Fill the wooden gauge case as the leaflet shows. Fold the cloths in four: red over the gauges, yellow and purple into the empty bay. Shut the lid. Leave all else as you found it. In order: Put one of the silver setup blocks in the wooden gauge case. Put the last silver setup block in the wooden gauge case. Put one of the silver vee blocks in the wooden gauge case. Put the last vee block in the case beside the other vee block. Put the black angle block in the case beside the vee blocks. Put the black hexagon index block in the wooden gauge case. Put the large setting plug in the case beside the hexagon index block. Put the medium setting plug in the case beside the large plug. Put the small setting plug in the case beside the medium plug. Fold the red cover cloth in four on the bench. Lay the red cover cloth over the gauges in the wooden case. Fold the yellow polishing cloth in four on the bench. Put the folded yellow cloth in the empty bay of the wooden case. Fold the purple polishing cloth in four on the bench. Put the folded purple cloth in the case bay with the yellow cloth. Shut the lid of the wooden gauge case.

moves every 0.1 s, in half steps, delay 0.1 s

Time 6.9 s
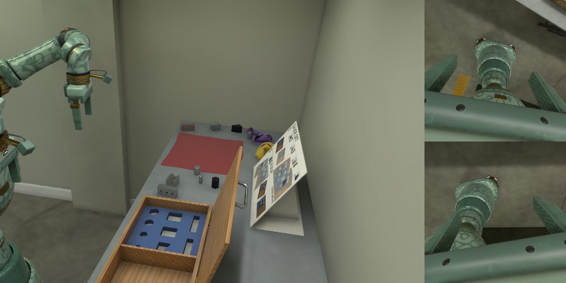C527 R386625410500600500507501400110e351570346 L404615500500600500507500400110e374565566

hold
B501502500
B503506498
L500500502 B506511497
B509516496
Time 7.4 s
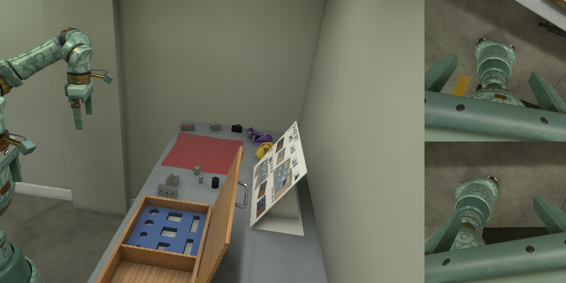C527 R386625411500600501506501400110e352570347 L404615501500600500507500400110e375565567

R500498504 B512522494
B515528492
B518533491
B520537490
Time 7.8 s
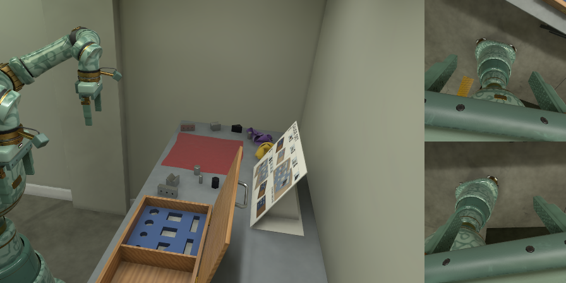C527 R390625421500600501504501400110e354570356 L410615510500600500505500400110e381565575

B522540489
B525544488
B526547487
B527550487
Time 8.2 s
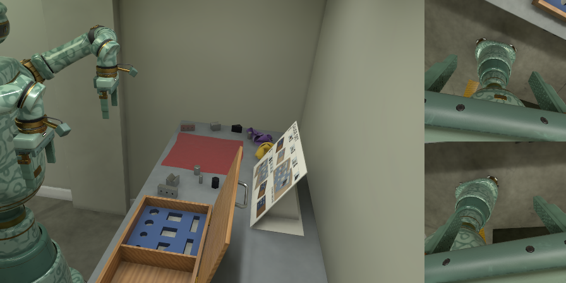C527 R397625437500600501501501400110e359570373 L420615526500600500502500400110e394565591

B529552486
B529552486
B529553486
B530554485
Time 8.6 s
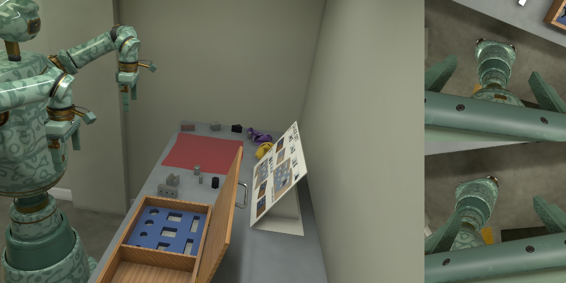C527 R407625457500600501497501400110e366570394 L434616545500600500497500400110e410565610

B530554485
B529552486
B528550487
B526548487
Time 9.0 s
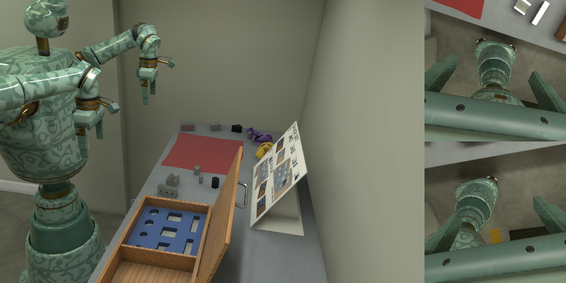C527 R418625477500600500492500400110e374570416 L449616563500600500493500400110e427565630

B524545488
B523541489
B521538490
B518534491
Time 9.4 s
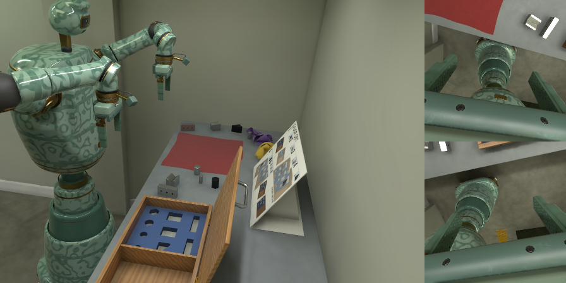C527 R428625493500600500488500401110e381570434 L461616578500600500489500401110e443565646

R498500498 B516529492
B513523493
B510518495
B507513497
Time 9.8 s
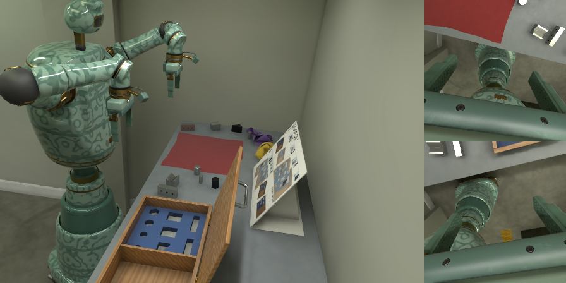C527 R434625502500600500486500401110e387570445 L470616586500600500487500401110e454565656

B504507498
hold
hold
hold
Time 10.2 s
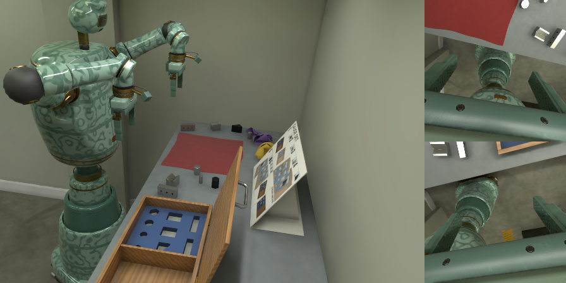C527 R435625504500600500486500401110e388570448 L471616588500600500486500401110e457565659

hold
hold
R507512505500502500496e512508499 L502514520500498500497
R515526508500502500490e526516499 L502530542500496500491
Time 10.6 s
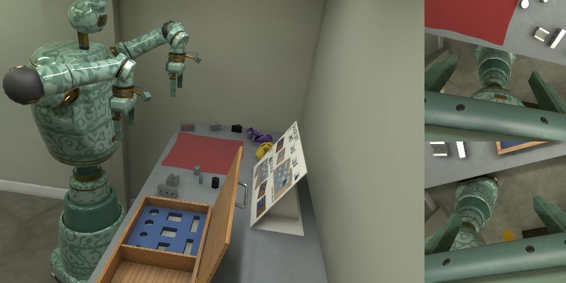C527 R435625504500600501486500401110e388570448 L471616589500600500487500401110e457565658

R524536514500502500500 L507546562500492500500
R528544517500504500494 L508554574500490500495
R528548519 L506556578500492500500
R528548517500504498495 L506556578500492500494
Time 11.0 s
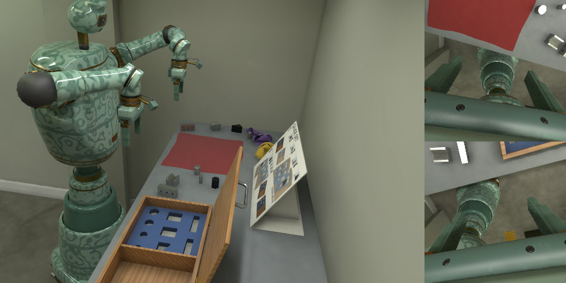C527 R441634507499600500483500401094e396572449 L473627603500600500493500400096e455572670

R530548515500504498500 L508558578500490500500
R530548517500504498494 L508558578500490500495
R530548517500504498500 L508556578500492500500
R528548517500504500494 L508556578500492500494
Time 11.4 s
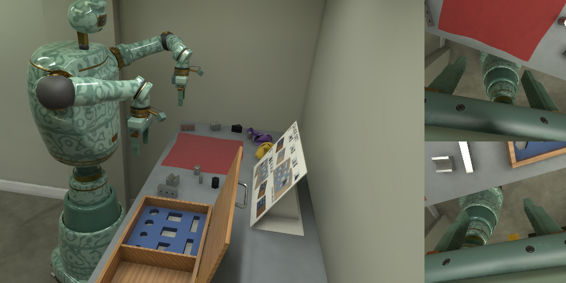C527 R448645511499600500480500402083e405574453 L475640620500600499499499400085e449582686

R528548517500504500500 L508556576502490500500
R530548517500504498494 L508556576502490500495
R530548517 L508558576500490500500
R530546517502504498494 L508558578500492500494
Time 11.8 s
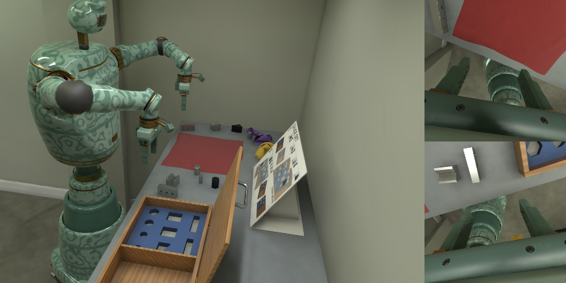C527 R454656515499600500478499403071e415578457 L476653637500600500507500400074e440591697

R528546517 L508556578500492500500
R528548515500504498494 L508556576500490500495
R530548515500504498500 L508556576500490500500
R530548517500504500494 L508556578502490498494
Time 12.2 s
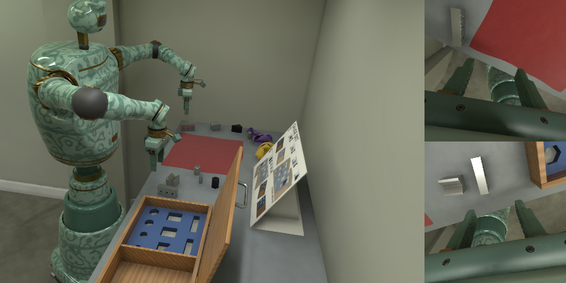C527 R461667518499600500475500403059e423584462 L478666655499600499513500401063e430598705

R530548517500504500500 L508558578502490498500
R528546515500504498497 L508556574500492500500
R521536512 L506542558500494500500
R515524508 L504528540500496498500
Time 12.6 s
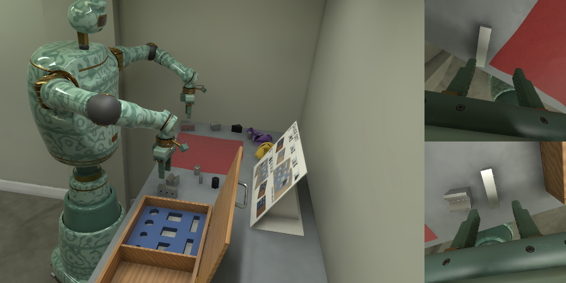C527 R467676522499600500472500404050e430590467 L480677669499600500519500402057e423602709

R506510503 L502514520500498498500
R500502500 L501502506502498500497
L498498500502498500497
R500500500500502500500
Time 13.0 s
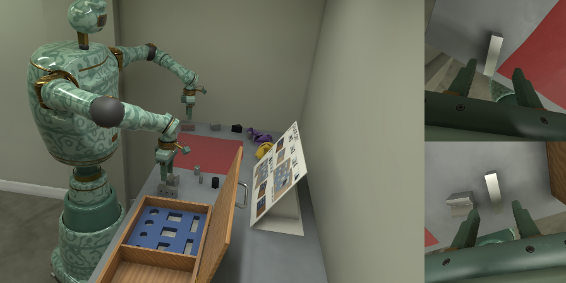C527 R469680523500600500472500404050e432593469 L480681675500600500522500402055e422603710

hold
hold
L500498498
hold
hold
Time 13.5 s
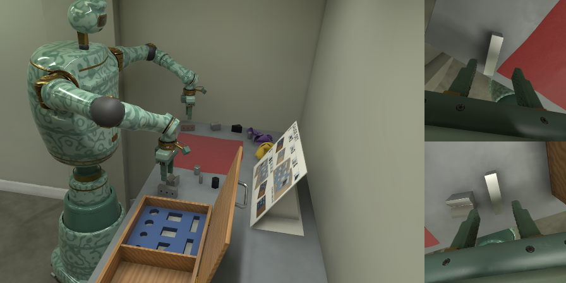C527 R469680523500600500471500404050e432593469 L480681675500600500522500402054e422603710

R500512498500500500495 L498514502498502500494
R502528498500500500488 L496528504498502500486
R502542498 L496538504
R502548498 L496544504500502498500
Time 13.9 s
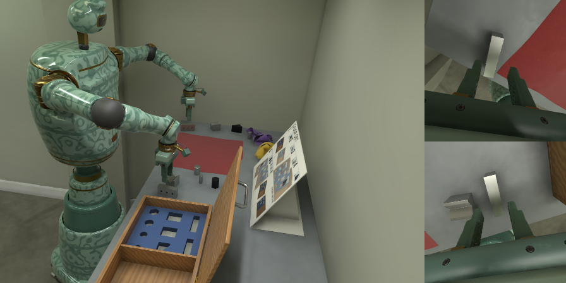C527 R469683523500600500471500404038e432595470 L480684675500600499521500402040e422604710

R502546498 L496544502
R500538498 L498538500
R500528498 L500530500
R498520500 L498520500
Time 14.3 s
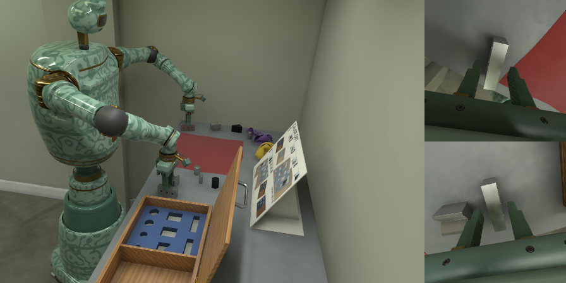C527 R469693522500600500471500404038e434601471 L480694676500600500520500402040e424607709

L498508500
R498502500
hold
hold
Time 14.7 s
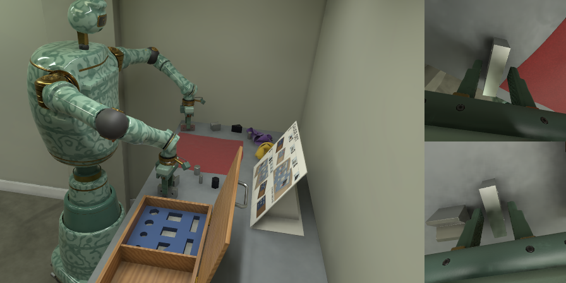C527 R469696522500600500471500404038e434603471 L479696676500600500520499402040e424607708

R500498500500500500486 L500500500500500500485
hold
hold
hold
R500500500500500500486 L500498500500500500485
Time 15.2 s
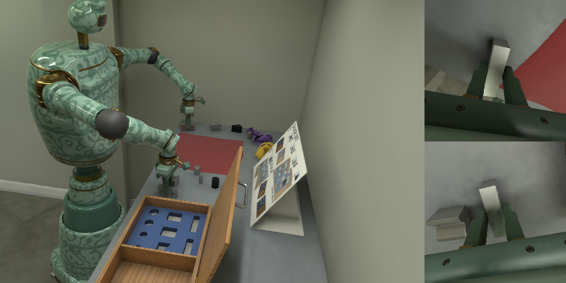C527 R469696522500600500471500404024e434603471 L480697676500600500520499402025e424607708

hold
hold
hold
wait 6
R500484500 L500480498
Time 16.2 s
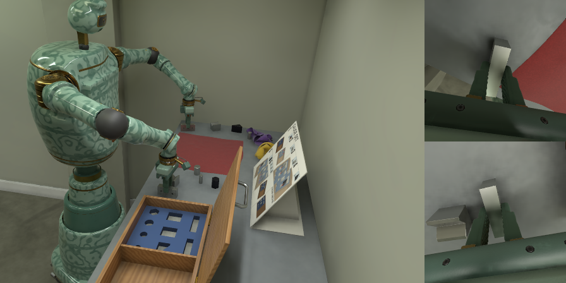C527 R469696522500600500471500404020e434603471 L480696676500600500520500402020e425607708

R500466500 L500460498
R500446500 L500442500
R500436502 L498432496
R507438507500498500500 L499438488500506500500
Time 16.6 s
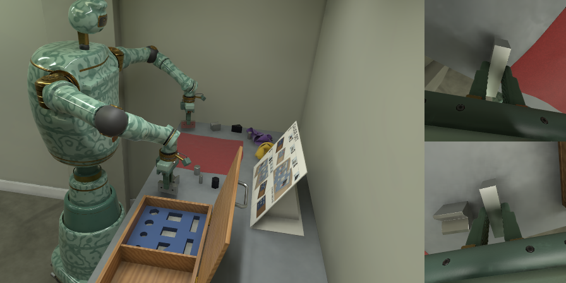C527 R470689522500600500471500404020e433599470 L480689676500600499520499402020e422605709

R511448511500492500500 L502452478500514500500
R513466511500482500500 L503466475500524500500
R511480507500472500500 L501476476500532500500
R507488505500468500500 L501482474502536500500
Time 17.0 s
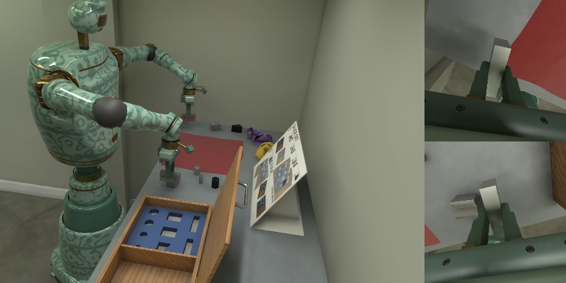C527 R472679524500600500478500402020e433593471 L480679672500600499510499400020e422603710

R505488506500468498500 L501484468500536500500e521492490
R507488507500468498500 L501488468500534500500
R509488507500468500500 L500488466500534498500
R509488507500468500500 L500488466500536500500
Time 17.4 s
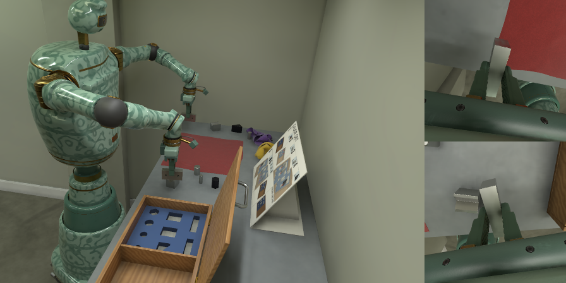C527 R474677525500600500503500400020e434594471 L481676665500600500483500401020e426602708

R509488509500468500500 L502488466500536500500
R509490509500468500500 L502488466500536500500
R511492509500468500500 L500488466500536500500
R511490509500468500500 L500488466500534498500
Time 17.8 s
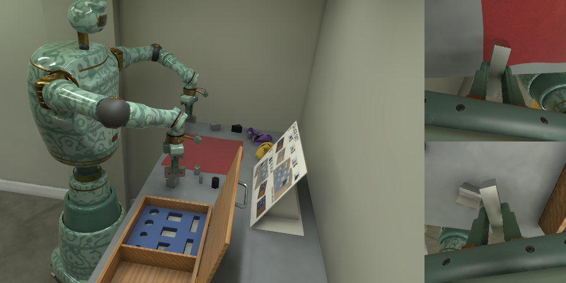C527 R476675527500600500528500404020e435595473 L482675658500600500456500410020e430602705

R511490509500466500500 L500490464500534498500
R511490509500468500500 L500488466500536500500
R511492509500468500500 L502488466500536500500
R511492509500468498500 L502488466500534500500
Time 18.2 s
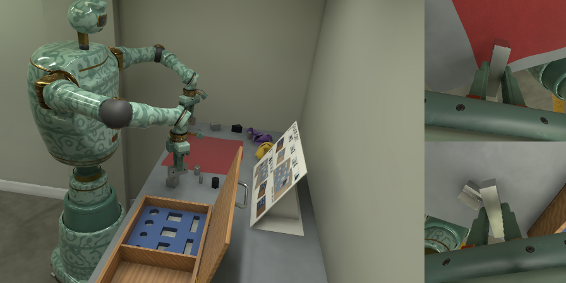C527 R479674529500600500551500414020e436596475 L482673650500600500433500426020e435603702

R511490511500468498500 L500488466500534500500
R511490511500468500500 L500488466500536498500
R511490509500468500500 L500488466500536498500
R511490509500468500500 L502488466500534500500
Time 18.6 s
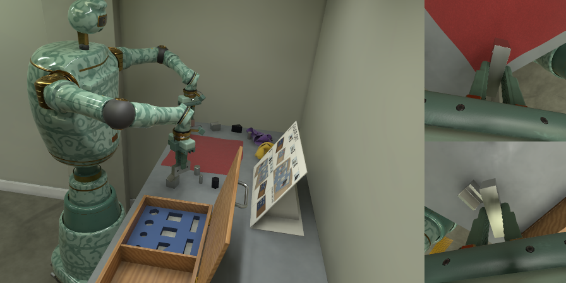C527 R482673532500600500571500429020e438597477 L483671642500600500416500446020e440603698

R511492509500468500500 L502488466500534500500
R511492511500468500500 L500488466500536500500
R511490509500468500500 L500488464498536500500
R511490509500468500500 L500488466498536500500e520494480
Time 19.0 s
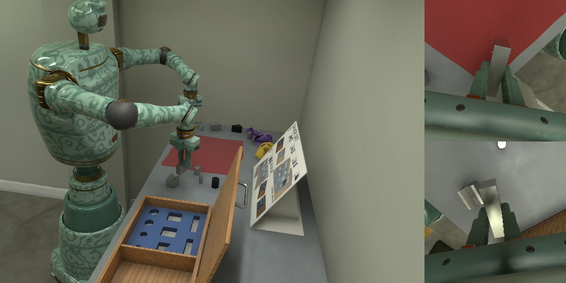C527 R485672534500600500586500449020e439599480 L484670634500600500404500471020e445603694

R511490511500466498500 L500488466500536498500
R511490511500466498500 L500488466500534498500
R511490509500470500500 L501490468500534500500
R507492507500476500500e507498513 L501490474500526500500
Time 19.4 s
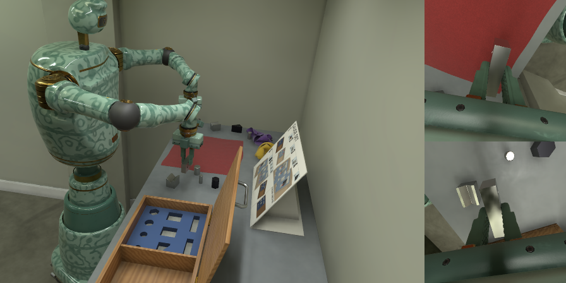C527 R487671536501600500595499470020e441600482 L484668628500600500400500495020e449603689

R505494506500482500500e505496510 L500492480500518500500
L499494490500510500500
L498496498
hold
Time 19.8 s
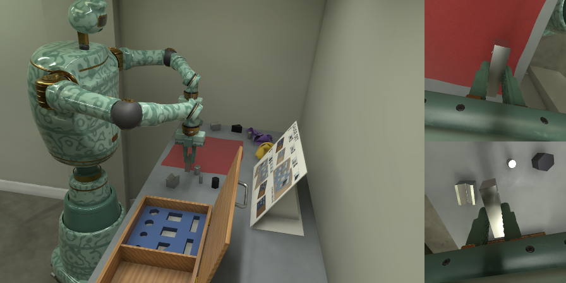C527 R489670537500600500599500486020e442600484 L485667622500600500401500514020e452603685

hold
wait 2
L496496500
R496494500
L496496500
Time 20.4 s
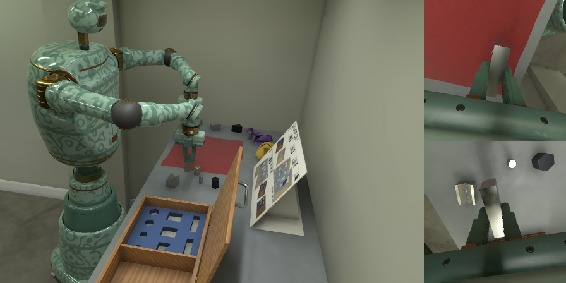C527 R489670537500600500599500486020e442600484 L485667622500600500401500514020e451603686

hold
hold
hold
B501498500
B502491500
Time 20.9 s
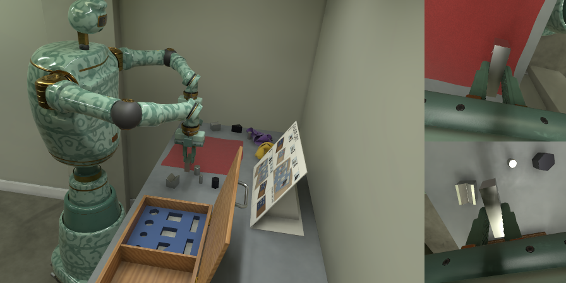C527 R489670537500600500599500486020e442600483 L484667622500600500401500514020e451603686

B503481500
B504471500
B505462500
B507454500
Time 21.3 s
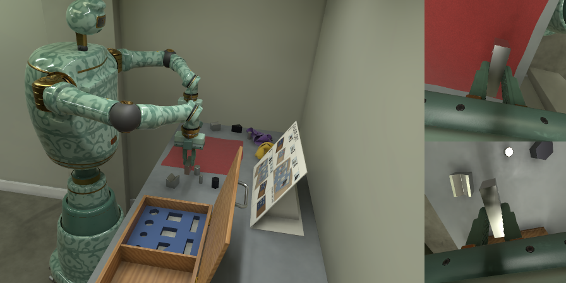C527 R489670530500600499599500486020e442600476 L485667615500600500401500514020e452603678

B509448500
B509443501
B509438501
B510435500
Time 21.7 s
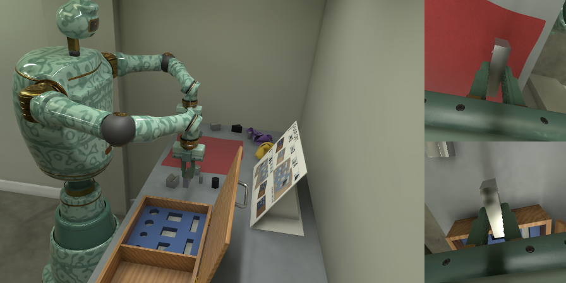C527 R490670507500600500599500486020e442600453 L485667592499600500401500514020e452603655

B510435500
B510435500
B510438500
B509442500
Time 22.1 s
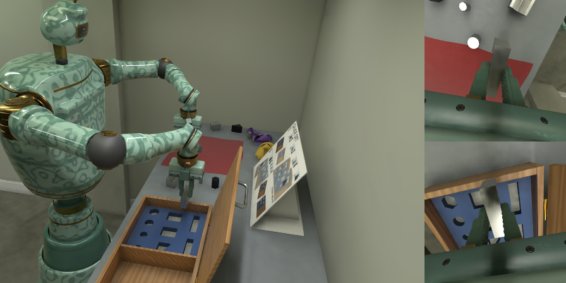C527 R490670477500600500599500486020e443600424 L485667563500600500401500514020e452603626

B508448500
B507454501
B506462501
B505472500
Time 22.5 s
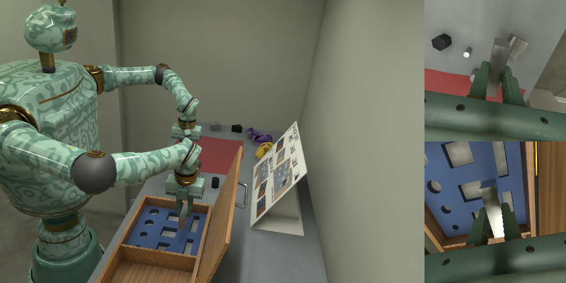C527 R490670456500600500599500486020e443600400 L486667541500600500401500513020e452603602

B503482500
B501491500
hold
hold
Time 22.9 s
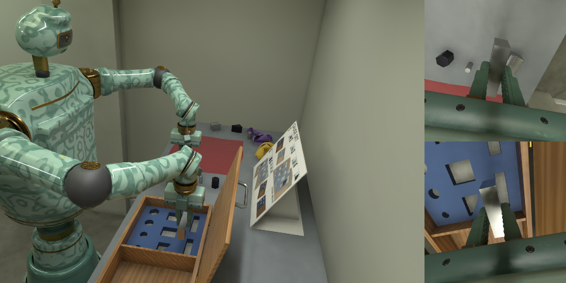C527 R490670445500600500599500486020e443600391 L486667530499600500401499513020e453603594

hold
hold
hold
hold
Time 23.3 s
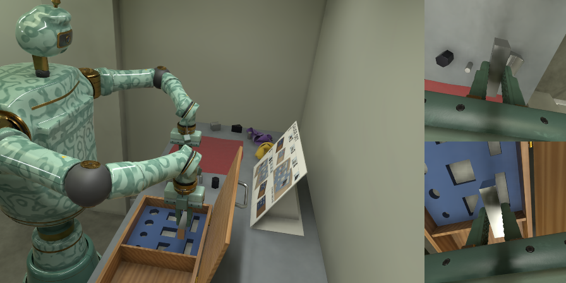C527 R490670445500600500599500486020e443600391 L486667530500600500401500513020e452603594

R506508495
R515522490
R517534490500502500500
R515538492
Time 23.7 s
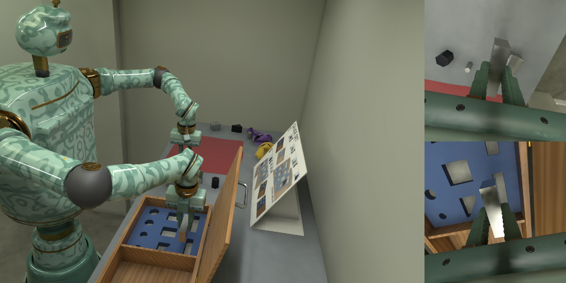C527 R492673444500600500599500486020e444602392 L486667530500600500401500513020e452603594

R506538497
R500534500
R498524500
R498514500
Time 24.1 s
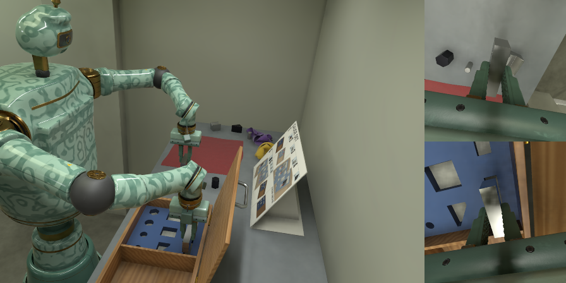C527 R495682443500600500599500485020e444608394 L486667530500600500401500513020e452603594

R498504500
hold
R498496500
hold
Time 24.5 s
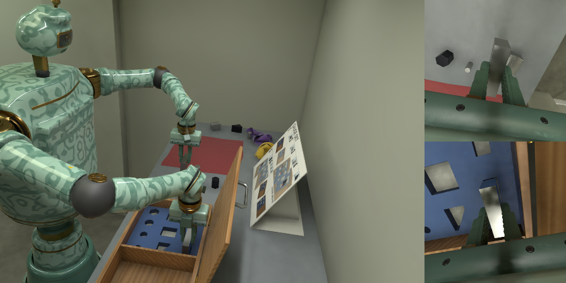C527 R495684443500600500599500485020e444610394 L486667530500600500401500513020e452603594

hold
R498498498
R498502498502500502500
R500502498
hold
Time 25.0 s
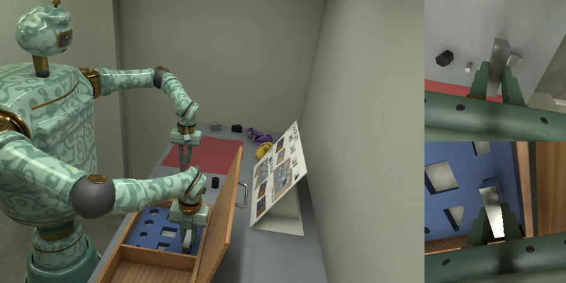C527 R495685443499600501599501485020e444610394 L486667530500600500401500513020e452603594

R498500500
R498502500
R498504500
R498506500
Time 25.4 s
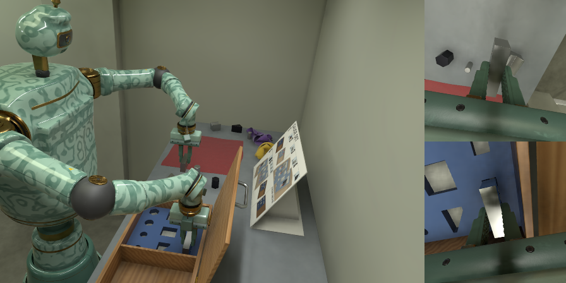C527 R495686443500600501599500485020e444611394 L486667530500600500401500513020e452603594

R498508500
R498506500
R498506500
R498504500
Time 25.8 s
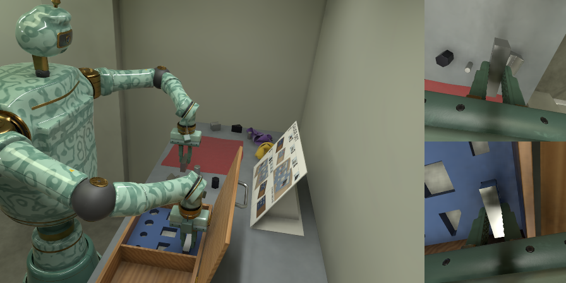C527 R495689443500600501599501486020e444613395 L486667530500600500401500513020e452603594

R498500500
hold
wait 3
R498498500500500500510
R498498500500500500509
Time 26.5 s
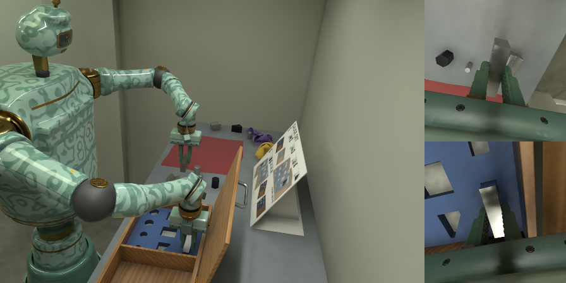C527 R495690443500600501599501486020e444613395 L486667530500600500401500513020e452603594

hold
hold
hold
hold
R498488500 L504496477
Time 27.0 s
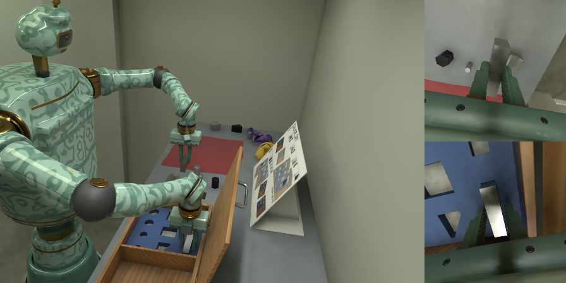C527 R495690443500600501599501486029e444613395 L486667530500600500401500513020e452603594

R498474500 L511498453
R500462498 L519498432
R498456498 L524498419
R496452500 L523498415
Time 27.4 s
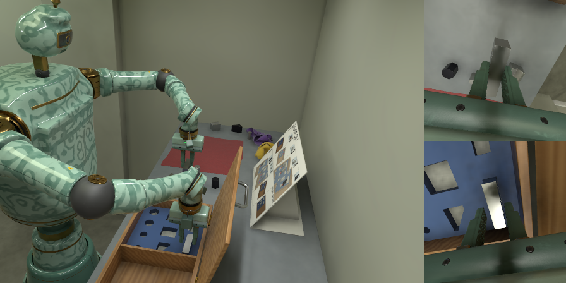C527 R495685443500600501599500485029e444611394 L488668521499600500401499513020e458603586

R494454499500500500503 L523498415500502498500
R485454496 L523498415
R473458493500502500506 L523498413
R456466487500506500500 L523498413502500498500
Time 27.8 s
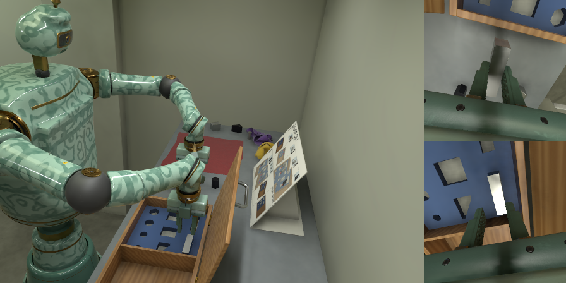C527 R492674442500600501599500485038e443604391 L495668500499600501401499514020e465604567

R442472484500510500507 L523500415
R434480481498510500500e471470455 L516506424
R432484481498508500506 L509514437
R430486483500508502500 L505520451
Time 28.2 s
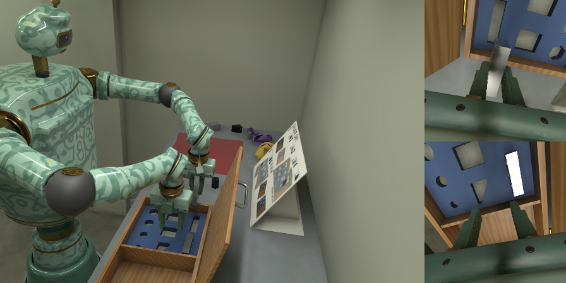C527 R482669439501600500598499480045e438598382 L499670484499600502401499514020e468605548

R430488481500510502506 L500524462
R430488481500510500500 L497526468
R434488483500508500503 L495526472
R446492486498506502500 L496520478
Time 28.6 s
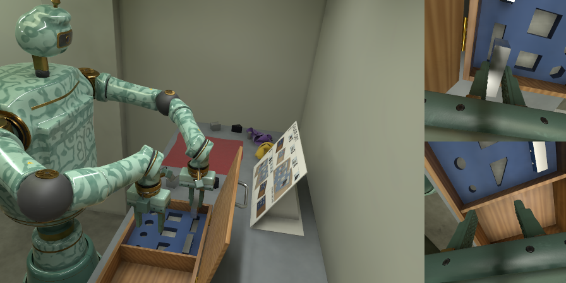C527 R465666434501600500596499472060e430595373 L499677474500600502401499514020e467610538

R463494490498506502500 L497512486
R481496496 L499506494
hold
hold
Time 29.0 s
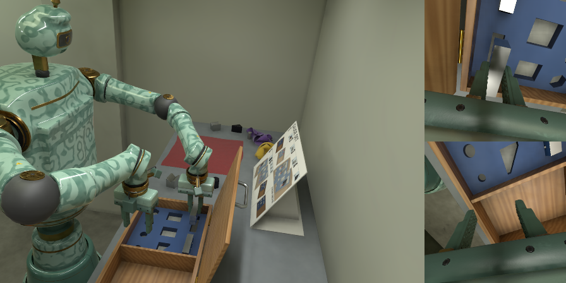C527 R458665432501600500595499469060e426593369 L499680472500600502401500514020e466612534

hold
L498502500
L500510500
L500516500498500500500
L500518500
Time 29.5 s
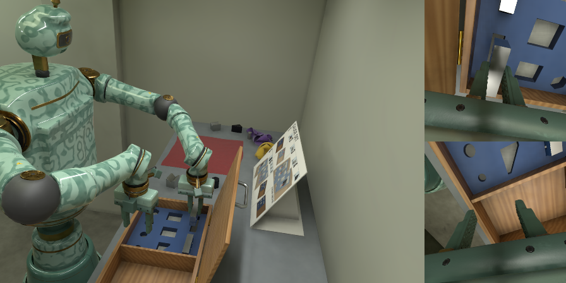C527 R458665432500600499595500469060e426593369 L499681472500600501401500514020e466613534

L500516500
L500508500
L500502500500500498500
hold
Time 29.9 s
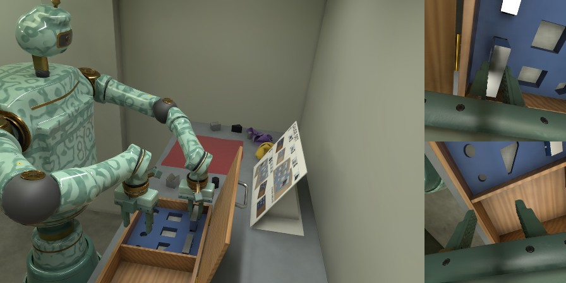C527 R458665432500600499595500469060e426593369 L499686471500600501401500514020e465616533

hold
hold
L498498502
L498500502
L498502502
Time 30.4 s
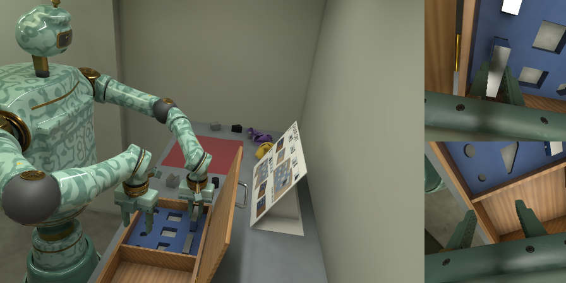C527 R458665432500600499595500469060e426593369 L500686471501600501401501514020e465616533

hold
L498502500
L500504500
L500504500
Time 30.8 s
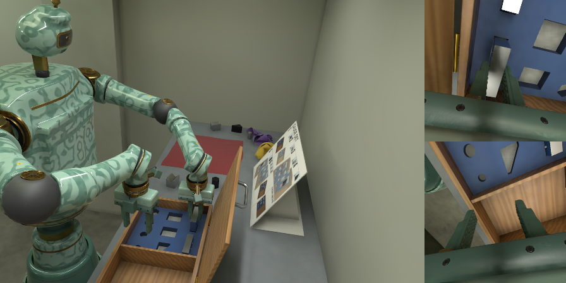C527 R458665432500600499595500469060e426593369 L499687472501600501401500514020e465617533

L498504500
L498506500
L498508500
L498506500
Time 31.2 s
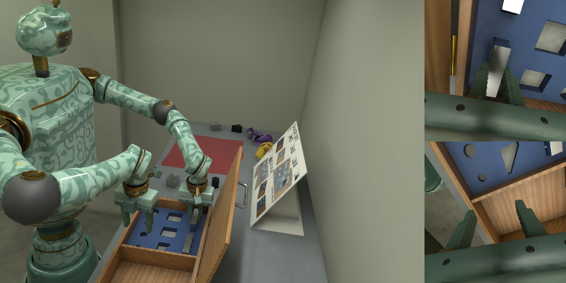C527 R458665432500600499595500469060e426593369 L499689472501600501401500514020e465618533

L500504500
L500502500
L498498500
hold
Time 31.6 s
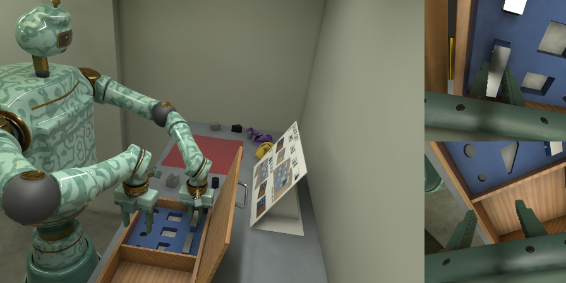C527 R458665432500600499595500469060e426593369 L500691472501600501401500514020e464619532

hold
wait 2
L500498500500500500510
L498498500500500500509
hold
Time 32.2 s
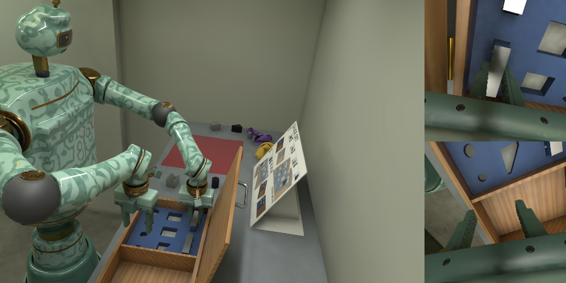C527 R458665432500600499595500469060e426593369 L500691472501600501401500514028e464619532

hold
L500500502
hold
R498498500
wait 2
L498482500
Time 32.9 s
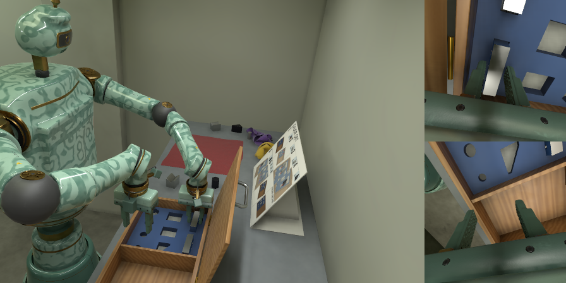C527 R458665432500600499595500469060e426593369 L499691472501600501401500514029e464619532

L498464500
L500448502
L500440502
L499438510
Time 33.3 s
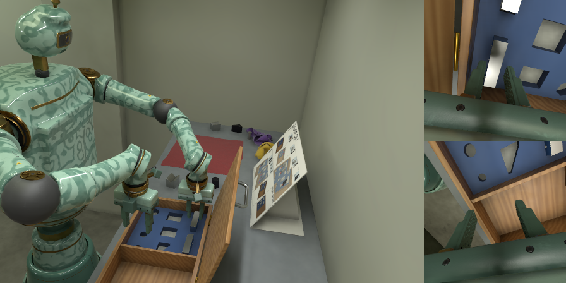C527 R458665432500600499595500469060e426593369 L499684472501600501401501514029e466615534

L500444520500496502503
L501458530500484502500e507464531
L500472538500472502500
L501484546500466502500
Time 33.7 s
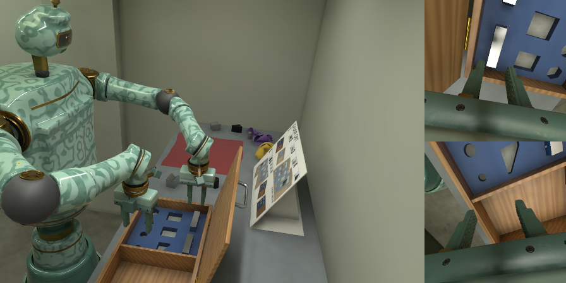C527 R458665432500600500595500469060e426593369 L500673476500600500400500509032e468608540

L502490552500466500505
L502492554500466500500
L502494556500466502500
L502496556500466502500
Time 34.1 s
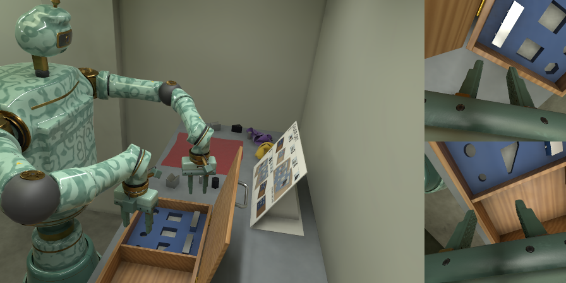C527 R458665432500600500595500469060e426593369 L500670487501600500401501483037e468604551

L502496556502466502505
L502494556502466500500
L500494556500466500500
L500494556500466502500
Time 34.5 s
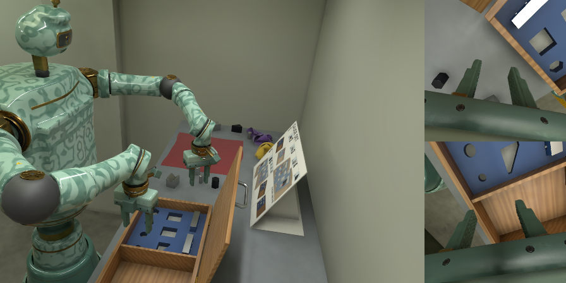C527 R458665432500600500595500469060e426593369 L501669499500600500409500458042e467601561

L502494556500466502505
L502494556500466500500
L502496556500466500500
L502494556500466500500
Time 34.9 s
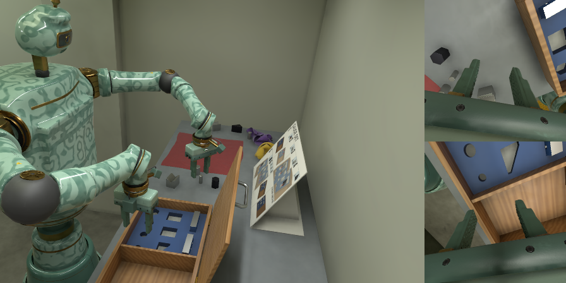C527 R458665432500600500595500469060e426593369 L501668512500600500424500435047e464599572

L502494556500466502505
L502494556502468502500
L502496556502468500500
L502494556500466500500
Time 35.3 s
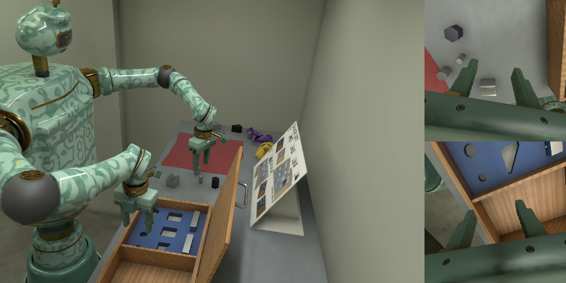C527 R458665432500600500595500469060e426593369 L502667524500600500443500418052e460597581

L502494556500466500505
L502494556500466500500
L502494556500466502500
L502494556500466502500
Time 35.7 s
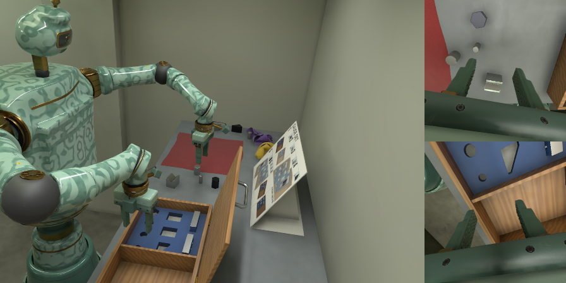C527 R458665432500600500595500469060e426593369 L502666537500600500467500406057e455596590

L502494556500466500504
L502494554502466500500
L502496554502466500503
L502496556500466500500
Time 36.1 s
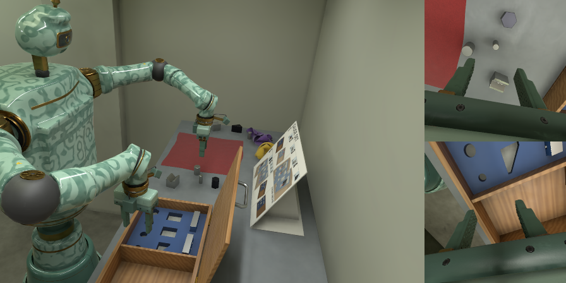C527 R458665432500600500595500469060e426593369 L502665548500600499489499401061e450595596

L502494556500466500500
L502494556500468500500
L502494556500468500505
L502494554500466500500
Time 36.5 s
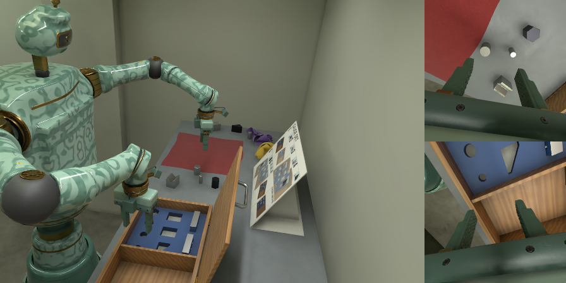C527 R458665432500600499595500469060e426593369 L503664562500600500519500402064e445595602

L502494552500466500500
L502496542502474500500
L501496530502482500500
L500498516
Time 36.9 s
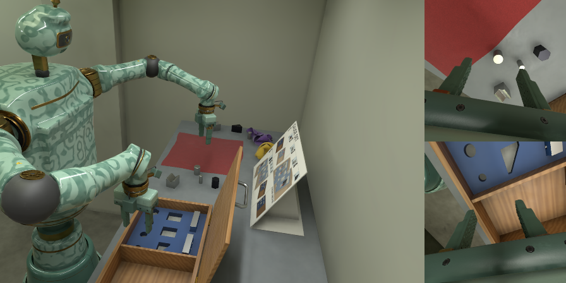C527 R458665432500600499595500469060e426593369 L503663573500600500542500409069e441595606

L498498504500498500500
hold
hold
L500500500
hold
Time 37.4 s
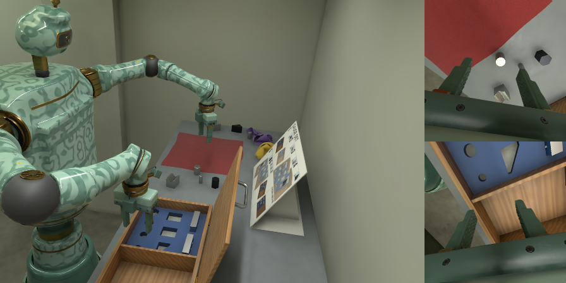C527 R458665432500600499595500469060e426593369 L503663575500600500545500411069e440595607

B500501500
B500505500
B500511500
B500518500
B500524500
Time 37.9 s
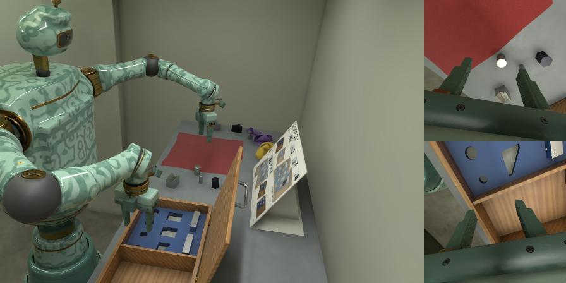C527 R458665434500600500595500469060e427593372 L504662577500600500545500411069e440595609

B500529500
B500534500
B501540500
B501544500
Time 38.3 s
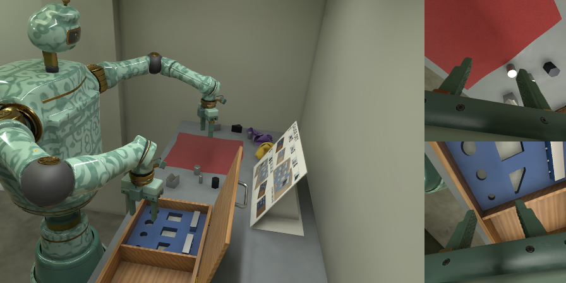C527 R460665445500600500595500469060e428593384 L505663587500600500545500411069e442595621

B500547500
B500550500
B500553500
B500555500
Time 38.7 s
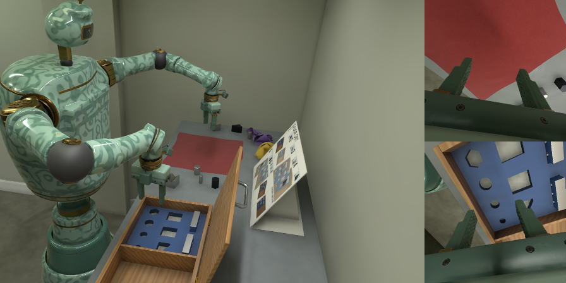C527 R463665468500600500595500469060e431593405 L509663610500600500545500411069e445595642

B501555500
B501556500
B500556500
B500555500
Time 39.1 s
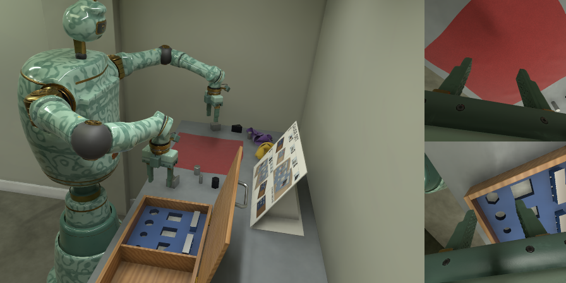C527 R467665492500600499595500469060e435593429 L512663634500600500545500411069e449595666

L498498500 B500553500
B500551500
B500548500
B500545499
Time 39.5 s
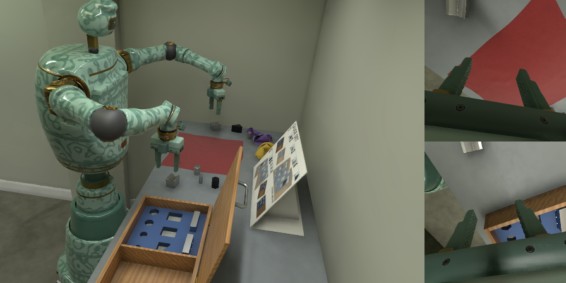C527 R470665516500600499595500469060e438593452 L515663658500600500545500411069e452595689

B501540500
B501535500
B500530500
B500525500
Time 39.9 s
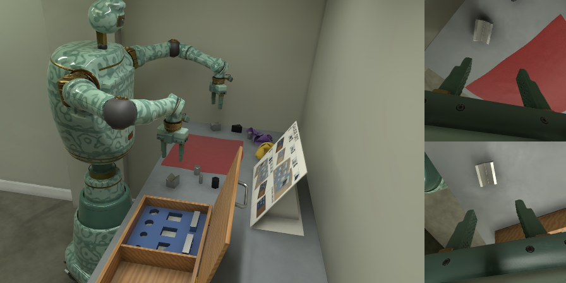C527 R473665533500600499595500469060e441593470 L518663676500600500545500411069e455595707

B500519500
B500513500
B500507500
hold
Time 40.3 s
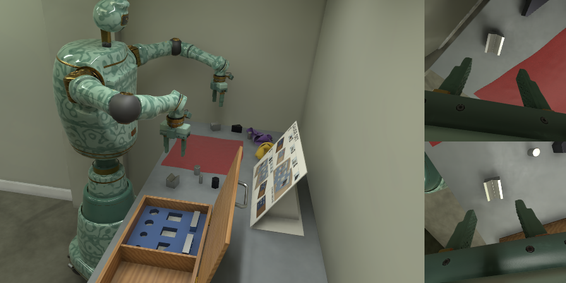C527 R474665542500600499595499469060e442593479 L519663685500600500545500411069e456595716

hold
hold
hold
R498516500 L500516500
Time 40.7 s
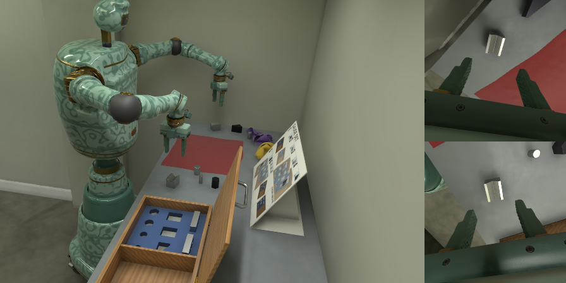C527 R474665542500600499595500469060e442593479 L519663685500600500545500411069e456595717

R496534496500502500500 L498536500500500500496
R495548494500504500500 L498552500
R495558494500504500500 L498560500500502500496
R496562496500504500500 L498564500
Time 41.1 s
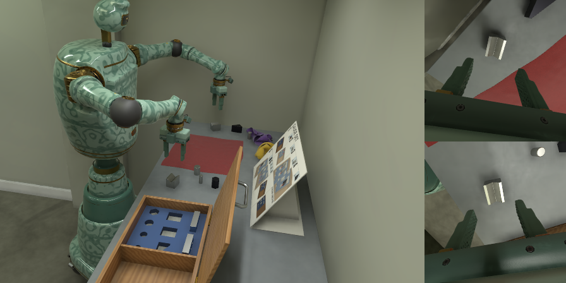C527 R474670542500600499595500468060e442597479 L519668685499600500545500411065e457597716

R494560497500504500500 L498564500500502498500
R496550496500504500500 L498554500
R498538496 L500544500
R498532498 L500538500
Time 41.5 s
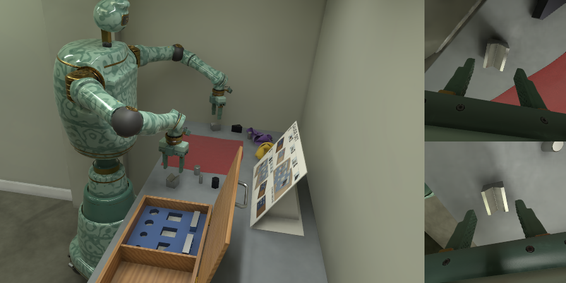C527 R473685541499600499593500465060e443605480 L519684685500600500543500410061e459603714

R498532500 L498534500
R498532500 L498532500
R498530500 L500532500
R498524500 L500524500
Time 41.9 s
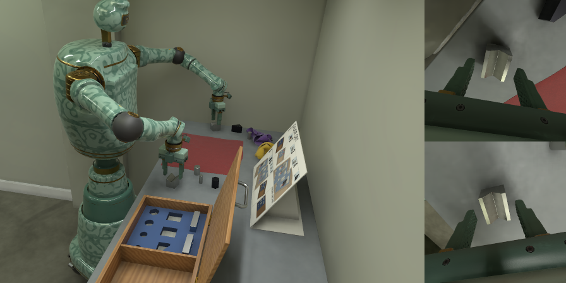C527 R473692541499600499593500464060e443610481 L519692685500600500543500410061e460607713

R498516500 L500516500
L498508500
hold
R500500498
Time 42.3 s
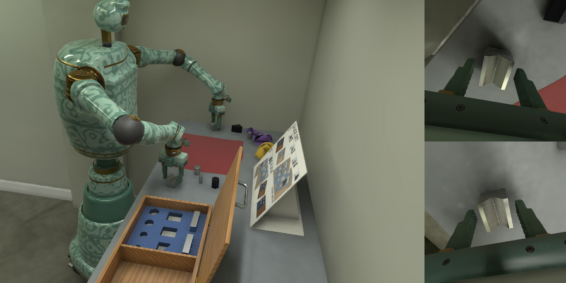C527 R472696541500600500593500464060e443612481 L519696685500600500543500410061e461609712

hold
R500500500500500500485 L500498500500500500484
hold
R498498500
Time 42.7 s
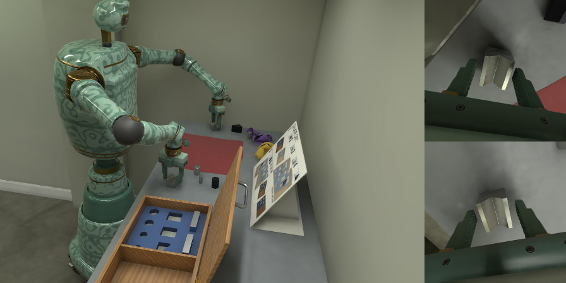C527 R473696541500600500593500464055e443612481 L519696685500600500543500410045e460609712

hold
hold
R500500500500500500485 L498500500500500500485
hold
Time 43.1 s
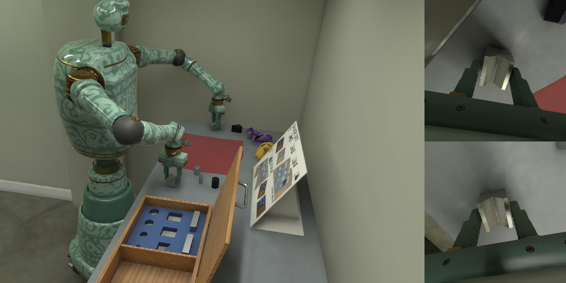C527 R472696541500600500593500464039e443612481 L519696685500600500543500410039e461609712

L498500500
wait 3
R500482500 L498490500
R500462500 L498480500
R500442502 L500466500
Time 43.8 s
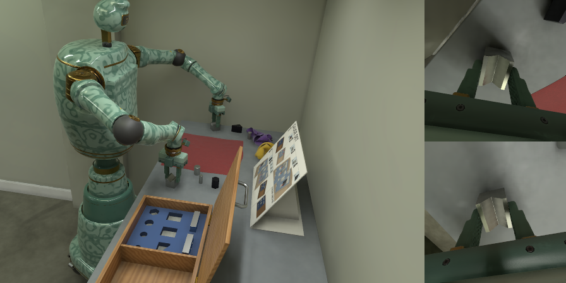C527 R472695541499600500593501464040e443612481 L519696685500600500543500410040e460609712

R501432506 L500460500
R505438512502506500500 L500454500e497476506
R512450519502514500500 L498456498e497476506
R514466521500522498500 L497458494
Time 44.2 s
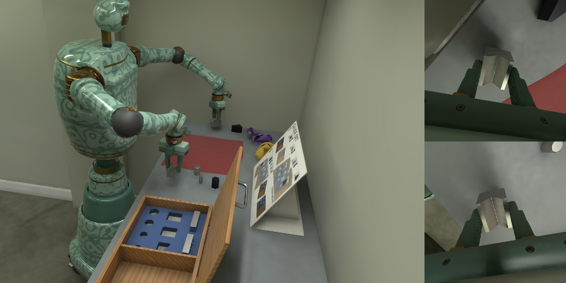C527 R473684542500600500593500464040e443604480 L519689685500600500544500410040e459605714

R514476521500530498500 L495462490
R512482521500536500500 L494462485500504500500
R512486523500536500500 L491464475500510500500
R517488524500534498500 L488468465500514500500
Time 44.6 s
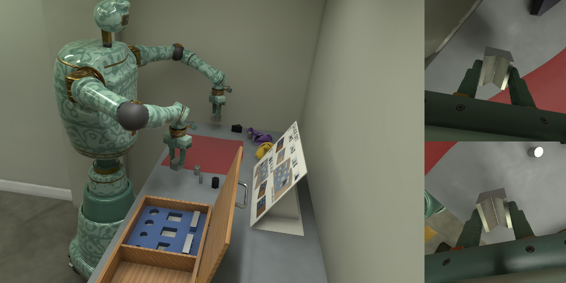C527 R476678546500600500584500446040e447600484 L519681684500600500543500410040e458601715

R517488526502534500500 L486472459500518500500
R517490528502534500500 L483474454500520500500
R517490528500536498500 L483476450500520500500
R517488526500536498500 L483476450500518500500
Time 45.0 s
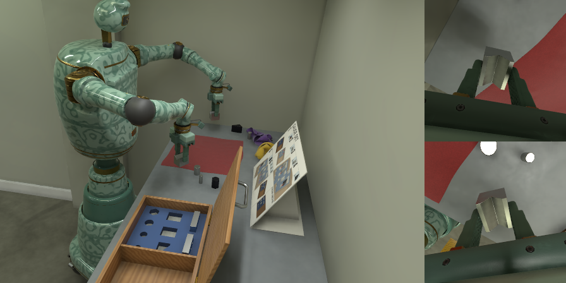C527 R480676552500600500567501426040e452598489 L516675676500600500532500405040e459599714

R519488526500534500500 L483478450500518500500
R517488528500534500500 L481478450500520500500
R517488528502534498500 L481478450500520500500
R517488528502536498500 L482478448498518500500
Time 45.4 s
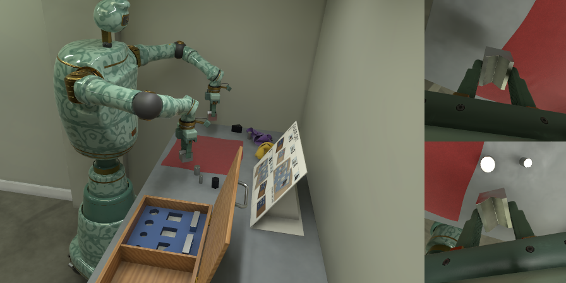C527 R485674558500600500541500409040e456596496 L512671663500600501516501401040e462598711

R517488526500536500500 L483478450498518500500
R517488526500534500500 L481478450500520500500
R517488526500534498500 L481478450500518500500
R517488528500534498500 L482476448500518500500e519482474
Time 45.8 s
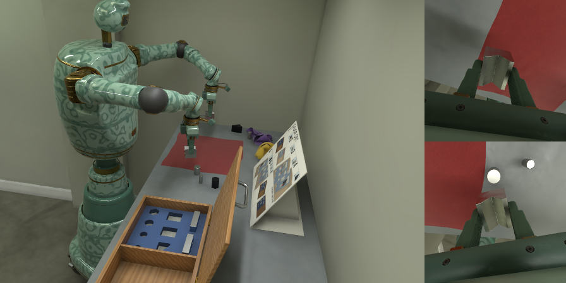C527 R489672565500600500515500401040e459594502 L509667652500600500501500400040e466596707

R517490526502534500500 L483476452500518500500e519480472
R512492521502526500500 L486482463500514500500
R507492513500518498500 L489488475500510500500
L493490487
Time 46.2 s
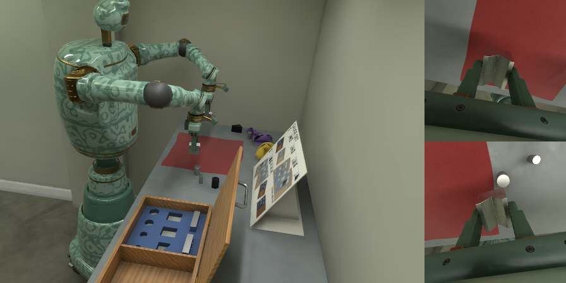C527 R493671570500600501491501400040e462592509 L506663641500600500489500401040e470593702

R498494502500502500500
hold
hold
B500499500
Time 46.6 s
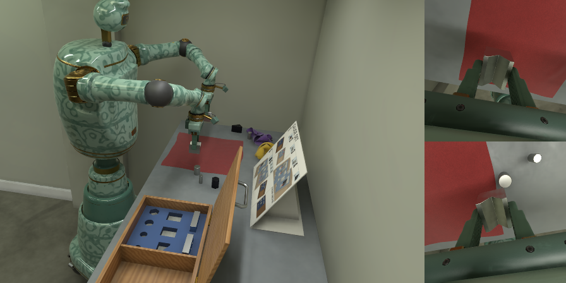C527 R493671571501600500486500401040e462591510 L505662640500600500487500401040e470592701

B500494500
L498496498 B500486500
B500478500
B500471500
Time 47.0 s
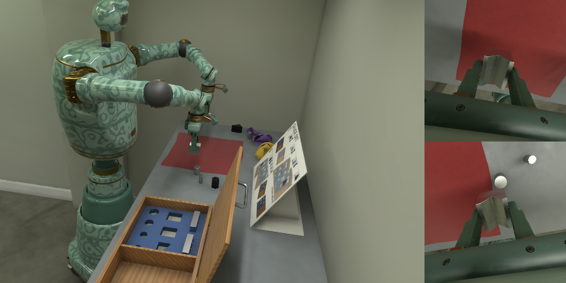C527 R493671567500600500486500401040e462591507 L505662636500600500487500401040e470592698

B500465500
B500459500
B500454499
B499448499
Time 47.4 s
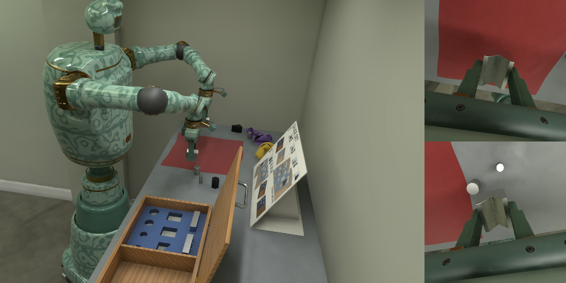C527 R491671551500600500486500401040e460591492 L502662619500600500487500401040e468592683

B499445500
B500442500
B500439499
B500438499
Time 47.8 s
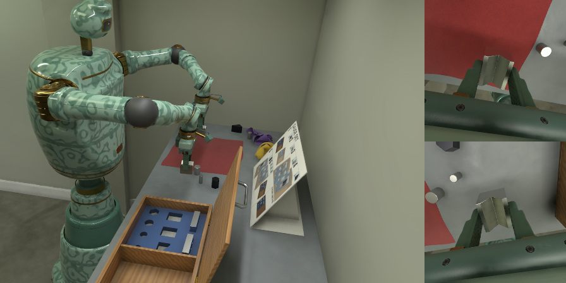C527 R487671526501600500486500401040e456591468 L499662594500600500486500401040e464592659

B500438500
B500439500
B499440500
B499443500
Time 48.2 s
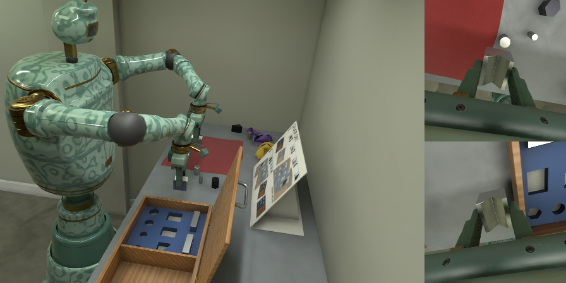C527 R483671498501600500486500401040e452591441 L495662567500600500486500401040e461592631

B500446499
B500450499
B500455500
B500462500
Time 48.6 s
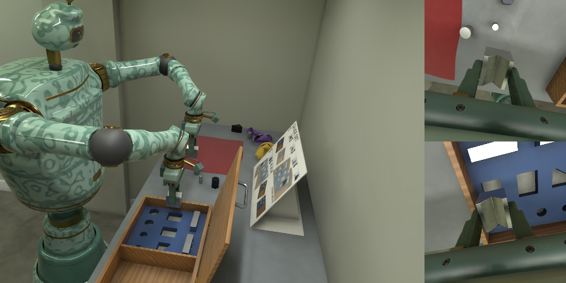C527 R480671478501600500486500401040e448591417 L492662546500600500486500401040e457592607

B500467500
B500473500
B500481500
B500489500
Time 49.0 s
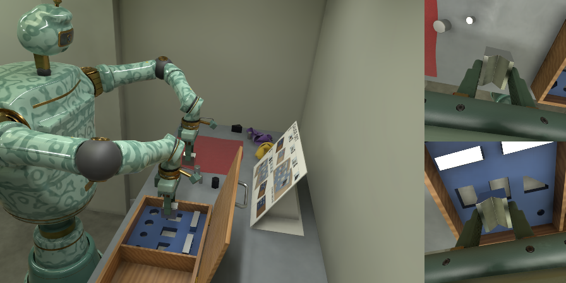C527 R477671462501600500486501401040e446591402 L490662530500600500486500401040e455592593

hold
hold
hold
hold
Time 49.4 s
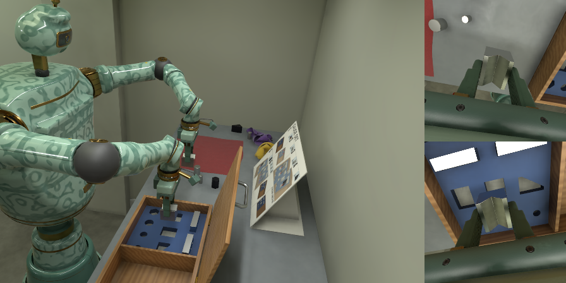C527 R477671461500600500486500401040e446591399 L489662529500600500486500401040e455592590

R498496498
R498504500
R498512500
R498520498
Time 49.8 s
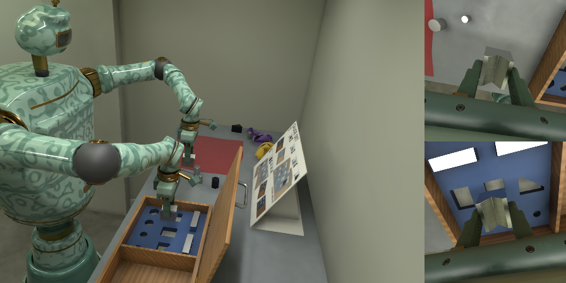C527 R477672460500600500486500401040e446592399 L489662529500600500486500401040e455592590

R498524498502500502500
R498526498
R498526498
R496526498
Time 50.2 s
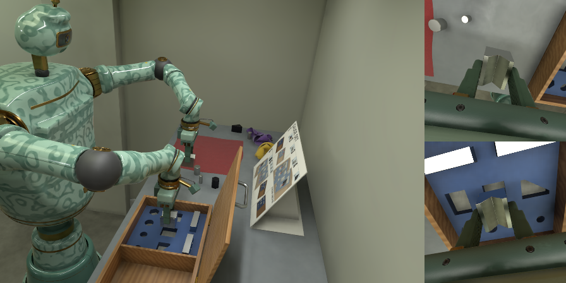C527 R477679460500600501486501401040e446596399 L489662529500600500486500401040e455592590

R498526498500502502500
R498520498
R498510500
R498502500
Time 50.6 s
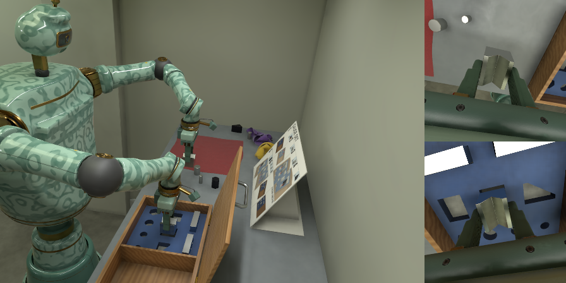C527 R477684460498600501485501401040e447600400 L489662529500600500486500401040e455592590

hold
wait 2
R498496500
R498498500
R498500502
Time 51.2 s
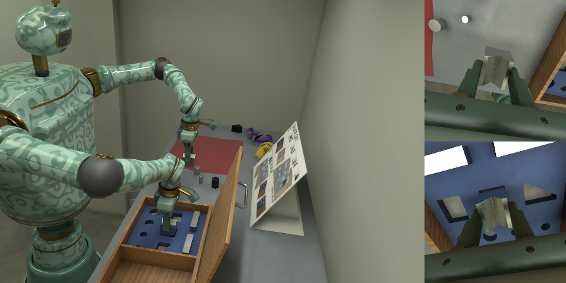C527 R477685460498600501485501401040e447601400 L489662529500600500486500401040e455592590

hold
R498500500
R498502498
R498506500
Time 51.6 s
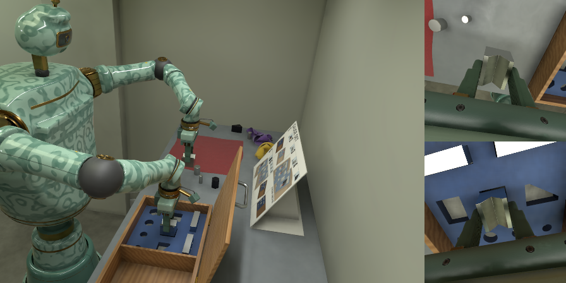C527 R477686460498600501485501401040e447602401 L489662529500600500486500401040e455592590

R498506500
R498506500
R498506500
R498506500
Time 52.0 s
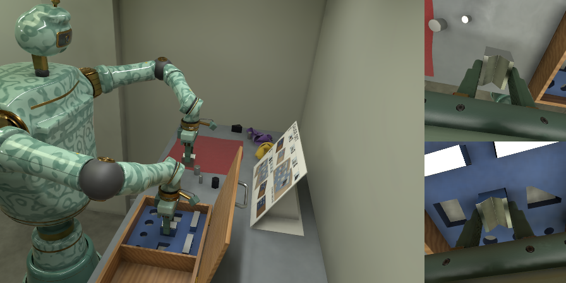C527 R477688460499600501485501401040e447603401 L489662529500600500486500401040e455592590

R498504500
R498500500
hold
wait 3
R498498498500500500510
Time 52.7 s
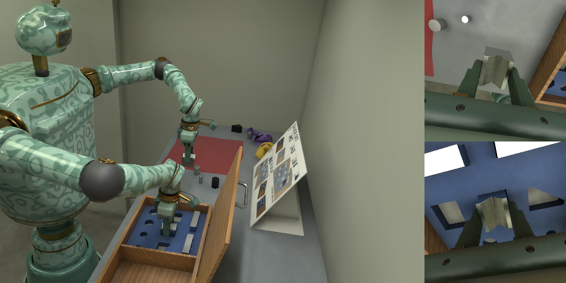C527 R477690460499600501485501401040e447604401 L489662529500600500486500401040e455592590

R498498498500500500509
hold
hold
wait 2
R498488500 L494498485
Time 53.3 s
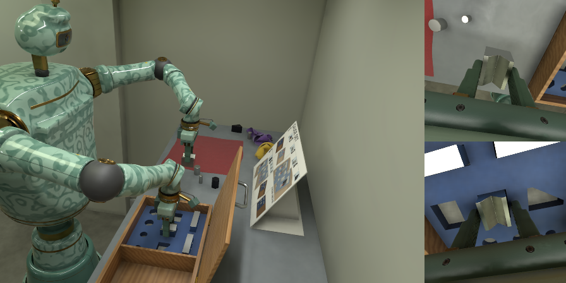C527 R477690460499600501485501401049e447604401 L489662529500600500486500401040e455592590

R498476500 L493500469
R500466500 L489502453
R498460500 L488504445
R498456498 L488504441
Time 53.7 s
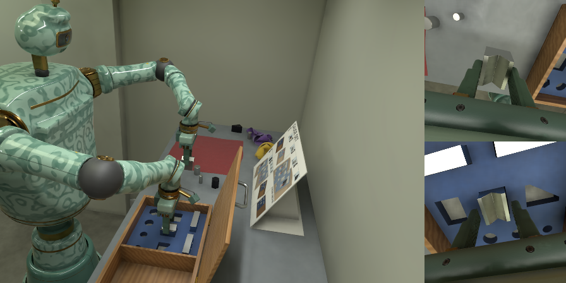C527 R477687460499600501485501401049e447601400 L489663524500600500486500401040e457592586

R499456494 L488504441
R501458488 L485504439
R504462479 L485504439
R504468465500498500500 L488504441
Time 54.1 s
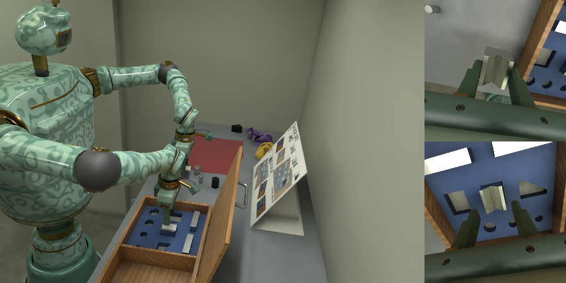C527 R477676459499600501485501401049e446595398 L486665509500600500486500401040e463593575

R505472455 L488504443
R507478449500500500500 L488506445498502498500
R508484447 L488508447
R508488447 L491510455
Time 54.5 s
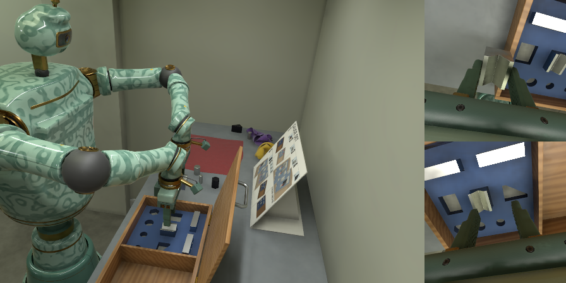C527 R479670449499600502486501401049e442592391 L484667496500600500486500401040e466594564

R508488447500500500503 L492510461
R506488447 L492510465
R506488445 L492512465
R508486445 L492514465
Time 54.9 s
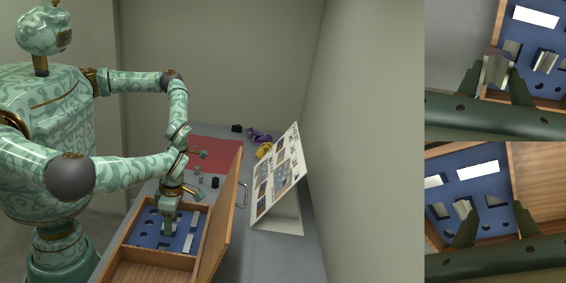C527 R481668438499600502486502401052e437591383 L482671487501600499485500401040e468596555

R509486449498500500500 L494512466
R506490459 L495508474500500500500
R503494474 L496504482
R501496488 L497500490
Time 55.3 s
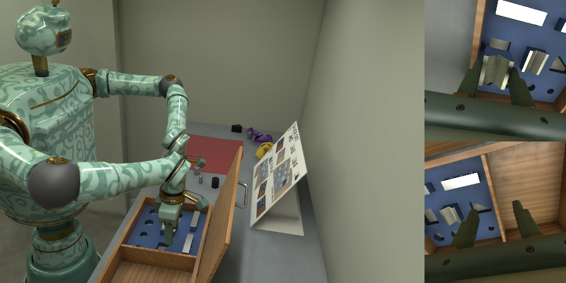C527 R483665428499600502486501401052e433591377 L481674480501600500485500401040e468598548

hold
L498496502
hold
hold
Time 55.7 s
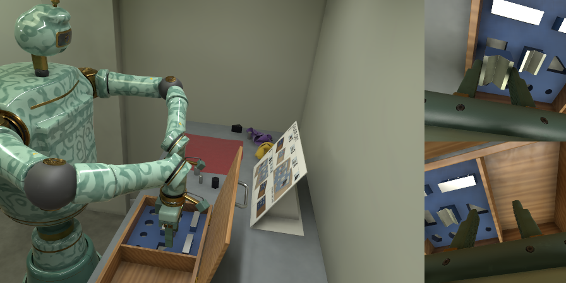C527 R484665425499600501486501401052e433591377 L481675479501600500485500401040e468599547

L500504500
L500512500
L500518500
L500524502
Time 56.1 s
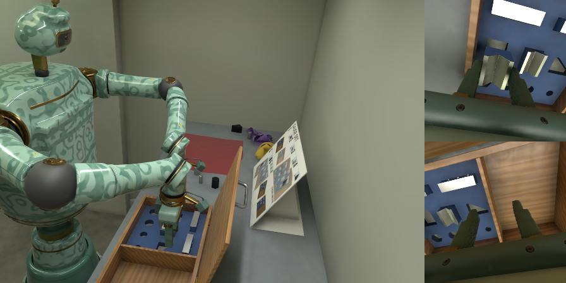C527 R484665425499600501486501401052e433591377 L481677479500600500485500401040e468600547

L500526502
L500524500
L500518500
R498498498 L500510500
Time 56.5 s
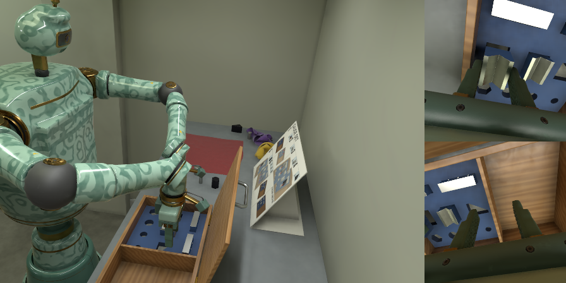C527 R484665425499600501486501401052e433591377 L481682479500600500485500401040e468604546

L498504500
L498498500
hold
hold
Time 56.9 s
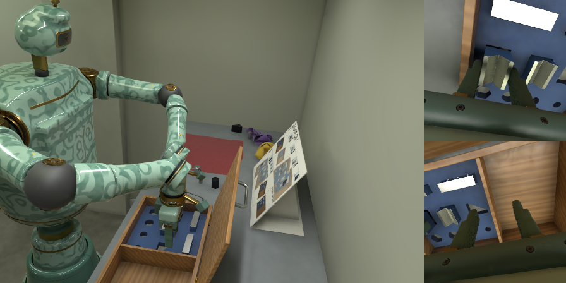C527 R484665425499600501486501401052e433591377 L481685479500600500485500401040e468606546

hold
L500498500498498500500
hold
L498500502
L498500502
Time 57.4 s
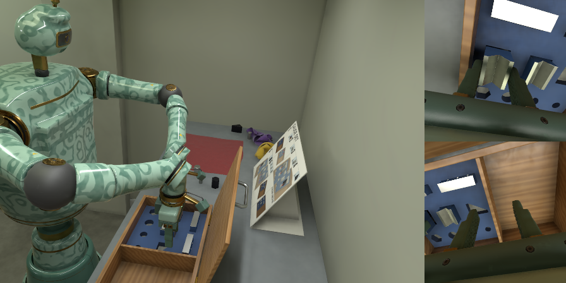C527 R484665425499600501486501401052e433591377 L482686479500600499486499401040e468606546

L498502500
L498502500
L498504500
L498506500
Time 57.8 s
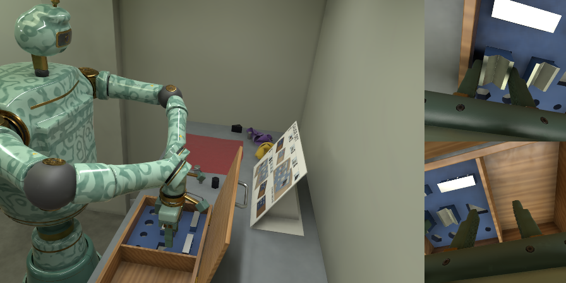C527 R484665425499600501486501401052e433591377 L482687479500600499486499401040e468607546

L498508500
L500506500
L500504500
L498504500
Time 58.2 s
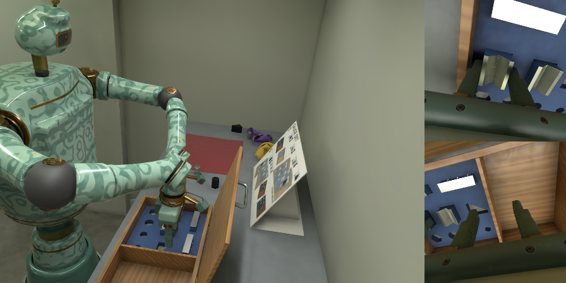C527 R484665425499600501486501401052e433591377 L482689479500600499486499401040e468609546

hold
hold
hold
L500496500500500500506
hold
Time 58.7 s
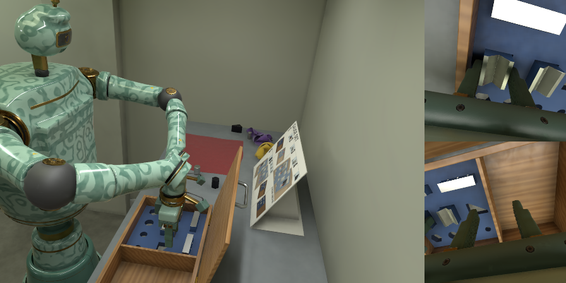C527 R484665425499600501486501401052e433591377 L482690479500600499486499401040e468609545

L498500500500500500510
L498498500500500500505
L498500500
hold
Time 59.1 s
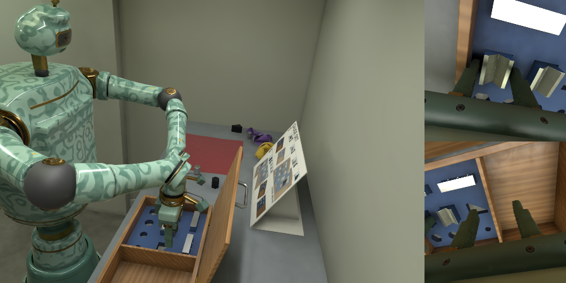C527 R483665425499600501486501401052e433591377 L482690479500600499486499401045e468609545

hold
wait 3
R500500502500496500500 L498484500
R502500502500490500500 L498468500
R502500502500484500500 L500456502
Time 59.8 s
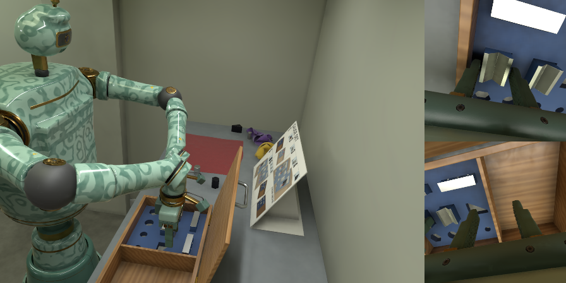C527 R484665425499600501488501401052e433591377 L481688479500600499486499401045e468609545

R502500502500480500500 L498448502
R502498502500480500500 L500444504
R502498502500480500500 L501446508500502500500
R502500502500480500500 L506456515500512500500
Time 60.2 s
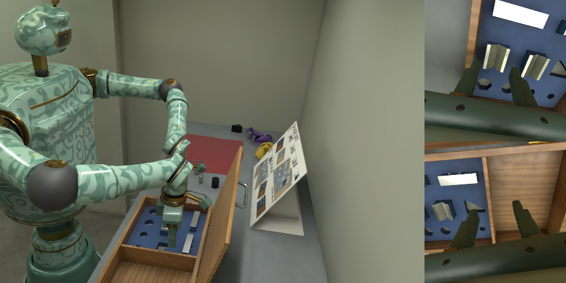C527 R484665425499600501503501400052e433592377 L482677479500600499486499401045e468601547

R502502502500480498500 L511468527500522500500
R502500502500480498500 L516480537500530500500
R500498502500480500500 L517488542502534500500
R502500502500480500500 L517492544502536500500
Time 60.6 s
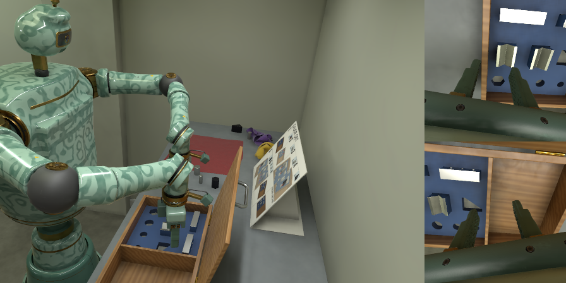C527 R485665426499600501518501402052e433593377 L484671486501600498468499405045e468598554

R502500502500480500500 L519494546500536500500
R502500502500480500500 L519494546500534500500
R502500502500480500500 L519492546500534500503
R502500502500480500500 L519492546500536500500
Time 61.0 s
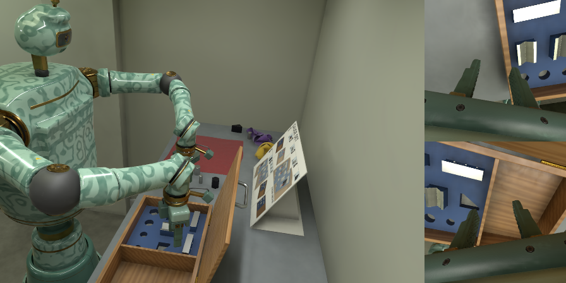C527 R486666426499600501534501406052e434594377 L489669496500600499444499417047e467599563

R502500502500480500500 L519492546502536498500
R502500502500480500500 L519494546502534498500
R502500500500480500500 L519494546500534500500
R502500500500480500500 L519492546500536500500
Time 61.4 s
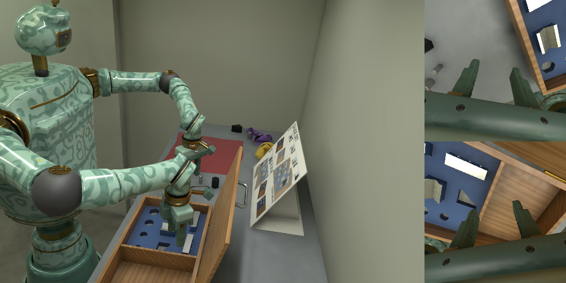C527 R486666426499600501548501412052e434596378 L493668507500600499423500436048e464600571

R502500502500480500500 L519492546502536500500
R502500502500480498500 L519492544502534498500
R502500502500480498500 L519494544500534498500
R502500502500480500500 L519494546500536500500
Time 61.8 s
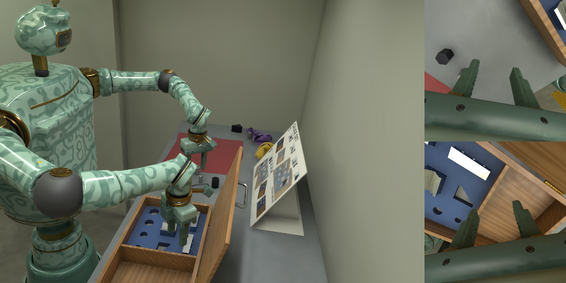C527 R487666426499600500561501421052e434597378 L497666517500600499409500459048e462602578

R502500502500480500500 L521492546502536500503
R502500500500480500500 L521494546502536500500
R502500500500480500500 L521496544500534498500
R502500502500480500500 L520496540500534498500
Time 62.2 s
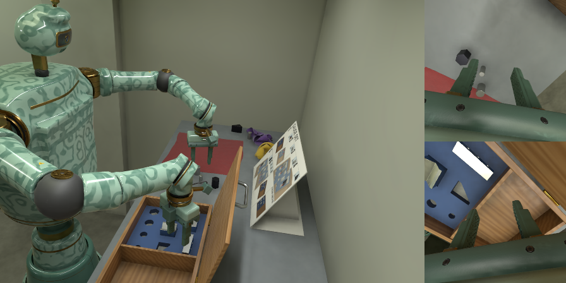C527 R488666427499600500573501431052e435598379 L502665527500600500401500486051e459603584

R502500504500480500500 L522496540500536500500
R502500502500480500500 L522498538500536500500
R502500500500480500500 L524498540502534498500
R500500502500480500500 L524498538502534498500
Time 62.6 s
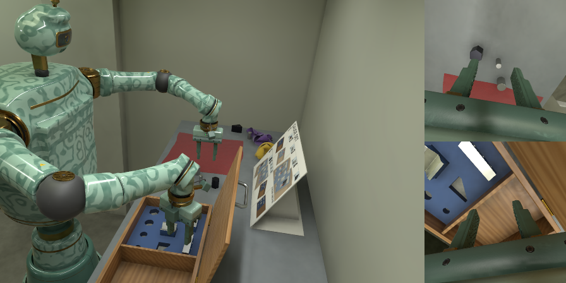C527 R489666427499600500583501444052e435599379 L507665536500600499401500513051e457605587

R500500502500480500500 L522500538500536500500
R502500502500480500500 L522500538500536500500
R504500502500480498500 L524498538500534498503
R502500502500482498500 L524498538500534498500
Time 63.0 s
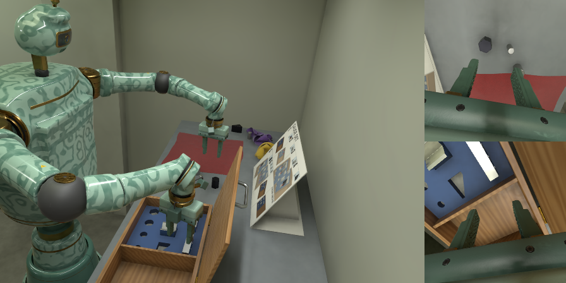C527 R489667428499600500590501457052e436600380 L512665544500600500408500539051e456606589

R502500500500480500500 L524500540500536498500
R502500502500480500500 L524500538502536498500
R502500502500480500500 L524500538502534498500
R500500502500480500500 L524498538500534498500
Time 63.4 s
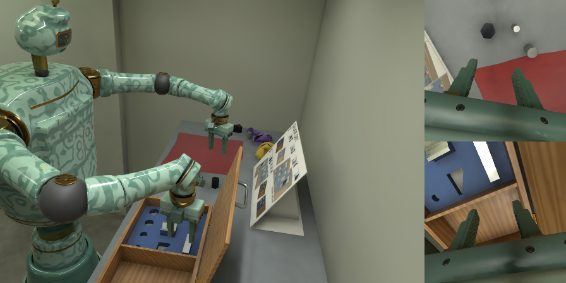C527 R490667428500600500596500471052e436602380 L518665553500600500422500563054e455608589

R500500502500480500500 L522498538500536500500
R502500502500480500500 L522498538502536500500
R504500500500480500500 L524498540502536498503
R502500500500480500500 L524498538500534498500
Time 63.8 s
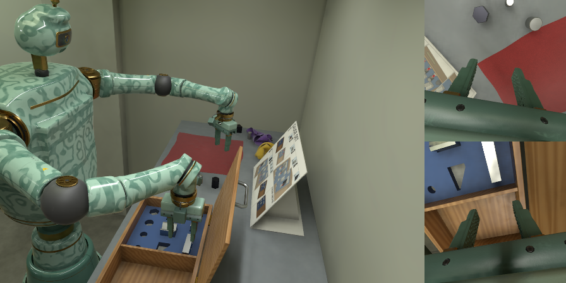C527 R490667428500600500599500485052e436603380 L522665561500600500439500579054e456609588

R500500502500482500500 L524500536500534498500
R500500502500486500500 L519500528502528498500
R502500500500490500500 L512498521502518498500
R500498500500494500500 L505498510500508500500
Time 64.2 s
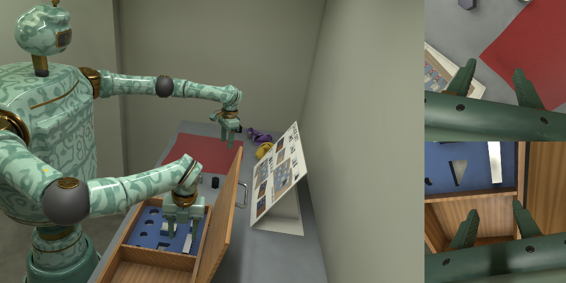C527 R491667428500600500600500500052e436604381 L528665569500600500462500593057e457610586

L500498502500502500500
hold
hold
hold
B500503500
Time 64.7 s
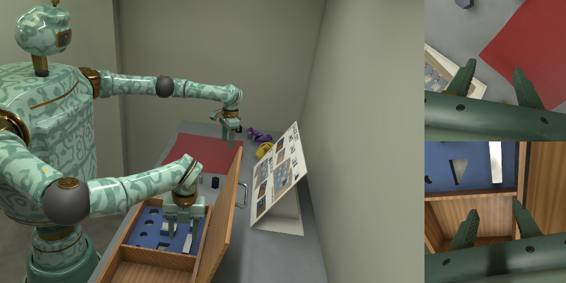C527 R491667428500600500600500501052e436604381 L528665569500600500464500593057e457610585

B501510500
B502517500
B502523500
B502530500
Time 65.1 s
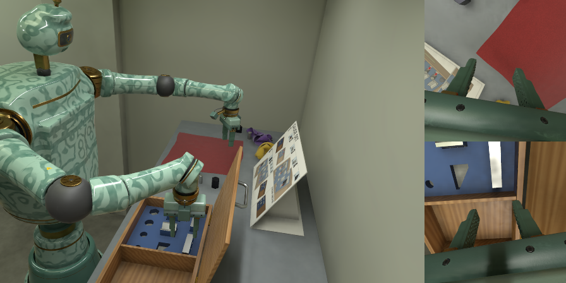C527 R492667432500600500600500501052e437604385 L529664573500600500464500593057e458610589

L498500502 B503536500
B503541500
B503546500
B504550500
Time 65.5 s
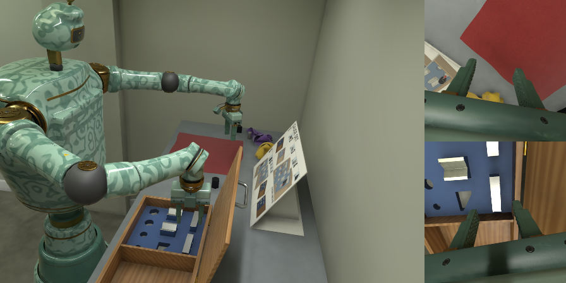C527 R495667447500600500600500501052e441604400 L532665589500600500464500593057e462610604

B505554500
B505557501
B505559501
B505561500
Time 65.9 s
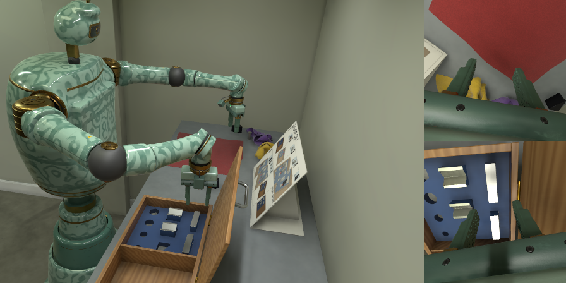C527 R501667471500600500600500501052e446604423 L537665612500600500464500593057e467610627

B505561500
B505561500
R500500500 B504558500
B504557500
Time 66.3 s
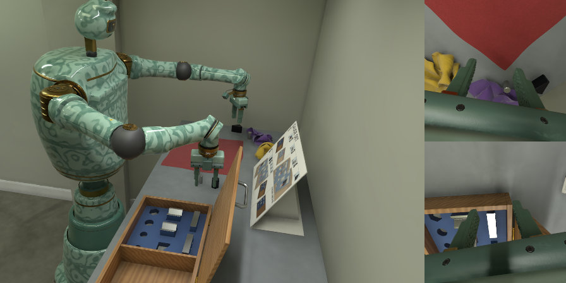C527 R507667497500600500600500501052e452604450 L543665639500600500464501593057e473610654

B504554500
B504551500
B504547500
B504542500
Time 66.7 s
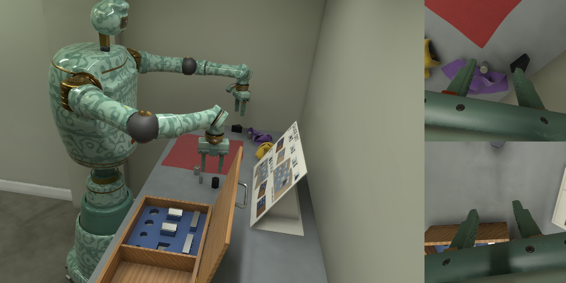C527 R512667521500600500600500501052e457604473 L549665662500600499464501593057e478610677

B503536501
B502531501
B502525500
B502518500
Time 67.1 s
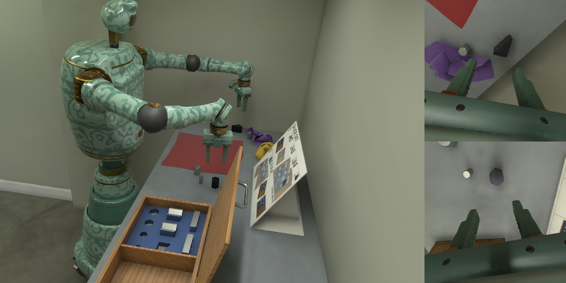C527 R516667537500600500600500502052e461604489 L552665679500600499464501593057e481610694

B501510500
hold
hold
hold
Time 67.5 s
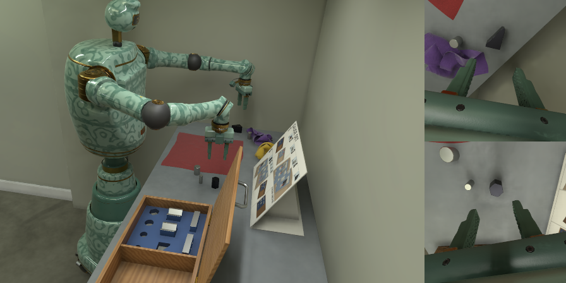C527 R517667542500600500600500502052e462604495 L553665684500600499464501593057e483610699

hold
R500502502 L500504502
R500518500 L500518498
R500536500500500500496 L500538496500500500497
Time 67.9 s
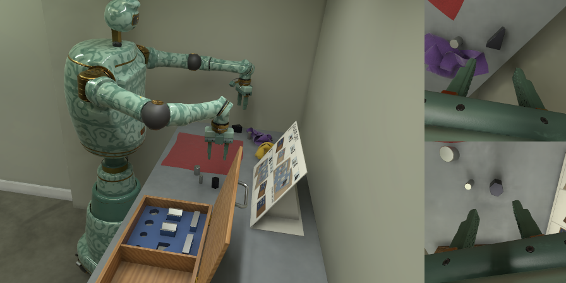C527 R517667542500600500600500502052e462604495 L553665683500600500464500593057e483610699

R500554500500502500500 L500558496
R502564502500502500494 L500572496
R500562502 L499572494
R500552500 L500564496
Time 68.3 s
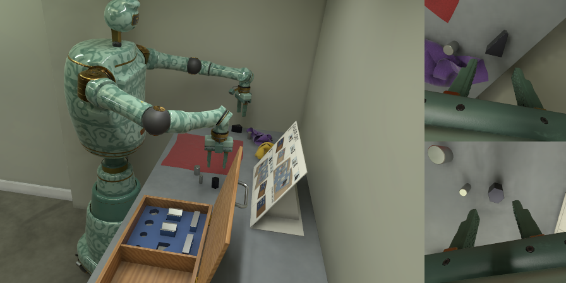C527 R517679542499600500600501501052e463611496 L553678682500600500464500593054e483616696

R500544500 L500554496
R498538500 L500544500
R498536500 L498540500
R498534498 L498536500
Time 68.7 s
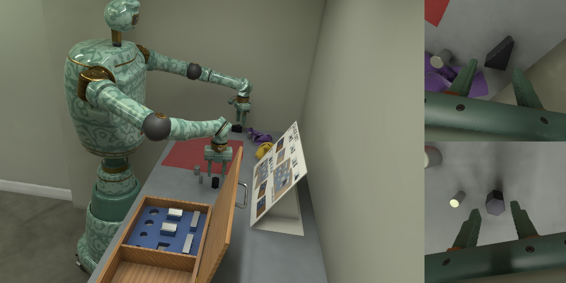C527 R518689542499600500600501501046e463617498 L553690682500600500464500593054e483621692

R500526498 L500530500
R500518500 L500520500
R498508502
hold
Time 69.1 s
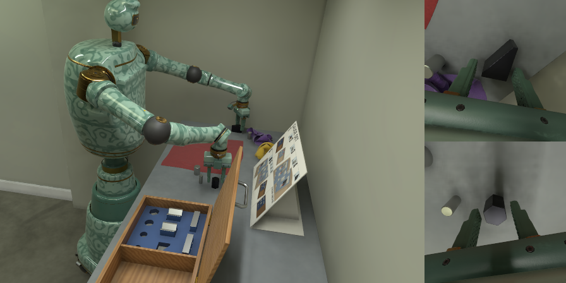C527 R518695542500600500600500501046e462620500 L553697682500600500464500593054e484624689

hold
L500500500
hold
hold
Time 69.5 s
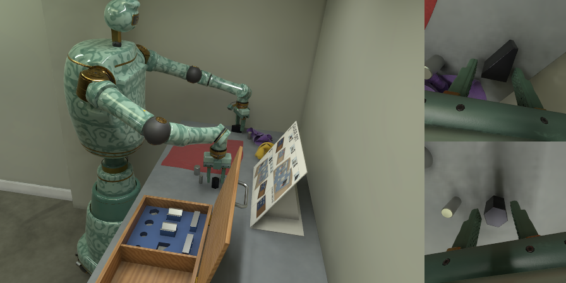C527 R518696542500600500600500501046e462620500 L553697682500600500464500593054e484625688

R500498500500502500487 L498498500500500500486
hold
hold
hold
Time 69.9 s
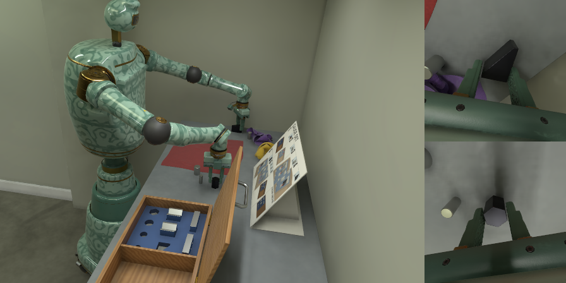C527 R518696542500600500600500500033e462620500 L553697682500600500464500593040e484625689

R498500500500500500487 L500498500500500500486
hold
hold
hold
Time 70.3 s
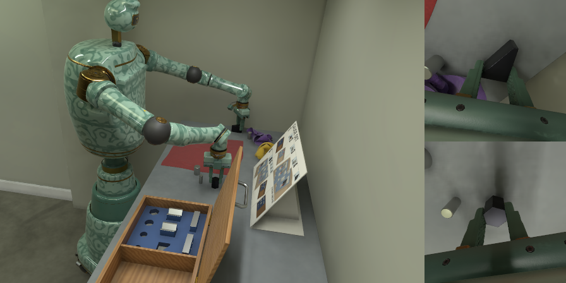C527 R518696542500600500600500500030e462620500 L553697682500600500464500593036e484625688

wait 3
L500498498
hold
hold
L500498500
R498498500 L500496500
R500490500 L500480500
R500480500 L498462500
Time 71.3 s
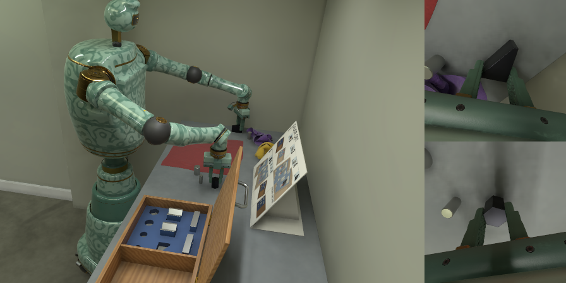C527 R518696542500600500600500500030e462620499 L554697682500600500464500593036e484625688

R498470500 L498444500
R498466500 L496432498
R500462498 L491430487500498500500e497466528
R500462500 L485436471500494500500
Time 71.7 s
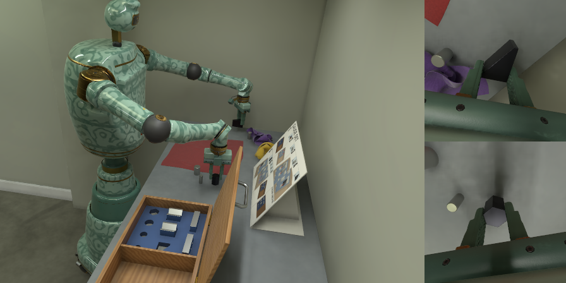C527 R518691542500600500600500500030e462618498 L554687682500600500464500593036e483620693

R498464498 L474454444500486502500
R496466498 L463472419500480502500
R495466494 L458482406500476502500
R489466493 L456488404498476502500
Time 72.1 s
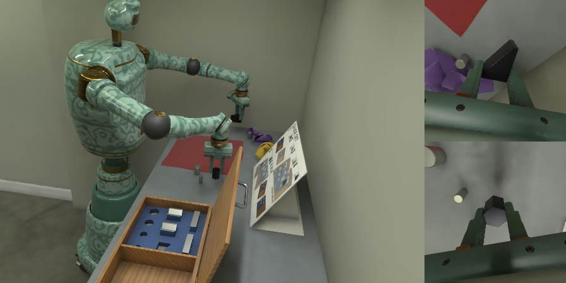C527 R518683542500600500600500500030e462614497 L549677670501600501455500589036e482616697

R483466488500500498500 L456492404498476502500
R476468482500502500500 L456492404498476502500
R469474475500504500500 L456492404500476502500
R463480470500504500500 L458490404500478500500
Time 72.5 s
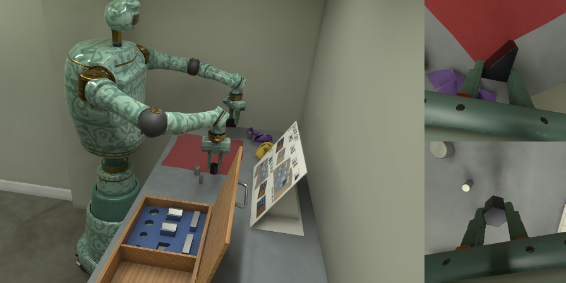C527 R515677540500600500600500500030e460609492 L541676652500600500441500581036e484616694

R460486468500504500500 L458490404500478500500e520488460
R458488468500504500500 L456490404498476502500e521488453
R458490468500504500500 L456490408498476502500e521488450
R460490468 L458492408500478500500
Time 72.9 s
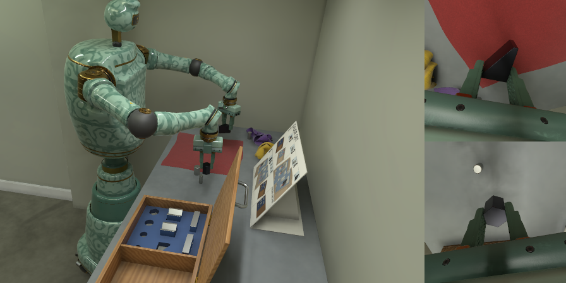C527 R507673533501600500600499496030e452607483 L532674631501600500427500569036e488614685

R461490470500504502500 L458490406500478500500
R461490470 L458492408500476500500
R458488468500504500500 L458490408500476500500
R458488468500504500500 L458490408498478500500
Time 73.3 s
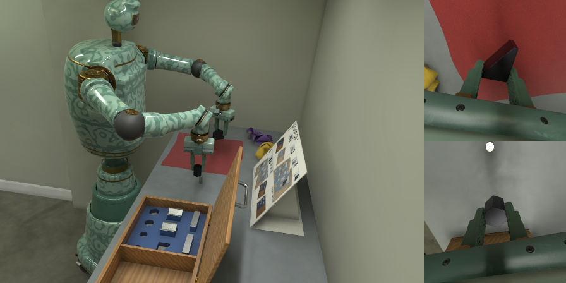C527 R497671526500600500600500493030e444606476 L522673607501600501415500553036e492612672

R458490468498504500500 L458490406498478500500
R461490470498504500500 L458492406500476500500
R461490470500504500500 L458492408500476500500
R460490468500504500500 L458490408498478500500
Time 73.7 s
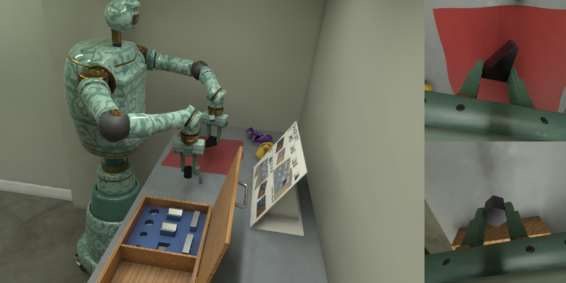C527 R488670518501600500600499490030e434604470 L514672586501600501407500536036e493610654

R458488468500504500500 L458490408498478500500
R461488470500504502500 L460490412500478500500
R469492477 L468492429500482500500
R478494486500502500500 L477494452498488500500
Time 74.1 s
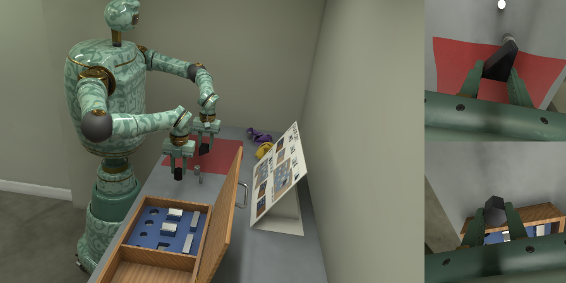C527 R480668511500600500599500487030e424603466 L505670566500600501402500520036e489608635

R489496493 L490496477
hold
hold
R498496502
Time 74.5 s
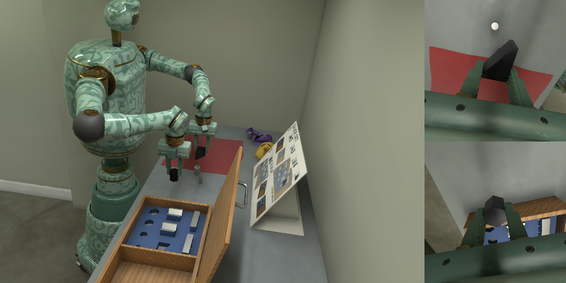C527 R477667509500600500599500486030e420602465 L502670559500600500401500514036e487607629

hold
hold
L498498502
hold
hold
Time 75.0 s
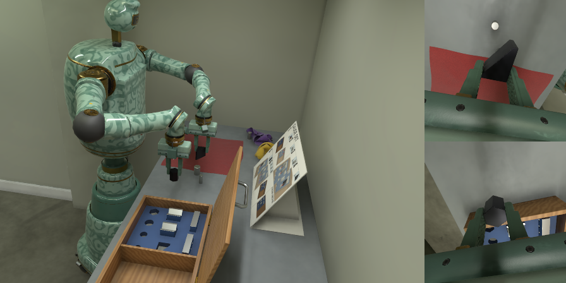C527 R477667509500600500599500486030e420602465 L502670559500600500401500514036e487607629

hold
B500499500
B500496500
L498496500 B499491500
B499486500
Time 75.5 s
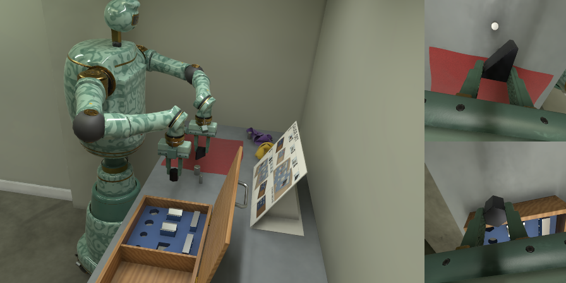C527 R477667509500600500599500486030e420602464 L502670559500600500401500514036e487607628

B498482500
B498477500
B498473500
B497469500
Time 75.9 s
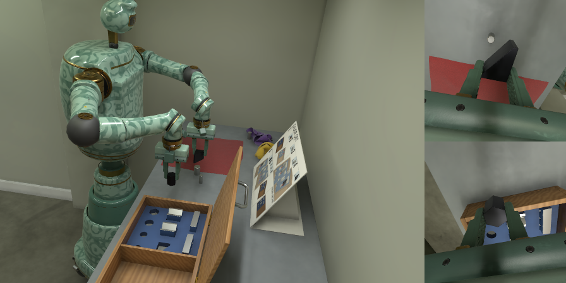C527 R475667501500600500599500486030e418602456 L500670551500600500401500514036e485607621

B497465500
B497462500
B497460499
B496456499
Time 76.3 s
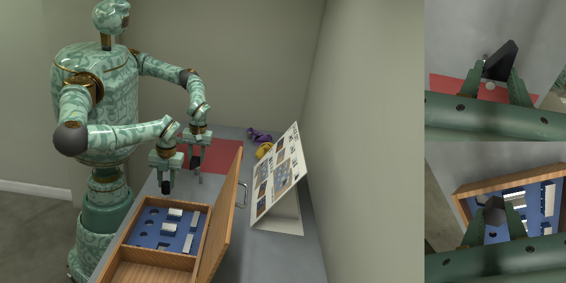C527 R472667486500600500599500486030e415602441 L497670536500600500401500514036e482607606

B496454500
B496453500
B496451500
B496451500
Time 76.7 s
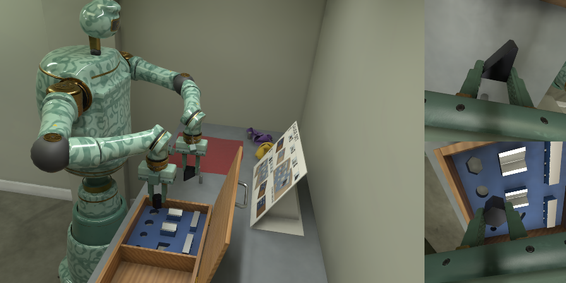C527 R468667469500600500599500486030e410602422 L493670519500600500401500515036e477607586

B496450500
B496450500
B496451500
B496453499
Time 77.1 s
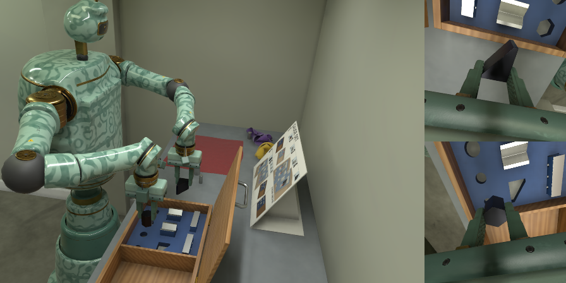C527 R462667445500600500599500486030e405602400 L487670494500600500401500515036e473607565

B496454499
B496456500
B496459500
B496461500
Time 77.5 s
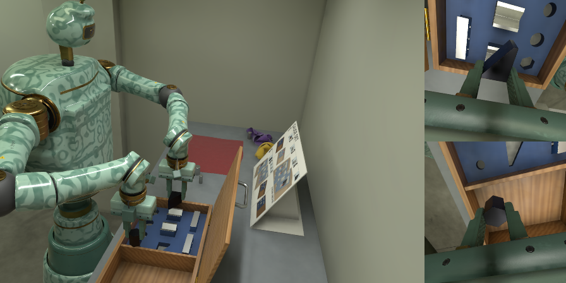C527 R458667427500600500599500486030e400602380 L483670477500600500401500515036e468607545

B497464500
B498468500
R500498502 B498472500
B498477500
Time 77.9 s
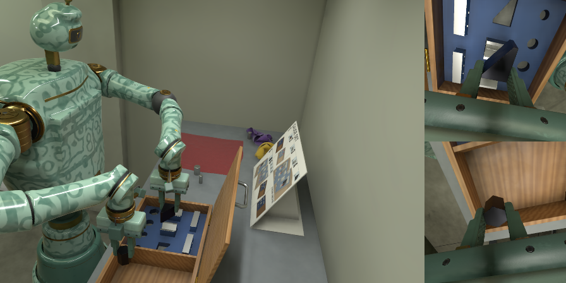C527 R454667409500600500599500486030e397602364 L479670459500600500401500515036e464607529

B498481500
B498485500
B499490500
B500494500
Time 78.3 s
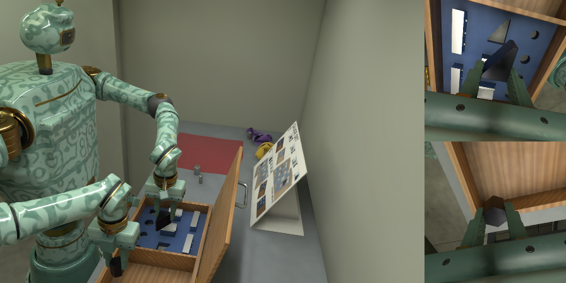C527 R452667400500600500599500486030e395602356 L477670450500600500401500515036e462607520

hold
hold
hold
hold
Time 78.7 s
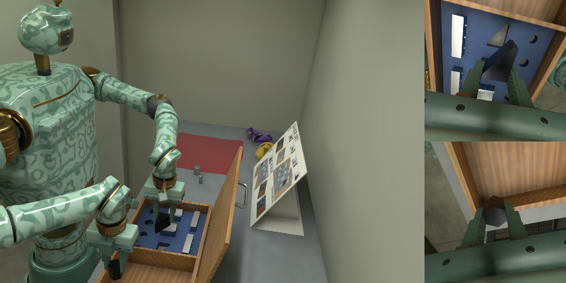C527 R452667399500600500599500486030e394602354 L477670449500600500401500515036e462607519

hold
L500508496
L499518492
L499528490
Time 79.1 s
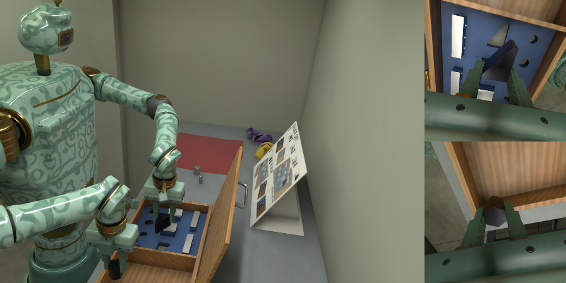C527 R452667399500600500599500486030e394602354 L477671448500600500401500515036e462608518

L499532488500500498500
L499534490
L499530494
L498528496
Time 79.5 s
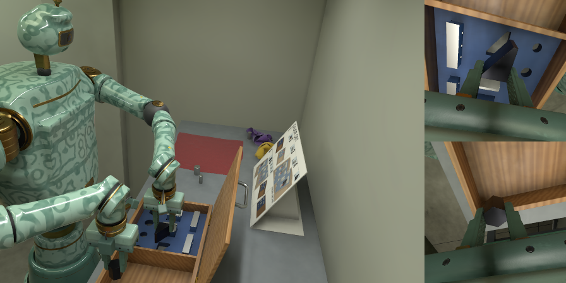C527 R452667399500600500599500486030e394602354 L477679446501600501401501515036e459613515

L500526498
L498520500
L498512500
hold
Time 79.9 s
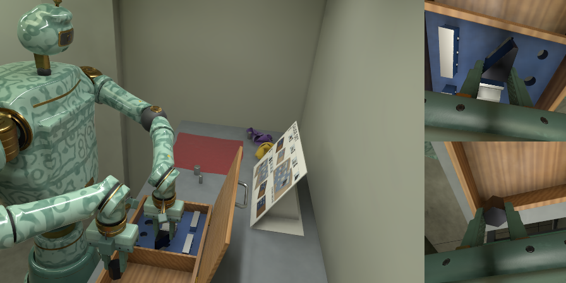C527 R452667399500600500599500486030e394602354 L477685445501600501401501515036e458617514

hold
hold
hold
L500500502
L498502504
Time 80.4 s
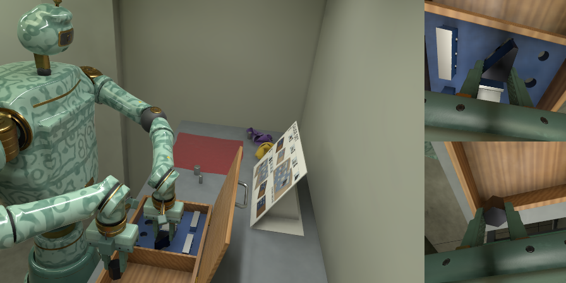C527 R452667399500600500599500486030e394602354 L477686445501600501401501515036e458617513

hold
L498500502
L500502500
L500504500
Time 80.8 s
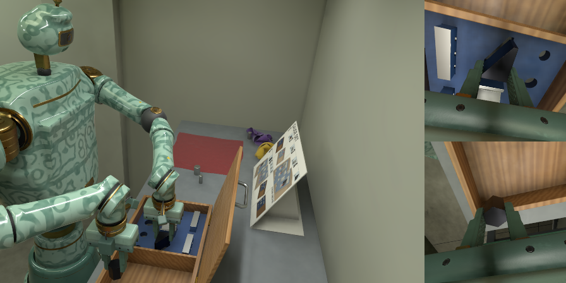C527 R452667399500600500599500486030e394602354 L477687446501600501401501515036e458618514

L498506500
L498508500
L500508502
L500508502
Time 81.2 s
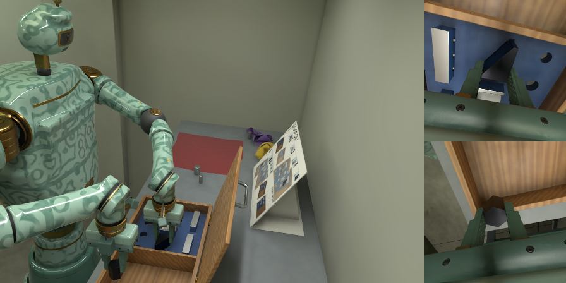C527 R452667399500600500599500486030e394602354 L477689446501600501401501515036e457619513

L498508502
L498506502
hold
hold
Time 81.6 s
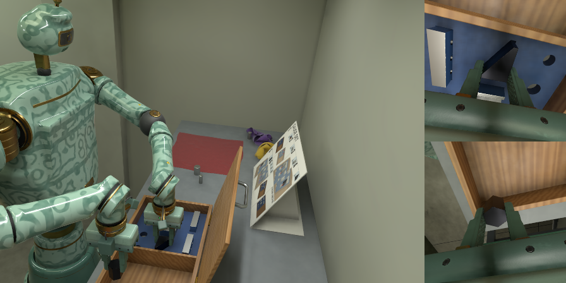C527 R452667399500600500599500486030e394602354 L477691446501600500401501515036e456620513

hold
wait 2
L500498502500500500510
L500498502500500500509
hold
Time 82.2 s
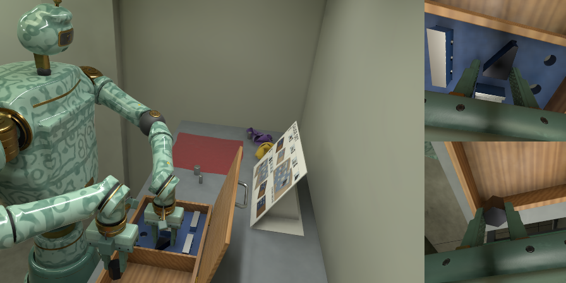C527 R452667399500600500599500486030e394602354 L477691446501600500401501515046e456620513

L498500500
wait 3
R501498506 L498482500
R501498510 L498462500
R499496514 L500444502
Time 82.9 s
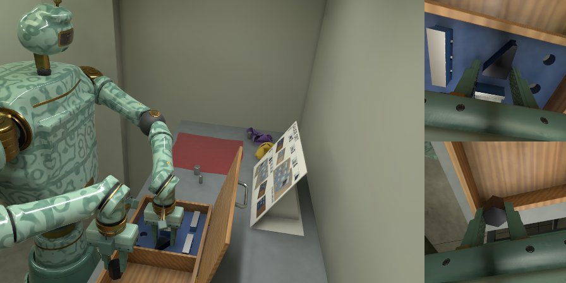C527 R452667399500600500599500486030e395603355 L477690446501600500401501515045e457620513

R500496516 L501436508
R502498518 L503438524
R502498518 L507448544
R502498518 L511468567
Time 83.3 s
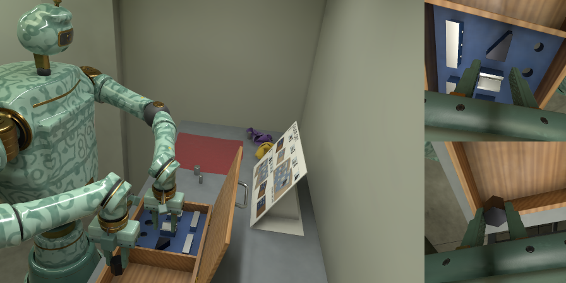C527 R452667402500600500599500486030e397603355 L477679447501600500401501515045e461612518

R502498520 L513486583
R503498530 L516498591e523488586
R504498542 L516502593
R506498558 L516502591
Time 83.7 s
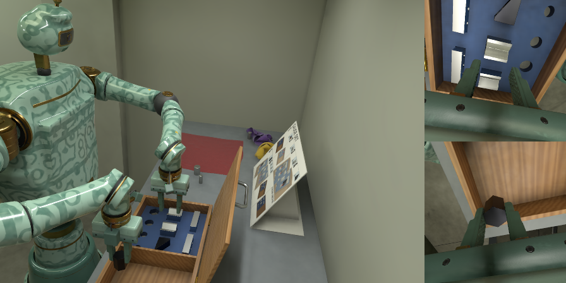C527 R453668407500600500599500486030e401603357 L480673464501600500401501515045e467609535

R508498572 L516504591
R510498577 L516502591
R510498577 L516502591
R508500578502500500500 L516502591
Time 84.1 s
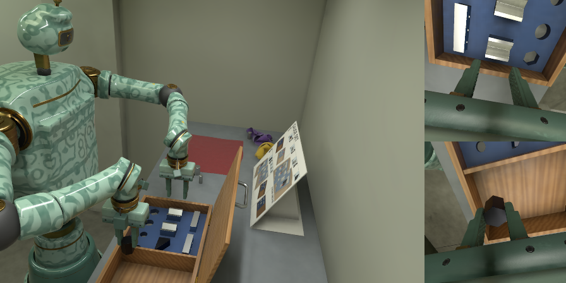C527 R454668422500600499599500486030e413603363 L484673484501600500401501515045e468608554

R506500578 L514504591
R508498578 L516502591
R508498578 L515502589
R508498578 L515502589
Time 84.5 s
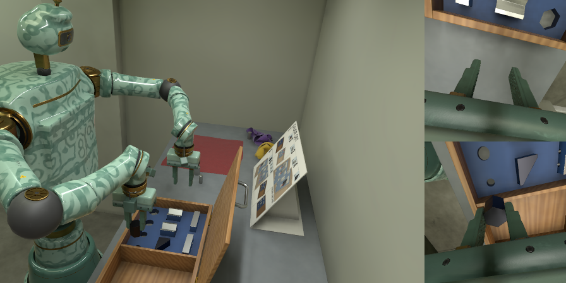C527 R456668439500600500599500486030e427604373 L487673504501600500401501515045e465608572

R508498578 L515500589
R508498578 L515500589
R508500576 L515502587
R508500576 L515502589
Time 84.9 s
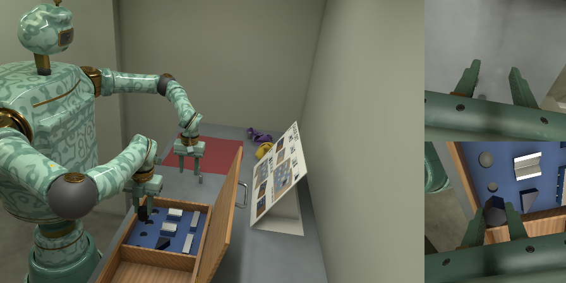C527 R458668456499600499599500486030e439604387 L491674524501600500401501515045e458608587

R508500576502500500500 L515500589
R508504572 L515500587
R507508564 L515500587
R506514554 L515500587
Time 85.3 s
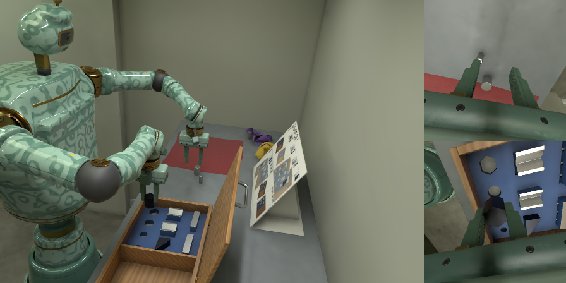C527 R460669472499600500599501486030e446604402 L494674544501600500401501515045e450608599

R505516548 L515500585
R504514536 L513500567
R503510524 L509500545
R501504510 L502500522
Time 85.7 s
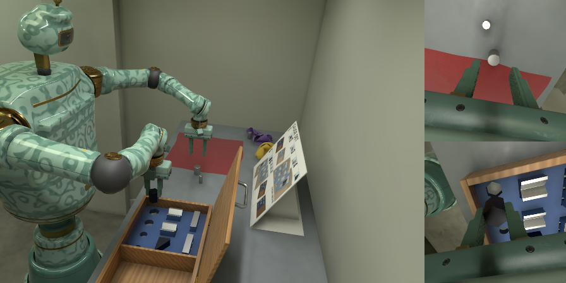C527 R462673483499600500599501486030e449607412 L497674561500600500401500515045e443608607

R500500502 L501498506
hold
hold
hold
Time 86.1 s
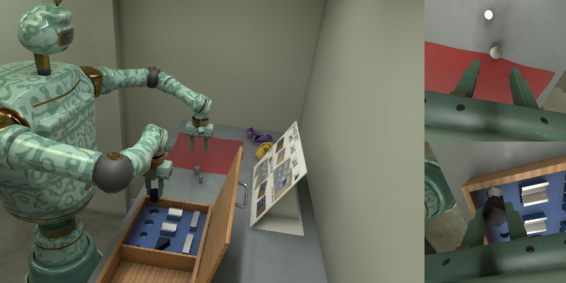C527 R462674485500600500599500486030e449607414 L498674564500600501401500515045e442608608

hold
L498500498
L498500496
hold
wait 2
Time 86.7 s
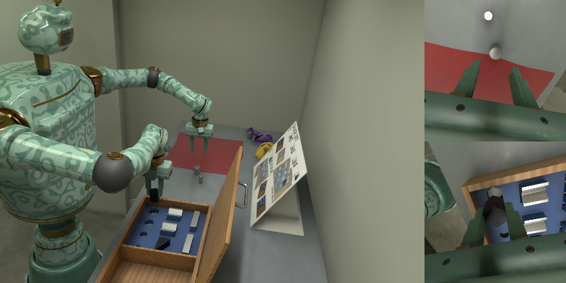C527 R462674485500600500599500486030e449607414 L498675564500600501401500515045e442608608

R498504498 L498510500
R498510498 L498522502
R498518498498502500500 L498534502
R498520500 L498540502500500498500
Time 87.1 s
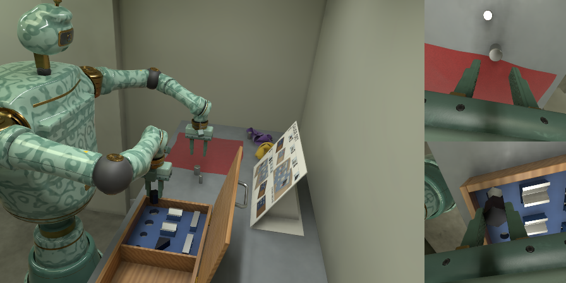C527 R462676484500600500599500486030e449608414 L498678564500600501401500515045e442609608

R496522500 L498544502
R498520498 L498542502
R498518498 L498536502
R498516498 L500532502
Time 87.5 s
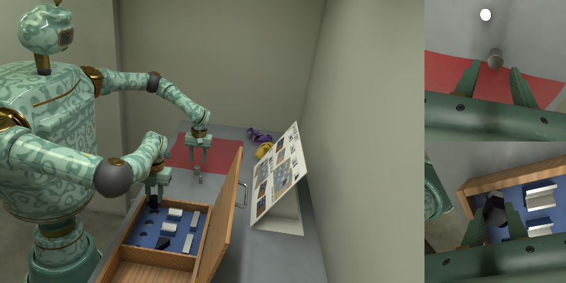C527 R462681484499600499599500485030e449611414 L497688565501600501401501515045e442613607

R498514500 L500532500
R500514500 L500530498
R498512500 L498524500
R498506500 L498514500
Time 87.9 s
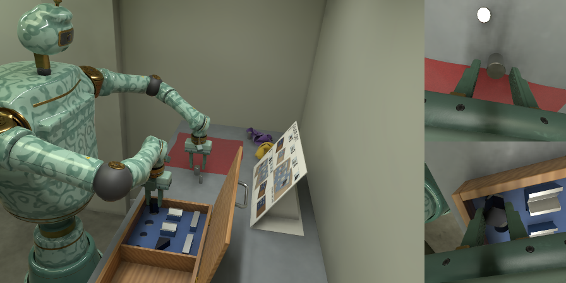C527 R462685484499600499599500485030e448614415 L497695565501600501401501515045e442616605

L498506500
hold
hold
R500500498 L500498500500500500493
L500498500500500500486
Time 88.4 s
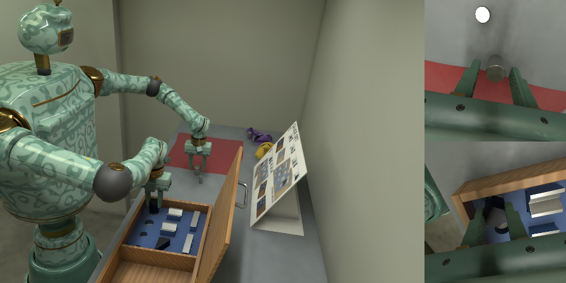C527 R461685484499600499599500485030e448615415 L497696565501600501401501515045e442617605

R498502498
R498502500 L498500500500498500494
R500502500
R500504500 L498500500500500500490
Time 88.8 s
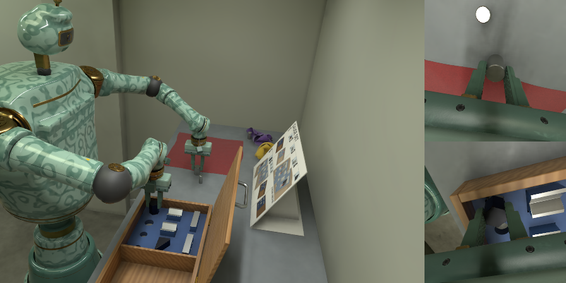C527 R461686484499600499599500485030e448616415 L497696565501600501401501514027e442617605

R498508500
R498510500
R498508500
R498508500
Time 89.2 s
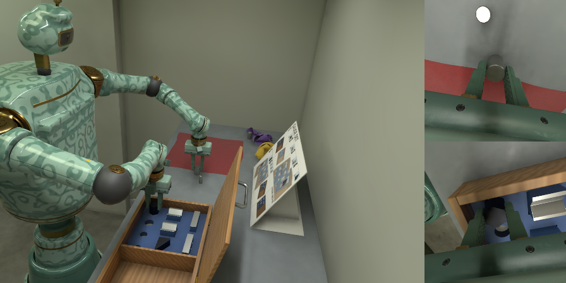C527 R461688484499600499599500485030e448617415 L497696565501600501401501514027e442617605

R498508500
R500506498
R500502498
R498500500
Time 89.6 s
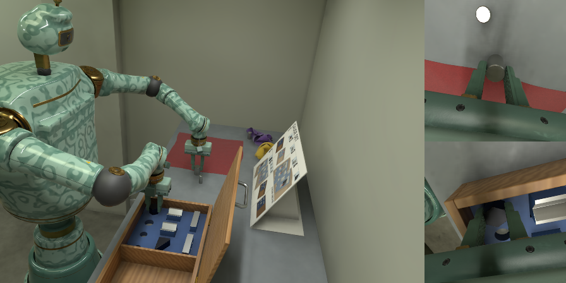C527 R461690484500600499599500485030e448618415 L497696565501600501401501514027e442617605

hold
hold
R498498500500500500508
hold
R500498500500500500510
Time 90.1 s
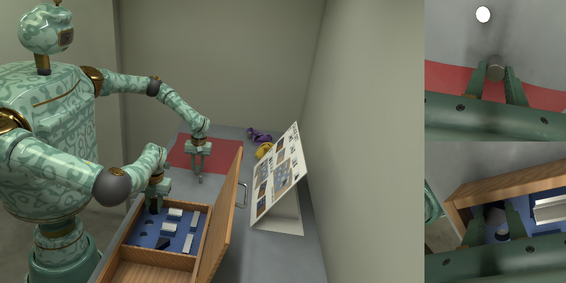C527 R461691484500600499599500485030e447619415 L497696565501600501401501514027e442617605

R500498500500500500507
hold
hold
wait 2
R498490500 L500486500
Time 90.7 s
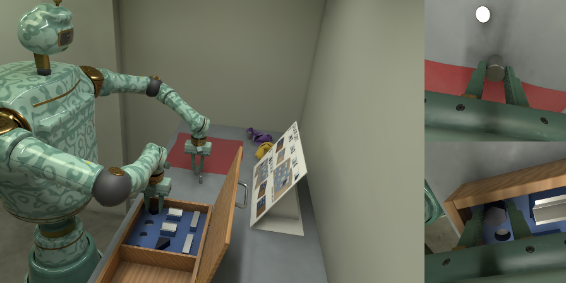C527 R461690484500600499599500485037e447618415 L497696565501600501401501514027e442617605

R498478500 L500470500
R500466500 L500454500
R500462498 L498446498
R500460498 L498444498
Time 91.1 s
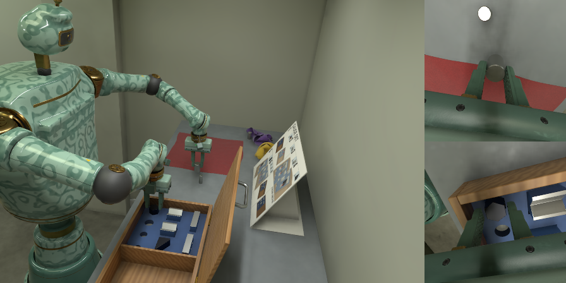C527 R461686484500600499599500485037e448615415 L497691565501600501401501514027e442615606

R500460498 L497444494
R501460494 L490448481
R501462488e501480488 L484454463
R504466477 L476466440e517482488
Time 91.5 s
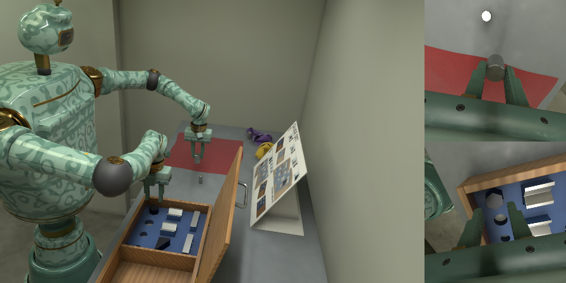C527 R462678483500600499599500485037e449609413 L496679563501600500401501514027e441610608

R506472465 L466482423
R507480455 L463490417
R507488449 L463494417
R509492449 L463494417
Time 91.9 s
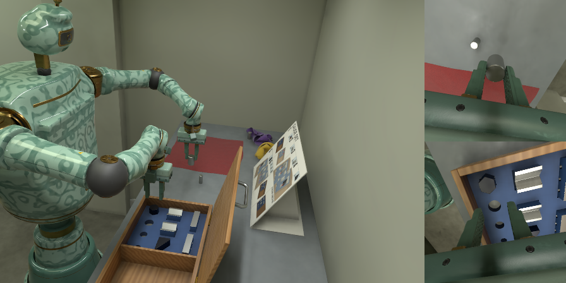C527 R463671476500600499599500485037e448606406 L490674548501600501401501514027e446608604

R509494449 L463494415
R509496449 L463494417
R508496447 L463494417
R506496447 L463496417
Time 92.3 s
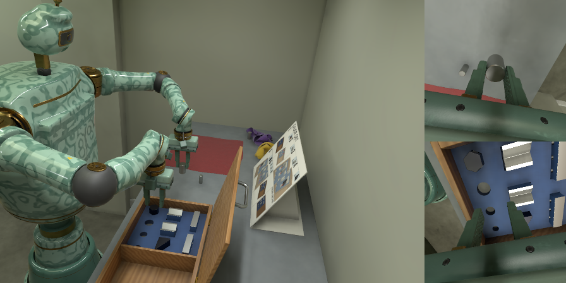C527 R465670466500600500599500485037e444605396 L483674531501600501401501514027e454608594

R509494449498500500500 L463496417500502502500
R509496449 L463494417
R508496447 L463494419
R506496447 L463494417
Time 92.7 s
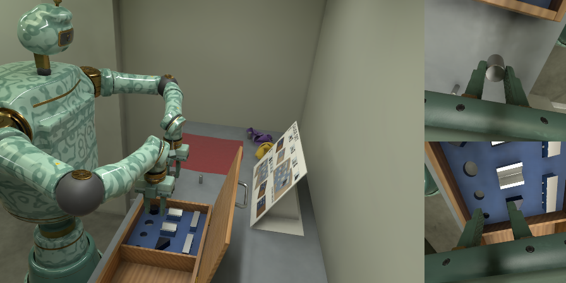C527 R467669453499600499599500485037e439604388 L475673510501600501401501515027e462608580

R507494449 L463494417
R509496449 L463494417
R509496449 L465496419
R507496449 L470498425
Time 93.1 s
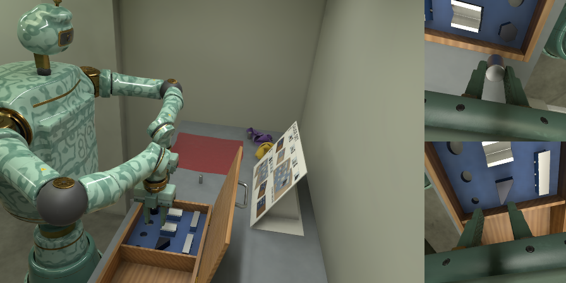C527 R469668442500600499599500485037e433604380 L467672492501600501401500515027e467607563

R506494447 L474500430
R509494449 L481504438
R509496451 L486506447
R506498461 L492506463
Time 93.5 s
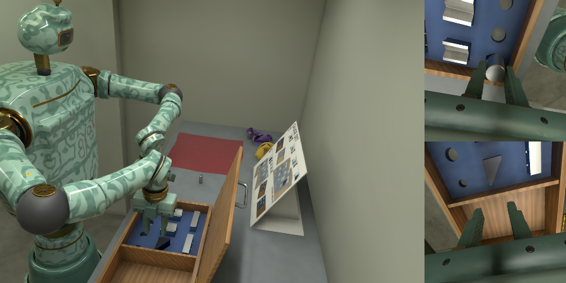C527 R471668432500600499599500485037e427604373 L462673478501600501401500515027e468607546

R503496474 L495504474
R501496488 L497500488
hold
L500498500
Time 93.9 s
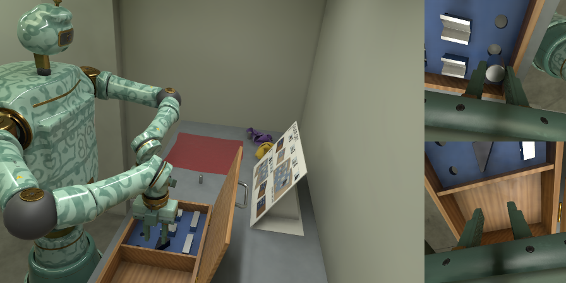C527 R473667424500600499599500485037e424603371 L460674470501600501401500515027e468608540

hold
hold
hold
L500498502
hold
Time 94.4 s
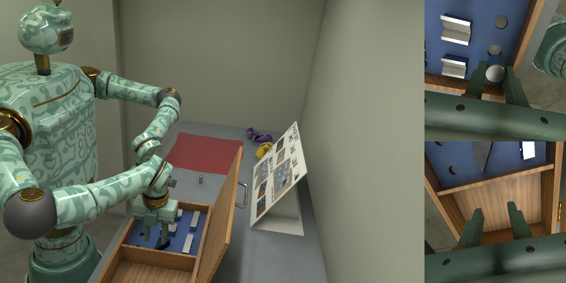C527 R473667424500600499599500485037e424603371 L460674470501600500401501515027e468608540

hold
L498498502
hold
hold
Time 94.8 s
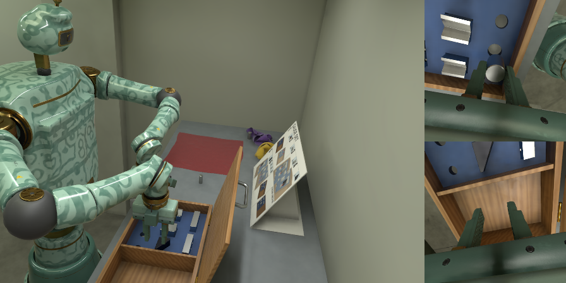C527 R473667424500600499599500485037e424603371 L460674470501600500401501515027e468608540

L500508500
L500520498
L500530498500500498500
L500532498
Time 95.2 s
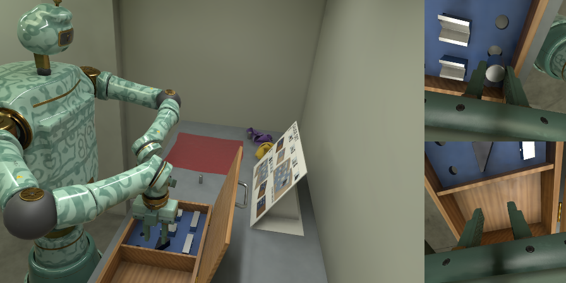C527 R473667424500600499599500485037e424603371 L461677470501600500401501515027e467610540

L500532500
L500528500
L498520500498498500500
L498512500
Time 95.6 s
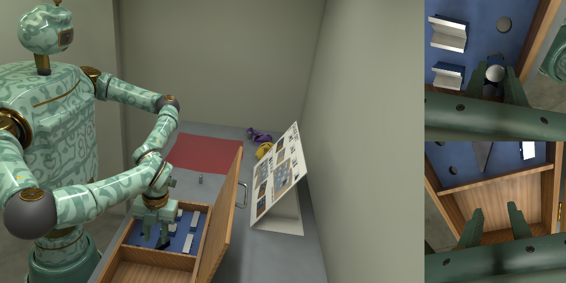C527 R473667424500600499599500485037e424603371 L461684470501600501401501515027e466615540

hold
hold
hold
L500500502500502500500
L500504502
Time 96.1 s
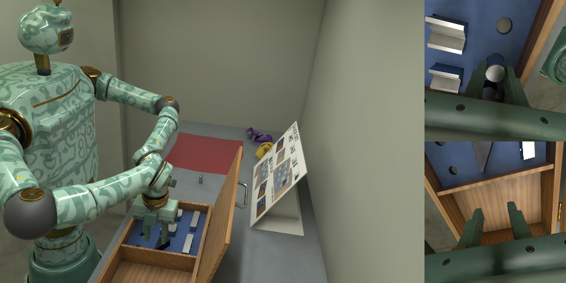C527 R473667424500600499599500485037e424603371 L461686470501600500401501514027e466616540

hold
L498502500500500498500
L500504500
L500506500
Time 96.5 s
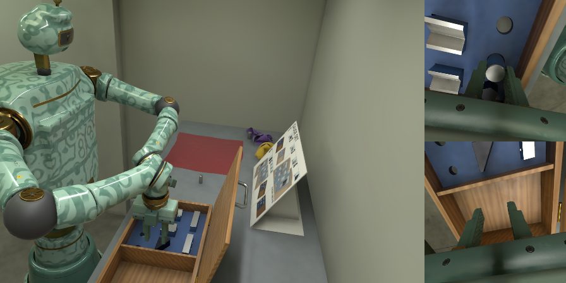C527 R473667424500600499599500485037e424603371 L461687470502600500401502515027e466617540

L500506500
L498508500
L498510500
L500510500
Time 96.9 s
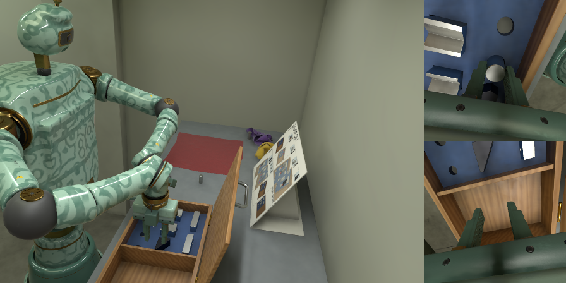C527 R473667424500600499599500485037e424603371 L461689470502600500401502515027e466618540

L500508500
L498506500
hold
hold
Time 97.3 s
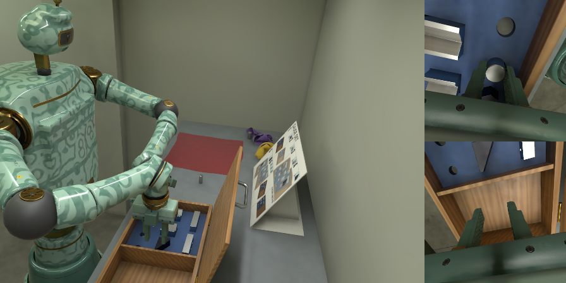C527 R473667424500600499599500485037e424603371 L461691470502600500401502515027e465620540

L500498500
hold
L500498502500500500509
hold
L498498500500500500510
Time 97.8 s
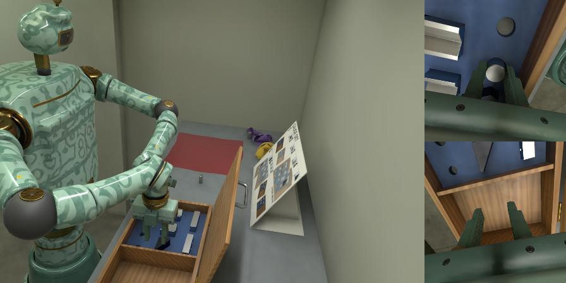C527 R473667424500600499599500485037e424603371 L461691470502600500401502515027e465620540

L498500500500500500507
hold
hold
L500498500
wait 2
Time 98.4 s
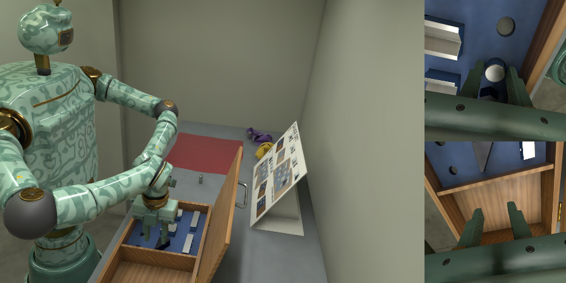C527 R472667424500600499599500485037e424603371 L461691470502600500401502515035e465620540

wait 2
R498500500 L498482500
R496502502 L498464500
R494502503 L500448502
R494502503 L503438506e509464507
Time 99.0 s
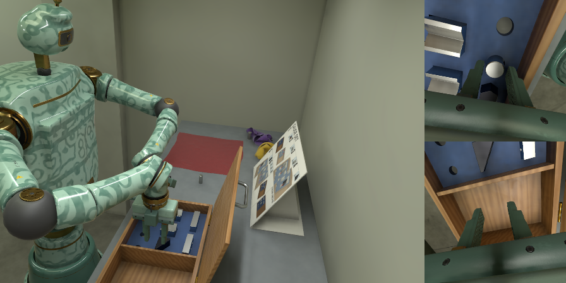C527 R472667424500600499599500485037e424604371 L461689470502600500401502515035e466617540

R494502503 L512436515
R494502505 L525440528
R494502505 L543454548
R492502505 L557468564
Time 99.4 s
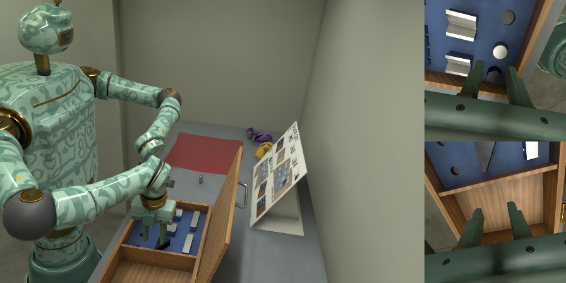C527 R471668425500600499599500485037e424604370 L463675472502600499401502515035e468609544

R492502503 L566476573
R494502503 L568478575500500500503
R494502503 L568480575
R494502505 L566480573
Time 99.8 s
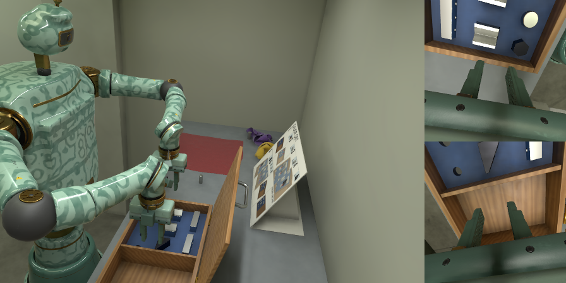C527 R470669425500600499599500485037e424604370 L478668488502600499401502515037e468605560

R494504503 L566480573
R492504503 L568480573
R494502503 L568480573
R494502503 L568480573
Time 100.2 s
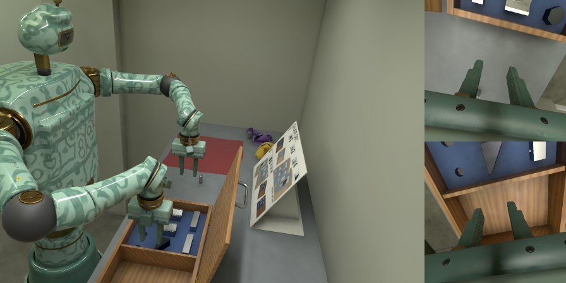C527 R469669426500600499599500485037e424605370 L493663505501600499401502515038e465603572

R494502503 L566480573
R494502503 L566480575
R492502503 L568480573
R492502503 L568480573502500498503
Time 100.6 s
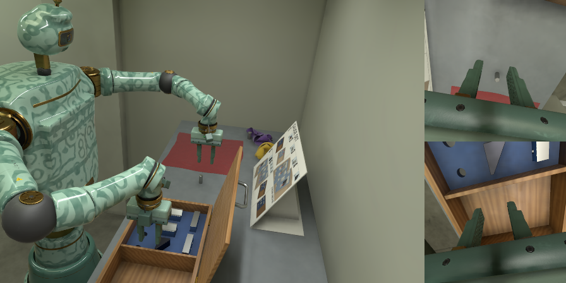C527 R468670427500600499599500485037e423605370 L508659522501600499401501515038e463602579

R494502503 L566480573
R494502503 L566480571
L552484557
R496500502 L534490537
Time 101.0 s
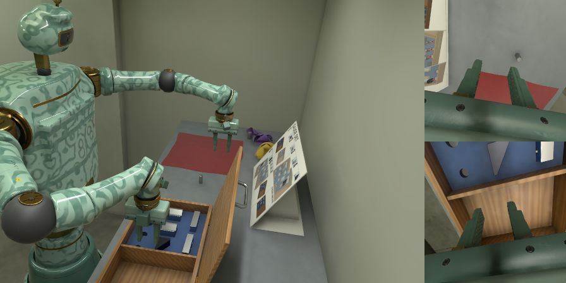C527 R466671427500600499599500485037e423605370 L522655538501600500401501515041e463601580

L518494516
L505498506
hold
hold
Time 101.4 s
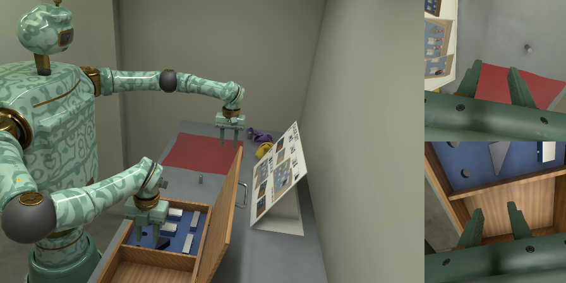C527 R466671427500600499599500485037e423605370 L527654544501600500401501515041e463601578

hold
B501504500
B502510500
B503518500
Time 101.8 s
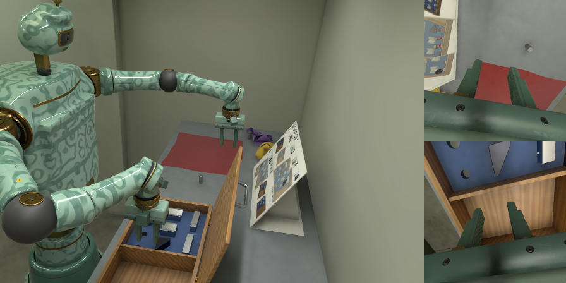C527 R466671428500600499599500485037e424605371 L527653544502600500401502515041e463601579

B504526500
B505532500
B506539500
B507545500
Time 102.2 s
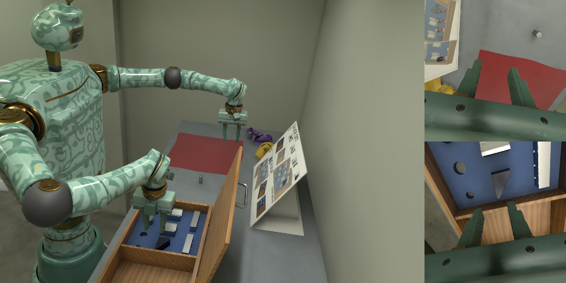C527 R469671438500600499599500485037e427605381 L531654555502600500401502515041e467601589

B508550500
B508554500
B509559500
B510562500
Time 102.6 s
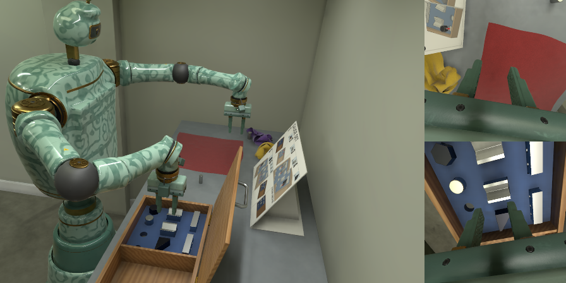C527 R477671463500600499599500485037e433605402 L538654579502600500401502515041e473601610

B510564501
B510565501
B510565500
B510565500
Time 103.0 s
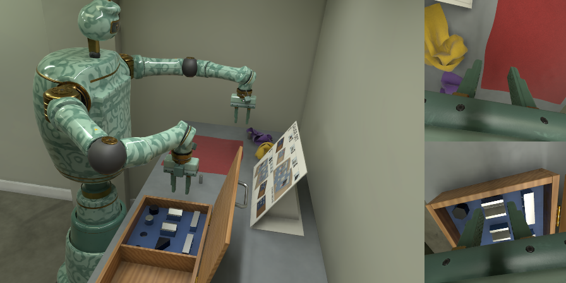C527 R484671487500600499599500485037e442605429 L545654603502600500401502515041e481601638

B510563500
B510561500
B509558500
B508554500
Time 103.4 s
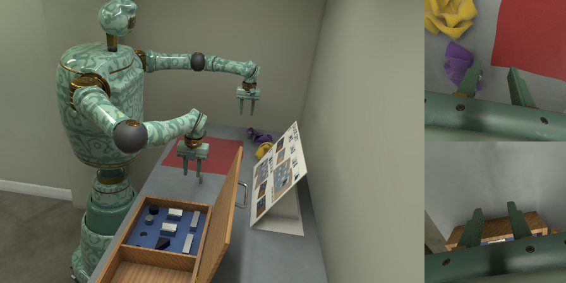C527 R494671518500600499599500485037e450605457 L555654634502600500401502515041e490601665

B507550500
B507544500
B506538500
B505531501
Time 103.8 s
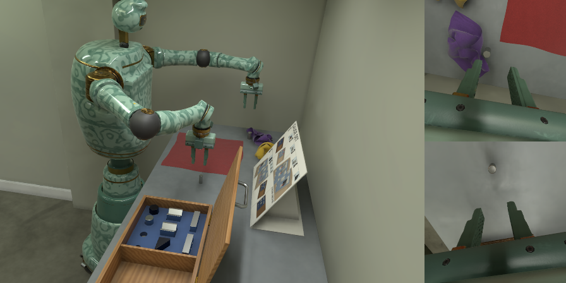C527 R499671536500600499599500485037e457605478 L560654652502600500401502515041e496601687

B504524501
B503517500
B501509500
hold
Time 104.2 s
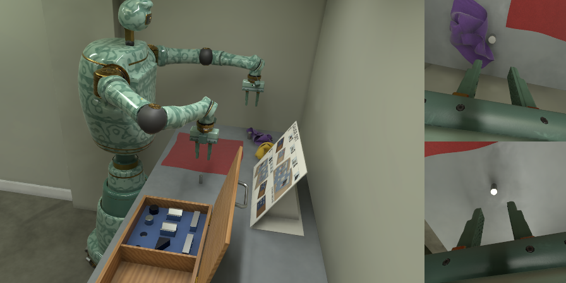C527 R503671547500600499599500485037e460605489 L564654664502600500401502515041e499601698

hold
hold
hold
hold
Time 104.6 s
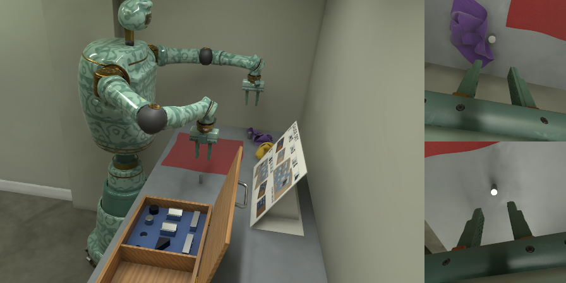C527 R503671547500600499599500485037e460605490 L563654663502600500401502515041e499601698

hold
hold
R498506500 L500504500500492500500
R498516500500500500497 L500510500500482500500
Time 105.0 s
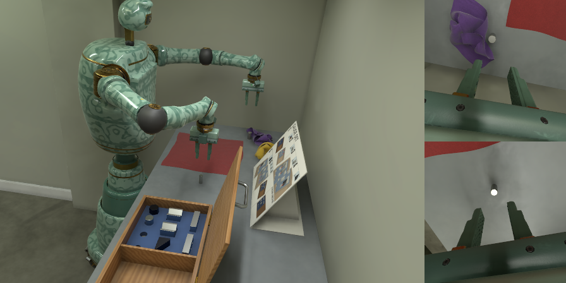C527 R503671547500600499599500485037e460605490 L563654663502600500401502514041e499601698

R498522500 L500516500500474500500
R498526500 L502518498500468500500
R498528498 L502520498500466500500
R496530498 L502520498500466500500
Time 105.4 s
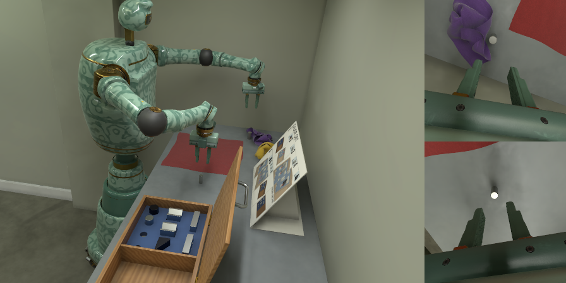C527 R502676547499600499599500485034e460608490 L564658663502600501400502493041e500602697

R496530498 L502518498498466500500
R498528500500500500496 L502518498498466500500
R498526500 L500520500500466500500
R498526498 L500520500500468500500
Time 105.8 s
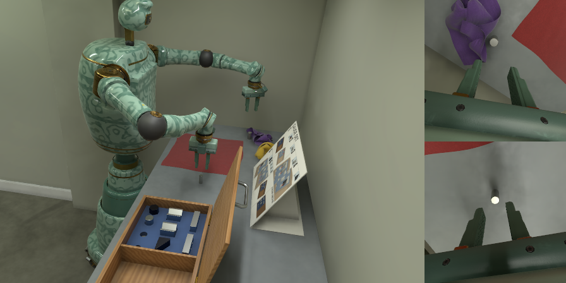C527 R502683547499600499599501485030e460612490 L564662663501600500406501467041e500604696

R498520498 L502520500500468500500
R498512500 L502520498500466500500
R498510500 L502518498500466500500
R498512500 L502518498498466500500
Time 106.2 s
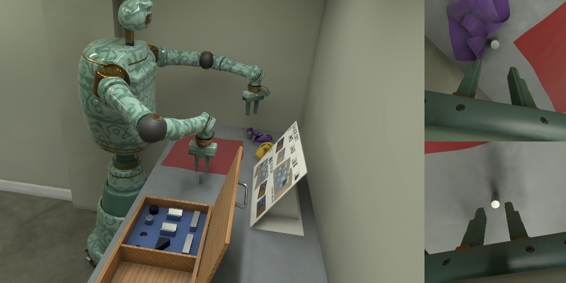C527 R502687547499600499599501485030e460614491 L565666663501600501416501446041e500605695

R498510500 L500520498498468500500
R498510500 L500520500500468500500
R498512500 L502520500500466500500
R500512500 L502518500500466500497
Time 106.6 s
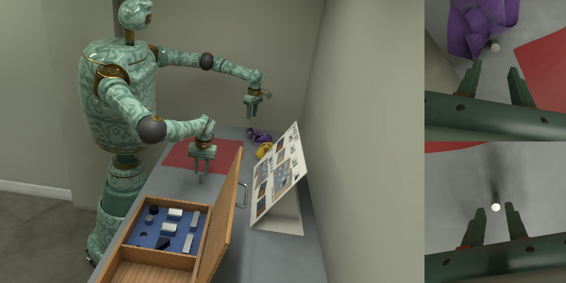C527 R502689547499600499599500485030e460616491 L565671662501600500432501427041e501607694

R500510500 L502518498500466500500
R498510500 L502520498498466500500
R498510500 L502520498498468500500
R500510500 L502520500500468500500
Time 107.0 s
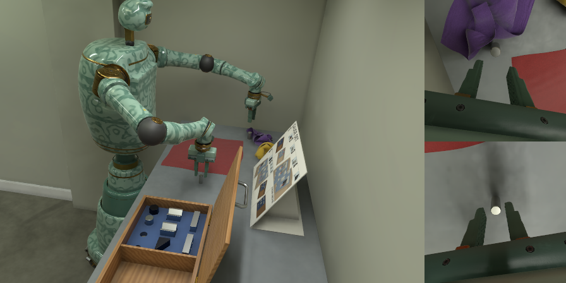C527 R502692547499600499599500485030e459617491 L566676662501600500457500410038e501609692

R500510500 L500520500500466502500e503500490
R498510500 L500518498500468500500
R498508500 L502512498500474500500
R500504500 L500508498500482500500
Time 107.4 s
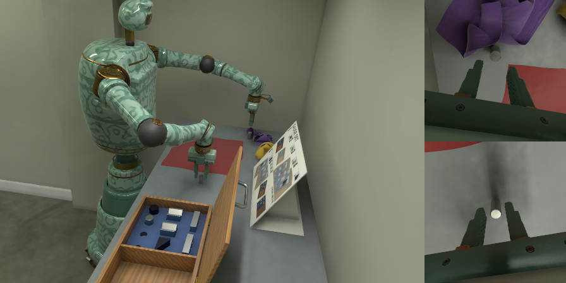C527 R502695547499600499599501485030e459619492 L566680662500600500480500402038e501610690

R500502500 L500504500
hold
hold
hold
L498510500
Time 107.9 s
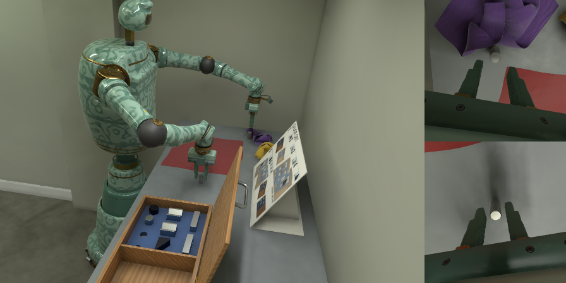C527 R502695547499600499599500485030e459619492 L567681662500600500485500401038e502610689

L498520500
L498530500
L498534502
L498536500
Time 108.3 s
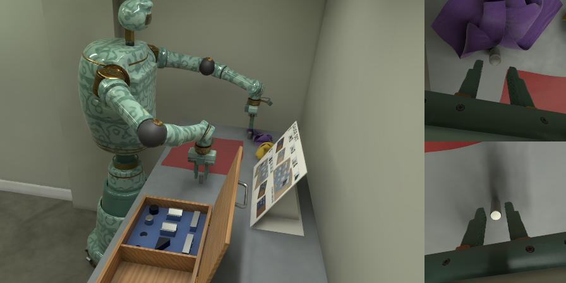C527 R502695547499600499599500485030e459619492 L566685662500600500485500401038e502613688

L500532500
L498530500
L498526500
L498520500
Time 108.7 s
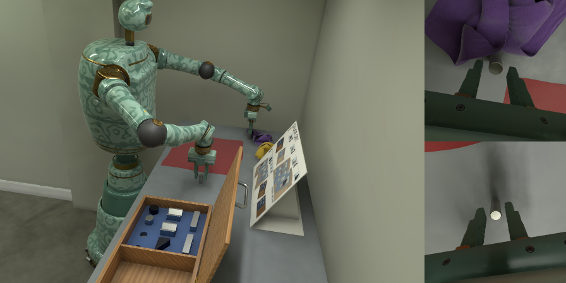C527 R502695547499600499599500485030e459619492 L566693662500600500485500401038e501617685

L500512500
L500506500
hold
hold
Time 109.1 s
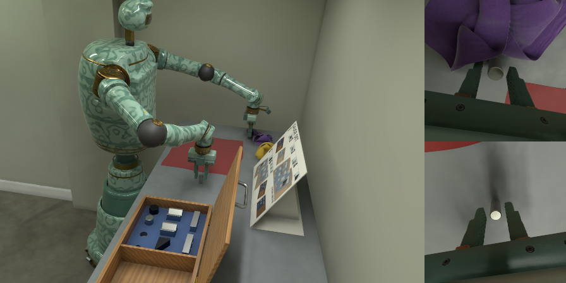C527 R502695547499600499599500485030e459619492 L566696662500600500485500401038e501619684

hold
R498500500500500500489 L500498500498498500488
hold
L498500500500500500500
hold
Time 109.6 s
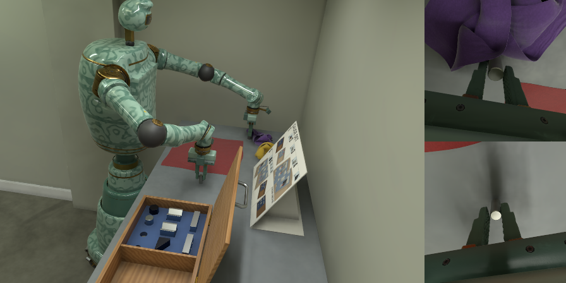C527 R502696547499600499599500485019e459619492 L566696662500600500486500401026e501619684

R500498500500500500490 L500500500500500500487
L500498500
hold
hold
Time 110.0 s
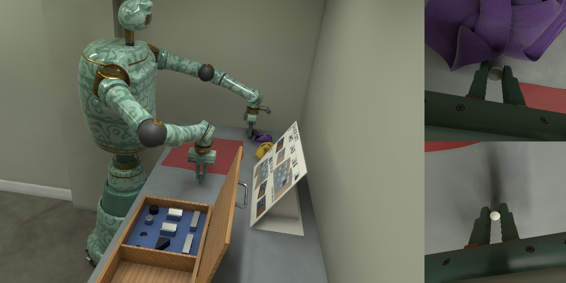C527 R502696547499600499599501485015e459619492 L566697662500600500486500401021e501619683

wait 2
R498492500 L498482500
R498484500 L498464500
R498478500 L498450502
R500474500 L498440500
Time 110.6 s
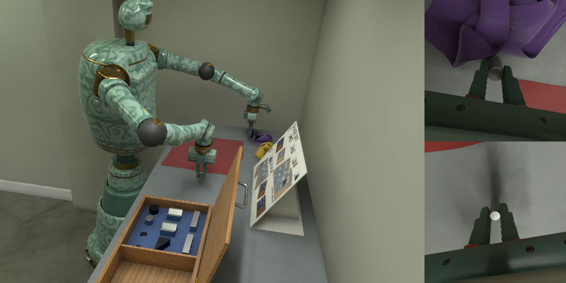C527 R502694547499600500599500485015e459618492 L566693662500600500486500401021e501617686

R500472500 L496438496
R498472500 L489440487e502462518
R498472500 L473448469
R498472500 L454460447
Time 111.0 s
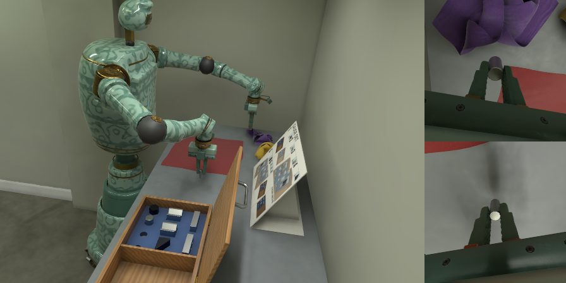C527 R502688547499600499599500485015e459615491 L565680661500600500486500401021e501610691

R498472498 L442476432
R498474496 L436490424
R497474494 L433496423500500502500
R495474494 L433498423
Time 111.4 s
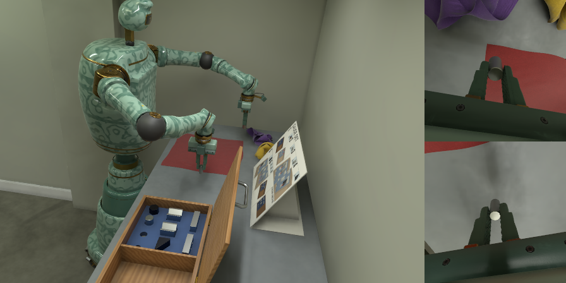C527 R502682546499600499599500485015e459612490 L554675647501600500486500401021e501605694

R495474488 L433498421
R492474483 L433496419
R488476477 L435496420
R485480469 L433496423
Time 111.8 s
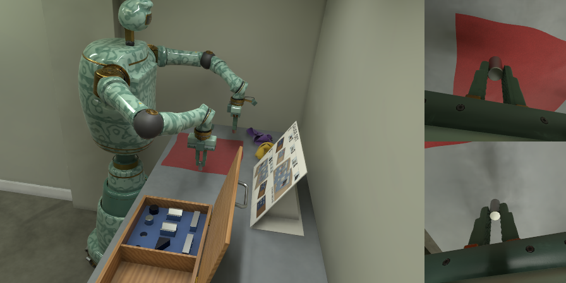C527 R501677544499600499599500485015e457609487 L542674631500600500486500401021e502603689

R482484466 L433496423
R480488466 L435496422
R480490464 L435496422
R482492464 L435496422
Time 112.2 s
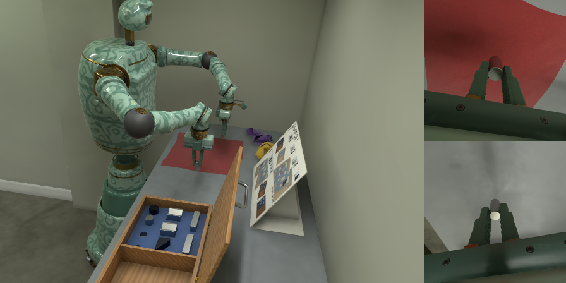C527 R497673537500600500599500485015e450607482 L526674611501600500486500401021e504602678

R482492464 L433496423
R480492464 L435496422
R480492464 L435496422
R482492464 L435496422
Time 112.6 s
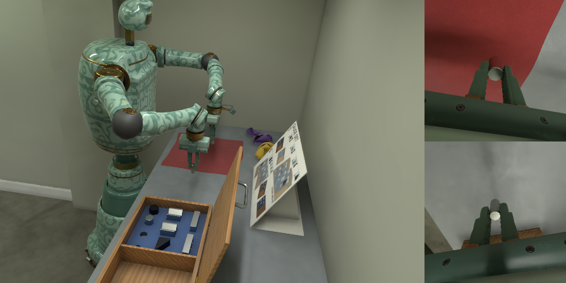C527 R493672529500600500599500485015e442605478 L512673594500600500486500401021e505601663

R482492464 L435496422
R482492466 L438496426
R485492473 L450496443
R490494483 L466496461500500500500
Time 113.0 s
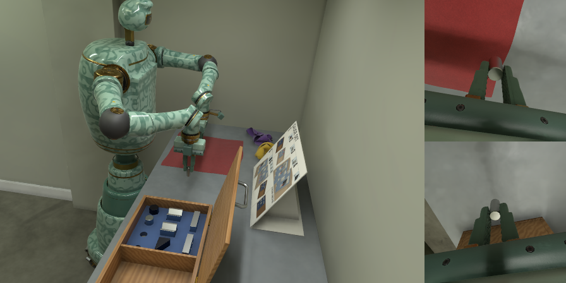C527 R489670521500600500599500485015e434604475 L498673576500600500486500401021e502600646

R495496492 L484498482
hold
hold
hold
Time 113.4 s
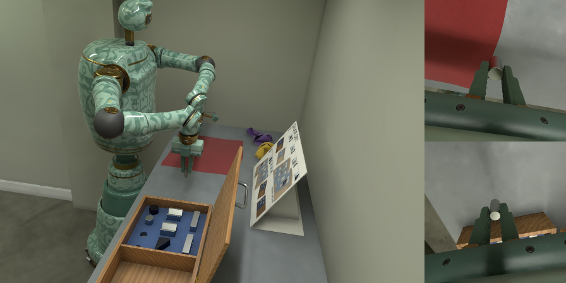C527 R488670518500600500599500485015e431604474 L493672571500600500486500401021e500599641

hold
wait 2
R500500502
hold
hold
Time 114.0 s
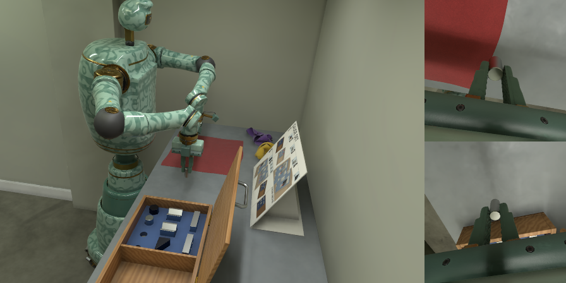C527 R488670518500600500599500485015e431604474 L494672571500600500486500401021e500599641

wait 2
B499497500
B499492500
B498487500
B497483500
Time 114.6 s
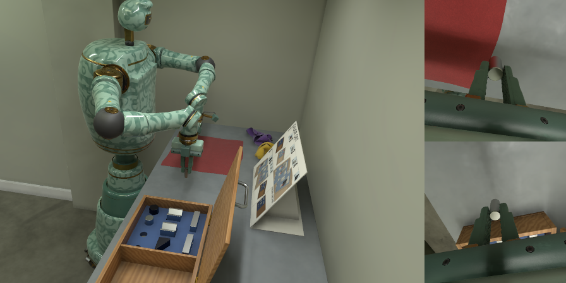C527 R488670517500600499599500485015e431604473 L493672570500600500486500401021e499600639

L498498498 B497480500
B497477500
B496473500
B495469500
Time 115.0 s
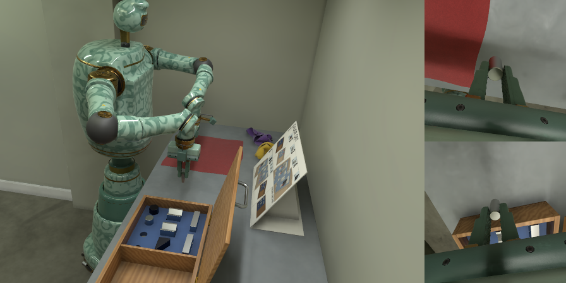C527 R485670508500600500599500485015e429604464 L490672561500600500486500401021e497599631

B494466500
B494463500
B494460499
B493458499
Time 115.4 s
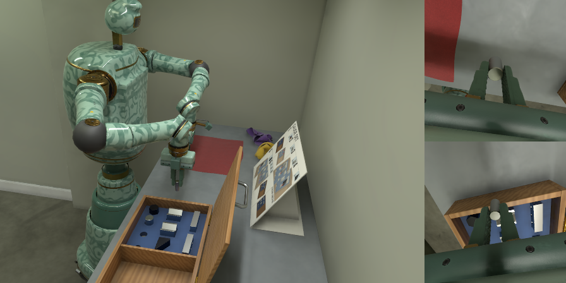C527 R481670494500600500599500485015e424604450 L486672547500600500486500401021e492599616

B493457500
B493455500
B493454500
B492453500
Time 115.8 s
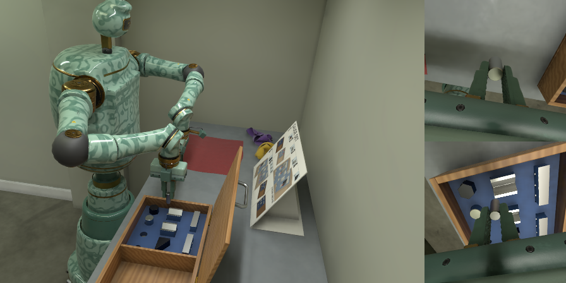C527 R475670475500600500599500485015e418604431 L480672528500600500486500401021e487599597

B492452500
B493452500
B492453499
B492454499
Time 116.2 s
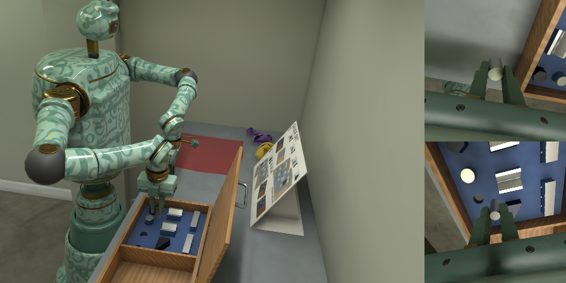C527 R468670455500600500599500485015e412604410 L474672507500600500486500401021e480599577

B493454500
B493456500
B493457500
B494460500
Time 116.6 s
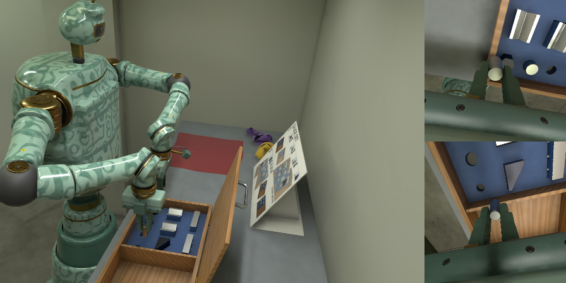C527 R462670435500600500599500485015e405604391 L468672488500600500486500401021e474599557

B494462500
B494465500
B495468500
B496472499
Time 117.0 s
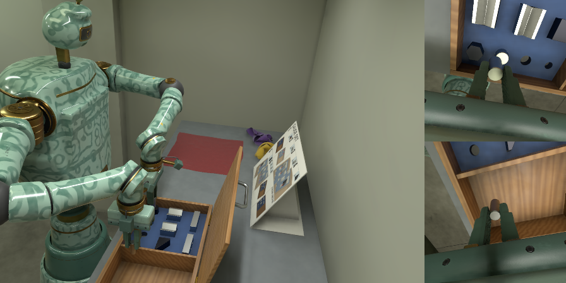C527 R457670418500600500599500485015e400604375 L463672471500600500486500401021e469599541

B496475499
B496479500
B497482500
B498486500
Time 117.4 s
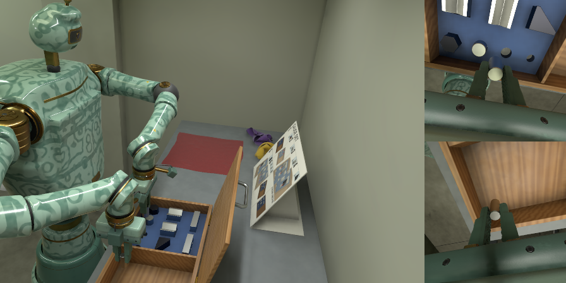C527 R454670408500600500599500485015e397604364 L460672461500600500485500401021e466599530

B499491500
B499495500
hold
hold
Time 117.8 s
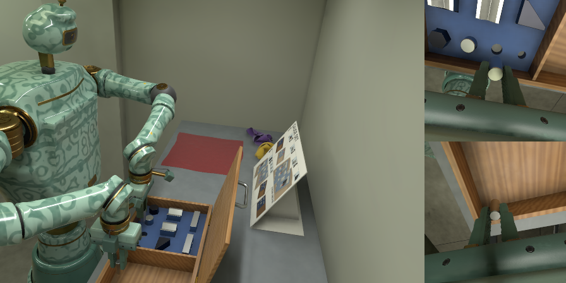C527 R452670403500600500599500485015e395604359 L458672456500600500485500401021e464599525

hold
hold
L500510500
L502522498
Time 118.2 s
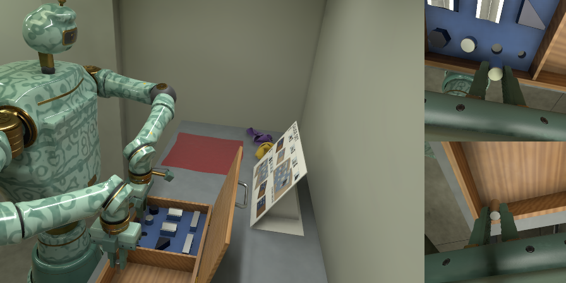C527 R452670403500600500599500485015e395604359 L458672456500600500485500401021e464599525

L504534498
L504540498
L502538498
L500532498
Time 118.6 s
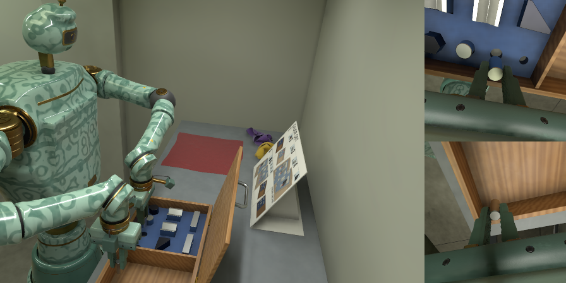C527 R452670403500600500599500485015e395604359 L459680455500600500485500401021e464605524

L500524500
L500514500
L500506500
hold
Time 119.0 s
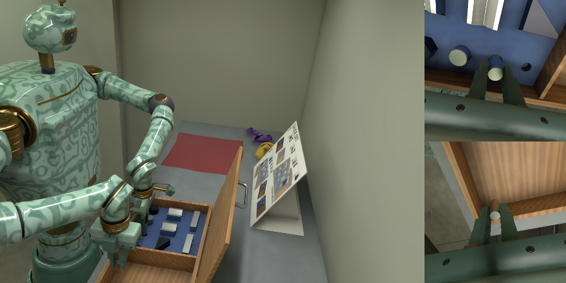C527 R452670403500600500599500485015e395604359 L459686455500600500485500401021e463609524

hold
hold
L498500500498500500500
L496502500
L496502502
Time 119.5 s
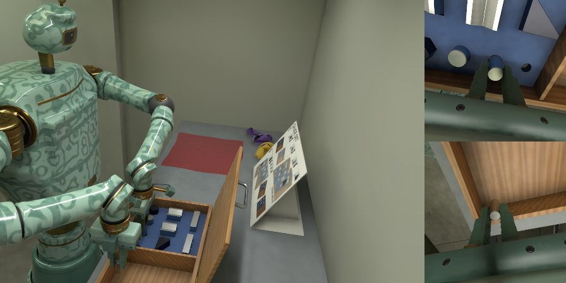C527 R452670403500600500599500485015e395604359 L459686455500600500485500401021e463609524

L498502502
L500504500
L500506500
L498508500
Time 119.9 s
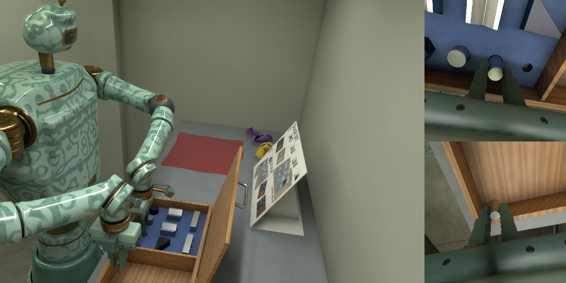C527 R452670403500600500599500485015e395604359 L459687455500600499485499401021e463610524

L498510500
L500510500
L500508502
L500508502
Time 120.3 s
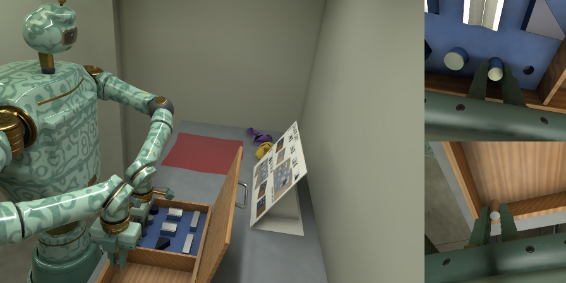C527 R452670403500600500599500485015e395604359 L458689455500600499485499401021e463611524

L498508500
hold
hold
hold
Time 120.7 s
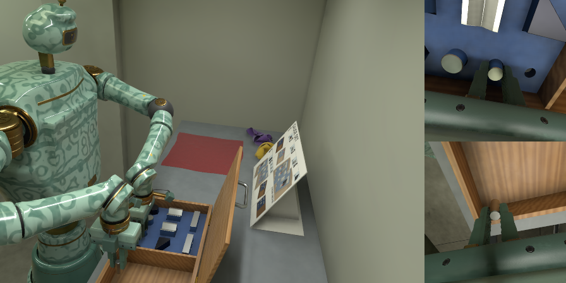C527 R452670403500600500599500485015e395604359 L458691455500600499485499401021e462612524

L500498502500498500510
hold
L500498500500500500507
hold
L498500500
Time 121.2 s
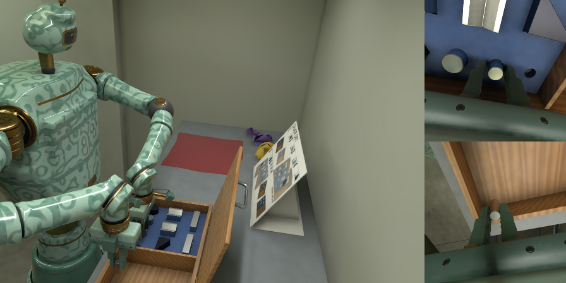C527 R452670403500600500599500485015e395604359 L459691455500600499486499401030e462612524

hold
hold
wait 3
L500480500
R500498504 L500458502
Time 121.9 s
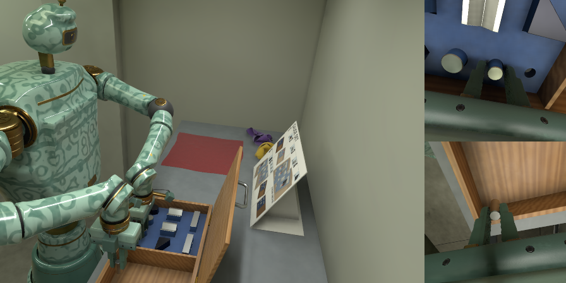C527 R452670403500600500599500485015e395604359 L458691455500600499486500401030e462612524

R501498506 L500440504
R499498506 L503432508500502500500
R499498506 L510438515500508500500
R501500506 L517450526500514500503
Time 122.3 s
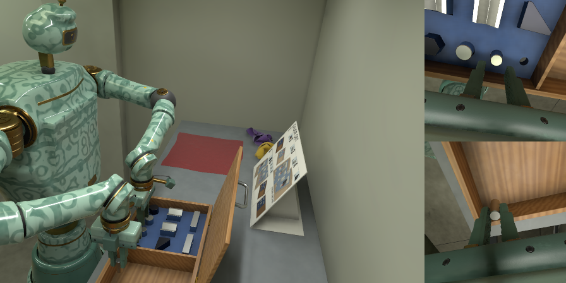C527 R452670404500600500599500485015e396604359 L459679456501600499485499401030e464604526

R501500508 L522464536500524500500
R501498508 L529478543502532500500
R501498506 L531484547502534502500
R499498506 L534488551500534500503
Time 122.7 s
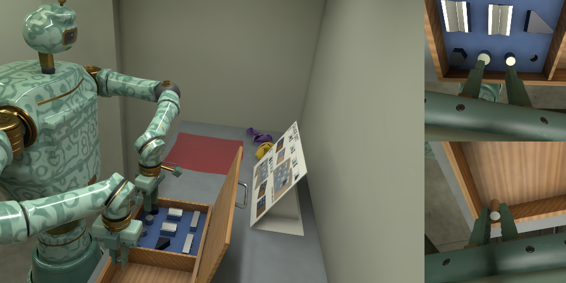C527 R452670405500600500599500485015e397604360 L464671463501600499468499405033e467600534

R499500506 L534488553500534500500
R499500506 L534488553502534500500
R499498506 L536488551502532500500
R501498506 L536488551500534500503
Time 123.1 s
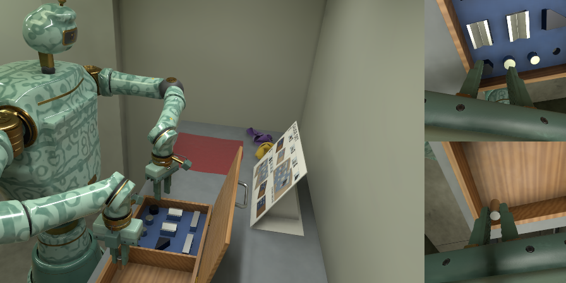C527 R452670407499600500599500485015e398604360 L472668476500600499442499418036e469600546

R501500512 L534488551500534500500
R500500518 L534488553502534500500
R501500530 L534488551500534500500
R502500542 L534490551500532500504
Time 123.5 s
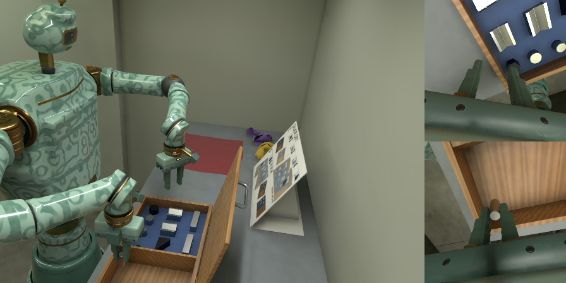C527 R453670410499600499599500485015e400604361 L480665488500600499423499437039e470601557

R503500550 L536488553500532500500
R503500550 L536488553502534498500
R503502548 L534488551502534498500
R503502548 L534488551500534500503
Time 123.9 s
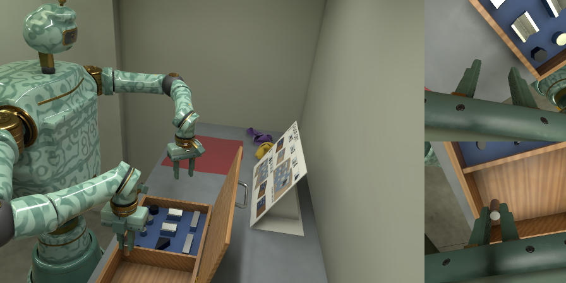C527 R453670419499600499599501485015e408605364 L487663498500600499410500456043e469602567

R503502548500498500500 L536488551500534500500
R503502548 L534488551500534500500
R503504544 L534488551500534500500
R502504542 L536488551500534498503
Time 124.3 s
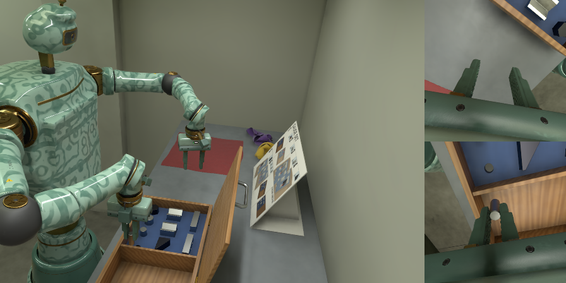C527 R454671431499600499599501486015e416606369 L496660510499600499401499484046e467603576

R504506540 L536488551502534498500
R506508536 L534488551502532498500
R503508528502500500500 L524490540500524500500
R500504518 L517494526500516500500
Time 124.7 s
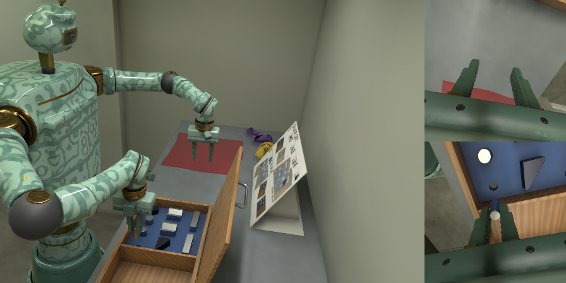C527 R455673439499600499599501486015e424608374 L503658522500600500400500509049e465604582

R499502510 L507496513500510500500
R500500502
hold
hold
hold
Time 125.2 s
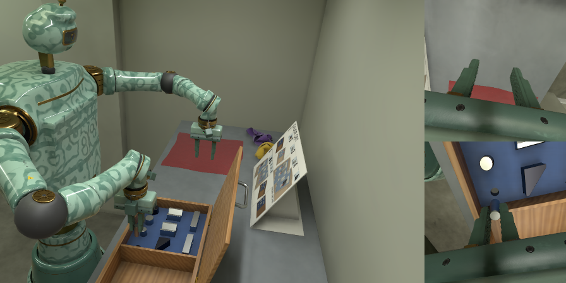C527 R455674441499600500599501486015e425608376 L505657524499600500401499515049e464604584

hold
hold
R498498498
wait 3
R500510502
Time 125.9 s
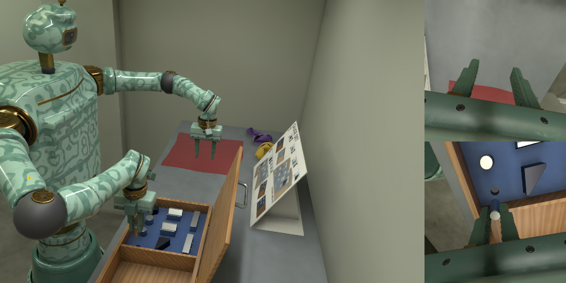C527 R455674441499600500599501486015e425608376 L505657524499600500401500515049e464604583

R498522504
R498530504
R498532504
R498532502
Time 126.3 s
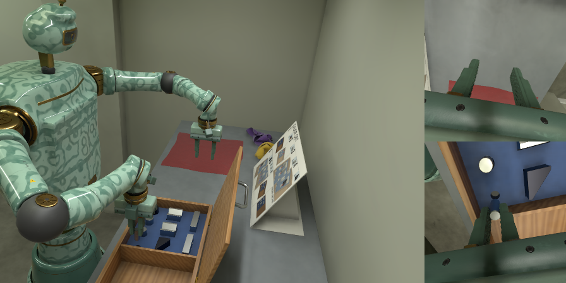C527 R455679441499600499599501486015e425611376 L505657524499600500401500515049e464604583

R500528500
R498522500
R498514500
R500506500
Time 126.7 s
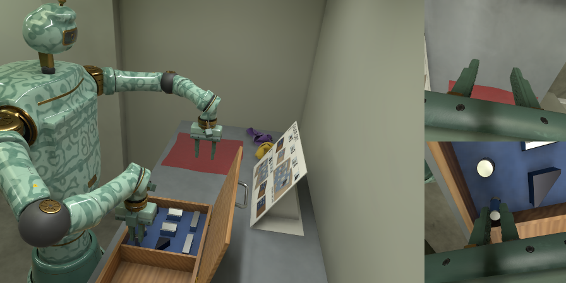C527 R455685441499600500599501486015e425615377 L505657524499600500401500515049e464604583

hold
hold
R498500500500502498500
hold
R500502498502500498500
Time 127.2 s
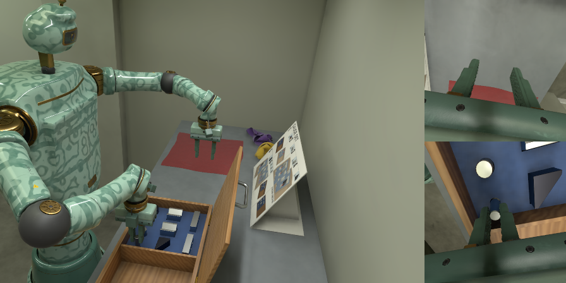C527 R455685441499600500599501485015e425616377 L505657524499600500401500515049e464604583

R500502498
R500504500
R498506502
R498508502
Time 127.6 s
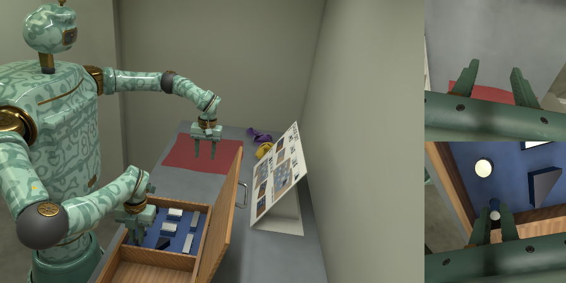C527 R455686441500600500599500485015e424616377 L505657524499600500401500515049e464604583

R498510500
R500510500
R500510500
R498510500
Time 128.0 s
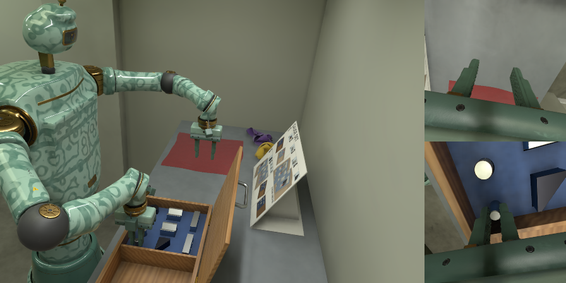C527 R455689441500600500599500485015e424618377 L505657524499600500401500515049e464604583

R498508500
hold
hold
hold
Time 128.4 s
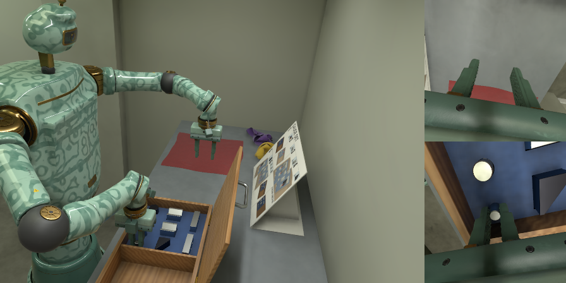C527 R455690441500600500599500485015e424619377 L505657524499600500401500515049e464604583

R500498500498500500510
hold
hold
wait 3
R498484500
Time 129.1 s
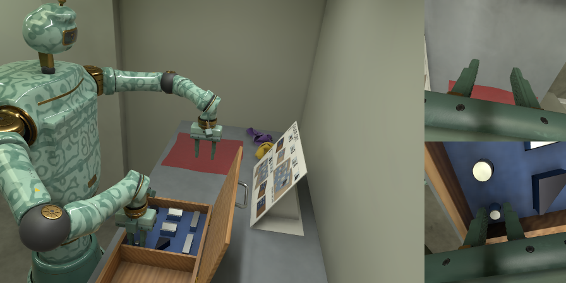C527 R455690441500600500599500485025e424618378 L505657524499600500401500515049e464604583

R500466500
R500452500
R502444500
R512440495
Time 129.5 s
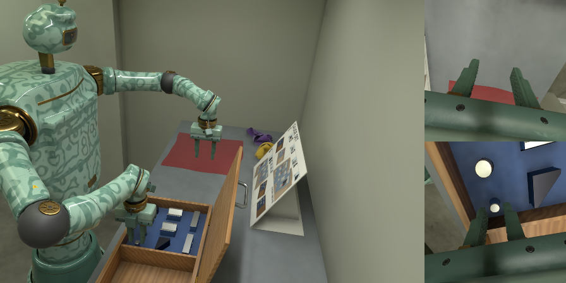C527 R455685441500600500599500485025e425615377 L505657524499600500401500515049e464604583

R523440490502500500508
R544446481
R563452471500500502513
R575456468
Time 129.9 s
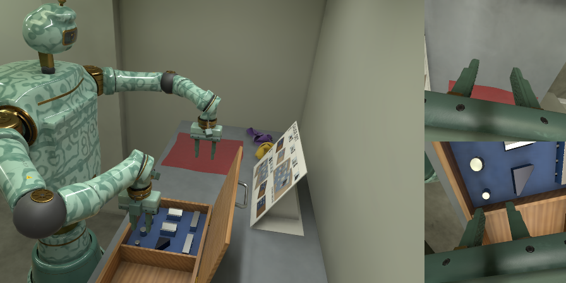C527 R461671439501600501599499485033e425607376 L505657524499600500401500515049e464604583

R577460468500500500507
R577462466
R575462466500500500503
R558472474
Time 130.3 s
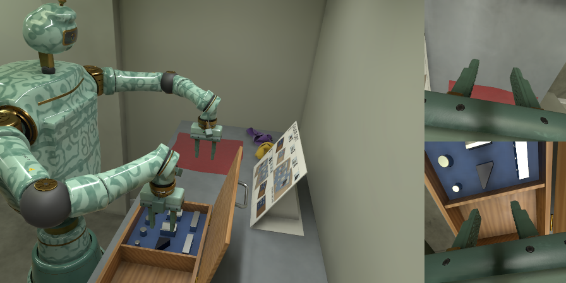C527 R478662432500600501599500485047e428602378 L505657524499600500401500515049e464604583

R538480482
R519490492
hold
hold
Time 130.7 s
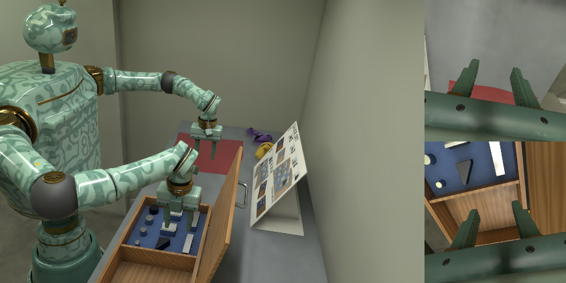C527 R488657428499600501599501485050e431601381 L505657524499600500401500515049e464604583

hold
hold
B500503500
B501509500
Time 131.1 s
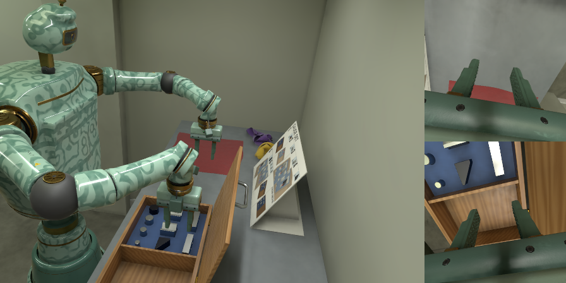C527 R488657428500600501599500485050e431601381 L505657524499600500401500515049e464604583

B501516500
B501523500
B502529500
B502534500
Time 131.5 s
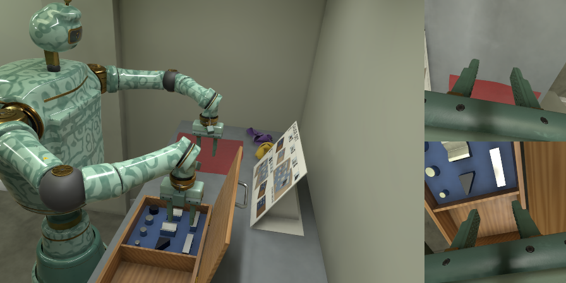C527 R489657436500600501599500485050e433601388 L506657532499600500401500515049e465604590

R500498502 B502539500
B503546500
B503550500
B503554500
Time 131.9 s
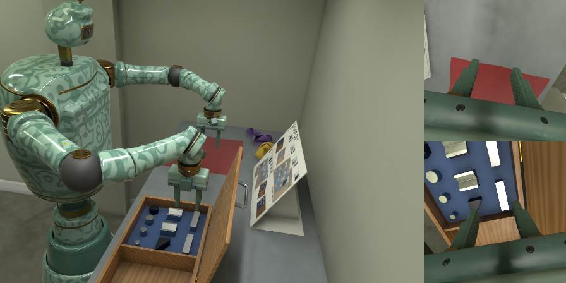C527 R493657451500600501599500485050e436601405 L509657547500600500401500515049e469604607

B504557500
B504559500
B504562500
L500500502 B504563500
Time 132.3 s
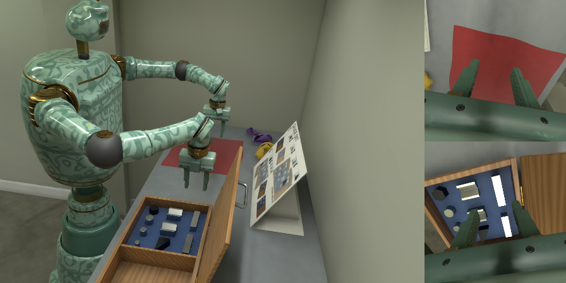C527 R499657479500600501599500485050e441601429 L515657575499600500401499515049e474604632

B504563500
B504563500
B504563500
B504562500
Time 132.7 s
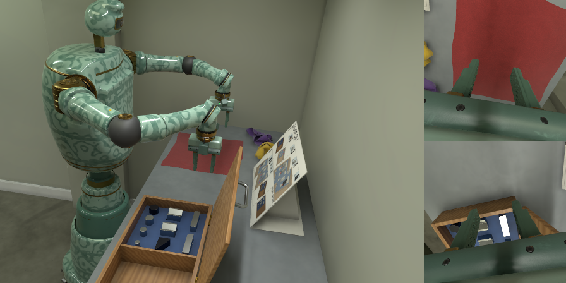C527 R504657506500600501599500485050e447601457 L521657603499600500401499515049e480604659

B504559500
B503555500
B503552500
B503548500
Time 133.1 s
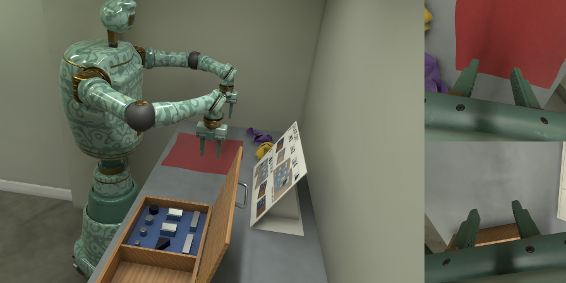C527 R510657532500600501599500485050e453601482 L527657628499600500401499515049e485604685

B503544500
B502538500
B502532500
B502526500
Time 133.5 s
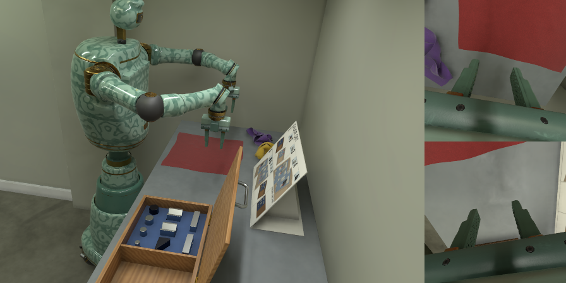C527 R514657550500600500599500485050e456601501 L530658647499600499401499515049e489604704

B501520500
B501514500
B501507500
hold
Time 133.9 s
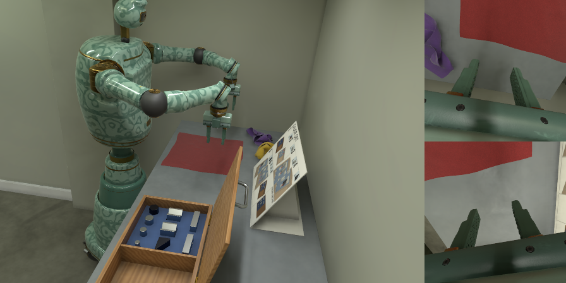C527 R515657558500600500599500485050e458601511 L532657654499600499401500515049e491604713

hold
hold
hold
hold
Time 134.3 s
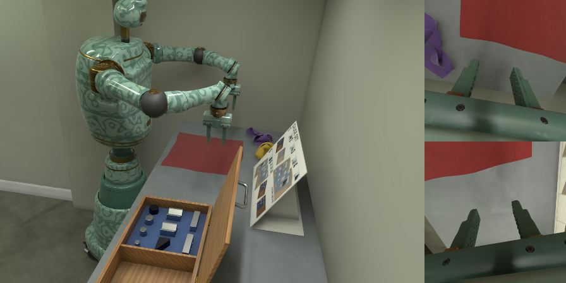C527 R515657557500600501599500485050e459601511 L532657654499600500401500515049e491604713

hold
R500502500 L500502498
R513518507 L510518497
R526536515500500500495 L524538495500500500496
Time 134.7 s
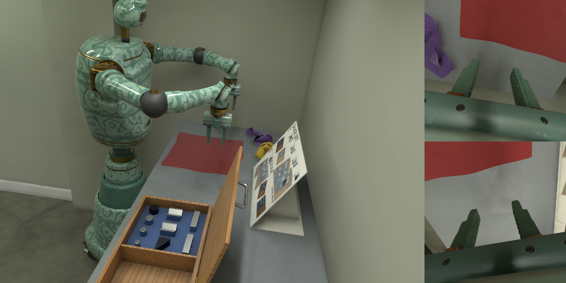C527 R516658558500600501599500485050e459601511 L532658654500600500401500515049e491604713

R539554522 L536558494
R549568523500500500497 L543572491500500498497
R551572525 L545576489
R551572527498500498497 L545574489500500498497
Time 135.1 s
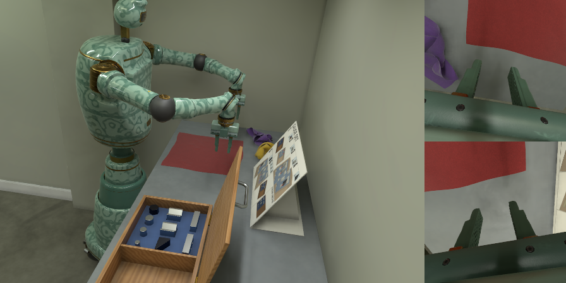C527 R524669562499600501599501485042e465608519 L539670653499600500401499515042e493612707

R549572527 L543576489
R547574525 L541576490
R534564518 L529562493
R521552512 L518548496500500496500
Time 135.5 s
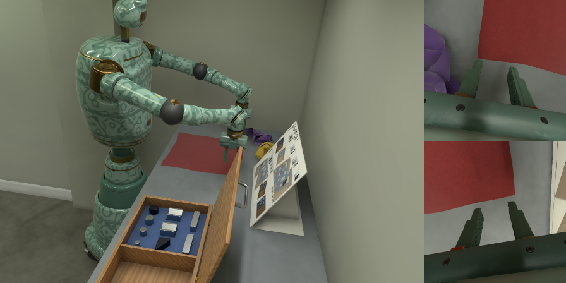C527 R536687568499600500599501485039e471617535 L550689651498600500401498515039e493621694

R511542507500498498500 L508538499
R504538504 L502536498
R502530502 L502528500
R500518500 L502518500
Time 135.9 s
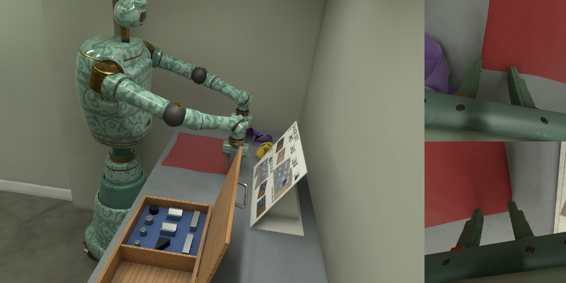C527 R538696569499600500599501486039e473623543 L551697650500600500401500515039e492625689

R498508500 L500508498
R498502500
hold
hold
hold
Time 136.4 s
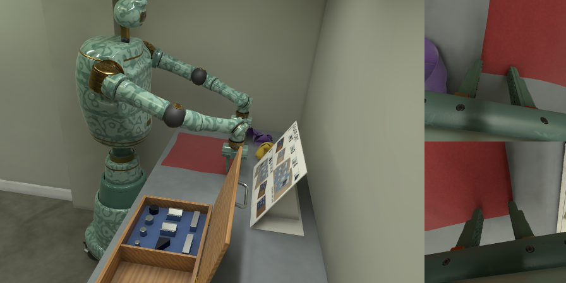C527 R538698569500600500599500486039e472625544 L551699650500600500401500515039e492626687

hold
R500502500 L498502502
R502508500 L496506502
R502512500 L496510502
R502510500500502500500 L494512503
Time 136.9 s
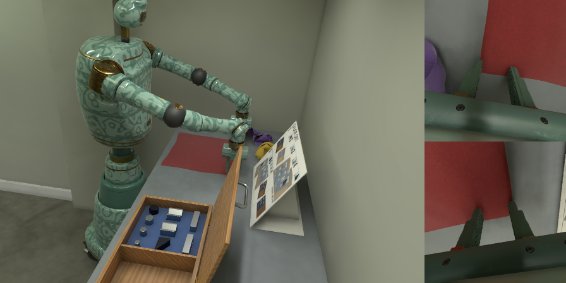C527 R539699569500600500599500486039e473625545 L551700650500600500401500515039e492627688

R502508500 L496510500
R500506500 L498506500
R498506500
R498508498500500500497 L500502500
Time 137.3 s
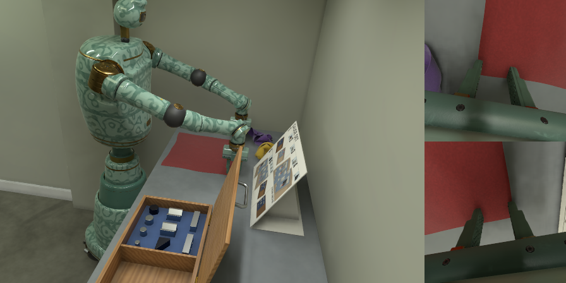C527 R539701569500600500599500485039e473626547 L551702651500600500401500515039e491628687

hold
R498508500
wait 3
R498508500500500502503
hold
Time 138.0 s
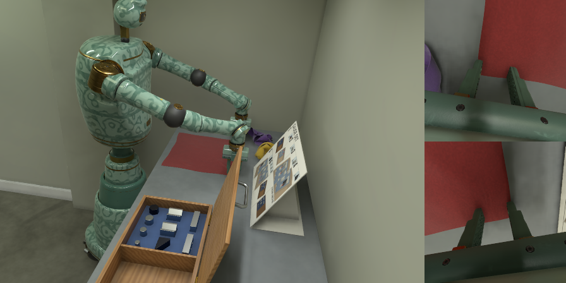C527 R539701569501600500599499485036e473626547 L551702651500600500401500515039e491628687

L500502500
hold
R496508498500500502492 L500502500500500500490
L500504500500500500490
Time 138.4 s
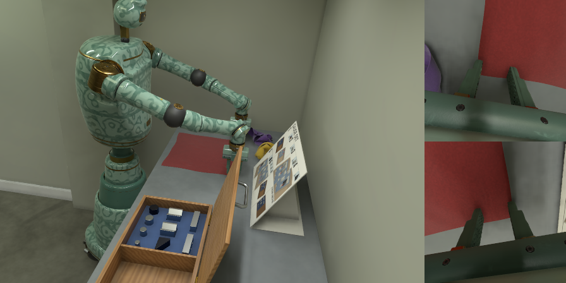C527 R539701569501600501599499485038e473626547 L550702651500600500401500515038e491628687

R498510500498500502494 L500504500500500500497
hold
R496510500
hold
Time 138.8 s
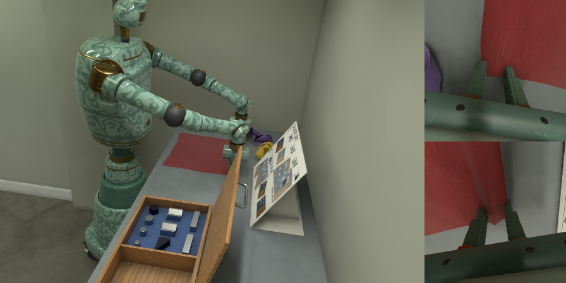C527 R540701569501600500599499485026e473626548 L550702651500600500401500515026e491628687

R496510498500498502495 L500504500500500500495
hold
R496510498500500502500
hold
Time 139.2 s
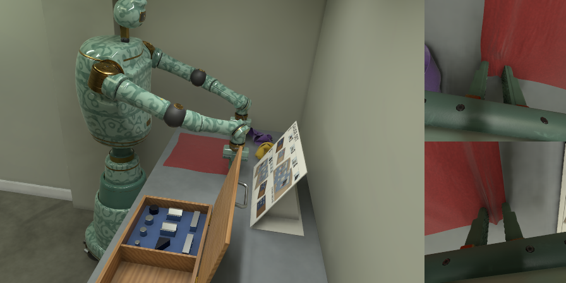C527 R540701569501600500599499485022e473626547 L550702651500600500401500515022e491628687

R496510498500500502495 L500504500500500500494
hold
hold
hold
R496510498498500502494 L500504500500500500495
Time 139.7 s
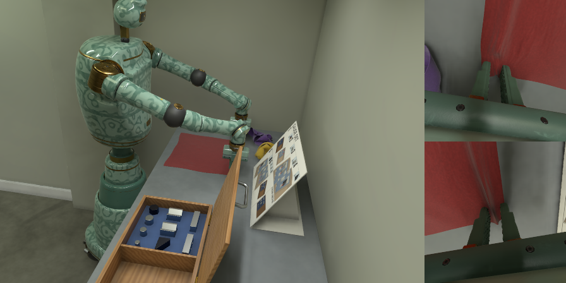C527 R540701569501600501599500485017e473626547 L550702651500600500401500515017e491628687

hold
hold
hold
R496510498500500500496 L500504502500500500495
hold
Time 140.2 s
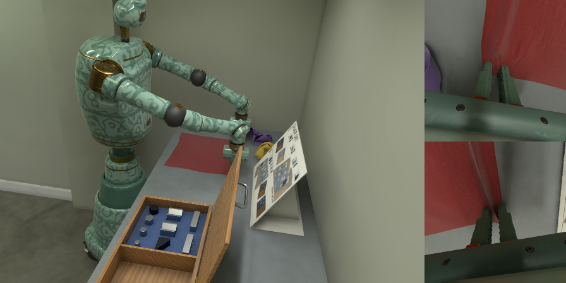C527 R540701569500600500599500485012e473626548 L550702651500600500401500515012e491628687

L500504502500498500503
hold
L500504502500500500495
hold
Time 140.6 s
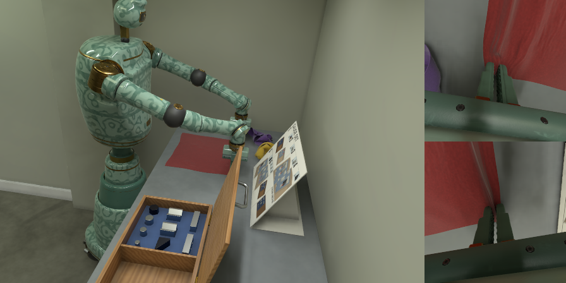C527 R539701569501600500599499485006e473626547 L550702651500600500401500514007e491628687

hold
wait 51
R496508498 L500502502
R496506498 L500500502
R498502498 L500498502
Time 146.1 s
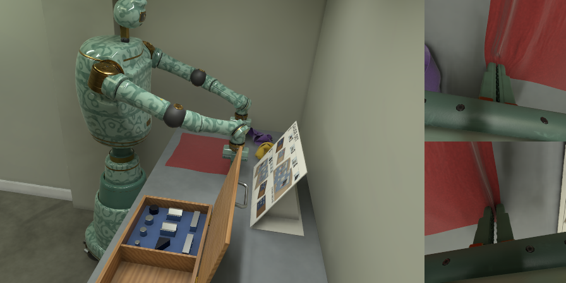C527 R539701569501600500599499485006e473626547 L550702651500600500401500514002e491628688

R496498498500500502495 L500492502
R490482499498500498500 L494478503502500498500
R484464502497500494500 L484466502501500494500
R478456502497498494500e490472447 L478458504499500494500
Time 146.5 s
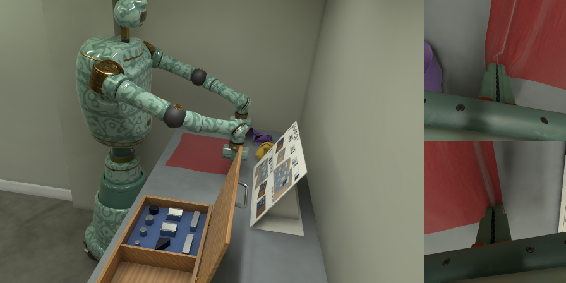C527 R539700569500600501599500485002e472625544 L550701651500600500401500514002e492627690

R476456503499498494500 L476456505499500494500e499476548
R472458503499500494500 L472460505499500494500
R466460504497500492500 L466460506499500492500
R460460504497500488500 L460460506499500488500
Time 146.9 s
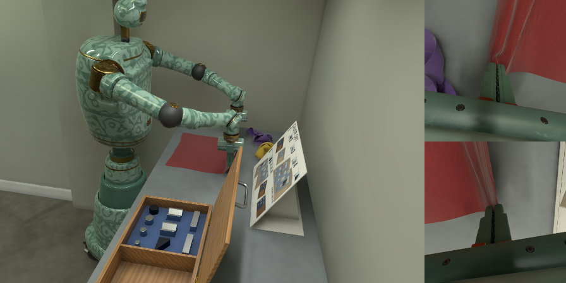C527 R533690570506600499599494486002e470620532 L545691651507600500401507514002e491623701

R454460505498500484500 L457460509499500486500
R452460507498500484500 L453462509499502486500
R454464507497500486500 L452466507499502486500
R462472504497500490500 L462474506499500488500
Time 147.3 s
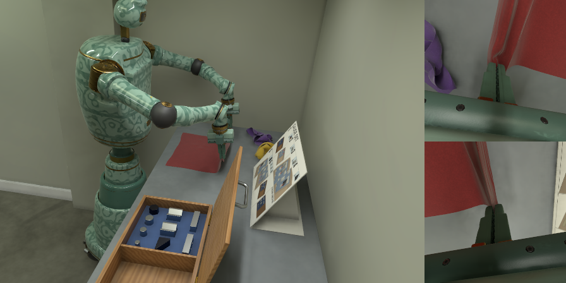C527 R524682571517598497597482486002e464615521 L536682653518598498403518514002e488620714

R474480503499500494500 L474482505499500494500
R486490501500500496500 L486490503500500498500
hold
hold
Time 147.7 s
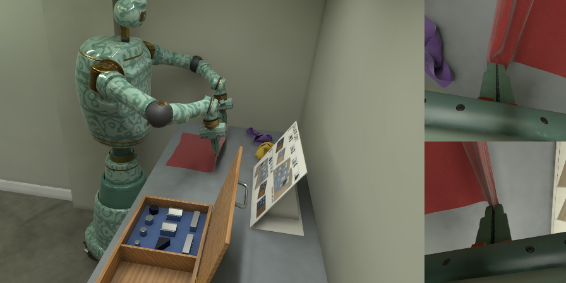C527 R518677572523597496596477486002e462613517 L531678654524597497404524514002e486618719

hold
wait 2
B494500500
B480500500
B466500500
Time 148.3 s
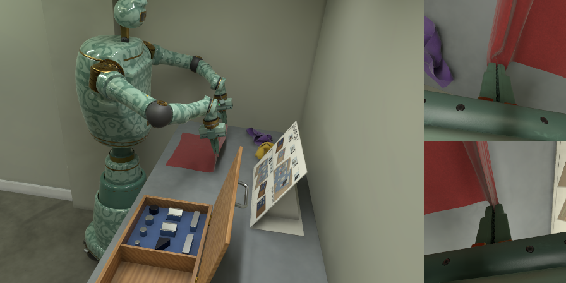C527 R518677572523597496596477486002e461613517 L530678654523597497404524514002e485618720

B458500500
B456500500
B463500500
B478500500
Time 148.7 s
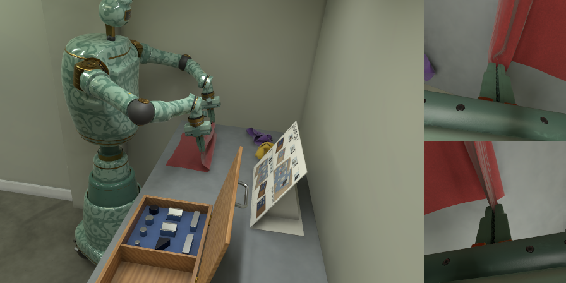C527 R499677575523597496596476486002e444613519 L512678656524597497404524514002e468618722

hold
hold
hold
hold
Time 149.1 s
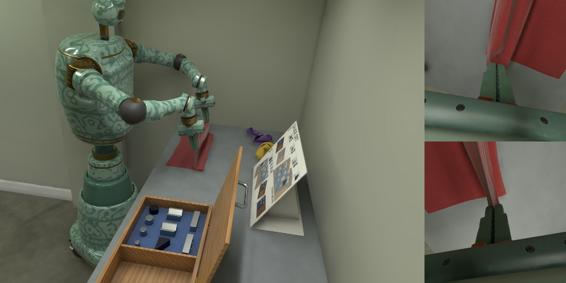C527 R495677576523597496596477486002e438613520 L507678657523597497404524514002e463618723

hold
hold
hold
hold
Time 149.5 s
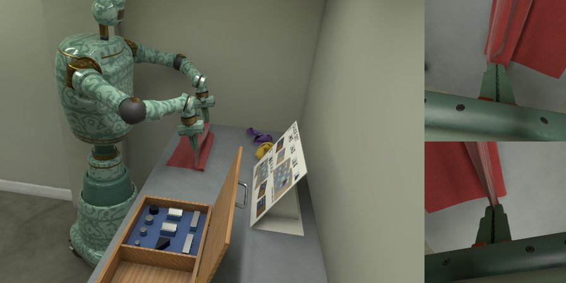C527 R494677576523597496596476486002e438613520 L507678657524597497404524514002e463618723

R498498500 L498498500
R492502503500500496500 L492502501500500496500
R484508504499500490500 L485510506499500490500
R473516507498500482500 L473516511496500482500
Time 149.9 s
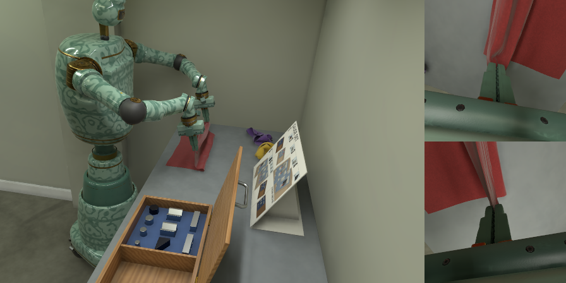C527 R494677576524597496596476486002e438613520 L507678657525597497404525514002e462618723

R461520510495500476500 L463522514495500476500
R457522511495500474500 L459526514495500474500
R457526511495500472500 L459528514495498474500
R463526510495500474500 L463528514495498476500
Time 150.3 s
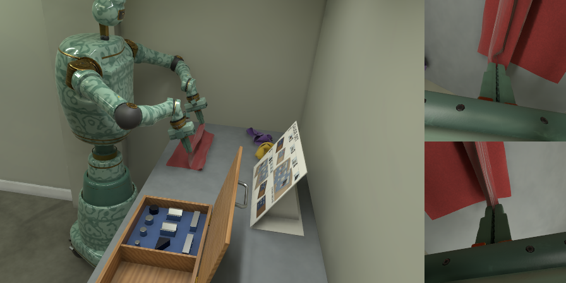C527 R488681578537593494592462487002e434617517 L501682659538592495409538514002e456623731

R503496506500500502500 L503500506500500500500
R518488500501500512500
hold
hold
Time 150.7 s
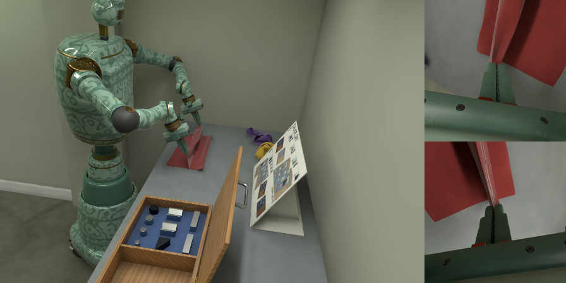C527 R484683578544590494589456487002e433619516 L497684659543590494411544513002e455624732

hold
L500502504
L500500498
L499500492
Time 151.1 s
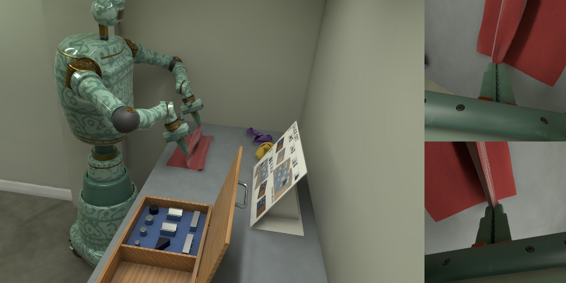C527 R484684578544590494589456487002e433619516 L497684659543590494411544513002e455624732

L501500486
L499500488
hold
R498498500
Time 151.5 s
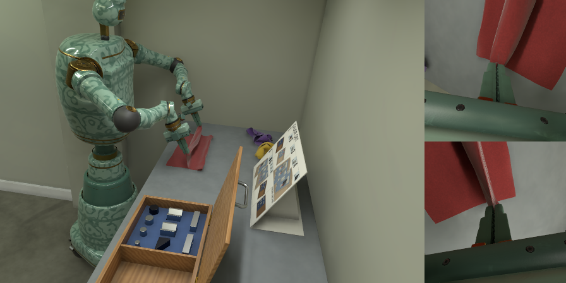C527 R485684578544590493589456487002e433619516 L497685657543590494411544513002e456625729

hold
hold
hold
R500498502 L500498502
R501498506 L501498506 B500498500
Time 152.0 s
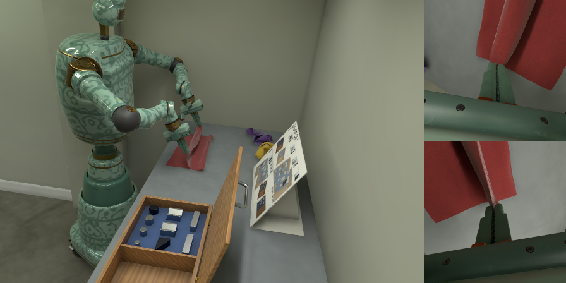C527 R484683578544590493589456487002e433619516 L497685657543590494411544513002e456625729

R501500510 L501500510 B500495500
R501500512 L501500512 B500493500
R499500514 L501498514 B500492500
R502500520 L502498520 B500491500
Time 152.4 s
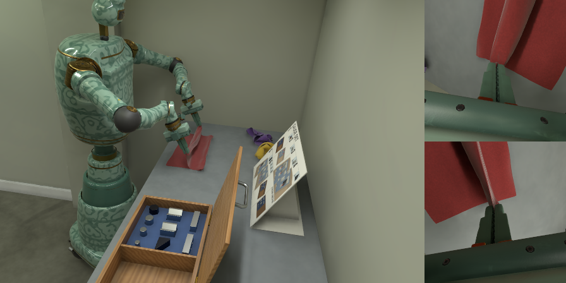C527 R485683578544590493589456487002e434619516 L497685657543590494411544513002e455624729

R503500524 L503500524 B500489500
R503498526 L503500526 B500488500
R503498526 L503498524 B500487499
R505498528 L503498528 B500485499
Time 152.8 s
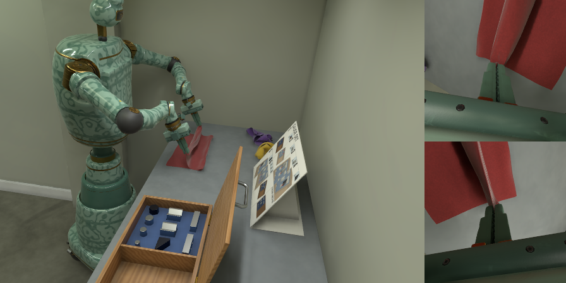C527 R484683579544590493589456487002e437620515 L497685657543590494411544513002e452623728

R505500530 L503500530 B500484500
R503500530 L503500530 B500485500
R503498532 L503498532 B500484500
R504498534 L506498534 B500484500
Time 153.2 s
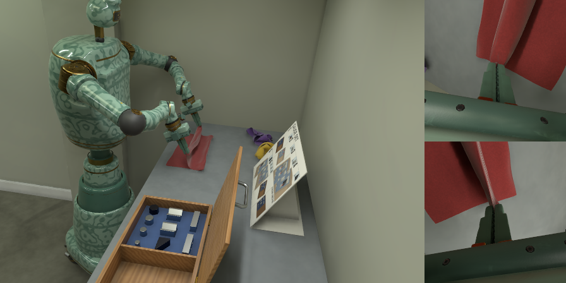C527 R485684578544590493589456487002e439621514 L497685657543590494411544513002e448622726

R503500532 L505500530 B500484499
R503500530 L503500530 B500485499
R503498528 L503498528 B500486500
R503498528 L503498528 B500486500
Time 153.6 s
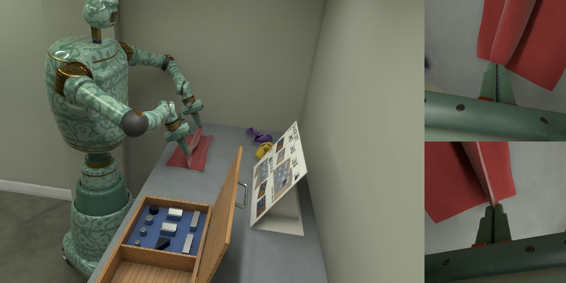C527 R484684578544590493589456487002e441622513 L497685657543590494411544514002e443620724

R505500526 L503500526 B500487500
R502500520 L502500522 B500489500
R502498518 L502500518 B500491500
R502498518 L502500516 B500492500
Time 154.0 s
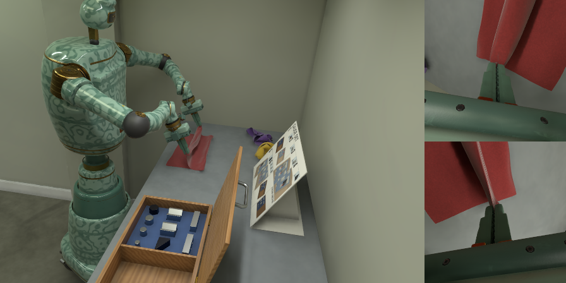C527 R485684578544590493589456487002e443622512 L497685657543590494411544514002e439618721

R501498514 L501500514 B500493500
R501500508 L501498508 B500495500
L500498504
hold
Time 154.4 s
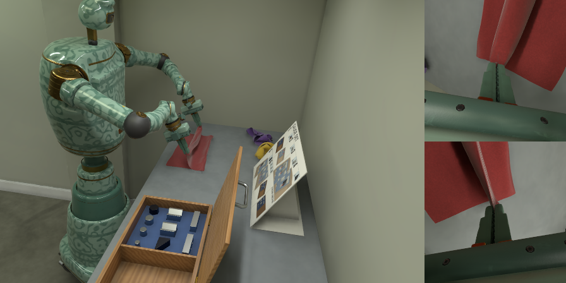C527 R484683578544590493589456487002e443622512 L497685657543590494411543514002e437618720

hold
hold
hold
R490504503500500496500 L490506505500500496500
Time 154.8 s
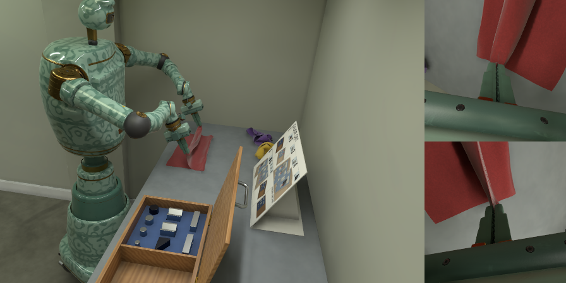C527 R485683578544590493589456487002e443622512 L497685657543590494411543514002e437617720

R481512506499500490500 L481512510499500490500
R471518507499500486500 L473518515497500486500
R467522508498500484500 L469522515496498484500
R467524508499500486500 L469526515496498484500
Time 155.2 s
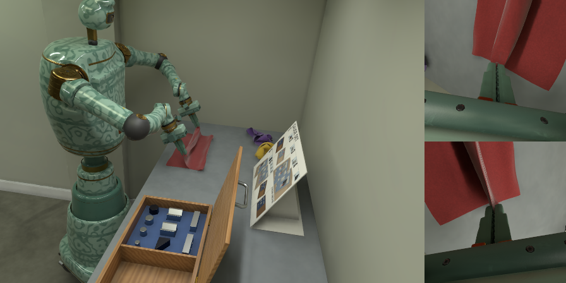C527 R481686579549587493586450487002e442625513 L494687659548587493414549513002e433618722

R471524507499500486500 L473526513499500486500
R474524505499500488500 L475524509499500488500
R478524504499500490500 L477524507499500490500
R478526504497500490500 L481526506497500490500
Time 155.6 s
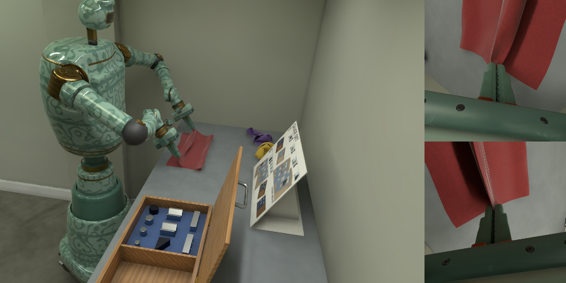C527 R474692581558581492580442488002e440631514 L488693661557581492419558512002e427620725

R480524502497500490500 L483526506497500490500
R486518501499500492500 L484520504499500492500
R490514501 L488512503
R494506499500500498500 L494506501500500498500
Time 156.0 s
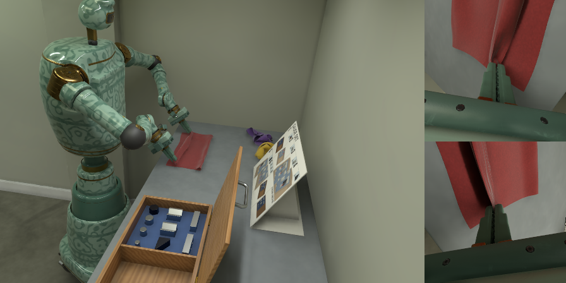C527 R470697581563577491576436489002e438636516 L484698663563577491424564511002e424622726

hold
R498500500
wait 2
R498498500 L498498502
R494498501 L494498503
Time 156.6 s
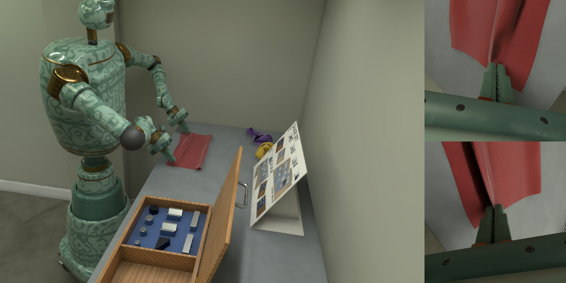C527 R470698581564576491576436489002e438637516 L483699663564577490424564511002e423623726

R492498501 L490498503
R490498501 L488496505
R490496501 L488496505
R490496501 L488498503
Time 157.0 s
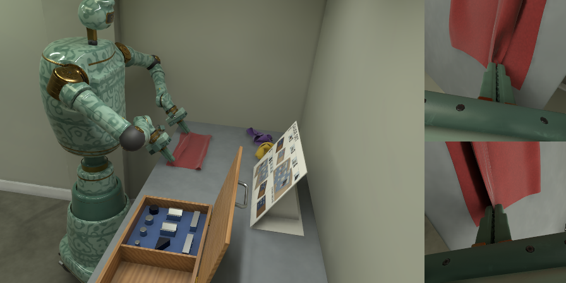C527 R468698582564577491576436489002e437638516 L481699663563577490424564511002e422622727

R492498501 L490498503
R494498499 L492498503
hold
hold
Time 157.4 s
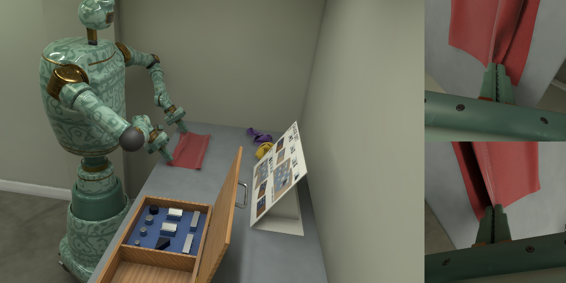C527 R466697582564577491576436489002e437639516 L479698664564577490424564511002e421621728

R500500500
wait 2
R498498500500500500510 L500498500502500500510
R498496500500500500521 L498496500502500500522
R496494500 L496494500
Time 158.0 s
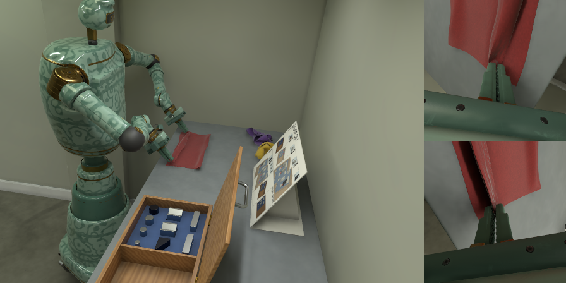C527 R466697582564577491576436489012e437639516 L479698664564577491424564512004e421621728

R494492501500500502510 L494494501500498502510
R492494501500500504500e506490499 L492492501500498504500
R490494501501500506503e506490499 L488492501501500506500
R484492502501500510500 L480494502501500512500
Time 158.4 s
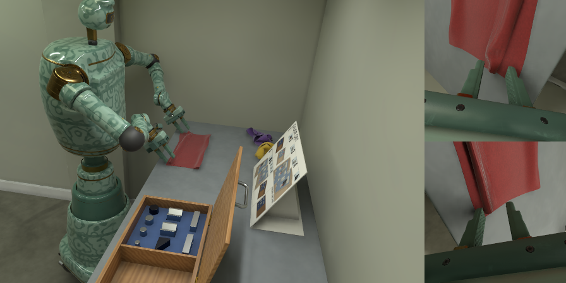C527 R465696582562578491577437489033e437638516 L478697664562578492423563511034e421620728

R476494503502500516500 L474494503502500518500
R472494503502500522500 L470492503505502524500
R468492505505500524500 L466492504505502526503
R468492505505500526500 L468486501505500528500
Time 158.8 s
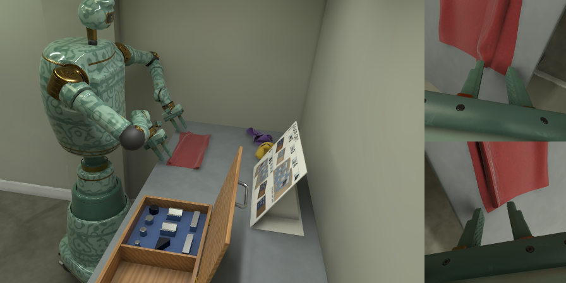C527 R461695583555583492582444488036e438636515 L474696665554584492417555512034e420618729

R470486505503500528503 L470478497505500530505
R484468502503500528500 L483462488505500528500
R496450500505500526500 L497450476505500524500
R506442499505500524500 L505444471502500522500
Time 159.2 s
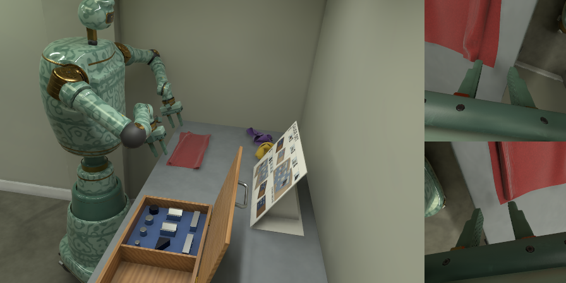C527 R455690584535593495593464487039e440633514 L467690664533594496407533514039e423615729

R510440499503500524504 L505442471502500522504
R510438499502500522500 L507442471504500520500
R510440499504500522500 L507444471504500520500
R510454497504500518500 L506454477504500516500
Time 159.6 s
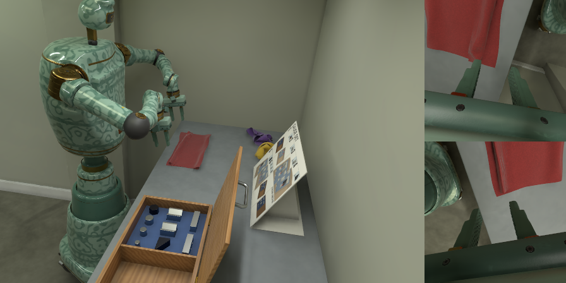C527 R456679583520598497597480486043e443622512 L468680659519598497403520514043e431613725

R506468497501500512500 L504468485503500512500e529484485
R502482500 L501484492
hold
hold
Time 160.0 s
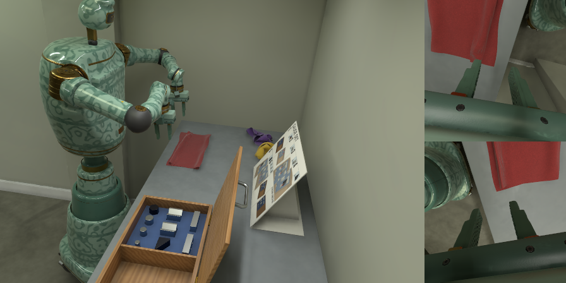C527 R458670583509600499599491486043e445616511 L469671654509600499401509514043e437611721

L500498500
R500500500500502500503 L500498500500502500503
R504502504500510500500 L504502498500508500500
R509506507500518500506 L508506495500516500505
R511508509502524502500 L512508495500526500500
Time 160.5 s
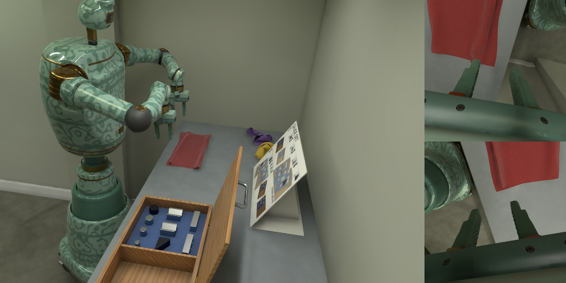C527 R458670583509600498598491483046e445616512 L469671654509600499402509517046e438611721

R515510510502532502503 L515508494502532500503
R515510510502534500500 L515508492502534502500
R515508512502534500503 L515510492502534502504
R515510512502534502500 L515510492500534500500
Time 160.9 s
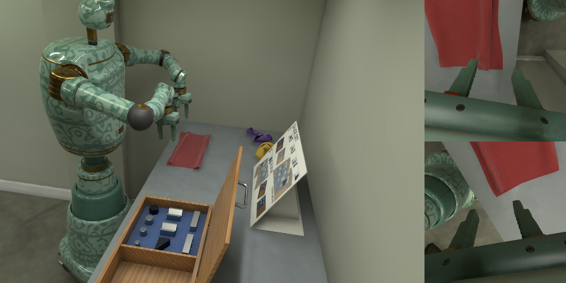C527 R461672585507600498593493464053e446616515 L472673653508600499407508536053e440613719

R515510512502534502504e504508516 L515510492500534500503
R515510512502532500500 L513510495502534500500
R517510510502532500503 L513508493502534500504
R515510510502534500500 L515508492502532500500
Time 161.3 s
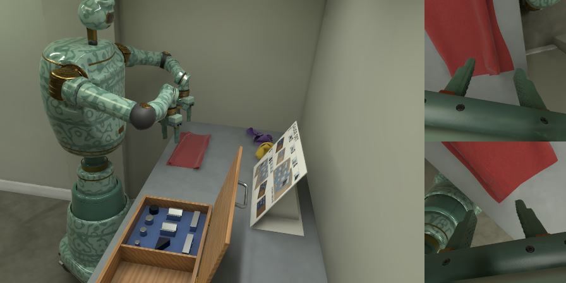C527 R465674589505600497579494439060e447616519 L476676651506600498422506562060e442615717

R515510512502534500504 L515508494502532500503
R515508512502534502500 L515508494500534500500
R515508512502532502504 L515510492500534502504
R515510512502532500500 L513510493502534502500
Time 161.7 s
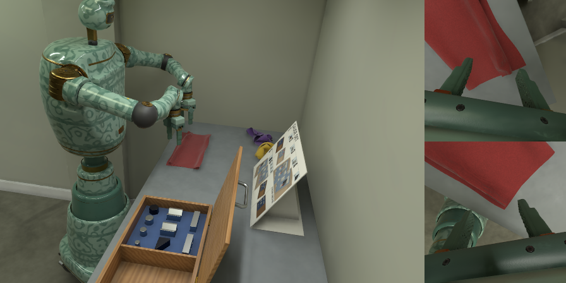C527 R469677591504600497560496420067e448616522 L480678650504600498440505580067e444617714

R515510512502534500503 L513510493502532500503
R515510512502534502500 L513510495500532500500
R515510512502534502503 L513508493500534500504
R513510511502534500500 L513508495502534500500
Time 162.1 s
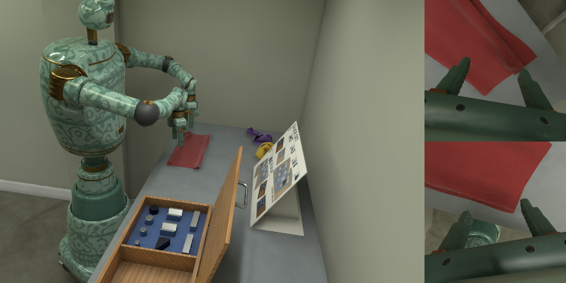C527 R473679594502600498537497407074e449616526 L483680648502600498462503593074e446619712

R513510511502532500504 L513510495502534500503
R513510511502532500500 L511510493502532500500
R511510511502534500503 L510510495502532500504
R511510509502534500500 L508510497500534500500
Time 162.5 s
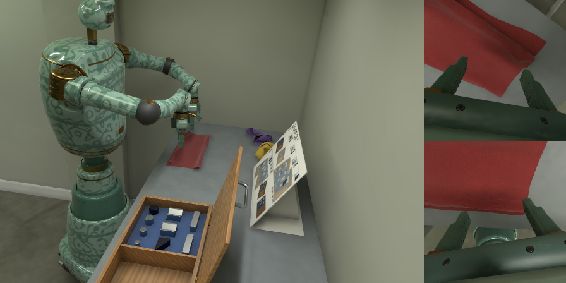C527 R476682597501600499512498401081e449617530 L486683647501600499488501599081e448621709

R509512507502532502500 L510512497500532500500
R511520509502524502500 L512518495502524500500
R513530511500516500500 L513528493502516500500
R507542507 L510540495500508500500
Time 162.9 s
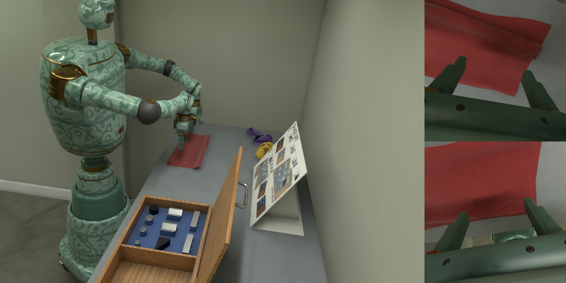C527 R479685599500600500489500401084e449618533 L488686646500600500511500599085e449624706

R502546504500502498503 L504546498
R498538502 L500540498
R498526500 L498526498
R498514498 L498512500
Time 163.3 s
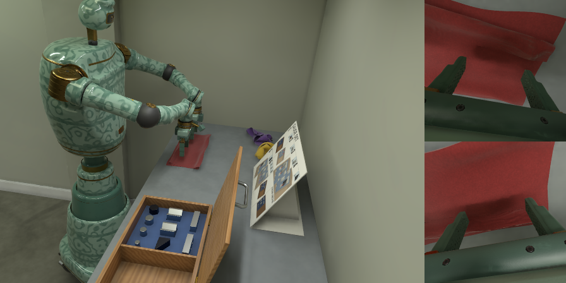C527 R480694600500600499485499401087e448624537 L490695645500600500515500599085e449628703

hold
hold
hold
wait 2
R498504502 L498504500
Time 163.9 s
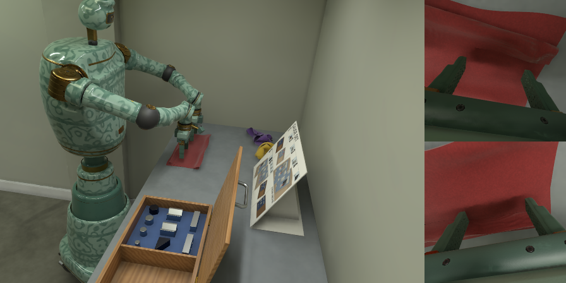C527 R480696600500600500485500401087e448625537 L489697645500600500515500599085e448629703

R496510502 L496510500
R492514501 L492514501
R492516501 L490516501
R488512501502500502500 L484512502
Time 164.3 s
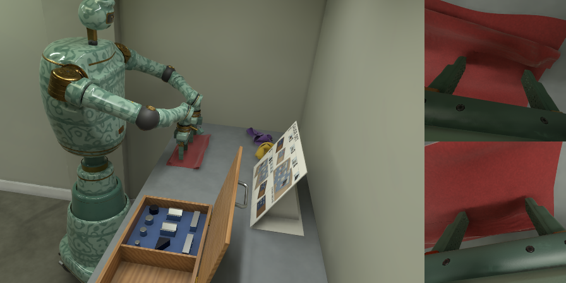C527 R479698600500600500485500401087e447626537 L489699646500600500514500599085e448630703

R482508504 L480506502
R478504504 L476502503
R476500505 L472500505
R476498503 L472500505
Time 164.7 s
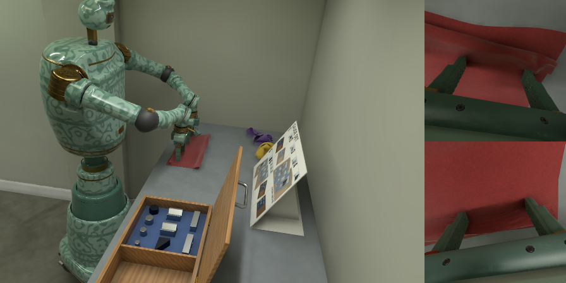C527 R475700601499600501485500401087e447627536 L484701646500600500514500599085e446631705

R476498503 L474500503
R476500505500500500497 L474498503
R476500505 L474498503
R476498503 L474500505
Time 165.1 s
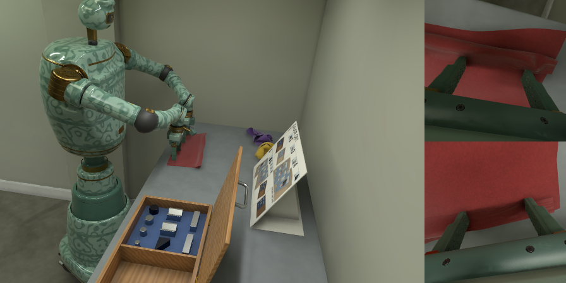C527 R470700602500600501485500401086e446628535 L479701647500600500515500599085e444631708

R476498503 L474500505
R476500505 L474498503
R476500505 L474498503
R476498505 L474500505
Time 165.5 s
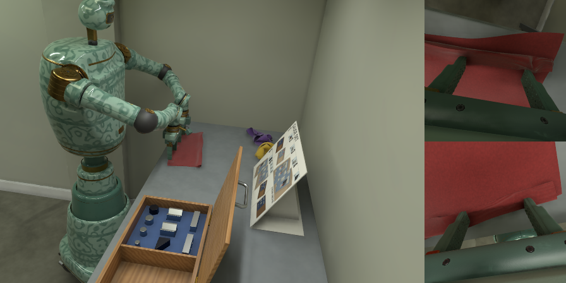C527 R465700602500600500485500401084e446628534 L473701648500600500515500599085e441630710

R476496503500500500503e498506496 L474500505
R476492503500500500503 L474496503
R478484504 L476488503
R486472503 L482474502
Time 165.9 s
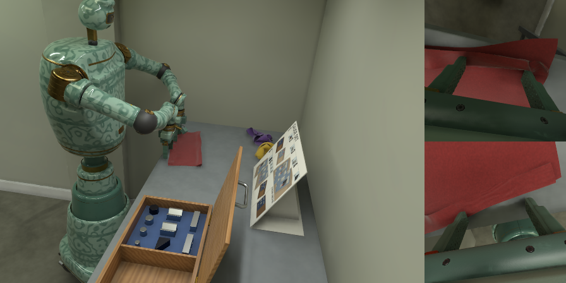C527 R460699603500600500485500401087e446628533 L467700648500600500515500599085e439630713

R492462501 L488460501
R494456501 L490454503
R494458501500500500500 L492456503
R496466500 L494466501
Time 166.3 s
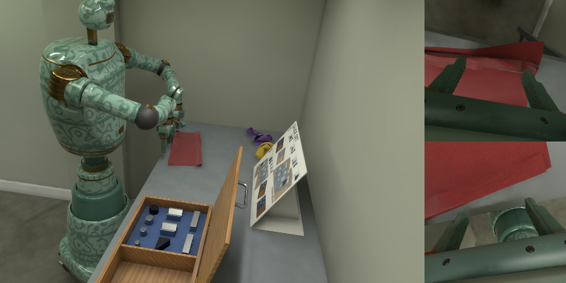C527 R458691603500600500485500401087e448623532 L465692649501600500515500599085e439626715

R496476500 L496476500
R498488500 L496488500
hold
hold
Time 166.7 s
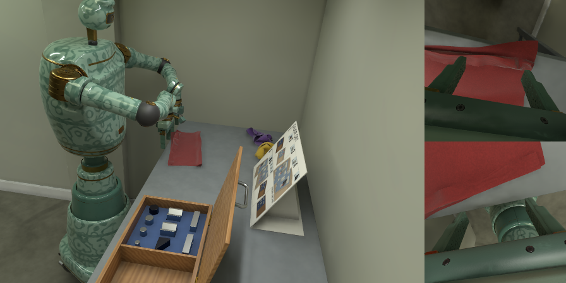C527 R457687603500600500485500401087e449619532 L464687649500600500514500599085e439623716

R508498495500492500496 L508498501502490502497
R517496490500482500491 L516496502502482502493
R527496487500474500500 L523496504500474500500
R531496485500468500496 L527496507500468500496
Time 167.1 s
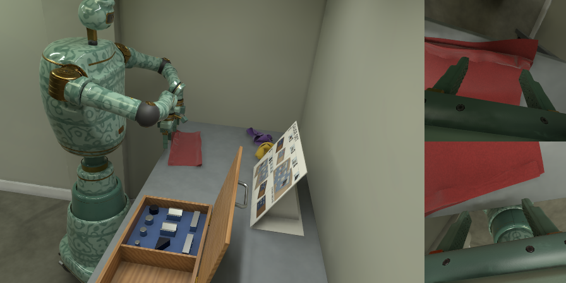C527 R460686602500600500495500400078e449619531 L466687649500600500505500600078e440623716

R532494482500466500500 L529494509500468500500
R534494482500466500495 L531494509500468500495
R532496482500468500500 L531494507500466500500
R532496482500468500495 L529494507500466500495
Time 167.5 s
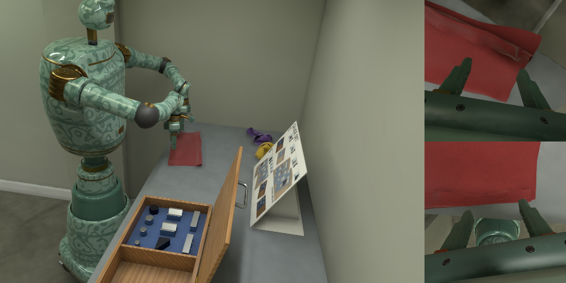C527 R467685599499600500520501402069e448620529 L473686651499600500480500598069e441622715

R532494482500466498500 L529494507500468498500
R533494484500466498496 L531494509502466498496
R533494484500468500500 L529494509502466500500
R532496482498466500495 L529494507500468500495
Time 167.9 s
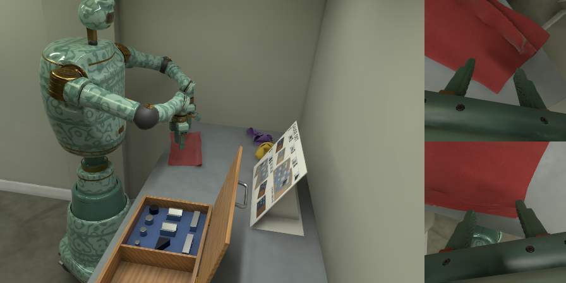C527 R474684595500600501542500409060e448620527 L479685653500600500458500591060e442621714

R532494482498466500500 L529494507500468500500
R532494482500468500495 L529494509500466500495
R534494482500468500500 L529494507500466500500
R534494482500466498495 L529494507500468500496
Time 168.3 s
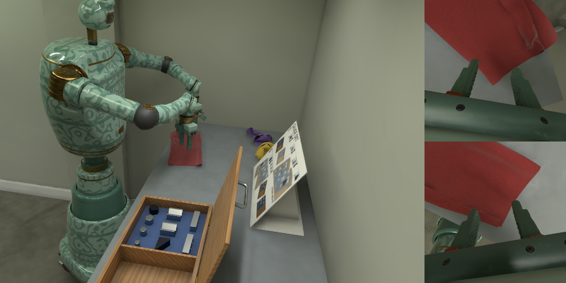C527 R482683591499600500566501425050e448621527 L486684655500600500433500575050e444620713

R533494484500466498500 L531494507500468500500
R532494482500468500496 L531494507500466500495
R532496482500468500500 L529494507502466500500
R533496484500466500495 L529494507502468500495
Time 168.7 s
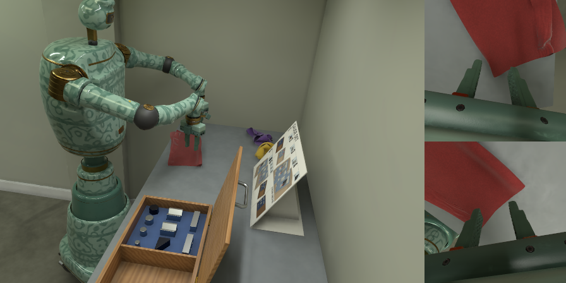C527 R490682588499600500583501444041e448621528 L493683657499600500417499555041e447619711

R533494484500466500500 L529494507500468500500
R531494485500468498500 L527494509500468498500
R525496487500476498500 L523494506500474498500
R515496490500482500500 L515496504500482500500
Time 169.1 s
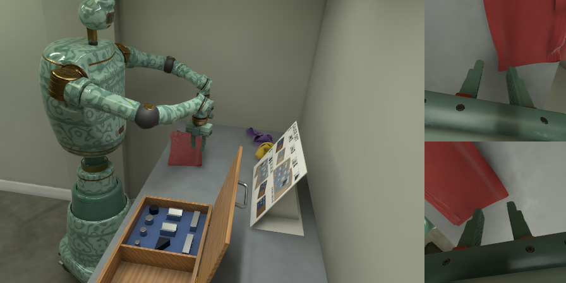C527 R497681584500600500594500466036e448621530 L500682659500600501406499533036e449618709

R508498495 L506498501
R502500498500498500497 L502500500500498500497
R498498500 L500498500500500500497
R498498500 L498498500
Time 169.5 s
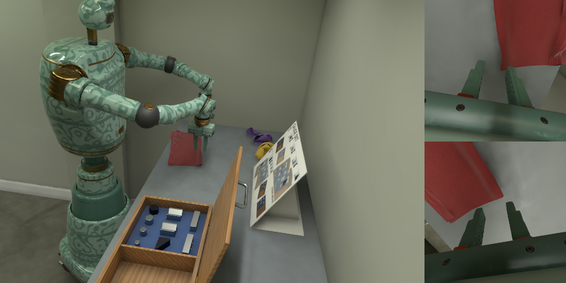C527 R499681583500600500596500472033e448621531 L501681659499600500404499528033e450618708

hold
hold
R498510504 L494510505
R499524506500502498504 L489522509500498498504
R499534508 L483532514500496498500
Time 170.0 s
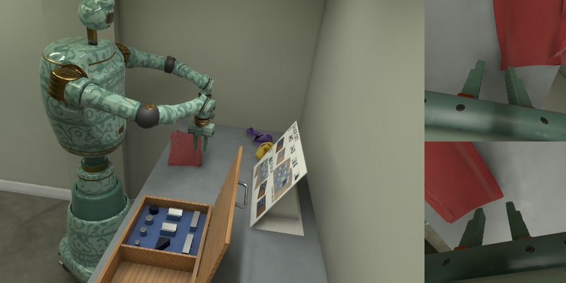C527 R499681584500600500596500472033e448621531 L501682659499600501404499528033e449618708

R499540508500504500500 L482536516500496500500
R499544510500504500500 L480538516500496500500
R499542510500502498503 L482540516500496498503
R499532506500502498500 L485534512500496498500
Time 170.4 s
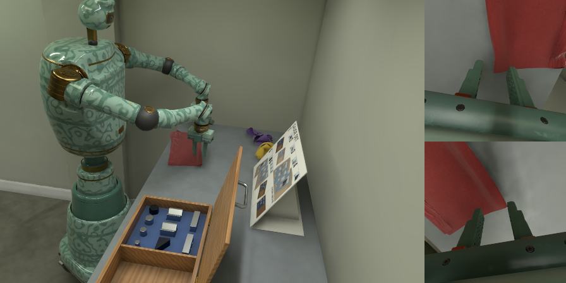C527 R499689585500600500595500470037e447626535 L498689662500600500403499525037e446621711

R500524504 L489526509
R500516502 L493520507
R498514502 L494516505
R498514502 L496514502
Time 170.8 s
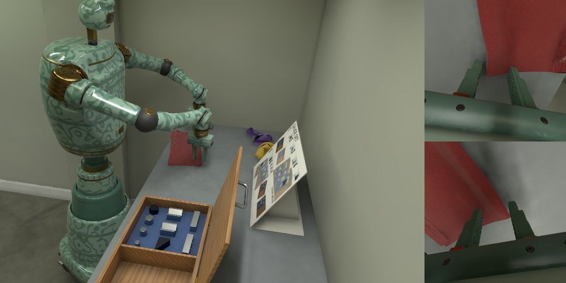C527 R499696587501600500595499469040e446629538 L495697665500600500403500523040e443624712

R500514500 L496512500
R500512500 L498514500
R498512500 L500514500
R498510500 L500510500
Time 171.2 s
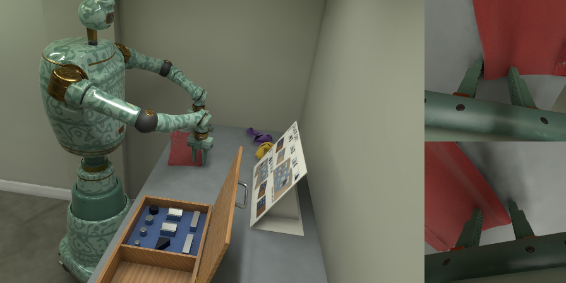C527 R499699587501600500595499469040e445630539 L494700665500600501403500523040e443625712

R500508500 L498506500
hold
L500500498
hold
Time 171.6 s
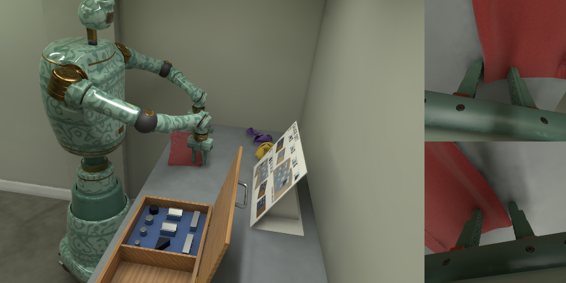C527 R499701587501600500595499469040e445631540 L494702665501600501403500523040e443626711

L500500500
hold
R498502500500502500494 L500500500498500500494
hold
R500502498
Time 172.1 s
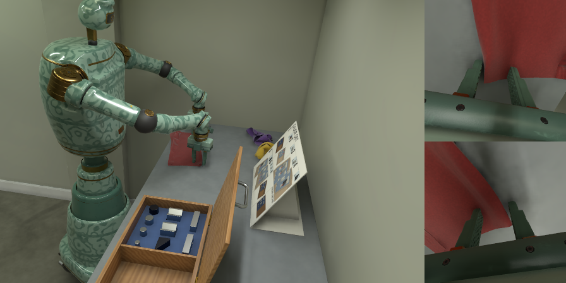C527 R499701587500600500595500469040e445631540 L494702665500600500403500523040e443626711

hold
R500502498500500500490 L500500500500500500491
R500500500500500500490
R500500500500500500504 L500500500500500500503
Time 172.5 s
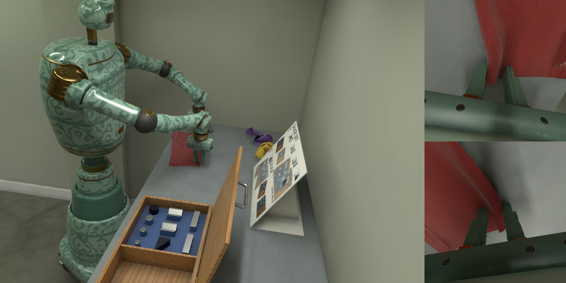C527 R499701587500600500595500468025e445631540 L494702665500600500403500523025e443626711

hold
hold
R500500498500500498490 L498500500500500500492
R500500498500500498490
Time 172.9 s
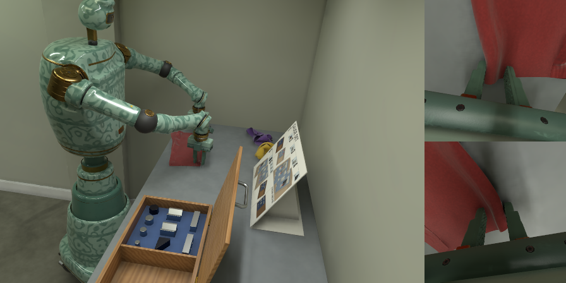C527 R499701587500600500595500468024e445631540 L494702665500600500403500523028e443626711

R500500500500500500504 L500500500
hold
hold
hold
R498500500500500500490 L500500500502500498495
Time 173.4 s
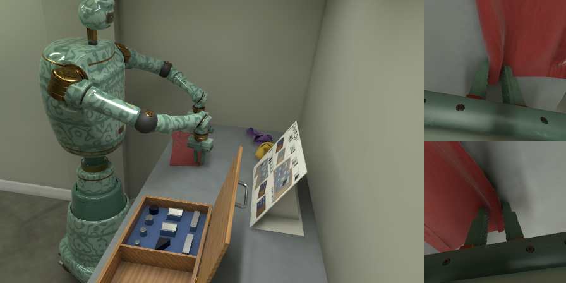C527 R499701587500600500595500468023e445631540 L494702665500600500403500523020e443626711

R498500500500500500490
L498500500500500500500
R500500498500500500504
hold
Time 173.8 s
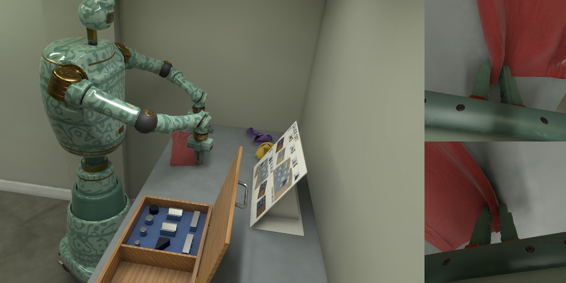C527 R499701587500600500595500468014e445631540 L494702665501600500403501523016e443626711

R500500500498500500493 L500500500500500500494
R500500500498500500491
R500500500500500500494
hold
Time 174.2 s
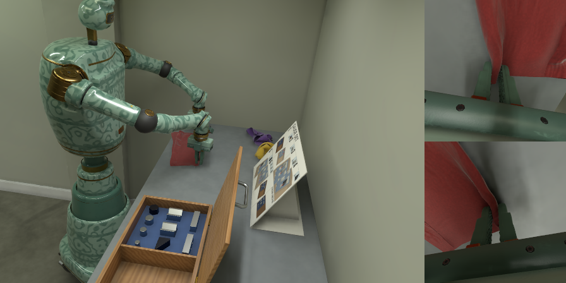C527 R499701587500600500595500468012e445631541 L494702665501600500403500523013e443626711

hold
L498500500500500500494
hold
L498500500500500500494
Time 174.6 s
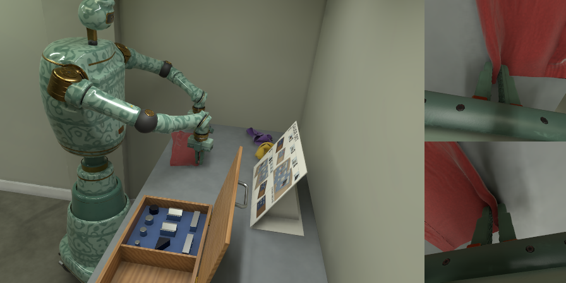C527 R499701587500600500595500468010e445631541 L494702665501600500403500523011e443626711

L500500500500500500494
L500500500500500500495
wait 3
L500498500
R498496500 L500496500
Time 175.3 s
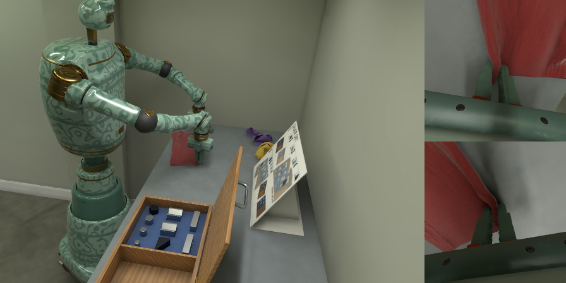C527 R499701587500600500595500468010e445631541 L494702665500600500403500523011e443626711

R498492500 L498492500
R500488498 L498486498500500502500
R497470494 L502470496
R493452493 L505452493500498500500
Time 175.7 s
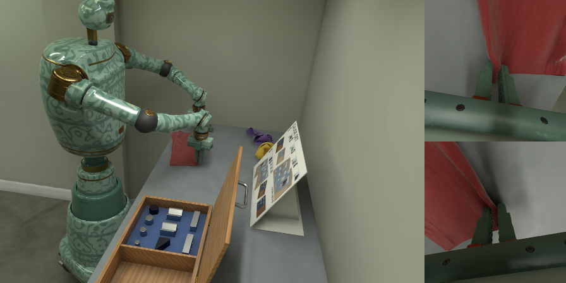C527 R499699587500600500595500468010e445630540 L494700665500600500403500523011e443625712

R493442491500502498500 L507442491
R493442489 L505444491
R493442489500502502500 L505444489
R493444489500502502500 L507444487e514470497
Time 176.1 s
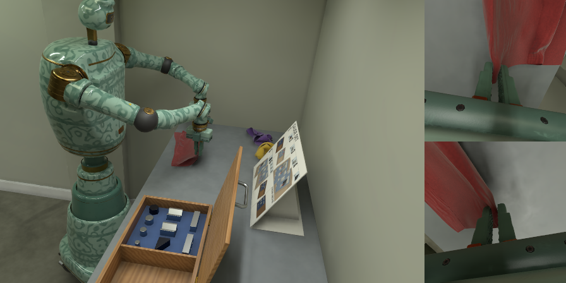C527 R497686585501600500595499467010e447626532 L496687663500600500402500522011e444621712

R492444483500502500500 L506444483500498502500
R490444477500502500500 L504444477
R486442467500502502500 L503442468500498500500
R485442457500504502500 L502442460
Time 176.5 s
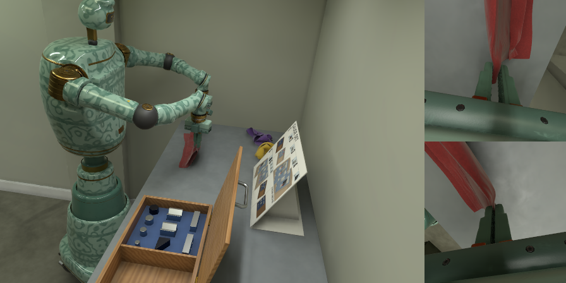C527 R495674580501600500594499466003e448619525 L497675659500600500402500521011e447615711

R485444451 L501444452
R484448447500502500500 L498446448
R484448447 L498448446502498500500
R482448446498502502500 L500450446
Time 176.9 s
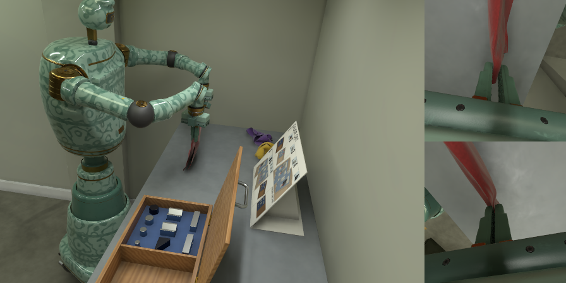C527 R492662570501600501593499464003e446612514 L497663648500600500402500520011e453610706

R482448446498504502500 L500450446500498502500
R484450445 L498450446
R484450447500502502500 L498448446500498500500
R484450447500502502500 L498450448
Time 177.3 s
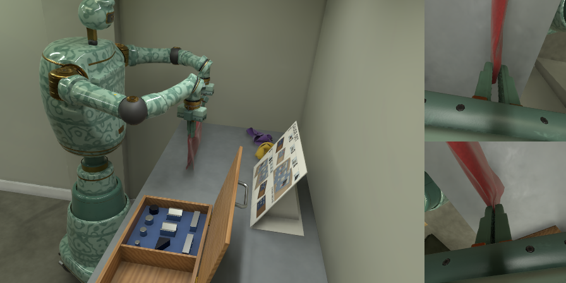C527 R489651558501600500593499462003e443605503 L498652635500600500402499519011e459603697

R488460459500502500500 L500460458
R491472473 L499472472
R495486487 L501486486
R498496496
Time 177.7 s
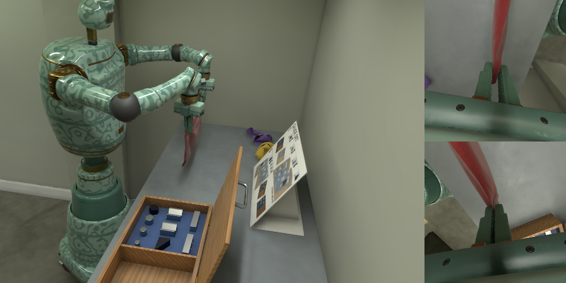C527 R486644550501600500592499461003e438599495 L498644627500600500402500518011e463597690

hold
hold
hold
hold
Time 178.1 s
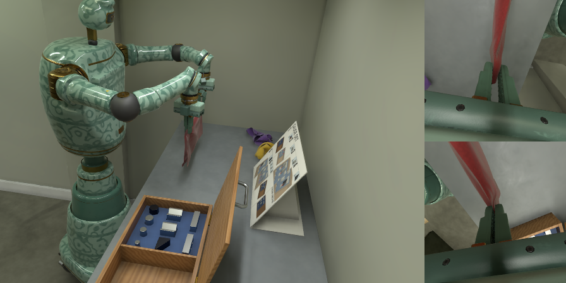C527 R486643550501600500592499461003e438599495 L498644627500600500402500518011e464597689

hold
hold
hold
hold
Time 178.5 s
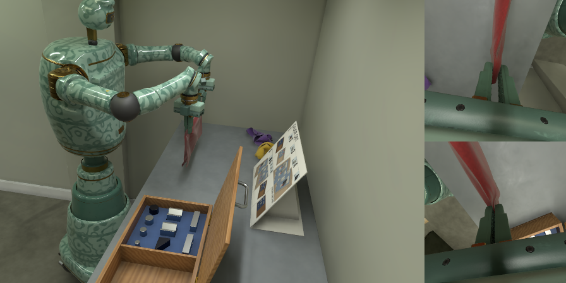C527 R486643550501600500592499461003e438599495 L498644627500600500402500518011e463597689

hold
R482502504 L482504504
R464508506 L464508506
R450510507 L449512509
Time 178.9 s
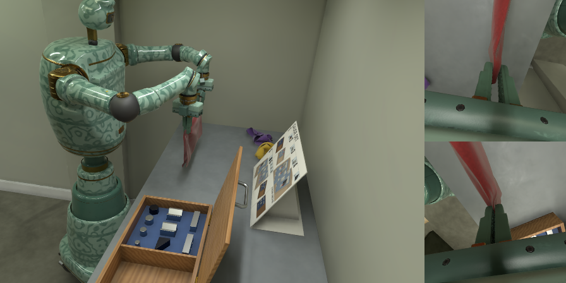C527 R484644550501600500592499461003e438599495 L496645627500600500402500518011e463597690

R441512510500498502500 L441514508
R439516511 L437516509
R437516511e486512483 L437516511
R437516511500498502500 L435516511
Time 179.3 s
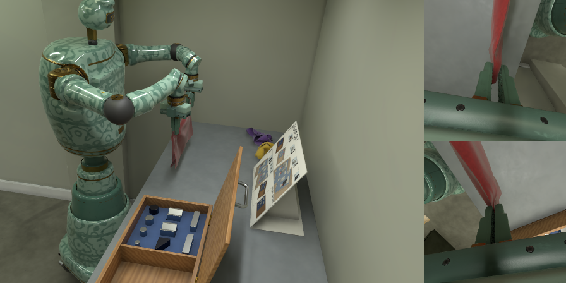C527 R471647552500600500592500462003e434599490 L483648629501600500402501518011e460598696

R443518508 L441518510
R470528505 L470526505
R504534500 L502536498
R526536495 L524538495
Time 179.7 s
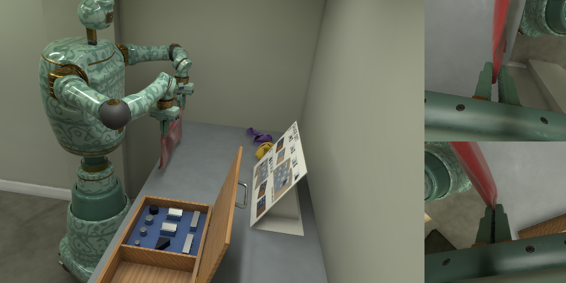C527 R462653554500600500593500463003e432603487 L474653631500600500402500518011e458600701

R532536495 L532534495
R532534495 L532532495
R530532495 L532532495
R530534495 L532532495
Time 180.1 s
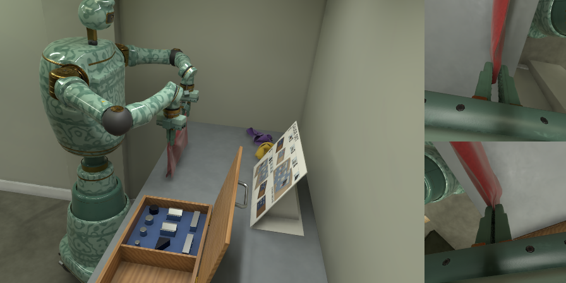C527 R469661552499600500593501463003e433609489 L480661629499600500402499518011e459605698

R531534493 L532534495
R532534495 L532534495
R530534495 L532532495500498498500
R530532495 L534532494
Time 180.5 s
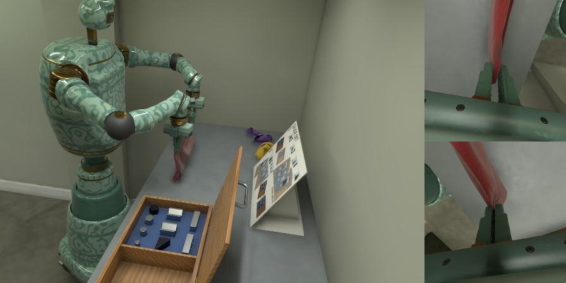C527 R477668551499600500593501463003e434614492 L488669628499600501402499518011e460610695

R532532495 L532532495
R532534495498500500500 L532532495
R532534495 L534532494498500498500
R530534495 L534532494
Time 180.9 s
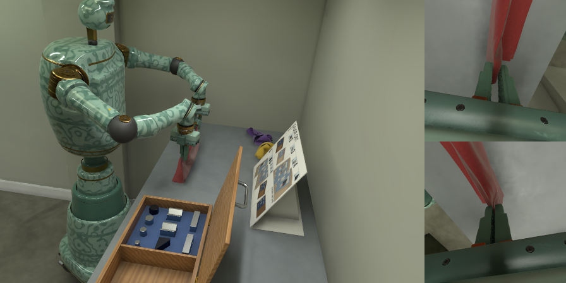C527 R484676550499600500593501463003e435619495 L495677627499600500402499517011e461615691

R530532495 L532532495
R529532493 L532530495
R530530495 L530530495
R528528495 L530528495
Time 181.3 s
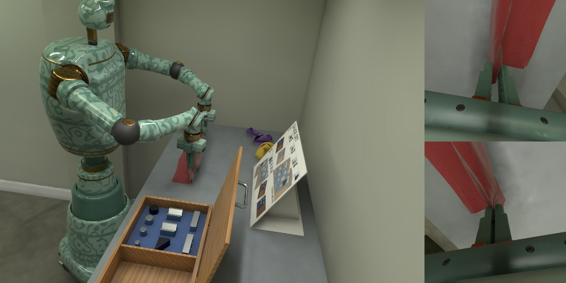C527 R490683549499600500593501463003e437623500 L501683626499600500402499517011e462620686

R526526495 L528526497
R526526495 L528526497
R526526495 L528526495
R526526495 L528526495
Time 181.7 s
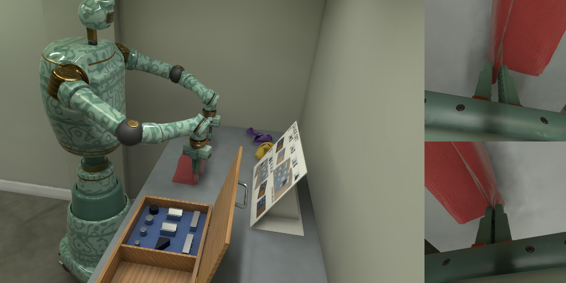C527 R497690548499600500593501463003e438626505 L509690625499600500402499517011e463623680

R526526495 L528524495
R526526497 L528524495
R526524495 L526524495
R520520498 L520520498
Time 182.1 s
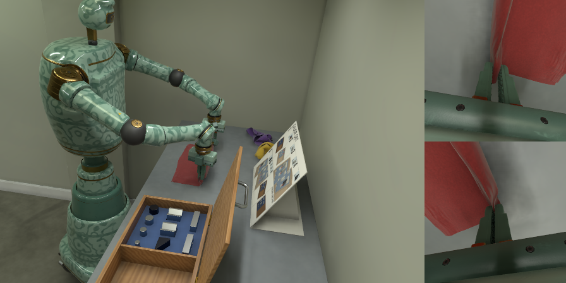C527 R503696547499600500593500463003e440629511 L515696624499600500402499517011e463626673

R512512499 L514512499
R506506499 L506504499
R502500498500498500500
hold
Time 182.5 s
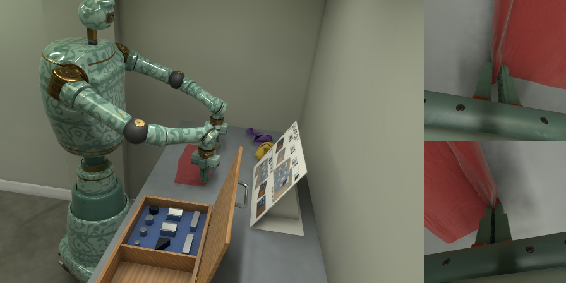C527 R506698547500600500593500463003e442630516 L517699624500600500402500518011e464627669

hold
R502500500500500500507 L502500500500500500506
R504500500500500500520 L506500499500500500511
R506500501 L508500497
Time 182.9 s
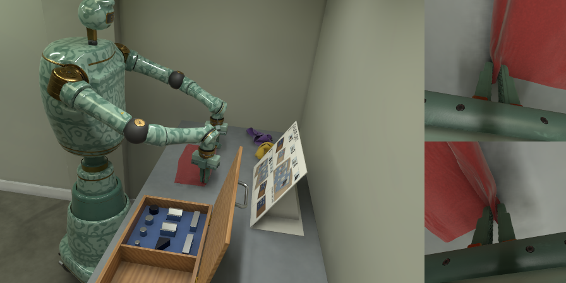C527 R506698546499600500593501464021e442630516 L518699624500600500402500517021e464627669

R510500499500500498505 L510498497500502498505
R514498499 L514498499
R516496498500500500503 L516496498500500500504
R518496498 L518496496
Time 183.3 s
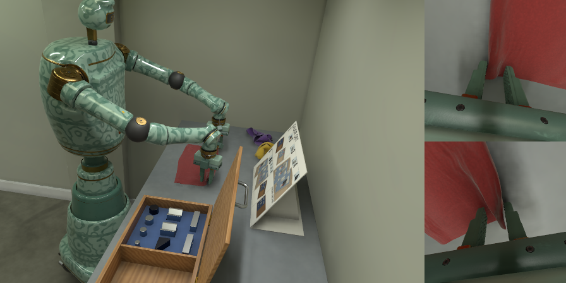C527 R509698546500600500593500464028e443629518 L520699624500600500402500518027e464627666

R520496498500500500503 L520496496500500498503
R518490496 L518490496
R512482497 L514482499
R502466500 L502468500
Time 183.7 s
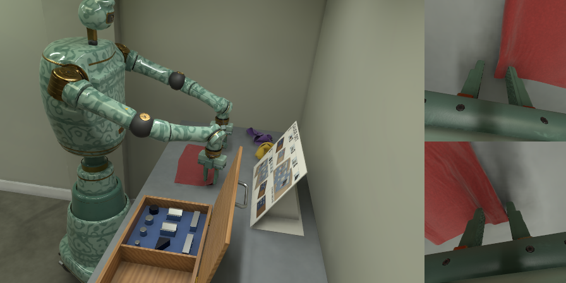C527 R513697546500600500593500464034e445627524 L524698623500600500402500518034e465626661

R494454501 L492454501
R486448501 L484450504
R480448502500500498503 L480448504500500502503
R474446505500496500500 L472444505
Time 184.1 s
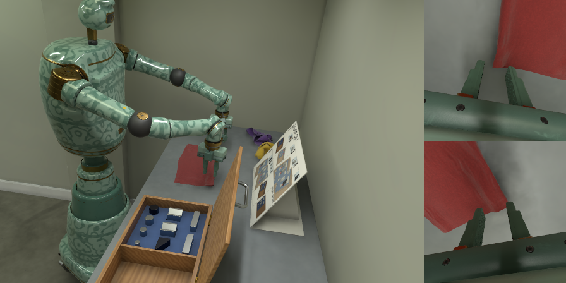C527 R511687546500600500593500464034e445624519 L523688623501600500402501518034e466623666

R466440506500490502503 L462440506500498502503
R456436507502484500500 L455438509500496500500
R450436507502482500503 L447438510500496502503
R447434508500482502500 L445436508
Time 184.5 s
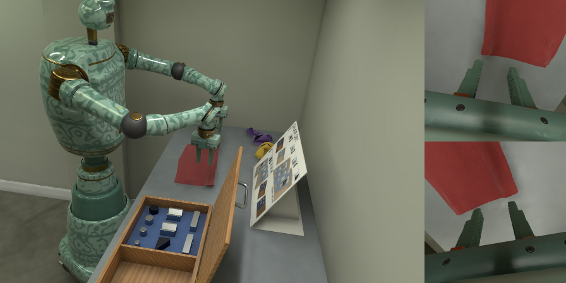C527 R503674547501600500596499472042e442621508 L515675624501600500401501516042e466618676

R449438509500482502500 L447438508502498502500
R459450508500484502500 L457450509
R470466505500490502500 L470466505500498502500
R486482501 L484484502
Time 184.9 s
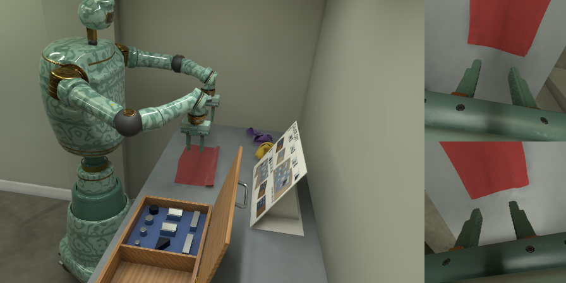C527 R493662549501600500599499484042e439615500 L505663626502600500401502515042e464610685

R496496500500498502500
hold
hold
L498498500
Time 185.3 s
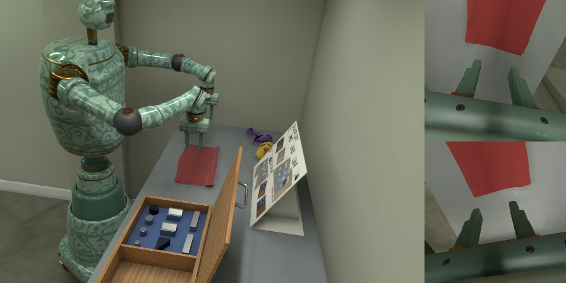C527 R492661549501600500599499485042e439613499 L504662626501600500401501514042e464609686

R498498500 B503500500
B507500500
B511500500
B515501501
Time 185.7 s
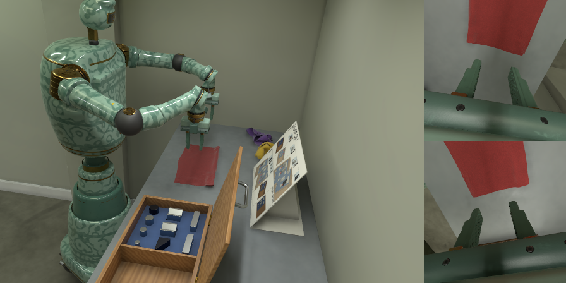C527 R494661548501600500599499485042e440613499 L506661626501600500401501514042e466609686

B519501501
B521501500
B521501500
B520500500
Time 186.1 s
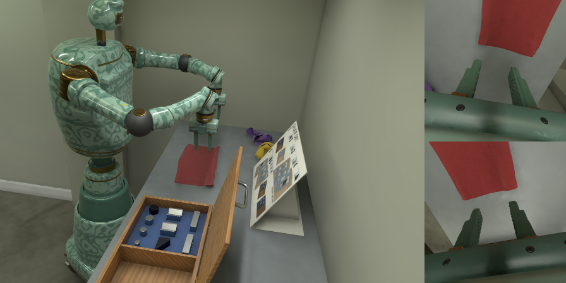C527 R503661548501600500599499485042e448613498 L514661625501600500401501514042e473609685

B517500501
B514501501
B510501500
B505500500
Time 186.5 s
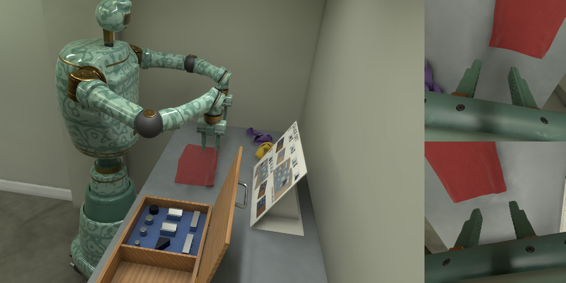C527 R510661547500600500599500486042e456613497 L521661625501600500401501514042e481609685

hold
R496498498500500500500
hold
hold
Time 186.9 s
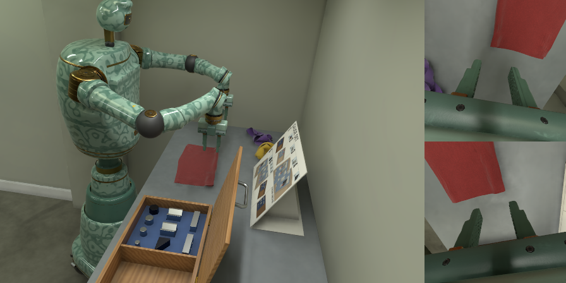C527 R510661547500600500599500486042e457613497 L522661624501600500401501514042e482609684

R489504509500510500500 L499504492500510500500
R474510521500520500500 L498510482500520500500
R463514530500526500500 L497516474500526500500
R458518537500532500500 L497520468500532500500
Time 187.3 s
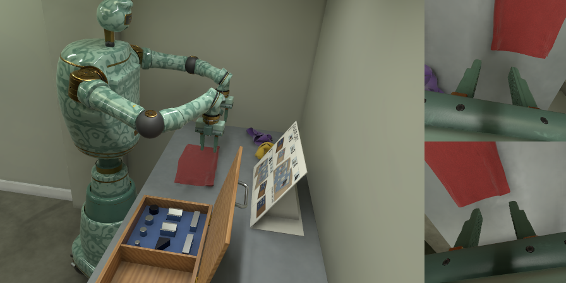C527 R508662549500600500598500478042e457613497 L522663623500600500402500521042e482610683

R456520539500536500500 L498520466500536500500
R456520539502536500500 L498520466500536500500
R456520539502534500500 L496520466500536498500
R454520539500536500500 L496520466500536498500
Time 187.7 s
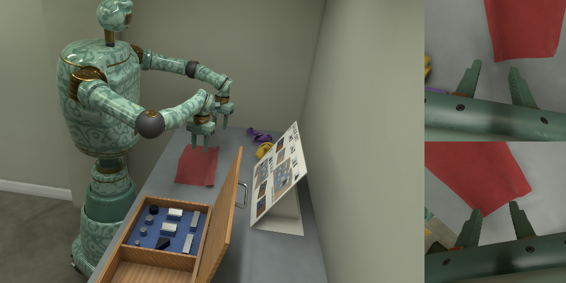C527 R498667557500600500589500454042e457614497 L522667615500600500411500546042e484614676

R454520539500536500500 L499520468500534500500
R458520539502534500500 L497520468498534500500
R460522540502534500500 L496522466498536498500
R464524540500536500500 L497522468500536498500
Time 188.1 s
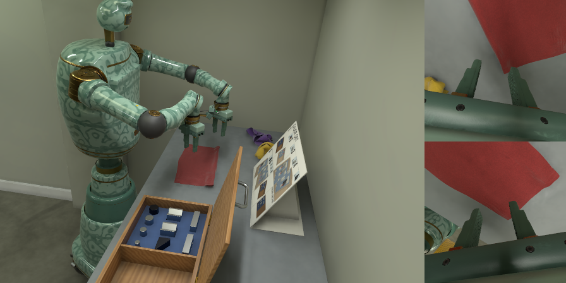C527 R488672567501600500571500429042e458615499 L521673607500600500430500571042e484619670

R474522535500536502500 L495522468500534500500
R481522532500536500503 L495522468500534500503
R485522530502536500500e506516521 L495524468500536498500
R489522529502534500500e504518522 L493524471500536498500
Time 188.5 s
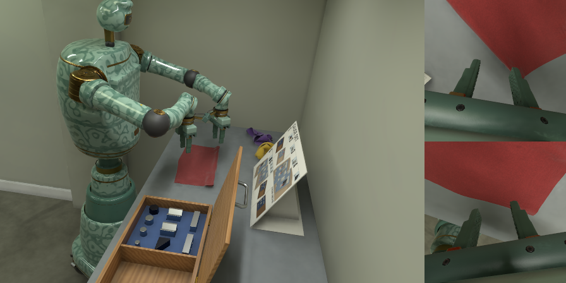C527 R482678574500600499548499412045e461616505 L520678600499600500452499588045e484623662

R491524529500534500500e507514525 L491522471500534498500
R495524529500536500500 L491524471498534500500
R495524531502536500500 L493524471498536500500
R495524531502534500500 L493524471500536498500
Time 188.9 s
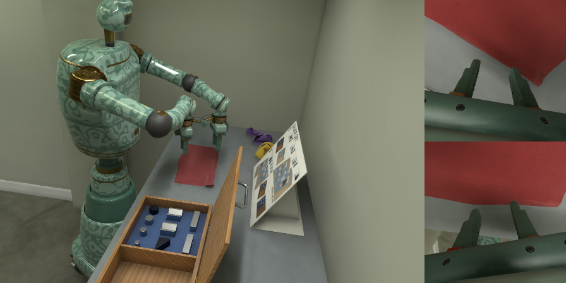C527 R481683581500600500522500403045e462619510 L519684593499600500477500597045e482627656

R495524527500534500500 L493524475500534498500
R494524523500534498500 L493522477500534498500
R496524521500530498500 L494524479500530498500
R496526519500524500500 L494526481500524500500
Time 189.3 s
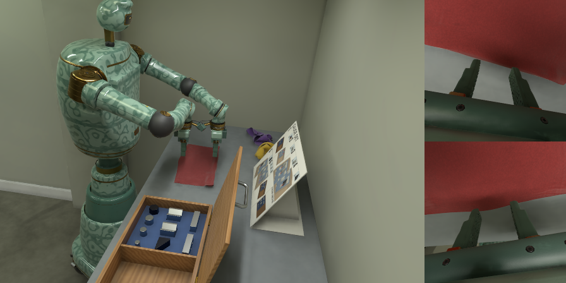C527 R480689587500600500496500400045e464622516 L517689588500600500504500600045e481630650

R496532517502514500500 L494532485500514500500
R497536510 L497538490
R498532504 L500532496
R498522500 L500520498
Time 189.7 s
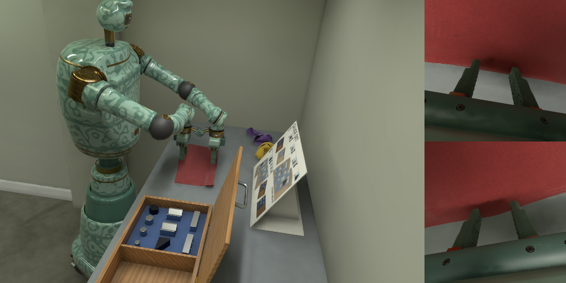C527 R479696590500600500487500401045e463626520 L517697585500600501513499599045e479633645

R498512500 L498510500
hold
hold
hold
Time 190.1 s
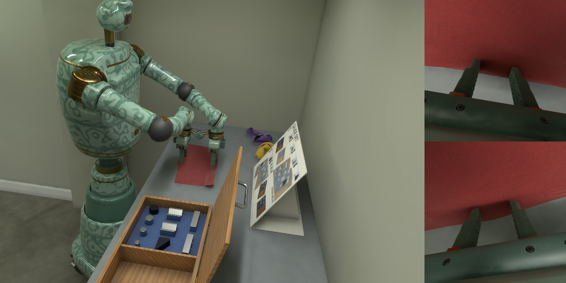C527 R479698590500600500488500401045e462628520 L516699585500600501513499599045e478635645

R502502500 L500504498
R502504498498500500500 L500508498498500500500
R502508498 L500510500
R504508500 L500510500
R502506500 L498508500
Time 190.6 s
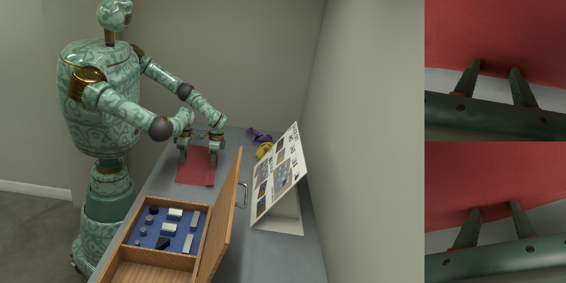C527 R480700589500600500488500401045e462629521 L517701585500600500512500599045e477635644

R500504498 L498506500
R498504500 L500504500
L500504500
R500500500
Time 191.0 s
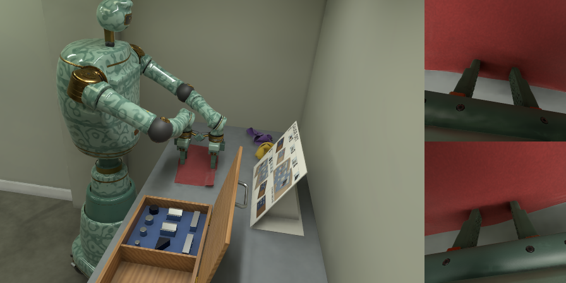C527 R480701589500600500488500401045e462630521 L517702585500600500513500599045e477636644

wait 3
L498502500
R498502500500500500492 L498504500500500500492
hold
hold
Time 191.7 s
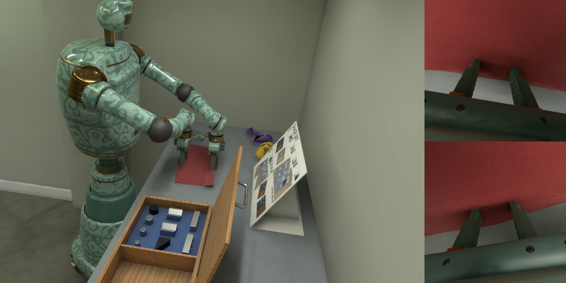C527 R480701589500600500488500401045e462630521 L517702585500600500513500599045e477636644

R500502498500500500503 L500504498498500500503
R500500498500500500496 L498504498498500500495
R500500500 L498504500
hold
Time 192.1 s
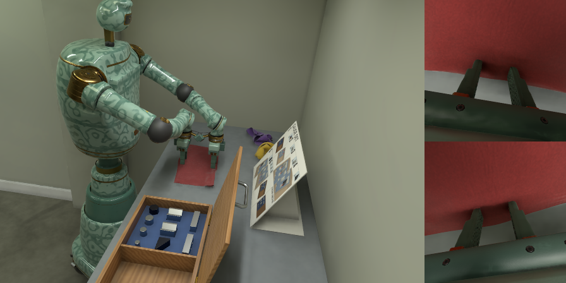C527 R480701589500600500487500401035e462630521 L517702585500600500513500599036e477636644

hold
R500500500500500500493 L500504500500500500494
hold
hold
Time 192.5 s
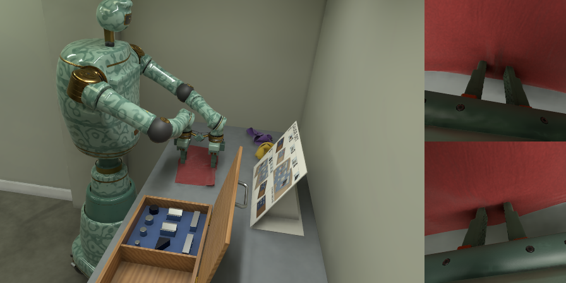C527 R480701589500600500487500401027e462630521 L517702585500600500513500599027e477636644

hold
R500502500498500500495 L498506500500500500493
hold
R500500500500500500500 L498504502
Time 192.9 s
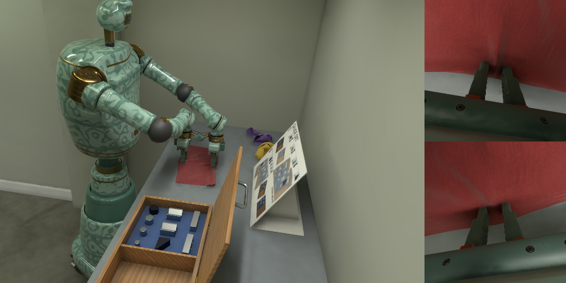C527 R480701589500600499488499401022e462630521 L517702584500600500513500599021e477636644

R500500500500500500493 L500504502500500500494
hold
hold
L498506502
R500502500500500500495 L498506502500500500494
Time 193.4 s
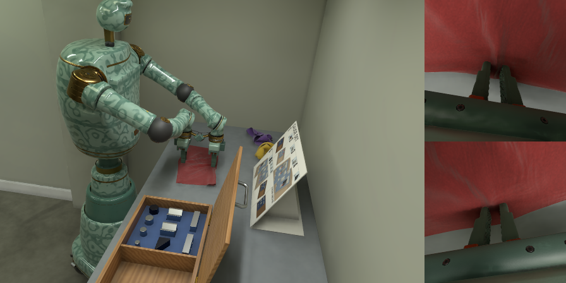C527 R480701589500600499488499401015e462630521 L517702584500600499512501599016e477636644

hold
hold
hold
R498502500500500500494 L498504502500500500497
R498502500500500500494
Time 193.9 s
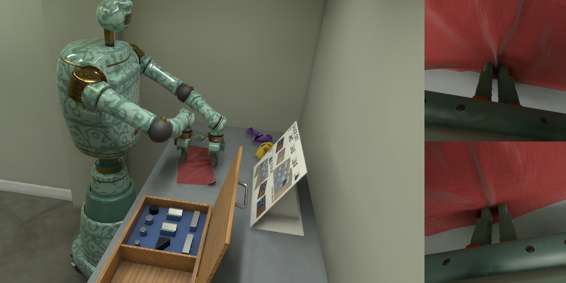C527 R480701589500600499488499401012e462630521 L517702585500600499512501599010e477636644

hold
hold
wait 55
R500494500
R500484500
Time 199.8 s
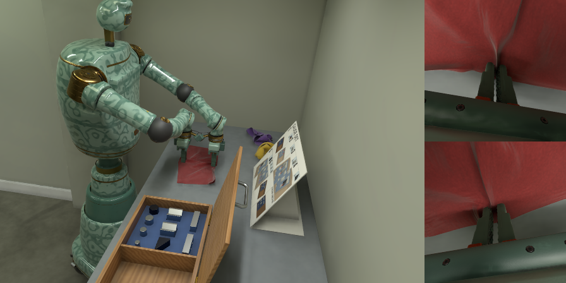C527 R480701589501600499488499401009e462630521 L516702585500600499513501599006e477636644

R498478500502500502500
R500474500502500502527
R498478504
R497488510500500500540
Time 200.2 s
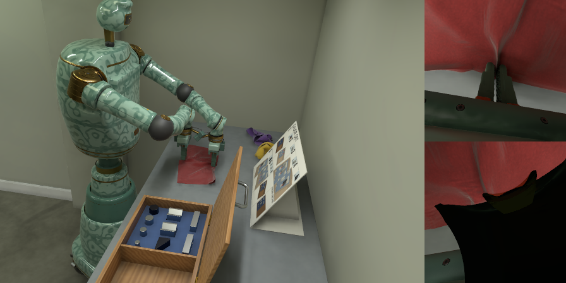C527 R480696589500600500488500401028e463627520 L517702585500600499513501599006e477636644

R499494512500500500531
R499500510
R499510506
R498518502
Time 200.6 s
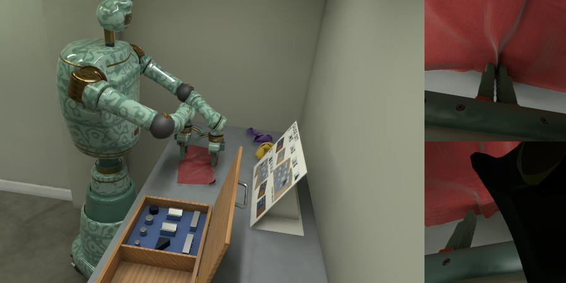C527 R480695592500600500487500401060e464626522 L517702585500600499513501599006e477636644

R500518500
R500516500
R498514500
R498510500
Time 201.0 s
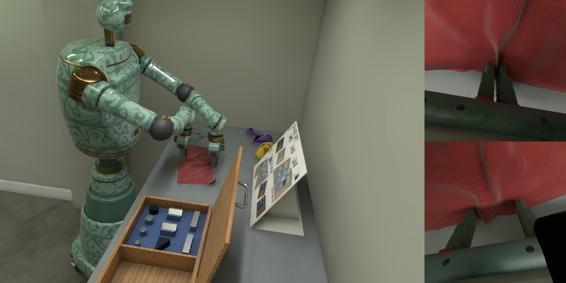C527 R480699592499600500487500401060e463628522 L517702585500600499513501599006e477636644

R500508500
R500508500
R500506500
R500504500
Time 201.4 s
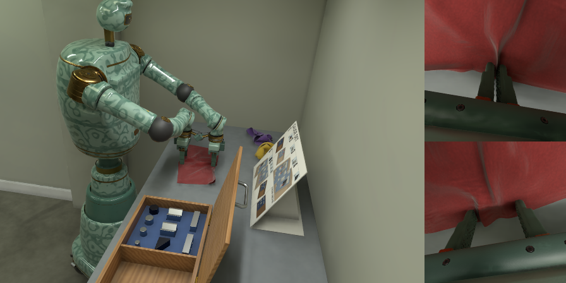C527 R480701592500600500488500401060e462630523 L517702585500600499513501599006e477636644

hold
hold
R500504500500500500490
R500504500500500500490
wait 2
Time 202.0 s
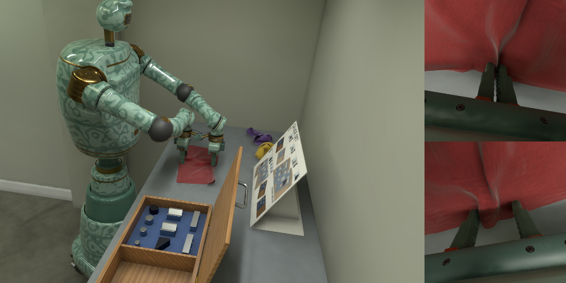C527 R480701592500600501488501401050e462630523 L516702585500600499513501599005e477636644

R498504500498502500490
R498504500498502500490
R500504498500500500503
hold
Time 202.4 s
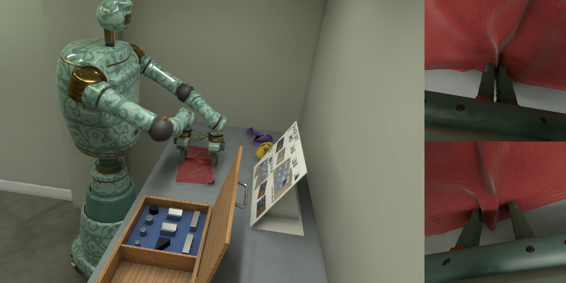C527 R480701592500600500487500401040e462630523 L516702585500600499513501599005e477636644

R500504498500500502490
hold
hold
hold
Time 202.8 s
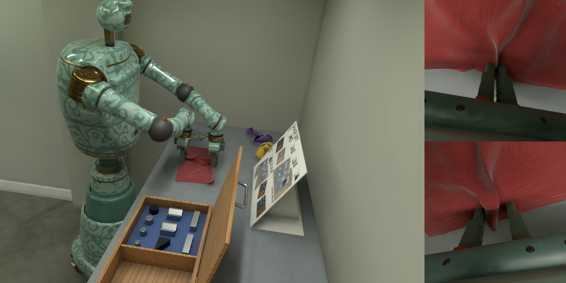C527 R480701592500600501487501401034e462630523 L516702585500600499513501599005e477636644

R500504500498500500490
R500504500498500500490
R498504498500500500500
hold
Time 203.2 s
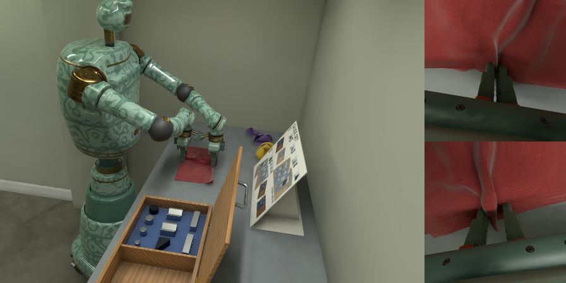C527 R480701592500600500487500401024e462630523 L516702585500600499513501599005e477636644

R500504498500500500490
R500504500500500500490
R500504500500500500503
hold
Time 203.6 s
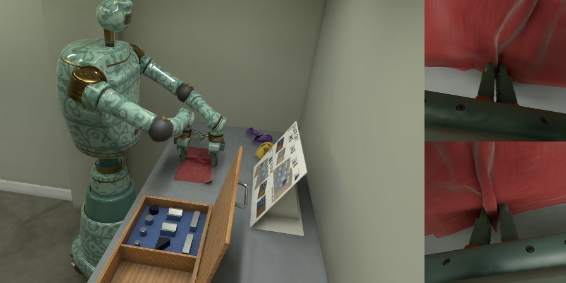C527 R480701592500600501488501401015e462630523 L516702585500600499513501599005e477636644

R498504498498500502492
hold
R500504500500500500500
hold
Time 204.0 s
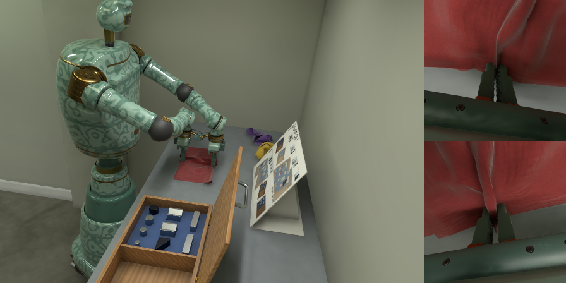C527 R480701592500600500488500401009e462630523 L516702585500600499513501599005e477636644

hold
R500504498500502500495
hold
hold
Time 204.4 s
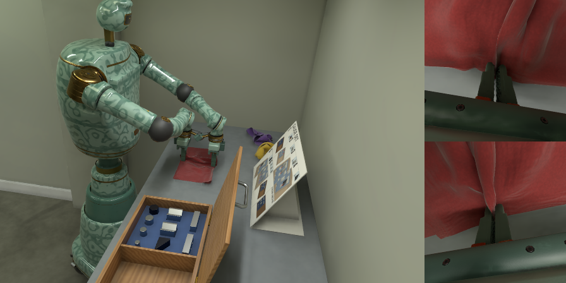C527 R480701592500600500487500401003e462630523 L516702585500600499513501599005e477636644

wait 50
R500502498 L500502500
R500498498 L500500500
R500496500 L500496500502500500500
R498490500498498500500 L500490502
R498472500 L498474502500500500495
R500456500500500500500 L498458502
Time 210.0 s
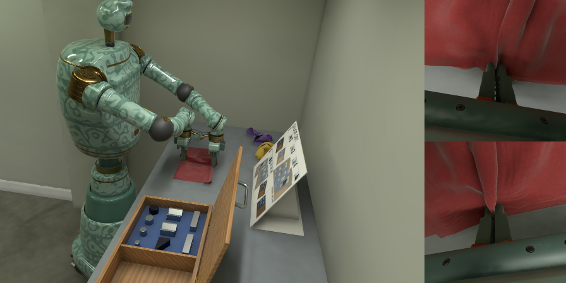C527 R480700592500600500488500401003e463629523 L517702585500600500513500599004e477636644

R500446500 L500448500
R500442500e509468493 L500442500
R500440500e510466495 L498440502
R498440500e510462495 L498440502502502502500
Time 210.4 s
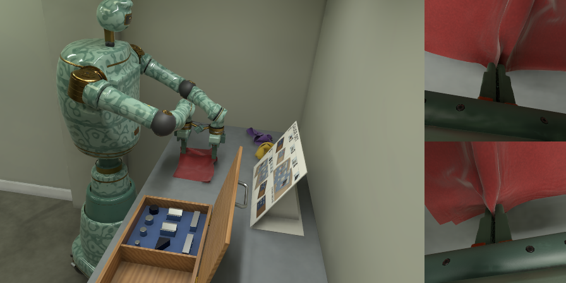C527 R480689592500600500488500401003e465622521 L517691585501600500512500599002e480631647

R498438500500502500500 L498440500
R500438500 L498440500
R500440498 L500440500
R500440500 L500440502
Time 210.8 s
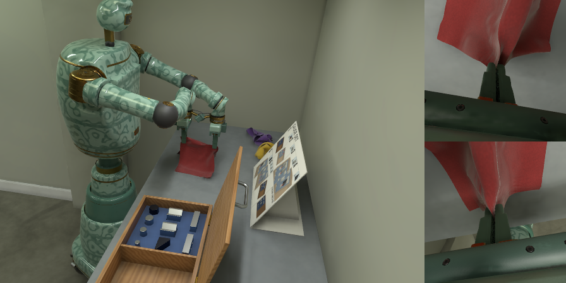C527 R480675591500600500487500401003e467613520 L516677585500600500513500599002e483625648

R500440500 L498440502
R500440500 L498440502500502500500
R500438500 L498440500
R498440500e502462500 L500442500
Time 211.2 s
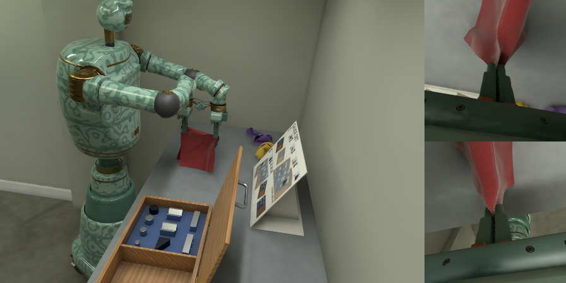C527 R480662591500600500487500401003e468603519 L517664585500600500514500599002e485617649

R498440498500502502500 L500440502
R500442498 L498442502
R500452500 L498454500
R498468500 L498470500
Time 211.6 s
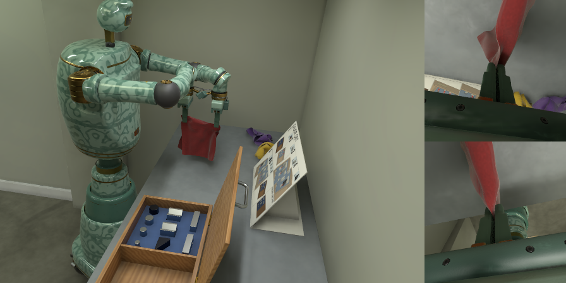C527 R480649591500600500486500401003e468593519 L517651585500600500514500599002e487608650

R498484500 L500484500
hold
hold
hold
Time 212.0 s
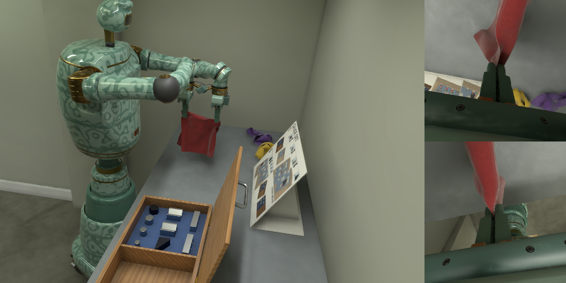C527 R480645591499600500486500401003e468590519 L517647585500600500514500599002e487605649

hold
hold
hold
hold
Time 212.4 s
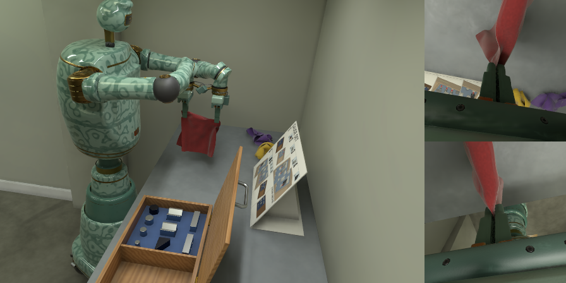C527 R479645591499600500486500401003e468590519 L517647585500600500514500599002e487605649

hold
hold
hold
hold
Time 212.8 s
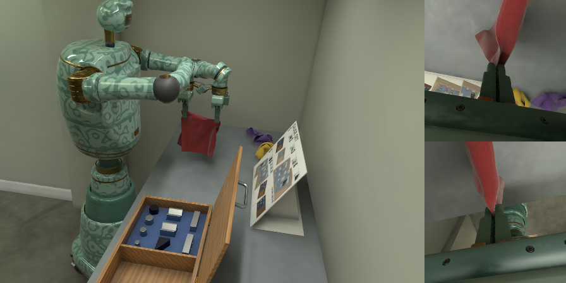C527 R479645591499600500486500401003e468590519 L517647585500600500514500599002e487605649

hold
hold
hold
hold
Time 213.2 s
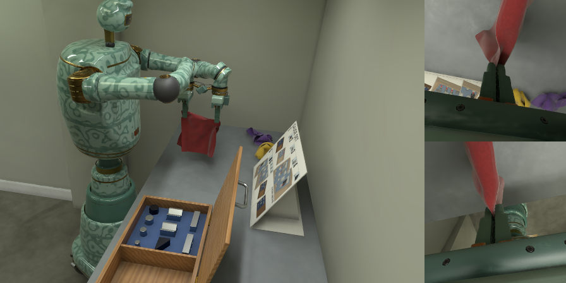C527 R479645591499600500486500401003e468590519 L517647585500600500514500599002e487605649

hold
hold
R493498495500492498500 L493496507500492500500
R485496490500482498500 L485496514500482500500
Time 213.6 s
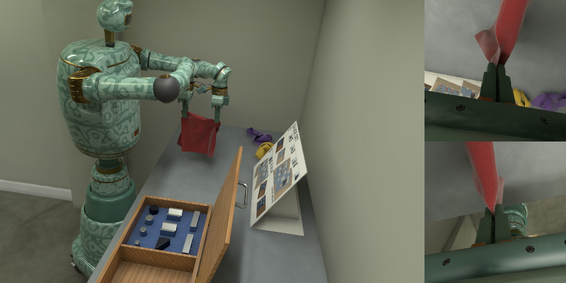C527 R479645591499600500486500401003e468590519 L517647585500600500514500599002e487605649

R478496484500474500500 L478494518500474500500
R476496478500468500500e493512477 L474492521500470502500
R475496476500466500500e493514477 L472492523500468502500
R476496478500466500500e493510477 L470494523502466502500
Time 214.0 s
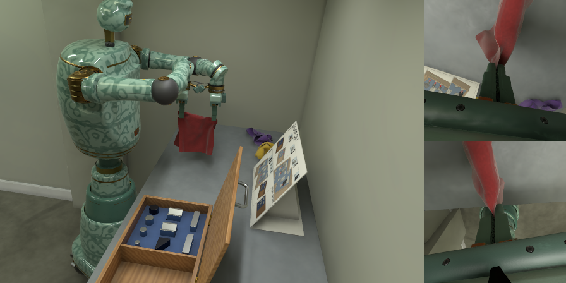C527 R475644587500600500505500400003e467591515 L513646589500600500496500600002e487603655

R476498480498466500500e496514480 L468496523502466502500
R480496478498466500500e494510481 L470494523500466500500
R482496480500466500500e491506477 L468496521500466500500
R482494480500468500500e492506481 L466494522500466502500
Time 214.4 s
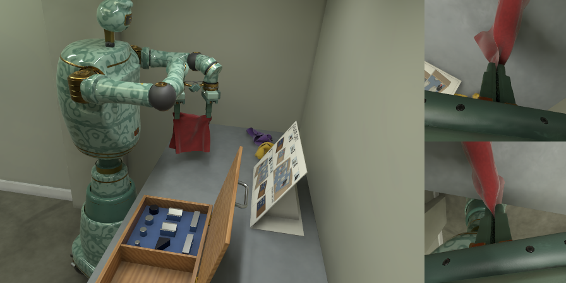C527 R471644583500600500531500405003e465594510 L506645594500600500470500595002e487599663

R482496480498468500500e494512483 L464496520500466502500
R484496482498466500500 L464496520500466502500
R486496481498466500500 L462494520502466502500
R488496481498466500500 L460494518502468500500
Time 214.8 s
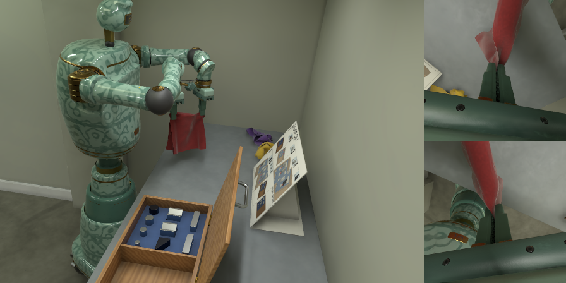C527 R467643578501600500554500416003e464596506 L499644598500600500446500584002e487595669

R488494483500466502500 L460494516500468500500
R488494485500468502500 L460494516500466502500
R491496487498468500500 L458496517500466502500
R491496487498466500500e497518490 L457496515500466500500
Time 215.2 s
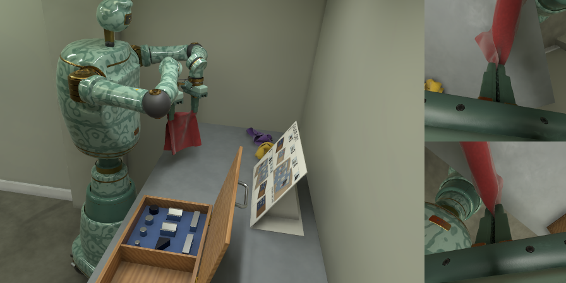C527 R465642574500600500574500432003e462598502 L490643602500600500426500568002e485590674

R493496487500466500500e495518490 L457496513502466500500
R493496489500468500500e495512490 L455496511502468502500
R493496489498468500500 L455494511500468502500
R493496491498466500500 L453494511500466502500
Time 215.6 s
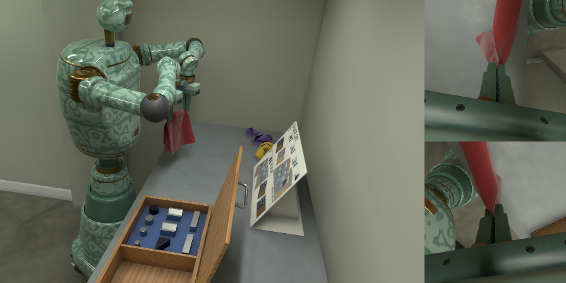C527 R463641572500600500589500454003e461601500 L480642605500600500412500547002e484585676

R495496492500466500500 L453496511500466502500
R495496494500468500500 L454496507500468500500
R497496494498474500500 L464496504502474500500
R498496496498482500500 L476498505502482502500
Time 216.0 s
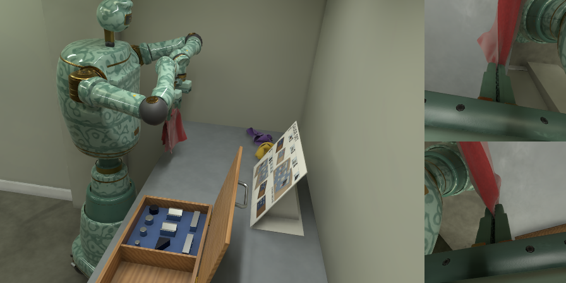C527 R462640570500600500597500475003e460602499 L472641606500600500403500526002e482579677

R498498498500492500500 L488498503
L496498502500498500500
hold
hold
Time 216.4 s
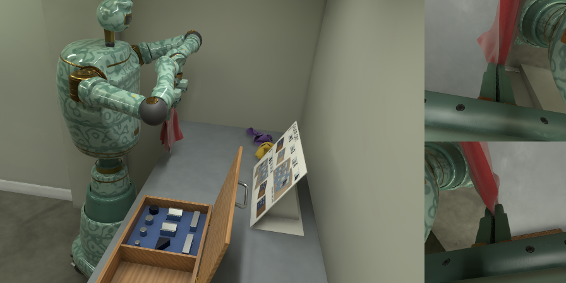C527 R462640569500600500599500486003e460603499 L467641607500600500401500514002e482577677

hold
L500500500
B500497500
B499492500
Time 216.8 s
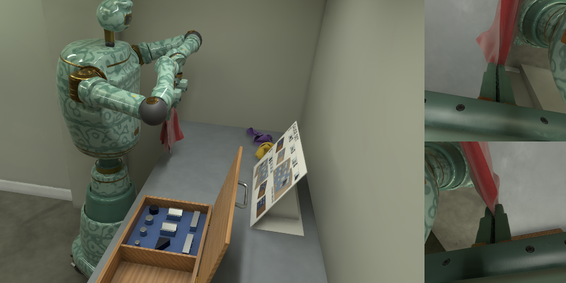C527 R462640569500600500599500486003e460603499 L467641607500600500401500514002e482577677

B498486500
B498481500
B498476500
B497471500
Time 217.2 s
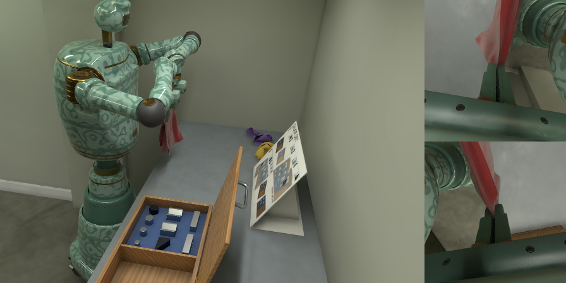C527 R460640564500600500599500486003e459603493 L466641601500600500401500515002e481577671

B496467500
B495462500
B495458500
B495455500
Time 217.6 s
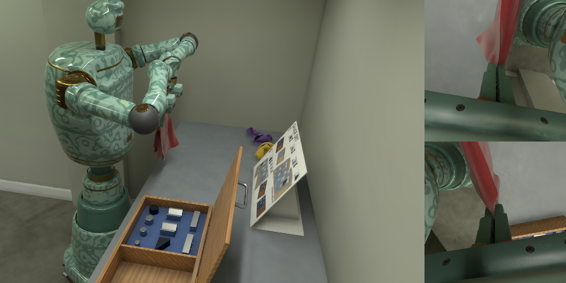C527 R457640550500600500599500486003e455603479 L462641587500600500401500515002e477577657

B495453500
B494449500
B494447499
B494446499
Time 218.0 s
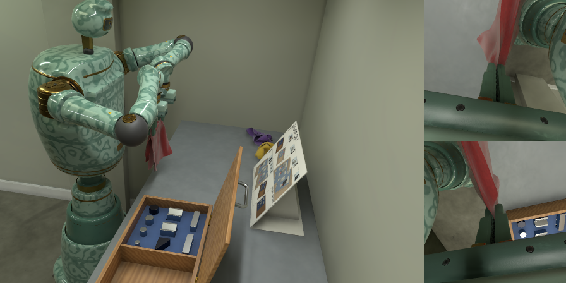C527 R451640529500600500599500486003e449603459 L457641567500600500401500515002e471577636

B494445500
B493445500
B493444500
B494445500
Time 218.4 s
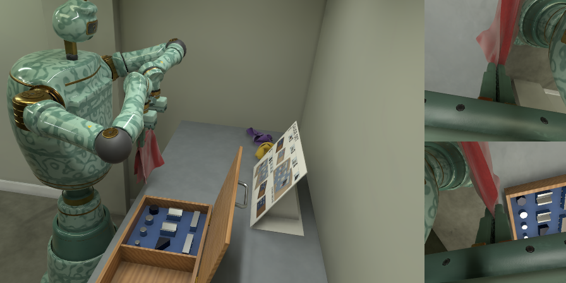C527 R445640506500600500599500485003e443603435 L450641543500600500401500515002e465577613

B494447500
B494449500
B495451500
B495454500
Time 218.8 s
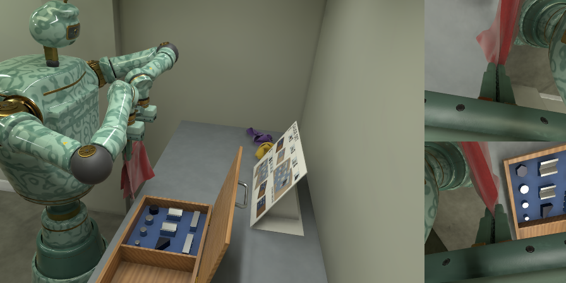C527 R439640482500600500599500485003e437603412 L444641520500600500401500515002e459577589

B495456500
B495460500
B496464500
B496469500
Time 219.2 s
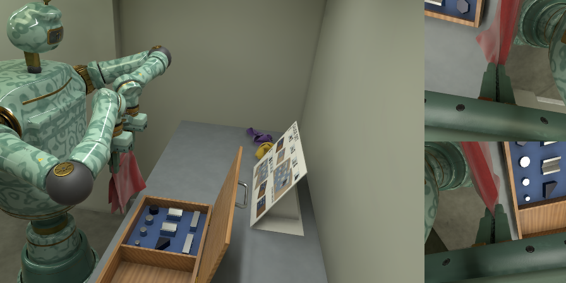C527 R434640463500600500599500485003e432603393 L439641501500600500401500515002e454577571

B497473500
B498478499
B498484500
B499489500
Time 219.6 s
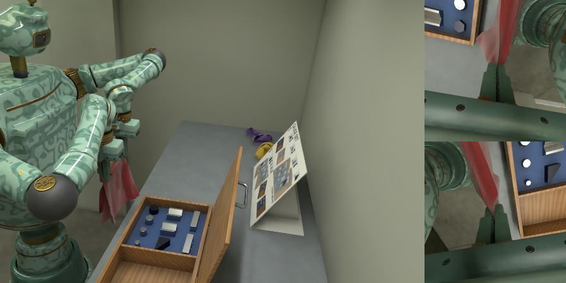C527 R430640451500600500599500485003e429603381 L436641489500600500401500515002e451577559

hold
hold
hold
hold
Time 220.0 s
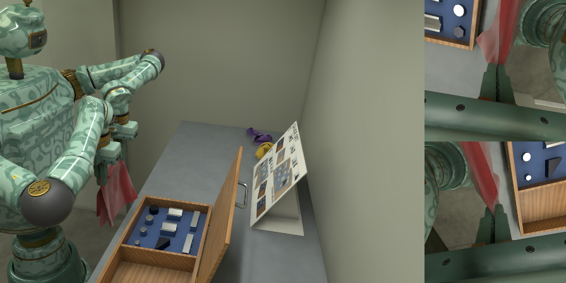C527 R430640449500600500599500485003e428603378 L435641486500600500401500515002e451577556

hold
hold
hold
hold
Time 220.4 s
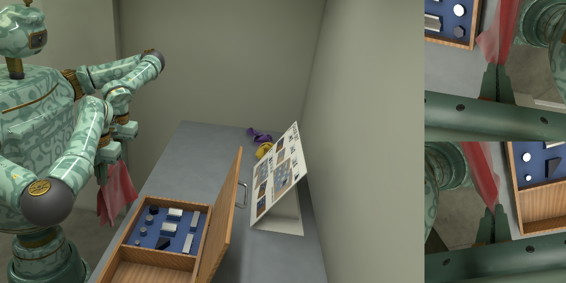C527 R430640449500600500599500485003e428603378 L435641486500600500401500515002e451577556

hold
hold
hold
hold
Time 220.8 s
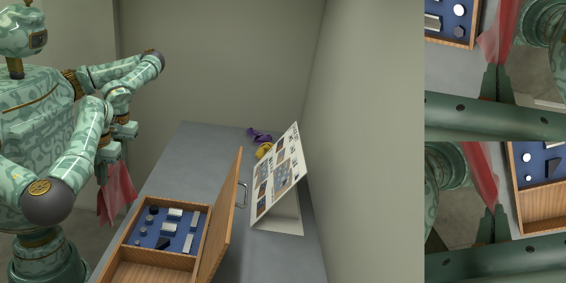C527 R430640449500600500599500485003e428603378 L435641486500600500401500515002e451577556

R490510497 L490508497
R483522492 L481520492
R483534490 L481534492
R487544491 L487546493
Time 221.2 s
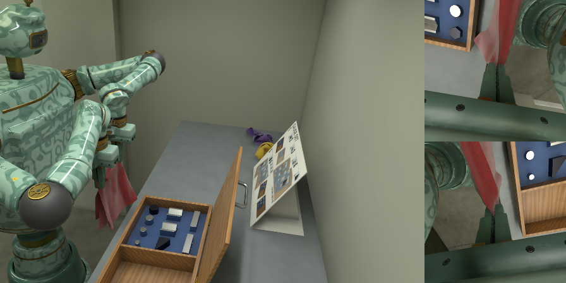C527 R428642448500600500599500485003e427605377 L434643486500600500401500515002e451578554

R498548496 L500550496
R510548497e488554497 L510548499
R524538495 L524536497
R535524492 L536524494
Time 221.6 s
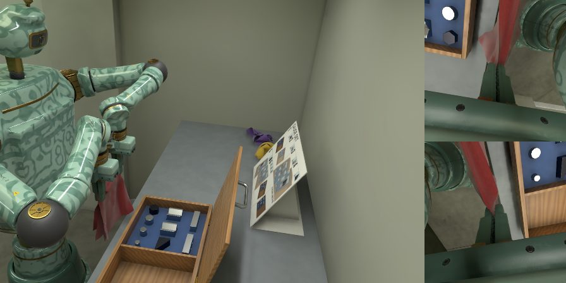C527 R428654447500600500599500485003e425614376 L434655484500600500401500515002e453585552

R541512492 L544514493
R546506493 L546508493
R546506493 L546504495
R545506491 L546504495
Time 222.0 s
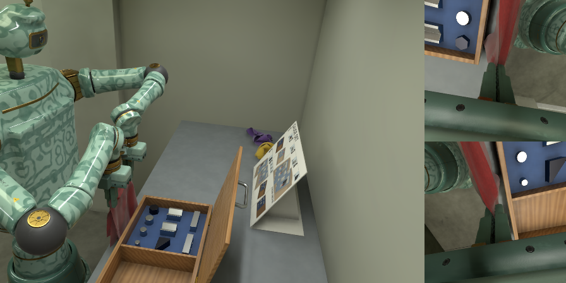C527 R438657446500600500599500485003e424619376 L443658483500600501401499515002e454590552

R547504491e501514508 L548506493
R546504493e501516510 L548506493
R546506493498500500500e503512512 L546506493
R546506493 L546506493498498498500
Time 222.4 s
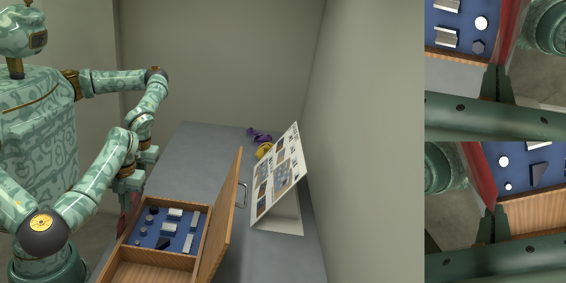C527 R448658444500600500599500486003e424622378 L454659481499600501401499515002e454592552

R544508493 L546508493
R543510491 L546510493
R541512492 L542512494
R540514494 L540514494
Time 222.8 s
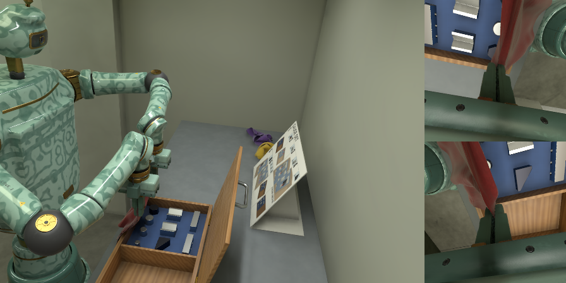C527 R458661443499600500599501485003e424624380 L464662480500600500401500514002e455595551

R538514494 L540516494
R538516494 L538516494
R538518494e500522522 L538516496
R538518494e500524522 L538518496
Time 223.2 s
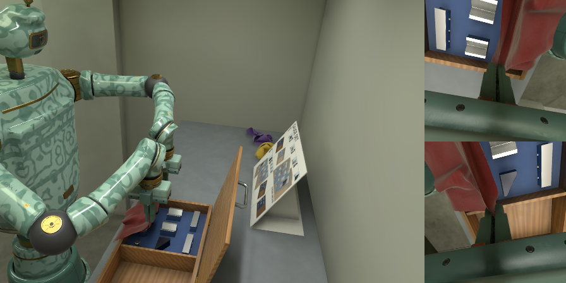C527 R467665441500600500599500485003e425627384 L472665479500600500401500514002e455599548

R536518494e502518522 L538520494
R536518494e502516522 L536520494
R536518494 L534518494
R532518495500500500500 L534518494
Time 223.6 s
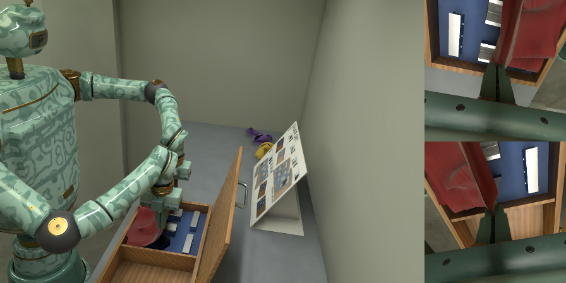C527 R475669440500600500599500486003e425632389 L480670478499600500401499514002e456603544

R530516495 L532518495
R530516495 L530516495
R528516495 L530516497
R526516497 L528518497
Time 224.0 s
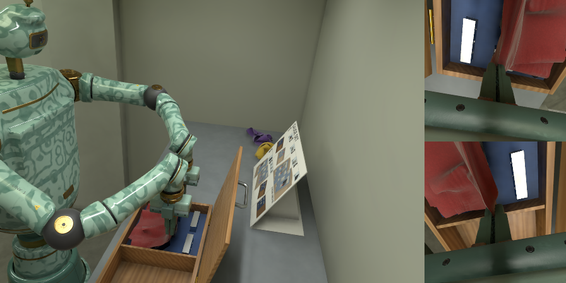C527 R482673439499600500599501485003e426634394 L487674476499600500401499514002e456606540

R528518497 L528518497
R528518497 L528518497
R528518495 L528518495
R526516495 L528516495
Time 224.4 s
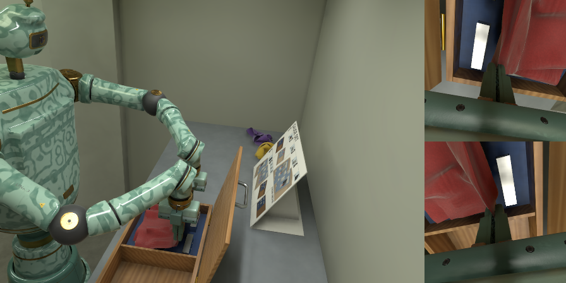C527 R488678438499600500599501485003e427635399 L493678476499600500401499514002e455610536

R520510498 L522514498
R514506499 L514508499
R508502499 L508502499
L502500500
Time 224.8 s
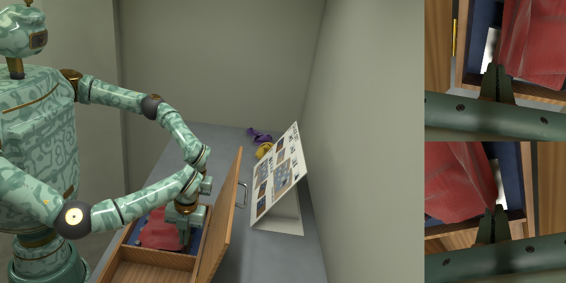C527 R492680438500600500599500485003e428634402 L497681475499600500401499514002e455612531

hold
hold
R492484501 L492484503
R484470502 L482470504
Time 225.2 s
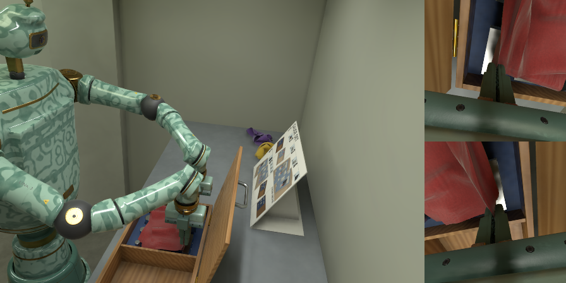C527 R492680438500600500599500485003e429634402 L497681475500600500401500514002e455612531

R476456505 L474456505
R472448505 L471448507500502500500
R472444505 L469444507
R470444505 L467446508
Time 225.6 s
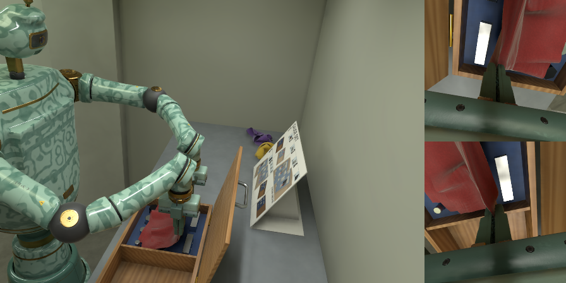C527 R487670439501600500599499485003e428632398 L492671476501600500401501515002e456607537

R466444506 L465448508
R462446506 L461448508
R456444507 L453446509
R450444507500498500500e501462470 L447448510
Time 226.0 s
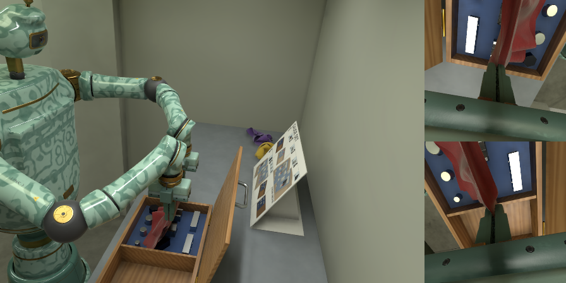C527 R479658440501600500599499486003e429625391 L484659477501600499401501515002e456599543

R445446508 L445450510
R443448508500500502500 L443450510
R443450508 L441452510
R441450510e499438474 L439454513502500502500
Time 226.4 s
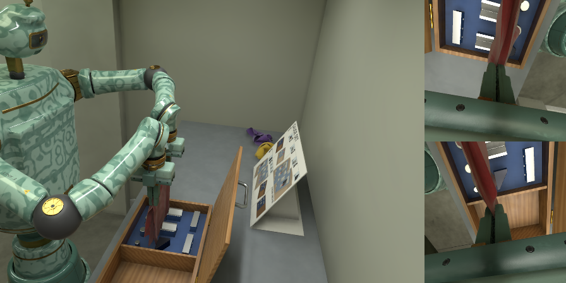C527 R467647441501600500599499486003e429616384 L472648479501600499401501515002e455590549

R439452511e497438476 L439456513
R437458509 L435460511
R433468511 L431470511
R429476512 L427480514
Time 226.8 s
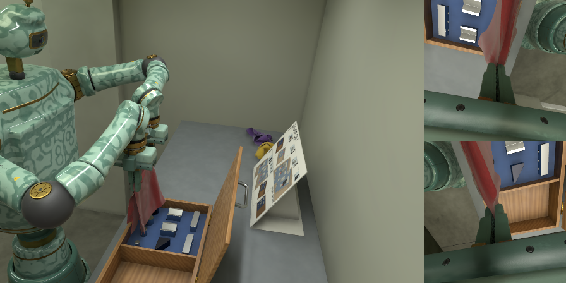C527 R453638443501600499599499486003e428604379 L458639481501600499401501515002e453582553

R425484512 L425488514
R425492512e495484488 L425494514
R425496510e497490494 L425498512502500502500
R427496510 L427498512
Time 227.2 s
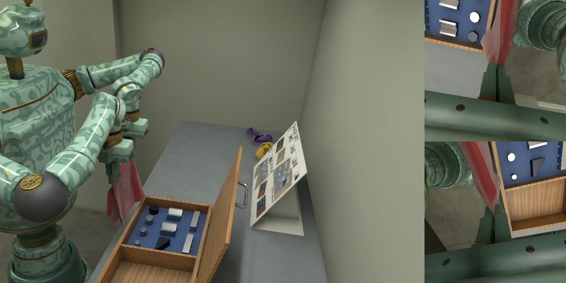C527 R437636446500600499599499486003e427598376 L442637484501600499401501515002e450576555

R441496508500500502500 L441498510
R460496506 L461498508
R480498504 L480500504
hold
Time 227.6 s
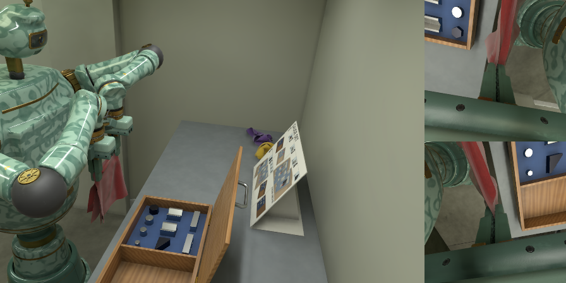C527 R426635447500600499599500486003e427595376 L431637485501600499401501515002e449573554

R498500500500500500500
hold
L498498502
hold
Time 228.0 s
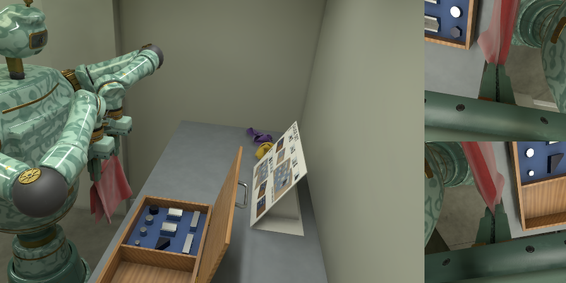C527 R426636447500600499599500486003e427595376 L431637485501600499401501515002e449572554

hold
B500504500
B499510500
B498517500
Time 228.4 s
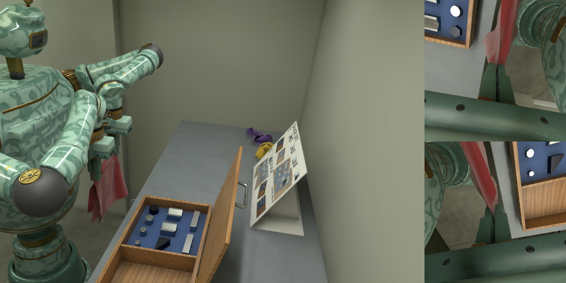C527 R426636448500600500599500486003e427595377 L431637486501600500401501515002e449572555

B498523501
B497528501
B497533500
B497539500
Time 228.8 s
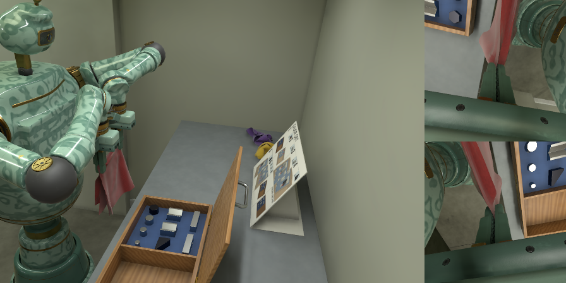C527 R427636460500600500599500486003e427595387 L432637497501600499401501515002e450572565

B496543500
B495547501
B495550501
B495552500
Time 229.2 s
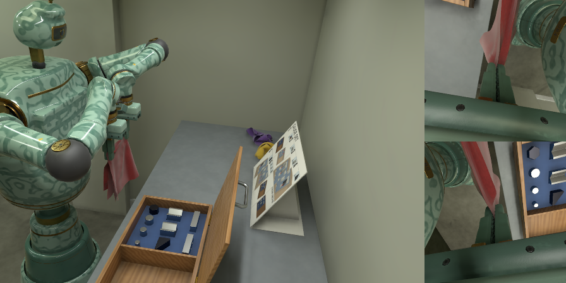C527 R428636477500600500599500486003e429595406 L433637515501600499401501514002e451572584

R500498500 B495553501
B495555501
B495555501
B495554501
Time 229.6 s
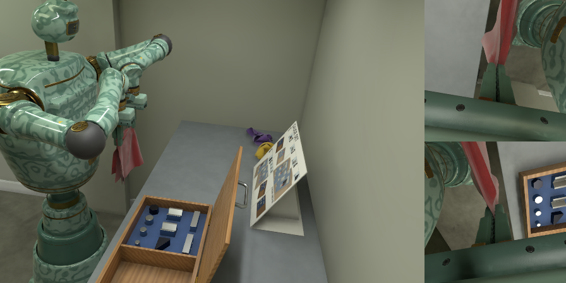C527 R429636504500600500599500487003e430595429 L434637541501600499401501514002e452572608

B495553500
B496551500
B496548501
B496544501
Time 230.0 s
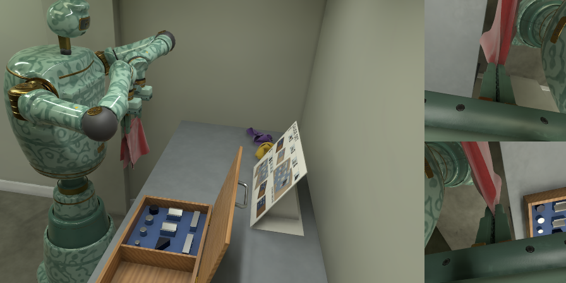C527 R430636524500600499599500487003e431595453 L435637562501600499401501514002e453572631

B496540500
B496536500
B497530500
B498525500
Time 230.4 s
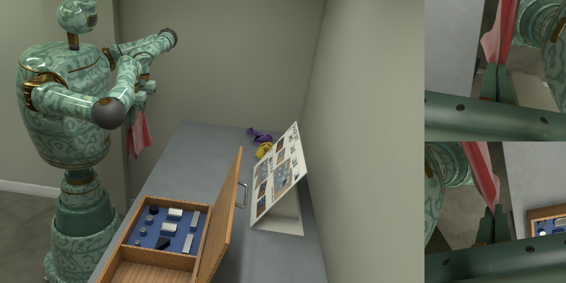C527 R431636543500600499599500487003e432595471 L436637580501600499401501514002e453572650

B498519501
L500500498 B499512501
B500506500
hold
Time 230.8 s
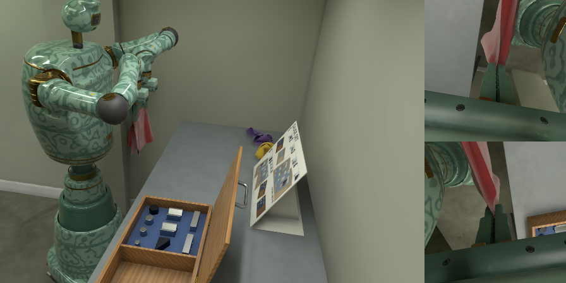C527 R431635552500600499599500487003e433595480 L436637589501600499401501514002e454572658

hold
hold
hold
L498500500500500500500
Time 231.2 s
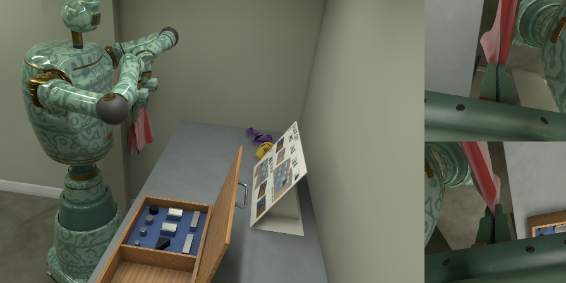C527 R431636552500600499599500487003e433595480 L436637589501600499401501514002e454572659

hold
R500504500 L500504500
R498520500 L500518502
R498536500 L502536502
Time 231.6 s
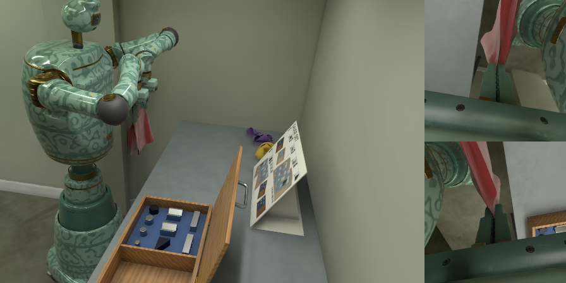C527 R431637552500600499599500487003e433596480 L436638589501600499401501514002e454573659

R500550500 L502552500
R500560500500502500500 L502560498
R500564500e494564499 L500564498
R500564500e490568499 L500564500
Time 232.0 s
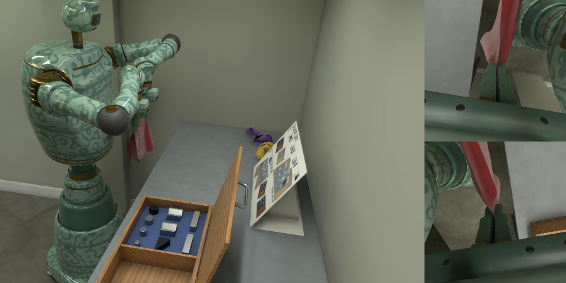C527 R432648552500600500599500486003e433604480 L437649589500600500401500514002e457580657

R500564500 L502562500
R500564500 L502562498
R500560500 L502558498
R504554500 L506554499
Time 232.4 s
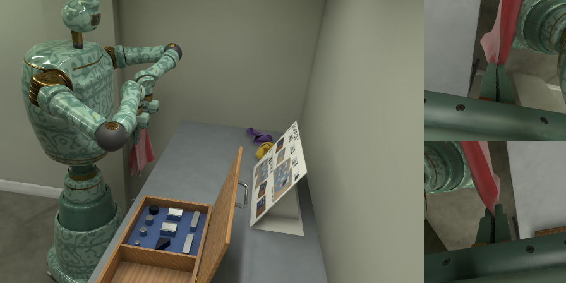C527 R432661552500600500599500486003e430618480 L437662589500600500401500514002e459591656

R514548497e480548498 L514548499
R526540495e482542500 L526540495
R537526492e488526501 L540526494500500500500
R545514491e492514499 L548514493
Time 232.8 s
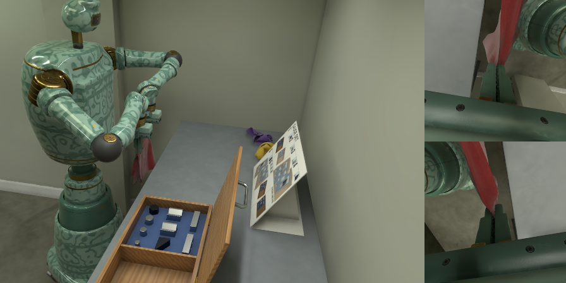C527 R436672551500600500599500486003e426628480 L441673588500600500401500514002e459599655

R550510493e496510504 L550510493
R550510493e499508506 L550508493
R549508491e501508508 L550508493
R549508491e503508510 L550510493
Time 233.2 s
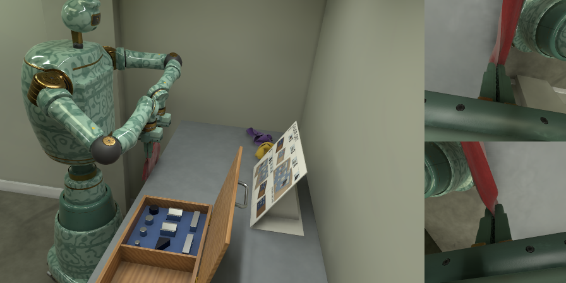C527 R446674550500600500599500486003e425631480 L451675587500600500401500514002e459602656

R548510493498500500500e503510512 L550510493
R548512493 L550510493
R546514493 L546512493
R542514494 L542514494
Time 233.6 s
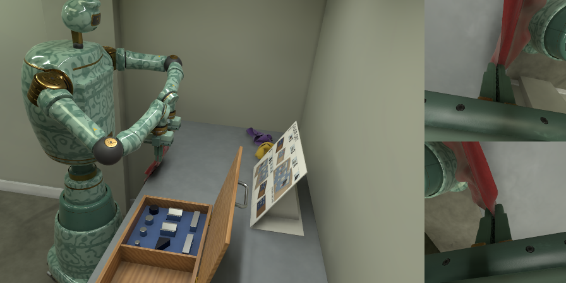C527 R457677548499600500599501486003e426633483 L462678586500600500401500514002e459604655

R540514494 L540514494
R538516494 L540516494
R538516494 L540518494
R538518494 L537518492
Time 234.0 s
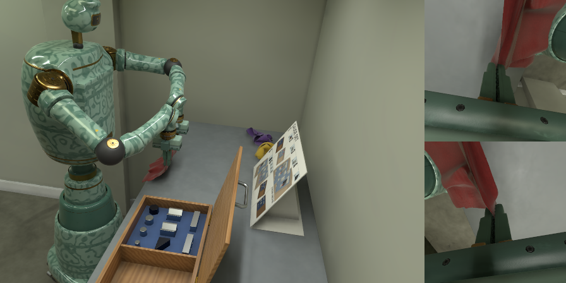C527 R467681547499600500599501486003e426635486 L472682584500600500401500514002e459607653

R538518494 L537518492
R538518494 L538518494
R536518494 L538518494
R536518496 L538518494
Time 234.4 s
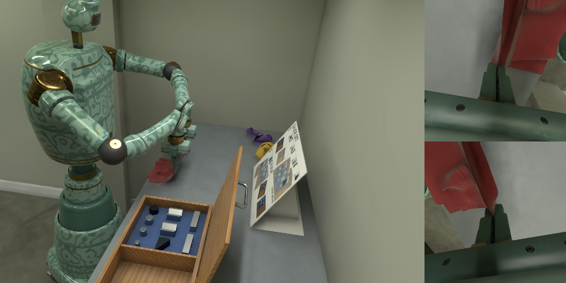C527 R475685545500600500599500486003e427637490 L481686583500600501401500514002e459611649

R534518494 L534516494
R532516495 L532516495
R530516495 L532518495
R530516497500500500500 L530516495
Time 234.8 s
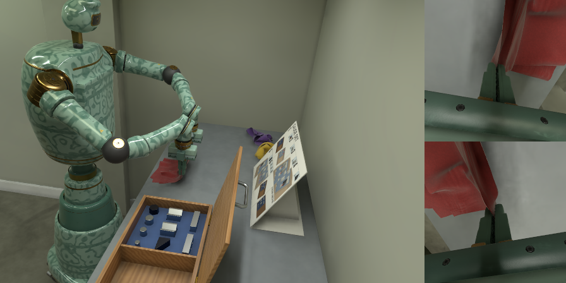C527 R483689544500600500599500486003e428638495 L488690582499600500401499514002e459615645

R530516497 L530516495498500498500
R528516497 L530516495
R528516495 L530516495
R530516495 L528516495
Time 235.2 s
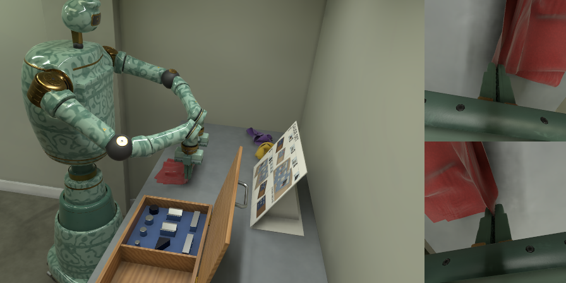C527 R488693543499600500599501486003e430638500 L494694581500600500401500514002e458618640

R530516497 L528518495
R526514497 L528516495
R520510498 L522512496
R514506499 L512506497
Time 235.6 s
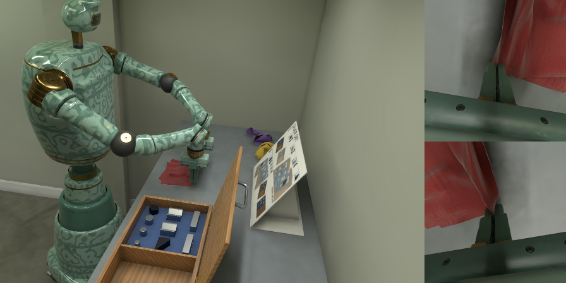C527 R495697542500600500599500486003e432637505 L501698580499600500401499514002e457621634

L506502499
hold
hold
R500498500500500500507 L500498500500500500510
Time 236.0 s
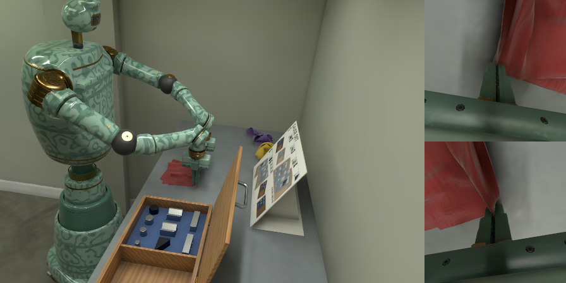C527 R497698542500600500599500486003e433637507 L502699580500600500401500514002e457622632

R502498500500500500523 L500498500500500500523
R502496500 L502496498
R502492500500502500506 L502492500500500500507
R502480500 L500480500
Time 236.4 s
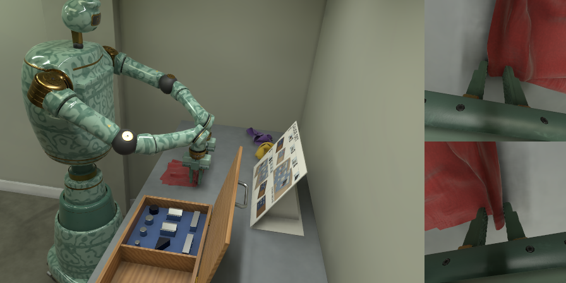C527 R497697542500600500599500486031e433637507 L503698580500600500401500514032e457622631

R500468500 L498468500
R488460499500500500503 L488462503502502500500
R474460499 L473460509502504500503
R450474499 L442472520500506500500
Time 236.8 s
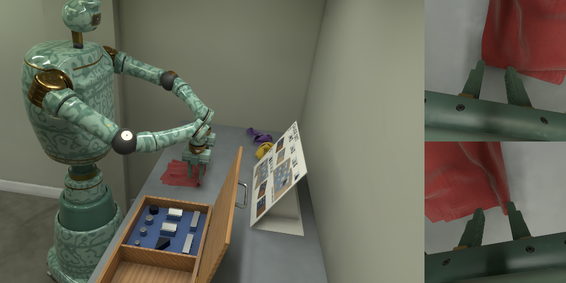C527 R496690542500600500599500485035e433635505 L501691580500600500401500515035e458618634

R428490500500500500500 L415486529500510500500
R418502501 L403498532500512500500
R417512499e463528456 L403506530500512502500
R436524501 L424518522500508504500
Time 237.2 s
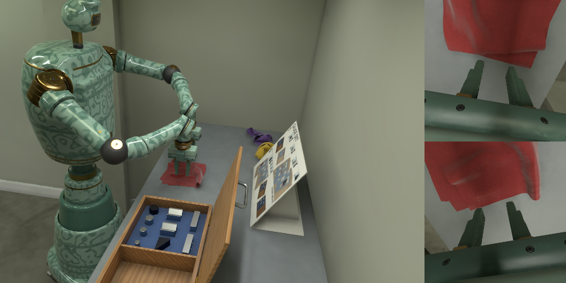C527 R480688542501600500599499485035e428638493 L483689586502600500403502522035e459615649

R456532503 L449528513
R472532503 L469526507
R484524502 L482520504
R492514501
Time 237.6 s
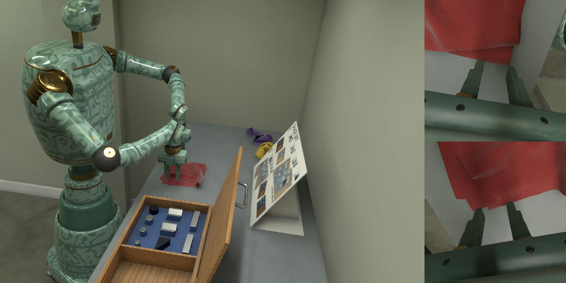C527 R472695542500600500599500485035e422644489 L474694588500600500403500525035e457617655

L496504500
hold
hold
R498504500
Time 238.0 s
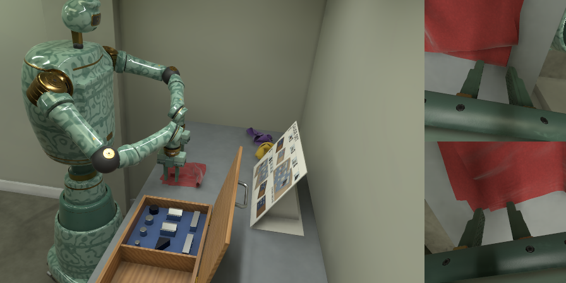C527 R471696542500600500599500485035e421645489 L473695589500600500403500525035e457618655

R498512498
R498518498500498500500
R498520500
R496516500
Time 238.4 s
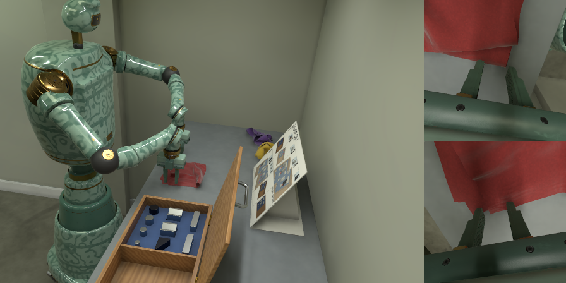C527 R471699542500600500599500486035e420646489 L473695589500600500403500525035e457618655

R498510498498500498500
R498506500
R498504500500500500500
hold
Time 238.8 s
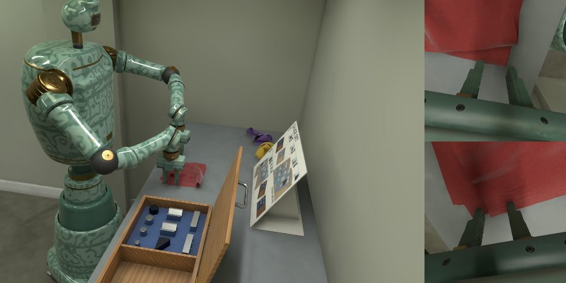C527 R471701542501600500599499486035e420647490 L473695589500600500403500525035e457618655

hold
R498504498500500502493
hold
hold
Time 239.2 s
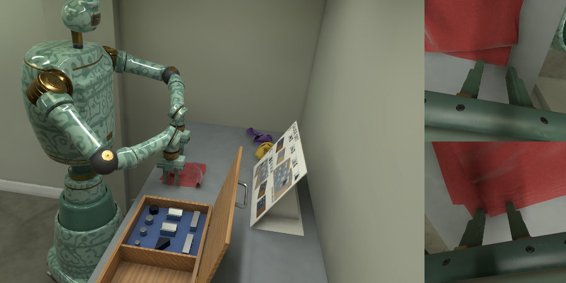C527 R471701542500600500599500486028e419647489 L473695589500600500403500525035e457618655

hold
R498504500498500500496
hold
hold
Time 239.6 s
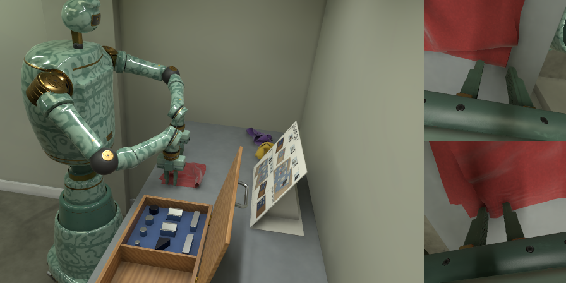C527 R471701542501600500599499486024e420647490 L473695589500600500403500525035e457618655

R496504500500500502494
hold
hold
R498504500500500500495
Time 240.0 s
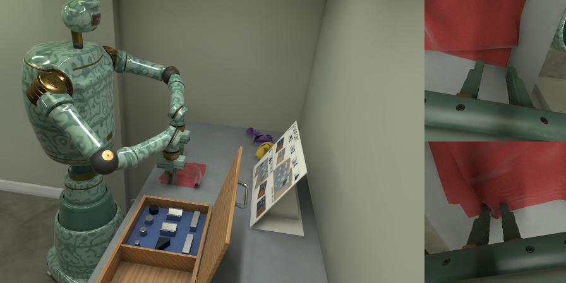C527 R471701542501600500599499486018e420647490 L473695589500600500403500525035e457618655

hold
hold
R496504500500500502496
hold
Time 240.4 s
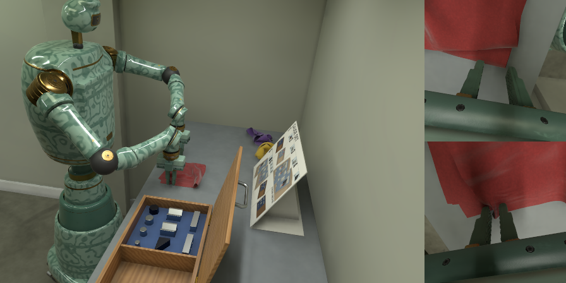C527 R471701542501600500599499486009e419647490 L473695589500600500403500525035e457618655

R498504498
R498504498500500500497
hold
R498504500498500502504
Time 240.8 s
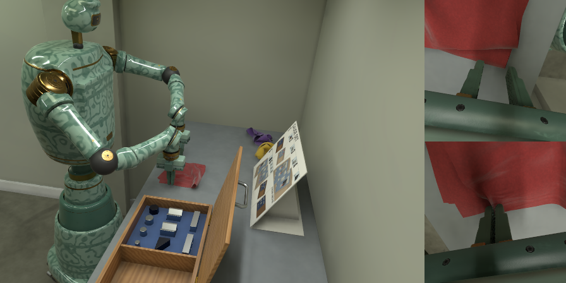C527 R471701542501600500599499486003e419647489 L473695589500600500403500525035e457618655

R498504500498500502495
hold
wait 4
R498498500
R500492500
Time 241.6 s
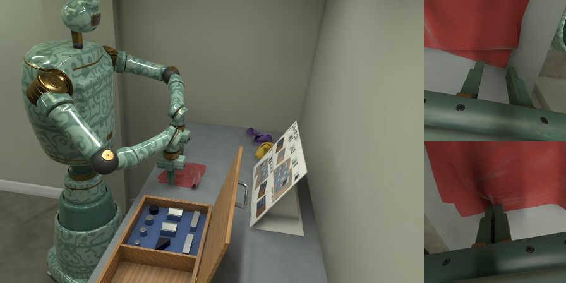C527 R471701542500600500599500486002e420647490 L473695589500600500403500525035e457618655

R502484500
R504476502502500500500
R508470503
R512468503
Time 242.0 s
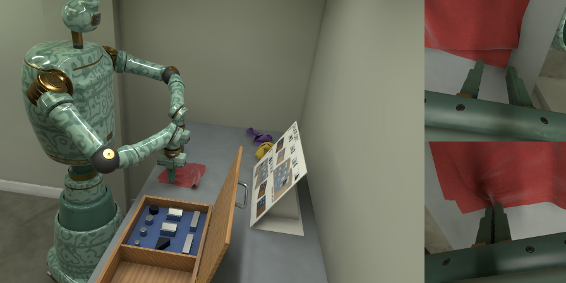C527 R471697542500600500599500486002e421645489 L473695589500600500403500525035e457618655

R512472501
R508482501
R504490502
hold
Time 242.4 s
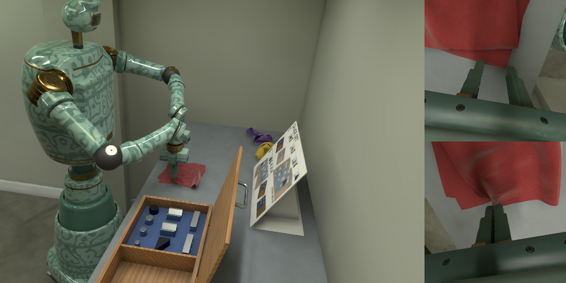C527 R474692543500600500599500486002e423642489 L473695589500600500403500525035e457618655

hold
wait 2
R512498503500502500500
R529498505
R541498508
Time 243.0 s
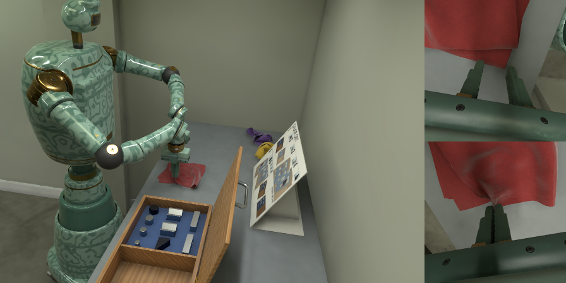C527 R475692543500600500599500486002e424642490 L473695589500600500403500525035e457618655

R549498509
R545504507
R535510506500500500518
R523510504
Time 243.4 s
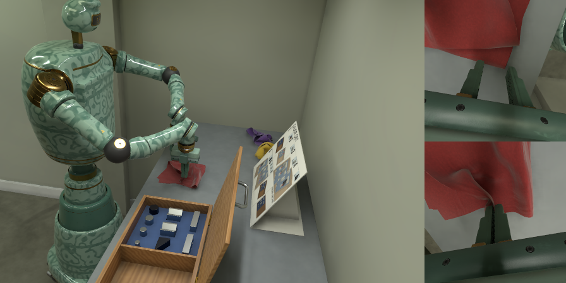C527 R486692545499600500599501485002e429640498 L473695589500600500403500525035e457618655

R510504503500500498522
R502486500
R492470499
R466470498
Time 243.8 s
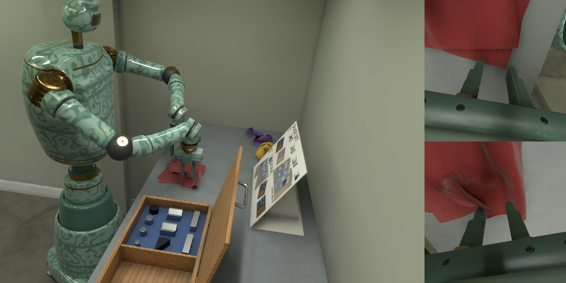C527 R488691545500600500599500485032e430639501 L473695589500600500403500525035e457618655

R437478497
R417496497500500500500e465518451
R411516497e459526456
R432530499e465526472
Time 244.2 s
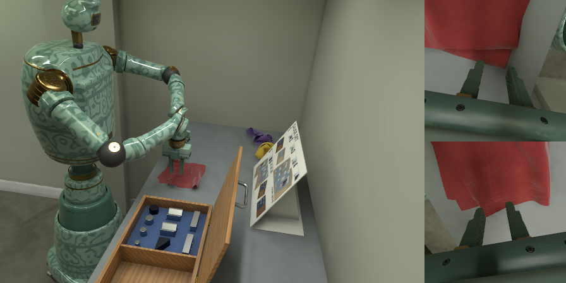C527 R474688544501600500599499485032e426640491 L473695589500600500403500525035e457618655

R454538501
R472534503 L500498500
R482524502
R490512501
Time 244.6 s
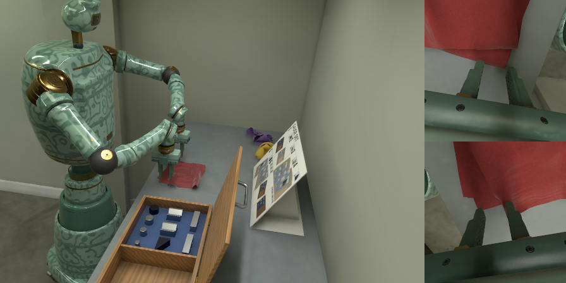C527 R465696544500600500599500485032e419645487 L473695589500600500403500525035e457618655

hold
hold
hold
R498504500
R496512502500500500497
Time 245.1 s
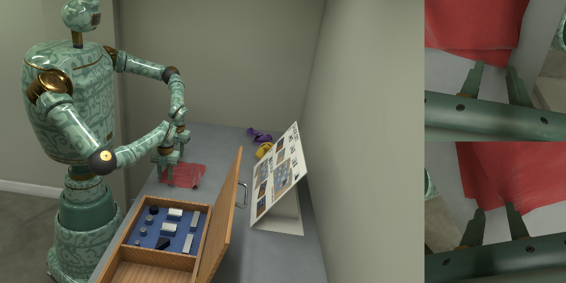C527 R464697544500600500599500485032e419646487 L473695589500600500403500525035e457618655

R494516505
R494518505500498498497
R494516503
R496510502
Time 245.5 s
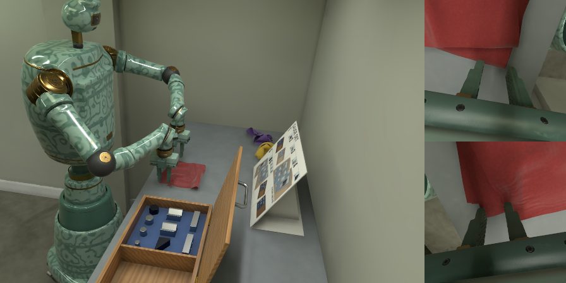C527 R463700545500600500599500486028e417648488 L473695589500600500403500525035e457618655

R496508500
hold
hold
R498508500498500502492
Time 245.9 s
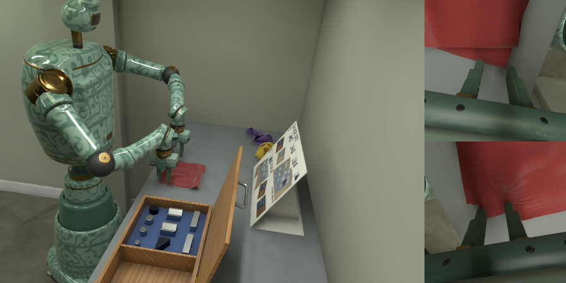C527 R463701545501600500599499486028e417648488 L473695589500600500403500525035e457618655

hold
hold
hold
R496508500500500502497
hold
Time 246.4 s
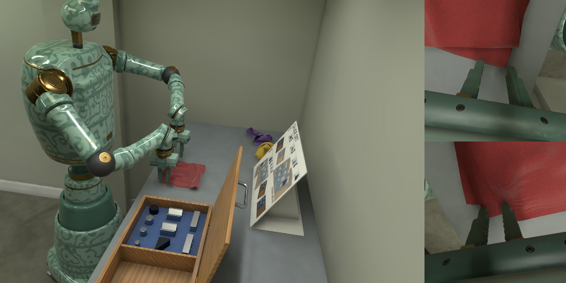C527 R463701545501600499599499486021e417648488 L473695589500600500403500525035e457618655

R496508500500500502493
hold
R496508500500500504497
hold
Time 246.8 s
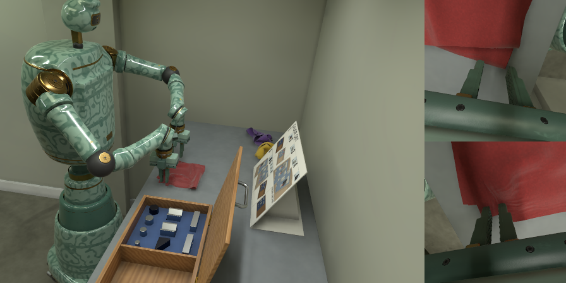C527 R463701545502600500599498486012e417648488 L473695589500600500403500525035e457618655

R496508500500500502497
hold
hold
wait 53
R494502499498500502506
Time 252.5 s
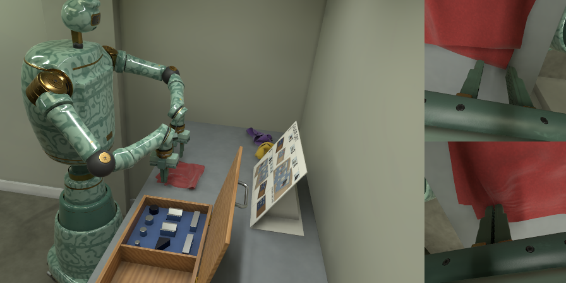C527 R463701546501600500599499486002e417648488 L473695589500600500403500525035e457618655

R490496499498500502515
R488492499
R488490497500500502508
R485494496498500500500
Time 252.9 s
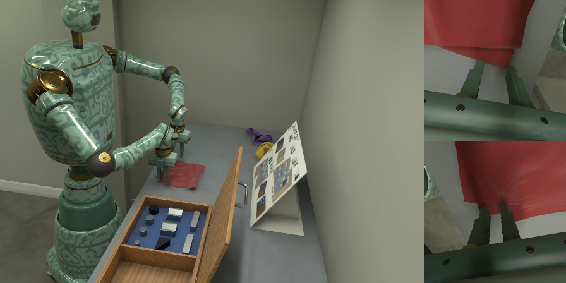C527 R461700545500600500599500486025e417648488 L473695589500600500403500525035e457618655

R484500498500500498506
R484504500500500498500
R486506499
R490510497
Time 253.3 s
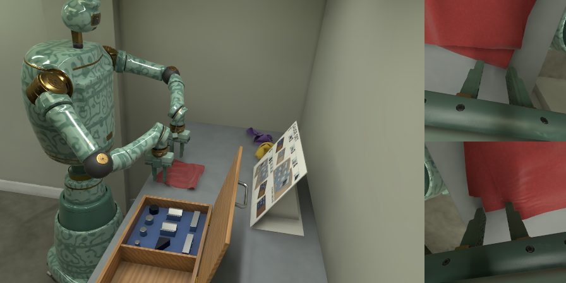C527 R458700545501600499599499486031e416648486 L473695589500600500403500525035e457618655

R494514499
R496512500
R496514500
R496514498
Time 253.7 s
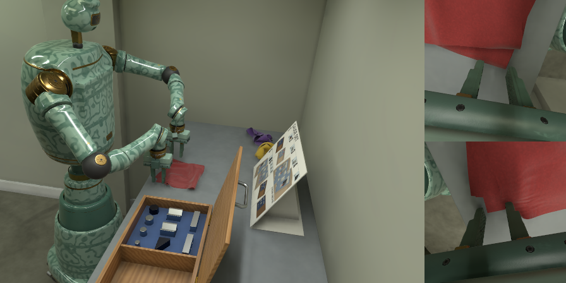C527 R457701545502600499599498486031e414649485 L473695589500600500403500525035e457618655

hold
hold
R496514500498500502497
R496514500498498500500
R494514499500498500497
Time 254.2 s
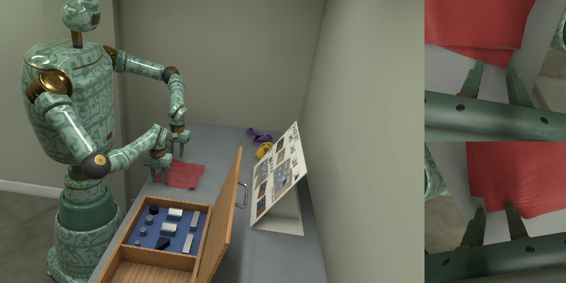C527 R458701545504600499599496485029e414649485 L473695589500600500403500525035e457618655

R494514499500500500490
hold
R496514500498500504497
hold
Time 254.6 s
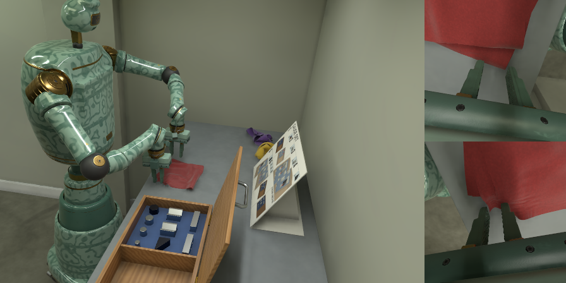C527 R457701545506600499599494486020e413649484 L473695589500600500403500525035e457618655

R496514500498500504495
hold
hold
hold
R494514501500500502494
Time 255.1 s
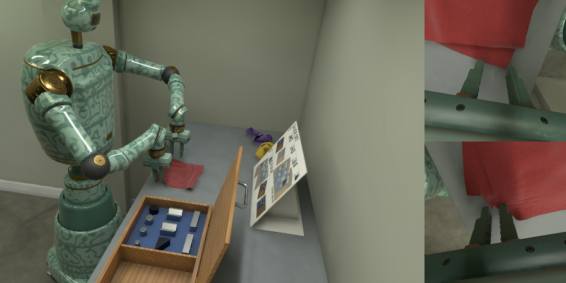C527 R458701545506600499599494486013e414649485 L473695589500600500403500525035e457618655

hold
hold
hold
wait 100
R496506500499498506500
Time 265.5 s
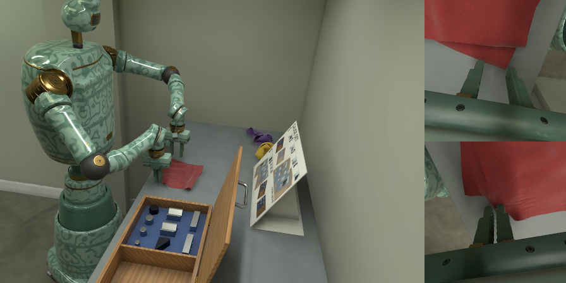C527 R458701545506600499599494486006e413649484 L473695589500600500403500525035e457618655

R496498500499498508500
R500486500501500508495
R506474501501500508500
R510470501501500508500
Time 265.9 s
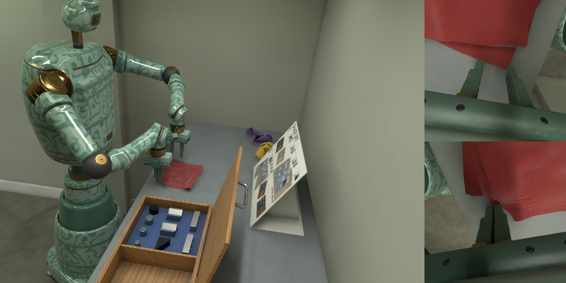C527 R458699545502600499599498486002e415648485 L473695589500600500403500525035e457618655

R514472502501500506500
R528464503e523482512
R541454504e530476515
R547452505e534470518
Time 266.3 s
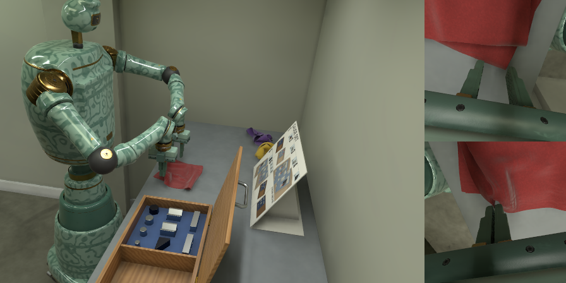C527 R463691545498600500599502486002e420644486 L473695589500600500403500525035e457618655

R553454504e534468520
R559462506500500500500e533472529
R563472507e532478535
R565484509e529484543
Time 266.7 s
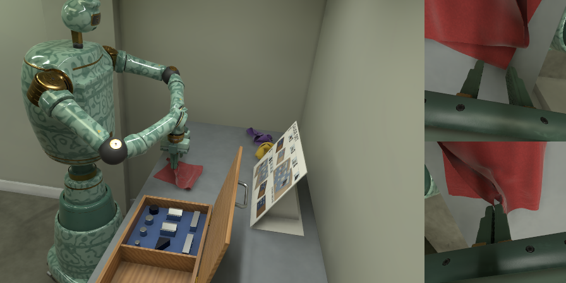C527 R475682546497600500599502487002e427637491 L473695589500600500403500525035e457618655

R567496509
R568508511
R566518511500500498500
R558526512
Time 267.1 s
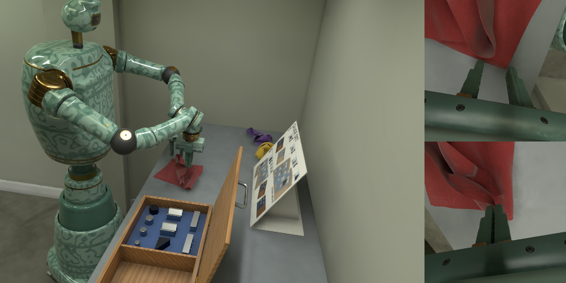C527 R490682549497600500599503487002e433634502 L473695589500600500403500525035e457618655

R552532513500500498500
R546538513
R539542512500500498500
R531536509
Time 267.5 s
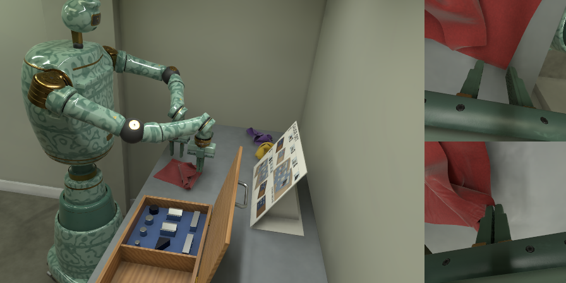C527 R500688551497600500599503486002e437630517 L473695589500600500403500525035e457618655

R521524506
hold
R502502500
R500502498
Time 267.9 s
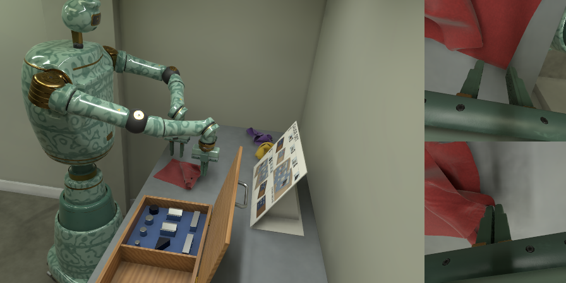C527 R505694553498600500599502486002e439626529 L473695589500600500403500525035e457618655

hold
hold
hold
hold
R498496500500500500510
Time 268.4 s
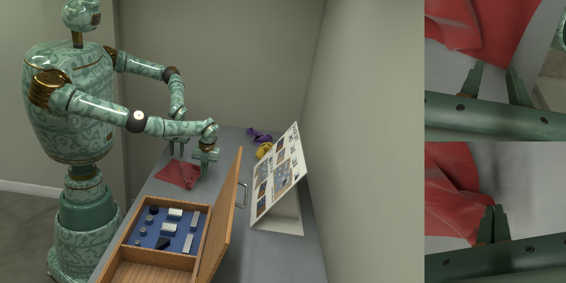C527 R505694552498600499599502486002e439626529 L473695589500600500403500525035e457618655

R492486499500502500508 L500500500500502500500
R481474494500504498515 L500500500500506500500
R463470492502508496500 L498498498500508500500
R445472494502510498518 L498498500500508500500
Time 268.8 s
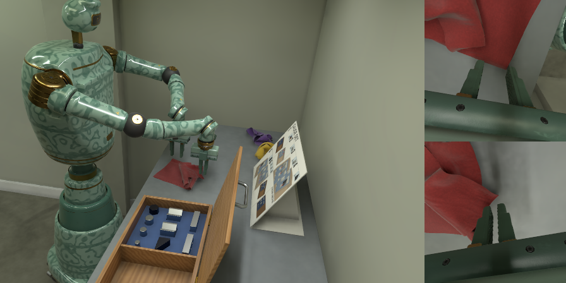C527 R504691552499600499599501485009e438629522 L473695589500600500404500527035e457618655

R423482498500512500500 L500500500500508500500
R410494504500514500504 L500502502500508500500
R404502506500514500500 L498500502500508498500
R402506506500514502505 L498500500500506498500
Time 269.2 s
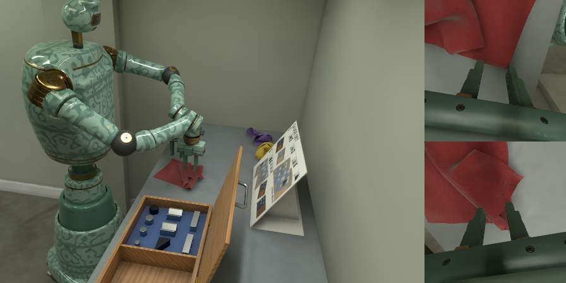C527 R490687552501600500597499478031e431639505 L473695589500600500405500532035e457619655

R404510506500514504500 L498502500500506500500
R410516508500514504500 L500504500500506500500
R424526508500512502500 L500508502500506500500
R445534508500512502500 L498510502500506500500
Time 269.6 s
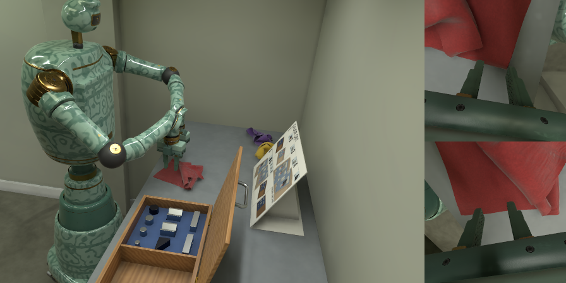C527 R467689553501600500594499466036e424644494 L473696589500600500407500537035e457619656

R462532506500510502500 L498508500500504500500
R476524505500506502500 L500506500500504500500
R490512501 L500504500
R496504500
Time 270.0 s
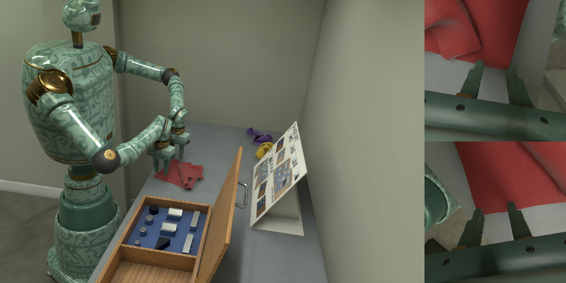C527 R458696554500600500591500459036e420648492 L473698589500600500409500541035e456621655

hold
hold
R498504500 L500504500
R498512498 L500510498500500500503
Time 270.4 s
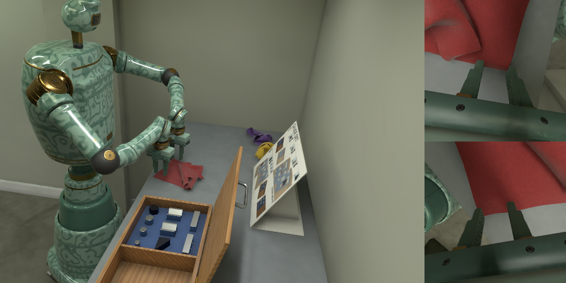C527 R458697554500600500591500459036e419648492 L473698589500600500409500541035e456621655

R500516498 L498516496
R500518498498500498500 L498520496
R498516498 L500516498
R498510500 L500510500
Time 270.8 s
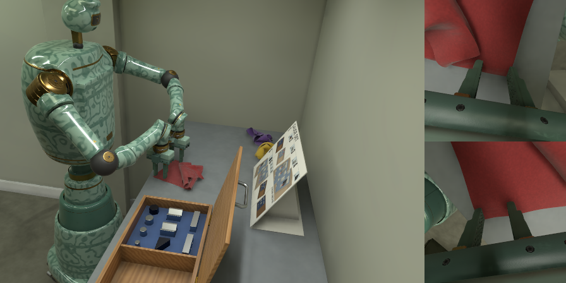C527 R458700554500600500591500459036e418650493 L473702588500600500409500541038e456623654

R500504500
L500504500500498500497
L500504500500498500490
L500504500500500500497
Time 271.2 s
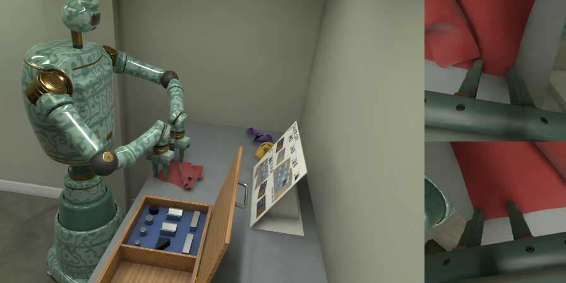C527 R458701554500600500591500459036e418650493 L473702588500600500409500541038e456624654

L500504500500500500490
L500504500500500500504
hold
hold
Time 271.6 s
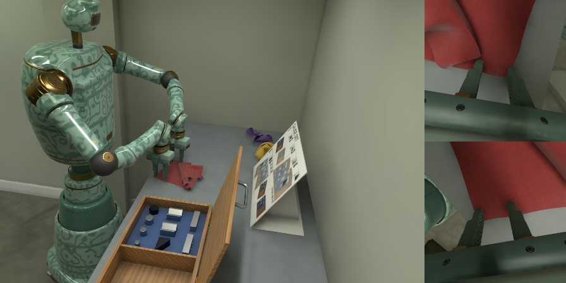C527 R458701554500600500591500459036e418650493 L473702588500600500409500541037e456624654

hold
R500504500500500500495 L498504502500500500493
hold
hold
hold
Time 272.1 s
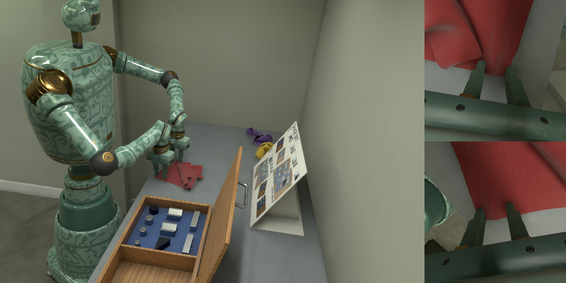C527 R458701554500600500591500459031e418650493 L473702588500600500409500541030e456624654

R500504498500500500493 L500504500500500500496
hold
hold
hold
R500504500498500500495 L500504502500500500492
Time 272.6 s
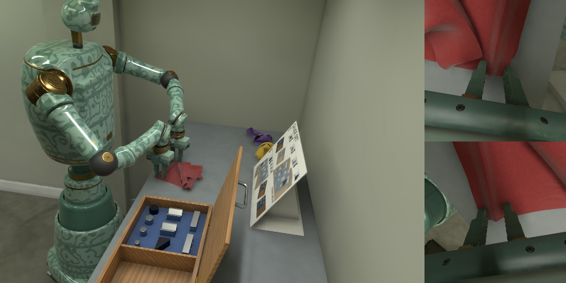C527 R458701554500600500591500459025e418650493 L473702588500600500409500541027e456624654

hold
hold
hold
R500504498500500500494 L500504502500498500495
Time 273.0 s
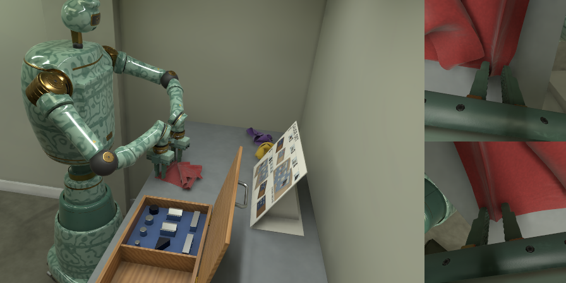C527 R458701554500600500591500459020e418650493 L473702588500600500409500541019e456624654

hold
hold
hold
R500504498498500500495 L500504500502500500494
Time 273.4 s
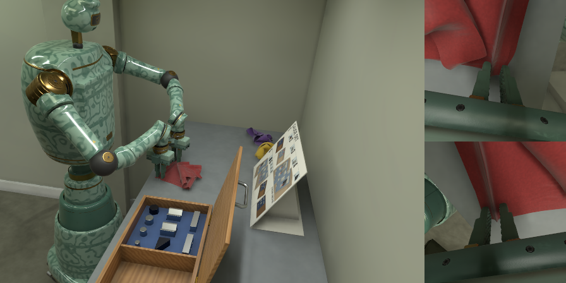C527 R458701554500600500591500459015e418650493 L473702588500600500409500541015e455624654

hold
hold
hold
R500504498500500500496 L500504502500500500496
hold
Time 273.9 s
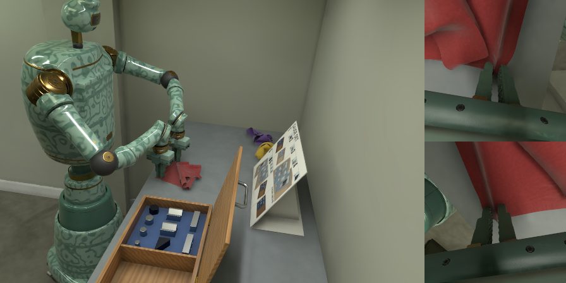C527 R458701554500600500591500459010e418650493 L473702588500600500409500541010e456624654

R500504498500500500505
hold
R500504498498502500495
L500504502500500500490
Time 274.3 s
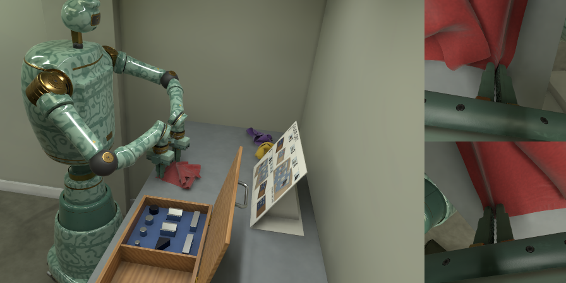C527 R458701554500600501591500459006e418650493 L473702588500600500409500541005e456624654

hold
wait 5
R500498498 L500498502
R500490500 L500490502e504486500
R502482500500498500500 L502480502
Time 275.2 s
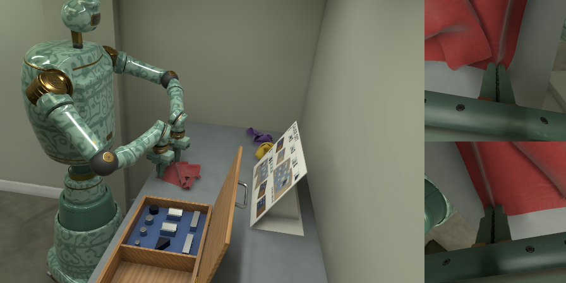C527 R458701554500600500591500459002e418650493 L473702588500600500409500541002e456624654

R502474500 L502474500
R504468500 L504468500
R506464499 L506462497502498500500
R512454497500498500500 L508454497
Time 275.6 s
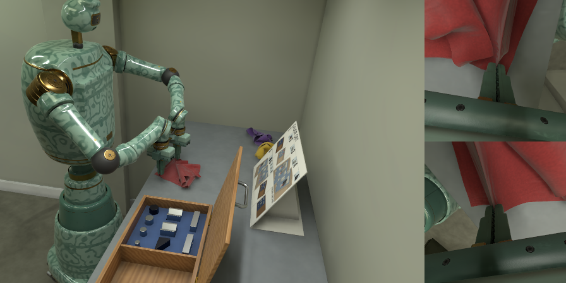C527 R459695554500600500591500459002e420647492 L474697588500600500409500541002e457619654

R515444494500496500500 L512444497500496500500
R517440494500496502500 L512440497500496500500
R517440494500494502500e524464497 L512440497500496500500
R520440496e522466498 L512440497500496500500
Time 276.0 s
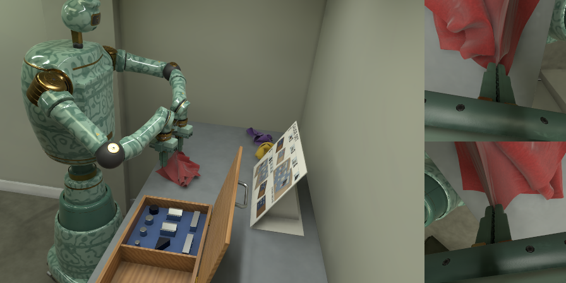C527 R461686553500600500592500461002e425640490 L476687587500600500408500539002e458612654

R520440496500496500500 L512440497502496500500
R521436494500494500500 L514438497502494500500
R521434494500492500500 L513434495500494502500
R523434493500492500500 L513434495500492502500
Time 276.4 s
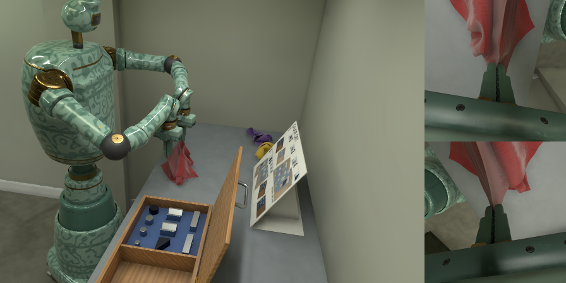C527 R466672552500600500594500465002e430631490 L479673586501600500407501536002e459603654

R523432493500494500500 L514434497500492500500
R523432493500494500500e519452504 L514432497500492500500
R522432496500492500500e517454506 L514432497500492500500
R521430494500492500500e515450504 L512432497502494500500
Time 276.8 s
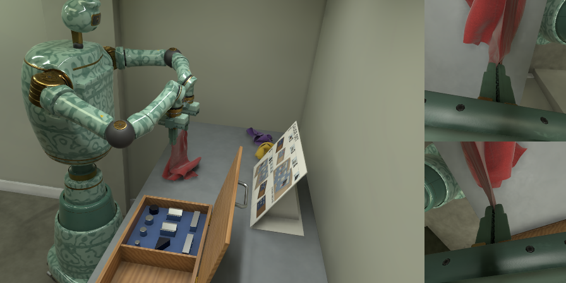C527 R471656550500600500596500470002e435619490 L482657585500600500404500529002e460594653

R517430494500492500500 L508432497502494500500
R514432497500494500500 L504432498500492500500
R510434497500494500500 L500432498500492500500
R506432497500492500500e504434500 L498432500500494500500
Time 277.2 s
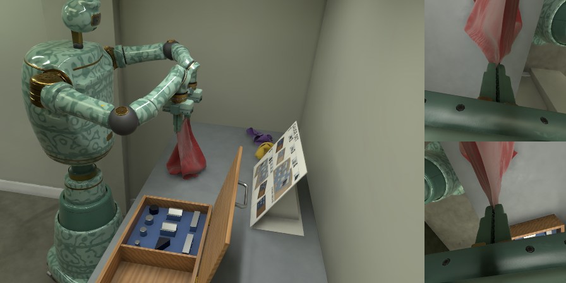C527 R475642549500600500597500475002e438607490 L484643584500600500403500525002e459584652

R504432498500492500500 L496432500500494500500
R500432498500494500500 L492432501500494500500
R498432500500494500500e494436501 L490434501500494500500
R498432500500494500500e492436503 L490434501502492500500
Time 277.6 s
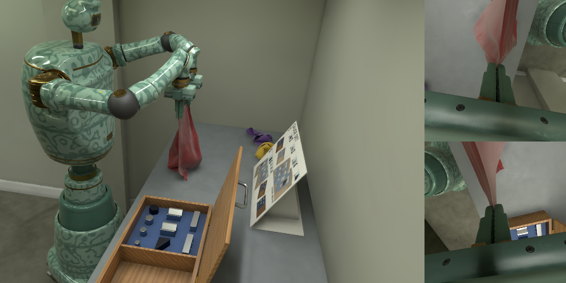C527 R477625548500600500598500481002e438594491 L484626584500600500402500520002e456575651

R498436498500494500500e492444505 L490436499502494500500
R498450498500494500500e491452507 L490450499500496500500
R498466500e492462505 L494466501500496500500
R500480500e496478504 L498482502
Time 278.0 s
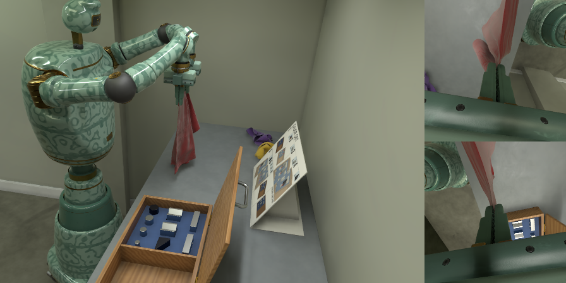C527 R476612548500600500599500486002e436581492 L481613584501600500401500515002e453566650

Re498492500
hold
hold
R498500500
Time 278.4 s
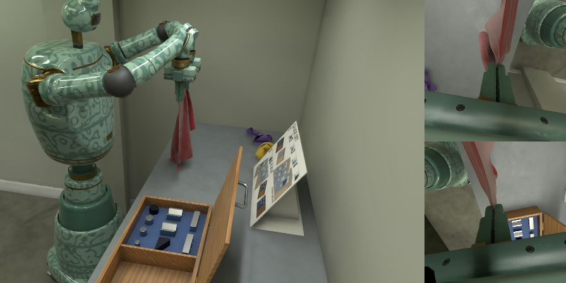C527 R476610548500600500599500486002e436578492 L481611584500600500401500514002e452565650

L498498500
hold
hold
hold
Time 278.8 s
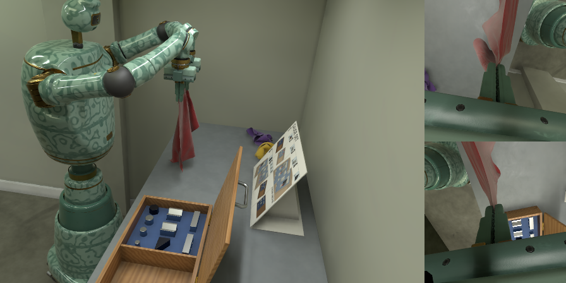C527 R476610548500600500599500486002e436578492 L481611584500600500401500514002e452565649

hold
hold
hold
hold
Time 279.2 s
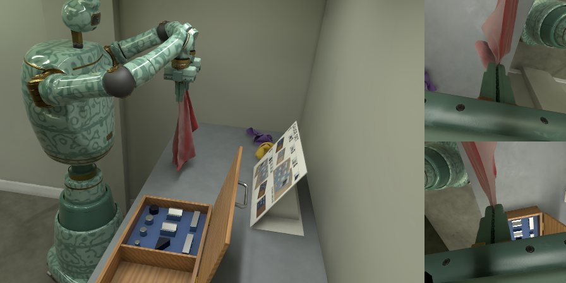C527 R476610548500600500599500486002e436578492 L481611584500600500401500514002e452565649

hold
hold
hold
hold
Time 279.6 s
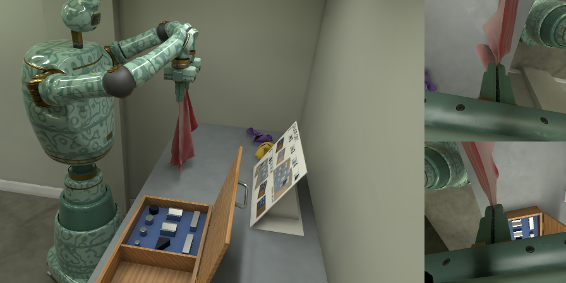C527 R476610548500600500599500486002e436578492 L481611584500600500401500514002e452565649

hold
hold
hold
hold
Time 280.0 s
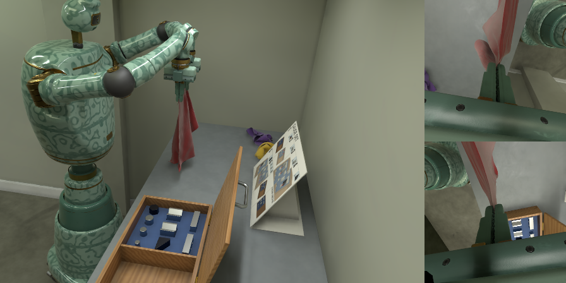C527 R476610548500600500599500486002e436578492 L481611584500600500401500514002e452565649

hold
hold
hold
hold
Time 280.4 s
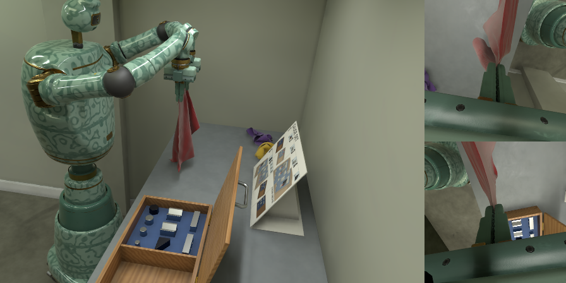C527 R476610548500600500599500486002e436578492 L481611584500600500401500514002e452565649

hold
hold
hold
hold
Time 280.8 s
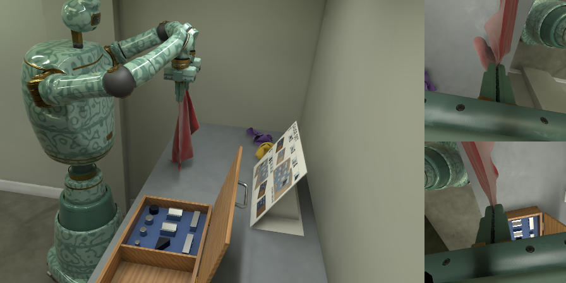C527 R476610548500600500599500486002e436578492 L481611584500600500401500514002e452565649

hold
hold
hold
hold
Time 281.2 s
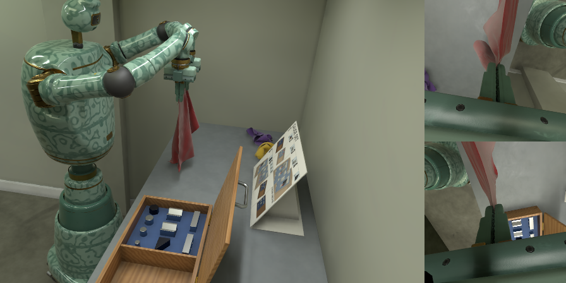C527 R476610548500600500599500486002e436578492 L481611584500600500401500514002e452565649

hold
hold
hold
hold
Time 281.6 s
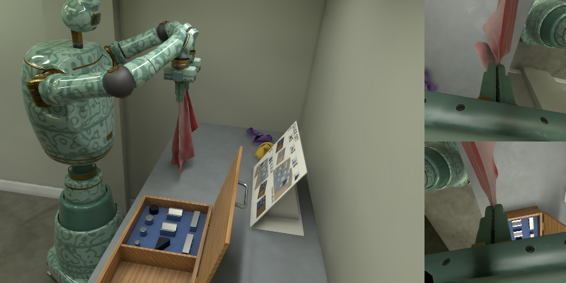C527 R476610548500600500599500486002e436578492 L481611584500600500401500514002e452565649

hold
hold
hold
hold
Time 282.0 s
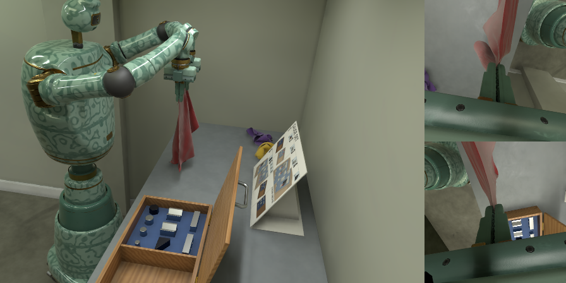C527 R476610548500600500599500486002e436578492 L481611584500600500401500514002e452565649

hold
hold
hold
hold
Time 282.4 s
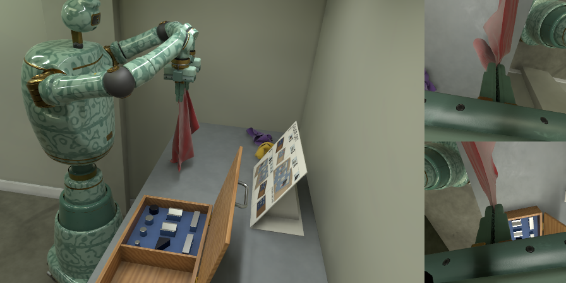C527 R476610548500600500599500486002e436578492 L481611584500600500401500514002e452565649

hold
hold
hold
hold
R498494500e498488502 L498494500
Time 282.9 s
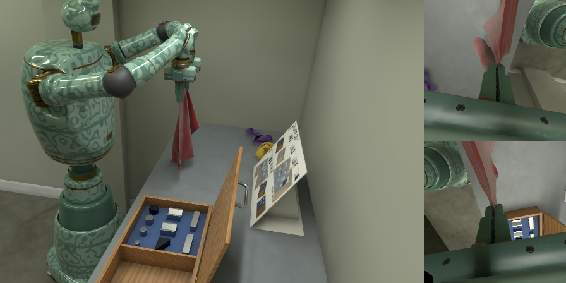C527 R476610548500600500599500486002e436578492 L481611584500600500401500514002e452565649

R496482500e490466499 L498482500e496486500
R496470500e486448499 L496470500e494474499
R496458500500498498500e484440504 L496458500e492464499
R498448500e485436506 L496450500e492458497
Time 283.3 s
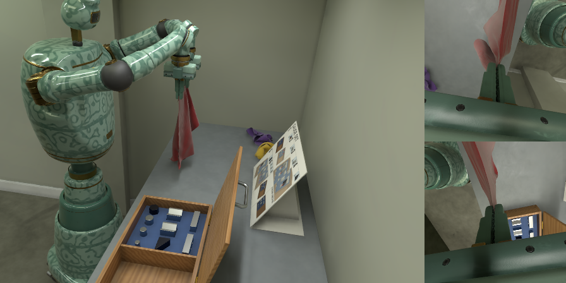C527 R476606548500600500599500486002e434571492 L481607584500600500401500514002e452561649

R498448500e487438507 L498448500e492456497
R498454500e490448505 L500454500e494458497
R500456500e490450505 L500458500e494460497
R500458500e492452505 L500458500e494460497
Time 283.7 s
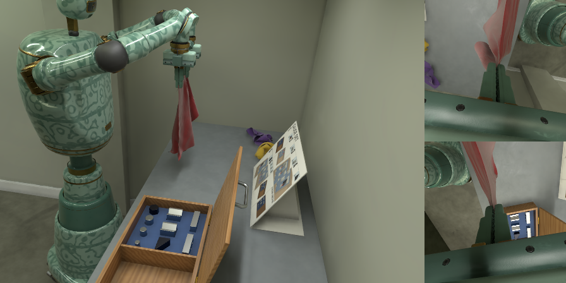C527 R476596548500600500599500487002e431558493 L481597584500600500401500514002e450552648

R498458500e492454505 L498458500e494460499
R498460500e494456505 L498460500e496462498
R498462500e494458505 L500460500e496464498
R500464500e496460504 L500462500e496464498
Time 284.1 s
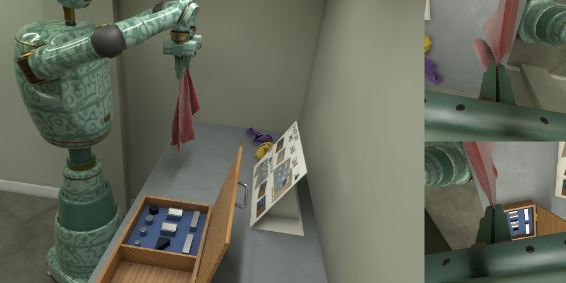C527 R476587548500600500599500486002e429547495 L481588584500600501401500514002e449543648

R500462500e496460504 L498462500e498464498
R500460500e496458504 L498460500e498464498
R498460500e496456504 L500460500e498462498
R498464500e496458502 L500466500e498464498
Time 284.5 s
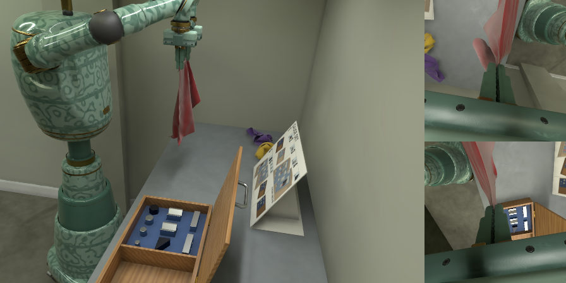C527 R476578548500600500599500487002e428538495 L481579584500600501401500514002e448535647

R500476500e498468500 L500476500e500472500
R500490498500500502500e500484500 L500488500e502488502
hold
R500498500
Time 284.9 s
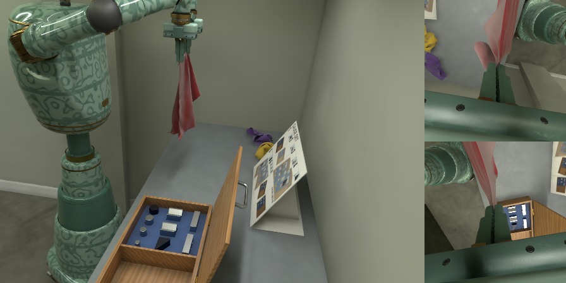C527 R476573548500600500599500486002e428531496 L481573584500600501401500514002e448529647

hold
hold
hold
hold
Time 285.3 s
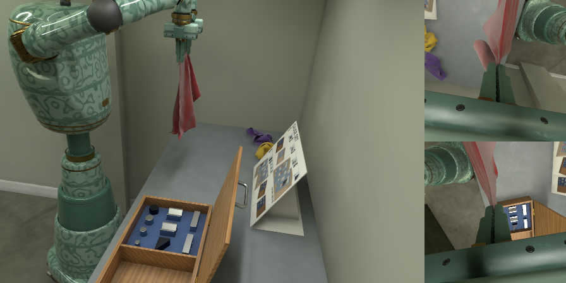C527 R476573548500600500599500486002e428531496 L481573584500600501401500514002e448529647

hold
hold
L498500500498500500500
R496498500 L496510496490500501500
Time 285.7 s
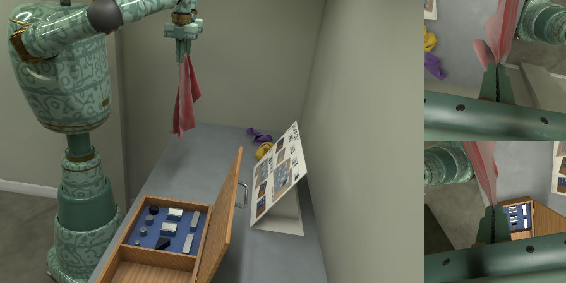C527 R476572548500600500599500486002e428531496 L481573584500600501401500514002e448529647

R494498499 L493520493482500504500
R492498499500500498500 L491530493474500505500
R490500499 L489538491468500505500
R488500501 L487538487464500506500
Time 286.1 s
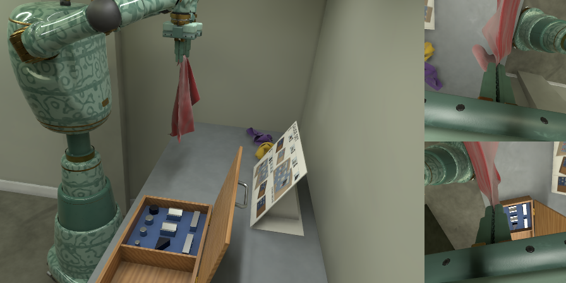C527 R475572548500600500599500486002e427531495 L480578583498599488401500514002e450535653

R490498499500502500500 L486536485464500506500
R490498497 L488536483466500506500
R490498497 L488536481466500506500
R490498499 L486536479464500506500
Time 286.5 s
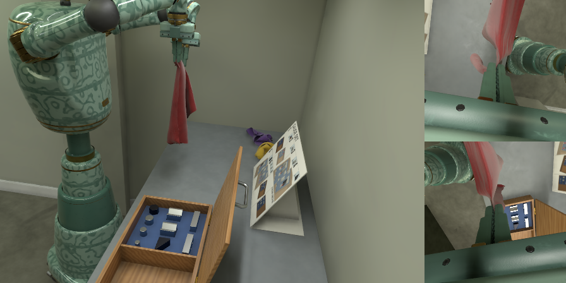C527 R473573548501600500599499485002e426531493 L478587580495593463401500514002e451549664

R488498499 L486534477464500506500
R488498499 L486530477464500506500
R490500499 L485530473464500506500
R490500497 L485528469466498506500
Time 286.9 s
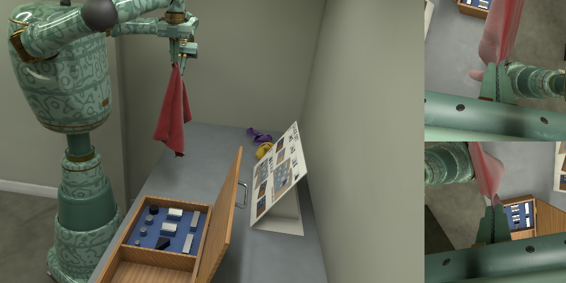C527 R471572547501600500599499485002e425530492 L475594575491580440401500515002e449564671

R490498497 L484526467466498506510
R492498499 L487522471468500503506
R492498499 L489518475472500503512
L492514483480500502500
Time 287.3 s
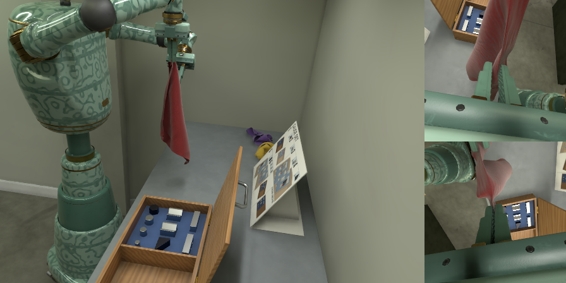C527 R469573547501600500599499485002e425530490 L472600568489562423401500514007e446578674

R496498500 L495512488488500501529
L497508494492500501500
L498512498490500503513
R498500500 L499522512484500504500
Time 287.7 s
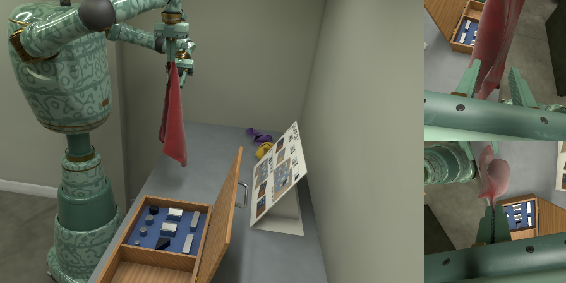C527 R468572547500600500599500485002e424530490 L471603565488553416401500514043e444585674

L503534528476498503511
L506546542470498503500
R498498500 L507554550468500505503
L507566550468500505500e445564514
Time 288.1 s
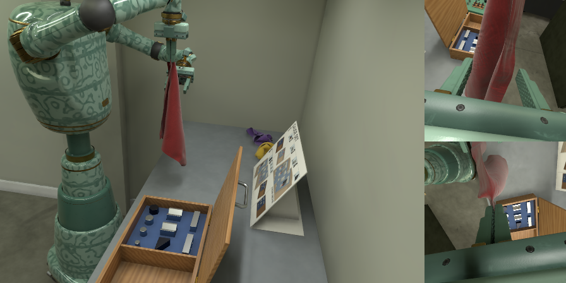C527 R468573547500600500599500485002e424530490 L472611571487538409401500514067e436596679

L506574542472500503500
L505582532476500503500e452570479
L505586526476500503500e451578457
L505588524478500502500e456574442
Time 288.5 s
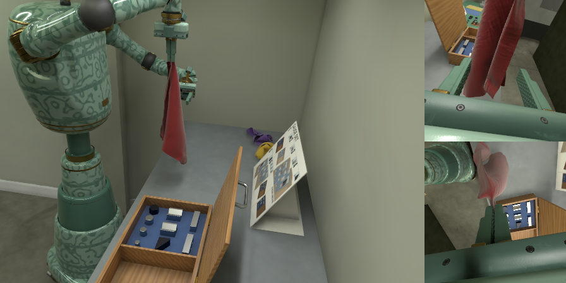C527 R468572547500600500599500485002e424530490 L473627580486518403401500514070e424611678

L504586522480500502500e463562432
L502570516484500504500e477542438
L499548510490500503500e489524455
L500524504496500500500
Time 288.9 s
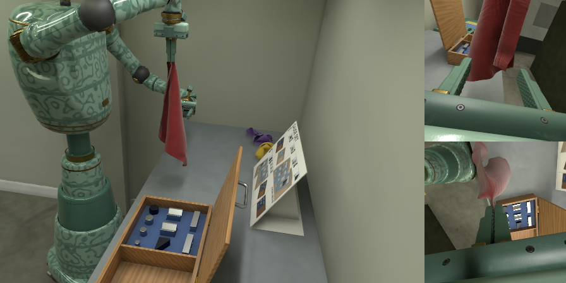C527 R468572547500600500599500485002e424530490 L474645586486502401401500514070e417624665

hold
hold
L498498500500500500500
hold
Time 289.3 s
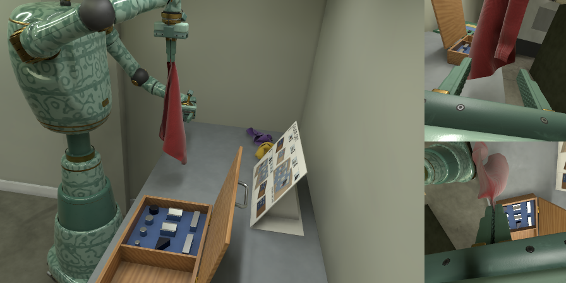C527 R468572547500600500599500485002e424530490 L474648586486500401401500514070e417625662

hold
hold
hold
hold
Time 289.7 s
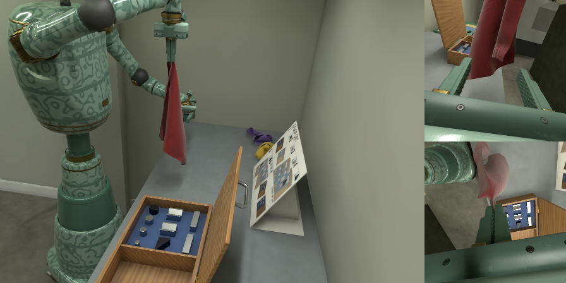C527 R468572547500600500599500485002e424530490 L474648586486500401401500514070e416625662

hold
hold
hold
hold
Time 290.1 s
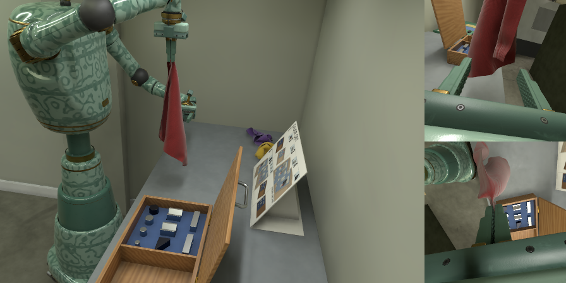C527 R468572547500600500599500485002e424530490 L474648586486500401401500514070e416625662

hold
hold
hold
hold
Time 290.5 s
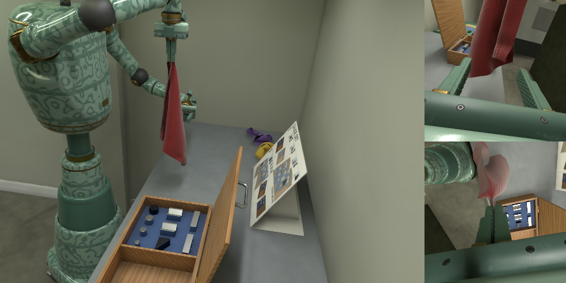C527 R468572547500600500599500485002e424530490 L474648586486500401401500514070e416625662

hold
hold
hold
hold
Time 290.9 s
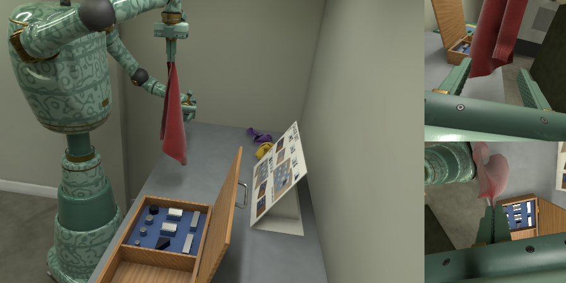C527 R468572547500600500599500485002e424530490 L474648586486500401401500514070e416625662

hold
hold
hold
hold
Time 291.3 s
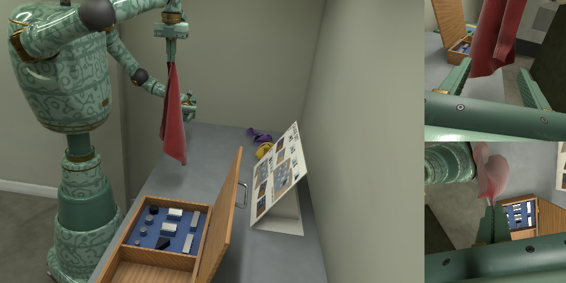C527 R468572547500600500599500485002e424530490 L474648586486500401401500514070e416625662

hold
hold
hold
L500498498500498500496
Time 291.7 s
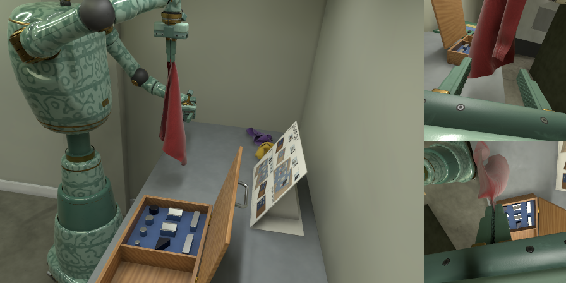C527 R468572547500600500599500485002e424530490 L474648586486500401401500514070e416625662

L496496496504492496500e478510504
L489496495509486491494e459520510
L485494494513480489500e446522520
L485492494513476487494
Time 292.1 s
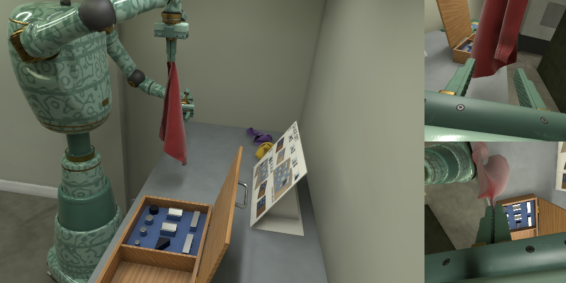C527 R468573547500600500599500485002e424530490 L472648585493505400400504507060e412627663

L483490494514474484500
L483490492515474486493
L483490492515474486500
L485492492514474484496
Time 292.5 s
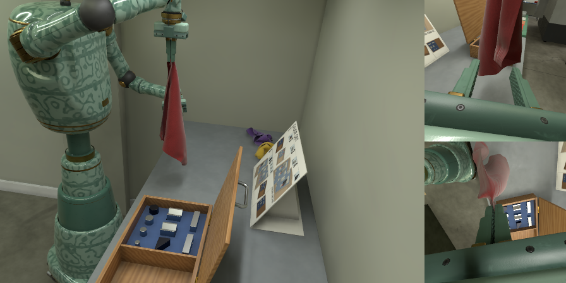C527 R468572547500600500599500485002e424530490 L469646584511515402401513491047e399631669

L491494487511478487500
L496496478507484491500
L503500470504492496500
L508506465
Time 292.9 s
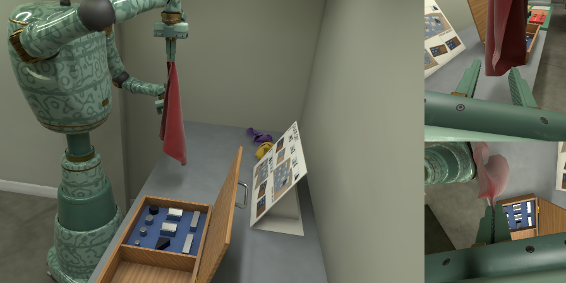C527 R468572547500600500599500485002e424530490 L467645580529522407406525476043e391632670

L510508465
L509506467500500500497
L507506475
L504504481
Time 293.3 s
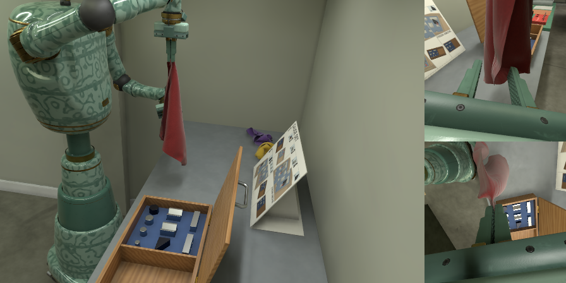C527 R468572547500600500599500485002e424530490 L470647572529521407406525476040e393634664

L501502490
hold
hold
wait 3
L500498500500500500460
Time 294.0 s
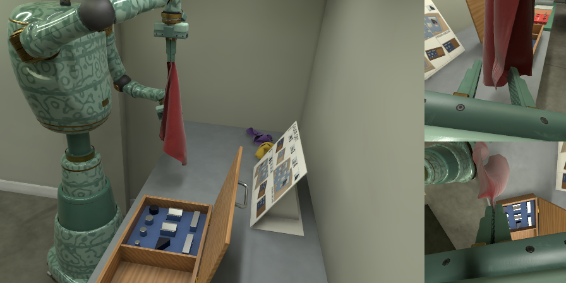C527 R468572547500600500599500485002e424530490 L470647570529522407406525476040e394634662

hold
hold
hold
hold
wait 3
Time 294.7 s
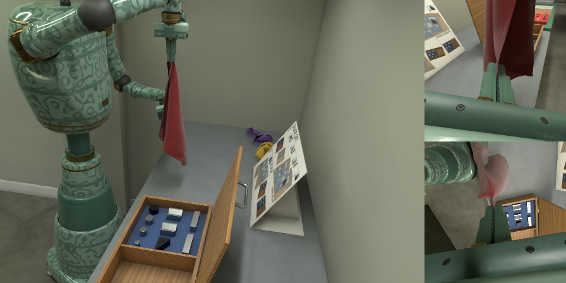C527 R468572547500600500599500485002e424530490 L470647570529522407406525476002e395634662

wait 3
R498500498 L498498502502500500500
R489500489 L491490511508500501500
R478500478 L484480520517502504500
R468498467 L477470529527506505500
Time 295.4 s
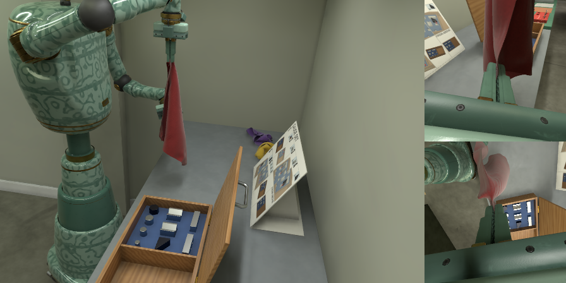C527 R467573546500600500599499485002e424530488 L470646571529524408406525477002e395634664

R464500460500498502500 L473462533533506507500
R464504460500498502500 L474458535533506509500
R464506460 L472458535533506509500
R462508462 L472456535535506506500
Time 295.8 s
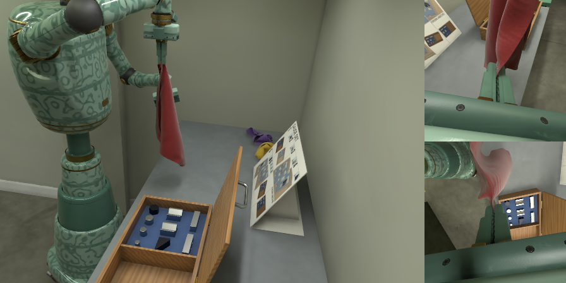C527 R460573538500600500599500486002e418530479 L465638579525546415404525485002e401627676

R462510462 L471452533535506506500e559454528
R462512464 L473452531535506508500e566450519
R462514466 L473450531535506510500e574440514
R465516470 L471446529537506508500e579430508
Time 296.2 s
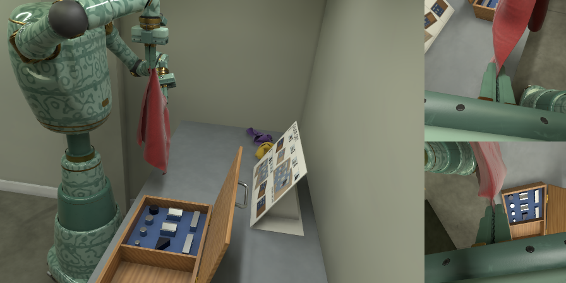C527 R452576529500600500599500486002e411532470 L459628586520567429403522494002e413617682

R465518472 L471446525537508508500
R463520474 L472446525535508508500
R463522474 L470442523535506508500
R463526478 L470442519537506508500
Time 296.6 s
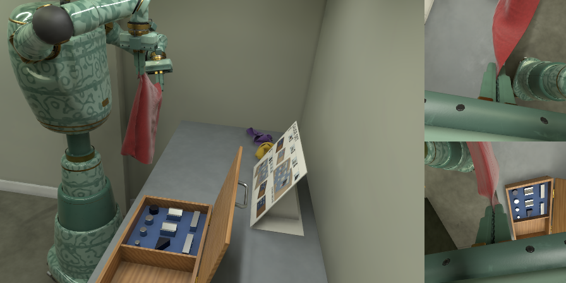C527 R444580523500600500599500486002e404535462 L453616592513585448402517502002e429601683

R466528480 L470442517537506510500
R466532483 L469444515537506510500
R464536486 L469444515537506508500
R464542488 L471446511537506508500
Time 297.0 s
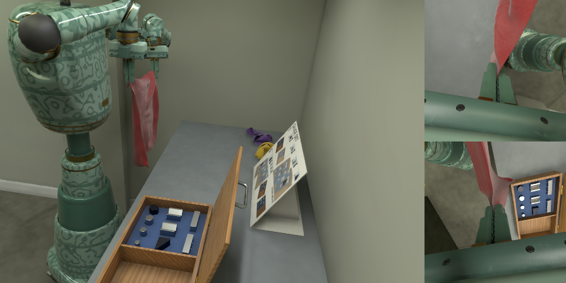C527 R436586518500600500599500486002e398540457 L447603596507596472401510509002e444578678

R467544491 L471450507535504508500
R475534493 L476462505527504507500e516422460
R483522496 L482472504519504506500e507452469
R492510499 L490486503510502503500
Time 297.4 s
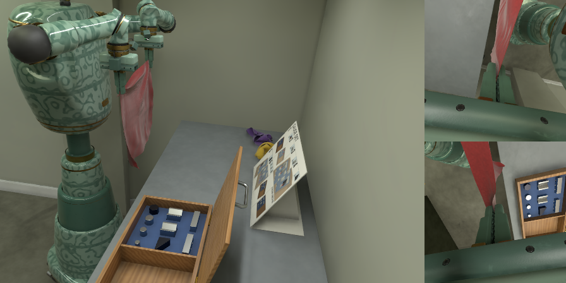C527 R430595516500600500599500486002e394545453 L441593597502600496401502513002e450556669

hold
hold
hold
hold
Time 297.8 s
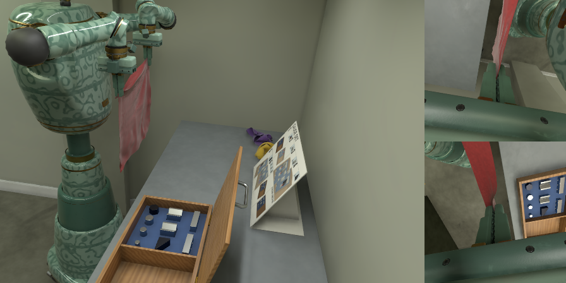C527 R429597516500600500599500486002e393547452 L440591598500600500401500514002e450553667

hold
hold
hold
hold
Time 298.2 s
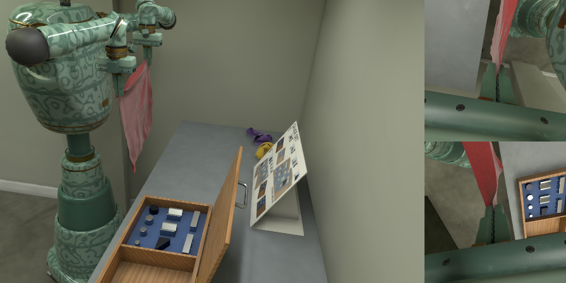C527 R429597515500600500599500486002e393546452 L440591598500600500401500514002e450553667

R498500500
hold
hold
R500502500
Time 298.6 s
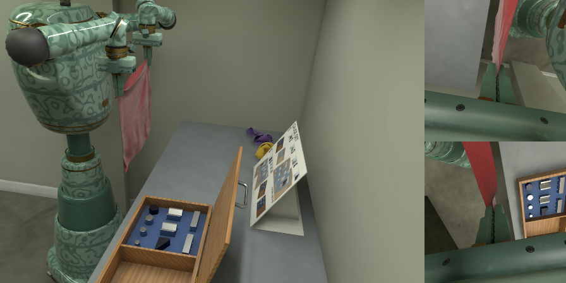C527 R429597516500600500599500486002e393546452 L440591598500600500401500514002e450553667

R500508500e502512500 L498508502e497486506
R500520500e502524500 L500522502e493480511
R500534500e502536498 L500532500e493492509
R500544500e504544498 L500542500e495506507
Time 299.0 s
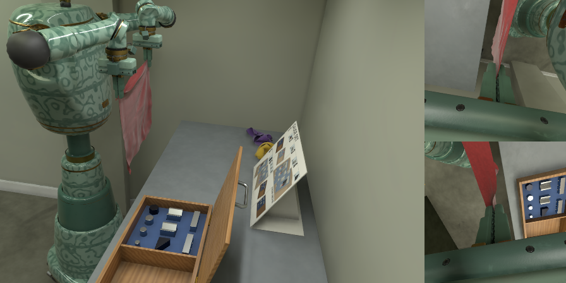C527 R429599516500600500599500486002e393549452 L440594598500600500401500514002e449551668

R500546500e504544498 L500546500e496512504
R500542500e504542498 L500542500e498518502
R498538500e502540498 L500538500e500520502
R498536500e502536498 L498534500500500502500e500520502
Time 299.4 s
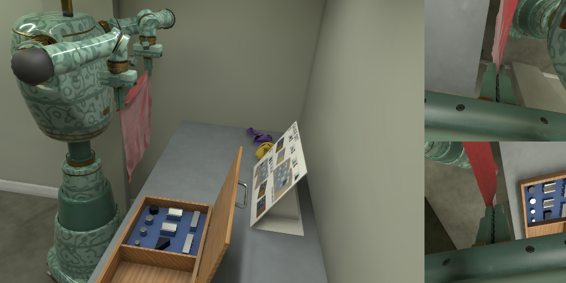C527 R429609515500600500599500486002e394559452 L440604598500600500401500514002e449554669

R500534500e504536500 L498532502e500522502
R500536500e504538500 L500536502e500524502
R500538500e504540498 L500540500e502526500
R500536500e504538498 L500536500e502524500
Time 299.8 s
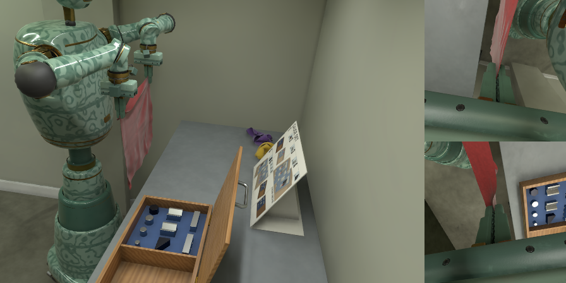C527 R429618515500600500599500486002e395567451 L440612598499600500401499514002e449559669

R498534500e504538498 L498534500e502522500
R498532500e504534498 L498532500e502522500
R500532500e504534498 L500530500e502522500
R500532500e504536498 L500532502e500520500
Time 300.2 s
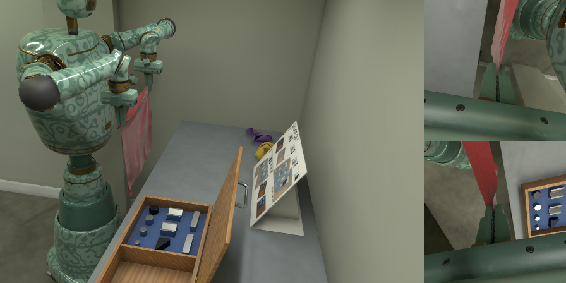C527 R429625515500600500599500486002e396575451 L440619598499600500401499514002e449564669

R498536500e506540497 L498536502e502524500
R498534500e506536497 L498534500e502520500
R498522500e504528498 L498522500e498510498
R498510500e502518500 L498510500e494502501
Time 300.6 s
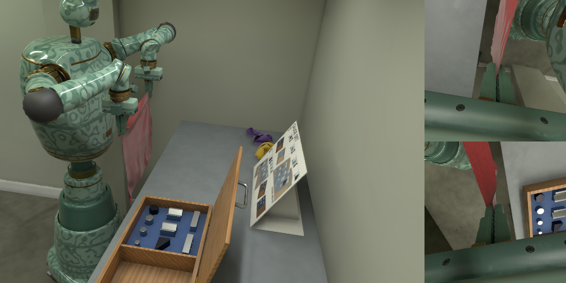C527 R429633515500600500599500486002e397584450 L440628598500600500401500514002e450569669

hold
L498498500
hold
hold
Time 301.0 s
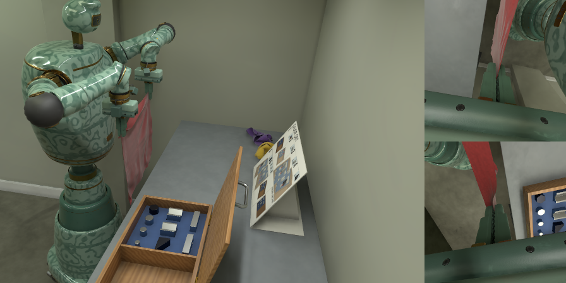C527 R429634515500600500599500486002e397586450 L440629598500600500401500515002e449569669

hold
hold
R516502498 L518502498500500498500
R534506494 L536506496
R551510493 L551510493
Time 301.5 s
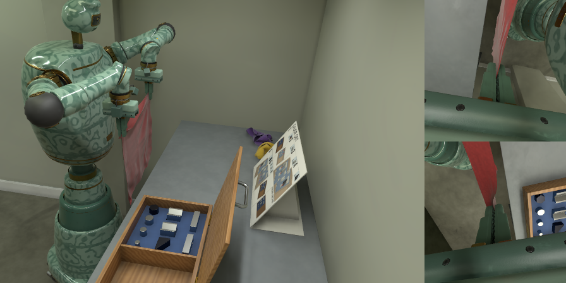C527 R430635515500600500599500486002e398586450 L441629597500600500401500514002e449569669

R561512491 L563512491
R565512489 L567512491
R565512489 L567512491
R565510489 L565512491
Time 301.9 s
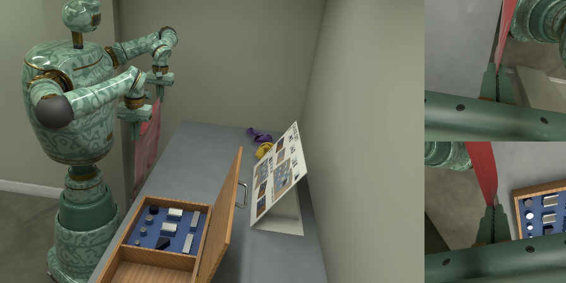C527 R441637514499600500599501486002e403588453 L453631596500600500401500514002e452574667

R565512489498502496500 L567512489
R563512491 L567512491
R565512491 L565512491498500496500
R565514489500500496500 L563514491497498494500
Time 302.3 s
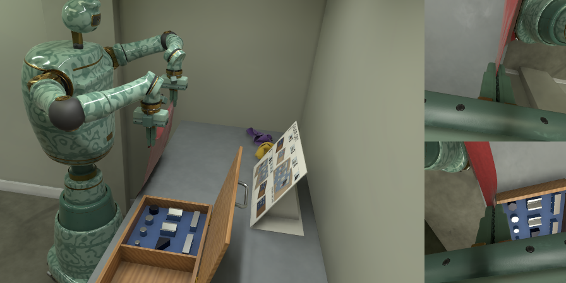C527 R457640511500600500599500485002e410590457 L470634594499600501401499514002e454578664

R563514489499500494500 L563514489499498494500
R561514489499500492500 L563514489499500492500
R561516489499500492500 L563514489499502492500
R563516491499500492500 L563514489497500492500
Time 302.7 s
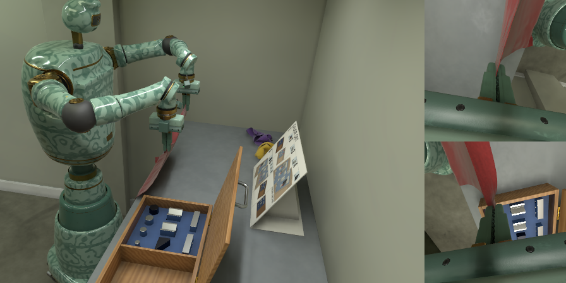C527 R472643509503600500599497485002e416594461 L484638592503600500401503514002e457583659

R563516491499500492500 L563514491497500492500
R559518492497500492500 L561518491499500492500
R555522492497500492500 L557520490499500492500
R544528493499500492500 L543526491499500490500
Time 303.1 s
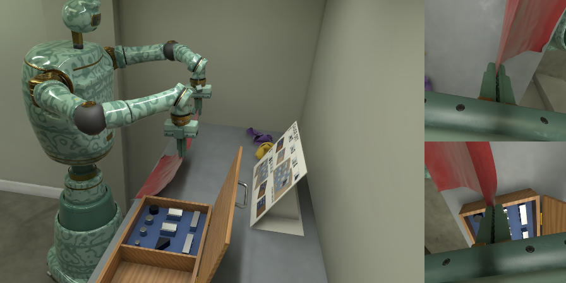C527 R486647507507600499599493486002e422597466 L498642590507600499401507514002e459588654

R528532495499500490500 L528530495497500490500
R516526496 L516526498497500492500
R508516499499500494500 L508518499499500494500
R504508500 L504508500
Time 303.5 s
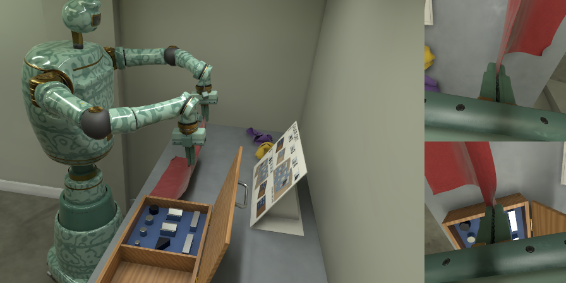C527 R493653506512599498598488486002e424602468 L505648589513599498402513513002e460593651

L500502500
hold
hold
hold
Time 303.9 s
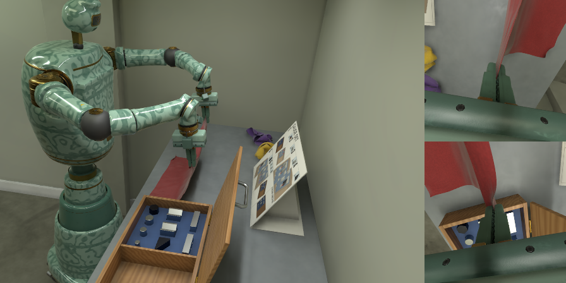C527 R494654506514599498598486486002e424603468 L505649589514599498402514514002e460594651

R498500500
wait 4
R502506502 L506510501500502498500
R504516504 L513520505
R507524507498502498500 L519530506500502498500
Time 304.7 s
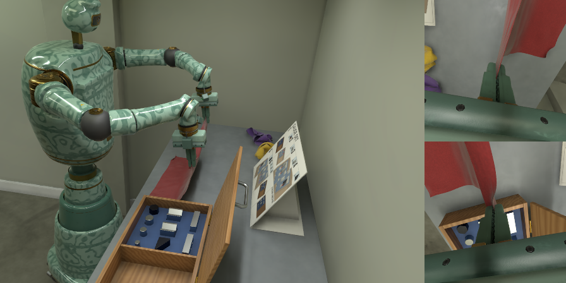C527 R494655506514599498598486486002e424603469 L506649589515599498402515514002e460594651

R507530507498504498500 L523534506498504496500
R501532508500504500500 L517540506497504494500
R493534511500504498500 L507542509499504492500
R479534510500502496500 L487540511499504490500
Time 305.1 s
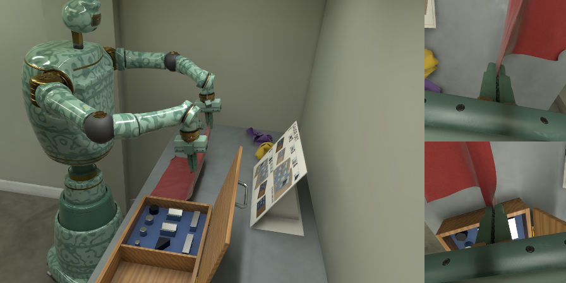C527 R495661508514599497598486483002e426606470 L510658590516599497403517516002e460600651

R467532510499500494500 L467538512497502490500
R459532510499500494500 L457536511497502490500
R459532510499502494500 L455536511497502490500
R461532508500502496500 L457536513499500490500
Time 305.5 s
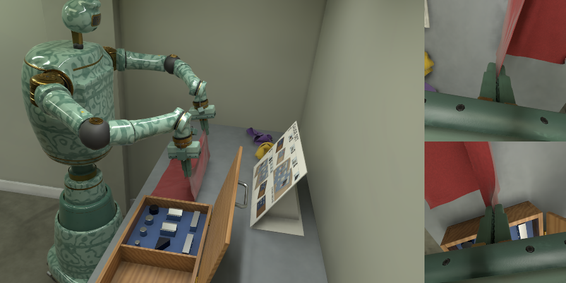C527 R489669510518598497597482483002e422610467 L505667593524597495405524518002e459605659

R463532508500502496500 L457536513499500490500
R463532508500502496500 L459536510497502490500
R463532508498500496500 L461536510497502490500
R465534508498500496500 L463536508499500490500
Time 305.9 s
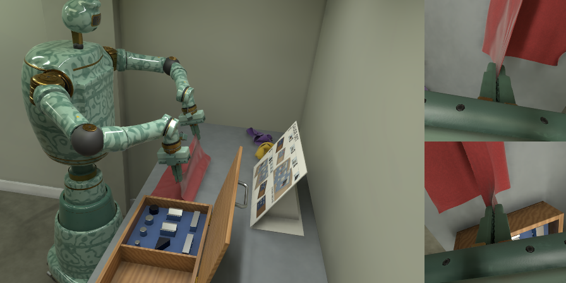C527 R481677512521598496596479481002e417614463 L496675595532595493407532518002e456610666

R466534506500500496500 L463538508499500490500
R466532506500500496500 L465538508499500490500
R466532506500500496500 L465536508499500490500
R470532505 L467536508497502492500
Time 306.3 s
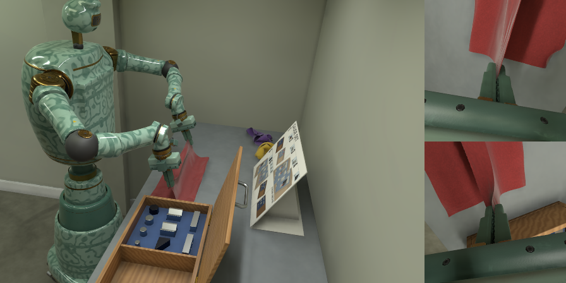C527 R473684514524597495595476481002e413618461 L488684597539592492410540518002e454615669

R472530505500500498500 L469534507497502492500
R474526505 L473530507499500492500
R476524505 L476528505499500494500
R478526502 L478530504499500494500
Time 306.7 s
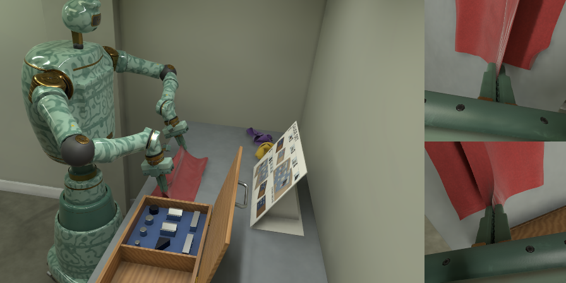C527 R467691515526597495595474481002e411622460 L481691598544589491413545518002e451621672

R480524502 L480528504497500494500
R484518504 L484522504497500494500
R490512501 L488516503500500496500
R496506500 L494508503
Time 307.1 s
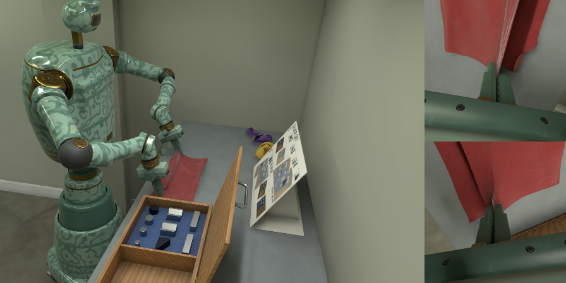C527 R463696515525597495595474481002e409624460 L477697599548587489415549518002e449626673

hold
hold
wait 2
R498500498498502500500 L494500501
R498500498498502500510 L490504501500498498510
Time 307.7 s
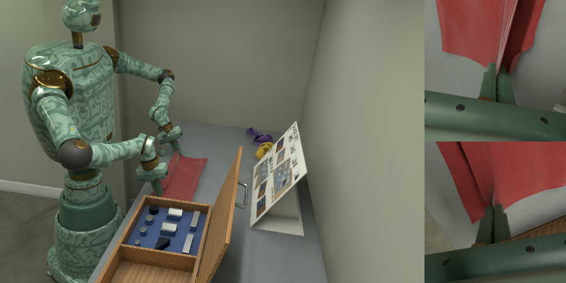C527 R462697516525597495595474481002e409625460 L476698599549587489415550518002e448627673

R498500500 L488504501500498498508
R498500500500500498516 L488502501500500500508
R496500500 L492502501
R494500501500500500506 L494500501500500500507
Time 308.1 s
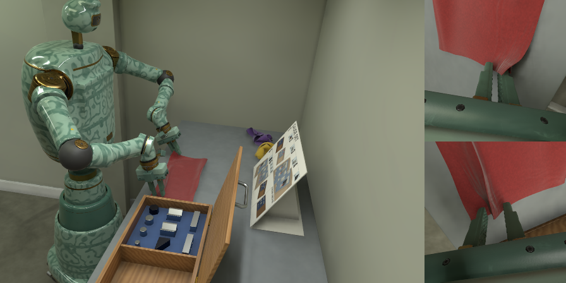C527 R462697515526596494594474480028e409625460 L474699599549586490415550517017e448628673

R488502503 L490500501
R482502504 L484500504
R476500505 L478498504
R472500505 L474498505
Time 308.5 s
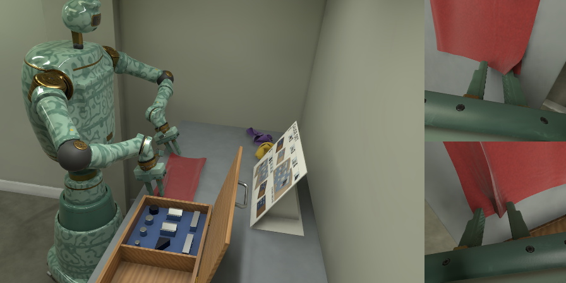C527 R460698516526596494594474481034e408625460 L472699599549586490415550517024e447629673

R469502507 L472500505
R471498507 L472498503500500502503
R475484509500500504500 L474484505503500508500e506484499
R481468514501500508500 L478466504504500518509e514464499
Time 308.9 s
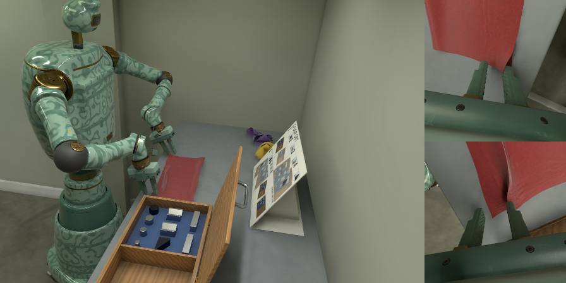C527 R453698517526596494594474480034e406626459 L466699600549587490415550517024e446630674

R488452515503502512500 L486452503507500525500e518454500
R494444517503502514500 L492444503507500529512
R498452514503500512500 L494450501505500526500
R499466510501500510500 L496464498504500518500
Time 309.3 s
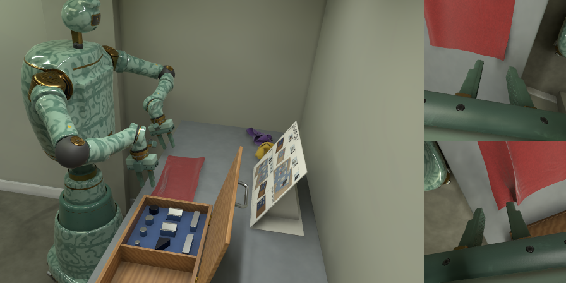C527 R450688520518598496596481479034e408621459 L463690601534594493408534519036e449621675

R499482506501500506500 L498482500
hold
R500498500
hold
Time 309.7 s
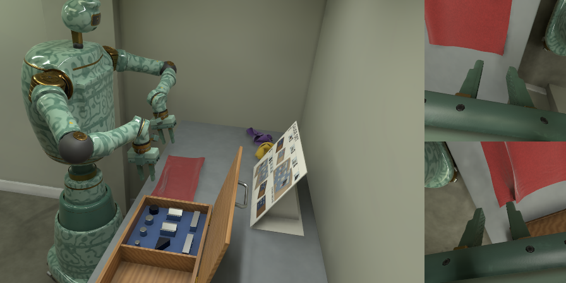C527 R450684522514599497597486480034e410618459 L462685601526596495406527519036e451617674

R500500502500500500503 L500498498500502502500
R501500514500506500500 L508498497502508504500
R505498530502514502500 L516498498502516504503
R509496545502522504500 L524498497503524508500
R508496553503526506503 L530498497505528510500
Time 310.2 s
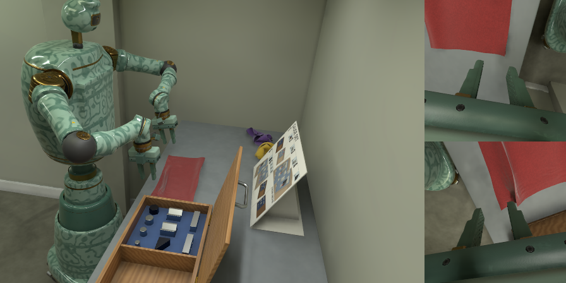C527 R450684524513599496596486476037e413618461 L463685601524597495406525524036e451616674

R508498557505526506500 L532496497507530509500
R510498557504526504500 L530496495507532509500
R510496555504526504500 L530498497505532510500
R508496557505528506500 L532498497505530510503
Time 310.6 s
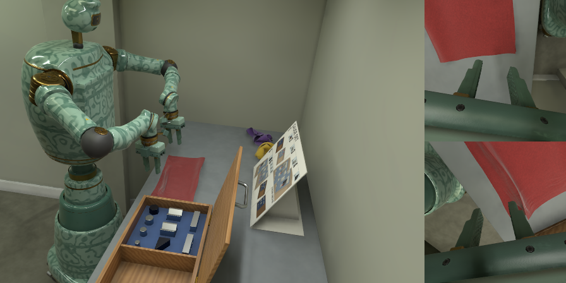C527 R453683537508600497589491455040e423619471 L471684600515599495413515547039e452615672

R508496557505528506500 L532496497505530508500
R510496557504526504504 L530496497505530508500
R508498557504526504500 L530500497507530509500
R508498557505526506500 L530500497507532509500
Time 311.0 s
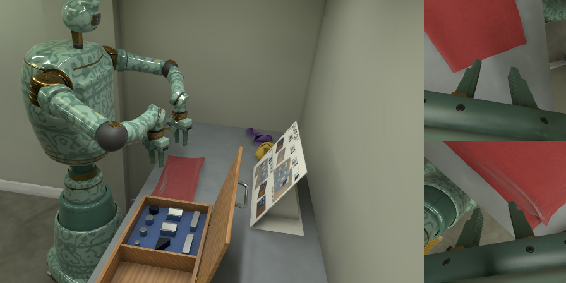C527 R455683550504600498578496437044e431618482 L478684599506600496426507567042e454614669

R510500557502528504500 L532502497505532506500
R512502559500530502500 L532504497502530504500
R512504559500530500500 L530504497500528502500
R513506561500532498500 L530504495498528498500
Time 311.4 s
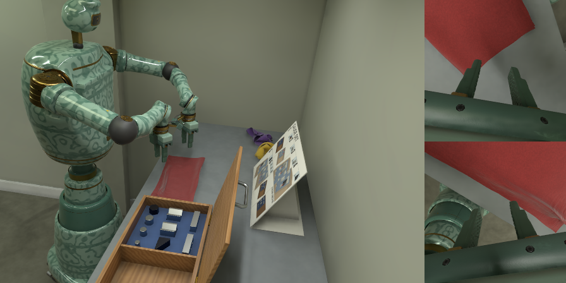C527 R457683562500600499562499422044e437618494 L485685598499600500444500583042e456615663

R513508561500532498500 L529506493498528498500
R512508559500532498500 L530506495498528498500
R512508557500534498500 L530508495498530498500
R512508559500534498500 L528508495498530498500
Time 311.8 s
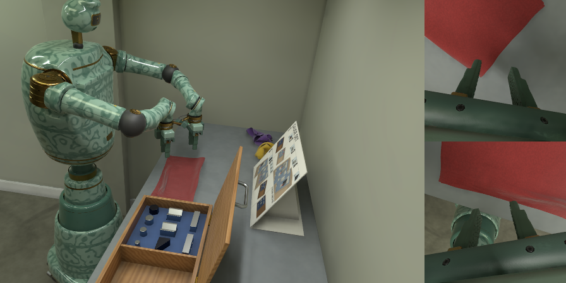C527 R460685576500600498541498409044e441618508 L492686597499600499463501593042e456617659

R512508559500532500500 L526508495498528498500
R512510557500532500500 L524508495498528498500
R512510553500532498500 L522508496498528498500
R509512545500532498500 L520510496498528498500
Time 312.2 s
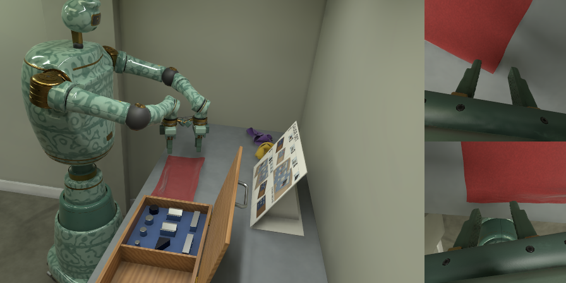C527 R463687587499600497519497402044e442618522 L497688597499600498483502598042e457620655

R508520539498530498500 L522518496498528498500
R508526535498526498500 L524524495498526498500
R505524524500520498500 L518524496498520498500
R503520510500516498500 L508520497498516498500
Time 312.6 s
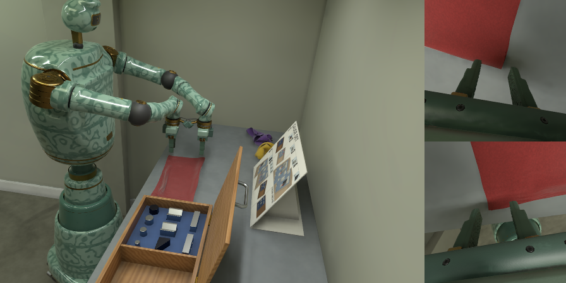C527 R466691598499600496493495400044e440620535 L503692596498600496507504600042e456623650

R500512502 L502510498
L500502500500502498500
hold
R500498500
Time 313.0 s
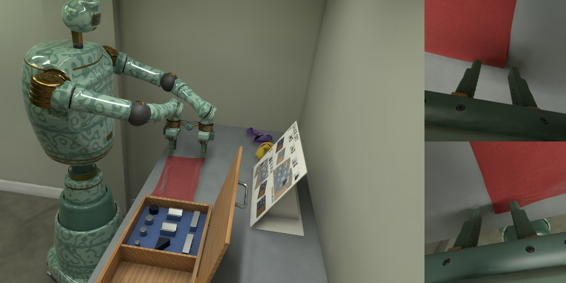C527 R466694600499600495486495401044e439622537 L504695595499600495514505599042e456625649

R500500500 L498500500
R498504496 L498504500
R495508492 L496510498500500500503
R495514488 L496516496
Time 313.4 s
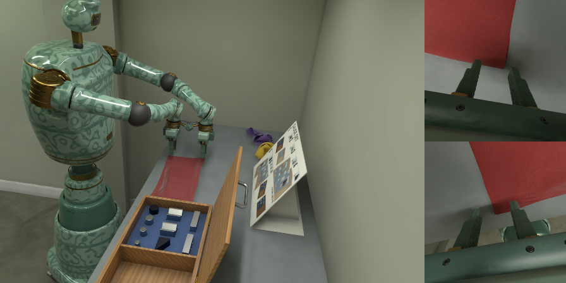C527 R466695599500600496486496401044e439622537 L504696596499600495514505599042e456625649

R494518485500502500500 L496518496502500498500
R495516488 L496516498
R495514494 L498514498
R498514498 L498514500
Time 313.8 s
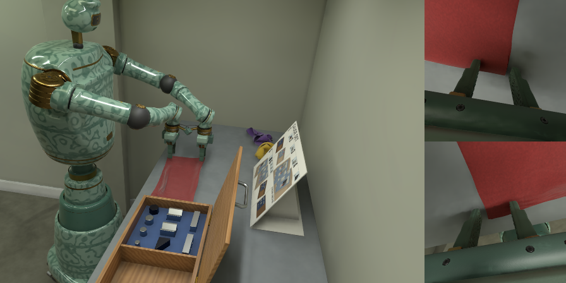C527 R465699597500600496485496401044e439624534 L503700595500600496514504599045e455627648

R498514498 L498514500
R498510500 L500510500
R500506500 L500504500
R500504500 L500504500
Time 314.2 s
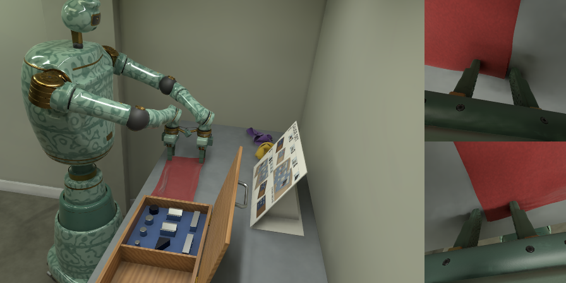C527 R465701597500600496485496401044e438626534 L503702595500600496514504599045e455628647

hold
hold
R500504498 L500504498498500500497
R500504496500500500494 L500504496
R499504494498500500500 L499504494496500500492
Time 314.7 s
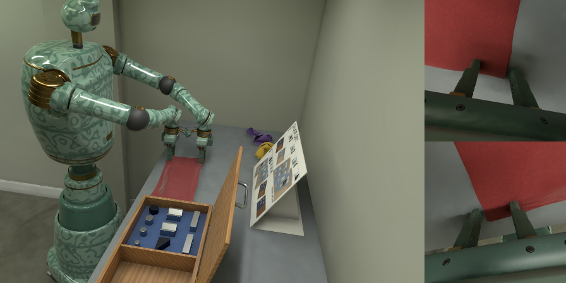C527 R465701596500600496485496401044e438626534 L503702595500600497514503599043e455628647

R499504492498500500490 L499504490496500500489
R499504490498500502500 L497504488
R499504490498500502490 L497504486496502500490
R499504488496500500490 L497504486494502501490
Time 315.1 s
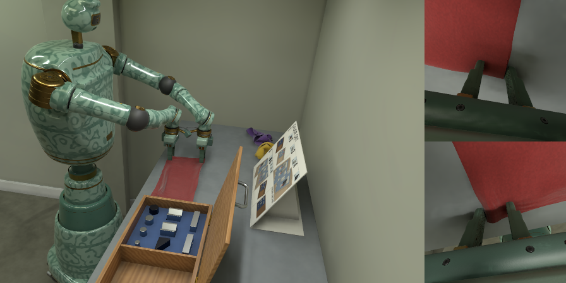C527 R465701596499600496486496401025e438626533 L503702595500600497514503599026e455629647

R499502490496500500497 L499504488496500500495
R499502490 L499504486496500500500
R499504490498500500497 L499504486496500500497
R499504490 L499504486496500500500
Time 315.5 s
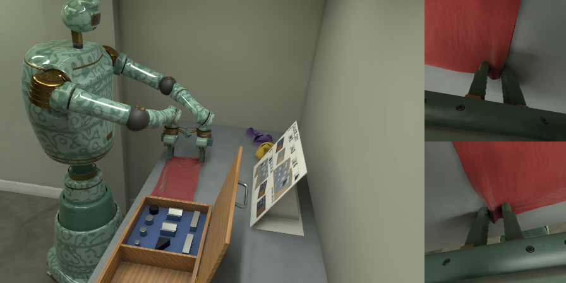C527 R464701595499600495486495401020e439626533 L502702593499600495514505599020e455629646

hold
L499504490496500500500
hold
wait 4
R499502492498500502495 L497504490496500500494
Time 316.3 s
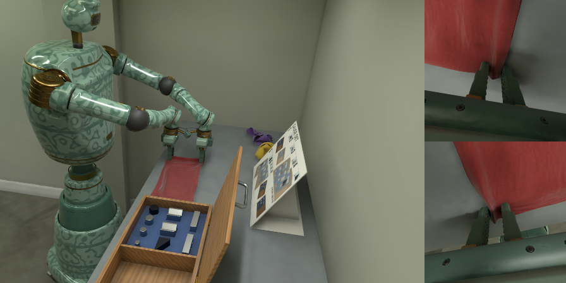C527 R464701594499600495485494401020e439626532 L502702593499600495514505599020e455629645

R499502490498498502490 L497504488496500500490
R499502492 L499504488
R499502492500500500496 L499502488498502500494
R499502492 L499502488498502500495
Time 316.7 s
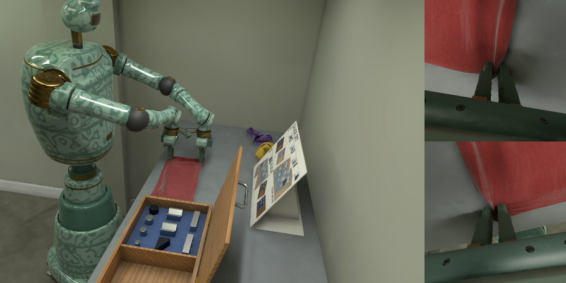C527 R464701593499600494486494401004e439625532 L502702591499600493514507599005e455629645

R499502492 L499502494
R499502494 L498502496
R500502496
L500502498
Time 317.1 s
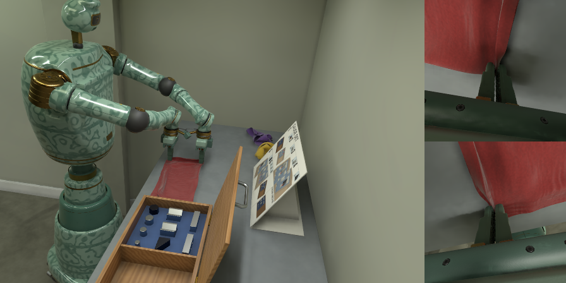C527 R464701591499600494486494401004e439625530 L502702590499600493515507599005e455629644

hold
hold
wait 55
R498498498 L500496500
R498492496 L500490500502498500500
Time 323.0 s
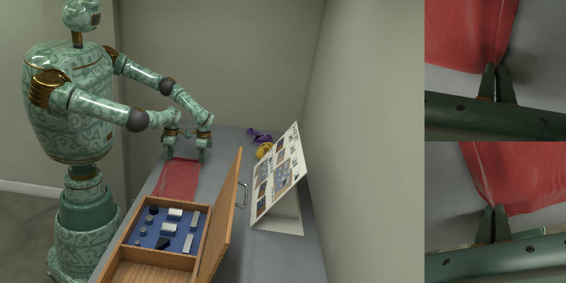C527 R464701591499600494486494401003e439625530 L502702589499600493515507599005e455629644

R500484498502500500495 L500484498504498500500
R500478498504500498500 L498480498506500497500
R500476496504500498500 L496478496
R500478498504500500500 L498478496504500500500e508480497
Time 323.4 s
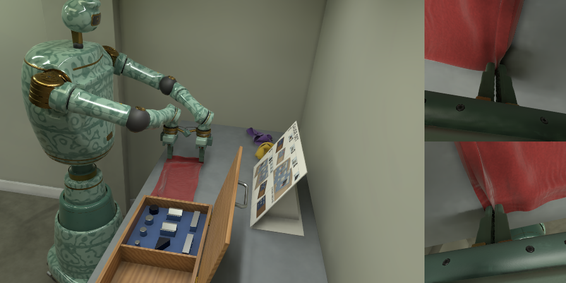C527 R464697591500600496486496401002e440624528 L502699589500600496514504599005e455627644

R500480498504500500500 L500478496506500499500
R500480498504500500500 L500480498506500499500
R500482498504500500500 L498482498
R498488498 L498488498502500502500
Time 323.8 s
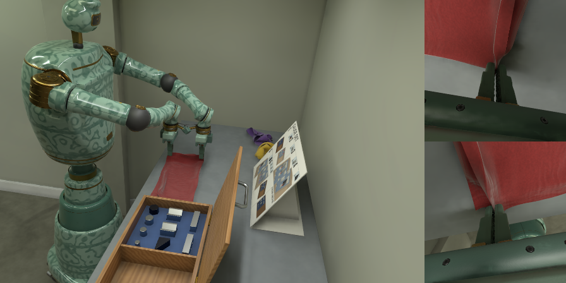C527 R464693590500600499486499401002e441621524 L502694588500600499514501599005e457624643

hold
hold
hold
hold
R500506502494500501500 L498506502492500501500
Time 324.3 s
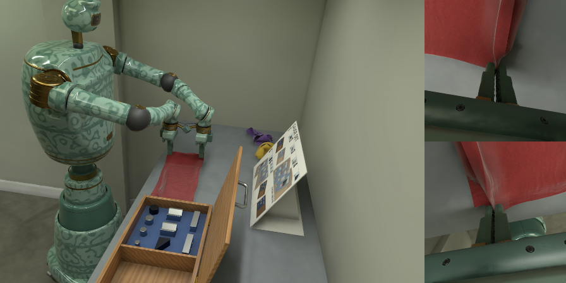C527 R464692590500600499486499401002e441620523 L502693588500600500514500599005e457623642

R500512504486500501500 L498512504484500502500
R499518508478500502500 L499518508478500502500
R499520510474500505510 L501520508474500503503
R499518510476500505506 L501518510476500503500
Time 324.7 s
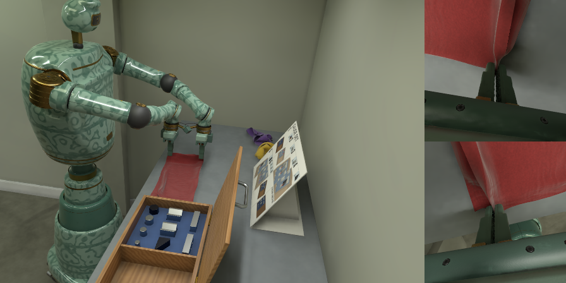C527 R464695591498599489486489402002e440621531 L502696589498599490514510598005e456626647

R499514510482500502511 L501514510482500502512
R499504510 L501506512
R501498512502500498515 L501498514502500500513
R501496514506500497500 L501494512506500497500
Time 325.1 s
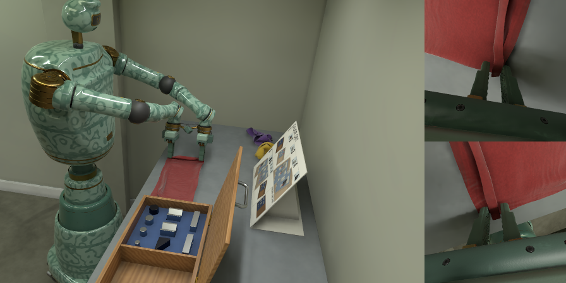C527 R464698593496597477486476404018e437622543 L502699591497597477514523596018e453630653

R501494512508500499512 L501496512506500497513
R501492514510500499500 L501494514508500499500
R501490514510500497500 L501490514512500499500
R501478508518500496500 L499478508518500498500
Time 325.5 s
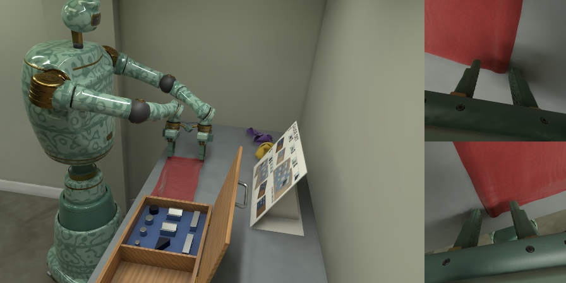C527 R465697596497598482486482403044e438622542 L502698594498598481514519597044e454628654

R500466504526500497500 L498466504524500497500
R502468500522500498500 L498466500522500498500
R500478500516502498500 L498476500516500496500
R498488502 L500488504508500497500
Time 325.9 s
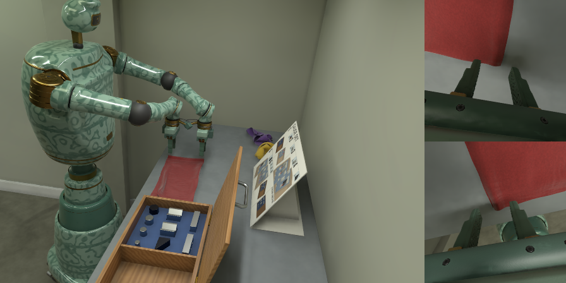C527 R465691597500600497486497401044e440620533 L502692595500600496514504599044e456623651

R498496502502500500500 L500496502504500500500
hold
hold
R501496486500500500509 L491492507500490502500
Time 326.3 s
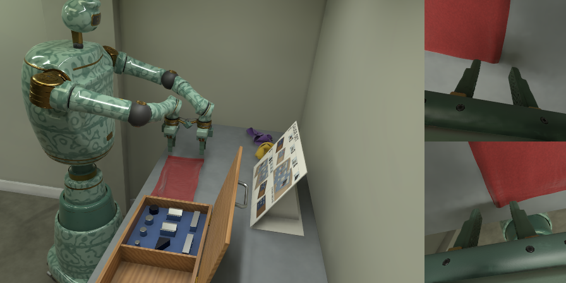C527 R465690598500600500486500401044e441619530 L503691596501600500514499599044e457622650

R501492470500500500523 L482484518498482502504
R501488456 L476476525498474500500
R502488447500500500513 L471472529500468502500
R506492443 L465474532500466502500
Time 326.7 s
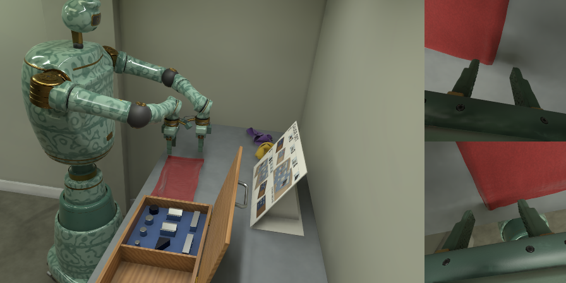C527 R465688592500600501486501401067e442618524 L500688599501600500501500600048e456620656

R510496443498498500506 L463478532500466502500
R511498449 L467484530498466500500
R511502457498500500505 L472490525496466496503
R514506460 L472492521497466494500
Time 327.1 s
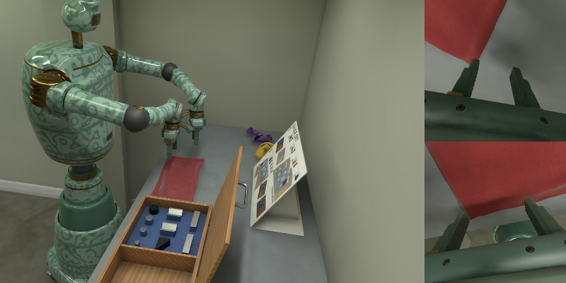C527 R467687580500600500486500401086e442617513 L492683606501600499475501597048e454616667

R516508460500500500505 L470494521497466494500
R518508460 L470496521495466494500
R518510458500500500505 L470498521495466494500e484488536
R518510460 L468498521497466492500
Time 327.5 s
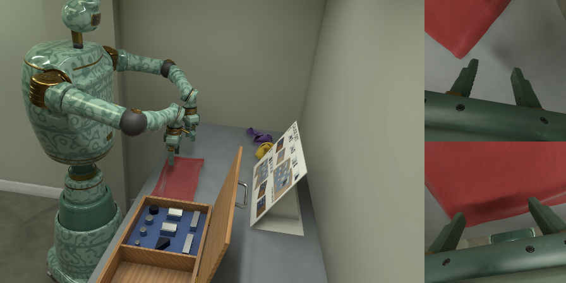C527 R471689571500600500486500401096e441618506 L486682610507600497451506587051e451615676

R518510462500500500506 L468498520497466492500
R516510464 L470498517495468494500
R513510468 L471500515495468494500
R511512475 L469500511495468490500
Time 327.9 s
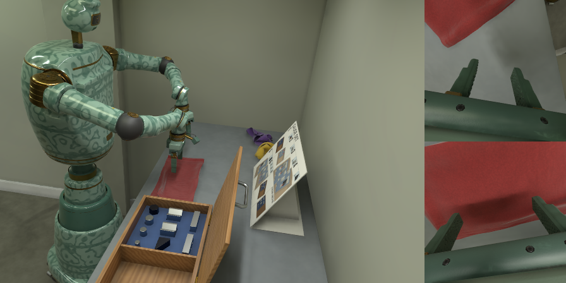C527 R475691563500600500486500401107e439619501 L480681614513599497433512573051e447613683

R512514479 L469500509493470487500
R508514481 L469502507490472485500
R506514485 L468502505490474483500
R505514491 L470502501490474483500
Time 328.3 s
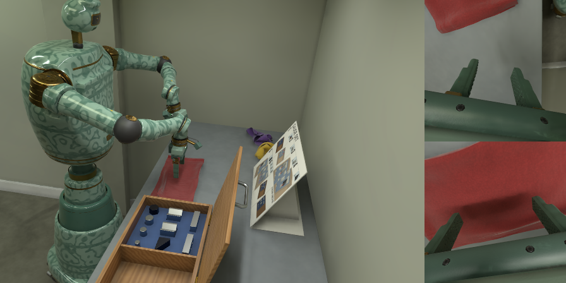C527 R478694557500600500486501401107e438621499 L473681617525597495418524552051e443614688

R502516496 L472502497488474481500
R502516498 L472504497488474481500
R502516498 L471504495488474481500
R500516498498500500500 L473506493486476479500
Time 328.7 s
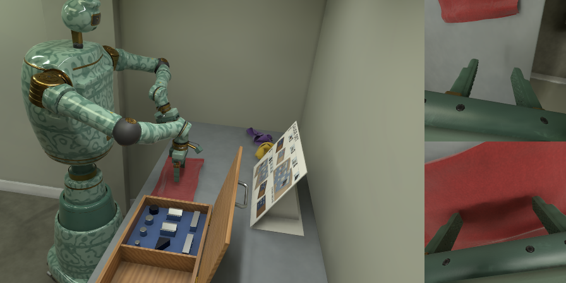C527 R479698556500600500486500401107e437623499 L467682617540592493414539533051e439618691

R498514498 L473506491486478477500
R498510500 L477502494488484483500
R500508502 L485502496491490489500
L494502499495494494500
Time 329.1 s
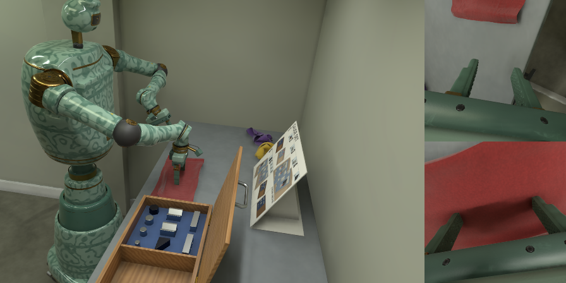C527 R479701556500600500486500401107e437625500 L462683615553584492417554516051e437625690

hold
hold
R498504498
hold
R498504498498498500500
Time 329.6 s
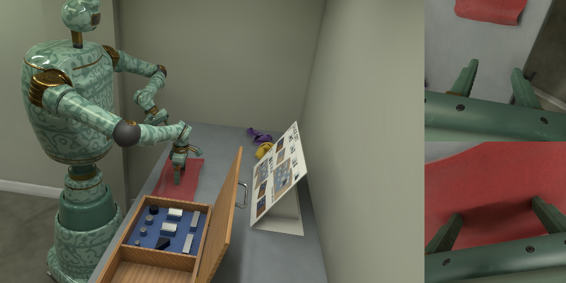C527 R479701556500600501486501401107e437625500 L460683615556582492419557511051e436626690

R500504498498492502500
R502504498496484502500
R502504498496478500500
R502504498498476500500
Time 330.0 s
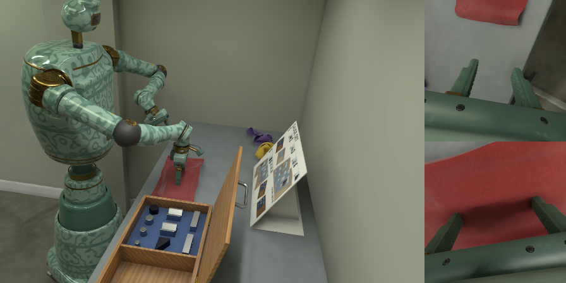C527 R480701556500600500494500400107e437625501 L460683615556582492419557511051e436626690

R504504498498476502500
R504504498498474502500
R502504498498474500500
R502504498498476500500
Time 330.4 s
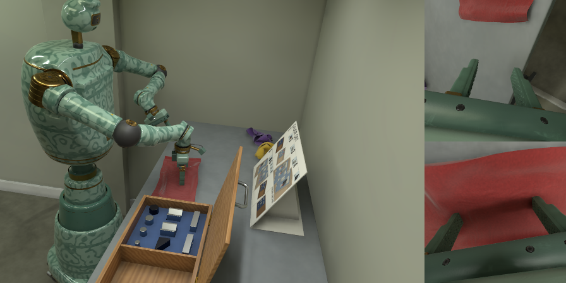C527 R481701556500600501513501401107e437626501 L460683615556582492419557511051e436626690

R504504498498478500500
R504504498496482500500
R500504498496488500500
R500504498498492500500
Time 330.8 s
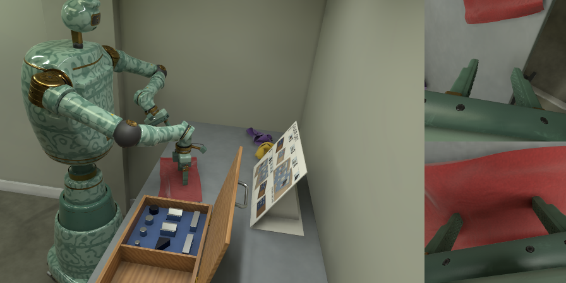C527 R482701556500600500526500403107e437626502 L460683615556582492419557511051e436626690

hold
hold
hold
R500504496496494500500
R502504496496488500500
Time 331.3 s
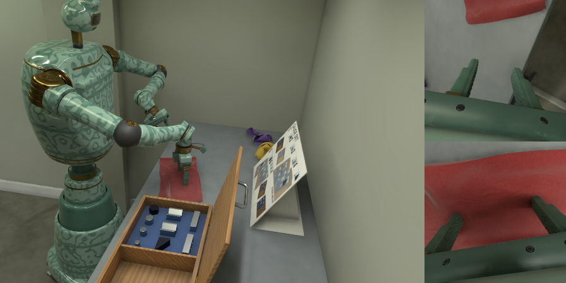C527 R482701556500600501529501404107e437626502 L460683615556582492419557511051e436626690

R506504495496482500500
R508504495498478500500
R510504497498474500500
R512504497496474500500
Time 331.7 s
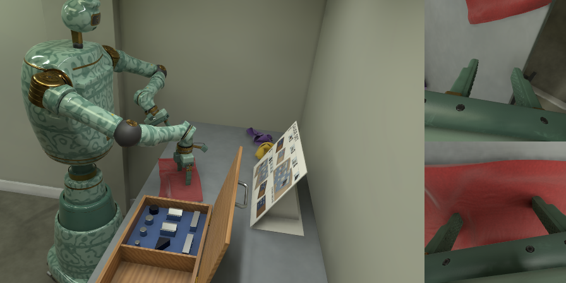C527 R483701555500600500540500409107e437626503 L460683615556582492419557511051e436626690

R510504495496474500500
R510504495498474500500
R508504495498474500500
R506504495498474500500
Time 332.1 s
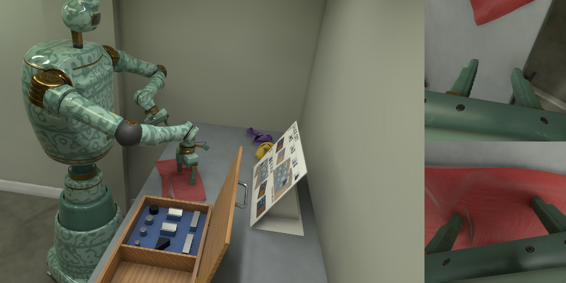C527 R486701555499600500557500418107e437627505 L460683615556582492419557511051e436626690

R504504498498474500500
R502504498498472500500
R502504498498472500500
R502504498498474500500
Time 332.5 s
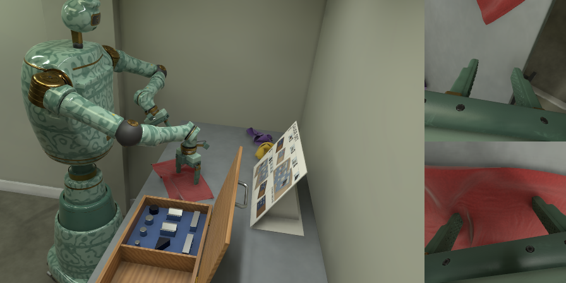C527 R487701555499600499573500431107e437627506 L460683615556582492419557511051e436626690

R500504500500474500500
R500504500500474500500
R496504498500474500500
R494504501500472500500
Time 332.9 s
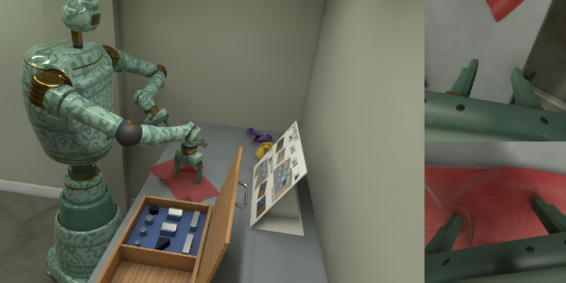C527 R488701555499600499583500444107e437628506 L460683615556582492419557511051e436626690

R494504501498472500500
R494504501498474500500
R492504501500474500500
R492504499500474500500
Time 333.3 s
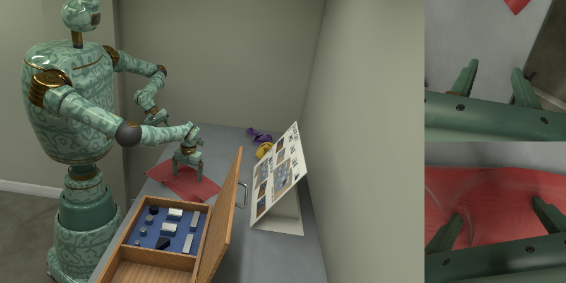C527 R487701555500600499592500462107e437628506 L460683615556582492419557511051e436626690

R492504499500474502500
R494504499500474502500
R494504501500478500500
R494504501500482500500
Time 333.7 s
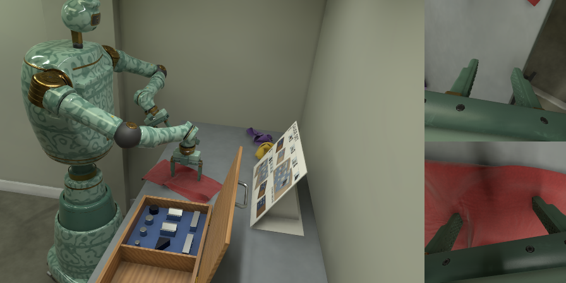C527 R486701555500600499598500483107e436629504 L460683615556582492419557511051e436626690

R494504501
R496504500498496502500
hold
hold
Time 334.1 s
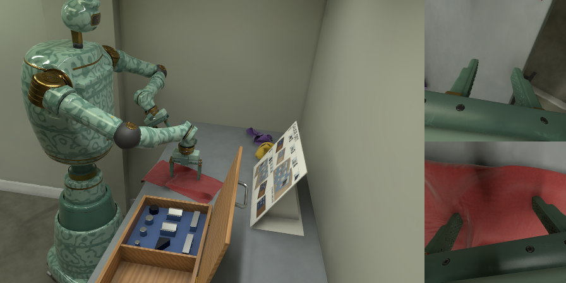C527 R485701555500600499600500491107e436629504 L460683615556582492419557511051e436626690

hold
R498506498502500502500
R498506500504498504500
R498506502502494504500
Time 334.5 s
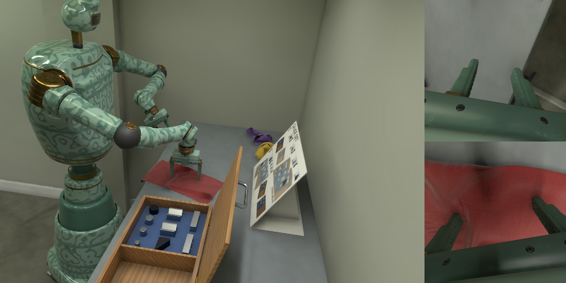C527 R485701555500600500600500491107e436629504 L460683615556582492419557511051e436626690

R496506504500490504500
R495506509500484504500
R495506513500480504500
R495506513500480504500
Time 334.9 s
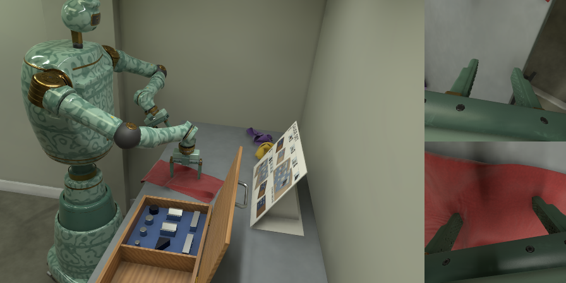C527 R485701556500600500600500500107e436629505 L460683615556582492419557511051e436626690

R495506511500480504500
R493506511500478504500
R493506511500478504500
R491506513500478504500
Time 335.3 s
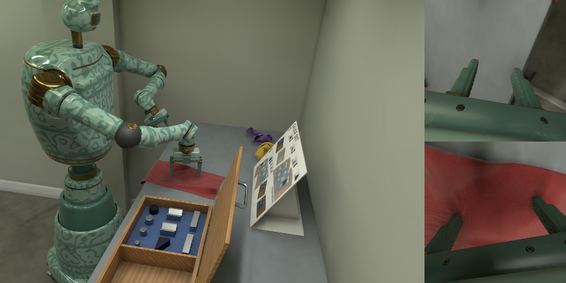C527 R485701558500600500599500515107e436630506 L460683615556582492419557511051e436626690

R491506513498478504500
R493506509498480504500
R493506507500484504500
R493506507500488504500
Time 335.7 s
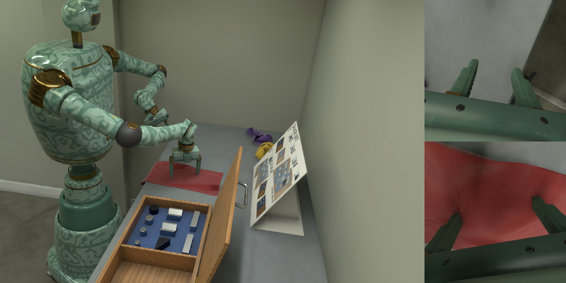C527 R484701560500600500596500528107e436630508 L460683615556582492419557511051e436626690

R494506505498492502500
hold
hold
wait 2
L498500496
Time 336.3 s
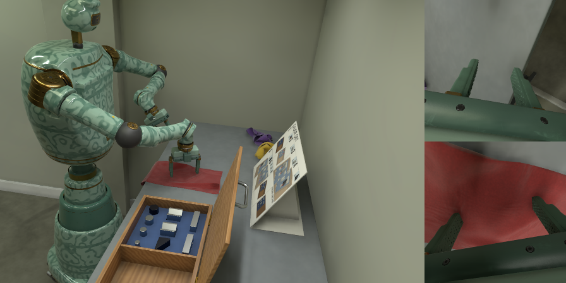C527 R484701561500600500594500534107e436630508 L460683615556582492419557511051e436626690

L492502485500500504500
L487506469503500508500
L481508452503500512500
L476510442504500516500e539516433
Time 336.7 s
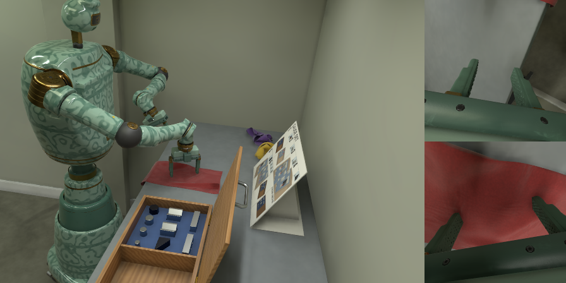C527 R484701561500600500594500534107e436630508 L458684610553584493416554512051e439628686

L475510438502500516500e539514430
Re502496504 L476510440502500516500
L481508454503502512500
L486504467501502508500
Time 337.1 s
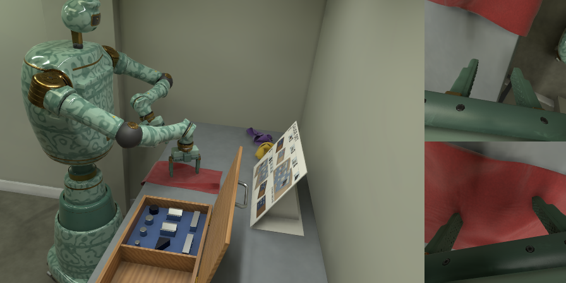C527 R484701561500600500594500534107e437630508 L453687597543590494411543513051e447632671

L492502485
L498500496500500502500
hold
hold
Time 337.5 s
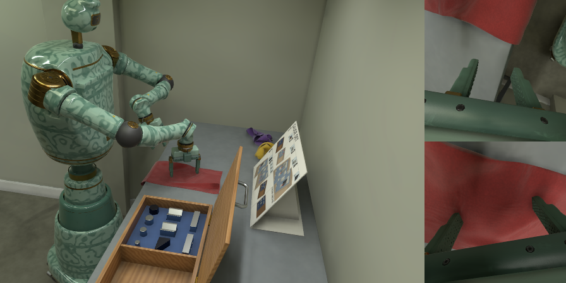C527 R483701561500600500594500534107e437630508 L452687594540591494410541513051e448633666

R498506498499498506500
hold
R500506498499498506500
R504508498
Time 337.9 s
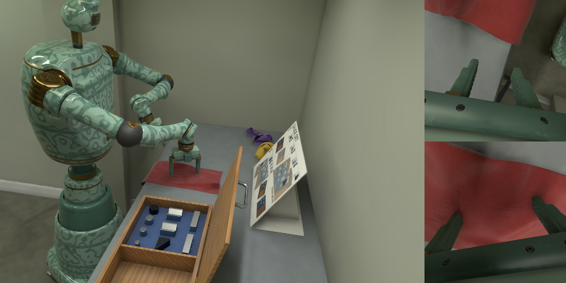C527 R484701561499600500594501534106e437630508 L452687594540591494410541513051e448633666

R504508498
R504508498
hold
hold
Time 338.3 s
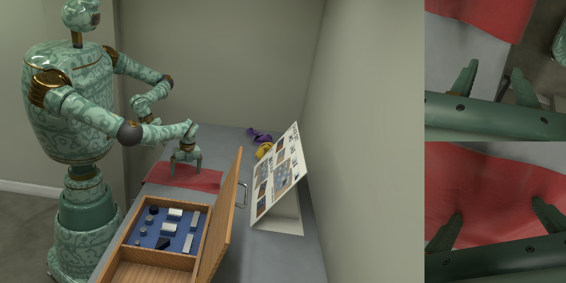C527 R485701561499600500594501535106e437629509 L452687594540591494410541513051e448633666

hold
R498496496496502502500
R498484496496502502492
R498472496498504500500
R493464495499508494489
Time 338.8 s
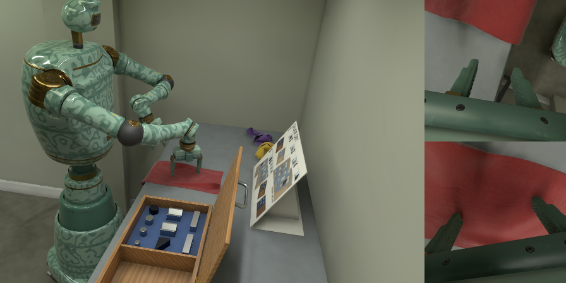C527 R485699561498600499594502534100e437629509 L452687594540591494410541513051e448633666

R485468488501514486500
R478476480500520480490
R473480477502524478500
R471482477501524476491
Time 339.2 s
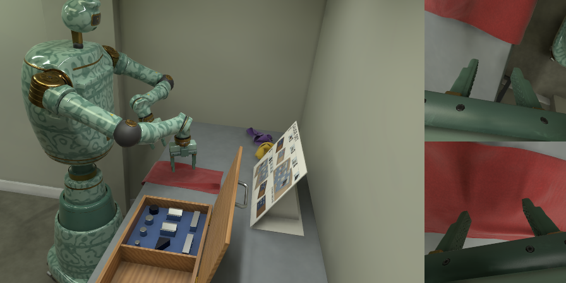C527 R482693558508600499597492524079e437625500 L452687594540591494410541513051e448633666

R469482477501524476500
R469482477502524478491
R469482475502524478500
R471482477502524478495
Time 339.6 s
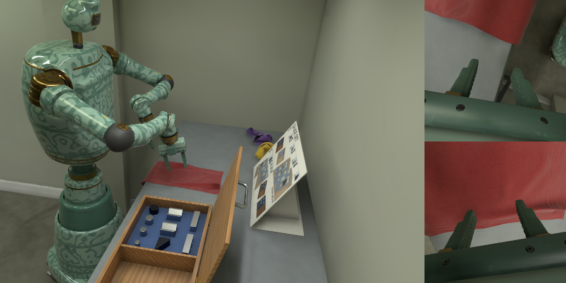C527 R475689553526597497596474506061e433624488 L452687594540591494410541513051e448633666

R478484482500520482500
R485490490501514488500
R493494495
hold
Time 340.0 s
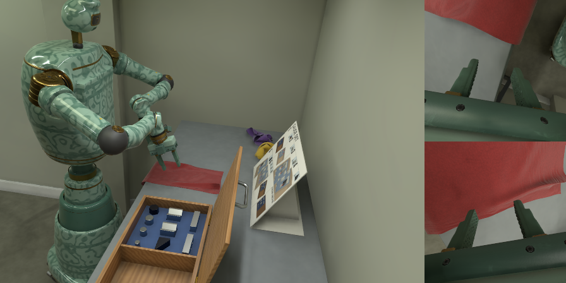C527 R470686549538592493592461491056e430623483 L452687594540591494410541513051e448633666

R498500500500500500500
hold
hold
B499500500
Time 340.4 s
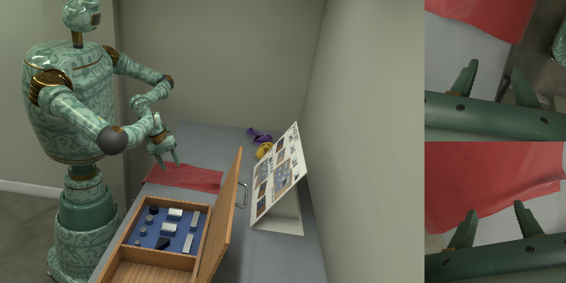C527 R470685549539592493591461490056e430623483 L452687594540591494410541513051e448633666

B491499500
B476498500
B462496499
B453495499
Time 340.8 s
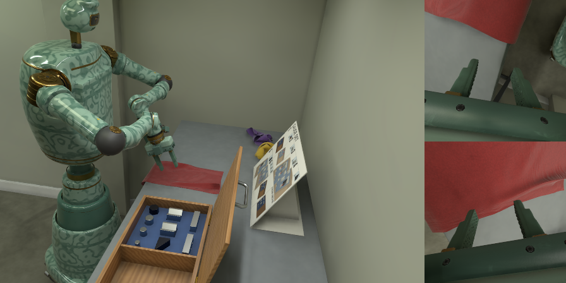C527 R468686549538592493592461490056e425623483 L450688594540592494409540513051e443633667

B451495499
B455495499
B465496500
B479498500
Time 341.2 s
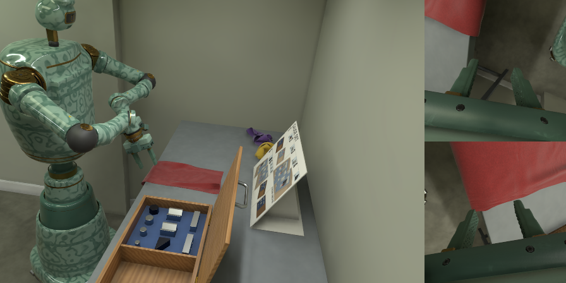C527 R444685549539592493591461490056e404623483 L426687594540591494410541514051e423633667

hold
hold
hold
hold
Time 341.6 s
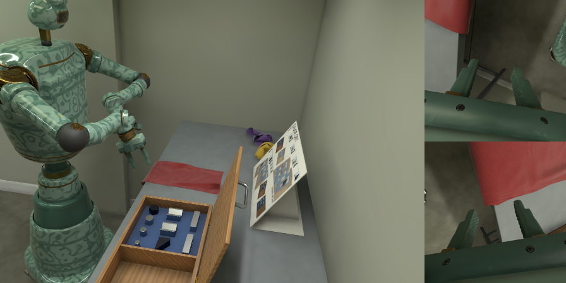C527 R439686549539592493591461490056e399623484 L421687595540591494410541514051e418633667

hold
hold
hold
hold
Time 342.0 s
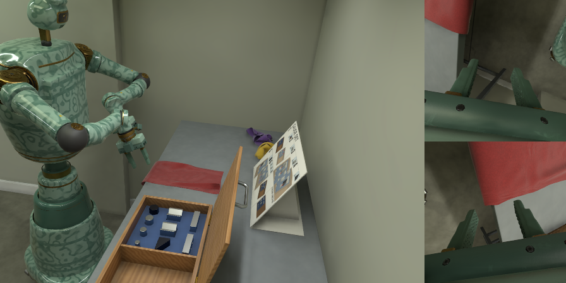C527 R439685549539592493591461490056e399623484 L421687595540591494410541514051e418633667

hold
R494502501499500492500 L502502498499500492500
R490506499498500482500 L508508495496500482500
R484510498497502474500 L511510493495500474500
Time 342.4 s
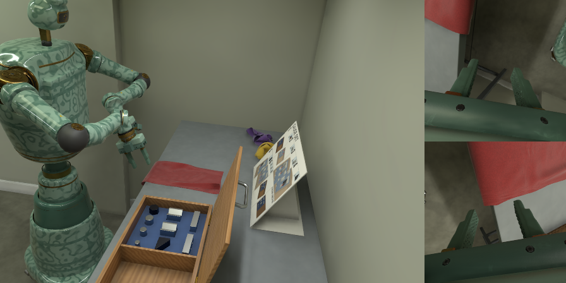C527 R439686549541591493591459490056e399624484 L421688594542590494411543514051e418633667

R482510500497502468497 L513512491495500470500
R480510500496500466500 L513512491495498468500
R480510500496500466500 L513512491494498466500
R482512498496502466500 L515512490494500466500
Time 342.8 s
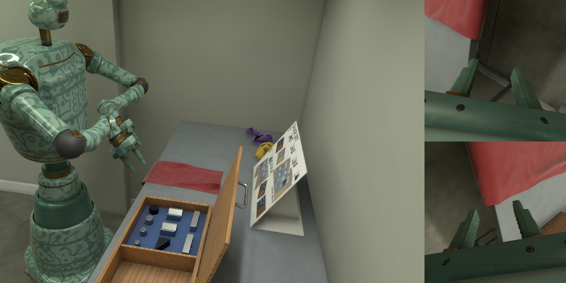C527 R435688549560580491579440491053e395630483 L424690593560579491422561511051e415639665

R482512500496502466500 L515514490495500468500
R486514499496500466500 L513516493495500468500e490522483
R488514499496500466500 L513514493494500466500e492520481
R490516499496500466500 L515514492494500466500e488522481
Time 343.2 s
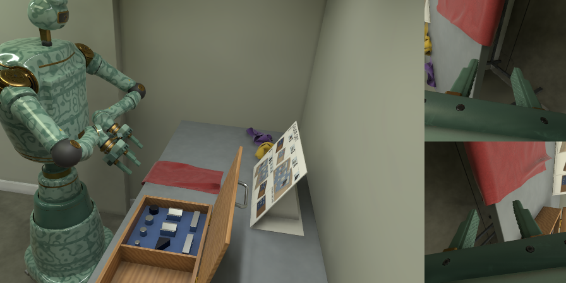C527 R432691549578562488561421492053e391639485 L428694591578561489439579509051e412645662

R492516499496500466500 L513516493494500466500e486522479
R496518498494500466500 L513516495497500468500
R498518500494500466500 L515516492497500468500
R498520498494500466500 L513518493494500466500
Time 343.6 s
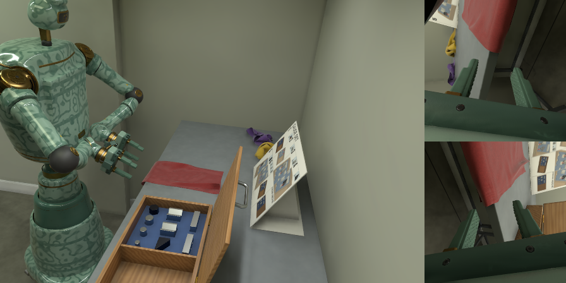C527 R430694549590542487542409494053e386647489 L431697589590542487459591506051e409650657

R498522498494498466500 L513518493494500466500
R498520498495498468500e485528528 L513516495495500468500
R498520500495500470500e485528532 L512516495495500470500
R498516500495500474500 L510514495495500474500
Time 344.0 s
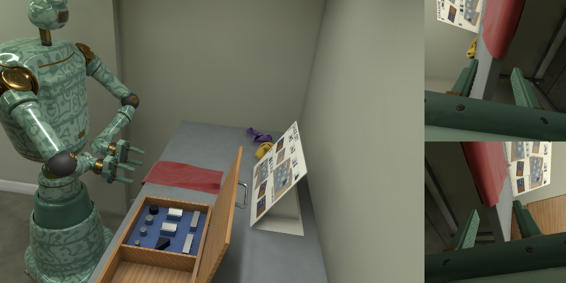C527 R430699548598517486517401498053e382655494 L434700588598517486483599503051e405656652

R496510500498500482500 L506510497498500482500
R498504500499500492500
L500500500500500498500
hold
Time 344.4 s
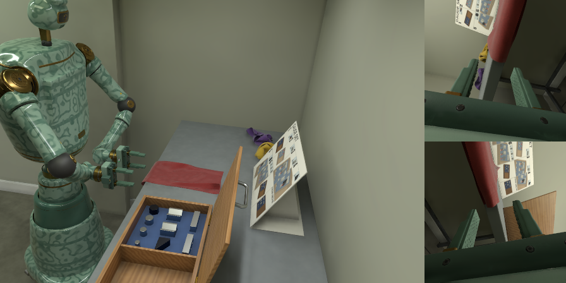C527 R430702548599500486500400500053e379659498 L436703587599500485500600500051e401659648

hold
R510504497 L512502495
R524508497 L525504491500500502500e514490484
R536510498 L537506490e520486480
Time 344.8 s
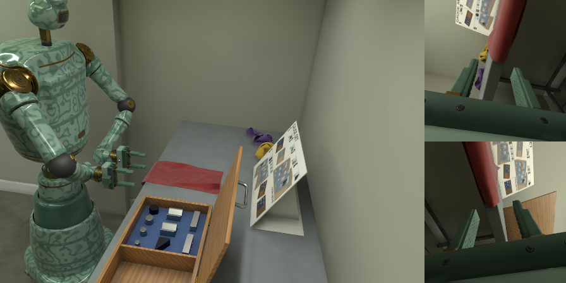C527 R431703548599500486500400500053e380659499 L437703586599500485500600500051e402659647

R540510498 L543508489e518486478
R540506496 L545506489e516486480
R540502494 L542502494e517486486
R540502496 L538500494e515486488
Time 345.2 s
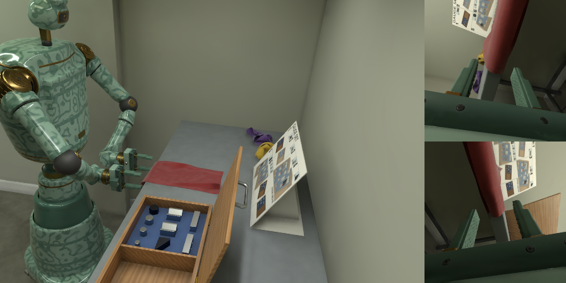C527 R440705547599500485500400500053e383657501 L446705584599500486500600500051e405656643

R540500496500498500497 L540500494e515486486
R534500494 L536500494
R528502495500500502494 L526502495500500502493
R516504498 L514504499
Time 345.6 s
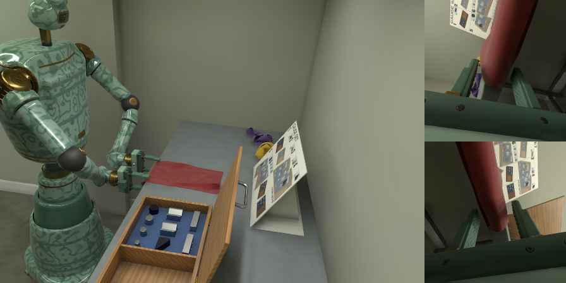C527 R448705546599499486499400500050e387654503 L455705583599500486500600500051e408653640

R504504500500500500495 L504504500500500500492
R498504500 L500506500
R498504500500500500497 L498506500500500500497
R498504500
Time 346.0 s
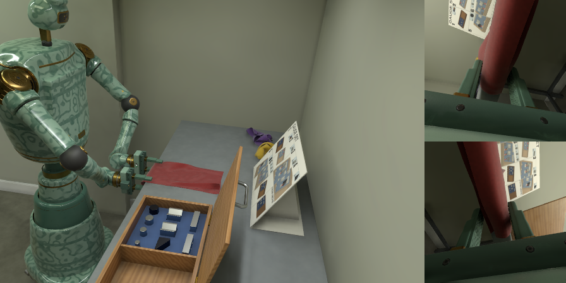C527 R450706546599500486500400500039e388654504 L457706582599500486500600500039e408653639

R498506500 L498504500
hold
hold
hold
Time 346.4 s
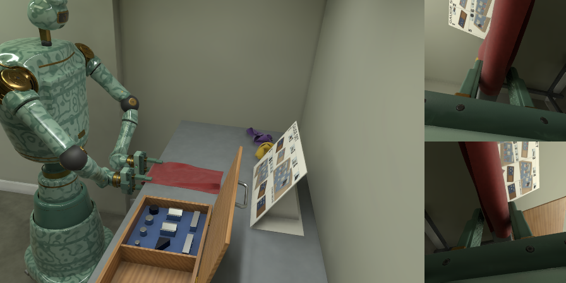C527 R450706546599499486499400500037e388654504 L457707582599500486500600500037e408653639

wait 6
R496506500 L496504502
R492504501500500502497 L494502503500500502497
R490504501 L490502503
R488504499 L490502503
R486504499 L488504501
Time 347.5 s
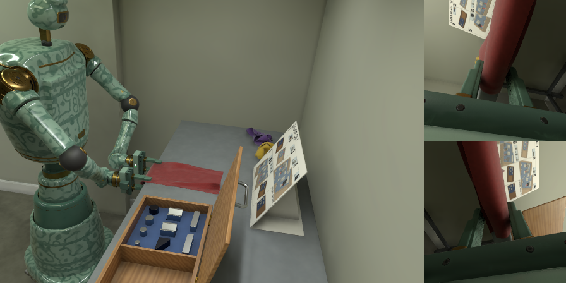C527 R450706546599499486499400500036e387654504 L456706583599500486500600500035e408654639

R486504501 L488502501
R488504501 L488502503
R488504501500500502497 L488502503
R490504501 L490502501500500502497
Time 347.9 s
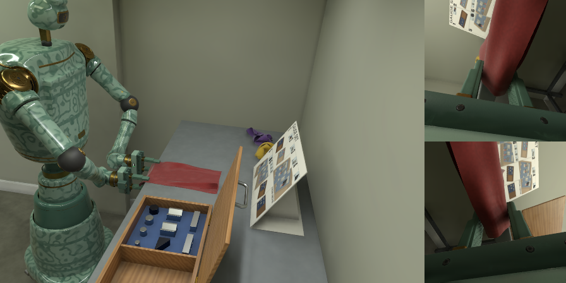C527 R447706546599500486500400500036e386655503 L453706583599500486500600500035e407654640

R492504501 L492502501
hold
hold
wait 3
R496502498 L498502500500500500503
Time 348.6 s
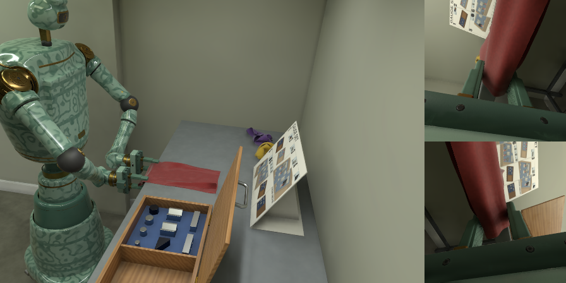C527 R446706547599500486500400500034e386655503 L452706583599500486500600500033e407655641

R496500498500502504504e506494499 L496500500500500500505
R496498498 L496494500
R496494500 L496492500
R492496501 L492494501
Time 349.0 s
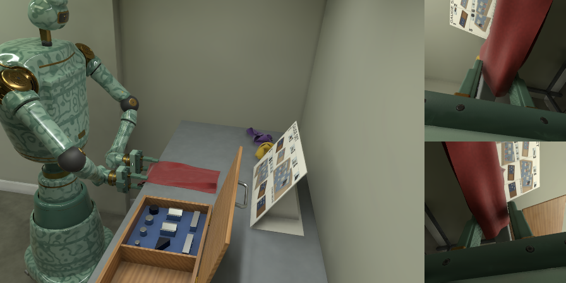C527 R445706546599501485501400500038e387655503 L452706583599500486500600500038e407655641

R488498501 L488498503
R486498501 L488500503
R488498501 L488498501
R488498501 L488496501
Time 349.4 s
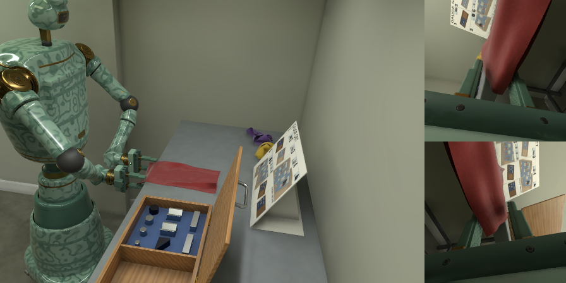C527 R443705547599501485501400500038e386655502 L450705584599500486500600500038e407655642

R488496501 L488496501
R488496503 L488496501e500500500
R488494503 L488496501
R488494501 L488494501
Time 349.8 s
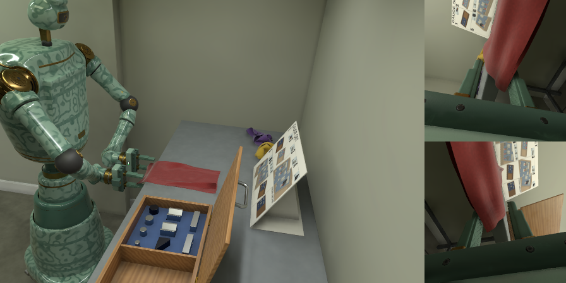C527 R441704547599501485501400500038e385656501 L447704584599500486500600500038e406655643

R488496501 L488494503
R490496501 L490496503
R494496501 L494498501
hold
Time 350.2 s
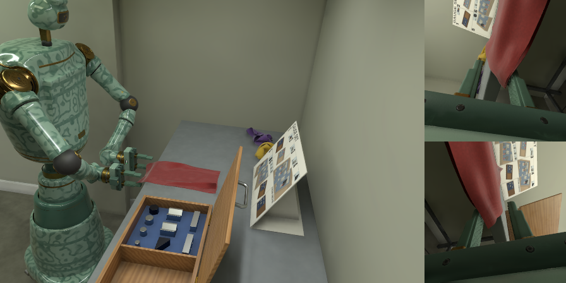C527 R438703547599502485502400500038e384656500 L445704584599500486500600500038e406656644

L498500500
hold
hold
R498500500500500500497 L498498500500500500496
R496498500500500500491 L498498500500500500490
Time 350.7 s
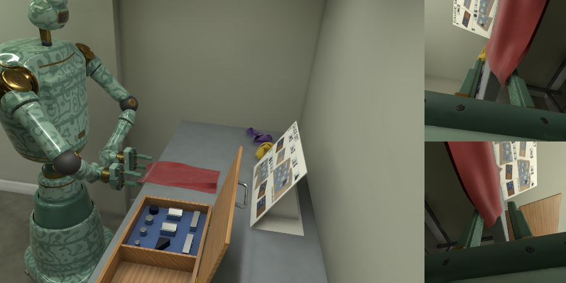C527 R438703547599501485501400500038e383656500 L444704584599500486500600500038e405656644

L498498500
R496498500500500498494 L496498500500500500494
R496498502 L494498501
R494498503500500500494 L496496502500500500494
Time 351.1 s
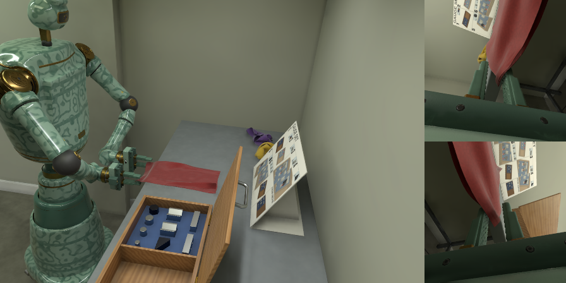C527 R438703547599501485501400500023e383657500 L444703584599501486499600500022e405656645

R494498501 L496496502
R496498500500500498497 L496496500
R496498500
L498498500
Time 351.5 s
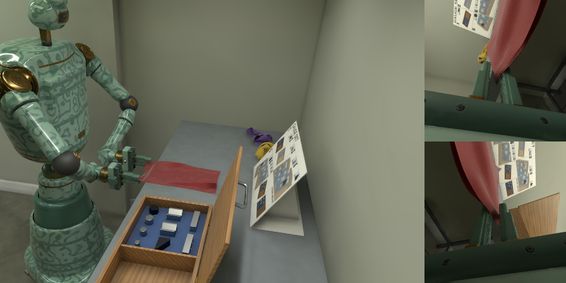C527 R437703548599501485501400500014e383657500 L443703585599501486499600500016e405656645

R498498500
L498500500500500498497
hold
hold
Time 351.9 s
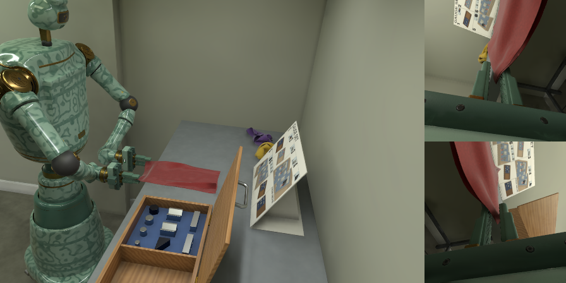C527 R436703548599500485500400500014e382657499 L443703585599500486500600500015e405656645

hold
hold
R500498500500500500493 L500500500500500500487
R500498500500500500493
R500500500500500500491
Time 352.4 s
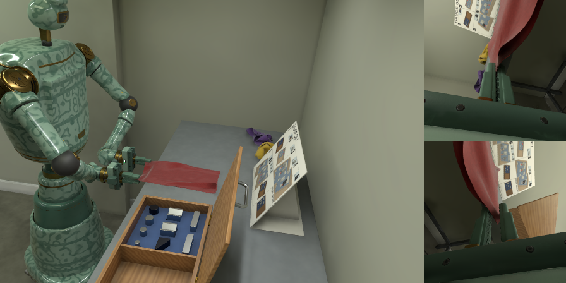C527 R436702548599500485500400500009e382657499 L443703585599500486500600500002e405657645

hold
hold
hold
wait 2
R502488500500500504500 L500488500500498504500
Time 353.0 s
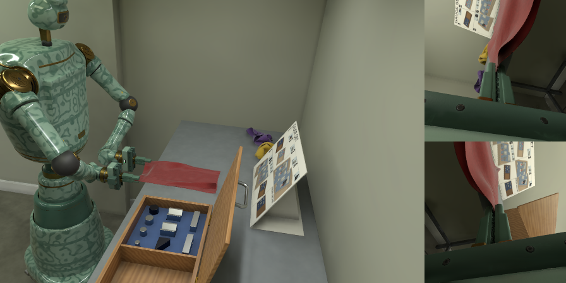C527 R437703548599500485500400500002e382657499 L443703585599500486500600500002e405657645

R504478500501500508500 L502478500503500508500
R506468499501500510500e520474480 L504470500503500512500
R506462499503500512500e522468478 L504466500501500514500
R508460499503500514500 L506462499501500514500
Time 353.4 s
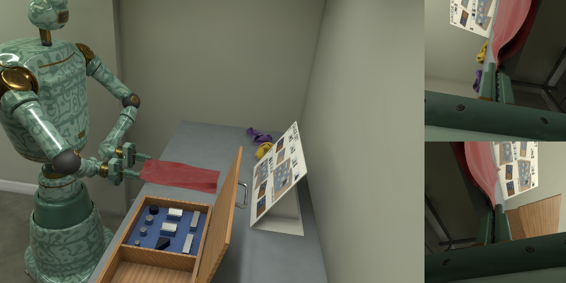C527 R437697548599507486507400499002e385654496 L443698584599507486493600501002e408654648

R508460497501500514500 L508462499501500512500e526470513
R508460499501500514500 L508460499501500514500e526468513
R512456499502500518500 L510456499504500518500e524466518
R514450499504500522500 L510450499504500522500e524460520
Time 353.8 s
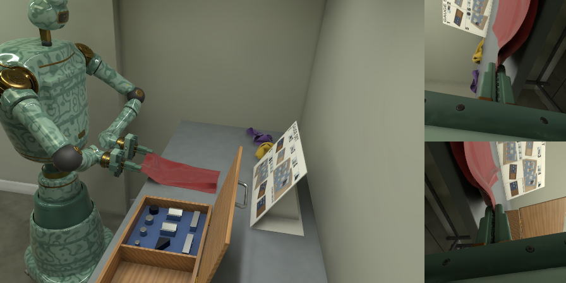C527 R439690548598517486516401498002e389647491 L445690584598517486483599502002e413647652

R514446497505502526500 L510448499505500526500e526456519
R516444496505502528500 L512446497503500528500e524454518
R516444498503500528500 L512446497503500528500e522456518
R514444499503500526500 L512444499505500526500e522456514
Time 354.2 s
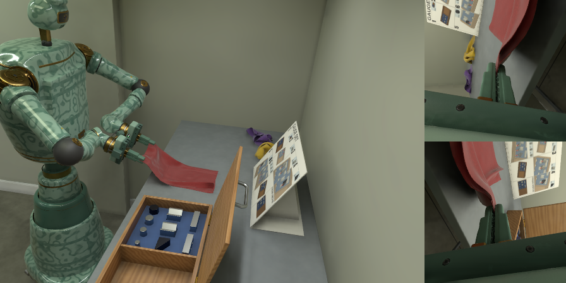C527 R442676547592538487537407494002e393637485 L448678584592538487462592505002e419637656

R514442499505500526500 L512444499505500526500e519454512
R514442497505500526500 L512444499505500526500e517454508
R512442497505500528500 L510444499505500528500e517452506
R510444499503500528500 L506444499503500528500e517452504
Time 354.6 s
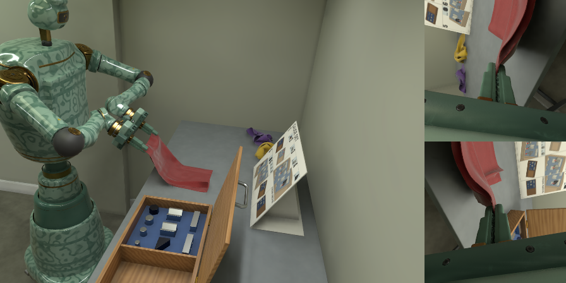C527 R445664547582556489555417492002e396626481 L451665584582556489444583508002e423627659

R508442499503502528500 L506442499503500526500
R506442499505502526500 L506442499505500526500
R504440500505500526500 L504442500505500526500
R502440500503500528500 L500440500505500526500
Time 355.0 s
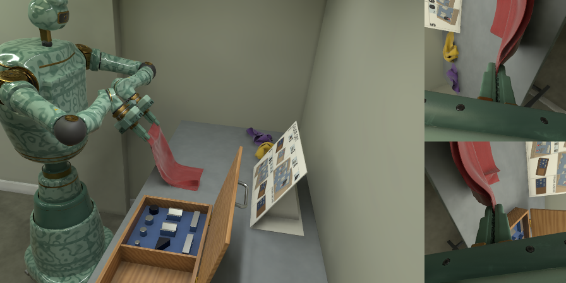C527 R447651546569572490571430490002e399615480 L452652583569572490429569510002e426616659

R500440500503500528500 L498440500505498526500
R498438500505500526500 L498440500505498528500
R496438500505500526500 L496440500505500528500
R494440501505500528500 L494440501505500526500
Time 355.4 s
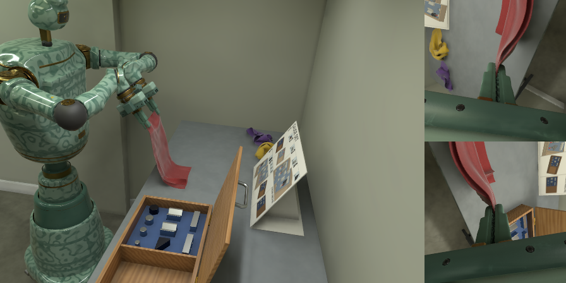C527 R446637546553584493583446488002e401602480 L452639583553585493416553512002e428603658

R492440501505500528500 L492440501503500526500
R488438503503500526500 L488440501503500528500
R484438504503500524500 L482440502505500526500
R476444505502500522500 L476442505504500522500
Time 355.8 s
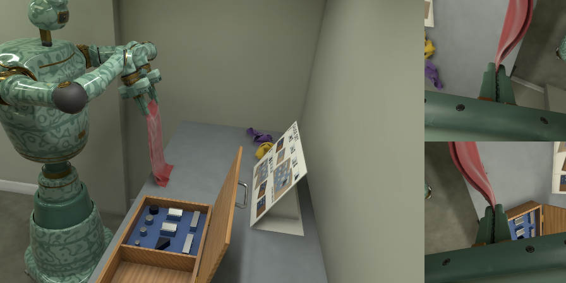C527 R444624547536593495592464487002e401589482 L450626583535594495407535513002e428590657

R470446503504500520500 L470446505504500518500
R462452504504500518500 L462452506504500518500
R452458507502500520500 L454460507502500520500e490462499
R447470508502500518500 L445470508502500518500e490470503
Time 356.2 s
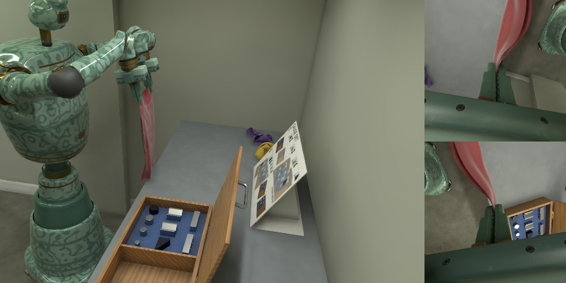C527 R437613548522598497597478486002e399577483 L443615584521598497403521514002e426578656

R441480510502500516500 L441480510504498516500e490472503
R437488511502500516500 L437490511504498516500
R435494509501500514500 L435496511501500514500
R435500509501500514500 L435498511501500514500
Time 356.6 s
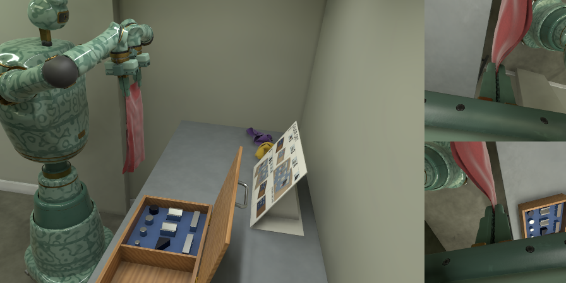C527 R424609550510600499599490486002e396570483 L430611586509600499401509513002e424572657

R439500509501500514500e493494495 L439500511503500514500
R452500507501500512500 L452500507503500510500
R468500505501500508500 L466500504501500508500
R482500502 L484500504
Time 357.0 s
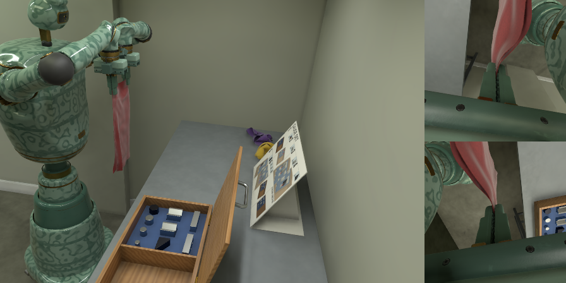C527 R413609551502600499599498486002e395568482 L419611588502600500401502514002e422569658

L494500503500500502500
hold
hold
hold
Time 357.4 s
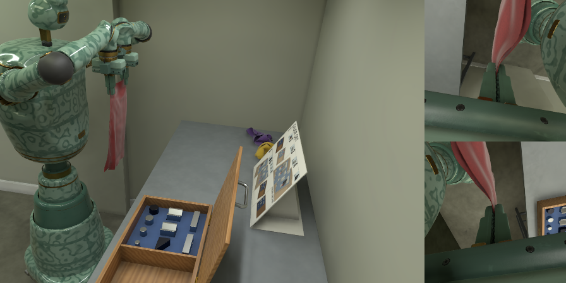C527 R411609551500600500599500486002e394567482 L417611588500600500401500514002e422569659

hold
hold
hold
hold
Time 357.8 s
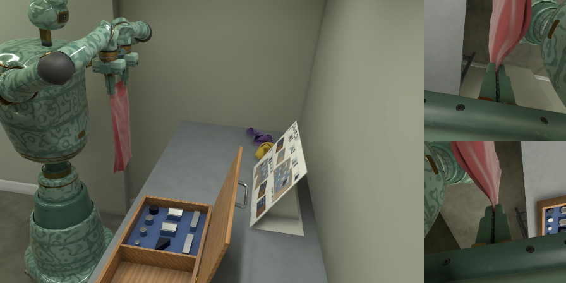C527 R411609551500600500599500486002e394567482 L417611588500600500401500514002e422569658

hold
hold
hold
hold
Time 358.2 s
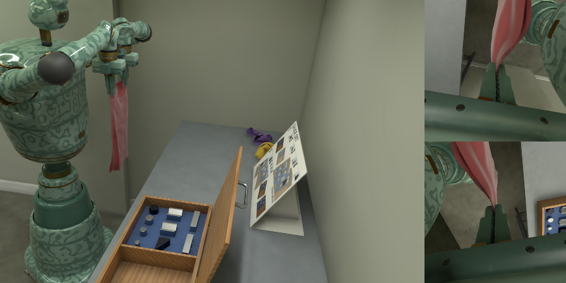C527 R411609551500600500599500486002e394567482 L417611588500600500401500514002e422569658

hold
hold
hold
hold
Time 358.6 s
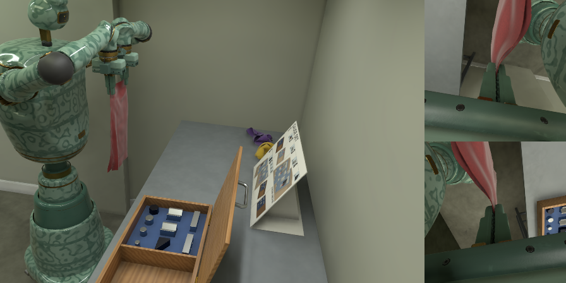C527 R411609551500600500599500486002e394567482 L417611588500600500401500514002e422569658

hold
hold
hold
hold
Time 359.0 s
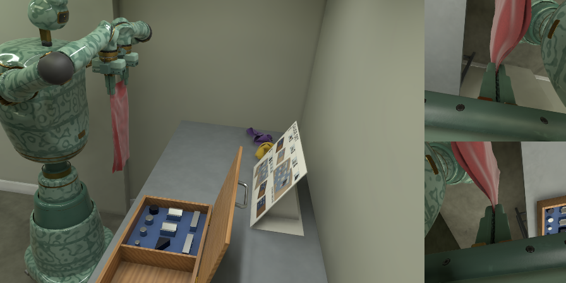C527 R411609551500600500599500486002e394567482 L417611588500600500401500514002e422569658

B501498500
B503492500
B506484500
B510475500
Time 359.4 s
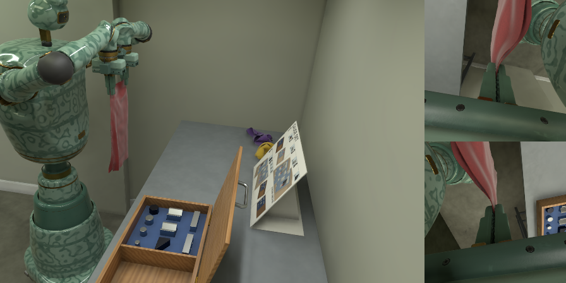C527 R411609550500600499599500486002e395567480 L417611586500600500401500514002e423569657

B514467500
B516460500
B519453500
B521448500
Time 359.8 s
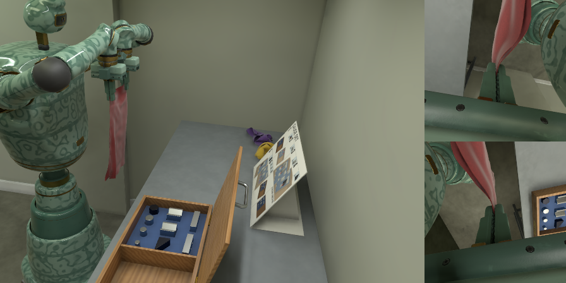C527 R416609533500600499599500486002e398567465 L421611569500600500401500514002e426569642

R500500498 B523444499
B525440499
B525437500
B525437500
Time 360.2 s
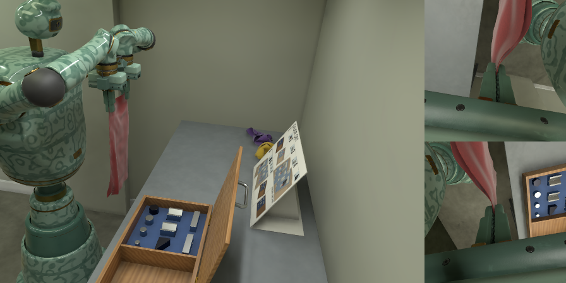C527 R422609506500600499599500486002e405567440 L428611542500600500401500514002e433569616

B526438500
B525439500
B523442499
B522446499
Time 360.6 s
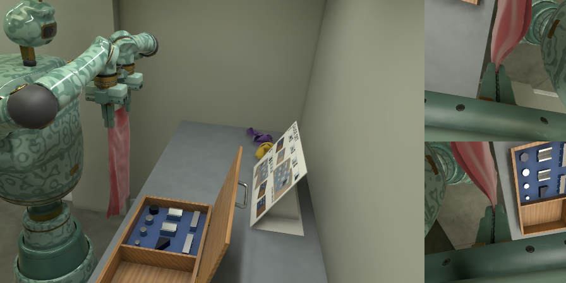C527 R430609477500600500599500486002e412567411 L435611514500600500401500514002e440568588

B520451500
B518457500
B515464500
B511472500
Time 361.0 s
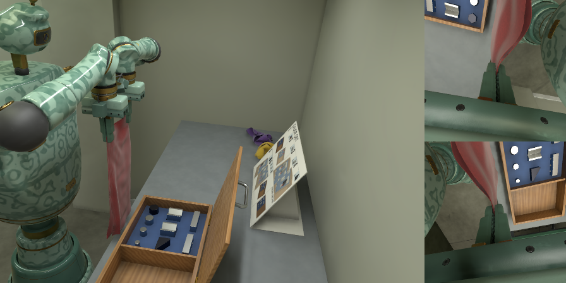C527 R435609455500600500599500486002e417567388 L441611492500600500401500514002e446568564

R496498504500500500500 B508481500
B504490500
R499498506
hold
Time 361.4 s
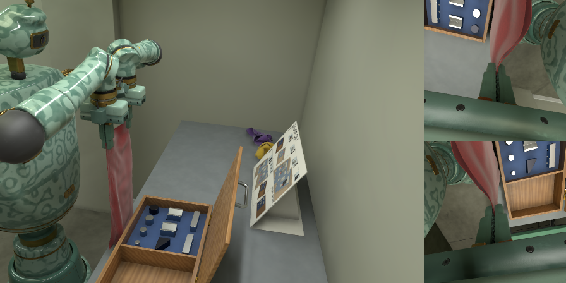C527 R437609447500600500599500486002e420567378 L442611484500600500401500514002e448568555

hold
hold
hold
hold
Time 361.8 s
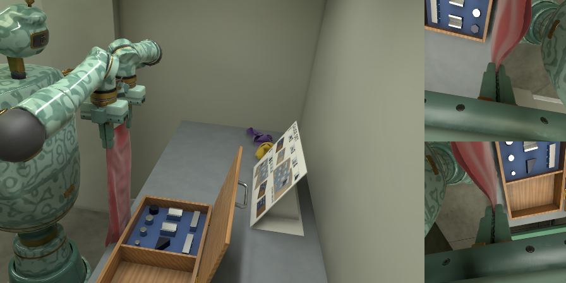C527 R437609448500600500599500486002e420567378 L442611484500600500401500514002e448569555

hold
hold
hold
hold
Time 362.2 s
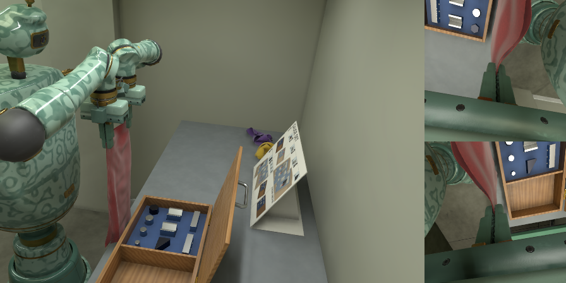C527 R437609448500600500599500486002e420567378 L442611485500600500401500514002e448569555

hold
hold
hold
R500500500
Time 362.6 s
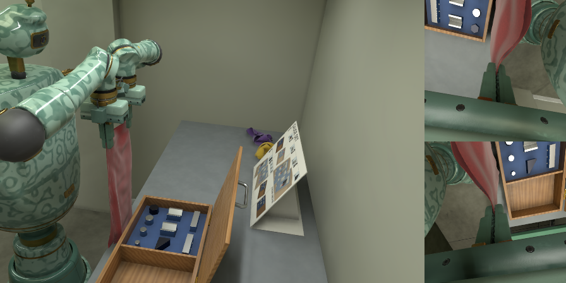C527 R437609448500600500599500486002e420567378 L442611485500600500401500514002e448569555

R508502497 L506498499
R516504496 L516496496
R523504493 L523496493
R531506493 L529496493
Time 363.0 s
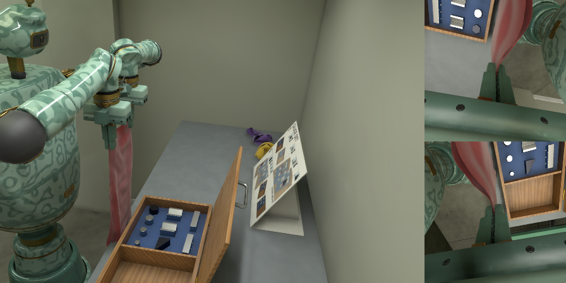C527 R439610447500600500599500486002e420568378 L445610484499600500401499514002e448569555

R537508492 L535498492500500498500
R541508492500500498500 L542502494498500496500
R547508491500502496500 L548504493
R551508493499502494500 L553506492500500496500
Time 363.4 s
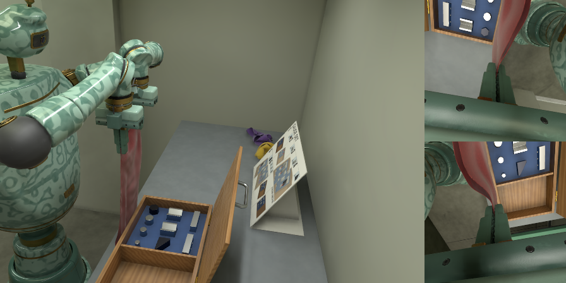C527 R448611446500600500599500486002e422571379 L453610483501600500401501514002e449570553

R553508492499500494500 L553506490499500494500
R553508490 L553508490499500494500
R553510490500500496500 L553510492499500494500
R553514492497500494500e517526512 L553514492e510530485
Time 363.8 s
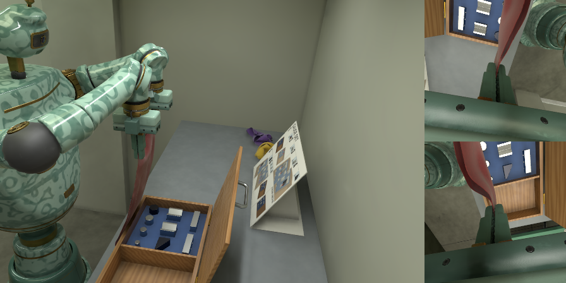C527 R460613444503600500599497485002e424575381 L465612481503600500401503514002e451573550

R550516493497500494500 L551516491497500494500
R548518493499500494500 L549516491497500494500
R546518493499500494500 L546518493499500494500
R544520493499500494500 L546520493499500492500
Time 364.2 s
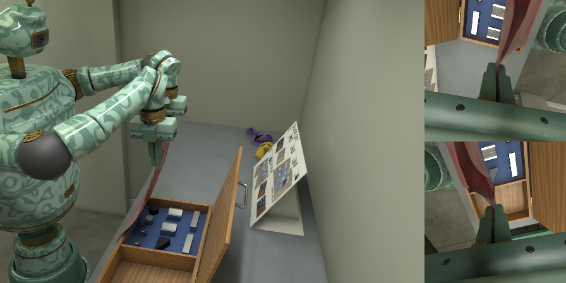C527 R472617442507600499599493486002e428580384 L477616479506600499401506514002e453579547

R544522493499500494500 L546522493
R546524493499500494500 L545522491499500494500
R546524493499500494500 L545522491499500492500
R542522494499500494500 L542522494497500494500
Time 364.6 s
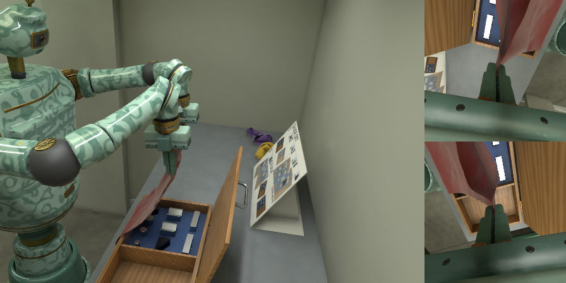C527 R482622441510599498598490486002e431585387 L487621478511599499402511514002e455585543

R532516495499500494500 L534516494497500494500
R522512498 L522510496
R510504499 L510504497
R502500498500500498500
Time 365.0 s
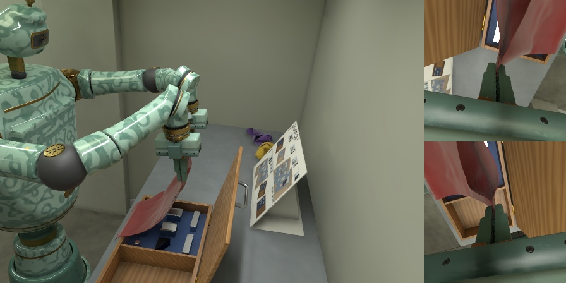C527 R489626440513599498598487486002e432590390 L494625477513599498402513514002e455589540

L498498500
hold
hold
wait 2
R504498502 L504498500
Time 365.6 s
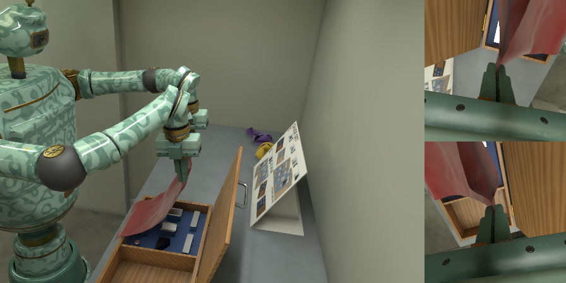C527 R489626440514599498598486486002e432590389 L494625477514599498402514514002e455589540

R512496503500500498500 L512496501500500498500
R518496502 L518496502500500496500
R522496502500500496500 L522496502500500496500
R522496502 L524494501500500496500
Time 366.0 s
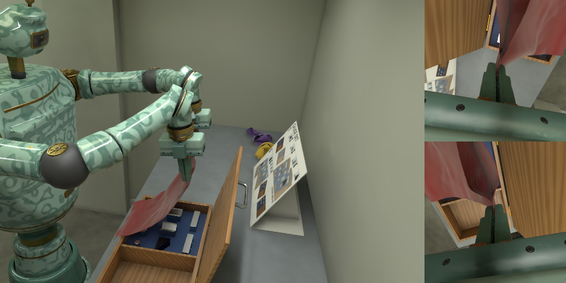C527 R492625440515599498598485486002e433590391 L497624477515599498402515514002e455589539

R522496502500500496500 L522494502500500496500
R518496502 L518496500500500496500
R512496503 L512496501
R504496502500502498500
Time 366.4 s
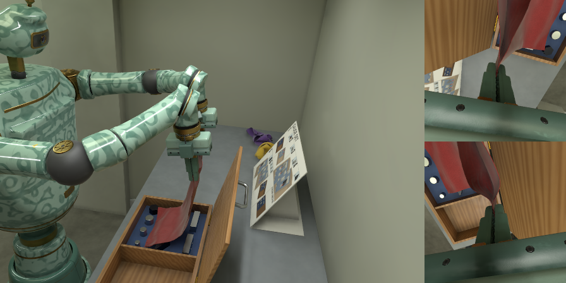C527 R496625440516599498598483486002e434590395 L502624477517599498402517514002e455590537

R500498500 L500498500
hold
hold
hold
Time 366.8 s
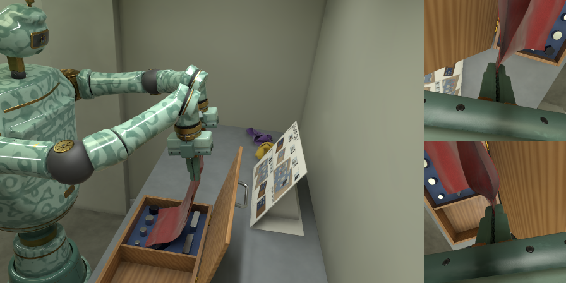C527 R497624440517598498597483485002e435590396 L503623477517598498403517514002e455590536

hold
hold
hold
R498496500 L498496500
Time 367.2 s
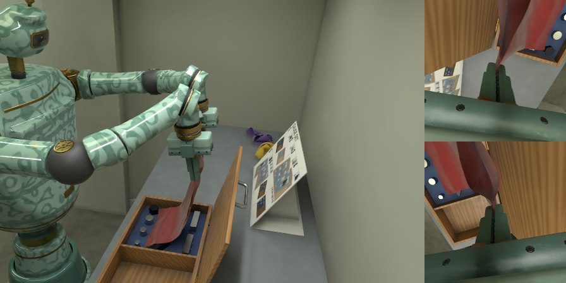C527 R497624440517598498597483485002e435590396 L503623477517598498403517514002e455590536

R492484501 L492484501
R486470501 L486470501
R480458502 L480458502
R476450503 L476450503
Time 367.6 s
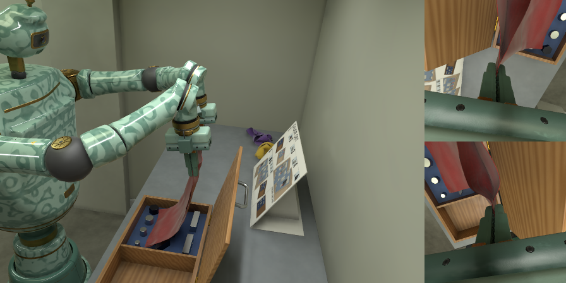C527 R495620441517598498597482485002e434588395 L501619477517598498403518514002e455587537

R474446503500498500500 L474448503e494470505
R474446501 L474448503
R474448501 L472448503
R470450503 L468450503
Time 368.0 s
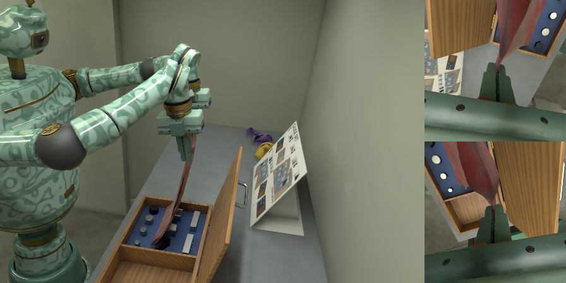C527 R490609441518598498597482486002e432580393 L495608478518598497403518514002e454580538

R462456506 L462460506
R456466507 L456468507
R452476507e486480483 L450478507
R449484507 L449486507
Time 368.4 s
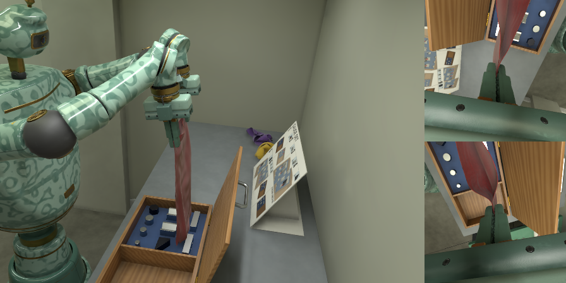C527 R481600442518598497597482486002e429573391 L487599479518598497403518514002e451573541

R452492507 L452492507
R461496508 L459496508
R464498506 L463500508
R464502506 L464502506
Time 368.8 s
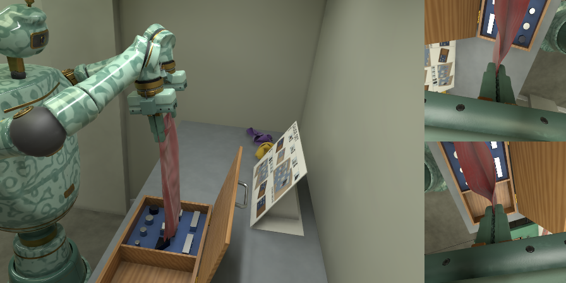C527 R472599443518598497597482486002e426569387 L477598480518598497403518514002e449569547

R464502506 L464502504
R462500506 L464500506
R462500506 L464500506
R464500506 L464502506e497498510
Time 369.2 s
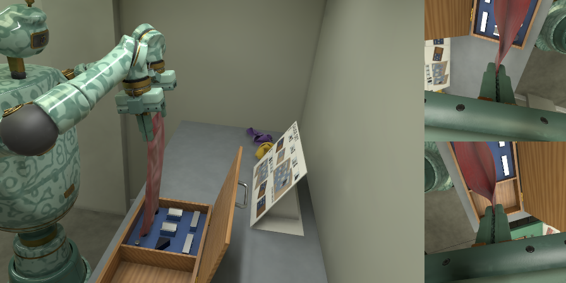C527 R465599444517598497597482486002e423567384 L470598481518598497403518514002e448567550

R464500506 L462502506e497498510
R466502506 L464502506
R472500505 L472500505
R480500502 L480500504
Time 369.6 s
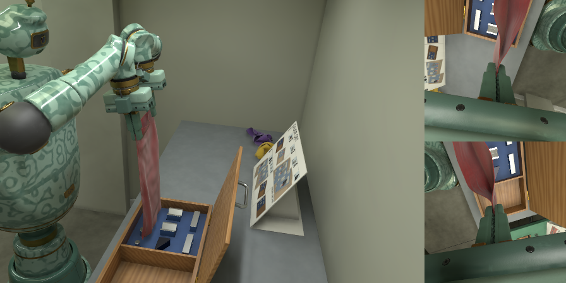C527 R456600445517598497597483486002e421565382 L462599482518598497403518514002e447566553

R490500501
L498500500
hold
hold
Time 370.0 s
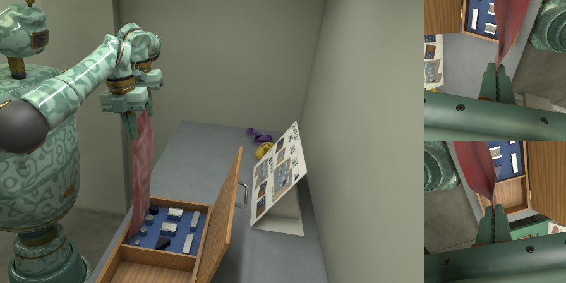C527 R455600446517599497597483486002e420565381 L460599483517598497403518514002e447565553

hold
hold
hold
hold
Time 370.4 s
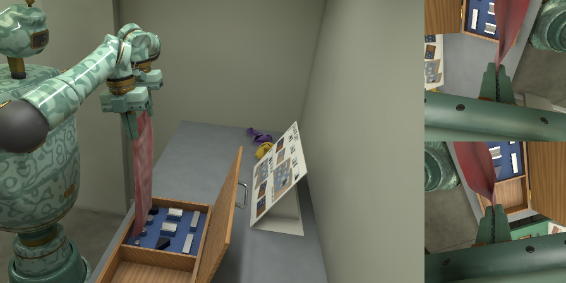C527 R455600446517599497597483486002e420565381 L460599483517598497403518514002e447565553

hold
hold
hold
hold
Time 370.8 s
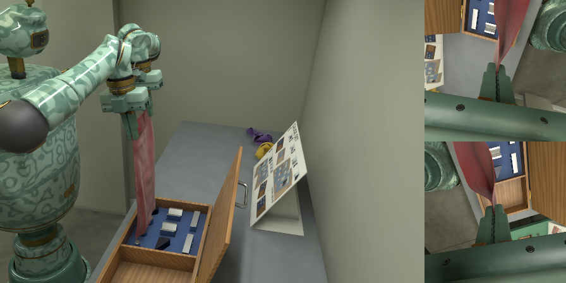C527 R455600446517599497598483486002e420565381 L460599483517598497403518514002e447565553

hold
hold
hold
hold
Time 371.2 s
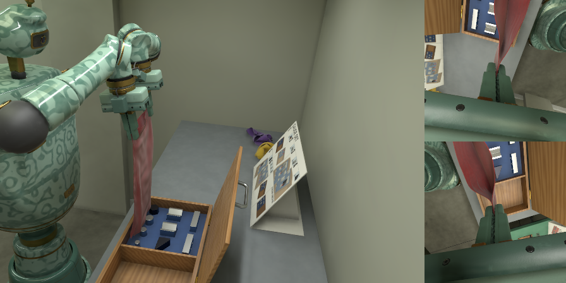C527 R455600446517599497598483486002e420565381 L460599483517598497403518514002e447565553

hold
hold
hold
hold
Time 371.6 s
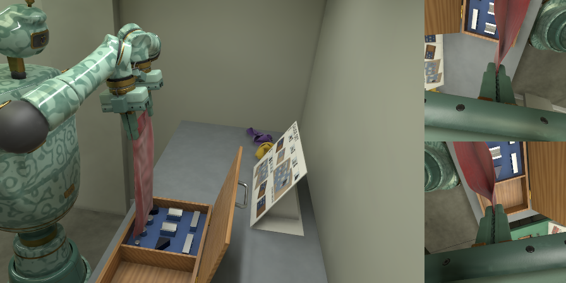C527 R455600446517599497598483486002e420565381 L460599483517598497403518514002e447565553

hold
hold
R494500501 L496500500
R492500501 L492502499
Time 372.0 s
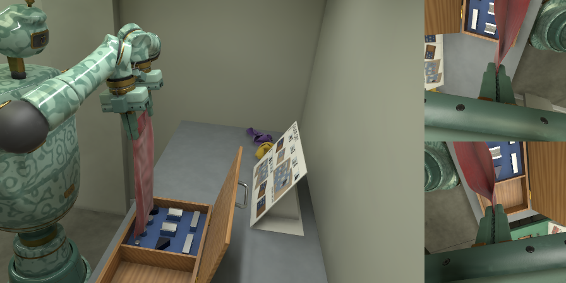C527 R455600446517599497598483486002e420565381 L460599483517598497403518514002e447565553

R490502501 L488502499
R488504501 L488502499502500500500
R490508501 L492506501
R494512499e505516493 L494512501
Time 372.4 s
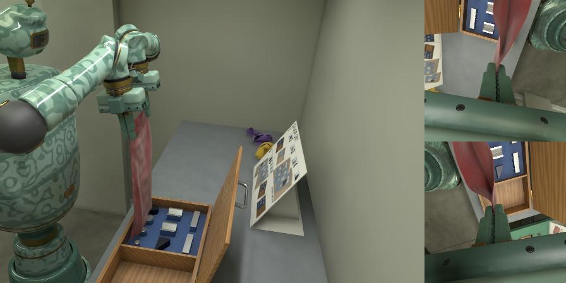C527 R453601446517599497597483486002e420565381 L458600483518598498403518514002e446564553

R498516500e507520493 L498516500
R504516500e506514497 L504516500
R510518499 L510518499
R516520498 L516520498
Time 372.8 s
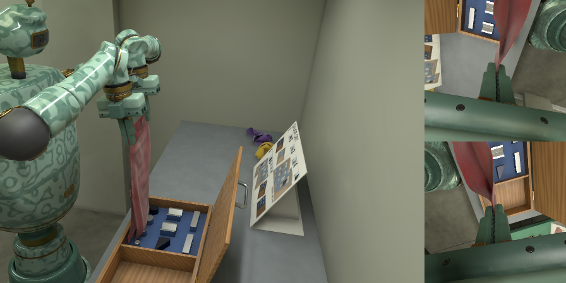C527 R453605446517599497598483486002e421568380 L458604483517598498403518514002e447566553

R522520496 L522520496
R524520495 L524520495
R526522495 L524520495
R526522497 L526520495
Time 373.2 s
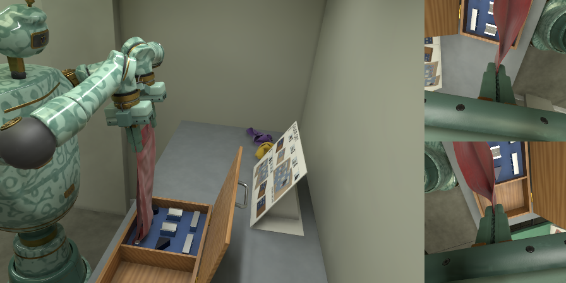C527 R458609445516599497598483486002e423572380 L463608482517598498403517514002e449571553

R524520497 L526520497
R524522495 L524522497
R528526495 L528526495
R530528495 L532528495e511534493
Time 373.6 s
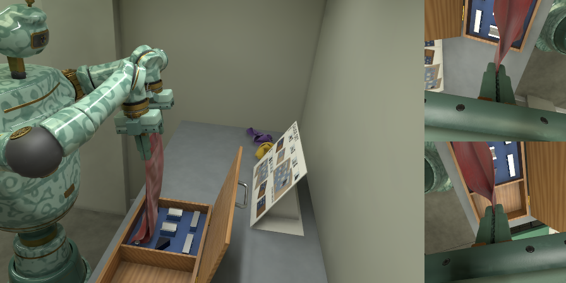C527 R464614444517599497598483486002e425577381 L469613481517598498403517514002e451575552

R532530495 L532528495e513538491
R532532495 L532530495e509536491
R532532495 L532532495
R532530497 L532532495498500500500
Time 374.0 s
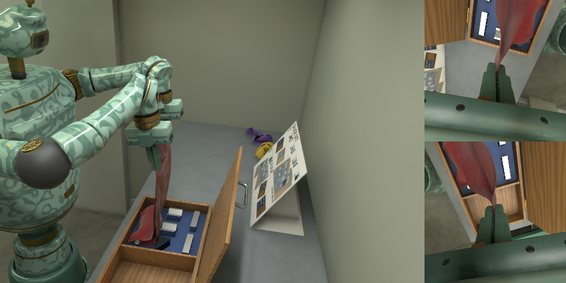C527 R471622443517599498598483486002e428583382 L477621480517599498403517514002e454583549

R532530497 L532530495
R532532495 L534530494
R532532495 L534530494
R532532495 L532530495
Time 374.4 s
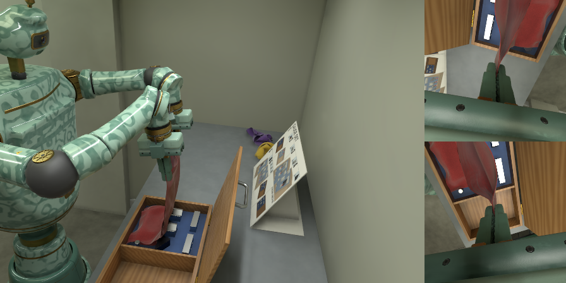C527 R479629442517599498598483486002e430590384 L484628479516599498402517514002e455590547

R532532495 L532530495
R532532495 L532532495
R532530495 L532532495
R532530495 L534530494
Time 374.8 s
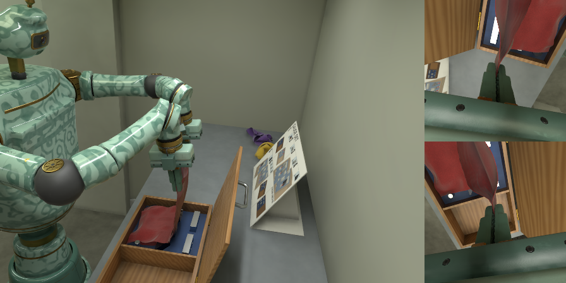C527 R486636441517599498598483486002e432596386 L492635478516599498402516514002e456596544

R532532495 L534530494
R532530495 L530530495
R524524497 L524522495
R516516498 L516514496
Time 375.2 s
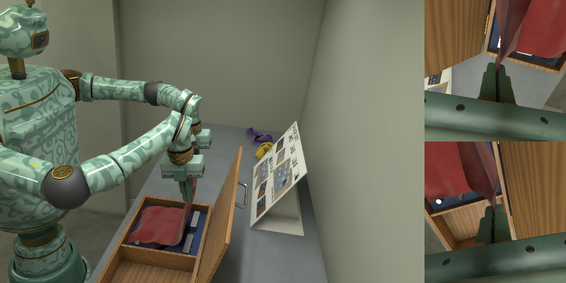C527 R494643440517599498598483486002e433602390 L499642477516599498402516514002e456602540

L508506499
R500500500
hold
hold
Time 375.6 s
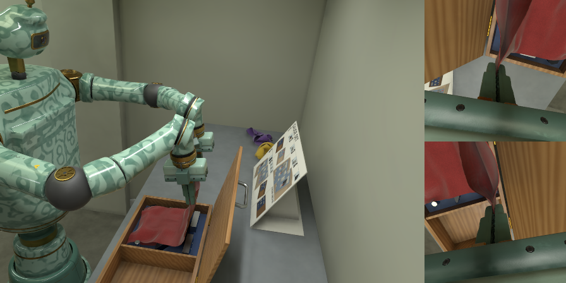C527 R495644440518598498597482486002e434603391 L501643476517599498402517514002e456603539

hold
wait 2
R488486501 L486488501
R476474503 L474476503
R464464506e495482487 L464464506
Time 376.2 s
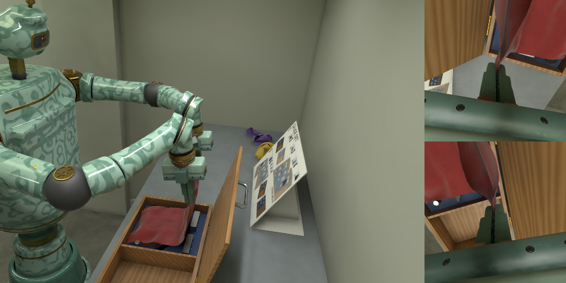C527 R494643440518598498597482486002e433603390 L500643477517599498402517514002e456603539

R458458506 L456458507500500500500
R456454507 L454456507
R456454507 L454456507e498470516
R456454507 L454454507
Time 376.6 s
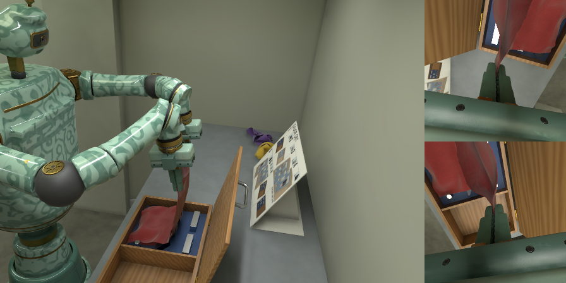C527 R485634441518598498597482486002e432597386 L490633478518598497403518514002e456596544

R456454507 L454454507
R456454507 L455456509
R454454507 L454456507
R456454507 L454456507
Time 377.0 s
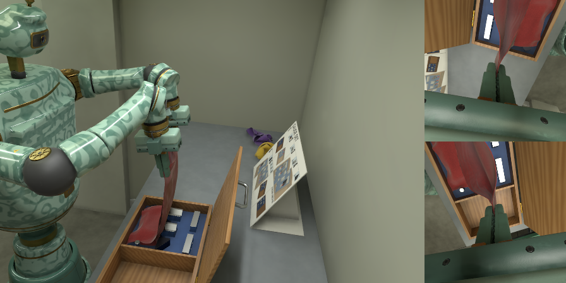C527 R475624442518598498597482486002e429588383 L480623479518598497403518514002e455588548

R456454507 L456456507
R460458506 L460460506
R466464504 L464464506
R470468503 L470468503
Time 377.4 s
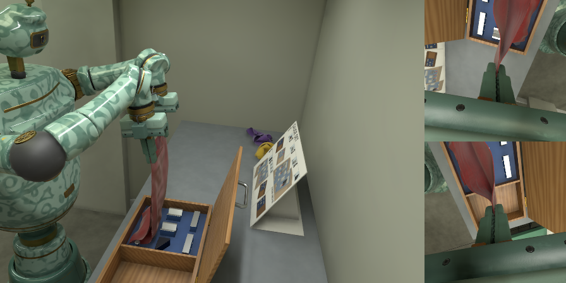C527 R466614444517598497597482486002e426579381 L471614480518598497403518514002e452579551

R474472503 L474472503
R476472503 L474474503
R476472505 L474472505
R474472505 L476472505
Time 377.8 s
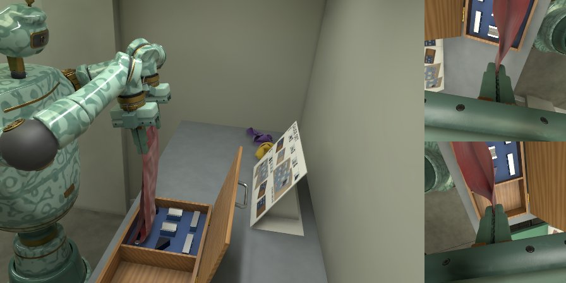C527 R461608444517598497597483486002e424573381 L466608481518598497403518514002e450573552

R476474503e492484499 L476474503
R478474500 L478474500
R482474500 L482476500
R490480499 L490480497e495488494
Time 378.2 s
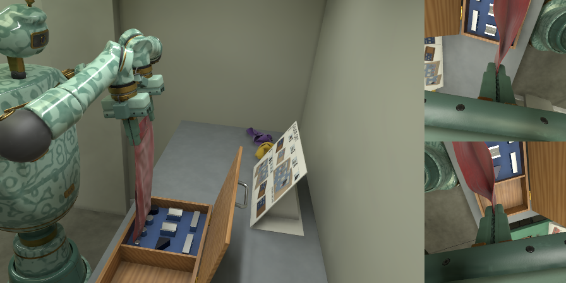C527 R456603444517598497597483486002e421569380 L461602481518598497403518514002e448567553

R498486496 L498486496e499496492
R502490496 L502492496
R502494496 L502494498
L500496498
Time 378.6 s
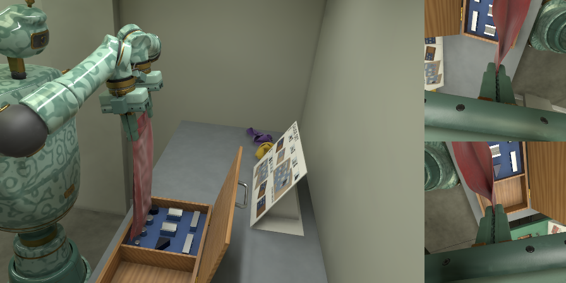C527 R455600444517599497598483486002e420566380 L460599481517598497403517514002e447565551

R500498500
hold
hold
hold
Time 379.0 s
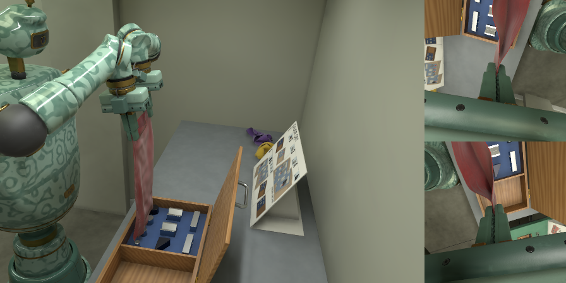C527 R455600444517599497598483486002e420566380 L460599481517598497403518514002e447565551

hold
hold
hold
hold
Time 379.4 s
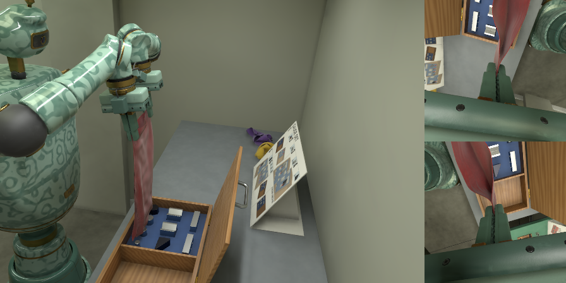C527 R455600444517599497598483486002e420566380 L460599481517598497403518514002e447565551

hold
R500504502 L500502502
R500508502 L500508502
R502512502 L502512502
R504516502 L504514504502500500500
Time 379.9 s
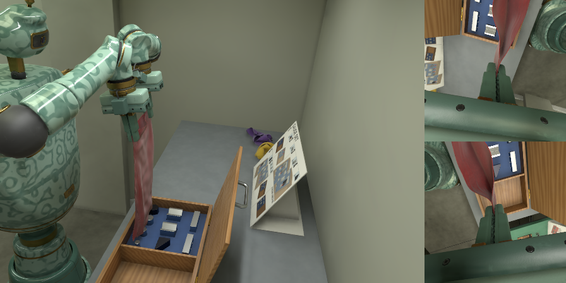C527 R456601444517599497597483486002e420567380 L461600481517598497403518514002e447566551

R506518501 L508516503
R512520501500500498500 L512518501
R518522498 L518522498
R524522497 L524522495
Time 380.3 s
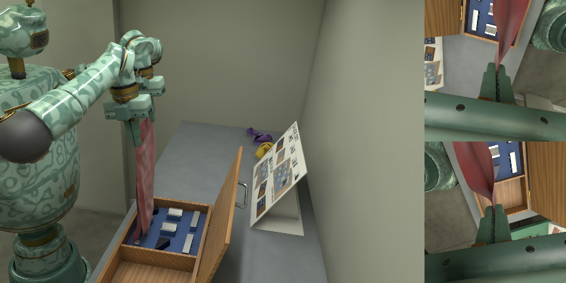C527 R457604444517599497597483486002e422570380 L462603481517598498403517514002e449568552

R526522495 L526522495
R526522495 L526522495
R526522497 L526522495
R526522497 L526522497
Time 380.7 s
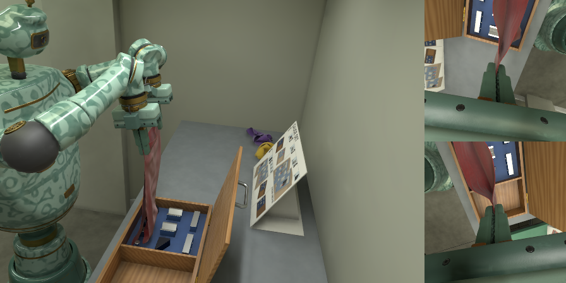C527 R463610443517598497597483486002e424575381 L468609480517599498403517514002e451573550

R526524495 L526524497
R528526495 L528524495
R530530495 L530528495498500498500e511536493
R532532495500500498500e508520503 L534532494e511542491
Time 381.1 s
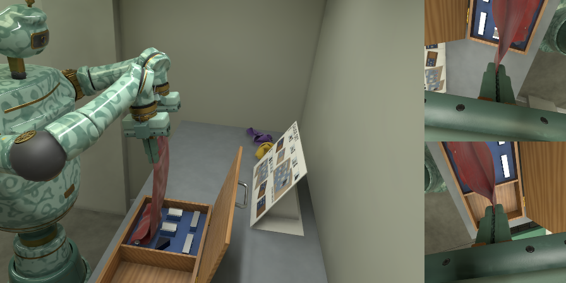C527 R469615442517598497597483486002e427580382 L475614479517599498403517515002e453578549

R534532494e513536509 L536532494500500498500
R534532494e513548507 L534532494500500496500
R534536494500500498500 L532534495
R534534494 L534532494
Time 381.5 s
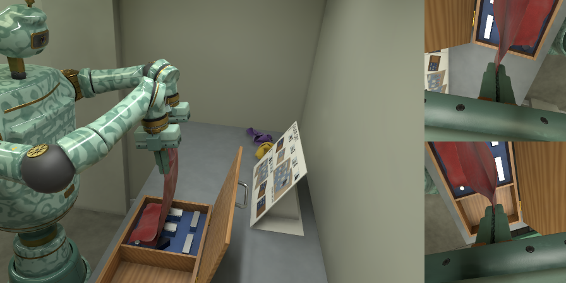C527 R477623441518598498597482486002e429588383 L482622478518598498403518514002e455587547

R532534495 L534534494500500498500
R532534495500500496500 L534532494
R534534494 L534532494
R534534494 L534532494500500496500
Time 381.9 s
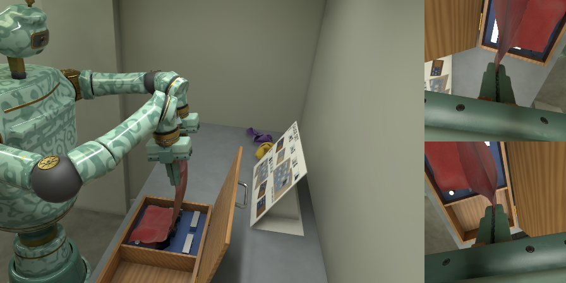C527 R484630440518598497597481486002e431595385 L489629477519598498403519514002e456594544

R532532497 L534532494
R532534495 L534534494
R534534494500500498500 L534532494498500498500
R532532495 L534530494
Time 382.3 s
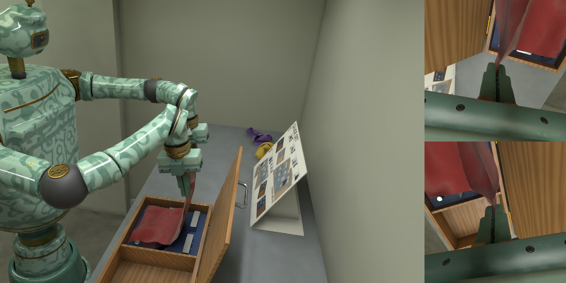C527 R493638439519598497597481486002e433601389 L498638476520598498403520514002e456600540

R524524495 L526524497
R516516498500500498500 L516516496
R508506499 L506506497500500498500
L502500500
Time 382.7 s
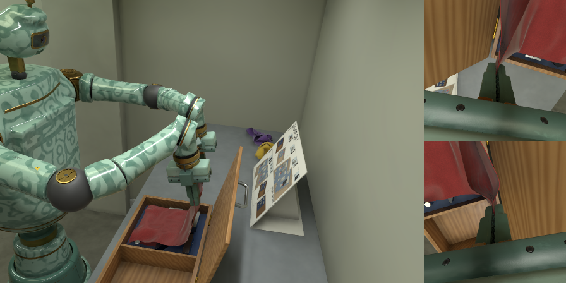C527 R499644438520598497597480486002e434605392 L504643475520598497403520514002e456604537

hold
R498500500
hold
hold
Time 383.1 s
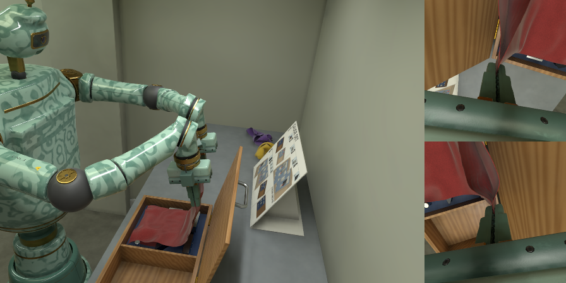C527 R499645438520598497597479486002e434605392 L504644475521598497403521514002e456604537

R498498500
hold
R498500500 L498500500
R500506500500500498500 L498506498500500498500
R498512498497500494500 L498512498498500496500
R492518499497500492500 L496518498497500494500
R484524500499502492500 L486524499497500492500
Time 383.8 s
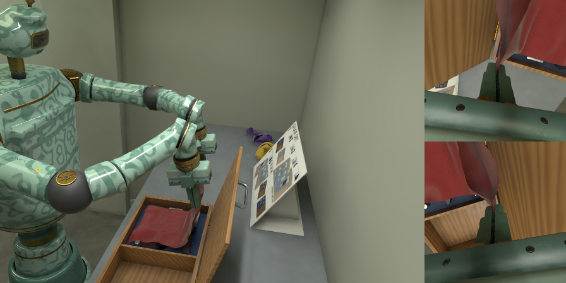C527 R499646438522598497597478486002e433606391 L504645475521598497403522514002e456605537

R472526503499500494500 L472528503499500492500
R460526506499500494500 L460530506499500492500
R457524509499500492500 L457530509499500494500
R456526507499500492500 L454530507499500494500e493528527
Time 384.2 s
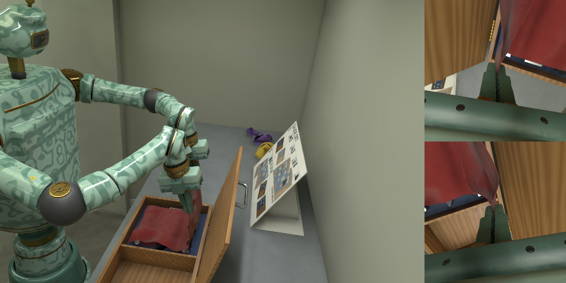C527 R493652438528596496595472486002e431610386 L499651475528596496405528514002e455610543

R458528506499500494500 L456530507499500494500
R458528506499500494500 L458530506499500494500
R460528506499500492500 L458530506499500494500
R460528506497500492500 L460530506499500492500
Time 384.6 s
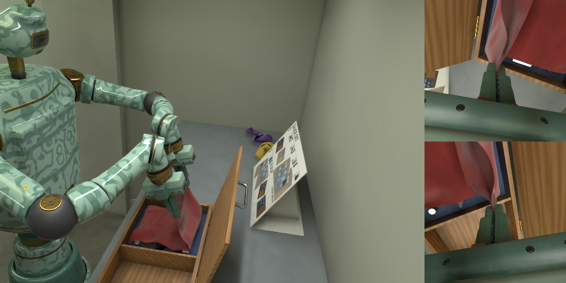C527 R484658440533594495593466486002e427615381 L489658477533594495407533513002e454616549

R460528506497500494500 L460530506499500492500
R464528506499500492500 L462530506499500494500
R464530506499500492500 L464530506499500494500
R464528506499500492500 L464532504499500492500
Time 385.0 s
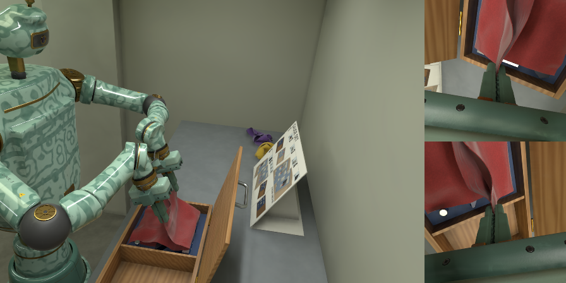C527 R477664441538592494591462486002e424619378 L482664478538592494409538513002e452620552

R464528506499500492500 L464532506499500492500
R464528506497500492500 L464530506499500492500
R468526505497500494500 L470528505499500494500
R474524505500500496500e488526497 L474526505500500496500
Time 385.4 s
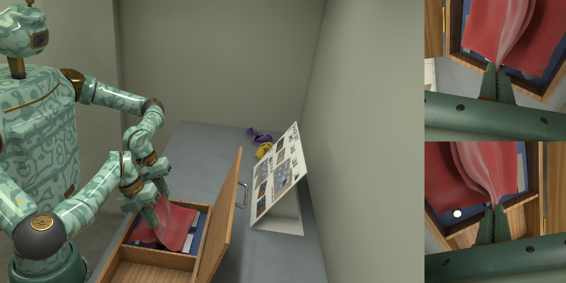C527 R468671442544589493588455487002e422623376 L473672479544589494411545513002e450625554

R476524503500500496500 L476524503500500496500
R478522502499500494500 L476522503500500496500
R478522504 L478522502498500496500
R478522504500500496500 L480522504500500496500
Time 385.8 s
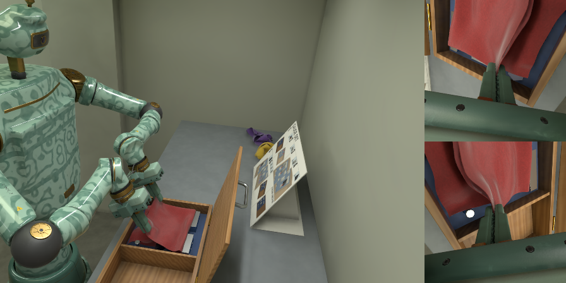C527 R463677443548588493587452487002e419629376 L468677480547588493413548513002e448629555

R484516502 L484518504500500496500
R488510501500500498500 L488512501
R494506501 L494506501500500498500
hold
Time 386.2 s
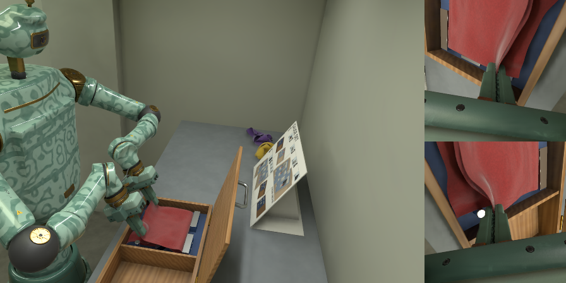C527 R459681443549587493586450487002e418631376 L464682480549587493414550512002e446633556

hold
R500496500 L500496500
R504488500 L504488500
R510480499 L510480499500500502500
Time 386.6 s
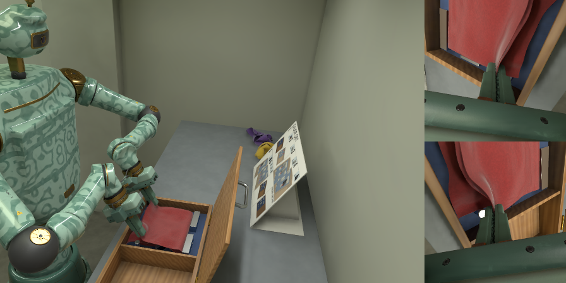C527 R459681443549587493586450487002e417632376 L464682480550586493414550512002e446633556

R516470498500498502500 L514470499
R520464498 L518464498500500502500
R520462496500500502500 L520462496500500504500
R522462496500500504500 L522462496
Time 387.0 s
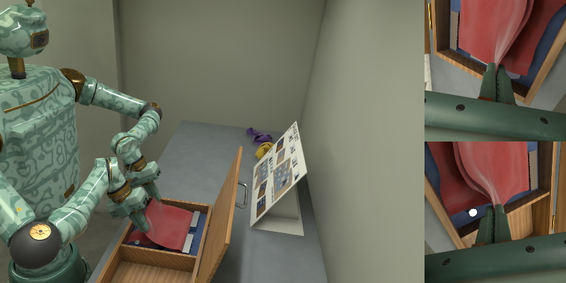C527 R462675443549587493586451488002e419628376 L467676480549587493414549512002e448629556

R524462497 L524460495500500502500
R526460497 L526462497
R530458495 L532460497
R534458494 L534456494
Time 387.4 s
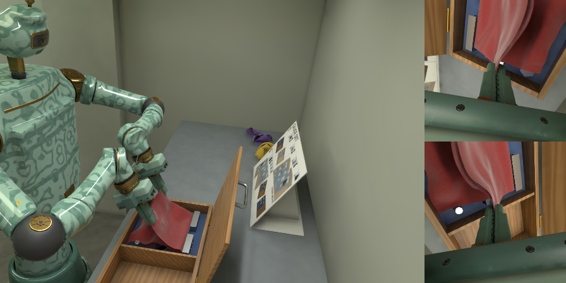C527 R467666442547588493587453488002e422622376 L473667479547588493413547512002e450623555

R538458494500500500500 L536456494
R538460494 L538458494
R538460494 L540460494
R540462494 L540462494e505486487
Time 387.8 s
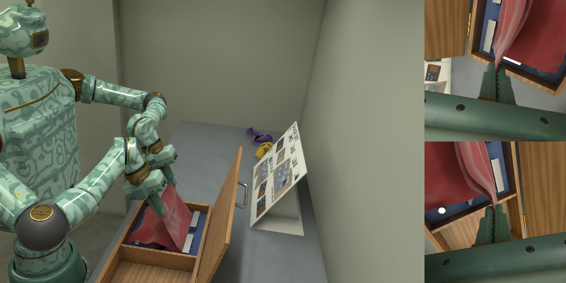C527 R476657441547588493587453488002e424616377 L481658478546588493413547512002e452617553

R542464494 L542462494
R542468494 L542466494
R544470493 L544470493
R544474493 L544472493
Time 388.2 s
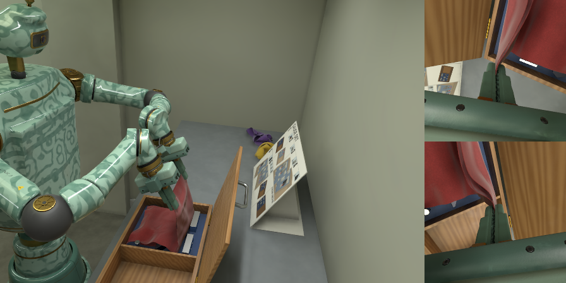C527 R485650440547588493587453488002e427612379 L490650477546588493412547512002e454613550

R544476493 L544474493
R544476493 L544476493
R540482494 L541480492
R534486494 L536486494
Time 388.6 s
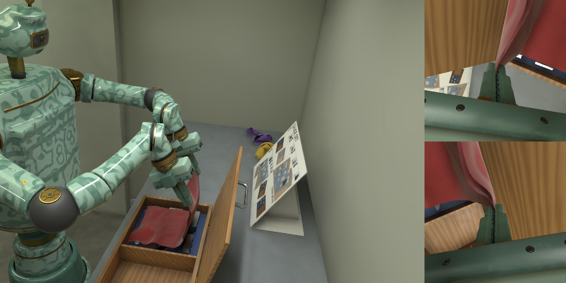C527 R494645438547588493587453488002e429610383 L499645476546589493412546512002e455611546

R526492495500500500500 L526492495
R518496498 L518496496
R516498498 L516498498
R516498498 L516500498
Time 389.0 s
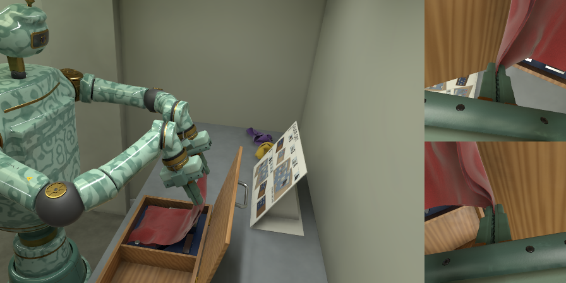C527 R501643437546588493587453488002e431609386 L507643474546588493412547512002e455610543

R516500496 L516502498
R516500496 L516502498
R512500499 L512500497
R506498499 L508498497
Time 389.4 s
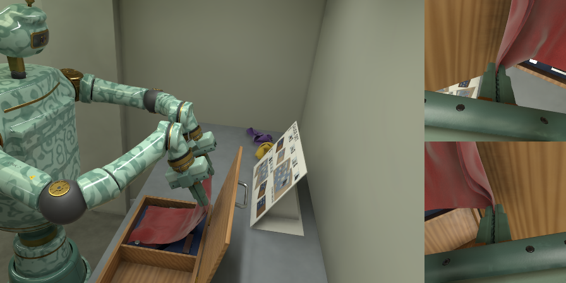C527 R505643437547588493587453488002e431609387 L511643474546588493412547512002e455610541

R502498500
hold
hold
hold
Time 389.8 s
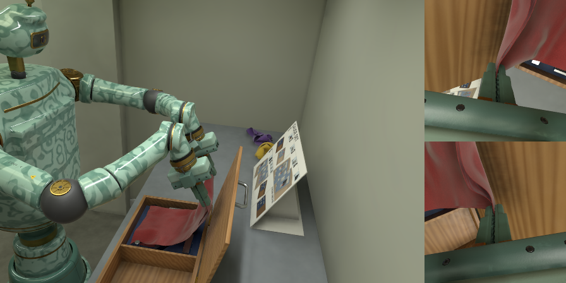C527 R506643437547588493587453488002e432609388 L512643473546588493413547512002e455610540

hold
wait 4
R500506500 L500506502
R500512500 L500512502
R502518500 L502518502502502500500
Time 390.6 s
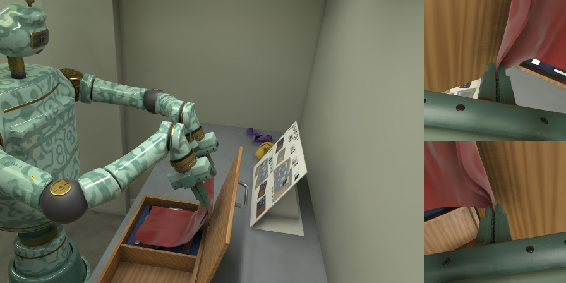C527 R506643437547588493587453488002e432609388 L512644473546588493412547512002e455610540

R500522500 L500522502
R494524501500502500500 L494522503500500498500
R486522501 L486520503
R474516505 L474516505
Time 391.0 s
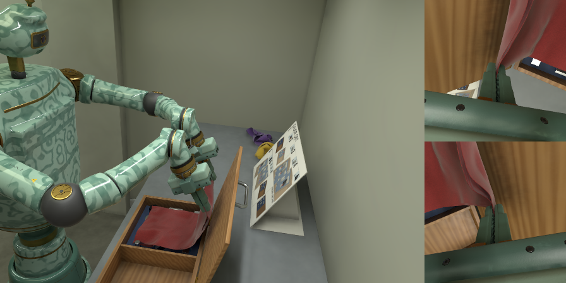C527 R506648437547588493587453487002e431612388 L512648474547588493413547513002e455613541

R466510506 L464510506
R462508506 L462510506
R462508506 L463512508
R460512506 L460514506500500502500
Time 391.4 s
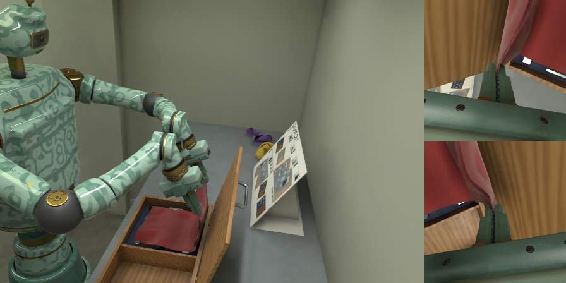C527 R500651438547588493587453487002e429614385 L505652475547588493413548513002e454615545

R458518506 L458516506
R456522507 L458522506
R456524507 L456526507
R458526506 L457526509
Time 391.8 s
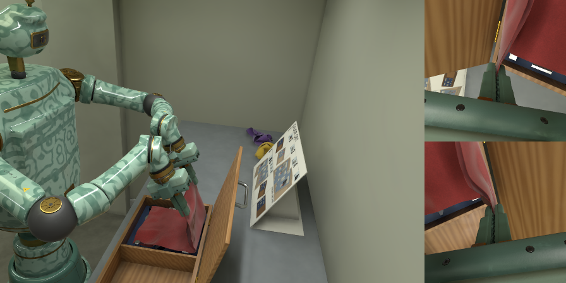C527 R492654439547588493587453487002e427616381 L498655476547588493413547513002e453617549

R458526506 L458526506
R459526508 L460528506
R460528506500500500500 L462528506
R462528506500500498500 L464528506500500498500
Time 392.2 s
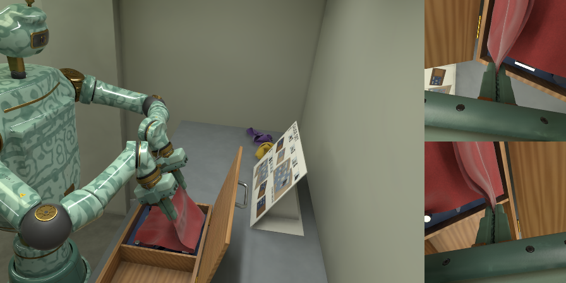C527 R482661441547588493587453487002e425619379 L487662478547588493413547513002e452621552

R464526506 L464530506
R464528506500500498500 L464528506500500498500
R464528506500500498500 L464528506
R466528504498500496500 L466528506500500498500
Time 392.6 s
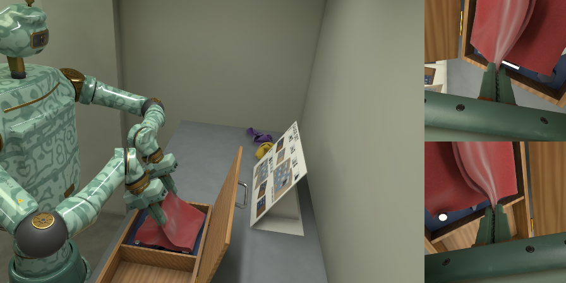C527 R474667442548588493587452487002e422623377 L480668479548587493414549513002e450625554

R466528504 L468528505
R470524505 L472526505500500498500
R476520505 L478522502
R478520504 L480520502
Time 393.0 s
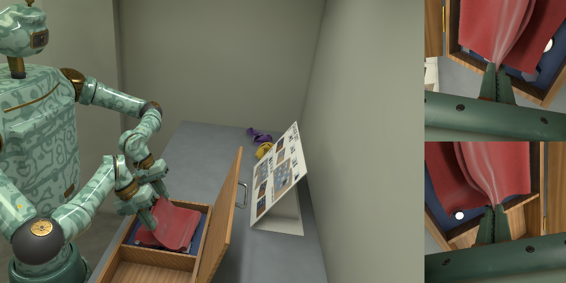C527 R467674443549587492586450487002e420627377 L473674480549587493414550513002e448629556

R478520504 L480520502
R478520504 L478520504
R480518502 L480520504
R482516502 L486516503
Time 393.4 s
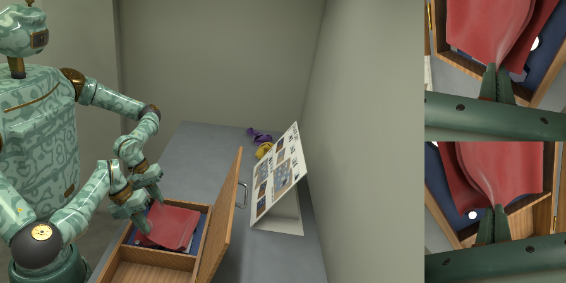C527 R462678443549587492586450487002e419630377 L468679481549587493414550513002e446632556

R488510501 L488510501
R494504503 L494504501
hold
L500500500
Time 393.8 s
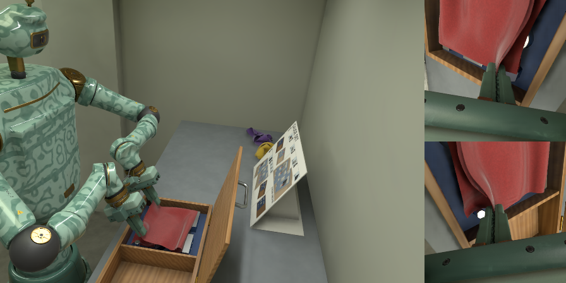C527 R459681444549587492586450487002e418632377 L466682481550587493414550513002e445634557

hold
hold
R498502498502498498500 L496502500
R498504498502498498510 L494504501500498500510
R498504500500500498509 L494504501500498500509
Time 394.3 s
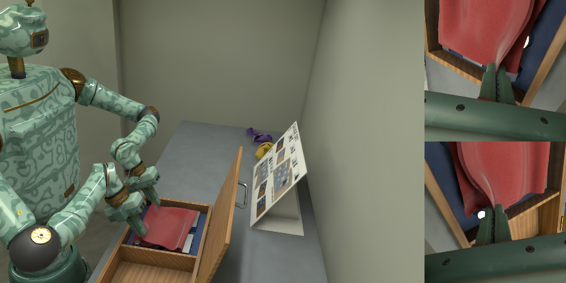C527 R459681444549587493586450487002e417632376 L466682481549587493414550513002e445634557

R496502500500500500514 L496502500500500500517
L496500502
R494500501 L494500503
R488500501 L488500501
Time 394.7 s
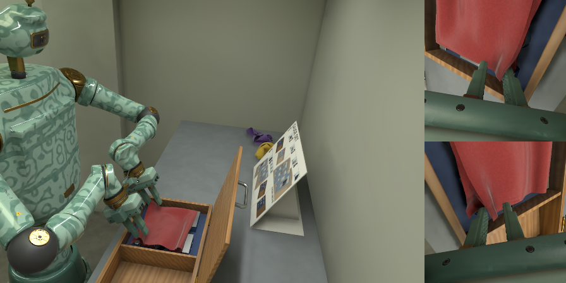C527 R459682444550587493586450488024e417632376 L465683481549587493414550513024e445635557

R482498502 L482498502
R478492502 L478492504
R478486502500500502504 L476486505500500502503
R478472504500500504500 L476474505501500506500
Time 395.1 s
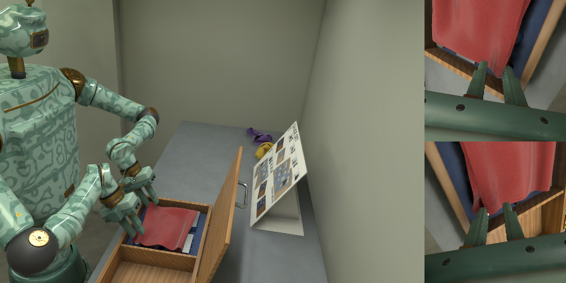C527 R455681444550587493586450488024e416633376 L462682482550587493414550513024e445635557

R478460504501500508507 L476460505501500508507
R478454500501500510500 L475454507503500510500e514474497
R475452497501500514506 L473454513503500514513
R468452487504500522500 L470452523504500522500
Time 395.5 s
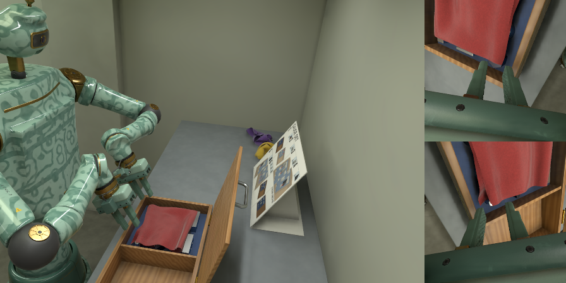C527 R450673444545589494588454488031e419628375 L456675483545589493412545513031e447631557

R462456480505500530503 L467454534505500528503
R466464480503500526500 L471464529505500526500
R474474487502500518500 L480476522504500520500
R487488493501500510500 L491486511
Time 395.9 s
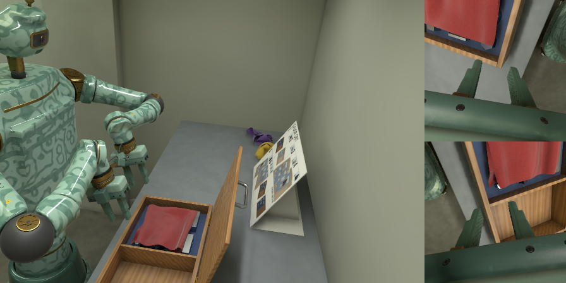C527 R443664441529596496595471487040e419618371 L450665488529596495405529514040e449621561

R496496498
R500498498500502502500 L498500500500498502500
hold
hold
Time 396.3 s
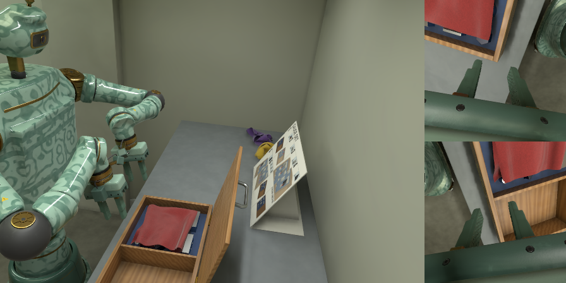C527 R441663440525597497596475487040e419616369 L449664490524597496404525514040e450619562

R498500502
B501504500
B504512500
B507521500
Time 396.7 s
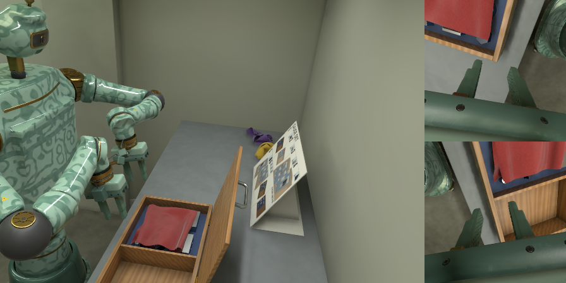C527 R441663440524597497596475486040e419616370 L449664490524597497404524513040e450619563

B509530500
B511538500
B513545500
B515551500
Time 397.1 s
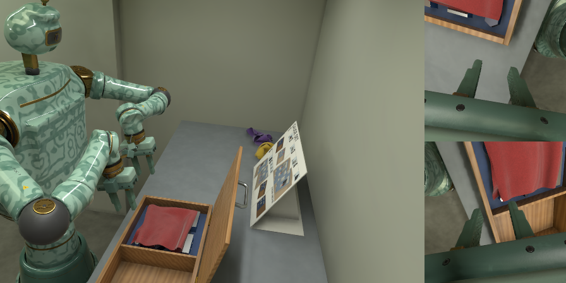C527 R447663452524597497596475486040e425616382 L455664502524597497404524513040e456619574

B516557500
B517561501
B518563501
B519564500
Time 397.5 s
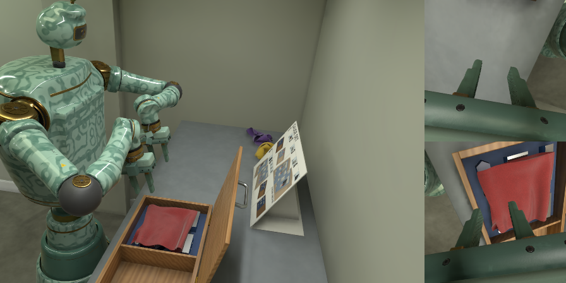C527 R458663476524597497596475486040e435616406 L465664526524597497404524513040e466619598

R500500498 B519565500
B519565500
B519562500
B517558501
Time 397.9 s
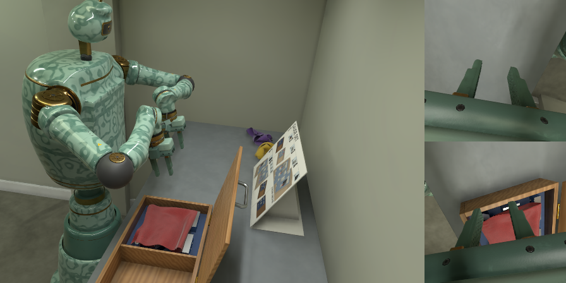C527 R470663503524597497596476486040e448616433 L477664553524597496404524513040e478619625

B515553501
B514548500
B512541500
B510533500
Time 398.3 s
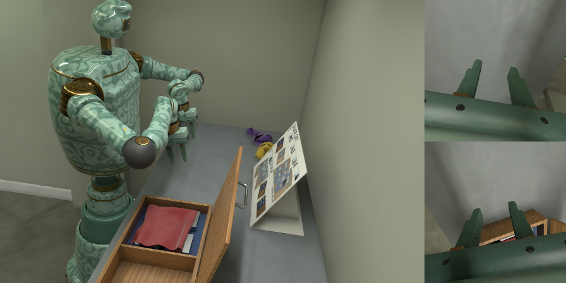C527 R481663526524597497596476486040e458616455 L488664576524597496404524513040e488619648

B508526500
B505517500
hold
hold
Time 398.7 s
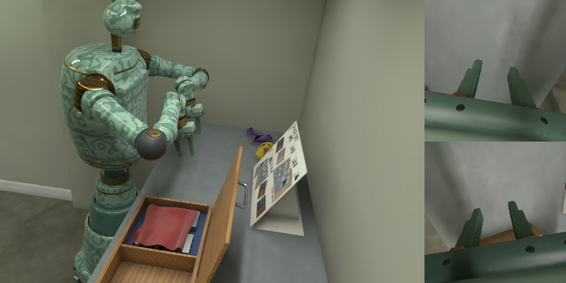C527 R486663537524597497596476486040e463616466 L493664587524597496404524513040e494619659

hold
hold
hold
hold
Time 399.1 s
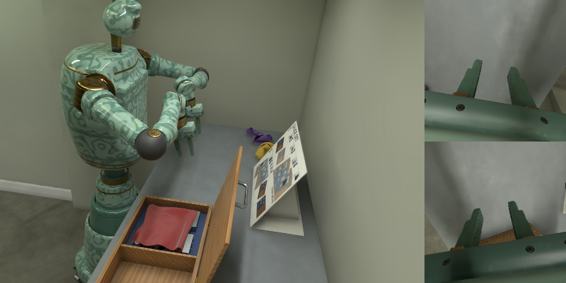C527 R486663537524597497596475486040e463616467 L493664587524597497404524513040e494619659

hold
L523502508498492498500
L550504517494482499497
L573508524492474499500
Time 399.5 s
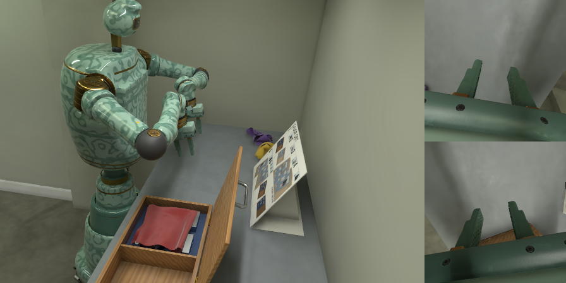C527 R486663537524597497596475486040e463616467 L495664588525597496404525511040e493619660

L588508529492470497500
L594508530489468495500
L594508530489468495497e482520522
L594510530489468495500
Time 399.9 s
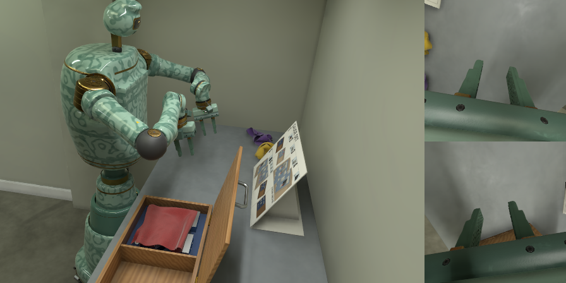C527 R486663537524597497596475486040e463616467 L513666594527596496404526488037e490622667

L594512530489468495500
L589514527491472495500
L581518520493478495500
L576522514494480497500
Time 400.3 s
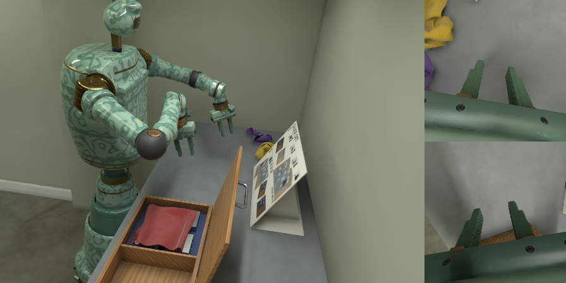C527 R486663537524597497596475486040e463616467 L531668600529596496409526467034e488625668

L572522510494482497497
L569524509494484497500
L569524509494484497500
L569524507494484497500
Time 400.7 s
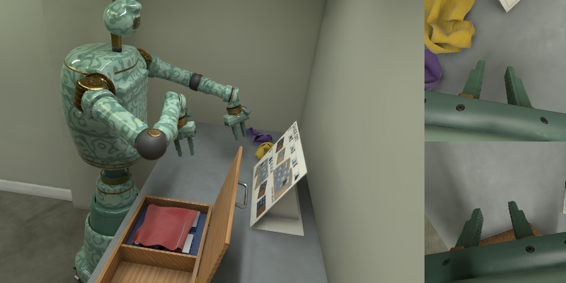C527 R486663537524597497596475486040e463616467 L550675604531595496417525451031e489627663

L567524507494486497500
L553518504496490496500
L536512502496492496500
L518504500
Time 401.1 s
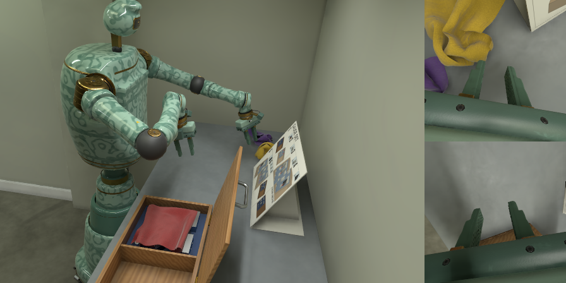C527 R486663537524597497596475486040e463616467 L563680606532594495422524442031e491629656

L506498499
hold
hold
L502506500500500500497
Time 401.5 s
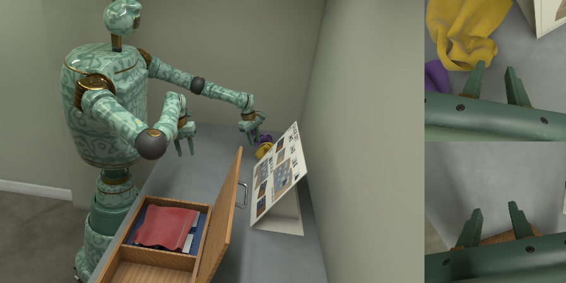C527 R486663537524597497596475486040e463616467 L566681606534594495424524440031e491629654

L504514500
L508520497500498498500
L510526497
L510528497
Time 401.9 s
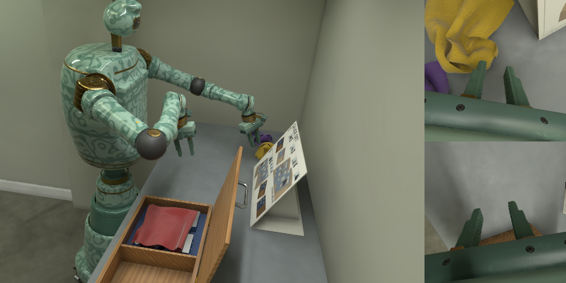C527 R486663537524597497596476486040e463616467 L567684606534594495424524439028e491630653

L510526499
L508520499
L504512500502500500497
hold
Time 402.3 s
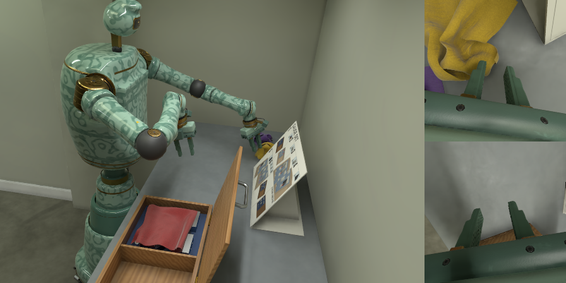C527 R486663537524597497596475486040e463616467 L569689605534594495424524439028e492631649

L500500500
hold
hold
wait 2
L502502500490502499500
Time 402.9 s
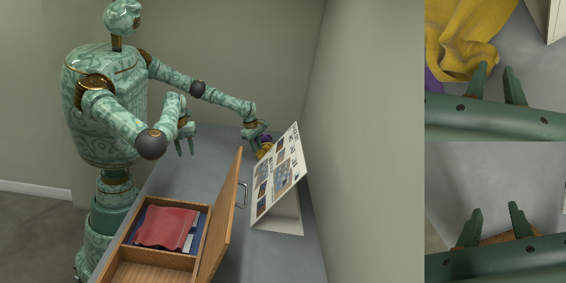C527 R486663537524597497596475486040e463616467 L570690606534594496424525440025e492631648

L504504500480504500500
L504506502472504503500
L506510501468506503500
L508510499466508502500
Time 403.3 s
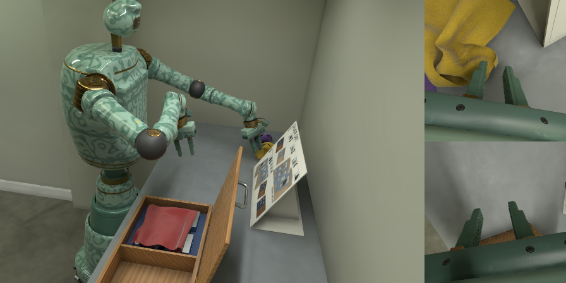C527 R486663537524597497596475486040e463616467 L570691606533593483423516438025e490633651

L508508501468506501500
L508510499478504500500
L508514495488502501500
L505518491496500500500
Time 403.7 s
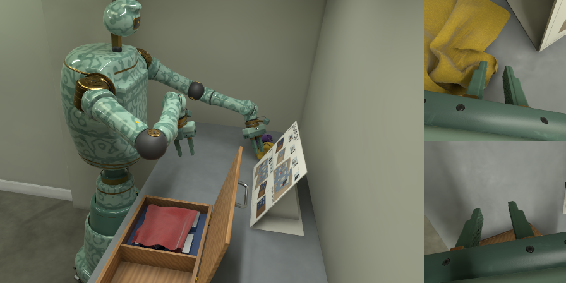C527 R486663537524597497596476486040e463616467 L572694606530588463420502440025e489635652

L505518491
L505518493
L505516493
L503514494
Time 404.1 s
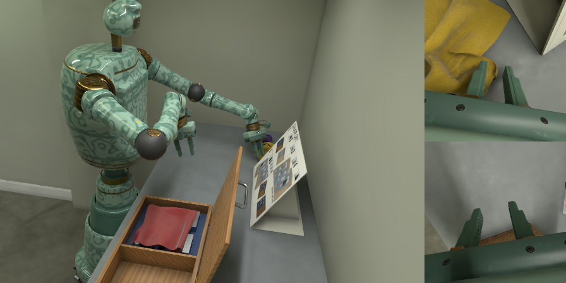C527 R486663537524597497596475486040e463616467 L574698604530586460420500440025e490636647

L504510496
hold
hold
hold
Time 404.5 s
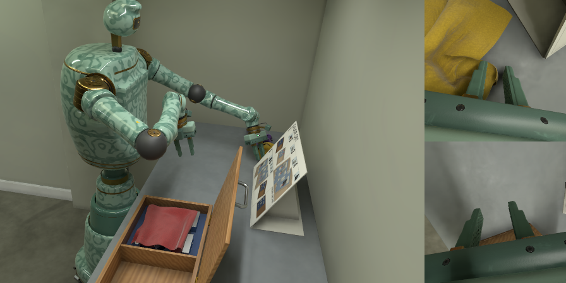C527 R486663537524597497596475486040e463616467 L574701602530586460420500440025e490636643

hold
hold
L500498502
hold
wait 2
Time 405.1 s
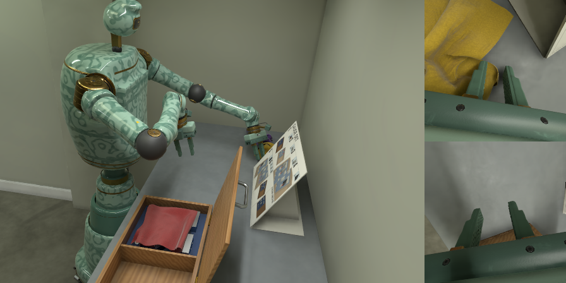C527 R486663537524597497596476486040e463616467 L575701603530586460420500440025e490635643

L498500500500500500491
hold
hold
hold
L500498500500500500493
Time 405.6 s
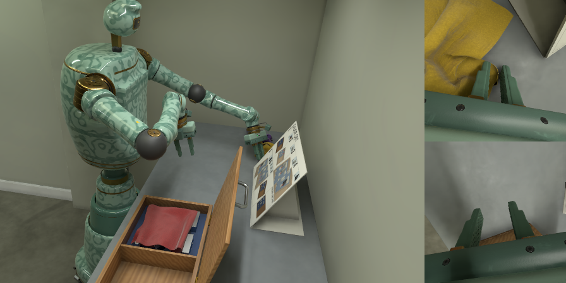C527 R486663537524597497596476486040e463616467 L574701603530586460420500440016e490636644

hold
L500498500500500500497
hold
L498498500500500500495
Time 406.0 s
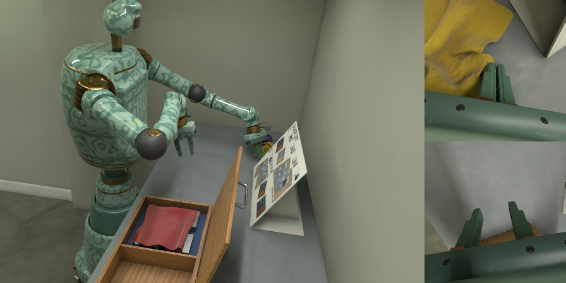C527 R486663537524597497596475486040e463616467 L575701603530587460420500440002e490635643

hold
hold
L500500500
hold
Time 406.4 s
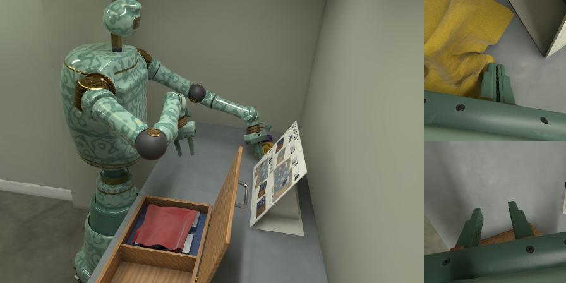C527 R486663537524597497596475486040e463616467 L574701603530587460420500440002e490636644

hold
hold
L496492502
L493486507
L491484511
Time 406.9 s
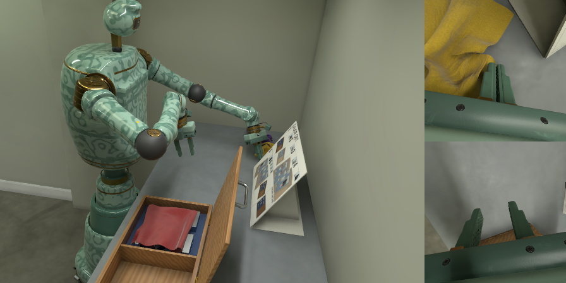C527 R486663537524597497596476486040e463616467 L574700603530587460420500440002e490636644

L489480511
L487478511
L487478513
L487476511
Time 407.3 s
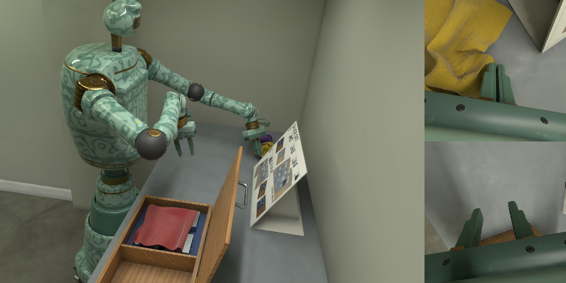C527 R486663537524597497596476486040e463616467 L572696605530587460420500440002e489636651

L487472509502502498500
L483466510506506495500
L479458512509510493500
L475454513511512491500
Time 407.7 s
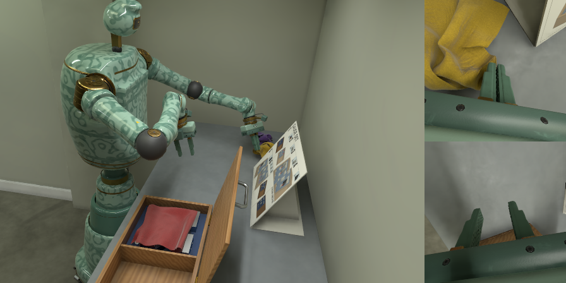C527 R486663537524597497596476486040e463616467 L570691608531587461419502441002e487636659

L475452511513512491500
L475452509513512493500e496478537
L475454509513510493500e498476534
L477452509513510491500
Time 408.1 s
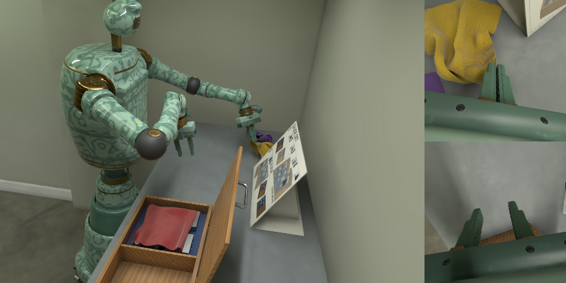C527 R486663537524597497596476486040e463616467 L565680610534588466415513449002e485632667

L477452510513512491500
L477450510513512491500
L479450508511512491500
L479450506509512493500
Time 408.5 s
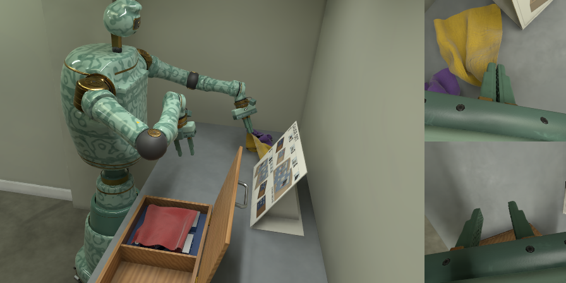C527 R486663537524597497596475486040e463616467 L559669612539588473413525459002e484628674

L476448505508510495500
L474444505506510497500
L474442505502510498500
L474442503500512498500
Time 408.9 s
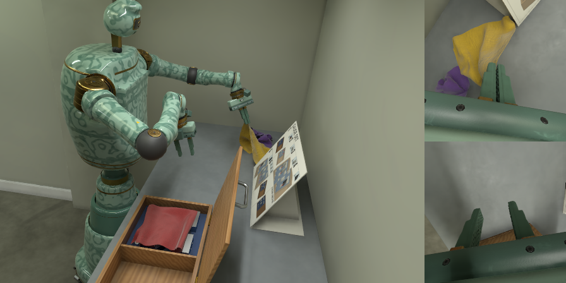C527 R486663537524597497596476486040e463616467 L554657614540588475411532467002e483623678

L476442503500512500500
L476442503500510500500
L474440503500510500500
L474440503502512500500
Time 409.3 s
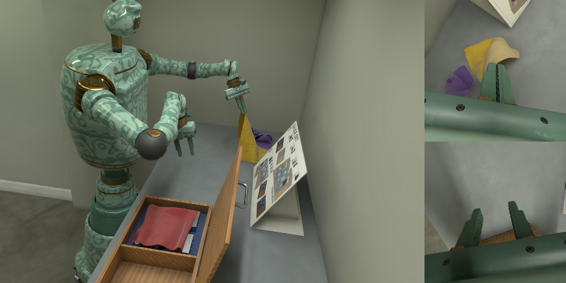C527 R486663537524597497596476486040e463616467 L549644614539587471409533475002e482617682

L476440503502512498500
L476440501500510498500
L476442501500510500500
L476442499500512500500
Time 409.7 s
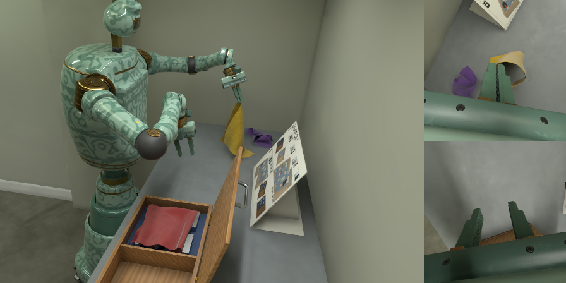C527 R486663537524597497596476486040e463616467 L544633615538587469408534482002e482610685

L475442497500512500500
L477440496502510498500
L477440494502512498500
L477440492500514500500
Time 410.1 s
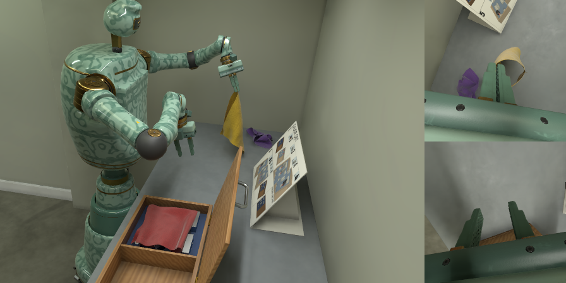C527 R486663537524597497596476486040e463616467 L538618614536587466407535490002e482604685

L477442490500512500500
L477442490500512498500
L477440488500514498500
L479440488500514498500
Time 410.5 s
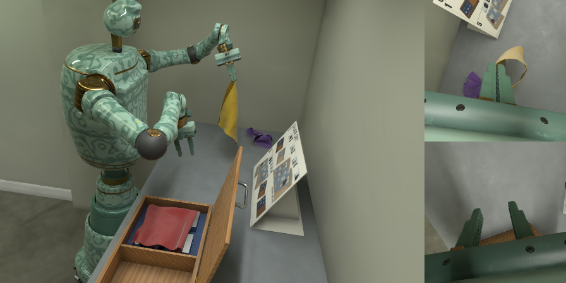C527 R486663537524597497596476486040e463616467 L533605612534586463407536499002e483596684

L479442488500512498500
L479442488500512498500
L479444490500512498500
L483454492500510500500
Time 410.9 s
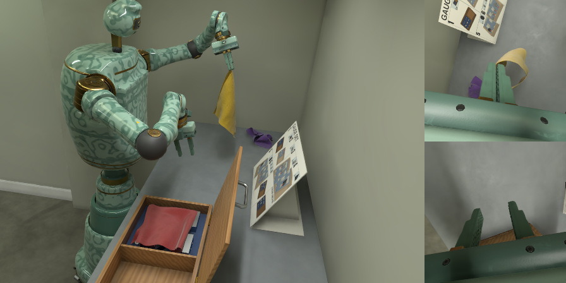C527 R486663537524597497596475486040e463616467 L529592610531586459408537508002e484589682

L487468493500506500500
L494484497
L498494498500502500500
hold
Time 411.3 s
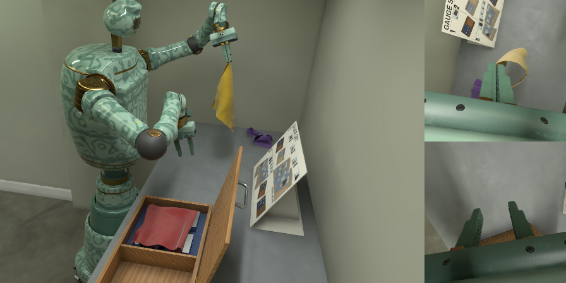C527 R486663537524597497596475486040e463616467 L526585608529586458408538513002e484584680

hold
L498500500
hold
hold
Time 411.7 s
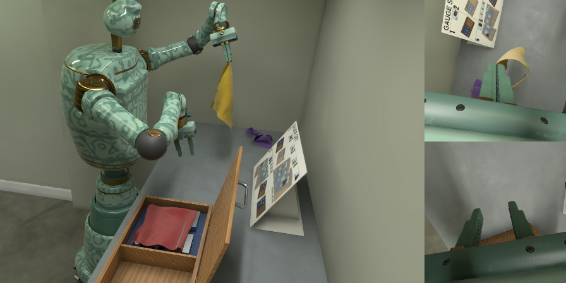C527 R486663537524597497596476486040e463616467 L526585608529586457408537513002e484584680

hold
hold
hold
hold
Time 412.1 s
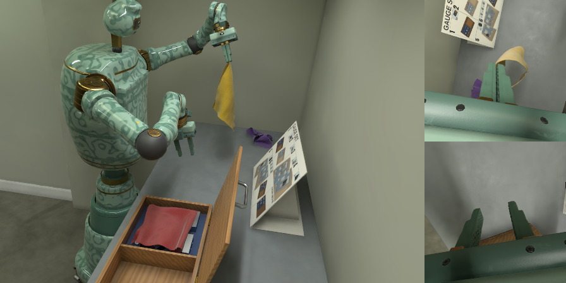C527 R486663537524597497596475486040e463616467 L526585608529586457408537513002e484584680

hold
hold
hold
B498500500
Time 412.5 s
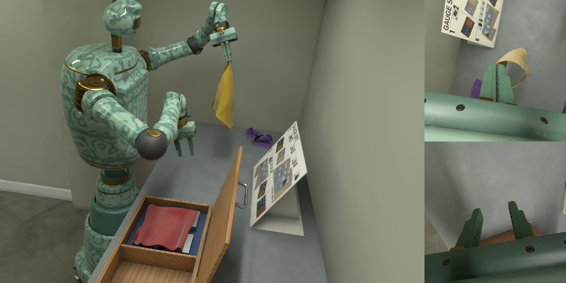C527 R486663537524597497596475486040e463616467 L526585608529586457408537513002e484584680

B488498499
B474494499
L488494499 B462491498
B452489497
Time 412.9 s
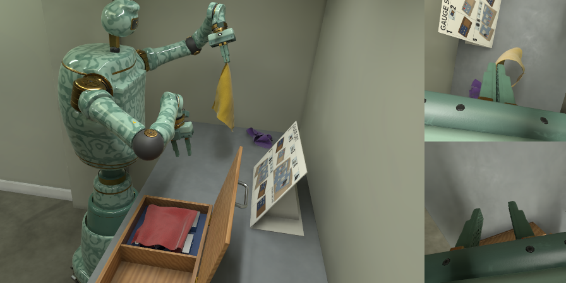C527 R481663537524597497596476486040e457616466 L522586608528586457408537514002e479584680

B447488497
B448489497
B453490497
B462491498
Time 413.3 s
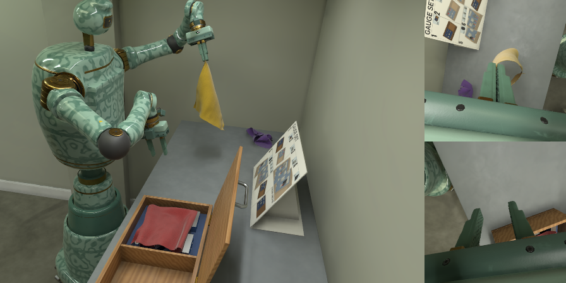C527 R460662534524597497596475485040e434616464 L500585605529586457408538514002e457584677

B475494499
hold
hold
hold
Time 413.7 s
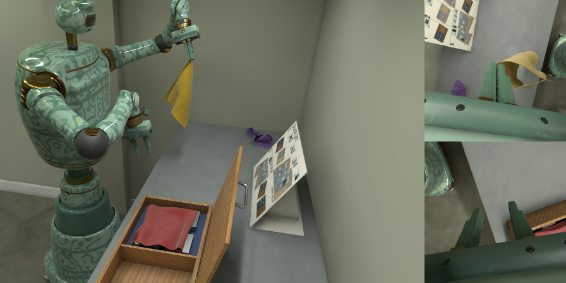C527 R444662533525597497596475485040e422616463 L485584603529586457409538515002e446584676

hold
hold
hold
hold
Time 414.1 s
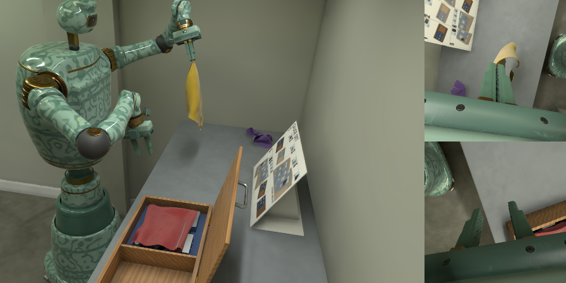C527 R445662533524597497596475485040e422616463 L486585603528586457409538515002e446584676

hold
hold
hold
hold
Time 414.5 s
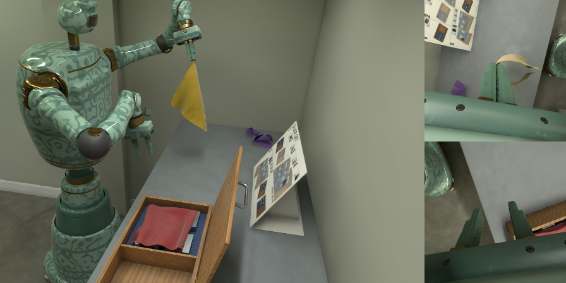C527 R445663533524597497596476485040e422616463 L487585603528586457408537515002e446584676

R503498492508498501503 L497500492
R506498483518496500505 L492500483500500502500
R509498473526496501500 L487498471
R511496469532494501503 L484496465500500502500
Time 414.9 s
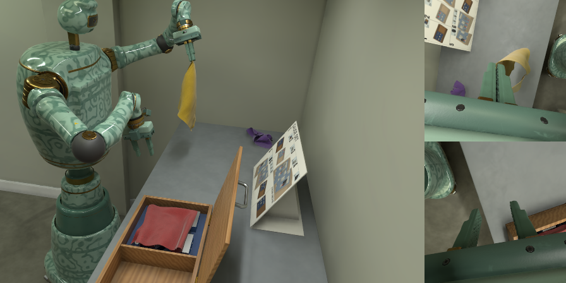C527 R446662531524597503596477485045e417618459 L486585602528586457408537515002e447583675

R513496468534494500500 L486498465500500504500
R513494468534494500504 L486498467
R513494468534494500500 L486498467500500502500
R511492469534494500503 L484500467502498502500
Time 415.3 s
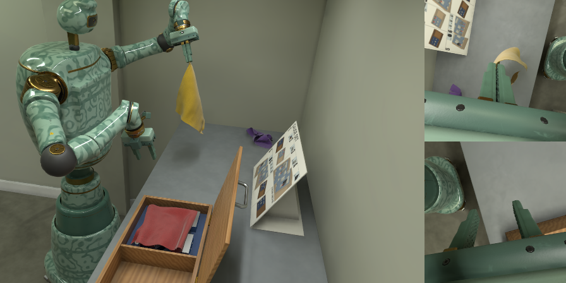C527 R449661525522593529597482483052e400622447 L483584594526587457407535515002e449581671

R511492469534492500500 L484498467500498504500
R513492468534492500503 L486498467500500504500
R513492470534494500500 L486500465
R511490473534494500500 L486498465500500502500
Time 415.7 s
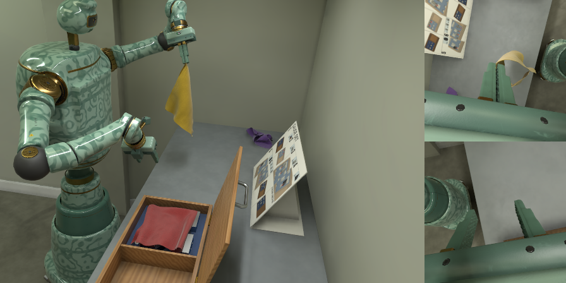C527 R452659518519582553598487484058e386622441 L480584587524588458406533514002e451578666

R510488477536494500500 L486498465500500502500
R510488481534494500500 L486498463502500502500
R510490485534496498500 L486498461504498502500
R511490487534498498503 L483498458504498502500
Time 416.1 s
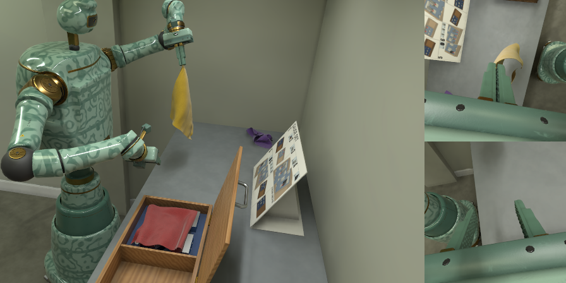C527 R455657512517565574599492485058e380622440 L478584579523588459406531514002e452575659

R509490489534498498500 L483500456504498502500
R509490491532498499500 L483500456504498502500
R509488491532500499500 L485498455506500501500
R509486491534500498500 L485498455506500501500
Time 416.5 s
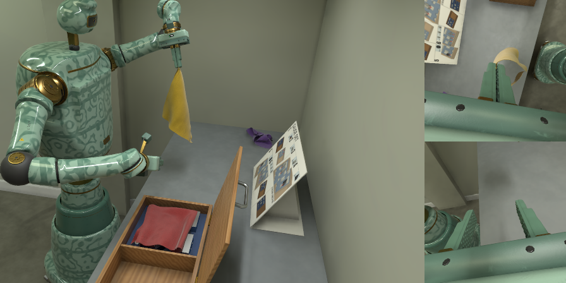C527 R457655509516547587599494485061e379626441 L475584570523590463405529514002e454571651

R509488493534498498500e504544520 L483500456504498502500e503488453
R509488493532498499500e506564534 L483500456504498502500e501490454
R509488493532498501500e506586552 L485500457506500501500e499484452
R509488491532498501500e509594565 L484498460e495484454
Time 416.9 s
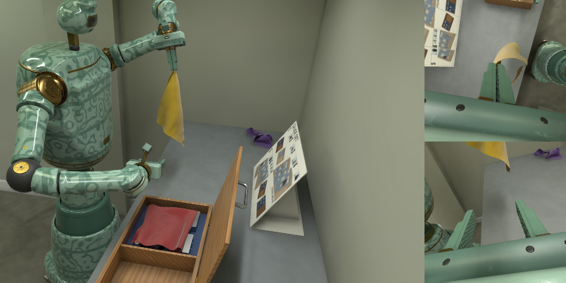C527 R460652507516520597599497485061e379636445 L471584559521592467405527514002e454567640

R507492493526500499500e511578563 L486500467504498500500e496488464
R506496495516500500500e509552549 L491500477
R502498500508500501500 L495498488
hold
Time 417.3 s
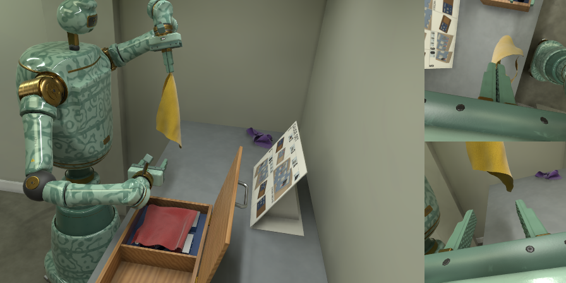C527 R462650505515501599599500485061e381652458 L469584551521593471405526514002e453564632

hold
hold
hold
hold
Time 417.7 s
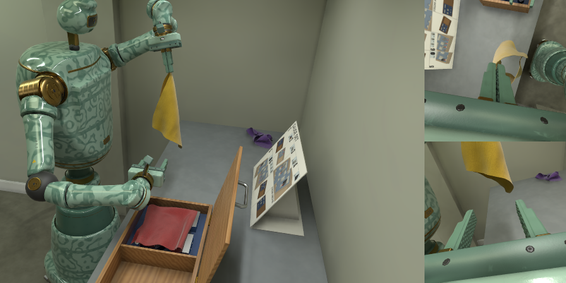C527 R462650505515500599599500485061e381653459 L469584551521593470405526514002e453564631

hold
hold
hold
hold
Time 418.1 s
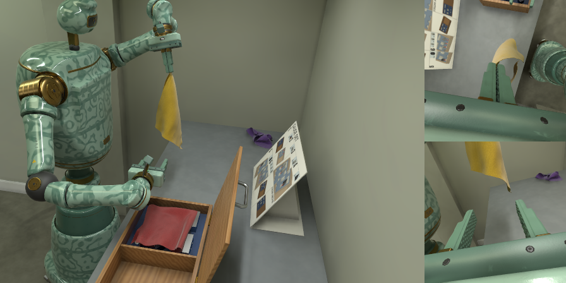C527 R462650505515500599599500485061e381653459 L469584551521593470405526514002e453564631

hold
hold
hold
hold
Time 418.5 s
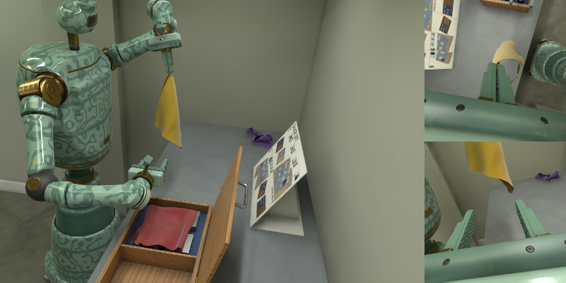C527 R462650505515500599599500485061e381653459 L469584551521593470405526514002e453564632

hold
hold
hold
hold
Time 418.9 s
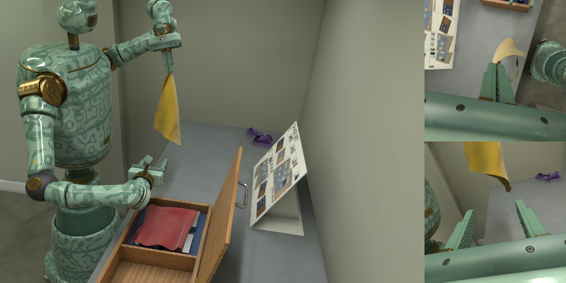C527 R462650505515500599599500485061e381653459 L469584551521593470405526514002e453564632

hold
hold
hold
hold
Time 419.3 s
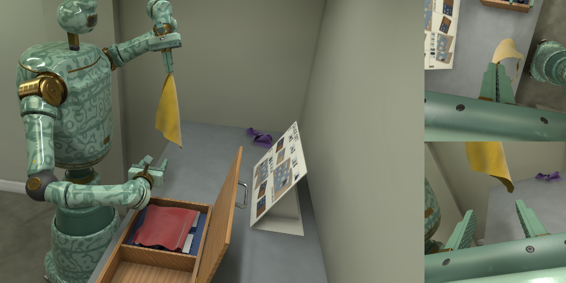C527 R462650505515500599599500485061e381653459 L469584551521593470405526514002e453564631

hold
hold
hold
hold
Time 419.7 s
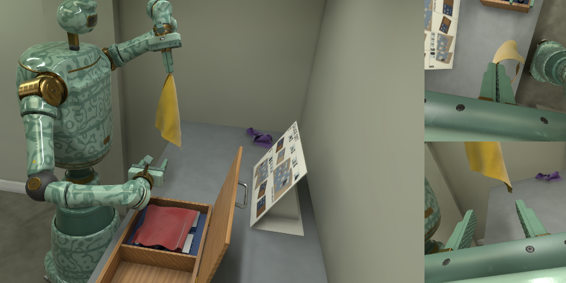C527 R462650505515500599599500485061e381653459 L469584551521593470405526514002e453564631

hold
hold
hold
hold
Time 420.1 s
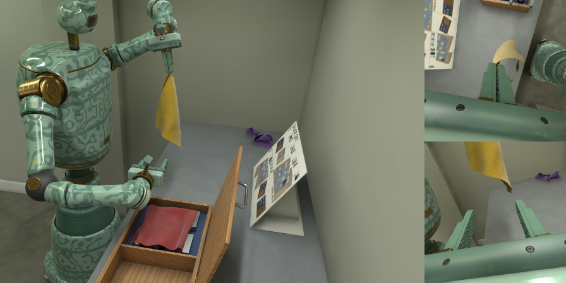C527 R462650505515500599599500485061e381653459 L469584551521593470405526514002e453564631

hold
hold
hold
hold
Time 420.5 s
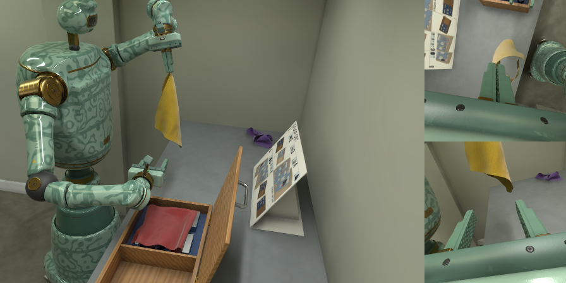C527 R462650505515500599599500485061e381653459 L469584551521593470405526514002e453564631

hold
hold
hold
hold
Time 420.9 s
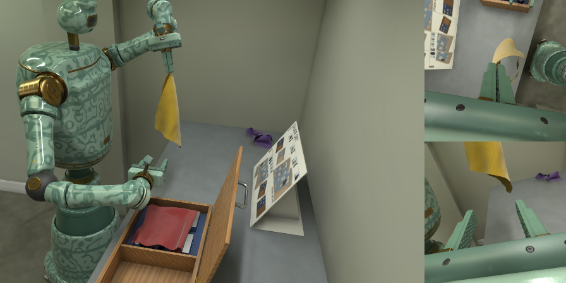C527 R462650505515500599599500485061e381653459 L469584551521593470405526514002e453564631

hold
hold
hold
hold
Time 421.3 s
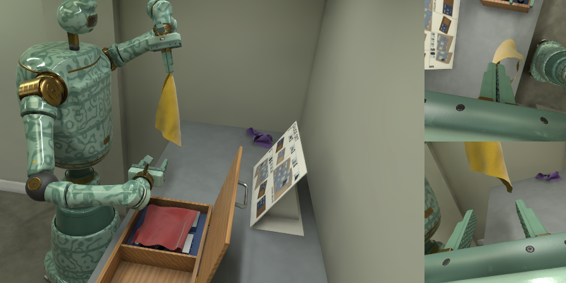C527 R462650505515500599599500485061e381653459 L469584551521593470405526514002e453564631

hold
hold
hold
hold
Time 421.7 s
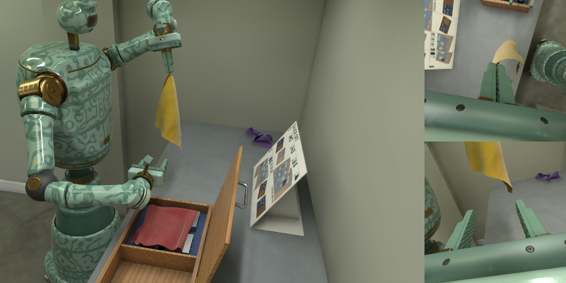C527 R462650505515500599599500485061e381653459 L469584551521593470405526514002e453564631

R498498504500502498497 L498502502500492502500
R497500508500506498496 L498508504498482504500
R497502512500508500500 L498510504496474504500
R496502515500510500500 L498512504497468506500
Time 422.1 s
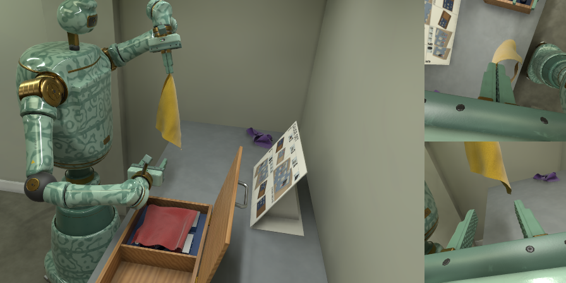C527 R462650506518500598598500482057e380654459 L469585551522593472403525505002e453564632

R496500515500510500500 L499514506497466506500
R496502515500510500496 L499514506494466505500
R496502517500512500500 L499514506494466505500
R496502517500512500500 L499514506497466506500
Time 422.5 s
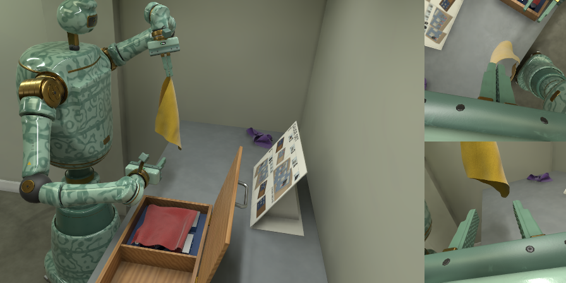C527 R461650509526500597597500474053e375656461 L469589552526593475404520479002e452561634

R496502515500510500500 L497512506497466506500
R496502515500510500497 L496512504497466506500
R496504517500512500500 L499514506495466507500
R496504517500512500500 L499514506495466507500
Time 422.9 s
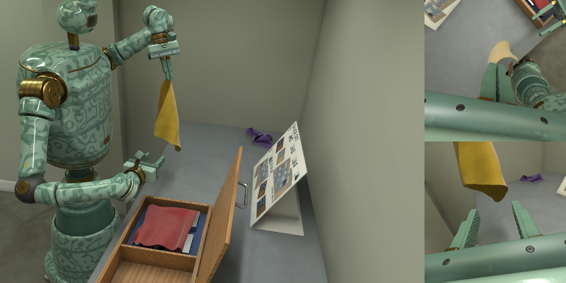C527 R460651513534500594594500466050e370659463 L468592553527594479413515454002e450558634

R494504517500512500500 L499514506497466506500
R494504517500514500500 L498512504496468504500
R496504517500514500500 L496512504496466504500
R496504517500512498497 L497514506497466506500
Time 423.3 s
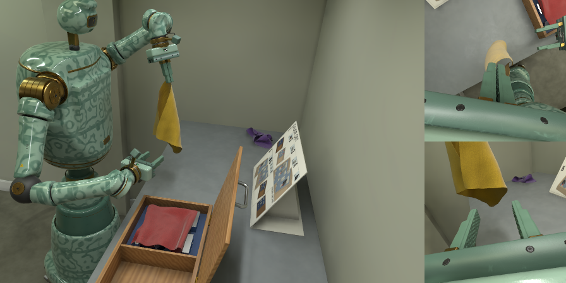C527 R459652516543500590590500457050e364662466 L468595554528594483427509432002e448556634

R494504517500514498500 L499514506495466507500
R494506517500514500500 L501514506494466505500
R494506519500514500500 L499512506496466504500e496494496
R496504519500514500500 L499512506497466506500
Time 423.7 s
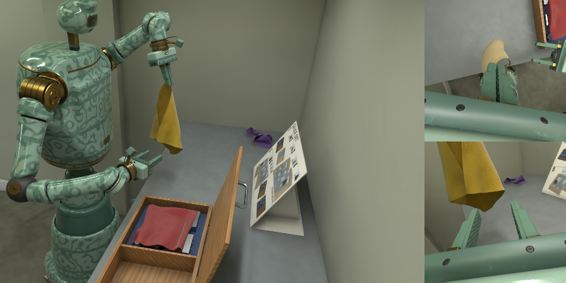C527 R458654520552500585585500448047e358665471 L468598555528595487447504415002e446553634

R496504517500512500500 L499514506497466506500
R496506517500512500500 L499514506494466505500
R496506519500514500500 L498514504494466505500
R496504519500514500497 L499512506497468506500
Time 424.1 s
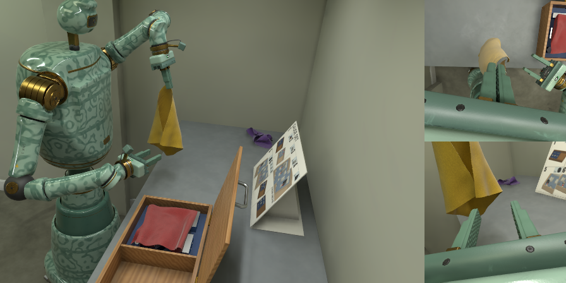C527 R458655524561500579579500439047e353667476 L468602556527596491471499404002e445551633

R496504517500512500500 L499512506497468506500
R496506517500512500500 L498514504497466506500
R498506518500514500500 L496514504494466505500
R498504518500514500500 L499512506494466505500
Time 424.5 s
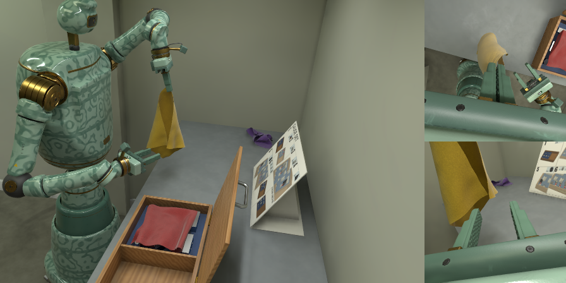C527 R457656527568500573573500432044e348669481 L468605557524597494496495400002e444549632

R496504519500514500500 L499512508497466506500
R498504516500512500500 L498512504497468506500
R497504512500510500500 L498510502496474504500
R499502508500506500500 L498508502498482502500
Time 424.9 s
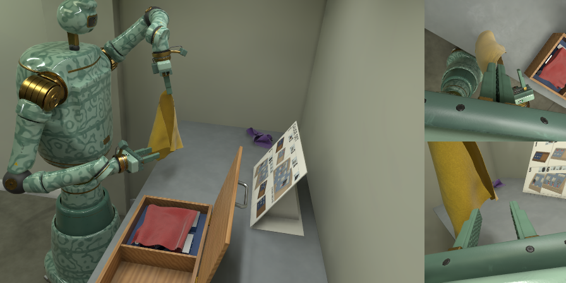C527 R456657531575500566566500425044e344671489 L467608559521598497522492403002e442548631

R498500504500504500500 L498504502498490500500
hold
L500498500500500500500
hold
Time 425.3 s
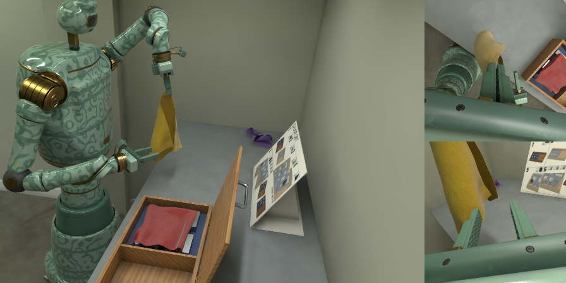C527 R456657532577500564564500423044e342671492 L467608559521598497528491404002e442547631

hold
hold
hold
hold
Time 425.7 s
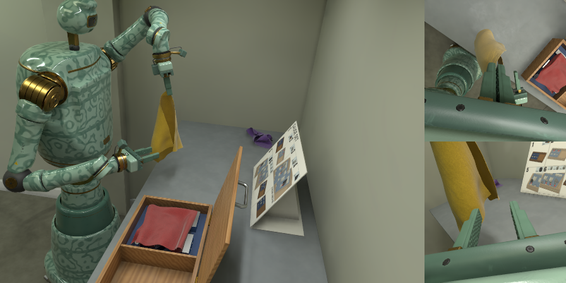C527 R456657532577500564564500423044e342671492 L467608559520598497528491404002e442547630

hold
hold
hold
hold
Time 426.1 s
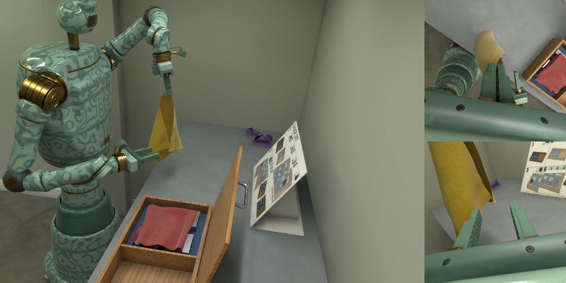C527 R456657532577500564564500423044e342671492 L467608559520598497528491404002e442547630

hold
hold
hold
hold
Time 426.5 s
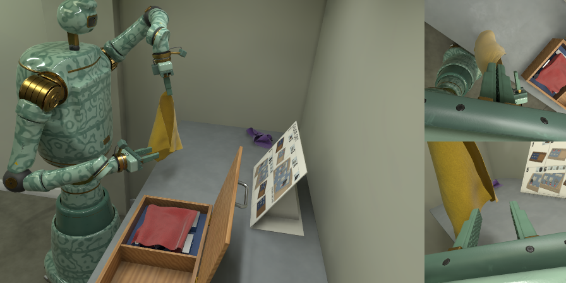C527 R456657532577500564564500423044e342671492 L467608559520598497528491404002e442547630

hold
hold
hold
hold
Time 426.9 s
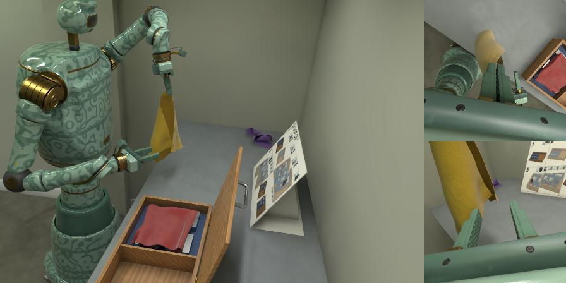C527 R456657532577500564564500423044e342671492 L467608559520598497528491404002e442547630

hold
hold
hold
hold
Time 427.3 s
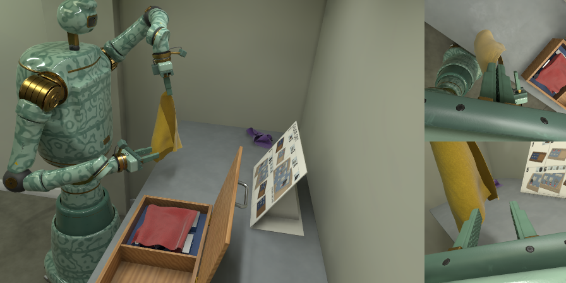C527 R456657532577500564564500423044e342671492 L467608559520598497528491404002e442547630

hold
hold
hold
hold
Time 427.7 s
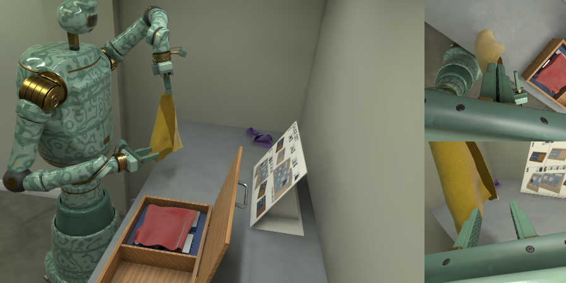C527 R456657532577500564564500423044e342671492 L467608559520598497528491404002e442547630

hold
hold
hold
hold
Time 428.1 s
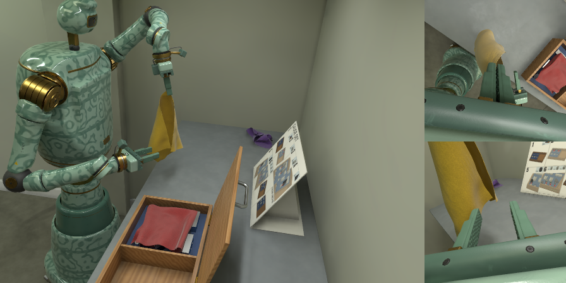C527 R456657532577500564564500423044e342671492 L467608559520598497528491404002e442547630

hold
hold
hold
hold
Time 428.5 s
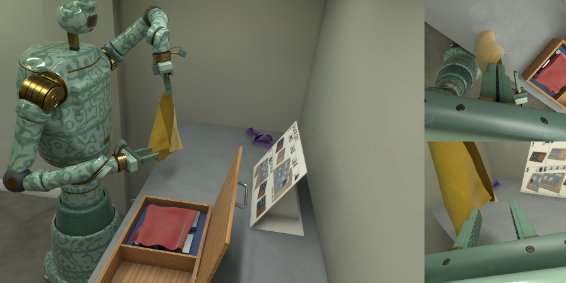C527 R456657532577500564564500423044e342671492 L467608559520598497528491404002e442547630

hold
hold
hold
hold
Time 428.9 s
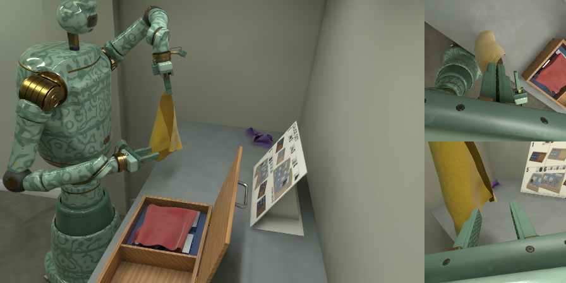C527 R456657532577500564564500423044e342671492 L467608559520598497528491404002e442547630

hold
hold
hold
hold
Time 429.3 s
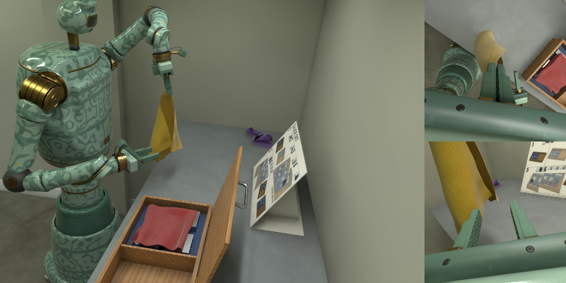C527 R456657532577500564564500423044e342671492 L467608559520598497528491404002e442547630

hold
hold
hold
hold
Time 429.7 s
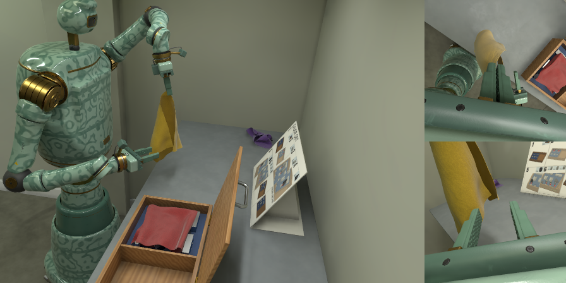C527 R456657532577500564564500423044e342671492 L467608559520598497528491404002e442547630

hold
R502500502500500500494
R517502508500498500500
R536506516500496500489
R553512525500496500500
R560512532500496500497e567516521
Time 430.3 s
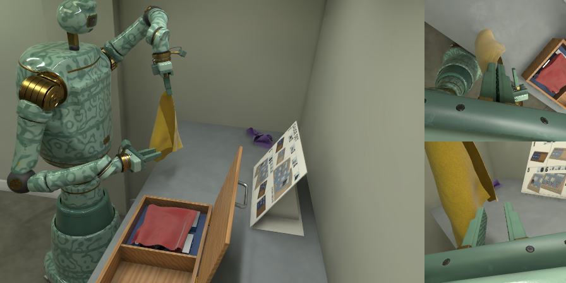C527 R460658534576500565565500424027e347673492 L467608559521598497528491404002e442547630

R550508533e557514526
R535502530e539508524
R516500518e520504514
R503498506
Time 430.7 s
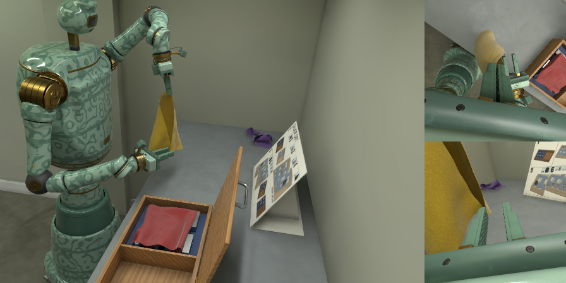C527 R472660541575500567567500425024e359675497 L467608559520598497528492404002e442547630

L498500500
hold
R500500500
hold
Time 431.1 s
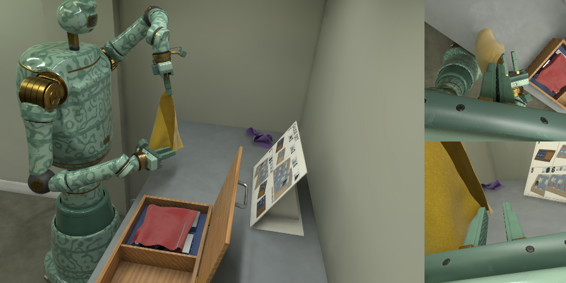C527 R472660541575500567567500425024e360676497 L467608559520598497528492404002e442547630

hold
hold
hold
hold
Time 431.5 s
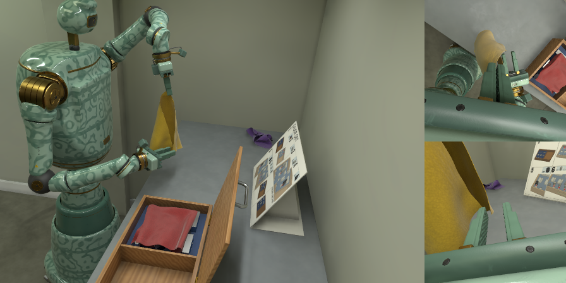C527 R472660541575500567567500425024e360676497 L467608559520598497528491404002e442547630

hold
hold
hold
hold
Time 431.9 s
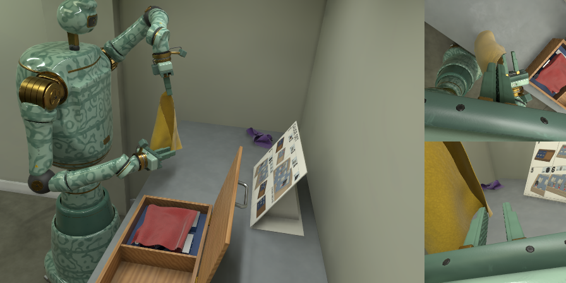C527 R472660541575500566566500425024e360676497 L467608559520598497528491404002e442547630

hold
hold
hold
hold
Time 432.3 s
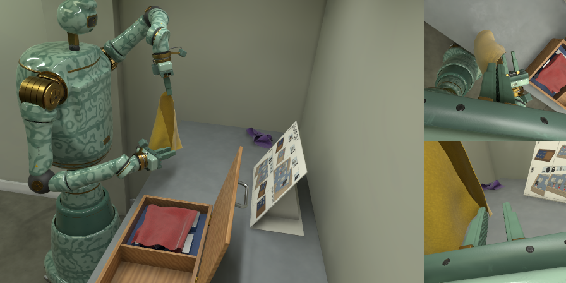C527 R472660541575500566566500425024e360676497 L467608559520598497528491404002e442547630

hold
hold
hold
hold
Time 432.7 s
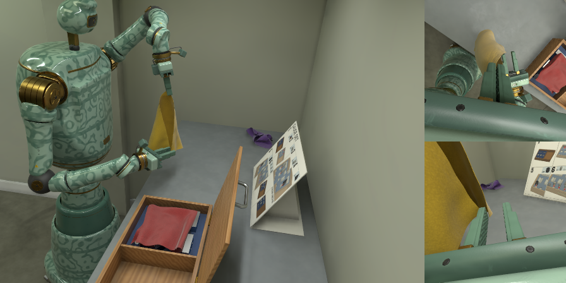C527 R472660541575500566566500425024e360676497 L467608559520598497528491404002e442547630

hold
hold
hold
hold
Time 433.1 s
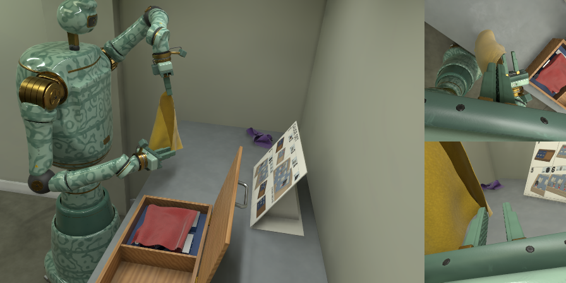C527 R472660541575500566566500425024e360676497 L467608559520598497528491404002e442547630

hold
hold
hold
hold
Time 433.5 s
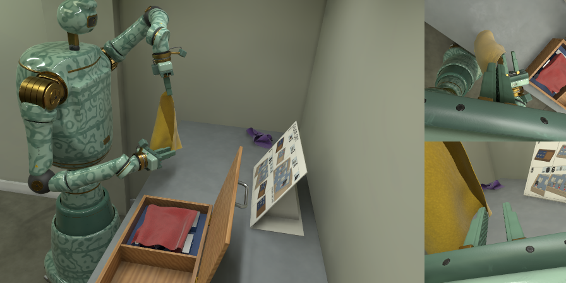C527 R472660541575500566566500425024e360676497 L467608559520598497528491404002e442547630

hold
hold
hold
hold
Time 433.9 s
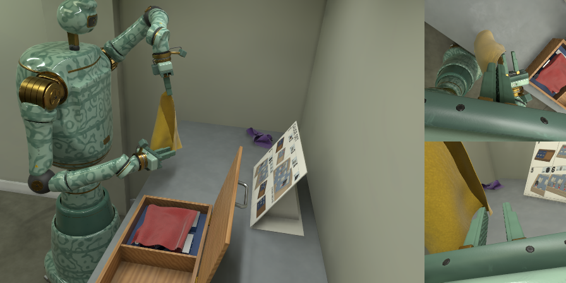C527 R472660541575500566566500425024e360676497 L467608559520598497528491404002e442547630

hold
hold
hold
hold
hold
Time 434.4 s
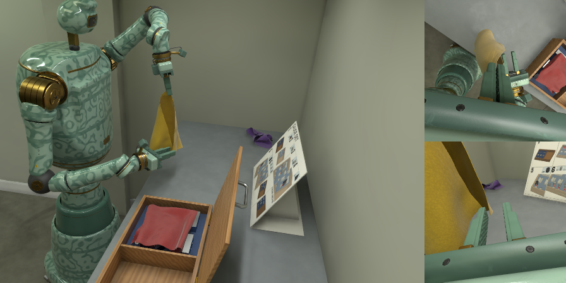C527 R472660541575500566566500425024e360676497 L467608559520598497528491404002e442547630

hold
hold
hold
hold
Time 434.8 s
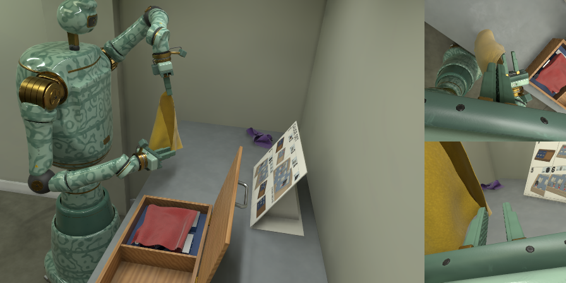C527 R472660541575500566566500425024e360676497 L467608559520598497528491404002e442547630

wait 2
R498500504
R497500508
R503500510
R507502509
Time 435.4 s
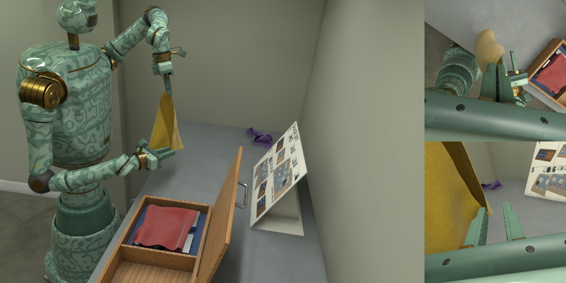C527 R472660543575500566566500425024e360676498 L467608559520598497528492404002e442547630

R505502506
R502500502
hold
hold
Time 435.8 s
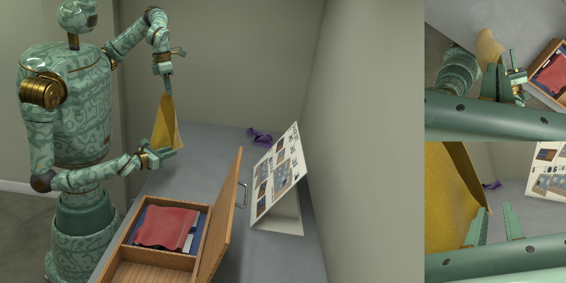C527 R473660544575500566566500425024e361676499 L467608559520598497528491404002e442547630

hold
hold
hold
hold
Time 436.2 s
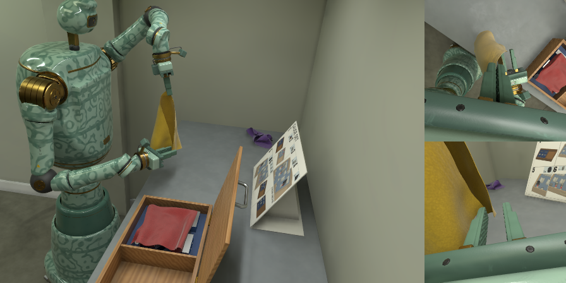C527 R473660544575500567567500425024e361676499 L467608559520598497528491404002e442547630

hold
hold
hold
hold
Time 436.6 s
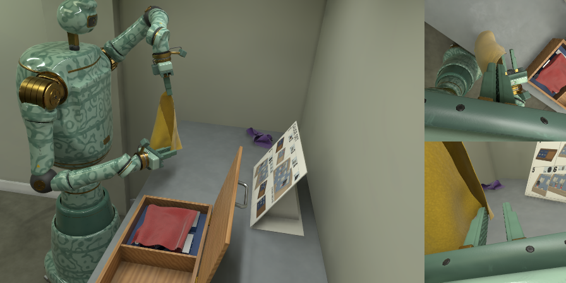C527 R473660544575500566566500425024e361676499 L467608559520598497528491404002e442547630

hold
hold
R503498506500492500500
R509498509500486500500
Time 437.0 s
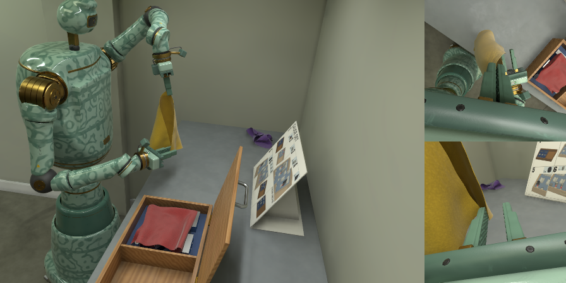C527 R473660544574500567567500426024e361676499 L467608559521598497528491404002e442547630

R515498510500480500500
R516500514500476500500
R511500513498480500500
R507498507498486500500
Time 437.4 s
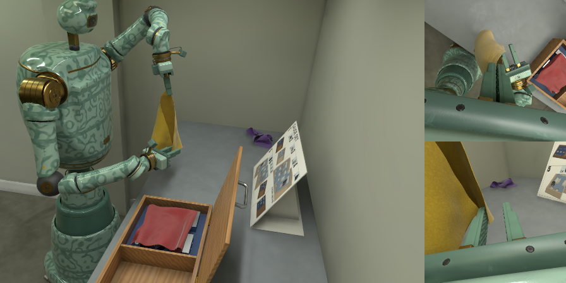C527 R476660547563500578578500437024e370675493 L467608559521598497528492404002e442547630

R502498504500492500500
hold
hold
hold
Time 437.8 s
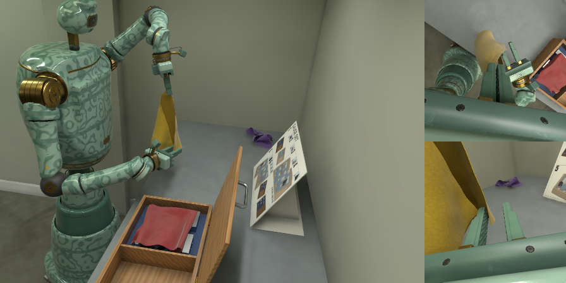C527 R477660547559500581581500441024e374674491 L467608559521598497528491404002e442547630

hold
hold
hold
hold
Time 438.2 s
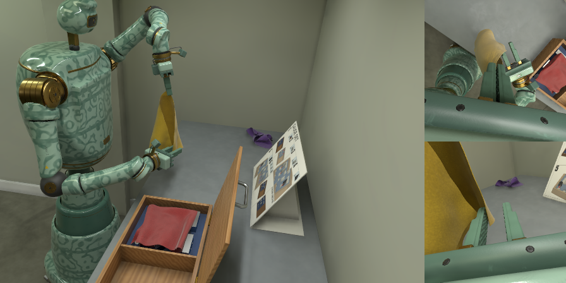C527 R477660547559500581581500441024e374674491 L467608559520598497528491404002e442547630

hold
hold
R502500504500500502497
R505500508500500502486
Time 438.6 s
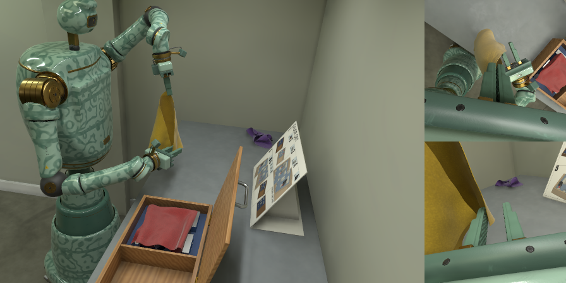C527 R477660547559500581581500441024e374674491 L467608559520598497528491404002e442547630

R503498510
R499498508
hold
hold
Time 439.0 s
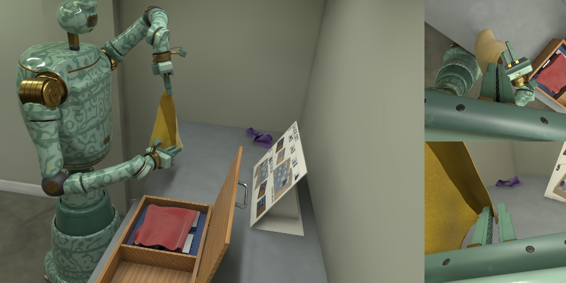C527 R478660549559501581581500441010e374674492 L467608559520598497528491404002e442547630

hold
R498500500500500500495
R498500500500500500495
hold
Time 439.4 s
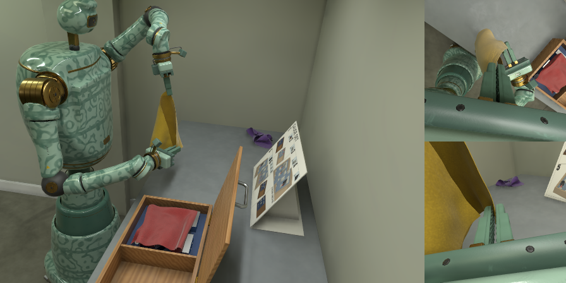C527 R477660549559501581581500441002e374674492 L467608559520598497528491404002e442547630

hold
hold
hold
hold
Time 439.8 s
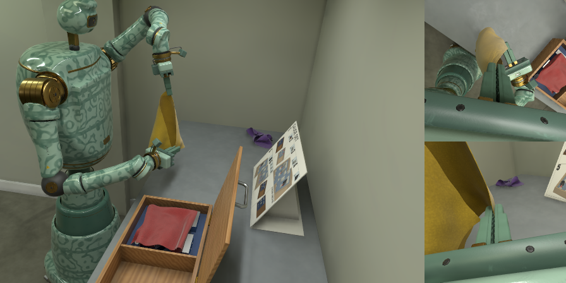C527 R477660549559501581581500441002e374674492 L467608559520598497528491404002e442547630

hold
hold
hold
hold
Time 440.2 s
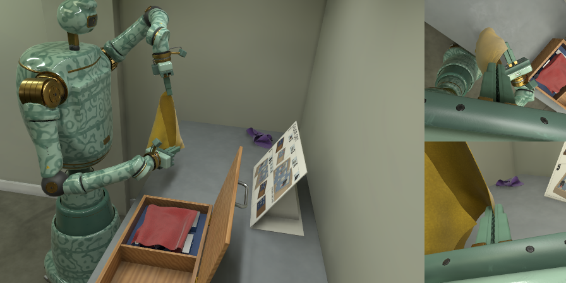C527 R477660549559501581581500441002e374674492 L467608559520598497528491404002e442547630

hold
hold
hold
hold
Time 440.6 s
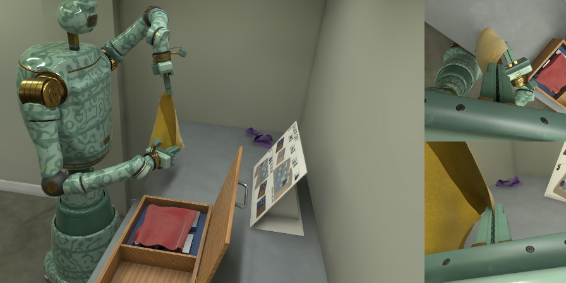C527 R477660549559501581581500441002e374674492 L467608559520598497528491404002e442547630

hold
hold
hold
hold
hold
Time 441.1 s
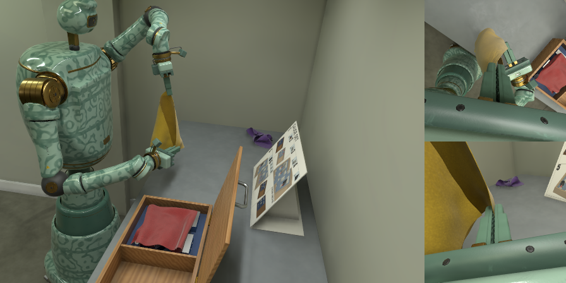C527 R477660549559501581581500441002e374674492 L467608559520598497528491404002e442547630

hold
hold
hold
hold
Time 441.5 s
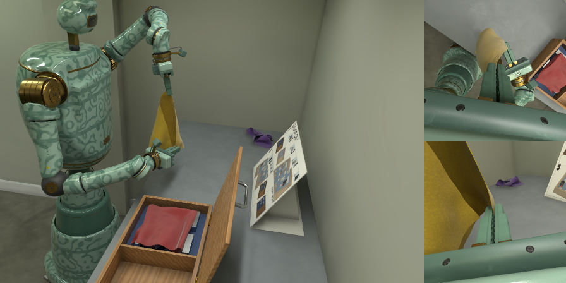C527 R477660549559501581581500441002e374674492 L467608559520598497528491404002e442547630

hold
hold
hold
hold
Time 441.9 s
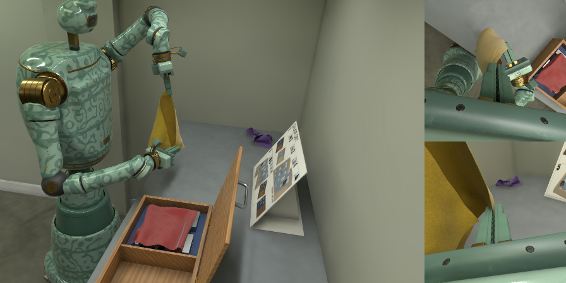C527 R477660549559501581581500441002e374674492 L467608559520598497528491404002e442547630

hold
hold
hold
hold
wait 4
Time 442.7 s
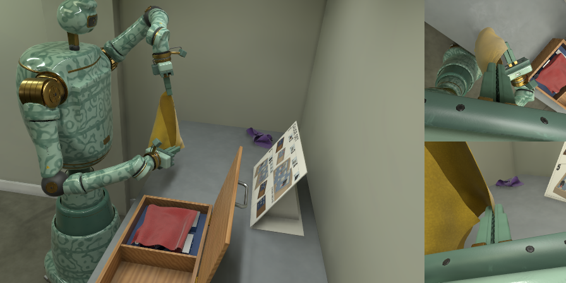C527 R477660549559501581581500441002e374674492 L467608559520598497528491404002e442547630

hold
hold
hold
hold
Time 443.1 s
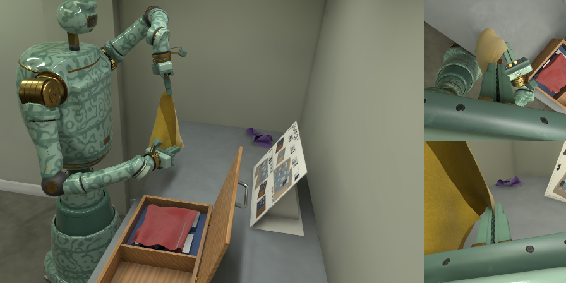C527 R477660549559501581581500441002e374674492 L467608559520598497528491404002e442547630

hold
hold
hold
hold
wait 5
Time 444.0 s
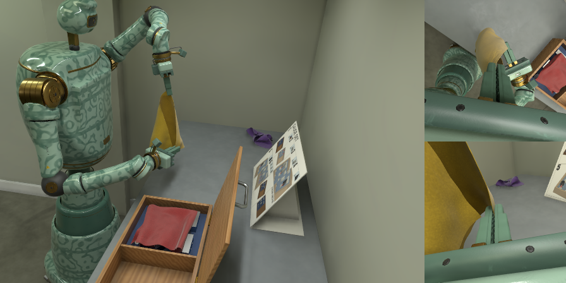C527 R477660549559501581581500441002e374674492 L467608559520598497528491404002e442547630

hold
hold
hold
hold
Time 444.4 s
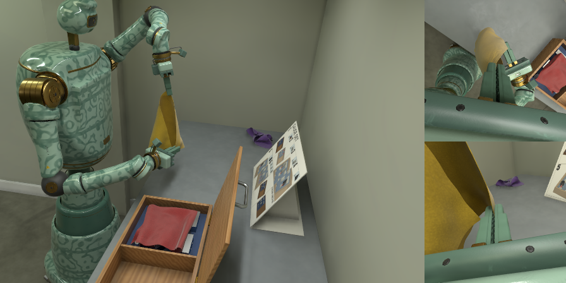C527 R477660549559501581581500441002e374674492 L467608559520598497528491404002e442547630

hold
hold
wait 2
R496496498496498502500 L498500504502508500500
R493494495492496505500 L497500508506518499500
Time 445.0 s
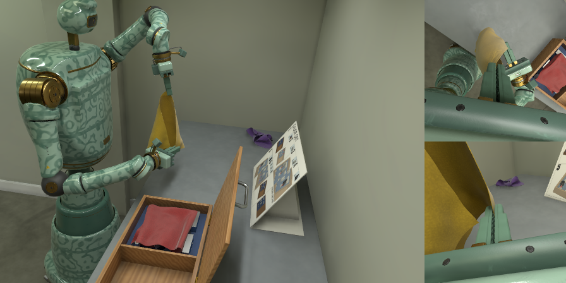C527 R477660549559501581581500441002e374674492 L467608559520598497528491404002e442547630

R489492493487494507500 L497500510510526501500
R487490491485492508500 L497500510512530501500
R485490490485490508500 L497502512512532499500
R485490490483490510500 L498502514512534499500
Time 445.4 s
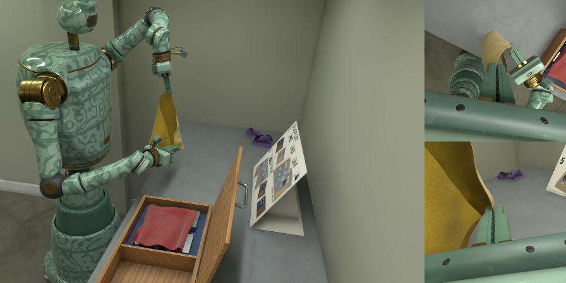C527 R475659548555511583583499444002e376671485 L467609561520598500509498400002e443549631

R485488490483490510500e522478461 L498500514512534501500
R485488490483490510500e522476465 L498502514512534501500
R485488490483490510500 L497504512512534501500
R485488490485490510500 L495504513510534499500
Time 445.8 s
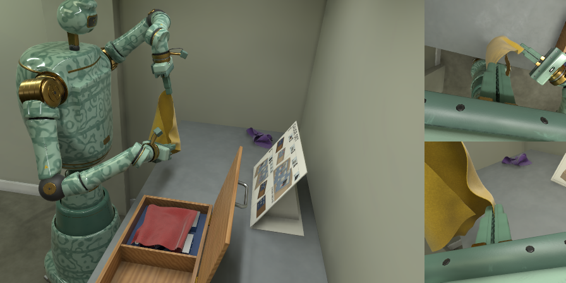C527 R472657546549523584587499450002e380666476 L467609564521598503487506401002e445551633

R483488490485490510500 L496504515510532499500
R481486490483490508500 L494504517510532499500
R481486488483490508500 L494506515506532497500
R481486488481488508500 L491508513500534496500
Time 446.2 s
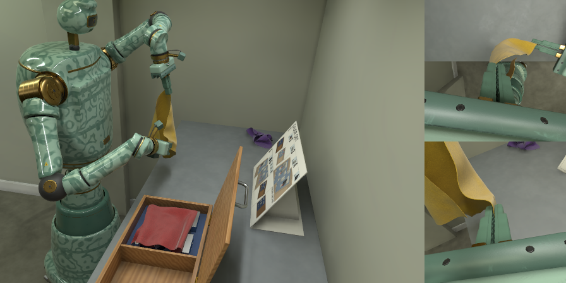C527 R469654543540537584590499457002e385660468 L466610566522597505462514408002e446553635

R479484488479488508500 L491506513493534495500
R479484488477490507500 L491506513487532495500
R477484488477490507500 L489508513485532496500e516544553
R477484488477490507500 L489510511487532495500e515548551
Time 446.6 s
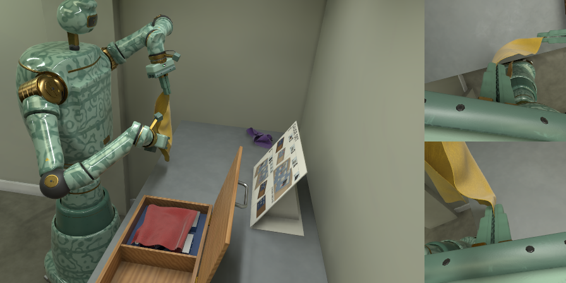C527 R464651540530554579594498465002e391651461 L464612570527596495438513422002e449558644

R476482486477490507500 L489510511487532495500
R476482484477490509500 L487510511485532494500
R474482487479488508500 L485512514485532494500
R475482489479488506500 L483512514487532495500
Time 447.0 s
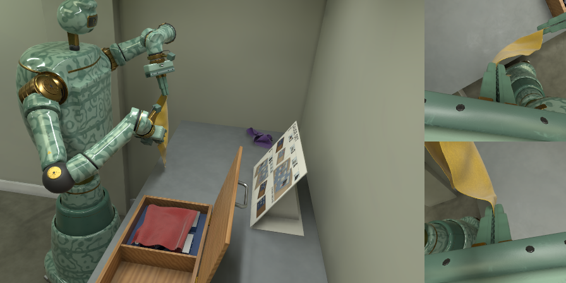C527 R458648537521569569596498473002e397641456 L462614572528593478422509439002e451569656

R475482489477490507500 L483512512487532495500
R474484487477490507500 L485512510487532493500
R475484489477490507500 L483514510485532496500
R475484491477490509500 L481516510486532498500
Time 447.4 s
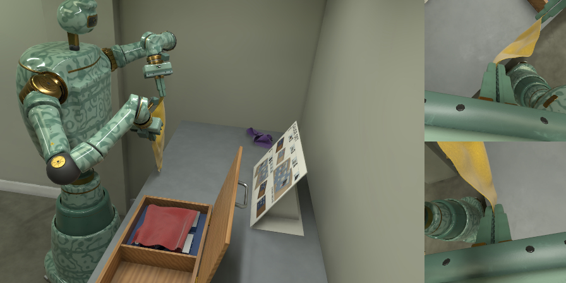C527 R453644535513581557598498481002e403631453 L458617575525589463409509459002e451580666

R471482491473494507500 L475522515484532500500
R467482491466498506500 L469528515482532504500
R465482492464500506500 L467530516480530504500
R465482494466500506500 L467532516480530504500
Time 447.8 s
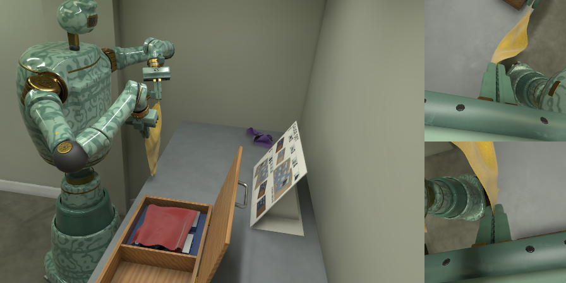C527 R446641532506592539599499485002e410620453 L453622578514584447402505481002e447593677

R467488493466500506500 L467534514483530506500
R469494495465500508500 L469536511483530506500
R473500495469500507500e535452528 L473536509482526504500
R477508496474500505500 L475540509484522504500
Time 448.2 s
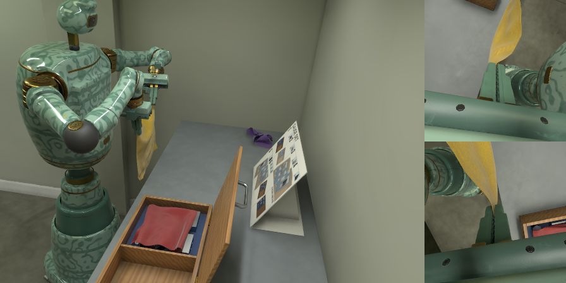C527 R439639530502599513599500485002e418605456 L446630581498576435400501504002e439605686

R480522498484498502500 L479550508492514503500
R482534498 L487556505
R488546499 L490560501500500500500
R492552499 L492558501
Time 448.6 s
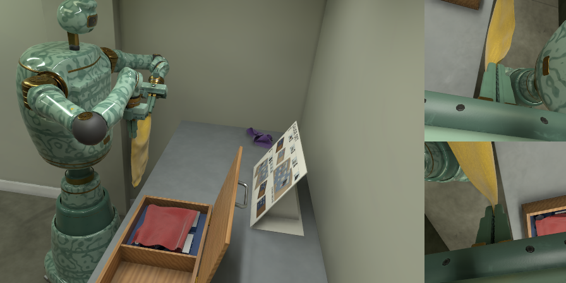C527 R434644530501600500599499486002e421603459 L442641583489571430401499515002e433613690

R494544501 L496546502
R496530500 L498530502
R498514500 L498514500
L498504500
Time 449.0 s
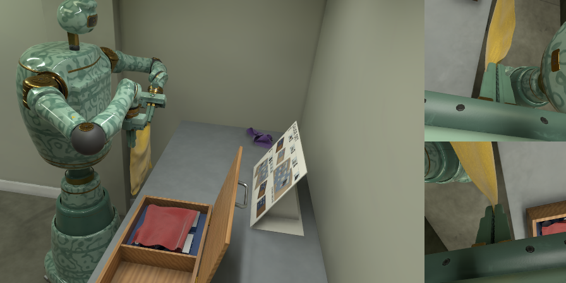C527 R433653530500600500599500486002e420611459 L441652583489571430401499514002e431618691

L498500500
hold
hold
hold
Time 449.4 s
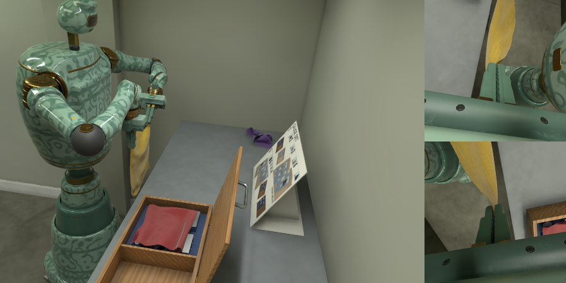C527 R433654530500600500599500486002e420611459 L441652583490571430401499514002e431618691

L500500498
hold
hold
hold
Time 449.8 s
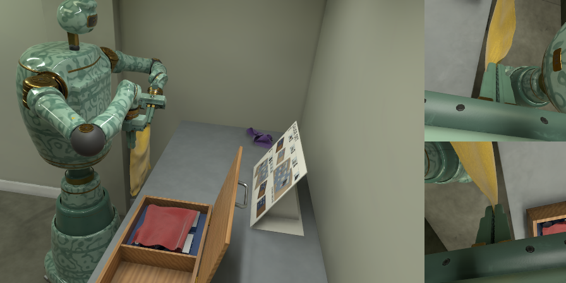C527 R433654530500600500599500486002e420611459 L441652583489571430401499514002e431618691

hold
hold
hold
hold
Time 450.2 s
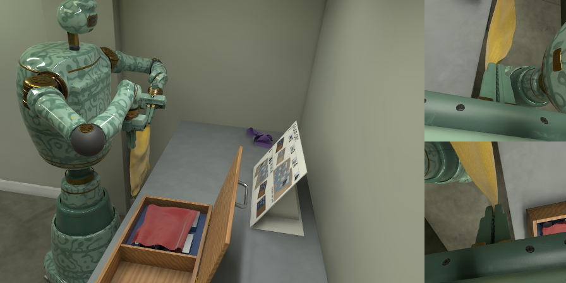C527 R433654530500600500599500486002e420611459 L441652583490571430401499514002e431618691

hold
R512502497e498510500 L512500497498500500500
R527502493e500512504 L528500495494500499500
R541504492e500510502 L542500494492500499500
R547506491498502500500e505508508 L550502495492500501500
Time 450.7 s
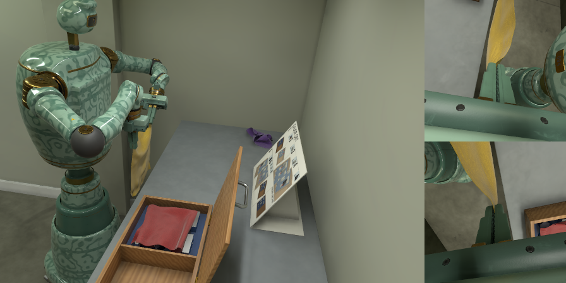C527 R436654529500600500599500486002e420613459 L444653582490570429401500514002e431619691

R549506491 L551504493492500501500
R549506491500500500500 L551506493492500501500
R547508491 L550506493
R545510491500500500500 L546508493498500498500
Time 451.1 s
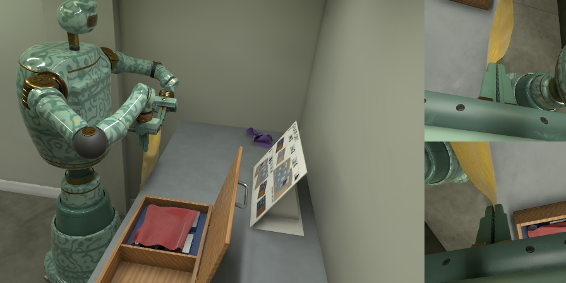C527 R446655528500600500599500485002e421615461 L454653581489566425401500515002e433622688

R543512491 L542510494498500498500
R539512492 L542512494
R539512492 L542512494
R540514494e508518517 L542512494
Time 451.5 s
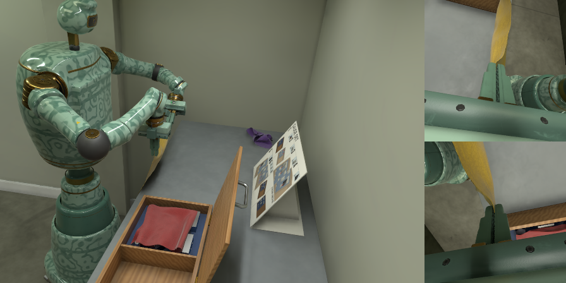C527 R457658526499600500599501485002e422617463 L465656579488564424401500515002e436624684

R540514494e506524517 L540514494
R538514494 L540512494
R536512494 L538512494
R534510494 L534510494
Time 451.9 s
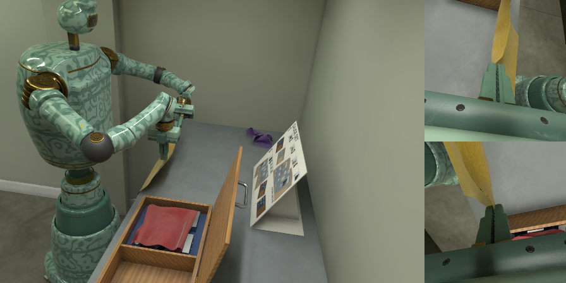C527 R466661524499600500599501485002e424621467 L474659578488564424401500515002e440626679

R532510495 L532510495
R532510495 L532508497
R532510495 L532508495
R530508495498500500500 L532510495
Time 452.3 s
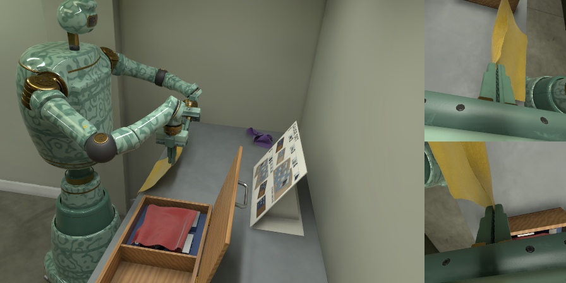C527 R474663523500600500599500485002e425623470 L482661577488564424401500515002e443628674

R524506495 L526506495
R516504496 L516504498
R506502499 L508502499
hold
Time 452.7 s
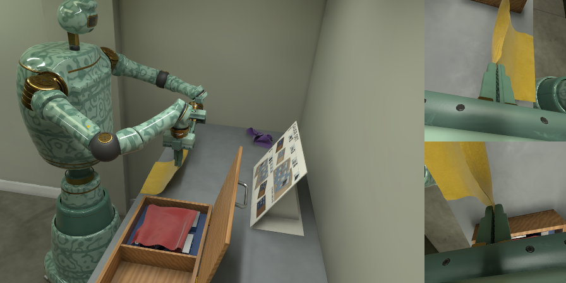C527 R479665522499600499599501485002e427624473 L487663576488564424401500515002e445628670

hold
hold
hold
hold
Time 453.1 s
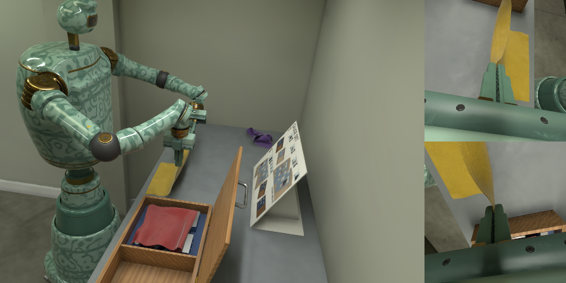C527 R480665522500600499599500485002e427624473 L488663576489564424401500515002e445629670

hold
R502506500 L500506502
R504514500 L502514502502500500500
R504522500 L504522500
R504528500 L506526497504500500500
R506530499502500498500 L506526499504498500500
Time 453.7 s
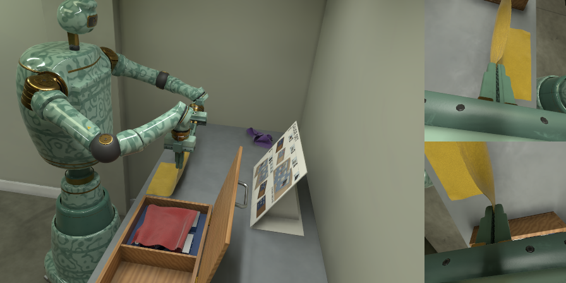C527 R481668522499600499599500485002e427626474 L488666576489565425401500515002e445630669

R504530500 L504526502504498498500
R500528500500500496500 L498528500504500496500
R494526501499500492500e484530500 L492528501503500492500
R486524501496500484500 L484524502502498486500
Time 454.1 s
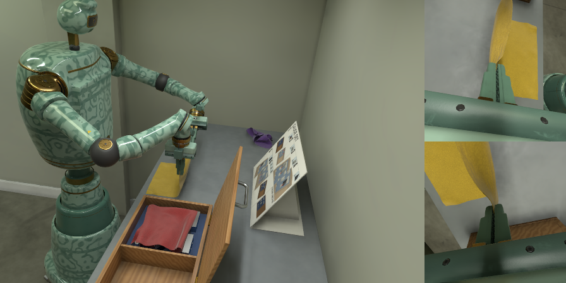C527 R482675522501600500599499485002e425630475 L489673576490567426401501515002e445632668

R480520502496500480500 L476520505500498482500e481506526
R478516502496500480500 L472518505500500480500
R476516505498500480500 L472516505500500478500
R476516503498500480500 L472516505500500480500
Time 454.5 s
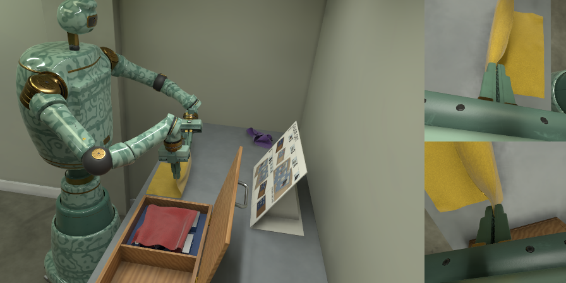C527 R478680523514599498598486485002e420637472 L485678576499568427402514514002e441634672

R476516503496500480500 L472516503500500480500
R476516503496500480500 L472518503500500480500
R476516503498500480500 L474518505500498480500
R478514504498500482500 L476516505500498482500
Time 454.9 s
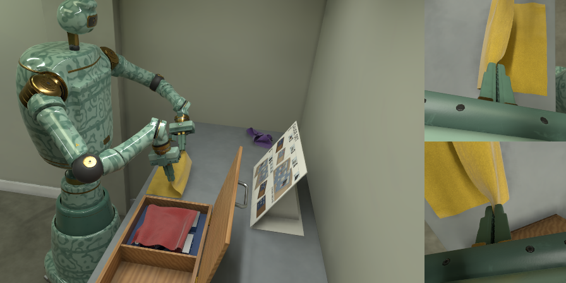C527 R473684523529596496594471486002e412642468 L479682577510568427405529514002e435636678

R478512502496498484500 L476514503500498482500
R480512502496500484500 L478514502500498484500
R482512502497500486500 L480512504501498486500
R482512502499500488500 L480512504501498488500
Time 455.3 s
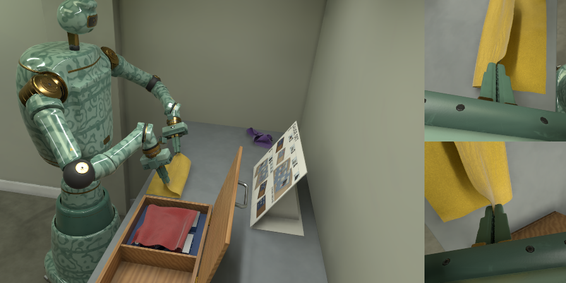C527 R469687524540592494591460487002e406646466 L475685578519566428410541513002e430639681

R482512502499500486500 L480514502501498488500
R482510502497500486500 L480514502501500486500
R482510502497500488500 L480512504501498486500
R482512502499500488500 L480512502499498486500
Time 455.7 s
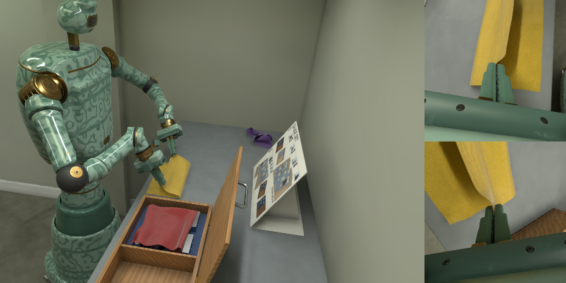C527 R464689524550586492585449487002e401649465 L470688579527564428415550513002e425642683

R482512502499500486500 L480512502499498486500
R482510504499500486500 L480514502501498488500
R482510502497500488500 L480514504501498488500
R482510502497500488500 L482512504501498486500
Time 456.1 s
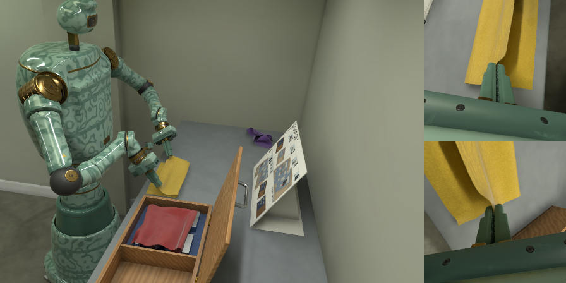C527 R461692525559581491580441488002e396651464 L465691579534561429420559512002e418646684

R482510502499500486500 L482512502499498486500
R484508502499500490500 L484510502499498490500
R490504501499500494500 L488506501501498494500
R494502503500498496500 L496502502500500496500
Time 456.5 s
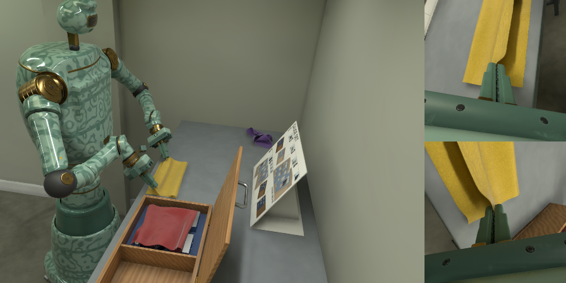C527 R457694525565575490574434488002e392653464 L461694580541557429426566511002e411650684

L498500500500500498500
R500500500
hold
hold
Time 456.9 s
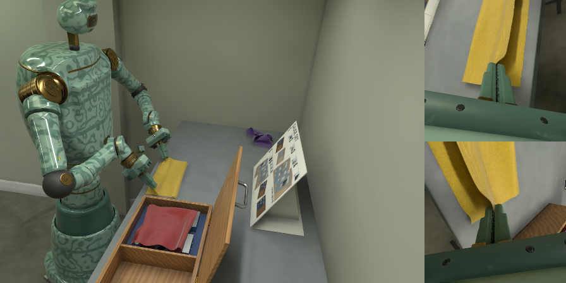C527 R456695525567574491573433489002e391653463 L461694580542557429427567511002e410651684

hold
R498502500 L498502502
R496504500500502498500 L496504502500500498500
R496504500500502496500 L492504503500500496500
R494504501498500496500 L490504503500500496500
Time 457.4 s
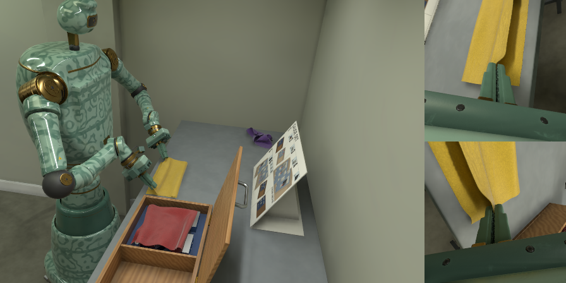C527 R456695525567574490573432489002e391654464 L461695580542557429427568511002e409651684

R494504501498500496500 L492504503502498496500
R494506501500500496500 L492506503502498496500
R496504500 L492504501500500496500
R496502500500500498500 L494504501500500496500
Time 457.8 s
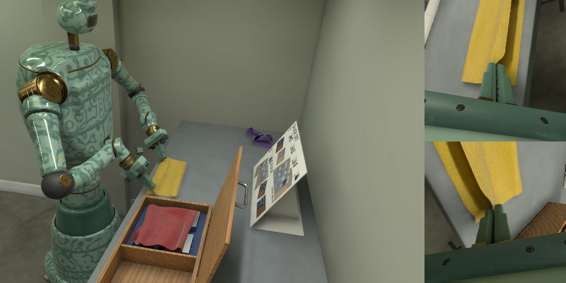C527 R455696526569572489571430489002e390654464 L459696581544556430429569511002e406653684

hold
hold
R500500500
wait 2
R498500500 L496500500
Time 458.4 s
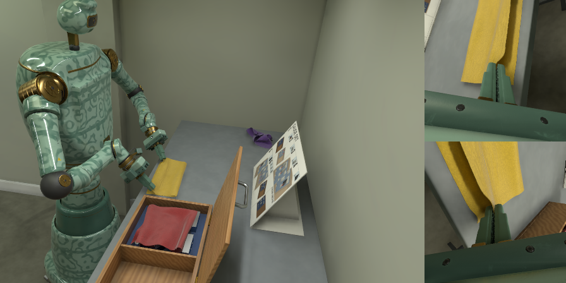C527 R455697526570571489570429489002e389655464 L458697581545555430430571511002e405653684

R496500500 L494500503
R494500501 L494500503
R496500500500498500500 L496500502
R498500500
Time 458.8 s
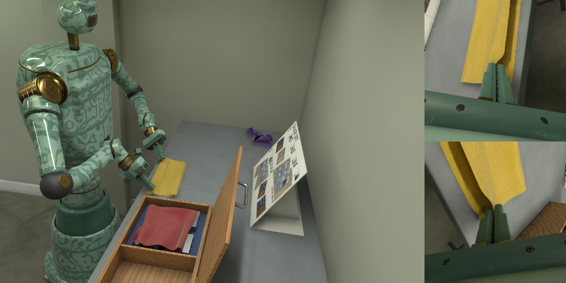C527 R454697526570571490570430489002e389655464 L457697581545555430430571510002e404653685

hold
hold
R500500500500500500507 L500500500500500500510
L500500500500500500507
hold
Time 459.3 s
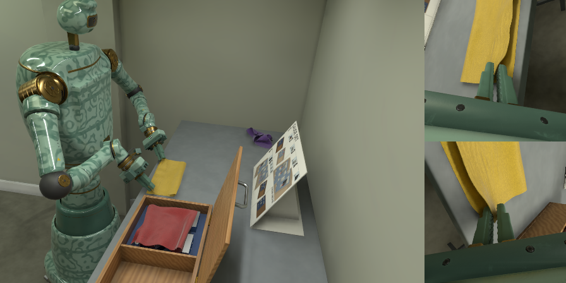C527 R454697526570571490570430490008e389655463 L457697581545555430430571510007e404653685

hold
R498498500500500500506 L498500500500498500507
hold
L500498500500500500500
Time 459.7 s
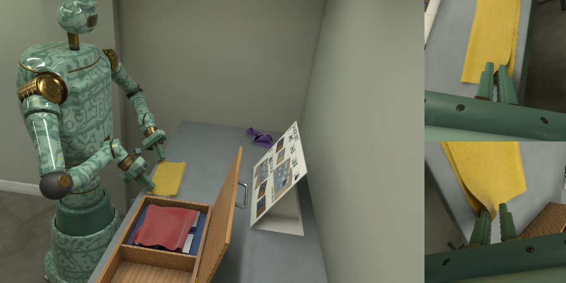C527 R454697526570571490570430490014e389655463 L457697581546555430430571510014e404653685

hold
hold
R500500500
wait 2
R496498500500500498503 L496500502500500500503
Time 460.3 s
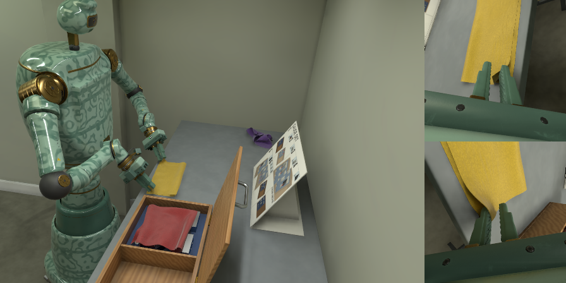C527 R454697526570571490570430490014e389655463 L457697581545555430430571510014e404653685

R494498501498500498506 L492498505500500500506
R490496501 L490498505
R488496503500502500500 L489498507
R482496502500502502500 L487496509500500502500
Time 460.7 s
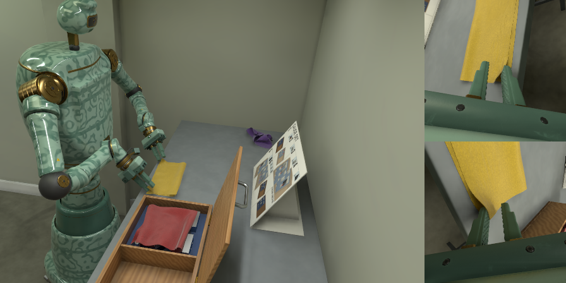C527 R452697526570570489570429490020e388655464 L455697582545555430430571510020e403653685

R476496505500500504503 L483494512500500504500
R474494505500500504500 L481496514500500504500
R474494503501500506503 L482494516500500504504
R476492503501500508500 L484490518503500508500
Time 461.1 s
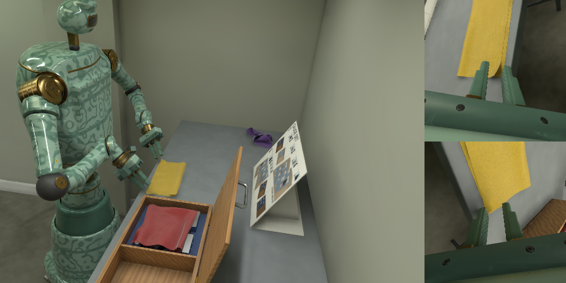C527 R447696527568572490572431490026e386656464 L452696585544556430428569510020e401651688

R480486504501500510507 L488486519505498512504
R487480505504502518500 L496480521512496517500
R492474505505502524507 L505472524517494524500
R496470504503500526500e524502516 L507468525519492528500
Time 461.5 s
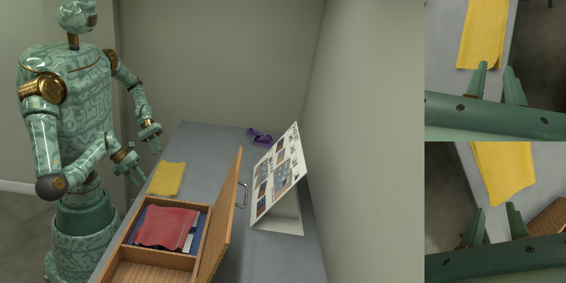C527 R443692528560580491579440488040e385657465 L450692590539565435421560512026e403646692

R496468504503500528507e530500517 L507468525521492528504
R497466506505502528500e532502521 L509468527521494526500
R499468506505500526503 L509468525519494526500
R500474504502500520500 L506472519514494523500
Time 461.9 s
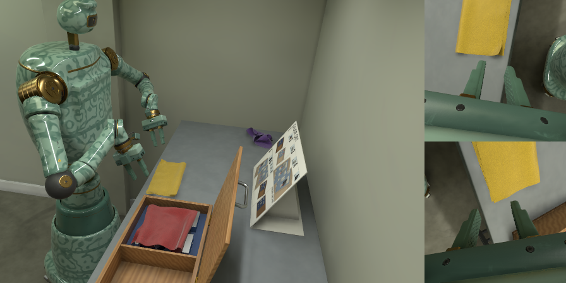C527 R442685529542590494589457487050e390658468 L452685596528581448410541514030e413639693

R500482502501502514500 L503480514512496515500
R500490502 L501490508
R498496500500500502500
hold
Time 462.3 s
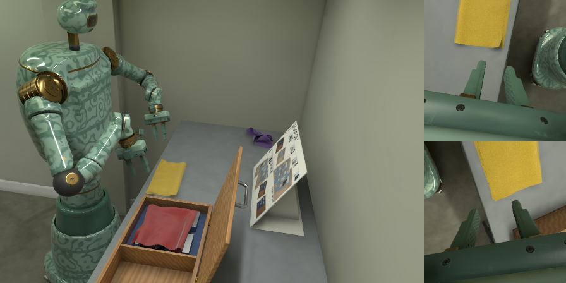C527 R442682529534594494593465486050e396656470 L453681598522586454406531514030e418636692

hold
R504502504498492502503
R509502509496482504508
R512502515497474506500
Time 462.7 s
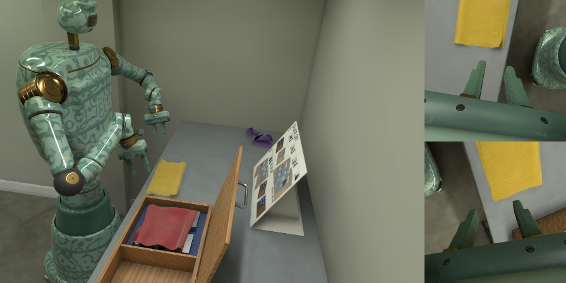C527 R443682530533594495594466491058e397656470 L453681598522586454406531514030e418636692

R514504519497468508504
R516504518497466508500e514502515
R516504516495466509505e514504517
R516504518495466509500
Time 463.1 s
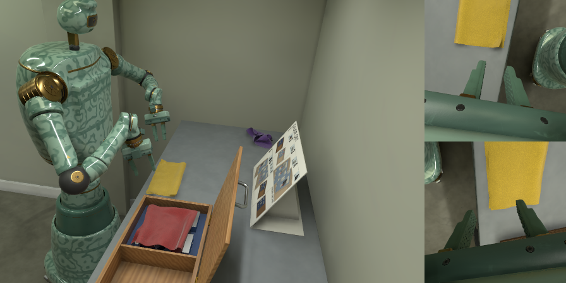C527 R446683534528596500595472515067e400656472 L453681598522586454406531514030e418636692

R516502518497466508505
R516502518497466508500
R514502517495468509505
R514504517495468509500
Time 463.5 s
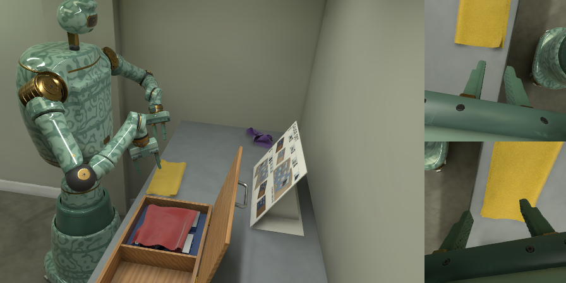C527 R450684538522598503589479540077e404655476 L453681598522586454406531514030e418636692

R516504518497466508504
R516502516497466506500e516502522
R514502517497466506505e517502524
R514504517495466509500e519498524
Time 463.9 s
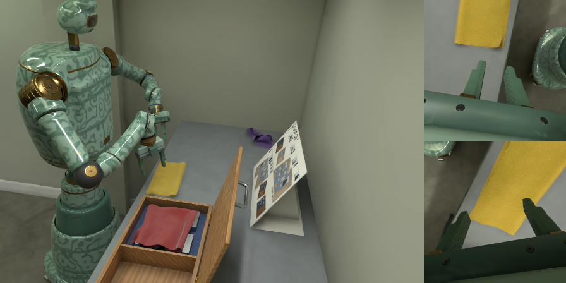C527 R453685541515599504577486562086e409655480 L453681598522586454406531514030e418636692

R516502516495468509505
R514502517497468508500 L500500500
R513504513497466508504
R511504513495466509500
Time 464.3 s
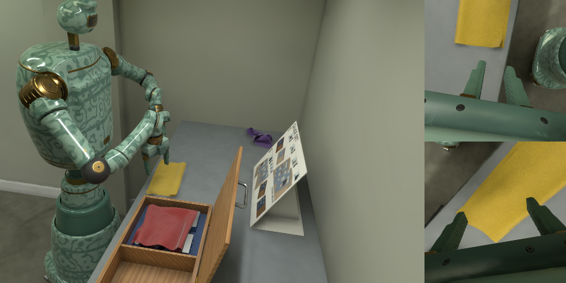C527 R457685545507600503559493581095e413654485 L453681598522586454406531514030e418636692

R511504513495466507505
R511504513497468506500
R511506513497468506504e520486516
R518516518496468504500
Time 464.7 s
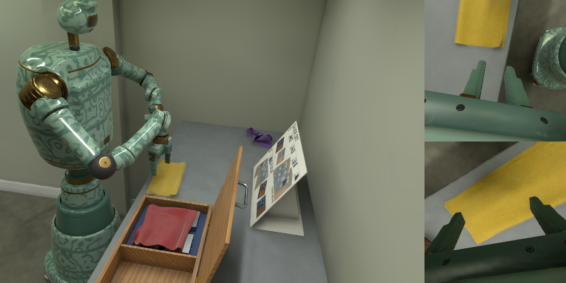C527 R459686548502600501539498592100e417652490 L453681598522586454406531514030e418636692

R527526525498468502504
R523532524500468500500
R516534516502472500500
R507534509502484500500
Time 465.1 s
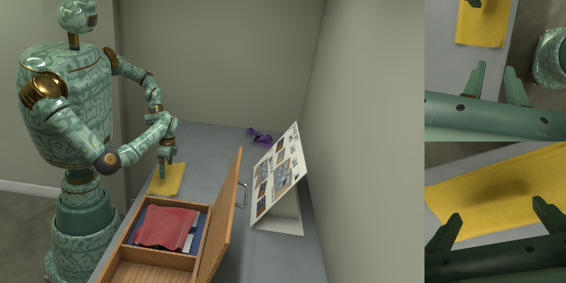C527 R464692552499600499515501599108e419653497 L453681598522586454406531514030e418636692

R504530504
R502526500500500498500
R498524500
R498518500
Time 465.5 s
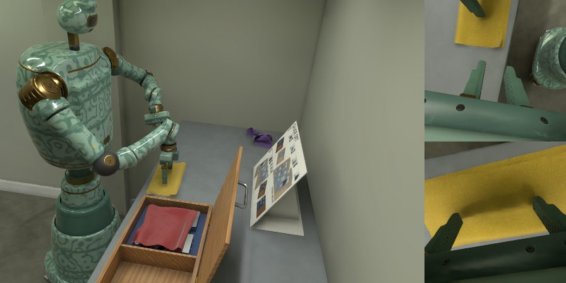C527 R466698554499600500507500600108e417655501 L453681598522586454406531514030e418636692

R500510500
R498506500
R498508498
hold
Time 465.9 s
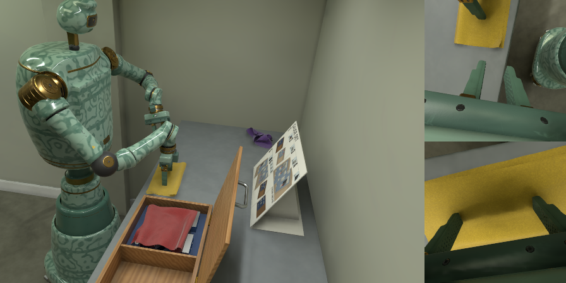C527 R466701554500600501508499600108e416656501 L453681598522586454406531514030e418636692

hold
R500506498496512500500
R502506496494524501500
R506506495494530501500
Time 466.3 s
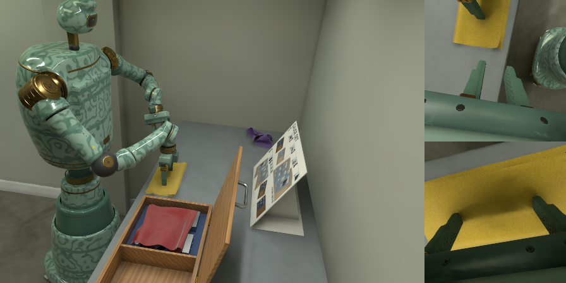C527 R466701554500600501513499599108e416657501 L453681598522586454406531514030e418636692

R505508493496530500500e497504510
R503508494496530500500
R503508494494530501500
R505506493494530501500
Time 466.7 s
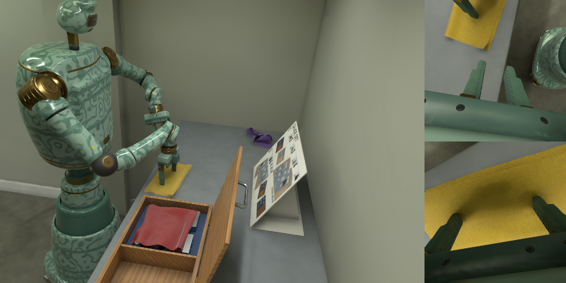C527 R467701554500600501535499594108e416657502 L453681598522586454406531514030e418636692

R505508491496530500500
R505508491496530500500
R503506492494530501500
R503506494494530501500
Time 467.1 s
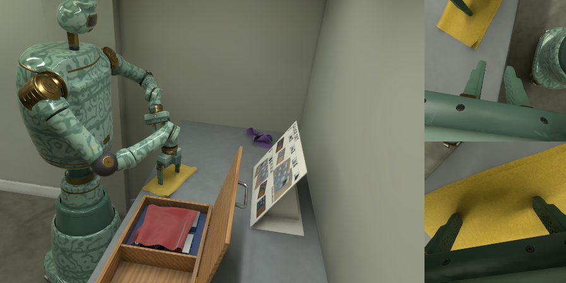C527 R468701553501600501552499586108e416657502 L453681598522586454406531514030e418636692

R505508493496530502500
R505508493496532502500
R503508492496530500500
R501508494496518502500
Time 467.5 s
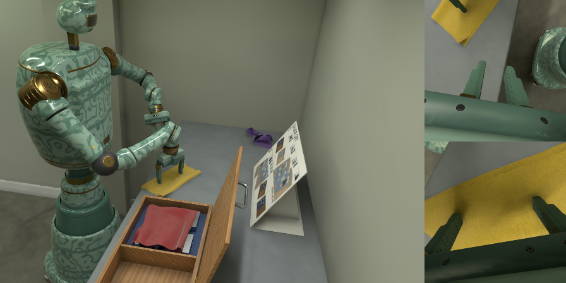C527 R469701553501600501571499570108e416657503 L453681598522586454406531514030e418636692

hold
hold
R497506494494514503500
R497506494494528503500
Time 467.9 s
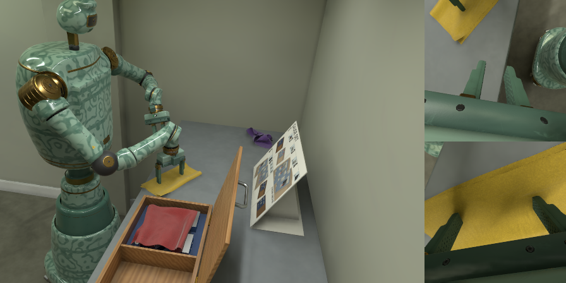C527 R469701552501600501575499566108e416657503 L453681598522586454406531514030e418636692

R498508496496532502500
R498508496496532502500
R497508494496532502500
R497508494496530502500
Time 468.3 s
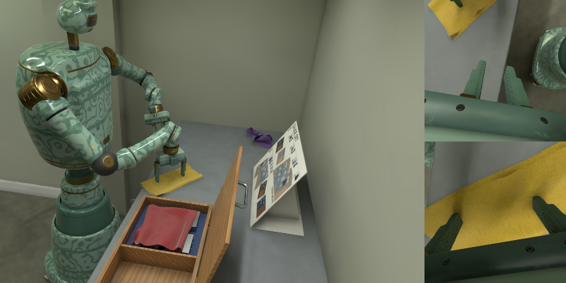C527 R469701552501600500587499550108e416657503 L453681598522586454406531514030e418636692

R497506494496530502500e495506511
R498506496496530502500
R498508496496530502500
R499506494496532502500
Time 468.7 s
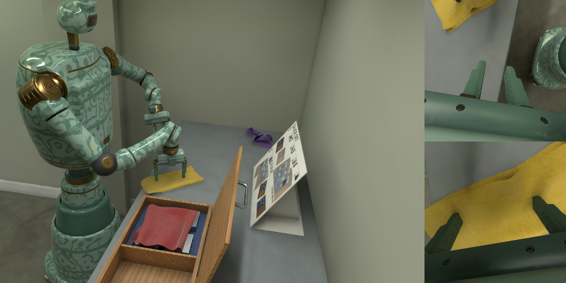C527 R469701552501600499596499527108e415658504 L453681598522586454406531514030e418636692

R497506494496532502500
R498508496498530502500
R498508496498530500500
R498506496498532500500
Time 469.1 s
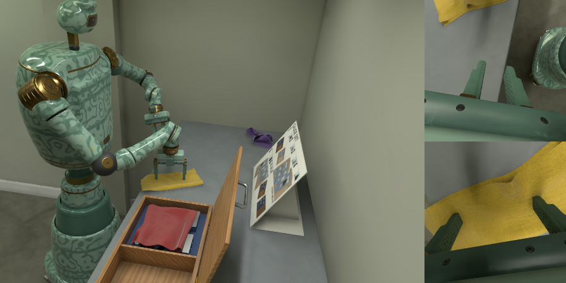C527 R469701552501600499600499505108e414659505 L453681598522586454406531514030e418636692

R498508498498532502500
R498508498498532500500
R498508496498530500500
R498508496500528500500
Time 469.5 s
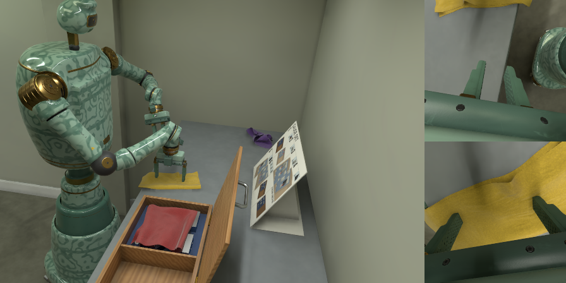C527 R469701551500600498598500482108e414659506 L453681598522586454406531514030e418636692

R498508498500518500500
R498508498498508500500
hold
hold
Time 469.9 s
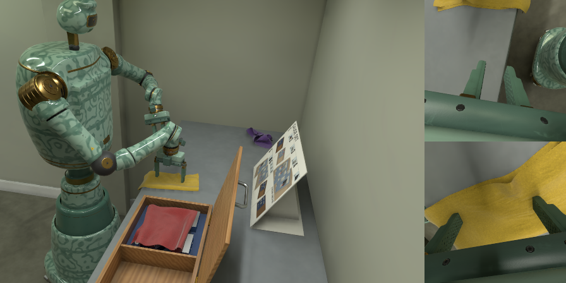C527 R469701551499600498596500472108e414659506 L453681598522586454406531514030e418636692

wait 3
R498498498 L505492506504498502500
R498490498500500500500 L509484511508498503500
R500478500502498498500 L512478515512496503500
R500468500502496498495 L514472519514496502500
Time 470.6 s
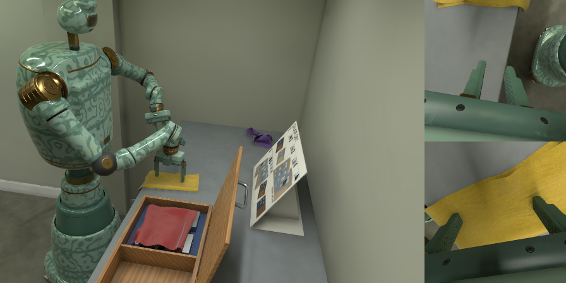C527 R469700551499600498596500472108e414659506 L454679599521588457406530514030e420634692

R496466498499494492500 L518466520516496500500
R490468499498494484486 L522464522518494500500
R484472498495494476500 L522466520520494500500
R479474496493494471490 L522466518520496500500
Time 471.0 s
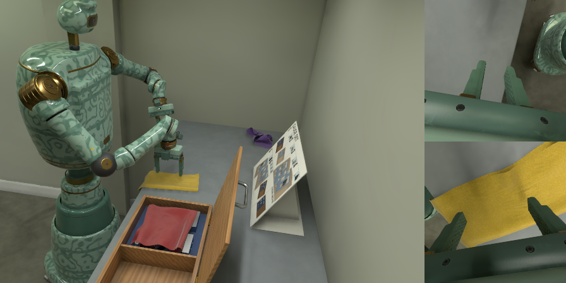C527 R468694551504600499597495475094e413659503 L457673603522592466405528514030e426630690

R477474496493494469500e468520481 L522464520520496498500
R478474498492492467490 L524462520522494498500
R478474498492492467500 L524462520522494498500
R477474496493494469496 L524462518520494498500
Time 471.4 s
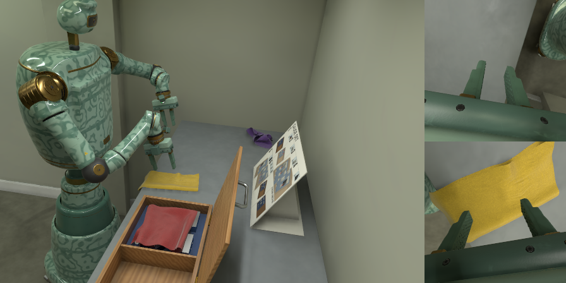C527 R463687550531595494593469482074e407663498 L463664608524596484405526514030e434625686

R482480498493496475500 L520470514516496498500
R488486499496496482500 L513478511512498499500
R494494501 L507490505
R498498500 L502496502
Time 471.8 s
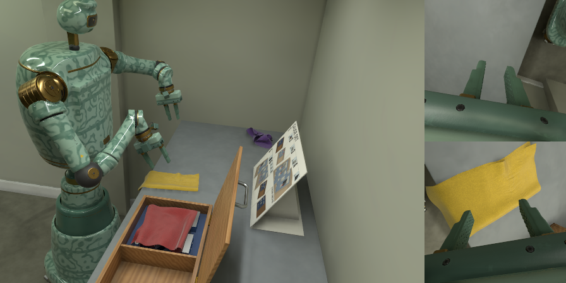C527 R459683550549587492586450487070e403664494 L468657611526597496404526514030e439619683

hold
hold
B499500500
B491500500
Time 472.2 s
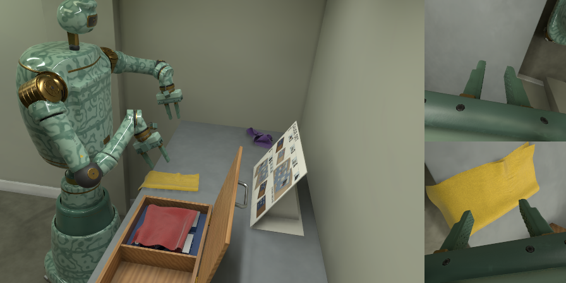C527 R459682550549587492586450487070e403664494 L468657612526597496404526514030e440618683

B476500501
B462500502
B454500502
B452499502
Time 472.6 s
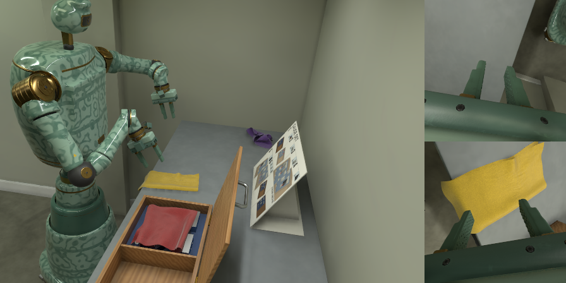C527 R450683552549587492586450487070e393664496 L459657613525597496404525514030e430618684

B457499502
B469500501
L504502500 B483500500
hold
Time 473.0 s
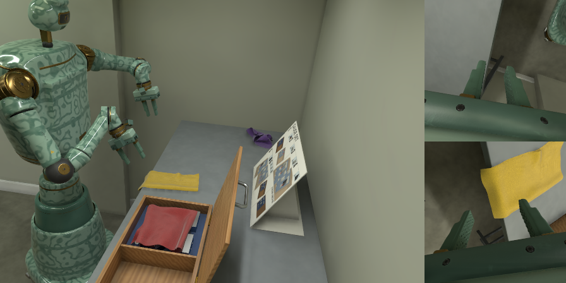C527 R431682555550586493586450488070e376664498 L440657616526597497404526513030e411618687

hold
hold
hold
hold
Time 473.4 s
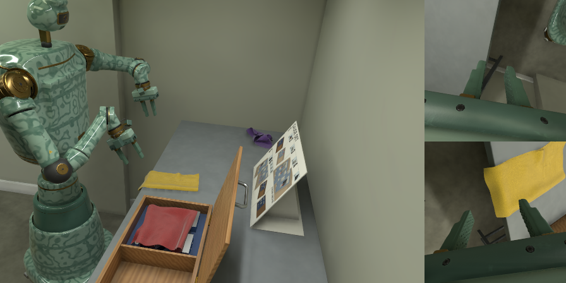C527 R430683555549587493586450488070e375664498 L439657617525597497404526513030e410618687

hold
hold
hold
hold
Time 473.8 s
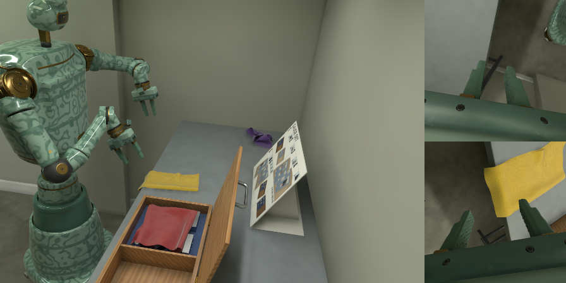C527 R430682555549587493586450488070e375664499 L439657617526597497404526513030e410618687

R498506500499500492500
R498514498498500482500
R498520496495500474500
R496526496495500470497
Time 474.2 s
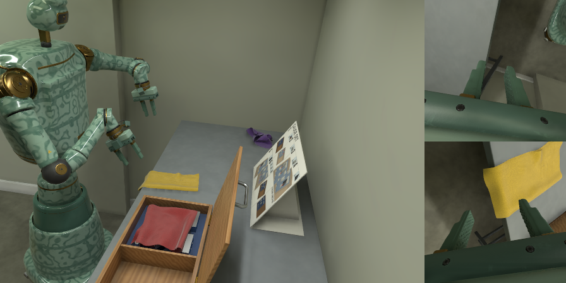C527 R430684555555583492582445488070e374664496 L439657617526597497404526513030e410618687

R496526496495500468500
R496526498497498468500
R496524498497498468500
R496522496494500466500
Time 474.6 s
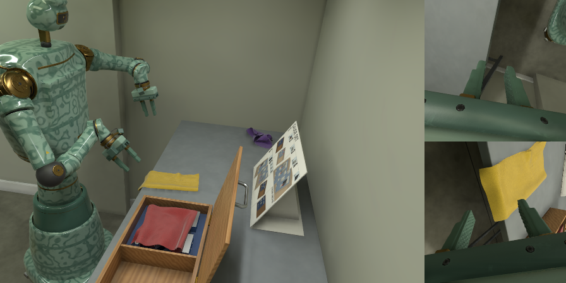C527 R429690554573568489567426490067e372663490 L439657617526597497404526513030e410618687

R496522498494500466500
R498522498497498468500
R502520498497498468500
R502520496495500468497
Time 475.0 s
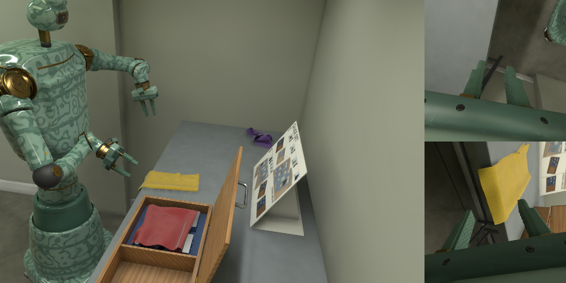C527 R429695554587547487546412493067e370664489 L439657617526597497404526513030e410618687

R502520498495500468500
R504518498495498468500e502506516
R506518497495498468500e502506520
R506516497495500468500e496510523
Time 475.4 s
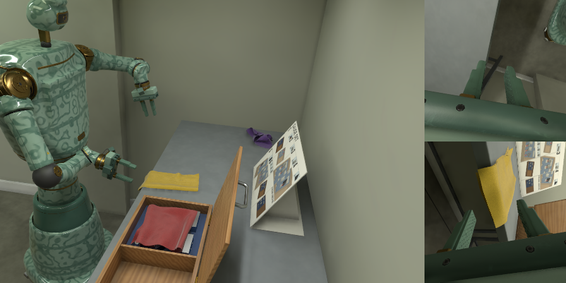C527 R430700553596524486523403497064e369665492 L439657617526597497404526513030e410618687

R502512498497500476500
R502508498498500484500
hold
R500502500500500498500
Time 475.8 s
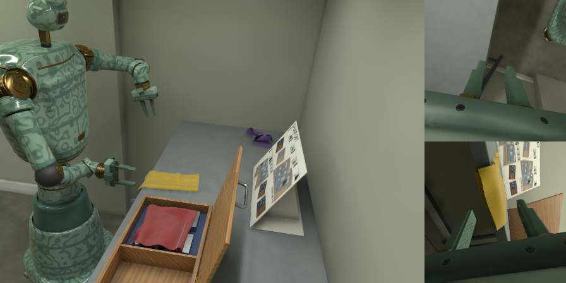C527 R431703552599504485504400499064e368667496 L439657617526597497404526513030e410618687

hold
hold
R506500497
R515500494498498498496
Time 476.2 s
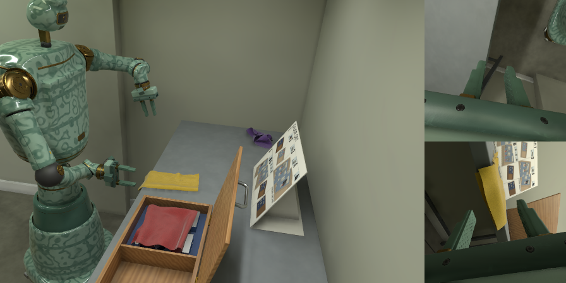C527 R431703552599503485503400499064e368668497 L439657617526597497404526513030e410618687

R523502493498498496500
R527502493500500496497
R525502493
R522500496500500498497
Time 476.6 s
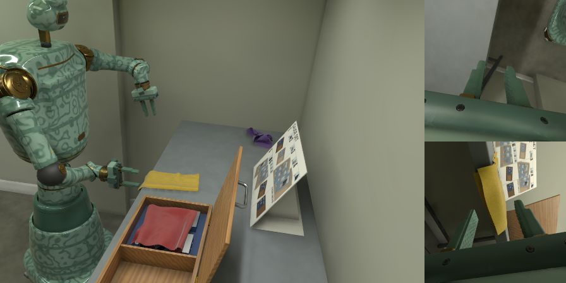C527 R436704551599501486501400500057e370667497 L439657617526597497404526513030e410618687

R520500496
R518500496500500500497
R516500496
R516500498500500500493
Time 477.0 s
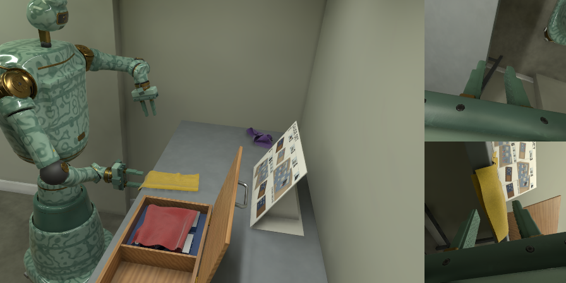C527 R441704550599500486500400500051e372666498 L439657617526597497404526513030e410618687

R510496499
R502492500500500500497
R498494498
R496496498
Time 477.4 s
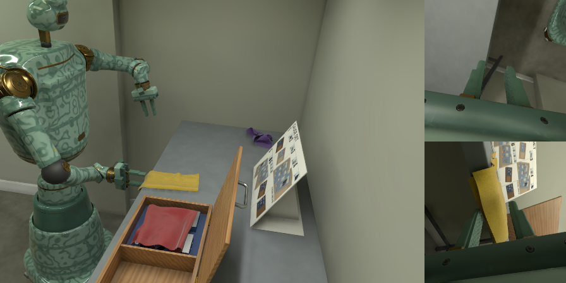C527 R443703550599500486500400500041e373665498 L439657617526597497404526513030e410618687

R494496501
R492496503500500500493
R494496501
R494494501500500500494
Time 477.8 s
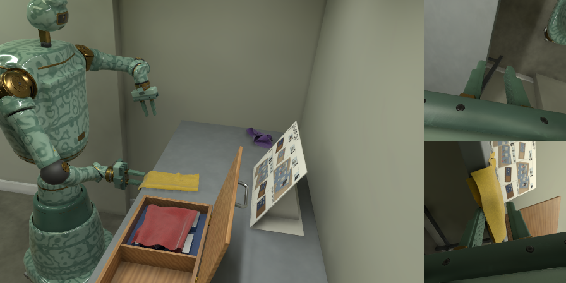C527 R442703550599500486500400500034e373665497 L439657617526597497404526513030e410618687

R496494500
R498494500500500500497
R502494500
R504494500e510494499
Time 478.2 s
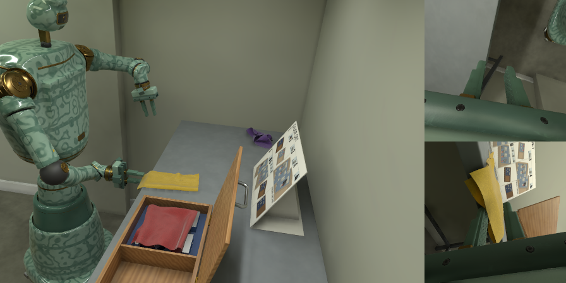C527 R441701550599500486500400500025e372665496 L439657617526597497404526513030e410618687

R504494500
hold
hold
R500500500500500500497
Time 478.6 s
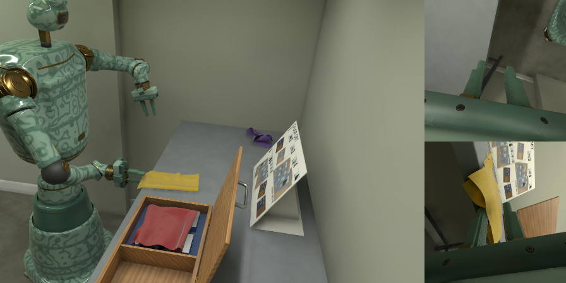C527 R442701550599500486500400500025e374664496 L439657617526597497404526513030e410618687

hold
hold
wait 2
R500498500
R500496500500500500496
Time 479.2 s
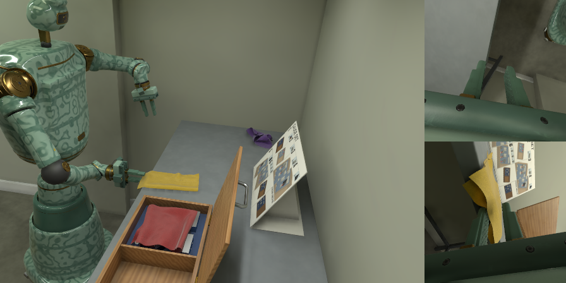C527 R442701550599500486500400500022e374664496 L439657617526597497404526513030e410618687

R502496498
R504498498
R504500500
R504500500
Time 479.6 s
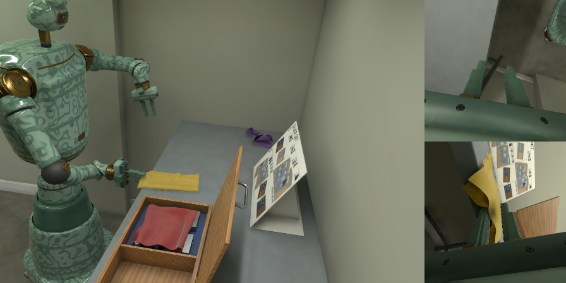C527 R443700550599500486500400500018e374664496 L439657617526597497404526513030e410618687

R504500500
R502500500500500500497
hold
hold
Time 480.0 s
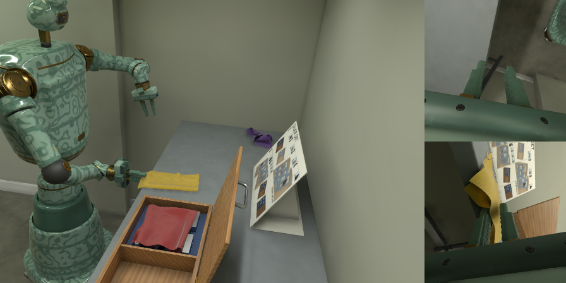C527 R444700550599500486500400500015e374664496 L439657617526597497404526513030e410618687

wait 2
R500500500
R500502500500500500494
R500504500
R500504500502500500497
R498502500
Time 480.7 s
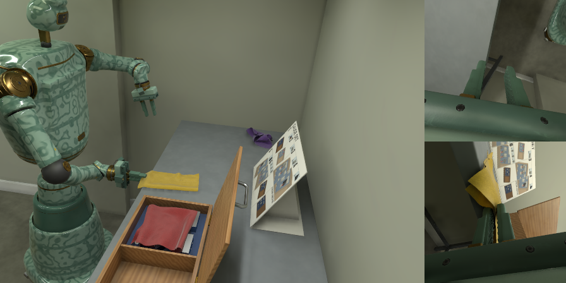C527 R444701550599500486500400500008e374664496 L439657617526597497404526513030e410618687

R498502500500500500506
hold
hold
hold
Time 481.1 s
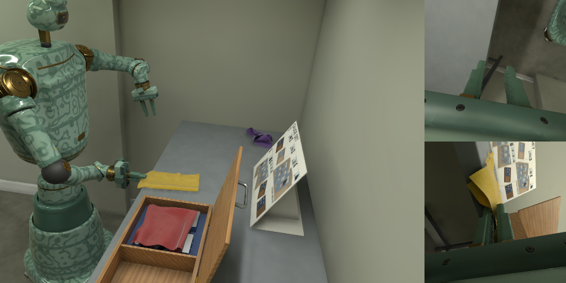C527 R444702550599500486500400500007e374664497 L439657617526597497404526513030e410618687

hold
hold
R500500500500500500493
hold
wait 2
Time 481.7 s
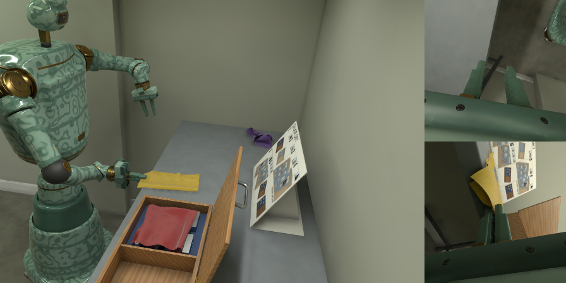C527 R444702550599500486500400500002e374664497 L439657617526597497404526513030e410618687

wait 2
R500492500500500502500
R502486500501500506500
R504482498501502510500
R506478497501502512500
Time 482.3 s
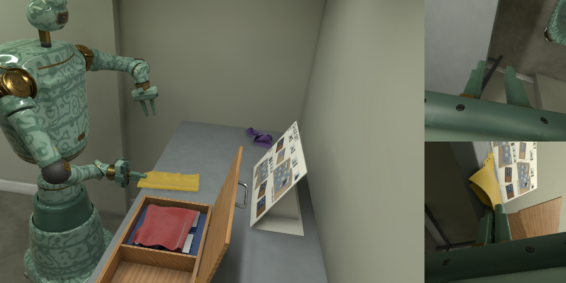C527 R444700550599503486503400500002e375664496 L439657617526597497404526513030e410618687

R506476497503500514500
R506476499503500514500
R506474499501500514500
R510472499502500516500
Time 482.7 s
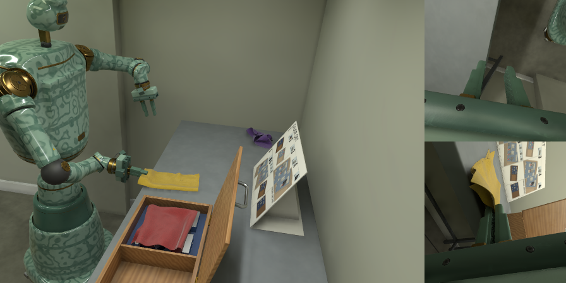C527 R445696549598512486512401498002e376661491 L439657617526597497404526513030e410618687

R514470497504502522500e518478482
R518466496505502526500
R520464498505500526500
R520462498505500526500
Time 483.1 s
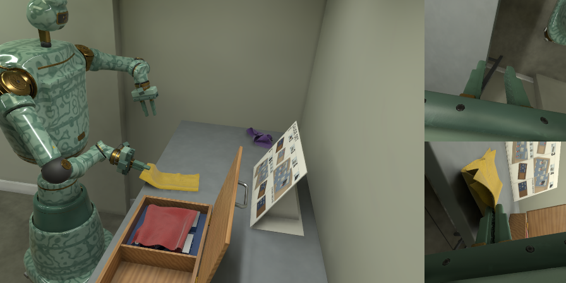C527 R448689549595529486529404495002e380657488 L439657617526597497404526513030e410618687

R518462498503500528500
R518462498503500528500
R518464498505502526500e524478499
R518462498505502526500
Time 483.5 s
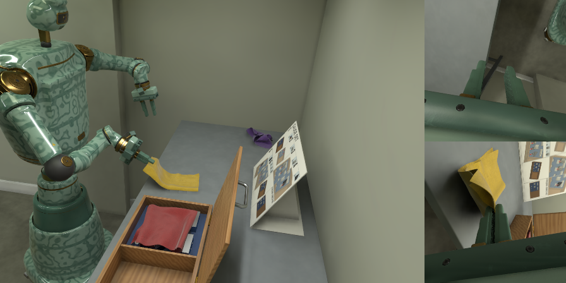C527 R451682549588546487545411494002e384653486 L439657617526597497404526513030e410618687

R518462498505500528500
R518462498505500528500
R518462498505500526500
R516464498503500526500
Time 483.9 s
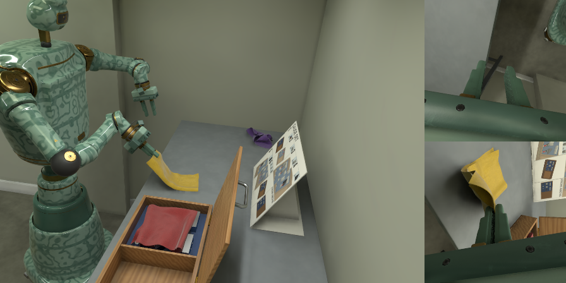C527 R456672548575565489564424490002e389648487 L439657617526597497404526513030e410618687

R518462498503500526500
R518460498505502524500
R518460498504502522500
R518460498504500522500e532462513
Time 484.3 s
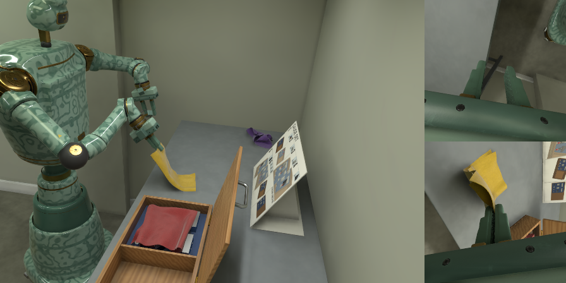C527 R460665548563577491576436489002e395643490 L439657617526597497404526513030e410618687

R516460498502500522500
R516460498504500522500
R518460498504500522500
R518460498504500522500
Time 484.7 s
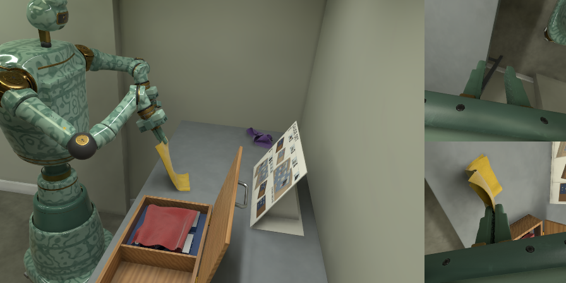C527 R463656548549587492586450487002e402634494 L439657617526597497404526513030e410618687

R518458498502500520500
R516458496502500522500
R512456495504500522500
R509456493504500520500
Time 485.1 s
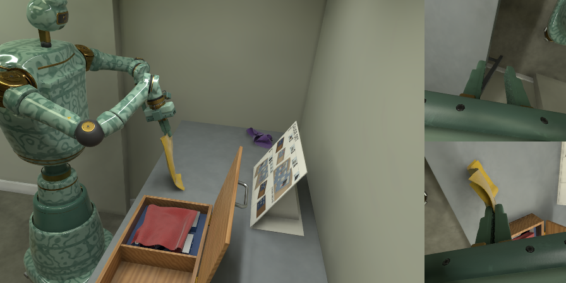C527 R468646547532595495594468486002e408623498 L439657617526597497404526513030e410618687

R507456487504500518500
R504454485503500514500
R500454482501500510500e507444491
R496456480501500508500
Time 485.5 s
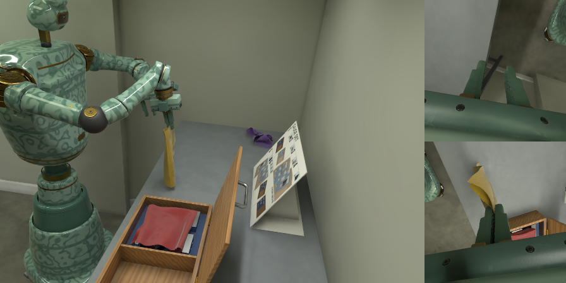C527 R470636545519598498597481486002e411612499 L439657617526597497404526513030e410618687

R495456476503500508500
R493458477501500510500
R494458479501500510500e497446486
R494460479501500508500
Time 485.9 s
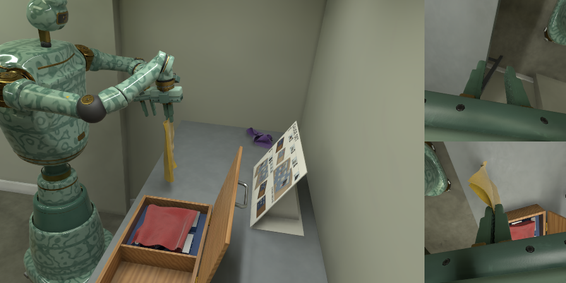C527 R469627540512599498598488486002e411601496 L439657617526597497404526513030e410618687

R494466481501500506500
R495476487500500504500
R497488494
hold
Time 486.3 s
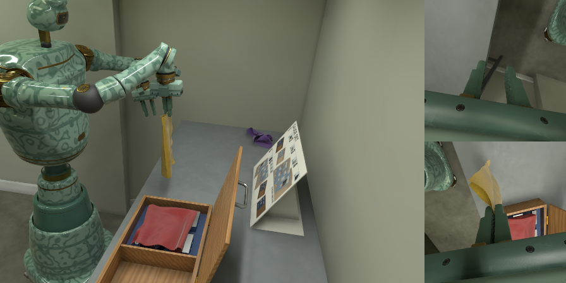C527 R468620536508600499599492486002e411593494 L439657617526597497404526513030e410618687

hold
hold
hold
hold
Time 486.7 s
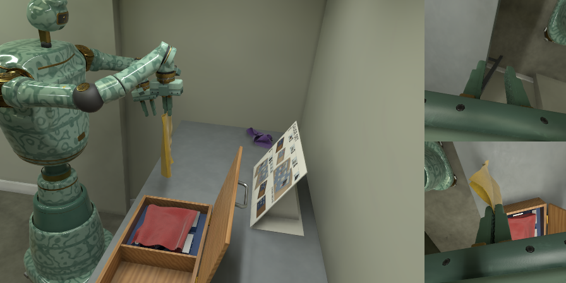C527 R468619536507600499599493486002e411593494 L439657617526597497404526513030e410618687

hold
hold
hold
hold
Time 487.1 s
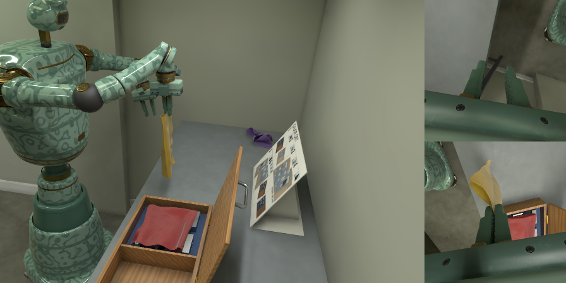C527 R468620536507600499599493486002e411593494 L439657617526597497404526513030e410618687

hold
hold
hold
hold
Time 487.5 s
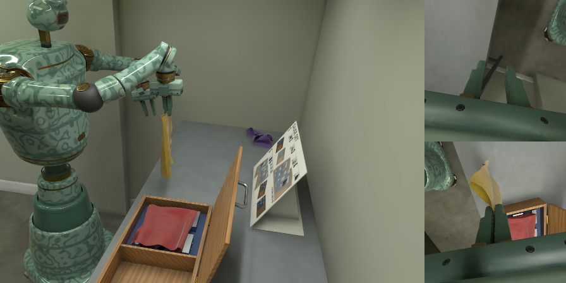C527 R468620536507600499599493486002e411593494 L439657617526597497404526513030e410618687

hold
hold
hold
hold
R491498487
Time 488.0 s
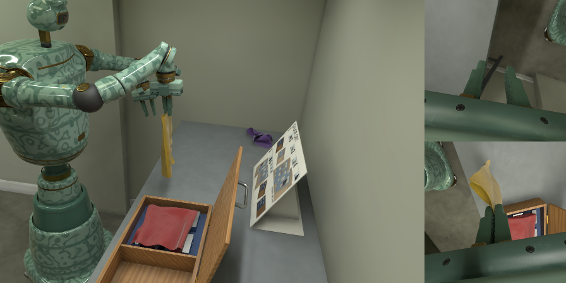C527 R468620536507600499599493486002e411593494 L439657617526597497404526513030e410618687

R481498474e488488465
R474498461e478486448
R471496453e476494446
R469496451e474500446
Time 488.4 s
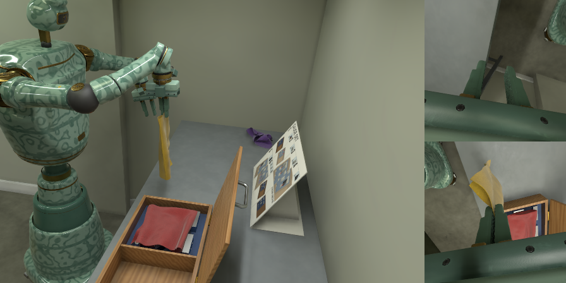C527 R465620532508600498599492486002e408591487 L439657617526597496404526513030e410618687

R469498451e472500449
R467498451e473500453
R467496451e471494455
R469498451e465488451
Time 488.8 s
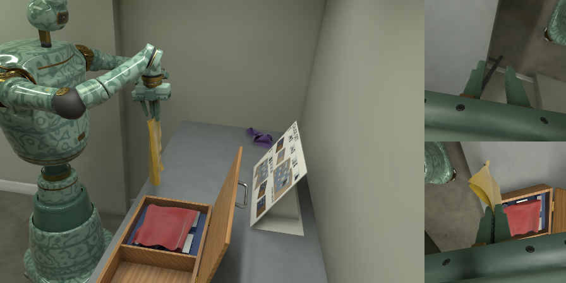C527 R458619519508600499599492486002e402591476 L439657617526597496404526513030e410618687

R469498451
R469496451
R466496449
R467496451
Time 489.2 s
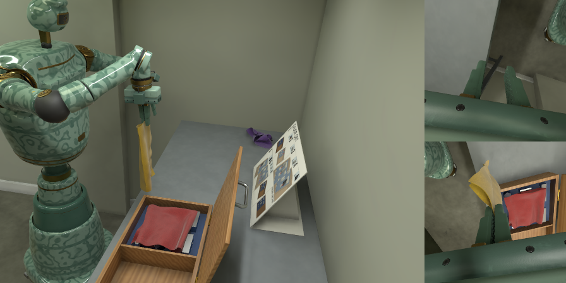C527 R451619508508600499599492485002e394590465 L439657617526597496404526513030e410618688

R469496451
R469498451
R469498451
R467498451
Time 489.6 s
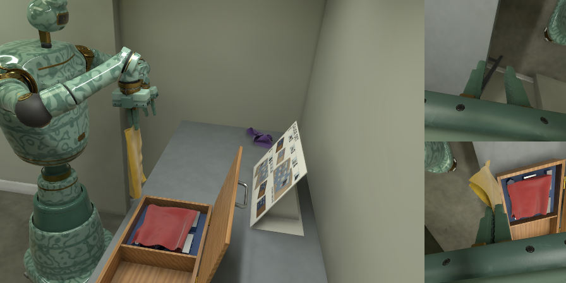C527 R444618497508600499599492485002e385590457 L439657617526597496404526513030e410618687

R467498451e459492472
R469496451500500502500
R469496451
R467498451
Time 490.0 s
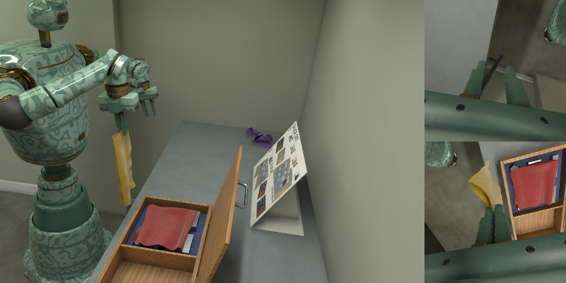C527 R437618487507600499599493486002e376590450 L439657617526597496404526513030e410618687

R469498451
R469498451
R467498451
R467496451
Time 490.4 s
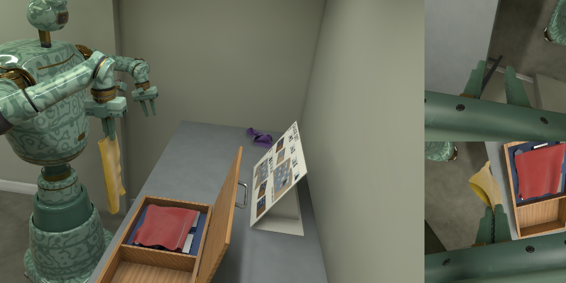C527 R430618476507600499599493485002e366591445 L439657617526597496404526513030e410618687

R469496453
R476498462
R483500476
R491500487
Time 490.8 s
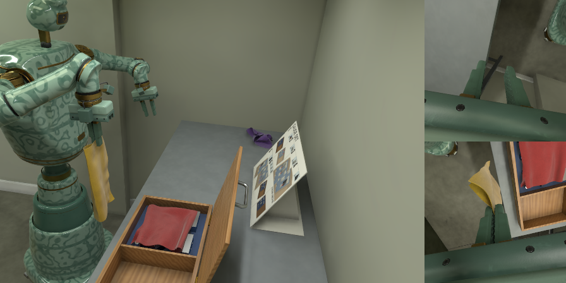C527 R424617466507600500599493486002e358592442 L439657616526597497404526513030e410618687

hold
hold
hold
hold
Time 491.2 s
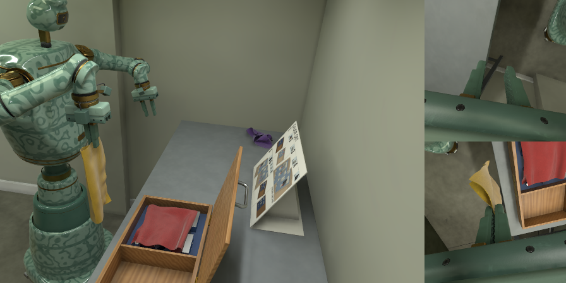C527 R423617464507600499599493486002e356592442 L439657617526597497404526513030e410618687

B501498500
B504495500
B509490500
B513485500
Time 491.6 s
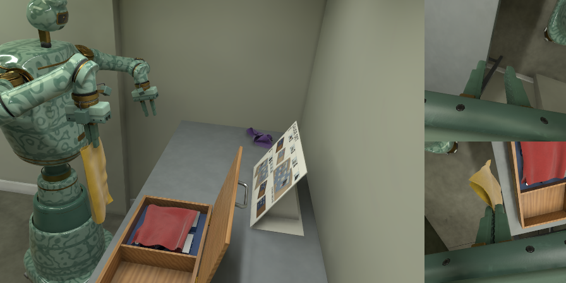C527 R423617463507600499599493486002e357592441 L439657616526597496404526513030e411618686

B516481500
B519478500
B522475500
B525471500
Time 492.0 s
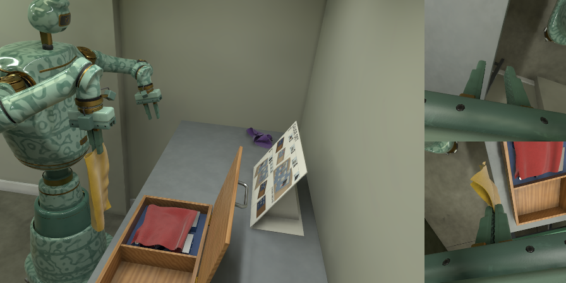C527 R429617454507600499599493485002e362592432 L445657606526597497404526513030e416618677

B527469500
B528468500
B528468500
B527468500
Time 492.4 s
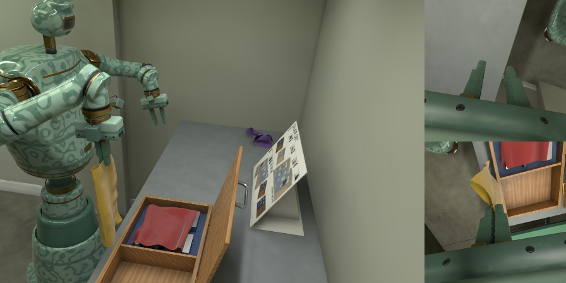C527 R437617441507600499599493485002e372592417 L454657593526597497404526513030e426618662

B527469500
B526471500
B523473500
B521476501
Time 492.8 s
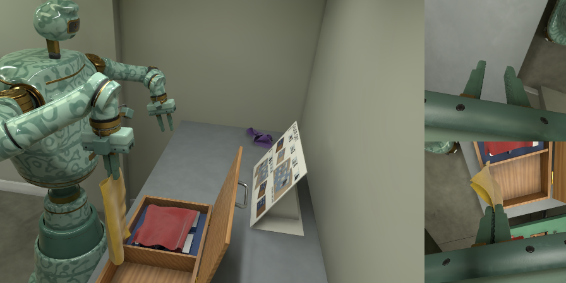C527 R448617423507600499599493485002e382592401 L465657576526597497404526513030e436618647

B518479501
B514483500
B510488500
B507493500
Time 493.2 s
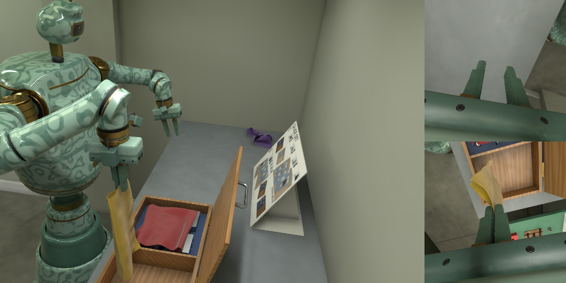C527 R455618413507600499599493486002e388592391 L471657566525597497404526513030e442618637

hold
hold
hold
hold
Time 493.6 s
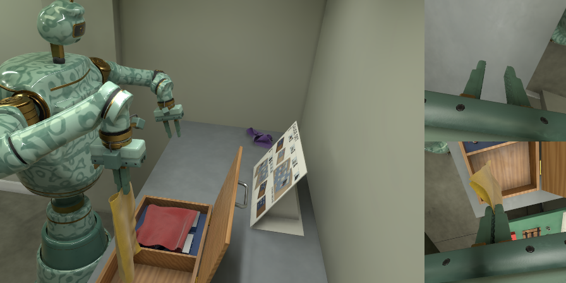C527 R457617411507600499599493486002e390592389 L473657564526597497404526513030e444618635

hold
hold
hold
hold
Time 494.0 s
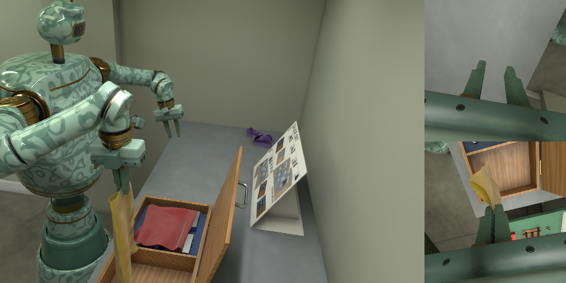C527 R457617411507600499599493486002e390592389 L472657564526597497404526513030e444618635

hold
hold
hold
hold
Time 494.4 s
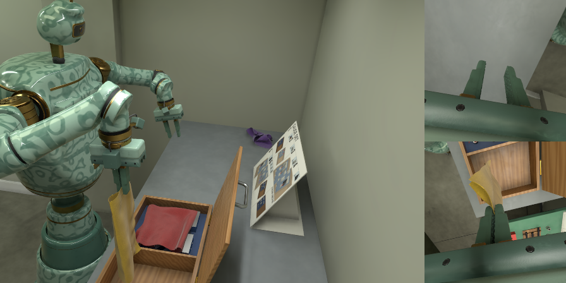C527 R457617411507600499599493486002e390592389 L472657564526597497404526513030e444618635

hold
hold
hold
R496512502
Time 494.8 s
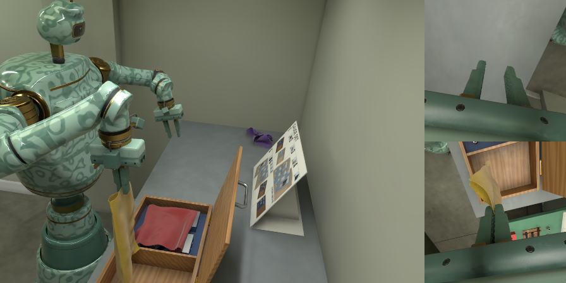C527 R457617411507600499599493486002e390592389 L472657564526597497404526513030e444618635

R494524503500500502500
R492534503500500504500
R492542505500500504500
R490546505500500504500
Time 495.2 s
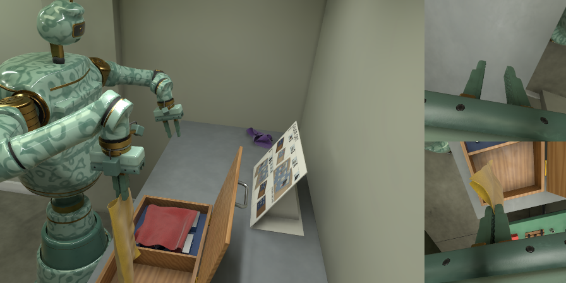C527 R455624412505600499599495486002e389594389 L472657564526597497404526513030e444618635

R490546505500500504500
R490544505500500504500
R490544505501500506500
R496538502
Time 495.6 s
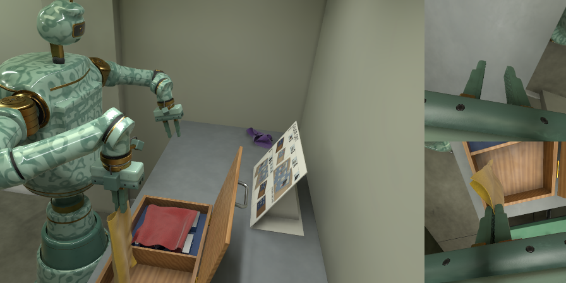C527 R454633413502600500599498485002e387598388 L472657564526597497404526513030e444618635

R504532502500500502500
R510522499
R512514499
R514510499
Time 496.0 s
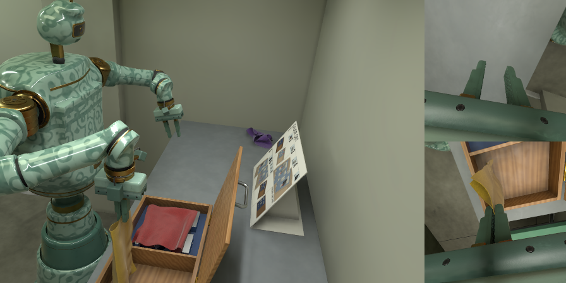C527 R455641413500600500599500486002e388600388 L472657564526597497404526513030e444618635

R516510498
R518510498
R522510496
R526510495
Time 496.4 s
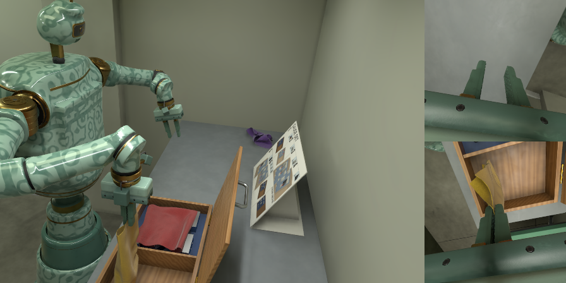C527 R459643413500600500599500486002e391601389 L472657564526597497404526513030e444618635

R528508497
R528508495
R528508495
R528508497
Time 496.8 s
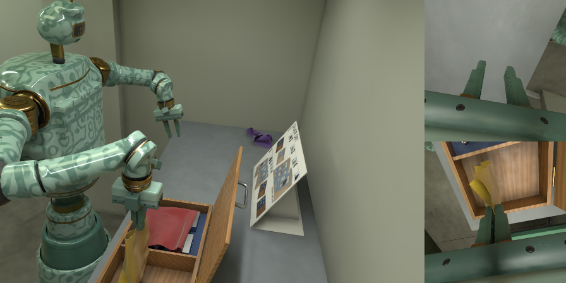C527 R465645412500600500599500486002e396602391 L472657564526597497404526513030e444618635

R528510497
R526512495
R526512495500500496500
R526512497499500494500
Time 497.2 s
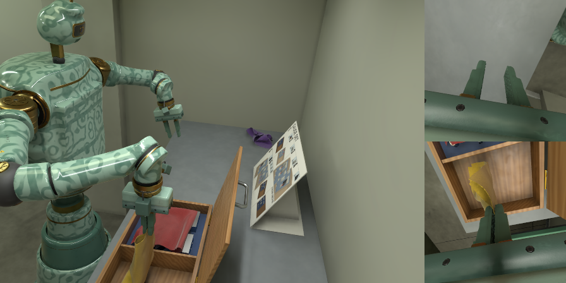C527 R472648411500600500599500486002e401604393 L472657564526597497404526513030e444618635

R526514497499500492500
R526516497497500492500
R524516495497500494500
R524516495499500494500
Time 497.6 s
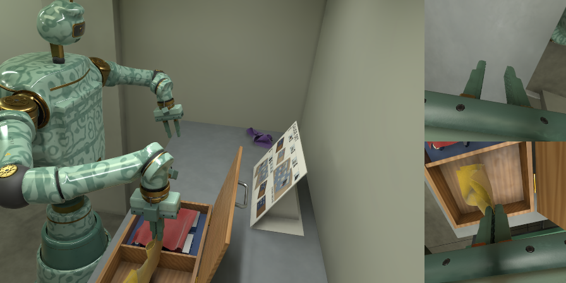C527 R478651410505600499599495486002e404606394 L472657564526597497404526513030e444618635

R524516495499500492500
R520512498
R514508499500500496500
hold
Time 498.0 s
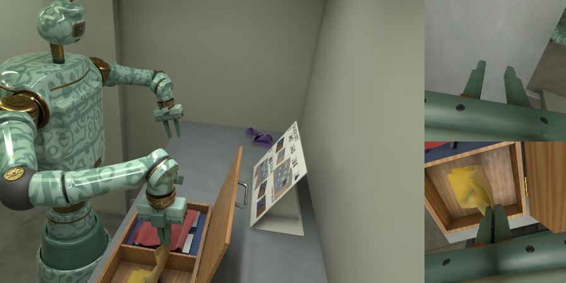C527 R482654409509600499599491486002e406609396 L472657564526597497404526513030e444618635

hold
hold
hold
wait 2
R506500499500500498500
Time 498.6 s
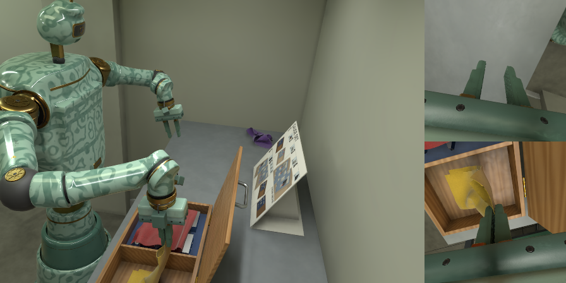C527 R483655409510599499598490486002e406609396 L472657564526597497404526513030e444618635

R514500497499500494500
R522500496499500492500
R526502495497500492500
R526508495497500492500
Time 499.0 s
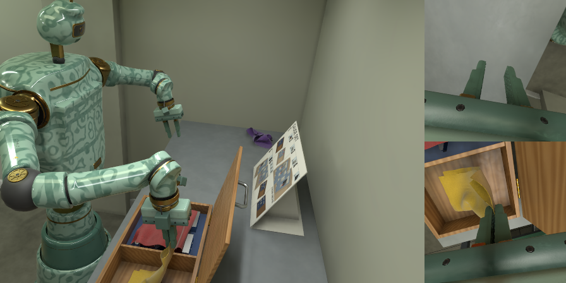C527 R486655408513599498598487486002e407610397 L472657564526597497404526513030e444618635

R522514496499500490500
R516522498499500490500
R512526497499500492500
R510526499499500492500
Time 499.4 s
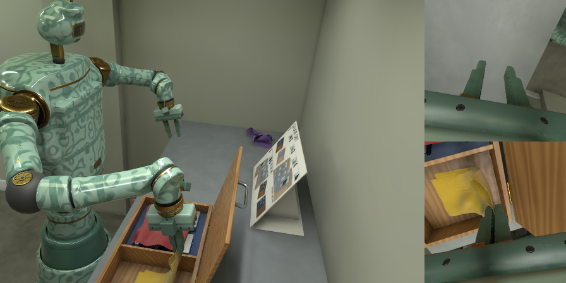C527 R491658408519598497597480486002e408612398 L472657564526597497404526513030e444618635

R508530499497500492500
R504530498497500492500
R500528500499500492500
R494526501499500492500
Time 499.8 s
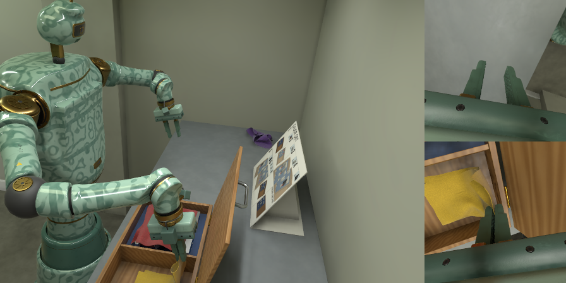C527 R493666407526597496596474486002e407616398 L472657564526597497404526513030e444618635

R488526501499500492500
R482524504499500492500
R480518504499500492500
R478516502499500494500
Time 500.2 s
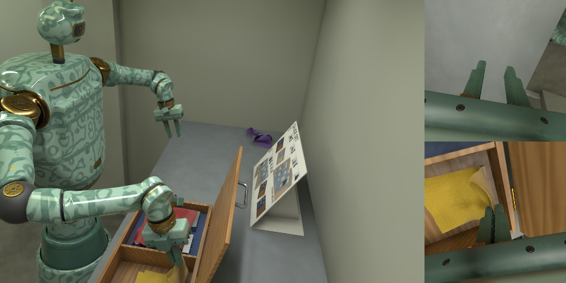C527 R490671408531595495594468486002e402618396 L472657564526597497404526513030e444618635

R476518503499500494500
R476518503499500494500
R476516505499500494500
R476516505499500494500
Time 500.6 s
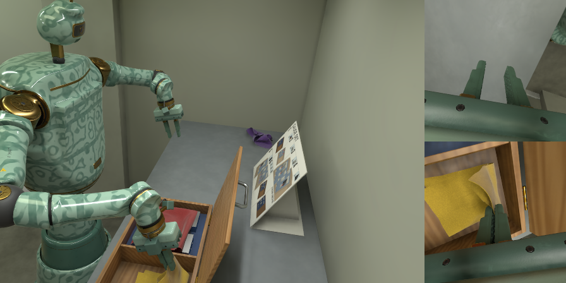C527 R485676408536593495592464486002e396619393 L472657564526597497404526513030e444618635

R478516502499500494500
R480516502
R478514502500500496500
R478514504
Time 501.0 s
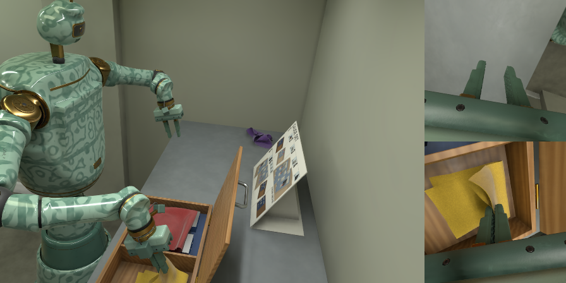C527 R481679409539592494591461486002e390619391 L472657564526597497404526513030e444618635

R478514504500500496500
R478514504
R478514502500500496500
R480516502
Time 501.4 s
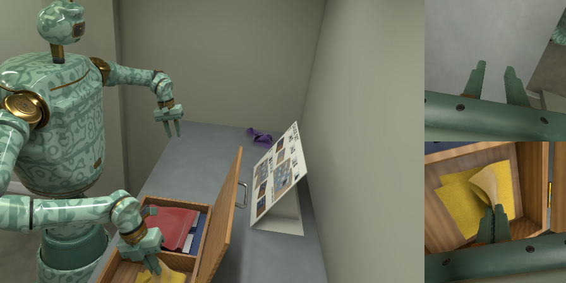C527 R477682410541591494590458486002e386618390 L472657564526597497404526513030e444618635

R480514504500498496500
R482510502
R488506503500500498500
hold
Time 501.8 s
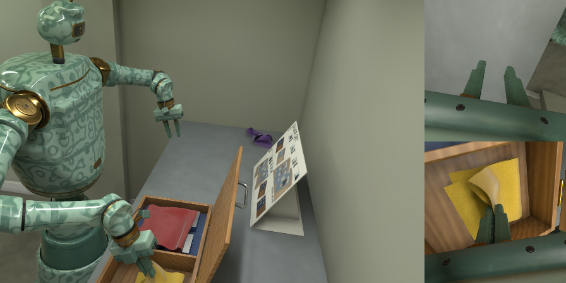C527 R472685410544590494589456487002e382618389 L472657564526597497404526513030e444618635

R498500500
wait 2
R496502500
R492504501
R488506501500500502500
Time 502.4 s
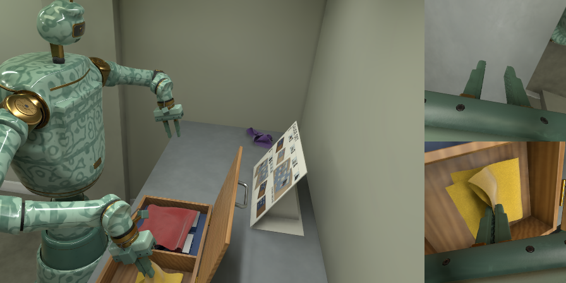C527 R472686411544590494589456487002e381618389 L472657564526597497404526513030e444618635

R486508501
R484508504500500502500
R486508503
R488510501500500502500
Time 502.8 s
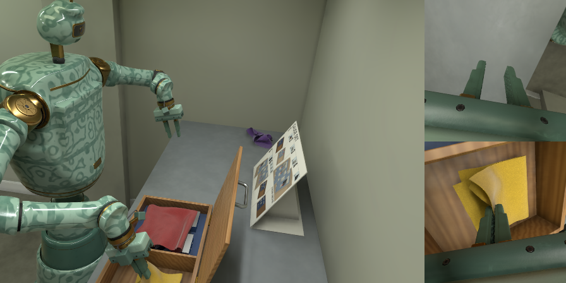C527 R469688411543590494589457487002e380617389 L472657564526597497404526513030e444618635

R490512501500500504500
R492512501500500504500
R494510501500500504500
R496510500500500504500
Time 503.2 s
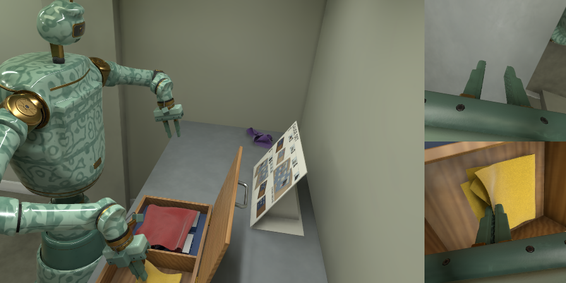C527 R466690411540591494590459487002e380618389 L472657564526597497404526513030e444618635

R496512500500500504500
R496510502500500504500
R498506502
R498502500
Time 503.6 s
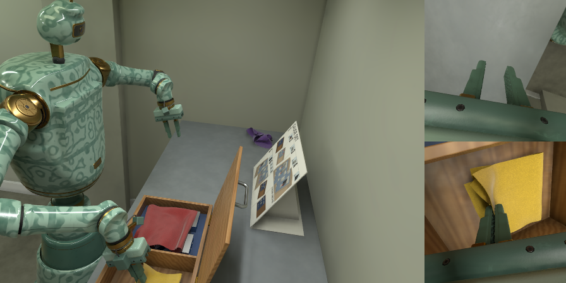C527 R466693411538593494592462486002e381619389 L472657564526597497404526513030e444618635

hold
hold
hold
R500498500500500500510
R500498500500500500509
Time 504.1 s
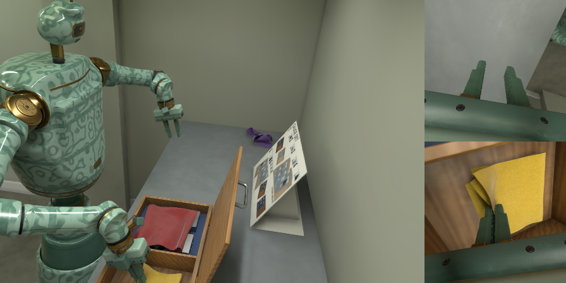C527 R466693411537593494592462486002e381619389 L472657564526597497404526513030e444618635

R500498500500500500512
hold
hold
hold
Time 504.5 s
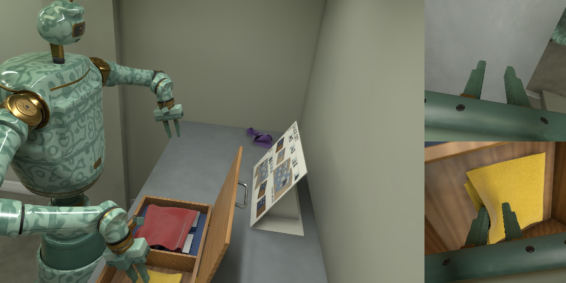C527 R466693411537593494592462486022e381619389 L472657564526597497404526513030e444618635

hold
hold
R494500501501500506509
R488500501501500512510
R484498502502500516500
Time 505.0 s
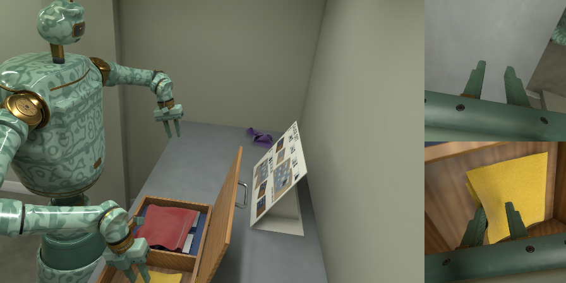C527 R465693411536593495592464486031e381619389 L472657564526597497404526513030e444618635

R480498504502500516500
R478498504504500516500
R478498504504500516504
R478496504502500518500
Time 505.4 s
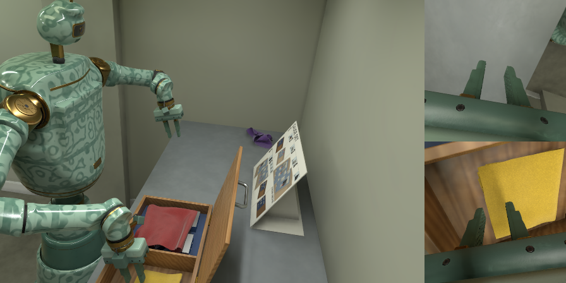C527 R461693412524597496596475486032e382618390 L472657564526597497404526513030e444618635

R478492504502500518500
R482478502501500512500
R486466501501500506503
R488460503
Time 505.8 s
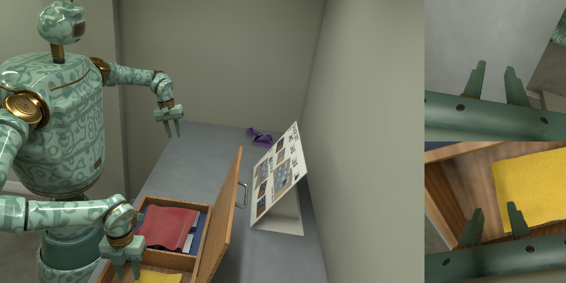C527 R456690413513599498598487486039e383617389 L472657564526597497404526513030e444618635

R490460501500500504500
R492458501
R492454505500500502503
R487444507500500498500
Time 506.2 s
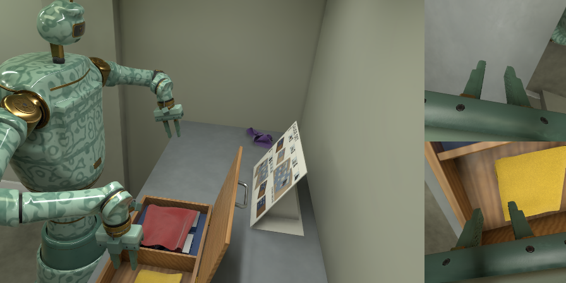C527 R454681413511599498598489486042e382614388 L472657564526597497404526513030e444618635

R485434510499500494500
R483432512499500494500
R483434514499500494500
R487448509
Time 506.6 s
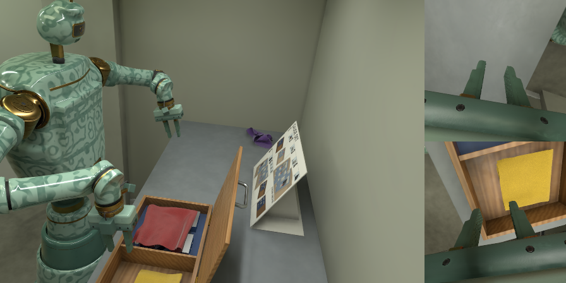C527 R451666415515599497598485486042e377608387 L472657564526597497404526513030e444618635

R491464507500500498503
R496482502
R498494500
hold
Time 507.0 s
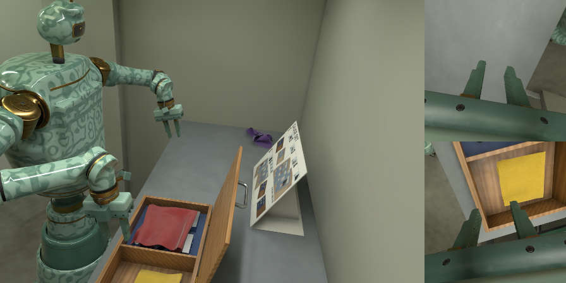C527 R449660417517599497598483486045e374605386 L472657564526597497404526513030e444618635

hold
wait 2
B501503500
B504512500
B507524500
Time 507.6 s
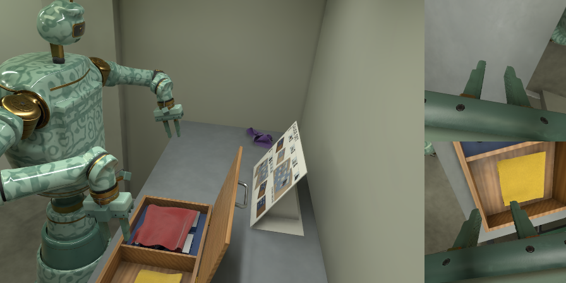C527 R449660417517599497598483486045e375605387 L472657564526597497404526513030e444618635

R503498508 B511536500
B514546501
B516553501
B517557500
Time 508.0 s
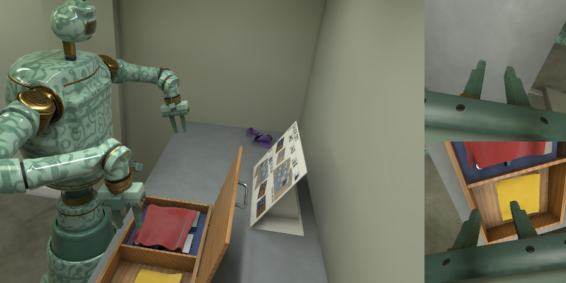C527 R456660431517599497598483486045e382605401 L479657579526597497404526513030e450618650

B517558500
B517556501
B515551501
B512543500
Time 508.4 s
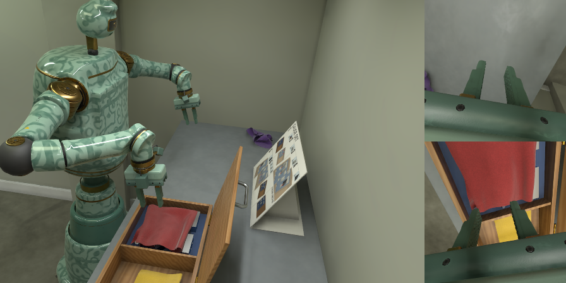C527 R468660456516599497598483487045e393605425 L490657603526597497404526513030e461618673

B510533500
B507521500
hold
hold
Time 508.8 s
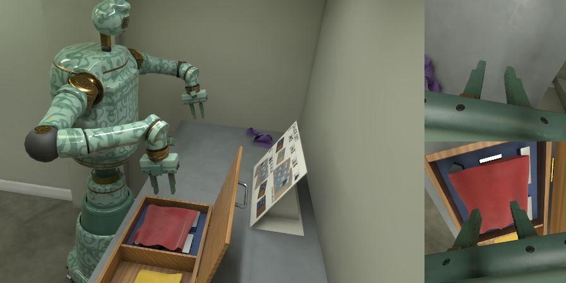C527 R474660469516599497598483487045e400605439 L497657617526597496404526513030e468618687

hold
hold
hold
hold
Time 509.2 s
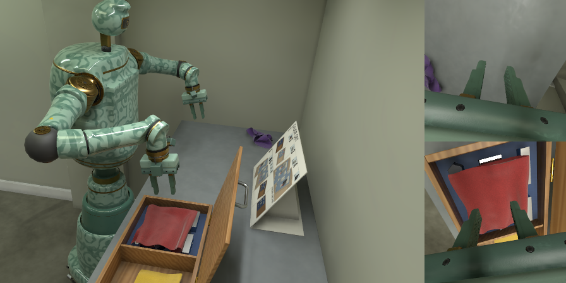C527 R474660469517599497598483486045e400605439 L497657617526597497404526513030e468618688

hold
L516502514500498496500
L536506534499494490500
L549510549499492486500
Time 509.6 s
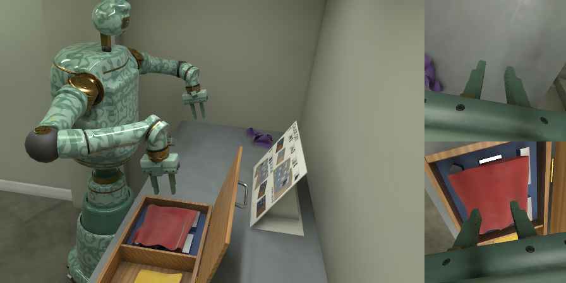C527 R474660469517599497598483487045e400605439 L498657618527596497405527512030e467619689

L558512556498492484503
L563512560500490482500
L565512561500490482500
L565512561498490482500
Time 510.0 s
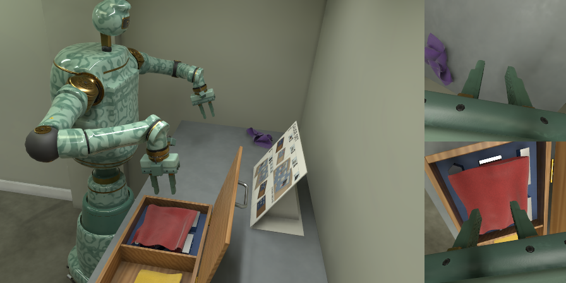C527 R474660470517599497598483487045e400605439 L511660630538593499408538506033e459620695

L563512562498490482500
L563512564500490480500
L565512561500490480500
L564514556498492482500
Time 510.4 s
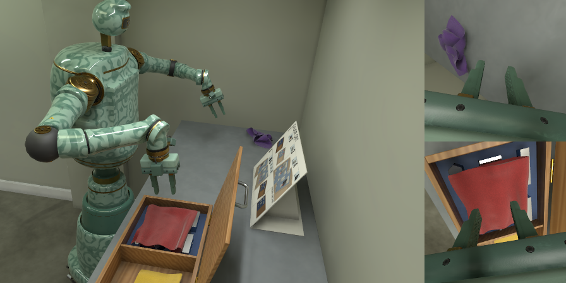C527 R474660470517599497598483487045e400605439 L523662642548588501412548500033e453620700

L562516552500492484500
L555518544500492484500
L552520535500492484500
L550522531501492486500
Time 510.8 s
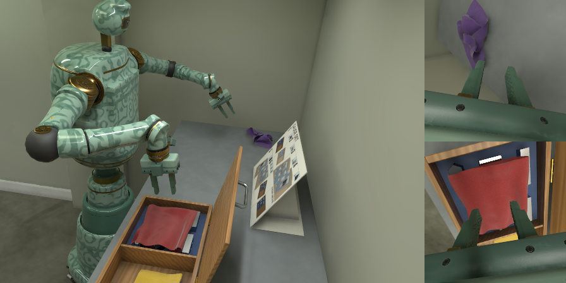C527 R474660470517599497598483487045e400605439 L537666655558581504419558495033e451622700

L549524529501492488500
L549524529501492488500
L547524527501492488500
L539518522501494490500
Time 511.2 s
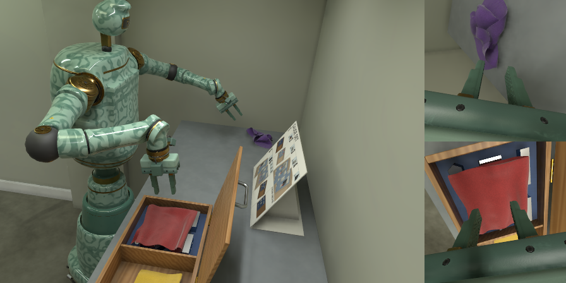C527 R474660470517599497598483487045e400605439 L549672663566575509426566490033e453626697

L526512513501496492500
L511506505
L502502500
hold
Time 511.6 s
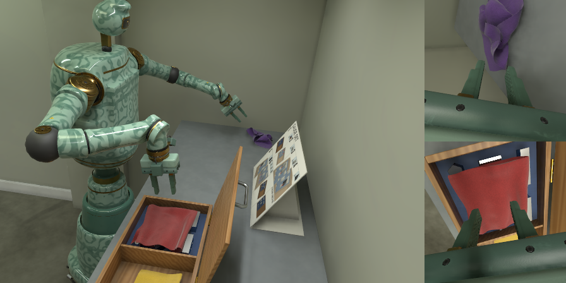C527 R474660470516599497598483487045e400605439 L555675666569571512430571489033e455629695

hold
L508508503500498498500
L517518506500498498497
L521526508500498496500
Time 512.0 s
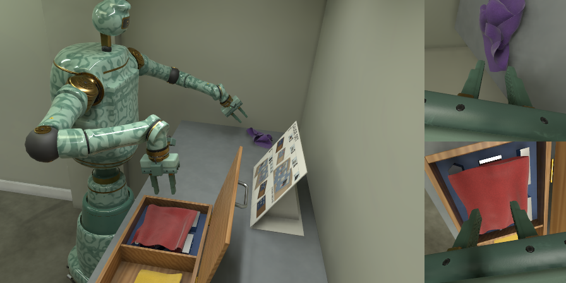C527 R474660470517599497598483487045e400605439 L556676667570570512431571488033e455629694

L525528509500496496500
L527530511500496496500
L529530509502498496500
L523524508
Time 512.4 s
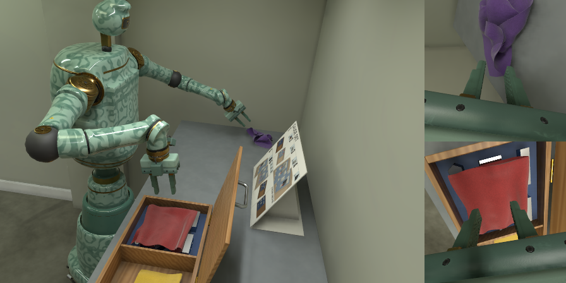C527 R474660470517599497598483487045e400605439 L562683669571569514433573486030e458633690

L517516506500498498497
L515514504
L514512502500500500500
L512510501
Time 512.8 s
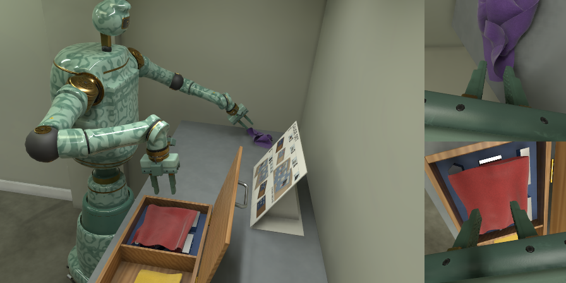C527 R474660470517599497598483487045e400605439 L566687670572568515434573486027e460635686

L508508501
hold
hold
hold
hold
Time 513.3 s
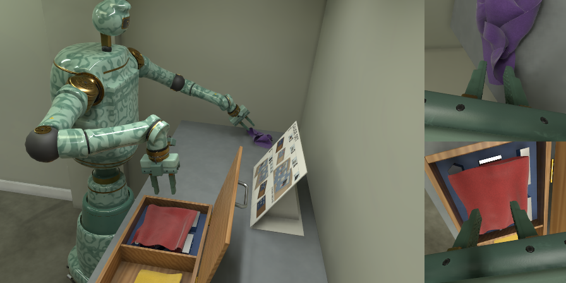C527 R474660470516599497598483487045e400605439 L568689670572568515433573486027e462636684

hold
L500500502
hold
L498498502
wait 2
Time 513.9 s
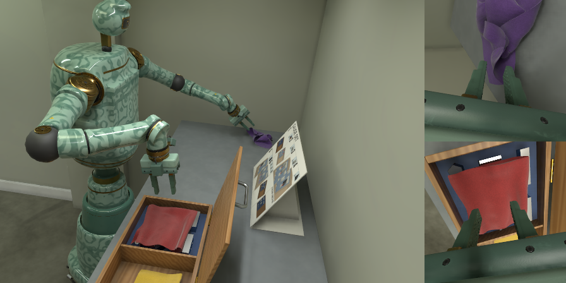C527 R474660470516599497598483487045e400605439 L568689671572568515433573486027e462636684

L504502500
L508506501500500500497
L510508501
L510510503
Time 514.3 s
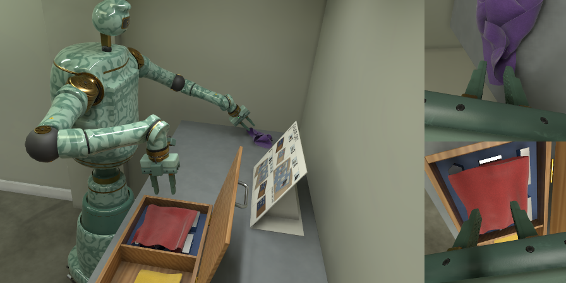C527 R474660470516599497598483487045e400605439 L569690671572568515433573486025e462636683

L510512503
L510512503500500500497
L512510503
L512510503
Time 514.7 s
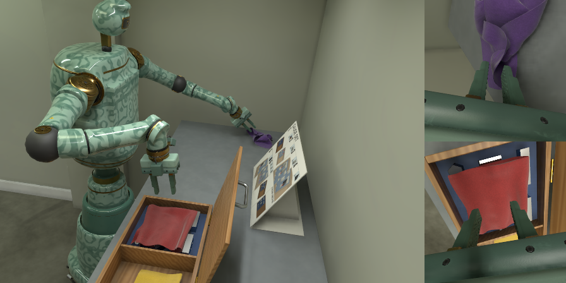C527 R474660470517599497598483487045e400605439 L572692672572568515433573486021e464637681

L510508501
L506504501
L502502500
hold
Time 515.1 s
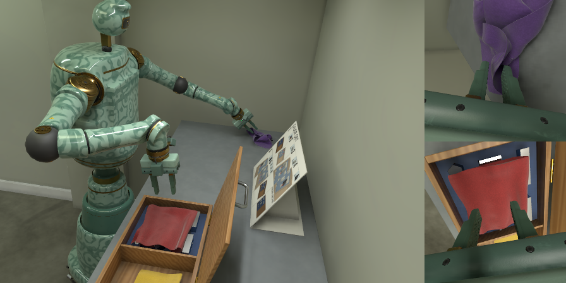C527 R474660470516599497598483487045e400605439 L574694672572568515433573486021e466637678

hold
hold
L500500502500500500497
L500500502500500500495
L502502502
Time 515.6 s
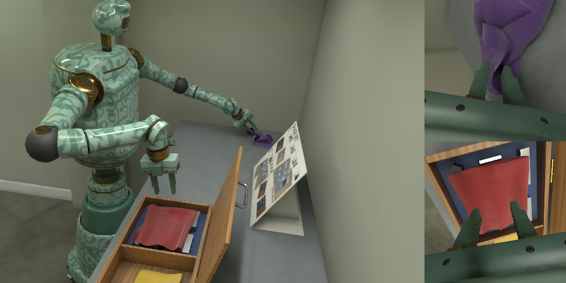C527 R474660470516599497598483487045e400605439 L574695672572568515433573486021e466637677

L502502502500500500497
L502502502
hold
hold
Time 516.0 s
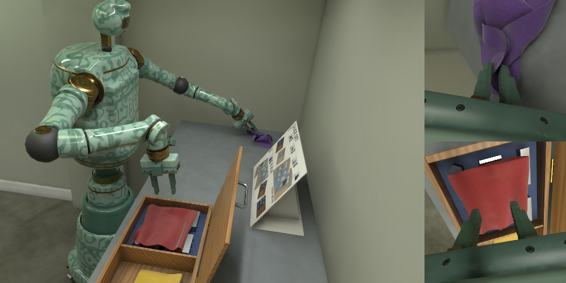C527 R474660470516599497598483487045e400605439 L574695672572568515433573486013e467637677

hold
L500498500502500500494
L500498500502500500494
L500500500500500500495
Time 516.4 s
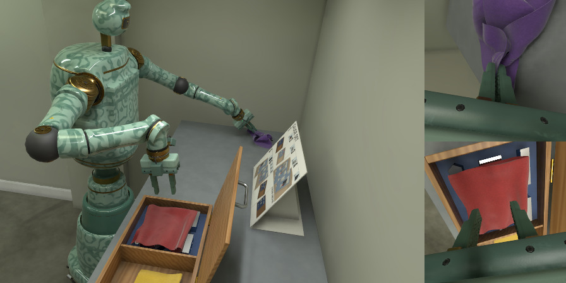C527 R474660470516599497598483487045e400605439 L575695672572568515433573487004e467637677

hold
hold
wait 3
L494488499
L489476495498502502500
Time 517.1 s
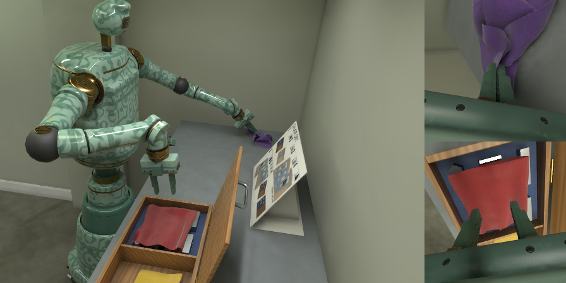C527 R474660470516599497598483487045e400605439 L575695672572568515433573487002e467637676

L485468496498502504500
L483462496499502506500
L481460494499502506500
L483458492499504506500
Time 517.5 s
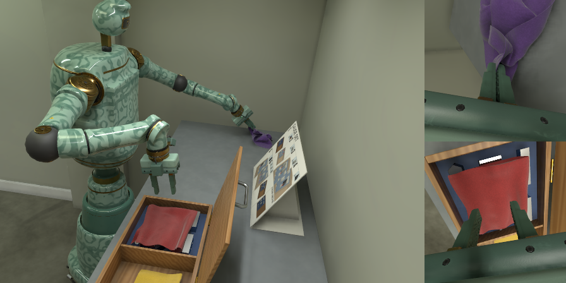C527 R474660470516599497598483487045e400605439 L572689671570570514431571487002e465635681

L483460492499504506500
L481458492499502506500
L479456490499502506500
L476452486499504508500
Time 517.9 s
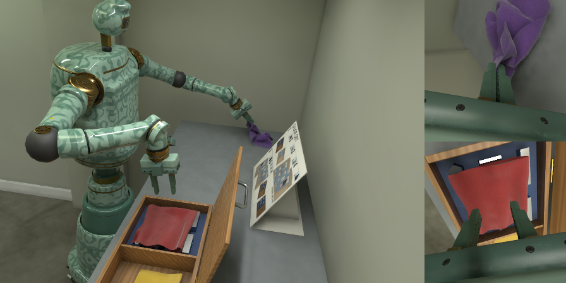C527 R474660470516599497598483487045e400605439 L568680669567573512428568487002e463631686

L474448483499506510500
L472444481499506510500
L470444479499506510500
L469444477499506510500
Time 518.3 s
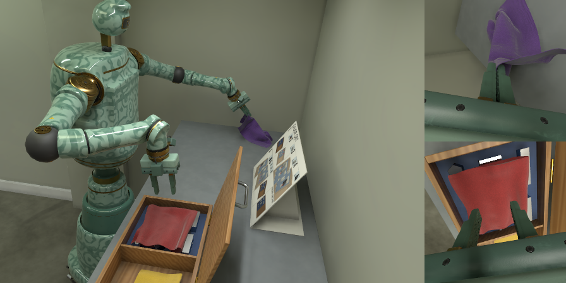C527 R474660470516599497598483487045e400605439 L562669666563577509423564490002e462626690

L469444477499506512500
L469444477499506512500
L469444477499504510500
L469444477499506510500
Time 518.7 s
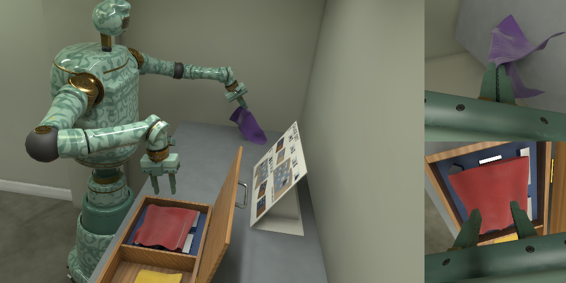C527 R474660470516599497598483487045e400605439 L556656660557582505418557493002e462621692

L469444477499506510500
L469444475499506510500
L469446471499506512500
L468450465499506512500
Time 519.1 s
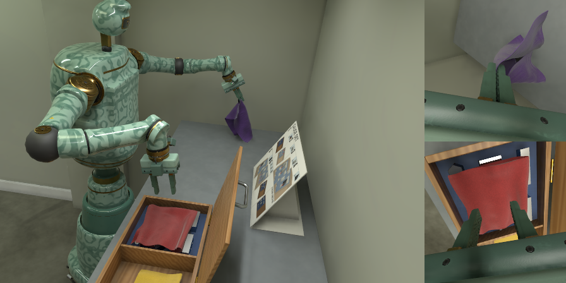C527 R474660470516599497598483487045e400605439 L550646656552585503415552495002e463616693

L465454457501506510500
L462460450501506510500
L460464444499506510500
L459468440501508510500
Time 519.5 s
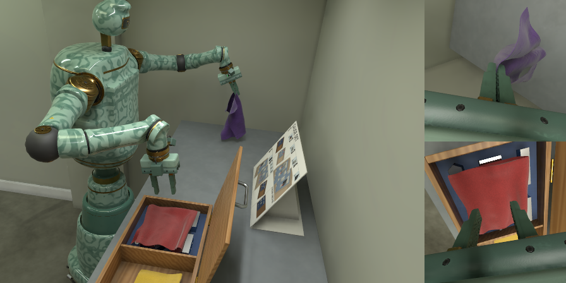C527 R474660470516599497598483487045e400605439 L541634646545589501411545500002e467610691

L461468438501508510500
L461468440501506512500
L459470440501506512500
L459470440499508510500
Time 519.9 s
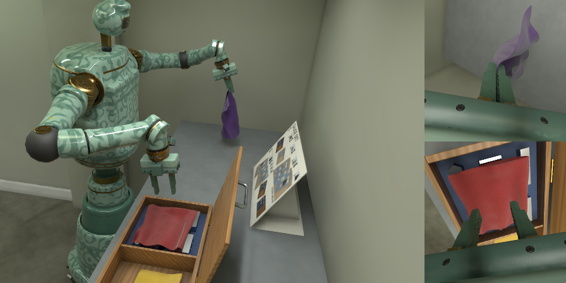C527 R474660470516599497598483487045e400605439 L533627633538592499408538505002e472604686

L459468440499508510500
L462468442501506510500
L461470440501506510500
L459472440501508510500
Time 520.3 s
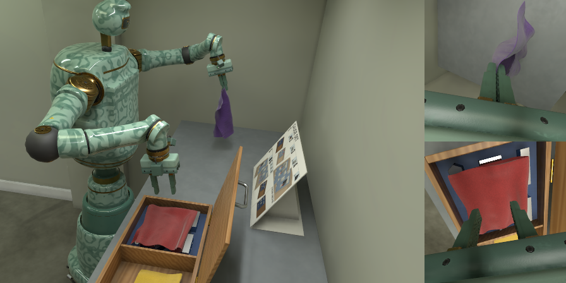C527 R474660470516599497598483487045e400605439 L525620620532595497406532510002e477596680

L462476442501506508500
L464482442499504508500
L465488439499502506500
L468492441501500506500
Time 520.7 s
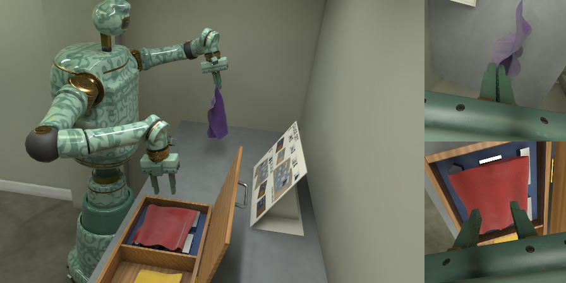C527 R474660470516599497598483487045e400605439 L516615606525597496404526514002e481588672

L470496441501500506500
L470498441501500506500
L470498441501500506500e515488448
L468496441
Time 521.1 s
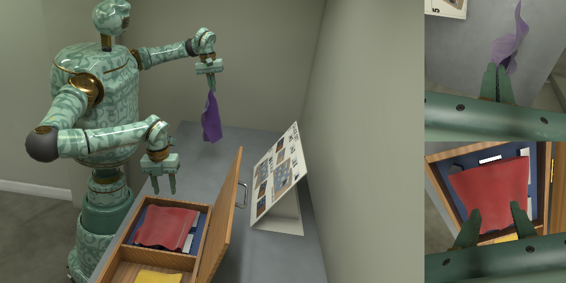C527 R474660469516599497598483487045e400605439 L510614593521598497403521514002e484582661

L468498441500500504500
L470498441501500506500
L470498441501502506500
L470496443499500506500
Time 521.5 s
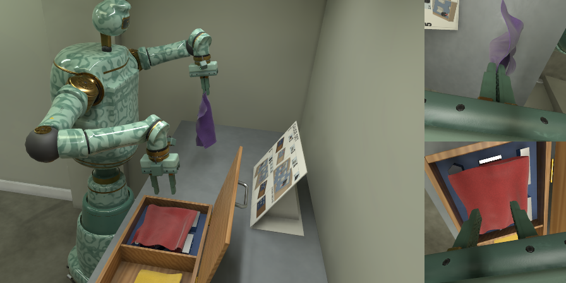C527 R474660469516599497598483487045e400605439 L503614579518598498403518514002e486579649

L475498456498500504500
L483498470
L492498485500500502500
hold
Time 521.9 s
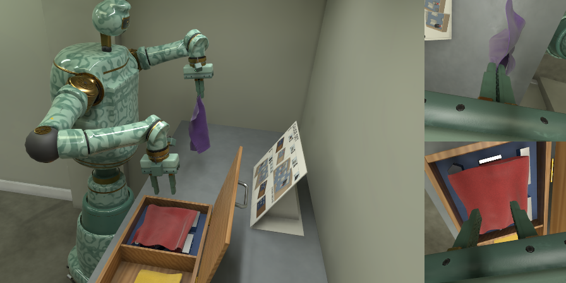C527 R474660469516599497598483487045e400605439 L498614569515599498402515515002e486576640

hold
L498500502
hold
B499500500
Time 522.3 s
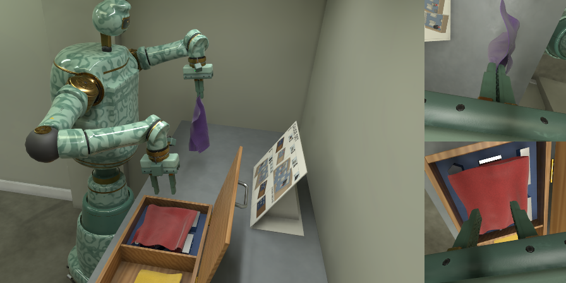C527 R474660469516599497598483487045e400605439 L498614568514599498402514515002e486576639

B491498500
B479494501
B467490501
B459488501
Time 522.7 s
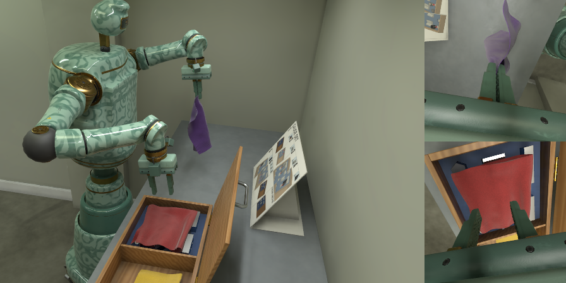C527 R471660469516599497598484487045e395605438 L494614568513599498402513514002e482576639

B457488501
B460488501
B467490500
B479494500
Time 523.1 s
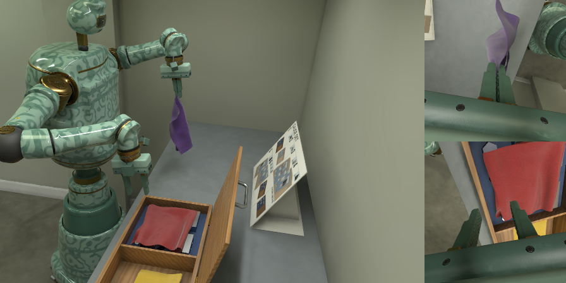C527 R451660467517599497598483487045e377605436 L474613566514599498402514514002e463576637

hold
hold
hold
L498498500
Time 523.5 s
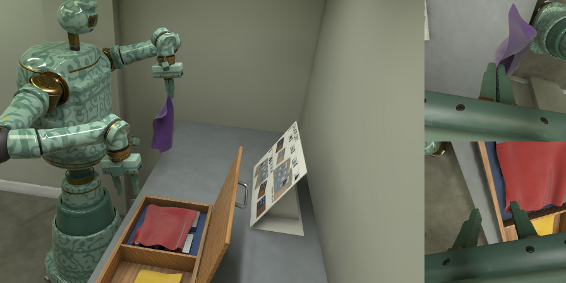C527 R446660466517599497598483487045e372605435 L469614565514599498402514514002e458576636

hold
hold
hold
hold
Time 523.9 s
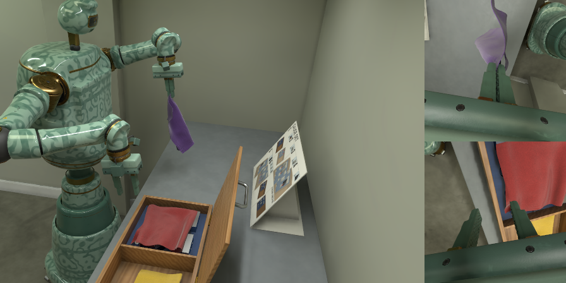C527 R446660466517599497598483487045e372605435 L469613565514599498402514514002e458576636

hold
hold
hold
hold
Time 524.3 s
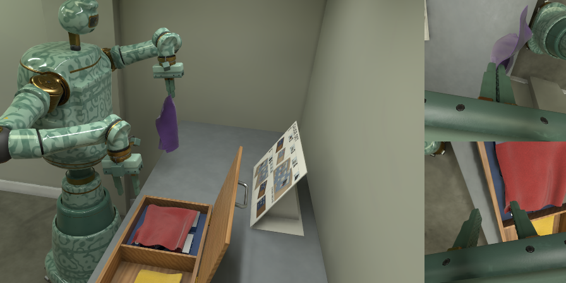C527 R446660466517599497598483487045e372605435 L469613565514599498402514514002e458576636

hold
hold
hold
hold
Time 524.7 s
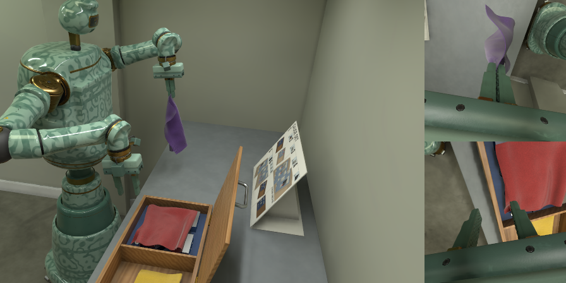C527 R446660466517599497598483487045e372605435 L469614565514599498402514514002e458576636

hold
hold
hold
hold
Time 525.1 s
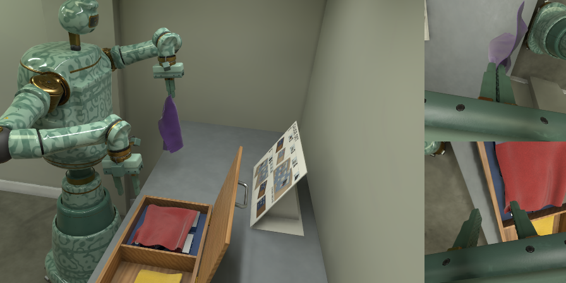C527 R446660466516599497598483487045e372605435 L469614565514599498402514514002e458576636

hold
hold
hold
hold
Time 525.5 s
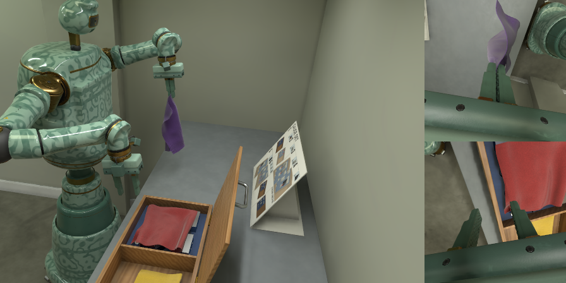C527 R446660466517599497598483487045e372605435 L469614565514599498402514514002e458576636

hold
hold
R504482516508500499500
R510462535518498500497
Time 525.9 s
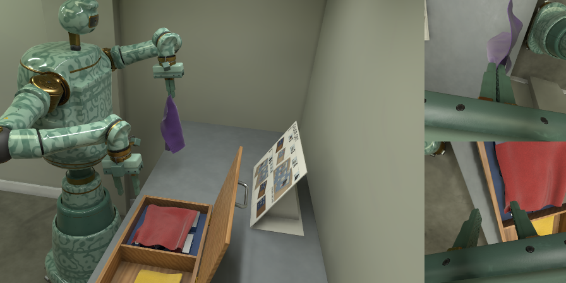C527 R446660466517599497598483487045e372605435 L469614565514599498402514514002e458576636

R517444550524498501500
R520434558528498501500
R521430562532496501500
R521428564534496500500
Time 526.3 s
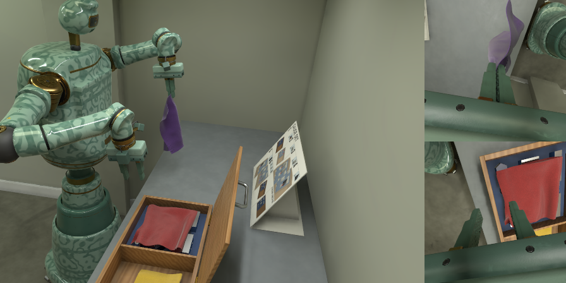C527 R449650474516598511598486486042e376605435 L469614565514599498402514514002e458576636

R521428564532496501500
R521430566532498501497
R521438568532498501500
R522448570532498501500
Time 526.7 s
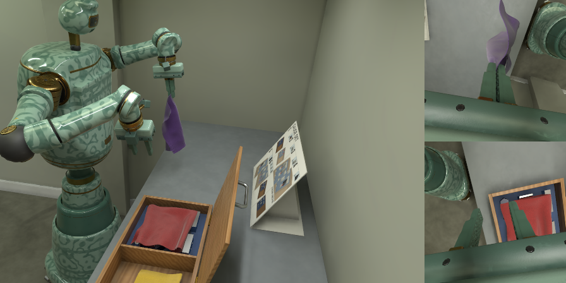C527 R453634488515593535598490486042e384605437 L469614565514599498402514514002e458576636

R522458570530498499500
R522464572528498499500
R522468574528500501500
R522470574528500501497
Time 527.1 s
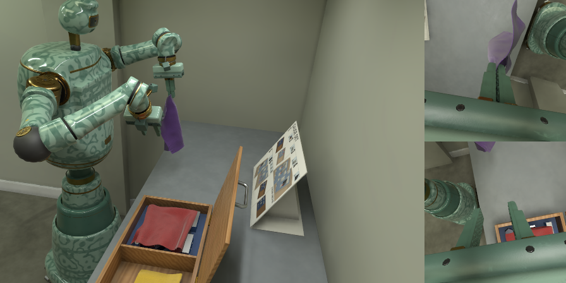C527 R459622506513581558599494485039e393606440 L469614565514599498402514514002e458576636

R522470572528498501500
R522470570528500501500
R516476557522500500500
R510482537516500498500
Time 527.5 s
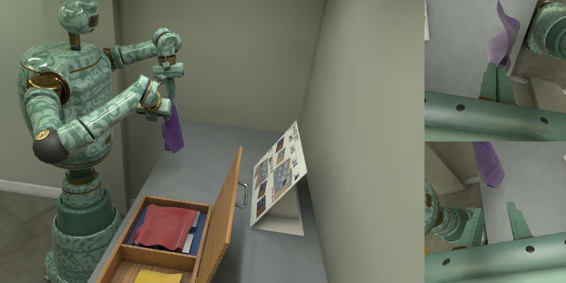C527 R463616520511569572599499485036e402610444 L469614565514599498402514514002e458576636

R504490518508500499500
hold
R500500500
hold
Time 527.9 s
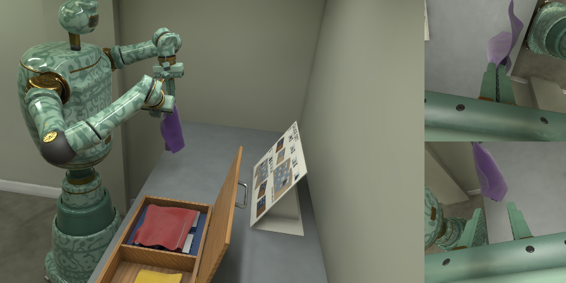C527 R465613527511562578599500486036e405611446 L469614565514599498402514514002e458576636

hold
hold
hold
hold
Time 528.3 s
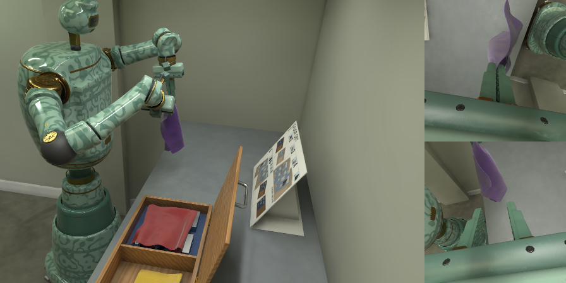C527 R465613527511562578599500486036e405611446 L469614565514599498402514514002e458576636

hold
hold
R498498502
R501498510498494500500
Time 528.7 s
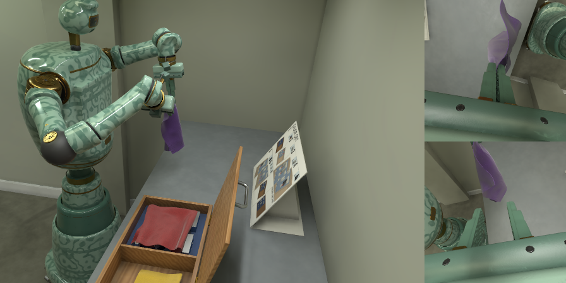C527 R465613527511562578599500486036e405611446 L469614565514599498402514514002e458576636

R504498518494486501500
R509498525492482499500
R509498531490478499497
R510498533490476499500
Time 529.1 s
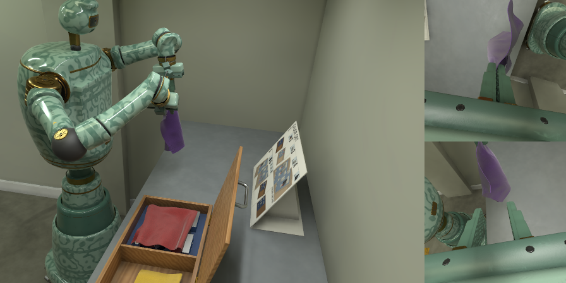C527 R466613531503565576600499497035e411610450 L469614565514599498402514514002e458576636

R510498533490476499500
R508500533488476499500
R505504532488476499500
R503506526492482499500
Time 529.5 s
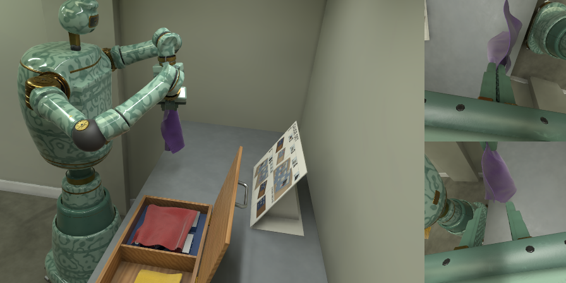C527 R468613538489572569599499516033e422607458 L469614565514599498402514514002e458576636

R500510518494488499497
R496512515494490499500
R495514513494492499500
R495512511496494498500
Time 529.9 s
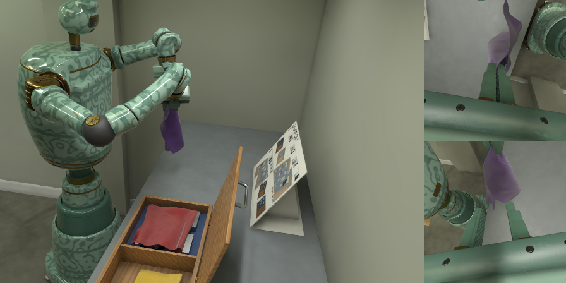C527 R468616542483575564597500526033e427605464 L469614565514599498402514514002e458576636

R497508506498496500500
hold
R498500500500498500500
hold
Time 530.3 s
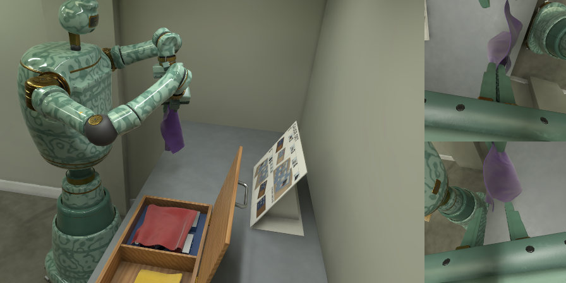C527 R468618543482576562596500528030e428606465 L469614565514599498402514514002e458576636

hold
hold
hold
hold
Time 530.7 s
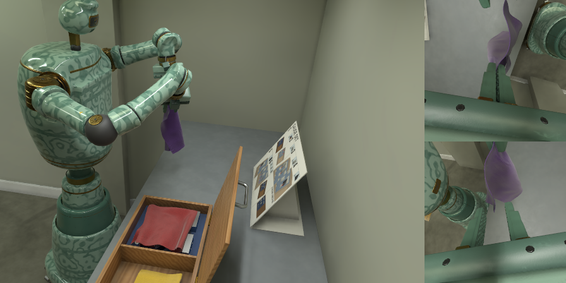C527 R468618543481576562596500529030e428606465 L469614565514599498402514514002e458576636

hold
R498504504
R497508506500500500497
R493510509
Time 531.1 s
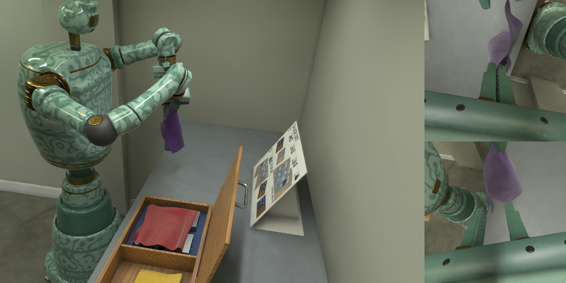C527 R468618544481576562596500529029e428606465 L469614565514599498402514514002e458576636

R493512511
R493514511
R493514511500500498496
R495514511
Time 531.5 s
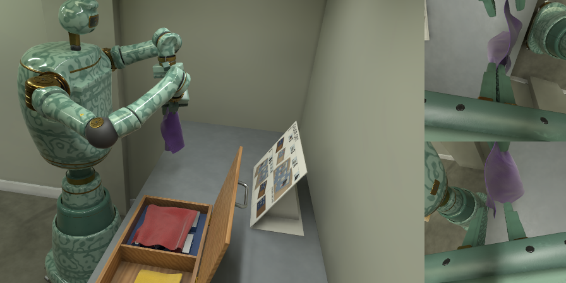C527 R466621546481576562596500529023e428608466 L469614565514599498402514514002e458576636

R493512511
R495510509
R497506506
hold
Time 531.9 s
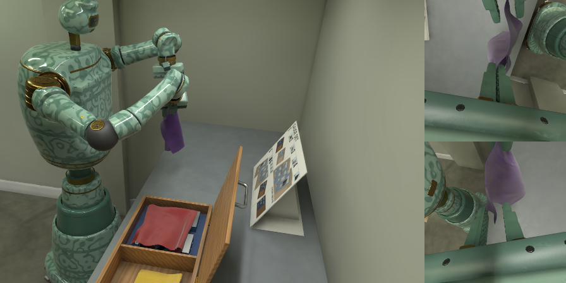C527 R466624548482577562596499529023e428610466 L469614565514599498402514514002e458576636

R498500500
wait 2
R500500500498502500477
hold
R498498500500500500500
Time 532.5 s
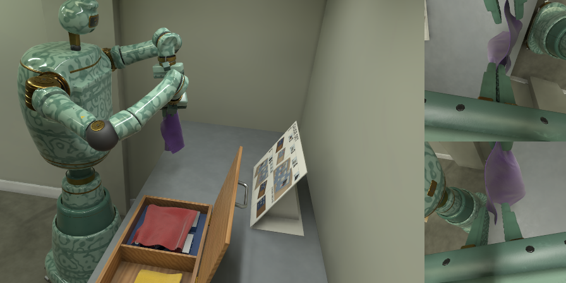C527 R466624548482577561596500528006e428610466 L469614565514599498402514514002e458576636

hold
hold
hold
hold
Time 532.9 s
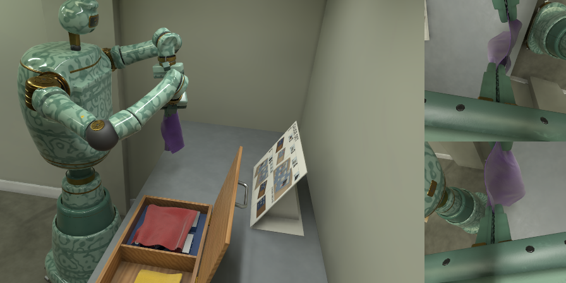C527 R465624548482577561596500528002e428610466 L469614565514599498402514514002e458576636

hold
hold
L498500500500500500510
L498500500500500500508
L500498500500500500508
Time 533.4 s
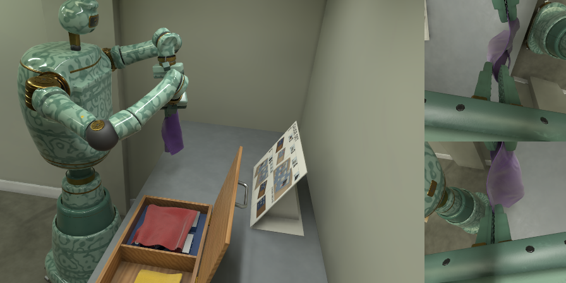C527 R465624548482577561596500528002e428610466 L469614565514599498402514514011e458576636

L500498500
hold
hold
hold
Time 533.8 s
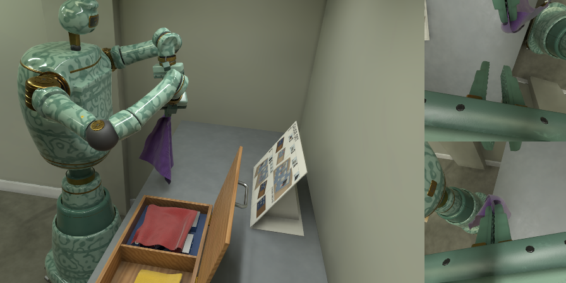C527 R465624548482577561596500528002e428610466 L469614565514599498402514514020e458576636

hold
hold
hold
hold
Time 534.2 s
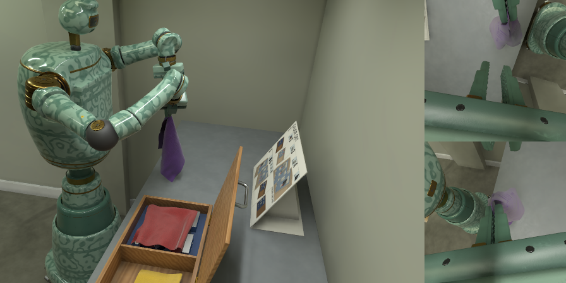C527 R465624548482577561596500528002e428610466 L469614565514599498402514514020e458576636

R500498502 L499492506496500500503
R502494502498502500500 L499484514492502501507
R504492504498504500500 L500478520488502501500
R507490505496506500500 L503476524486502503504
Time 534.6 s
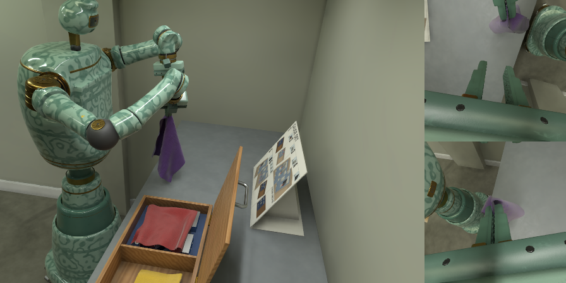C527 R466623548483577561596500527002e428610466 L469611567513599494402514514027e458576638

R509486505494510499500 L503480528482502504500
R509484505492512497500 L503488530478502502500
R509486505486518498500 L504504534474500501500
R508488503482524498500 L504516536472496503500
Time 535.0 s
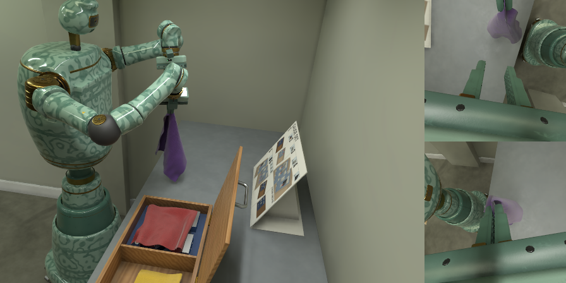C527 R468621549488581558598500519002e429606467 L470608573512597479402515514031e457580649

R508488503480528498500 L506524536470496503500
R508486501480528498500 L506526536468496503503
R508484501480528498500 L506526536468496503500
R508484501480526498500 L506526538468496501500e464580562
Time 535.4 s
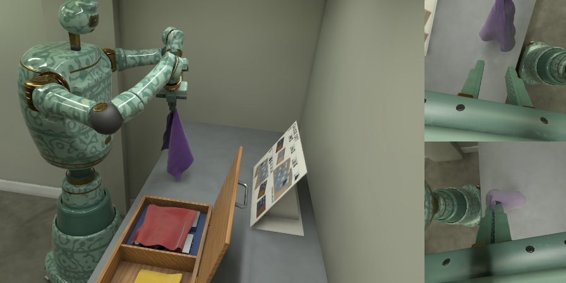C527 R470618550500589546600501498002e431598469 L472614581511590457401515507034e454595665

R508486501480526498500 L506526536468496501500
R508486501480528498500 L504528534468496503500
R508486501480528498500 L503528530470498503500
R508486501480526498500 L501530524470496501503
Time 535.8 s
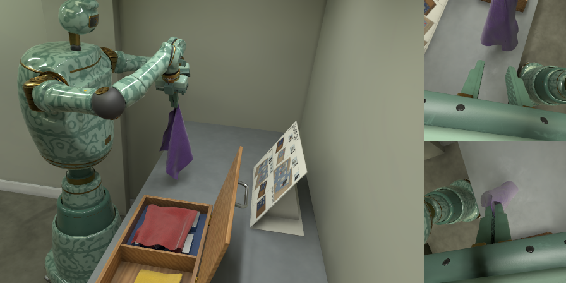C527 R472616550508594532598498480002e432588472 L473619588511579440401515501034e445612679

R506486501484528500500 L500534516468492501500
R506488501488528501500 L497534510468490499500
R506490501490528503500 L494536503468490499500
R506490499492530503500 L494538499466488500500
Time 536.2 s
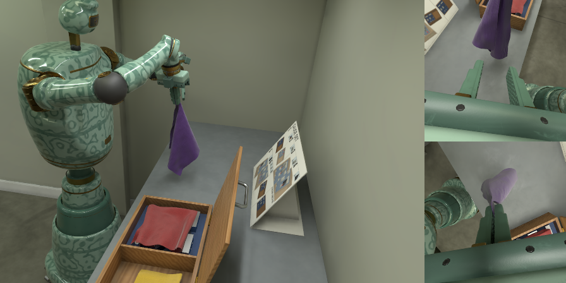C527 R474613550514598517591495458002e433578478 L473627592515560422401514491037e431624689

R504490502490530503500 L494540497466488500500
R504490502490528503500 L491540495468488499503
R504490502490528503500 L491540495468488499500
R506490501490530503500 L492540497468488499500
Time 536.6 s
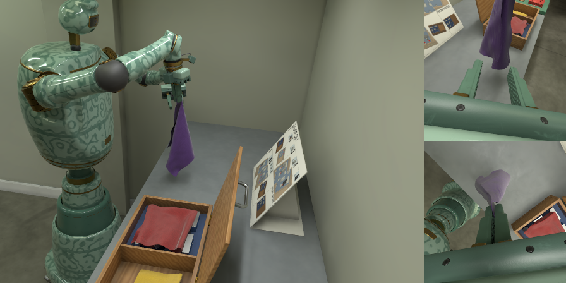C527 R475611551514599506579493439002e433571483 L471637591523539411403511480040e417635694

R506490501490530503500 L494540497468488499500
R504490502490528503500 L494540497468488499500
R504490502492528503500 L494540499468488499500
R504492502492528503500 L492538499470488499500
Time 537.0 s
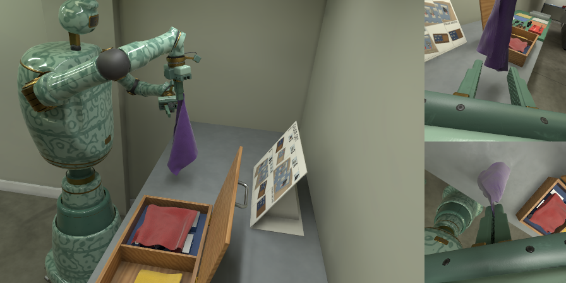C527 R477610551512599497565490425002e433564491 L470645591530519407405506471040e402648691

R504494500492522503500 L494532499476490499500
R502494500494514501500 L496520500484494498500
R500496500498508500500 L498510500492498499500
hold
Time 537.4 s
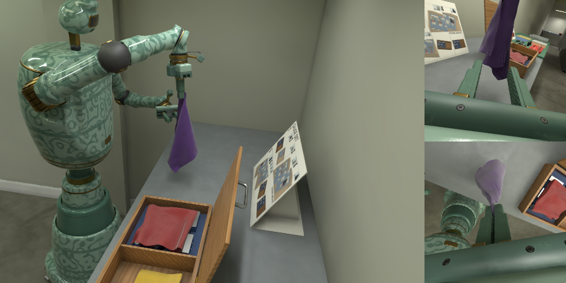C527 R478608551509599490552487416002e432560496 L468652591536501407407501464040e389660682

hold
hold
hold
hold
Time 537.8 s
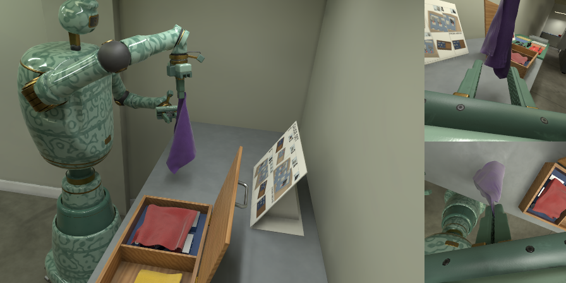C527 R478608551509599490551487415002e432560497 L468652591536500407407500464040e388661681

L498500498
hold
hold
L500498498
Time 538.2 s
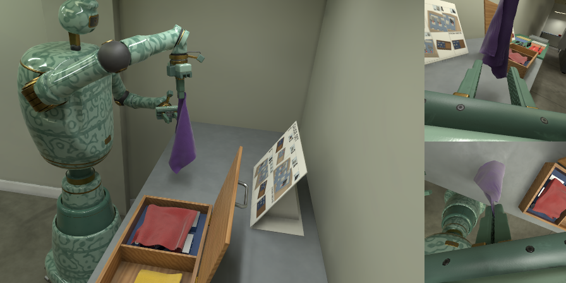C527 R478608551509599490551487415002e432560496 L468652591536500407407500464040e388661681

hold
hold
hold
hold
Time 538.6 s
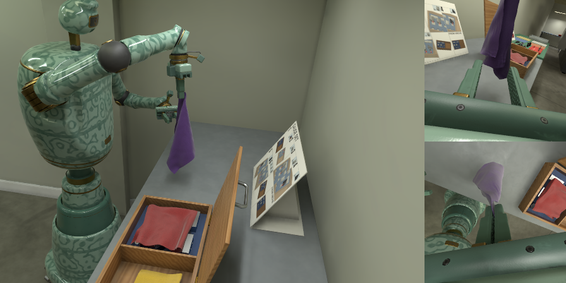C527 R478608551509599490551487415002e432560496 L468652590536500407407500464040e388661681

hold
hold
hold
hold
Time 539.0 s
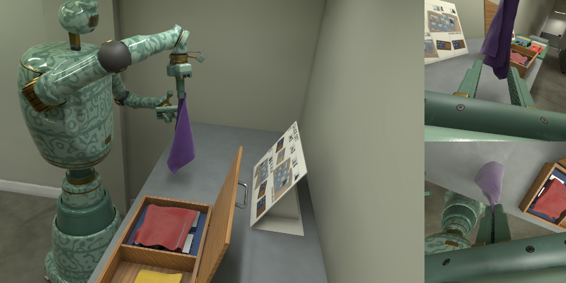C527 R478608551509599490551487415002e432560496 L468652590536500407407500464040e388661681

hold
hold
hold
hold
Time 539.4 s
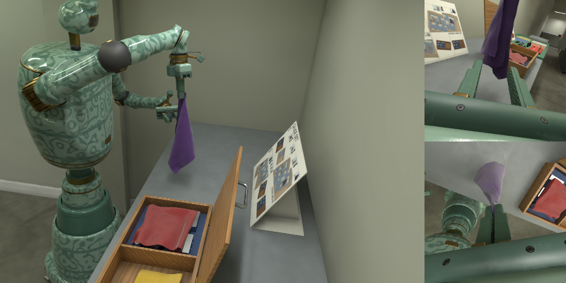C527 R478608551509599490551487415002e432560496 L468652590536500407407500464040e388661681

hold
hold
hold
hold
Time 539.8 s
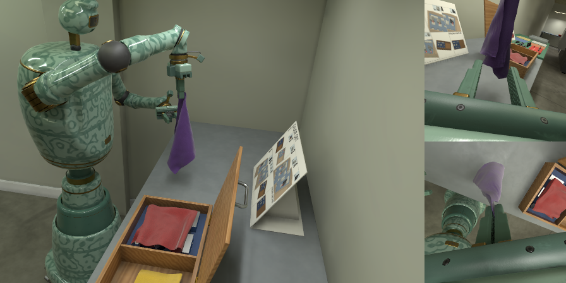C527 R478608551509599490551487415002e432560496 L468652590536500407407500464040e388661681

hold
hold
R500500500500504500500 L500500496500496500500
R500500500500508500500 L501502492500494502500
R500498498500512500500 L501502488502492502500
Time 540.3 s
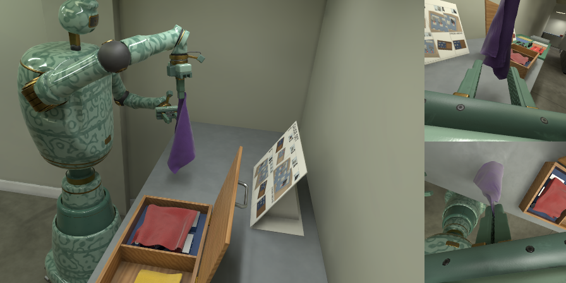C527 R478608551508599490549487414002e432560497 L468652590538500408408500462040e388661681

R500498498500514500500 L501500486502490502500
R500498498500516500500 L502500484502488504500
R500498498500516500500 L502502484502488502500
R500500498500516500500 L501502486502490502500
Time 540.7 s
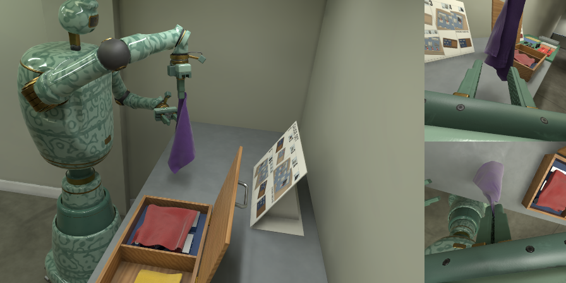C527 R478608551507599489539487409002e432559498 L469653586545503411411499455040e389660681

R500500498500514500500 L501500486502490502500
R500498498500514500500 L500498484502490502500
R500498498500516500500 L502500484502488502500e484526465
R500500498500516498500 L502502484502488502500e479530456
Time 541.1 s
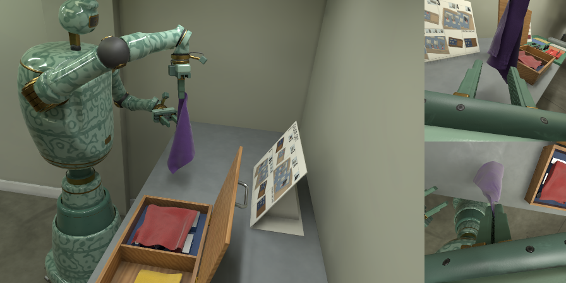C527 R478608550505599488529487405002e431558499 L469653583552505415415499448040e388663678

R500500498500516498500 L502502486502490502497
R498498498500516500500 L502502486504490502500
R500498500500514500500 L502502486504488502500
R500500500500514500500 L502500486502488502500
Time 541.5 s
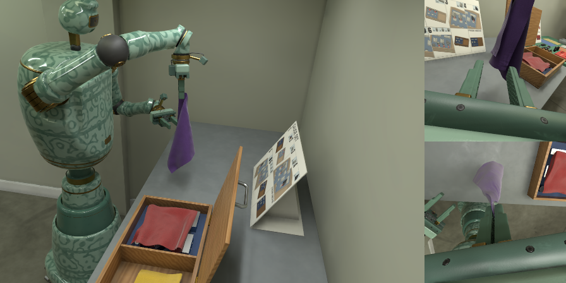C527 R478608550505599487517487402002e430556500 L470654580559507420419499441037e384669668

R500500498500516500500 L502500486502488504500
R500498498500516500500 L502502486502488504500
R500498498500516500500 L501502486502488502500
R500500498500516500500 L501502486502490502500
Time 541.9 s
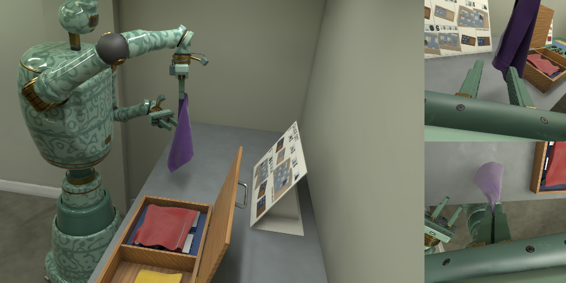C527 R478608549503599487505487401002e430555501 L471654576566510425425498434037e378674655

R500500500500514500500 L502502486502490502500
R500498500500514500500 L502500484502488502500
R500498498500516500500 L501500486502488502500
R500498496500516500500 L501502486502488504500
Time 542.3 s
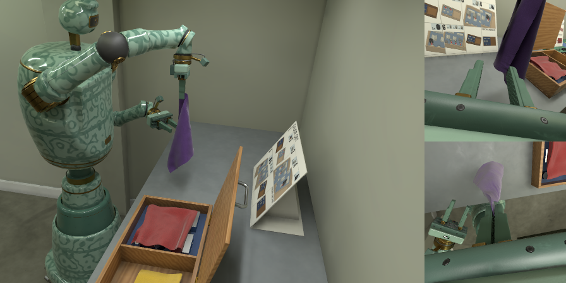C527 R479608549501599487494487401002e430555502 L471655573572512431431499428037e374676643

R500500498498514500500 L502502486502490504500
R500500500498508500500 L501500492502494502500e498500484
Le512502521
R498498502500502500500 L500498500500498500497e515502525
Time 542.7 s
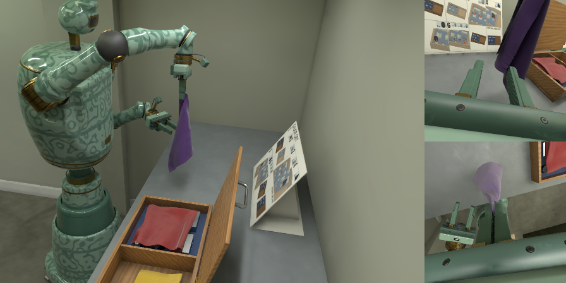C527 R479608549500599486486486402002e429554503 L472655571575514436435499424037e371676634

R498498500500508500500 L499500492502496500497
R500500498500514500500 L501502486502492502500
R500500496500516500500e502504498 L500502484502490502500
R500500498500514498500 L501502488502490502500e488498465
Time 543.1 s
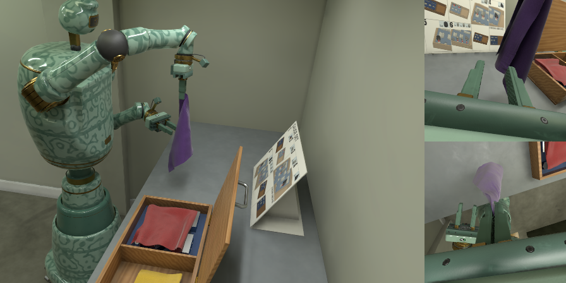C527 R479608549499599486479486403002e429554504 L472656569578516440439499421034e371677633

L501500494e504500496
R498498502500502500500 L500498498e516502520
Re504506496 L498498500500498500500e517502524
R500500500500504500500 L500500496
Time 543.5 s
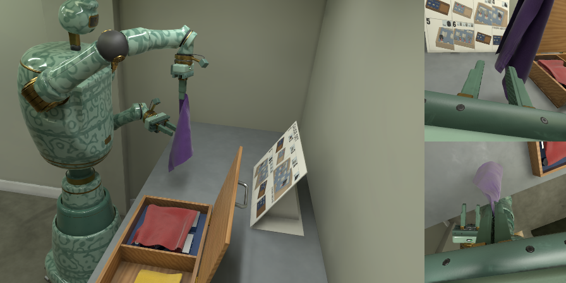C527 R479608549499599486474486404002e429554504 L472656567580517443442500419034e371676631

R500500498500506500500 L501500494500496502500
hold
hold
hold
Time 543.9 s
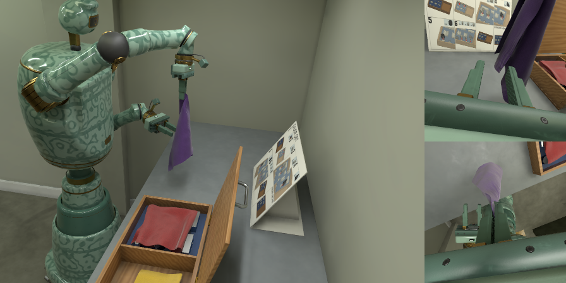C527 R479608549498599486471486405002e430555504 L472656567581517445444499417034e371677631

R500500500
hold
hold
hold
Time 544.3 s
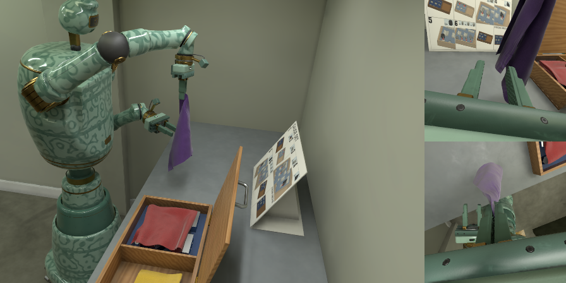C527 R479608549498599486471486405002e430555503 L472656567581517445444499417034e371677631

hold
hold
hold
hold
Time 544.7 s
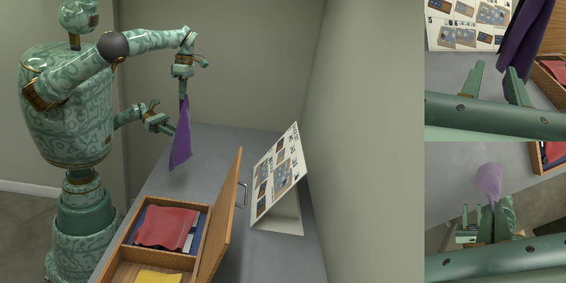C527 R479608549498599486471486405002e430555503 L472656567581517445444499417034e371677631

hold
hold
L506500497500504500500
L513500495500508498495
L521500494502510498500
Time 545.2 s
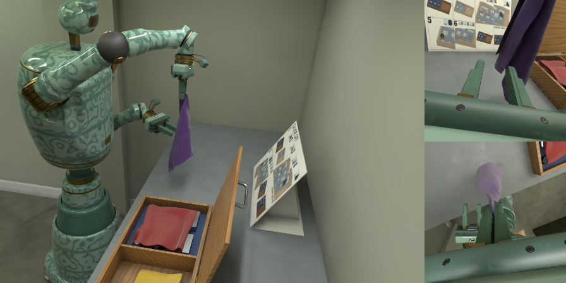C527 R479608549498599486471486405002e430555503 L473656567581517444443499418034e373677631

L525500491502512500497
L525502489500514500500
L525502491500514500500
L523500490500512500500
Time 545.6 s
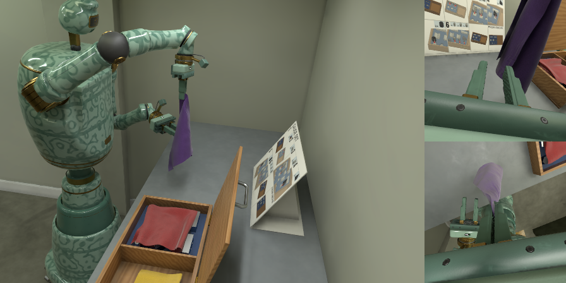C527 R479608549498599486471486405002e430555503 L478656565576517437436500423026e383677637

L521500488500510500497
L517502488502508500500
L513502489500506500500
L509502489500506500500
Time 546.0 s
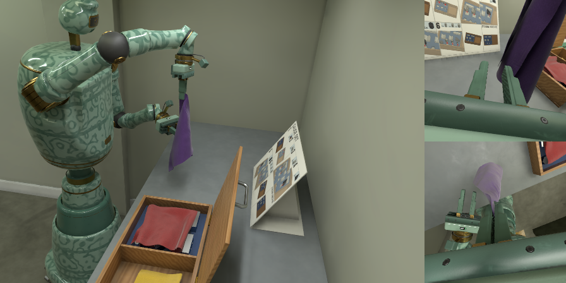C527 R479608549498599486471486405002e430555503 L483657562571518431430500428023e393676641

L509502487
L507502489500504500500
L503500492
L502500498
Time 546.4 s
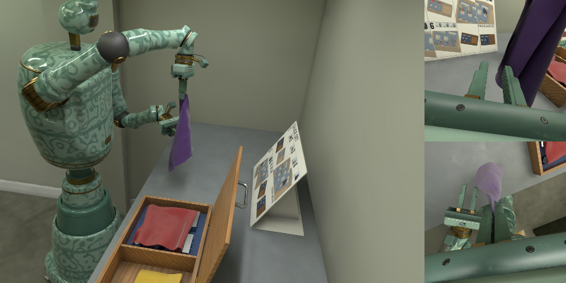C527 R479608549498599486471486405002e430555503 L486657560568517429428500431023e398676642

hold
hold
hold
L502498498
L504500496
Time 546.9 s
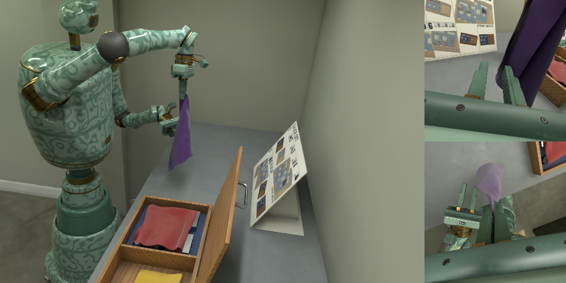C527 R479608549498599486471486405002e430555503 L486657559568518429428500431023e398675642

L505500493
L507500491
L507500491
L507500491
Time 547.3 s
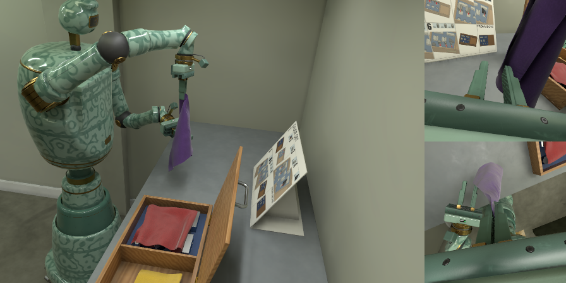C527 R479608549498599486471486405002e430555503 L488658558568517429428500431023e399675641

L507500493
L507500493
L507502493
L507502493
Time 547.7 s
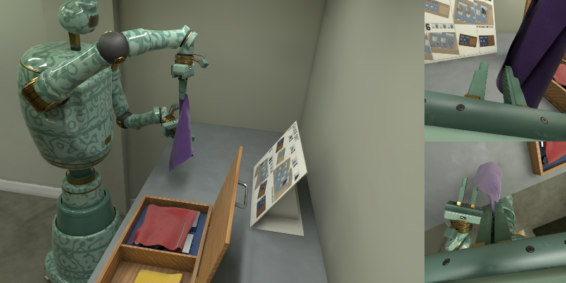C527 R479608549498599486471486405002e430555503 L489658556568517429428500431023e401675639

L507500491
L505500491
L506500495
L504500498
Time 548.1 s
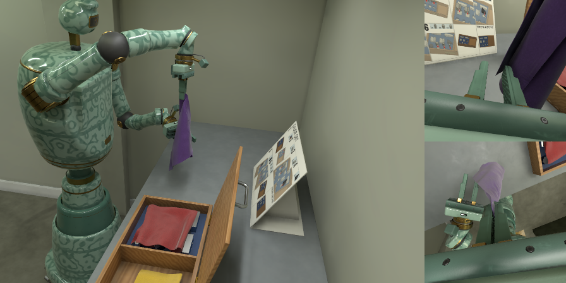C527 R479608549498599486471486405002e430555503 L491658554568518429428500431023e403675637

hold
hold
hold
hold
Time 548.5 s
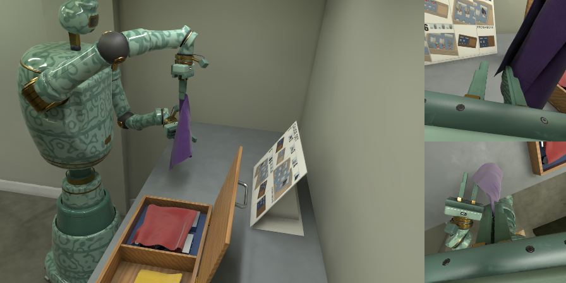C527 R479608549498599486471486405002e430555503 L492658554568517429428500431023e403675637

hold
hold
hold
hold
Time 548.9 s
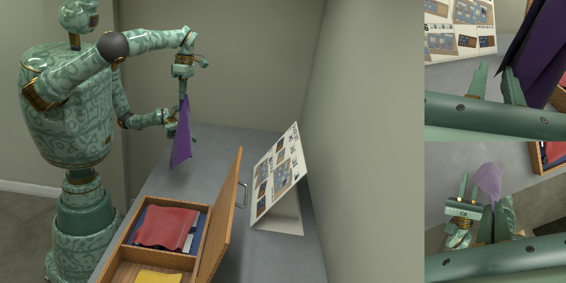C527 R479608549498599486471486405002e430555503 L492658554568517429428500431023e403675637

hold
hold
hold
L502500498500504500497
L501500494500510500500
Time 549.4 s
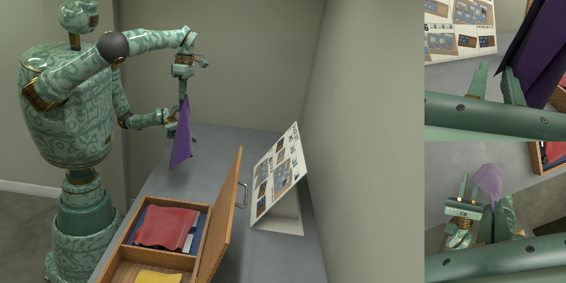C527 R479608549498599486471486405002e430555503 L492658554568518429428500431023e403675637

L503502492500514500500
L503502494498516500500
L504500496500514500500
L502500496500510500500
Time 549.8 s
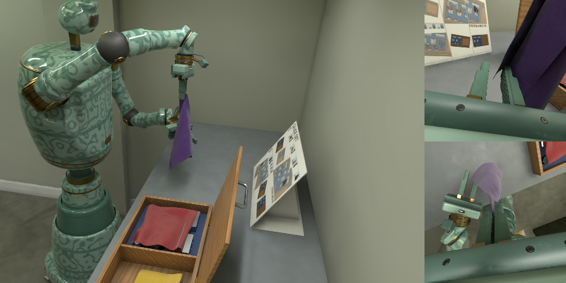C527 R479608549498599486471486405002e430555503 L492659553562517424422500437020e410672643

hold
L500500500500502500500
hold
hold
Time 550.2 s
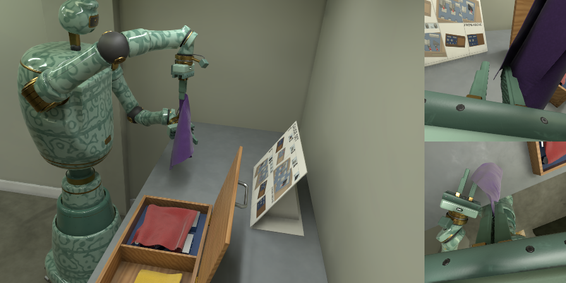C527 R479608549498599486471486405002e430555503 L493659552558517420419500442020e414670646

L498498500
hold
hold
hold
L500500500500500500494
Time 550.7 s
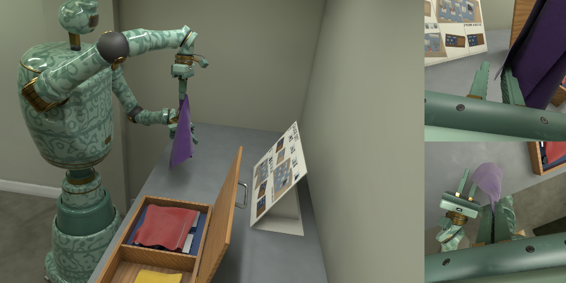C527 R479608549498599486471486405002e430555503 L493659552557517420419500442020e414670646

hold
hold
L498498500
L498498500500500500495
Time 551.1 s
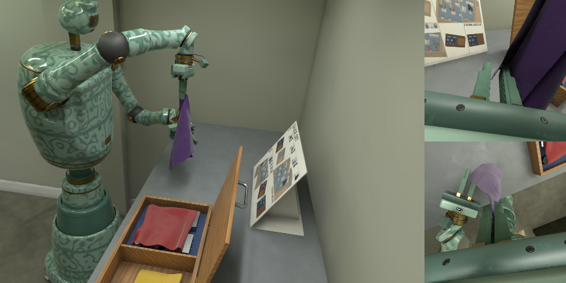C527 R479608549498599486471486405002e430555503 L493659552557517420419500442014e414670646

hold
hold
hold
hold
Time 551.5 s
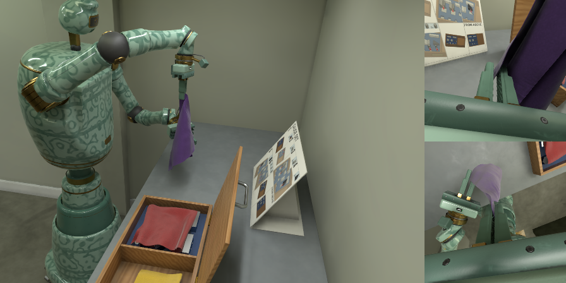C527 R479608549498599486471486405002e430555503 L493659552557517420419500442007e414670646

L500498500500500500495
hold
hold
L498500500
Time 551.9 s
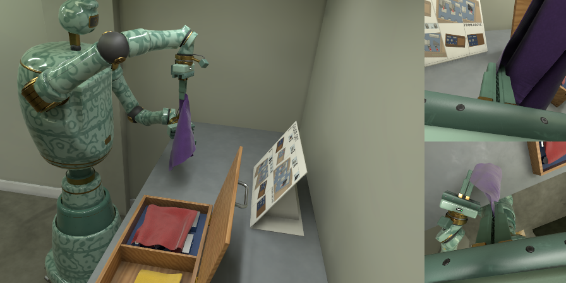C527 R479608549498599486471486405002e430555503 L493659552557517420419500442002e414670646

hold
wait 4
R496500496502492500500 L494496505504504502500
R491500493502482498500 L489494509506510503500
R489502489504474498500 L483494512508514503500
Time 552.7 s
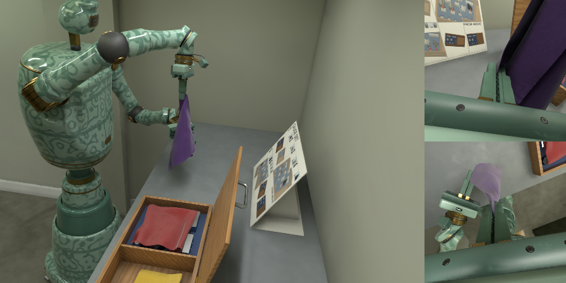C527 R479608548499599487474487404002e430555502 L492659553556519420418500443002e414670647

R487502487506470497500 L480494516511516505500
R486502485506468497500 L480492516513518505500
R486502483504466498500 L480490516513518505500
R484504486504466498500 L480490518513518507500
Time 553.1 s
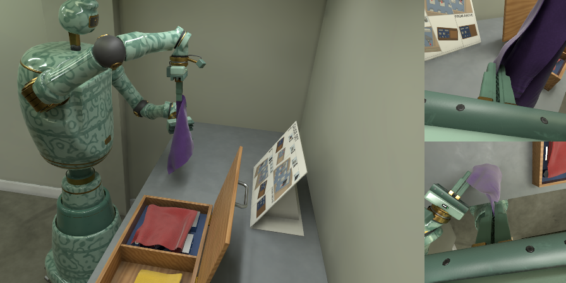C527 R476609546504599490496490401002e429556494 L489657556547527416412501452002e420664656

R485504488504466498500 L480492518513518507500e526466533
R482506486504466496500 L478490516513518505500
R482508486504466498500 L476488517513518505500
R480508486504468500500 L474488519517518506500
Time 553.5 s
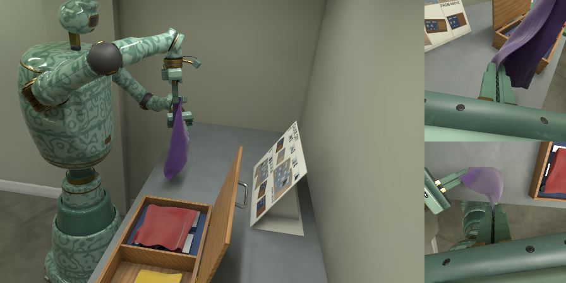C527 R473610543508599495522493403002e428560485 L484655560534536413407501464002e426656664

R478508484502468500500 L472488519521518506500
R474510485500466500500 L470486519525518503500
R472512483498466500500 L466484520528518503500
R472514483496466502500e497526472 L462482522531518505500
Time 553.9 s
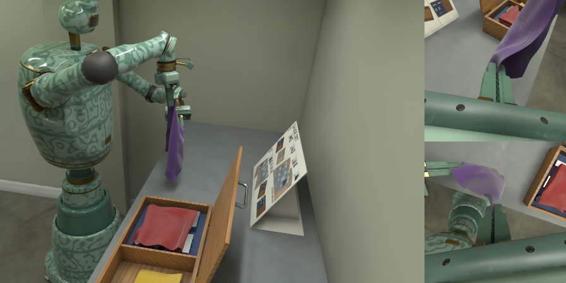C527 R469612540510599498543494410002e426564477 L479653564523548415403501475002e432648670

R470514483496466502500 L462482522531518505500
R470516483496466502500 L462482522530518503500
R468516483496466502500 L462480522532516503500
R468518485496468502500 L462480524532516503500
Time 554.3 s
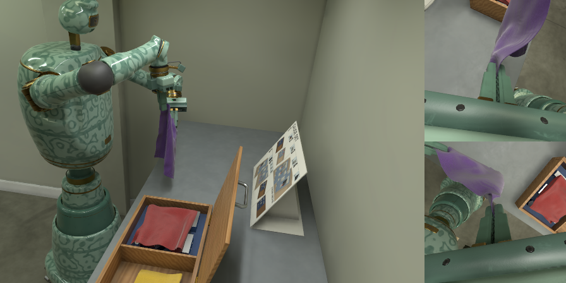C527 R463615536510600499565493424002e425569471 L472649569511566426401503488002e440636672

R468518485498468502500 L460482522531518505500
R468520487498466502500 L460482522531518505500
R466522487496468502500 L460482520532516503500
R461526488498472504500 L460482520534512500500
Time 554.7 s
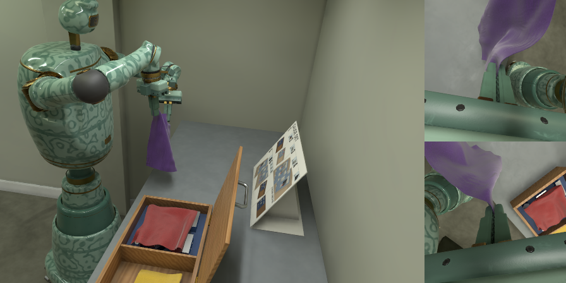C527 R455620532508600499584493447002e423574465 L462644575500583445400501503002e447623671

R455532491499474506500 L460482522534508498500
R455534493499474506500 L460484520534506496500
R455536495501474508500 L458486521534506496500e525438467
R459536496501476508500 L462492520534506496500e522442461
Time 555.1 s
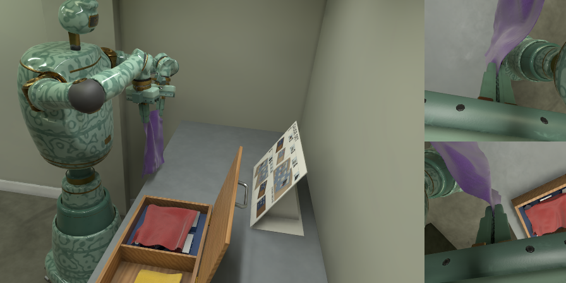C527 R447626530506600499593494463002e421580461 L455641579497593464400501509002e453609666

R463540496499476506500 L468498518534506496500e520444460
R468542497498482504500 L471506515528506497500
R474544499500488504500 L475516511518504498500
R480548500 L481528508
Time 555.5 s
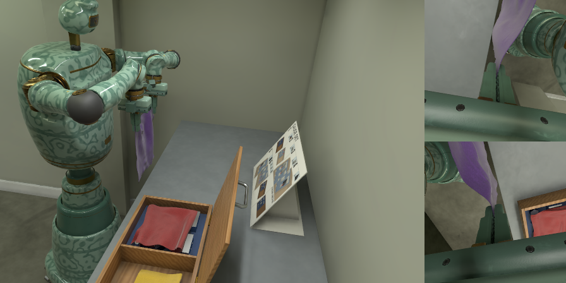C527 R438636529501600500598499482002e421586458 L446640583499599490401501514002e457598659

R486548499 L486536503
R490550501 L490544503
R494548501e502544498 L494546501
R496538500 L494538501
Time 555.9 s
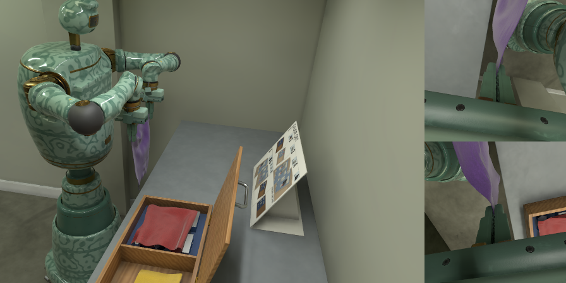C527 R434647529499600500599501485002e421594457 L443648584499600493401500515002e457602658

R496526500 L496526500
R496512500 L498512500
L498504500
hold
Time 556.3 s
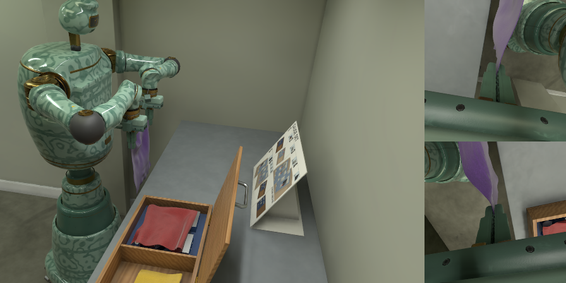C527 R434653529499600500599501485002e421600457 L442654584499600493401500515002e457608658

R500500500500498500500
hold
hold
hold
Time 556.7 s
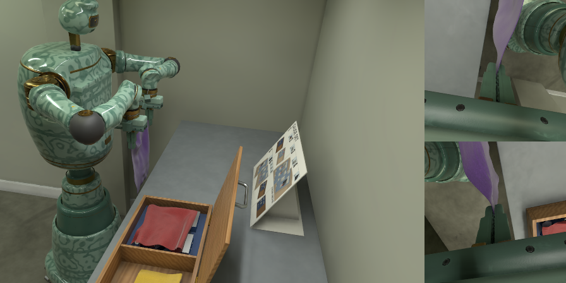C527 R434654529500600500599500485002e421600457 L442655584499600493401500515002e457608658

hold
hold
hold
hold
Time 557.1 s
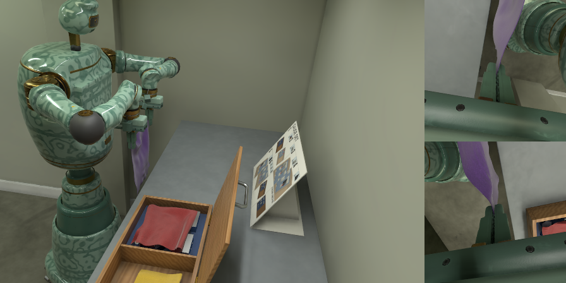C527 R434654529500600500599500485002e421600457 L442655584499600493401500515002e457608658

hold
hold
R500498500 L502498500
R512500497 L512500499
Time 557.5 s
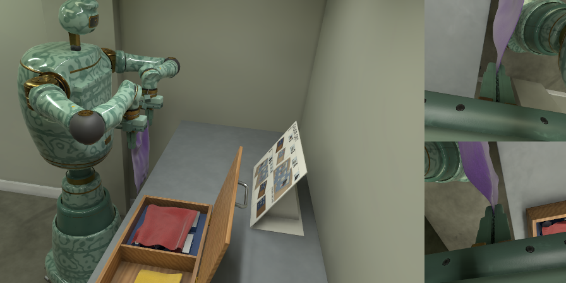C527 R434654529500600500599500485002e421600457 L442655584499600493401500515002e457608658

R526502495 L526502497502500500500
R538504494 L538504494e499512494
R545504491 L545506491502500500500
R547504491 L548508493504500498500
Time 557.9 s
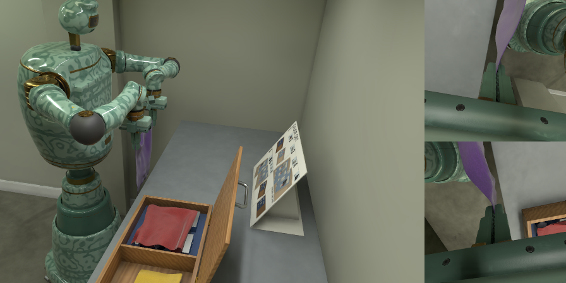C527 R439654528499600500599501485002e421601457 L448655583499600494401500515002e457609658

R548506493 L548508493
R548508493498500498500 L548508493502500498500
R546508493 L546510493502500500500
R542510494 L542510494502500500500
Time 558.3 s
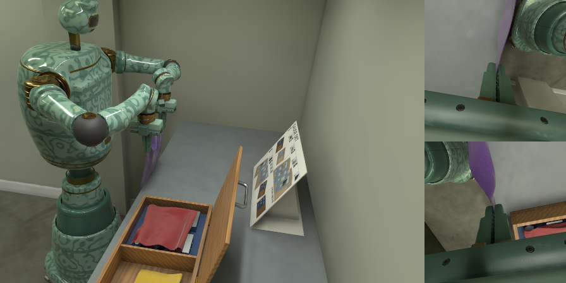C527 R450656526499600500599501485002e423602459 L458657582499600496401500515002e457610655

R537510492 L540512494502500498500
R537512492 L538512494502500498500
R538512494 L538512494
R538514494 L538514494502500498500
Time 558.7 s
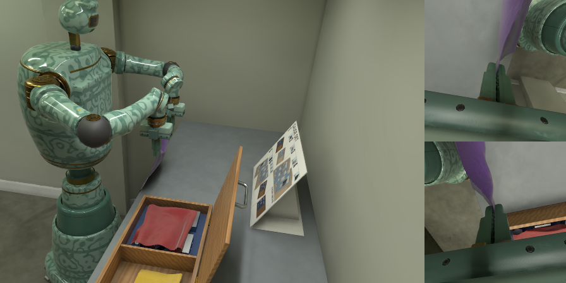C527 R458658525500600500599500485002e424605461 L466660581499600498401500515002e458612652

R538514494 L538514494e502516482
R536512494 L536512494502500500500e500516484
R534510494 L536510496e500512484
R532510495 L532510495500500498500
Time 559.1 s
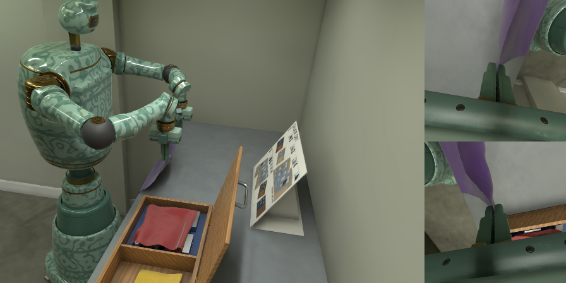C527 R467661524500600500599500486002e426607464 L475663580499600500401499515002e458615649

R530510497 L530512495
R530510495e507516513 L532510495
R530510495 L532508495
R530510495 L530508495
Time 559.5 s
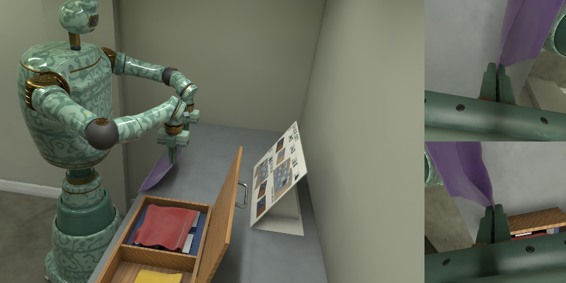C527 R475663522500600500599500485002e428610466 L483666578500600500401500515002e458617645

R528510495 L530510495
R522506498 L524508497
R516504498500500500500 L514504499
L506500499
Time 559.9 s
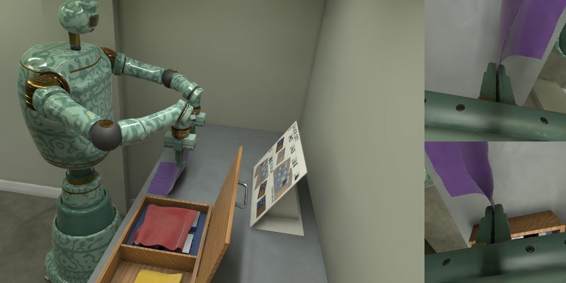C527 R481666522500600500599500486002e430612469 L490668578499600500401499515002e458618642

hold
hold
hold
R502506500 L500506500
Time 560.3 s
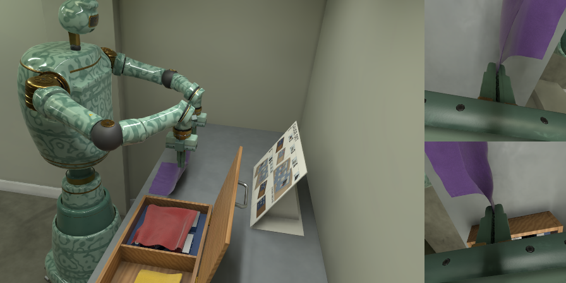C527 R482666521500600500599500485002e430612470 L490668577500600500401500515002e458618642

R504514500 L502514500
R506522499 L502520500
R506526499 L502524502
R506528499 L502526502
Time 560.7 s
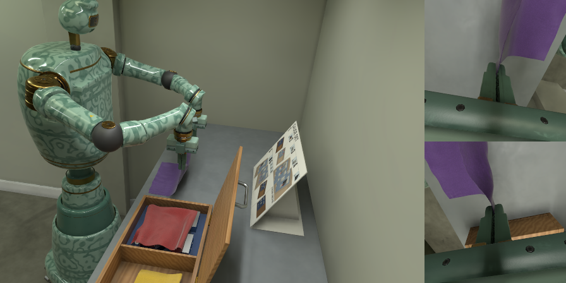C527 R483669521500600500599500485002e430614471 L491671577500600500401500515002e458620641

R504528500 L502524502500500498500
R500526502500500496500 L498524502499500494500
R494526503499502490500 L492526503499500490500
R486524503496502484500 L484524504499500486500
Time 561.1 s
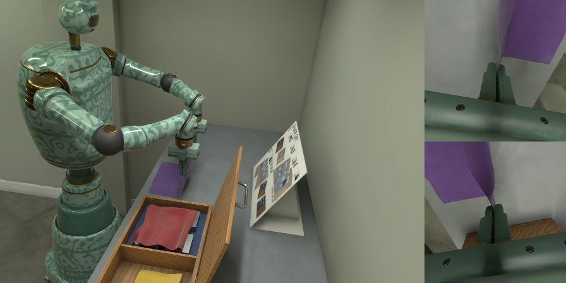C527 R484675521501600500599499485002e430618472 L491677578502600500401502515002e457624641

R482520502496500482500 L478520504496500482500
R478518502498498480500 L476516505496500480500
R478516504498500480500 L474516505496500480500
R476516505496500480500 L474516505498500480500
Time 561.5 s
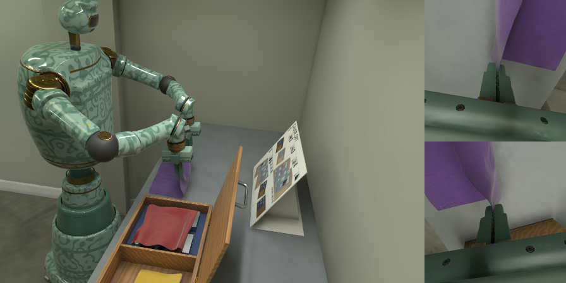C527 R482680522512599498598488485002e426622468 L488681579513599498402513515002e454628647

R476516505496500480500 L476514505498500480500
R478516504498500480500 L474516505496500482500
R476516505498500480500 L475516507496500482500
R476514505498500482500 L476514505498500482500
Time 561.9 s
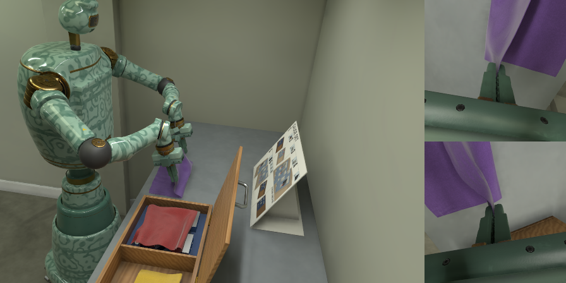C527 R477684523527596495595472485002e421626464 L483685579528596496405528514002e451633652

R478512504496500484500 L478514504498500484500
R482512504496500484500 L480514504498500484500
R482512502497500486500 L480512504499500486500
R482512502499500486500 L480512502499500488500
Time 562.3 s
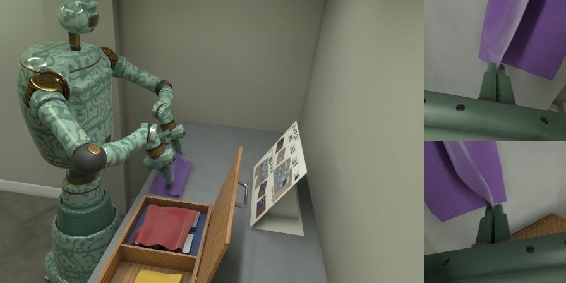C527 R472687524541591493590458486002e417629462 L477689581541591494410542514002e448637655

R482512504499500486500 L480512502497500488500
R480512504497498488500 L480510504497500486500
R480510504497498488500 L482510504499500486500
R480510504499500486500 L482512504499500486500
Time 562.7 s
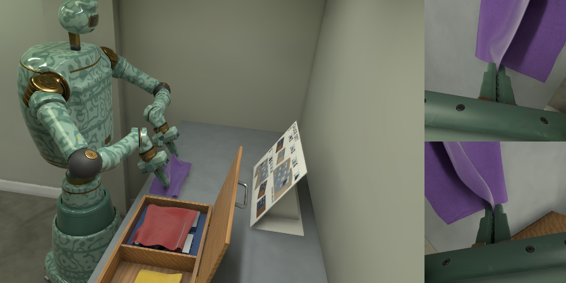C527 R468690524549587492586451487002e414633461 L474691581549587493414549513002e445641657

R482510502499500486500 L480512502499500488500
R482512502497500486500 L480512502499500488500
R480512504497500488500 L480512502499500488500
R480510504499500488500 L480510504497500486500
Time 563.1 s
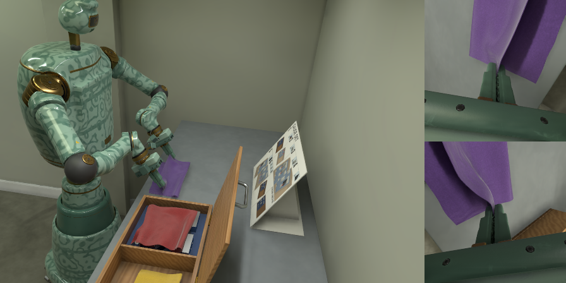C527 R464693525558581491580441488002e411637461 L469694582558581492420559512002e441645658

R480510502499500486500 L480510504497500486500
R484508502499500488500 L486508501499500490500
R490504501499500494500 L490504501499500494500
R496502500 L494502501
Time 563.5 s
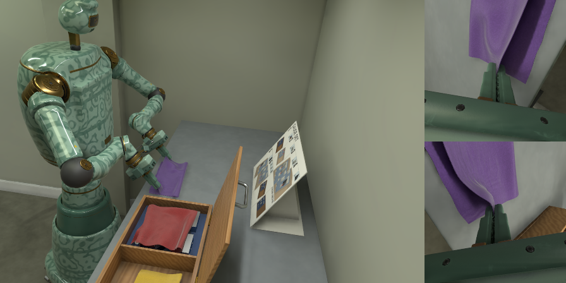C527 R460695526565575490574434489002e407641461 L465696583565575490426566511002e438648659

hold
hold
hold
R498500500500500498500 L498502500500498498500
R496502500500500496500 L496502502
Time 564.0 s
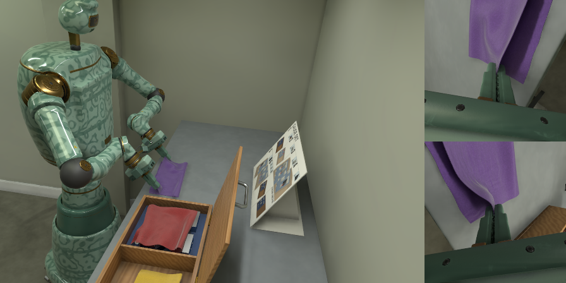C527 R459696526566575490574433489002e407641461 L465697583566574490426567511002e438649659

R494504501500500496500 L492504503500500496500
R494504501500500496500 L492504501499500494500
R494504501499500494500 L492504501497500494500
R494506501499500494500 L492504503498500496500
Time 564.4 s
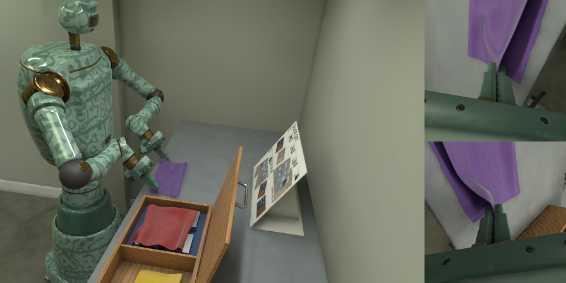C527 R458696526568573490572431489002e406643462 L463698583568572491428569511002e436650659

R494504501 L492504503
R496502500500500498500 L494502501500500498500
hold
L500500500
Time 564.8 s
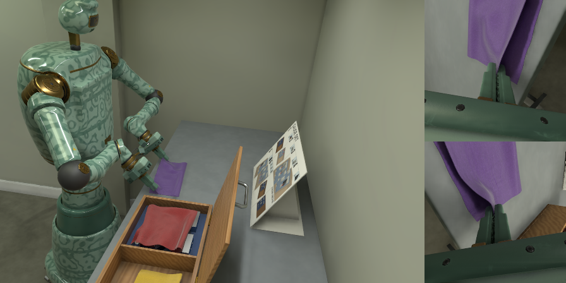C527 R457697526570571490570429489002e405644462 L462698583570571490430571510002e435651659

hold
hold
hold
R500500500500500500510 L498498500500500500510
R500500500500500500507 L498498500500500500507
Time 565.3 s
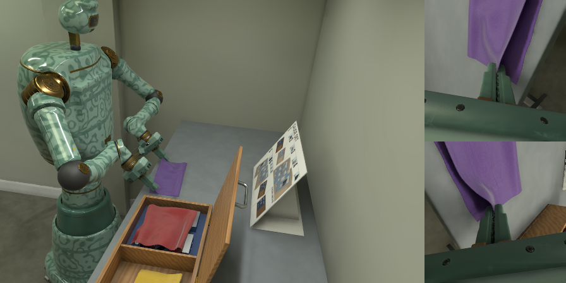C527 R457698526570571490570429489002e405644462 L462698583570571490430571510003e435651659

L500500500
hold
L500500500500500500497
hold
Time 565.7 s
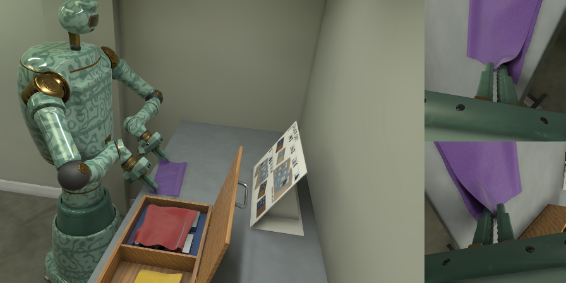C527 R457698526570571490570429489008e405644462 L462699583570571490430571510008e435651659

L498498500500500500507
hold
hold
L500500500500500500497
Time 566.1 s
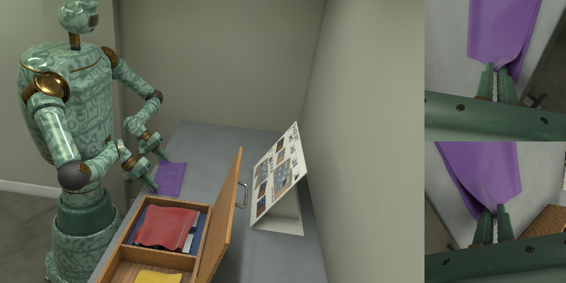C527 R457698526570571490570429489008e405644462 L462698583570571490430571510008e435651659

hold
L500500500500500498505
hold
hold
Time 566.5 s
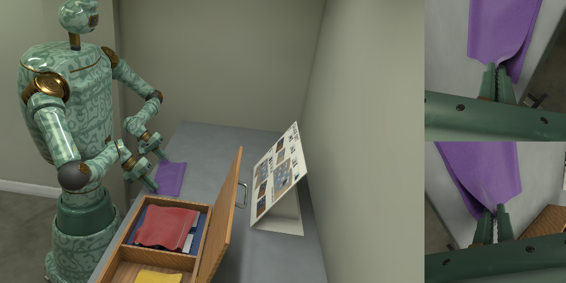C527 R457698526570571490570429489008e405644462 L462699583570570490430571510006e435651659

R498498500500500500506 L500498500500500500508
hold
R500500500
hold
hold
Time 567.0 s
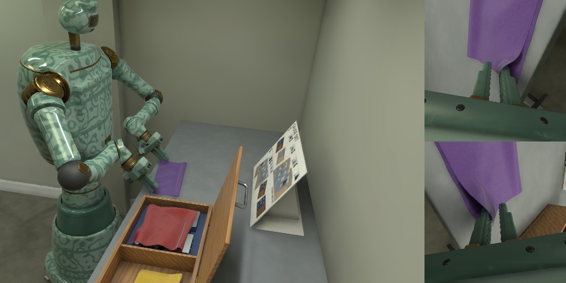C527 R457698526570571490570429489014e405644462 L462698583570570490430571510014e435651659

L498500500
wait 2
R498498500500500498503 L500498500500500500503
R496498500 L496498500
R492498501498500500507 L492498501500500502504
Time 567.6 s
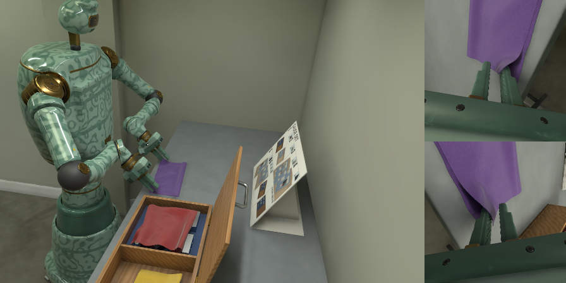C527 R457697526570570489569429489017e405644462 L462698583570570490430571510017e435651659

R488496503 L488496503
R486496503500498502500 L486496503502500502500
R480496504 L480496504502500502500
R476496503500500504500 L474496503500500504503
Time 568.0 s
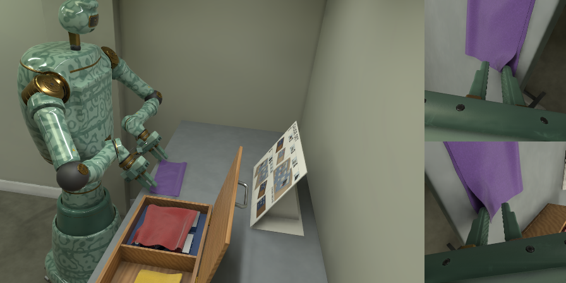C527 R454697526570571490570429490021e404644462 L459698584569571490429570510020e434652660

R474496505500500504500 L474496505500500504500
R474494505501500506506 L475494507501500506500
R476490505501502510500e502500498 L479490510497502510500
R480486504501502514507 L483486512496504515503e509480525
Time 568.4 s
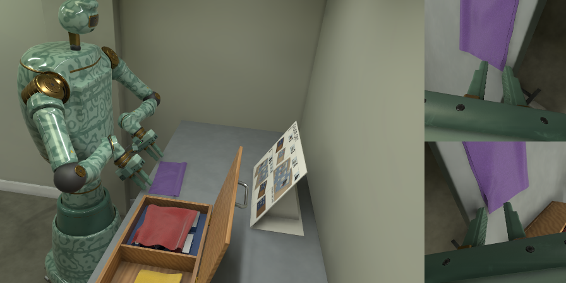C527 R449696527567574490573433490027e402646461 L453697585566574490426567511023e431654661

R487478505504500518500 L492478517492508521500e518460538
R490474503504500522507 L498472520489510527500
R494470503503500526500 L502468520487510532500
R496468502503500526506 L502466520485512532503
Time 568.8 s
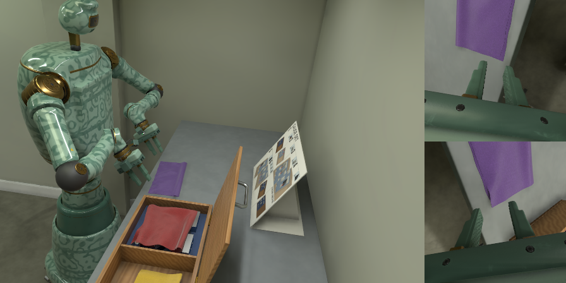C527 R446691528555583492582444488041e404644461 L452692589551584481416554511026e434646669

R496468502505500526500 L502466522485512530500
R494468503505500524503 L502466520487510530500
R496474502502500520500 L504472516488508523500
R498484502501500514500 L503480510492506517500
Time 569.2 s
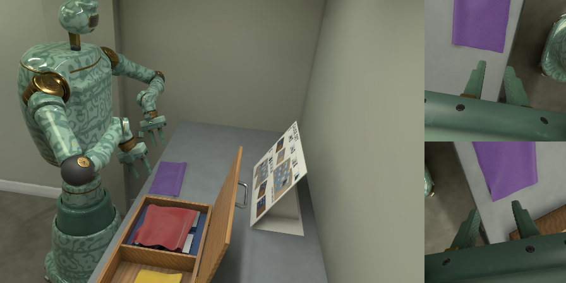C527 R445684528539592494591461487050e409638460 L453684593530590469407535513029e435633681

R498492502501502508500 L503490506
R498496500 L502496502498500502500
R500498500500500500500
L498498500
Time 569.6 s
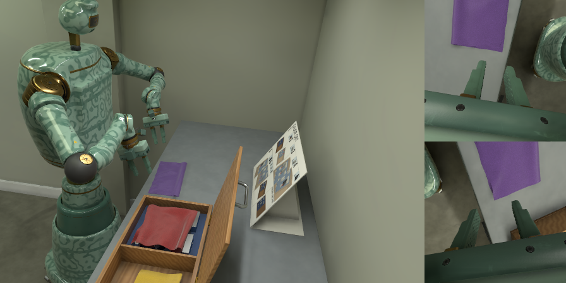C527 R444682529534594495593466486050e411636461 L453683594524591465406531514029e434629685

hold
R500500500500498500503
R502502504498492502500 L500500500
R507502509498484504506
R512502515497474506500
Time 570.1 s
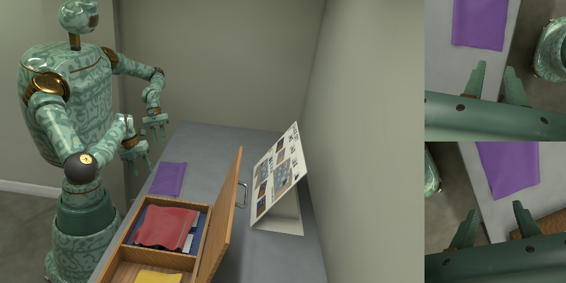C527 R445682529534594495593466488053e411636461 L453682594524591465406531514029e434629685

R514502517495468507505
R514502519495466509500
R514502521495466509504
R514502519497466508500
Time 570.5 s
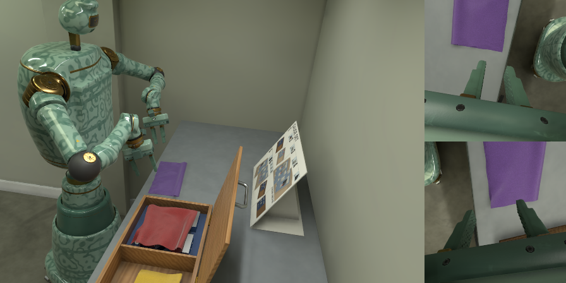C527 R448683533529596499595471512063e414635463 L453682594524591465406531514029e434629685

R514502519497466508505
R514504519495466509500
R514504519495466509505
R514502519495466507500
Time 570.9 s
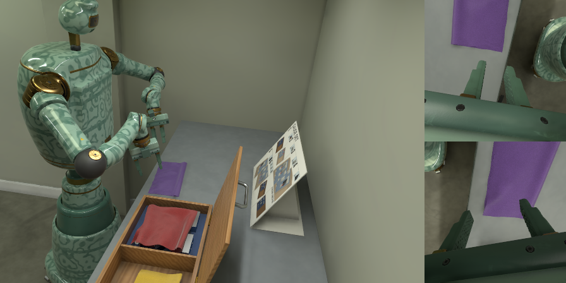C527 R451684536523597502591477534072e418635466 L453682594524591465406531514029e434629685

R514502517495466507505
R512502517497468508500
R514502519497468508504
R514502519495466509500
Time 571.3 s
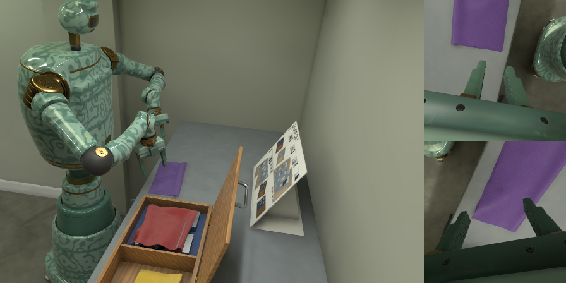C527 R454685541516599504578485560082e421635470 L453682594524591465406531514029e434629685

R514502517495466509505
R512504515495466509500
R512504515497466506505
R512504515497466506500
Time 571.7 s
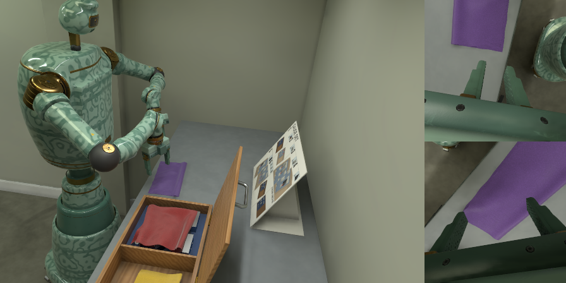C527 R457685545508600503561493579091e425634475 L453682594524591465406531514029e434629685

R511504513495468509504
R511504513495468509500
R512506515497466506505e509508527
R516516520498466504500e506518534
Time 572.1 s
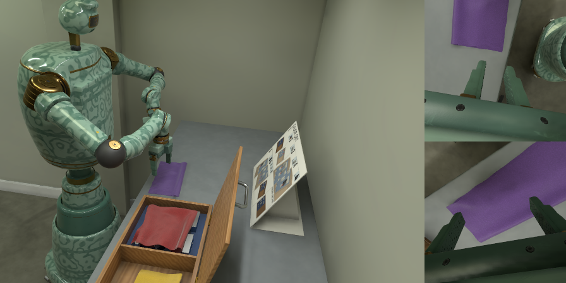C527 R460686548502600501538499592100e429634481 L453682594524591465406531514029e434629685

R523526526498468502503
R522532522500470500500
R518534516500474498500
R509534509500484498500
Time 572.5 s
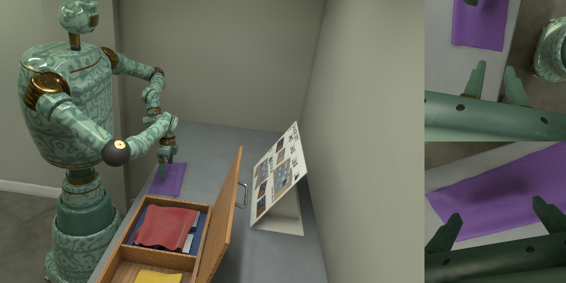C527 R465692553499600500514500599108e430638489 L453683594524591465406531514029e434629685

R502532504
R500526502
R500522500
R500516500
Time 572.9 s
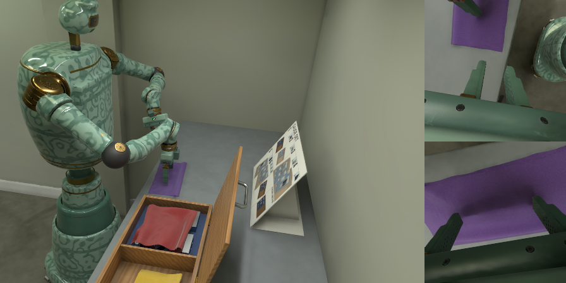C527 R466699554500600500507500600108e428642492 L453682594524591465406531514029e434629685

R498508500
R498506500
hold
R498506498
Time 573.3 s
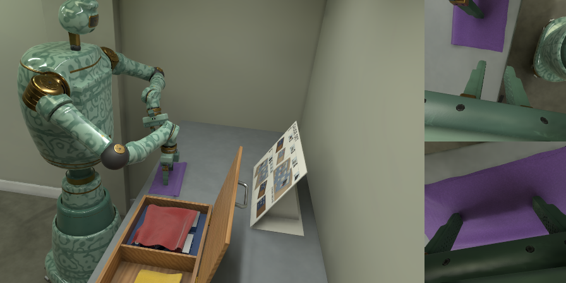C527 R466701554500600500507500600108e428643492 L453682594524591465406531514029e434629685

hold
hold
hold
R504506498496510500500
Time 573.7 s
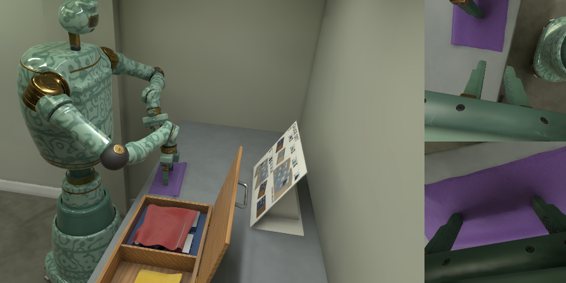C527 R466701554500600501507499600108e427643492 L453682594524591465406531514029e434629685

R508506495496522500500
R512506495496526500500
R513506493496526500500
R511506493496526500500
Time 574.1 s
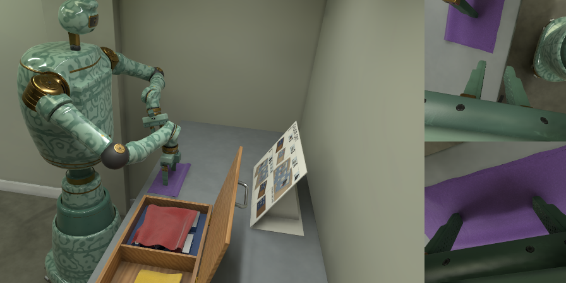C527 R468701554500600501521499598108e428643492 L453682594524591465406531514029e434629685

R511506493496526500500
R511506493496528500500
R511506493496528500500
R511506493496526500500
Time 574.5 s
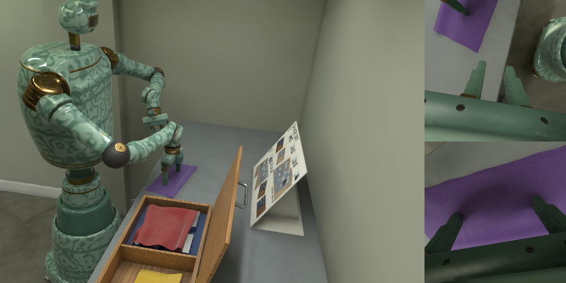C527 R470701553500600501538499593108e429642493 L453682594524591465406531514029e434629685

R513506493496526500500
R513506493496528500500
R511506493496528500500
R511506493496526500500
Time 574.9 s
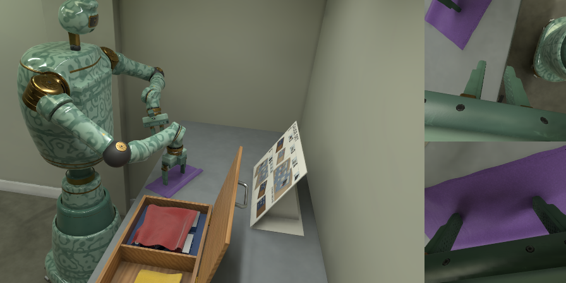C527 R473701552500600501557499582108e429642494 L453682594524591465406531514029e434629685

R511506493496526500500
R511506493496526502500
R511506493496526502500
hold
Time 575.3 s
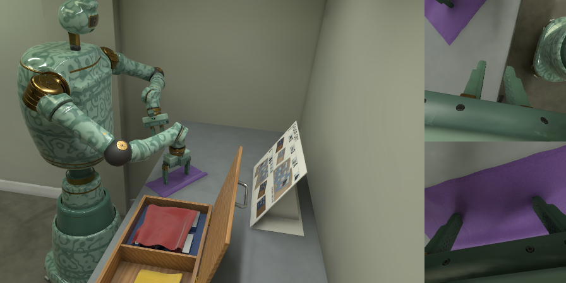C527 R476701552500600500571499570108e430641495 L453682594524591465406531514029e434629685

R502506496496506500500
hold
R500506496498502502500
hold
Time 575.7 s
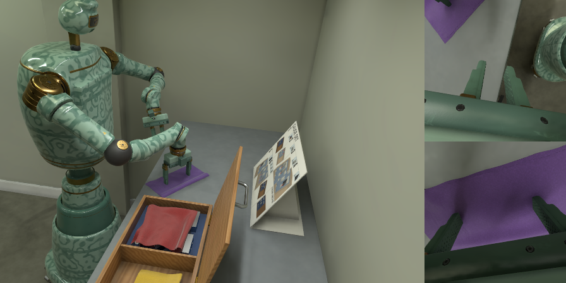C527 R477701552501600500574499567108e430641495 L453682594524591465406531514029e434629685

R499506494496504502500
R499506494496514502500
R499506494496526502500
R499506492496532502500
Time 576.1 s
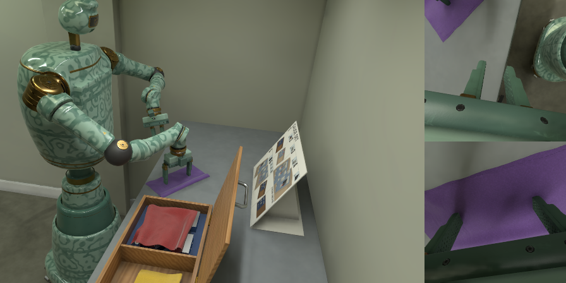C527 R477701552500600500579499562108e430641495 L453682594524591465406531514029e434629685

R499506492496532502500
R499506492496532502500
R499506492496532502500
R499506492498532502500
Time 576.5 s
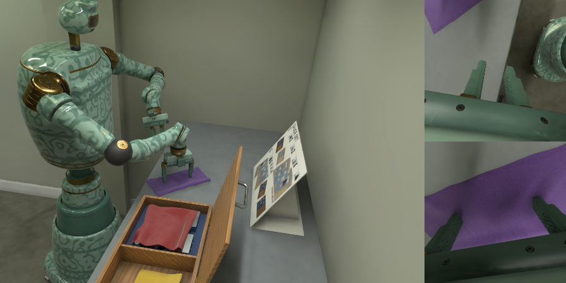C527 R477701551500600500591500541108e430640495 L453682594524591465406531514029e434629685

R499506492498532502500
R499506492496532502500
R499506492496532502500
R497506494498532502500
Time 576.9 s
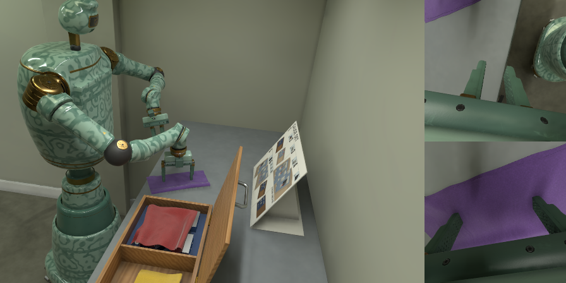C527 R477701550500600500598500519108e430640494 L453682594524591465406531514029e434629685

R497506494498532502500
R495506494498528502500
R492506497498522502500
R490506499498520502500
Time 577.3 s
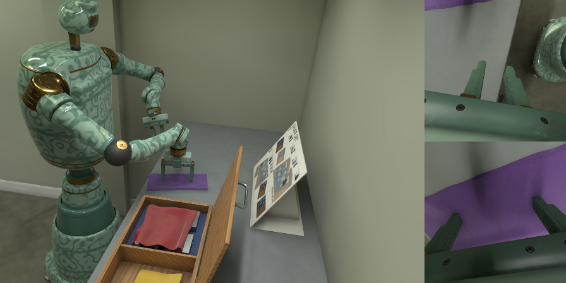C527 R477701549500600499600500498108e430640494 L453682594524591465406531514029e434629685

R488506499498522502500
R488506497498522502500
R488506497500520502500
R486506499500512502500
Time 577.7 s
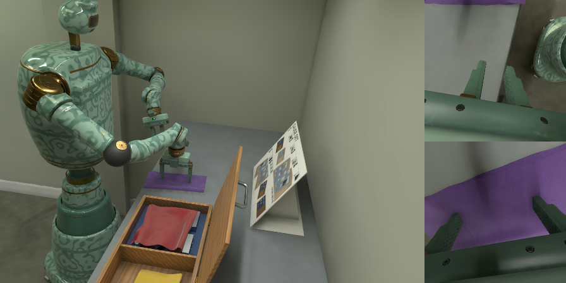C527 R475701549500600499599500483108e430640493 L453682594524591465406531514029e434629685

R484506502
R482506502
R480504502
R480504502
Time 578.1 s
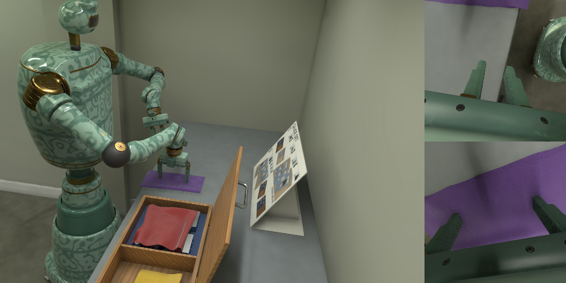C527 R473701550500600499598500480108e429641492 L453682594524591465406531514029e434629685

R482504502
hold
R494504499
hold
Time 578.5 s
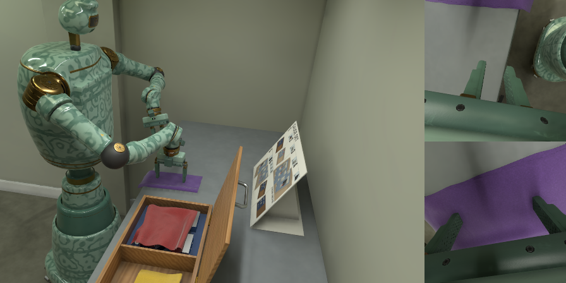C527 R469701550500600499598500480108e428641491 L453682594524591465406531514029e434629685

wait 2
R498496498 L503492508502500502500
R498486498 L506482515506500501500
R500476500500498500500 L508474521510498501500
R498468500502496500496 L513468527512496501500
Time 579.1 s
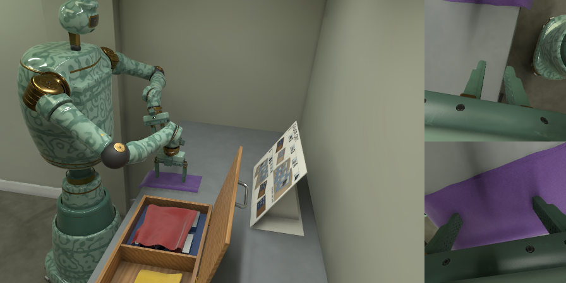C527 R469700550499600499598501480108e429640490 L454681596524591467406530514029e434627685

R494466501499498494500 L517464528512496501500
R490468501499498486488 L521462528514496501500
R484472502495498476500e492500479 L523462526514496501500
R480472500495498468490e488504479 L522464522514498501500
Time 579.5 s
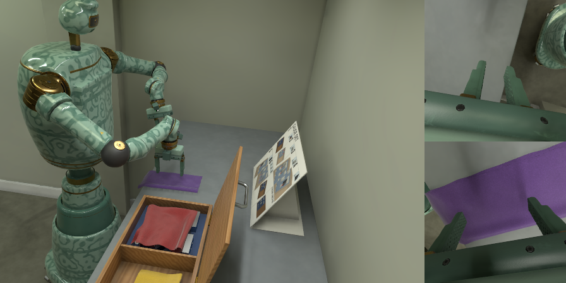C527 R468693550505600499598495482094e429637487 L457673602524594477405528514029e436620686

R478472500494496466500 L524464522514498501500
R476474501492496467490 L526462521514496499500
R476474503492498467500 L526460521516496498500
R476472503495498468496 L524460522514496499500
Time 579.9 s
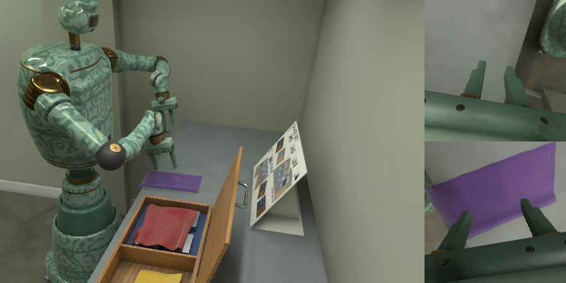C527 R464688550526596496595473484075e427638483 L462666606524596485405526515029e439613685

R480478502495498474500 L520468518512496499500
R486486501496498482500 L513480513508498499500
R494492501499500490500 L507490505
R498498500
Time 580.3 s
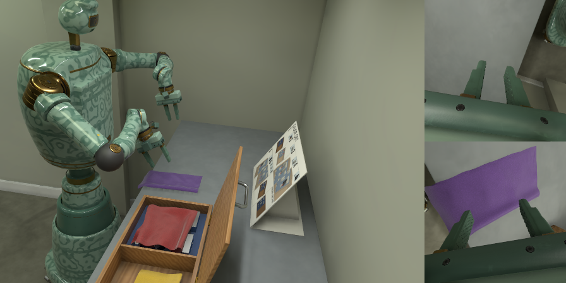C527 R459683550547588492587453487070e426638482 L467658610526597495404526514029e441608684

hold
hold
B499500500
B491500500
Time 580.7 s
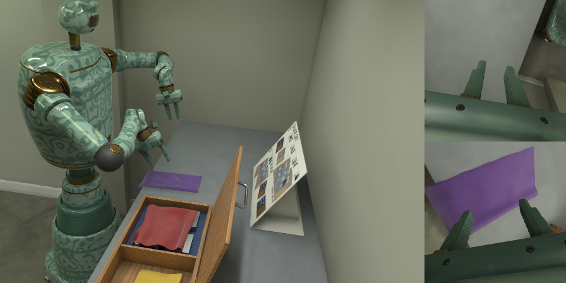C527 R459682550549587492586450487070e426638482 L468657611525597496404526515029e442607684

B476499499
B462499498
B453499498
B451498498
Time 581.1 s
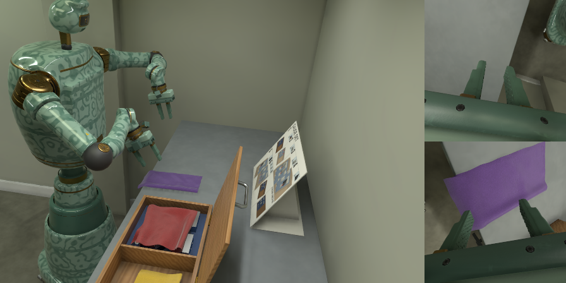C527 R446682551549587492586451487070e416638483 L455657612525597496405526515029e432607685

B455498499
B466499499
B481500499
hold
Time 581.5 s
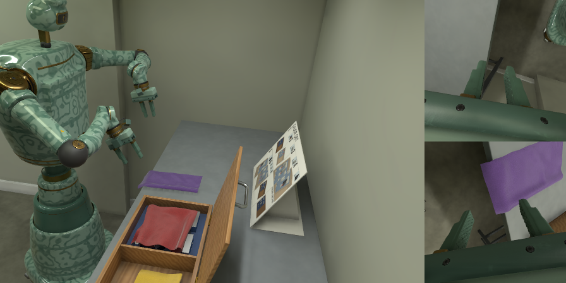C527 R428682553549587492586450486070e397638485 L438657613526596496405526515029e414607687

hold
hold
hold
hold
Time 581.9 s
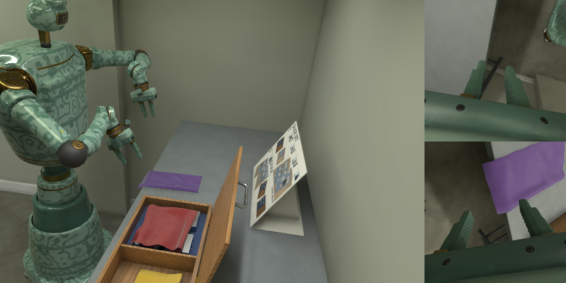C527 R429682553549587492586451486070e396638485 L438657613525597496405526515029e412607687

hold
R502502500500500498500
R500506500499500492500
R498514502498500484497
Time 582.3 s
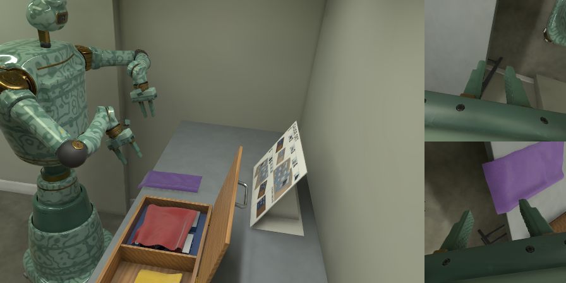C527 R429682553550586492585449486070e395639485 L438657613525597496405526515029e412607687

R498522504495500474500
R500526504495498468500
R498526504495498468500
R498526502495500468500
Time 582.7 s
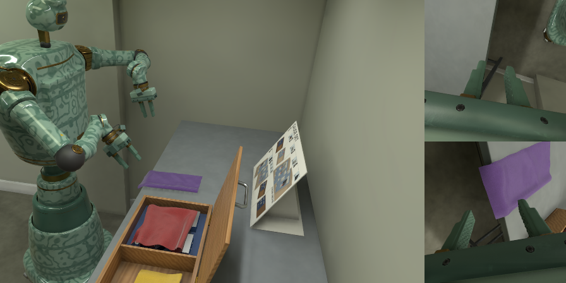C527 R429687554564576490575435488067e393644487 L438657613525597496405526515029e412607687

R498526502494500466500
R498524504494498466500
R500522504497498468500
R502522502497498468497
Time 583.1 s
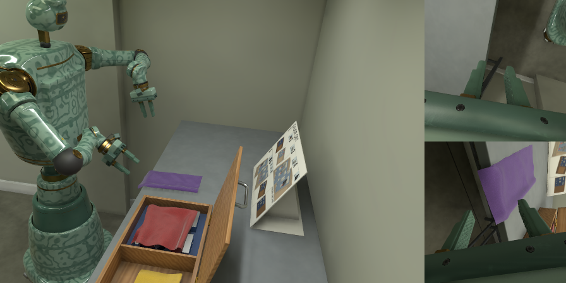C527 R429693554581558487557418492067e389650490 L438657613525597496405526515029e412607687

R500522502495498468497e490518521
R502522502495500468500e491520525
R504520500495500468500e489522525
R506518499495500468500e487522526
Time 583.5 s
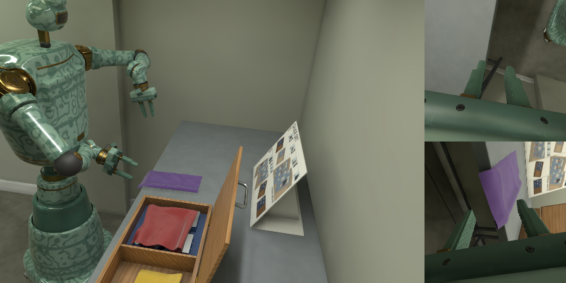C527 R430699555593533486533406495064e387654494 L438657613525597496405526515029e412607687

R506518499495498468500
R504518498495498468500
R502514500497500476500
R502508500498500484500
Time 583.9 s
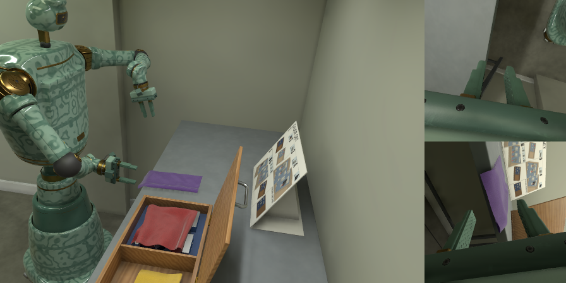C527 R432703554599509485509400499064e383659500 L438657613525597496405526515029e412607687

R500504500499500492500
hold
hold
hold
R508498495498500498495
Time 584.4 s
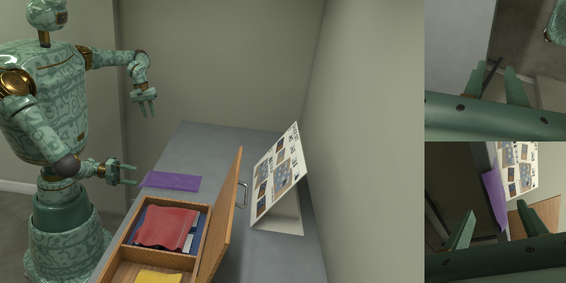C527 R432703555599504485503400499064e381661503 L438657613525597496405526515029e412607687

R513496491498500498486
R517496488500500496500
R521498488500500496495
R523498490
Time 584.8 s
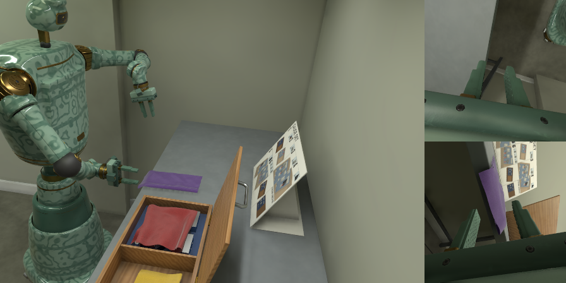C527 R434703553599502485502400500050e382660502 L438657613525597496405526515029e412607687

R519496492500498498497
R515498494
R516498496500500500496e513490505
R516498498
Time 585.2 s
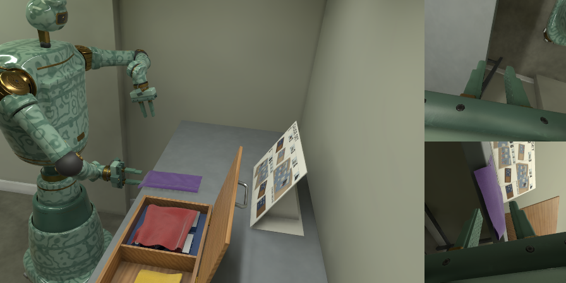C527 R439703551599500486500400500042e384658501 L438657613525597496405526515029e412607687

R514498499500500500493
R510496499
R504492500500500500494
R498494500
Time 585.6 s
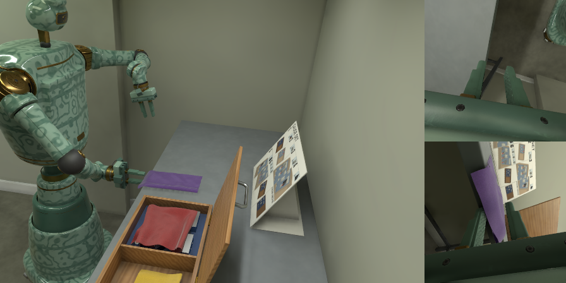C527 R442702551599500486500400500031e386657502 L438657613525597496405526515029e412607687

R496494500500500500494
R498494500
R500494500500500500496
R502498500
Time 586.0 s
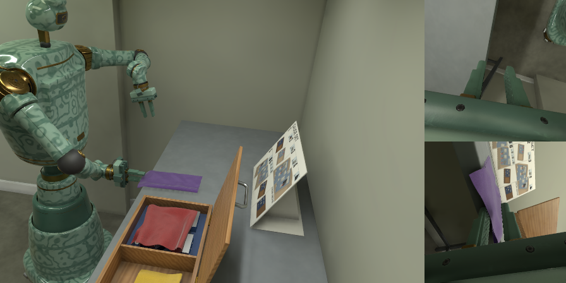C527 R442701551599500486500400500019e387656501 L438657613525597496405526515029e412607687

R504500498
R504500500
R504498500
hold
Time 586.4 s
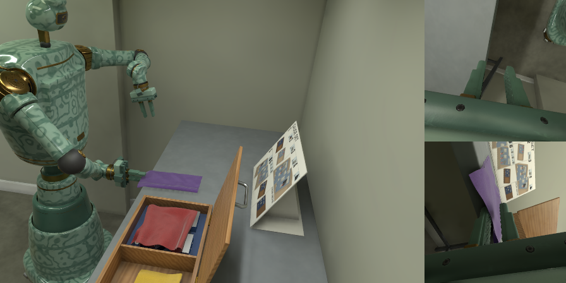C527 R443701550599500486500400500015e387656501 L438657613525597496405526515029e412607687

hold
R498500500
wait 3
R500500500500500500496
R500502500500500500494
R498504500
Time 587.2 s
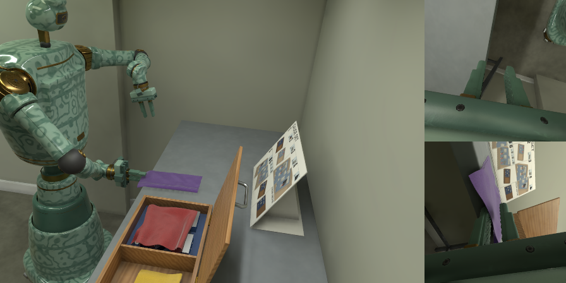C527 R443701551599500486500400500015e387656501 L438657613525597496405526515029e412607687

R498504500500502500500
hold
hold
R500500500
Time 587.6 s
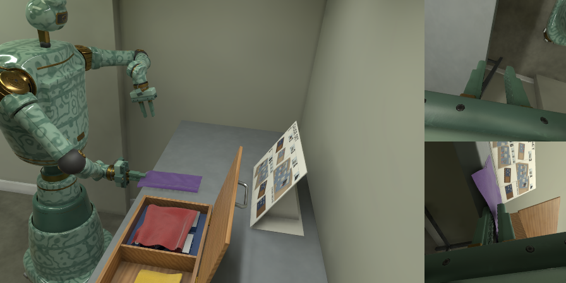C527 R443701551599500485500400500009e387657502 L438657613525597496405526515029e412607687

R498500500500500500503
R498500500500500500503
R500500500500500500497
hold
hold
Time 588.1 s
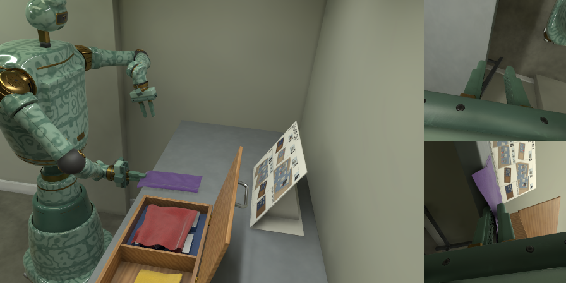C527 R443702551599500485500400500008e386657502 L438657613525597496405526515029e412607687

hold
R498498500500500500494
hold
hold
hold
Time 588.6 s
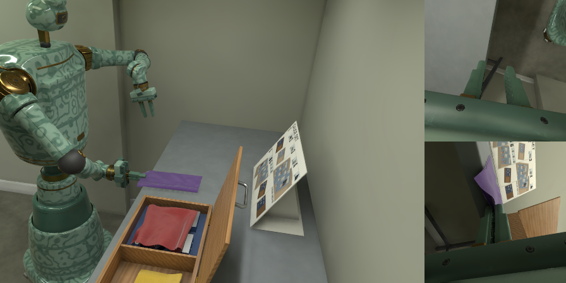C527 R443702551599500485500400500002e387657502 L438657613525597496405526515029e412607687

hold
R502494498500500502500
R504486498501500506500
R504482500503500510500
R504478500503500512500
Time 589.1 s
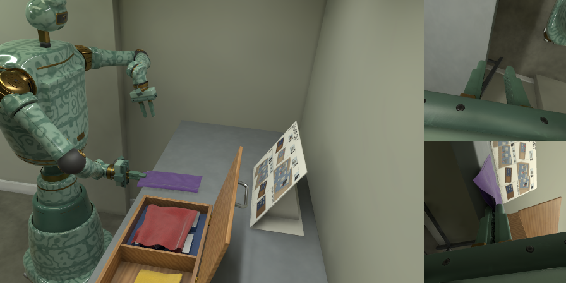C527 R443701550599502485502400500002e387655501 L438657613525597496405526515029e412607687

R506476499501500514500e520474482
R508476497501500514500e522472482
R508474499504500516500
R510472499504500518500
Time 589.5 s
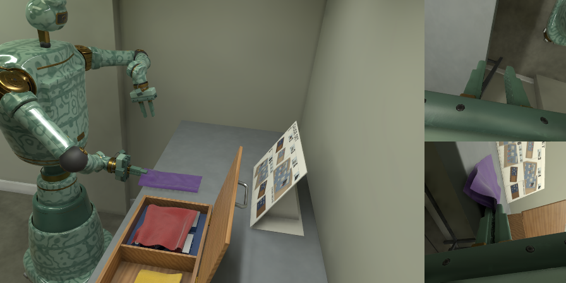C527 R444696550598513485513401498002e391650496 L438657613525597496405526515029e412607687

R516468496504500522500
R520464496505500526500
R520462498503500526500
R520462498503502526500e524452483
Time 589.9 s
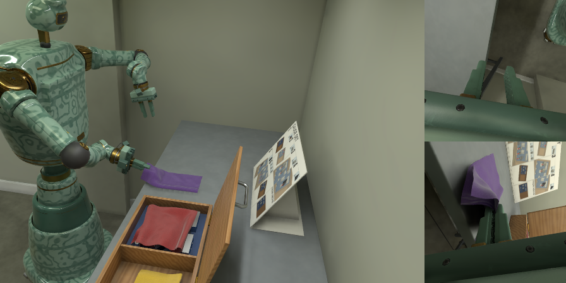C527 R447689550594530486529405495002e396643491 L438657613525597496405526515029e412607687

R520462498505502528500
R520462498505500528500
R520462498505500528500
R518462498505500528500
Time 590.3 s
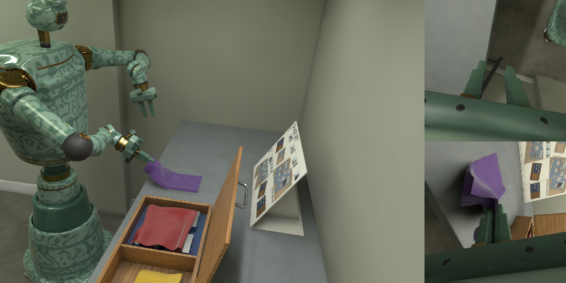C527 R452680549586549487548413493002e400632487 L438657613525597496405526515029e412607687

R518462498503500526500
R518460496503500526500
R518462496505500528500e513448493
R518460498505500528500
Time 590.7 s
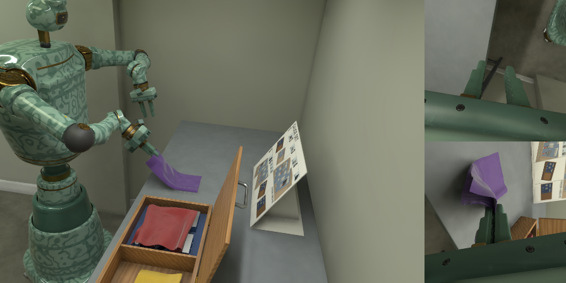C527 R455673549576564489563423491002e403622484 L438657613525597496405526515029e412607687

R516460498505500526500
R516460498505500524500
R518460498502500522500
R518458498502500522500
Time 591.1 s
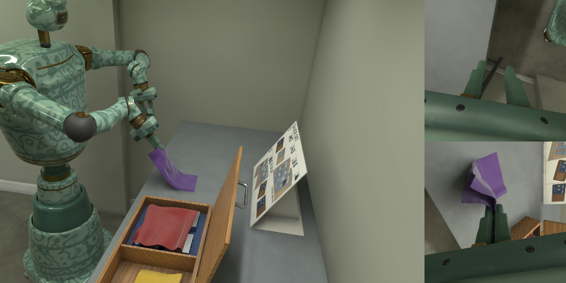C527 R459664549562578491577437489002e405612484 L438657613525597496405526515029e412607687

R516458496504500522500
R516460496504500522500
R516458496502502522500
R516458498502502522500
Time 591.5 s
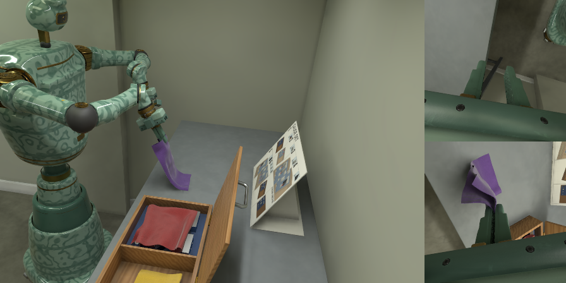C527 R463654548546589494588454487002e407605485 L438657613525597496405526515029e412607687

R516458498504500522500
R513456495504500522500
R509456491502500522500
R507456487502500522500
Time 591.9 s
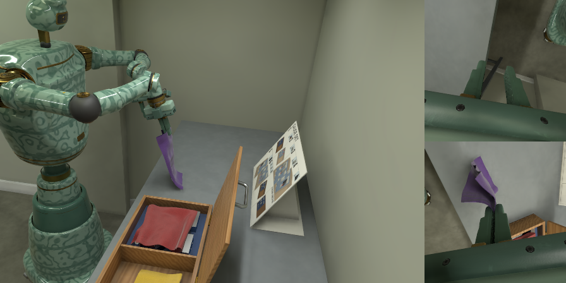C527 R467645547530595496594470486002e409598490 L438657613525597496405526515029e412607687

R502456486504500516500
R500456482501500510500
R497456476501500508500
R493456475501500508500
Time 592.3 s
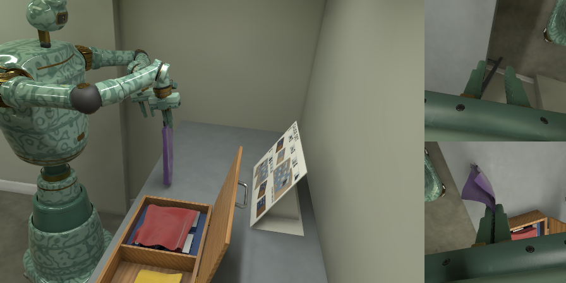C527 R468635544518598497597482486002e410592492 L438657613525597496405526515029e412607687

R493458475501500508500
R493458475501500508500
R491458475501500508500
R491460475501500508500
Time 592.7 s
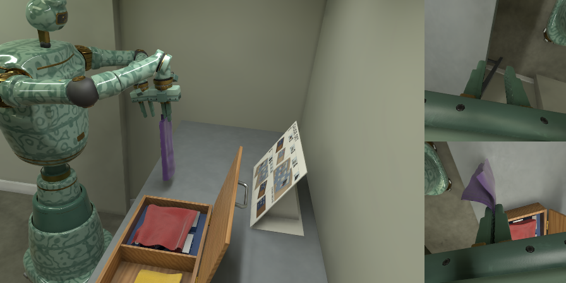C527 R467626539512599499598488486002e408586490 L438657613525597496405526515029e412607687

R494470481501500506500
R495478487500500504500
R497488492
hold
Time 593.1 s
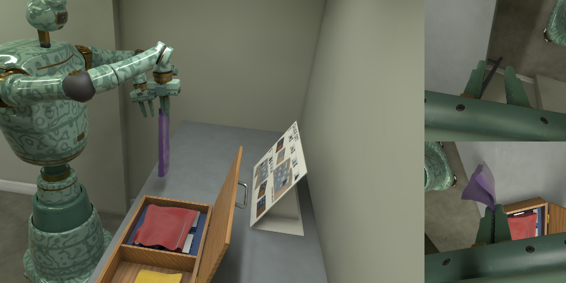C527 R465619534508600499599492486002e407582489 L438657613525597496405526515029e412607687

hold
hold
hold
hold
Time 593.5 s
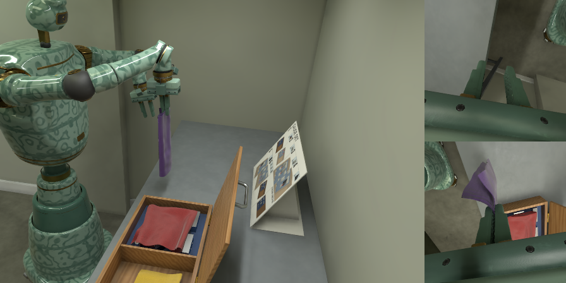C527 R466618534508600499599492486002e407581489 L438657613525597496405526515029e412607687

hold
hold
hold
hold
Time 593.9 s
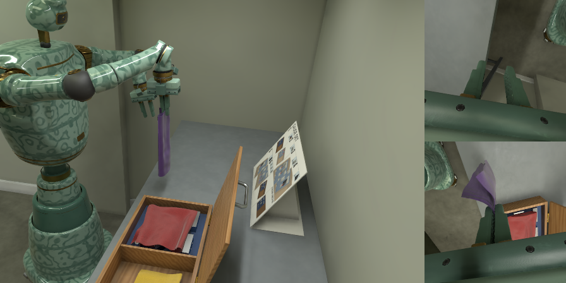C527 R466618534508600499599492486002e407581489 L438657613525597496405526515029e412607687

hold
hold
hold
R491498487
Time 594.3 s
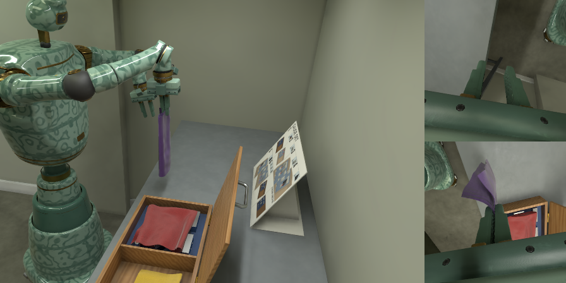C527 R466618534508600499599492486002e407581489 L438657613525597496405526515029e412607687

R483498474
R476498462
R473498455
R471496451
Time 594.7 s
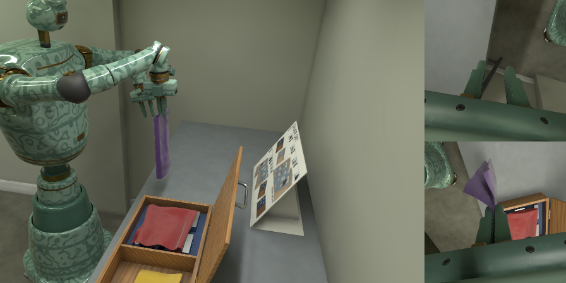C527 R463618529508600499599492486002e404581483 L438657613525597495405526515029e412607687

R471496451
R471498451
R471498451
R471496451
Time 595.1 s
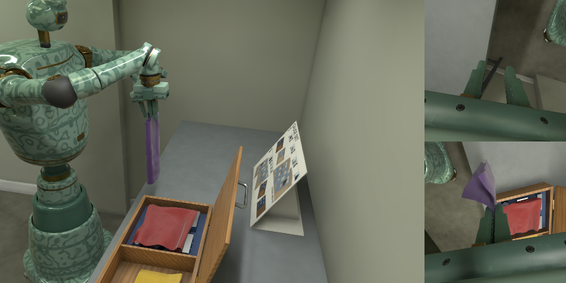C527 R456618518508600499599492486002e398582473 L438657613525597495405526515029e412607687

R471496451
R471496453
R471496453498502502500
R471498451
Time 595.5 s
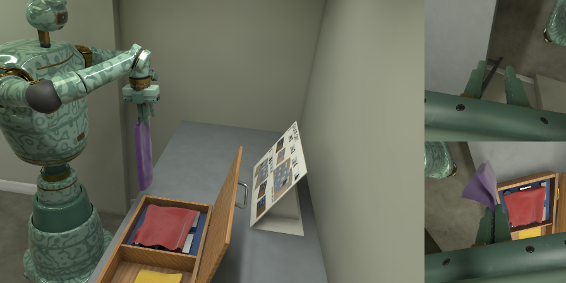C527 R450617507508600499599492486002e391582464 L438657613525597495405526515029e412607687

R471498451500500502500
R471496451
R471496451
R471496451
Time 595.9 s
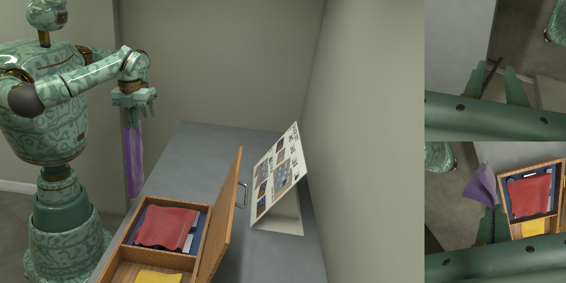C527 R444617496507600499599493485002e383583456 L438657613525597495405526515029e412607687

R471496453
R471498453
R471498451
R471498451
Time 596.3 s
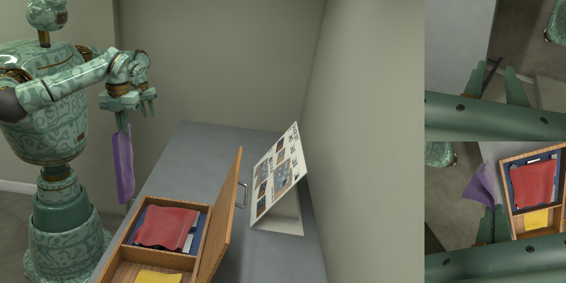C527 R438617485507600499599493485002e374584450 L438657613525597495405526515029e412607687

R471498451
R471496451
R469496451
R469498453
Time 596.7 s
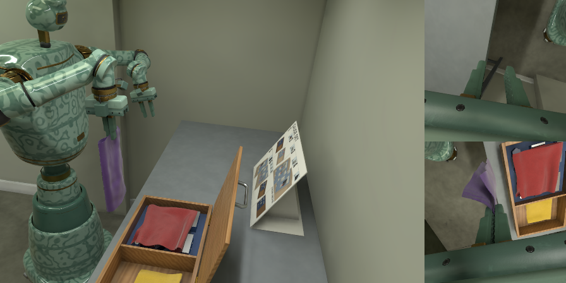C527 R431616474507600499599493485002e365586445 L438657613525597495405526515029e412607687

R471498453
R478498462498502502500
R485498475
R493498489
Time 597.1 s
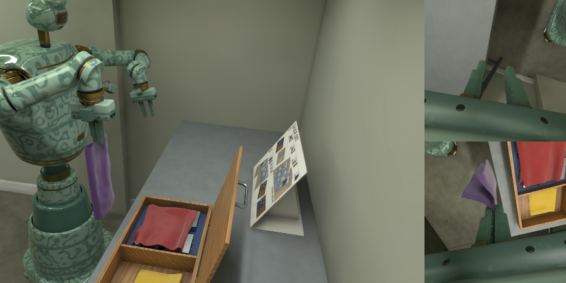C527 R426616464507600499599493485002e358588442 L438657613525597496405526515029e412607687

hold
hold
hold
hold
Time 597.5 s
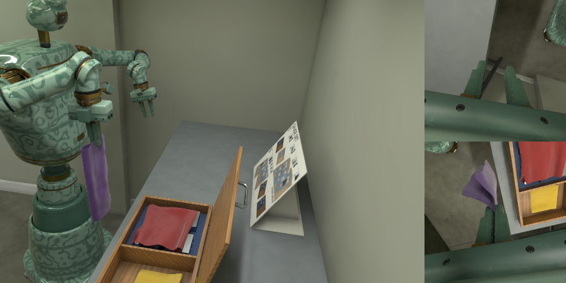C527 R425616463506600499599494485002e357588442 L438657613525597496405526515029e412607687

B501499500
B504496500
B507491500
B511487500
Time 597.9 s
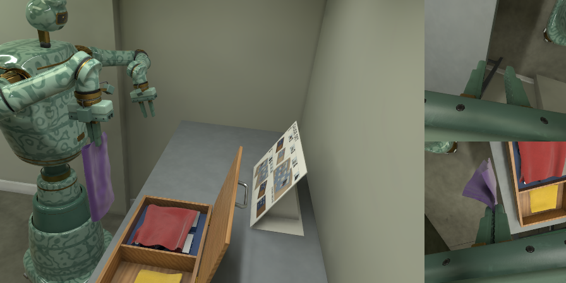C527 R425615462506600498599493485002e358588441 L438657613526597495405526515029e413607686

B516483500
B519480500
B521476501
B523474501
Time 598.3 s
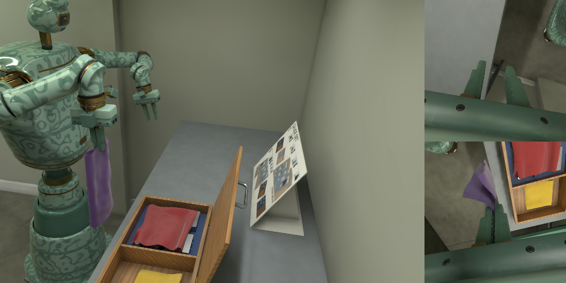C527 R431616454506600498599493485002e363588433 L444657604526597495405526515029e418607678

B526472500
B527470500
B528470500
B528470500
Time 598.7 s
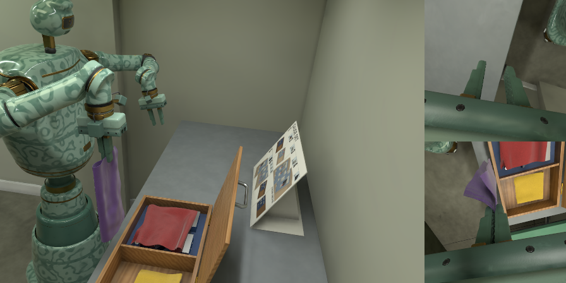C527 R439615442507600498599493485002e372588419 L451657593526597495405526515029e427607664

B527470500
B526471501
B525473501
B522475500
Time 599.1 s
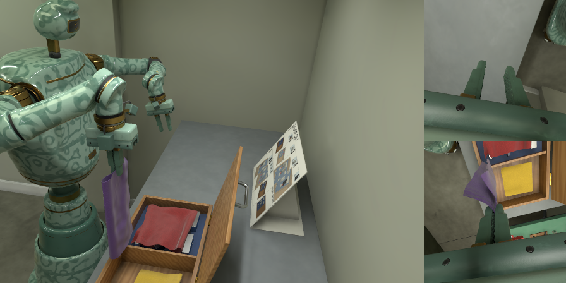C527 R450616425506600499599493485002e382588404 L463657576525597496405526515029e437607649

B520478500
B517482500
B513486500
B509490500
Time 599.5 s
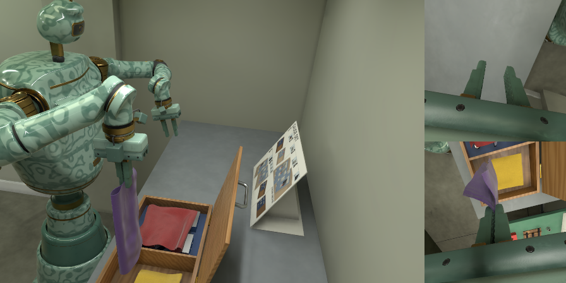C527 R458616414506600499599494485002e390588393 L470657565525597496405526515029e445607638

B505494500
hold
hold
hold
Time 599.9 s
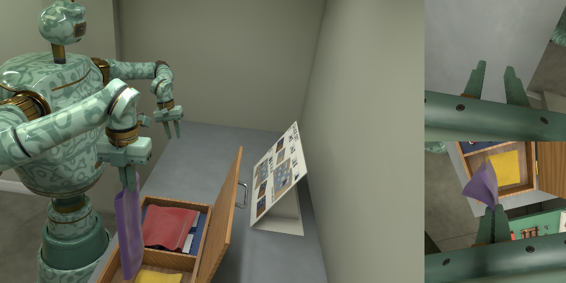C527 R460616411506600499599494485002e392588390 L472657562525597496405526515029e447607635

hold
hold
hold
hold
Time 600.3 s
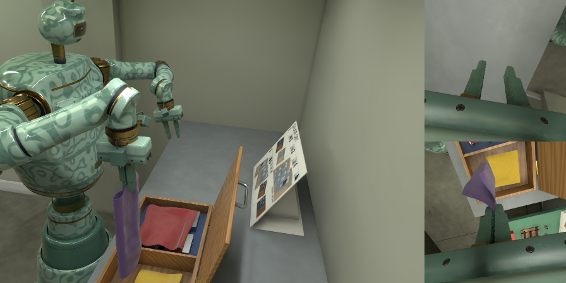C527 R460616411506600499599494485002e392588390 L472657562525597496405526515029e447607635

hold
hold
hold
hold
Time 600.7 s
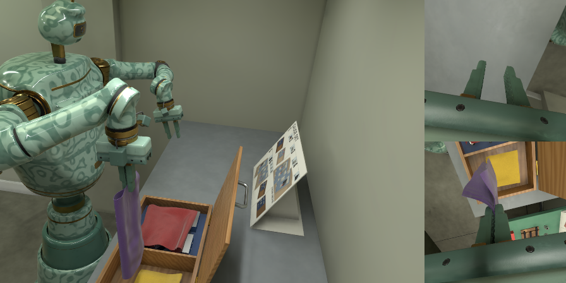C527 R460616411506600499599493485002e392588390 L472657562525597496405526515029e447607635

hold
hold
hold
hold
R500510500
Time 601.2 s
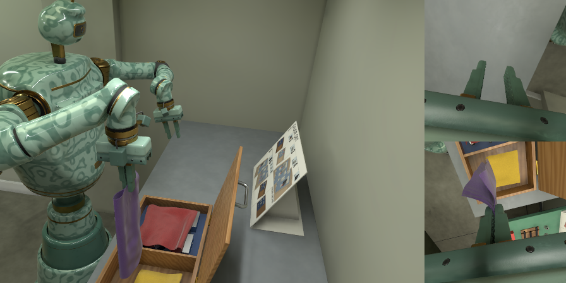C527 R460616411506600499599493485002e392588390 L472657562525597496405526515029e447607635

R502522500500500502500
R504532500500500504500
R506538499500500504500
R506540501
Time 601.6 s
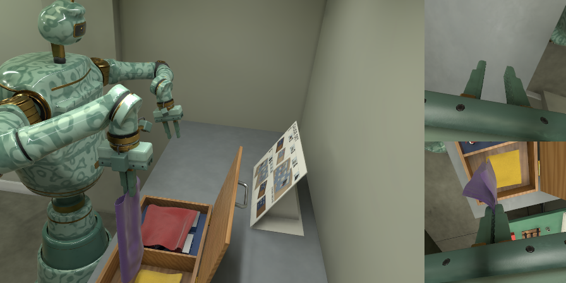C527 R460620411505600499599495485002e392589390 L472657562525597496405526515029e447607635

R504540502500500504500
R504540500
R506540499502498504500
R506538499
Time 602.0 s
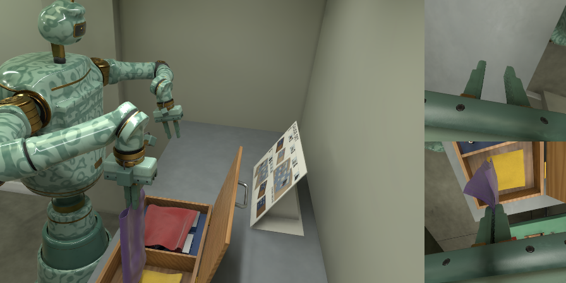C527 R462629411502600499599498485002e394593390 L472657562525597496405526515029e447607635

R508536499500500502500
R510526499
R510516499
R510510499
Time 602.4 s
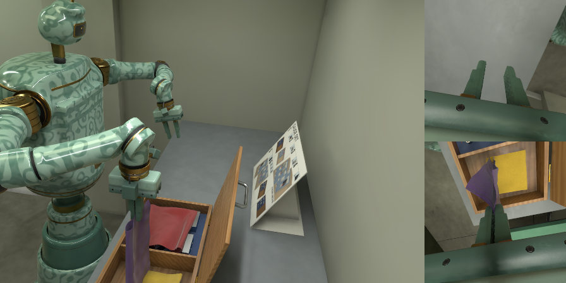C527 R464637411500600500599500485002e395596390 L472657562525597496405526515029e447607635

R510510499
R512508499
R514508499
R518510498
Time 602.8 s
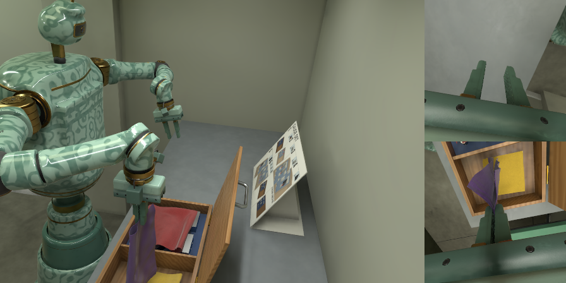C527 R466639411500600500599500485002e397597391 L472657562526597496405526515029e447607635

R520510496
R522508496500500498500
R522508498500500496500
R522508498
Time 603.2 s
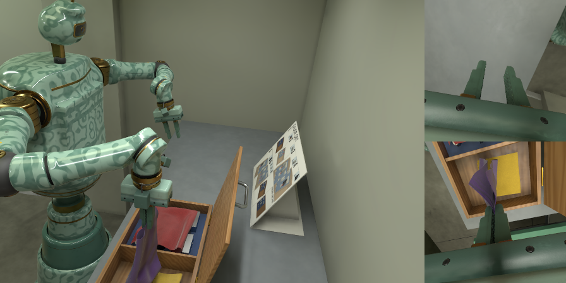C527 R471642410501600500599499486002e401598393 L472657562525597496405526515029e447607635

R522508496500500498500
R524510495
R522510498500500496500
R522512498499500494500
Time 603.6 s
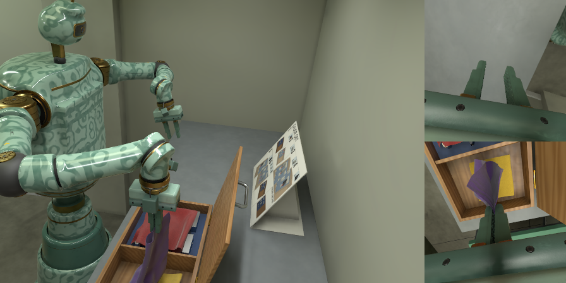C527 R476644409502600500599498485002e405599394 L472657562525597496405526515029e447607635

R522514496497500494500
R524514495497500494500
R524514497499500492500
R522514498499500492500
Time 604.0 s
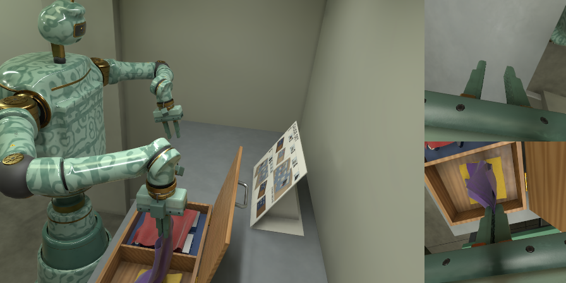C527 R482647408506600499599494486002e407601396 L472657562526597496405526515029e447607635

R520514496499500494500
R522516496499500494500
R522516498499500494500
R516512498499500494500
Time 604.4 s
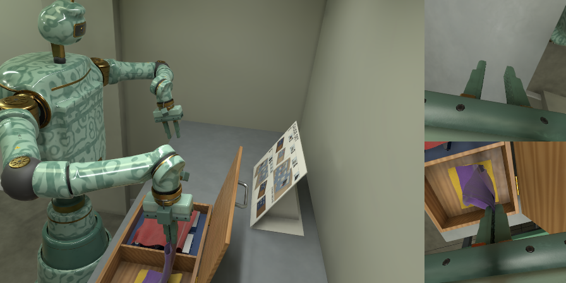C527 R487651408511599499598489486002e409603397 L472657562526597496405526515029e447607635

R510506499
R504502500
hold
hold
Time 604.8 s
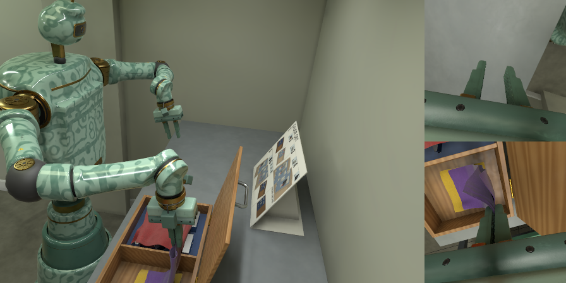C527 R490653407513599498598487486002e410604398 L472657562525597496405526515029e447607635

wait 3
R502506500500500498500
R504512500499500494500
R504518500497500492500
R504522500497500492500
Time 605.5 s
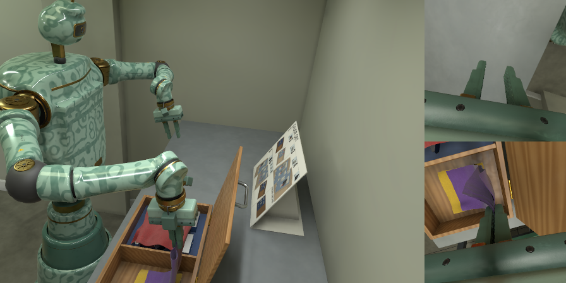C527 R490654407515599498598485486002e410605397 L472657562525597496405526515029e447607635

R506522499499500492500
R506524497499500492500
R506524497499500492500
R504524500499500492500
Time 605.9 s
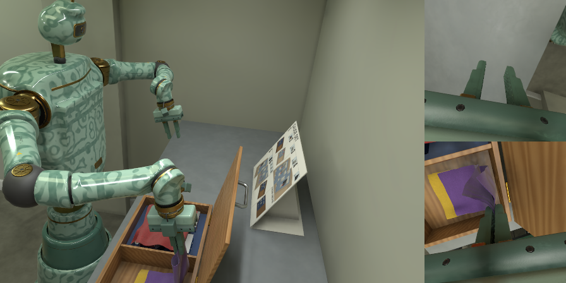C527 R492660407521598497597479486002e408608397 L472657562525597496405526515029e447607635

R500524502499500490500
R496524500497500490500
R492522501497500490500
R488522501499500490500
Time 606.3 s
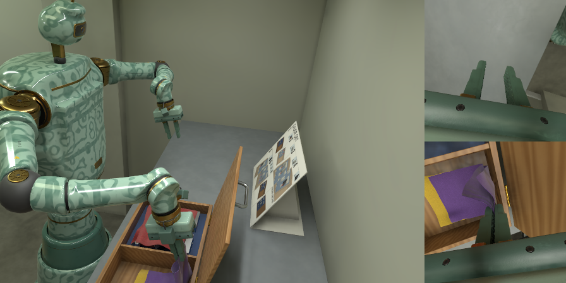C527 R492665407527596496595473486002e405611396 L472657562525597496405526515029e447607635

R484522502499500490500
R484520502499500490500
R484518504499500490500
R482518504499498492500
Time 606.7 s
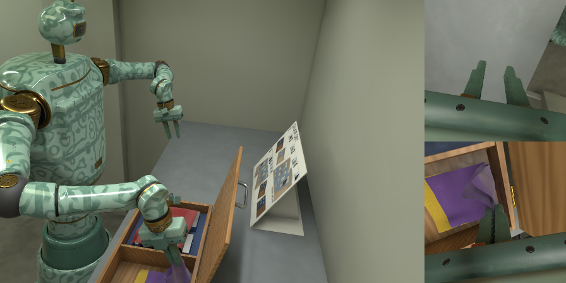C527 R489670407534594494593465486002e400612393 L472657562525597496405526515029e447607635

R482518502499498492500
R482518504499500492500
R482516502499500492500
R484516502499500494500
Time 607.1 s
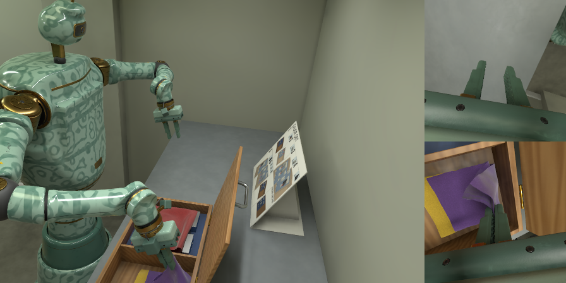C527 R486675408540591494590459487002e394613391 L472657562525597496405526515029e447607635

R484516502500500496500
R484514504500500496500
R482514502499500494500
R482514504499500494500
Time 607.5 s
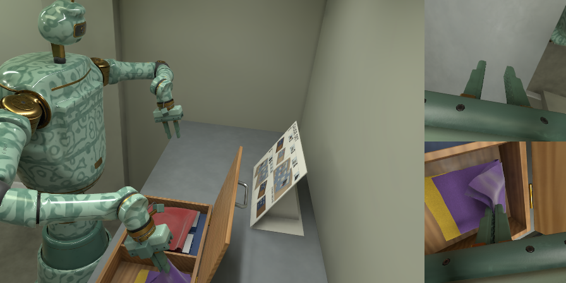C527 R483678408543590493589456487002e390614390 L472657562525597496405526515029e447607635

R484514504499500494500
R484514502
R484514502500500496500
R482512504499500494500
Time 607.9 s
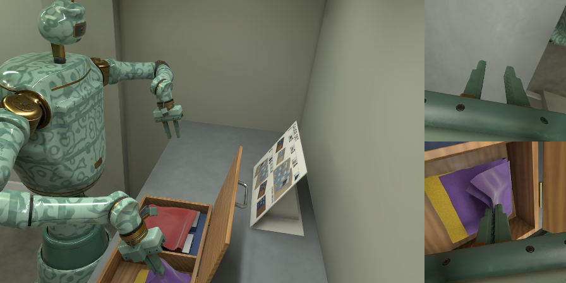C527 R479682409547588493587453487002e386614389 L472657562525597496405526515029e447607635

R486508501
R490508501500500498500
hold
hold
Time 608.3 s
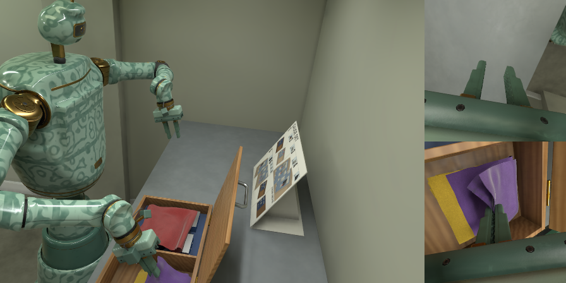C527 R476684409549587493586450487002e383614389 L472657562525597496405526515029e447607635

hold
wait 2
R496502500
R494506501
R492508501
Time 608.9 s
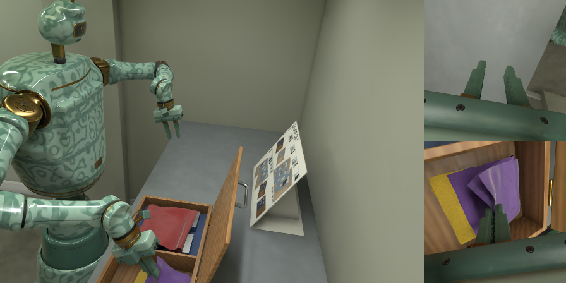C527 R475685409550587493586450487002e383614389 L472657562525597496405526515029e447607635

R490510503
R490512503
R492512501
R494512501
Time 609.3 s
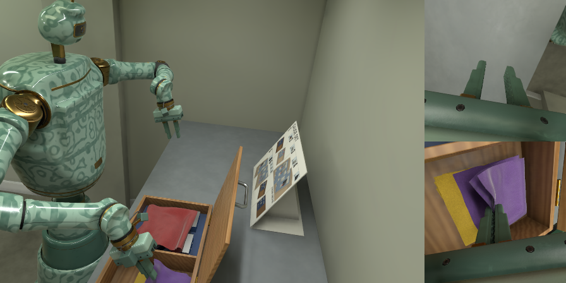C527 R473687410550587493586450487002e382614389 L472657562525597496405526515029e447607635

R494512501
R496510500500500502500
R496510500
R498508500
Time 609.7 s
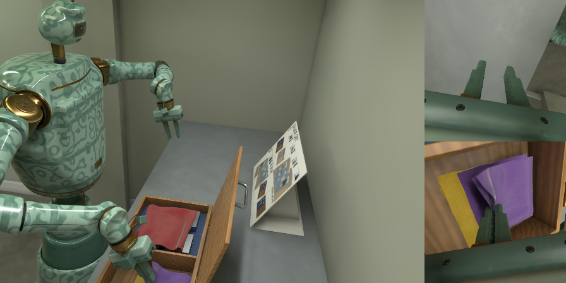C527 R472690410549587493586451487002e382615389 L472657562525597496405526515029e447607635

R498504500
R498502502
hold
hold
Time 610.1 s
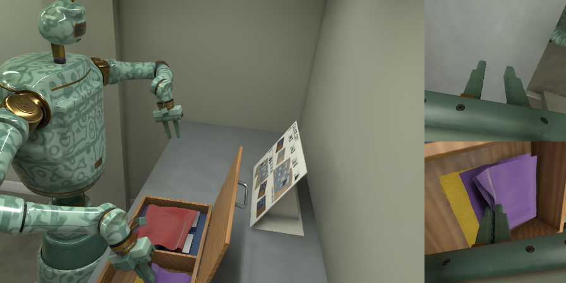C527 R472691410549587493586451487002e383615389 L472657562525597496405526515029e447607635

R500498500
hold
hold
hold
R502498500
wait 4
R498500500500500502500
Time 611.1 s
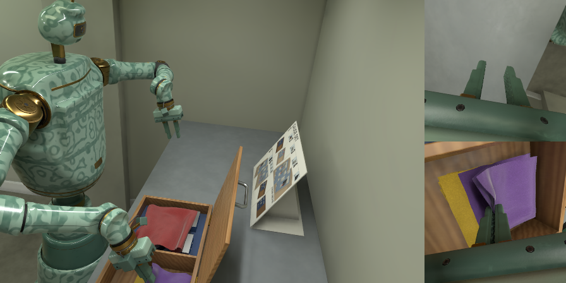C527 R473691410549587493586451487002e383616389 L472657562525597496405526515029e447607635

R496500500
R494500501500498502500
R494500501
R496500500500500502500
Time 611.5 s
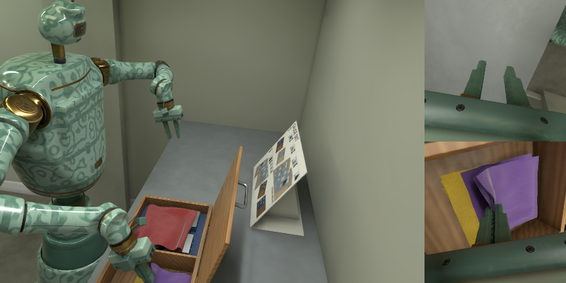C527 R472691410547588493587452488002e383615389 L472657562525597496405526515029e447607635

R496500500
R498498502500500502500
hold
hold
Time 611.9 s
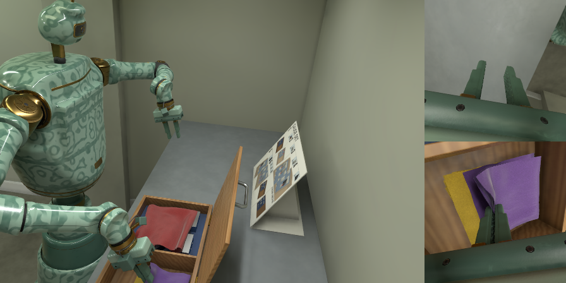C527 R471691410546589494588453488002e383615389 L472657562525597496405526515029e447607635

hold
hold
R498500500500500500510
R498500500500500500509
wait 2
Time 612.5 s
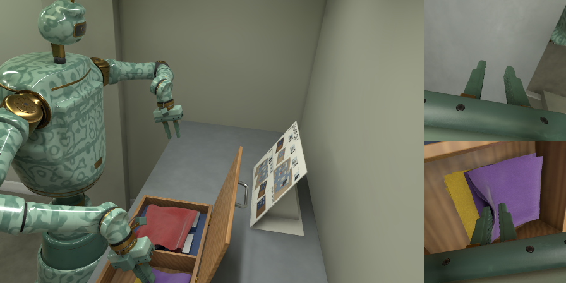C527 R471691410546589494588454488011e383615389 L472657562525597496405526515029e447607635

R500500500500500500511
hold
R500498500
hold
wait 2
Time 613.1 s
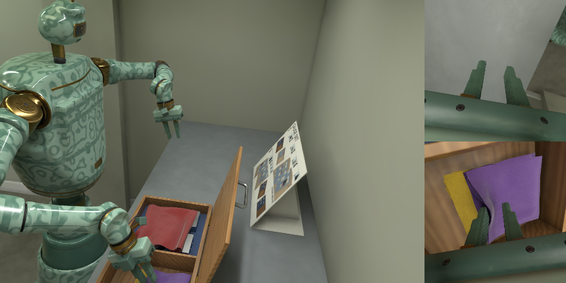C527 R471691410546589494588454488022e383615389 L472657562525597496405526515029e447607635

R496498500501502506508
R490498501501502512510
R484498502502500516500
R478498504502500518500
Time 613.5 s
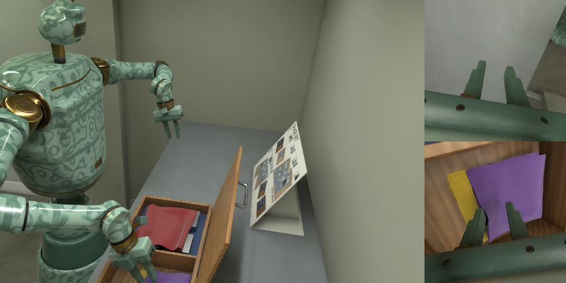C527 R470691410541591494590459487032e384615389 L472657562525597496405526515029e447607635

R476498505502500518500
R476498505504500518504
R476496505504500518500
R478492502502500518500
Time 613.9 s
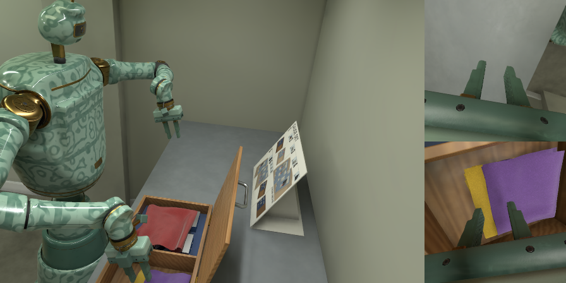C527 R465691411528596496595472486036e385614389 L472657562525597496405526515029e447607635

R480480502502500516500
R482468504501502510503
R484462504501502508500
R486458503503500508500
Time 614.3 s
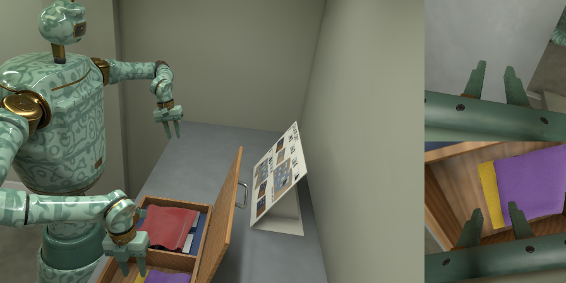C527 R461686412518598497597481485039e385613389 L472657562525597496405526515029e447607635

R486454503
R485450506
R481442510500500498500
R479434512497500492500
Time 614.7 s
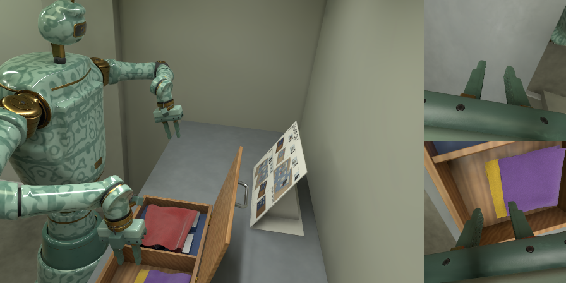C527 R457675413516599498598484485039e382609388 L472657562525597496405526515029e447607635

R477432514497500490500
R477434514499500492500
R481448512499500494500
R487464507500500496500
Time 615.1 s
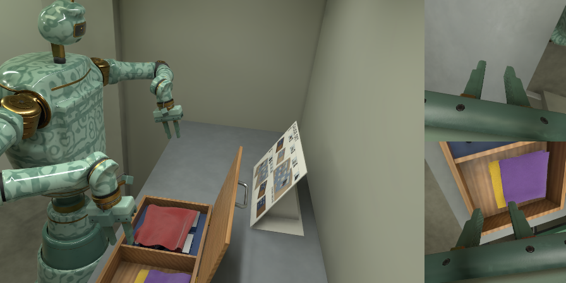C527 R452661416523597496596477486039e375603387 L472657562525597496405526515029e447607635

R494482503500500498500
hold
hold
hold
hold
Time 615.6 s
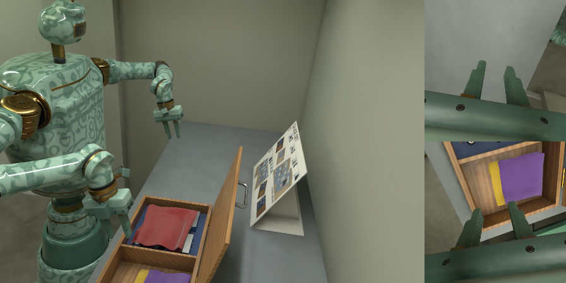C527 R451657416524597496596475486039e373602386 L472657562525597496405526515029e447607635

B503501500
B509502500
B515504500
B519506500
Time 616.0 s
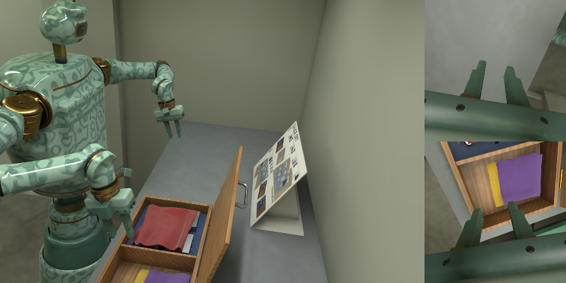C527 R452657417524597496596475486039e374602387 L474657562526597496405526515029e449607635

B522507500
B525507500
B526508500
R500500500 B526508499
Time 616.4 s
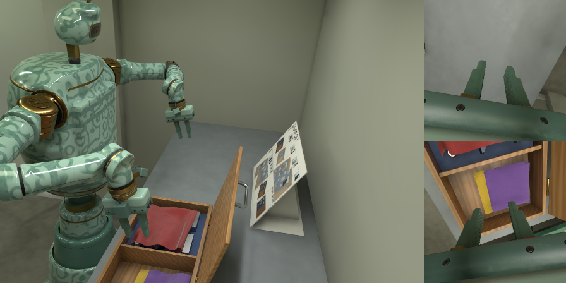C527 R464657418524597496596475486039e384602388 L485657564526597496405526515029e458607637

B523506499
B519505500
B514504500
B508503500
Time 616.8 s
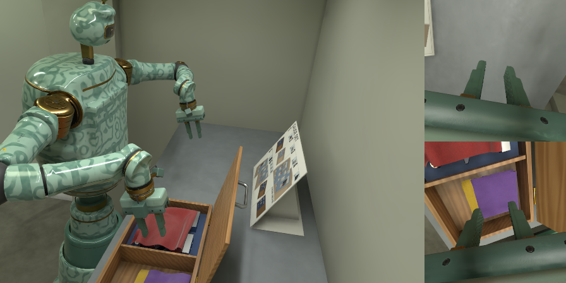C527 R474657419524597496596476486039e394602389 L495657565525597496405526515029e469607638

hold
hold
hold
hold
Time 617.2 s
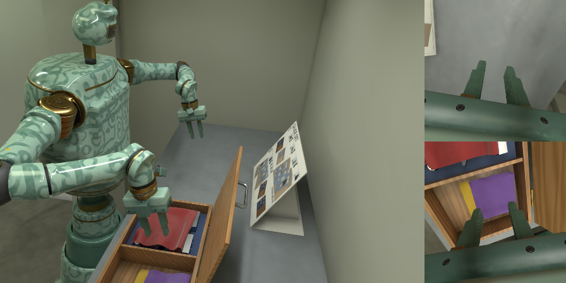C527 R475657420524597496596476486039e397602390 L496657565526597496405526515029e471607639

hold
hold
hold
hold
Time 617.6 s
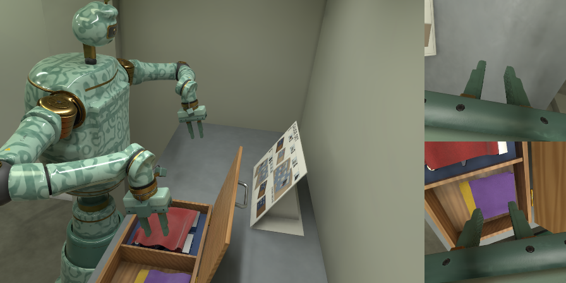C527 R475657420524597496596476486039e396602390 L497657565525597496405526515029e471607639

hold
R509480505
R519460508500500502500
R529444511500500504500
R538434514500500504497
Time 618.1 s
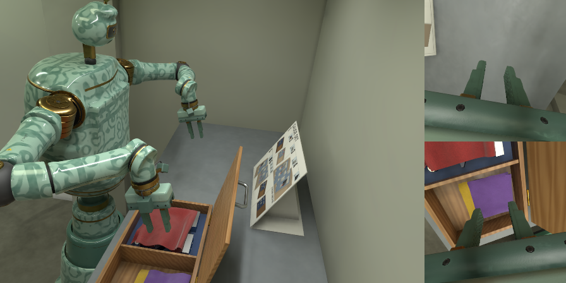C527 R477653421524597496596476486039e399602390 L496657565526597496405526515029e471607639

R538430514502500504500
R538428514
R538428514500500502500
R538430514500500504500
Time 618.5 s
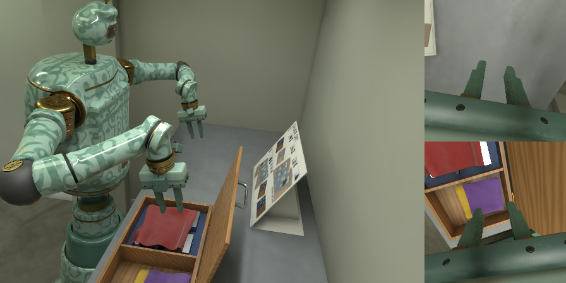C527 R485638424521598497597479486036e411601392 L496657565526597496405526515029e471607639

R540432516500500504500
R544434515500500504497
R548444513500500504500
R551458511501500506500
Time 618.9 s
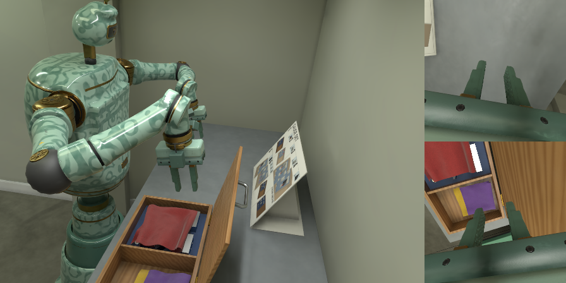C527 R494622427518598497597482486033e425595396 L496657565526597496405526515029e471607639

R553470508501500506500
R555480508501500506500
R557484508501500506500
R557486506501500506497
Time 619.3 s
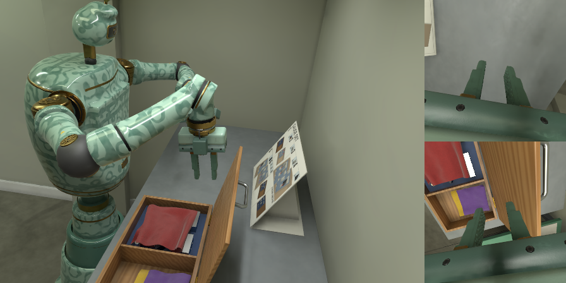C527 R504615429513599498598487486033e438590404 L496657565526597496405526515029e471607639

R557488506501500506500
R555488506501500506500
R543492505501500506500
R528496503
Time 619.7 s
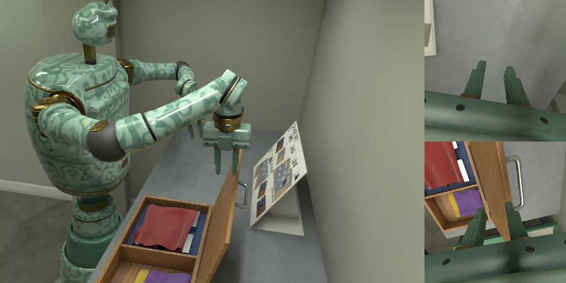C527 R519612430506600499599494486030e450586415 L496657565526597496405526515029e471607639

R514496501
R504498500
hold
R498500500500500500500
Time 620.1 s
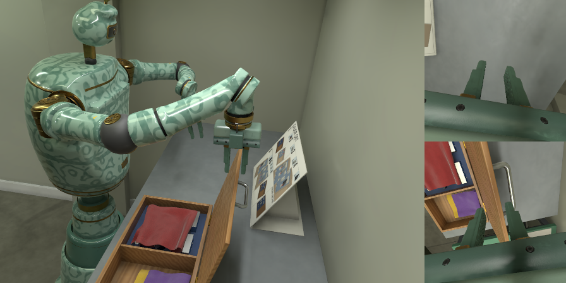C527 R523611431505600499599495486030e454585420 L496657565525597496405526515029e471607639

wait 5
R498500500
hold
hold
R508506499500500502500
R520512498501500506496
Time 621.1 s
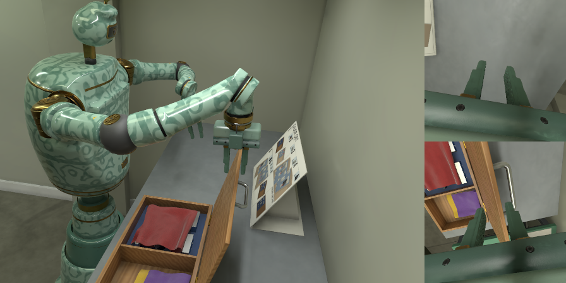C527 R523611431505600499599495486030e454585419 L496657565525597496405526515029e471607639

R532518499501500508500
R534520500501500510500
R520514500
Re514514517
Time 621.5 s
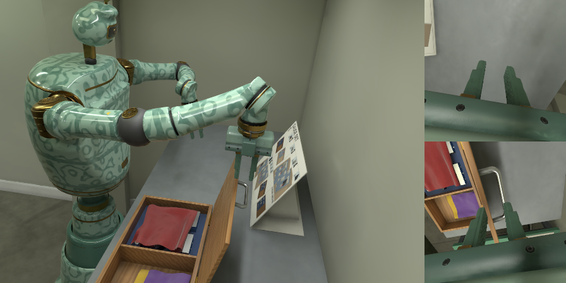C527 R530615431498600501599502486026e461585430 L497657565525597496405526515029e471607639

hold
Re507518505
R506504499500500502497
R514510501500500504500
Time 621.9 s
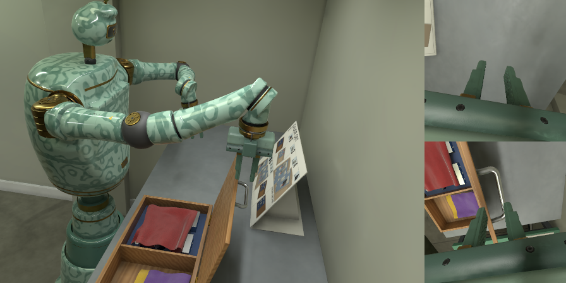C527 R530615430499600501599501486026e463587432 L496657565526597496405526515029e471607639

R522504496498502502500
R514514497498500504500e520460576
R502524504498498504500e510494535
R502524500
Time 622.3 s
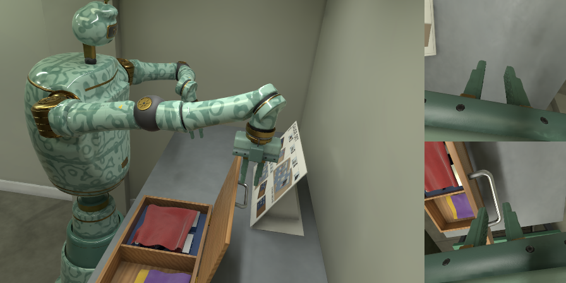C527 R533619430495600501599505485023e467582446 L496657565525597496405526515029e471607639

R502522498
R500520502500500500500
R498520502e505536491
R498518500
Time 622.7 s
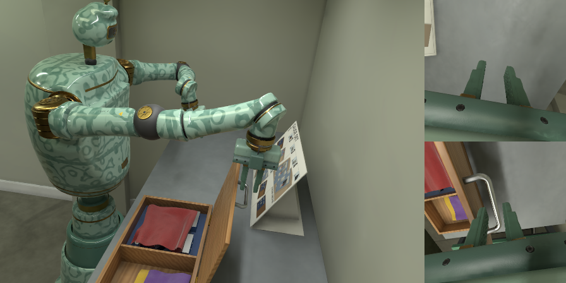C527 R534623430495600500599505486023e468587443 L496657565525597496405526515029e471607639

R498520498
R498512498
R498504500
hold
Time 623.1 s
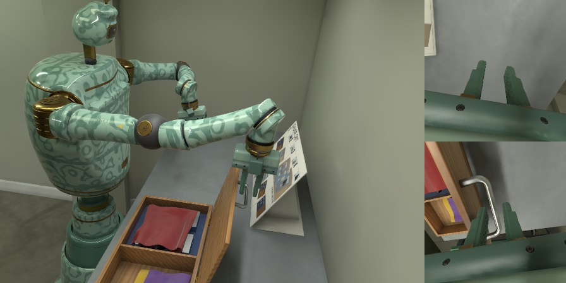C527 R534627430495600500599505486023e468593442 L497657565525597496405526515029e471607639

hold
hold
R498502500
R498508500
R498514502
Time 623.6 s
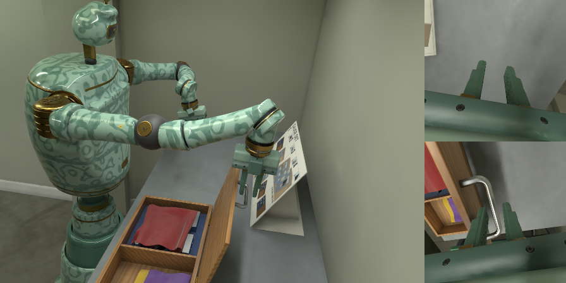C527 R534627430495600500599505486023e468594442 L496657565525597496405526515029e471607639

R498516502
R498516500
R498516500
R496514500e492514485
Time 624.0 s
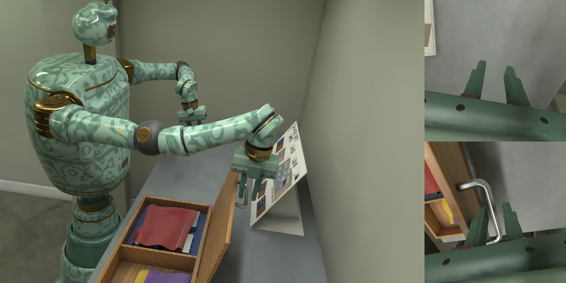C527 R533630430495600500599505486023e468597441 L496657565525597496405526515029e471607639

R496512500502500498497e494510481
R498510500e495508487
R498506500500500500500
hold
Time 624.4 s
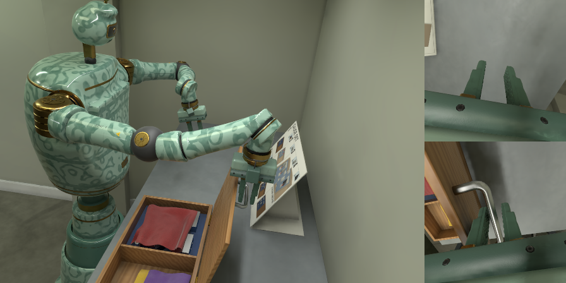C527 R533634431495600501599505486020e466600438 L496657565526597496405526515029e471607639

hold
hold
hold
hold
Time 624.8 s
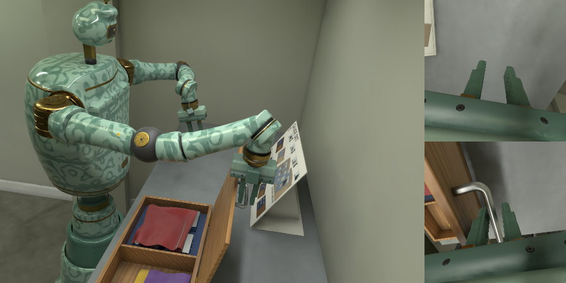C527 R533634431495600501599505486020e466600438 L496657565525597496405526515029e471607639

hold
R498500500500500500496
hold
R498498500500500500496
hold
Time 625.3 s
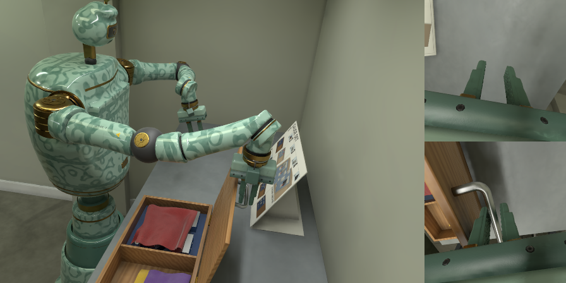C527 R533634431495600501599505486016e466600437 L496657565525597496405526515029e471607639

hold
hold
R500500500500500500487
hold
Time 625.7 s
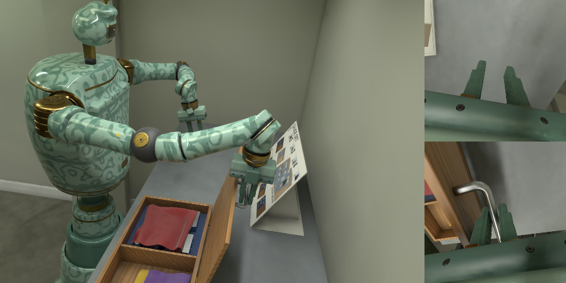C527 R533634431495600501599505486010e466600437 L496657565526597496405526515029e471607639

hold
hold
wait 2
R496496500
R488492501
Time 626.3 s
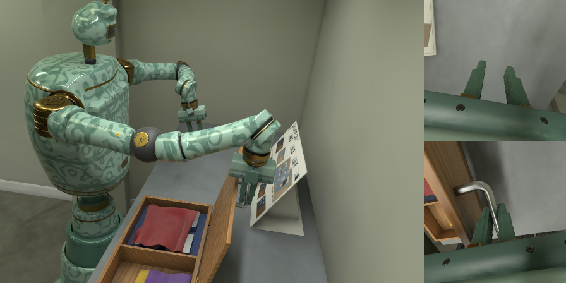C527 R533634431495600501599505485010e466600437 L496657565526597496405526515029e471607639

R478486502500498498500e479508458
R470482503e472500449
R462480504e468492447
R458478504e466486447
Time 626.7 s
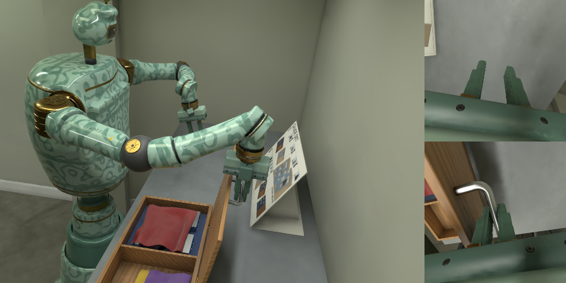C527 R529632431496600500599504485010e462602429 L497657565525597496405526515029e471607639

R458480504502498500500e462480448
R456482507e465478453
R454484507e466478459
R454484507e464476462
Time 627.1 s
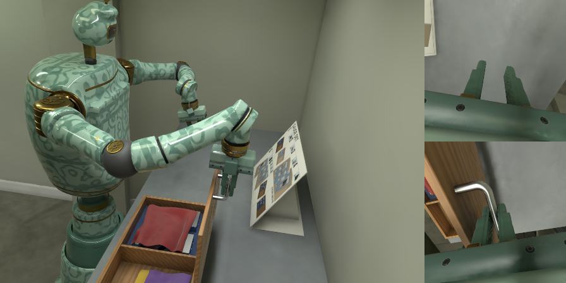C527 R518629433496600501599504485010e454600418 L497657565525597496405526515029e471607639

R456482507e464474466
R456484507500498500500e467480469
R456486507e463480470
R454488507e463482472
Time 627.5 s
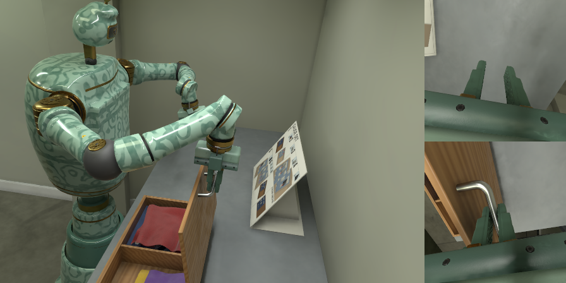C527 R509628434496600501599504485010e447596410 L497657565525597496405526515029e471607639

R454492507
R454494507
R454494507500498500500
R456496507
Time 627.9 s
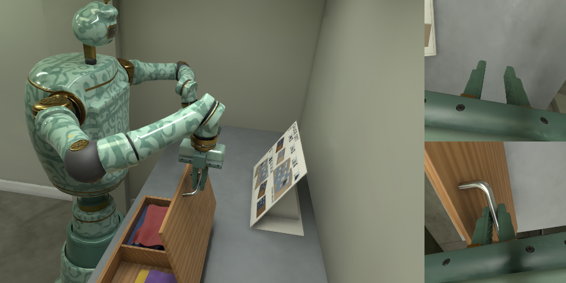C527 R499629435496600501599504485010e439594404 L497657565525597496405526515029e471607639

R456500507
R456502507
R456504507500498500500
R456506507
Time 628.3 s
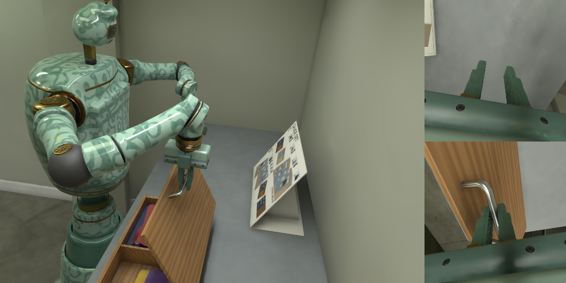C527 R490631437497600501599504485010e432595400 L497657565525597496405526515029e471607639

R456508507500498500500
R458510506
R458512506500498500500
R458516506
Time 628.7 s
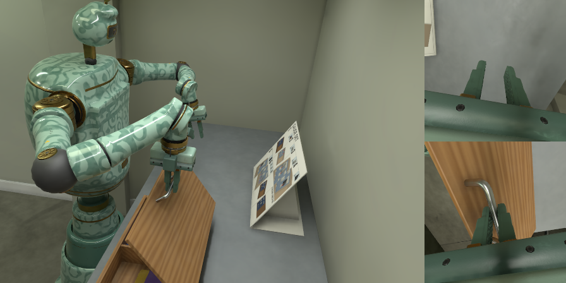C527 R482634438497600501599503485010e425596396 L497657565525597496405526515029e471607639

R460518506
R462520506
R464520506
R464524506
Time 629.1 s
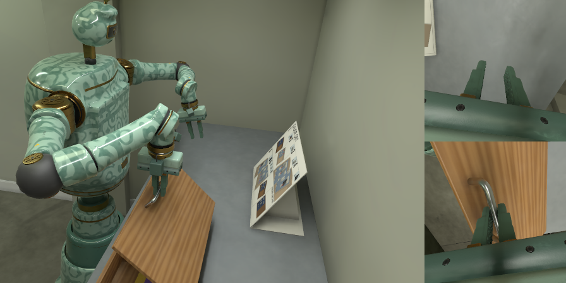C527 R472639439498600501599503485010e419598394 L496657565525597496405526515029e471607639

R466526506
R466528506500498500500
R468528505
R470528505
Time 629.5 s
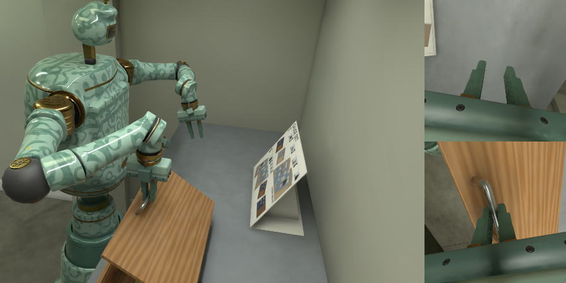C527 R465646440498600501599502486010e413600392 L496657565525597496405526515029e471607639

R472530505498500500500
R474532505
R476534505
R478536504
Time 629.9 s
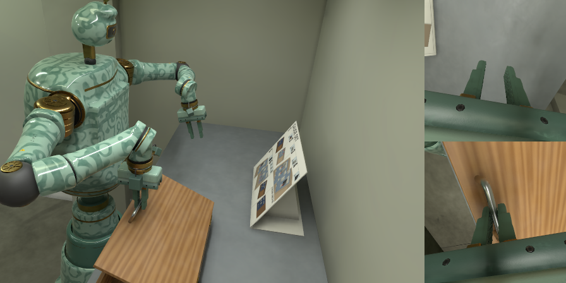C527 R459653441498600500599502486010e408602391 L496657565526597496405526515029e471607639

R482534504
R486530503
R490524501
R494516501
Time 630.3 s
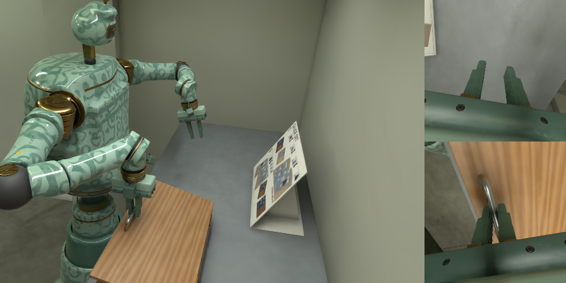C527 R455660442498600500599502486010e404604391 L496657565526597496405526515029e471607639

R498508500
hold
hold
hold
R500504500500500498500
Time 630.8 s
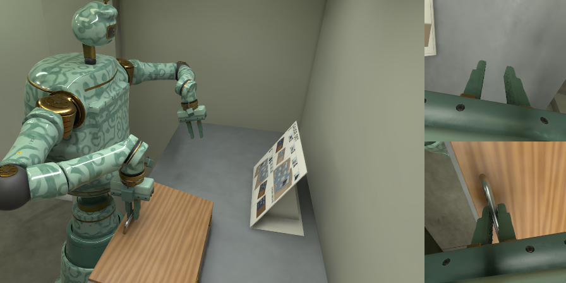C527 R454663442498600500599502486010e403604390 L496657565526597496405526515029e471607639

R498512500
R496518500
R496520500
R494524501
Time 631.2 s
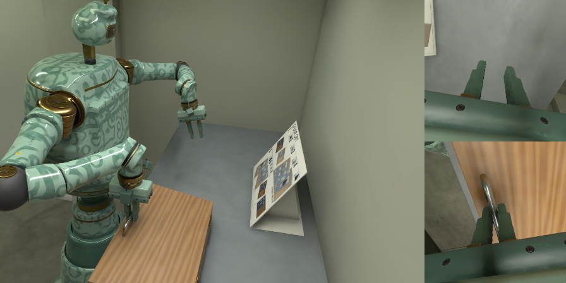C527 R452666442499600501599501486010e402605390 L496657565526597496405526515029e471607639

R496524500
R498520500
R500516500
R500512500
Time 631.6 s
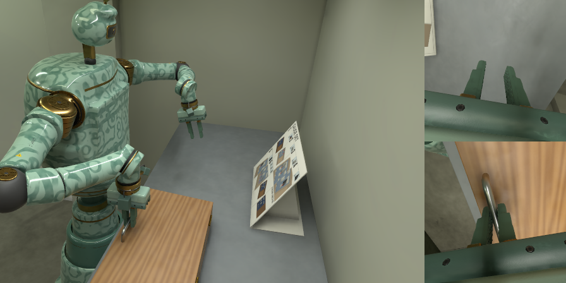C527 R451671442499600501599501486010e401606390 L496657565526597496405526515029e471607639

R502510500
R502506500
R504504500
hold
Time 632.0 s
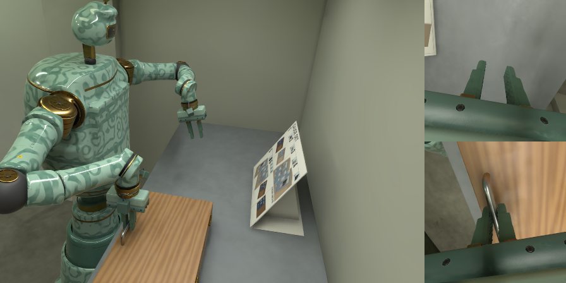C527 R450674442499600501599501486010e401607390 L496657565526597496405526515029e471607639

hold
hold
R504500500
R500502500498500500500
R500504500
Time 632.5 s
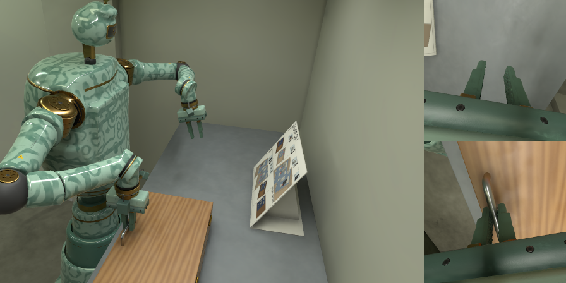C527 R450675442499600501599502486010e401607390 L496657565526597496405526515029e471607639

R500504500
R500502500
R500502500
hold
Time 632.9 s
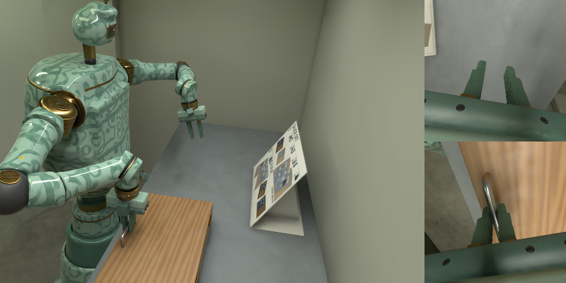C527 R450676442499600500599501486010e401608391 L496657565526597496405526515029e471607639

hold
R500504500500500500510
R500504500500500500505
hold
hold
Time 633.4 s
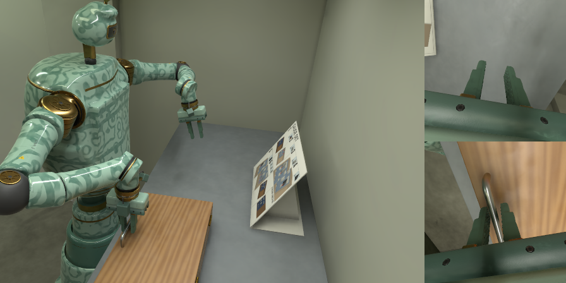C527 R450677442499600500599501486015e401608391 L496657565525597496405526515029e471607639

R498498500500500500515
hold
hold
hold
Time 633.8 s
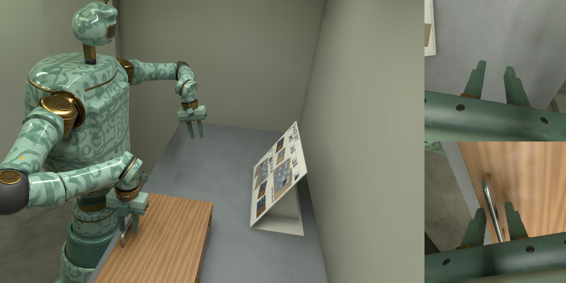C527 R450676442498600500599502486030e401608391 L496657565525597496405526515029e471607639

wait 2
R500492500500500500504 L500496500500500500506
R500482500500500500510 L500492502500500500516
R500474500 L498488502
R502468500500500500506 L498486502500498500509
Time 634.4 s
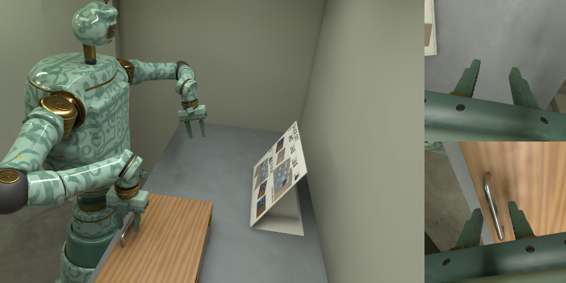C527 R450675442498600500599502486040e401607390 L497656565525597496405526515045e471607639

R502466500 L500484504
R502466500500500500512 L500484504500498500513
R502462498 L497484508
R501456494500500500521 L498478514502500502516
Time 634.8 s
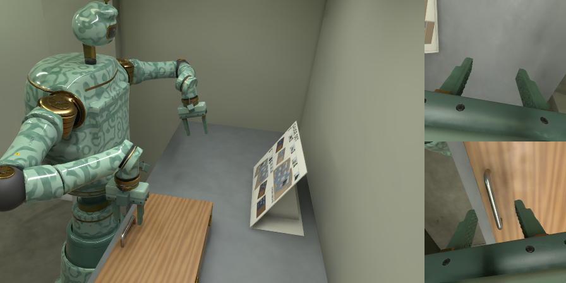C527 R450666442499600500599501486058e400605390 L496653566525597496404526514067e471605639

R503448490 L496474523503500506500
R504440485500500498520 L495470529501500508517
R506438481 L493468533501500508500
R504440481500500500509 L493470533501500508508
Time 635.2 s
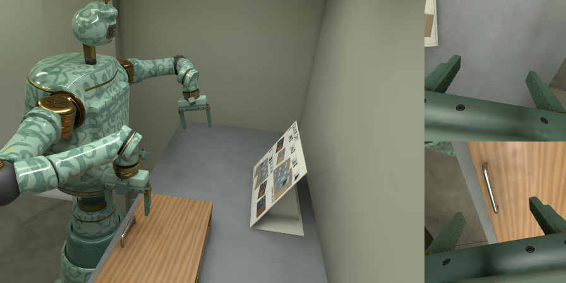C527 R451654439500600500599500486099e398602390 L496647572521598497403522514100e468601642

R503452488500500500500 L497476526501500506500
R503468492 L498482518502500504500
R501484494
L500498502
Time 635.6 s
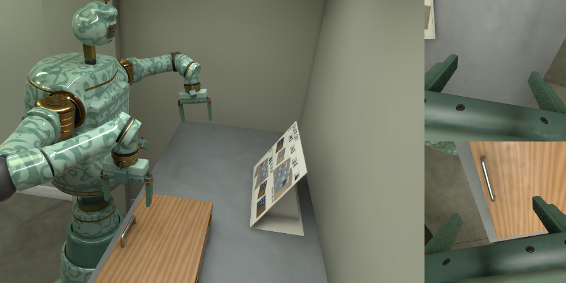C527 R452645437500600500599500486108e397599390 L495642577518598497403518515108e464598646

R500500500
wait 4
L500500502
hold
hold
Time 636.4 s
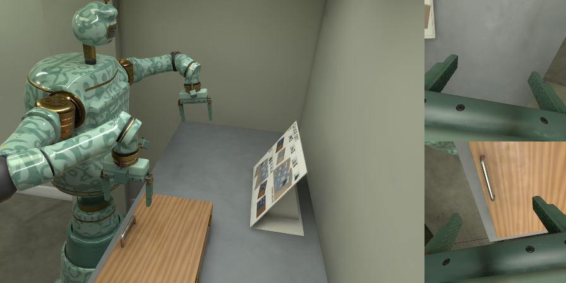C527 R452645437500600500599500486108e397599390 L495642577517598498403518515108e464598646

hold
B497500500
B487500500
B473500500
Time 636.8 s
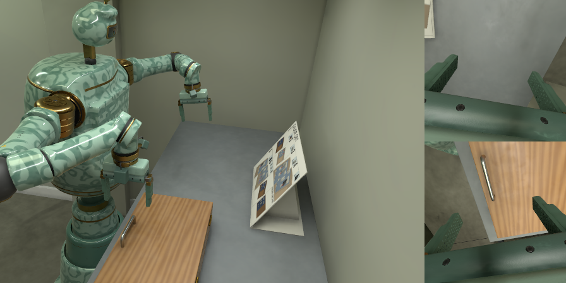C527 R451645437499600500599500486108e396599390 L494643577517598498403517515108e464598646

R490496501500500498500 B460500500
B451500500
B445500500
B442500500
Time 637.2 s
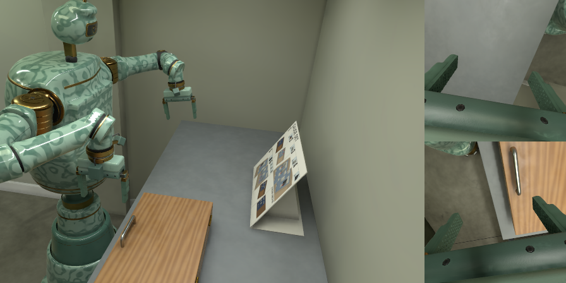C527 R435645439500600500599500486108e380599392 L478642579517598498403518515108e447598649

B443500500
B449500500
B457500500
B469500500
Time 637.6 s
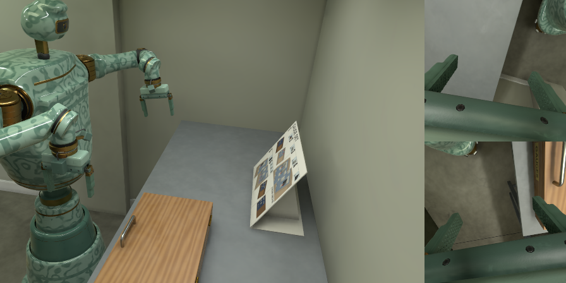C527 R408645443500600500599500486108e356599396 L451642583518598498403518515108e423598652

B483500500
hold
hold
hold
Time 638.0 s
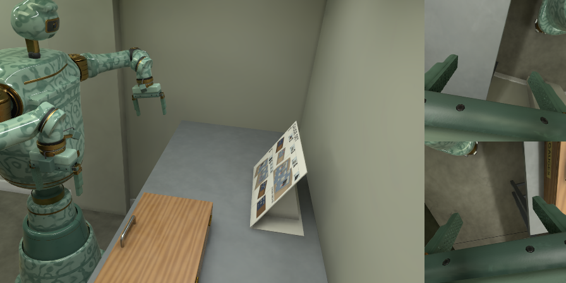C527 R402645444500600500599500486108e347599397 L445642584518598498403518515108e415598654

hold
hold
hold
hold
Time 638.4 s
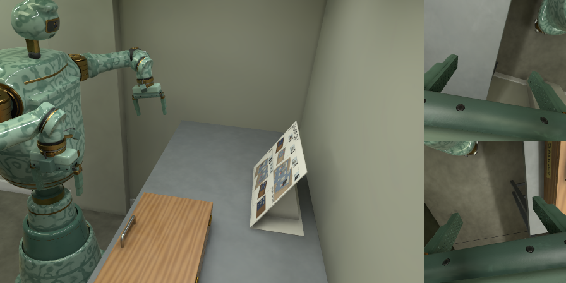C527 R402645444500600500599500486108e347599397 L445642584518598498403518515108e415598654

hold
hold
hold
hold
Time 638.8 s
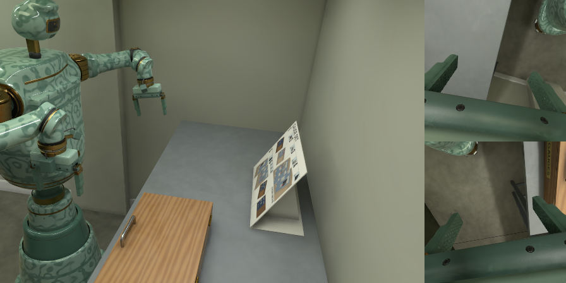C527 R402645444500600500599500486108e347599397 L446642584517598498403518515108e415598654

hold
hold
hold
hold
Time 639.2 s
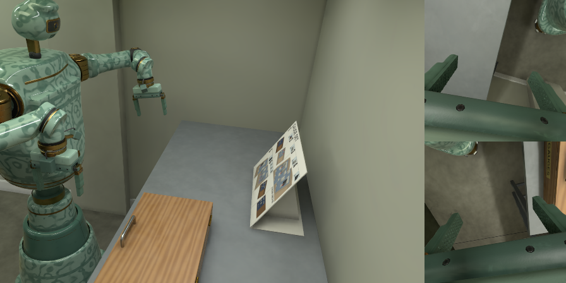C527 R403645444500600500599500486108e347599397 L446642584517598498403518515108e415598654

hold
hold
hold
hold
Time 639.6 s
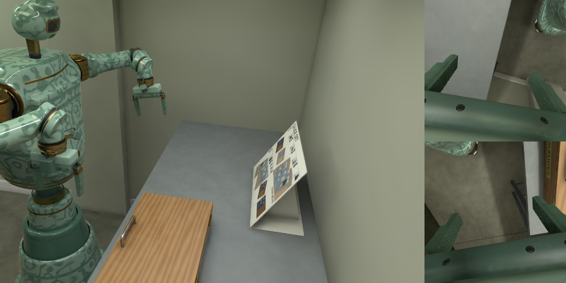C527 R403645444500600500599500486108e347599397 L446642584517598498403518515108e415598654

done
